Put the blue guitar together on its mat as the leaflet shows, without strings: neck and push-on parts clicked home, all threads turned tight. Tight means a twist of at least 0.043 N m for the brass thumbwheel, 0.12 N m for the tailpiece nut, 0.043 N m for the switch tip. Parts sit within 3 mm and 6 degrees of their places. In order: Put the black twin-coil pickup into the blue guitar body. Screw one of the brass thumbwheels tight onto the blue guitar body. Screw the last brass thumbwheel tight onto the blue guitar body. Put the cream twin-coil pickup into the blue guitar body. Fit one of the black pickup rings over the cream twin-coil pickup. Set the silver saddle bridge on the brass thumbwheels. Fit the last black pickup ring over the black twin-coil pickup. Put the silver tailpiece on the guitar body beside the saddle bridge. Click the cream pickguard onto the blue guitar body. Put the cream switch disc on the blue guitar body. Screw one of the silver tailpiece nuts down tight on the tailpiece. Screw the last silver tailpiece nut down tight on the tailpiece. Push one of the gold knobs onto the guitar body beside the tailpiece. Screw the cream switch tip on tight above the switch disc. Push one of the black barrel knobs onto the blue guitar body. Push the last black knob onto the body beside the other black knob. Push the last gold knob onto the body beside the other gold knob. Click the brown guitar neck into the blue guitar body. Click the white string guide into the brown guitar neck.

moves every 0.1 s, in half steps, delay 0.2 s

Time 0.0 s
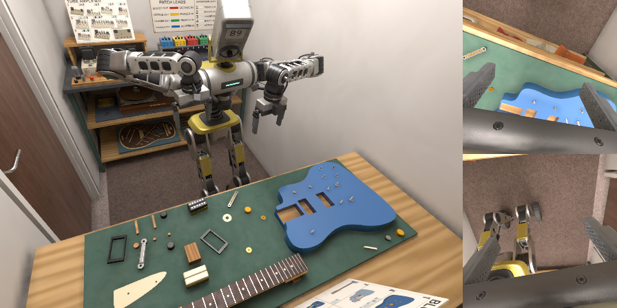C542 R471630434500600500415500448110e402587452 L541640444500600500585500552110e589596497

hold
B502500496
B506500487
B511500475
B516499462
R498500499 L499500497 B521499451
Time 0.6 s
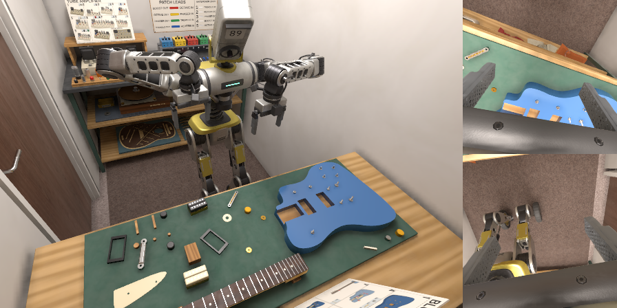C542 R468630433500600500413500451110e400587454 L539640440500600500587500549110e589596491

B526499441
B529499433
B532498428
L498500499 B533497425
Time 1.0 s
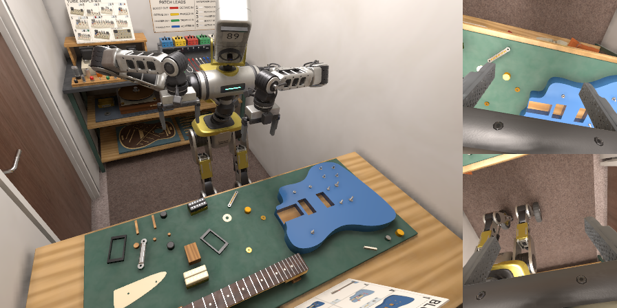C542 R456630429500600500406500467110e393587461 L527640424500600500594500533110e585596466

B533497424
B532498424
R499500502 L499500502 B531498428
B529498434
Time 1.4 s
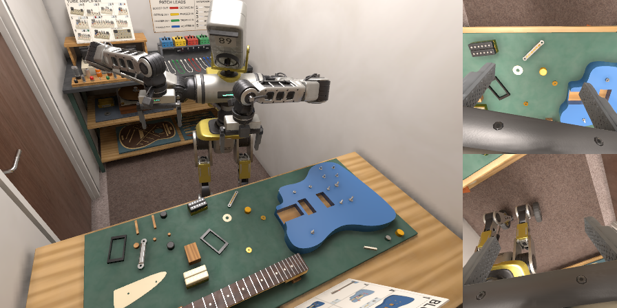C542 R440630427500600500401500489110e385587473 L507640406500600500599500511110e573596434

B526498441
B521499450
B516500462
R502500501 L504500502 B511500474
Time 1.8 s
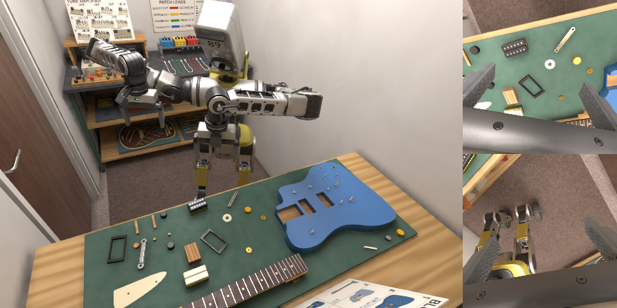C542 R426630428500600500400500507110e381587483 L489640395500600500600500493110e559596411

B506500487
R501500498
hold
hold
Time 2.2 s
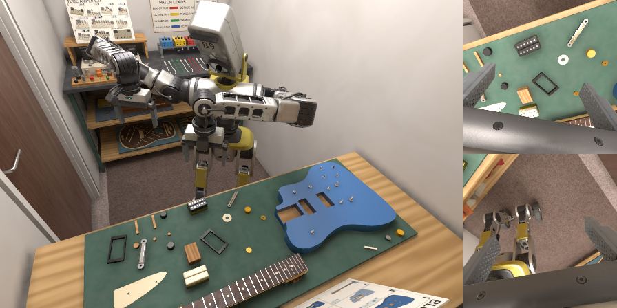C542 R423630428500600500401500512110e380587485 L484640393500600500599500488110e555596405

hold
R498504499 L498504499500502500493
R495518498 L496518498500512500500
R490538498500502500500 L493538497500522500484
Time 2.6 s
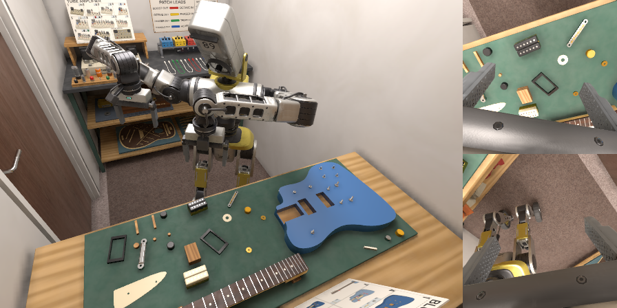C542 R423630428500600500401500512110e380587485 L485640393500600500599500488108e555596405

R483560494500504500500 L489560495500534500500
R478574495500504500500 L485574495500544500486
R476582494500504500500 L483584494500552500500
R475588493500506500500 L481592494500556500486e488548488
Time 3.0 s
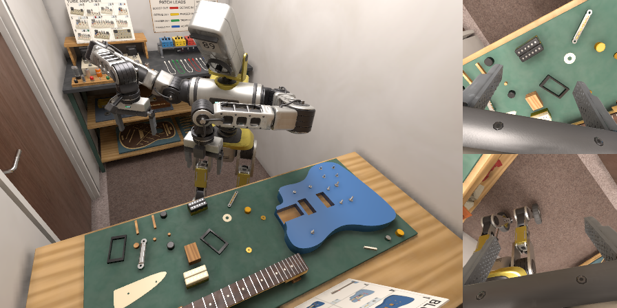C542 R420642427500600500401500514110e377594485 L482652392500600500593500464078e553603402

R473590492500506500500 L484594493500556500500e487548490
R473590492500504500500 L484590493500554500490e486550492
R476582494500504500500 L484582493500550500500e483544494
R478572495 L485572493499544502495
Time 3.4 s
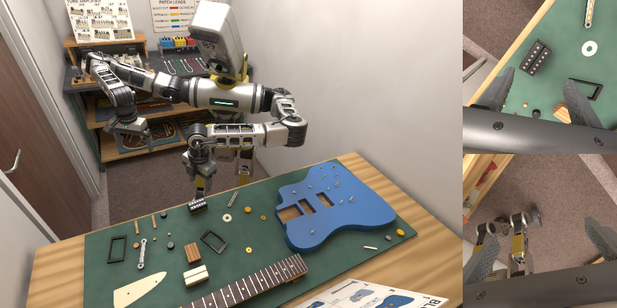C542 R414661426500600501402500518110e373604485 L479672390500600500571500430054e550614400

R485554495497504501500 L489556495499534502500
R488538497 L492540499500524500500
R494520499 L496520500500512500500
hold
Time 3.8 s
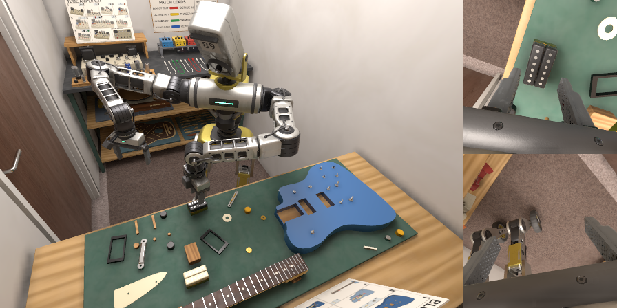C542 R410674425500600500402500520110e371611485 L476684390500600501550500413049e547621399

hold
hold
hold
L501514498
L503528499
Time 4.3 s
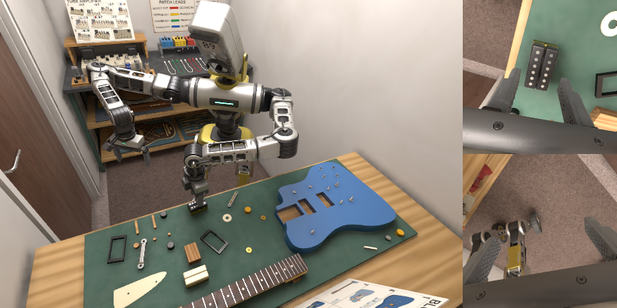C542 R410675425500600500402500520110e371611485 L476685390500600501549500413049e547621399

L502536501500502500500
L501536503
L500530500
L500522500
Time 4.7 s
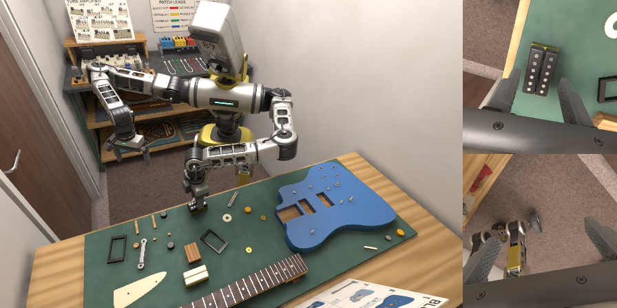C542 R410675425500600500402500520110e371611485 L476691390500600500548500412049e547625399

L500512500
hold
hold
L500500500500500500460
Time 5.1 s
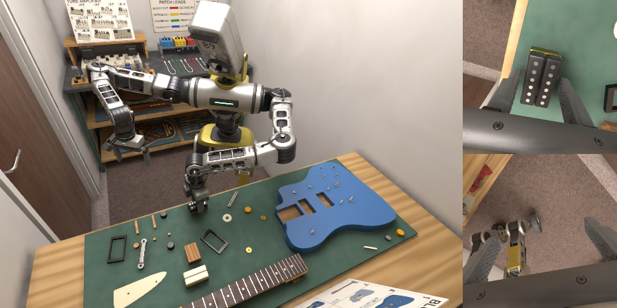C542 R410675425500600500402500520110e371611485 L476695390500600500548500412049e547627399

L500500500500500500460
L500500500500500500460
L500500500500500500490
L500500500500500500490
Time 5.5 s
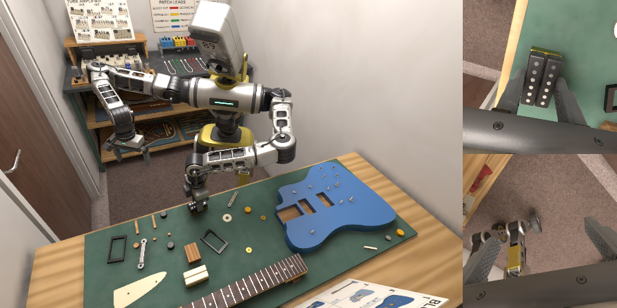C542 R410675425500600500402500520110e371611485 L476695390500600500548500412037e547627399

L500500500500500500490
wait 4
L500478500
L500452500
L503426499e506454501
L513416501500496500500
L545430503500484500500
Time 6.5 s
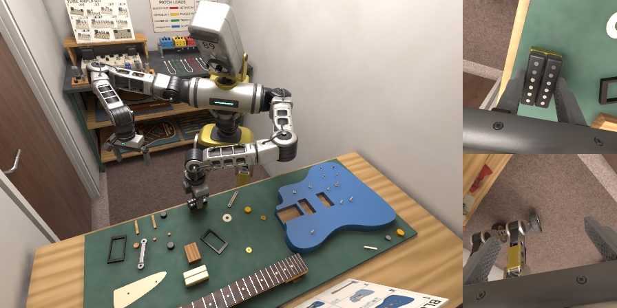C542 R410675425500600500402500520110e371611485 L476686390500600500548500412037e547622399

L578458507500472500500
L600482506500466500500
L606496509501466498500
L608502509501464498500e602494522
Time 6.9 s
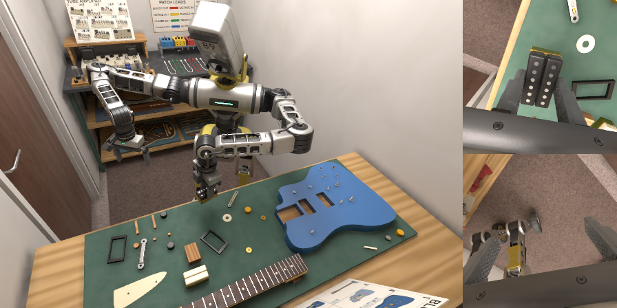C542 R410675425500600500402500520110e371611485 L491676390499600499563500422037e563616400

L609500508501464498500e600490530
L609500508502464501500
L609502508503464499500
L609502508501464498500
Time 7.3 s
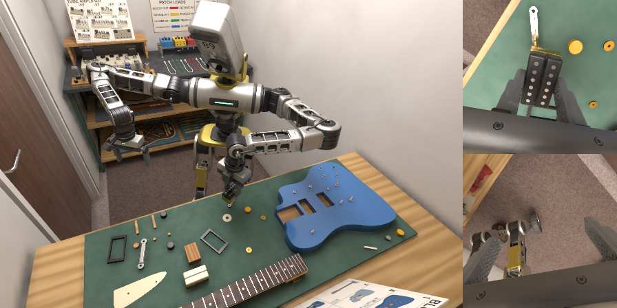C542 R410675425500600500402500520110e371611485 L514676392499600500581500441037e585615406

L609500508501464498500
L608500509500464500500
L608500509500464500500e576506574
L607498507501464498500e570508578
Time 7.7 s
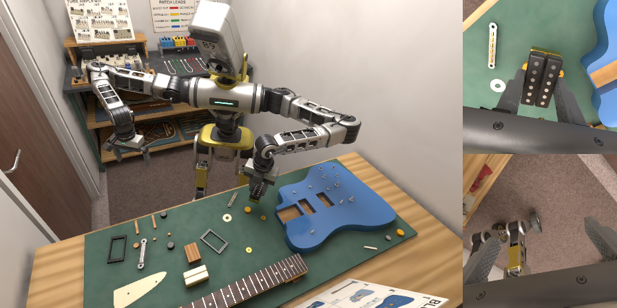C542 R410675425500600500402500520110e371611485 L537676393500600500594500465037e605617419

L607498507501464498500e562512581
L606500509500464500500e557514587
L606500509500464500500
L606500509501464498500
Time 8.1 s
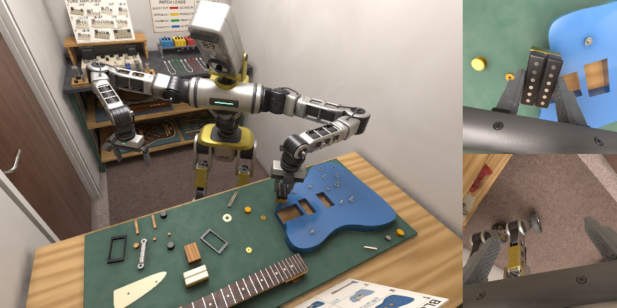C542 R410675425500600500402500520110e371611485 L561676395499600500600501492037e620619437

L607498507501464498500
L609498508500464500500
L606500509501464498500
L598504507501468498500
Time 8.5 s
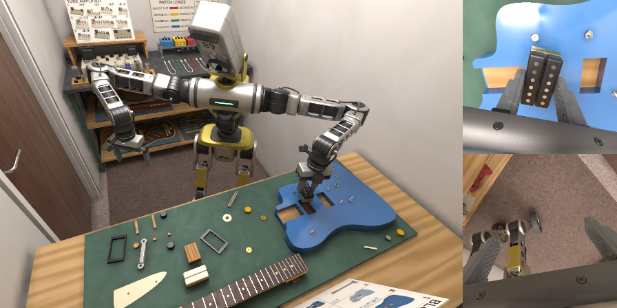C542 R410675425500600500402500520110e371611485 L584676396499600500598501519037e627624454

L585510506501472498500
L553522504498482499500
L523530502498492499500
L506522501
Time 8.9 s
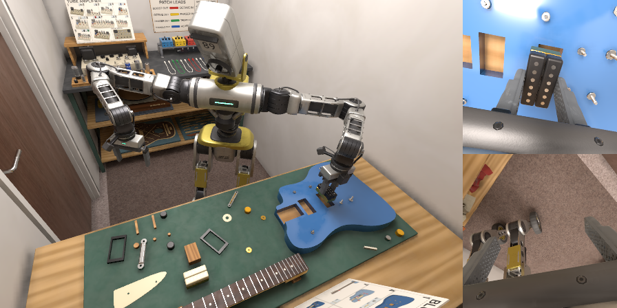C542 R410675425500600500402500520110e371611485 L601678397500600500592500538037e629626464

L501508498
hold
hold
L497508501
L497516503
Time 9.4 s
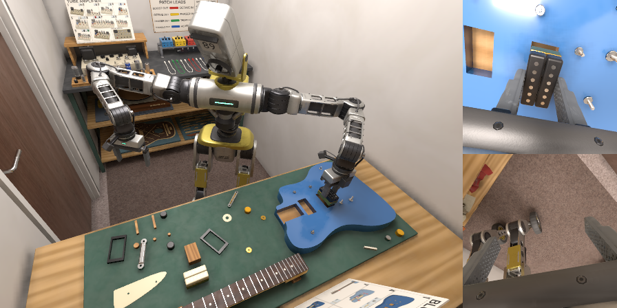C542 R410675425500600500402500520110e371611485 L602681397500600500592500539037e629626465

L498516504
L499512502
L500510500
L500508500
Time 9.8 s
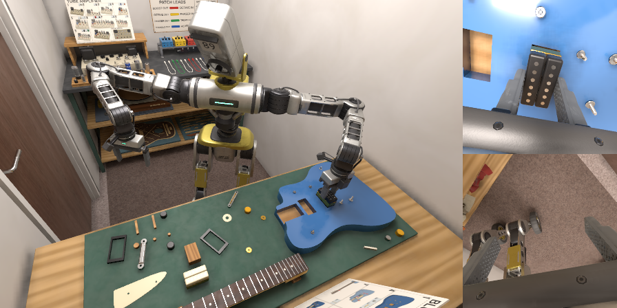C542 R410675425500600500402500520110e371611485 L602684398500600500592500539037e629626465

hold
hold
hold
L500512500
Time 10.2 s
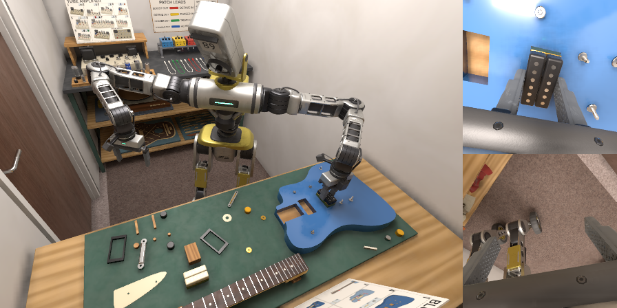C542 R410675425500600500402500520110e371611485 L602686398500600500592500539037e629626465

L500524500
L500522500
L500514500
hold
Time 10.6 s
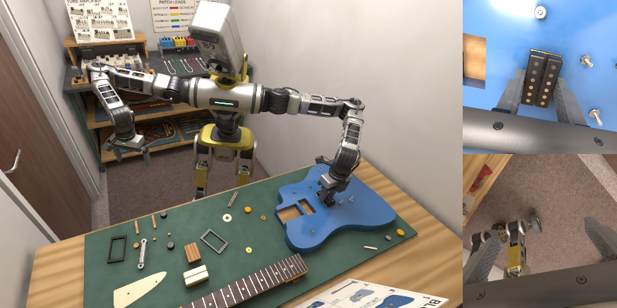C542 R410675425500600500402500520110e371611485 L602689398500600500592500539037e629626464

hold
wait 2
L500502500500502500510
L500502500500502500508
hold
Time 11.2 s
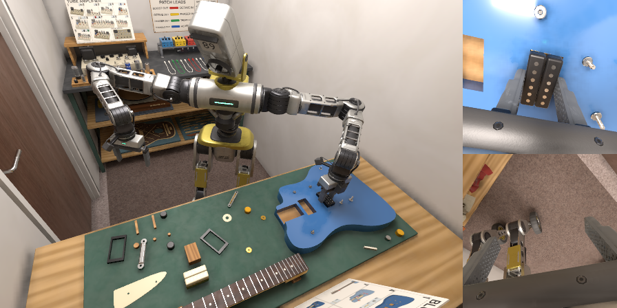C542 R410675425500600500402500520110e371611485 L602690398500600500592500539047e629626464

hold
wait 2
L498480499
L493460497
L471456482500502500500
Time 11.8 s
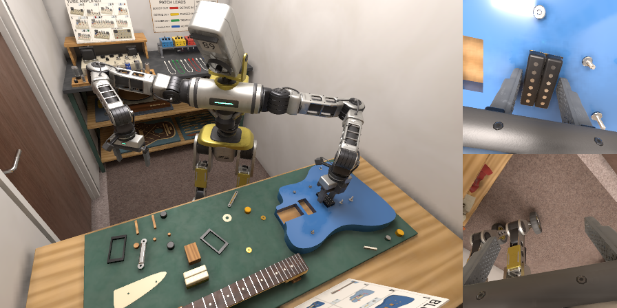C542 R410675425500600500402500520110e371611485 L602690398500600500592500538045e629626464

L446466464500506500497
L426482451500510500500
Re501500498 L417496445500510500500e476480412
L414500443500510500500
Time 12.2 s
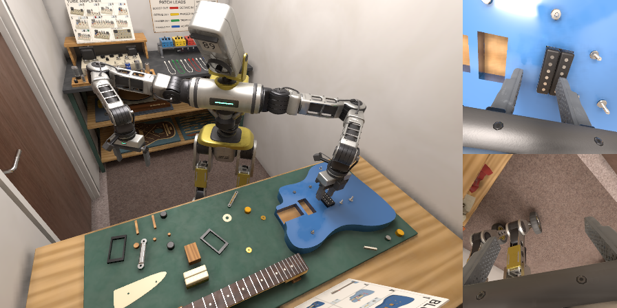C542 R410675425500600500402500520110e371611485 L594682393500600500593500536042e627625454

L414498443500512500496
L411502444500512500500
L411500444499512502500
L411500444499510502500
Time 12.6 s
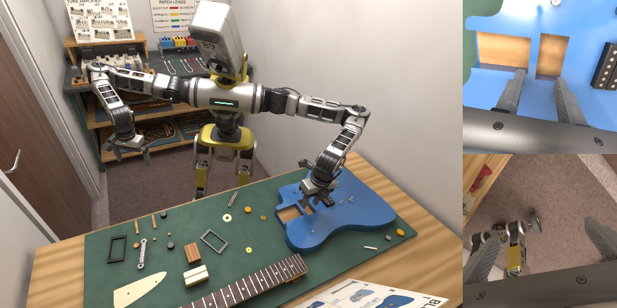C542 R410675425500600500402500520110e371611485 L575682381500600500596499527038e618621434

L414500443500510500497e433488421
L412500442500512500500e429488428
L412498442497512501500e423494432
L413500445497512501500e422498440
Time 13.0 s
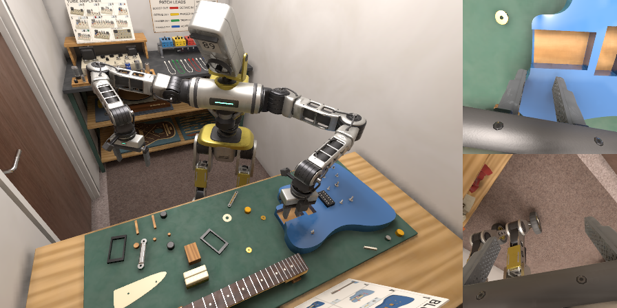C542 R410675425500600500402500520110e371611485 L556682369500600501598499520035e604619418

L413500445500510500496
L413504445500510500500
L418508448500510500500
L436526458497508501500
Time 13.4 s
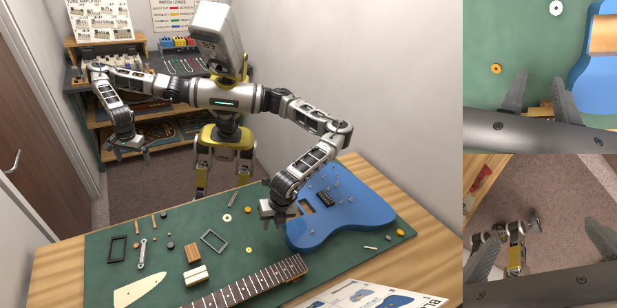C542 R410675425500600500402500520110e371611485 L536682357500600501599500512031e585619406

L457546469497506501500
L479552484
L492542494
L500524500
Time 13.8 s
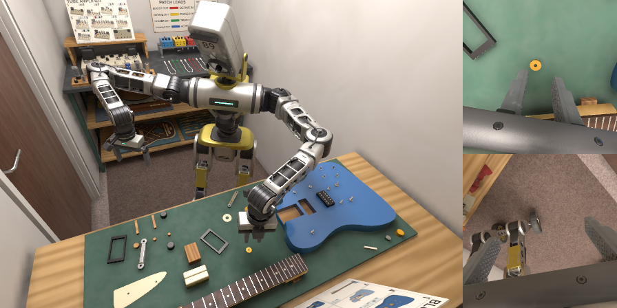C542 R410675425500600500402500520110e371611485 L524689349500600500600500506031e572625401

hold
hold
L501500498
hold
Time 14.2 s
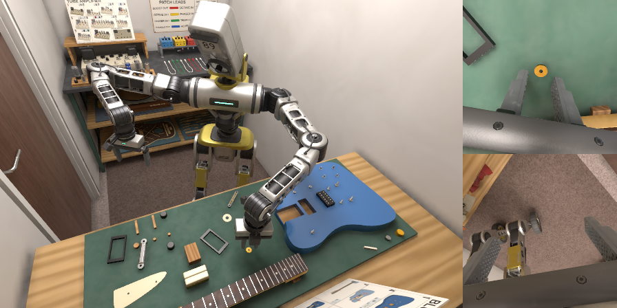C542 R410675425500600500402500520110e371611485 L523693349500600500600500506031e572626401

L500500500
L500504500
L502520501
L502538501
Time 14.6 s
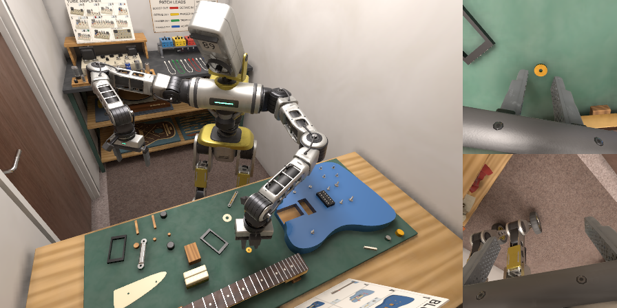C542 R410675425500600500402500520110e371611485 L523693349500600500600500506031e572626401

L502540501e493514497
L499530502
L498514499
hold
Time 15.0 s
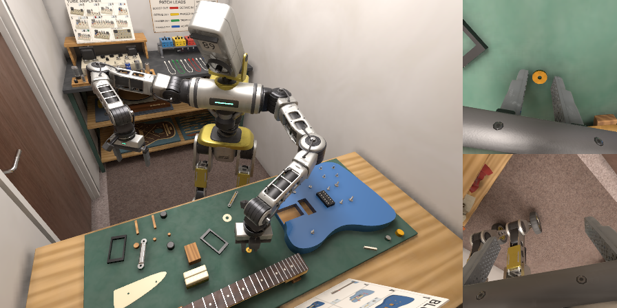C542 R410675425500600500402500520110e371612485 L524700349500600500600500506031e571629401

hold
L500504500500500500483
hold
hold
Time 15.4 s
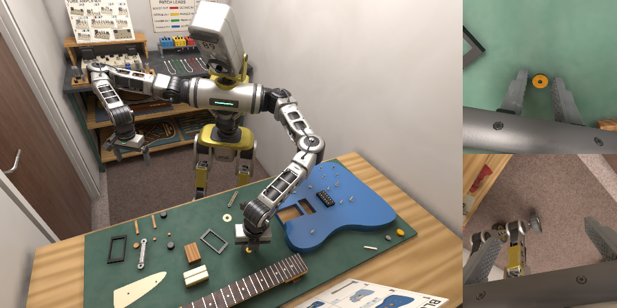C542 R410675425500600500402500520110e371612485 L524701349500600500600500506029e571629401

L500504500500500500496
L500504500500500500495
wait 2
L500482500
L500458500
L502428501
L506414505502496501500
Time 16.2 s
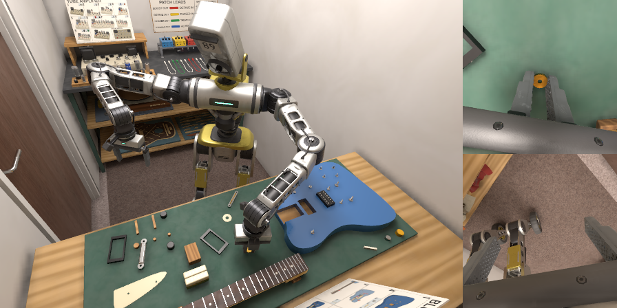C542 R410675425500600500402500520110e371612485 L524698349500600500600500506017e572627401

L527424519502478501500e538456513
L549450538500458500500
L565476549500446500500
L571492552502442501500
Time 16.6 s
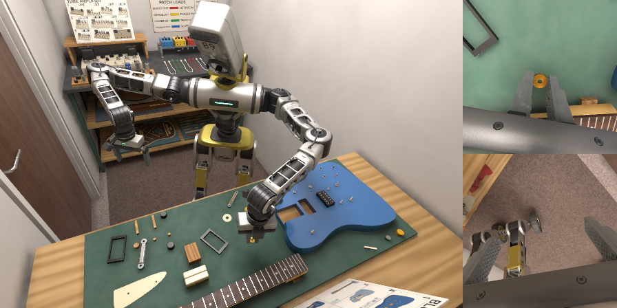C542 R410675425500600500402500520110e371611485 L527682351500600500599500517017e580619404

L571500552503442499500
L573502553503442499500
L572502555500440500500e569494551
L572500555500440500500
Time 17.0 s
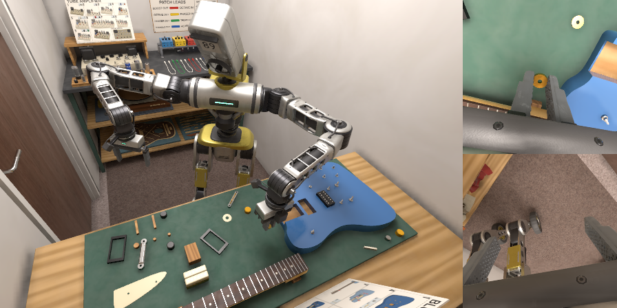C542 R410675425500600500402500520110e371611485 L542680362500600500583500556017e597618413

L570500554502442501500
L571500552502442501500
L571500552501440498500
L573500553501440498500
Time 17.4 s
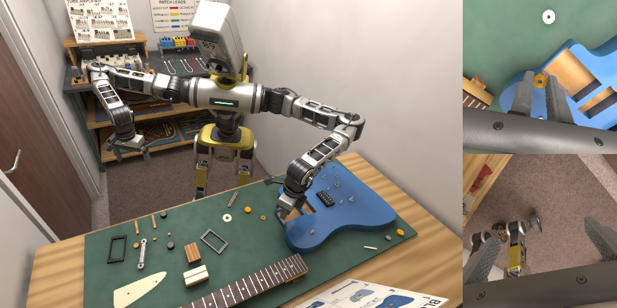C542 R410675425500600500402500520110e371611485 L558681374500600500551500586017e612618426

L571500552502442501500
L571500552502442501500
L570500554500442500500
L570500554500440500500
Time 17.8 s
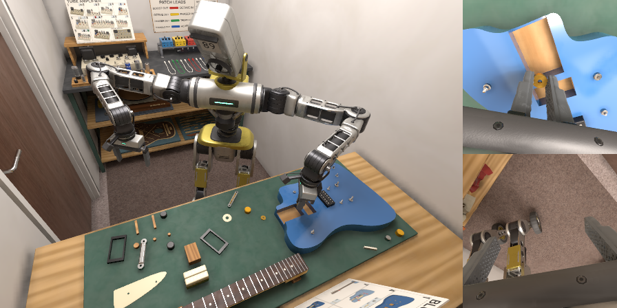C542 R410675425500600500402500520110e371611485 L574680385500600500508500600017e622621442

L571500552501440498500
L571500552501442498500
L571500552500442500500
L571500552502442501500
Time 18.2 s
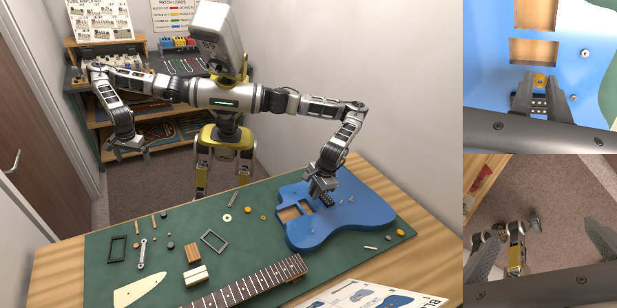C542 R410675425500600500402500520110e371611485 L589680396500600500464500593017e628625460

L567500550502446501500e501524575
L559502544501452498500e499524565
L542506532501464498500
L528510521501478498500
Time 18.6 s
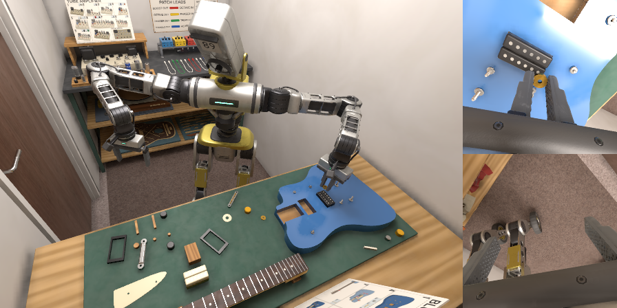C542 R410675425500600500402500520110e371611485 L604680407499600500429500571017e629630476

L514508508500490500500
hold
L500500500
hold
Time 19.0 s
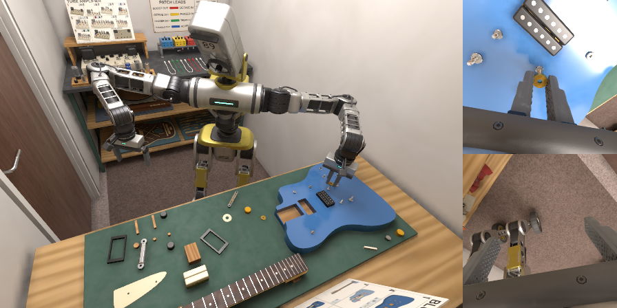C542 R410675425500600500402500520110e371611485 L609682411500600500420500560017e629631480

L500502500
L500510500
L500516500
L500516500
L500512500
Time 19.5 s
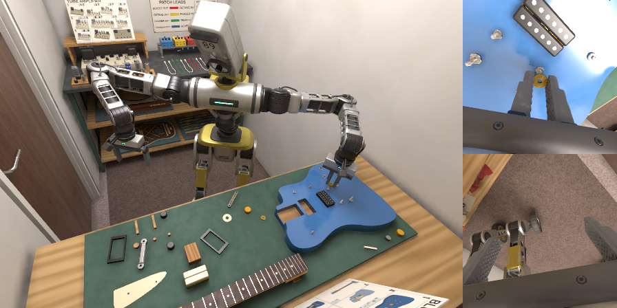C542 R410675425500600500402500520110e371611485 L609684411500600500420500560017e629631480

L500510500
L500508500
L500506500
hold
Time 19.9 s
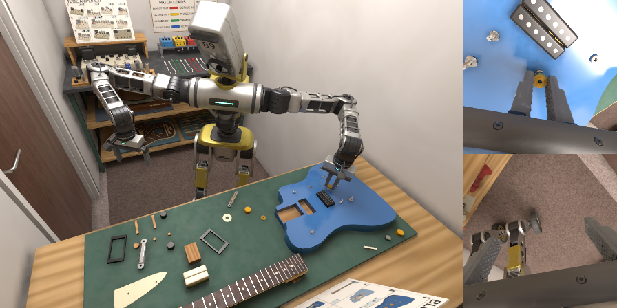C542 R410675425500600500402500520110e371611485 L609686411500600500420500560017e629630480

L500500500
hold
L500502500
L500510500
L500518500500506500500
L500514500500544500500
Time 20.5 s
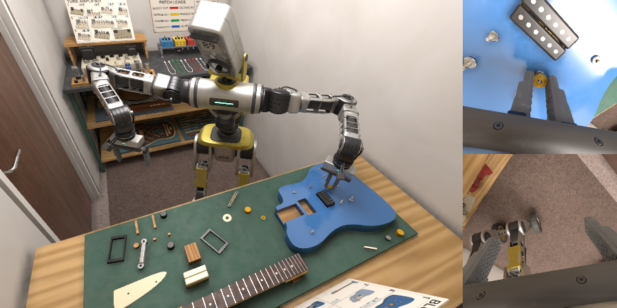C542 R410675425500600500402500520110e371611485 L609687411500600500420500560017e629630480

L500506500500586500500e500500500
L500502500500606500500
L500502500500610500500
L500502500500610500500e499506502
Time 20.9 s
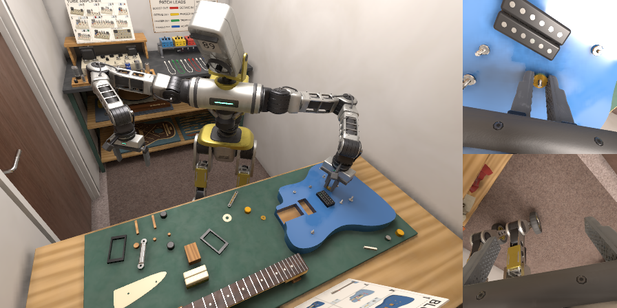C542 R410675425500600500402500520110e371611485 L609689411500600500451500587017e629630480

L500502500500610500500
L500502500500610500500
L500502500500610500500
L500502500500608500500
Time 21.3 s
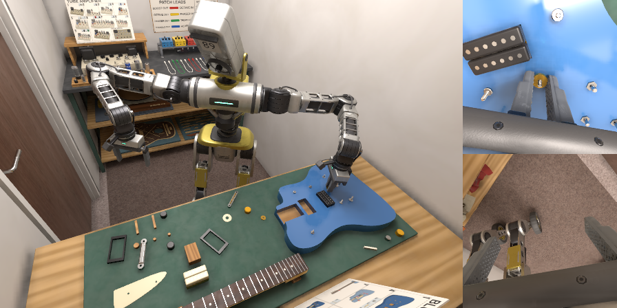C542 R410675425500600500402500520110e371611485 L609689411500600500531500595017e629630480

L500502500500608500500e499504497
L500502500501610498500
L500502500500610500500
L500502500500610500500
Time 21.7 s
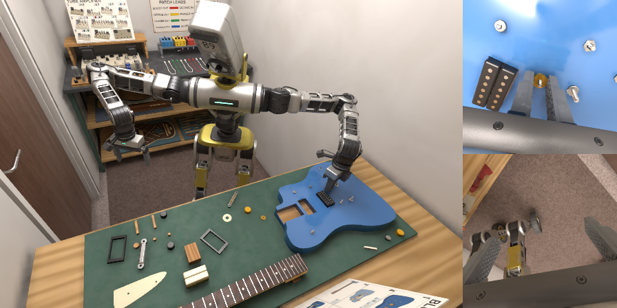C542 R410675425500600500402500520110e371611485 L609689411500600500590500543017e629630480

L500502500500610500500e499502497
L500502500500610500500
L500502500500610500500
L500500500500610500500
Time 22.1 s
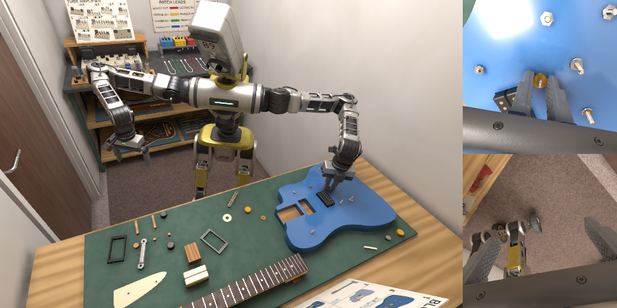C542 R410675425500600500402500520110e371611485 L609689411500600500593500464017e629630480

L500500500500608500500e499504497
L500500500500608500500
L500500500498610499500
L500500500498610499500
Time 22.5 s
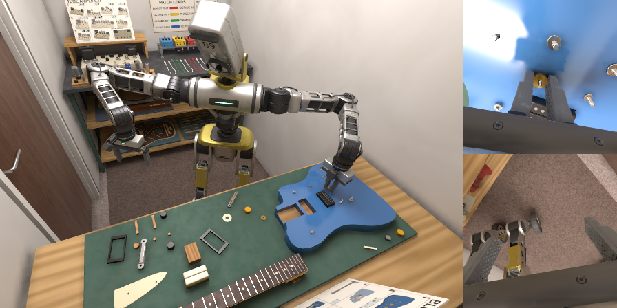C542 R410675425500600500402500520110e371611485 L609689411500600500538501408017e629629480

L500500500500610500500e499502497
L500500500500610500500
L500500500498608499500
L500500500498608499500
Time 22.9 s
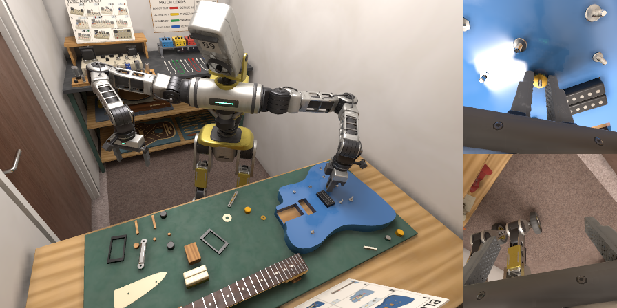C542 R410675425500600500402500520110e371611485 L609689411500600501458500409017e629629480

L500500500500610500500e499502497
L500500500500610500500
L500500500500602500500
L500500500500564500500
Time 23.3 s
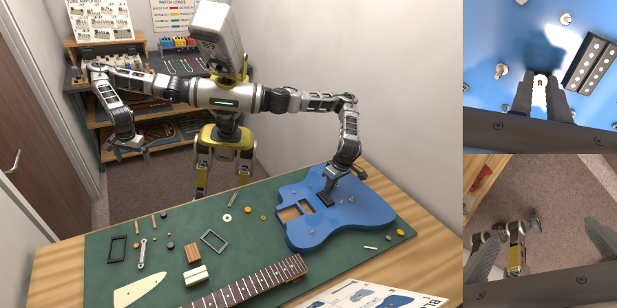C542 R410675425500600500402500520110e371611485 L609689411500600500405500467017e629629480

L500500500500524500500
hold
hold
L498500499500500500510
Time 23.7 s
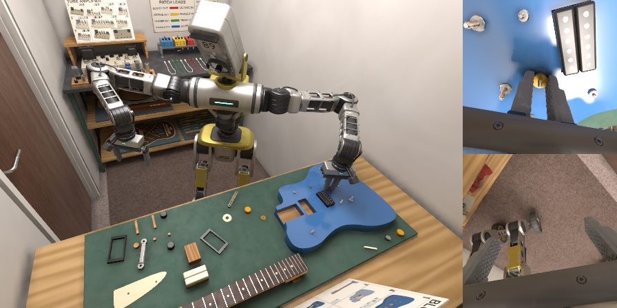C542 R410675425500600500402500520110e371611485 L609689411500600500400500506017e629628480

L498500499500500500509
L500500500
hold
L500500500500492500500
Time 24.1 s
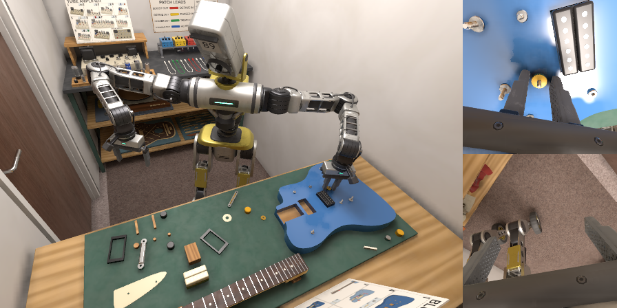C542 R410675425500600500402500520110e371611485 L609689411500600500400500506026e629628480

L500500500500454500500e499508502
L500500500500414500500
L500500500500394500500
L500502500500390500500
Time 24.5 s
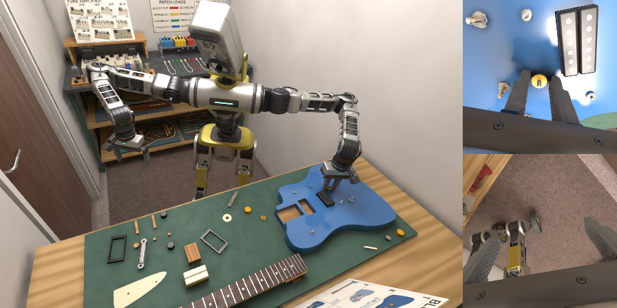C542 R410675425500600500402500520110e371611485 L609689411500600500401500483026e629629480

L500500500500388500500e499502497
L500500500500388500500
L500500500500390500500
L500500500500390500500e500502500
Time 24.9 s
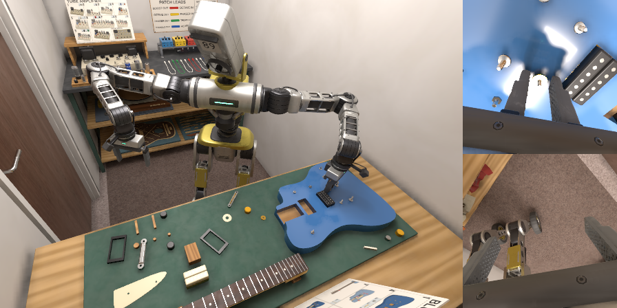C542 R410675425500600500402500520110e371611485 L609689411500600500445500416026e629629480

L500500500500390500500
L500500500500388500500
L500500500499388502500e499502502
L500500500499390502500
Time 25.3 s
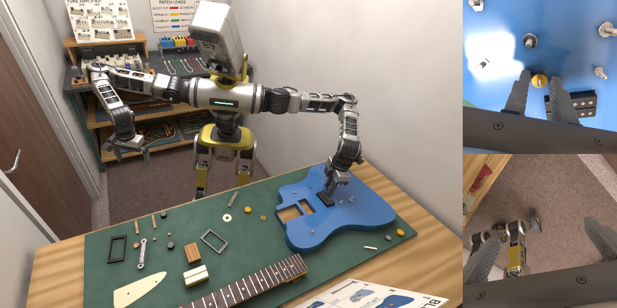C542 R410675425500600500402500520110e371611485 L609689411501600500524500403026e629629480

L500500500500390500500e499506497
L500502500502390501500
L500500500500388500500
L500500500500388500500
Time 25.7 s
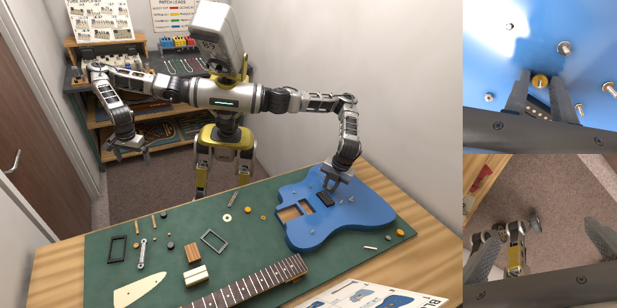C542 R410675425500600500402500520110e371611485 L609689411500600500587500451026e629630480

L498500499500390500500e499506497
L500500500500390500500
L501500498500388500500
L500500500500388500500
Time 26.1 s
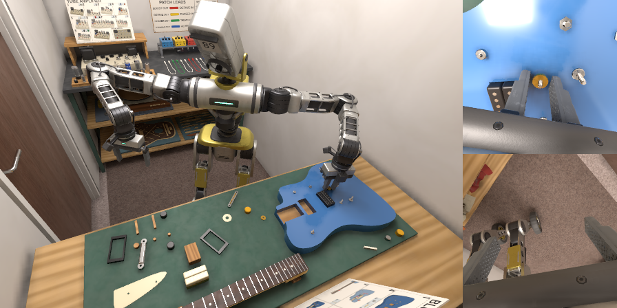C542 R410675425500600500402500520110e371611485 L609689411500600500595500531026e629630480

L500500500500390500500e499508502
L500500500499390502500
L500500500500390500500
L500502500500396500500
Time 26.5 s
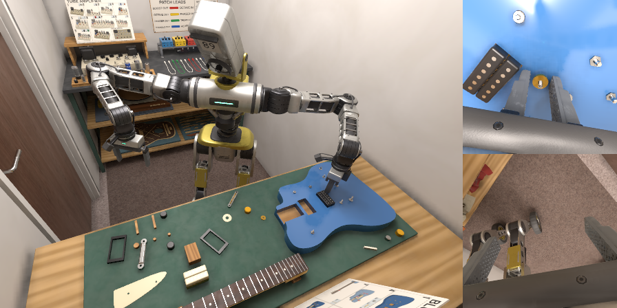C542 R410675425500600500402500520110e371611485 L609689411500600500541500591026e629630480

L500500500500434500500
hold
L500500500
L500500500500500500488
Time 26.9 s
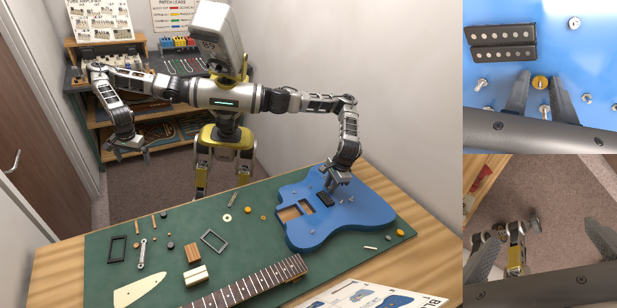C542 R410675425500600500402500520110e371611485 L609689411500600500483500598026e629630480

hold
L500500500
hold
L500500500500508500500
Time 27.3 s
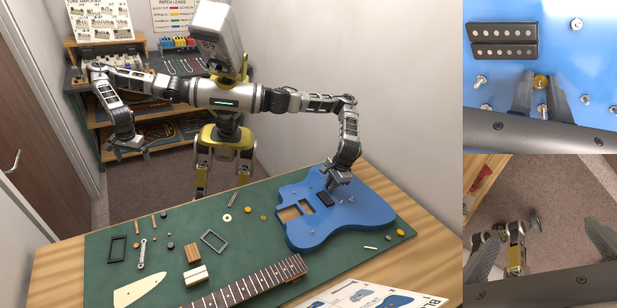C542 R410675425500600500402500520110e371611485 L609689411500600500482500598018e629630480

L500500500498546499494
L500500500498588499500e499502502
L500500500500606500500
L500500500500610500500e499504497
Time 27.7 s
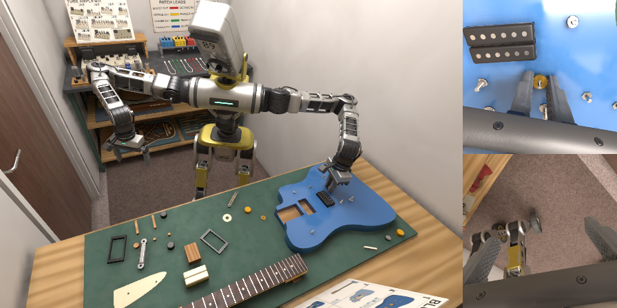C542 R410675425500600500402500520110e371611485 L609689411500600500506500600018e629630480

L500500500500612500500
L500500500500612500500
L500500500500610500500
L500500500500610500500e499502497
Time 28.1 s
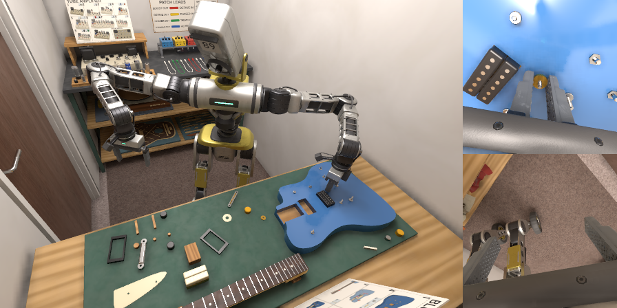C542 R410675425500600500402500520110e371611485 L609690411500600500577500564018e629630480

L500500500500612500500
L498500499500612500500
L498500499500610500500e500502500
L498500499500610500500
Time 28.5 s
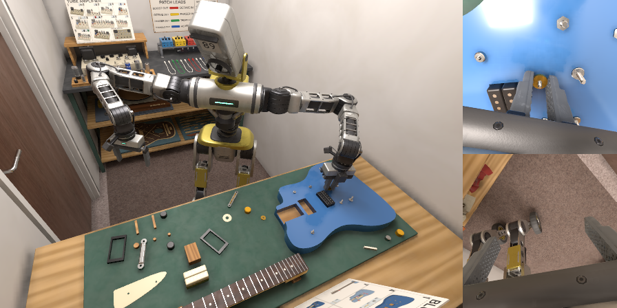C542 R410675425500600500402500520110e371611485 L609690411500600500599500487018e629629480

L498500499500612500500
L498500499500612500500
L498500499500610500500e500500500
L498500499500610500500
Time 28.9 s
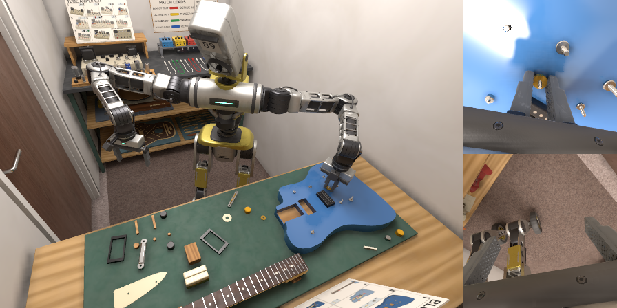C542 R410675425500600500402500520110e371611485 L609690411500600500558500418018e629629480

L498500499499612502500
L498500499499612502500e499502502
L500500500500610500500
L500500500500610500500
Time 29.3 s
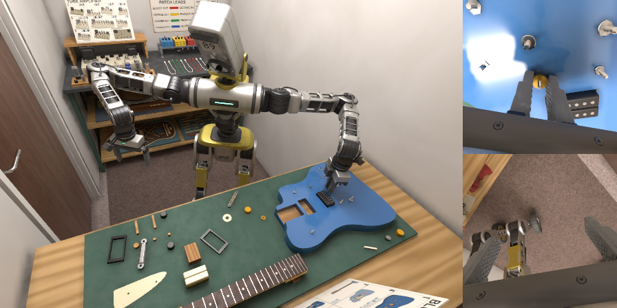C542 R410675425500600500402500520110e371611485 L609690411500600500479500402018e629629480

L501500498500612500500
L501500498498612499500e498504499
L501500498498610499500
L501500498500604500500
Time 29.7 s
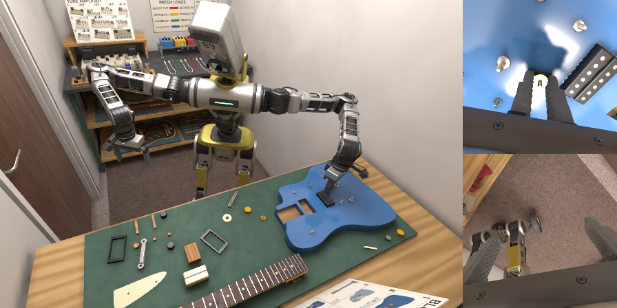C542 R410675425500600500402500520110e371611485 L609690411500600501414500449017e629629480

L499500497500566500500
hold
hold
hold
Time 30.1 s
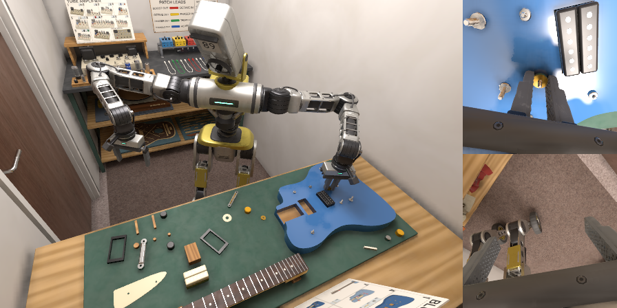C542 R410675425500600500402500520110e371611485 L609690411500600501400500506017e629628480

L499500497499500502510
L499500497499500502509
hold
hold
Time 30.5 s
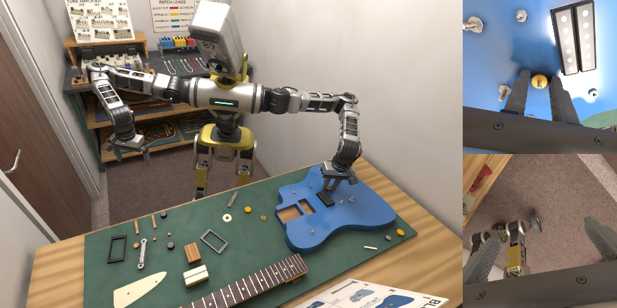C542 R410675425500600500402500520110e371611485 L609690411500600500400500507026e629628480

L502500501500474500500
L502500501500432500500e499504502
L500500500500400500500
L499500502501390498500
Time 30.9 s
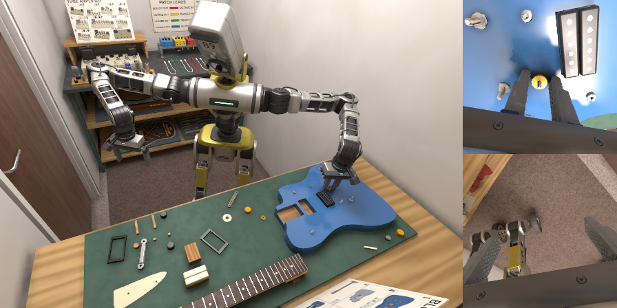C542 R410675425500600500402500520110e371611485 L609690411499600500401500484026e629628480

L499500502501390498500e499506502
L500500500500390500500
L501500498500388500500
L500500500500388500500
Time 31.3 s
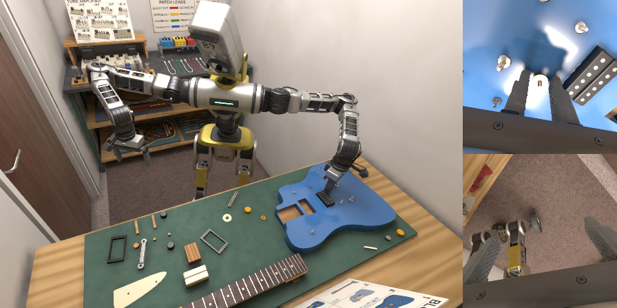C542 R410675425500600500402500520110e371611485 L609690411500600500444500417026e629629480

L498500499500390500500e500502500
L500500500500390500500
L500500500500390500500
L500500500500388500500e500504504
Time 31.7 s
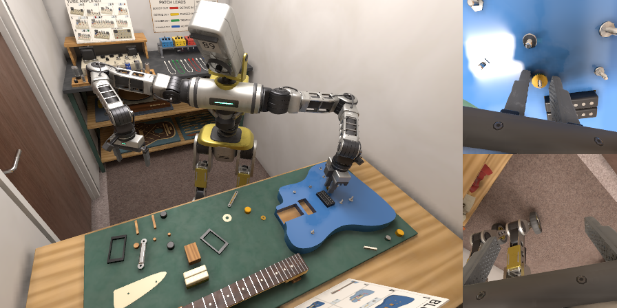C542 R410675425500600500402500520110e371611485 L609690411500600500523500403026e629629480

L500500500500388500500
L500500500500390500500
L500500500500390500500
L500500500499390502500e498506499
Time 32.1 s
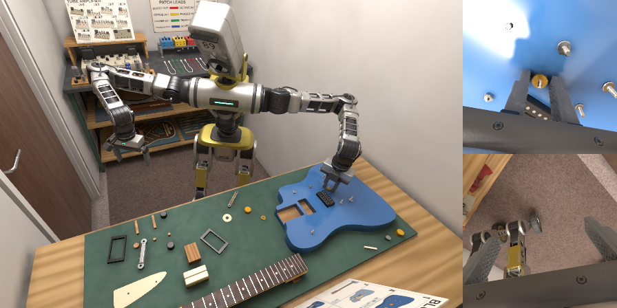C542 R410675425500600500402500520110e371611485 L609690411500600500587500451026e629629480

L500500500499388502500
L500500500500388500500
L499500502500390500500
L500500500500390500500e499508502
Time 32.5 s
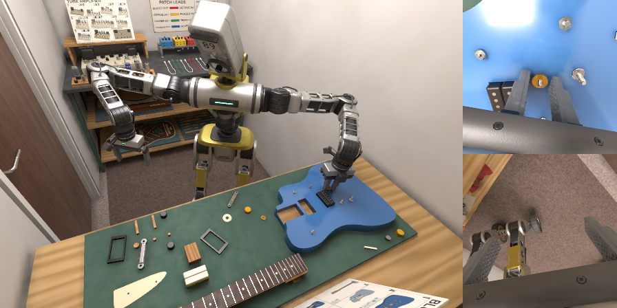C542 R410675425500600500402500520110e371611485 L609690411500600500595500531026e629629480

L500500500500388500500
L501500498500388500500
L500500500500390500500
L500500500500390500500e500504504
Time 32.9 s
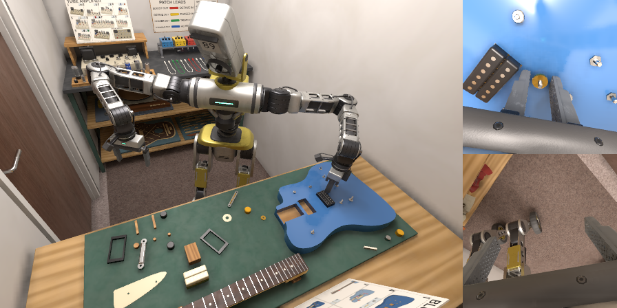C542 R410675425500600500402500520110e371611485 L609690411500600500541500591026e629630480

L500500500500414500500
L500500500500458500500
hold
hold
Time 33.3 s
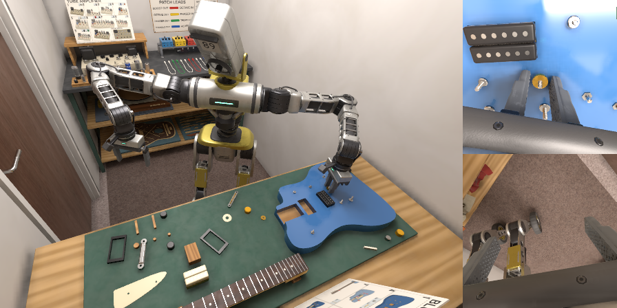C542 R410675425500600500402500520110e371611485 L609690411500600500484500599026e629630480

L500500500500500500488
hold
hold
hold
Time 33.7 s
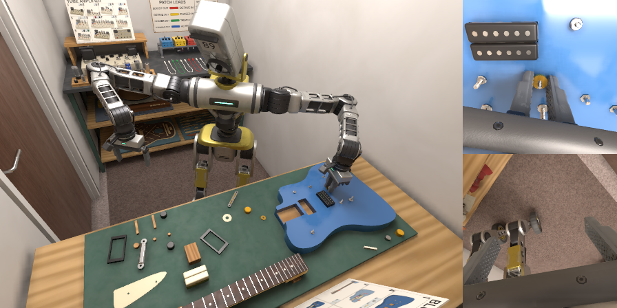C542 R410675425500600500402500520110e371611485 L609690411500600500483500599018e629630480

L500500500500524500494
L500500500500568500500
L500500500500600500500
L500500500500610500500e499502497
L500500500500612500500
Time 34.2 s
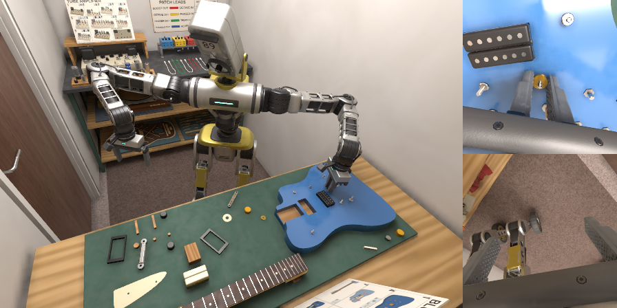C542 R410675425500600500402500520110e371611485 L609690411500600500516500599018e629629480

L500500500500610500500
L500500500500610500500e500498500
L500500500500612500500
L500500500500612500500
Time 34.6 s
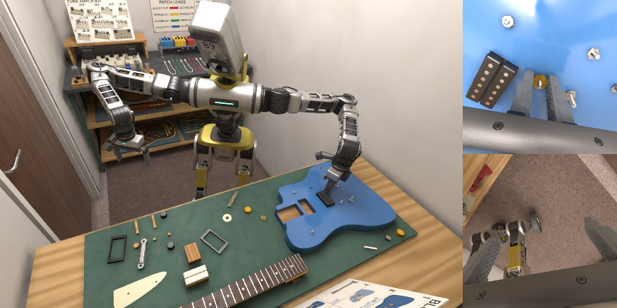C542 R410675425500600500402500520110e371611485 L609690411500600500583500556018e629629480

L498500499500610500500e500500500
L498500499500610500500
L498500499500612500500
L498500499500612500500e499502497
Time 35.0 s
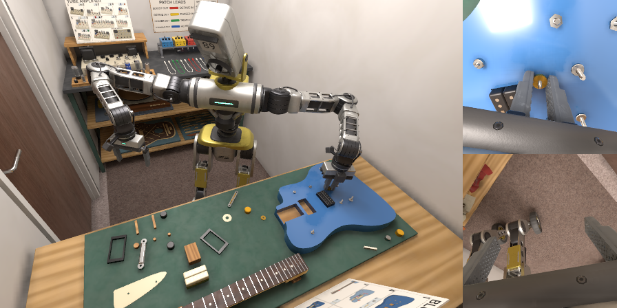C542 R410675425500600500402500520110e371611485 L609690411500600500597500477018e629629480

L498500499500612500500
L498500499500610500500
L498500499500610500500e500500500
L498500499500612500500
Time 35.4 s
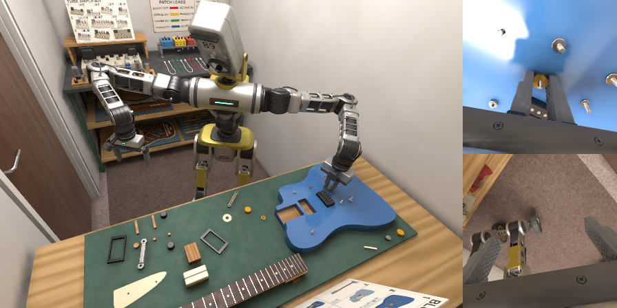C542 R410675425500600500402500520110e371611485 L609690411500600500548500413018e629629480

L498500499500612500500
L498500499500612500500e499502497
L498500499500610500500
L498500499499610502500
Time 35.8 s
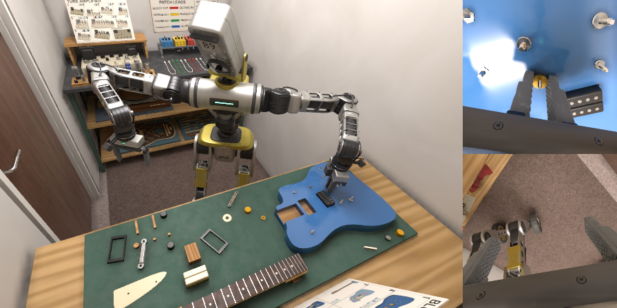C542 R410675425500600500402500520110e371611485 L609690411501600500469500405018e629629480

L498500499500612500500
L498500499500612500500e499502497
L500500500500610500500
L500500500500586500500
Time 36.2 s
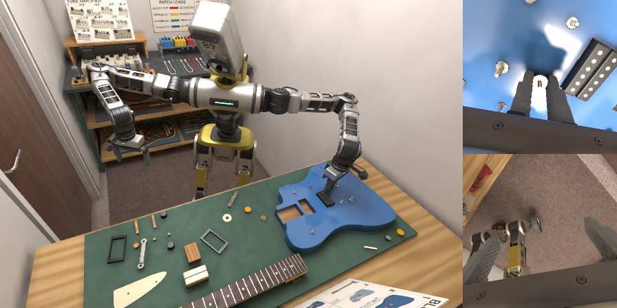C542 R410675425500600500402500520110e371611485 L609690411501600500409500459018e629628480

L500500500500542500500
hold
hold
L500500500500500500510
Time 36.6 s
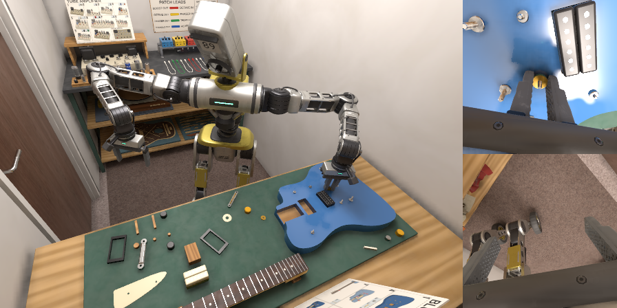C542 R410675425500600500402500520110e371611485 L609690411500600500400500507018e629628480

L500500500500500500508
hold
hold
L500500500500492500500
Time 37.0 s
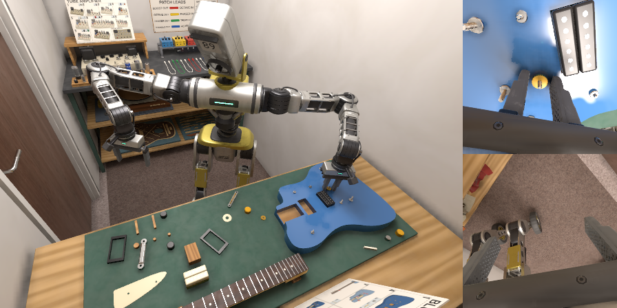C542 R410675425500600500402500520110e371611485 L609690411500600500400500507026e629628480

L500500500500454500500
L500500500500414500500e499506502
L500500500500394500500
L500500500500390500500
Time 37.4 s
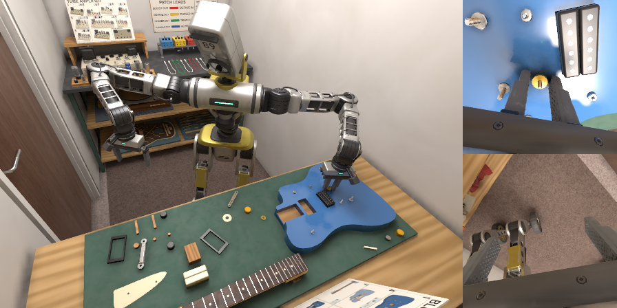C542 R410675425500600500402500520110e371611485 L609690411500600500401500484026e629629480

L499500502502388501500
L500500500500388500500e499508502
L500500500500390500500
L500500500500390500500
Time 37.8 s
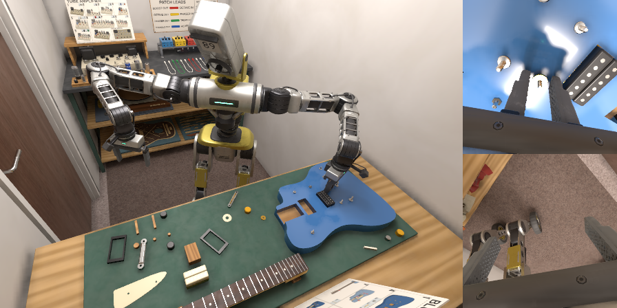C542 R410675425500600500402500520110e371611485 L609690411500600500444500417026e629629480

L500500500500388500500
L500500500500388500500
L500500500500390500500e499508502
L500500500500390500500
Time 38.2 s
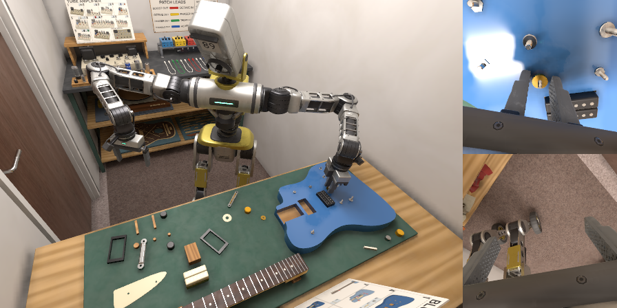C542 R410675425500600500402500520110e371611485 L609690411500600500524500403026e629629480

L500500500500388500500
L498500499500388500500
L498500499500390500500
L500500500499390502500e499504502
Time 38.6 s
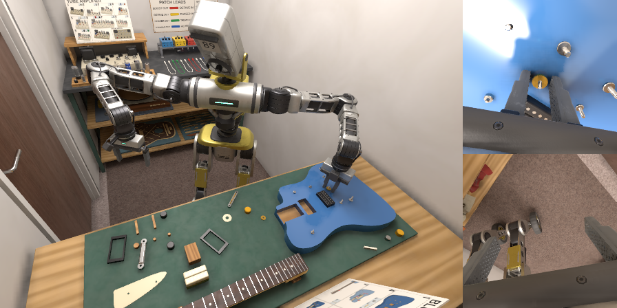C542 R410675425500600500402500520110e371611485 L609690411500600500587500451026e629629480

L500500500499388502500
L500500500500388500500
L500500500500390500500e499506502
L500500500500390500500
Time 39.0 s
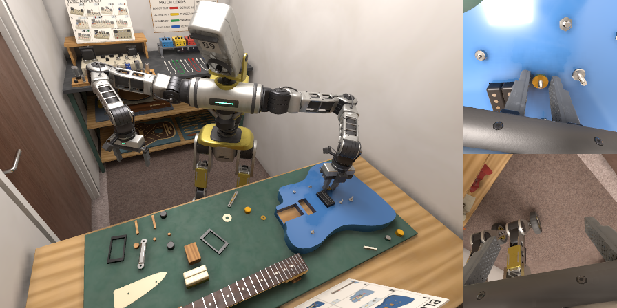C542 R410675425500600500402500520110e371611485 L609690411500600500595500531026e629629480

L500500500500388500500
L500502500500388500500
L501500498500390500500e500504500
L500500500500398500500
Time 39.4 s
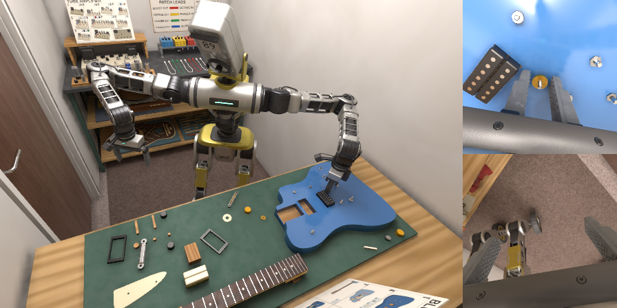C542 R410675425500600500402500520110e371611485 L609690411500600500541500591026e629630480

L500500500500434500500
hold
hold
L500500500500500500474
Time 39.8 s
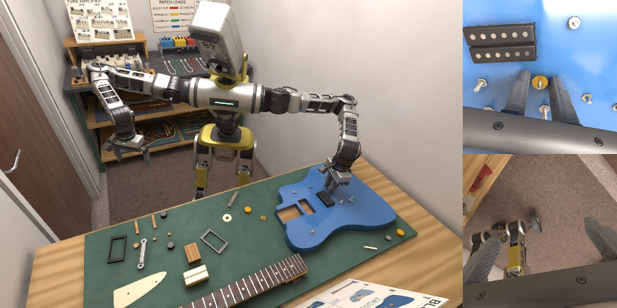C542 R410675425500600500402500520110e371611485 L609690411500600500483500599026e629630480

hold
hold
hold
L500500500500508500500
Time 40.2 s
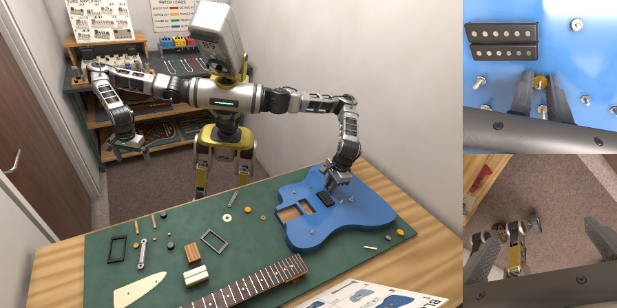C542 R410675425500600500402500520110e371611485 L609690411500600500483500598018e629630480

L500500500500546500500
L500500500500588500500e500502504
L500500500500608500500
L500500500500610500500
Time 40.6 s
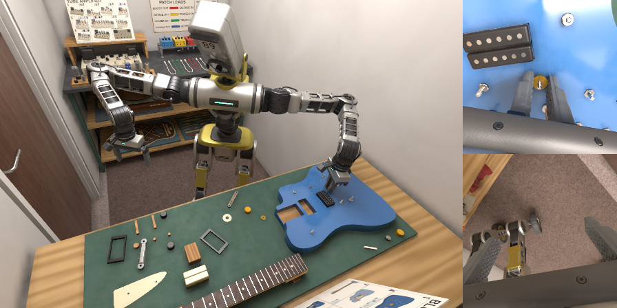C542 R410675425500600500402500520110e371611485 L609690411500600500516500599018e629630480

L500500500500612500500e500498500
L501500498500612500500
L501500498500612500500
L501500498500612500500e500500500
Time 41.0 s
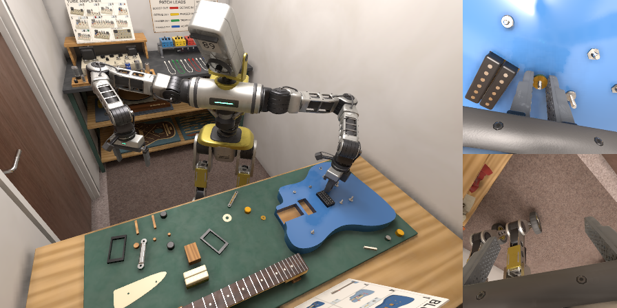C542 R410675425500600500402500520110e371611485 L609690411500600500584500555018e629629480

L501500498500612500500
L499500497500612500500
L499500497500612500500e500502500
L498500499500612500500
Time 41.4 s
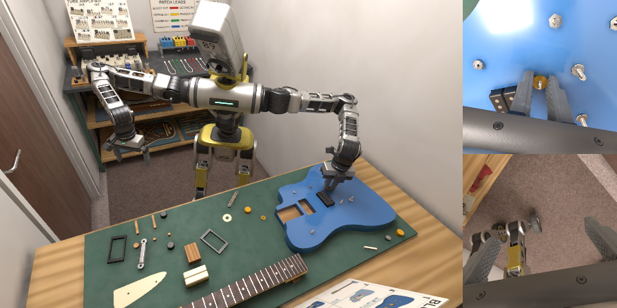C542 R410675425500600500402500520110e371611485 L609690411500600500597500475018e629629480

L498500499500610500500
L498500499500612500500e499502497
L498500499500612500500
L498500499499612502500
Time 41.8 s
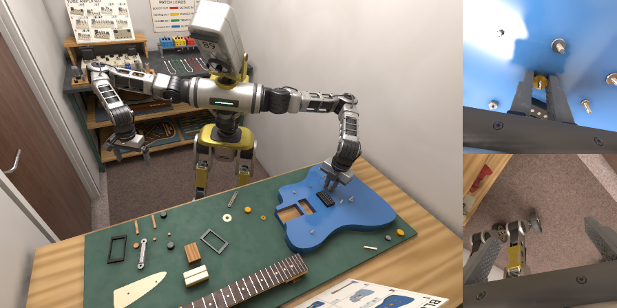C542 R410675425500600500402500520110e371611485 L610690411501600500547500412018e629629480

L498500499500612500500
L498500499500612500500e499504497
L498500499500612500500
L500498500500612500500
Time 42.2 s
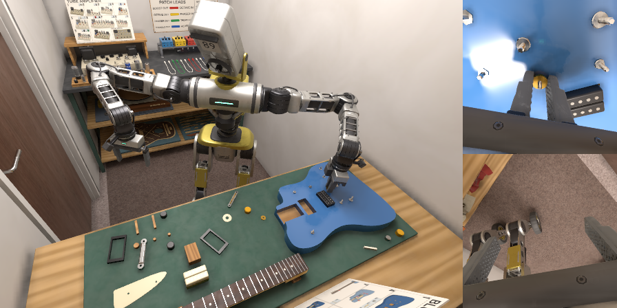C542 R410675425500600500402500520110e371611485 L609690411500600500467500406018e629629480

L500500500500612500500
L500500500500608500500
L500500500500576500500e499506502
L501500498500540500500
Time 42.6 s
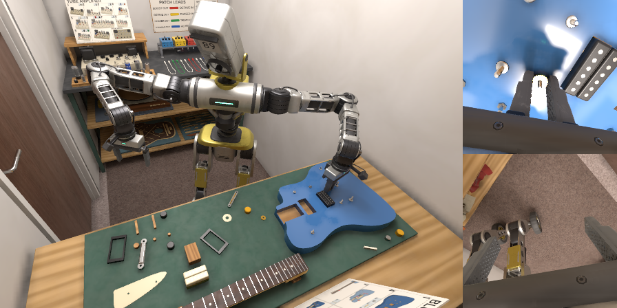C542 R410675425500600500402500520110e371611485 L609690411500600500409500459018e629628480

L498500499500518500500
L498500499500510500500
hold
hold
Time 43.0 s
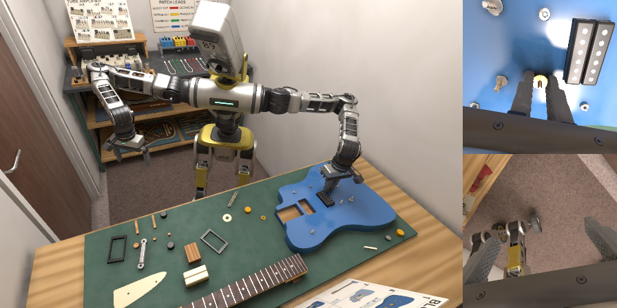C542 R410675425500600500402500520110e371611485 L609690411500600500402500478017e629629480

L500500500500516500500
L500500500500528500500
L500500500500522500500
hold
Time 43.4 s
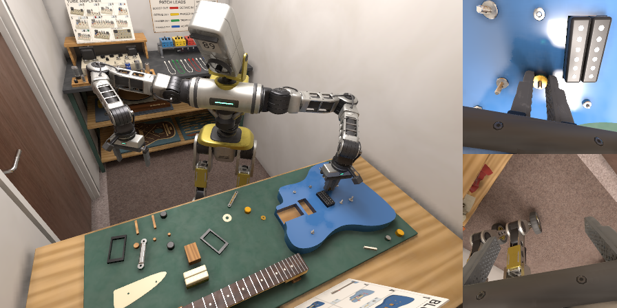C542 R410675425500600500402500520110e371611485 L609690411500600500401500489017e629629480

hold
L500500500500502500510
L500500500500502500509
hold
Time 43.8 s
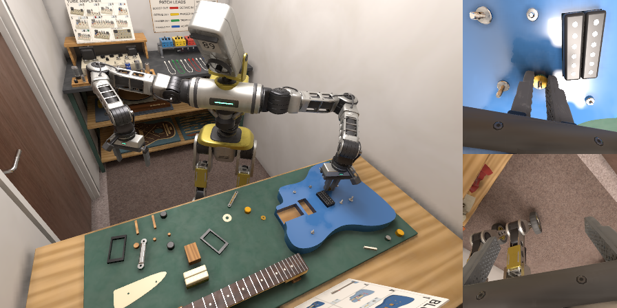C542 R410675425500600500402500520110e371611485 L609690411500600500400500492022e629629480

hold
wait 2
L498476499500498500500
L495456498500494500500
L473454488500472500500
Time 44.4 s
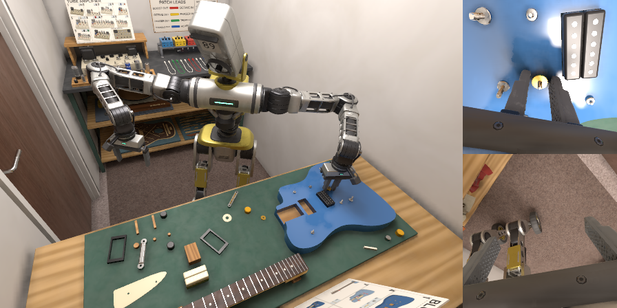C542 R410675425500600500402500520110e371611485 L609690411500600500400500493026e629629480

L447466476500448500500
L431480469500434500500
L425494468500426500503
L423500467499422502500
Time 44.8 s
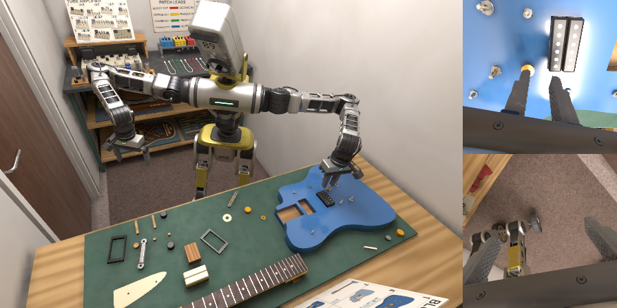C542 R410675425500600500402500520110e371611485 L602681407500600500406500467026e629627472

L424500465499420502500
L424500465500422500500
L423500467500422500500
Re500502500 L423500467499420502500e476484421
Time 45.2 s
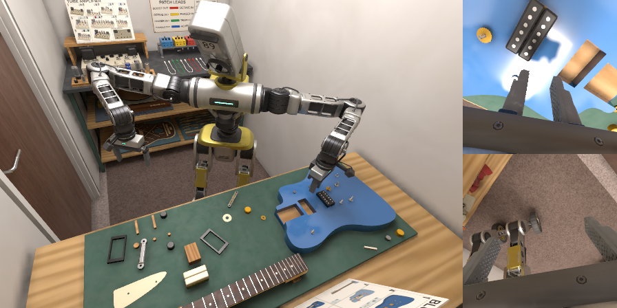C542 R410675425500600500402500520110e371611485 L585680400500600500439500421029e627625456

L424500465499420502500
L424500465500422500500
L423500467502422501500
L424500465499422502500
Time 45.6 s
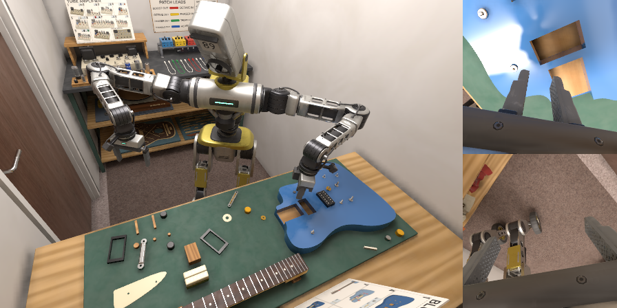C542 R410675425500600500402500520110e371611485 L568680393500600500492500400029e621622439

L424500465499422502503e452486432
L423502467500422500500
L425508466500424500500
L440532473499438502500
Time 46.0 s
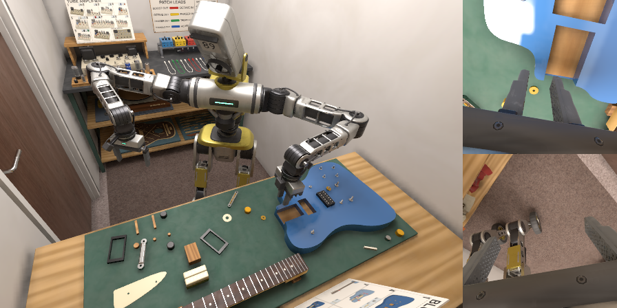C542 R410675425500600500402500520110e371612485 L551681386500600500548500412032e610619424

L458552481499454502500
L479554493500476500500
L493544497500492500500
L500526500
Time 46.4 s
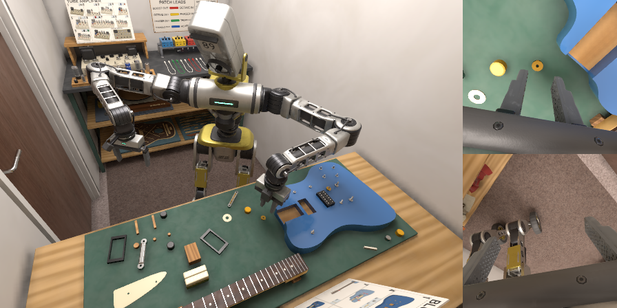C542 R410675425500600500402500520110e371612485 L540688381500600501579500439032e602623416

hold
L500500500
hold
L500502500
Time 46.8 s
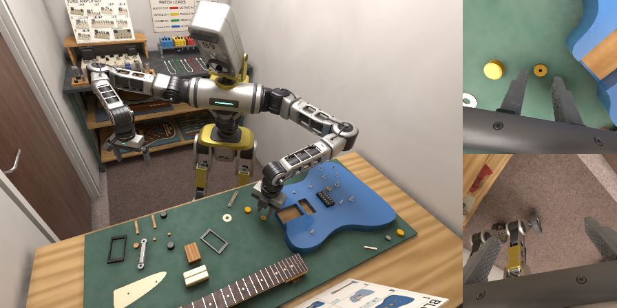C542 R410675425500600500402500520110e371612485 L539693381500600501580500440032e601624415

L502520501
L502538501e497508497
L502540501
L500528500
L500516500
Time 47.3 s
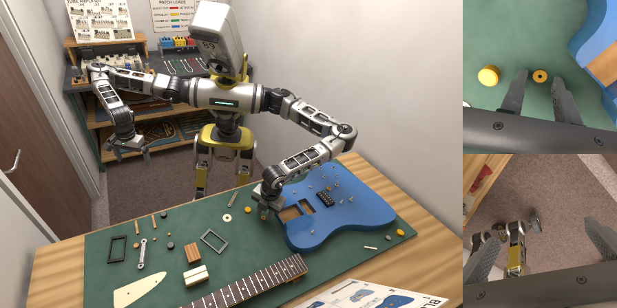C542 R410675425500600500402500520110e371611485 L540699381500600501580500440032e601626415

L500506500
hold
L500502500500500500482
hold
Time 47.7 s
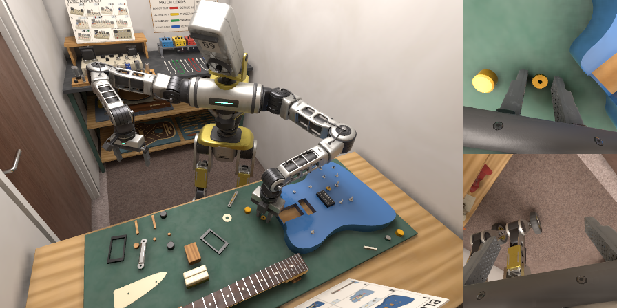C542 R410675425500600500402500520110e371611485 L540701381500600500580500440032e601627415

hold
hold
L500502500500500500494
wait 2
L500480500
L501458498500498500500
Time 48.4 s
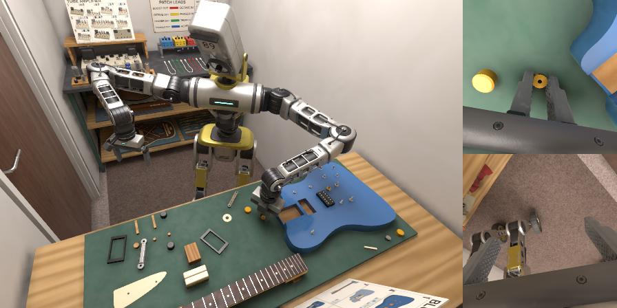C542 R410675425500600500402500520110e371611485 L540701381500600500580500440018e601627415

L498434490500484500500
L494428480500464500500
L488442464500438500500
L485464451500416500500e467482476
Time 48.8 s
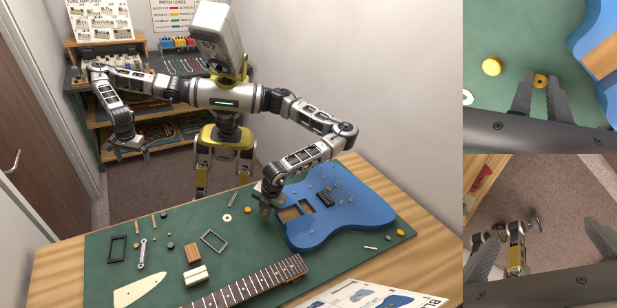C542 R410675425500600500402500520110e371611485 L539689379500600500587500451018e601622415

L483478446500406500500e461484474
L481482445500404500500e462488476
L483484446500404500500e461496476
L484482444500404500500e458492477
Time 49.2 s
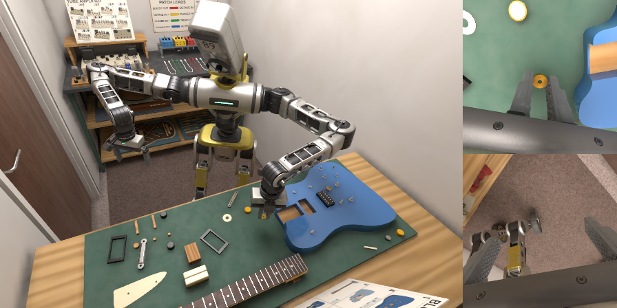C542 R410675425500600500402500520110e371612485 L535683368500600501599500515018e593619410

L483484446500404500500
L483484446498406499500
L483484446498406499500
L483484446498406499500
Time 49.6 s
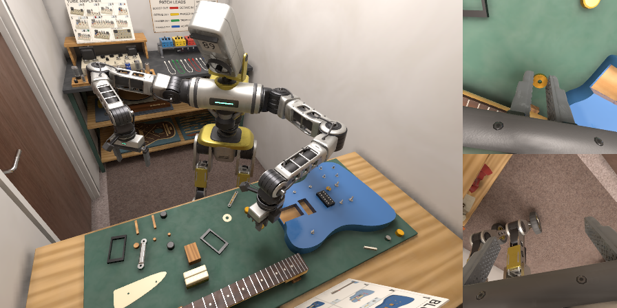C542 R410675425500600500402500520110e371612485 L531679356500600501565499576018e584618405

L483484451497412501500e451492482
L485486456497422501500e454490486
L490490465500440500500
L494494475500458500500
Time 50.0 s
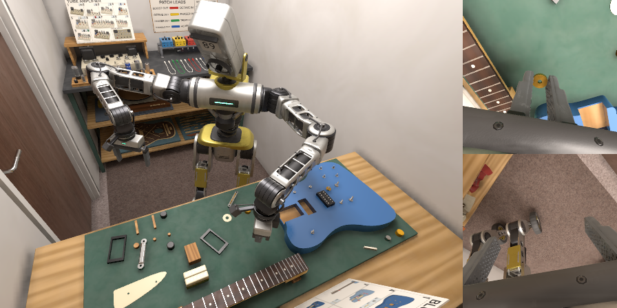C542 R410675425500600500402500520110e371611485 L528675346500600500505500600018e573617402

L497498488498478499500
L499498497
L500500500500500500500
L500500500
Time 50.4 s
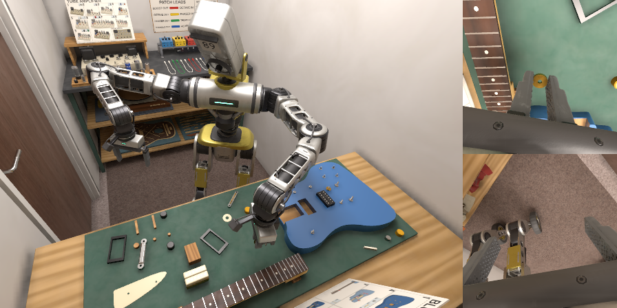C542 R410675425500600500402500520110e371611485 L527675342500600500485500599018e569617401

hold
B500500501
B500500507
B500500517
B500500530
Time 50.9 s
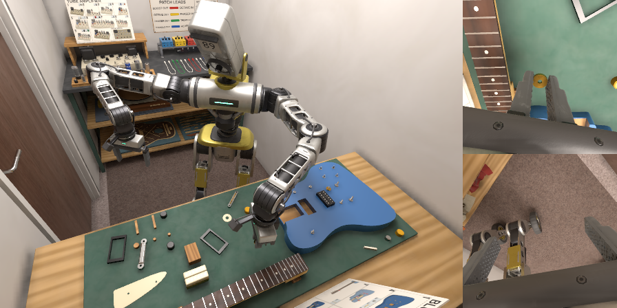C542 R410675425500600500402500520110e371611484 L527675343500600500485500599018e570617401

R503500499 L504500500 B500500542
B500500552
R501500498 B500500561
R501500498 B500500568
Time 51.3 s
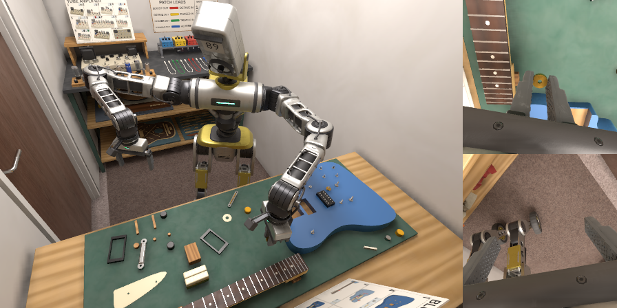C542 R417675416500600500401500510110e373611469 L542675346500600500475500597018e580617410

L502500501 B500500574
L502500501500498500500 B500500577
B500500577
B500500575
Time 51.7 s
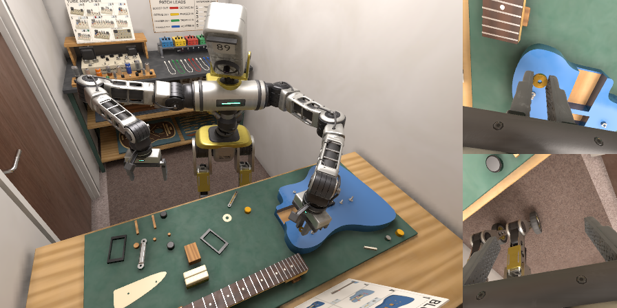C542 R435675400500600500401500489110e381610441 L572675358500600500455500590018e597617429

B500500572
B500500567
B500500560
B500500551
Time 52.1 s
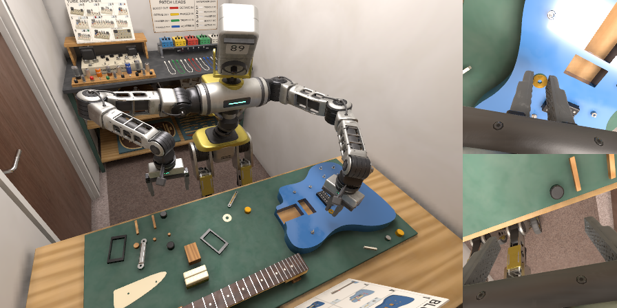C542 R458675388500600500405500468110e395610417 L600675377500600500436500577018e608617451

L498500499 B500500540
B500500528
R498500499 B500500515
R497500501 L496500498500502500500
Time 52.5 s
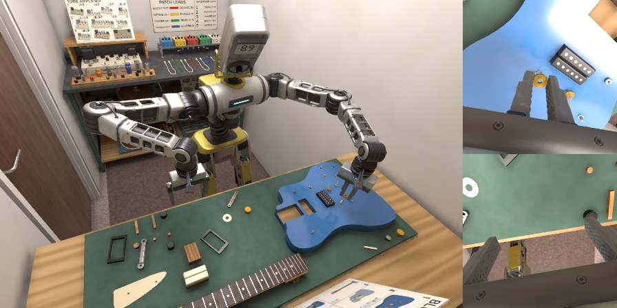C542 R473675382500600500411500454110e406610404 L616675392500600500426500567018e612617465

R497500501
hold
hold
hold
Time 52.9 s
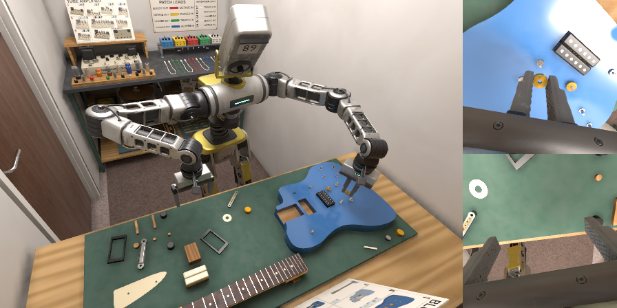C542 R474675382500600500412500453110e406611404 L617675394500600500425500567018e612617466

L500506500500484500500
L500514500500468500500
L500522500500456500500
L500526500500452500500
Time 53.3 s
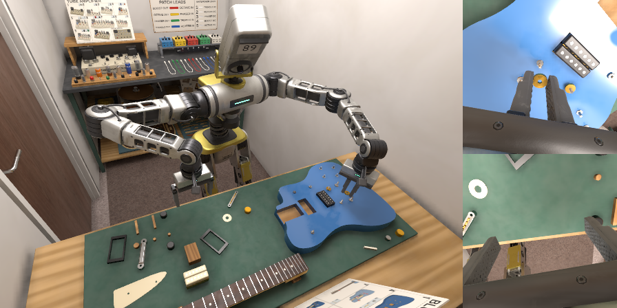C542 R474675382500600500412500453110e406611404 L617676394500600500418500558018e612618466

L500526500500460500500
L499524502500472500500
L500514500500484500500
hold
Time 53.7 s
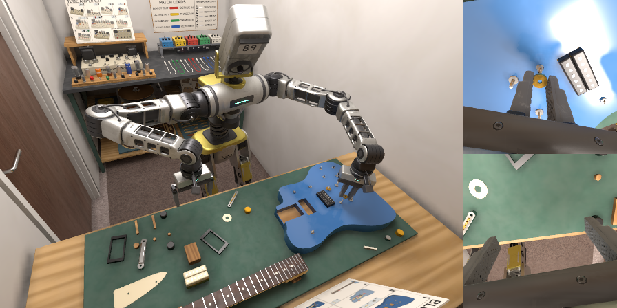C542 R474675382500600500412500453110e406611404 L617681394500600500405500531018e613620466

L500500500
hold
L500502500
L500510500
L499516502
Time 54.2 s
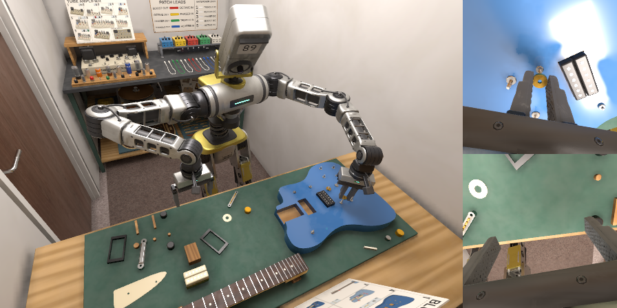C542 R474675382500600500412500453110e406611404 L617682394500600500404500529018e613621466

L499516502
L500512500
L501510498
L500508500
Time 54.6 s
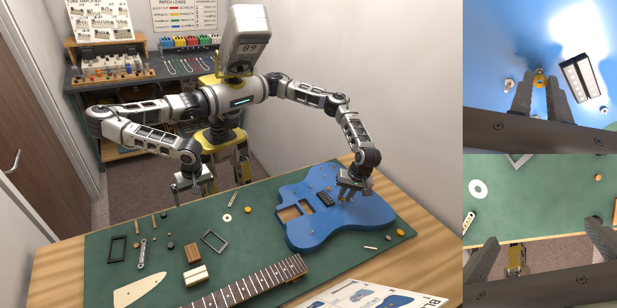C542 R474675382500600500412500453110e406611404 L617685394500600500404500529018e613622466

L500506500
hold
hold
hold
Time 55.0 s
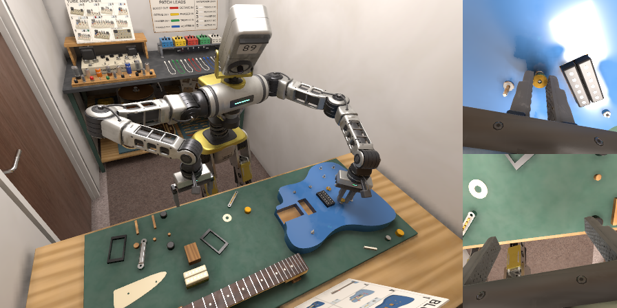C542 R474675382500600500412500453110e406611404 L617686394500600500404500529018e613623466

L500510500
L500520500500506500500
L500516500500544500500e498502499
L500504500500586500500e499498502
L499502502500606500500
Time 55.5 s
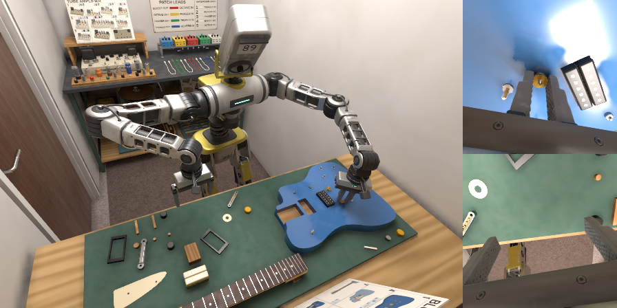C542 R474675382500600500412500453110e406611404 L617689394500600500406500534018e612624465

L500502500500610500500
L500502500500610500500e500504500
L500502500500610500500
L500502500500610500500
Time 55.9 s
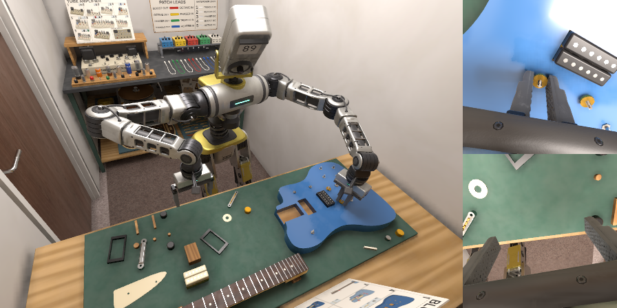C542 R474675382500600500412500453110e406611404 L617689394500600500457500590018e612625465

L500502500500610500500e501502498
L500502500500610500500
L500502500500610500500
L500502500500610500500e502500501
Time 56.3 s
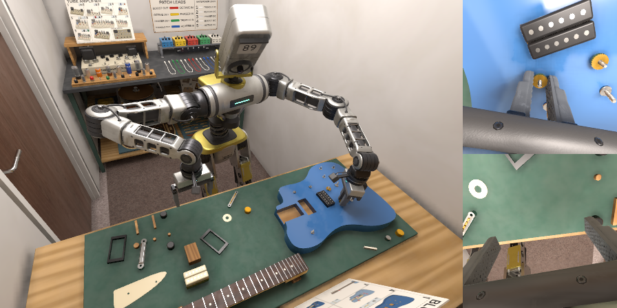C542 R474675382500600500412500453110e406611404 L617689394500600500536500593018e612625465

L500502500500610500500
L500502500500610500500
L500502500500610500500e501498503
L500502500500610500500
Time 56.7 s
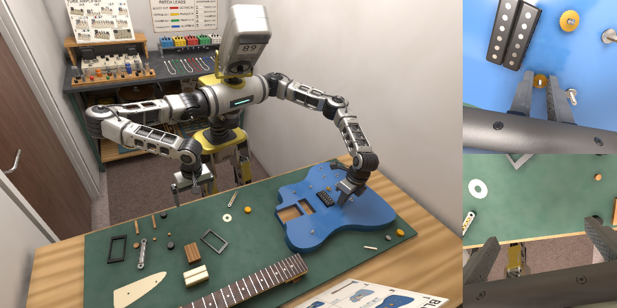C542 R474675382500600500412500453110e406611404 L617689394500600500593500537018e612626465

L500502500500610500500
L500502500500610500500
L500502500500610500500
L500502500500610500500e500498500
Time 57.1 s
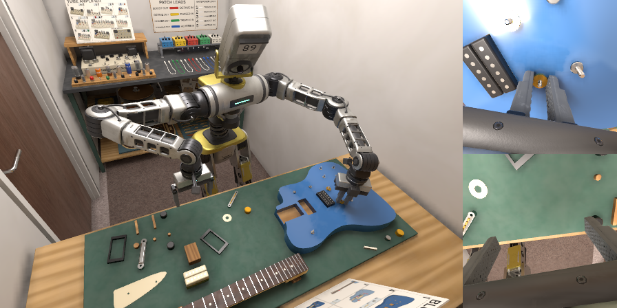C542 R474675382500600500412500453110e406611404 L617689394500600500591500458018e613626466

L500502500500610500500
L500502500500610500500
L500502500500610500500
L500502500500610500500e501496503
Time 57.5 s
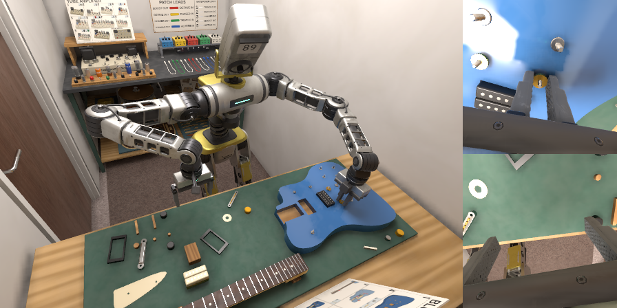C542 R474675382500600500412500453110e406611404 L617689394500600500531500405018e612627465

L500502500500610500500
L500502500500610500500
L500502500500610500500
L500502500500610500500
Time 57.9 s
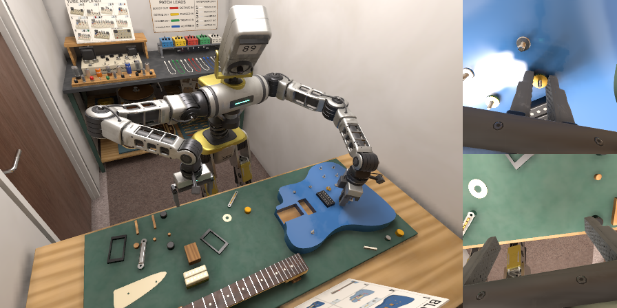C542 R474675382500600500412500453110e406612404 L617689394500600500452500412018e612627465

L499502502500602500500e502498505
L499502502500564500500
L499502502500524500500
hold
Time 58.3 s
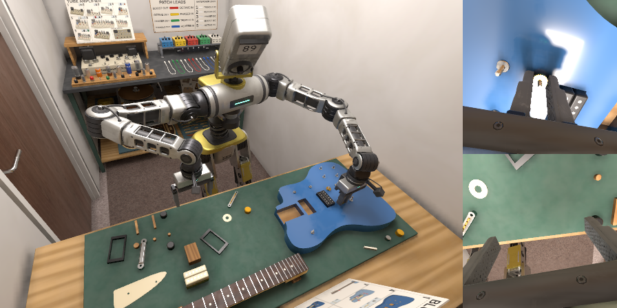C542 R474675382500600500412500453110e406611404 L617689394500600500405500469018e613627466

hold
L500502500502498501510
L500502500502498501508
L500500500
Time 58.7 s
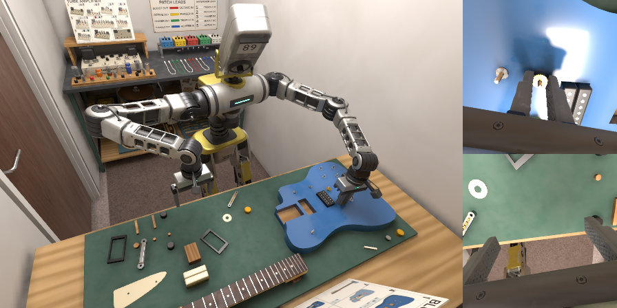C542 R474675382500600500412500453110e406611404 L617689394500600500404500474018e613627466

hold
L500498500498492499500
L500500500500454500500
L500500500500414500500
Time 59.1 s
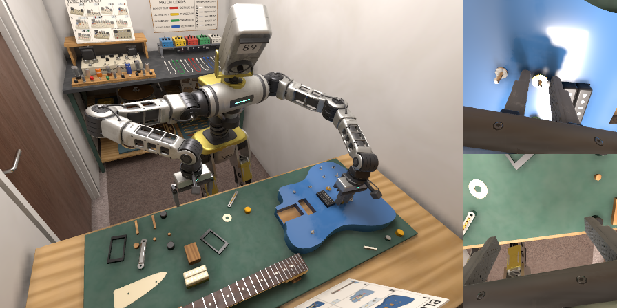C542 R474675382500600500412500453110e406611404 L617689394500600500404500473026e613627466

L500500500500394500500e500496500
L500500500500390500500
L500500500500388500500
L500502500500388500500e500496500
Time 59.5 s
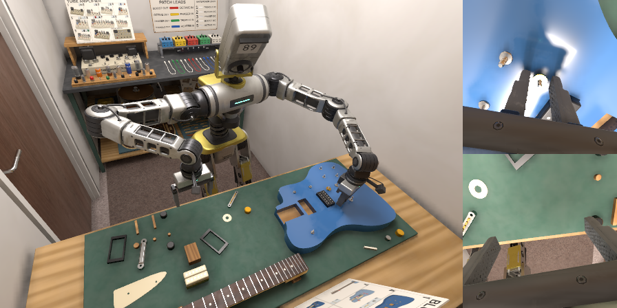C542 R474675382500600500412500453110e406611404 L617689394500600500438500421026e613627466

L500500500500390500500
L500498500500390500500
L500500500500390500500
L500500500500388500500e500496500
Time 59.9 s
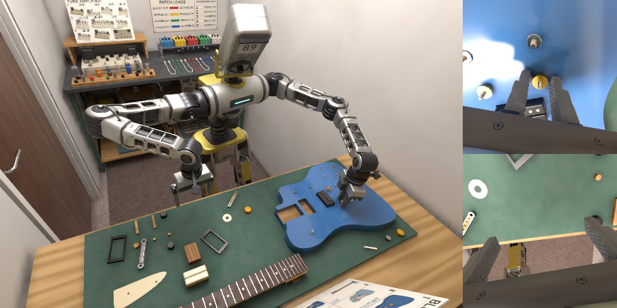C542 R474675382500600500412500453110e406611404 L617689394500600500516500401026e613626466

L500500500500388500500
L500500500500390500500
L500500500499390502500e502496501
L500500500499390502500
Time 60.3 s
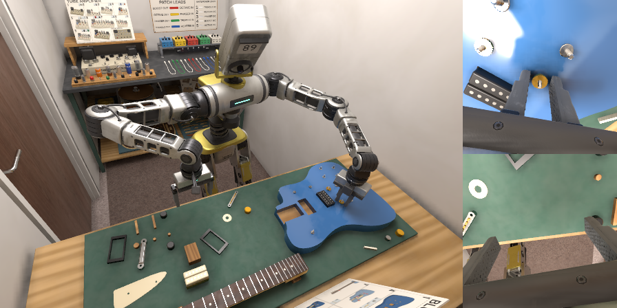C542 R474675382500600500412500453110e406611404 L617689394500600500583500445026e613626466

L500500500500390500500
L500502500500388500500
L500500500500388500500e501494498
L500500500500390500500
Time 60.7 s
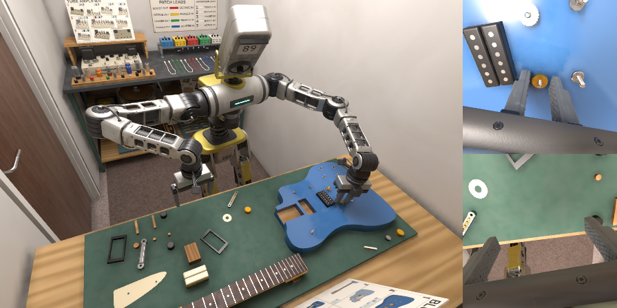C542 R474675382500600500412500453110e406611404 L617689394500600500597500523026e613626466

L500500500500390500500
L500502500499390502500
L500500500499388502500e501494498
L500500500500388500500
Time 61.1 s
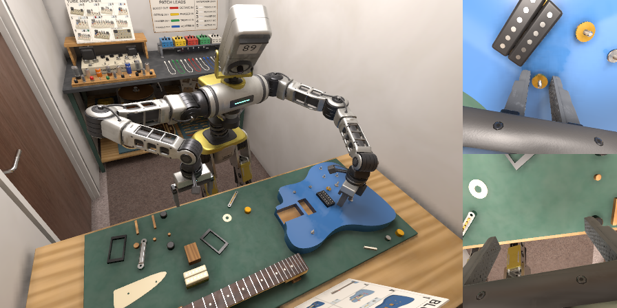C542 R474675382500600500412500453110e406611404 L617690394500600500549500587026e613626466

L500498500500390500500
L499502502500398500500
L500500500500434500500
L500500500
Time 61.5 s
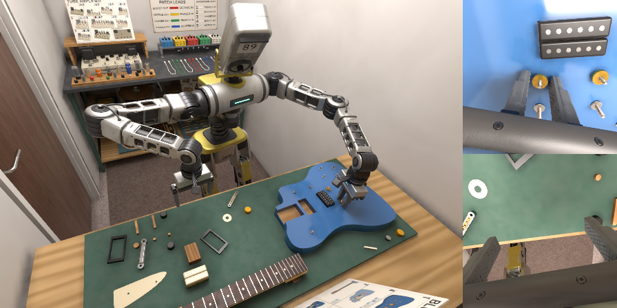C542 R474675382500600500412500453110e406611404 L617689394500600500470500595026e613625466

hold
L500500500500500500488
hold
hold
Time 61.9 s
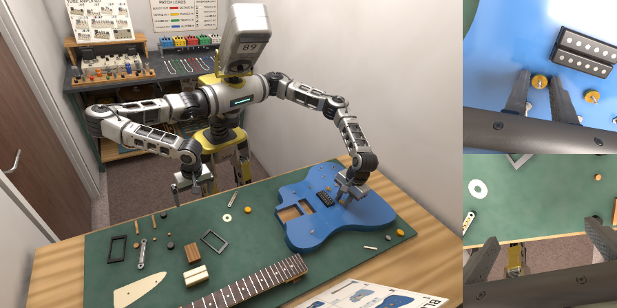C542 R474675382500600500412500453110e406611404 L617690394500600500452500588026e613625466

hold
L500500500500508500500e501494498
L500500500500546500494e500496500
L500500500500588500500
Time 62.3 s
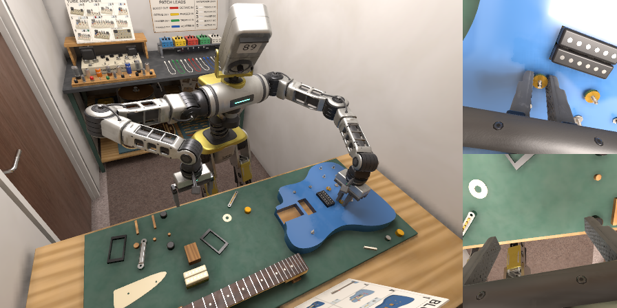C542 R474675382500600500412500453110e406611404 L617690394500600500452500588018e612625465

L500500500500608500500
L500500500500610500500e501500498
L500500500500610500500
L500500500500610500500
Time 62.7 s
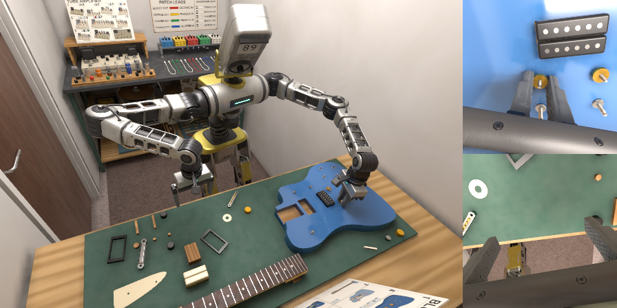C542 R474675382500600500412500453110e406611404 L617690394500600500514500599018e613625466

L500500500500610500500e501498498
L500500500500612500500
L500500500500612500500
L500500500500610500500
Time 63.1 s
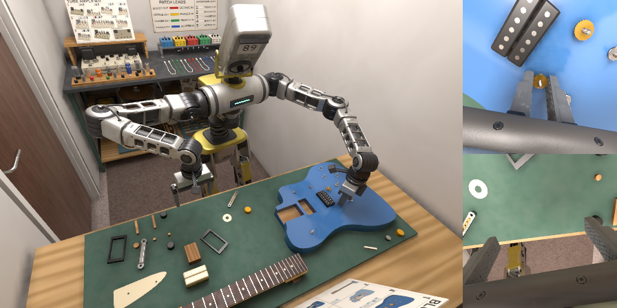C542 R474675382500600500412500453110e406611404 L617690394500600500582500558018e612625465

L500500500500610500500e499500497
L500500500500610500500
L500500500498612499500
L500500500498612499500
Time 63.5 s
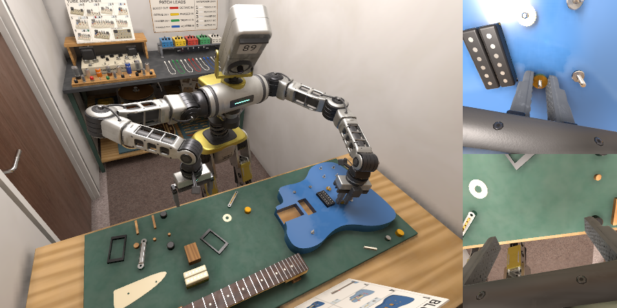C542 R474675382500600500412500453110e406611404 L617690394500600500598500479018e612626465

L500500500500610500500e500496500
L500500500501610498500
L500500500501612498500
L500500500500612500500
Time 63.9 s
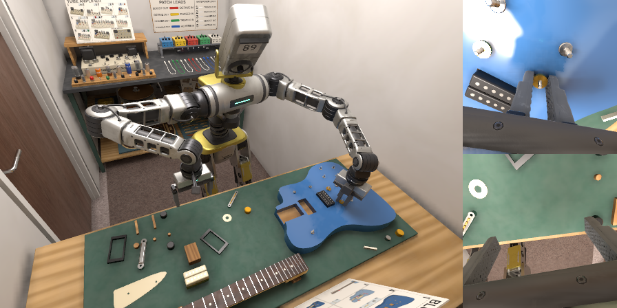C542 R474675382500600500412500453110e406612404 L617690394500600500551500414018e612626465

L500500500500610500500e500498500
L500500500500610500500
L500500500500610500500
L500500500500612500500
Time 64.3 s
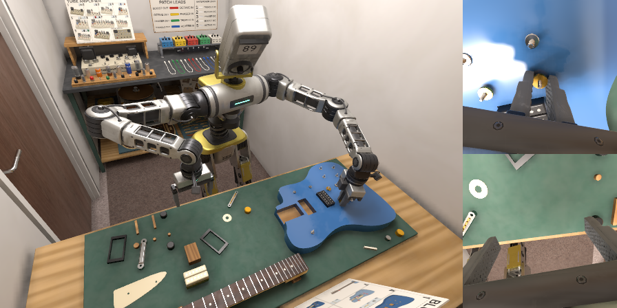C542 R474675382500600500412500453110e406611404 L617690394500600500472500404018e612627465

L500500500499612502500e501498503
L500500500499604502500
L500500500500564500500
L500500500500524500500
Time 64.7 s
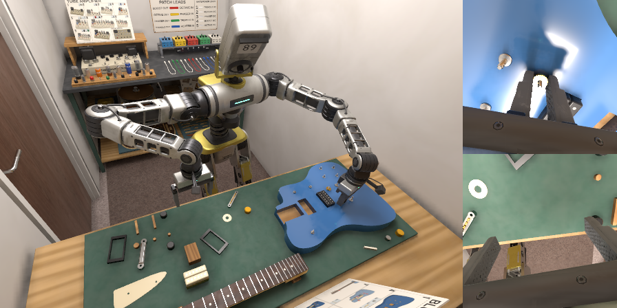C542 R474675382500600500412500453110e406611404 L617690394500600500410500456018e612627466

hold
hold
L500500500500498500510
L500500500500498500508
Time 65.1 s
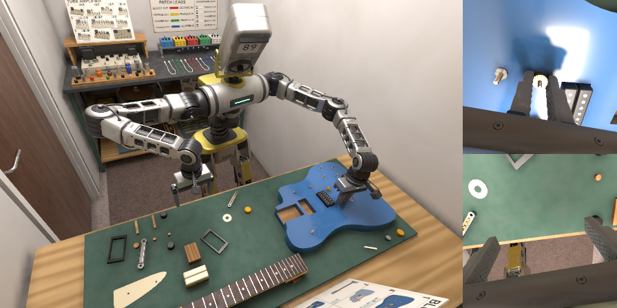C542 R474675382500600500412500453110e406611404 L617690394500600500403500474018e612627466

L500500500500492500500
L500500500500456500500
L500500500500414500500
L500500500500392500500e501496503
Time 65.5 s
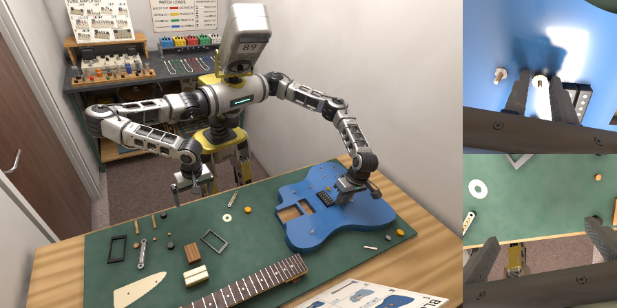C542 R474675382500600500412500453110e406611404 L617690394500600500405500468026e612627466

L500500500500388500500
L500498500500390500500
L500500500500390500500e500496500
L500502500500388500500
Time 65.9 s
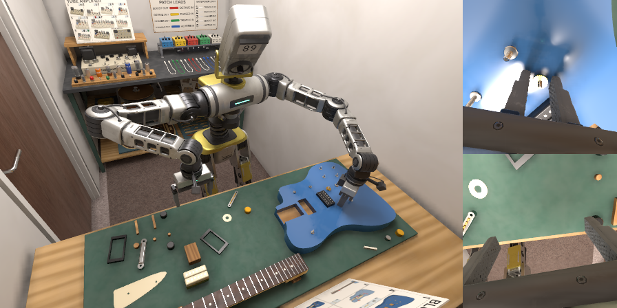C542 R474675382500600500412500453110e406611404 L617690394500600500456500410026e613627466

L500500500500388500500
L500500500500390500500e500496500
L500500500500390500500
L498500499500388500500
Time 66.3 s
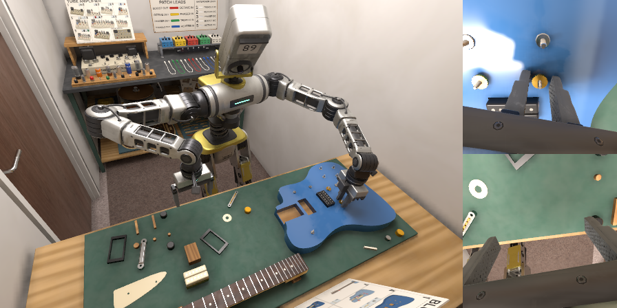C542 R474675382500600500412500453110e406611404 L617690394500600500536500407026e613627466

L500500500499388502500
L500500500499390502500e501496498
L500500500502390501500
L500500500500390500500
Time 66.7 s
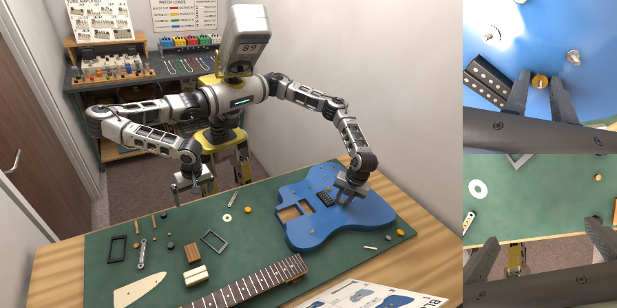C542 R474675382500600500412500453110e406611404 L617690394500600500593500463026e613626466

L500500500500388500500e501496503
L500500500500388500500
L500498500500390500500
L500500500500390500500e503494499
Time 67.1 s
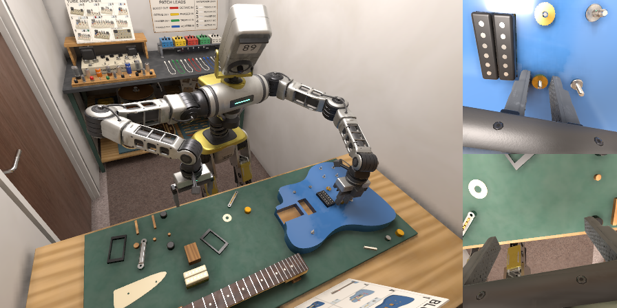C542 R474675382500600500412500453110e406611404 L617690394500600500590500543026e612626465

L500500500500388500500
L500500500500388500500
L499500502499390502500
L500500500499390502500e502496501
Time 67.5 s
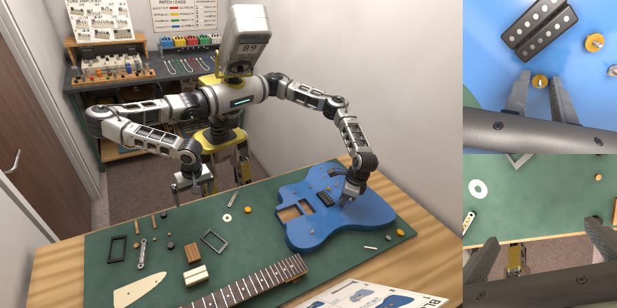C542 R474675382500600500412500453110e406611404 L617690394500600500529500596026e612625465

L500500500500396500500
L500500500500434500500
L500502500500476500500
hold
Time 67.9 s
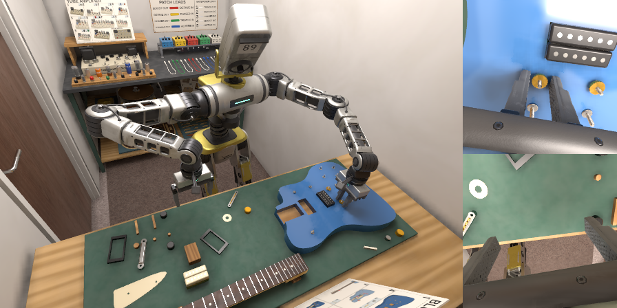C542 R474675382500600500412500453110e406611404 L617690394500600500455500589026e613625465

L500500500500500500488
hold
hold
hold
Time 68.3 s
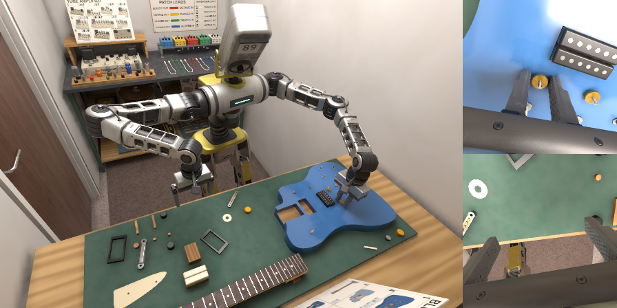C542 R474675382500600500412500453110e406611404 L617690394500600500451500587017e612625465

L500500500500508500495
L500500500500546500500
L500500500500588500500e501498498
L500500500500606500500
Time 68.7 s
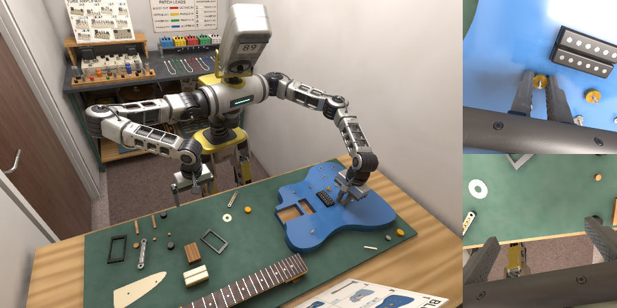C542 R474675382500600500412500453110e406611404 L617690394500600500464500593017e613625466

L500500500500610500500
L500500500500612500500
L500500500500612500500e500498500
L500500500500610500500
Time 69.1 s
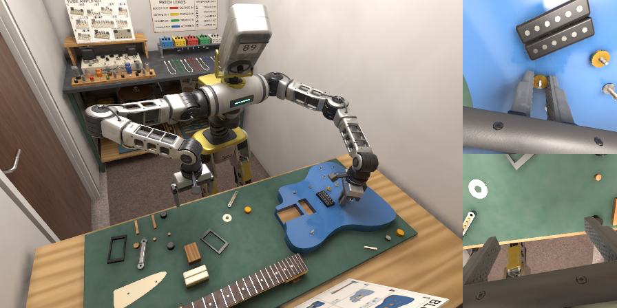C542 R474675382500600500412500453110e406611404 L617690394500600500542500591017e613626466

L500500500500610500500
L500500500500610500500
L500500500500612500500e500496500
L500500500498612499500
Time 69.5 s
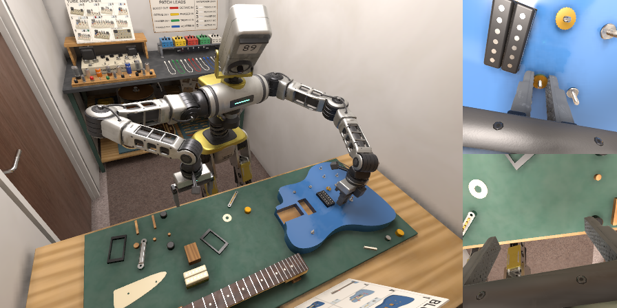C542 R474675382500600500412500453110e406611404 L617690394500600500595500531017e612627465

L500500500498610499500
L500500500500610500500
L500500500501610498500
L500500500501612498500e498496499
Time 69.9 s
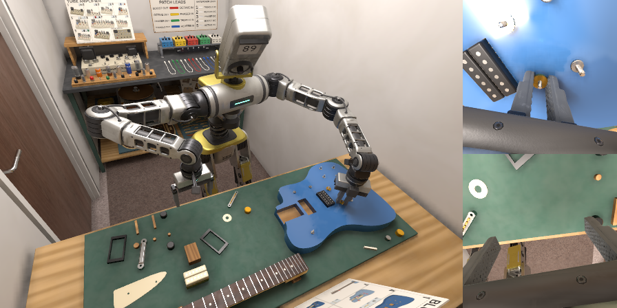C542 R474675382500600500412500453110e406612404 L617690394499600500587500451017e613627466

L500500500500612500500
L500500500500610500500
L500500500498610499500
L500500500500612500500e500498500
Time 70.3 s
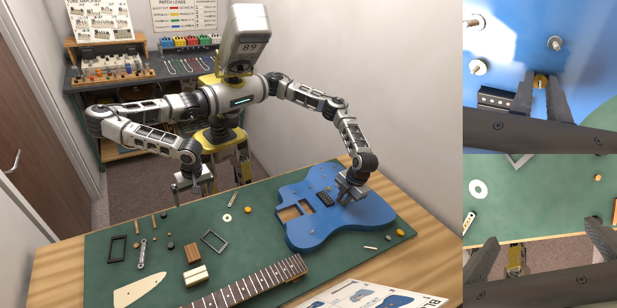C542 R474675382500600500412500453110e406611404 L617690394500600500523500403017e612627465

L500500500500612500500
L500500500500610500500
L500500500500610500500
L500500500500610500500e500496500
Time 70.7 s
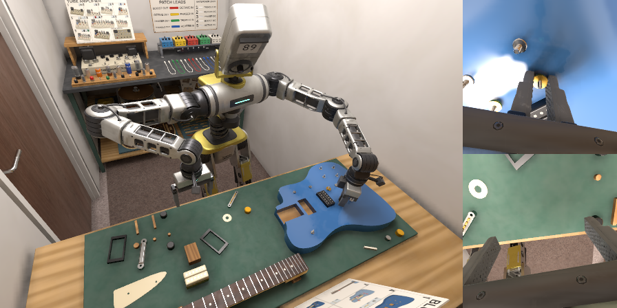C542 R474675382500600500412500453110e406611404 L617690394500600500444500417017e612627466

L500500500500604500500
L500500500500566500500
L500500500500524500500
hold
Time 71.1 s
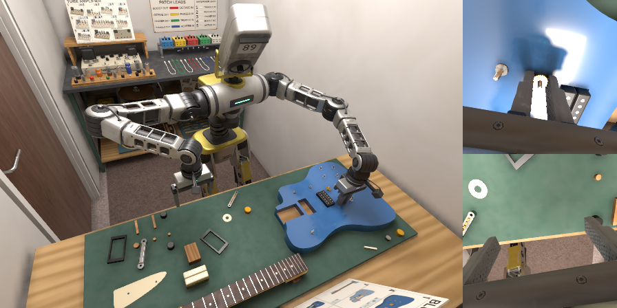C542 R474675382500600500412500453110e406611404 L617690394500600500404500471017e612627465

hold
L500500500500500500510
L500500500500500500509
hold
hold
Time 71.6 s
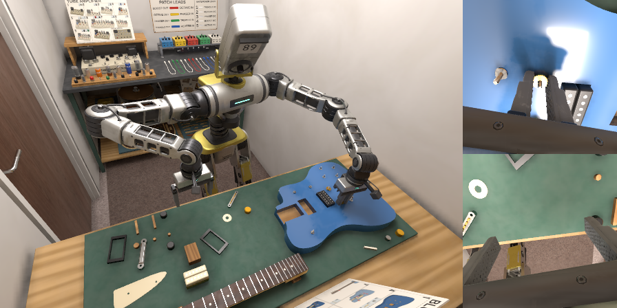C542 R474675382500600500412500453110e406611404 L617690394500600500404500473027e612627465

L500500500500476500500
L500500500500432500500
L500500500500400500500
L500500500500390500500e500494500
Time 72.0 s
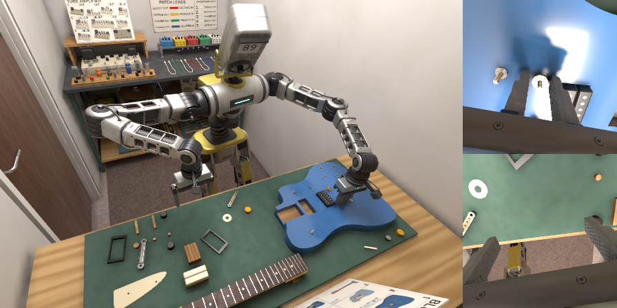C542 R474675382500600500412500453110e406611404 L617690394500600500408500460026e612628466

L500500500500390500500
L500498500500390500500
L500500500500388500500
L500500500500388500500e501494503
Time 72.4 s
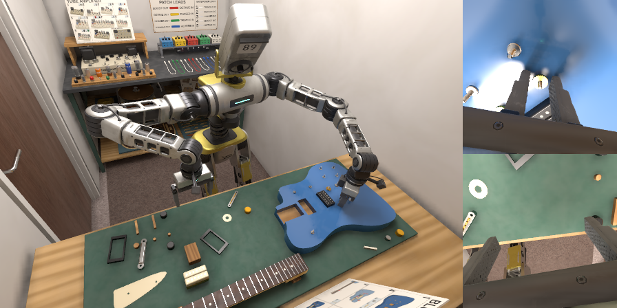C542 R474675382500600500412500453110e406611404 L617690394500600500465500406026e613627466

L500500500500390500500
L500498500500390500500
L500500500500390500500
L500502500500390500500e499496497
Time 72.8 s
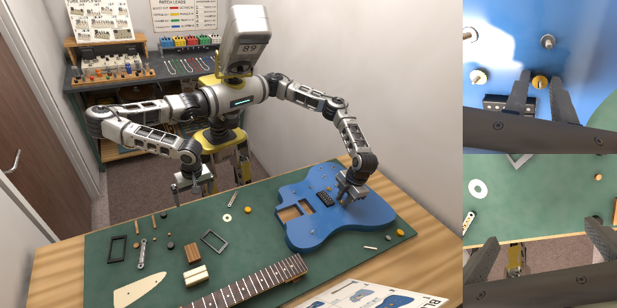C542 R474675382500600500412500453110e406612404 L617690394500600500545500411026e613627466

L500500500500388500500
L500498500500388500500
L500500500499390502500e502496501
L500500500499390502500
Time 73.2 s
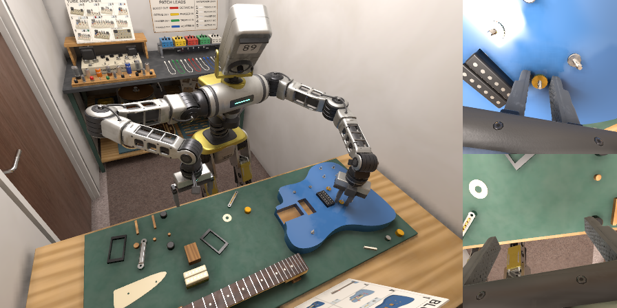C542 R474675382500600500412500453110e406611404 L617690394500600500596500473026e613627466

L500500500500390500500
L499500502502390501500
L500502500500390500500e500494500
L500500500500388500500
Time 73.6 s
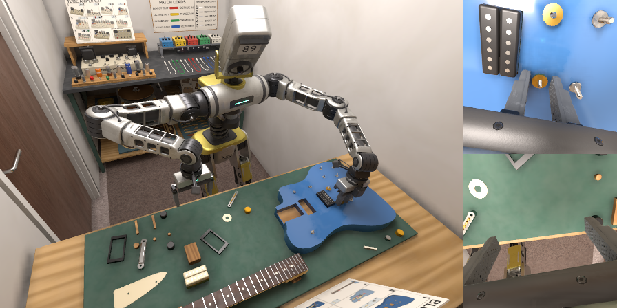C542 R474675382500600500412500453110e406612404 L617690394500600500586500552026e613626466

L498498499500388500500
L500500500500390500500
L500500500500390500500e501496498
L500502500500390500500
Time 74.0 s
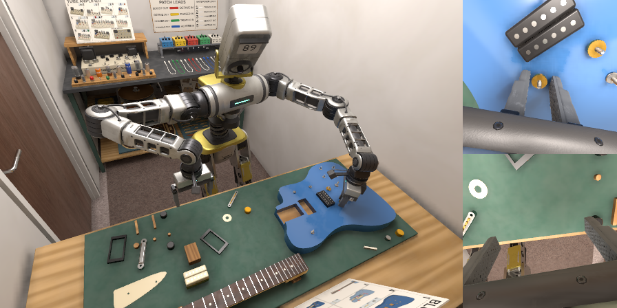C542 R474675382500600500412500453110e406611404 L617690394500600500520500598026e612626465

L500500500500414500500
L500500500500456500500
hold
L500500500
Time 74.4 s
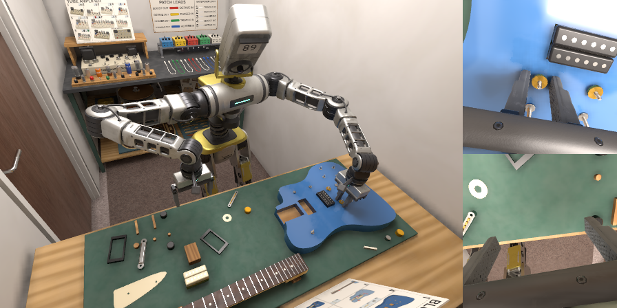C542 R474675382500600500412500453110e406611404 L617690394500600500453500588026e612625465

L500500500500502500474
hold
hold
hold
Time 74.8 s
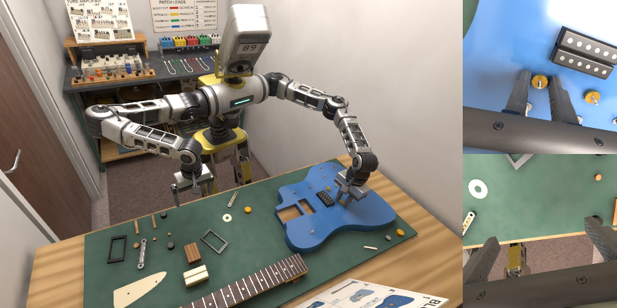C542 R474675382500600500412500453110e406611404 L617690394500600500452500588017e612625465

L500500500500524500500
L500500500500568500500e502496501
L500500500500600500500
L500500500500610500500
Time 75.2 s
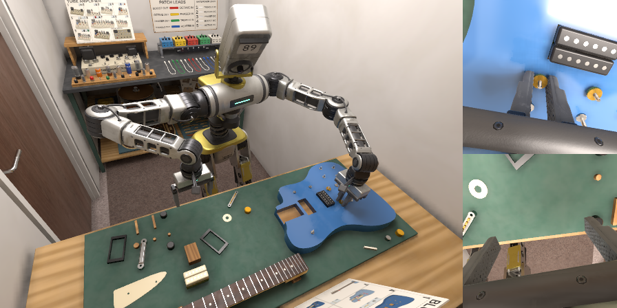C542 R474675382500600500412500453110e406611404 L617690394500600500473500596017e612625465

L500500500500612500500
L500500500500612500500e501500503
L500500500500612500500
L500500500500612500500
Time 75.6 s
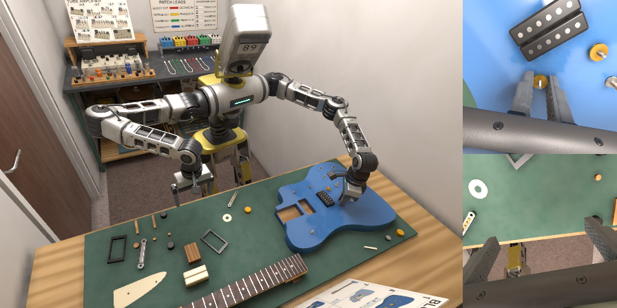C542 R474675382500600500412500453110e406611404 L617690394500600500553500585017e613626466

L500500500500612500500e501496498
L500500500500612500500
L500500500500612500500
L500500500500610500500
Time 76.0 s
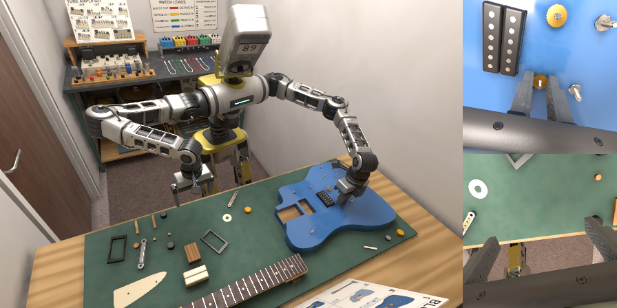C542 R474675382500600500412500453110e406611404 L617690394500600500598500518017e612626465

L500500500500610500500
L500500500500612500500e500498500
L500500500500612500500
L500500500500612500500
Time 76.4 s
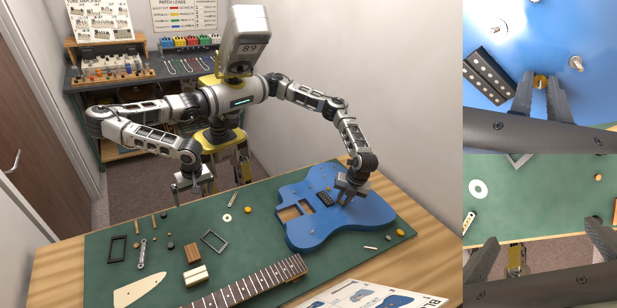C542 R474675382500600500412500453110e406611404 L617690394500600500580500440017e613627466

L500500500500612500500
L500500500500612500500e499496497
L500500500500612500500
L500500500498614499500
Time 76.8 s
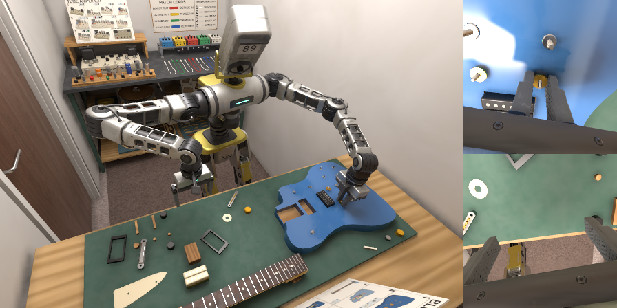C542 R474675382500600500412500453110e406611404 L617690394500600500511500401017e612627465

L500500500498614499500
L500500500500612500500e500498500
L499500502500592500500
L500500500500556500500
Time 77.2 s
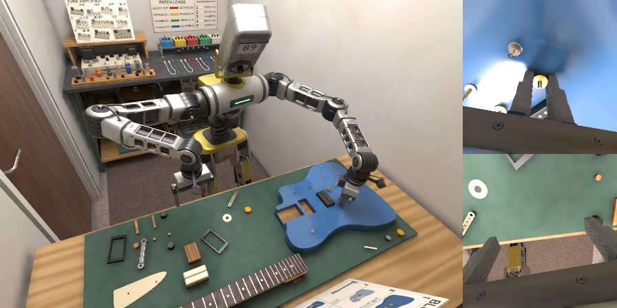C542 R474675382500600500412500453110e406611404 L617690394500600500434500425018e613627466

L500500500500528500500
L500500500500516500500
L500500500500510500500
hold
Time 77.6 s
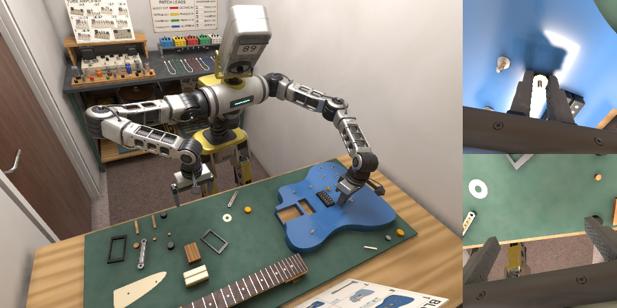C542 R474675382500600500412500453110e406612404 L617690394500600500416500447018e613627466

hold
L500500500500500500510
L500500500500500500508
hold
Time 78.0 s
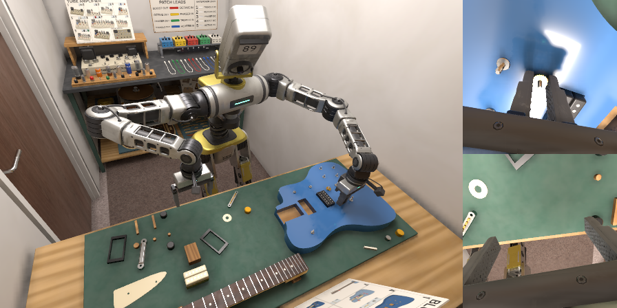C542 R474675382500600500412500453110e406612404 L617690394500600500415500448023e613627466

hold
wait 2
R503504479500516500494 L499478502
R506506459500536500485 L499456506
R508510438500554500500 L499450532
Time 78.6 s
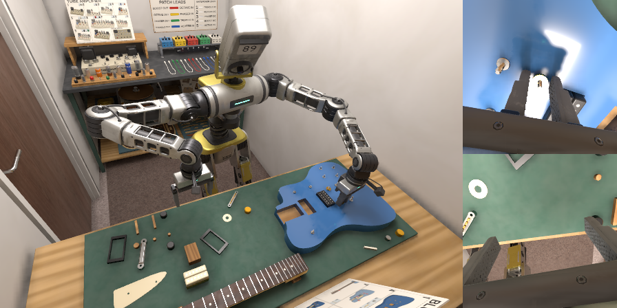C542 R475675382500600500411500454108e407610403 L617690394500600500415500448026e613627466

R511512422500566500488 L497460565500498500500
R512512411500574500500 L495474588500496500500e549480586
R513512405498578499489 L493486602502494501500e546486598
R512514402498582499500 L492492609502494501500e539490599
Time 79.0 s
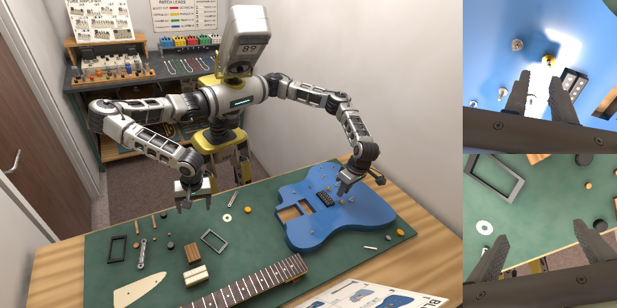C542 R476677367500600500400500495083e416601397 L616680403500600499415500447026e621622478

R512516402500582500489 L492494609502496501500e530494599
R513514403498582499500 L492494609502496501500e522494602
R513514405498580499491 L492494609502494501500
R512512411498574499500 L492492609
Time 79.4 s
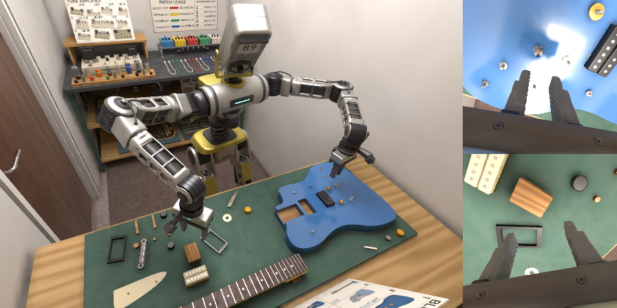C542 R479680346499600501415499553061e431598389 L615678426501600500417500444026e628620500

R509512423498566499497 L493492607501496503500
R506514443498550499500 L493492607501494503500
R503516464498532499500 L491494606502494501500
R502510481 L492494600
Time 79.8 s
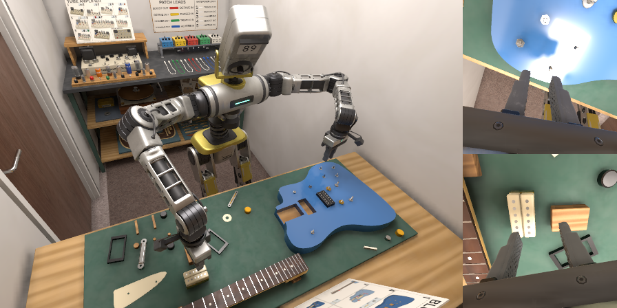C542 R481683328500600500453500588049e444602383 L614676449500600499419500441026e628621523

R501502494500504500500 L493494589500496500500
L495496570
L497496549502498501500
L500498524
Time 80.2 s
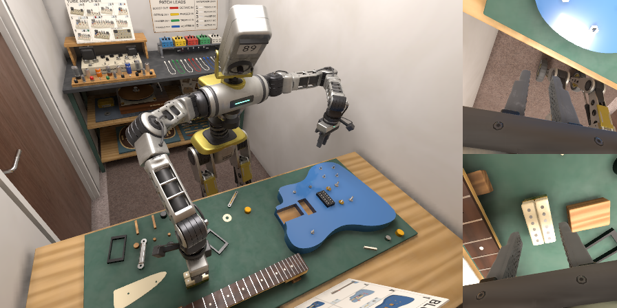C542 R481685325500600500462500592049e446603382 L612675469500600499421500438026e623624542

hold
hold
R500516500
R501530498
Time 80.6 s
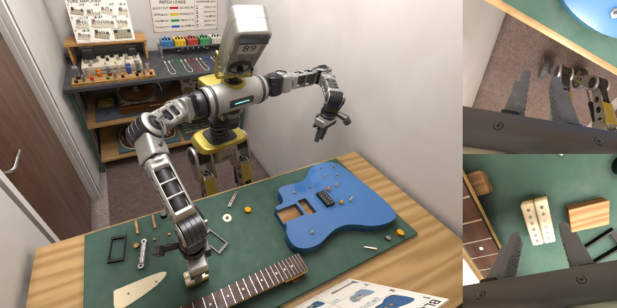C542 R481685325500600500462500592049e446603382 L612674474500600500421500438026e621624545

R501538498
R500536500 L500500500
R502530501
R502520501e508504497
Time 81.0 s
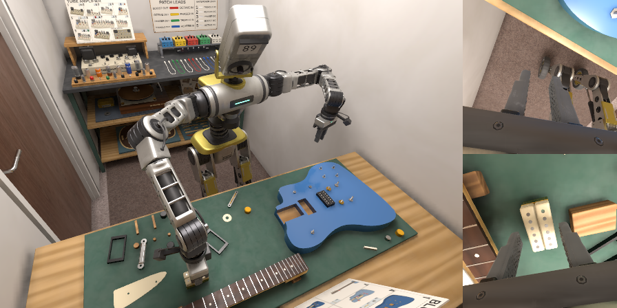C542 R481691325500600500462500592049e447606381 L612674474500600500421500438026e621624545

R500510500e507498499
Re502498501
hold
R500500500500500500460
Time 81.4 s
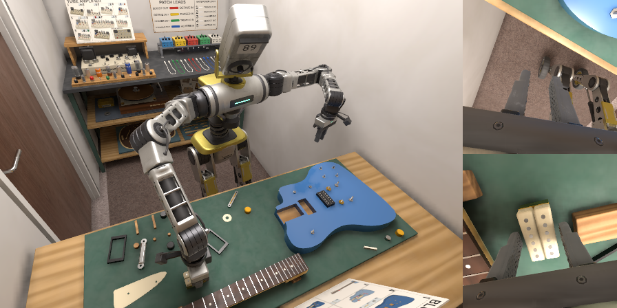C542 R481695325500600500462500592049e449607380 L612674474500600500421500438026e621624545

R500500500500500500460
R500500500500500500460
R500500500500500500490
R500500500500500500490
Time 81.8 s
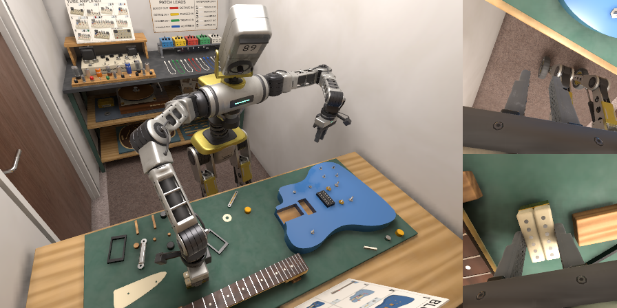C542 R481695325500600500462500592037e449607380 L612674474500600500421500438026e621624545

R500500500500500500490
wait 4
R500480500
R502456501
R512434508498494499500
R527430519500488500500
R549452533500478500500
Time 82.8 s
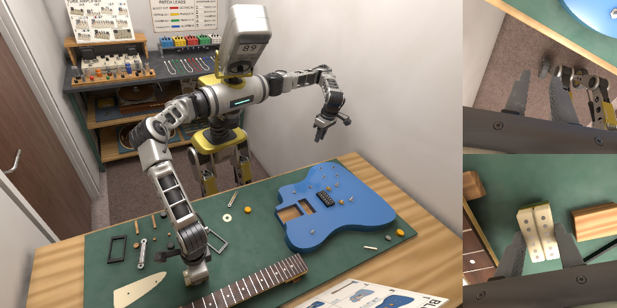C542 R482689325500600500461500592037e447603382 L612674474500600500421500438026e621624545

R570480545500468500500
R580496552500464500500
R582500552502462501500
R582500552501462498500
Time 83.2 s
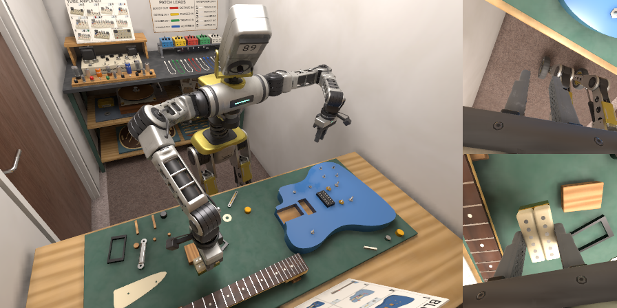C542 R493681333500600499445500583037e451597383 L612674474500600500421500438026e621624545

R582500552501464498500e534500498
R579500553500464500500e533508495
R579500553500464500500e530518492
R580498552500464500500e525534487
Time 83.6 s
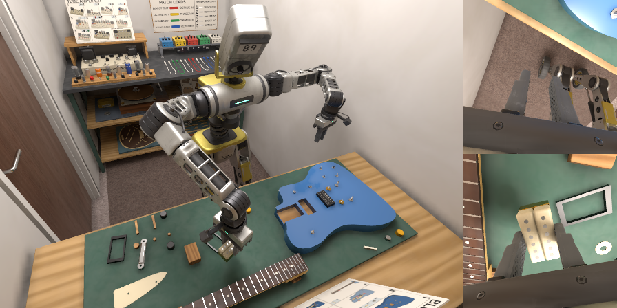C542 R511681344500600500424500565037e459596383 L612674474500600500421500438026e621624545

R560498543501472498500e517536486
R529500522501486498500e505520494
Re499506497
hold
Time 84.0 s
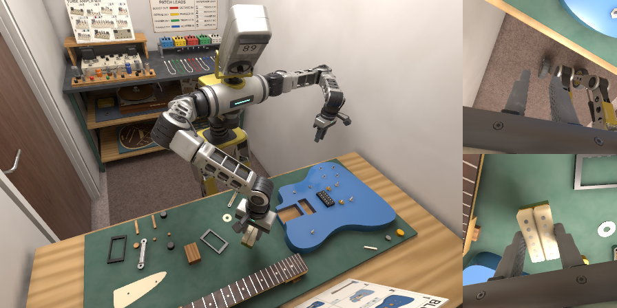C542 R526681354500600500411500546037e463602381 L612674474500600500421500438026e621624545

hold
R500478500
R500456500
R500438500
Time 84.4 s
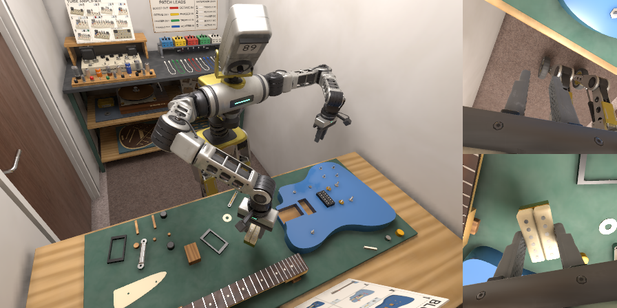C542 R526680354500600500411500546037e462602381 L612674474500600500421500438026e621624545

R500434500
R500440500
R500456500
R500476500
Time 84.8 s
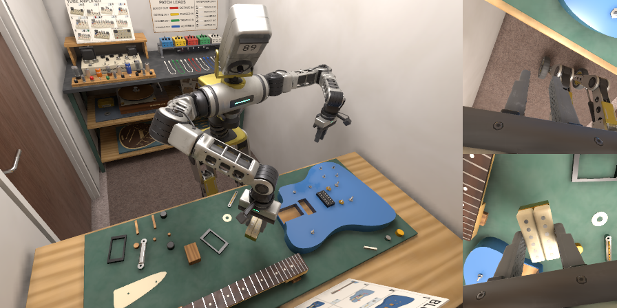C542 R526668354501600500411501546037e461596383 L612674474500600500421500438026e621624545

hold
hold
hold
R498500499
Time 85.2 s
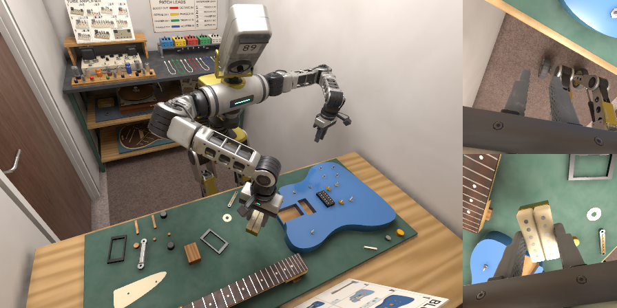C542 R526663354501600500411500546037e461595383 L612674474500600500421500438026e621624545

R495496498
R485492493
R477486487500502500500
R466480482500504500500
R457472478500506500500
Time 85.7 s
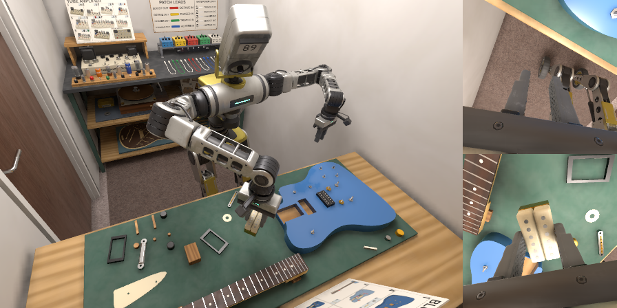C542 R523662352500600500411500546037e459594384 L612674474500600500421500438026e621624545

R447468476500506500500e466482511
R438466476499506502500e462478516
R432464476499508502500e457480518
R424462479500510500500e452482520
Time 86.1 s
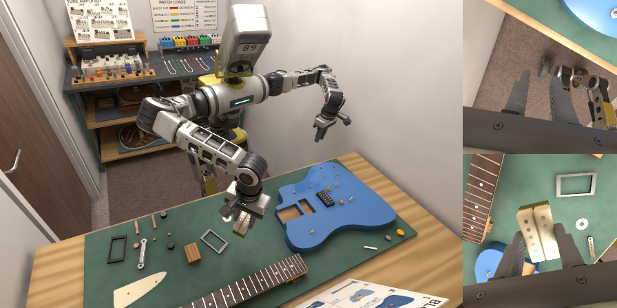C542 R512655347500600500413500550037e451591386 L612675474500600500421500438026e621624545

R417460480500510500500e448482523
R413460484500510500500e446482526
R411464488499512502500e446484528
R408468494499512502500e445488530
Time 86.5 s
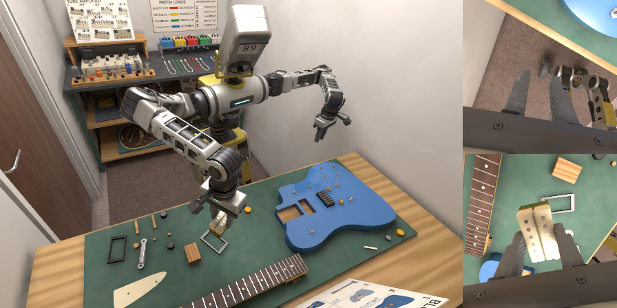C542 R494647343501600500417501556037e440587391 L612674474500600500421500438026e621624545

R406472499502512501500e443492533
R407476506502512501500e442496535
R409484511499512502500e441500537
R414490516499510502500e443504538
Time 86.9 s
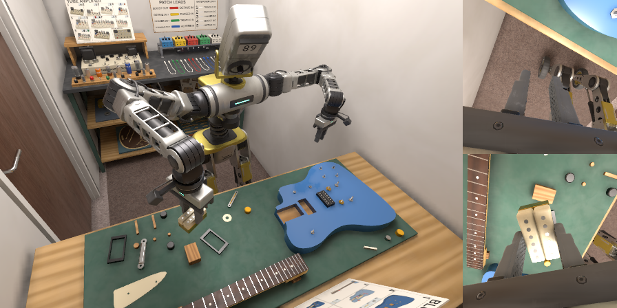C542 R474641343501600500423500563037e427586398 L612674474500600500421500438026e621624545

R420498521502508501500e446510537
R426504523502508501500e447516535
R434512525499506502500e449520534
R443518529499504502500e452524533
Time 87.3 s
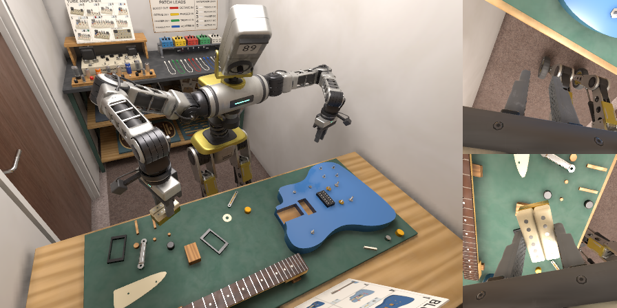C542 R457641348501600500427500569037e415588407 L612674474500600500421500438026e621624545

R453522531e457528531
R462526531e461530528
R471530531502498501500
R481534533502494501500
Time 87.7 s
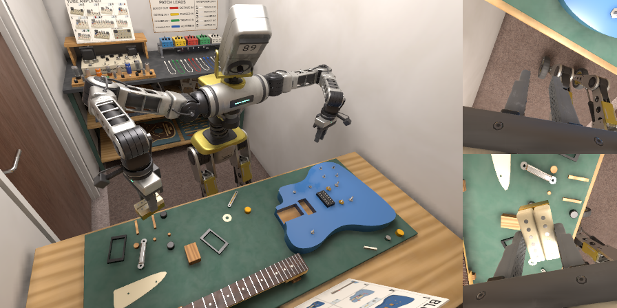C542 R446645354500600499428501570037e405594414 L612674474500600500421500438026e621624545

R491538533500490500500e472538518
R502540534500488500500e475544513
R512542536500484500500e480548506
R524542535502480501500e486550498
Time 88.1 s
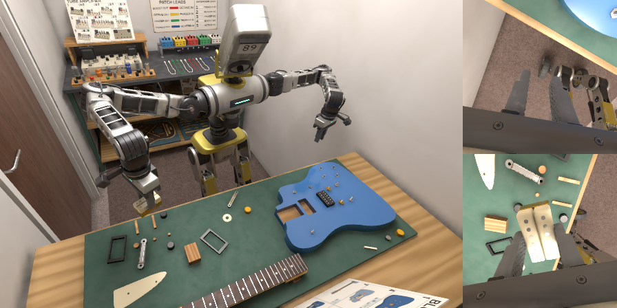C542 R444654361500600500424501565037e399602418 L612674474500600500421500438026e621624545

R533536533502476501500e492554488
R537530530500476500500e496554485 L500500500
R540524527500474500500e503548479
R544518524500474500500e510540474
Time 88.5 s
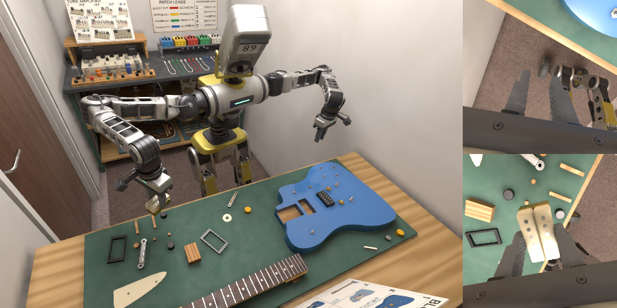C542 R450662368500600500414500551037e397613416 L612674474500600500421500438026e621624545

R544514524500474500500e513538471
R543510522500474500500e514532474
R541506521500474500500e516522474
R539504520501476498500e518516475
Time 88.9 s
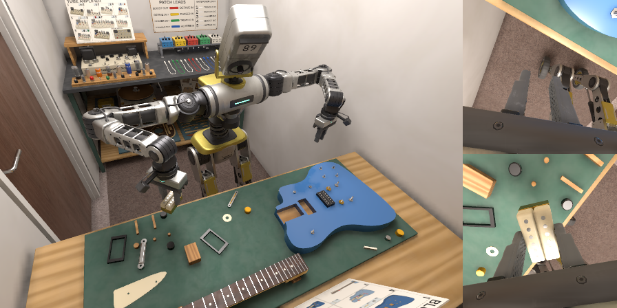C542 R460665373500600500406500533037e399621411 L612675474500600500421500438026e621624545

R535502520501476498500e517516477
R534500518500478500500e517514477
R530498516500480500500e517510477
R526496514500480500500e515500482 Le500498500
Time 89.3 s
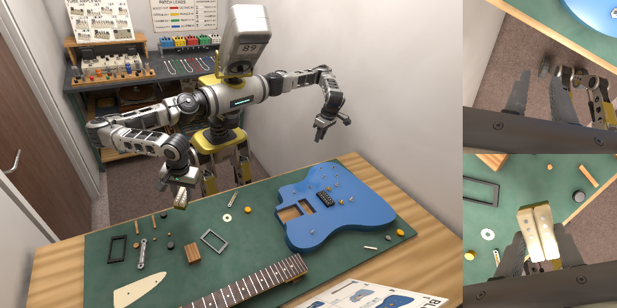C542 R468666377500600500401500516037e403625405 L612674474500600500421500438026e621624545

R523496513500482500500e513498486 Le500504500
R519494511500484500500e513498486 Le500504500
R516498509502486501500e509500489 Le500504500
R512496508500488500500e509500491
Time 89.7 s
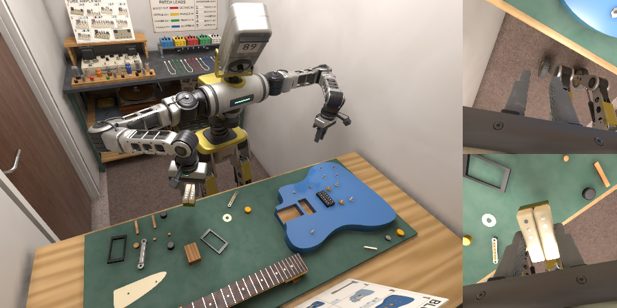C542 R473665380500600500400500503037e406625402 L612675474500600500421500438026e621624545

R510496507500492500500e505498494 Le500504500
R506498505500494500500
R504498502
R502498501
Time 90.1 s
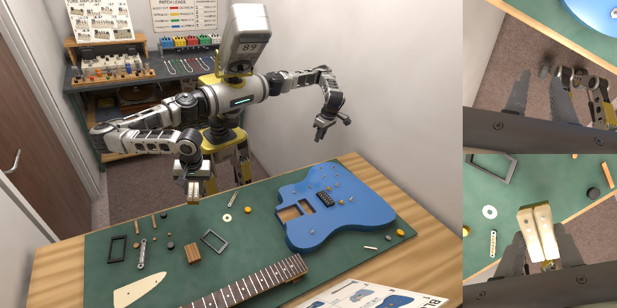C542 R475665381500600500400500496037e407625400 L612675474500600500421500438026e621625545

hold
hold
R522502501500498500500
R545506503500494500500
R568512505500492500500
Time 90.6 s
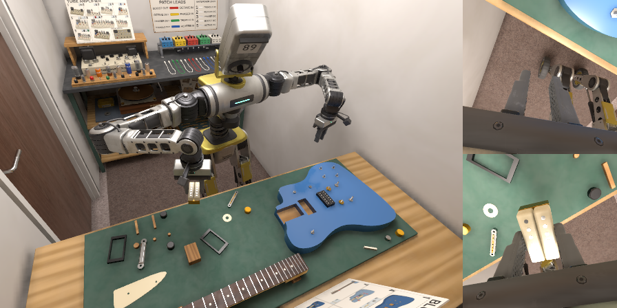C542 R476664381500600500400500495037e409625399 L612674474500600500421500438026e621625545

R584514508500492500500
R595514508500492500500
R601514511501490498500
R603514510499490497500
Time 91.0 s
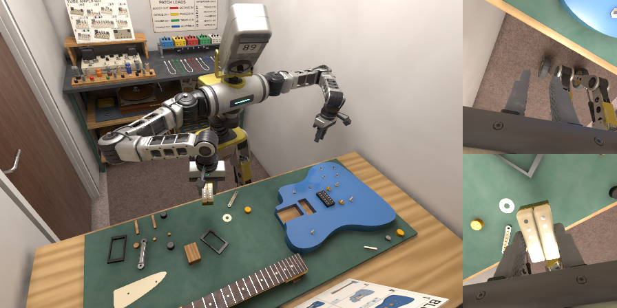C542 R491667382499600500401499489037e424628387 L612674474500600500421500438026e621625545

R601516509498490499500
R601516509500490500500e600502473
R603514510501490498500e600504482
R602514507499490497500e599508490
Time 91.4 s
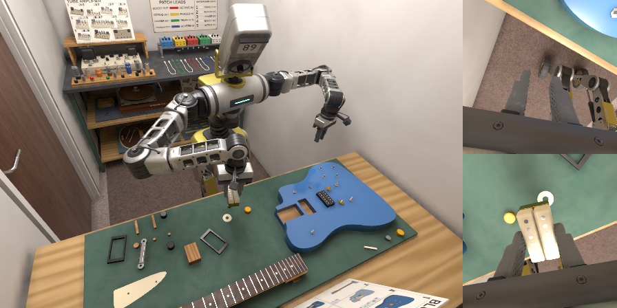C542 R513671384499600500402499482037e446631379 L612674474500600500421500438026e621625545

R602516507498490499500e600506497
R602514507498490499500
R603514510501490498500
R602514507501490498500
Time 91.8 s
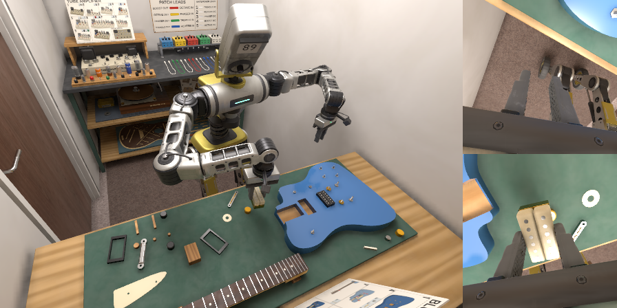C542 R536674386499600500403499475037e468632378 L612675474500600500421500438026e621625545

R602514507498490499500
R604514508498490499500
R602514507499490497500
R594514505499490497500
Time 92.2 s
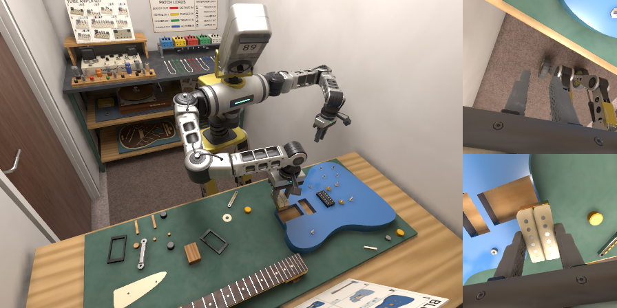C542 R558678387499600500405499468037e490632383 L612674474500600500421500438026e621625545

R582510504499492497500
R565506503499494497500
R545504503500496500500
R522504499500498500500
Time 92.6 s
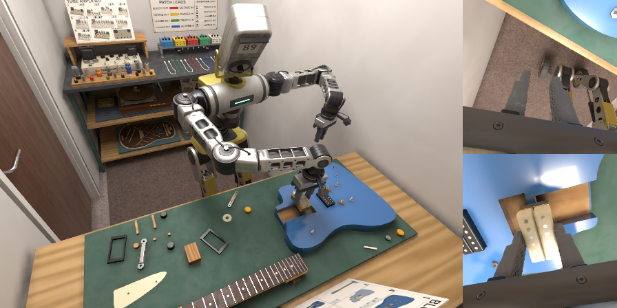C542 R577680389500600500408500462037e507631393 L612675474500600500421500438026e621625545

hold
hold
hold
R500508500
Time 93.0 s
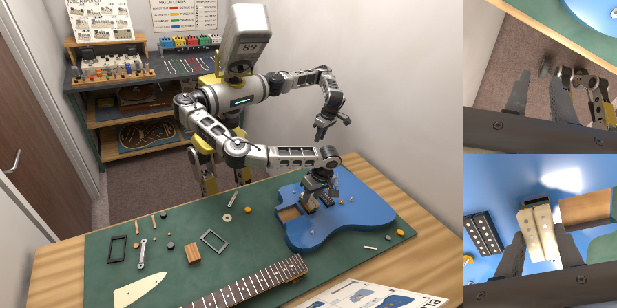C542 R581681389500600500408500461037e510630395 L612675474500600500421500438026e621625545

R500516500500498500500
R499516497
R501510498
R500508500
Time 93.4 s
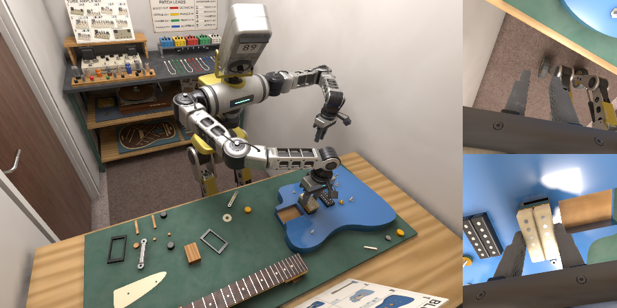C542 R581684389500600500408500460037e510632395 L612675474500600500421500438026e621625545

R499508502
R500506500
hold
hold
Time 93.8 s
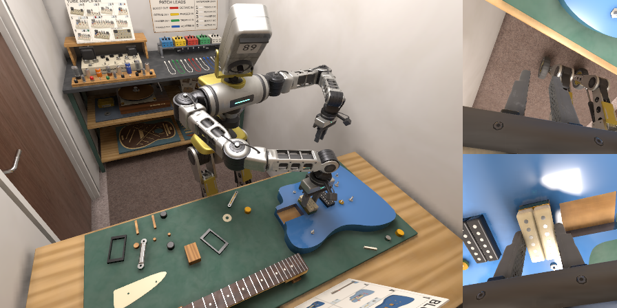C542 R581686389500600500408500460037e509633395 L612675474500600500421500438026e621625545

hold
R500510500
R500522500
R500522500
R500514500
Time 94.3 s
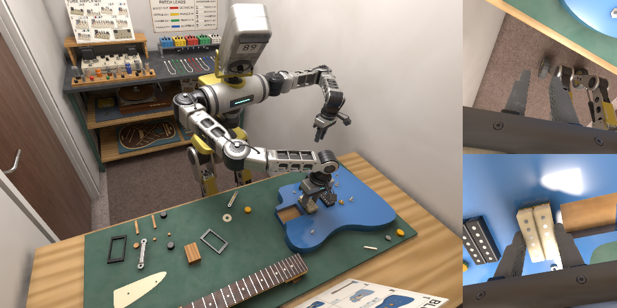C542 R581687389500600500408500460037e510634395 L612674474500600500421500438026e621625545

R500506500
hold
hold
R500502500500500500510
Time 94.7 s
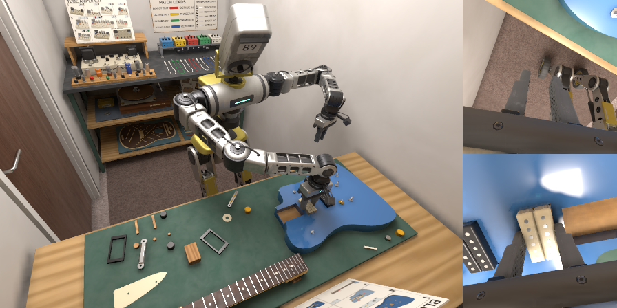C542 R581690389500600500408500460037e510635396 L612674474500600500421500438026e621625545

R500502500500500500508
hold
hold
hold
hold
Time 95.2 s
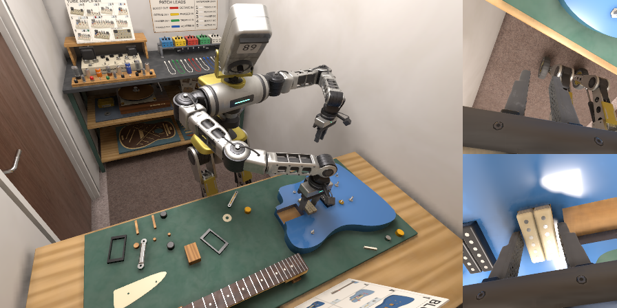C542 R581690389500600500408500460045e510635396 L612675474500600500421500438026e621625545

R496480500500502500500
R488460497500504500503
R459462488500512500500
R424480479500522500504
R402492473500530500500
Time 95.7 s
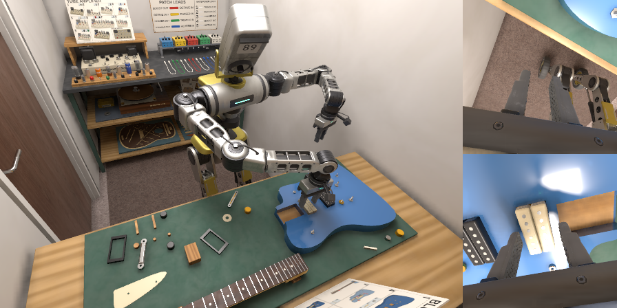C542 R578684388500600500407500464048e505632392 L612675474500600500421500438026e621625545

R395498474502532501504
R393502474502532501500
R392502473502534501504
R392500473502534501500
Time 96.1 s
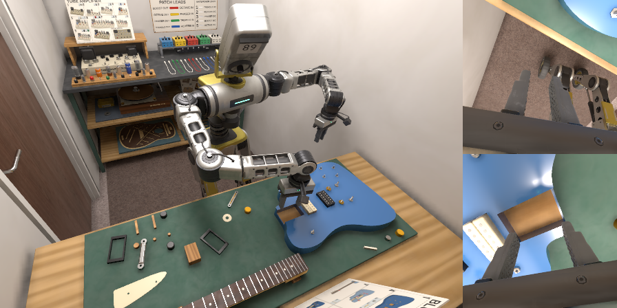C542 R556683382500600500401500486056e484634381 L612675474500600500421500438026e621625545

R393500474502532501504
R393502474500532500500
R394502472499532502504
R394500472501532503500
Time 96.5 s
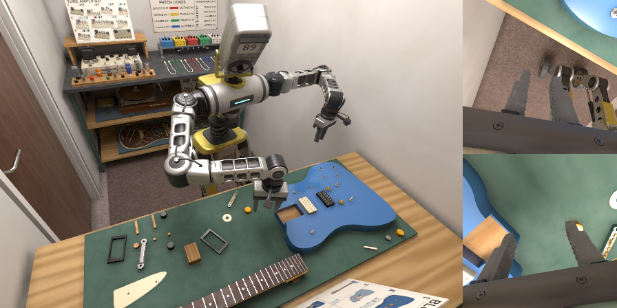C542 R533683377501600500401501510064e460635378 L612675474500600500421500438026e621625545

R393500474502532501504
R393500474502532501500
R394500472502532501504
R394500472500532500500
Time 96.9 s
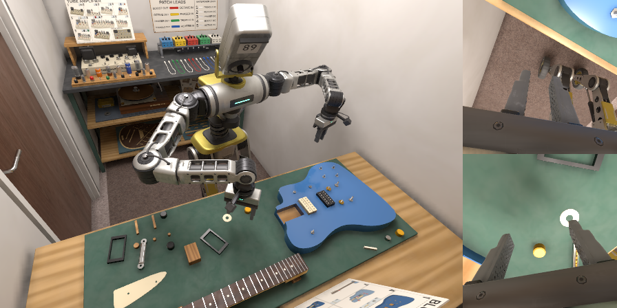C542 R510683371500600500406500534072e438634381 L612674474500600500421500438026e621625545

R394500472499532502503
R393500474499532502500
R396500473500532500504
R396500473500532500500
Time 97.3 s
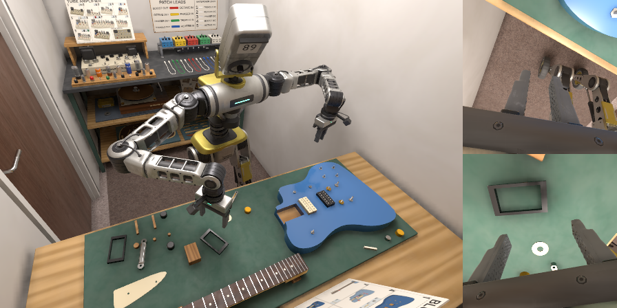C542 R487683366500600500417500555079e419631391 L612675474500600500421500438026e621625545

R394500472502532501504
R394500472502532501500
R393500474499532502504
R396500473499532502500
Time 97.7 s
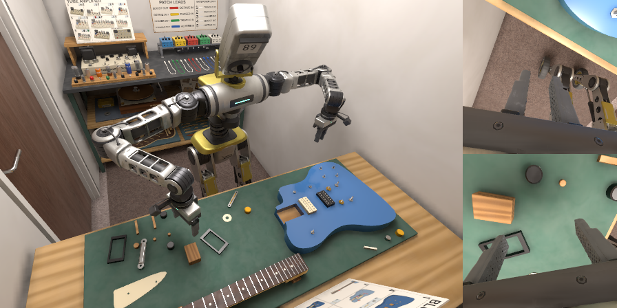C542 R464683360500600500432500574087e405627402 L612675474500600500421500438026e621625545

R394500472500532500504
R394500472500532500500
R393500474500532500504
R396500473499532502500
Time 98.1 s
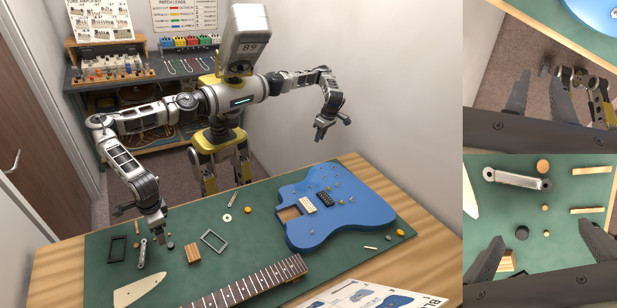C542 R441683354500600500452500588095e398622412 L612674474500600500421500438026e621625545

R398502473499532502500
R408514476500528500500
R425528481500522500500
R455538488499514502500
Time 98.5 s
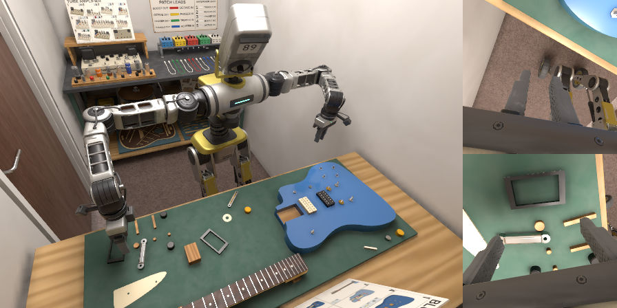C542 R419684349501600500473500596099e396620416 L612674474500600500421500438026e621625545

R483538494499506502503
R498524499
R502508501
hold
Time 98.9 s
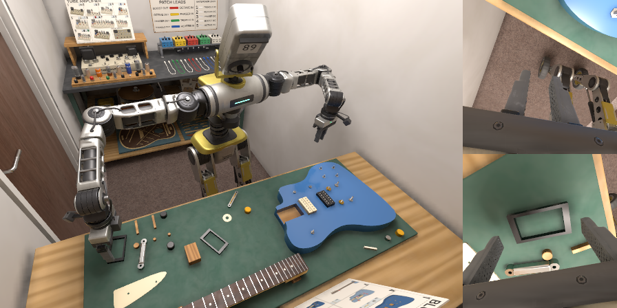C542 R413691347500600500480500598102e396621416 L612675474500600500421500438026e621625545

hold
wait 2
R502522501
R504542500
R503544499
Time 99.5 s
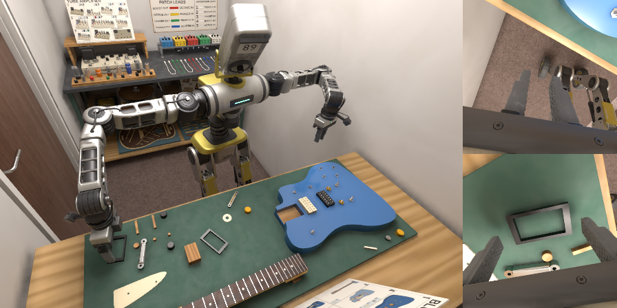C542 R413692347500600500480500598102e396621415 L612674474500600500421500438026e621625545

R500532500
R500518500
hold
R500500500
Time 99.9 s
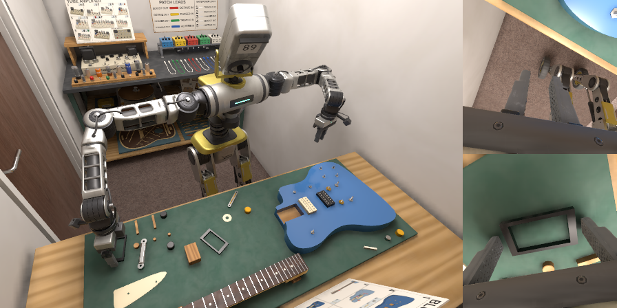C542 R414700348500600500480500598102e397622414 L612674474500600500421500438026e621625545

R500500500500500500460
R500500500500500500460
R500500500500500500460
R500500500500500500490
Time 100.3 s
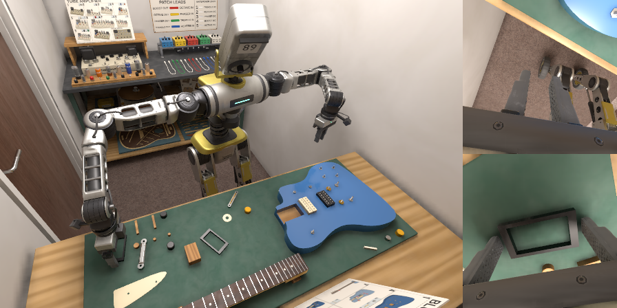C542 R414700348500600500480500598089e397622414 L612674474500600500421500438026e621625545

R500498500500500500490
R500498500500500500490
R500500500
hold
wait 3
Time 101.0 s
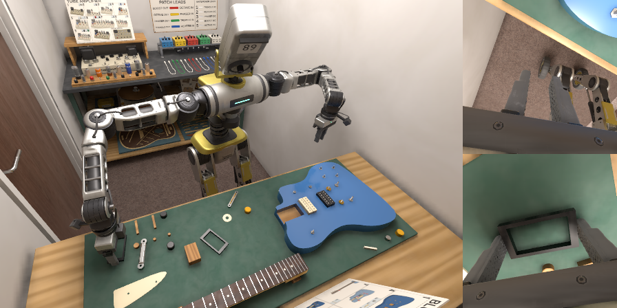C542 R414700348500600500480500598089e397622414 L612674474500600500421500438026e621625545

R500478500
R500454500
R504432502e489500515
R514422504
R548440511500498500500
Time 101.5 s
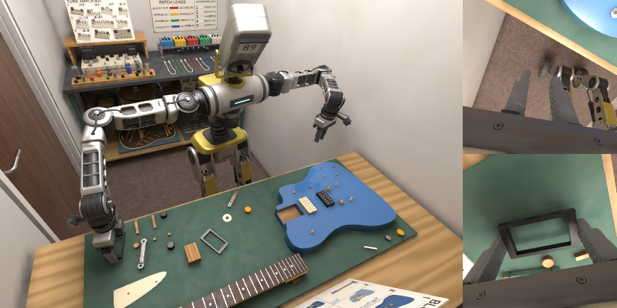C542 R414692348500600500480500598089e396621416 L612674474500600500421500438026e621625545

R579468520
R598488525502496501500
R602498527501496498500
R601502528501496498500
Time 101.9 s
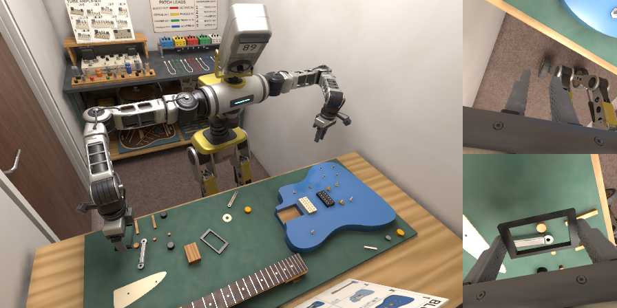C542 R429683351499600500478500598089e396622415 L612675474500600500421500438026e621625545

R602500527501496498500
R602500527500496500500
R602500527500496500500
R602500527
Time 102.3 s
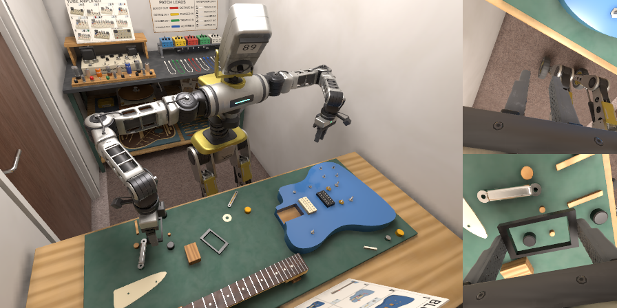C542 R451683357500600500475500597089e401624408 L612674474500600500421500438026e621625545

R602500527501496498500
R603500525
R600500526500496500500e559518448
R602502527500496500500e565512448
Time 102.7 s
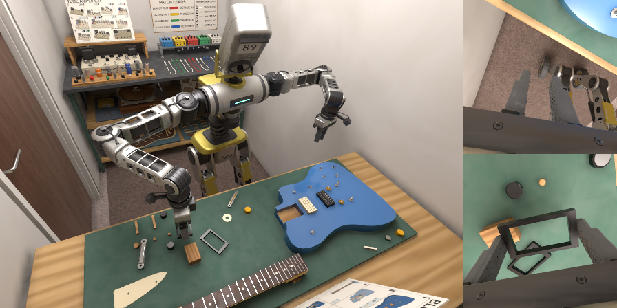C542 R473683362500600500473500596089e410629398 L612674474500600500421500438026e621625545

R602500527500496500500e573514450
R602500527e578518454
R600500526501496498500e582520460
R602500527e586514465
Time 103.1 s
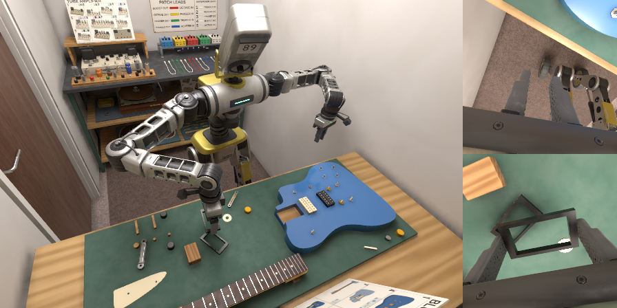C542 R495683368499600500470500596089e426632386 L612674474500600500421500438026e621625545

R602502527500496500500e593514470
R602500527498496499500
R600500526
R600500526500496500500
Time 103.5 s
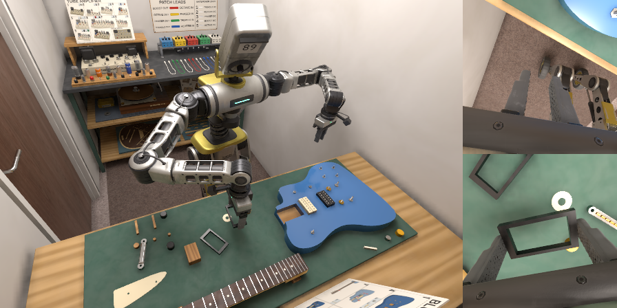C542 R517683373500600500468500595089e446636379 L612674474500600500421500438026e621624545

R602500527500496500500
R602500527501496498500
R602500527499496497500
R600500526498496499500
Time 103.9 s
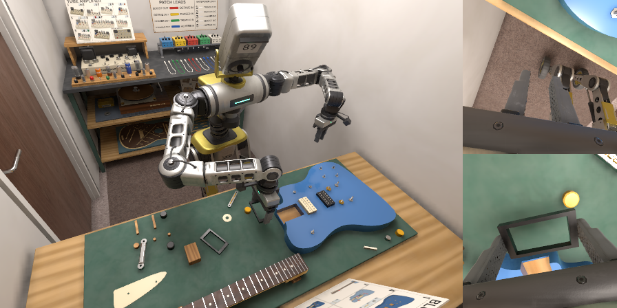C542 R539683378499600501465499594089e468637378 L612675474500600500421500438026e621624545

R600500526498496499500
R602500527
R600500526501496498500
R592500524
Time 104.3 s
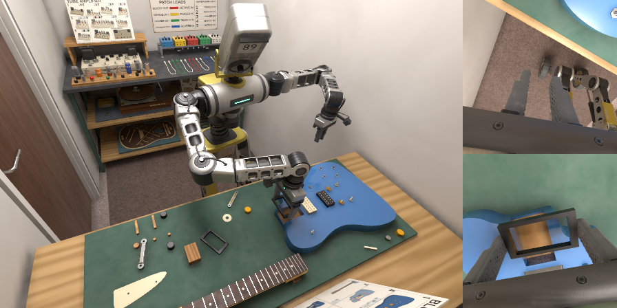C542 R561683384499600500463500593089e490636383 L612674474500600500421500438026e621624545

R580500521
R561500515498498499500
R542500508
R523500504
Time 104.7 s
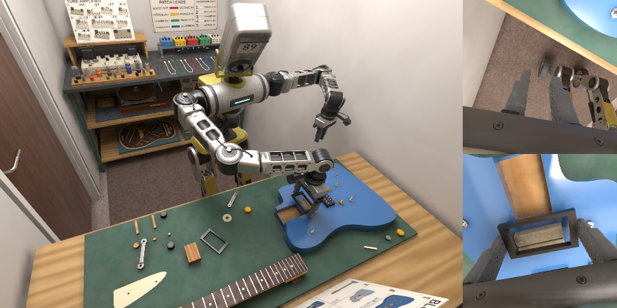C542 R579683388499600500461499592089e507633393 L612675474500600500421500438026e621624545

hold
hold
hold
R498510499500498500500
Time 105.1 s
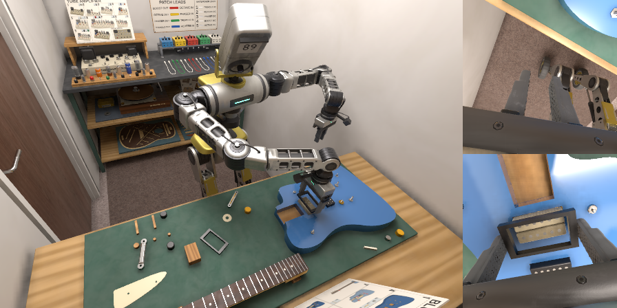C542 R581683389500600500461500592089e510632395 L612674474500600500421500438026e621624545

R498518499
R498518499
R500514500
R500510500
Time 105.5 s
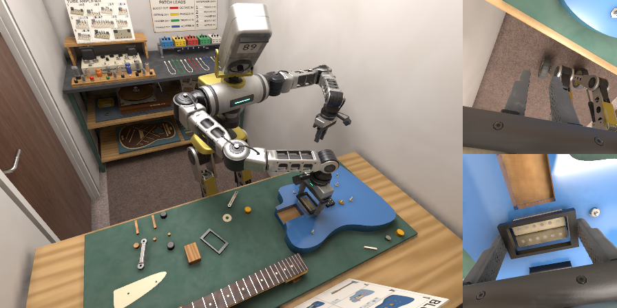C542 R581686389500600500460500592089e509634395 L612675474500600500421500438026e621624545

R500508500
R500506500
hold
hold
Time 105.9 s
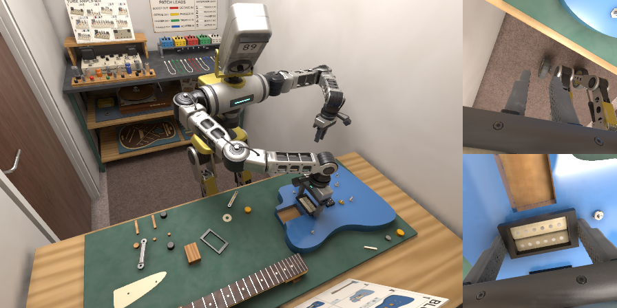C542 R581688389500600500460500592089e509635395 L612675474500600500421500438026e621624545

hold
R500508500
R500518500
R500520500
R500516500
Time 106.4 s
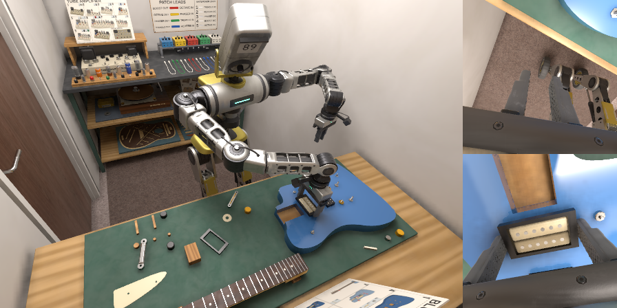C542 R581690389500600500460500592089e509636396 L612674474500600500421500438026e621624545

R500524500
R500528500
R500528500
hold
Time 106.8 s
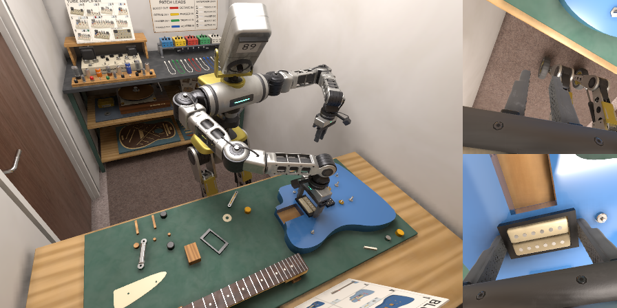C542 R581690389500600500460500592089e510636396 L612674474500600500421500438026e621624545

hold
R500520500
R500512500
R500506500
R500498500
R500496500
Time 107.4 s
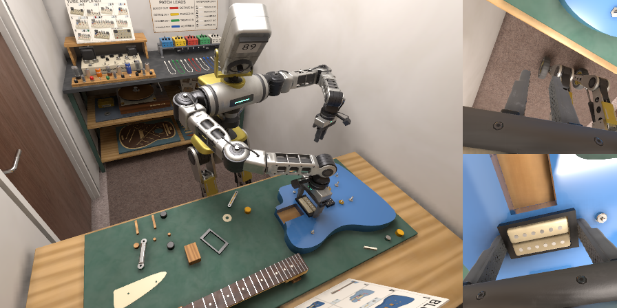C542 R581690389500600500460500592089e510636396 L612675474500600500421500438026e621625545

hold
hold
R500496500500500500510
R500496500500500500509
hold
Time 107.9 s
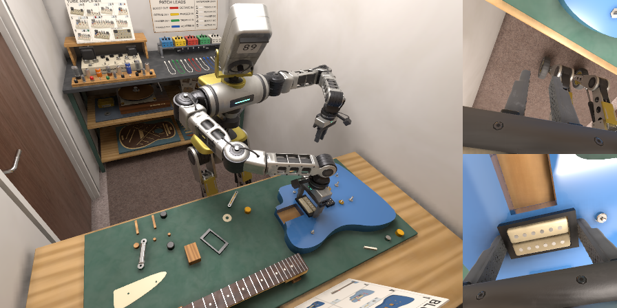C542 R581690389500600500460500592089e509636396 L612674474500600500421500438026e621624545

hold
hold
R500500500
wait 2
R497480501500498500500
R488464501500496500490
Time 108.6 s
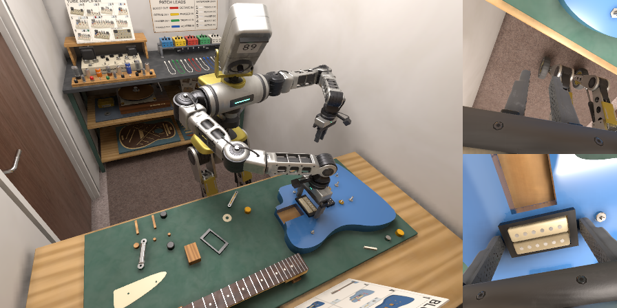C542 R581689389500600500460500592098e509635396 L612674474500600500421500438026e621624545

R461468504500488500500
R431482511500480500484
R410494514500474500500
R402500517502472501489
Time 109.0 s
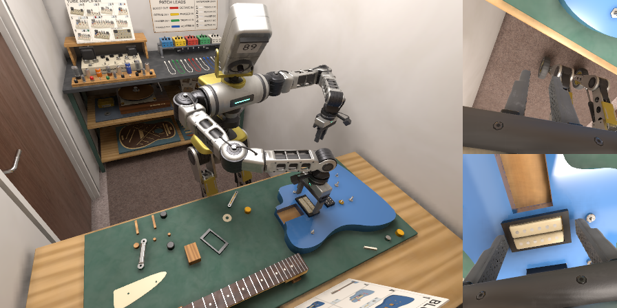C542 R576684390500600500454500589077e501634389 L612675474500600500421500438026e621624545

R400502518502470501500
R400500518502470501489
R400500516502470501500
R400502516501470503489
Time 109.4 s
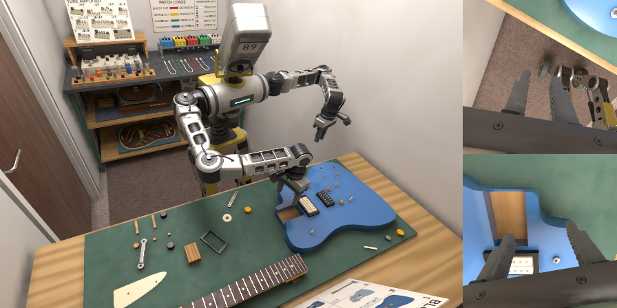C542 R555683393501600500436501577055e481636381 L612675474500600500421500438026e621624545

R400502518501470503500
R400502518502470501488
R400500518502470501500
R402502517499470502493
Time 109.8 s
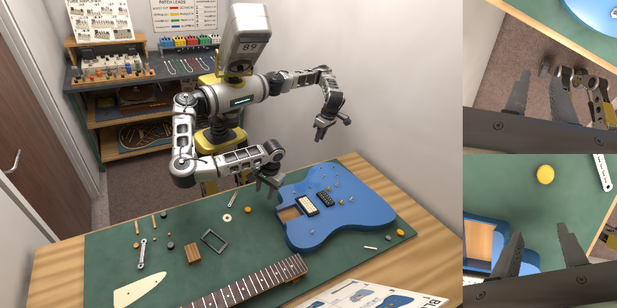C542 R534683397500600500421501561032e462636378 L612675474500600500421500438026e621624545

R412512515499474502500
R429524512502480501500
R457532507502488501500
R483534503
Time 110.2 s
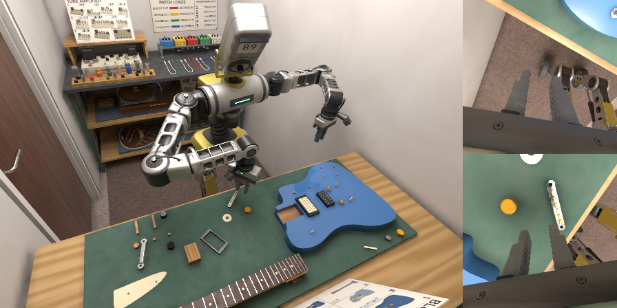C542 R514685401501600499410501544024e444636380 L612674474500600500421500438026e621624545

R497522501
hold
R500502500
hold
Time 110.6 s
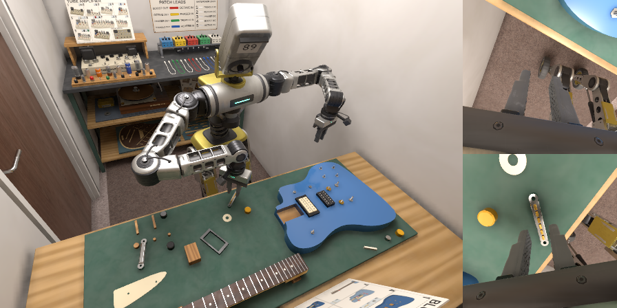C542 R511690402500600500409500541024e441638381 L612675474500600500421500438026e621624545

R500502500
R500514500500498500500
R500530500
R500538500
R500536500
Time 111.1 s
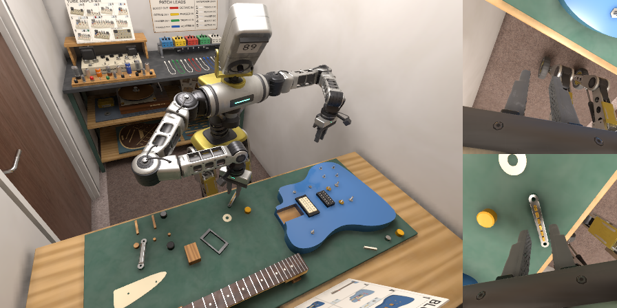C542 R510692402500600500408500540024e441640381 L612674474500600500421500438026e621624545

R500530500
R500522500
hold
hold
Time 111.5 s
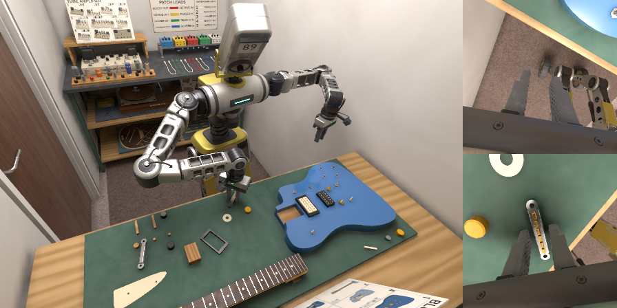C542 R511700402500600500408500540024e441643382 L612674474500600500421500438026e621624545

R500500500
R500500500500500500475
hold
hold
hold
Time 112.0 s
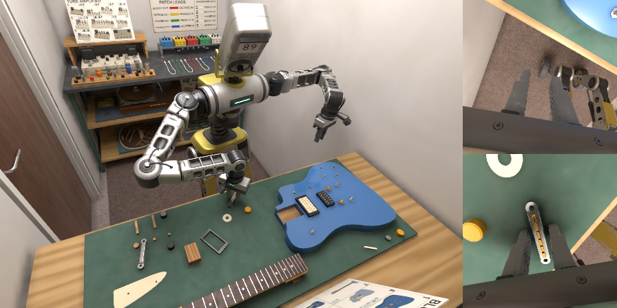C542 R510700402500600500408500540012e441643382 L612674474500600500421500438026e621624545

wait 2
R500478500
R503452499
R514432489500498500500
R530428478500494500500
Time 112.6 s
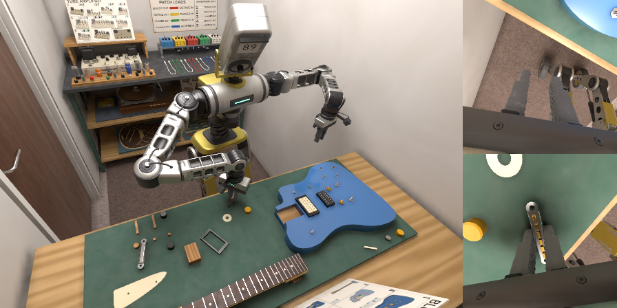C542 R511697402500600500408500540012e441641382 L612675474500600500421500438026e621624545

R555444461500488500500
R579466448499484502500
R588478441499482502500
R589480439500482500500
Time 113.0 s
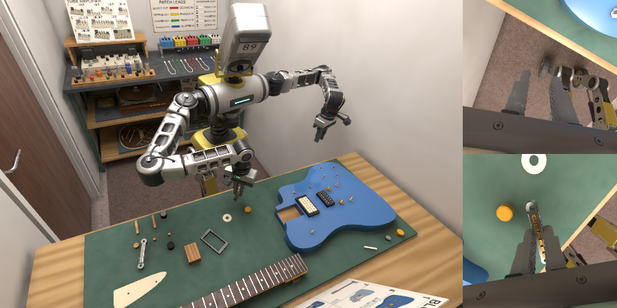C542 R519684395500600500406500534012e452636379 L612674474500600500421500438026e621624545

R587480439499482497500
R589480439499482497500
R589482439498482499500
R589482439498482499500
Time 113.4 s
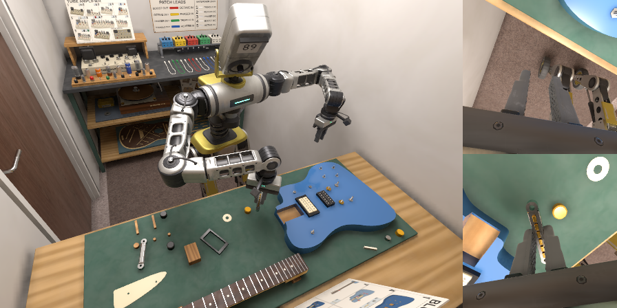C542 R538680382500600501402499521012e469633378 L612674474500600500421500438026e621624545

R583484443498482499500
R574486448498484499500
R558488460496488498500
R539492472496492498500
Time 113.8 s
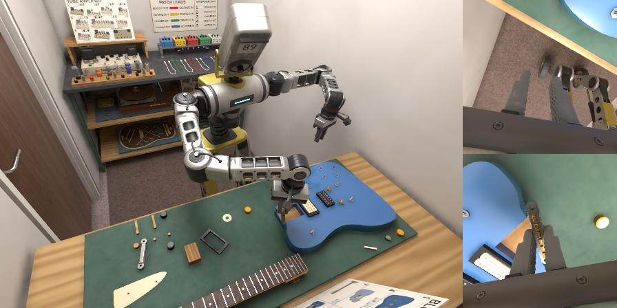C542 R556676370499600501400499508012e488629382 L612674474500600500421500438026e621624545

R521496483
hold
hold
hold
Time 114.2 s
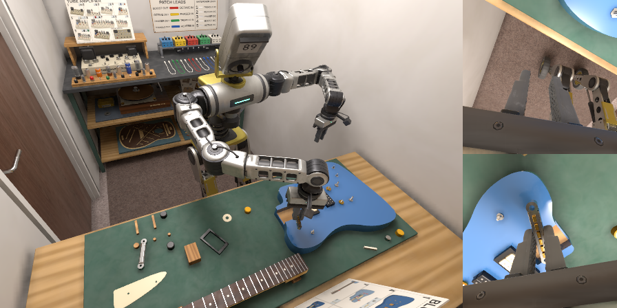C542 R563674365500600500400500504012e494627385 L612675474500600500421500438026e621624545

B500500504
B500500515
B501500530
L501500503 B501500545
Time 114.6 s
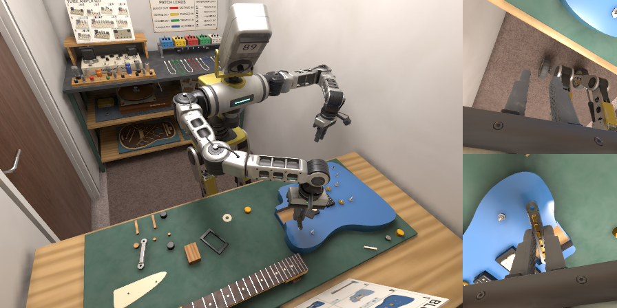C542 R565675366500600500400500502012e496627385 L612674475500600500423500437026e620624547

R504500502 B501500558
B502500566
R501498503 L499500502500498500500 B502500570
B502500570
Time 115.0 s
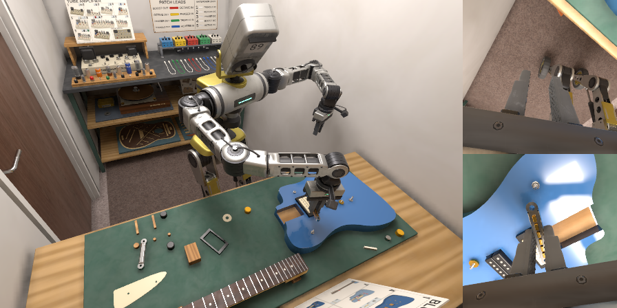C542 R586675378500600500401500486012e514627385 L614674494500600500434500425026e610624566

L499500502500500500500 B501500566
B501500557
B501500546
L501500498 B501500532
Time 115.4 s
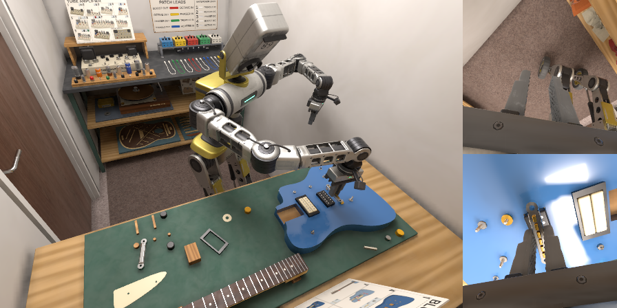C542 R607674396500600500406500466012e535627389 L612675516500600500450500413026e594624585

R499500497 B500500516
R497500497 L500500496
hold
hold
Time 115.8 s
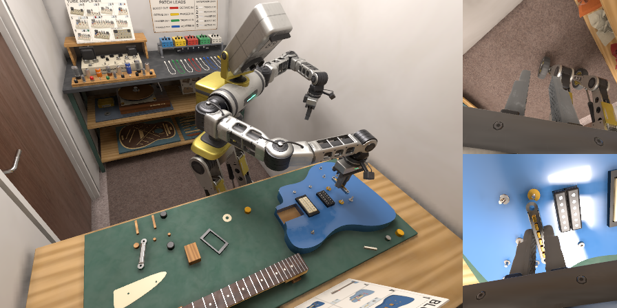C542 R612674402500600499408500461012e542627391 L610675522500600500456500410026e588624590

hold
hold
hold
R502516501
R505530504
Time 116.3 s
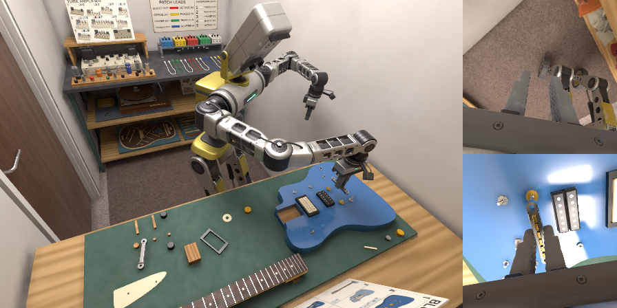C542 R612674402500600500408500461012e541627391 L610675521500600500456500410026e589624590

R505534504500498500500
R504528502
R500516500
R500506500
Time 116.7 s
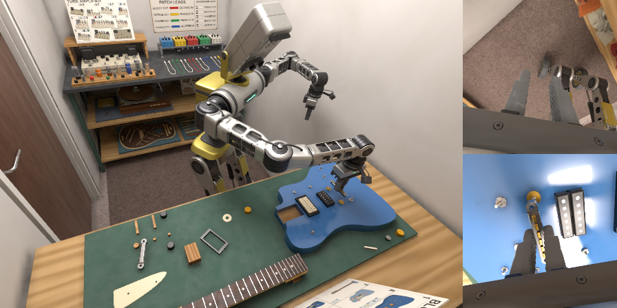C542 R613681403500600500408500460012e542630392 L610675521500600500456500410026e589624590

hold
hold
R500508500
R498516499
R498518499
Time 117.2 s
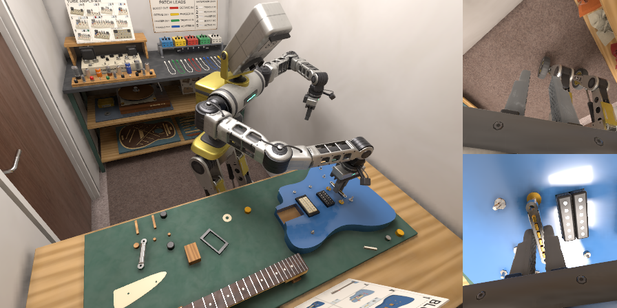C542 R613682403500600500408500460012e542631392 L610675521500600500456500410026e589624590

R501512498
R500510500
R500508500
R500506500
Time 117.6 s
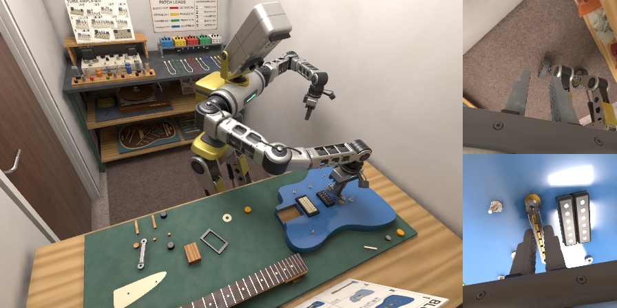C542 R613685402500600500408500460012e542632392 L610675521500600500456500410026e589624590

R500502500
hold
hold
R500504500
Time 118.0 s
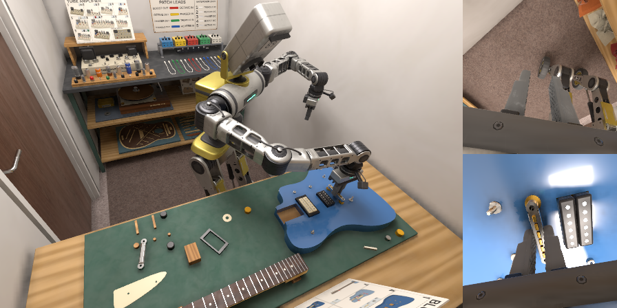C542 R613686403500600500408500460012e542633392 L610675521500600500456500410026e589624590

R500510500
R500512500
R500508500
R500504500
hold
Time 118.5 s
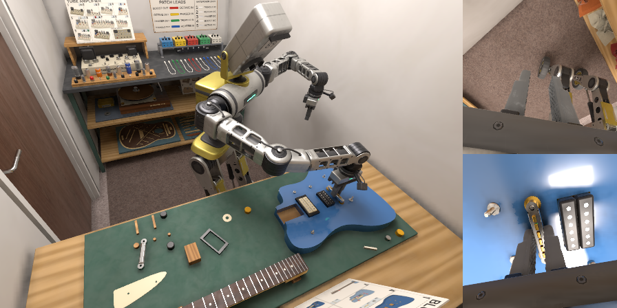C542 R613688402500600500408500460012e541634392 L610675521500600500456500410026e589624590

hold
R500502500500500500510
R500502500500500500508
hold
hold
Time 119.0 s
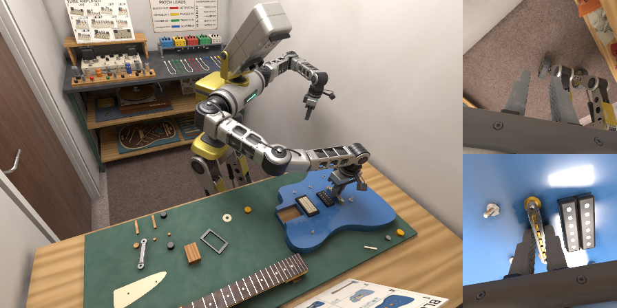C542 R613688403500600500408500460020e541634392 L610675521500600500456500410026e589624590

hold
hold
R498478499500502500500
R493460497500502500506
R466460487500508500500
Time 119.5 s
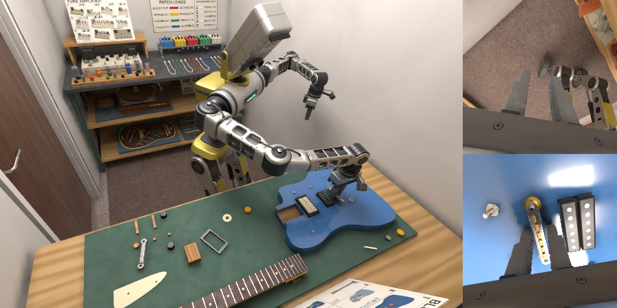C542 R613687402500600500408500461020e541633392 L610675521500600500456500410026e589624590

R436474476500516500508
R415486464500522500500
R405496461502526501507
R402500460502526501500
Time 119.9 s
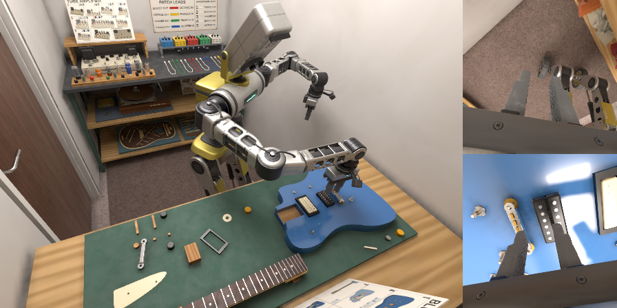C542 R601680398501600499405500470033e531631381 L610675521500600500456500410026e589624590

R400502459501526503507
R399502461501526503500
R401500462502526501507
R402500460500526500500
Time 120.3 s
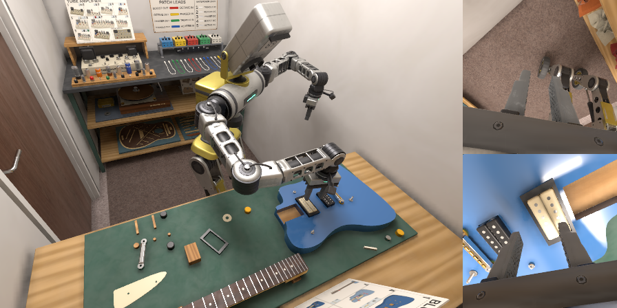C542 R580680389500600500401500489047e511633369 L610675521500600500456500410026e589624590

R402502460499526502508
R401502462501526503500
R402500460502524501507
R402500460502524501500
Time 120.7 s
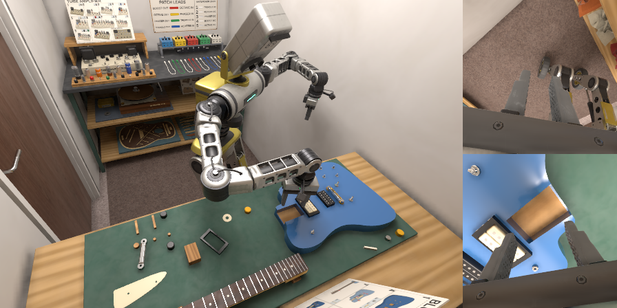C542 R559680381500600500400500509062e489632364 L610675521500600500456500410026e589624590

R404500461499526502507
R404500461499526502500
R404500461502524501508
R402500460502524501500
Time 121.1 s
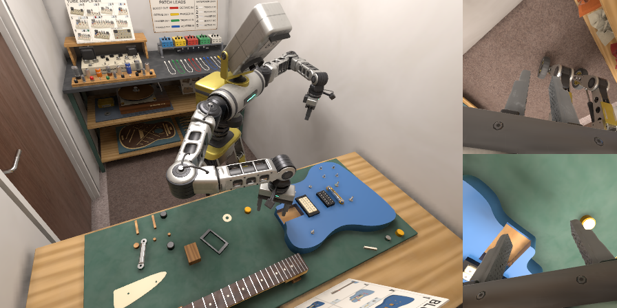C542 R538680373500600500404500527076e466629365 L610675521500600500456500410026e589624590

R404500461499526502507
R404500461499526502500
R404500461500524500507
R404502461500524500500
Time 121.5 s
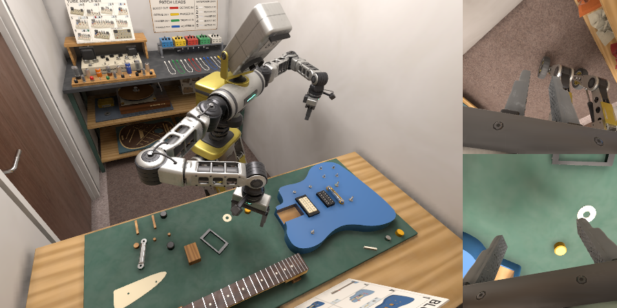C542 R516680365500600500411500545091e445623374 L610675521500600500456500410026e589624590

R407506462500524500503e434478553
R424526470500520500500
R446544478500514500500
R470548489499508502500
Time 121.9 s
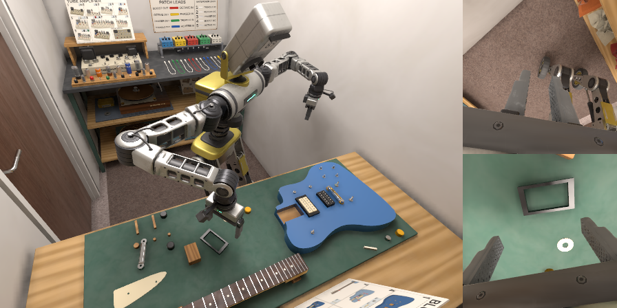C542 R497683357501600500419501559101e431618385 L610674521500600500456500410026e589624590

R491540496
R500524500
hold
hold
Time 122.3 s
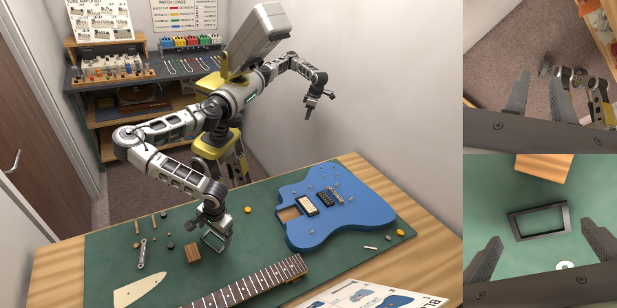C542 R493691356500600500422500562101e430617385 L610675521500600500456500410026e589624590

hold
R502522501
R502542501
R500544500
R500534500
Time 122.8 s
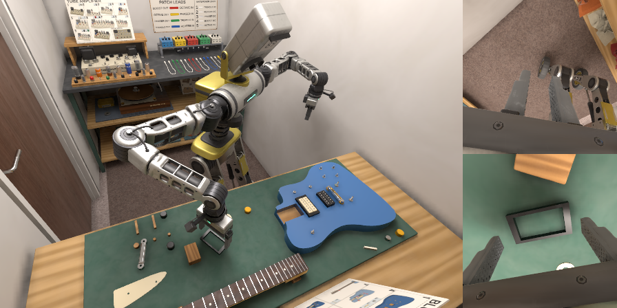C542 R494694356500600500422500562101e432617384 L610675521500600500456500410026e589624590

R499518502
hold
R500500500
R500500500500500500460
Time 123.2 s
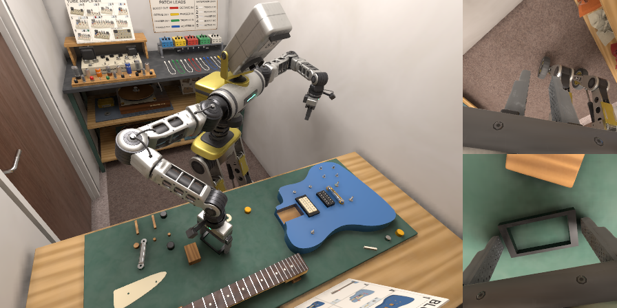C542 R494700356500600500422500562101e433618383 L610675521500600500456500410026e589624590

R500500500500500500460
R500500500500500500460
R500500500502500501490
R500500500502500501490
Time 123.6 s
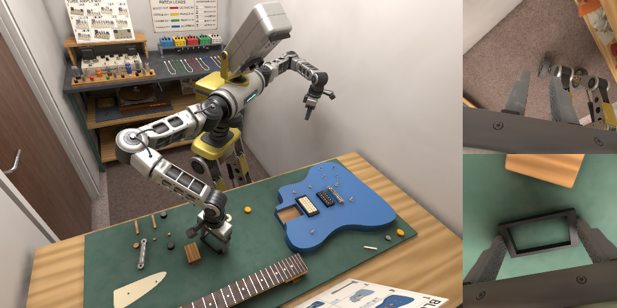C542 R494700356500600500422500562089e433618383 L610675521500600500456500410026e589624590

R500500500500500500490
hold
R500500500
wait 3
R500478500
R500454500
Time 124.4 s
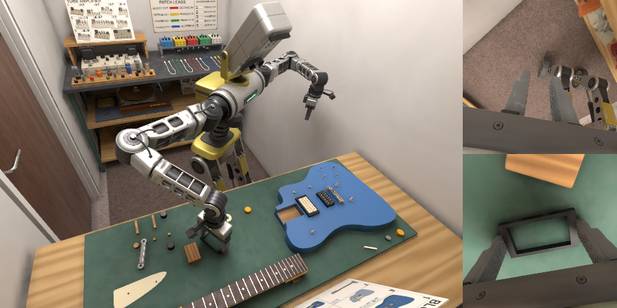C542 R494700356500600500422500562089e433618383 L610675521500600500456500410026e589624590

R502428501e484500515
R509418504500502500500
R539432516500506500500
R571458528500510500500
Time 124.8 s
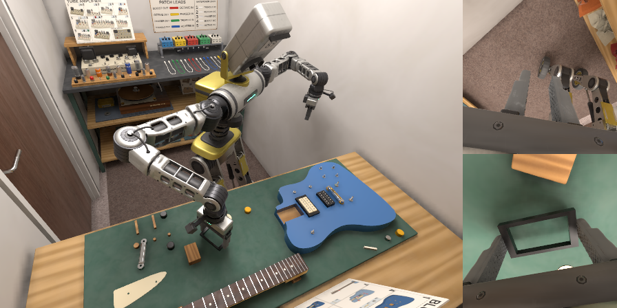C542 R494689356500600500422500562089e430617386 L610674521500600500456500410026e589624590

R594482536502512501500
R598494540502512501500
R600500541500512500500
R601500539498514499500
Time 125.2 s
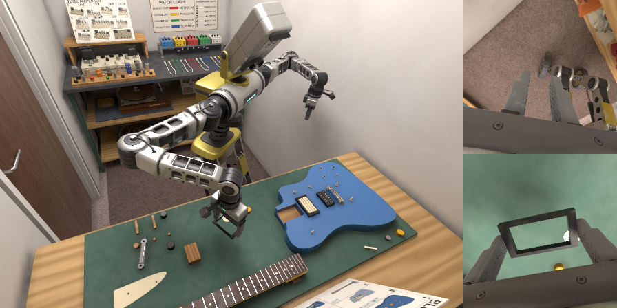C542 R510681362500600500427500568089e442622376 L610675521500600500456500410026e589624590

R601502539500514500500
R600500541501512498500
R598500540501512498500
R598500540499514497500e607516483
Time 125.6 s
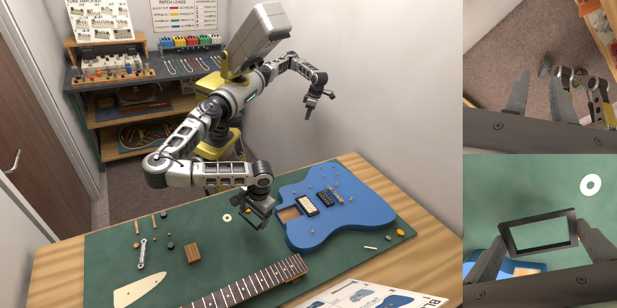C542 R531681370499600500434499575089e462629366 L610675521500600500456500410026e589624590

R600500541500514500500
R601498539500512500500
R599500538500512500500
R598500540499512497500
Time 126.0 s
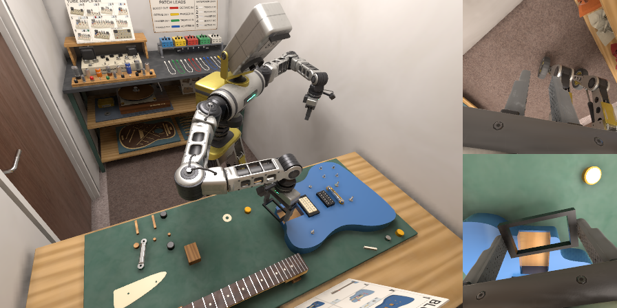C542 R553681379499600500441499581089e486632363 L610675521500600500456500410026e589625590

R598500540499512497500
R598500540501512498500
R598500540500514500500
R598500540498514499500
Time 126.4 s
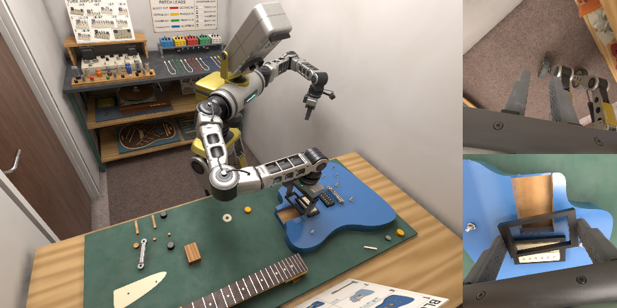C542 R574681387500600500449500586089e509634368 L610674521500600500456500410026e589625590

R594500536499512497500
R583502531499510497500
R558508522501506498500
R535512514501504498500
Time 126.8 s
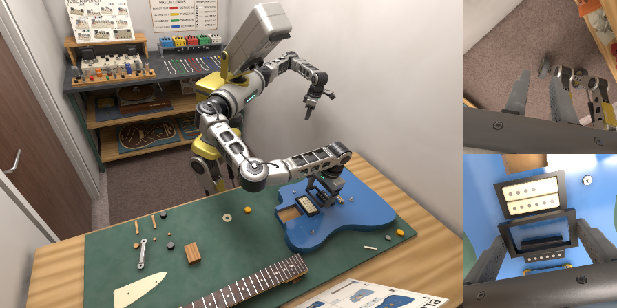C542 R595681395499600500458500591089e528633378 L610675521500600500456500410026e589625590

R517508506
hold
hold
hold
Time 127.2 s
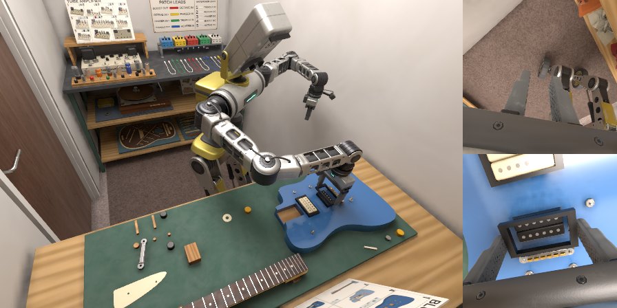C542 R602682398500600500460500592089e532634382 L610675521500600500456500410026e589625590

R499512497
R499524497
R499522497
R498514499
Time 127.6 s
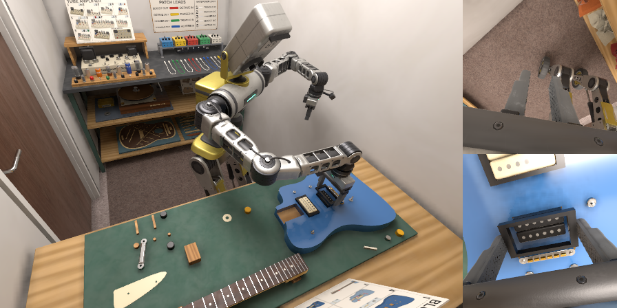C542 R602685398500600500460500592089e532635382 L610675521500600500456500410026e589625590

R500510500
R500510500
R500510500
hold
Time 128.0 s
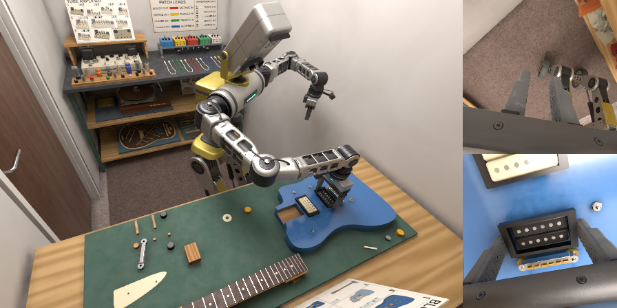C542 R602687398501600500460500592089e531636382 L610674522500600500456500410026e589624590

hold
R498502499
R498498499
hold
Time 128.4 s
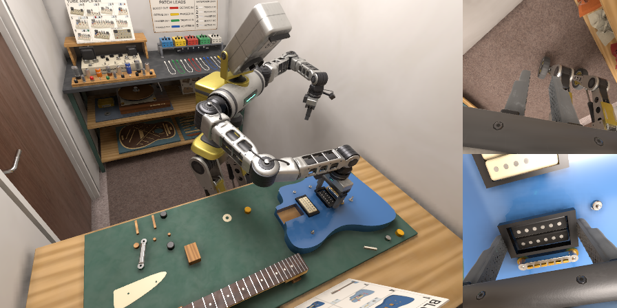C542 R602687397501600500460500592089e531636382 L610675522500600500456500410026e589625590

R501500503
R501504503
R500508500
R500508500
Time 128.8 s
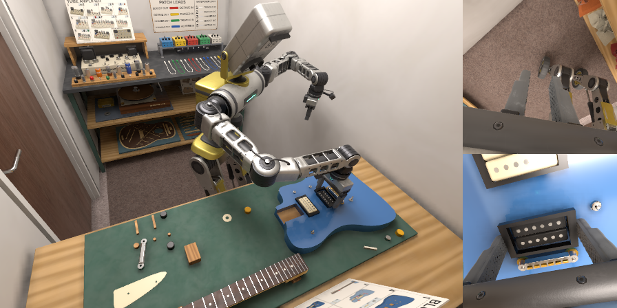C542 R602687398500600500460500592089e532636382 L610675521500600500456500410026e589625590

hold
R500500500
hold
R500500500
R500508500
R500518500
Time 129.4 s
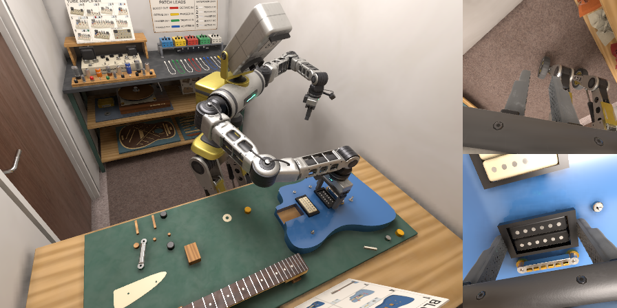C542 R602688398500600500460500592089e531636382 L610675521500600500456500410026e589625590

R500520500
R500516500
R500524500
R500528500
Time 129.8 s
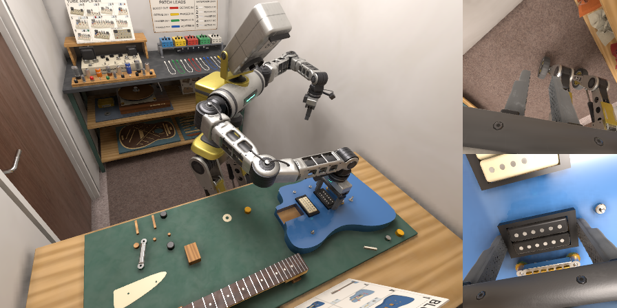C542 R602690398500600500460500592089e531637382 L610674522500600500456500410026e589624590

R498528499
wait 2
R498520499
R500512500
R500506500
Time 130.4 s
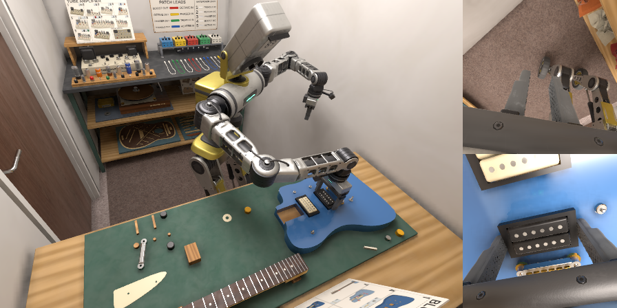C542 R602690398501600500460500592089e531637382 L610675522500600500456500410026e589625590

R500498500
R500496500
hold
hold
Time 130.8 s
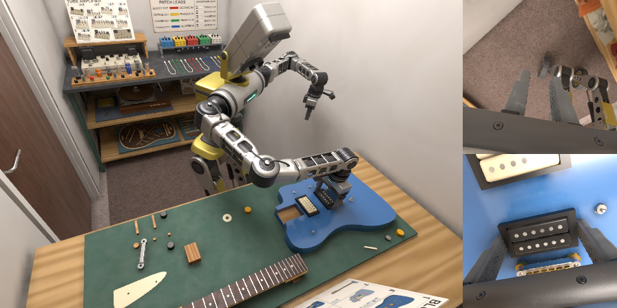C542 R602690398500600500460500592089e531637382 L610675521500600500456500410026e589625590

R500496500499500502510
R500496500499500502509
hold
hold
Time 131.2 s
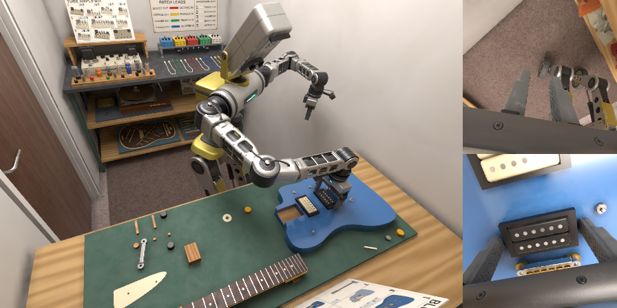C542 R602689398500600499460501592098e532637382 L610674521500600500456500410026e589624590

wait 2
R497478501
R490458498500502500496
R460458486501512498500
R428474474500524500491
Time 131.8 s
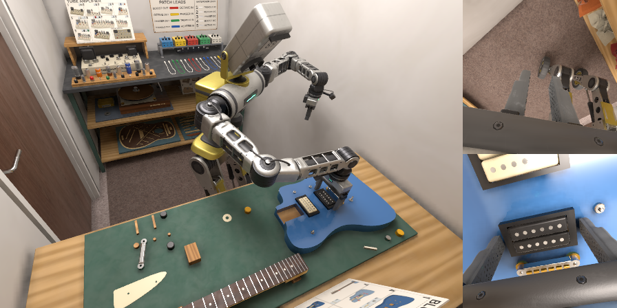C542 R602686398500600500460500592098e531635381 L610675521500600500456500410026e589625590

R406488466502530501500
R398496464502532501496
R393500465500534500500
R393502465499534502495
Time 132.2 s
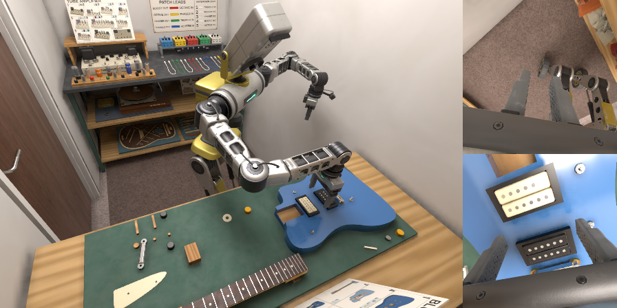C542 R586681392500600500477500597085e514635370 L610675521500600500456500410026e589625590

R393502465501534503500
R393502465502534501495
R393502465502534501500
R394500463501534503495
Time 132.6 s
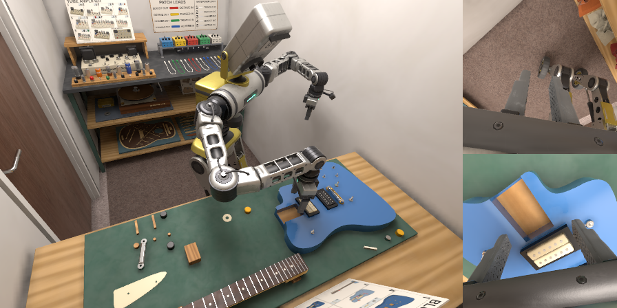C542 R563681385500600500502500600075e491635364 L610675521500600500456500410026e589625590

R394500463499534502500
R394502463500534500496
R396500464500534500500
R395500465502534501495
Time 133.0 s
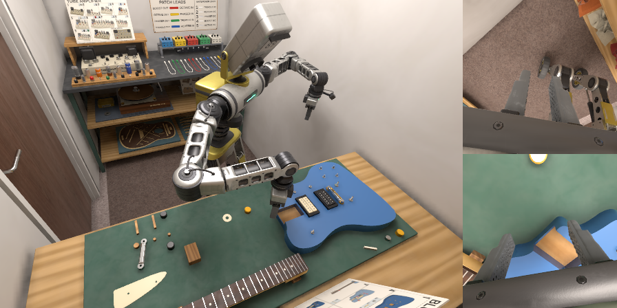C542 R540681377500600499527500596066e466630365 L610675521500600500456500410026e589625590

R395500465502532501500
R396500464499532502495
R394500463499534502500
R396500464502534501496e417468566
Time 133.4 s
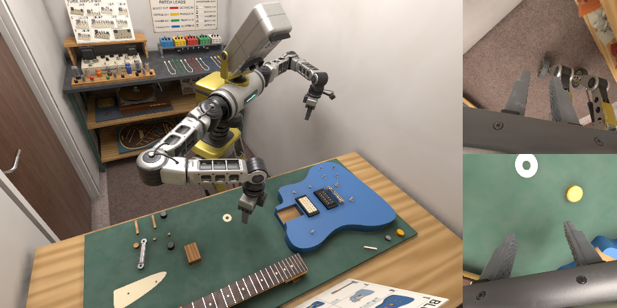C542 R517681370501600500550500587056e442622375 L610675521500600500456500410026e589625590

R396500464500532500500e427472570
R396500464500532500495
R393500465499534502500
R396500464499534502495
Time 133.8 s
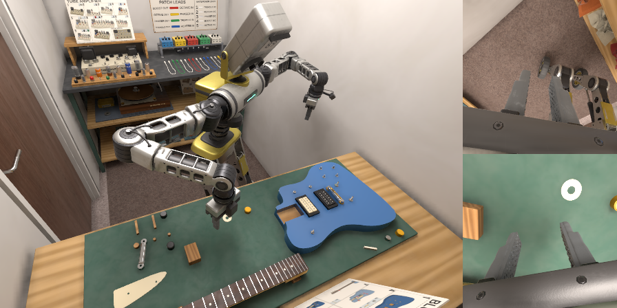C542 R494681362501600500570500572047e426615391 L610675521500600500456500410026e589625590

R396500464500534500500
R396500464500532500495e472488551
R395500465500532500500e477496545
R396500464499534502496e481500537
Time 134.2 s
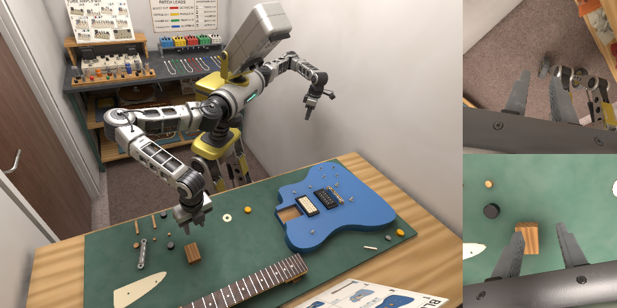C542 R471681355500600500586500551037e418610403 L610675521500600500456500410026e589625590

R396500464499534502500
R398502464500532500496
R407514469500528500500
R426528475499524502500
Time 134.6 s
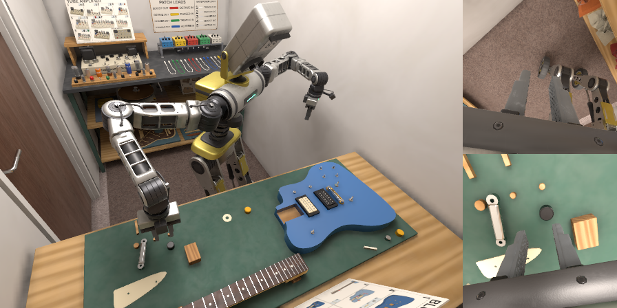C542 R449681347500600500596500529029e416610410 L610674521500600500456500410026e589624590

R456538485499514502500
R485540493
R498524499
R500508500e499510497
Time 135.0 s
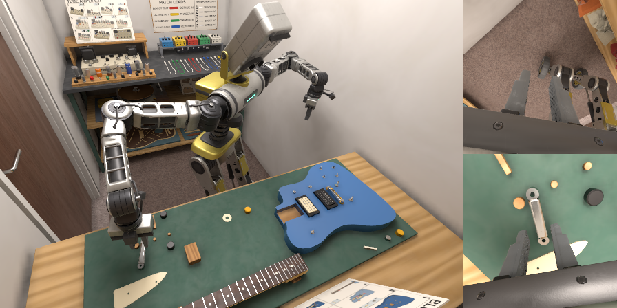C542 R435688343500600500599500515029e416612409 L610675521500600500456500410026e589624590

hold
hold
R500516500
R502532501
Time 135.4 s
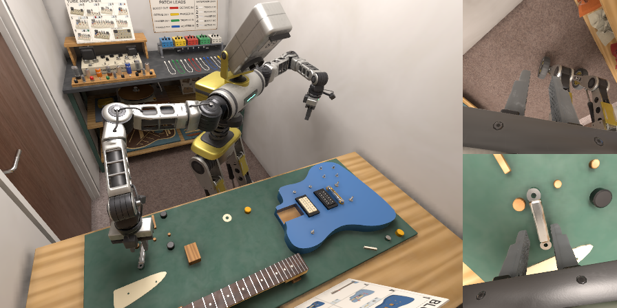C542 R435690343500600500599500515029e415613409 L610675521500600500456500410026e589624590

R502538501
R502538501500502500500
R500532500
R500522500500500500500
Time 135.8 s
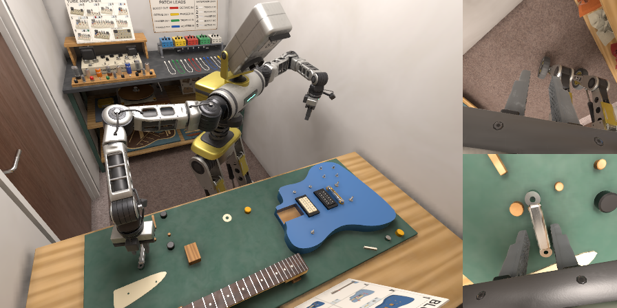C542 R436696343500600500599500515029e416614407 L610675521500600500456500410026e589624590

R500510500
hold
R500500500
R500500500500500500471
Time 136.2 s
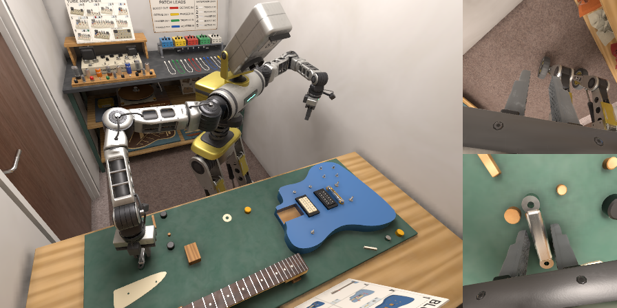C542 R436700343500600500599500514029e416615406 L610675521500600500456500410026e589624590

hold
hold
hold
hold
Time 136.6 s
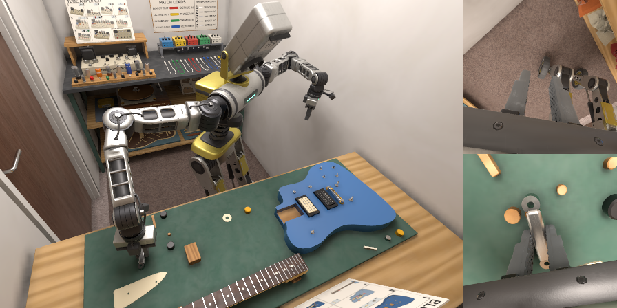C542 R436700343500600500599500514017e416615406 L610675521500600500456500410026e589624590

hold
R500478500
R500454500e496488514
R502428501e494486519
R507416503e495480522
R536428512500498500500e499478513
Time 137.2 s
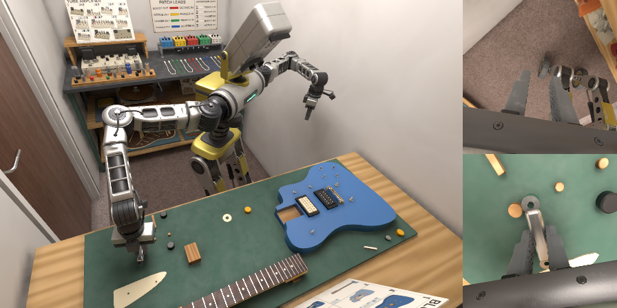C542 R436691343500600500599500514017e416613409 L610675521500600500456500410026e589625590

R570452525e504482502
R592476531502496501500e507488490
R600494537e508498482
R602500536501496498500
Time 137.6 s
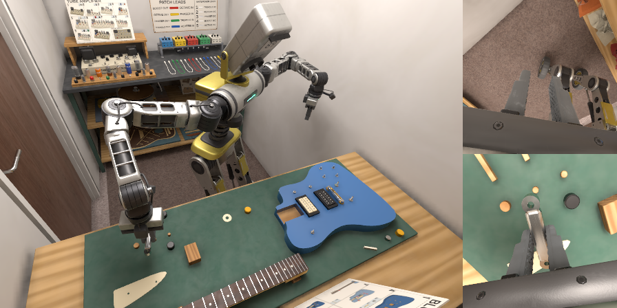C542 R448680347499600500599501516017e416609410 L610675521500600500456500410026e589625590

R602500536501496498500
R602500536500494500500
R602500537
R602500537501496498500e528520447
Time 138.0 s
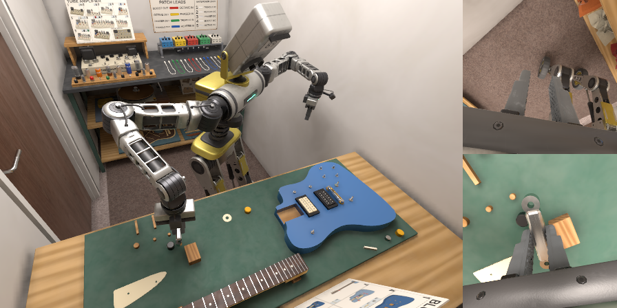C542 R471680355499600500598501519017e419609403 L610675521500600500456500410026e589625590

R602500536501496498500e539526439
R602500536501496498500e548530434
R602502537500496500500
R602500536498496499500
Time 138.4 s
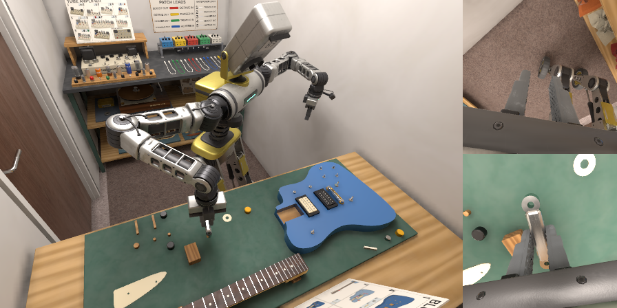C542 R493680363499600500598500522017e427614390 L610675521500600500456500410026e589624590

R602500537500496500500
R602500536501496498500
R602500536501496498500
R602500536500496500500
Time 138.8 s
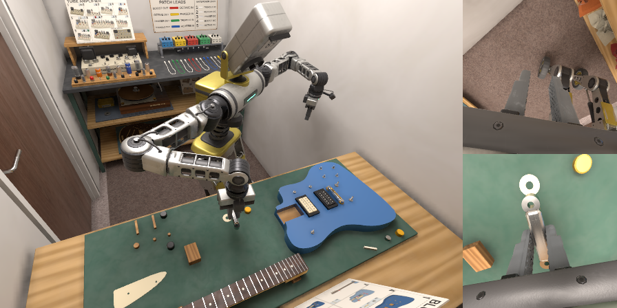C542 R515680370500600500597500525017e443622375 L610675521500600500456500410026e589624590

R602500536500496500500
R602500536501496498500
R602500537501496498500
R602500537500496500500
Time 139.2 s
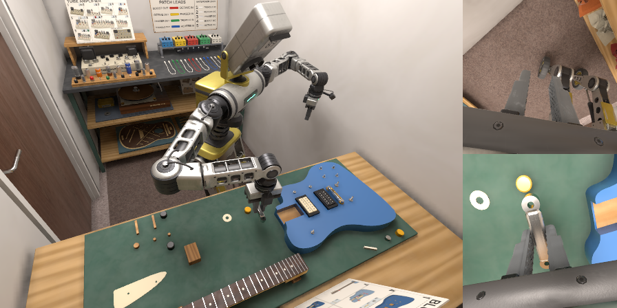C542 R537680378500600500596500528017e467631365 L610675521500600500456500410026e589624590

R602500537498496499500
R602500537498494499500e609514508
R601500535e607508516
R602500536501496498500e604502523
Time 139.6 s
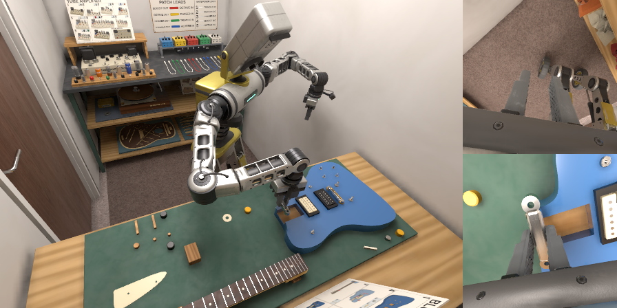C542 R559680385499600500595501531017e492637365 L610674521500600500456500410026e589624590

R602500536501496498500
R602498536501496498500
R602500537501496498500
R602500536498496499500
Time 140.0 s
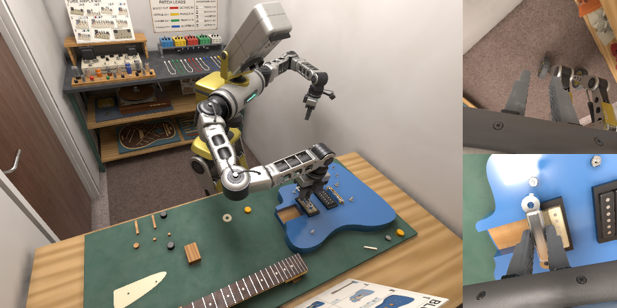C542 R582680393499600501594500534017e514637371 L610674521500600500456500410026e589624590

R602500536498496499500
R602498536499494497500
R601500535
R593500531501496498500
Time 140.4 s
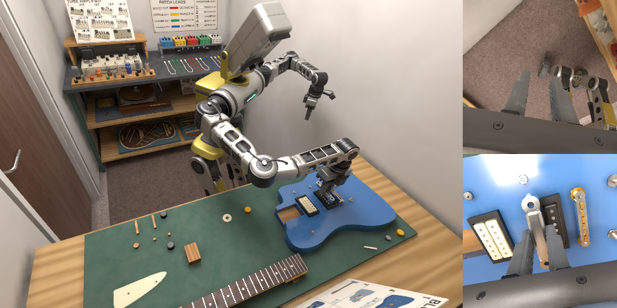C542 R604680401499600500593501537017e534635384 L610675521500600500456500410026e589624590

R584500527501496498500
R564500518
R543500511499498497500
R523500504
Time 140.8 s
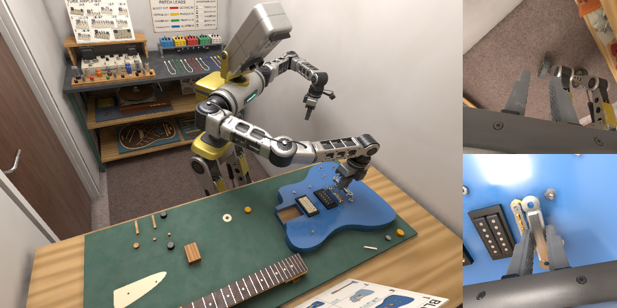C542 R621680407499600501592501539017e550630404 L611675521500600500456500410026e589624590

hold
hold
hold
R498508499
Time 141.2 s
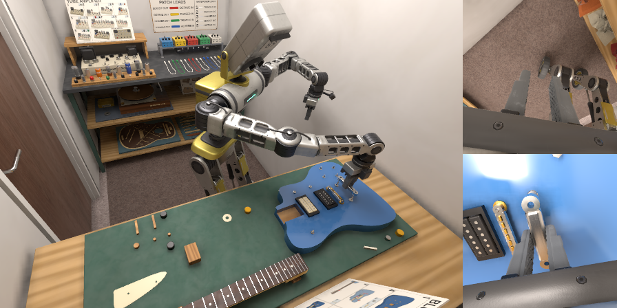C542 R624680407500600500592500540017e552628409 L610675521500600500456500410026e589624590

R498518499
R499518497
R501512498
R500508500
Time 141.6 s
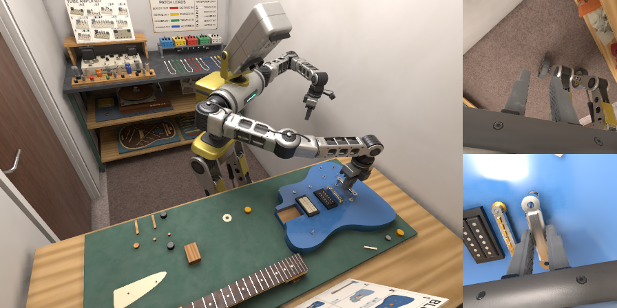C542 R624683407500600500592500540017e552630409 L610675521500600500456500410026e589624590

R500508500
R500506500
hold
hold
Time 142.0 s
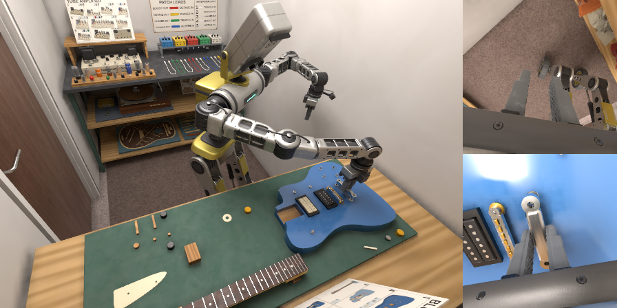C542 R624685407500600500592500539017e552631409 L610675521500600500456500410026e589624590

hold
R500510500
R500520500
R500522500
R500514500
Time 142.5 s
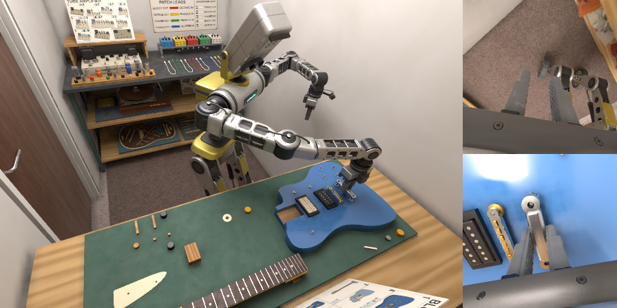C542 R624687407500600500592500540017e552632409 L610675521500600500456500410026e589624590

R500508500
R500502500
hold
hold
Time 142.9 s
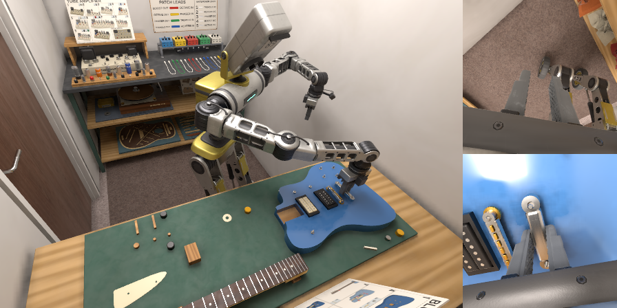C542 R624689407500600500592500539017e552633410 L610675521500600500456500410026e589624590

R500502500500500500510
R500502500500500500508
hold
hold
hold
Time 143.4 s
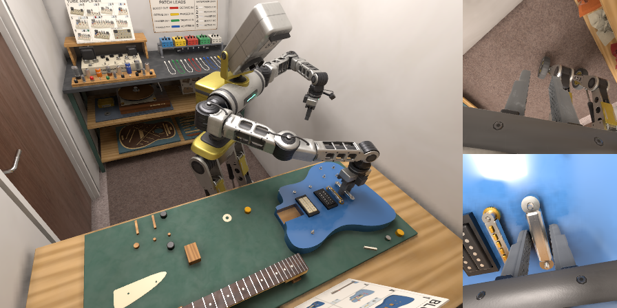C542 R624689407500600500592500539025e552633409 L610675521500600500456500410026e589624590

hold
R498480499
R495460498500502500500
R475458487500506500500
R451468473500512500504
R427482462502518501500
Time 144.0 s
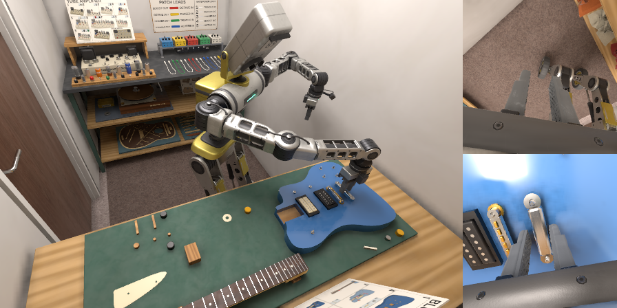C542 R623684407500600500592500539025e550631404 L610675521500600500456500410026e589624590

R412492458502520501503
R405500453502522501500
R403502452500524500500
R403502452501524503500
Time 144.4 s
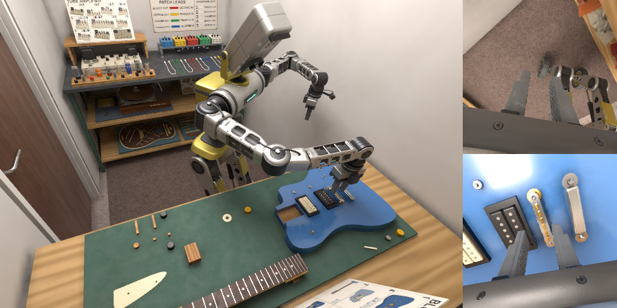C542 R607680399501600500596500526031e534634383 L610675521500600500456500410026e589624590

R405500453501524503504
R403500452501522503500
R403500452502522501503
R403502452502524501500
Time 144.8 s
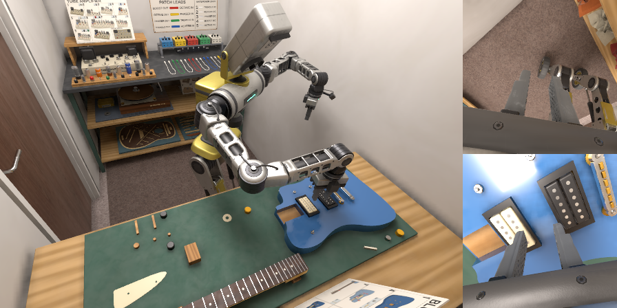C542 R586680388500600500600500509035e514636371 L610675521500600500456500410026e589624590

R405502453500524500500
R405502453499524502500
R405500453501522503504
R403500452502522501500
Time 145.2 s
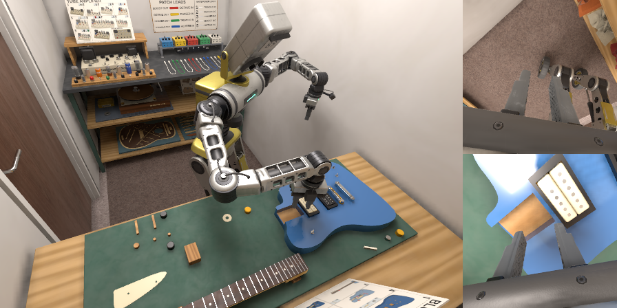C542 R566680378501600499600499492038e492636365 L610675521500600500456500410026e589624590

R404500450500522500500
R406500451500522500500
R407500453501524503505
R405500453501524503500
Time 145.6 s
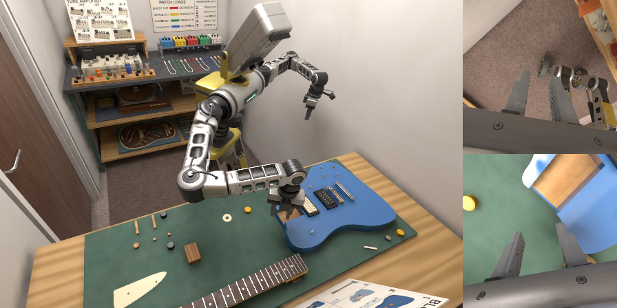C542 R545680368501600500597499475042e470632365 L610675521500600500456500410026e589624590

R405500453500522500500
R405500453500522500500
R405500453500522500504
R406500451499522502500
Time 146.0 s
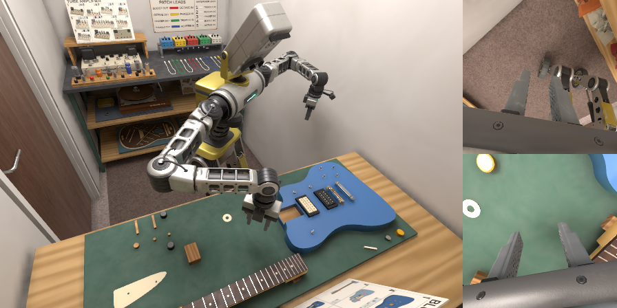C542 R524680358500600500591500459047e451625371 L610675521500600500456500410026e589624590

R406500451499524502500
R406500451500524500500
R405500453500522500505e454478538
R405500453500522500500
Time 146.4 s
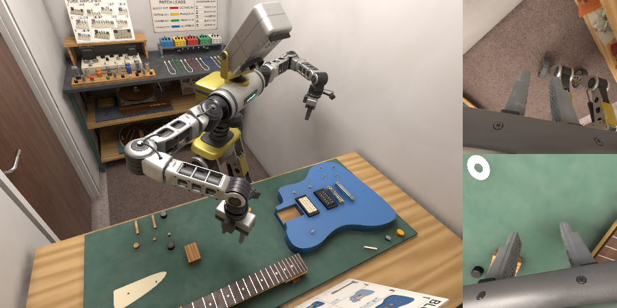C542 R504680348500600500583500444051e437618379 L610675521500600500456500410026e589624590

R405500453500522500500
R405500453500522500500
R405500453499524502504
R406500451499524502500
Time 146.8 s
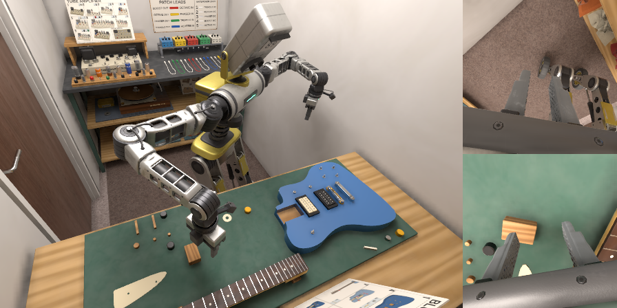C542 R483680338500600500572500431056e430614387 L610675521500600500456500410026e589625590

R405500453500522500500
R405500453500522500500e492504507
R405500453499522502504
R410504452499522502500
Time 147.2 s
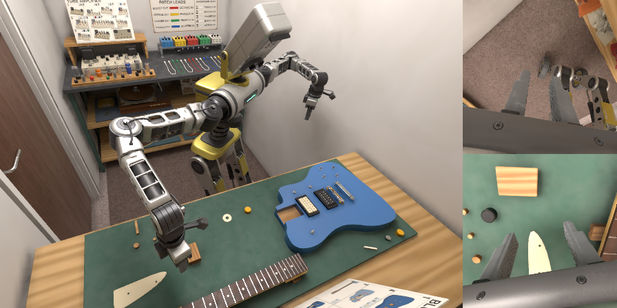C542 R462680328500600500559500419060e427612390 L610675521500600500456500410026e589625590

R411508455500522500500
R429528463500518500500
R453550477499512502500
R477556487
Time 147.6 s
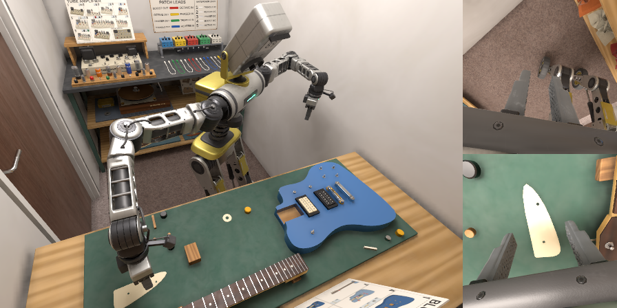C542 R442682318501600500545500411064e429614387 L610675521500600500456500410026e589625590

R494546495
R501528498
hold
hold
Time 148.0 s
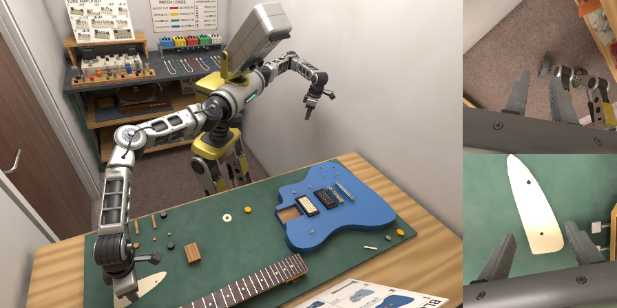C542 R438692316500600500542500409064e431617384 L610675521500600500456500410026e589625590

hold
R499520502
R501540503500502500500
R502540501
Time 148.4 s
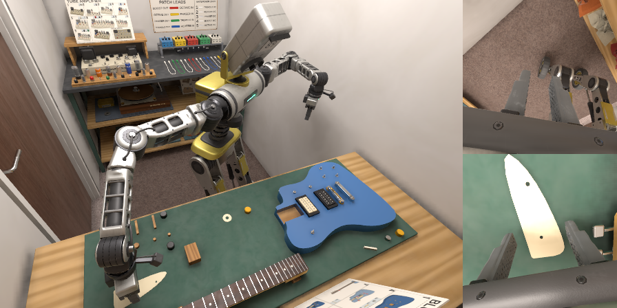C542 R438693316500600500542500409064e432617384 L610675521500600500456500410026e589625590

R500528500
R500514500
hold
hold
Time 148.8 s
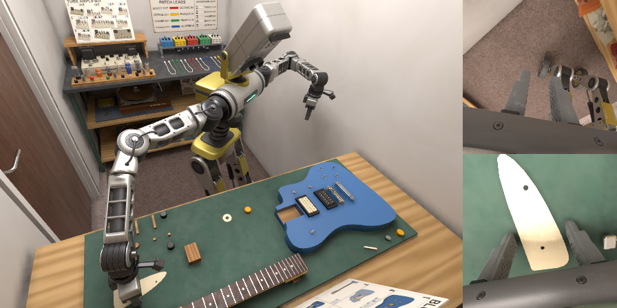C542 R438701316500600500541500409064e433618383 L610675521500600500456500410026e589624590

R500502500500500500484
hold
hold
hold
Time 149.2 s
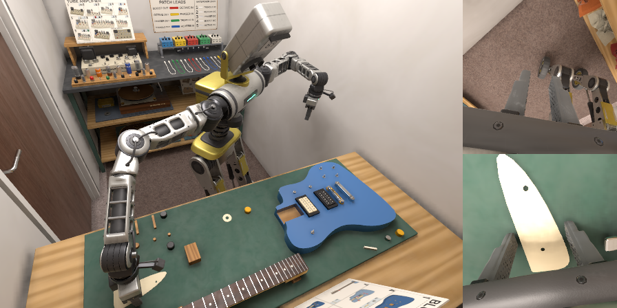C542 R438701316500600500541500409052e433618383 L610675521500600500456500410026e589625590

hold
R500502500500500500495
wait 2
R500482500
R500458500e485498513
R500430500500498500500e482490520
R507416503500496500500e483484519
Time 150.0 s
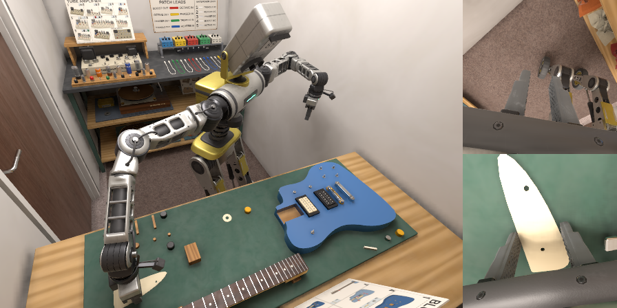C542 R438698316500600500541500409052e432618384 L610675521500600500456500410026e589625590

R530430520502482501500
R558452537500466500500
R573478548500456500500
R577492553501452498500
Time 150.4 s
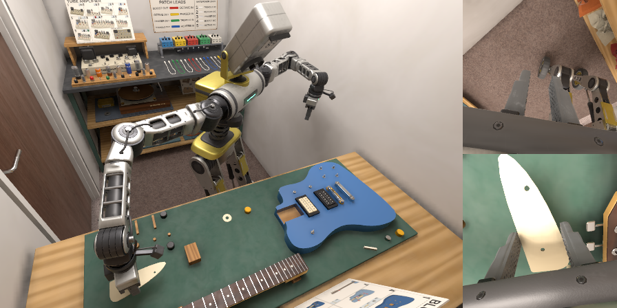C542 R443683319500600500550500413052e428614389 L610675521500600500456500410026e589624590

R579500553503450499500
R581502554503450499500
R582502552501452498500e500502500
R580500552500452500500e502508496
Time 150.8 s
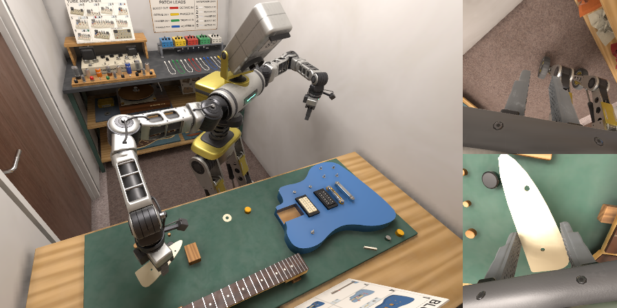C542 R460681330499600500577500436052e426611392 L610675521500600500456500410026e589624590

R579500553500452500500
R579500553501450498500
R580500552501450498500
R580500552500452500500
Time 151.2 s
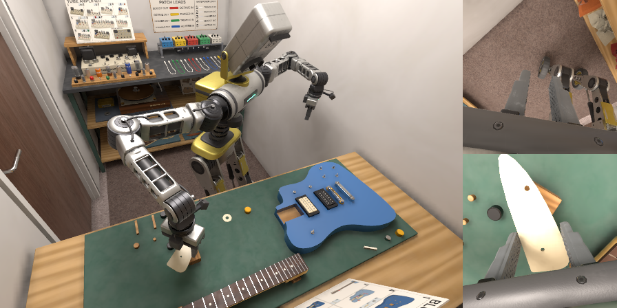C542 R477681341499600500595500468052e427612390 L610674521500600500456500410026e589624590

R579502553502452501500
R579500553502452501500
R580500552501452498500
R579500553501452498500
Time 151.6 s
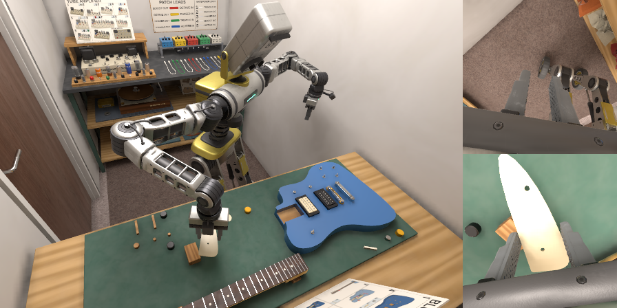C542 R494681352499600500600501505052e432615384 L610675521500600500456500410026e589624590

R579500553500452500500
R580500552500452500500
R580500552500452500500
R579500553500452500500
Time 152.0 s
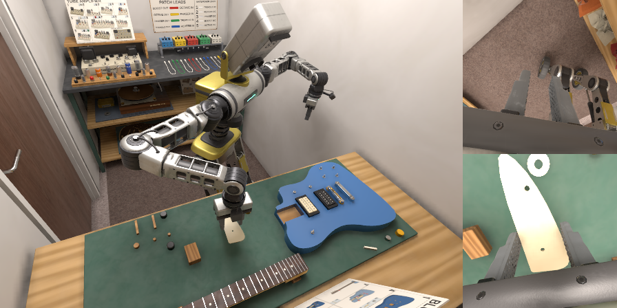C542 R512681364500600500592500540052e443621375 L610675521500600500456500410026e589624590

R579500553501452498500
R580500552501450498500e587532469
R578500551500450500500
R580500552500452500500
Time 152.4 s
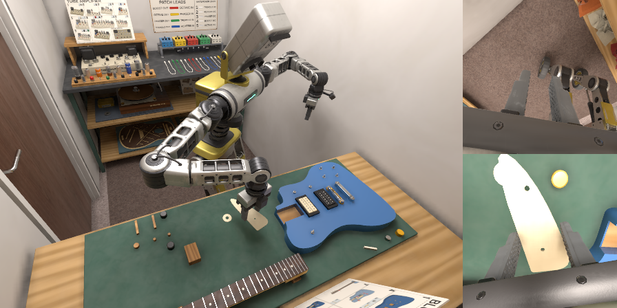C542 R529681375500600500571500570052e459629367 L610675521500600500456500410026e589624590

R579502553500452500500
R579500553500452500500
R579500553501452498500
R580500552501452498500
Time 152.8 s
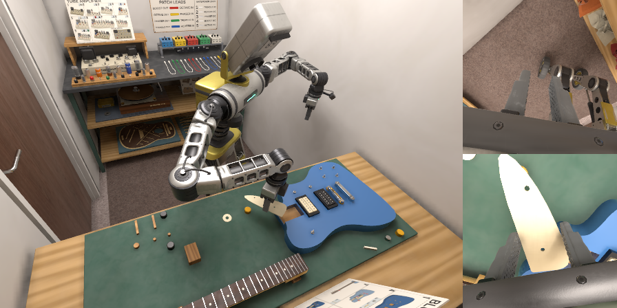C542 R546681386500600500541500591052e481636364 L610675521500600500456500410026e589624590

R578500551500452500500
R579500553500452500500
R579500553501452498500
R578500551501452498500
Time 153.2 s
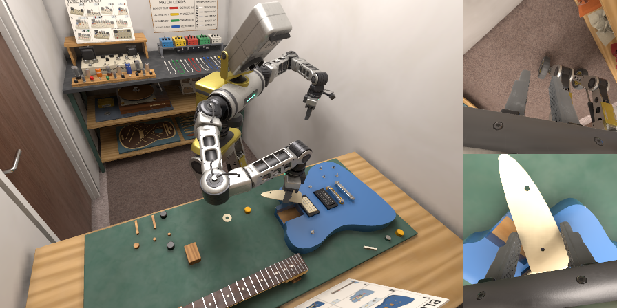C542 R563681397500600500506500600052e502639367 L610675521500600500456500410026e589624590

R573498548498456499500
R563500544498460499500
R547506532501470498500
R529512518501482498500
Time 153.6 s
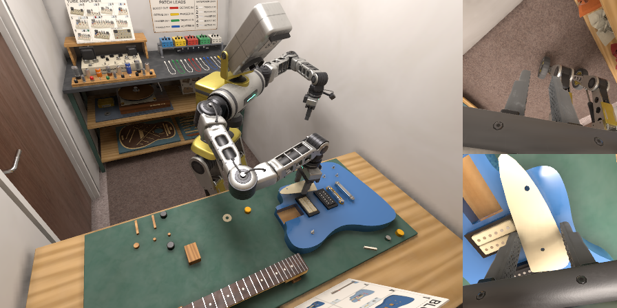C542 R580681408499600500472500596052e520639374 L610675521500600500456500410026e589624590

R514510508
hold
hold
hold
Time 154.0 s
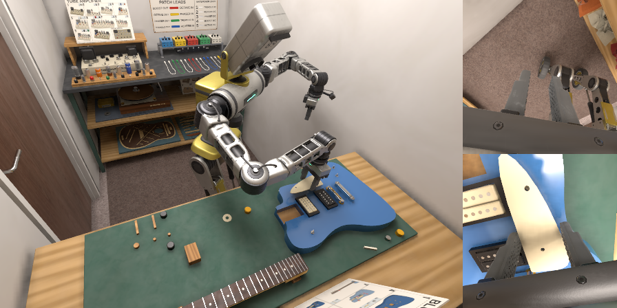C542 R585683411500600500461500592052e523639376 L610675521500600500456500410026e589624590

R499512497500498500500
R499524497
R498524499500498500500
R498514499
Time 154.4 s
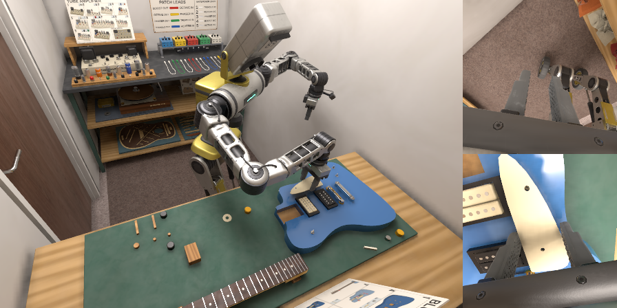C542 R585685411500600500460500592052e523640376 L610675521500600500456500410026e589624590

R500510500
R500510500
R500508500
hold
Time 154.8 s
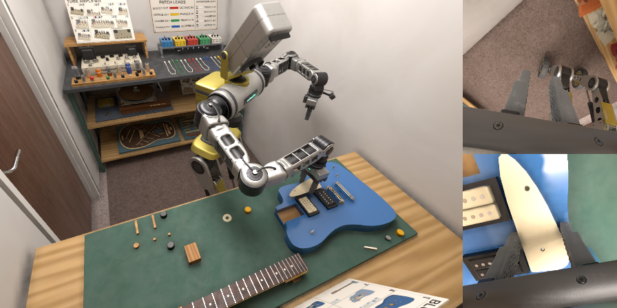C542 R585688411500600500459500591052e522642376 L610675521500600500456500410026e589624590

hold
R500502500500500500510
hold
hold
hold
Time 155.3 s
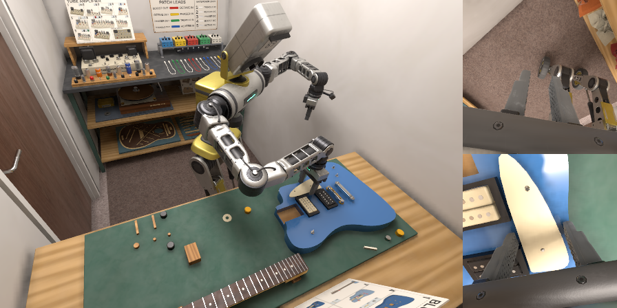C542 R585689411500600500459500591062e522642376 L610675521500600500456500410026e589624590

R500496500
R500488500
R500486500500500500460
R500492500500500500460
R500498500500500500460
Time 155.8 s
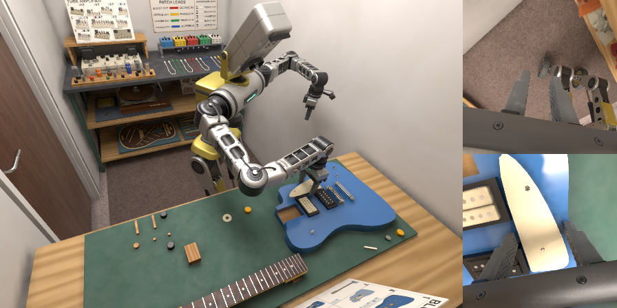C542 R585687411500600500459500591061e522641376 L610675521500600500456500410026e589624590

R500500500500500500478
hold
hold
R500502500
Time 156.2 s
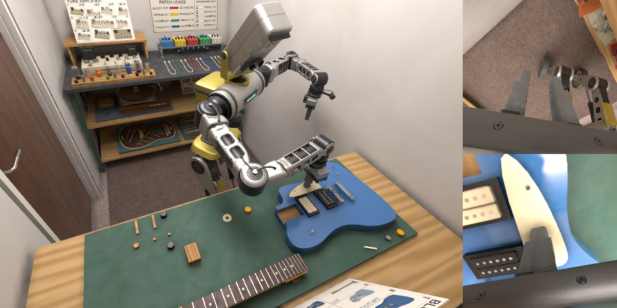C542 R585687411500600500459500591000e522641376 L610675521500600500456500410026e589624590

R500510500
R500516500
R500516500
R500522500
R500528500
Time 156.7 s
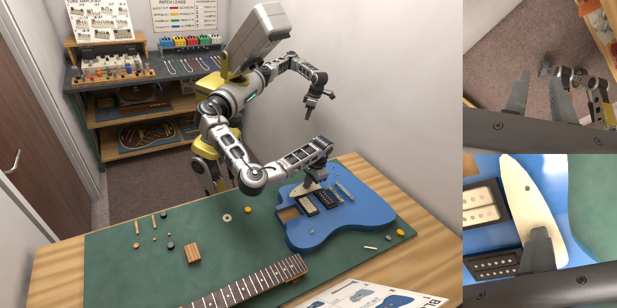C542 R585688411500600500459500591000e522641376 L610674521500600500456500410026e589624590

R500530500
hold
hold
R500518500
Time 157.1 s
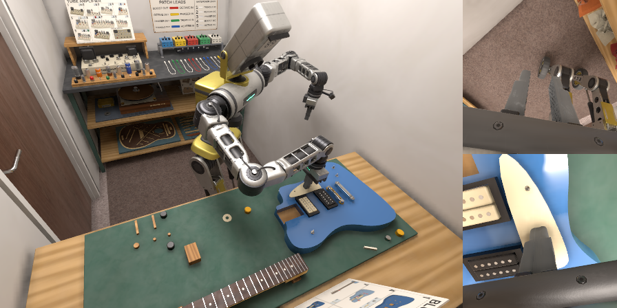C542 R585688411501600500459501591000e522642376 L610675522500600500456500410026e589624590

R500508500
R500498500
R500490500500500500540
R500488500500500500540
R500494500500500500540
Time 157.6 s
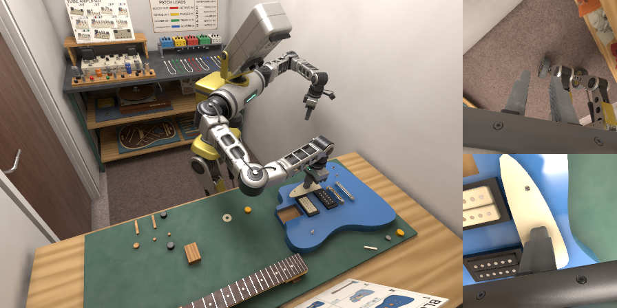C542 R585687411500600500459500591018e522641376 L611675521500600500456500410026e589625590

R500498500500500500521
R500500500
hold
R500502500
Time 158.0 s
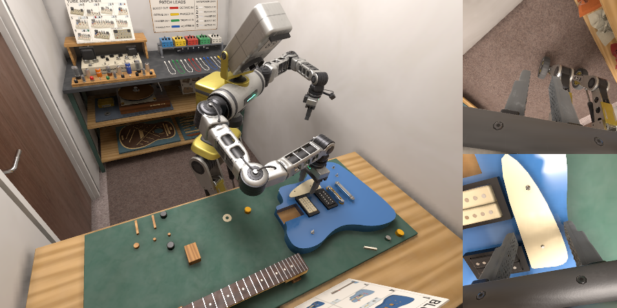C542 R585686411500600500459500591061e523641376 L610674521500600500456500410026e589624590

R500510500
R500516500500500500487
R500512500
hold
hold
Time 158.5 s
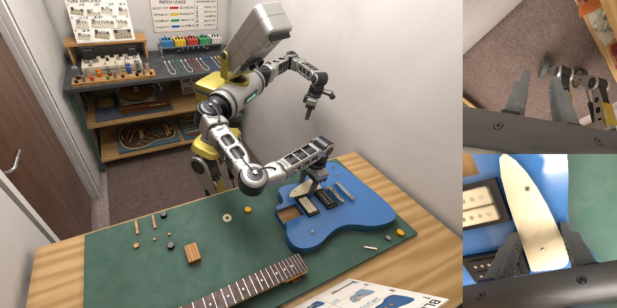C542 R585688411500600500459500591052e522642376 L610674521500600500456500410026e589624590

R500504500500500500494
hold
hold
R500500500
R500498500
R500496500
hold
hold
R502496501500500500510
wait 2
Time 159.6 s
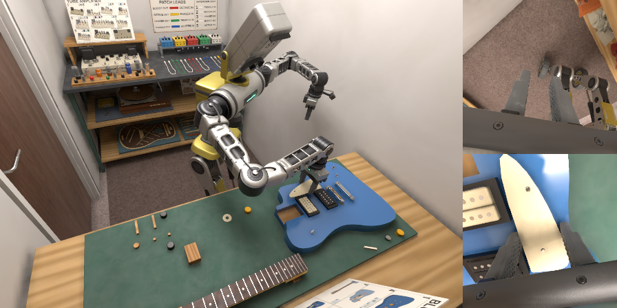C542 R585688411500600500459500591053e522641376 L610674521500600500456500410026e589624590

hold
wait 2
R493482497500502500500
R479468493500504500497
R454474481500508500500
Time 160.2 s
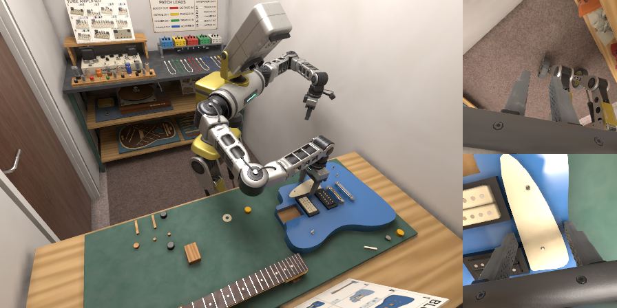C542 R585688411500600500459500591061e522641376 L610675521500600500456500410026e589624590

R426490471502514501500
R409500463502518501500
R405500461500518500497
R403500462500518500500
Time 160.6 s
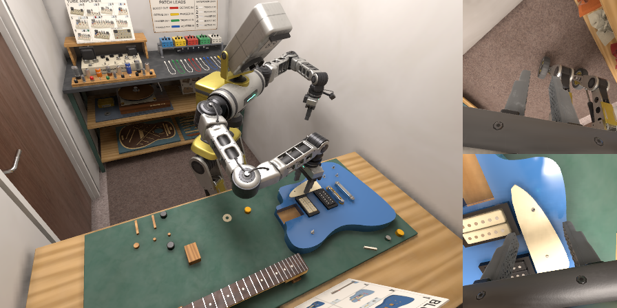C542 R573683406500600500467500594058e509640369 L610675521500600500456500410026e589624590

R403500462499520502500e395482474
R401502462501520503500
R404500461502518501496
R403500462502518501500
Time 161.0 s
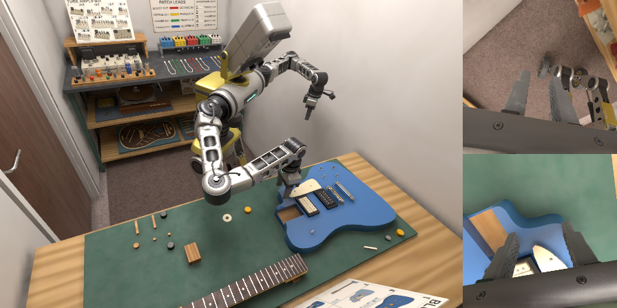C542 R552683398500600500480501598055e486637364 L610675521500600500456500410026e589624590

R403500462499518502500
R404500461499518502500
R404500461499518502496
R403502462500520500500
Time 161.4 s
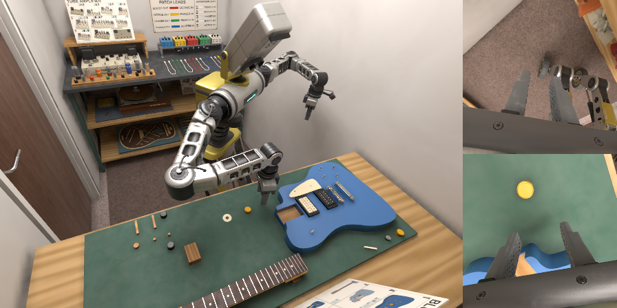C542 R531683390500600500494500600051e460630367 L610675521500600500456500410026e589624590

R405504463500518500500
R420522468502514501500
R443540476499512502500
R469546486499506502500
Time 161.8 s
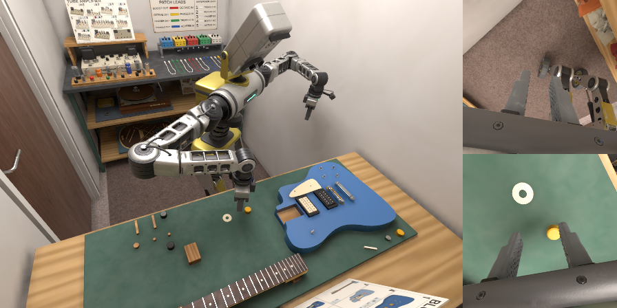C542 R511684382501600500508500600047e438618379 L610675521500600500456500410026e589624590

R489540495
R496524498
hold
hold
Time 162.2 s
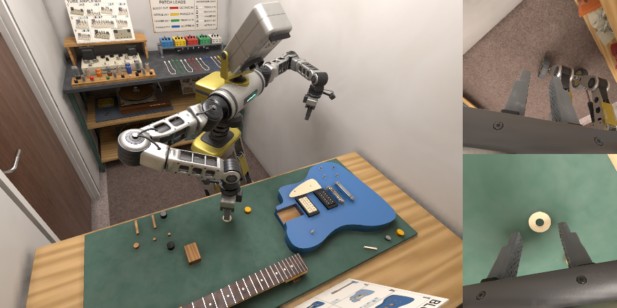C542 R505693380500600500511500599047e436617380 L610675521500600500456500410026e589624590

hold
R502518501
R502536501
R502538501
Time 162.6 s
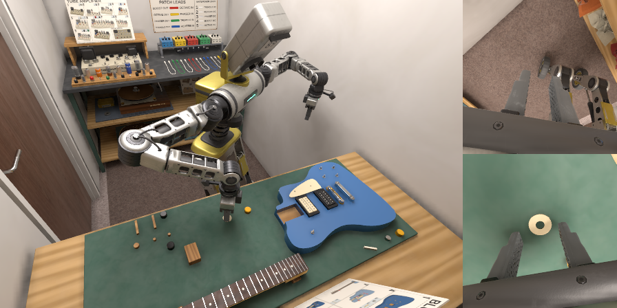C542 R505695380500600500511500599047e436617380 L610675521500600500456500410026e589624590

R500528500
R500516500
hold
hold
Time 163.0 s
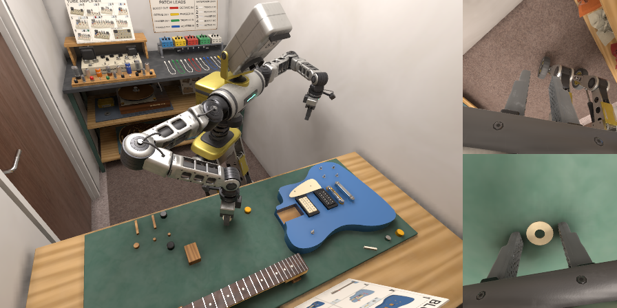C542 R505701380500600500511500599047e438618378 L610674521500600500456500410026e589624590

R500502500500500500482
hold
hold
hold
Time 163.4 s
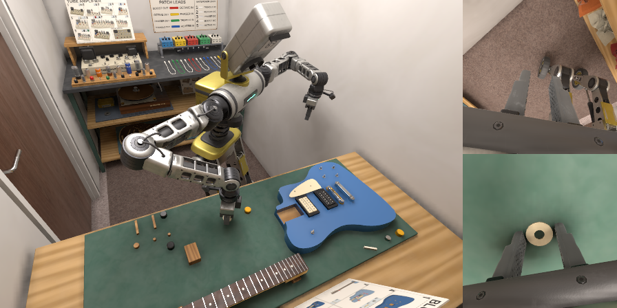C542 R505701380500600500511500599031e438618378 L610675522500600500456500410026e589624590

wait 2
R500482500
R500458500e486498511
R503432499
R508422497
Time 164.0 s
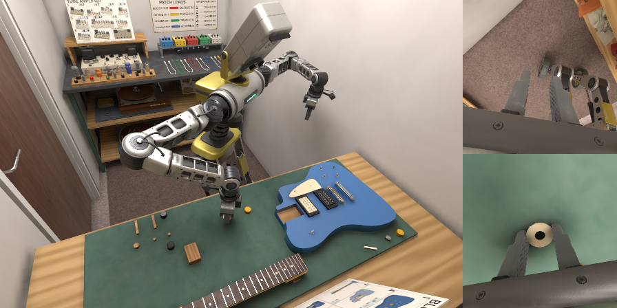C542 R505696380500600500511500599031e437618380 L610675521500600500456500410026e589624590

R536434492
R567456484500502500500
R589480479500504500500
R597494476500504500500
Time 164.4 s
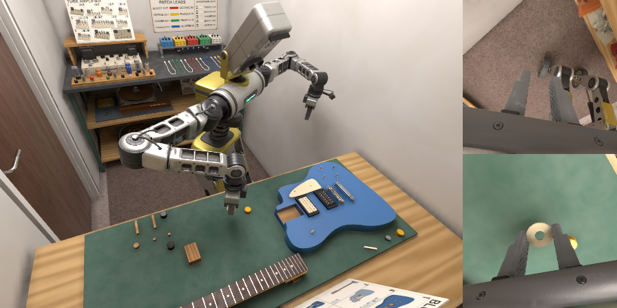C542 R512683378500600500512500599031e440620377 L610674522500600500456500410026e589624590

R599500475500504500500
R599502475
R598502477500502500500
R598500477500504500500e596524482
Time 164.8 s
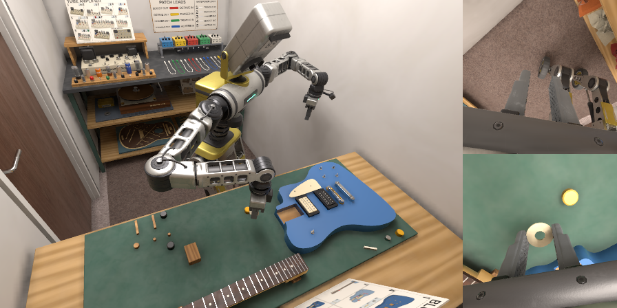C542 R533682373500600500514500599031e461630367 L610674521500600500456500410026e589624590

R599500475498504499500
R599500475498504499500
R598502477
R597502476498502499500
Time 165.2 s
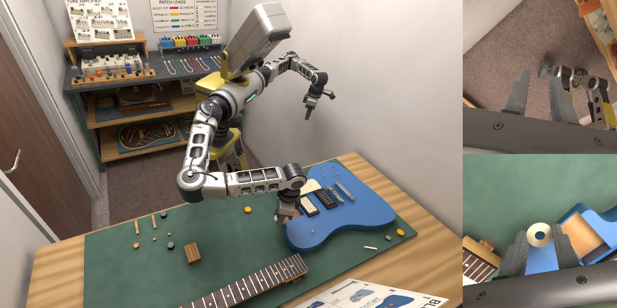C542 R555682367499600500517500599031e483635364 L610675521500600500456500410026e589625590

R590502477498502499500
R577502480499502497500
R560502483499502497500
R541500488
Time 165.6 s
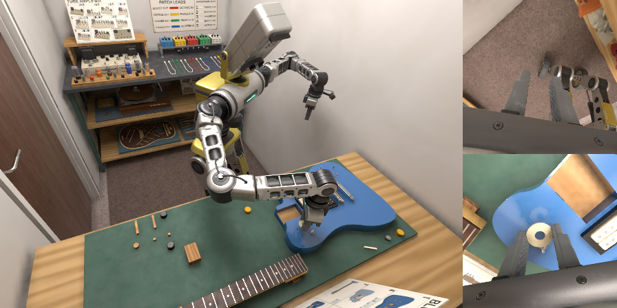C542 R574683362499600501519500598031e502636367 L611675521500600500456500410026e589625590

R521500492
hold
hold
hold
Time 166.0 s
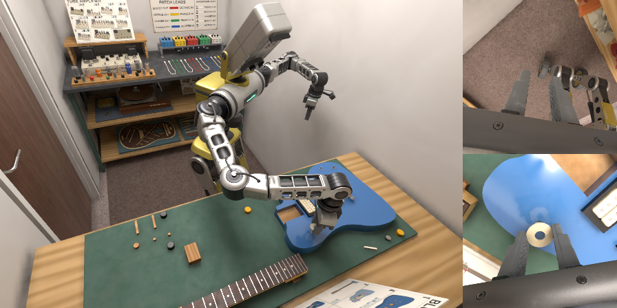C542 R579683361500600500519500598031e508636368 L610675521500600500456500410026e589625590

R500516500
R500528500
R498532499
R498526499
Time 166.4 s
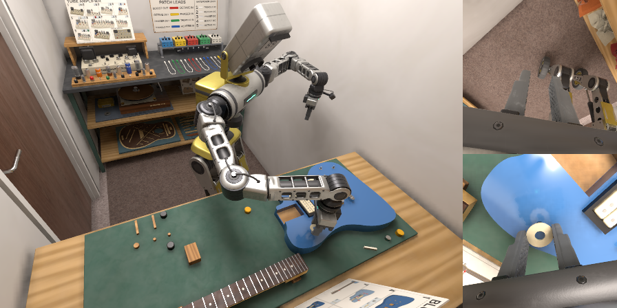C542 R579686361500600500519500598031e508637368 L610675521500600500456500410026e589625590

R500520500
R500514500
hold
hold
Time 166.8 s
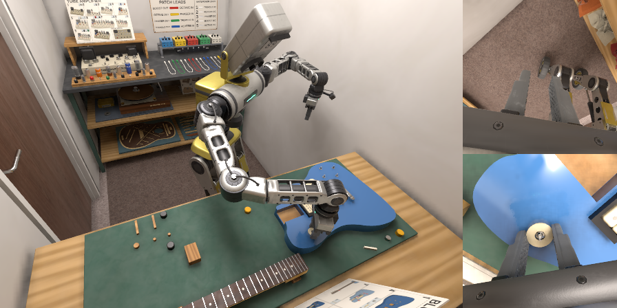C542 R579690361500600500519500598031e508639369 L610675521500600500456500410026e589625590

R500502500500500500511
hold
hold
hold
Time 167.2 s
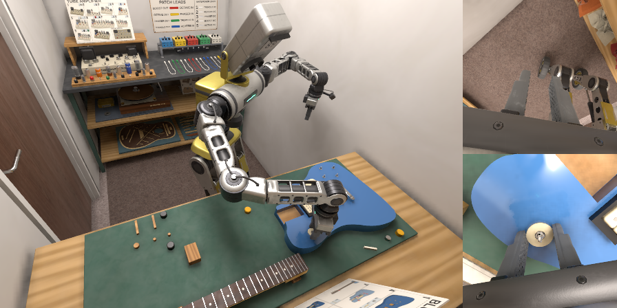C542 R579690361500600500519500598042e507639369 L610675521500600500456500410026e589625590

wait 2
R498482499
R493460497
R468454488500502500500
R440464477500504500497
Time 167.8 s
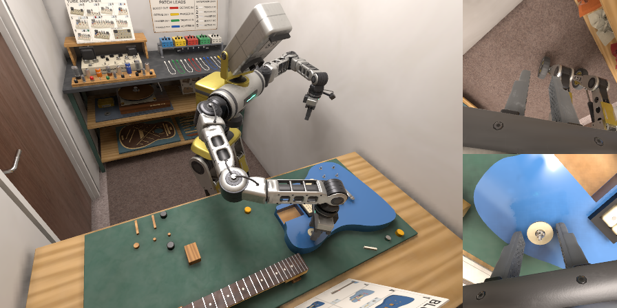C542 R579686360500600500519500598042e507638368 L610675521500600500456500410026e589625590

R418478467500504500500
R407488462500506500500
R403492462502506501500
R403492462502506501500
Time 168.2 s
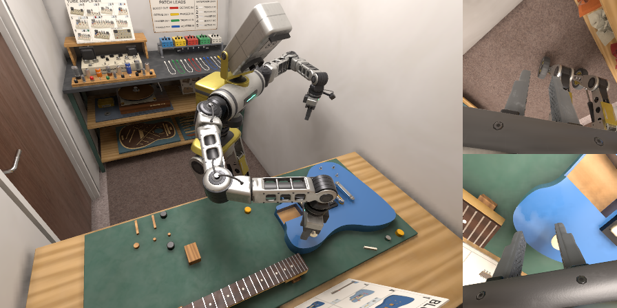C542 R562681354501600500523500597039e491635364 L610675521500600500456500410026e589625590

R403494462501506503500
R404494461499506502497
R404494461500506500500
R404492461500506500495
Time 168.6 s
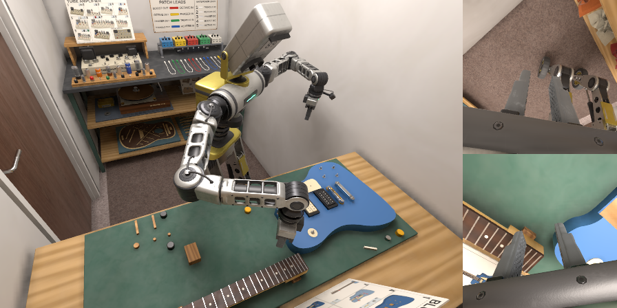C542 R541679346500600500527500596039e472632364 L610675521500600500456500410026e589625590

R403492462500506500500
R403494462502506501500
R403494462502504501500
R404492461499506502500
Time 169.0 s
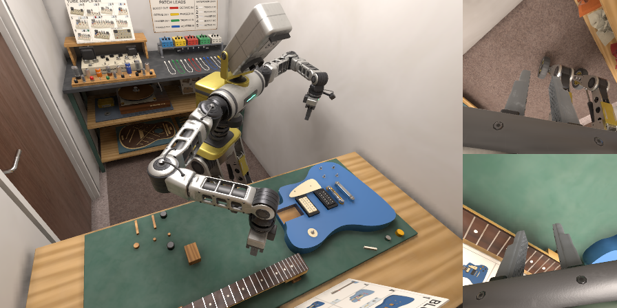C542 R520678338500600500531500595034e455627369 L610675521500600500456500410026e589625590

R404492461499506502500
R403494462500506500496
R403494462500506500500
R405492463500506500500
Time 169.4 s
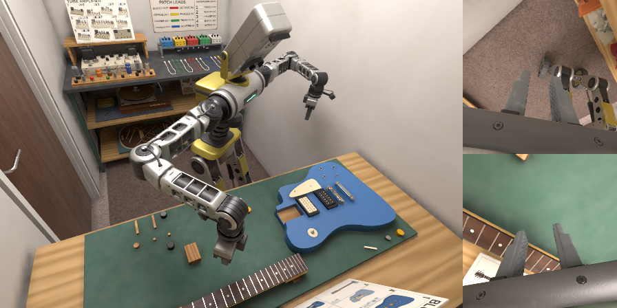C542 R499676330500600500535500594030e443621375 L610675521500600500456500410026e589625590

R413494465500506500500e470490522
R422494469
R441496475499504502500
R457498483
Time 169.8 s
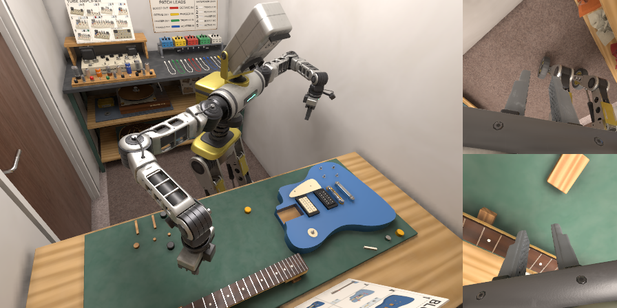C542 R480675323501600500539500592030e436618380 L610674521500600500456500410026e589624590

R479498493
R492500499500500500500
R500500500
hold
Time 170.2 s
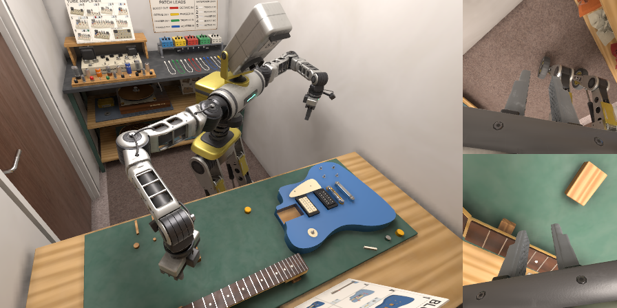C542 R474674321500600500540500592030e435618381 L610675521500600500456500410026e589624590

hold
B499500506
B498500518
B496500532
R502500501 L499500502 B495500544
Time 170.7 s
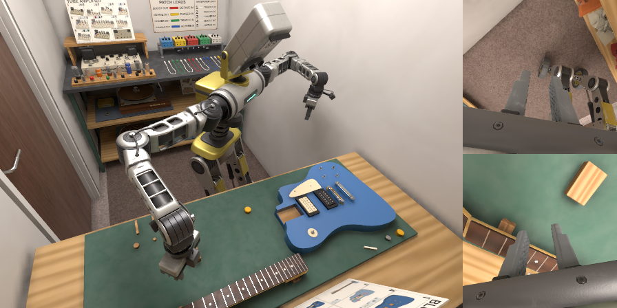C542 R476674321500600500539500592030e437618380 L610675523500600500457500410026e586624592

R503500499 L499500502 B494500554
R503500499 L499500502 B493499563
B492499570
L499500502 B492499574
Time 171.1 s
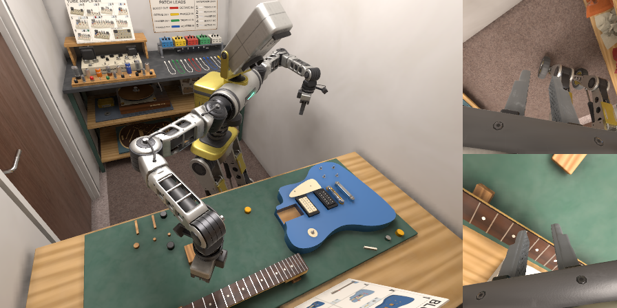C542 R499674320500600500525500597030e453618372 L602675539500600500470500405026e567624605

B492500576
R502500501 B491500576
B491500573
B492499568
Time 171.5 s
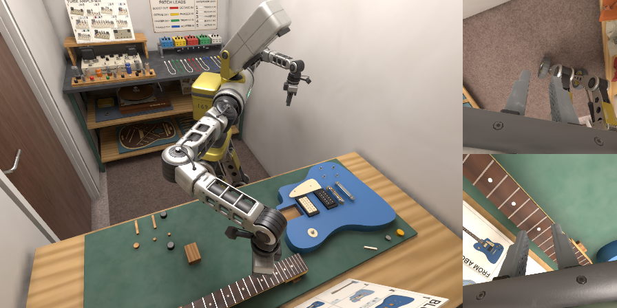C542 R534674325500600500503500600030e478618366 L586675562500600500492500400026e536624619

B494499561
B495499552
R498500499 B495500542
L501500498 B496500530
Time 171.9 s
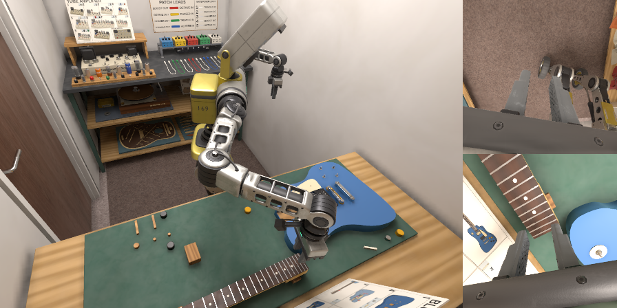C542 R563674336500600500484500599030e499618365 L567675578500600500512500401026e509624624

B498500516
R497500497 L503500499 B502500508
L503500499 B512500515
R502500501 B525501533
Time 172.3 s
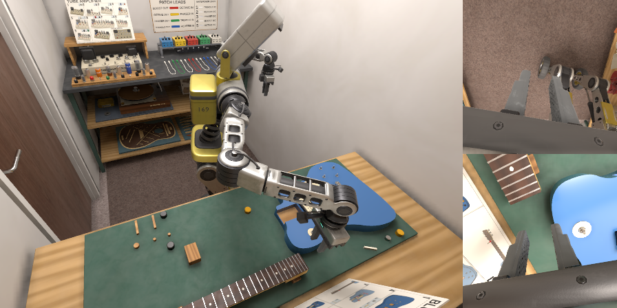C542 R574674342500600500476500597030e506618365 L560675584500600500519500402026e500624625

L504502502 B537502550
R508502506 B544503560
L499500502 B547503564
L497500501 B546502562
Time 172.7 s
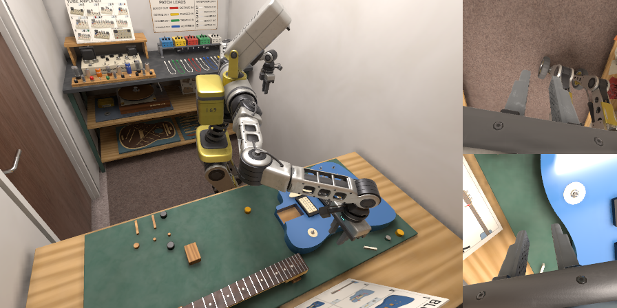C542 R602674353500600500465500594030e537618371 L561675592500600500530500405026e497624627

B540502554
B529501540
R497498497 L498500499 B515501522
R494498495
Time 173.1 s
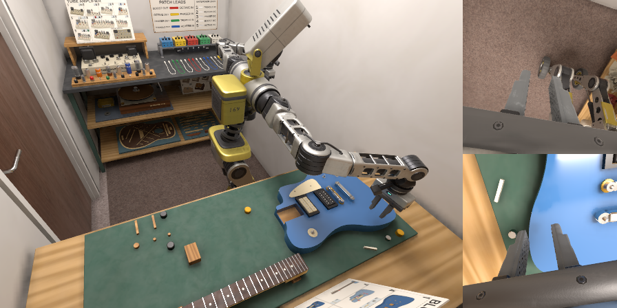C542 R643675378500600500450500586030e573618383 L561675606500600500546500411026e492624629

L499498497
hold
hold
hold
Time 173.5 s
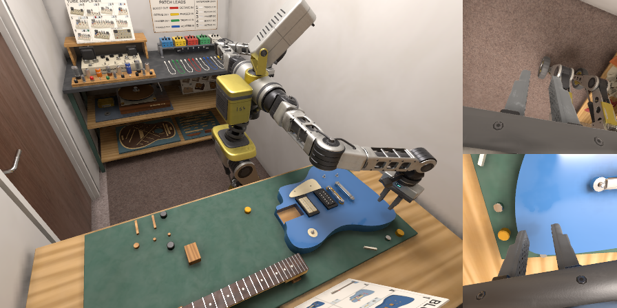C542 R647674381500600500448500585030e575618384 L561675608500600500548500412026e492624629

hold
R505510485500506500500
R510520469500514500500
R514530454500522500500
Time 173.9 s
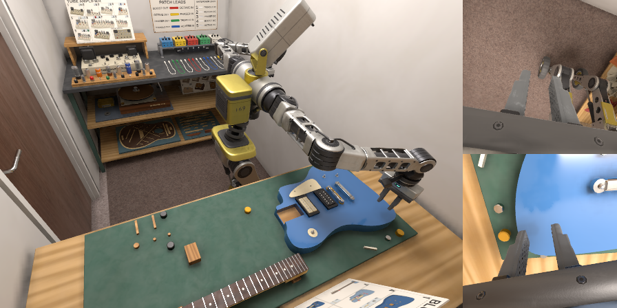C542 R647674381500600500448500585030e575618384 L561675608500600500548500412026e492624629

R519536445500526500500
R518538442500528500500
R518534447500526500500
R513526457498520499500
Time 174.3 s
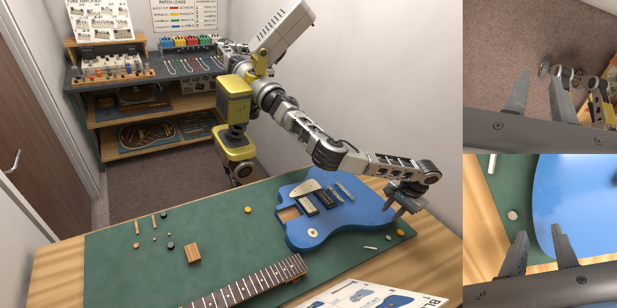C542 R650681371500600500463499593030e581620385 L561675608500600500548500412026e492624629

R510520469498514499500
R506510483498508499500
hold
hold
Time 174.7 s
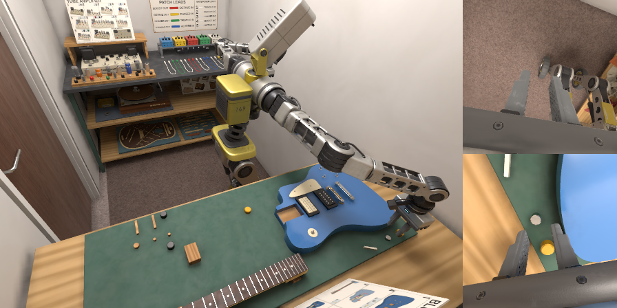C542 R653687363500600500477500597030e586623387 L561675608500600500548500412026e492624629

R498500499500500500500
hold
R500502500
R500516500
R500536500
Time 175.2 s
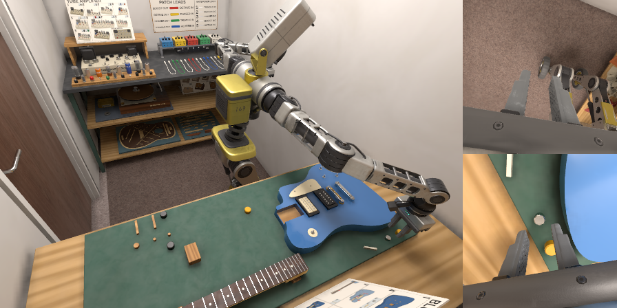C542 R653687362500600500477500597030e586623387 L561675608500600500548500412026e492624629

R500548500
R500548500
R500538500
R500526500
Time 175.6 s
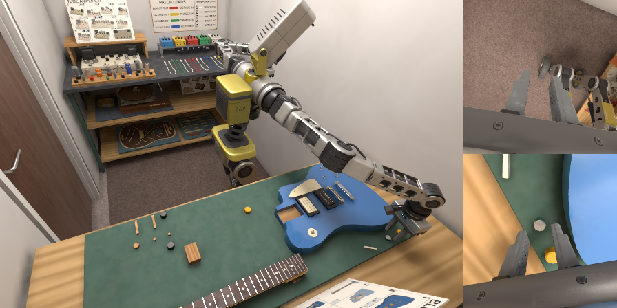C542 R653695362500600500477500597030e587624388 L561675608500600500548500412026e492624629

R498514499
R500504500
hold
R500500500500500500470
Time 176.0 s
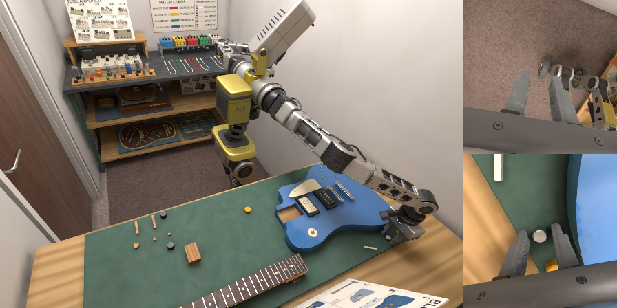C542 R653699362500600500477500597030e588625388 L561675608500600500548500412026e492624629

R500500500
hold
hold
hold
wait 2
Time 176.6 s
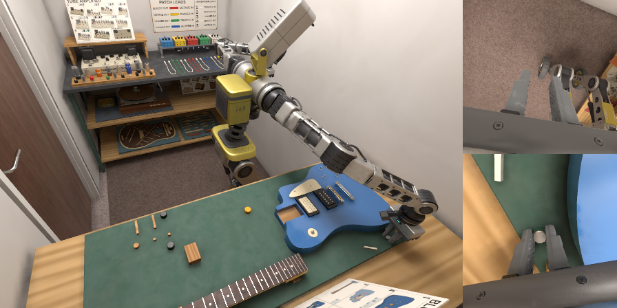C542 R653699362500600500477500597016e588625388 L561675608500600500548500412026e492624629

hold
R500478500
R500454500
R500430500
R498420505500492500500
R487430525500464500500
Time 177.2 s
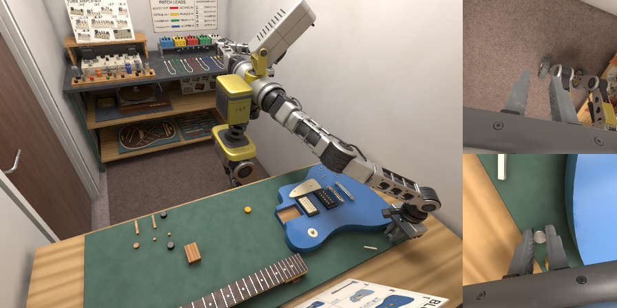C542 R653693362500600500477500597016e586623387 L561675608500600500548500412026e492624629

R472450542500432500500
R464474556502414501500e448484483
R461492561502408501500
R462502564502404501500
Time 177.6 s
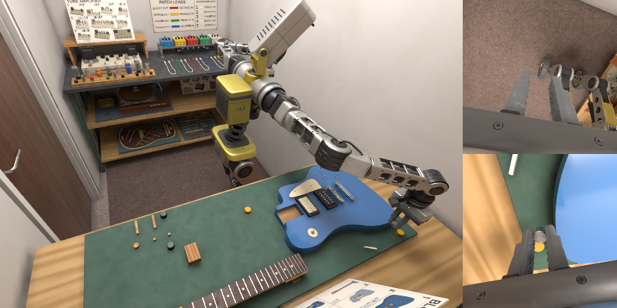C542 R649679368500600499445501584016e577618384 L561675608500600500548500412026e492624629

R462502564501404503500
R462502564502404501500
R461502561500404500500
R461502561500406500500e467496496
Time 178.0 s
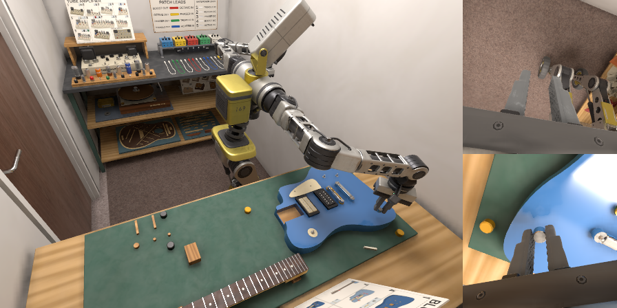C542 R641679382500600500404500528016e568615383 L561675608500600500548500412026e492624629

R461500561501406503500
R463500562501404503500
R463500562500404500500
R461500561500406500500e478498499
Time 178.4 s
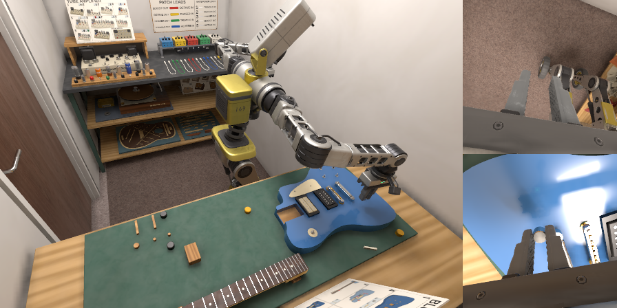C542 R633679396500600500409500458016e562614382 L561675608500600500548500412026e492624629

R461500561502408501500e485500500
R465502557502414501500e489500500
R471502550500422500500e494502499
R478500538500440500500
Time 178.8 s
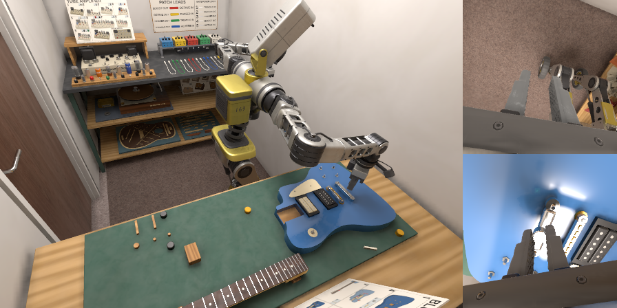C542 R625680409500600500457500409016e558613382 L561674608500600500548500412026e492624629

R484500526499458502500
R492500514501478503500
hold
R500500500
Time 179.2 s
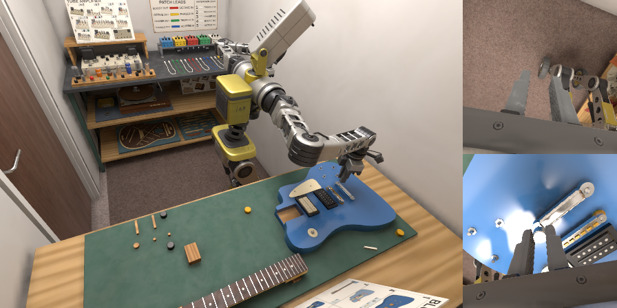C542 R620680416500600500497500400016e558613382 L561675608500600500548500412026e492624629

hold
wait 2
R498500499
hold
hold
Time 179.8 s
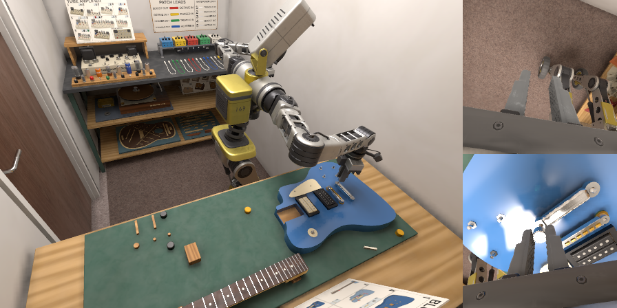C542 R620680417500600500497500400016e558613382 L561675608500600500548500412026e492624629

hold
R500510500
R498518499
R498516499
R500510500
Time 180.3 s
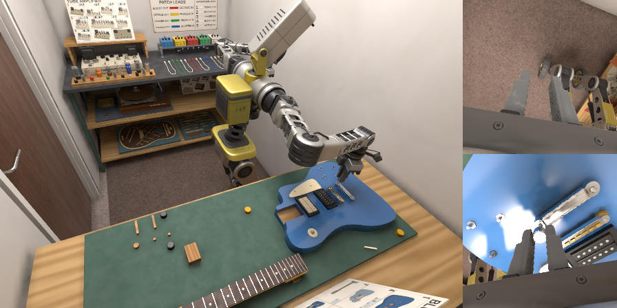C542 R620681417499600500497500400016e558613382 L561675608500600500548500412026e492624629

R500510500
R500510500
R500506500
hold
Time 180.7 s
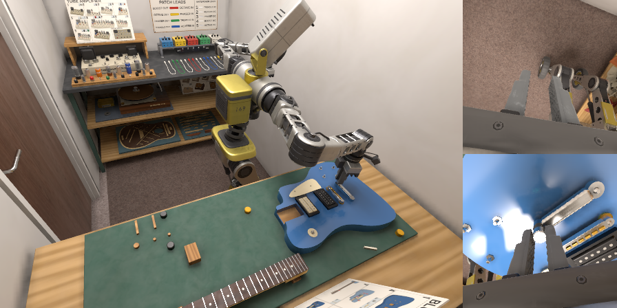C542 R620684416500600500497500400016e559613382 L561675608500600500548500412026e492624629

hold
R500500500
R500502500500508500500
R500502500500546500500
R500502500500588500500e498502499
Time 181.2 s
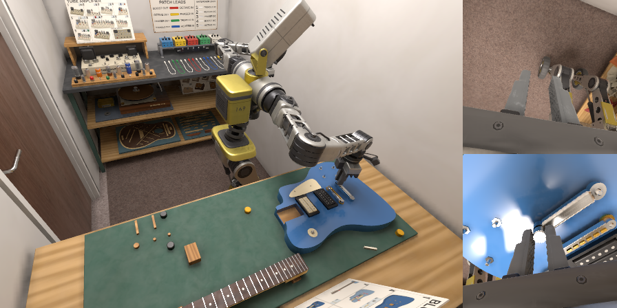C542 R620684416500600500497500400016e559613382 L561675608500600500548500412026e492624629

R498502499500608500500
R498502499500612500500
R498502499500612500500e498502499
R500502500500612500500
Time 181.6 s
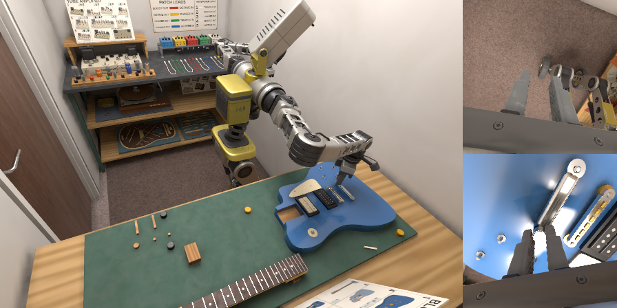C542 R620684416500600500438500421016e559613382 L561675608500600500548500412026e492624629

R500502500500612500500
R500502500500612500500
R498502499500612500500e498502499
R498502499500612500500
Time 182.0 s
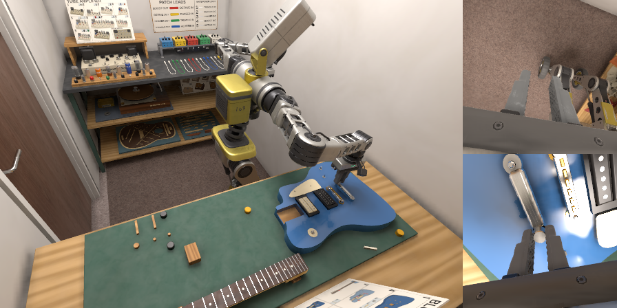C542 R620684416500600500400500493016e559612382 L561675608500600500548500412026e492624629

R498502499500612500500
R500502500500612500500
R500502500502612501500e500502500
R500502500502612501500
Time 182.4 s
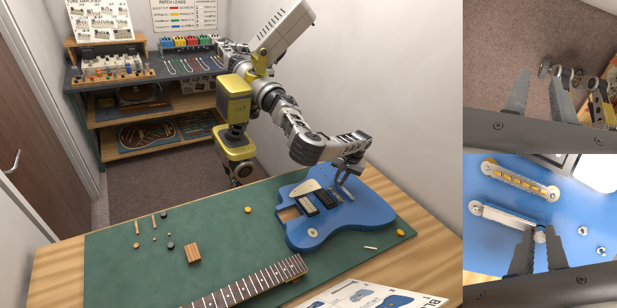C542 R620684416500600500427500569016e559612382 L561675608500600500548500412026e492624629

R498502499500612500500
R498502499500612500500e498502499
R498502499500610500500
R498502499500610500500
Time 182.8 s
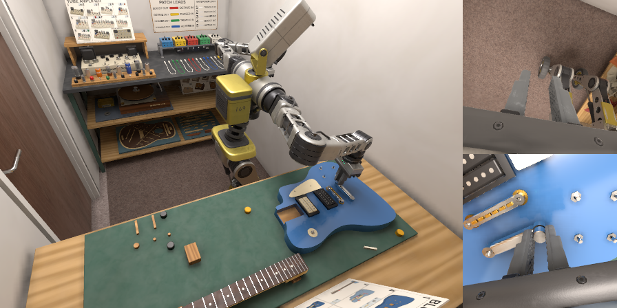C542 R620684416500600500502500600016e559612382 L561675608500600500548500412026e492624629

R500502500502612501500
R498502499502612501500e498504499
R498502499500612500500
R498502499500612500500
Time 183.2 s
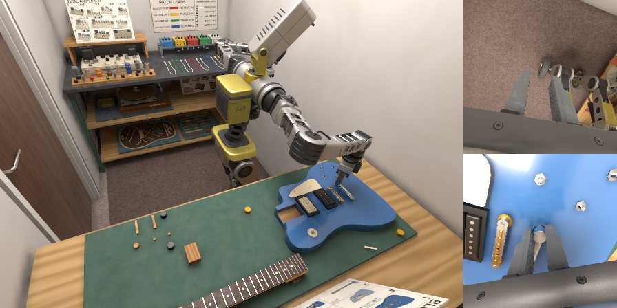C542 R620684417500600500575500566016e559612382 L561675608500600500548500412026e492624629

R498502499502612501500
R498502499502612501500e500502500
R498502499499612502500
R498502499499604502500
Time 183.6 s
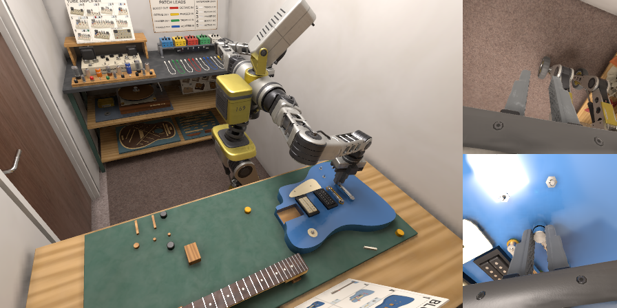C542 R620684417501600500599500490016e559612382 L561675608500600500548500412026e492624629

R498502499500566500500
hold
R498500499502504501500
hold
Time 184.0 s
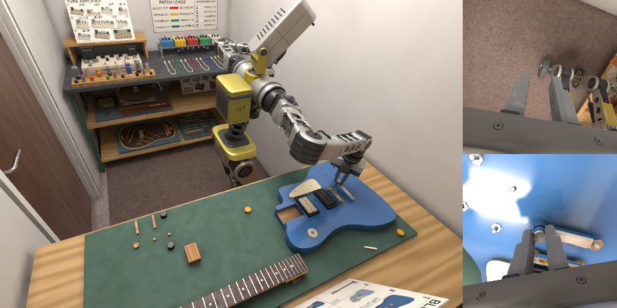C542 R620684417501600500576499435016e559611382 L561675608500600500548500412026e492624629

hold
R498502499499500502510
R498502499499500502508
R500500500500498500500
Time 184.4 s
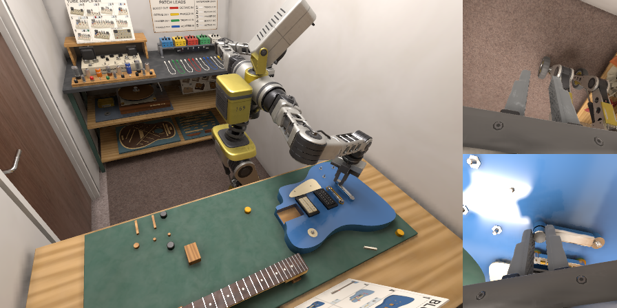C542 R620684417501600500575500434016e559611382 L561675608500600500548500412026e492624629

hold
R500498500500492500500
R500500500500456500500
R500500500500418500500e500508500
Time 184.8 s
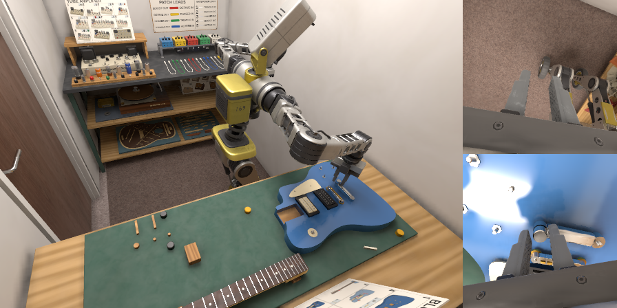C542 R620685416500600500576500435024e559611382 L561675608500600500548500412026e492624629

R500500500500398500500
R500500500500394500500
R500500500500394500500
R500500500500396500500e500504500
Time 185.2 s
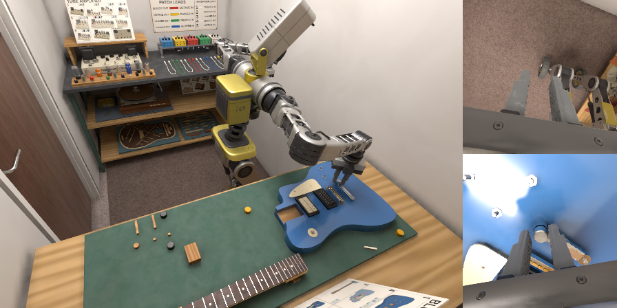C542 R620685416500600500599500490024e559612382 L561675608500600500548500412026e492624629

R500500500500396500500
R500500500500394500500
R500500500500394500500
R500500500500394500500e498502499
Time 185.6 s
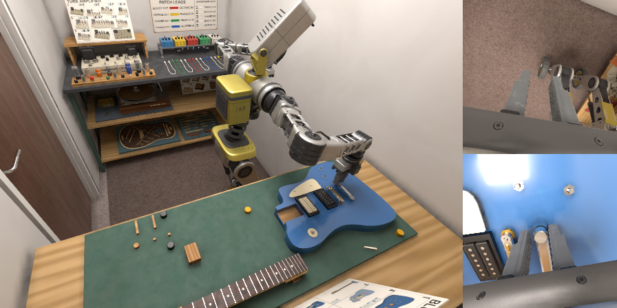C542 R620685416500600500578500563024e559612382 L561675608500600500548500412026e492624629

R500500500501394498500
R500500500501394498500
R500500500500396500500e501504498
R500500500498396499500
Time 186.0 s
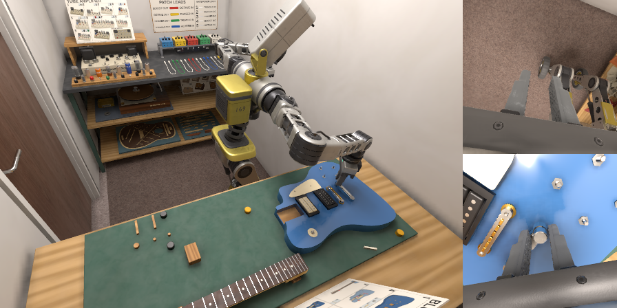C542 R620685416500600500510499599024e558612382 L561675608500600500548500412026e492625629

R503500499500394500500
R500500500500394500500e500506500
R500500500500394500500
R500500500500394500500
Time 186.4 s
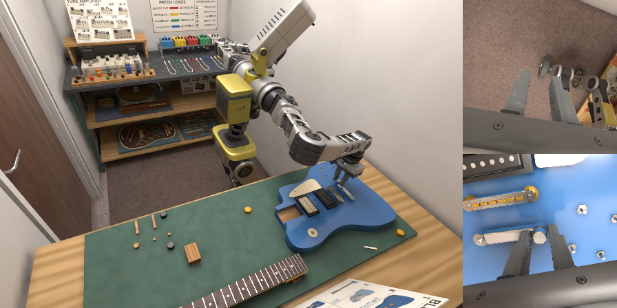C542 R620685416500600500437500578024e559612382 L561675608500600500548500412026e492624629

R500500500500396500500
R500500500500396500500e498504499
R500500500500394500500
R500500500500394500500
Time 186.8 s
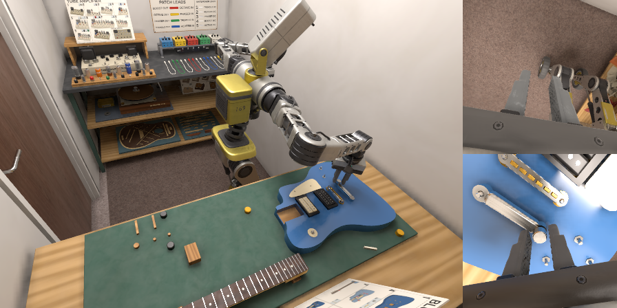C542 R620685416500600500401500511024e559613382 L561675608500600500548500412026e492624629

R500500500500394500500
R500500500500394500500e498504499
R500500500500394500500
R500500500500402500500
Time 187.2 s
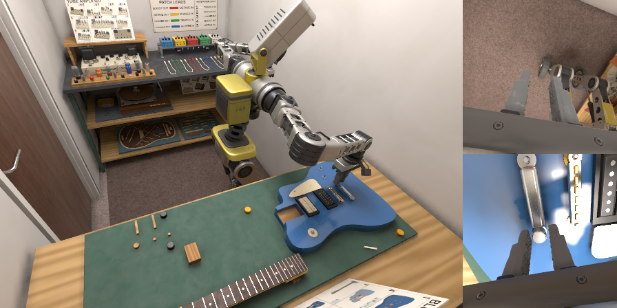C542 R620685416500600500422500437024e558613382 L561675608500600500548500412026e492624629

R500500500500438500500
hold
hold
R500500500500500500476
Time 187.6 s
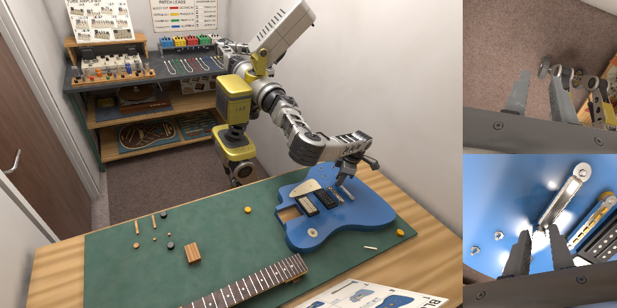C542 R620685416500600500468500405024e558613382 L561675608500600500548500412026e492624629

hold
hold
hold
R500500500500508500500
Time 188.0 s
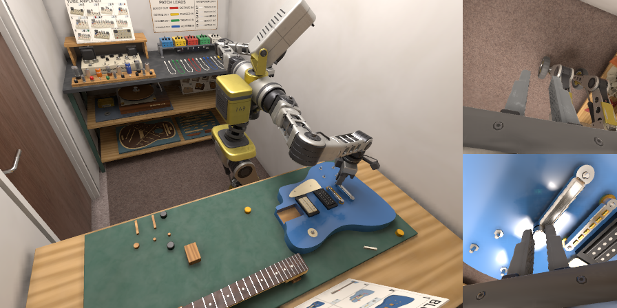C542 R620685417500600500469500405016e559613382 L561675608500600500548500412026e492624629

R500500500500544500500e498504499
R500500500500582500500
R500500500500602500500
R500500500500606500500e498500499
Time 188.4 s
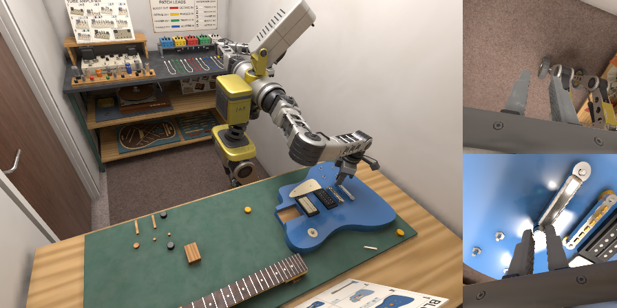C542 R620685417500600500449500414016e558613382 L561675608500600500548500412026e492625629

R498500499500606500500
R498500499500604500500
R498500499500606500500e500502500
R498500499500606500500
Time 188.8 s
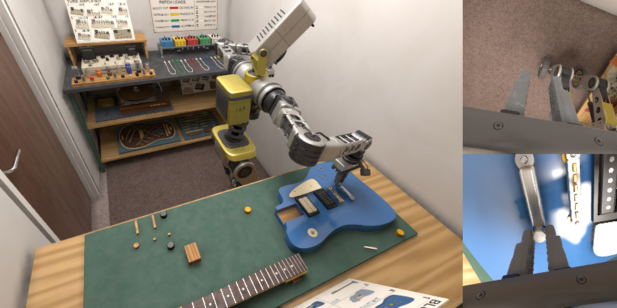C542 R620685417500600500403500475016e559612382 L561675608500600500548500412026e492625629

R498500499500606500500
R498500499500606500500
R498500499500606500500e498502499
R498500499502604501500
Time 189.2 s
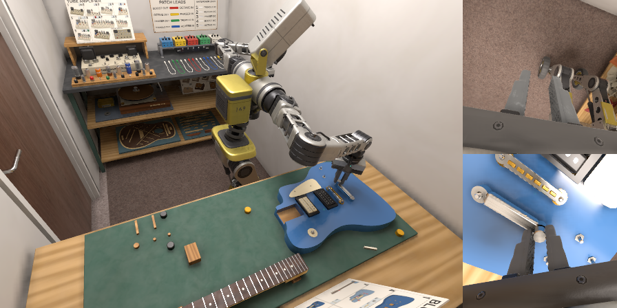C542 R620685417500600500414500551016e559612382 L561675608500600500548500412026e492625629

R498500499502604501500
R498500499500606500500
R498500499500606500500e500502500
R498500499500606500500
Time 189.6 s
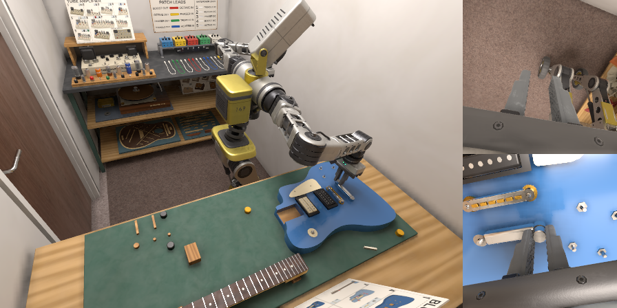C542 R620685417500600500475500597016e559612382 L561675608500600500548500412026e492624629

R498500499500606500500
R498500499502606501500e500504500
R498500499502606501500
R498500499500604500500
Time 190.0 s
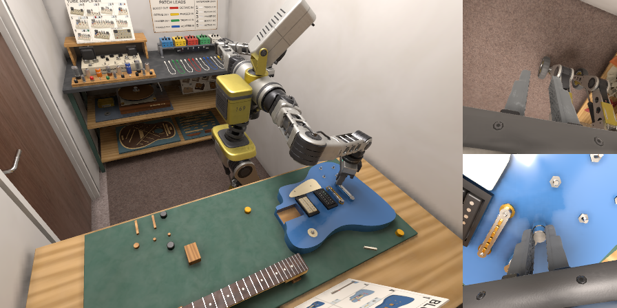C542 R620685416501600500551500586016e559612382 L561675608500600500548500412026e492624629

R497500501500604500500
R497500501500606500500
R497500501502606501500e499500502
R497500501502606501500
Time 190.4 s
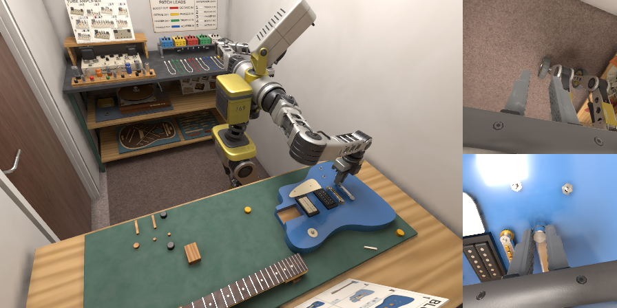C542 R620685416500600500597500526016e559611382 L561675608500600500548500412026e492624629

R498500499502606501500e500504500
R500500500500598500500
R500500500500562500500
hold
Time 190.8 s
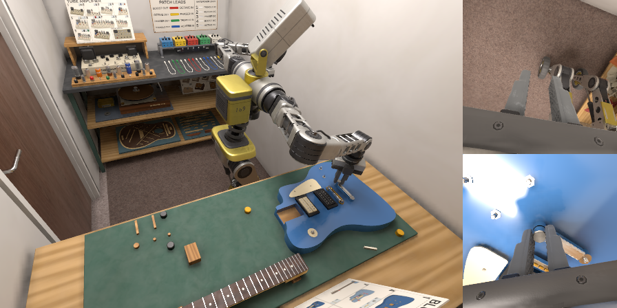C542 R620685416500600500587500450016e559611382 L561674608500600500548500412026e492624629

hold
hold
R500500500500500500510
R500500500500500500508
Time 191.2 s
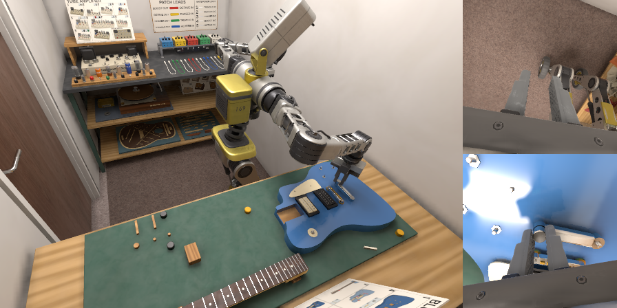C542 R620685416500600500576500435016e559611382 L561675608500600500548500412026e492624629

hold
hold
R500500500500476500500
R500500500500434500500
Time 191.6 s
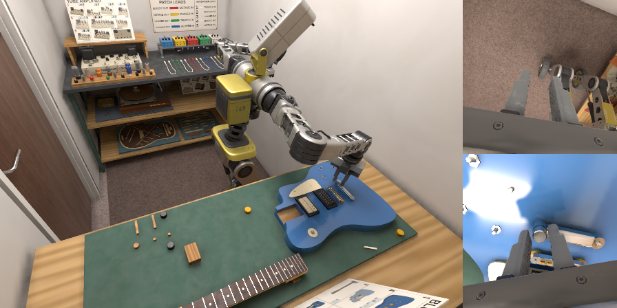C542 R620685416500600500576500435024e559611382 L561675608500600500548500412026e492624629

R500500500500406500500e500506500
R500500500500396500500
R500500500500394500500
R500498500500396500500
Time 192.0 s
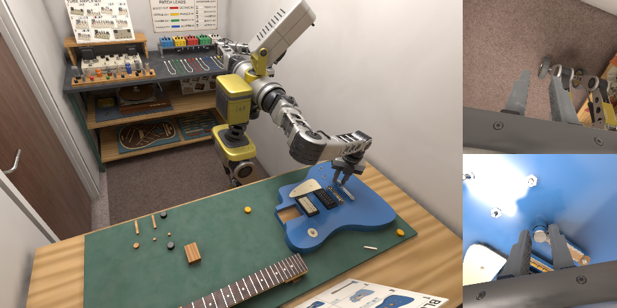C542 R620685416500600500600500490024e559612382 L561675608500600500548500412026e492624629

R500500500500396500500e500504500
R500500500498394499500
R500500500498394499500
R498500499500394500500e500504500
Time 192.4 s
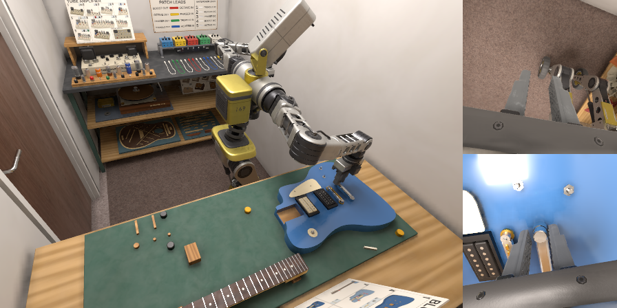C542 R620685416500600500578500563024e559612382 L561675608500600500548500412026e492625629

R500500500500396500500
R500500500500396500500
R500500500500394500500
R500500500500394500500e500504500
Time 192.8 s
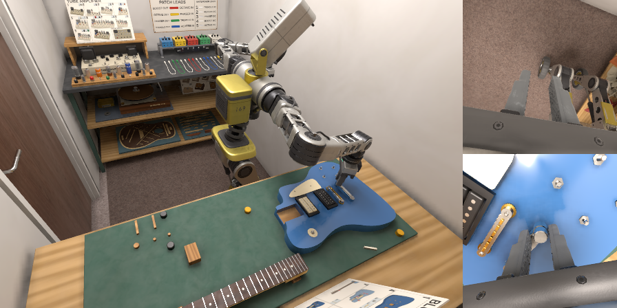C542 R620685416500600500511500599024e559612382 L561675608500600500548500412026e492624629

R500500500500394500500
R500500500500394500500
R500500500500396500500e500502500
R500500500500396500500
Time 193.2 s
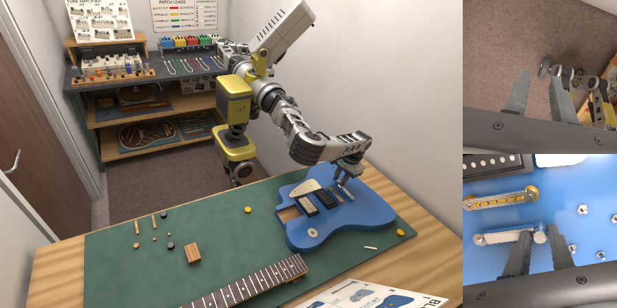C542 R620685416500600500437500578024e559612382 L561675608500600500548500412026e492625629

R500500500500394500500
R500500500500394500500e498502499
R500500500500394500500
R500500500500394500500
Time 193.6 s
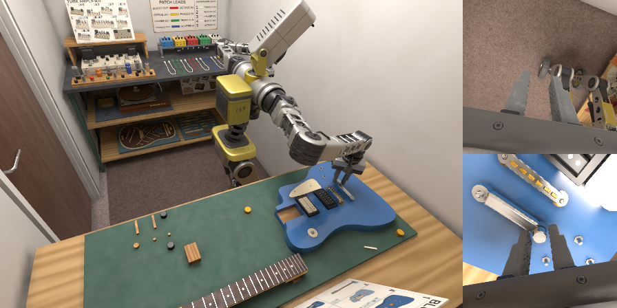C542 R620685416500600500401500511024e559612382 L561675608500600500548500412026e492625629

R500500500500396500500e499506497
R500500500500396500500
R502500501500394500500
R500502500500394500500
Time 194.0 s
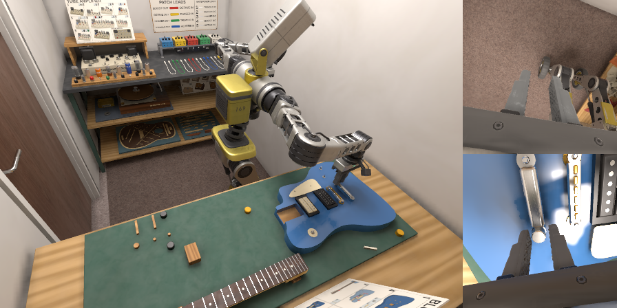C542 R620685416500600500422500438024e558613382 L561674608500600500548500412026e492624629

R500500500500418500500
R500498500500460500500e498508499
hold
hold
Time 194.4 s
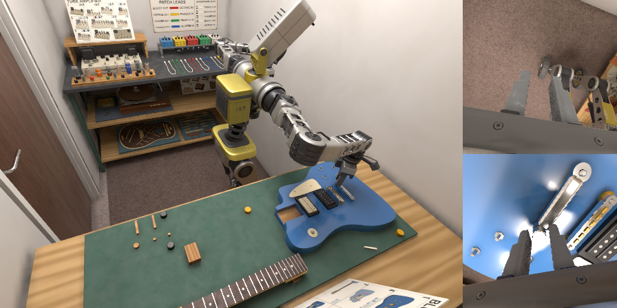C542 R620685416500600500468500405024e559613382 L561675608500600500548500412026e492624629

R500500500500500500476
hold
hold
hold
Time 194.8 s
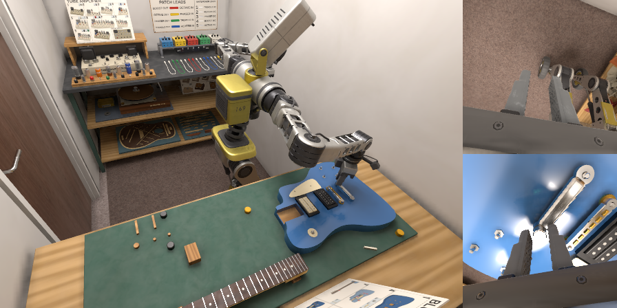C542 R620685416500600500469500405016e558614382 L561675608500600500548500412026e492624629

R500502500500524500500
R500502500500566500500
R500502500500596500500
R498502499500604500500
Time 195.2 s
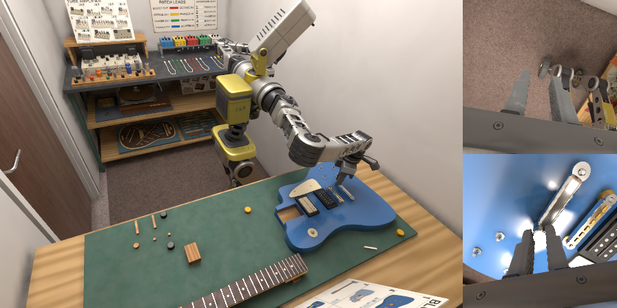C542 R620685417500600500449500414016e559613382 L561675608500600500548500412026e492624629

R498502499500604500500e498502499
R498502499500606500500
R498502499500606500500
R498502499500606500500
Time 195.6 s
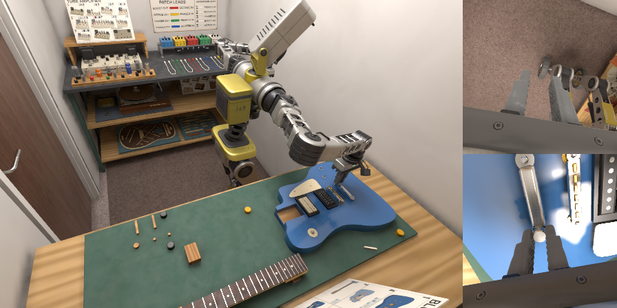C542 R620685417500600500403500475016e559613382 L561675608500600500548500412026e492624629

R498502499500606500500e498506499
R498502499500606500500
R498502499500604500500
R498502499500604500500
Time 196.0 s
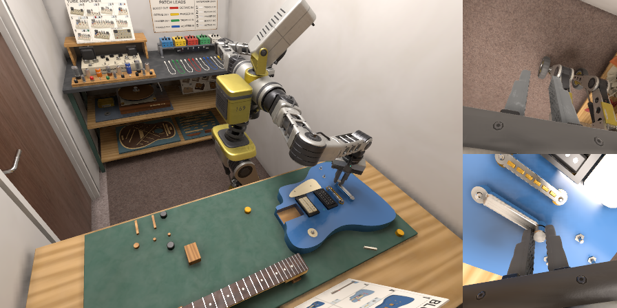C542 R620685417500600500414500551016e559613382 L561675608500600500548500412026e492624629

R498502499500606500500
R498502499502606501500e498502499
R498502499502606501500
R498502499500606500500
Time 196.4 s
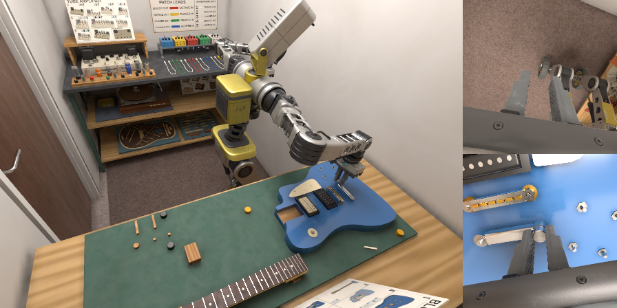C542 R620685416500600500475500597016e559612382 L561675608500600500548500412026e492624629

R498502499500606500500e499498502
R498502499500606500500
R498502499500606500500
R498502499502604501500e500500500
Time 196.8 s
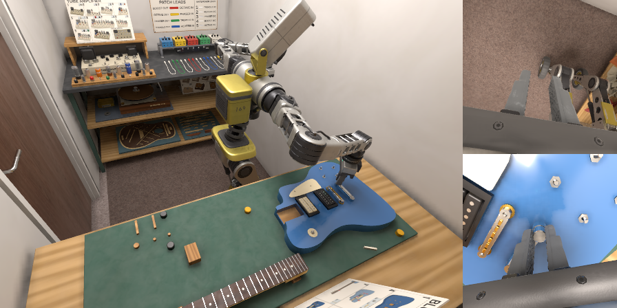C542 R620685416501600500551500586016e559612382 L561675608500600500548500412026e492625629

R498502499502604501500
R498502499502606501500
R498502499500606500500e500504500
R498500499500606500500
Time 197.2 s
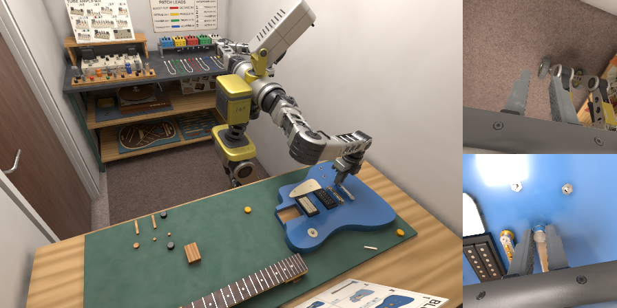C542 R620685416500600500597499525016e559611382 L561675608500600500548500412026e492625629

R498500499502606501500
R498500499502606501500
R498500499499582502500e503502499
R500500500499540502500
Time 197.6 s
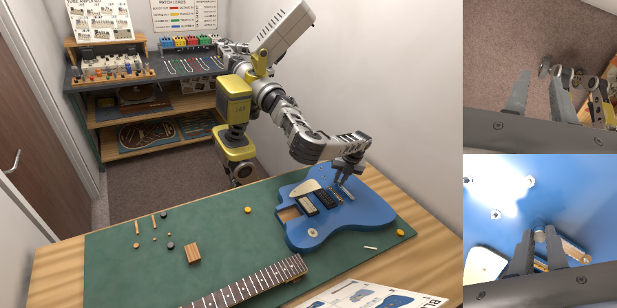C542 R620685416501600500586500450016e559611382 L561675608500600500548500412026e492625629

hold
hold
hold
R498500499500500500510
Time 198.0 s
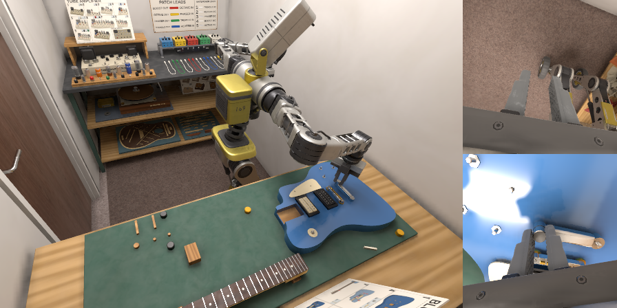C542 R620685416500600500576500435016e559612382 L561675608500600500548500412026e492624629

R498500499500500500508
R500500500
hold
R500500500500476500500
R500500500500434500500
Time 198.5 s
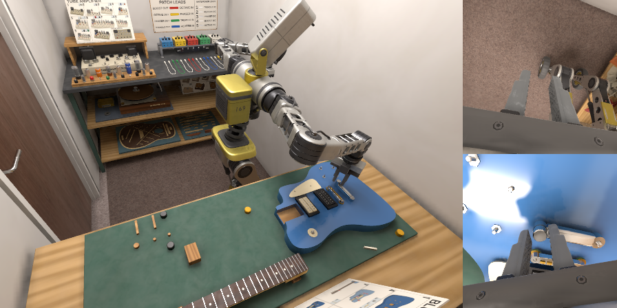C542 R620685416500600500576500435024e559612382 L561675608500600500548500412026e492624629

R500500500500406500500
R500500500500396500500e500506500
R500500500500394500500
R500500500500394500500
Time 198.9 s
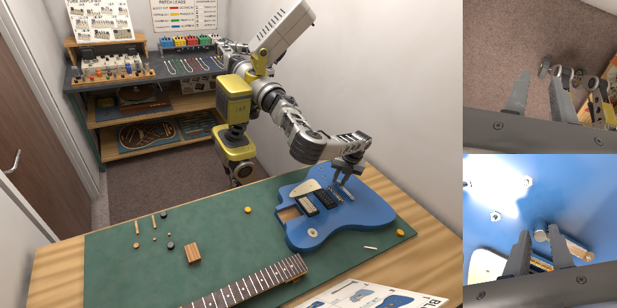C542 R620685416500600500598500480024e559612382 L561675608500600500548500412026e492624629

R500500500500396500500
R500500500500396500500e500506500
R500500500500394500500
R500500500500394500500
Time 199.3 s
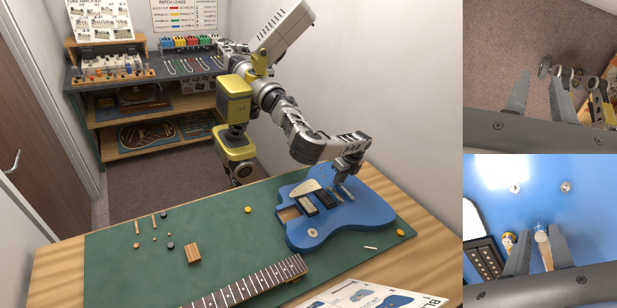C542 R620685416500600500583500555024e559612382 L561675608500600500548500412026e492624629

R500500500500394500500
R500500500500394500500e500502500
R500500500500396500500
R500500500500396500500
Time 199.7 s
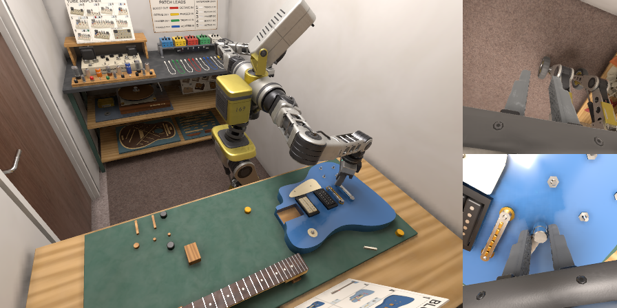C542 R620685416500600500520500598024e559612382 L561675608500600500548500412026e492625629

R500500500500394500500e498502499
R500500500500394500500
R500500500500394500500
R500500500500394500500e499506497
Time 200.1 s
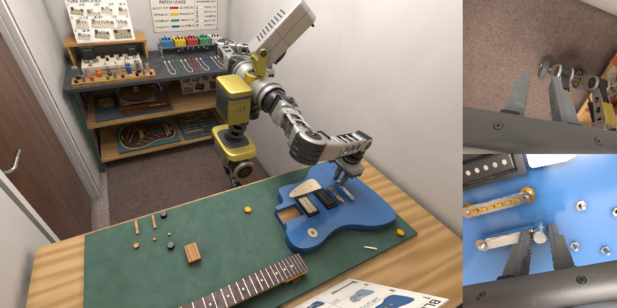C542 R620685416500600500445500583024e559612382 L561675608500600500548500412026e492625629

R500500500500394500500
R502502501500396500500
R500502500500396500500
R500498500500394500500e497502501
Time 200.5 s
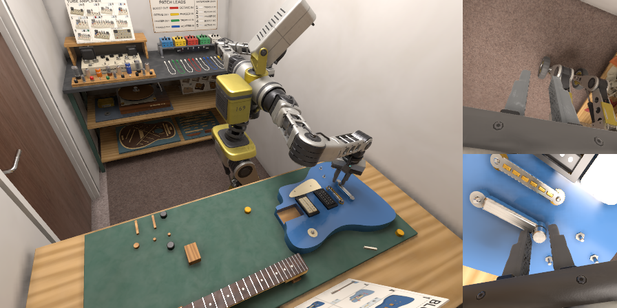C542 R620685416500600500402500520024e559613382 L561675608500600500548500412026e492624629

R500500500500394500500
R500500500500394500500
R500498500500396500500e496502498
R500500500500396500500
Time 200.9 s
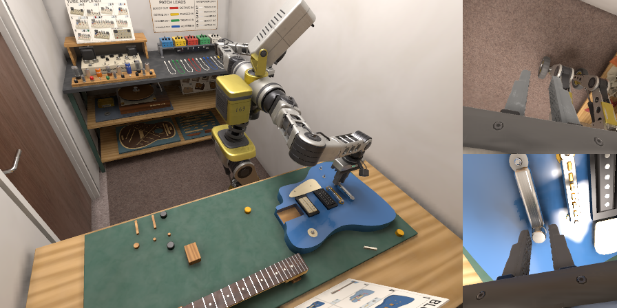C542 R620685416500600500417500445024e559612382 L561675608500600500548500412026e492625629

R500500500500418500500
R500500500500458500500
hold
hold
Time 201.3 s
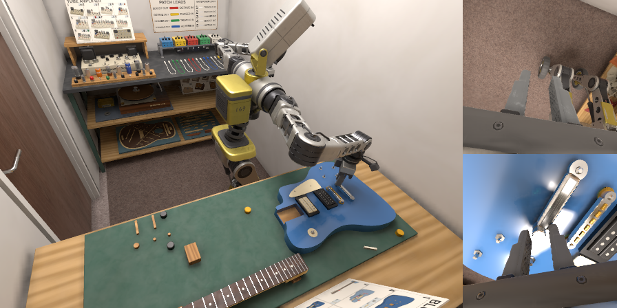C542 R620685416500600500467500406024e558613382 L561675608500600500548500412026e492625629

R500500500500502500476
hold
hold
hold
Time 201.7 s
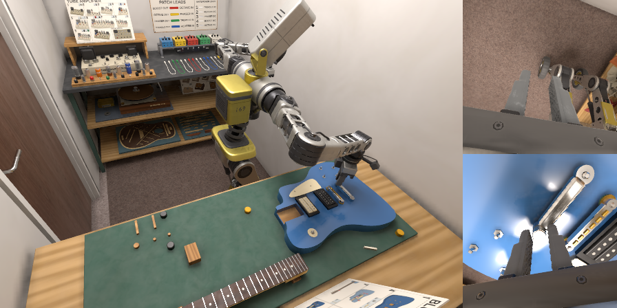C542 R620685417500600500468500405016e558613382 L561675608500600500548500412026e492625629

R500500500500524500500
R500500500500566500500e500502500
R500500500500598500500
R500500500500608500500
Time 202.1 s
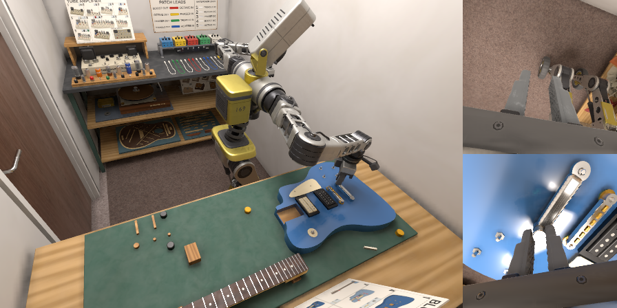C542 R620685417500600500448500415016e558613382 L561675608500600500548500412026e492625629

R500500500500608500500e501504498
R498500499502608501500
R498500499502608501500
R498500499500610500500
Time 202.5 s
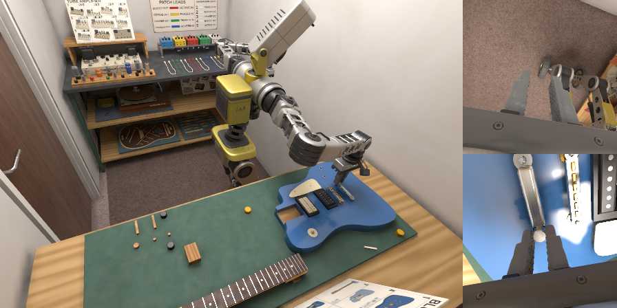C542 R620685417500600500403500478016e559613382 L561674608500600500548500412026e492624629

R498500499499610502500e500500500
R498500499499608502500
R498500499500608500500
R498500499500610500500e498502499
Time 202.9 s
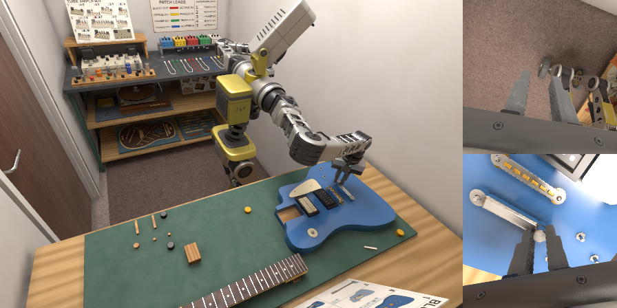C542 R620685417500600500417500555016e559612382 L561675608500600500548500412026e492625629

R498500499500610500500
R498500499502608501500
R498500499502608501500
R498500499499608502500e501504498
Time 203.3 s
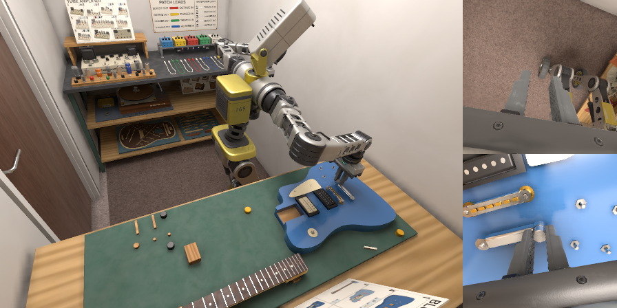C542 R620685416501600500482500598016e559612382 L561675608500600500548500412026e492625629

R498500499499608502500
R498500499500610500500
R497500501500610500500
R497500501502610501500e500504500
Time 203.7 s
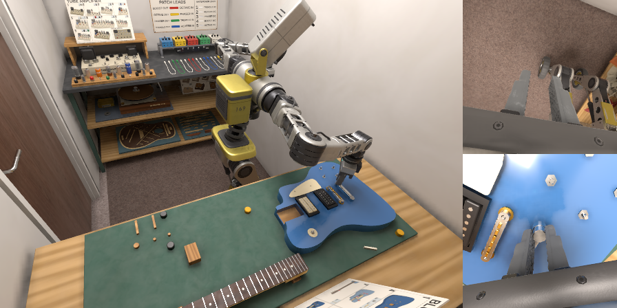C542 R620685416500600500559500581016e559612382 L561675608500600500548500412026e492624629

R500500500502610501500
R501500498500610500500
R498500499500610500500
R498500499500610500500e499498502
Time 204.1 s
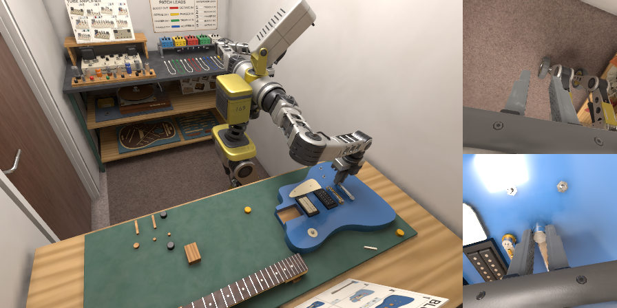C542 R620685416500600500599500514016e559612382 L561675608500600500548500412026e492624629

R498500499499590502500
R498500499500554500500
R500500500500528500500
R500500500502516501500
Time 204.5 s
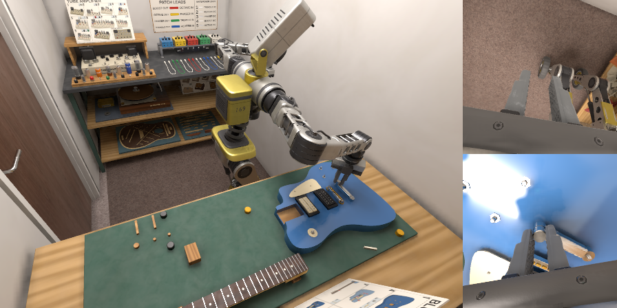C542 R620685416500600500588500453016e559611382 L561675608500600500548500412026e492625629

R499500502502508501500
hold
hold
R500500500500500500510
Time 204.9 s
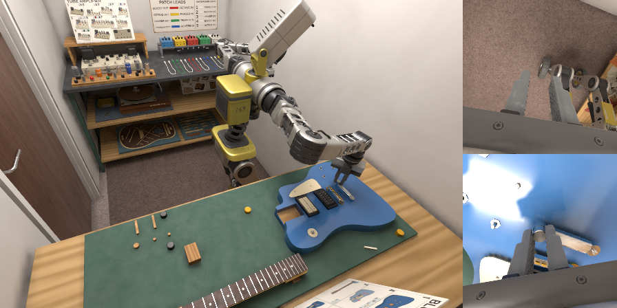C542 R620685416500600500585500447015e559611382 L561675608500600500548500412026e492625629

R500500500500500500508
hold
hold
R500500500
hold
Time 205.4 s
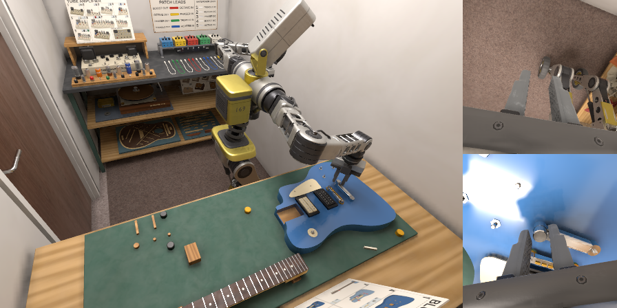C542 R620685416500600500585500447023e559611382 L561675608500600500548500412026e492625629

hold
R505480498500494500500
R513462495500484500500
R533470486500456500500e514512498
R553488476500426500503e536522499
R566498471500408500500e546520501
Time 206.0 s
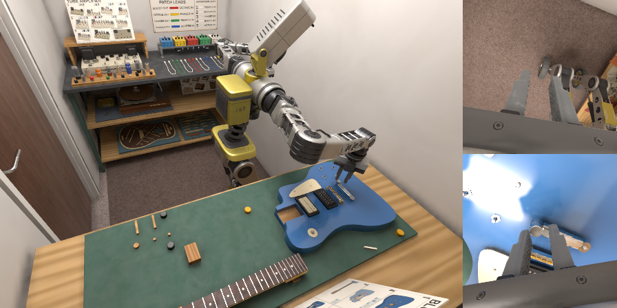C542 R623679415500600500592500461023e560612382 L561675608500600500548500412026e492625629

R571500471498402499500e555522505
R571500469498402499500
R571500469498402499500
R571500469498400499500
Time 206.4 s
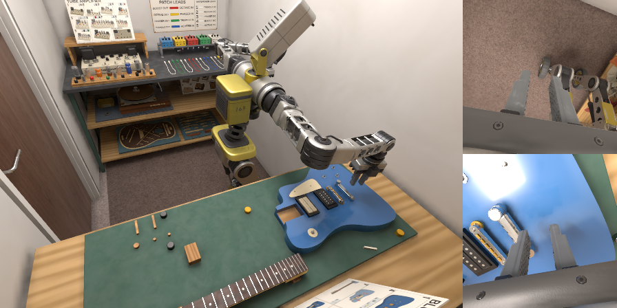C542 R638679408500600500596500530026e571617383 L561675608500600500548500412026e492624629

R570500468498400499500
R571500469500400500500
R571500469500400500500
R571500469499400497500
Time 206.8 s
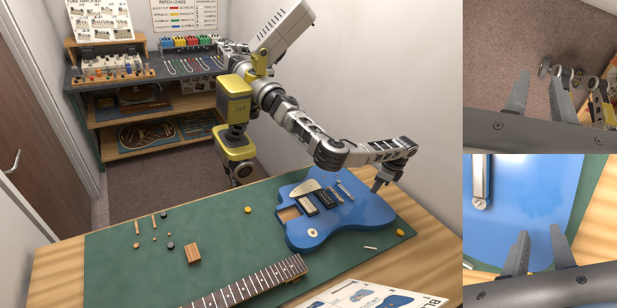C542 R653679401499600500551500586026e583621386 L561675608500600500548500412026e492624629

R570502468499402497503
R566512471498410499500
R557522475498422499500
R535532485499450497500
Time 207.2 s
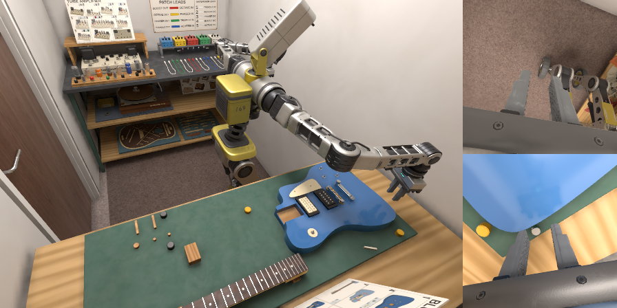C542 R668680395499600500482499598029e596626392 L561675608500600500548500412026e492624629

R514536493499478497500
R503524497
hold
hold
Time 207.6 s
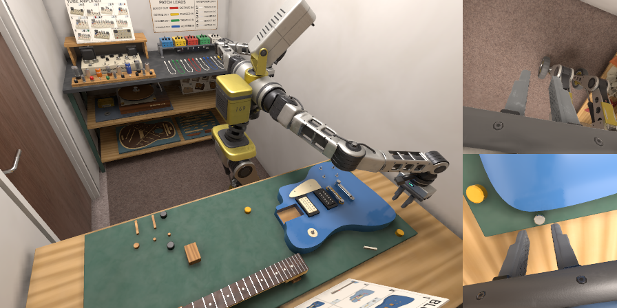C542 R672687392500600500460500592029e600629395 L561675608500600500548500412026e492624629

R498500499
R498504499
R500518500
R500534500
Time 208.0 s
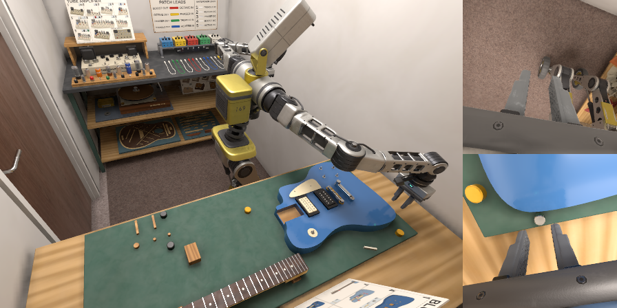C542 R672687392500600500460500592029e600629395 L561675608500600500548500412026e492624629

R500546500
R501550498
R500540500
R500526500
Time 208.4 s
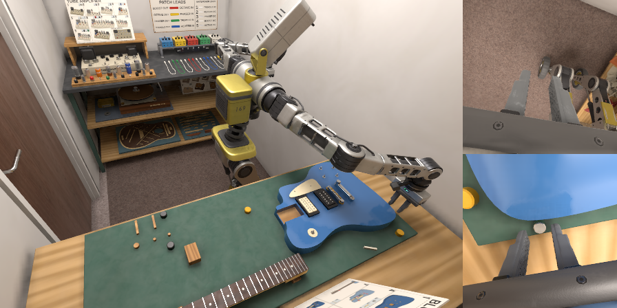C542 R672696392500600500460500592029e601631396 L561675608500600500548500412026e492624629

R500512500
hold
hold
R500500500500500500470
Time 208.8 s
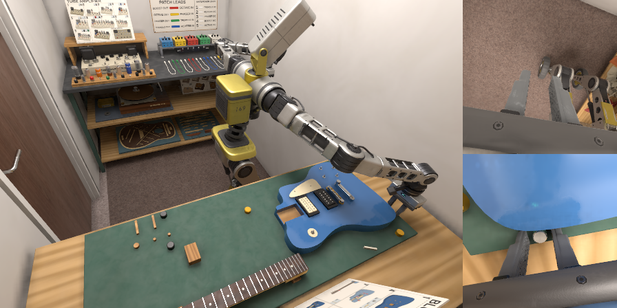C542 R672699392500600500460500592029e601632396 L561675608500600500548500412026e492624629

hold
hold
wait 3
R500478500
R500454500
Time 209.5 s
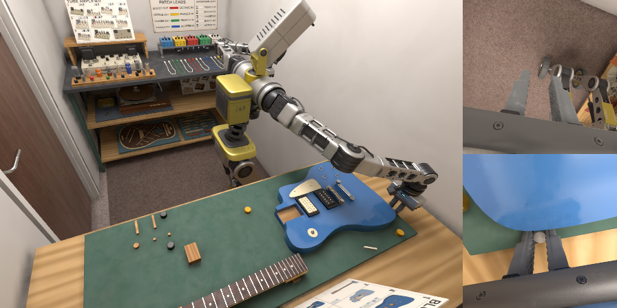C542 R672699392500600500460500592016e601632396 L561675608500600500548500412026e492624629

R498428499500498500500
R495416502500490500500
R472428503500460500500
R449452505501426503500
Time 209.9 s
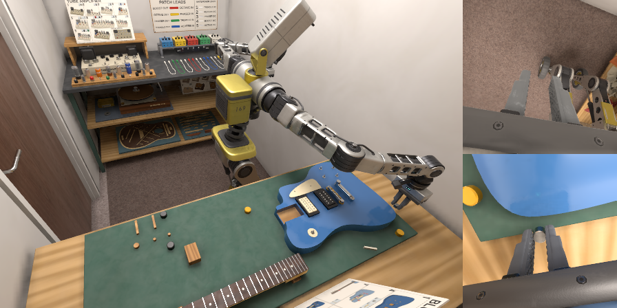C542 R672686392501600500457501590015e599629395 L561675608500600500548500412026e492624629

R436478506501408503500
R433494507500402500500
R433502507500402500500e437474469
R433502507501402503500e441484475
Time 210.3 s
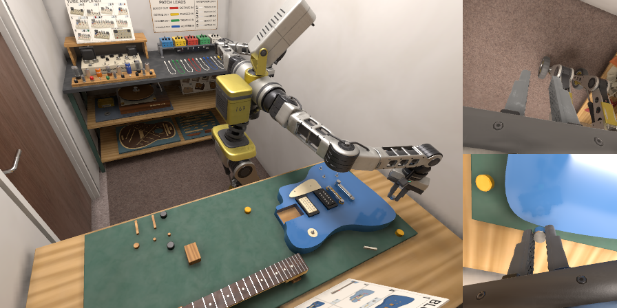C542 R660679394501600500412501548015e587623388 L561675608500600500548500412026e492624629

R433502507501402503500e443484481
R433502507500402500500
R433502507500402500500
R433500507501402503500
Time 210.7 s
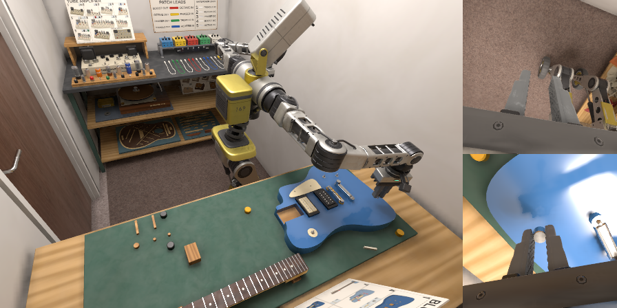C542 R645680395501600500403501477015e574618383 L561675608500600500548500412026e492624629

R438500507501410503500
R445500506499420502500
R458500505500436500500e460494497
R471502502500456500500
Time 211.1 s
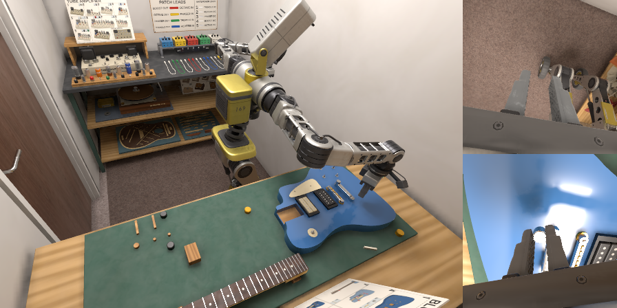C542 R632680397500600500438500422015e562613382 L561675608500600500548500412026e492624629

R486502502500476500500
R496500500
hold
hold
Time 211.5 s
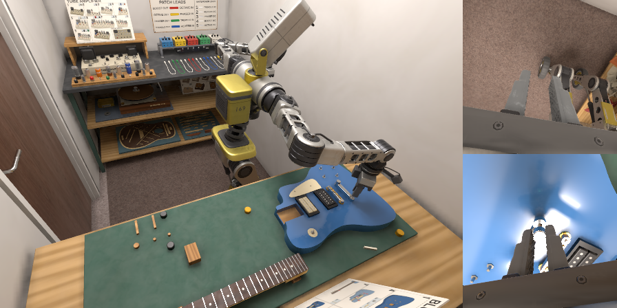C542 R628680398500600500456500410015e558613382 L561675608500600500548500412026e492624629

R500508500
R500518500
R500518500
R500512500
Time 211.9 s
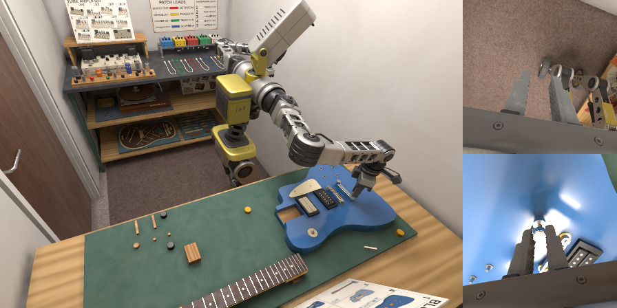C542 R628682398500600500456500410015e559613382 L561675608500600500548500412026e492624629

R502508501
R500508500
R500506500
hold
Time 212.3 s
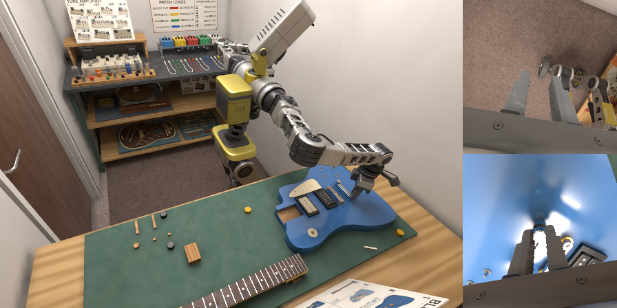C542 R628684398500600500456500410015e559613382 L561675608500600500548500412026e492624629

hold
hold
R500502500500506500500
R500502500500544500500
R500502500499584502500
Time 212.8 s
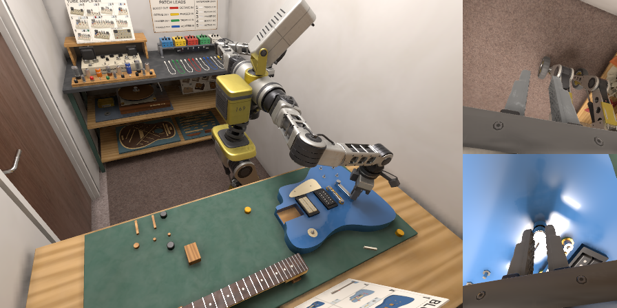C542 R628684398501600500454500411015e559613382 L561675608500600500548500412026e492624629

R500502500500604500500e500500500
R500502500500608500500
R500502500500610500500
R500502500500610500500e500500500
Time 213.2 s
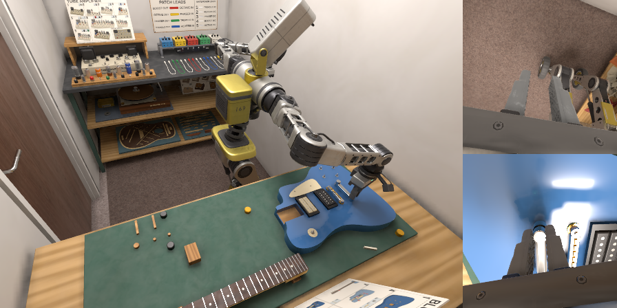C542 R628684398500600500408500461016e560613382 L561675608500600500548500412026e492624629

R500502500500608500500
R500502500500608500500
R500502500501608498500
R500502500501608498500e500502500
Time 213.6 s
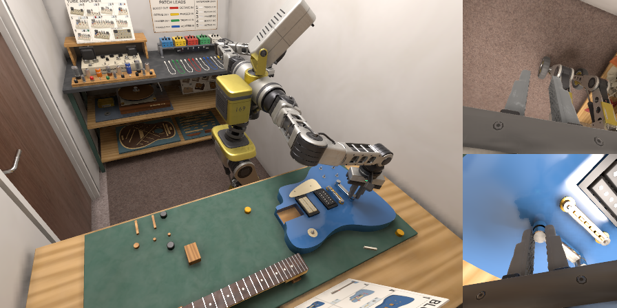C542 R628684398500600500408500540015e560612382 L561675608500600500548500412026e492624629

R500502500500608500500
R500502500500610500500
R500502500500610500500
R500502500500608500500e500500500
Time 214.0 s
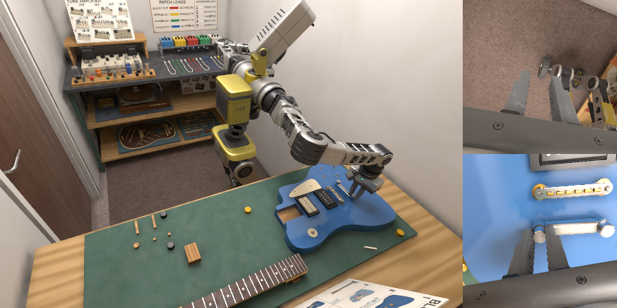C542 R628684398500600500466500594015e560611382 L561675608500600500548500412026e492624629

R500502500500608500500
R500502500500608500500
R500502500500608500500
R500502500500610500500e498500499
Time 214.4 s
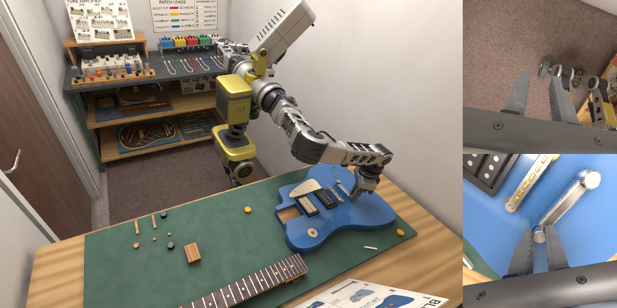C542 R628684398500600500544500590015e560610382 L561675608500600500548500412026e492624629

R500502500500610500500
R500502500500608500500
R500502500500608500500
R498502499500610500500e496496500
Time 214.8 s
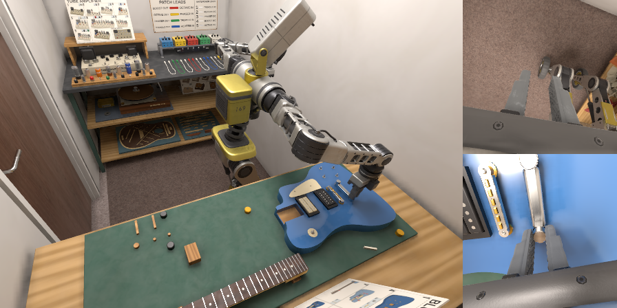C542 R628684398500600500595500530015e560610383 L561675608500600500548500412026e492624629

R498502499500610500500
R498502499500608500500
R498502499500608500500e502498501
R498502499500602500500
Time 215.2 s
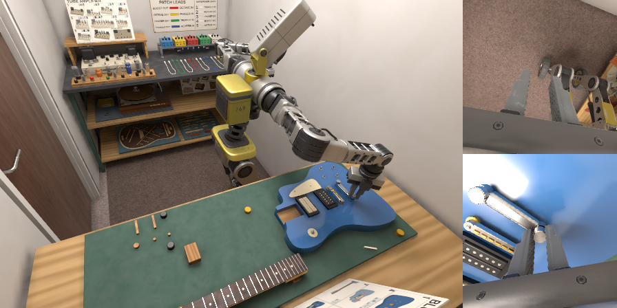C542 R628684398500600500588500452015e561608383 L561675608500600500548500412026e492624629

R498502499500564500500
hold
R498502499500504500500
hold
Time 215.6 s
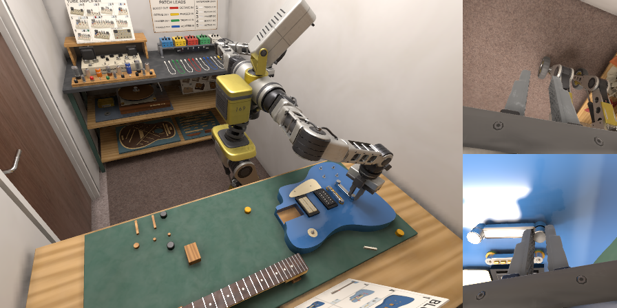C542 R628684398500600500555500416015e561608383 L561675608500600500548500412026e492624629

hold
R498502499500498500510
R498502499500498500508
R500500500500492500500
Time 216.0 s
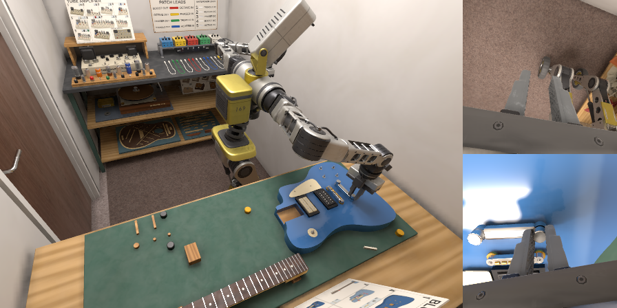C542 R628685398500600501554500416026e560608383 L561675608500600500548500412026e492624629

R500498500500456500500
R500500500498416499500
R500500500498398499500e496508498
R500500500500394500500
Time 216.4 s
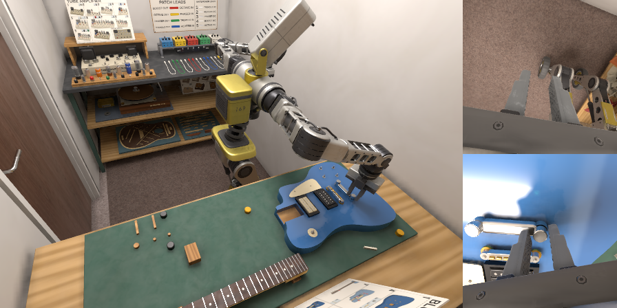C542 R628685398500600500578500437024e560608383 L561675608500600500548500412026e492624629

R502500501500394500500
R502500501500394500500
R500500500500394500500e501510498
R501500498500394500500
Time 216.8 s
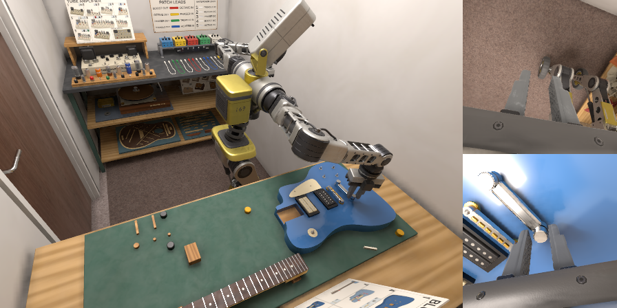C542 R628685398500600500599500511024e560609383 L561675608500600500548500412026e492625629

R500500500500394500500
R500500500500394500500
R500500500500394500500e496506498
R500500500500394500500
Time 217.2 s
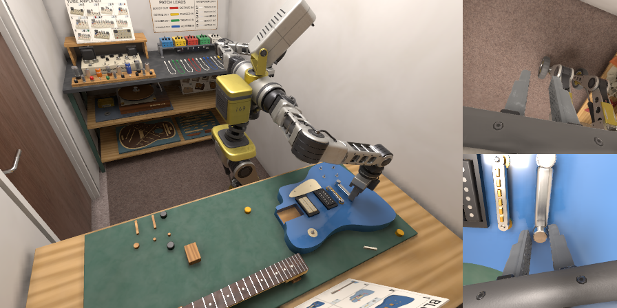C542 R628685398500600500562500578024e560610383 L561675608500600500548500412026e492624629

R500500500500394500500
R500500500500394500500
R500500500501394498500e498506499
R500500500501394498500
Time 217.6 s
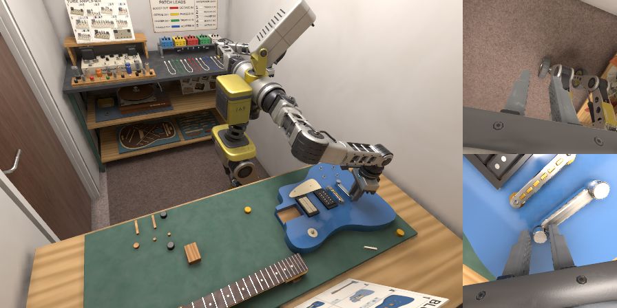C542 R628685398499600500488500599024e560611382 L561675608500600500548500412026e492624629

R500500500500394500500
R500500500498394499500e498504499
R500500500500394500500
R500498500500394500500
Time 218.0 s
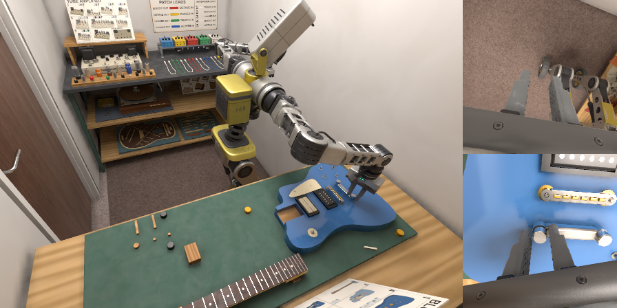C542 R628685398500600500421500562024e560612382 L561675608500600500548500412026e492624629

R500500500500394500500e496506498
R500500500500394500500
R500500500500394500500
R500500500500394500500
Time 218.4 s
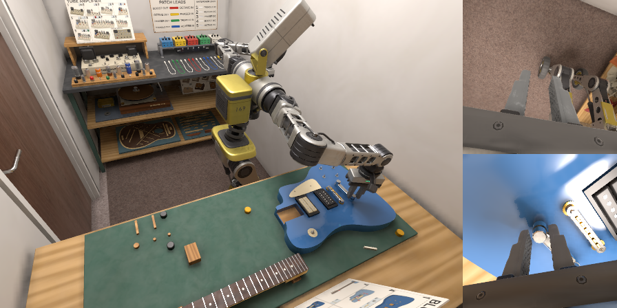C542 R628684398500600500401500487024e559613382 L561675608500600500548500412026e492624629

R500500500500394500500e496506498
R500500500500400500500
R500500500500436500500
hold
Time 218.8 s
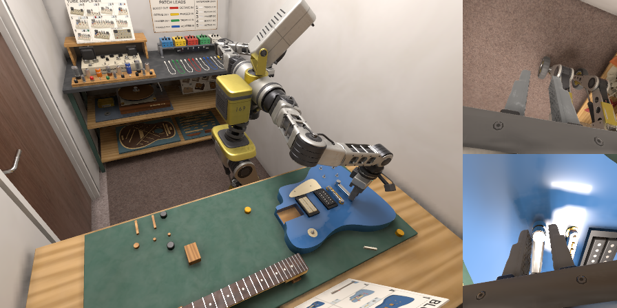C542 R628684398500600500438500422024e559613382 L561675608500600500548500412026e492624629

hold
R500500500500500500476
hold
hold
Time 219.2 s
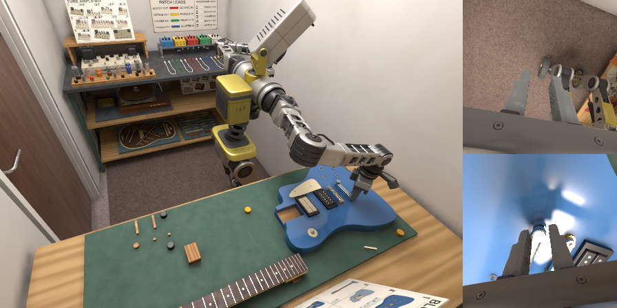C542 R628684398500600501446501416016e559613382 L561675608500600500548500412026e492624629

hold
R500500500500508500500
R500500500500544500500
R500500500500584500500e500500500
R500500500500602500500
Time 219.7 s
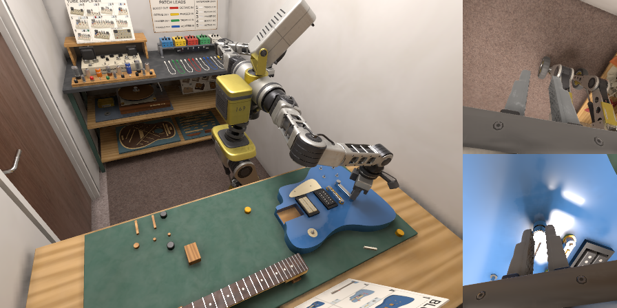C542 R628684398500600500441500419016e559613382 L561675608500600500548500412026e492624629

R500500500500606500500
R500500500500606500500e500500500
R498500499500606500500
R498500499500606500500
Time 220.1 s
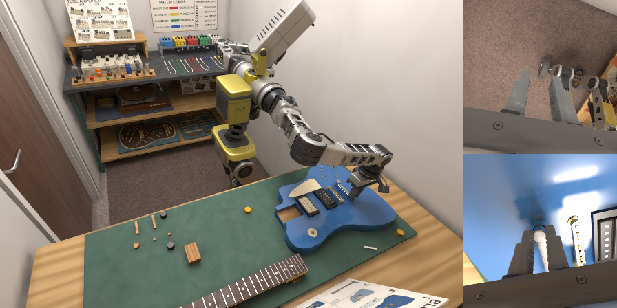C542 R628684398500600500402500481016e559613382 L561675608500600500548500412026e492624629

R498500499500608500500
R498500499500608500500e500500500
R498500499500606500500
R498500499502606501500
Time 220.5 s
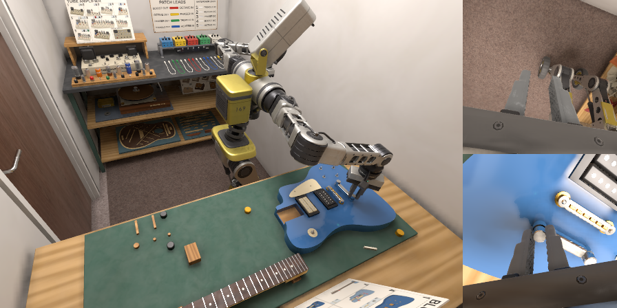C542 R628684398500600500418500557016e559612382 L561675608500600500548500412026e492624629

R498500499502606501500
R498500499500606500500e500500500
R498500499499606502500
R498500499500608500500
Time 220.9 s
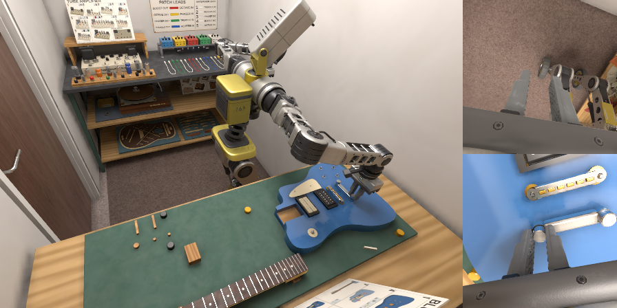C542 R628684398500600500482500598016e560611382 L561675608500600500548500412026e492624629

R498500499500608500500
R498500499500606500500e502500501
R498500499502606501500
R498500499502606501500
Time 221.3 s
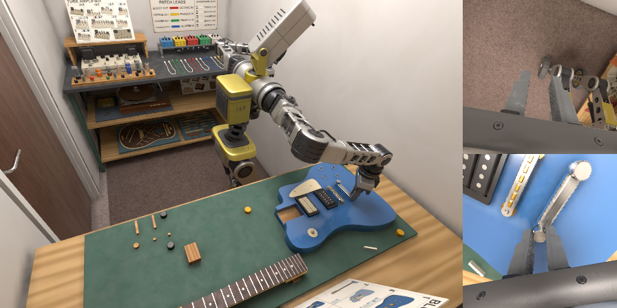C542 R628684398501600500558500582016e560610382 L561675608500600500548500412026e492624629

R498500499500606500500e502498501
R500500500500606500500
R500500500502606501500
R500500500502608501500
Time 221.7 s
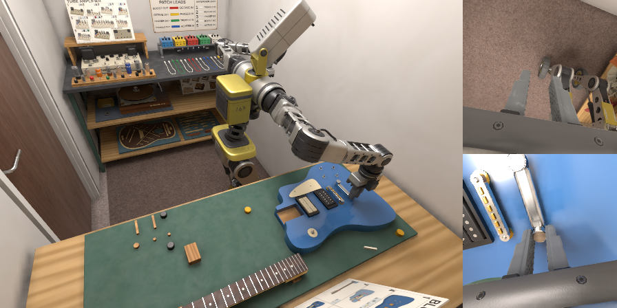C542 R628685398500600500599500517016e560610383 L561675608500600500548500412026e492624629

R500500500500608500500e500500500
R500500500500606500500
R500500500500598500500
R500500500500562500500
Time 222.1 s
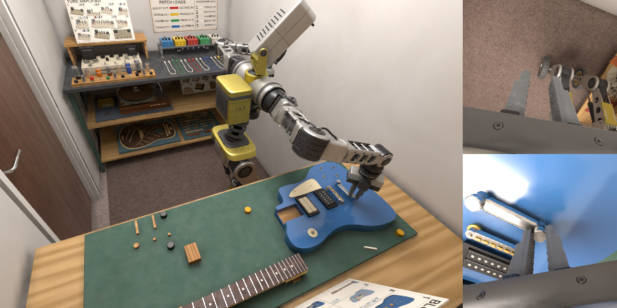C542 R628685398500600500581500441016e560609383 L561675608500600500548500412026e492624629

R500500500500524500500
hold
hold
R500500500500498500510
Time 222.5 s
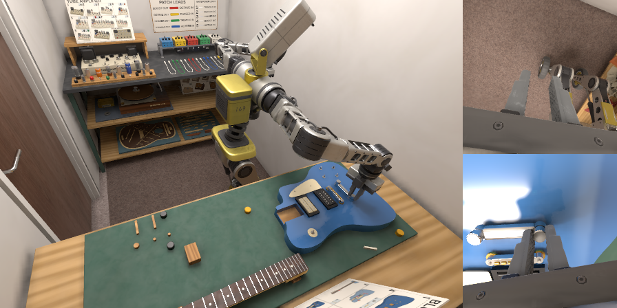C542 R628685398500600500553500415016e560608383 L561675608500600500548500412026e492624629

R500500500500500500508
hold
hold
R500500500500492500500
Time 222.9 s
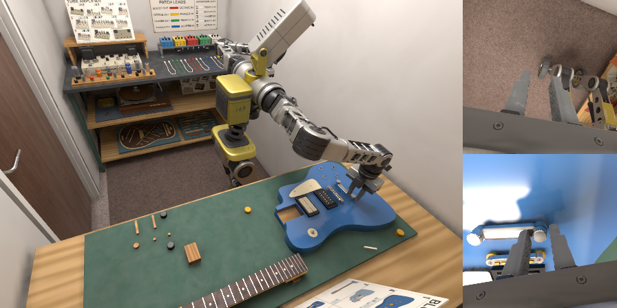C542 R628685398500600500553500415024e560608383 L561675608500600500548500412026e492624629

R500500500500454500500
R500500500500416500500e501510498
R500500500500398500500
R500500500500394500500
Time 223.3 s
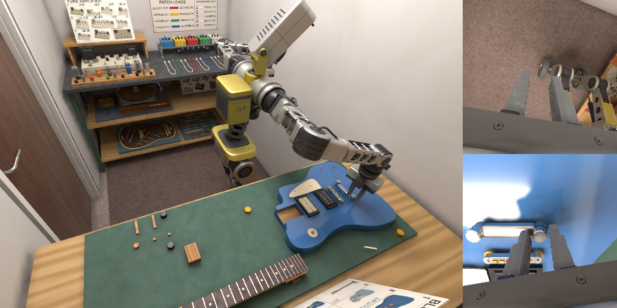C542 R628685398500600500571500430024e560609383 L561675608500600500548500412026e492624629

R500502500500394500500
R500500500500394500500e496506498
R500500500500394500500
R500500500500394500500
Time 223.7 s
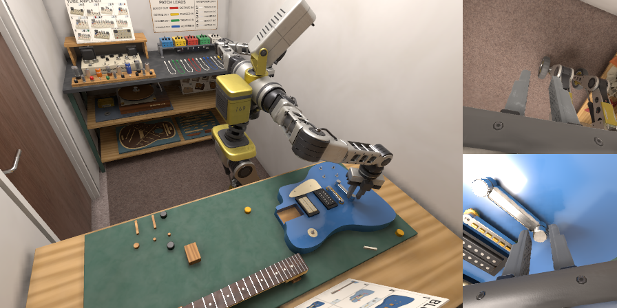C542 R628685398500600500600500500024e560609383 L561675608500600500548500412026e492624629

R500500500498394499500e498506499
R500500500498392499500
R500500500500392500500
R500500500500394500500
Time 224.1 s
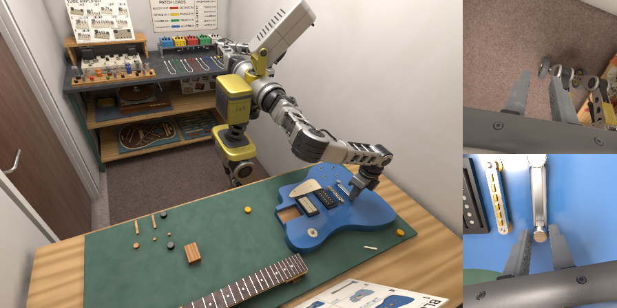C542 R628685398500600500570500571024e560611382 L561675608500600500548500412026e492625629

R500500500500394500500e496506498
R500500500500394500500
R500500500500394500500
R500500500500394500500e496504498
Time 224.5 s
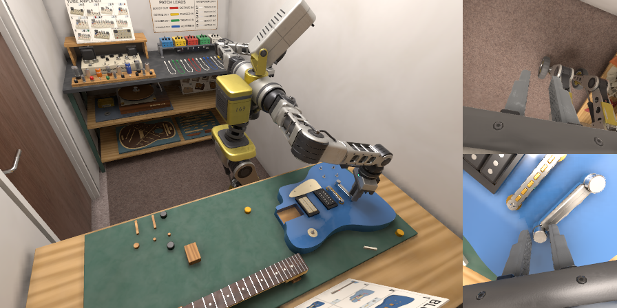C542 R628685398500600500498500600024e560611382 L561675608500600500548500412026e492625629

R500500500500394500500
R500500500500394500500
R500500500500394500500e496506498
R500500500500392500500
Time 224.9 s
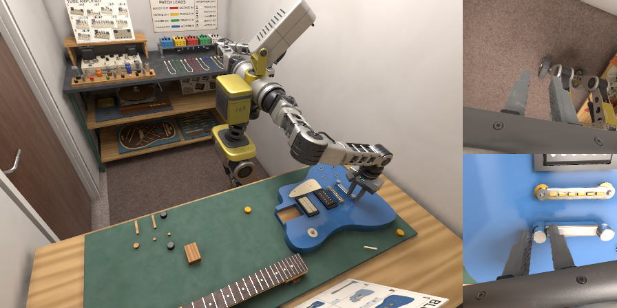C542 R628685398500600500428500569024e560612382 L561675608500600500548500412026e492624629

R500500500500392500500
R500500500500394500500
R500500500500394500500e498506499
R500500500500394500500
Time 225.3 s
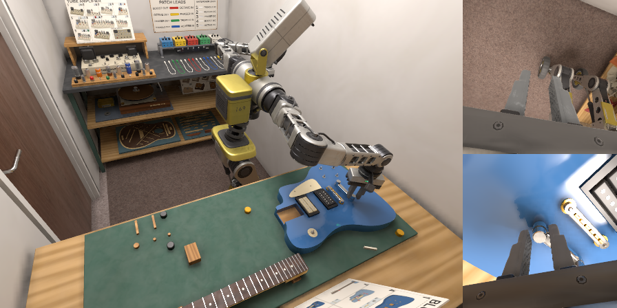C542 R628685398500600500400500497024e560612382 L561675608500600500548500412026e492624629

R500500500500394500500
R500500500500400500500
R500500500500438500500e496504498
R500500500500478500500
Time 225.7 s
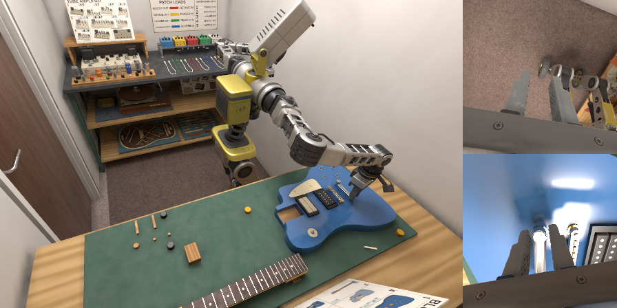C542 R628685398500600500432500427024e559613382 L561675608500600500548500412026e492625629

hold
R500500500500500500476
hold
hold
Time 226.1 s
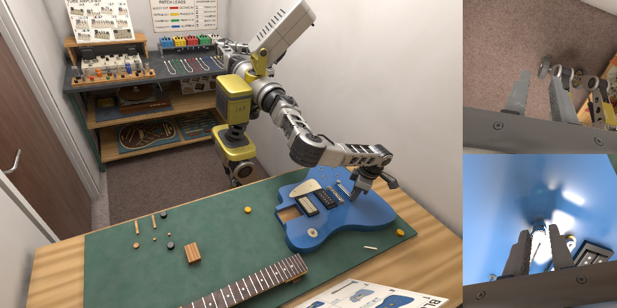C542 R628685398500600500446500416019e559613382 L561675608500600500548500412026e492624629

hold
R500500500500508500500
R500500500500544500500
R500500500500584500500
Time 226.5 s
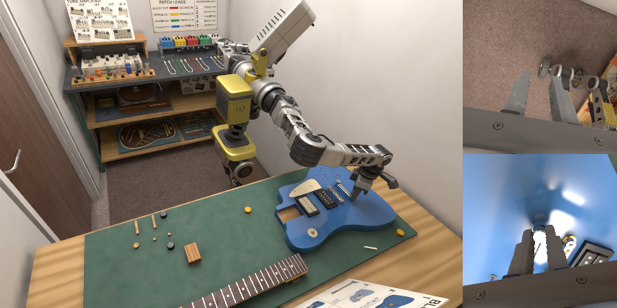C542 R628685398500600500445500417015e559613382 L561675608500600500548500412026e492624629

R500500500500602500500e500500500
R500500500500606500500
R500500500500606500500
R500500500500606500500e500500500
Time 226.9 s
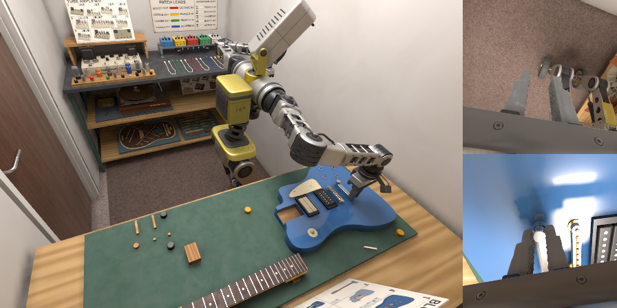C542 R628685398500600500404500471015e559613382 L561675608500600500548500412026e492624629

R498500499500606500500
R498500499500606500500
R498500499500606500500
R498500499500608500500e500500500
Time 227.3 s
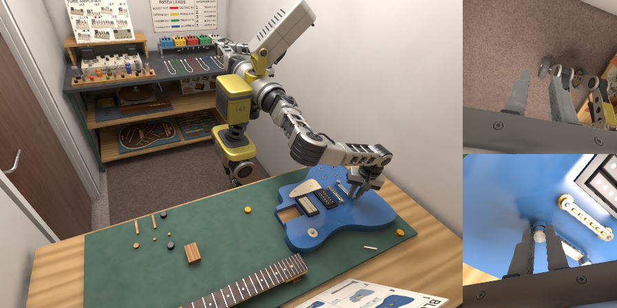C542 R628685398500600500412500548015e560612382 L561675608500600500548500412026e492624629

R498500499500608500500
R498500499500606500500
R498500499500606500500
R498500499500606500500e500500500
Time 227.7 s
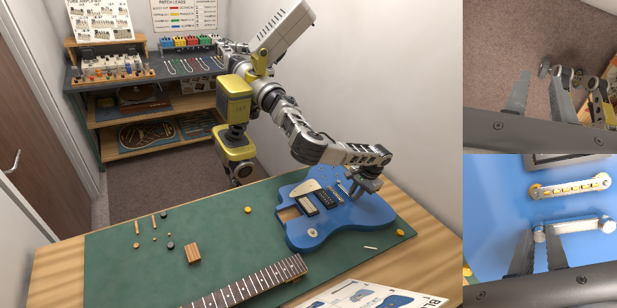C542 R628685398500600500472500596015e560611382 L561675608500600500548500412026e492624629

R498500499502606501500
R498500499502606501500
R498500499500606500500
R498500499500608500500e502502501
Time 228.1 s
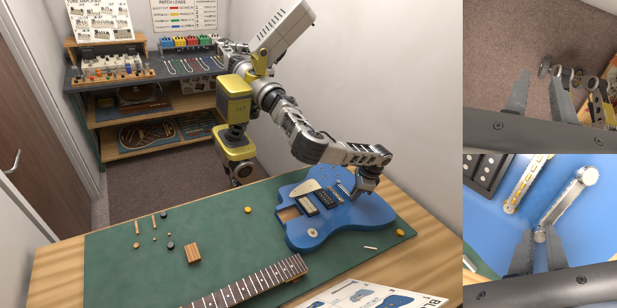C542 R628685398500600500549500587015e560610382 L561675608500600500548500412026e492624629

R498500499500608500500
R500500500500606500500
R500500500500606500500
R500500500500606500500e500498500
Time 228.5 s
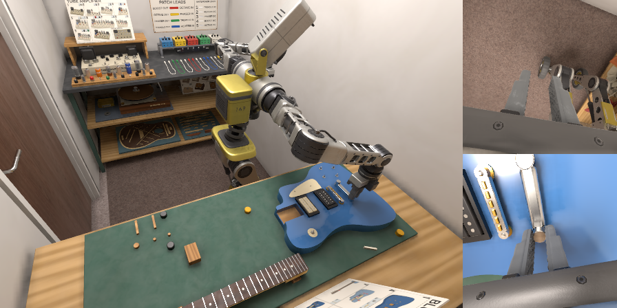C542 R628685398500600500596500527015e560610383 L561675608500600500548500412026e492624629

R500500500502606501500
R500500500502606501500
R500500500500606500500
R500500500500600500500e500500500
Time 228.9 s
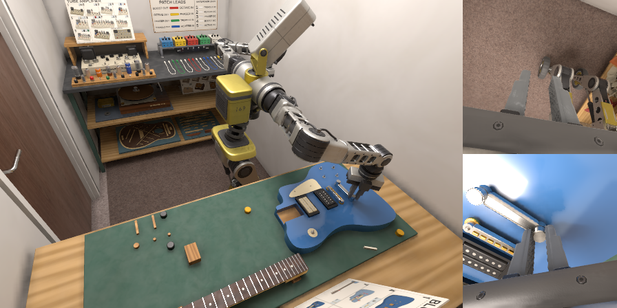C542 R628685398500600500587500450015e560609383 L561675608500600500548500412026e492624629

R500500500500564500500
hold
hold
hold
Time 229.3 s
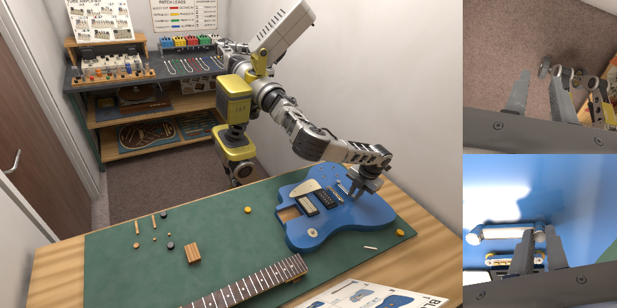C542 R628685398500600500554500416015e561609383 L561675608500600500548500412026e492624629

R500500500500500500510
R500500500500500500508
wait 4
R500500500500476500500
R500500500500434500500
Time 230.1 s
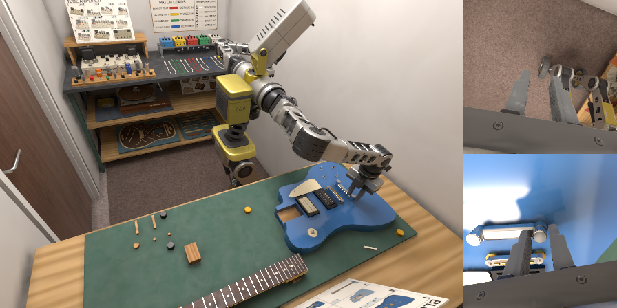C542 R628685398500600500554500416023e561609383 L561675608500600500548500412026e492624629

R500500500500404500500
R500500500500396500500e496506498
R500500500500394500500
R500500500500394500500
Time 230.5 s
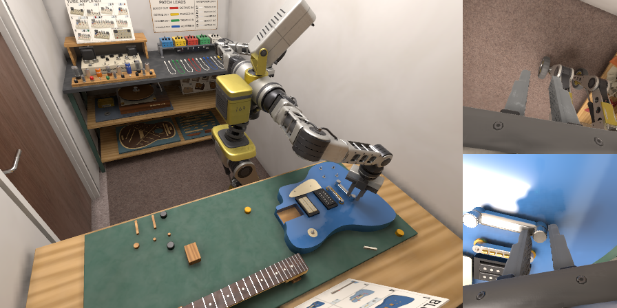C542 R628685398500600500588500453023e560609383 L561675608500600500548500412026e492624629

R500500500500394500500e496504498
R500500500500394500500
R500500500500394500500
R500500500500394500500e496506498
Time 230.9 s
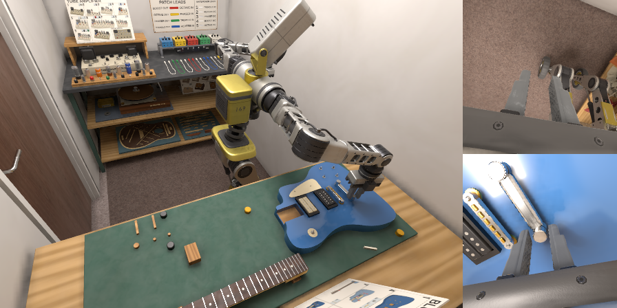C542 R628685398500600500595500530023e560610383 L561675608500600500548500412026e492624629

R500500500500394500500
R500500500500392500500
R500500500498394499500e498504499
R500500500500394500500
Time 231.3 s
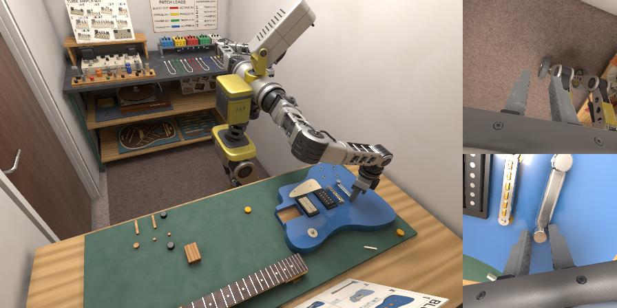C542 R628685398500600500546500589023e560611382 L561675608500600500548500412026e492624629

R500500500500394500500
R500500500500394500500e496504498
R500500500500394500500
R500500500500394500500
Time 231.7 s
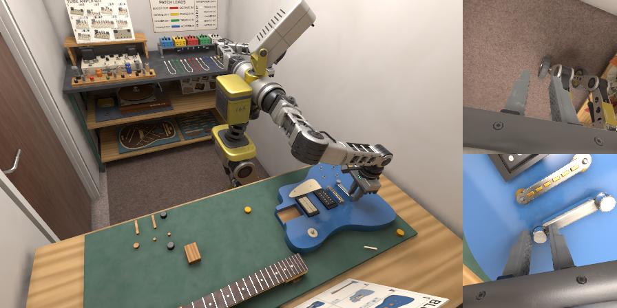C542 R628685398500600500469500595023e560612382 L561675608500600500548500412026e492624629

R500500500500394500500e498506499
R500498500500394500500
R500500500500394500500
R500500500500394500500
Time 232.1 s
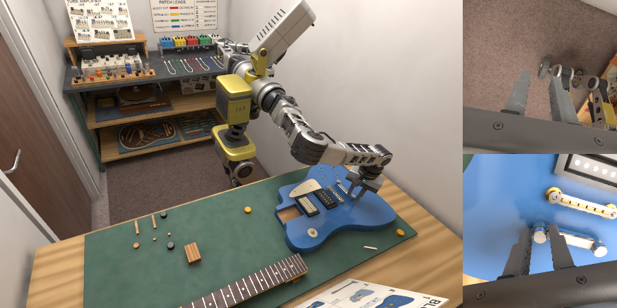C542 R628685398500600500411500545023e560612382 L561675608500600500548500412026e492625629

R500500500500392500500e496506498
R500500500500392500500
R500500500500394500500
R500500500499394502500
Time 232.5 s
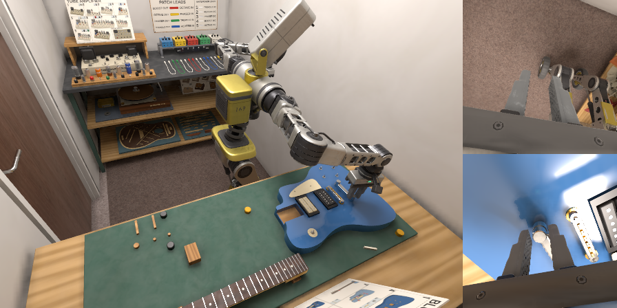C542 R628685398500600500405500468023e559613382 L561675608500600500548500412026e492624629

R500500500499418502500e503508499
R500500500500460500500
R500500500
hold
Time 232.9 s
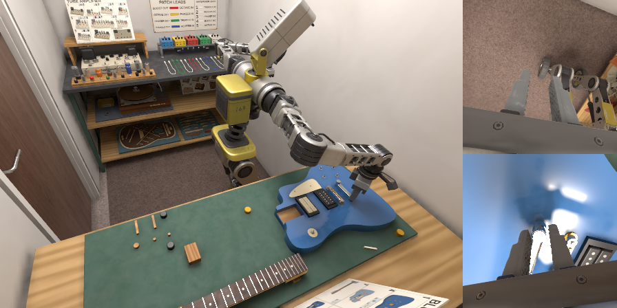C542 R628685398500600500445500417023e559614382 L561675608500600500548500412026e492624629

R500500500500500500476
hold
hold
hold
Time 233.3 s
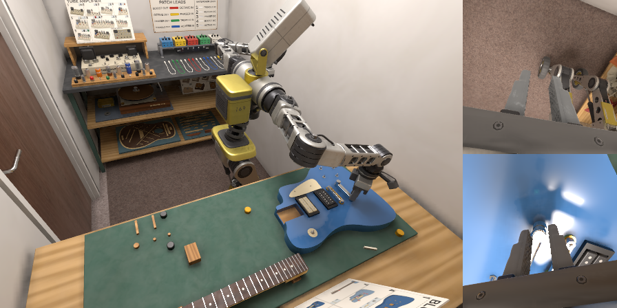C542 R628685398500600500446500416016e559614382 L561675608500600500548500412026e492624629

R500500500500524500500
R500500500500568500500
R500500500500600500500
R500500500500608500500e500500500
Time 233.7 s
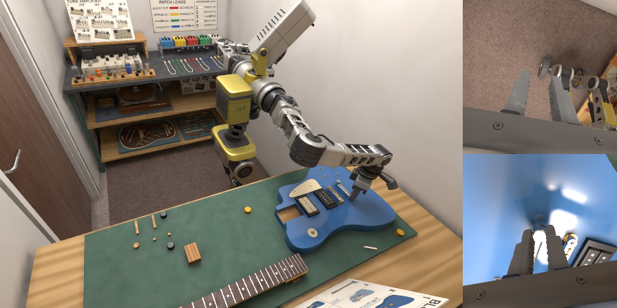C542 R628685398500600500428500430016e559613382 L561675608500600500548500412026e492624629

R500500500500610500500
R500500500500610500500
R498500499500610500500
R498500499500610500500e500502500
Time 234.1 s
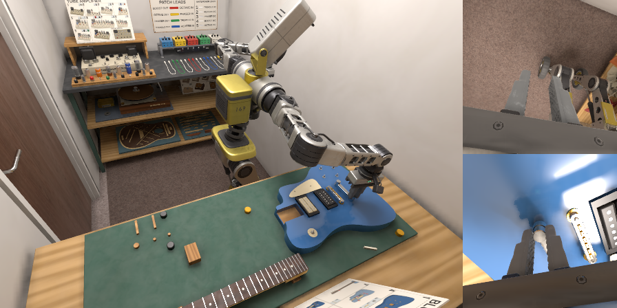C542 R628685398500600500400500504016e560612382 L561675608500600500548500412026e492624629

R498500499500610500500
R498500499500610500500
R498500499500610500500
R498500499500610500500e500500500
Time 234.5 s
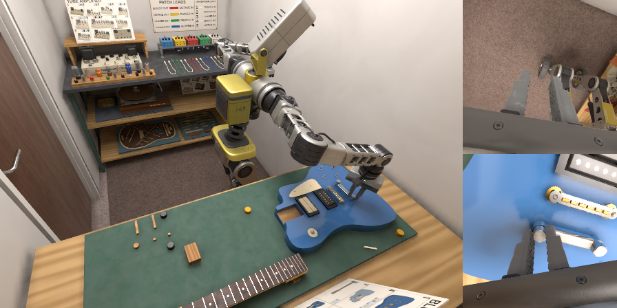C542 R628685398500600500434500576016e560612382 L561675608500600500548500412026e492624629

R498500499500610500500
R498500499500610500500
R498500499500610500500
R498500499500610500500e502500501
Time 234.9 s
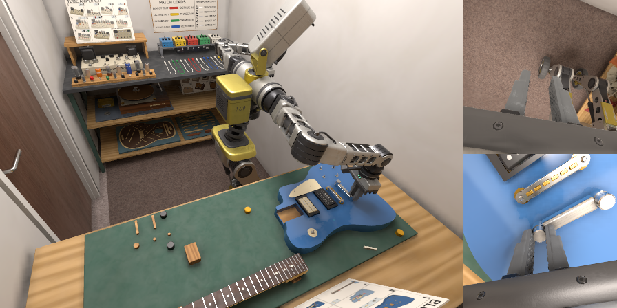C542 R628685398500600500510500599016e560611382 L561675608500600500548500412026e492624629

R498500499500610500500
R497500501500610500500
R497500501500610500500
R500500500500610500500e500500500
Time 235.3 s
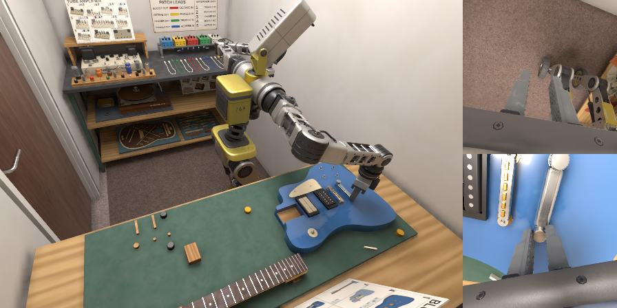C542 R628685398500600500579500561016e560610383 L561675608500600500548500412026e492624629

R501500498500610500500
R499500497500612500500
R498500499500612500500
R499500502502612501500e500500500
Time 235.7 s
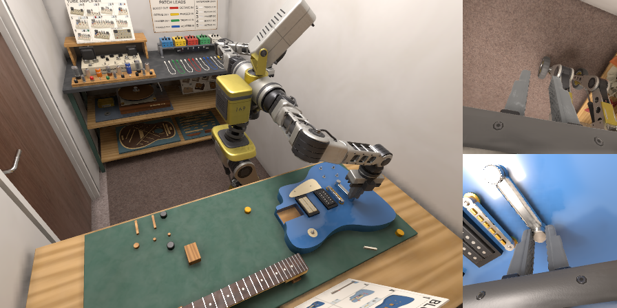C542 R628685397500600500599500484016e560609383 L561675608500600500548500412026e492624629

R499500502502590501500
R500500500500554500500
R500500500500528500500
R500500500500516500500
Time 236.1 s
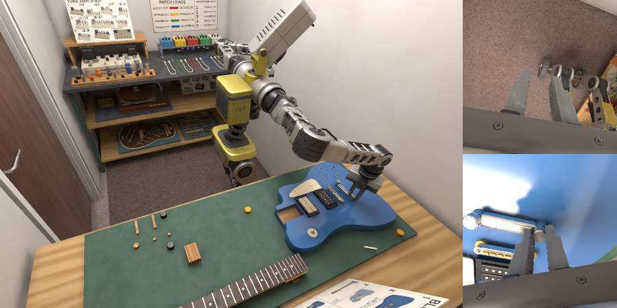C542 R628685398500600500571500429016e560609383 L561675608500600500548500412026e492624629

R500500500500510500500
hold
hold
R500500500500500500510
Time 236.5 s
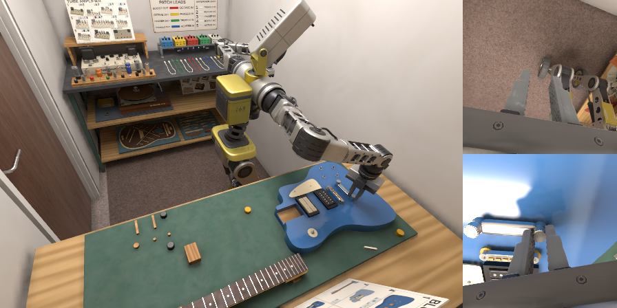C542 R628685398500600500565500424016e561609383 L561675608500600500548500412026e492624629

R500500500500500500508
hold
hold
hold
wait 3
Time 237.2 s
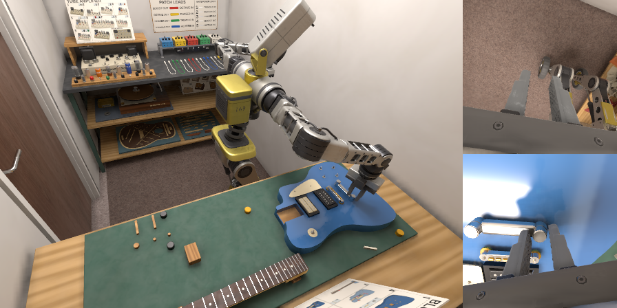C542 R628685398500600500565500424024e561608383 L561675608500600500548500412026e492624629

R503480497500502500500
R510464492500506500503
R533470475500516500500
R557486458500526500503
R572498447500532500500
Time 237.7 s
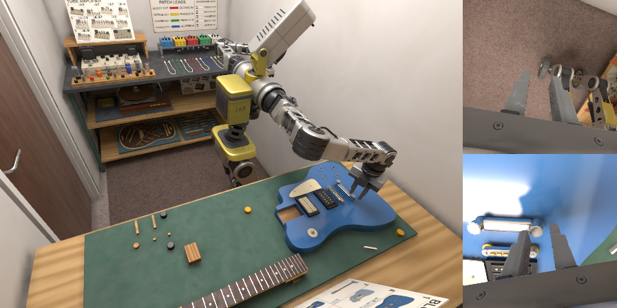C542 R631680395500600500561500420027e562609383 L561675608500600500548500412026e492624629

R576500444500536500503
R577500443500538500500
R577500441498536499503
R577500441498536499500
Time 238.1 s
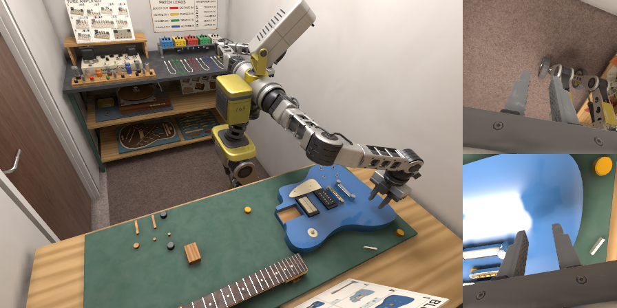C542 R647679383500600501538501408032e575615384 L561675608500600500548500412026e492624629

R575502442498536499500
R567512449498532499500
R557526458498526499500
R534534474498516499500
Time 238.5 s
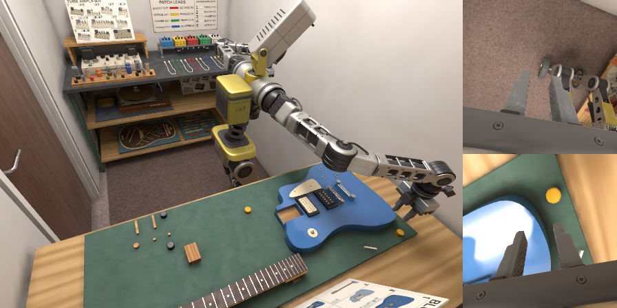C542 R662680371500600501513501401035e593626391 L561675608500600500548500412026e492624629

R514536489
R502522495
hold
R502500501
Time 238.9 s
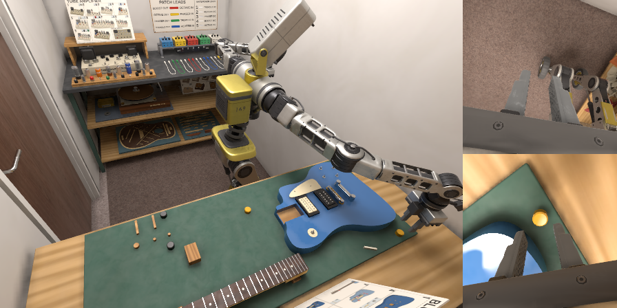C542 R666687368500600501506501400035e600631396 L561675608500600500548500412026e492624629

hold
R500502500
R500518500
R500536500
R500548500
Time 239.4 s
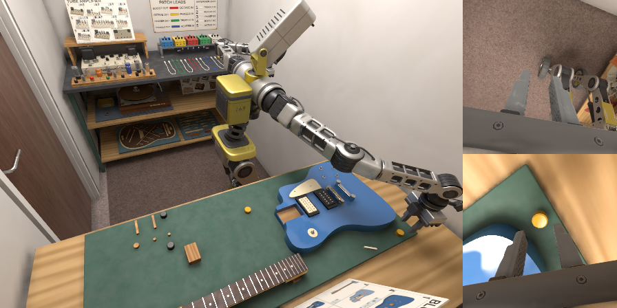C542 R667687368500600500506500400035e600631395 L561675608500600500548500412026e492624629

R500550500
R500542500
R500528500
R500514500
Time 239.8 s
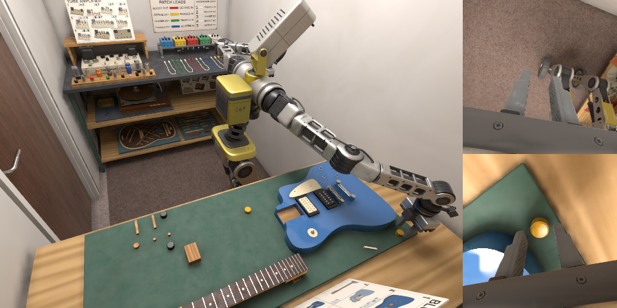C542 R667697368500600500506500400035e601634397 L561675608500600500548500412026e492624629

hold
hold
R500500500500500500465
hold
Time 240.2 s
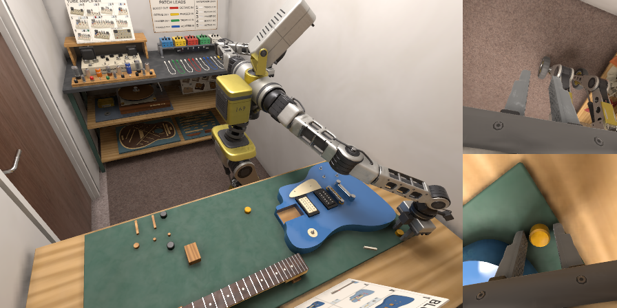C542 R667700368500600500506500400035e602635397 L561675608500600500548500412026e492624629

hold
hold
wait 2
R500476500
R500450500
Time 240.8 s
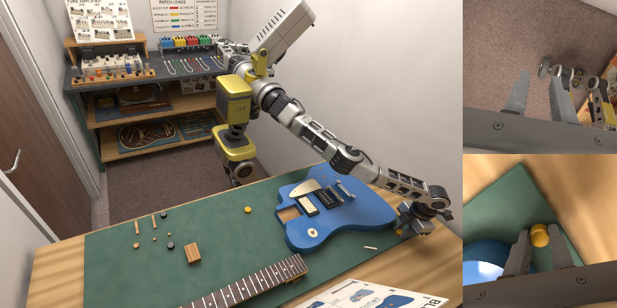C542 R667700368500600500506500400023e602635397 L561675608500600500548500412026e492624629

R500424500
R496414505500498500500
R478426523500488500500
R459448543500476500500
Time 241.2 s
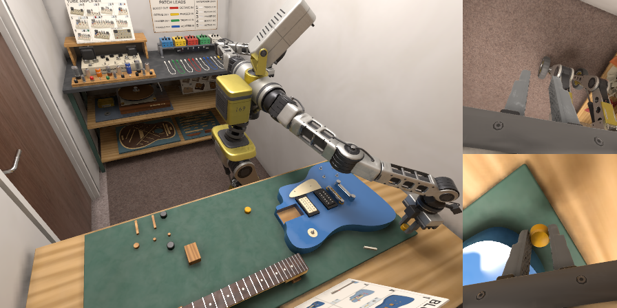C542 R666686368500600500507500400023e599630395 L561675608500600500548500412026e492624629

R443472558500468500500
R434492567502464501500e424452463
R429502573502462501500
R429502573504460502500
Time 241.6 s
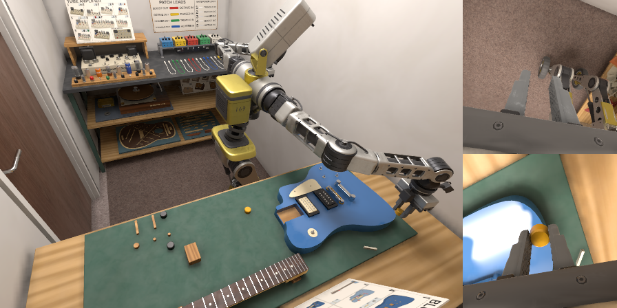C542 R656678379501600499528499404023e583620386 L561675608500600500548500412026e492624629

R429502573503460503500
R432502572502460501500
R432502572502462501500
R430502572502462501500
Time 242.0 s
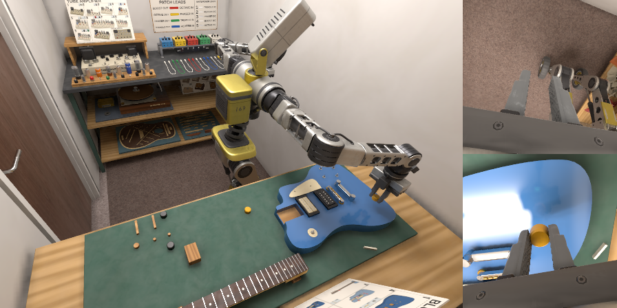C542 R641678395501600499555499416023e570612383 L561675608500600500548500412026e492624629

R430502572502460501500e459484499
R432502572502460501500e463492499
R432500572501460503500e470490499
R432500572499462502500e474490499
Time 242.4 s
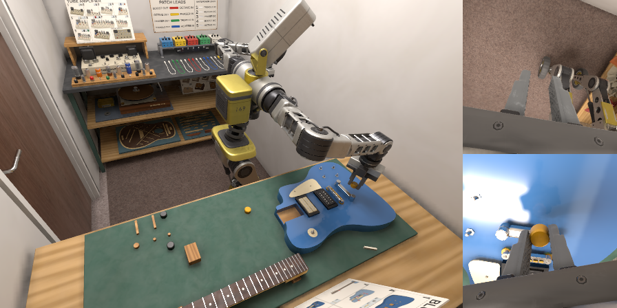C542 R626678410501600500576499435023e561608383 L561675608500600500548500412026e492625629

R436502568500464500500
R441504561502466501500
R459516543502476501500
R478528525502488501500
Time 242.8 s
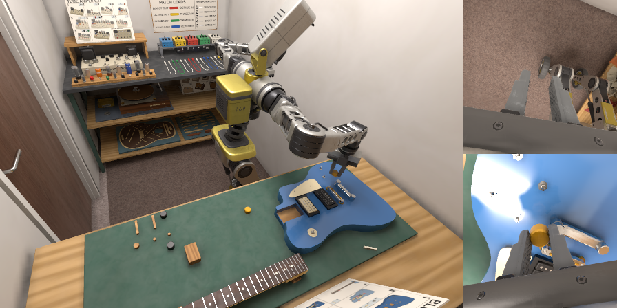C542 R613679425500600499591499458023e556606383 L561675608500600500548500412026e492624629

R491524509
R497510503500498500500
hold
hold
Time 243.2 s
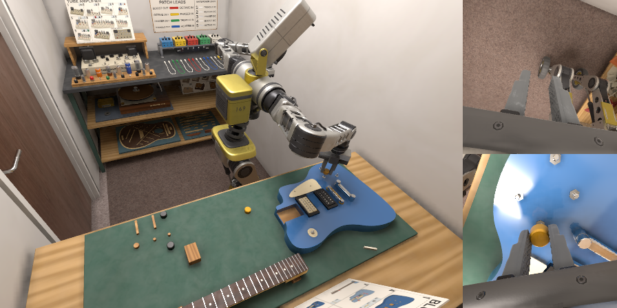C542 R610683428500600500593500464023e557606383 L561675608500600500548500412026e492624629

R501510498
R501518498
R501518498
R501512498
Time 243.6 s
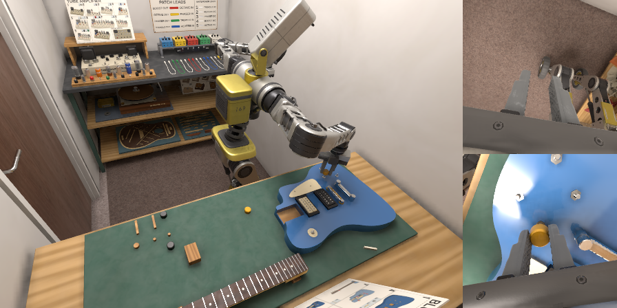C542 R610685428500600500593500464023e558606383 L561675608500600500548500412026e492624629

R500510500
R500508500
R500506500
hold
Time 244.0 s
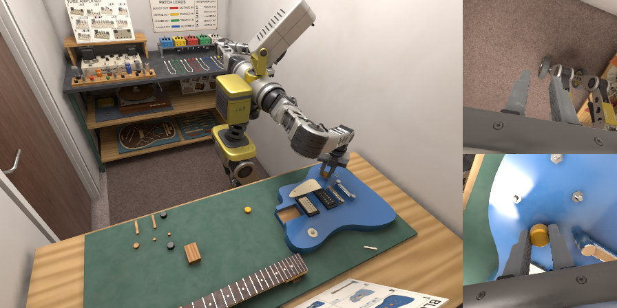C542 R610687428501600500593500464023e559606383 L561675608500600500548500412026e492624629

hold
hold
R500508500
R500516500
R500518500
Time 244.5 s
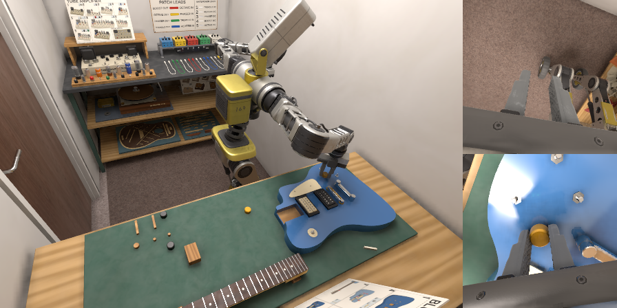C542 R610688428500600500593500464023e560607383 L561675608500600500548500412026e492624629

R500518500
hold
R498518499
hold
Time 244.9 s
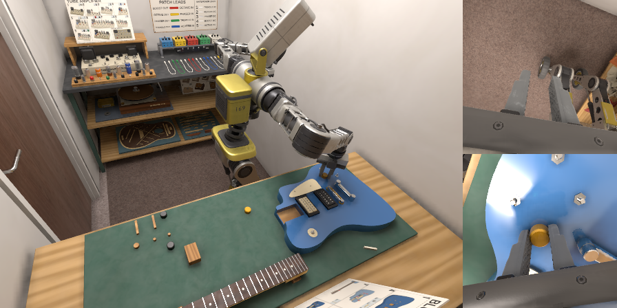C542 R610689428501600500593499464023e560607383 L561675608500600500548500412026e492624629

hold
R498508499
R498500499
R498496499
hold
R500494500
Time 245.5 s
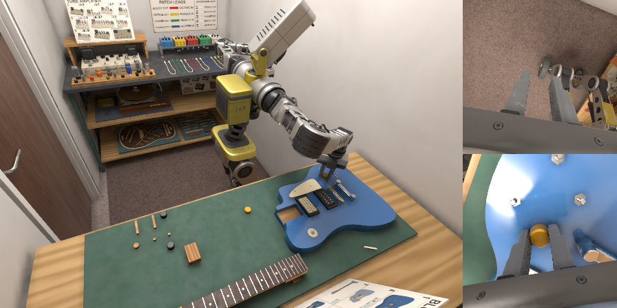C542 R610689428501600500593499464023e560607383 L561675608500600500548500412026e492624629

hold
hold
R500494500500500500510
hold
hold
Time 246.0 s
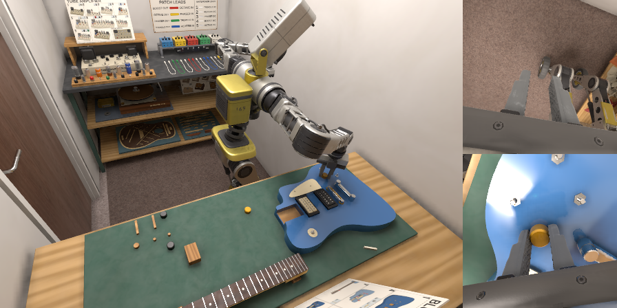C542 R610689428501600500593499464025e560606383 L561674608500600500548500412026e492624629

hold
R500502500
hold
hold
hold
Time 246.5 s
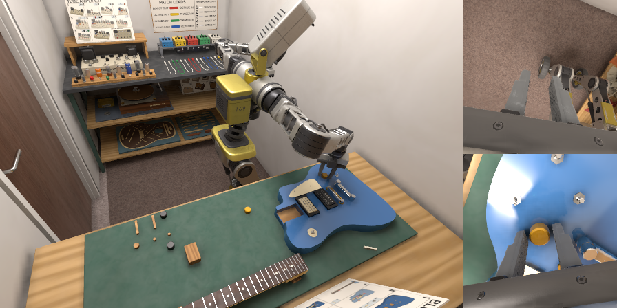C542 R610688428501600500593499464033e560606383 L561675608500600500548500412026e492624629

R498478499e486504498
R501458494499494502500
R509454471500472500500
R515462443500448500497
R519474425500430500500
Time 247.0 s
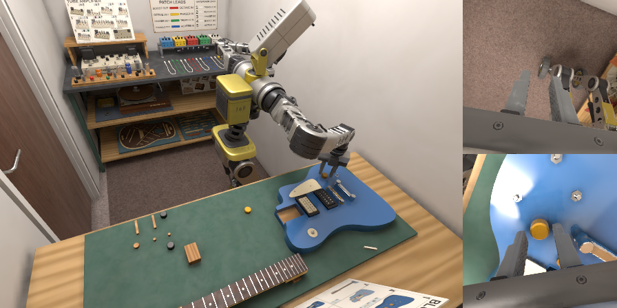C542 R610683427500600500595500468033e556606383 L561675608500600500548500412026e492624629

R523486416500418500500e471500502
R525494410500414500500e480508500
R523494410498414499500e489510500
R523494411498414499500e496510498
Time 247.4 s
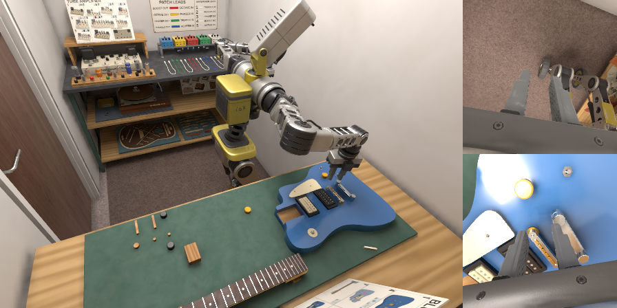C542 R614678410500600501598500521030e549605384 L561675608500600500548500412026e492624629

R523494411498414499496e503512497
R525494410498414499500e506512496
R523494410498412499500e515514496
R523494411498412499500e520516496
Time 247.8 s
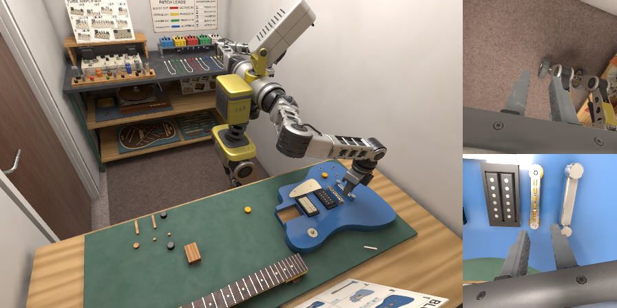C542 R619676391500600501567499574026e549608383 L561674608500600500548500412026e492624629

R524494414498416499500e524516496
R524496419498422499500e528516495
R520496428497430501497
R515496443499444502500
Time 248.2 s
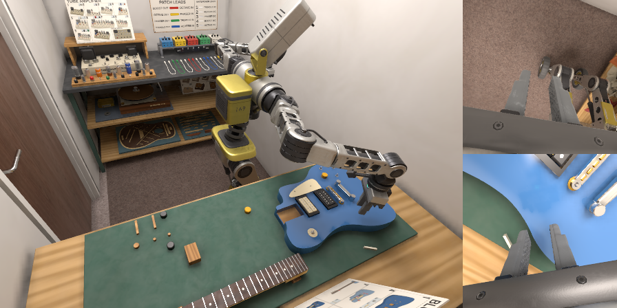C542 R624675372500600501510499599026e554611382 L561675608500600500548500412026e492624629

R509496460500460500500
R505498480498478499500
hold
hold
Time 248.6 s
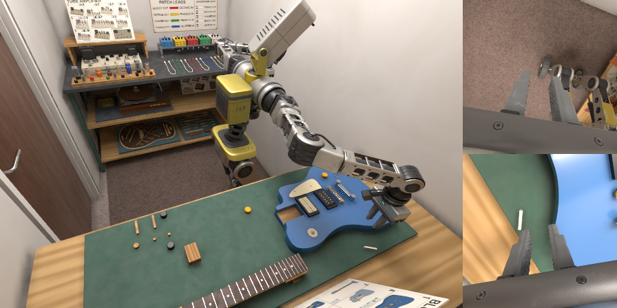C542 R627674361500600501474499597023e558613382 L561675608500600500548500412026e492624629

hold
hold
B497500498
B490500491
B479500481
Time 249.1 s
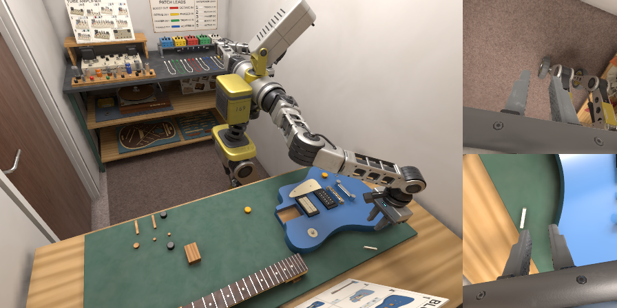C542 R627674361500600500473500596023e557613382 L561675608500600500548500412026e492624629

B468501471
R495500496 B458502463
B450502456
L500500500 B443502449
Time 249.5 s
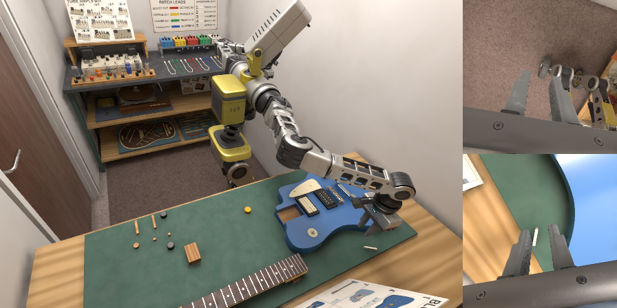C542 R608675351500600500479500598023e536613375 L558675602500600500542500409026e490624627

B438503444
R498500499 B435504441
L500500500 B433504440
B433504439
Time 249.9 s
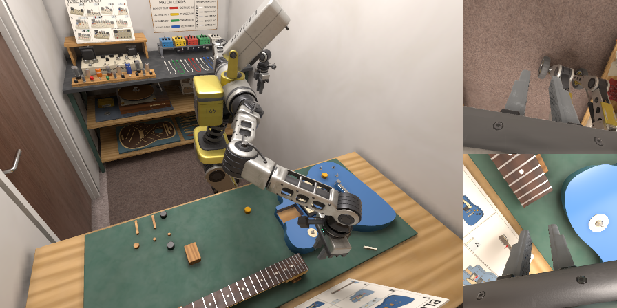C542 R559675331500600500494500600023e490613366 L550675587500600500527500404026e487624622

B435504441
B438503444
B444502449
B451502455
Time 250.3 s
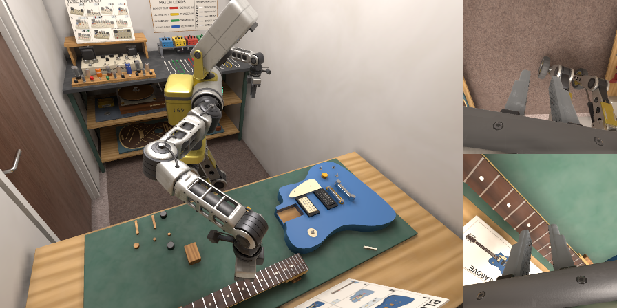C542 R500675318500600500513500599023e440613365 L537674572500600500510500400026e482624618

B459502463
R504498502500500500500 L501502503 B468501472
B479500481
R504500500 B491500491
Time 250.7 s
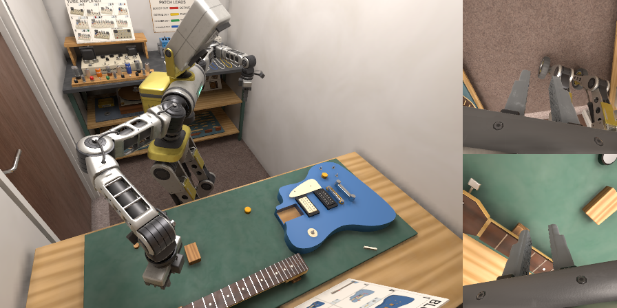C542 R458674316500600500525500597023e407613370 L527674563500600500497500400026e478624616

R506502501 L502500501 B504500492
B518500481
R501502498 L503502499 B533499464
R499502497 L504502495 B546498450
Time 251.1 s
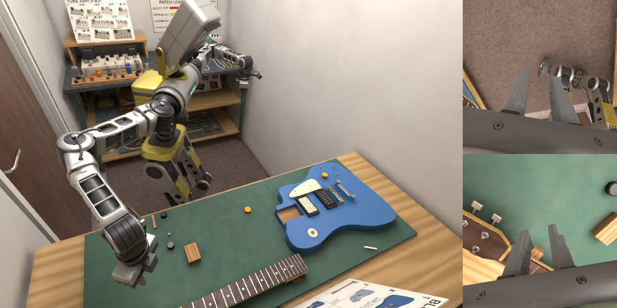C542 R450674316500600500529500596023e403613371 L527674560500600500493500400026e483624614

B554497442
R500500500 B556497439
B552497443
B543498452
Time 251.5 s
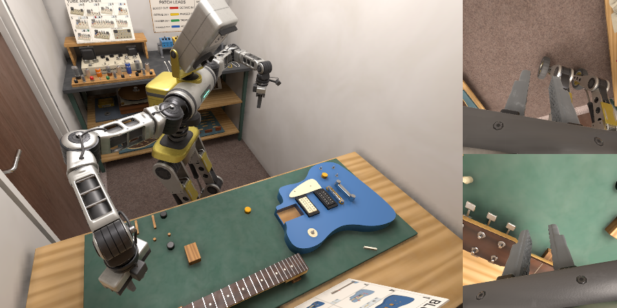C542 R443674312500600500543500590023e405613373 L556675541500600500478500402026e524624600

B531499466
R500500500 B515499483
L497498503
L496498505
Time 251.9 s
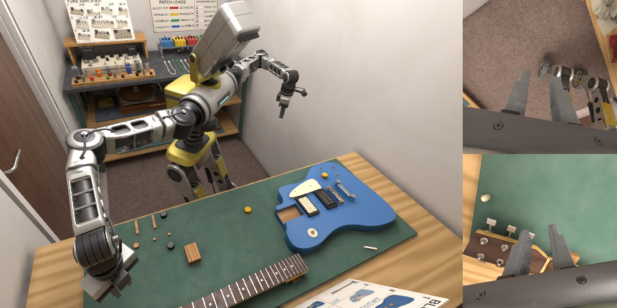C542 R436675309500600500554500584023e407613374 L579675521499600500466500406026e550624587

R500498500
hold
hold
hold
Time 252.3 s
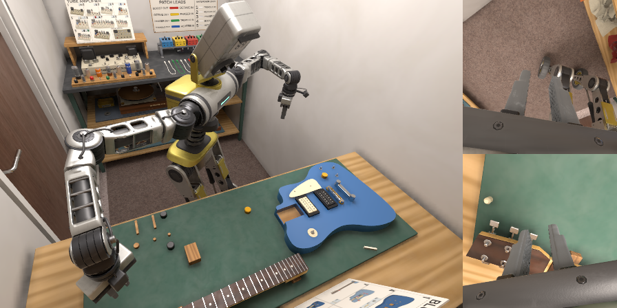C542 R436674308500600500554500584023e407613374 L578675522500600500466500406026e548624587

hold
R484506491500510500500
R466514478500520500500
R450524466500528500500
R439528459500534500500
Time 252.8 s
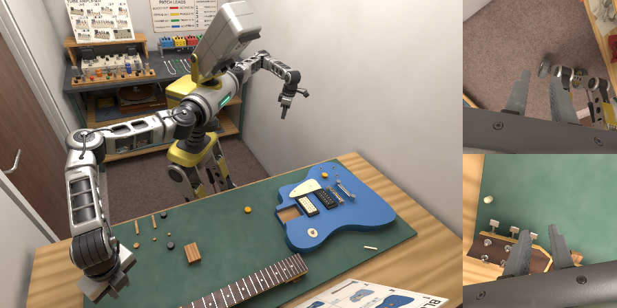C542 R434675307500600500558500581023e407613373 L578675522500600500466500406026e548624587

R435528459500536500500
R440526462500534500500
R452520470499526502500
R466514478499520502500
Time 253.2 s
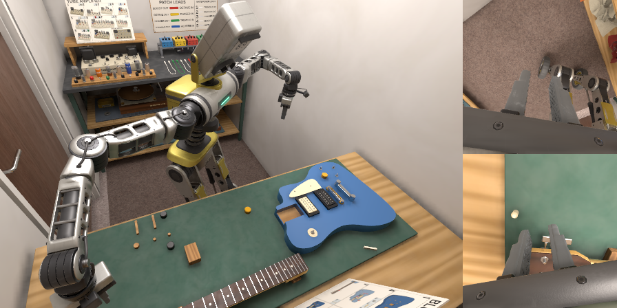C542 R421681299500600501577499564023e412616369 L578675521500600500466500406026e548624587

R481508489
hold
hold
hold
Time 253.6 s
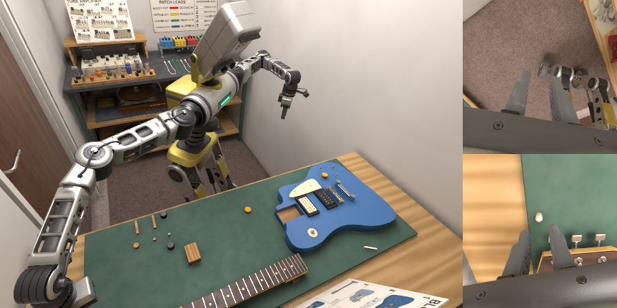C542 R415684295500600501584500555023e414617366 L578675521500600500466500406026e548624587

R501520498
R501544498
R503560499
R502562501
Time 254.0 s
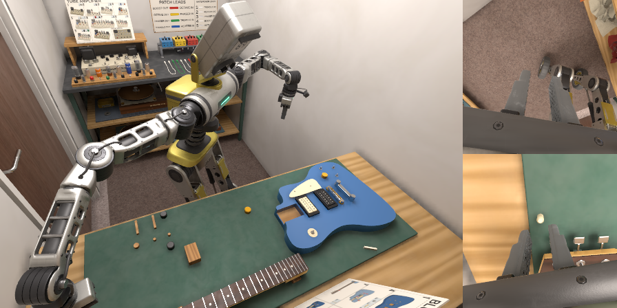C542 R415688295500600500584500555023e415618365 L578675522500600500466500406026e548624587

R500550500
R500534500
R500516500
hold
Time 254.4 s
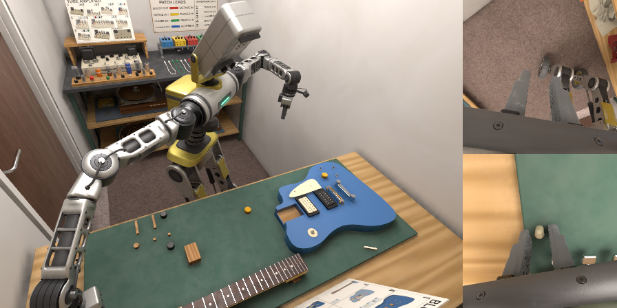C542 R415699295500600500584500555023e418621363 L578675521500600500466500406026e548624587

hold
R500500500500500500476
hold
hold
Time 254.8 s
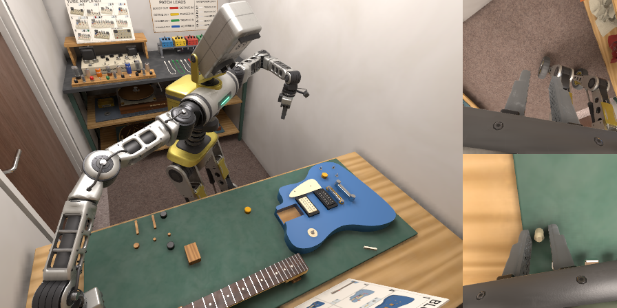C542 R415700295500600500584500555010e418621363 L578675521500600500466500406026e548624587

hold
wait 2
R500478500e490498508
R500454500e483494514
R502430501
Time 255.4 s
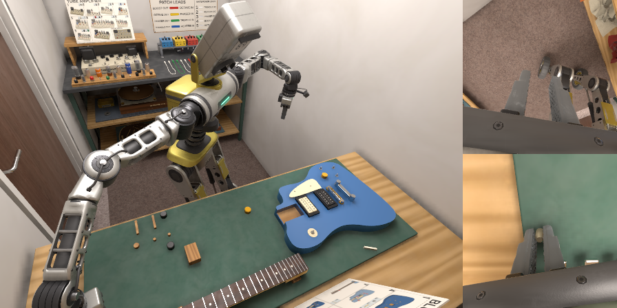C542 R415699295500600500583500555010e417621364 L578675521500600500466500406026e548624587

R509420504500494500500
R538436517500476500500
R566462528500458500500
R584482534500450500500
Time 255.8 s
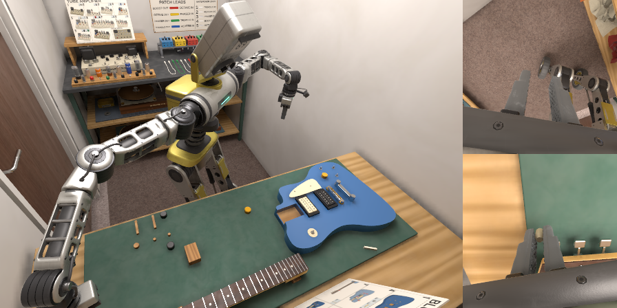C542 R417684296500600500581500558010e412617368 L578675521500600500466500406026e549624587

R589494536500448500500
R591500537503446499500
R588502538503446499500
R588502538501446498500e505508494
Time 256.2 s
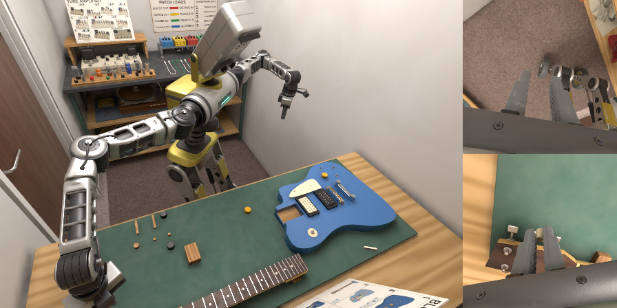C542 R435681303499600499554501584010e410614370 L578675521500600500466500406026e549624587

R589500536500446500500e509512491
R591500537500446500500
R589502536500446500500
R588502538501446498500
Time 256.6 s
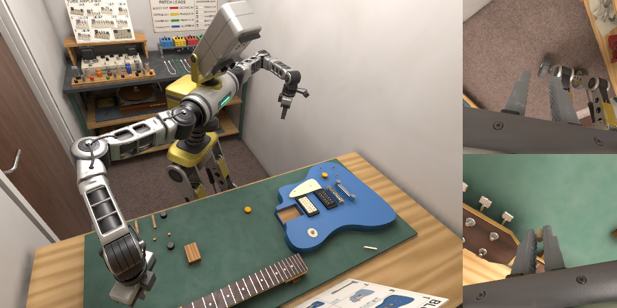C542 R454681310500600499517501599010e412616368 L578675521500600500466500406026e548624587

R588500538503446499500
R589500536502446501500
R589500536500446500500
R589500536500446500500
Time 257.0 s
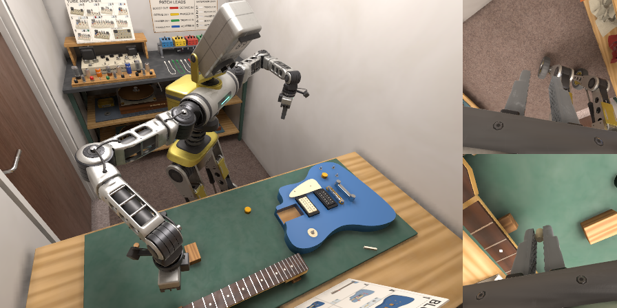C542 R473681318500600500476500597010e419618363 L578675521500600500466500406026e548624587

R588500538500446500500
R588500538501446498500
R589500536501446498500
R589500536500446500500
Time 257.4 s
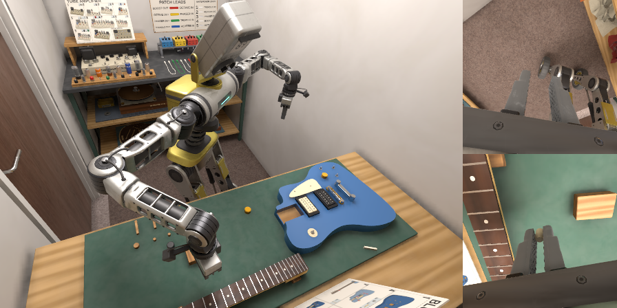C542 R493681326500600500439500579010e429622356 L578675521500600500466500406026e548624587

R589502536500446500500
R587500535500448500500
R586500537500448500500
R588500538498446499500
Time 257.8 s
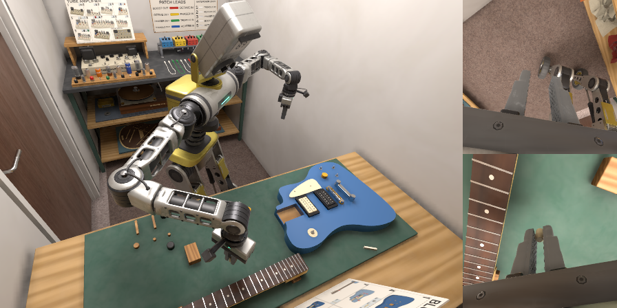C542 R512681334500600500413500549010e444628351 L578675521500600500466500406026e548624587

R589500536499446497500e582514493
R589500536500446500500e584510499
R589500536500446500500e586510504
R588502538500446500500e588508509
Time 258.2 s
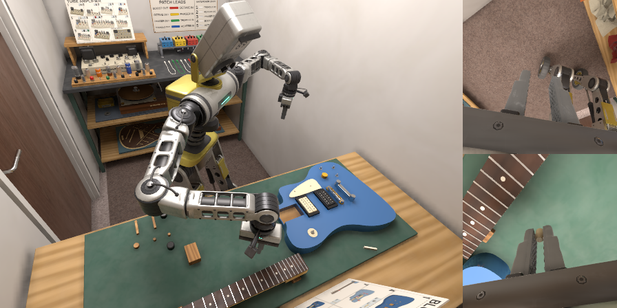C542 R531681341500600500401500511010e462631350 L578675521500600500466500406026e548624587

R586502537500446500500e586506515
R589500536498446499500e583502520
R589500536499446497500
R589500536501446498500
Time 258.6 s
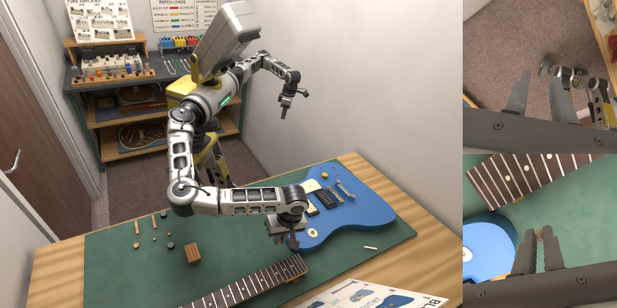C542 R550681349500600500405500470010e481632352 L578675521500600500466500406026e548624587

R586500537500448500500
R579500534498452499500
R570500530498456499500
R554500522500466500500
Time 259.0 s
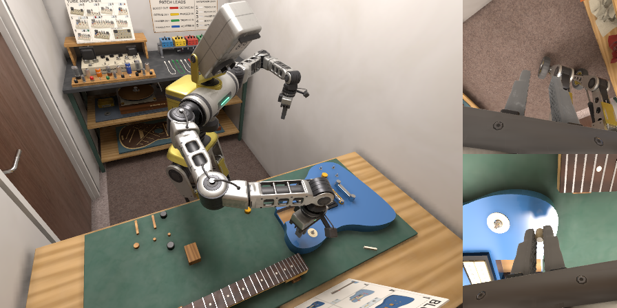C542 R569681357500600500424500436010e499632360 L578675521500600500466500406026e549624587

R537500515500478500500
R519500506499488497500
hold
R500500500500500500500
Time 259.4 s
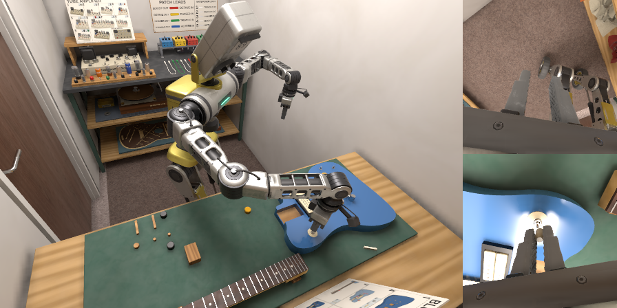C542 R580682361500600500440500420010e508631366 L578675521500600500466500406026e549624587

hold
R500500500
R498502499
R496508498
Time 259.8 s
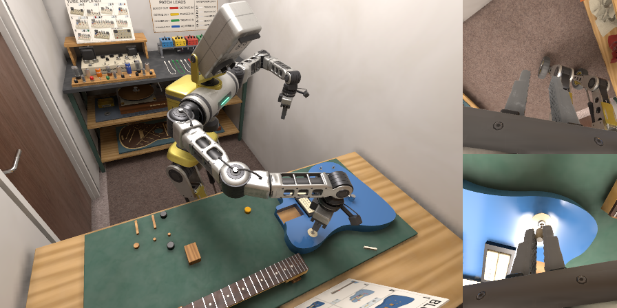C542 R580681361500600500440500420010e508631366 L578675521500600500466500406026e549624587

R496516498
R496518498
R498514499
R500510500
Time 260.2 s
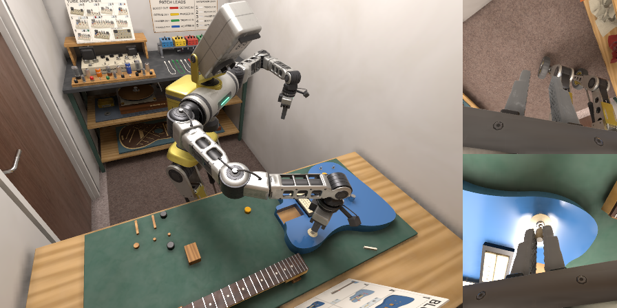C542 R579684361500600500440500420010e507632366 L578675521500600500466500406026e548624587

R500508500
R500506500
hold
hold
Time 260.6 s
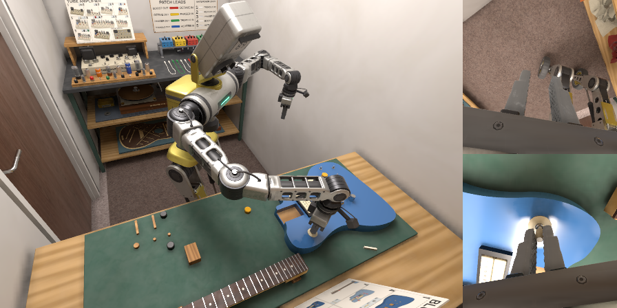C542 R579686361500600500440500420010e507633366 L578675522500600500466500406026e548624587

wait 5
R503502499
R503504499500508500500
R503504499500546500500
R503502499500586500500
R503502499500608500500
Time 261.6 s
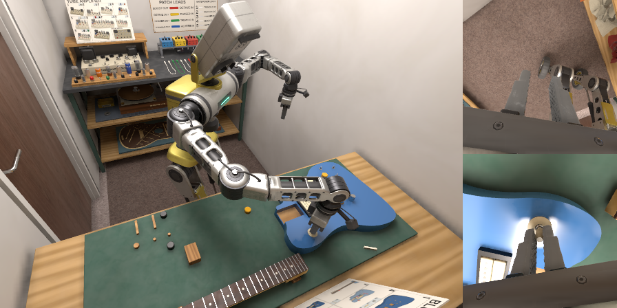C542 R579686361500600500435500424010e507633366 L578675522500600500466500406026e548624587

R501502498498612499500
R501502498498612499500
R501502498501612498500
R501502498500612500500
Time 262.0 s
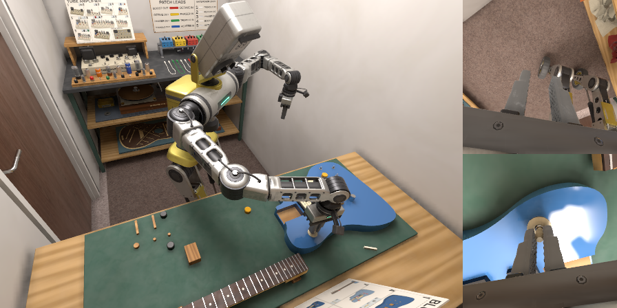C542 R579686361500600500400500491010e507634366 L578675522500600500466500406026e548624587

R501500498500612500500
R501500498500612500500
R501500498500612500500
R501500498500612500500
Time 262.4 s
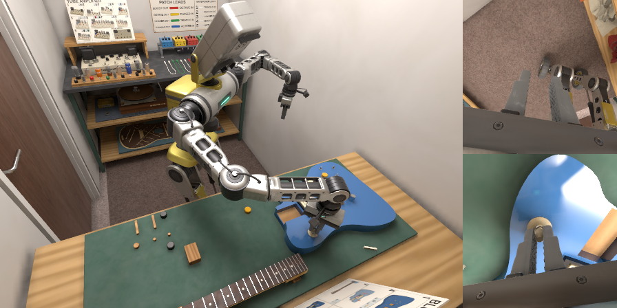C542 R579686361500600500426500567010e507635367 L578675522500600500466500406026e548624587

R501500498498612499500
R501500498498610499500
R500500500500610500500
R500500500500612500500
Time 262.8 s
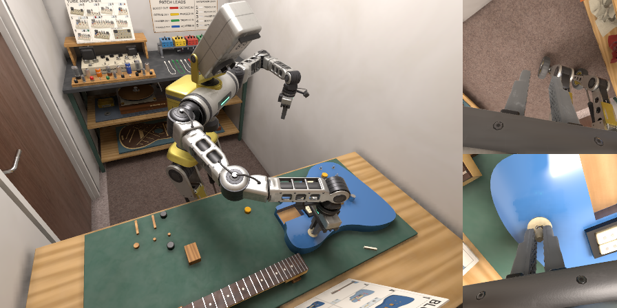C542 R579686361500600500500500600010e508635367 L578675522500600500466500406026e548624587

R500500500500612500500
R500500500500610500500
R500500500500610500500
R502500501501610498500
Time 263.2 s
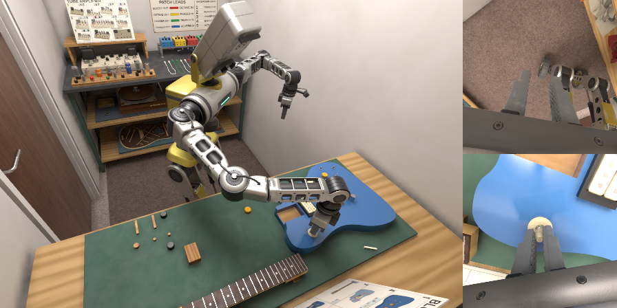C542 R579686360500600500573500568010e508636367 L578675521500600500466500406026e548624587

R502500501501612498500e500516504
R502500501500612500500
R502500501500610500500
R502500501501610498500
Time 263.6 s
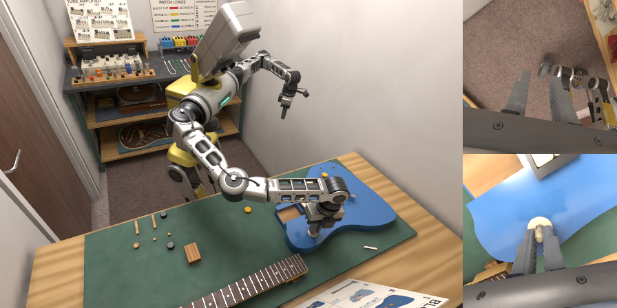C542 R579686360500600500600500492010e508639368 L578675521500600500466500406026e548624587

R504500502501610498500
R504500500500612500500
R504500500498604499500
R504500500499566497500
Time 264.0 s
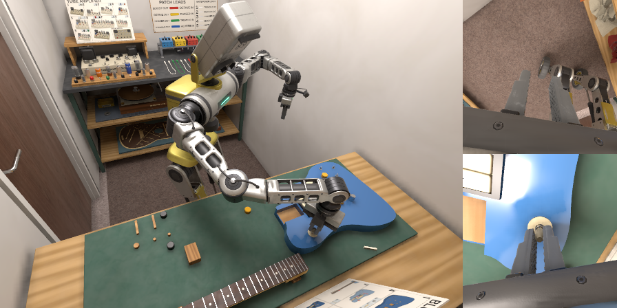C542 R579686360499600500562501422010e508640369 L578675521500600500466500406026e548624587

hold
hold
hold
R504500500500500500510
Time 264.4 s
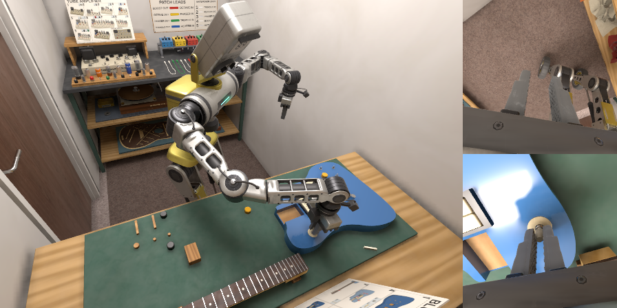C542 R579686361500600500527500404010e508641369 L578675521500600500466500406026e548624587

R504500500500500500509
hold
hold
R498500499498474499500
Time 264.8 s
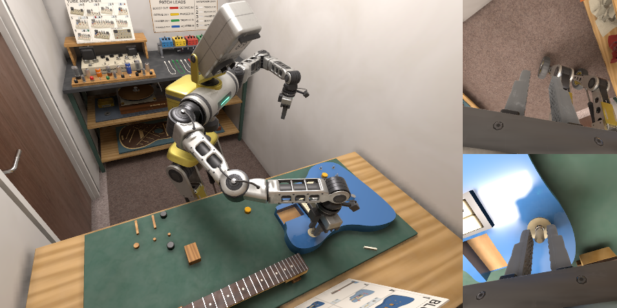C542 R580686361499600500527500404019e509641369 L578675521500600500466500406026e548624587

R498500499500430500500
R500500500500400500500
R500500500500392500500
R500500500500390500500
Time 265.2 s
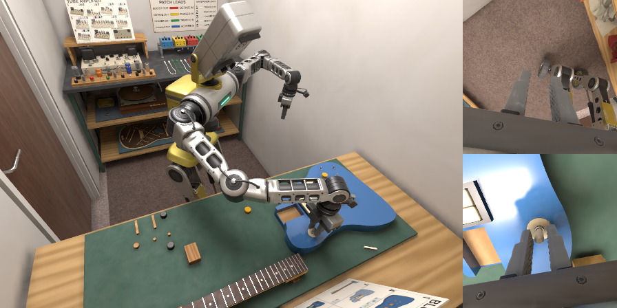C542 R579686360500600500557500418019e508640368 L578675521500600500466500406026e548624587

R500498500500388500500
R500500500500388500500
R500500500500390500500
R500500500500390500500
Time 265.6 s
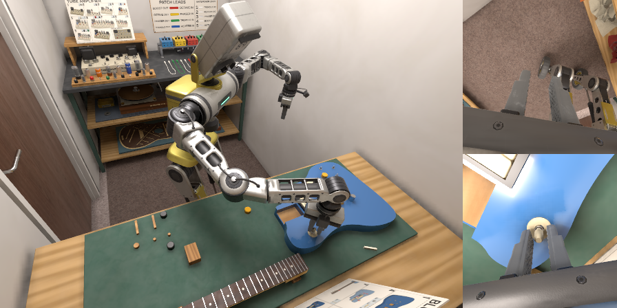C542 R579686361500600500599500486019e508638368 L578675521500600500466500406026e548624587

R501500498500390500500
R501500498500388500500
R500500500500388500500
R500500500500390500500
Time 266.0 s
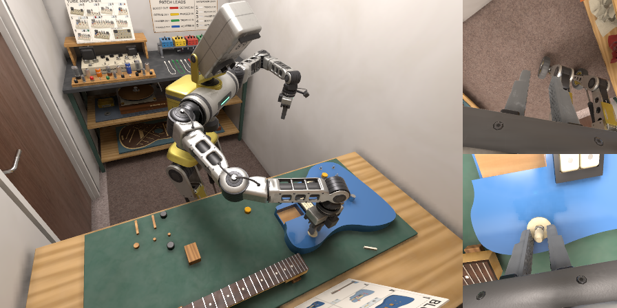C542 R580686360500600500578500563019e508637367 L578675521500600500466500406026e548624587

R500500500500390500500
R500500500500390500500
R500498500500388500500
R500500500500388500500
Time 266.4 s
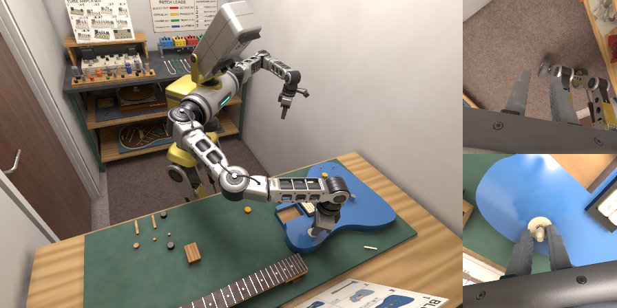C542 R579686360500600500507500600019e508635367 L578675521500600500466500406026e548624587

R500500500500390500500
R500500500500390500500
R500500500500388500500
R500500500500388500500
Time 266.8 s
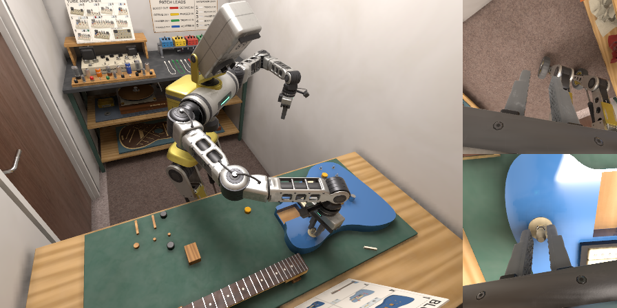C542 R579686360500600500431500573019e508634367 L578675521500600500466500406026e548624587

R500500500500390500500
R500498500500390500500
R500500500500390500500
R500500500500414500500
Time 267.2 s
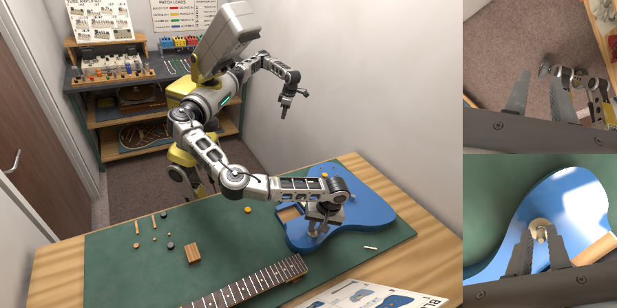C542 R579686360500600500400500499019e507633366 L578675521500600500466500406026e548624587

R500500500500458500500
R500500500500488500500
hold
R500500500500500500481
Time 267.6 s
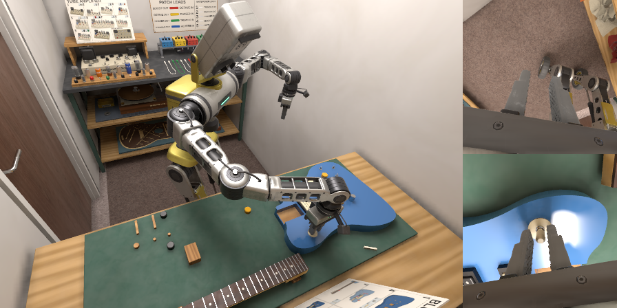C542 R579686360500600500413500451019e507633366 L578675521500600500466500406026e548624587

hold
hold
hold
R502500501500526500500
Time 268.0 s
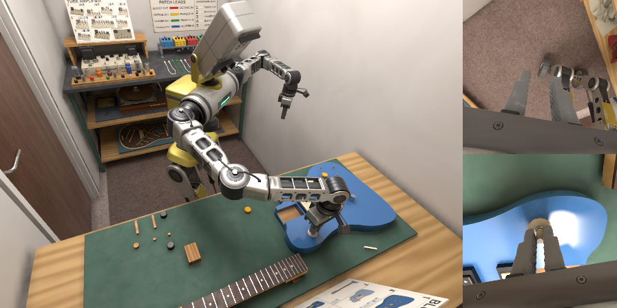C542 R579686360500600500413500451010e507633366 L578675521500600500466500406026e548624587

R502500501500570500500
R502500501500600500500
R502500501500610500500
R502500501500612500500
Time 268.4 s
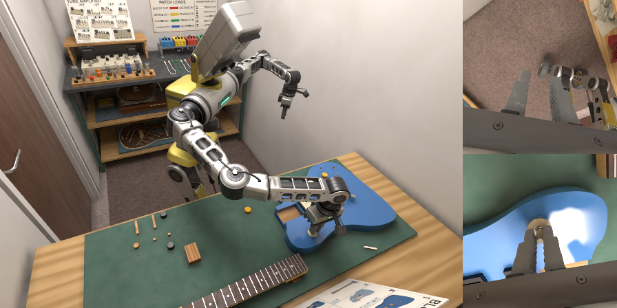C542 R579686360500600500402500482010e507633366 L578675521500600500466500406026e548624587

R502500501500614500500
R504500502501614498500
R504500502499612497500e504512502
R504500502499612497500
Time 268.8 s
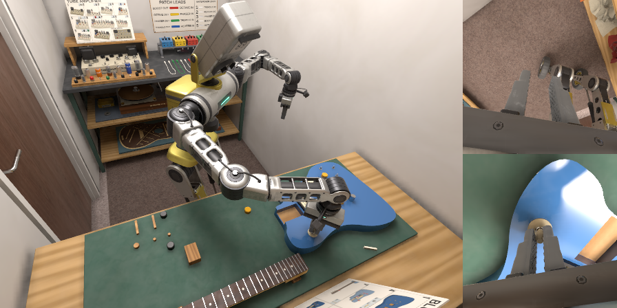C542 R579686360499600500420499561010e508634366 L578675521500600500466500406026e548624587

R504500500501614498500
R504500500501614498500
R504500500498612499500
R505500498498612499500
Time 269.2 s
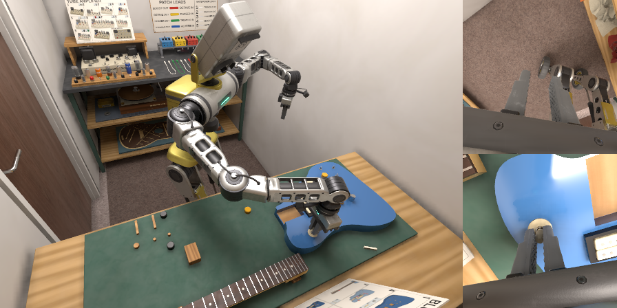C542 R579686361499600501491499600010e508636367 L578675522500600500466500406026e548624587

R505500498499614497500
R505500498499614497500
R505500498499612497500
R503500497499612497500
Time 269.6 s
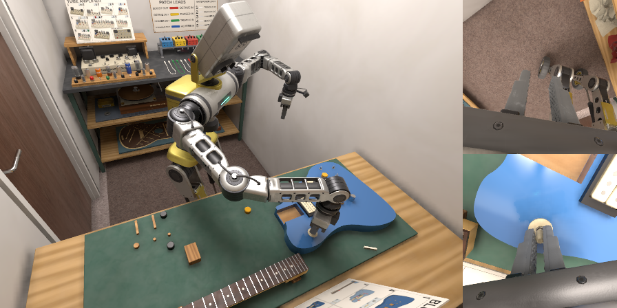C542 R579686361499600500568501574010e508637367 L578675522500600500466500406026e548624587

R503500497499614497500
R503500497499614497500
R503500497500614500500
R502500496500614500500
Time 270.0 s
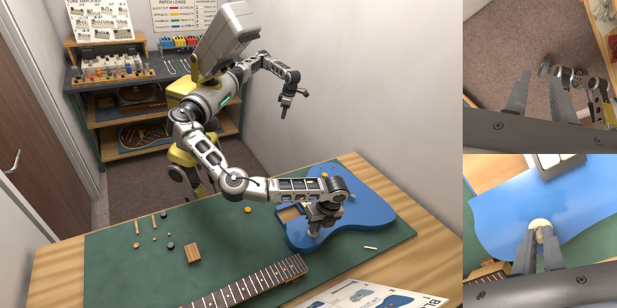C542 R579686361500600500600500500010e508638368 L578675522500600500466500406026e548624587

R502500496498614499500
R502500496498612499500
R502500496498612499500
R502500496498588499500
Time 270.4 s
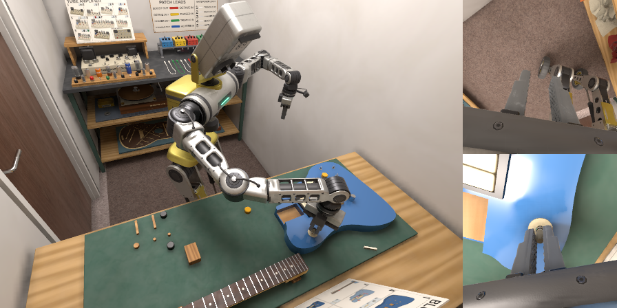C542 R579686361499600500567500426010e508639368 L578675522500600500466500406026e548624587

R501500498500544500500
R501500498501514498500
hold
hold
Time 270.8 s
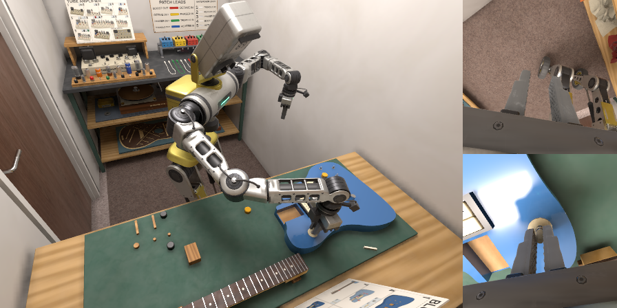C542 R579686361500600500523501403010e508640369 L578675521500600500466500406026e548624587

R501500498498500499510
R501500498500500500509
hold
hold
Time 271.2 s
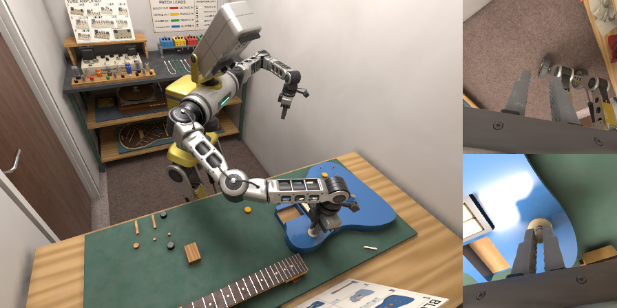C542 R580686360500600500522500402020e508640368 L578675521500600500466500406026e548624587

R499500502498474499500
R500500500498430499500
R500500500499400502500
R500500500499390502500
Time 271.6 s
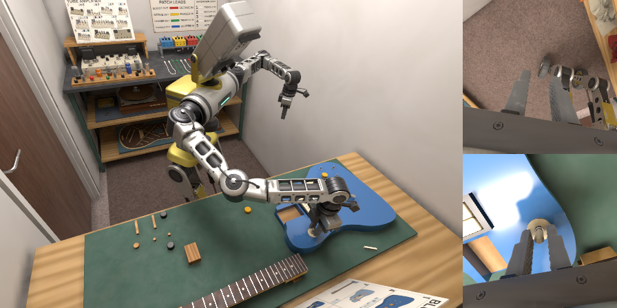C542 R579686361500600500536500407019e508640368 L578675521500600500466500406026e548624587

R500500500500388500500
R498500499500388500500
R500500500500388500500
R500500500500388500500
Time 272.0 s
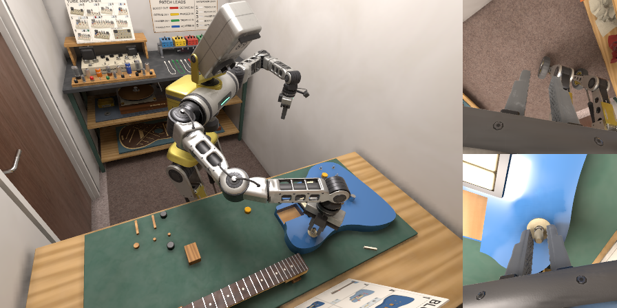C542 R579686360500600500592500462019e508638368 L578675521500600500466500406026e548624587

R501498498500388500500
R500500500500388500500
R500500500500388500500
R500500500500388500500
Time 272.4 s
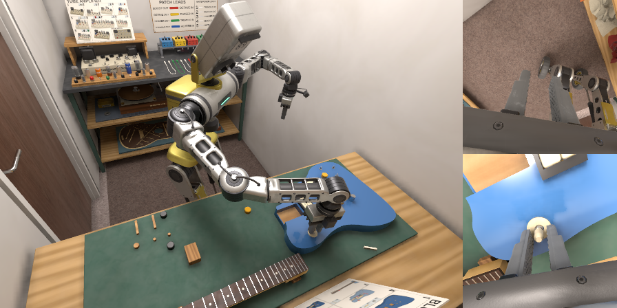C542 R580686360500600500590500543019e508636367 L578675521500600500466500406026e548624587

R500500500500388500500
R500500500500388500500
R500500500500388500500
R500500500500388500500
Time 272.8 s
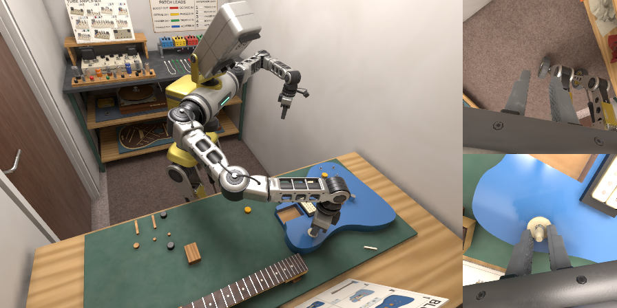C542 R579686360500600500529500596019e508635367 L578675521500600500466500406026e548624587

R500500500500388500500
R500500500500388500500
R500500500500388500500
R500500500500388500500
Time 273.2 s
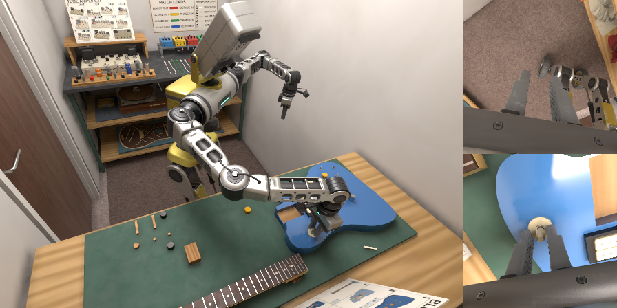C542 R579686360500600500449500586019e508634367 L578675521500600500466500406026e548624587

R500500500500388500500
R500500500500388500500
R500500500500388500500
R500500500500388500500
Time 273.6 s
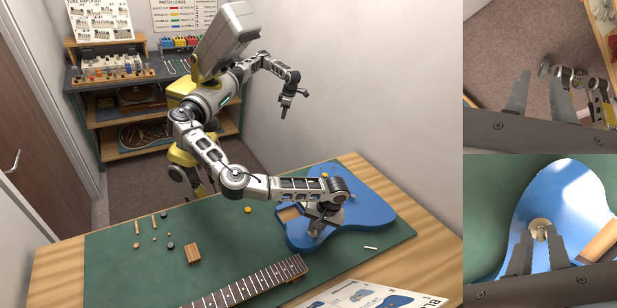C542 R579686360500600500402500520019e507633366 L578675521500600500466500406026e548624587

R500500500500414500500
R500500500500458500500
R500500500500488500500
hold
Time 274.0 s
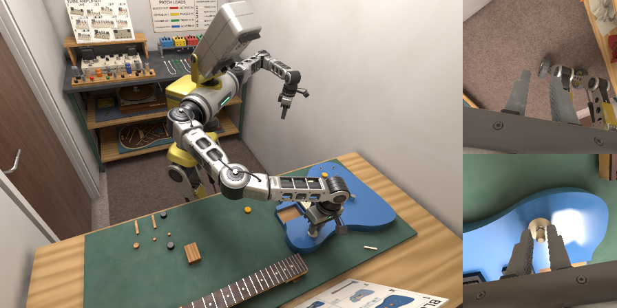C542 R579686360500600500412500453019e507632366 L578675521500600500466500406026e548624587

R500500500500500500481
hold
hold
hold
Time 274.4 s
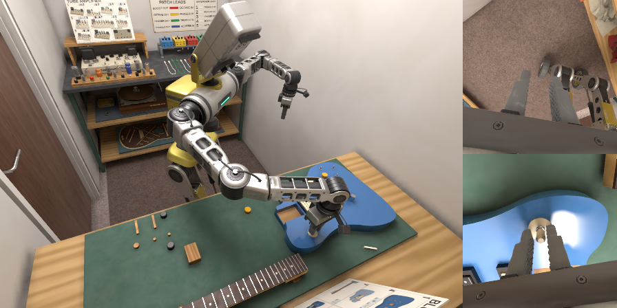C542 R579686360500600500413500451010e507632366 L578675521500600500466500406026e548624587

R502500501500526500500
R502500501500570500500
R502500501500600500500e501508503
R502500501500610500500
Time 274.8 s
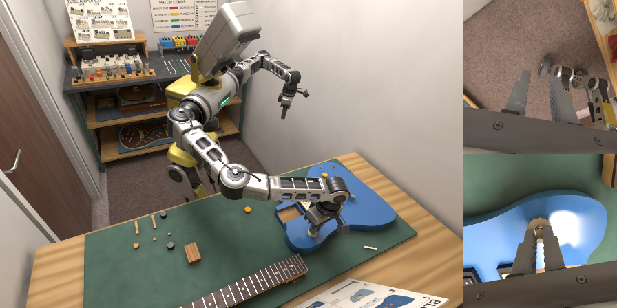C542 R579686360500600500407500464010e507633366 L578675521500600500466500406026e548624587

R502500501500614500500
R502500501501614498500
R502500501499612497500
R504500500500612500500
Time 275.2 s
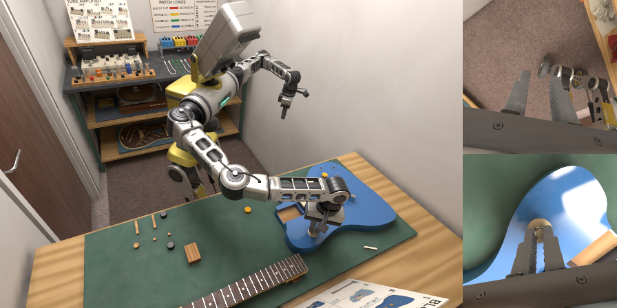C542 R579686360499600500410499543010e507634366 L578675521500600500466500406026e548624587

R504500500500614500500
R504500500499614497500
R504500500499614497500
R504500500501614498500
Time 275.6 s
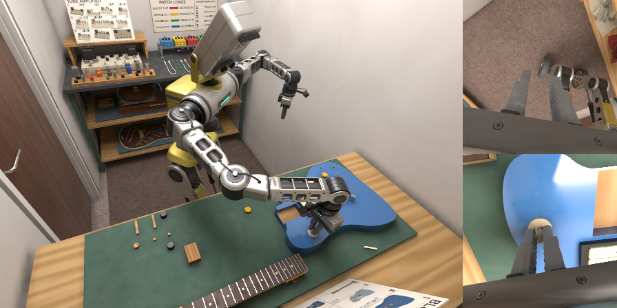C542 R579686360499600500471500596010e508635367 L578675522500600500466500406026e548624587

R504500500499612497500
R504500500499612497500
R503500497501614498500
R503500497500614500500e504512506
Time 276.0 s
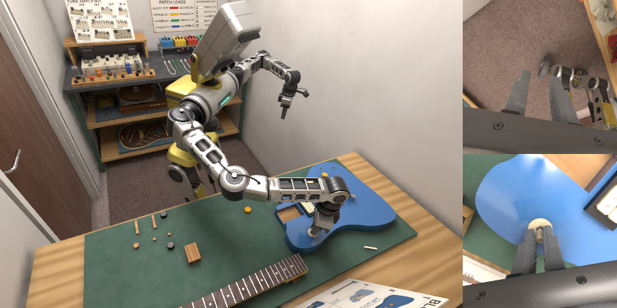C542 R579687361500600500551500586010e507636367 L578675521500600500466500406026e548624587

R503500497498614499500
R503500497498614499500
R503500497499612497500
R503500497501612498500
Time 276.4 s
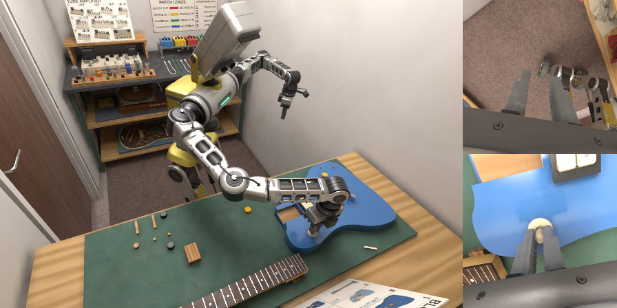C542 R579687361499600500598501520010e508638368 L578675522500600500466500406026e548624587

R503500497501614498500
R503500497498614499500
R502500496498614499500
R502500496501614498500
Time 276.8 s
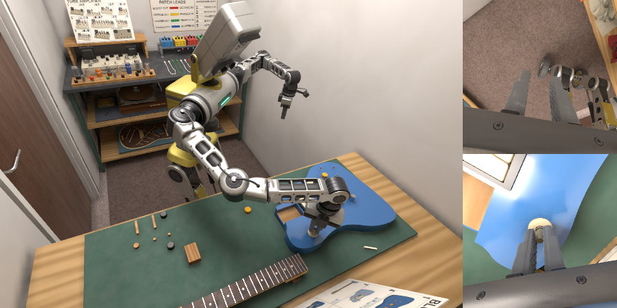C542 R579687361499600500581501441010e508639368 L578675522500600500466500406026e548624587

R501500498501588498500
R501500498498544499500
hold
hold
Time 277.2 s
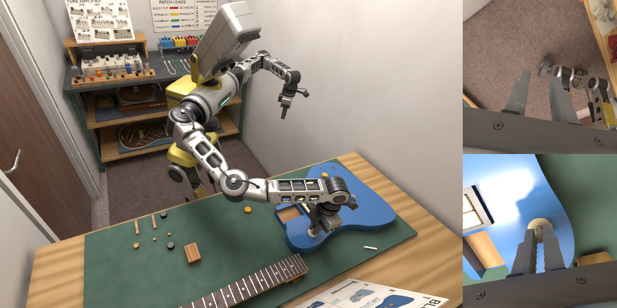C542 R579687361500600500525500403010e508640369 L578675521500600500466500406026e549624587

R501500498500500500510
R501500498500500500509
hold
hold
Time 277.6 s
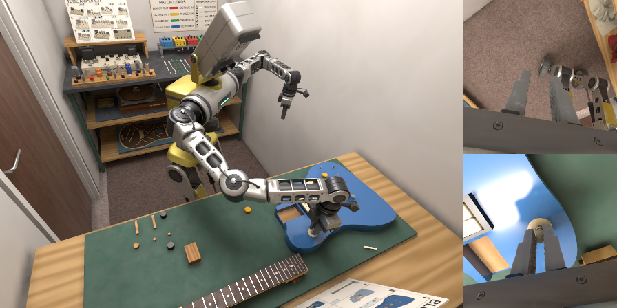C542 R579687360500600500523500403020e508640369 L578675521500600500466500406026e549624587

R500500500500492500500
R500500500500454500500
R500500500500414500500
R500498500500392500500
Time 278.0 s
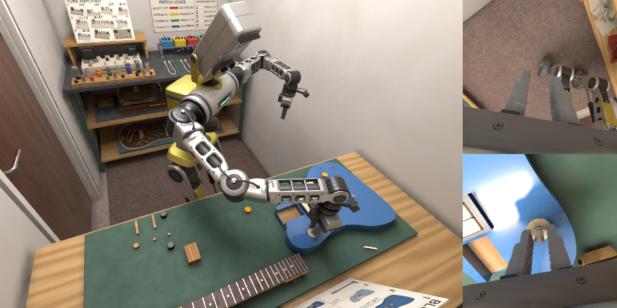C542 R579687360500600500529500404019e508640369 L578675521500600500466500406026e548624587

R500498500500388500500
R500500500500388500500
R500502500500388500500
R500500500500388500500
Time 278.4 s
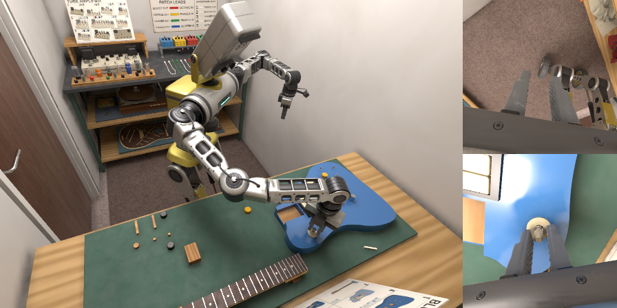C542 R579686360500600500588500453019e508638368 L578675521500600500466500406026e548624587

R500500500500388500500
R500500500500388500500
R500500500500388500500
R500500500500388500500
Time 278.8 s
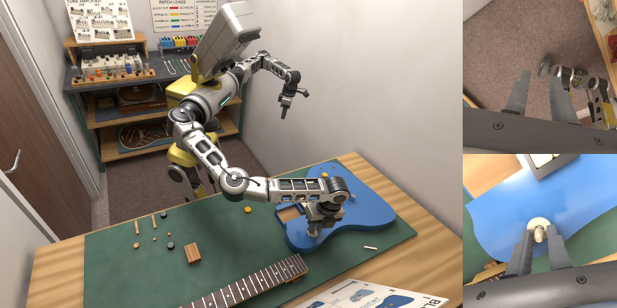C542 R579687360500600500594500534019e508637367 L578675521500600500466500406026e548624587

R500500500500388500500
R500500500500388500500
R500498500500388500500
R500500500500388500500
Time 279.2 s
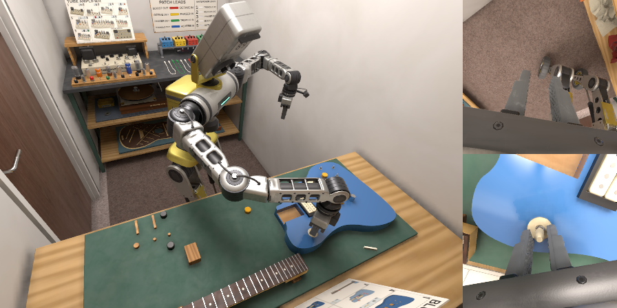C542 R579687360500600500538500592019e508636367 L578675521500600500466500406026e548624587

R500500500500388500500
R500500500500388500500
R500500500500388500500
R500500500500390500500
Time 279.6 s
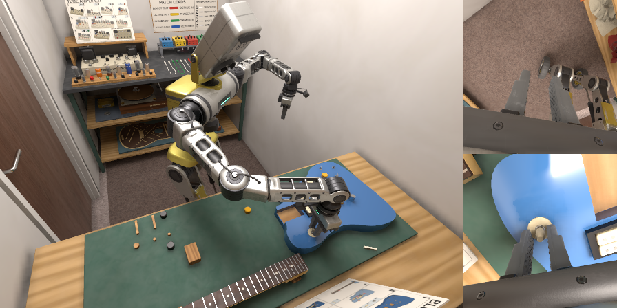C542 R579687360500600500457500591019e507634366 L578675521500600500466500406026e548624587

R500500500500388500500
R500500500500388500500
R500500500500388500500
R500500500500388500500
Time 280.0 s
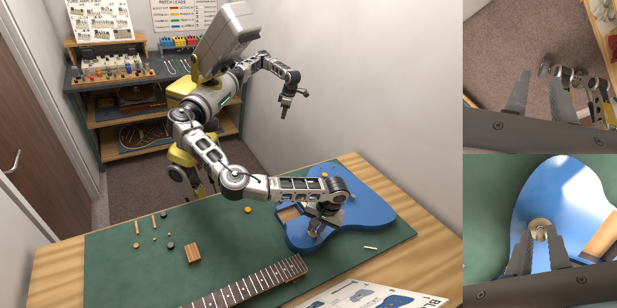C542 R579687360500600500404500530019e507633366 L578675521500600500466500406026e548624587

R500500500499396502500
R501500498499434502500
R500500500500476500500
hold
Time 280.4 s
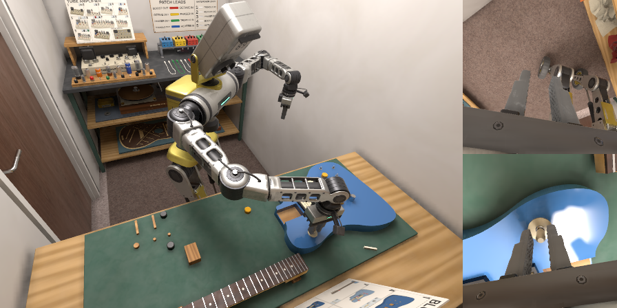C542 R579687360500600500411500455019e508633366 L578675521500600500466500406026e548624587

R500500500500500500481
hold
hold
hold
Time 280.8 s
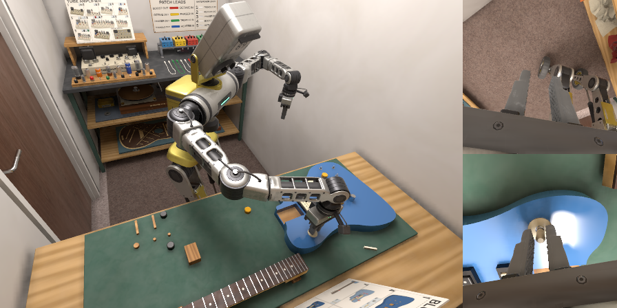C542 R579687360500600500413500451010e507633366 L578675521500600500466500406026e548624587

R502500501500508500500
R502500501500544500500
R502500501500584500500
R502500501500602500500
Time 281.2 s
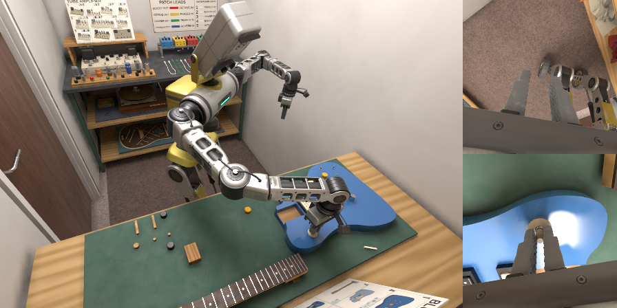C542 R579687360500600500410500456010e508633366 L578675521500600500466500406026e548624587

R502500501501606498500
R502500501499606497500
R502500501498606499500
R502500501500608500500e505510504
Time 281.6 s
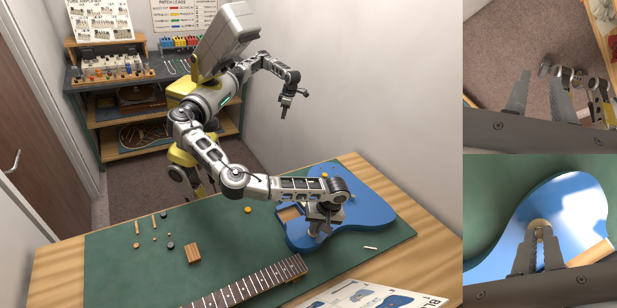C542 R579687360500600500404500528010e507633366 L578675521500600500466500406026e548624587

R504500500501608498500
R504500500501606498500
R504500500499606497500
R504500500499608497500
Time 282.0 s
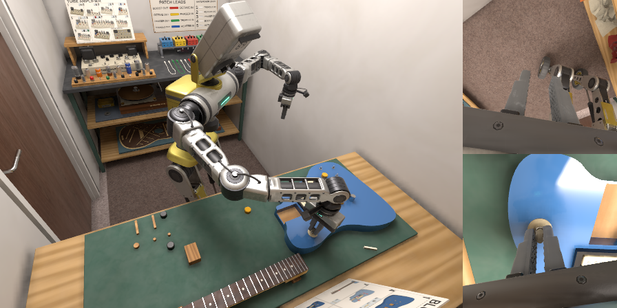C542 R579687360499600500452499588010e508635367 L578675521500600500466500406026e548624587

R504500500499608497500
R504500500501606498500
R505500498501606498500
R505500498499608497500
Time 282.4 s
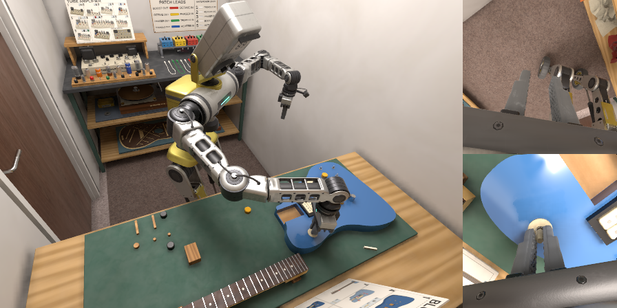C542 R579687361499600500528500596010e508636367 L578675521500600500466500406026e548624587

R505500498498608499500
R503500497499608497500
R503500497499608497500
R503500497499606497500
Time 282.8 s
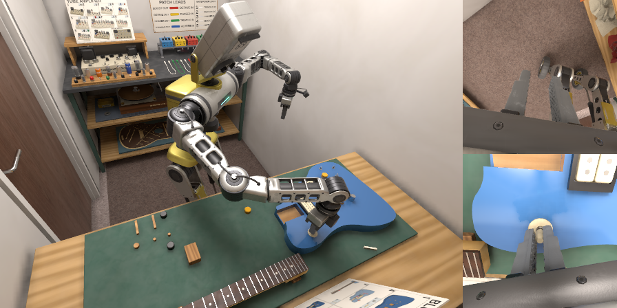C542 R579687361499600500588501548010e508637367 L578675522500600500466500406026e548624587

R503500497500606500500
R503500497501608498500
R503500499501610498500
R504500502498608499500
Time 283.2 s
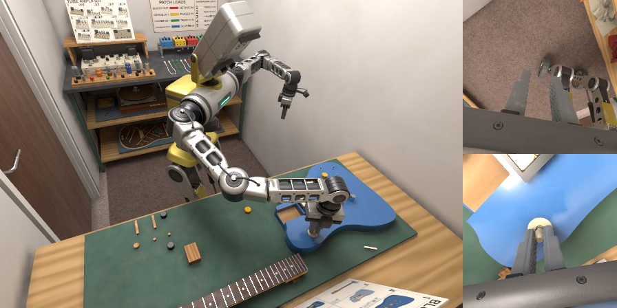C542 R579687360499600500596501472010e508638368 L578675521500600500466500406026e548624587

R504500502500602500500
R504500500501572498500
R503500499501540498500
R503500499498520499500
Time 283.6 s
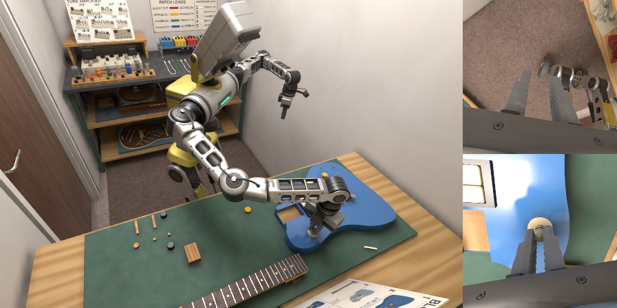C542 R579687361499600500552501415011e508639368 L578675522500600500466500406026e548624587

R501500498498512499500
hold
hold
R501500498500502500510
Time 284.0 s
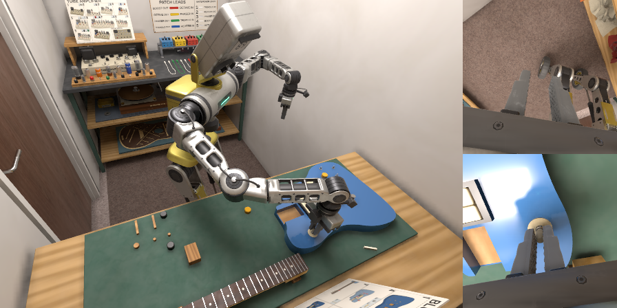C542 R579687361500600500540500408010e508639368 L578675522500600500466500406026e548624587

R501500498500502500509
hold
hold
hold
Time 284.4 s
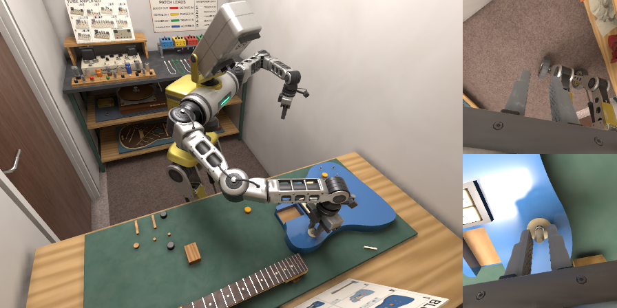C542 R579687360500600500539500408019e508639368 L578675521500600500466500406026e548624587

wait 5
R497478501e498498499 L495500478500504500500
R488458501500496500500 L491500452500508500503
R458458505500486500500 L486500425500514500500
R423472509500476500500 L482500408500516500500
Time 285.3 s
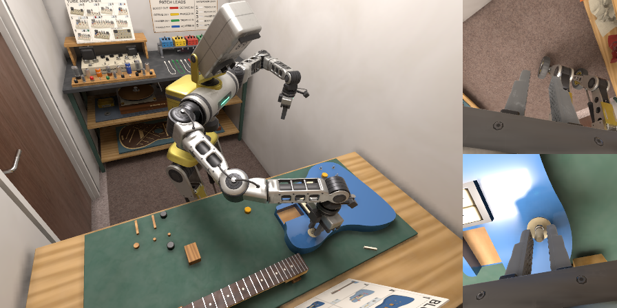C542 R579683361500600500540500408019e507639367 L577675518500600500464500407026e553625584

R400486512500470500500 L478498398500518500500
R392492515502466501500 L478500393500518500500
R390494516501464503500 L479500392500520500500e573508397
R390494516501464503500 L479500392500520500503e563504390
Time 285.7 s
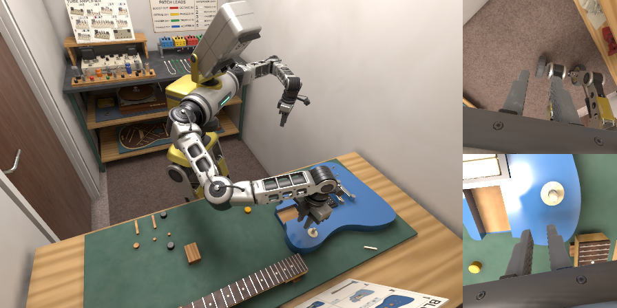C542 R562678363501600499556499417019e489641357 L573674498500600500453500412029e570628567

R390494516502464501500 L479498392498518499500e550504389
R390494516502466501500 L479500392498518499500e540502384
R390494516501466503500 L479500392498520499500e530498386
R390494514501464503500 L479500392500520500500
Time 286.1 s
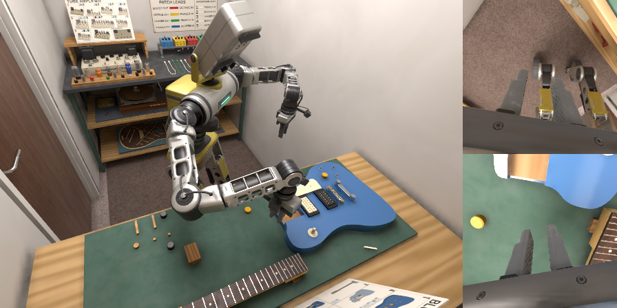C542 R539676366501600499575499434019e467639351 L568674475500600500441500419032e581629542

R398494513502466501500 L479500392499520502500
R408494513502470501500 L479498392498518499504
R429496512501476503500 L481500392498518499500
R450498508501484503500 L480500394498520499500
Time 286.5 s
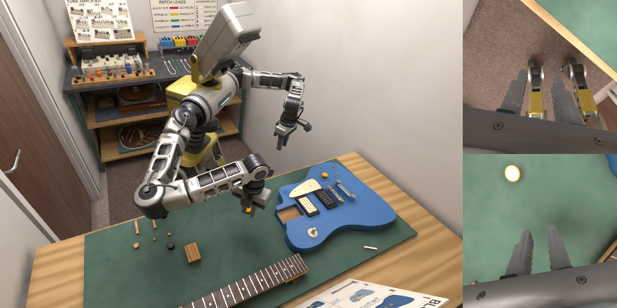C542 R517675370501600499589499455019e445632351 L563675452499600501430500429034e583628517

R474498504502492501500 L482500400498518499500
L484500409498516499500
L488500431497512501500
L491500452497508501500
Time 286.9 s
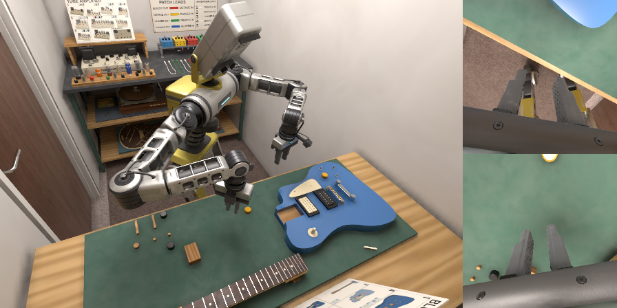C542 R508674371500600500593500464019e438627353 L559674429500600501421501439036e578628496

L498500475498504499500
L500500491
hold
hold
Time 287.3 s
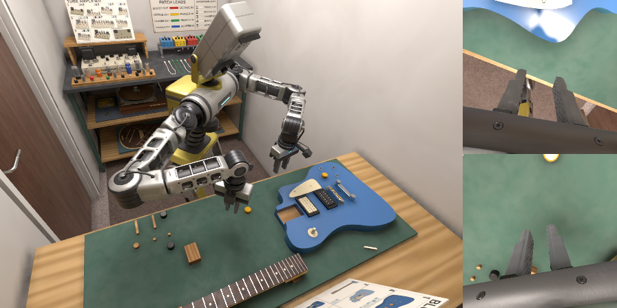C542 R508674371500600500593500464019e438627353 L557674421500600500418500443036e575627490

hold
B500500496
B500500489
B500500480
R498500499 B500500471
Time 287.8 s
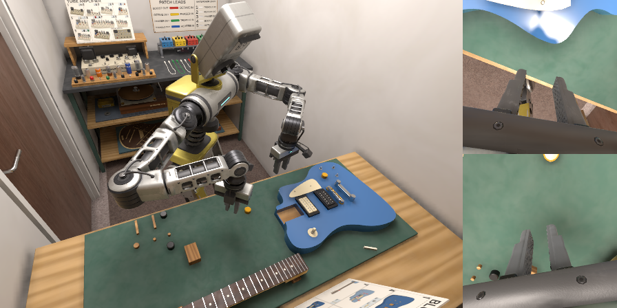C542 R507674371500600500593500463019e437627353 L556674420500600500417500444036e575628489

B500500463
B500500456
R498502499 B500500450
L498500499 B500500443
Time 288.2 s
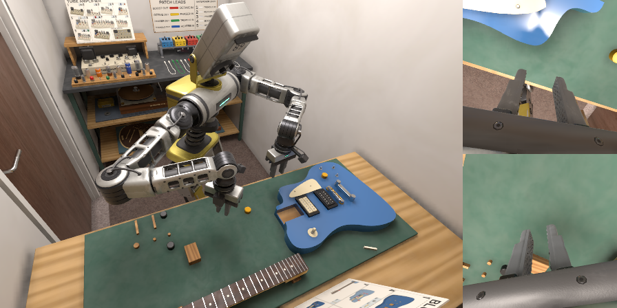C542 R496674368500600500589500455019e423627358 L551674412500600500412500452036e576628478

L498500499500502500500 B500500437
B500500432
B500500427
B500500423
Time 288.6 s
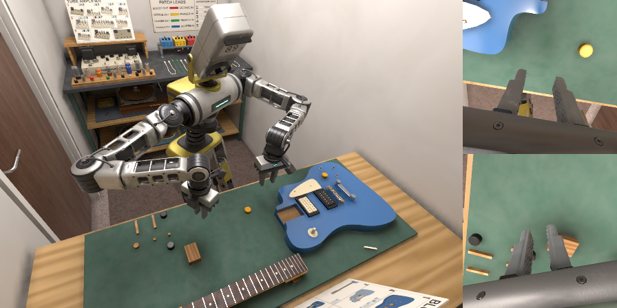C542 R476675366500600500580500440019e401627370 L537674400500600500405500469036e573628459

R497498501 B500500421
B500500419
R500500500 B500500417
B500500417
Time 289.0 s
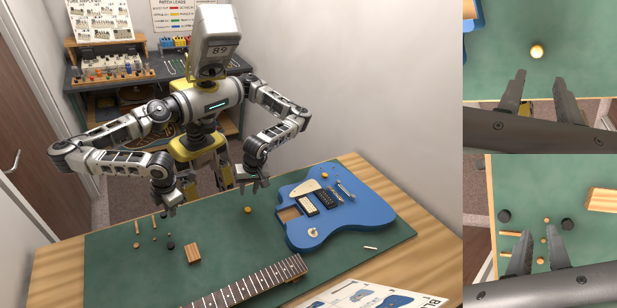C542 R450674368500600500564500423019e377627390 L517674387500600500400500492036e566628436

B500500417
B500500419
B500500421
B500500424
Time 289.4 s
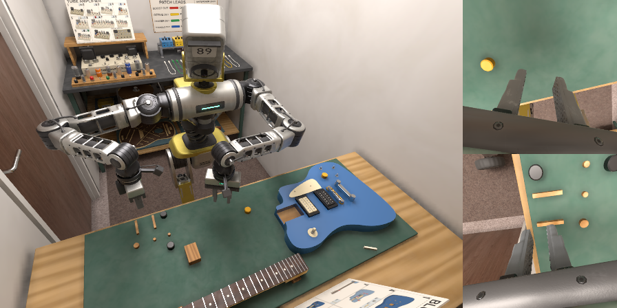C542 R423675378500600500543500410019e358627416 L493674379500600500401500517036e552628415

B500500427
B500500432
B500500438
B500500444
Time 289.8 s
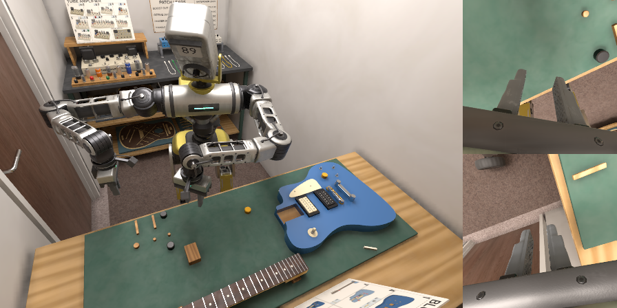C542 R401675392500600500521500402019e347627443 L470674377500600500408500539036e536628399

B500500450
B500500456
R503500499 B500500464
B500500472
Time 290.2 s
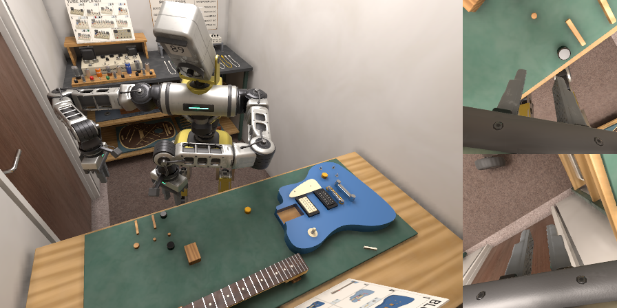C542 R388675405500600500505500400019e343627463 L453674379500600500415500553036e523628390

B500500481
L503500499 B500500489
R501500498 L503500499500498500500
hold
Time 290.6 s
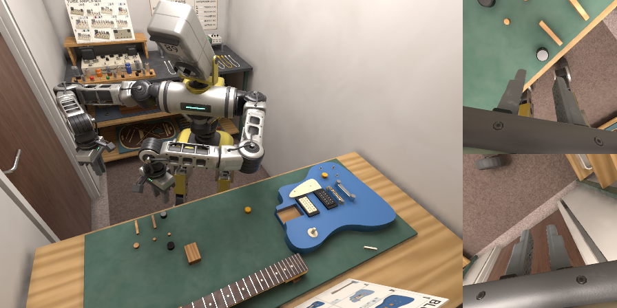C542 R383675411500600500497500400019e342627471 L446674381500600500420500559036e517628387

hold
hold
L500522500
L498548499
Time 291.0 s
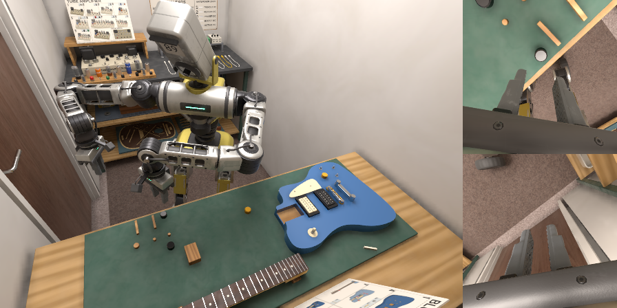C542 R383675411500600500497500400019e342627471 L446674381500600500419500559036e517628387

L499566497
L496574498
L496576498
L496570498
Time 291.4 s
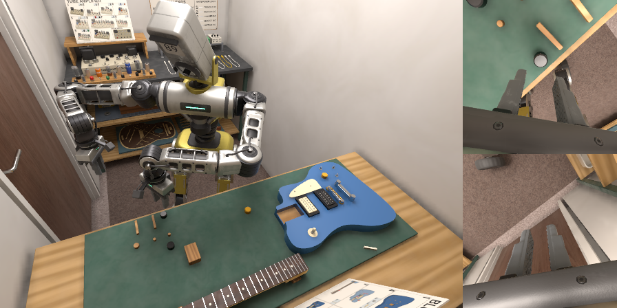C542 R383675411500600500497500400019e342627471 L446685381500600500419500559036e517634388

L499552497
L500536500
L500518500
hold
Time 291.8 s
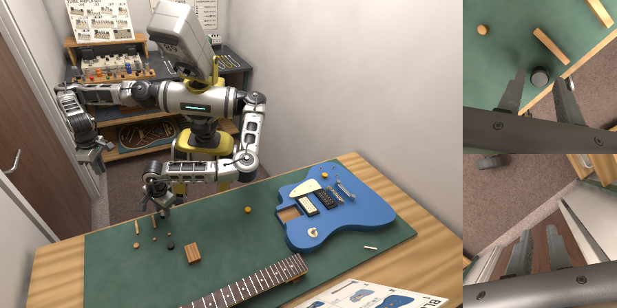C542 R383675411500600500497500400019e342627471 L445698381500600500419500559036e517641389

hold
L500500500500500500464
hold
hold
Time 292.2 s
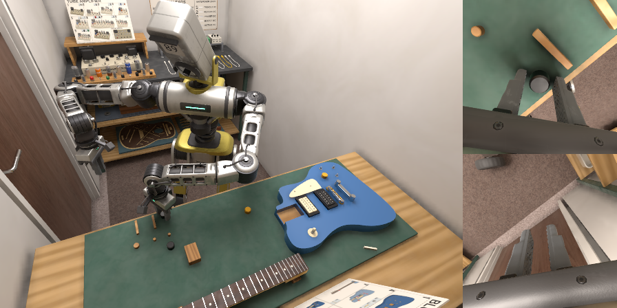C542 R383675411500600500497500400019e342627471 L445700381500600500419500559024e517641389

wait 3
L500476500
L502450501
L506426501500498500500
L514416502500496500500e515456491
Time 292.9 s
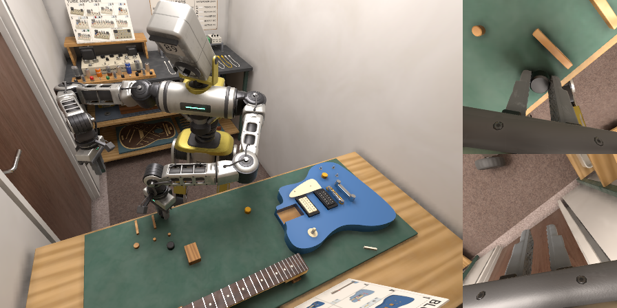C542 R383675411500600500497500400019e342627471 L445697381500600500419500559024e517639389

L549436509500486500500e548464491
L586466515501474498500
L604488517503468499500
L609496517502468501500
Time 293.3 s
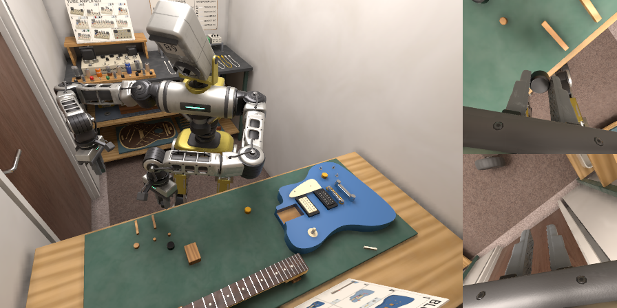C542 R383675411500600500497500400019e342628471 L452682382500600499415500553024e527632387

L610502519500468500500
L612502520501466498500
L612502520503466499500
L610502519503466499500
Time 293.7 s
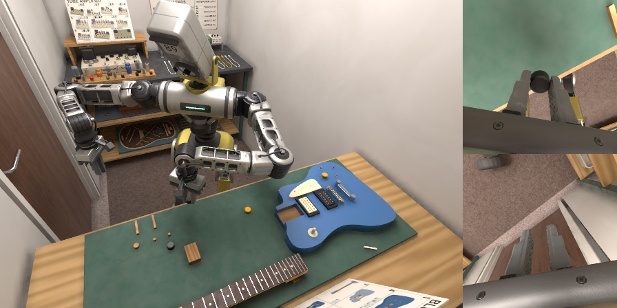C542 R383675411500600500497500400019e342627471 L476681385499600499405500531024e551633391

L610502519501466498500e601494557
L612502520501466498500e603486569
L612502520501468498500
L610502519501468498500
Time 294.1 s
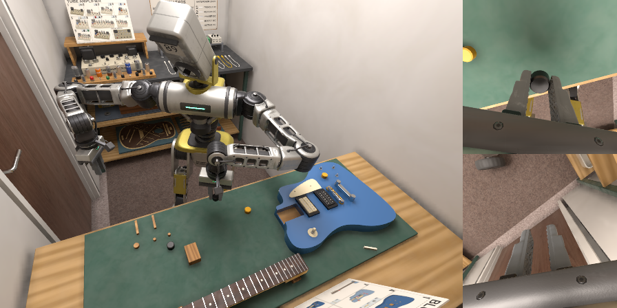C542 R383675411500600500497500400019e342627471 L499681389500600499400500506024e573632403

L607500520502466501500
L607500520502466501500
L608500523501468498500
L609500525501468498500
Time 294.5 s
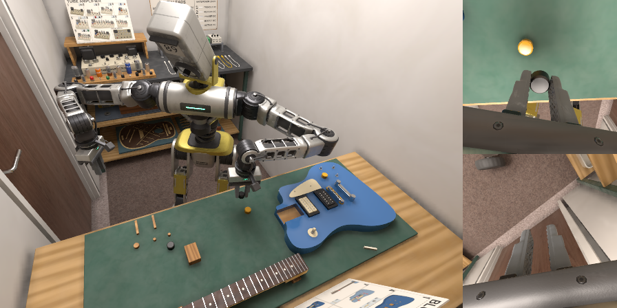C542 R383675411500600500497500400019e342628471 L523681393499600500402499481024e592629424

L607500531500466500500
L605500535500466500500
L603500538501468498500
L603500540501468498500
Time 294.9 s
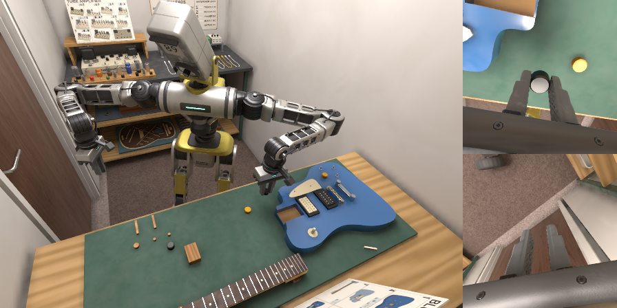C542 R383675411500600500497500400019e342628471 L546681399499600500410499457024e601624450

L601500544501466498500
L599500547500466500500e485478605
L598500551500466500500e480486603
L597500553500468500500e475490590
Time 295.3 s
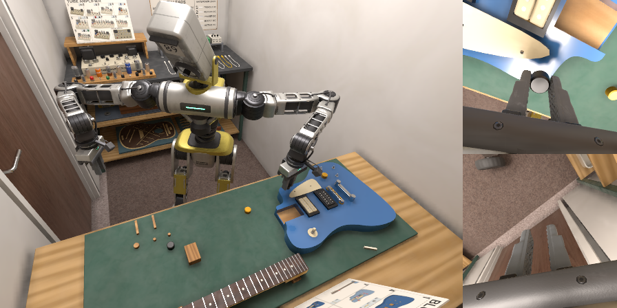C542 R383675411500600500497500400019e342628471 L569681407500600500423500436024e601618474

L596500555501468498500
L596500555501468498500
L596500555501466498500
L596500555500466500500
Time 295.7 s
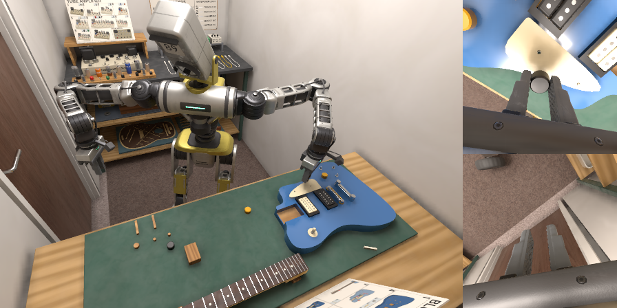C542 R383675411500600500497500400019e342627471 L590681419500600500441500420024e595616492

L596500555500468500500e481498533
L594500554501468498500e486506526
L589500551501470498500
L580502545501474498500
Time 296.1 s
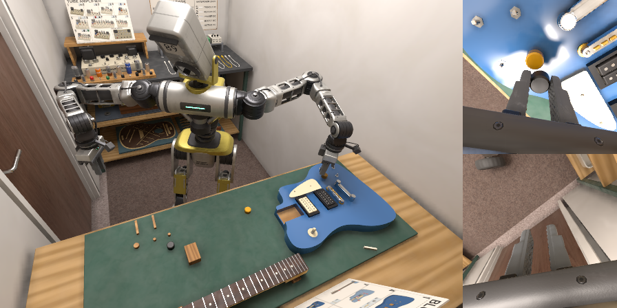C542 R383675411500600500497500400019e342627471 L611681430499600500462500407024e591615500

L559506534501480498500
L537510521500486500500
L516508509
L504504502
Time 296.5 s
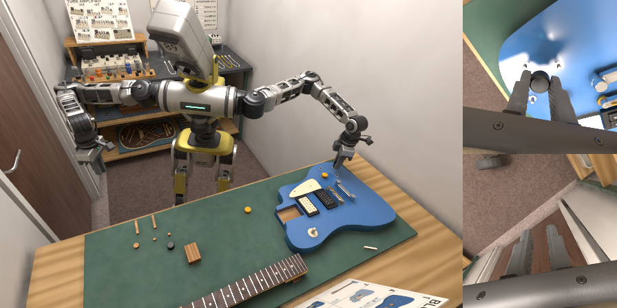C542 R383675411500600500497500400019e342627471 L626682439500600500479500402024e590615500

hold
hold
L494506513
L489510524
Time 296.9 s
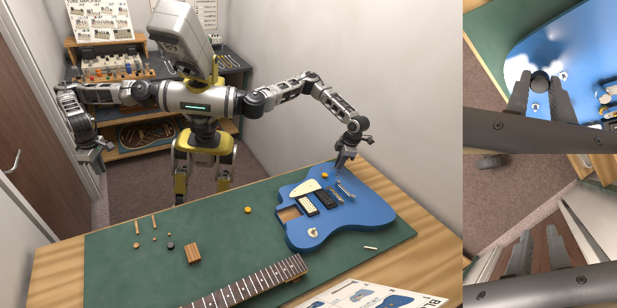C542 R383675411500600500497500400019e342627471 L627683440500600500481500402024e590616500

L492508518
hold
L500500500
hold
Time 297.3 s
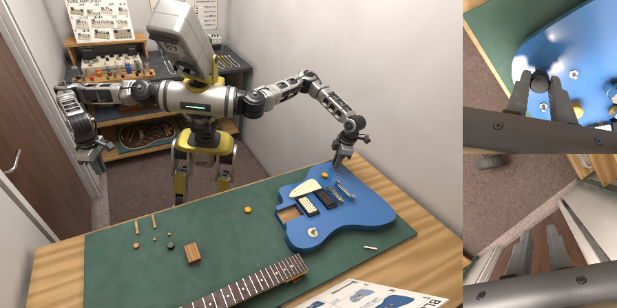C542 R383675411500600500497500400019e342627471 L625685443500600500481500402024e588615503

L499500502
L499506502
L500514500
L500516500
L502512501
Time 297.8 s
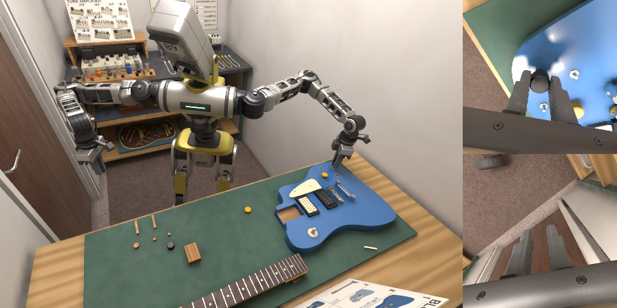C542 R383675411500600500497500400019e342627471 L625685443500600500481500402024e588616503

L500506500
L500502500
hold
hold
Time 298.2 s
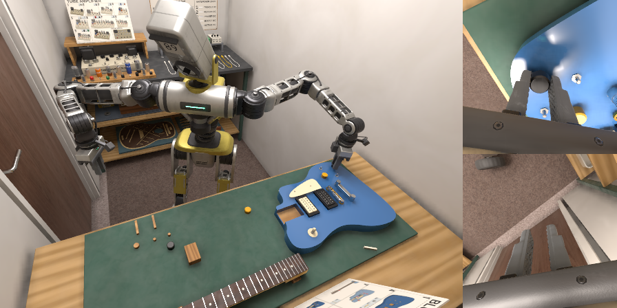C542 R383675411500600500497500400019e342627471 L625688443500600500481500402024e589616503

L500508500
L500516500
L500518500
L500520500
hold
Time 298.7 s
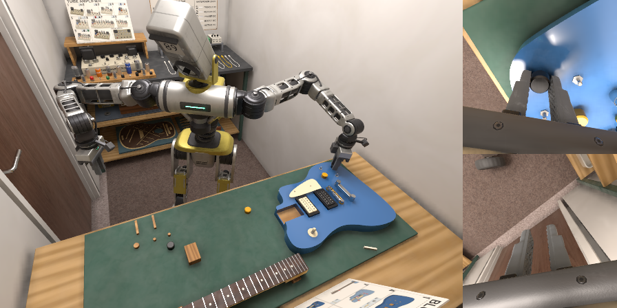C542 R383675411500600500497500400019e342627471 L625689443500600500481500402024e589616503

hold
L500508500
L500500500
L500496500
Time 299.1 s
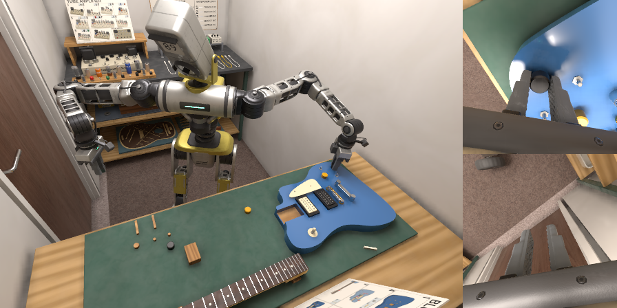C542 R382675411500600500497500400019e342627471 L625689443500600500481500402024e589616503

hold
hold
L500496500500500500510
L500496500500500500509
hold
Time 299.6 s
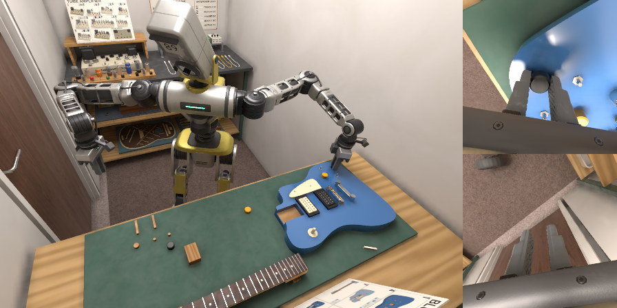C542 R383675411500600500497500400019e342627471 L625689443500600500481500402026e589616503

hold
L500500500
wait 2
L498480499
L490460493500504500500e496498505
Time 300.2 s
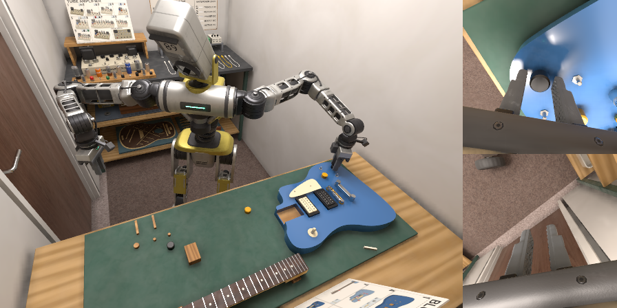C542 R383675411500600500497500400019e342627471 L625689443500600500481500402033e589616503

L462466476500510500500
L435482459500516500500
L420494448500522500500
L414500443500524500500
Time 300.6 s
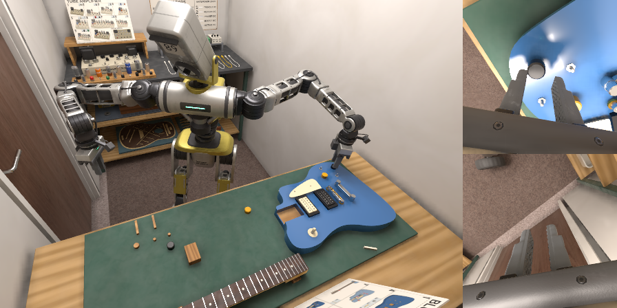C542 R383675411500600500497500400019e342627471 L620682440500600500476500403033e588615503

L410500442500524500500
L407500443500524500500e523508464
L409500443499524502500
L412500442499524502500
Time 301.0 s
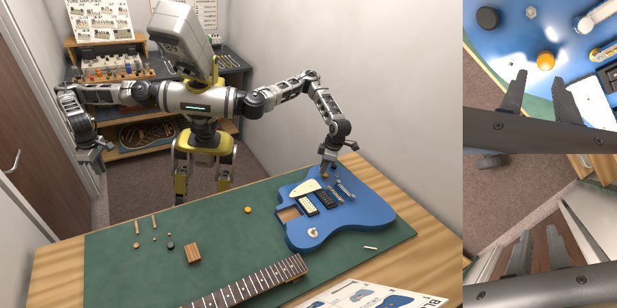C542 R383675411500600500497500400019e342627471 L601682428501600500459500409033e592615497

L410502442502524501500
L409500443500522500500
L409500443499522502500
L408500445499524502500
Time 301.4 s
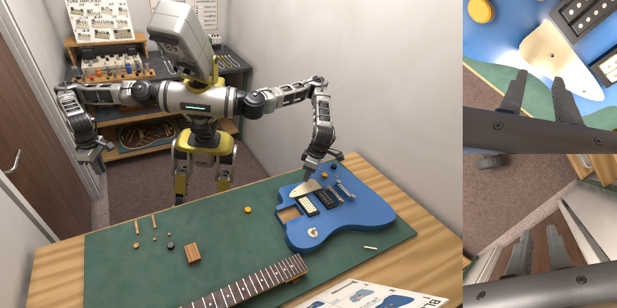C542 R383675411500600500497500400019e342627471 L581682416501600500443501418033e598616483

L408500445500524500500
L408500445500524500503
L408500447499524502500
L408500447499524502500
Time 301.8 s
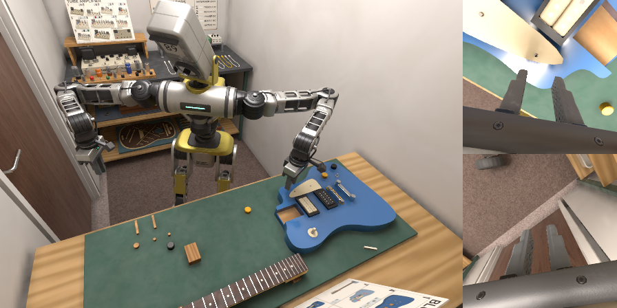C542 R383675411500600500497500400019e342627471 L561682404501600500430500429033e602621460

L407500449500524500500
L405500448500524500500
L405500448500524500500e457522386
L406500451500524500500e448512393
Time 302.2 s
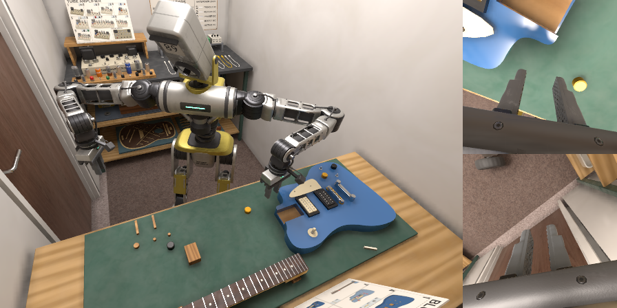C542 R383675411500600500497500400019e342627471 L541682393500600500418500443036e597628434

L406500451499524502500
L406500451499524502500
L406500451499524502500
L404500450500524500500
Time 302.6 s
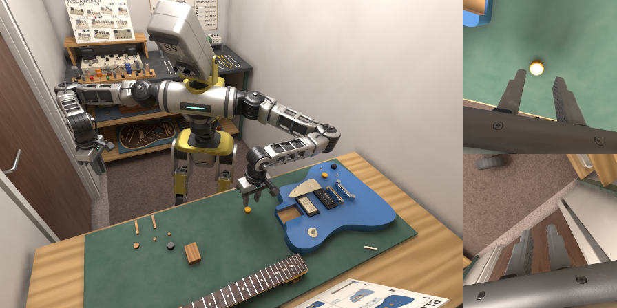C542 R383675411500600500497500400019e342627471 L521682382500600500409500458036e583631412

L406500451498524499500
L406500451497524501500
L406500451499522502500
L406500451499522502500
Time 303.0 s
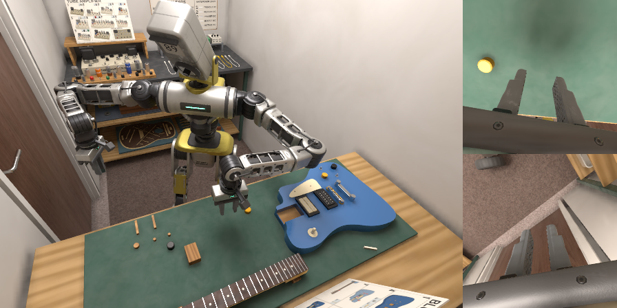C542 R383675411500600500497500400019e342627471 L500682372501600500403501475036e564633397

L404500450499524502500e405488461
L406500451497524501500e402486469
L407498449498524499500
L409502450500524500500
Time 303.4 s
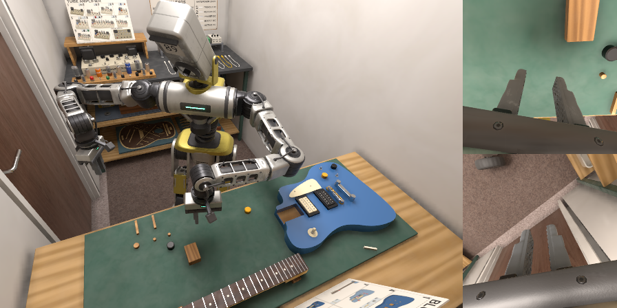C542 R383675411500600500497500400019e342628471 L479682362500600501400500492036e543632388

L419514456499522502500
L433526463497516501500
L462536478497510501500
L487536490
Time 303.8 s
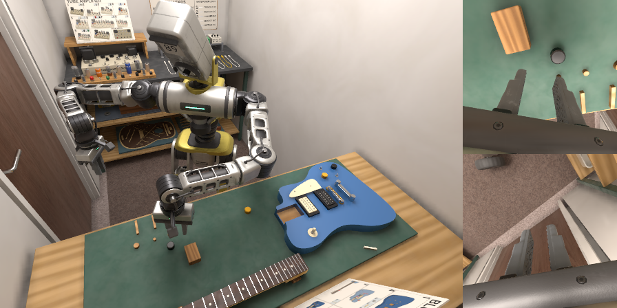C542 R383675411500600500497500400019e342627471 L460684352500600501400500509036e521632387

L500524496
hold
hold
hold
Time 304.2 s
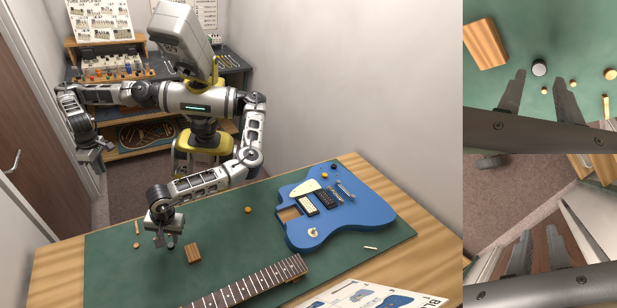C542 R383675411500600500497500400019e342627471 L457690350500600500401500512036e519634388

hold
hold
L500516500
L502532501
L502540501
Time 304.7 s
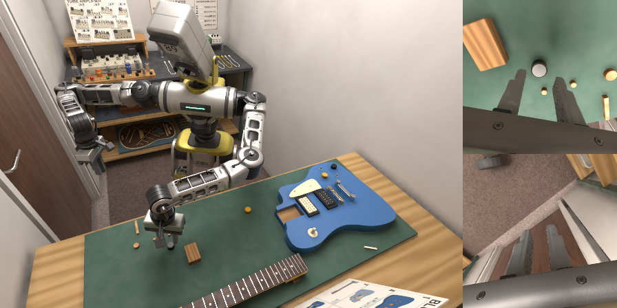C542 R383675411500600500497500400019e342627471 L457691350500600500401500512036e519635388

L503538499
L500530500
L500522500
L500512500
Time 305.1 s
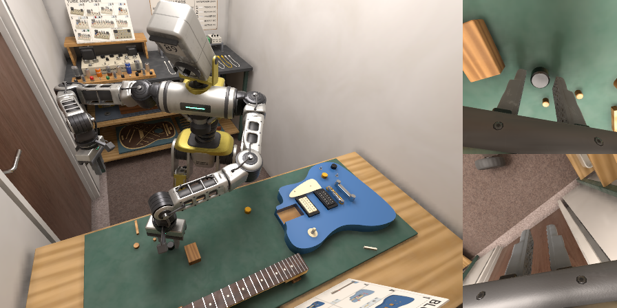C542 R383675411500600500497500400019e342627471 L457699350500600500401500512036e519639388

hold
hold
L500500500500500500464
hold
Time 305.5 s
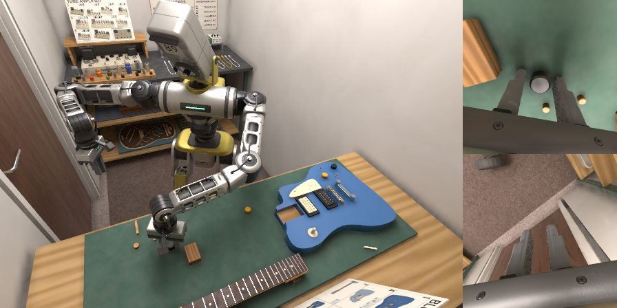C542 R383675411500600500497500400019e342627471 L457700351500600500401500512036e518640389

hold
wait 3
L500478500
L500452500
L501426498e507460494
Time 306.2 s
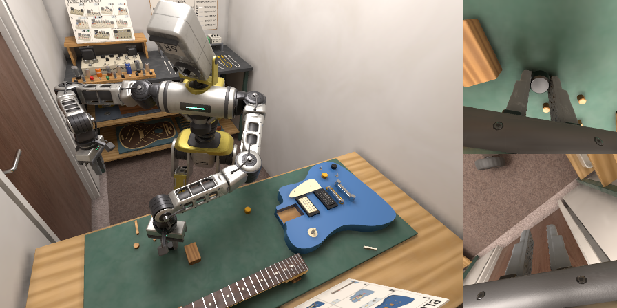C542 R383675411500600500497500400019e342627471 L457700351500600500401500512023e519639388

L505414502e514450493
L532422517500492500500
L562446533502484501500
L587472542502478501500
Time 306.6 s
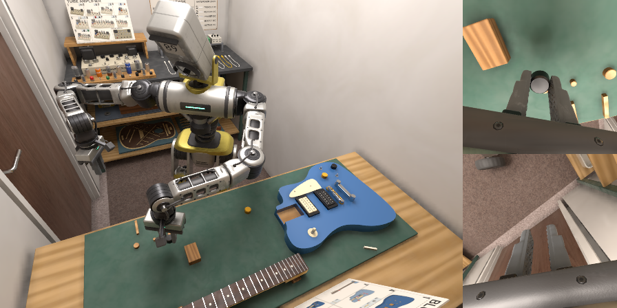C542 R383675411500600500497500400019e342628471 L458684351500600499401500511023e523630387

L596490546503476499500
L598500549503474499500
L600502550503474499500
L600502550501474498500
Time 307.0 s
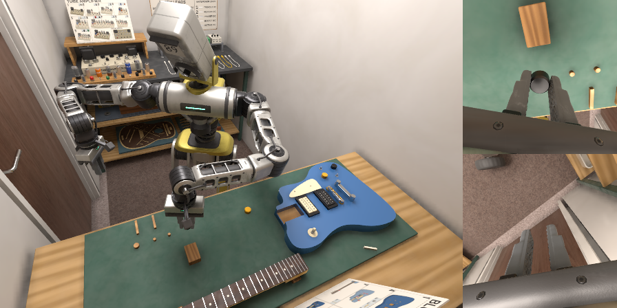C542 R383675411500600500497500400019e342628471 L477678360500600500400500495023e546631389

L600502550501474498500
L600502550502474501500e594494554
L600502550502476501500
L600502550503476499500
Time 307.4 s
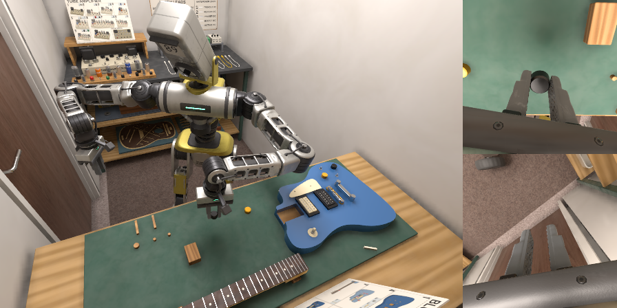C542 R383675411500600500497500400019e342628471 L498678370500600499403500476023e568631399

L598502549503474499500
L598502549500474500500
L598502549500474500500
L598500549501474498500
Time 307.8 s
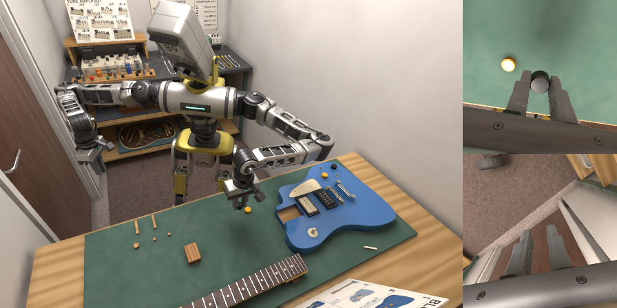C542 R383675411500600500497500400019e342627471 L520678380500600500409500458023e586630416

L598500549501476498500
L598500549500476500500
L599500547502476501500
L597500548503476499500
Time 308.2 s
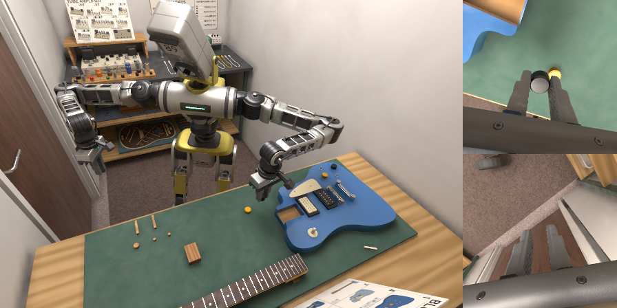C542 R383675411500600500497500400019e342627471 L541679390500600499418499442023e599626439

L597500548501474498500
L597500548500474500500
L598500549500476500500e491482601
L599500547501476498500
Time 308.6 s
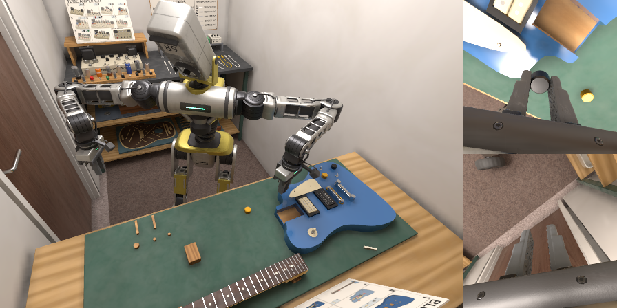C542 R383675411500600500497500400019e342627471 L562678401500600500431500428023e602620464

L599500547501474498500
L598500549500474500500
L598500549500476500500e478494563
L598500549501476498500
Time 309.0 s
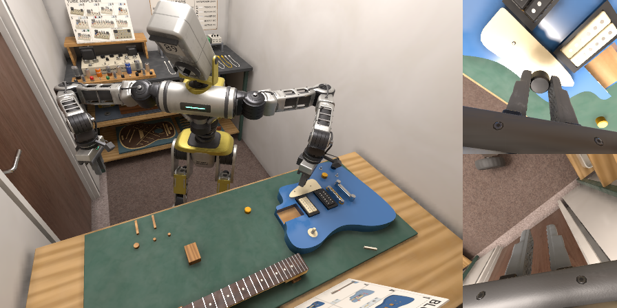C542 R383675411500600500497500400019e342627471 L584679411500600500446500416023e598617483

L598500546501474498500
L598500546500474500500
L597500548500476500500
L591502546501478498500
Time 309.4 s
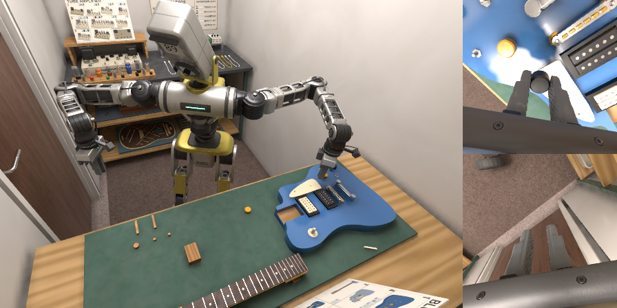C542 R383675411500600500497500400019e342627471 L605679421499600500463500407023e594616493

L579506538501480498500e497504507
L553518524501486498500e502512501
L525528512e503512497
L507520503501498498500e501502498
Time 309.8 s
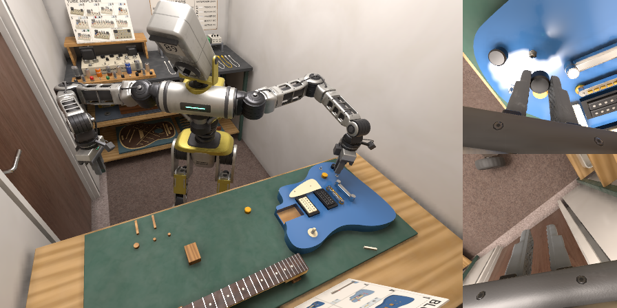C542 R383675411500600500497500400019e342627471 L624680430499600500478500403023e594617495

L502508501
hold
hold
L498508499
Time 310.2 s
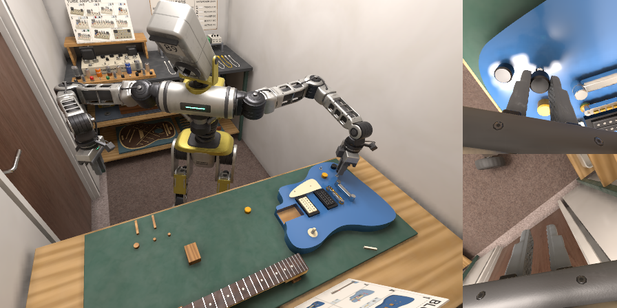C542 R383675411500600500497500400019e342627471 L626683431500600501479501402023e594617494

L497518501
L499518502
L500512500
L500510500
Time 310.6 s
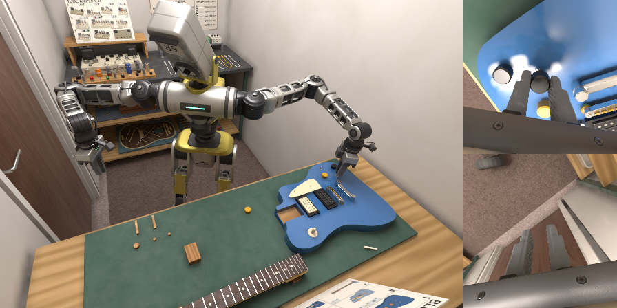C542 R383675411500600500497500400019e342627471 L625686431500600501479501402023e594617494

L500508500
L500506500
hold
hold
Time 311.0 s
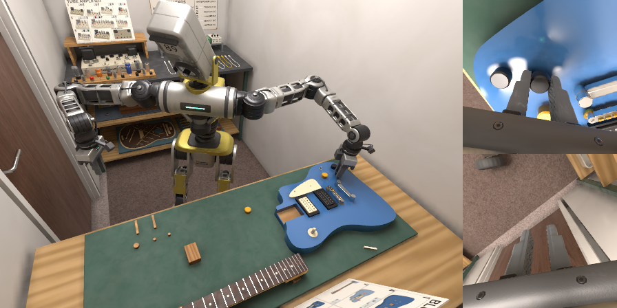C542 R383675411500600500497500400019e342627471 L625687431500600501479501402023e594618494

hold
L500508500
L500516500
L500518500
L500518500
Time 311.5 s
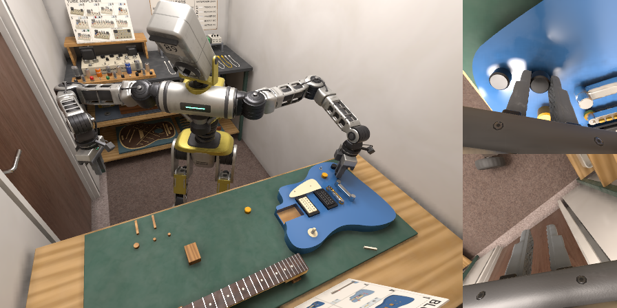C542 R383675411500600500497500400019e342627471 L625689431500600501479501402023e594618494

L500520500
hold
hold
L500508500
L500500500
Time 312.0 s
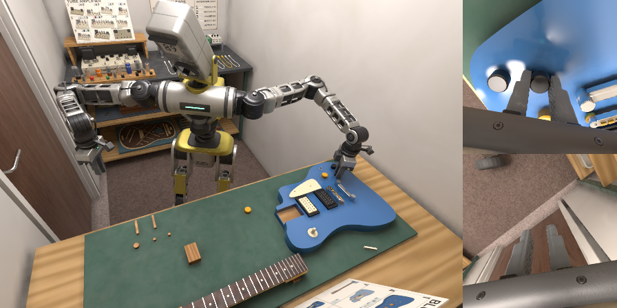C542 R382675411500600500497500400019e342627471 L625689431501600500479500402023e594618494

L500496500
hold
hold
L500496500500500500510
hold
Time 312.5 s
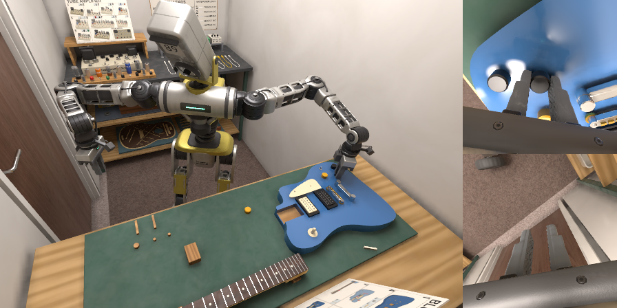C542 R383675411500600500497500400019e342627471 L625689431500600500479500402023e594618494

hold
hold
L500500500
hold
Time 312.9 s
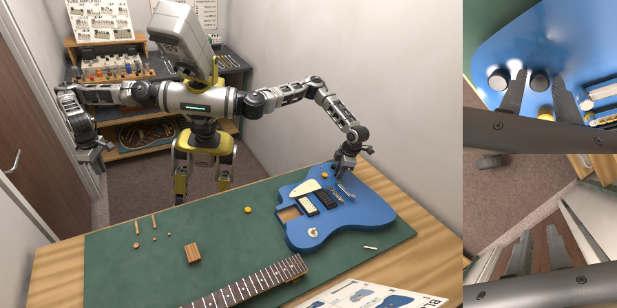C542 R383675411500600500497500400019e342627471 L625689431500600500479500402033e594617494

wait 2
L500480500
L495458498500502500500
L473454488500514500500
L449464477500526500500
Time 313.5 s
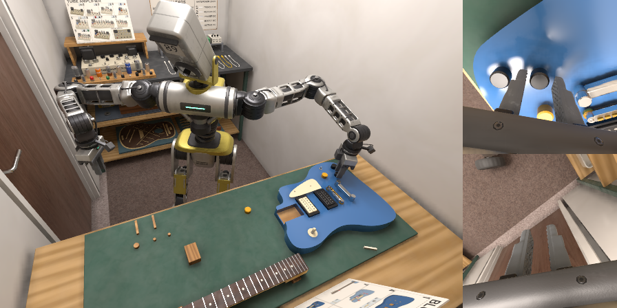C542 R383675411500600500497500400019e342627471 L625684430500600500479500402033e594616494

L433480469500532500500e501500498
L424494465500536500500e504508495
L418500463499538502500
L418500463499538502500
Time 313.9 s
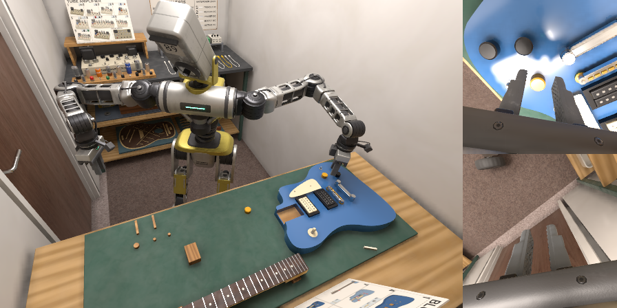C542 R383675411500600500497500400019e342627471 L611679425501600500457500410033e594616494

L420500464500540500500
L420500464500540500500
L420502464499538502500
L420500464499538502500e517514453
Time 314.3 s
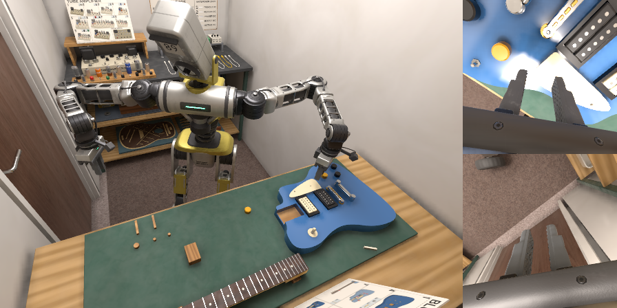C542 R383675411500600500497500400019e342627471 L594679417501600500433500426033e596616489

L418500463500538500500
L418500463500538500500
L420500464502538501500
L420500464501538503503
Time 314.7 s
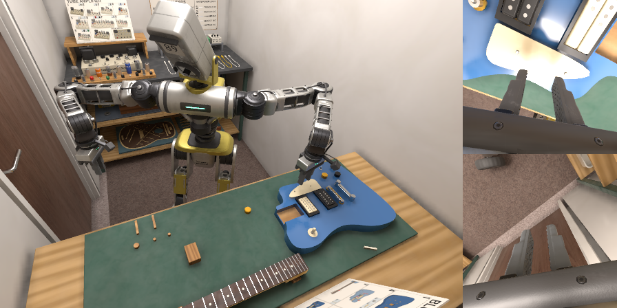C542 R383675411500600500497500400019e342627471 L576679409501600500415500448033e600619477

L420500464499538502500
L419500465500538500500
L419500465500538500500
L417500465499540502500
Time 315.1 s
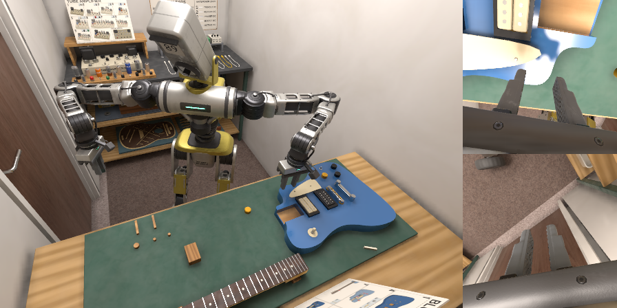C542 R383675411500600500497500400019e342627471 L559679402500600500403500474036e602622459

L419500465499540502500
L419500465500538500500
L419502465500538500500
L421506466500536500500e464516409
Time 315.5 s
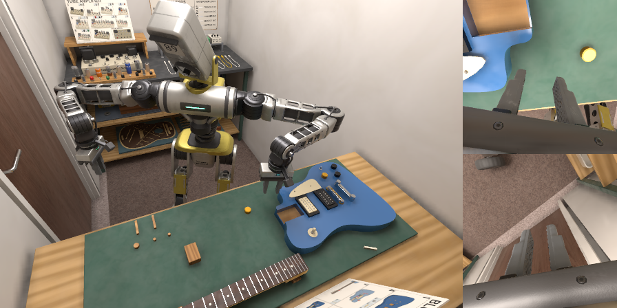C542 R383675411500600500497500400019e342627471 L541679395500600500400500504036e598627438

L433524474500532500500e465516427
L448542479499524502500e470518449
L470548489499514502500e485520476
L491542496e494514493
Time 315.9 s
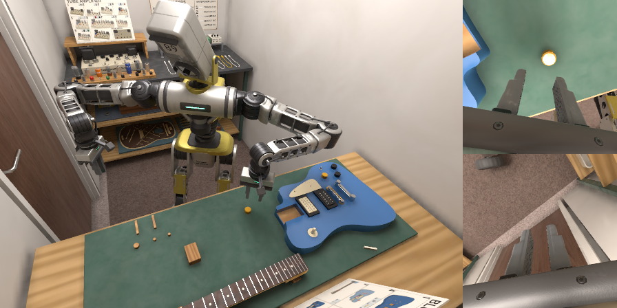C542 R383675411500600500497500400019e342627471 L526684389500600501404500527036e590631422

L500524500
hold
hold
hold
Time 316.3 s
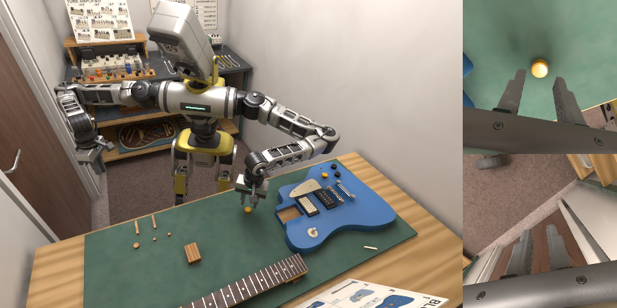C542 R383675411500600500497500400019e342627471 L525690388500600500404500529036e590633421

L500514500
L500530500
L500540500
L500540500
L500530500
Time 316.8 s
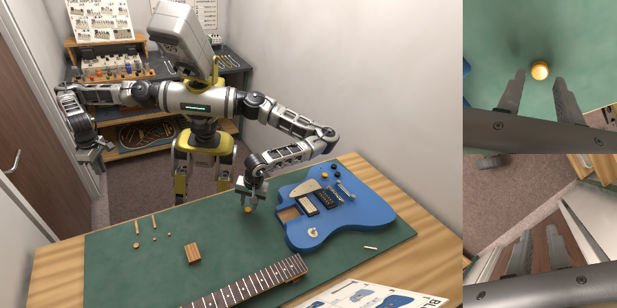C542 R383675411500600500497500400019e342627471 L525694388500600500404500529036e589634421

L500520500
L500512500
hold
hold
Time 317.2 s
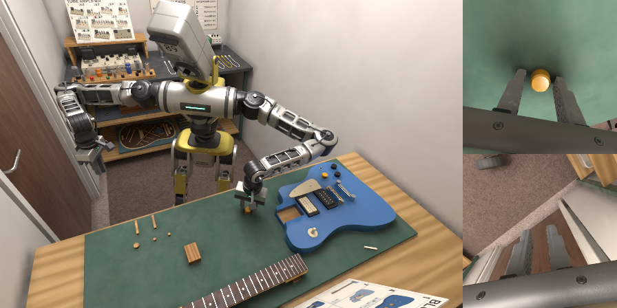C542 R383675411500600500497500400019e342627471 L525700388500600500404500529036e589636421

L500498500500500500463
hold
hold
hold
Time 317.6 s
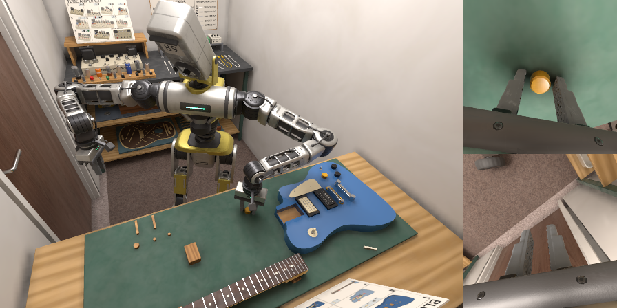C542 R383675411500600500497500400019e342627471 L525700388500600500404500529023e589636421

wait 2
L500476500
L499452493
L495440467500492500500
L492438439500484500500
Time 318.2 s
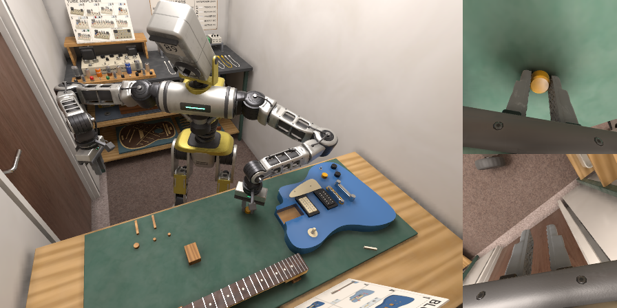C542 R383675411500600500497500400019e342627471 L525697388500600500404500529023e589635421

L490442416500480500500
L488448406500478500500e459480446
L487452408500478500500
L489456418498480499500
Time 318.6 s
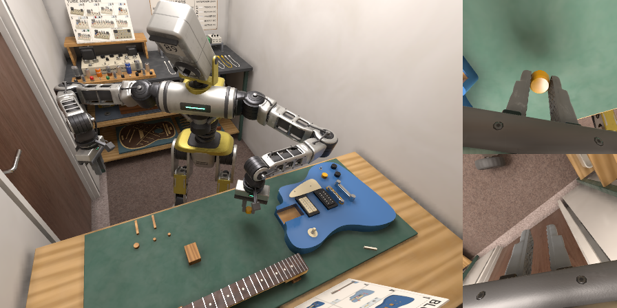C542 R383675411500600500497500400019e342627471 L523684374500600500402499518023e583631411

L491466437498484499500
L495476454498488499500
L498488475
hold
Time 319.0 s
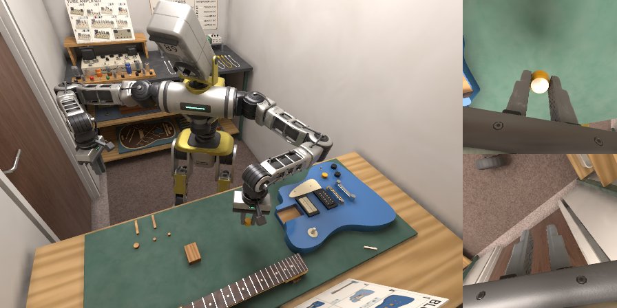C542 R383675411500600500497500400019e342627471 L521675358500600500400500504023e575629404

hold
hold
B496500499
B485500496
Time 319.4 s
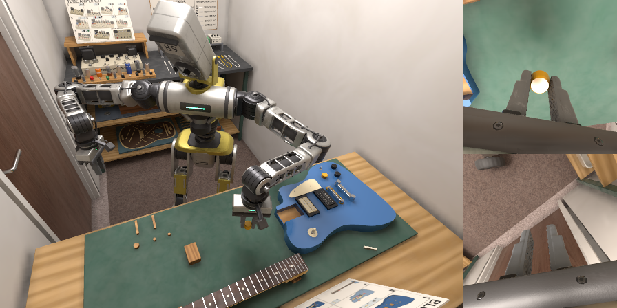C542 R383675411500600500497500400019e342627471 L520674356500600500400500502023e575628403

B469500493
B455500490
B447501487
B446501486
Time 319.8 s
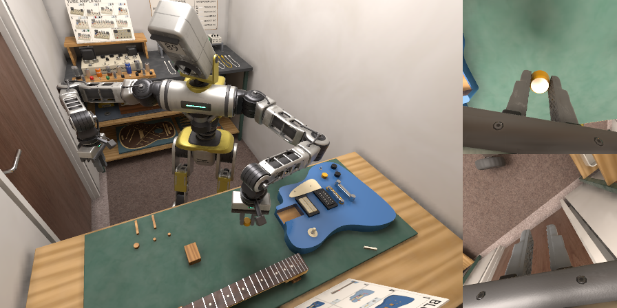C542 R383675421500600500496500400019e344627485 L520675364500600500400500504023e574629413

B451501488
B461500491
B476500494
B491500499
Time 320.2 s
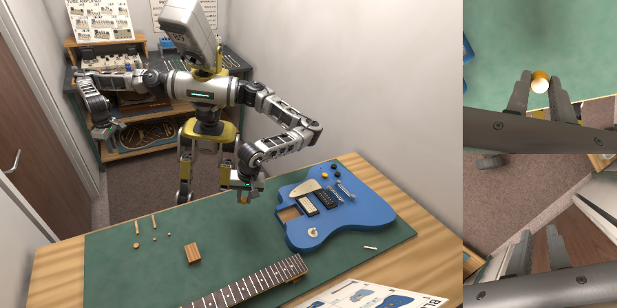C542 R383674447500600500492500400019e347627511 L518674385500600500400500508023e575629430

B502500507
B506500517
B507500527
L502500501 B508500537
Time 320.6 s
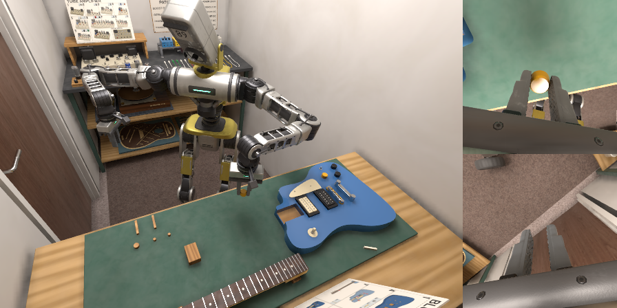C542 R384675450500600500493500400019e347627509 L519674388500600500400500507023e576629434

R501500498 B510501546
B511501555
R503500499 L502500501 B513501562
L502500501500498500500 B515501569
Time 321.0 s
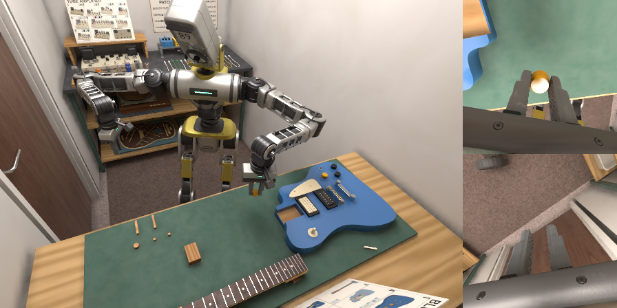C542 R392675435500600500505500400019e348628488 L534674390500600500400500495023e586629443

L502500501 B516501574
R501500498 B516501577
B517501579
B518501580
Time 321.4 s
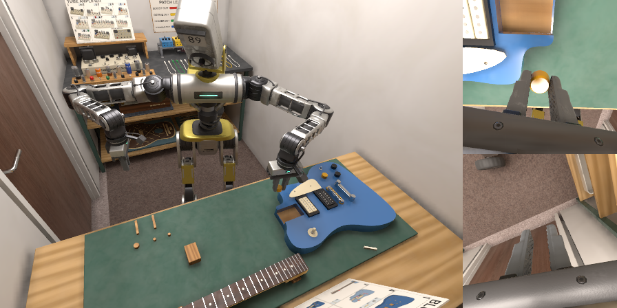C542 R411675412500600500525500403019e357628453 L559675399500600500404500473023e598629462

B518501580
B517501578
B516502574
B515501569
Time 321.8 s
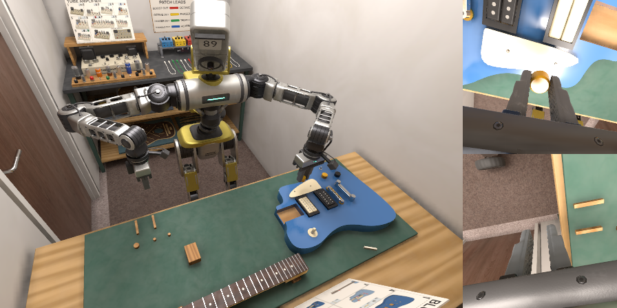C542 R437675391500600500548500412019e374628418 L583675413500600500413500451023e607629484

B514501563
B512501557
B510501549
L500500500 B509500539
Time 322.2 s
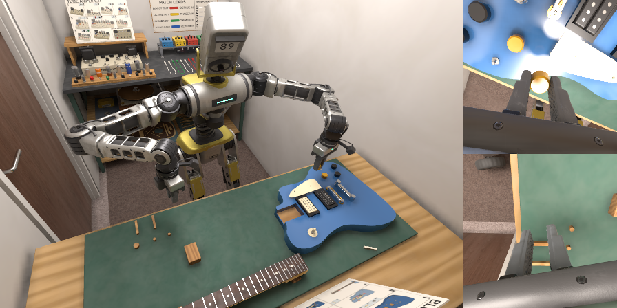C542 R462675379500600500565500424019e395628394 L601674430500600500424500435023e610629504

B507500529
R498500499 L499500497 B504500519
L499500497 B502500509
R497500501
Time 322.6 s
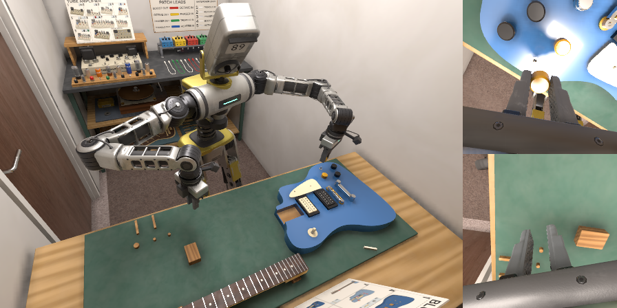C542 R476675374500600500573500431019e406628384 L609675441500600500432500427023e610629513

hold
hold
hold
L501518498
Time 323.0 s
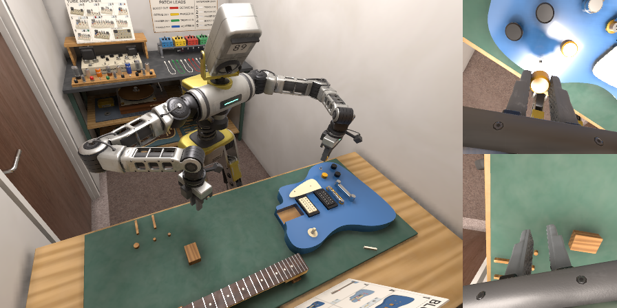C542 R477675374500600500573500432019e406627383 L610675441500600500433500426023e610629513

L502536496
L503540499
L503534499
L500520500
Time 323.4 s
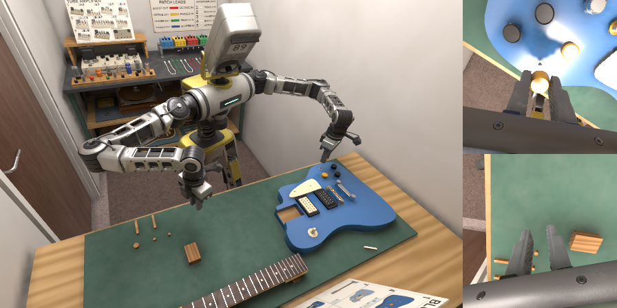C542 R477675374500600500573500432019e406627383 L610679441500600500433500426023e610631513

hold
L500500500
hold
L500502500
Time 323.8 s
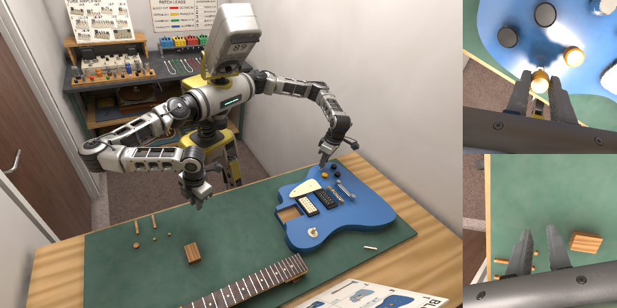C542 R477675374500600500573500432019e406627383 L610683441500600500433500426023e610632513

L500510500
L500516500
L500516500
L500512500
L500510500
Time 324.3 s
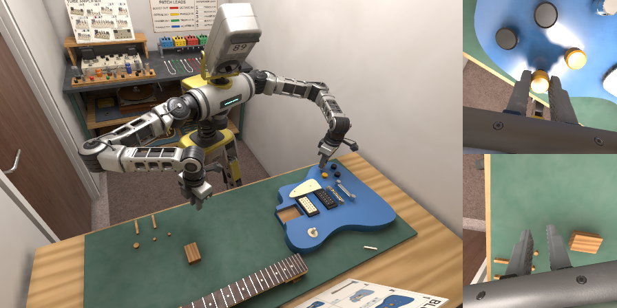C542 R477675374500600500573500432019e406627383 L610686441500600500433500426023e610633513

L500510500
hold
hold
hold
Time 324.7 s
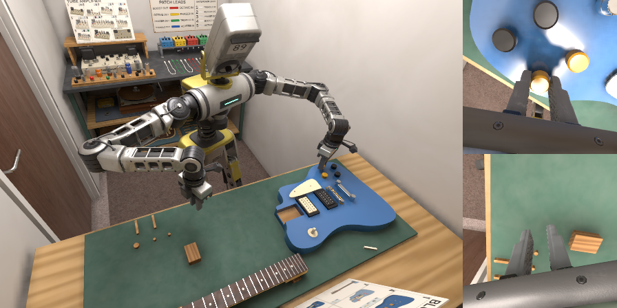C542 R477675374500600500573500432019e406627383 L610688441500600500433500426023e610634513

L500508500
L500516500
L500520500
L500518500
L500520500
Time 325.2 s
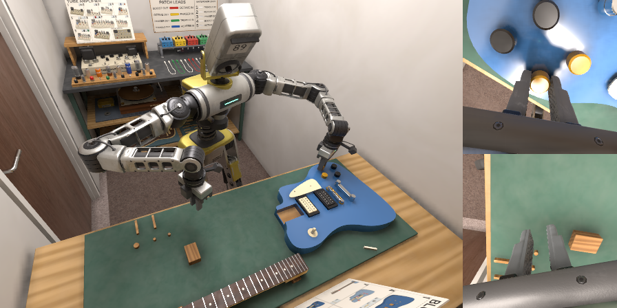C542 R477675374500600500573500432019e406627383 L610689441500600500433500426023e609635513

hold
hold
L501508503
L501500503
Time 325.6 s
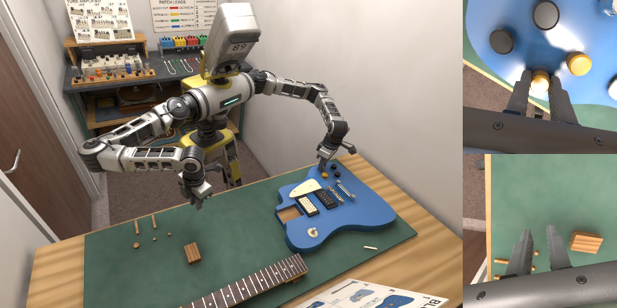C542 R477675374500600500573500432019e406627383 L610689441500600499433500426023e609635513

L500496500
hold
L500494500
hold
hold
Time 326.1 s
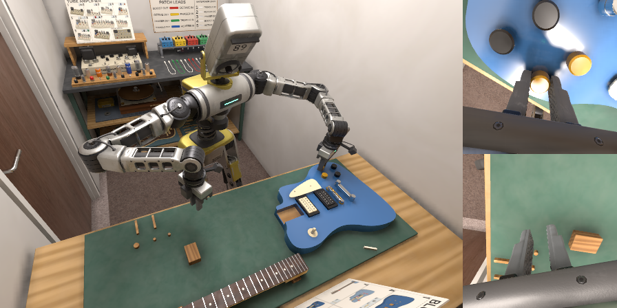C542 R477675374500600500573500432019e406628383 L610689441500600500433500426023e609635513

L500494500500500500510
hold
hold
hold
hold
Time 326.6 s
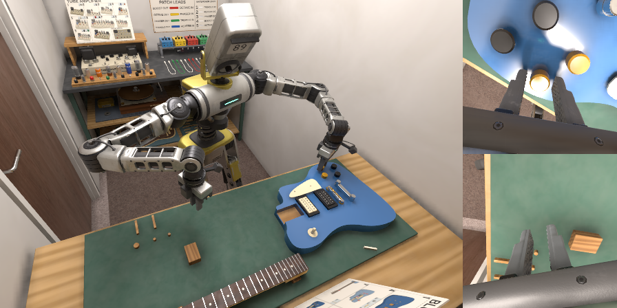C542 R477675374500600500573500432019e406627383 L610688441500600500433500426033e609634513

L499502502
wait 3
R505502480500504500503 L499480497500498500500
R511504457500508500508 L493460490500494500495
R516506435500510500500 L475460467500482500500
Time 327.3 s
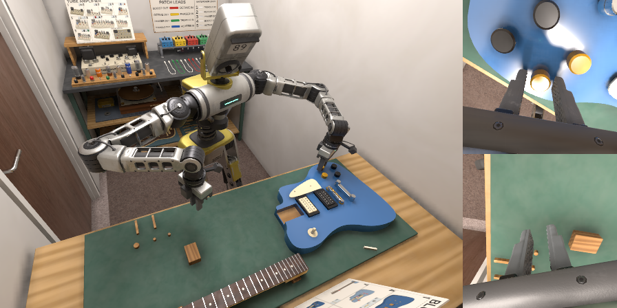C542 R478675373500600500572500431020e407628383 L610687441500600500433500426033e610634513

R520506421500514500506 L458476443502470501495
R523506410500516500500 L447486428500462500500e492490426
R523508405500516500506 L443488423500458500496
R524508403498516499500 L443490423500458500500
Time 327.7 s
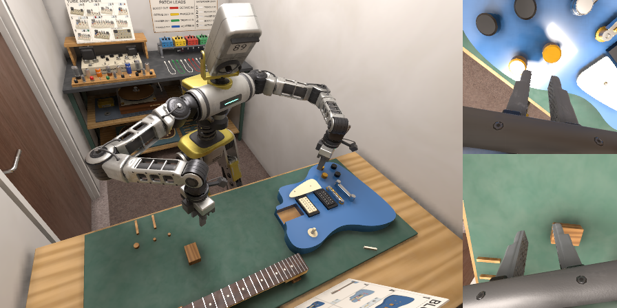C542 R482676357500600501565500424033e414633378 L602681430500600500449500414023e609632502

R525508402497518501506 L443490423499458502495
R525508402497518501500 L443490422500458500500
R525508402498516499506 L443490422500458500496
R525508402498516499500 L441490423500458500500
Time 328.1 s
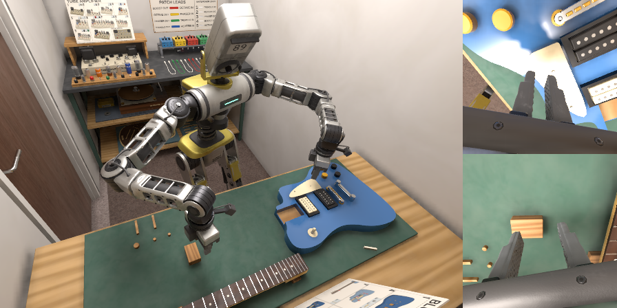C542 R487678336500600501555501417045e427638373 L589678414500600500478500402014e603631484

R525508402497516501505 L443490423498456499497
R523506410497516501500 L443492423498456499500
R520506421498514499500 L444492424500458500495
R516504437498510499500 L446490429500462500500e437480436
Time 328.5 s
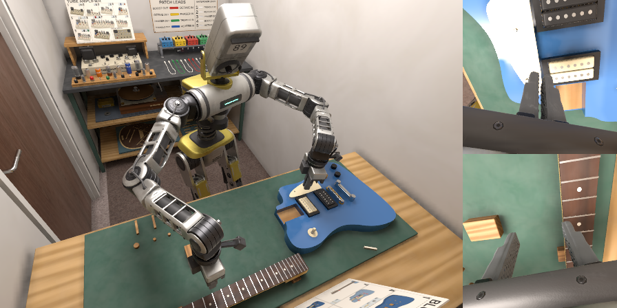C542 R492679315500600501545501411056e445638368 L577676397500600500511500401005e592630467

R512502455497508501500 L451492438498466499500
R506500476 L465494451498474499500
R501500492497502501503 L475496467499482502500
R499500497 L487496481498490499500
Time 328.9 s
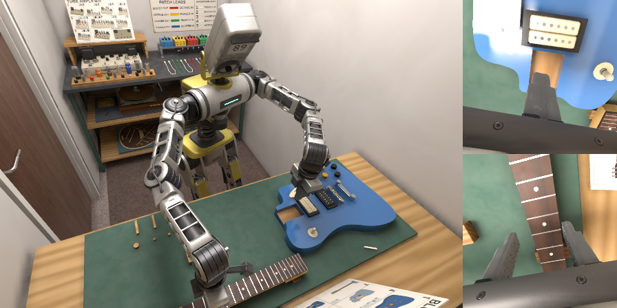C542 R494680306500600501539501408056e458634367 L566675384500600501535500406000e578627455

hold
hold
hold
hold
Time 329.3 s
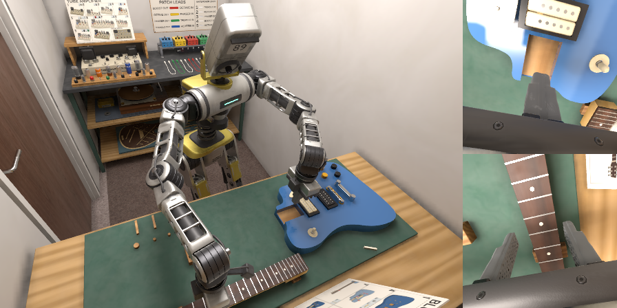C542 R494680305500600500539500408059e458634367 L565674382500600500539500408000e575626453

hold
R500520500
R503542499500498500500
R503554499
R500550500
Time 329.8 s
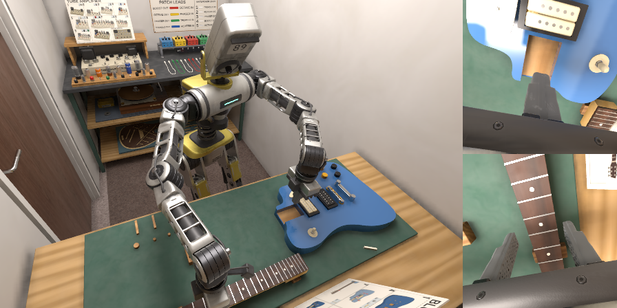C542 R494683305500600500539500408059e458636367 L565674382500600500539500408000e576626453

R500542500
R500530500
R500516500
hold
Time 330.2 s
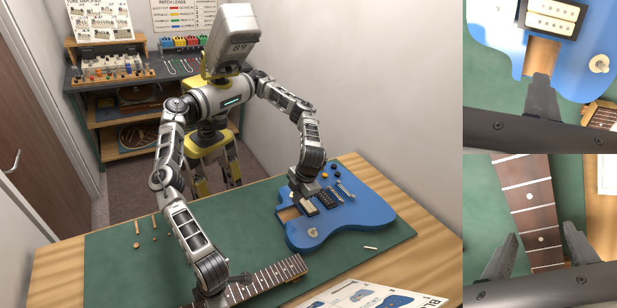C542 R494693305500600500540500408059e459639368 L565674382500600500539500408000e576626453

hold
R502500501500500500460
R502500501500500500460
R500500500500500500460
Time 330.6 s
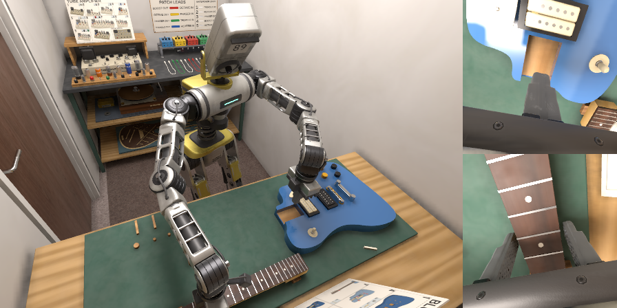C542 R494694305500600500540500408051e459639368 L565674382500600500539500408000e576626453

R500500500500500500490
R500500500500500500490
R500500500500500500490
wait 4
R500480500
R499460502
R499442513
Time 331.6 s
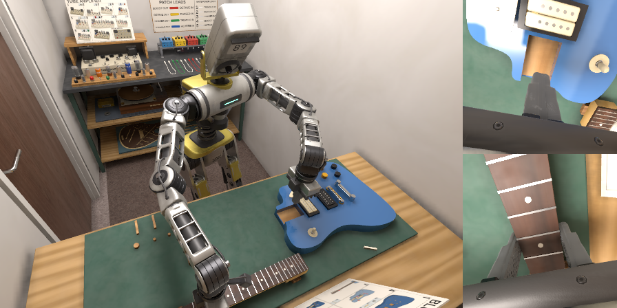C542 R494694305499600500540501408047e459639368 L565675382500600500539500408000e576626453

R493440530499500497500
R486464551497500497500
R478482572
R477492584499500497500
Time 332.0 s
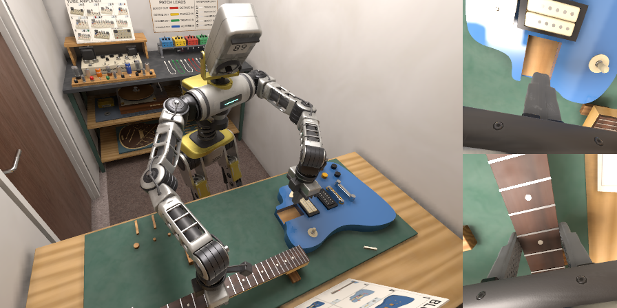C542 R493684311500600498540499408047e448638368 L565674382500600500539500408000e576626453

R477494589499500497500
R479496589499500497500
R483496587499500497500
R496496582497500497500
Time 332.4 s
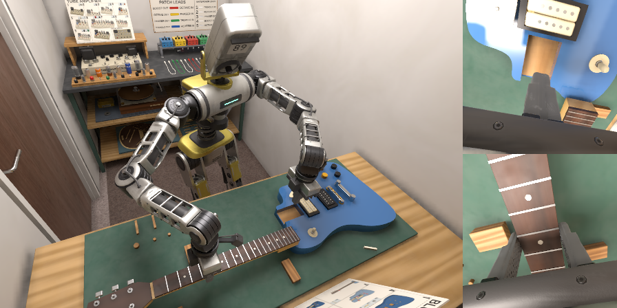C542 R488683329501600496539496408047e429640372 L565674382500600500539500408000e576626453

R508498578497500497500
R526498569495500496500
R537500559495500496500
R547500547495498496500
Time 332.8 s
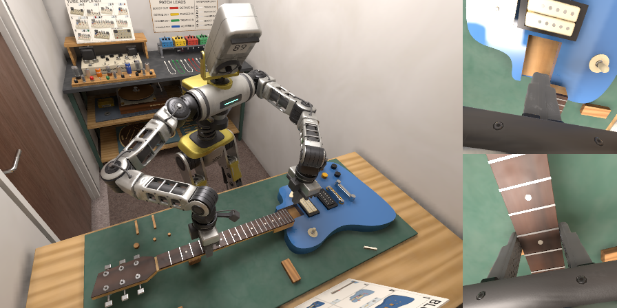C542 R489684346502600493538493408047e422640375 L565674382500600500539500408000e576626453

R548500539497498497500
R542498528497500497500
R536498518497500497500
R522496510
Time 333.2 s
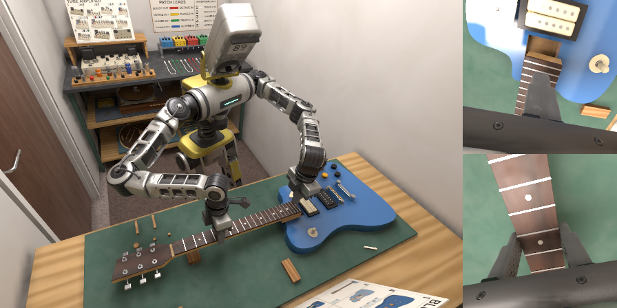C542 R499684354504599490538489408047e427643373 L565675382500600500539500408000e576626453

hold
hold
hold
R497504501499500497500
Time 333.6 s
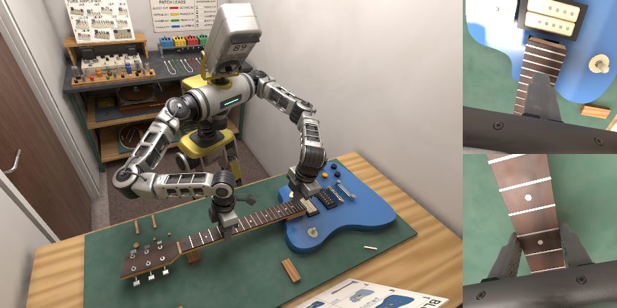C542 R502684355505599489538488408047e429644373 L565674382500600500539500408000e576626453

R497512501500500496500
R498512499502498496500
R500508500
R500504500505498502500
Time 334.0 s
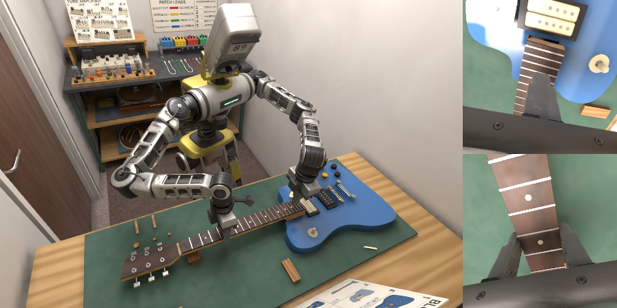C542 R501687355507599490538488409047e428644374 L565674382500600500539500408000e576626453

R500500500509498504500
R503498499513498506500
R503500499513498506500
R500502500510498502500
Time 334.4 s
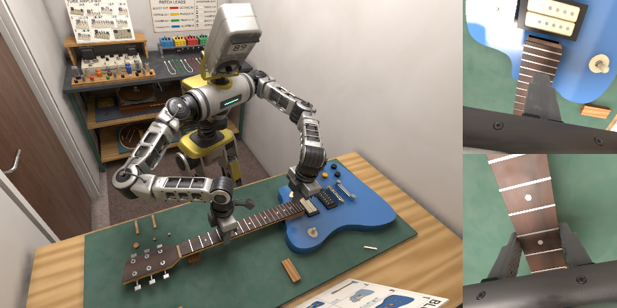C542 R501688355504600496540495408047e430645373 L565674382500600500539500408000e576626453

R499502502
R499500502502500501500
hold
hold
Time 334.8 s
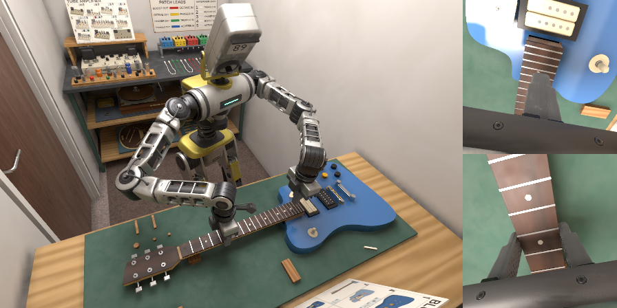C542 R502689355502600501540500408047e432646373 L565674382500600500539500408000e576626453

R500496500
hold
R504500502
R505506502
R503508503
R501506503
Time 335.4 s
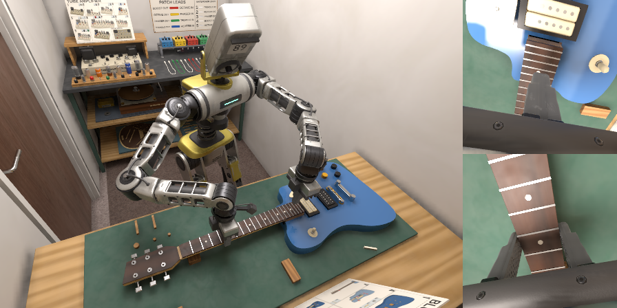C542 R502690355502600501540500408047e432646373 L565674382500600500539500408000e576626453

R502504501
R500506500
hold
hold
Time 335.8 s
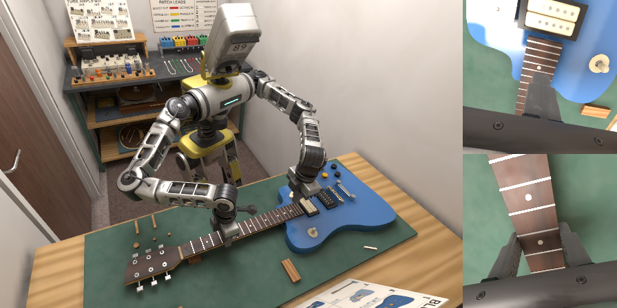C542 R502691355502600501540500408047e432647373 L565674382500600500539500408000e576626453

L500520500
L500538500
L501548498
L503548499
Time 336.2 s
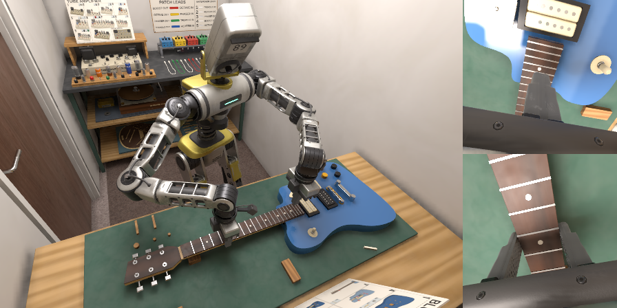C542 R502691355502600501540500408047e432647373 L565678382500600500539500408000e576629453

L500538500
L500526500
L500520500
L501518498
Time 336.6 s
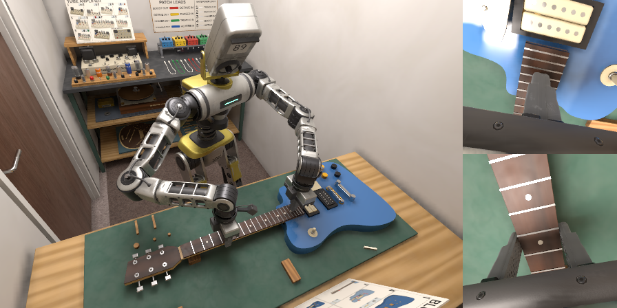C542 R502691355502600501540500408047e432647373 L565687382500600500539500408000e575633453

L501518498
L501524498
L501532498
L500536500
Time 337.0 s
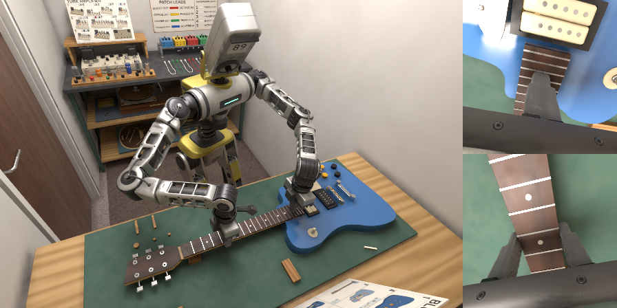C542 R502691355502600501540500408047e432647373 L565688382500600500539499408000e575634453

hold
L500538500
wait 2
L501524498
L501508498
L500492500
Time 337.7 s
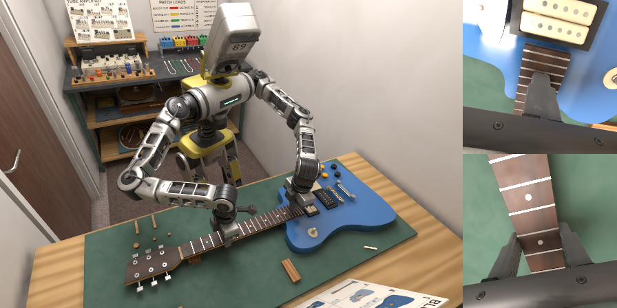C542 R502691355502600501540500408047e432647373 L565688382501600499539499408000e575634453

L500474500
L501452498
L501444498
R500498500 L500452500e502466496
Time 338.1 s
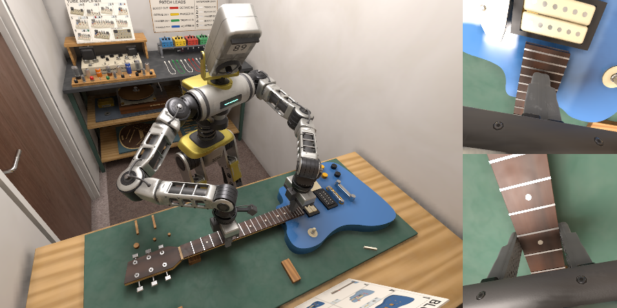C542 R502691355502600501540500408047e432647373 L565684382500600500539500408000e575632453

R499492502 L500464500e501472498
R499490502e499490497 L500480500
L499492502
hold
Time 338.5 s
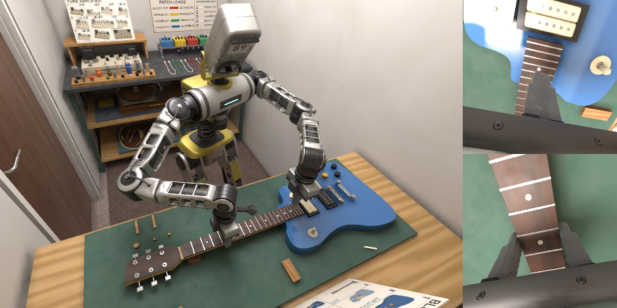C542 R502691355502600501540500408047e432646373 L565675381500600500539500408000e576626453

hold
hold
hold
R500494500500500500510
R500494500500500500508
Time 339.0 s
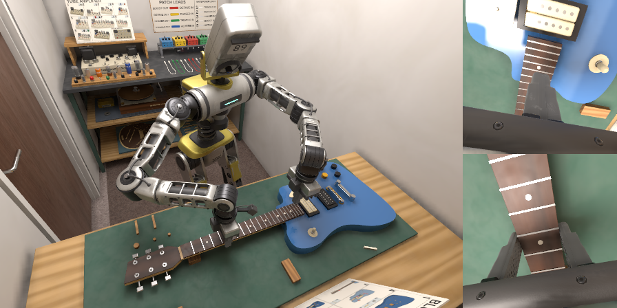C542 R502691355502600501540500408047e432646373 L565674382500600500539500408000e576626453

hold
hold
hold
hold
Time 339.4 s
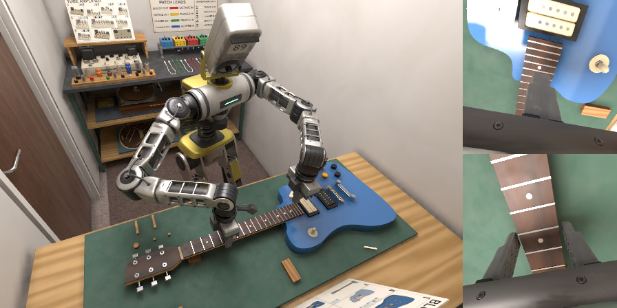C542 R502691355502600501540500408055e432646373 L565674382500600500539500408000e576626453

R499478502 L511500520500496500510
R496456505500498500500 L520500542500490500508
R475448522500488500500 L531500567499484502500
R450456537499478502500 L537500583501480503510
R432466548499470502500 L542500592502478501500
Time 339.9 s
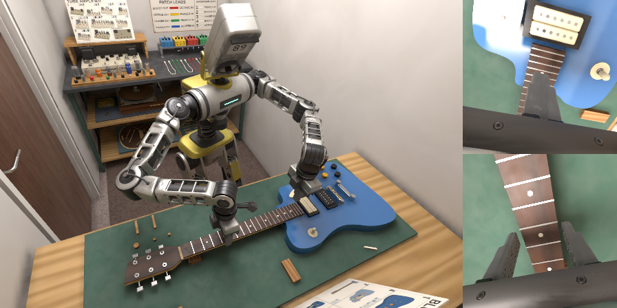C542 R502685356502600501541500409055e430643372 L568674388500600499544499410000e585628460

R424474556499466502500 L544500597502478501515
R427478555499466502500 L545500599502476501500
R436480550501468503500 L547500600500476500504
R450486539501476503500 L548500598502476501500
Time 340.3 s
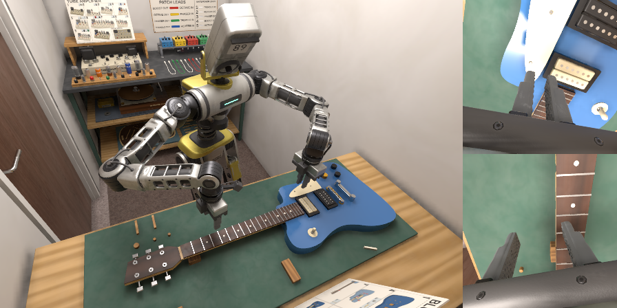C542 R487677367501600500561499420055e414635378 L577675407500600500558500418015e600631478

R463492527501484503500 L545500599502478501505
R480496515502490501500 L545500599502478501500e528496598
L546500598502476501504
R500500500500500500500 L546500598502476501500
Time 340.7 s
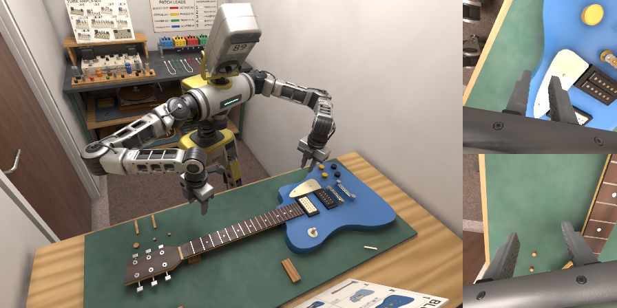C542 R477675374500600500573500431055e406628383 L587674429500600499571499430024e608632500

L546500598502476501504
L546500598500476500500
L546500598500478500505
L545500599502478501500
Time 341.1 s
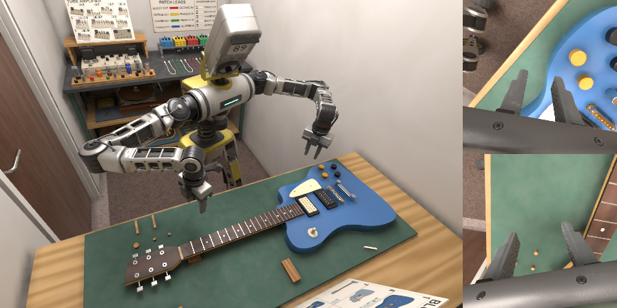C542 R477674374500600500573500432055e406628383 L597674450500600500583500444032e610632523

L546500598502476501504
L546500598500476500500
L546502598500478500504
L546500598502478501500
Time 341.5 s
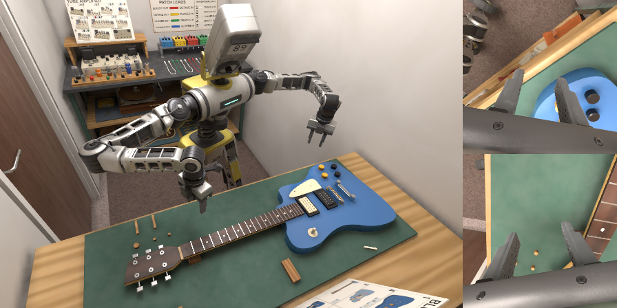C542 R477675374500600500573500432055e406628383 L608674471500600499591500459041e604629545

L546500598502476501505
L546500598500476500500
L546500598501478498503
L543500590501480498500
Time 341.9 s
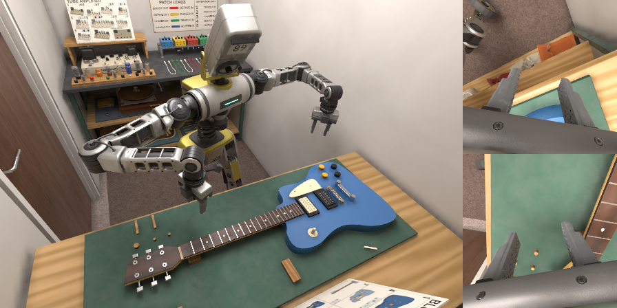C542 R477675374500600500573500432055e406628383 L618675492500600499597500475050e594625562

L536500580502480501500
L529500562502484501500
L520500542500490500500
L510500522
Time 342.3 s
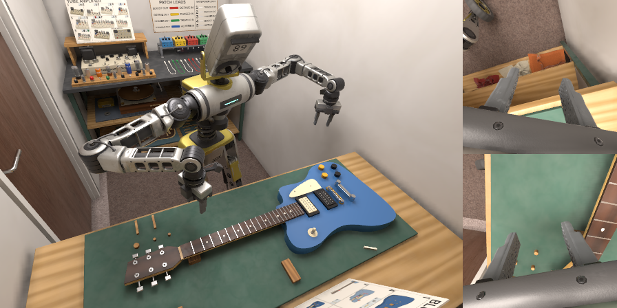C542 R477675374500600500573500432055e406628383 L627674510500600500600500490053e586621571

L503500508500498500503
hold
hold
hold
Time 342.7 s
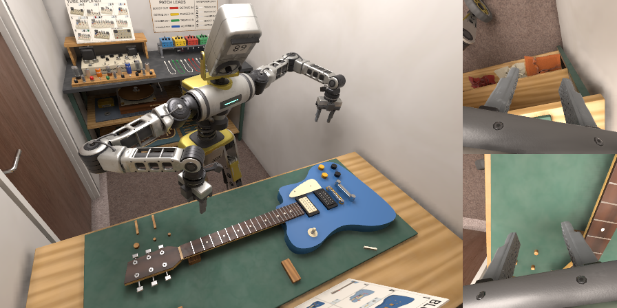C542 R477675374500600500573500432055e406628383 L629674515500600499600500493056e585620572

hold
B500500498
B500500492
B500500483
B500500474
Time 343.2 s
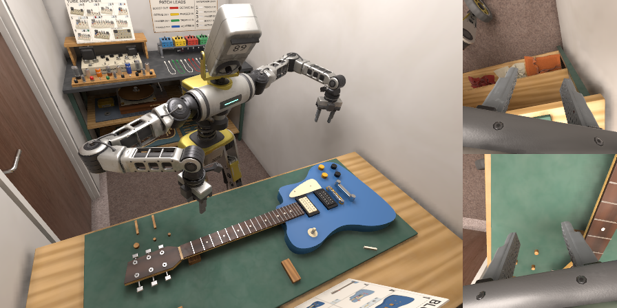C542 R476675374500600500572500431055e405628384 L629675513500600500600500493056e585620571

R498500499 L501500498 B500500465
B500500457
R497500501 L499500497 B500500449
B500500442
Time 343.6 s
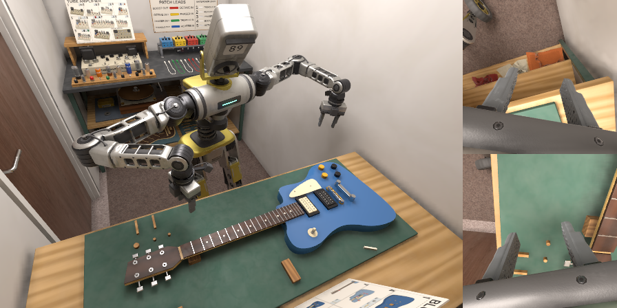C542 R465674376500600500565500424055e395628393 L631675498500600500598500483056e593620560

B500500436
L501500498 B500500431
B500500426
B500500422
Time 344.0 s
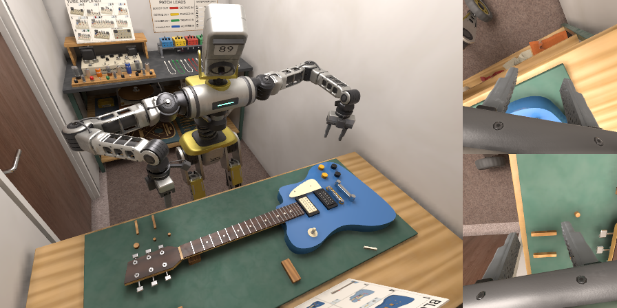C542 R444674382500600500550500413055e379628412 L630675471499600500593500464056e605620539

B500500420
B500500418
B500500418
B500500418
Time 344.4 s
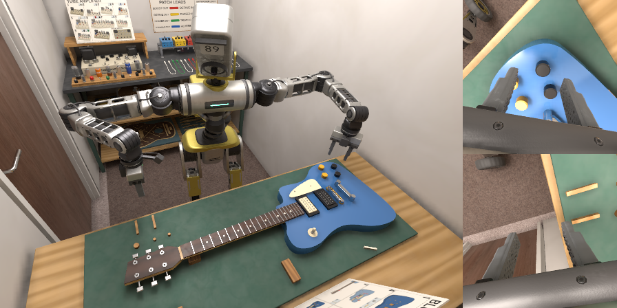C542 R420674395500600500528500404055e364628440 L622675437499600500582500443056e614620509

B500500419
B500500421
B500500425
B500500429
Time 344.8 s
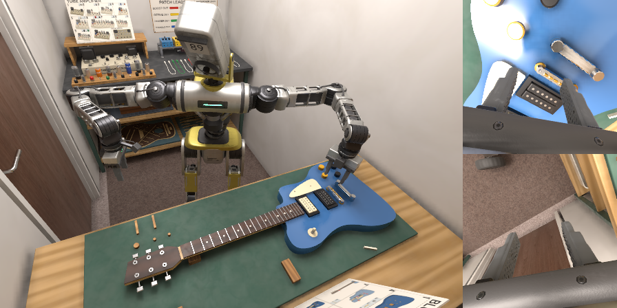C542 R400674414500600500503500400055e356628471 L606675405499600500566501425056e615620477

B500500435
B500500441
B500500447
L502500501 B500500454
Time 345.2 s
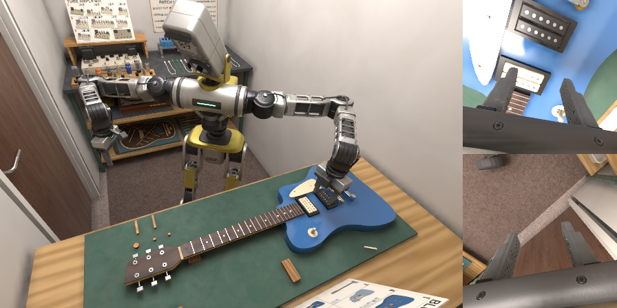C542 R387675433500600500484500401055e355628497 L587675383500600500550500413056e611620452

B500500462
B500500471
R501500498 B500500480
L501500503 B500500489
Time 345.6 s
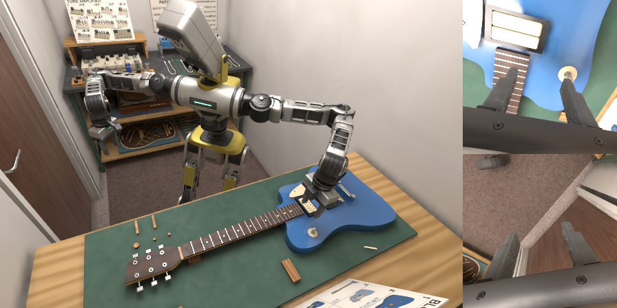C542 R381674445500600500472500404055e357628512 L574675372500600500539500408056e606620437

hold
L502500501
hold
hold
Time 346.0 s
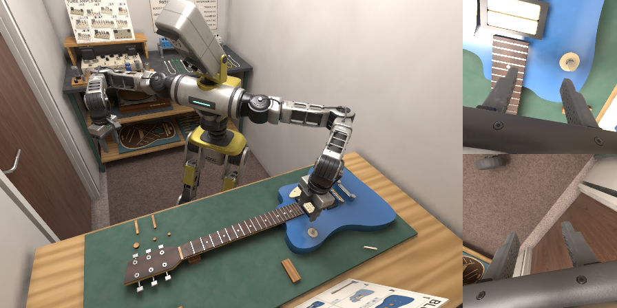C542 R380674447500600500470500405055e358628515 L572675371500600500537500407056e605620435

hold
L518502495500492500500
L536502488500482500500
L554504483500474500500
L565506477500468500500
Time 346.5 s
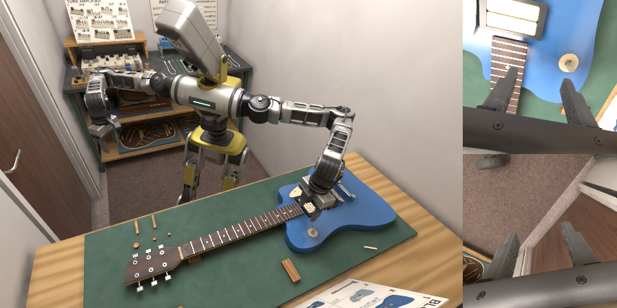C542 R380675447500600500470500405055e358628515 L575675370500600500541500409056e605620436

L575506475500462500500
L580506475500460500500
L580506473501460498500
L581506471499460497500
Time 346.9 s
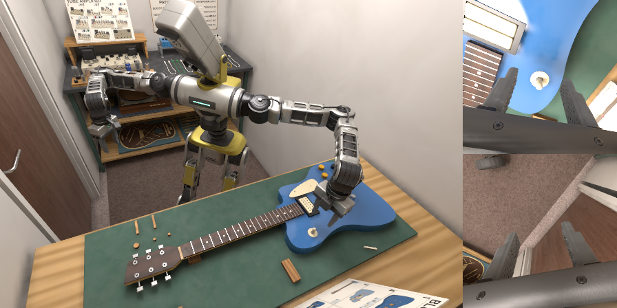C542 R380675447500600500470500405055e358628515 L589676365499600500563501422056e605620435

L581506471498460499500
L580506473498460499500
L582506474501458498500
L583508472501460498500
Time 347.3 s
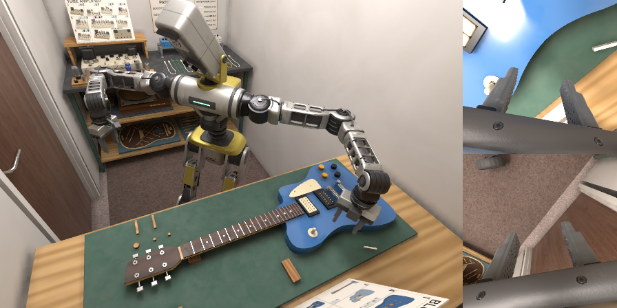C542 R380674447500600500470500405055e358628515 L607677359499600500583501444056e603622430

L581512471498460499500
L576518473499462497500
L559536481501470498500
L537554486501482498500
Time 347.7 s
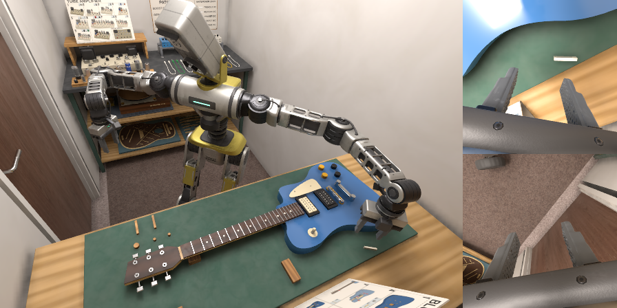C542 R380674447500600500470500405055e358628515 L624679353499600500596501472056e598627418

L521554492499490497500
L508542497
L501522498
hold
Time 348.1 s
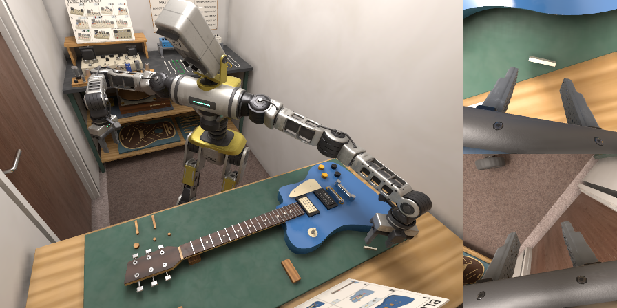C542 R380675447500600500470500405055e358628515 L631690350500600500599500485056e593631411

hold
hold
L502520501
L501538503
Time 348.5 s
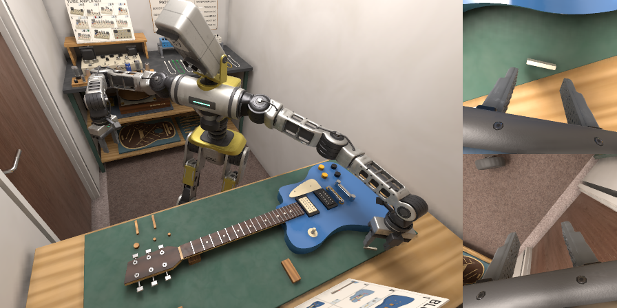C542 R380675447500600500470500405055e358628515 L631691350500600500599500484056e593631411

L499540502500502500500
L500530500
L500516500
hold
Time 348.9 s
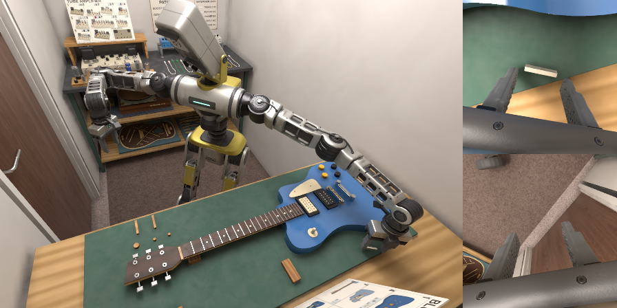C542 R380674447500600500470500405055e358628515 L631698351500600500599500484056e592634410

L500500500
L500500500500500500460
L500500500500500500460
L500500500500500500460
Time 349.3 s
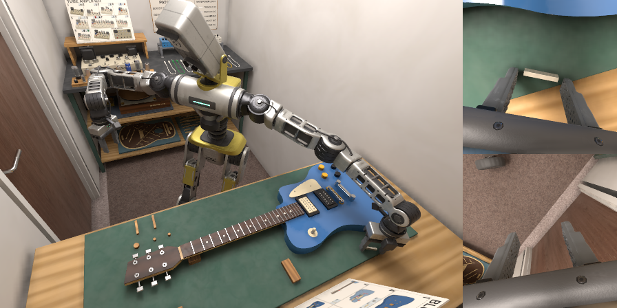C542 R380674447500600500470500405055e358628515 L631700351500600500599500484051e592634410

hold
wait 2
L500478500
L500452500
L500424500
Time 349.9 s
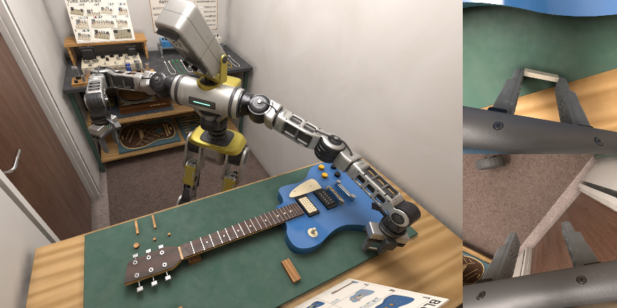C542 R380675447500600500470500405055e358628515 L631699351500600500599500483042e592634411

L492412499
L462424496500506500500
L430448495500512500500
L404474494502518501500
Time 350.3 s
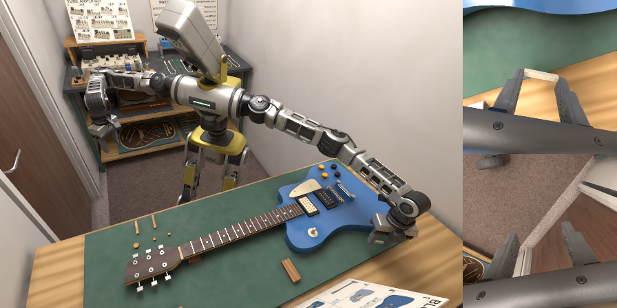C542 R380675447500600500470500405055e358628515 L630683350500600499599500483042e596628415

L393492493501520503500
L387500493501520503500
L387502493501518503500
L388502491502518501500
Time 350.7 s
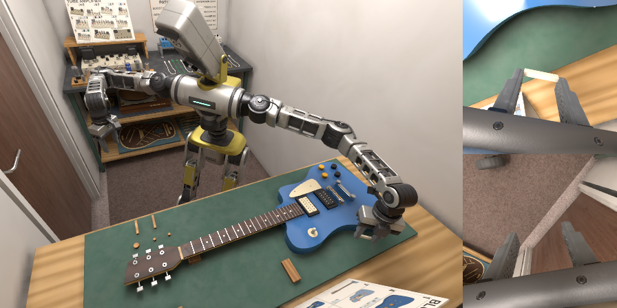C542 R380675447500600500470500405055e358628515 L610678349501600500595499470042e599626421

L388502491500520500500
Re498500499 L390502492499520502500e488504479
L390500492501520503500e485504469
L389500489502520501500
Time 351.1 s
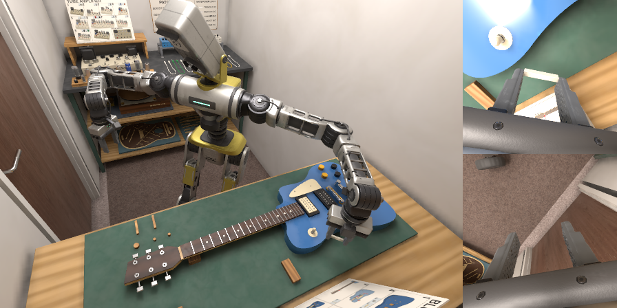C542 R380674447500600500470500405055e358628514 L585678347501600500590499457042e598627418

L390500490500518500500
L390500492499518502500
L390500492499520502500
L390500492500520500500
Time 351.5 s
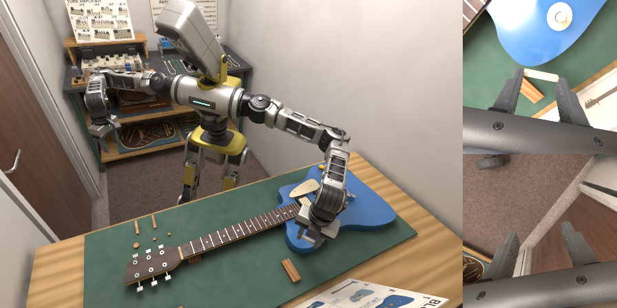C542 R380675447500600500470500405055e358628514 L562678346500600500583500445042e592629409

L390500492500518500500
L390500492500518500500
L392500491500520500500e438506448
L392500491500520500500e435500451
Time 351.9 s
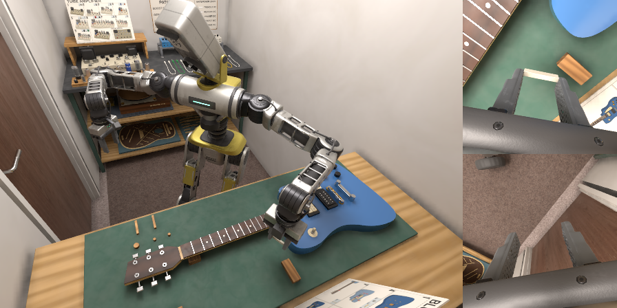C542 R380674447500600500470500405055e358628514 L538678344500600500575500433042e581633399

L390500490499520502500
L390500492499518502500
L390500492500518500500
L390500492500520500500
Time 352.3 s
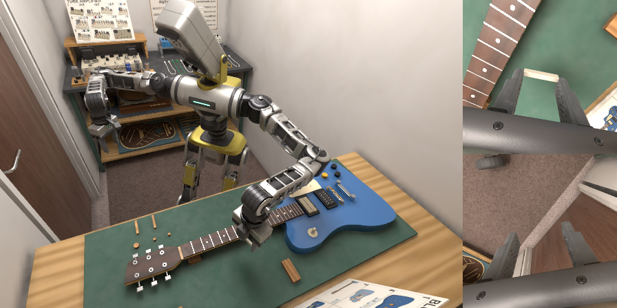C542 R380674447500600500470500405055e358629514 L514678343500600500564500423042e565634389

L390500492499520502500
L392500491499518502500
L392500491500518500500
L399500491498518499500
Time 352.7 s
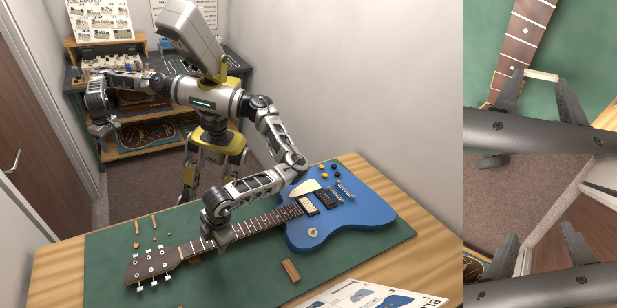C542 R380674447500600500470500405055e358629514 L490678341500600500552500415042e545634382

L408502494497516501500
L434510494499512502500
L462514496499508502500
L483510499
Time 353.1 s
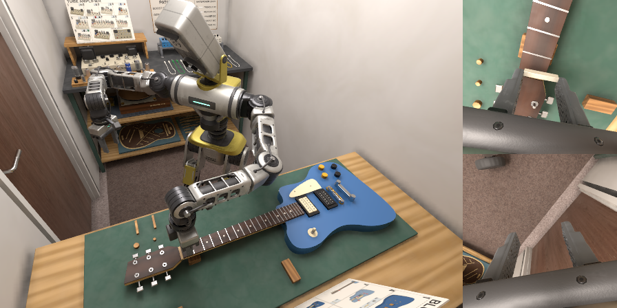C542 R380675447500600500470500405055e358629514 L469678340500600500541500409042e526633381

L496504500
hold
hold
L500512500
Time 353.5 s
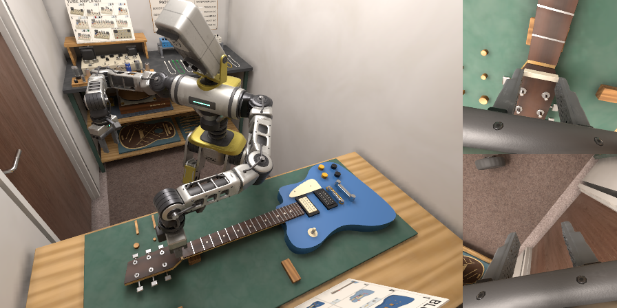C542 R380675447500600500470500405055e358629514 L466680339499600500539500408042e524634382

L500524500
L500528500501502498500
L501524498e497502501
L500518500
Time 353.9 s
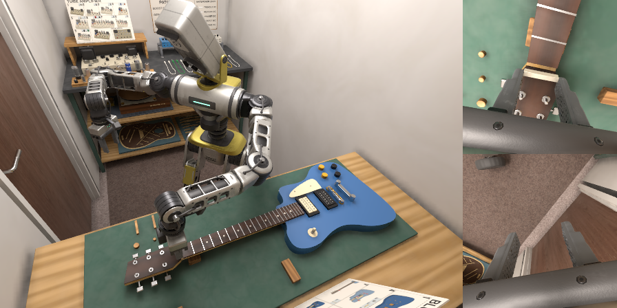C542 R380675447500600500470500405055e358629514 L466684339500600500539500408042e524635382

L500512500
L502508501
L504504500
L504504502
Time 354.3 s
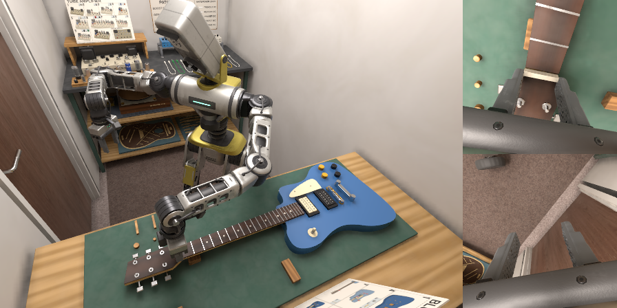C542 R380675447500600500470500405055e358628515 L466687339500600500538500408042e524636382

L502506501
hold
hold
hold
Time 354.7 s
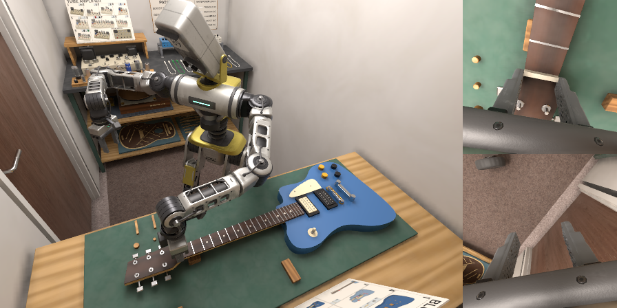C542 R380675447500600500470500405055e358628515 L466688339500600500539500408042e525636382

L502508501
L502514501
L502518501
L502522501
L502524501
hold
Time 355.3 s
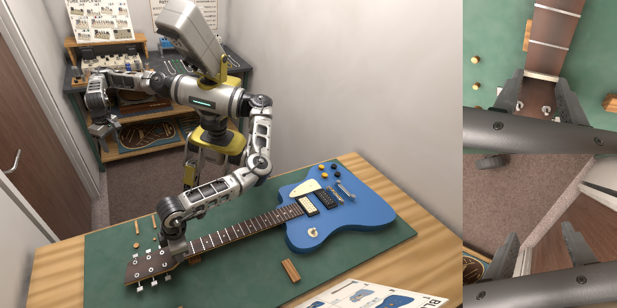C542 R380674447500600500470500405055e358628515 L466688339500600500538500408042e524637382

hold
L502510501
L502500501
L502496501
L502494501
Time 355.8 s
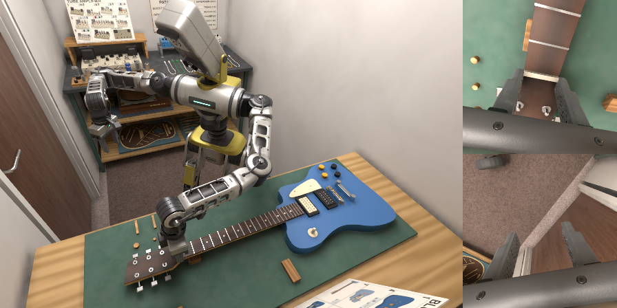C542 R380675447500600500470500405055e358629515 L466688339500600500538500408042e524637382

hold
hold
L502494501500500500510
L502494501500500500509
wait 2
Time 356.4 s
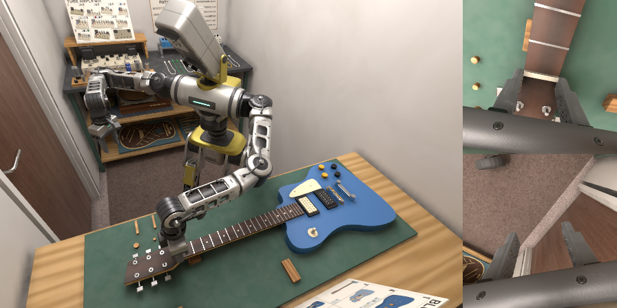C542 R380674446500600500470500405055e358628514 L466688339500600499538500408052e525637382

hold
hold
L499482502
L496464509
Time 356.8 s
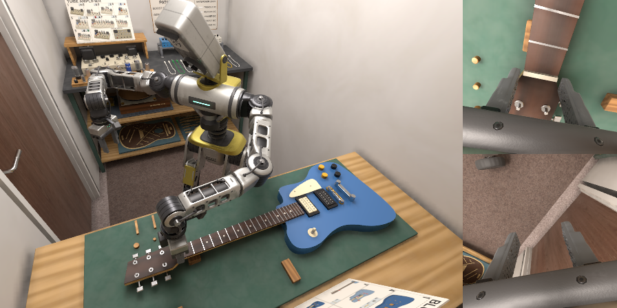C542 R380675447500600500470500405055e358628514 L467688339500600500538500408051e525636382

L487456529
L477460551
L469464569
L467466577
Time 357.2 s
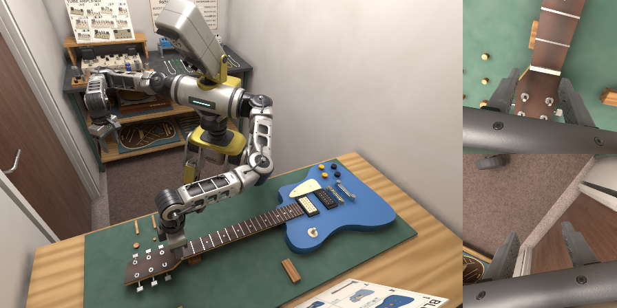C542 R380675447500600500470500405055e358628515 L465680344500600500538500408051e526634382

L464466580e494488499
L464466578e489484500
L468468571e485478500
L474474563e485476500
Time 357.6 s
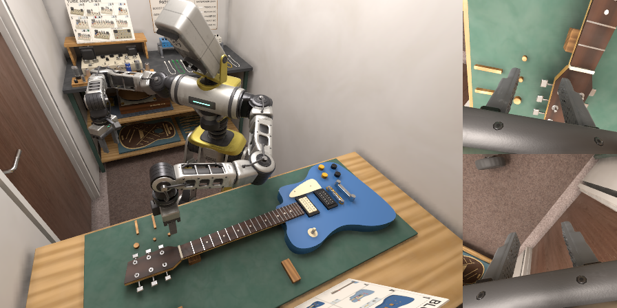C542 R380675447500600500470500405055e358629514 L457673360500600499538499408051e525632381

L478480547e487482500
L484486535e488494501
L492492518e491494500
hold
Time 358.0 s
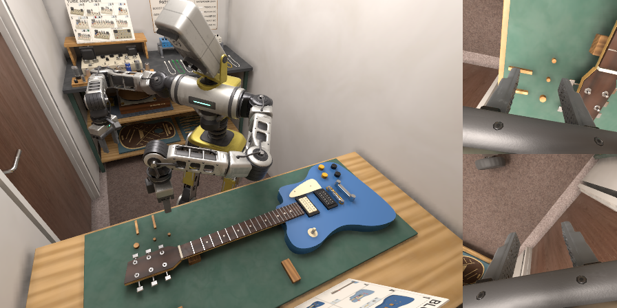C542 R380675447500600500470500405055e358628515 L452668372500600499538499408051e522628382

hold
hold
hold
hold
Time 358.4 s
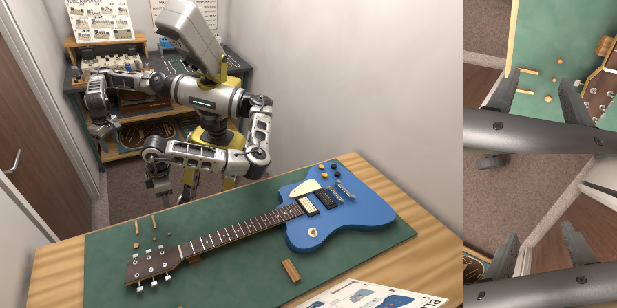C542 R380675447500600500470500405055e358628515 L452667374500600500538500408051e522628382

hold
hold
hold
hold
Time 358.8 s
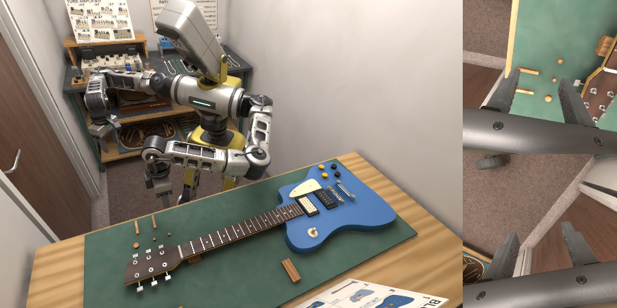C542 R380674447500600500470500405055e358628515 L452667374500600500538500408051e522628382

hold
hold
hold
hold
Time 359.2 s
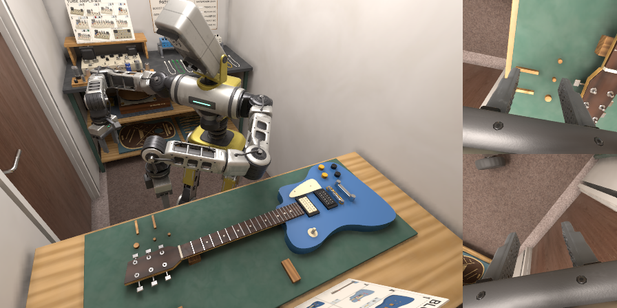C542 R380674447500600500470500405055e358628515 L452667374500600500538500408051e522628382

done
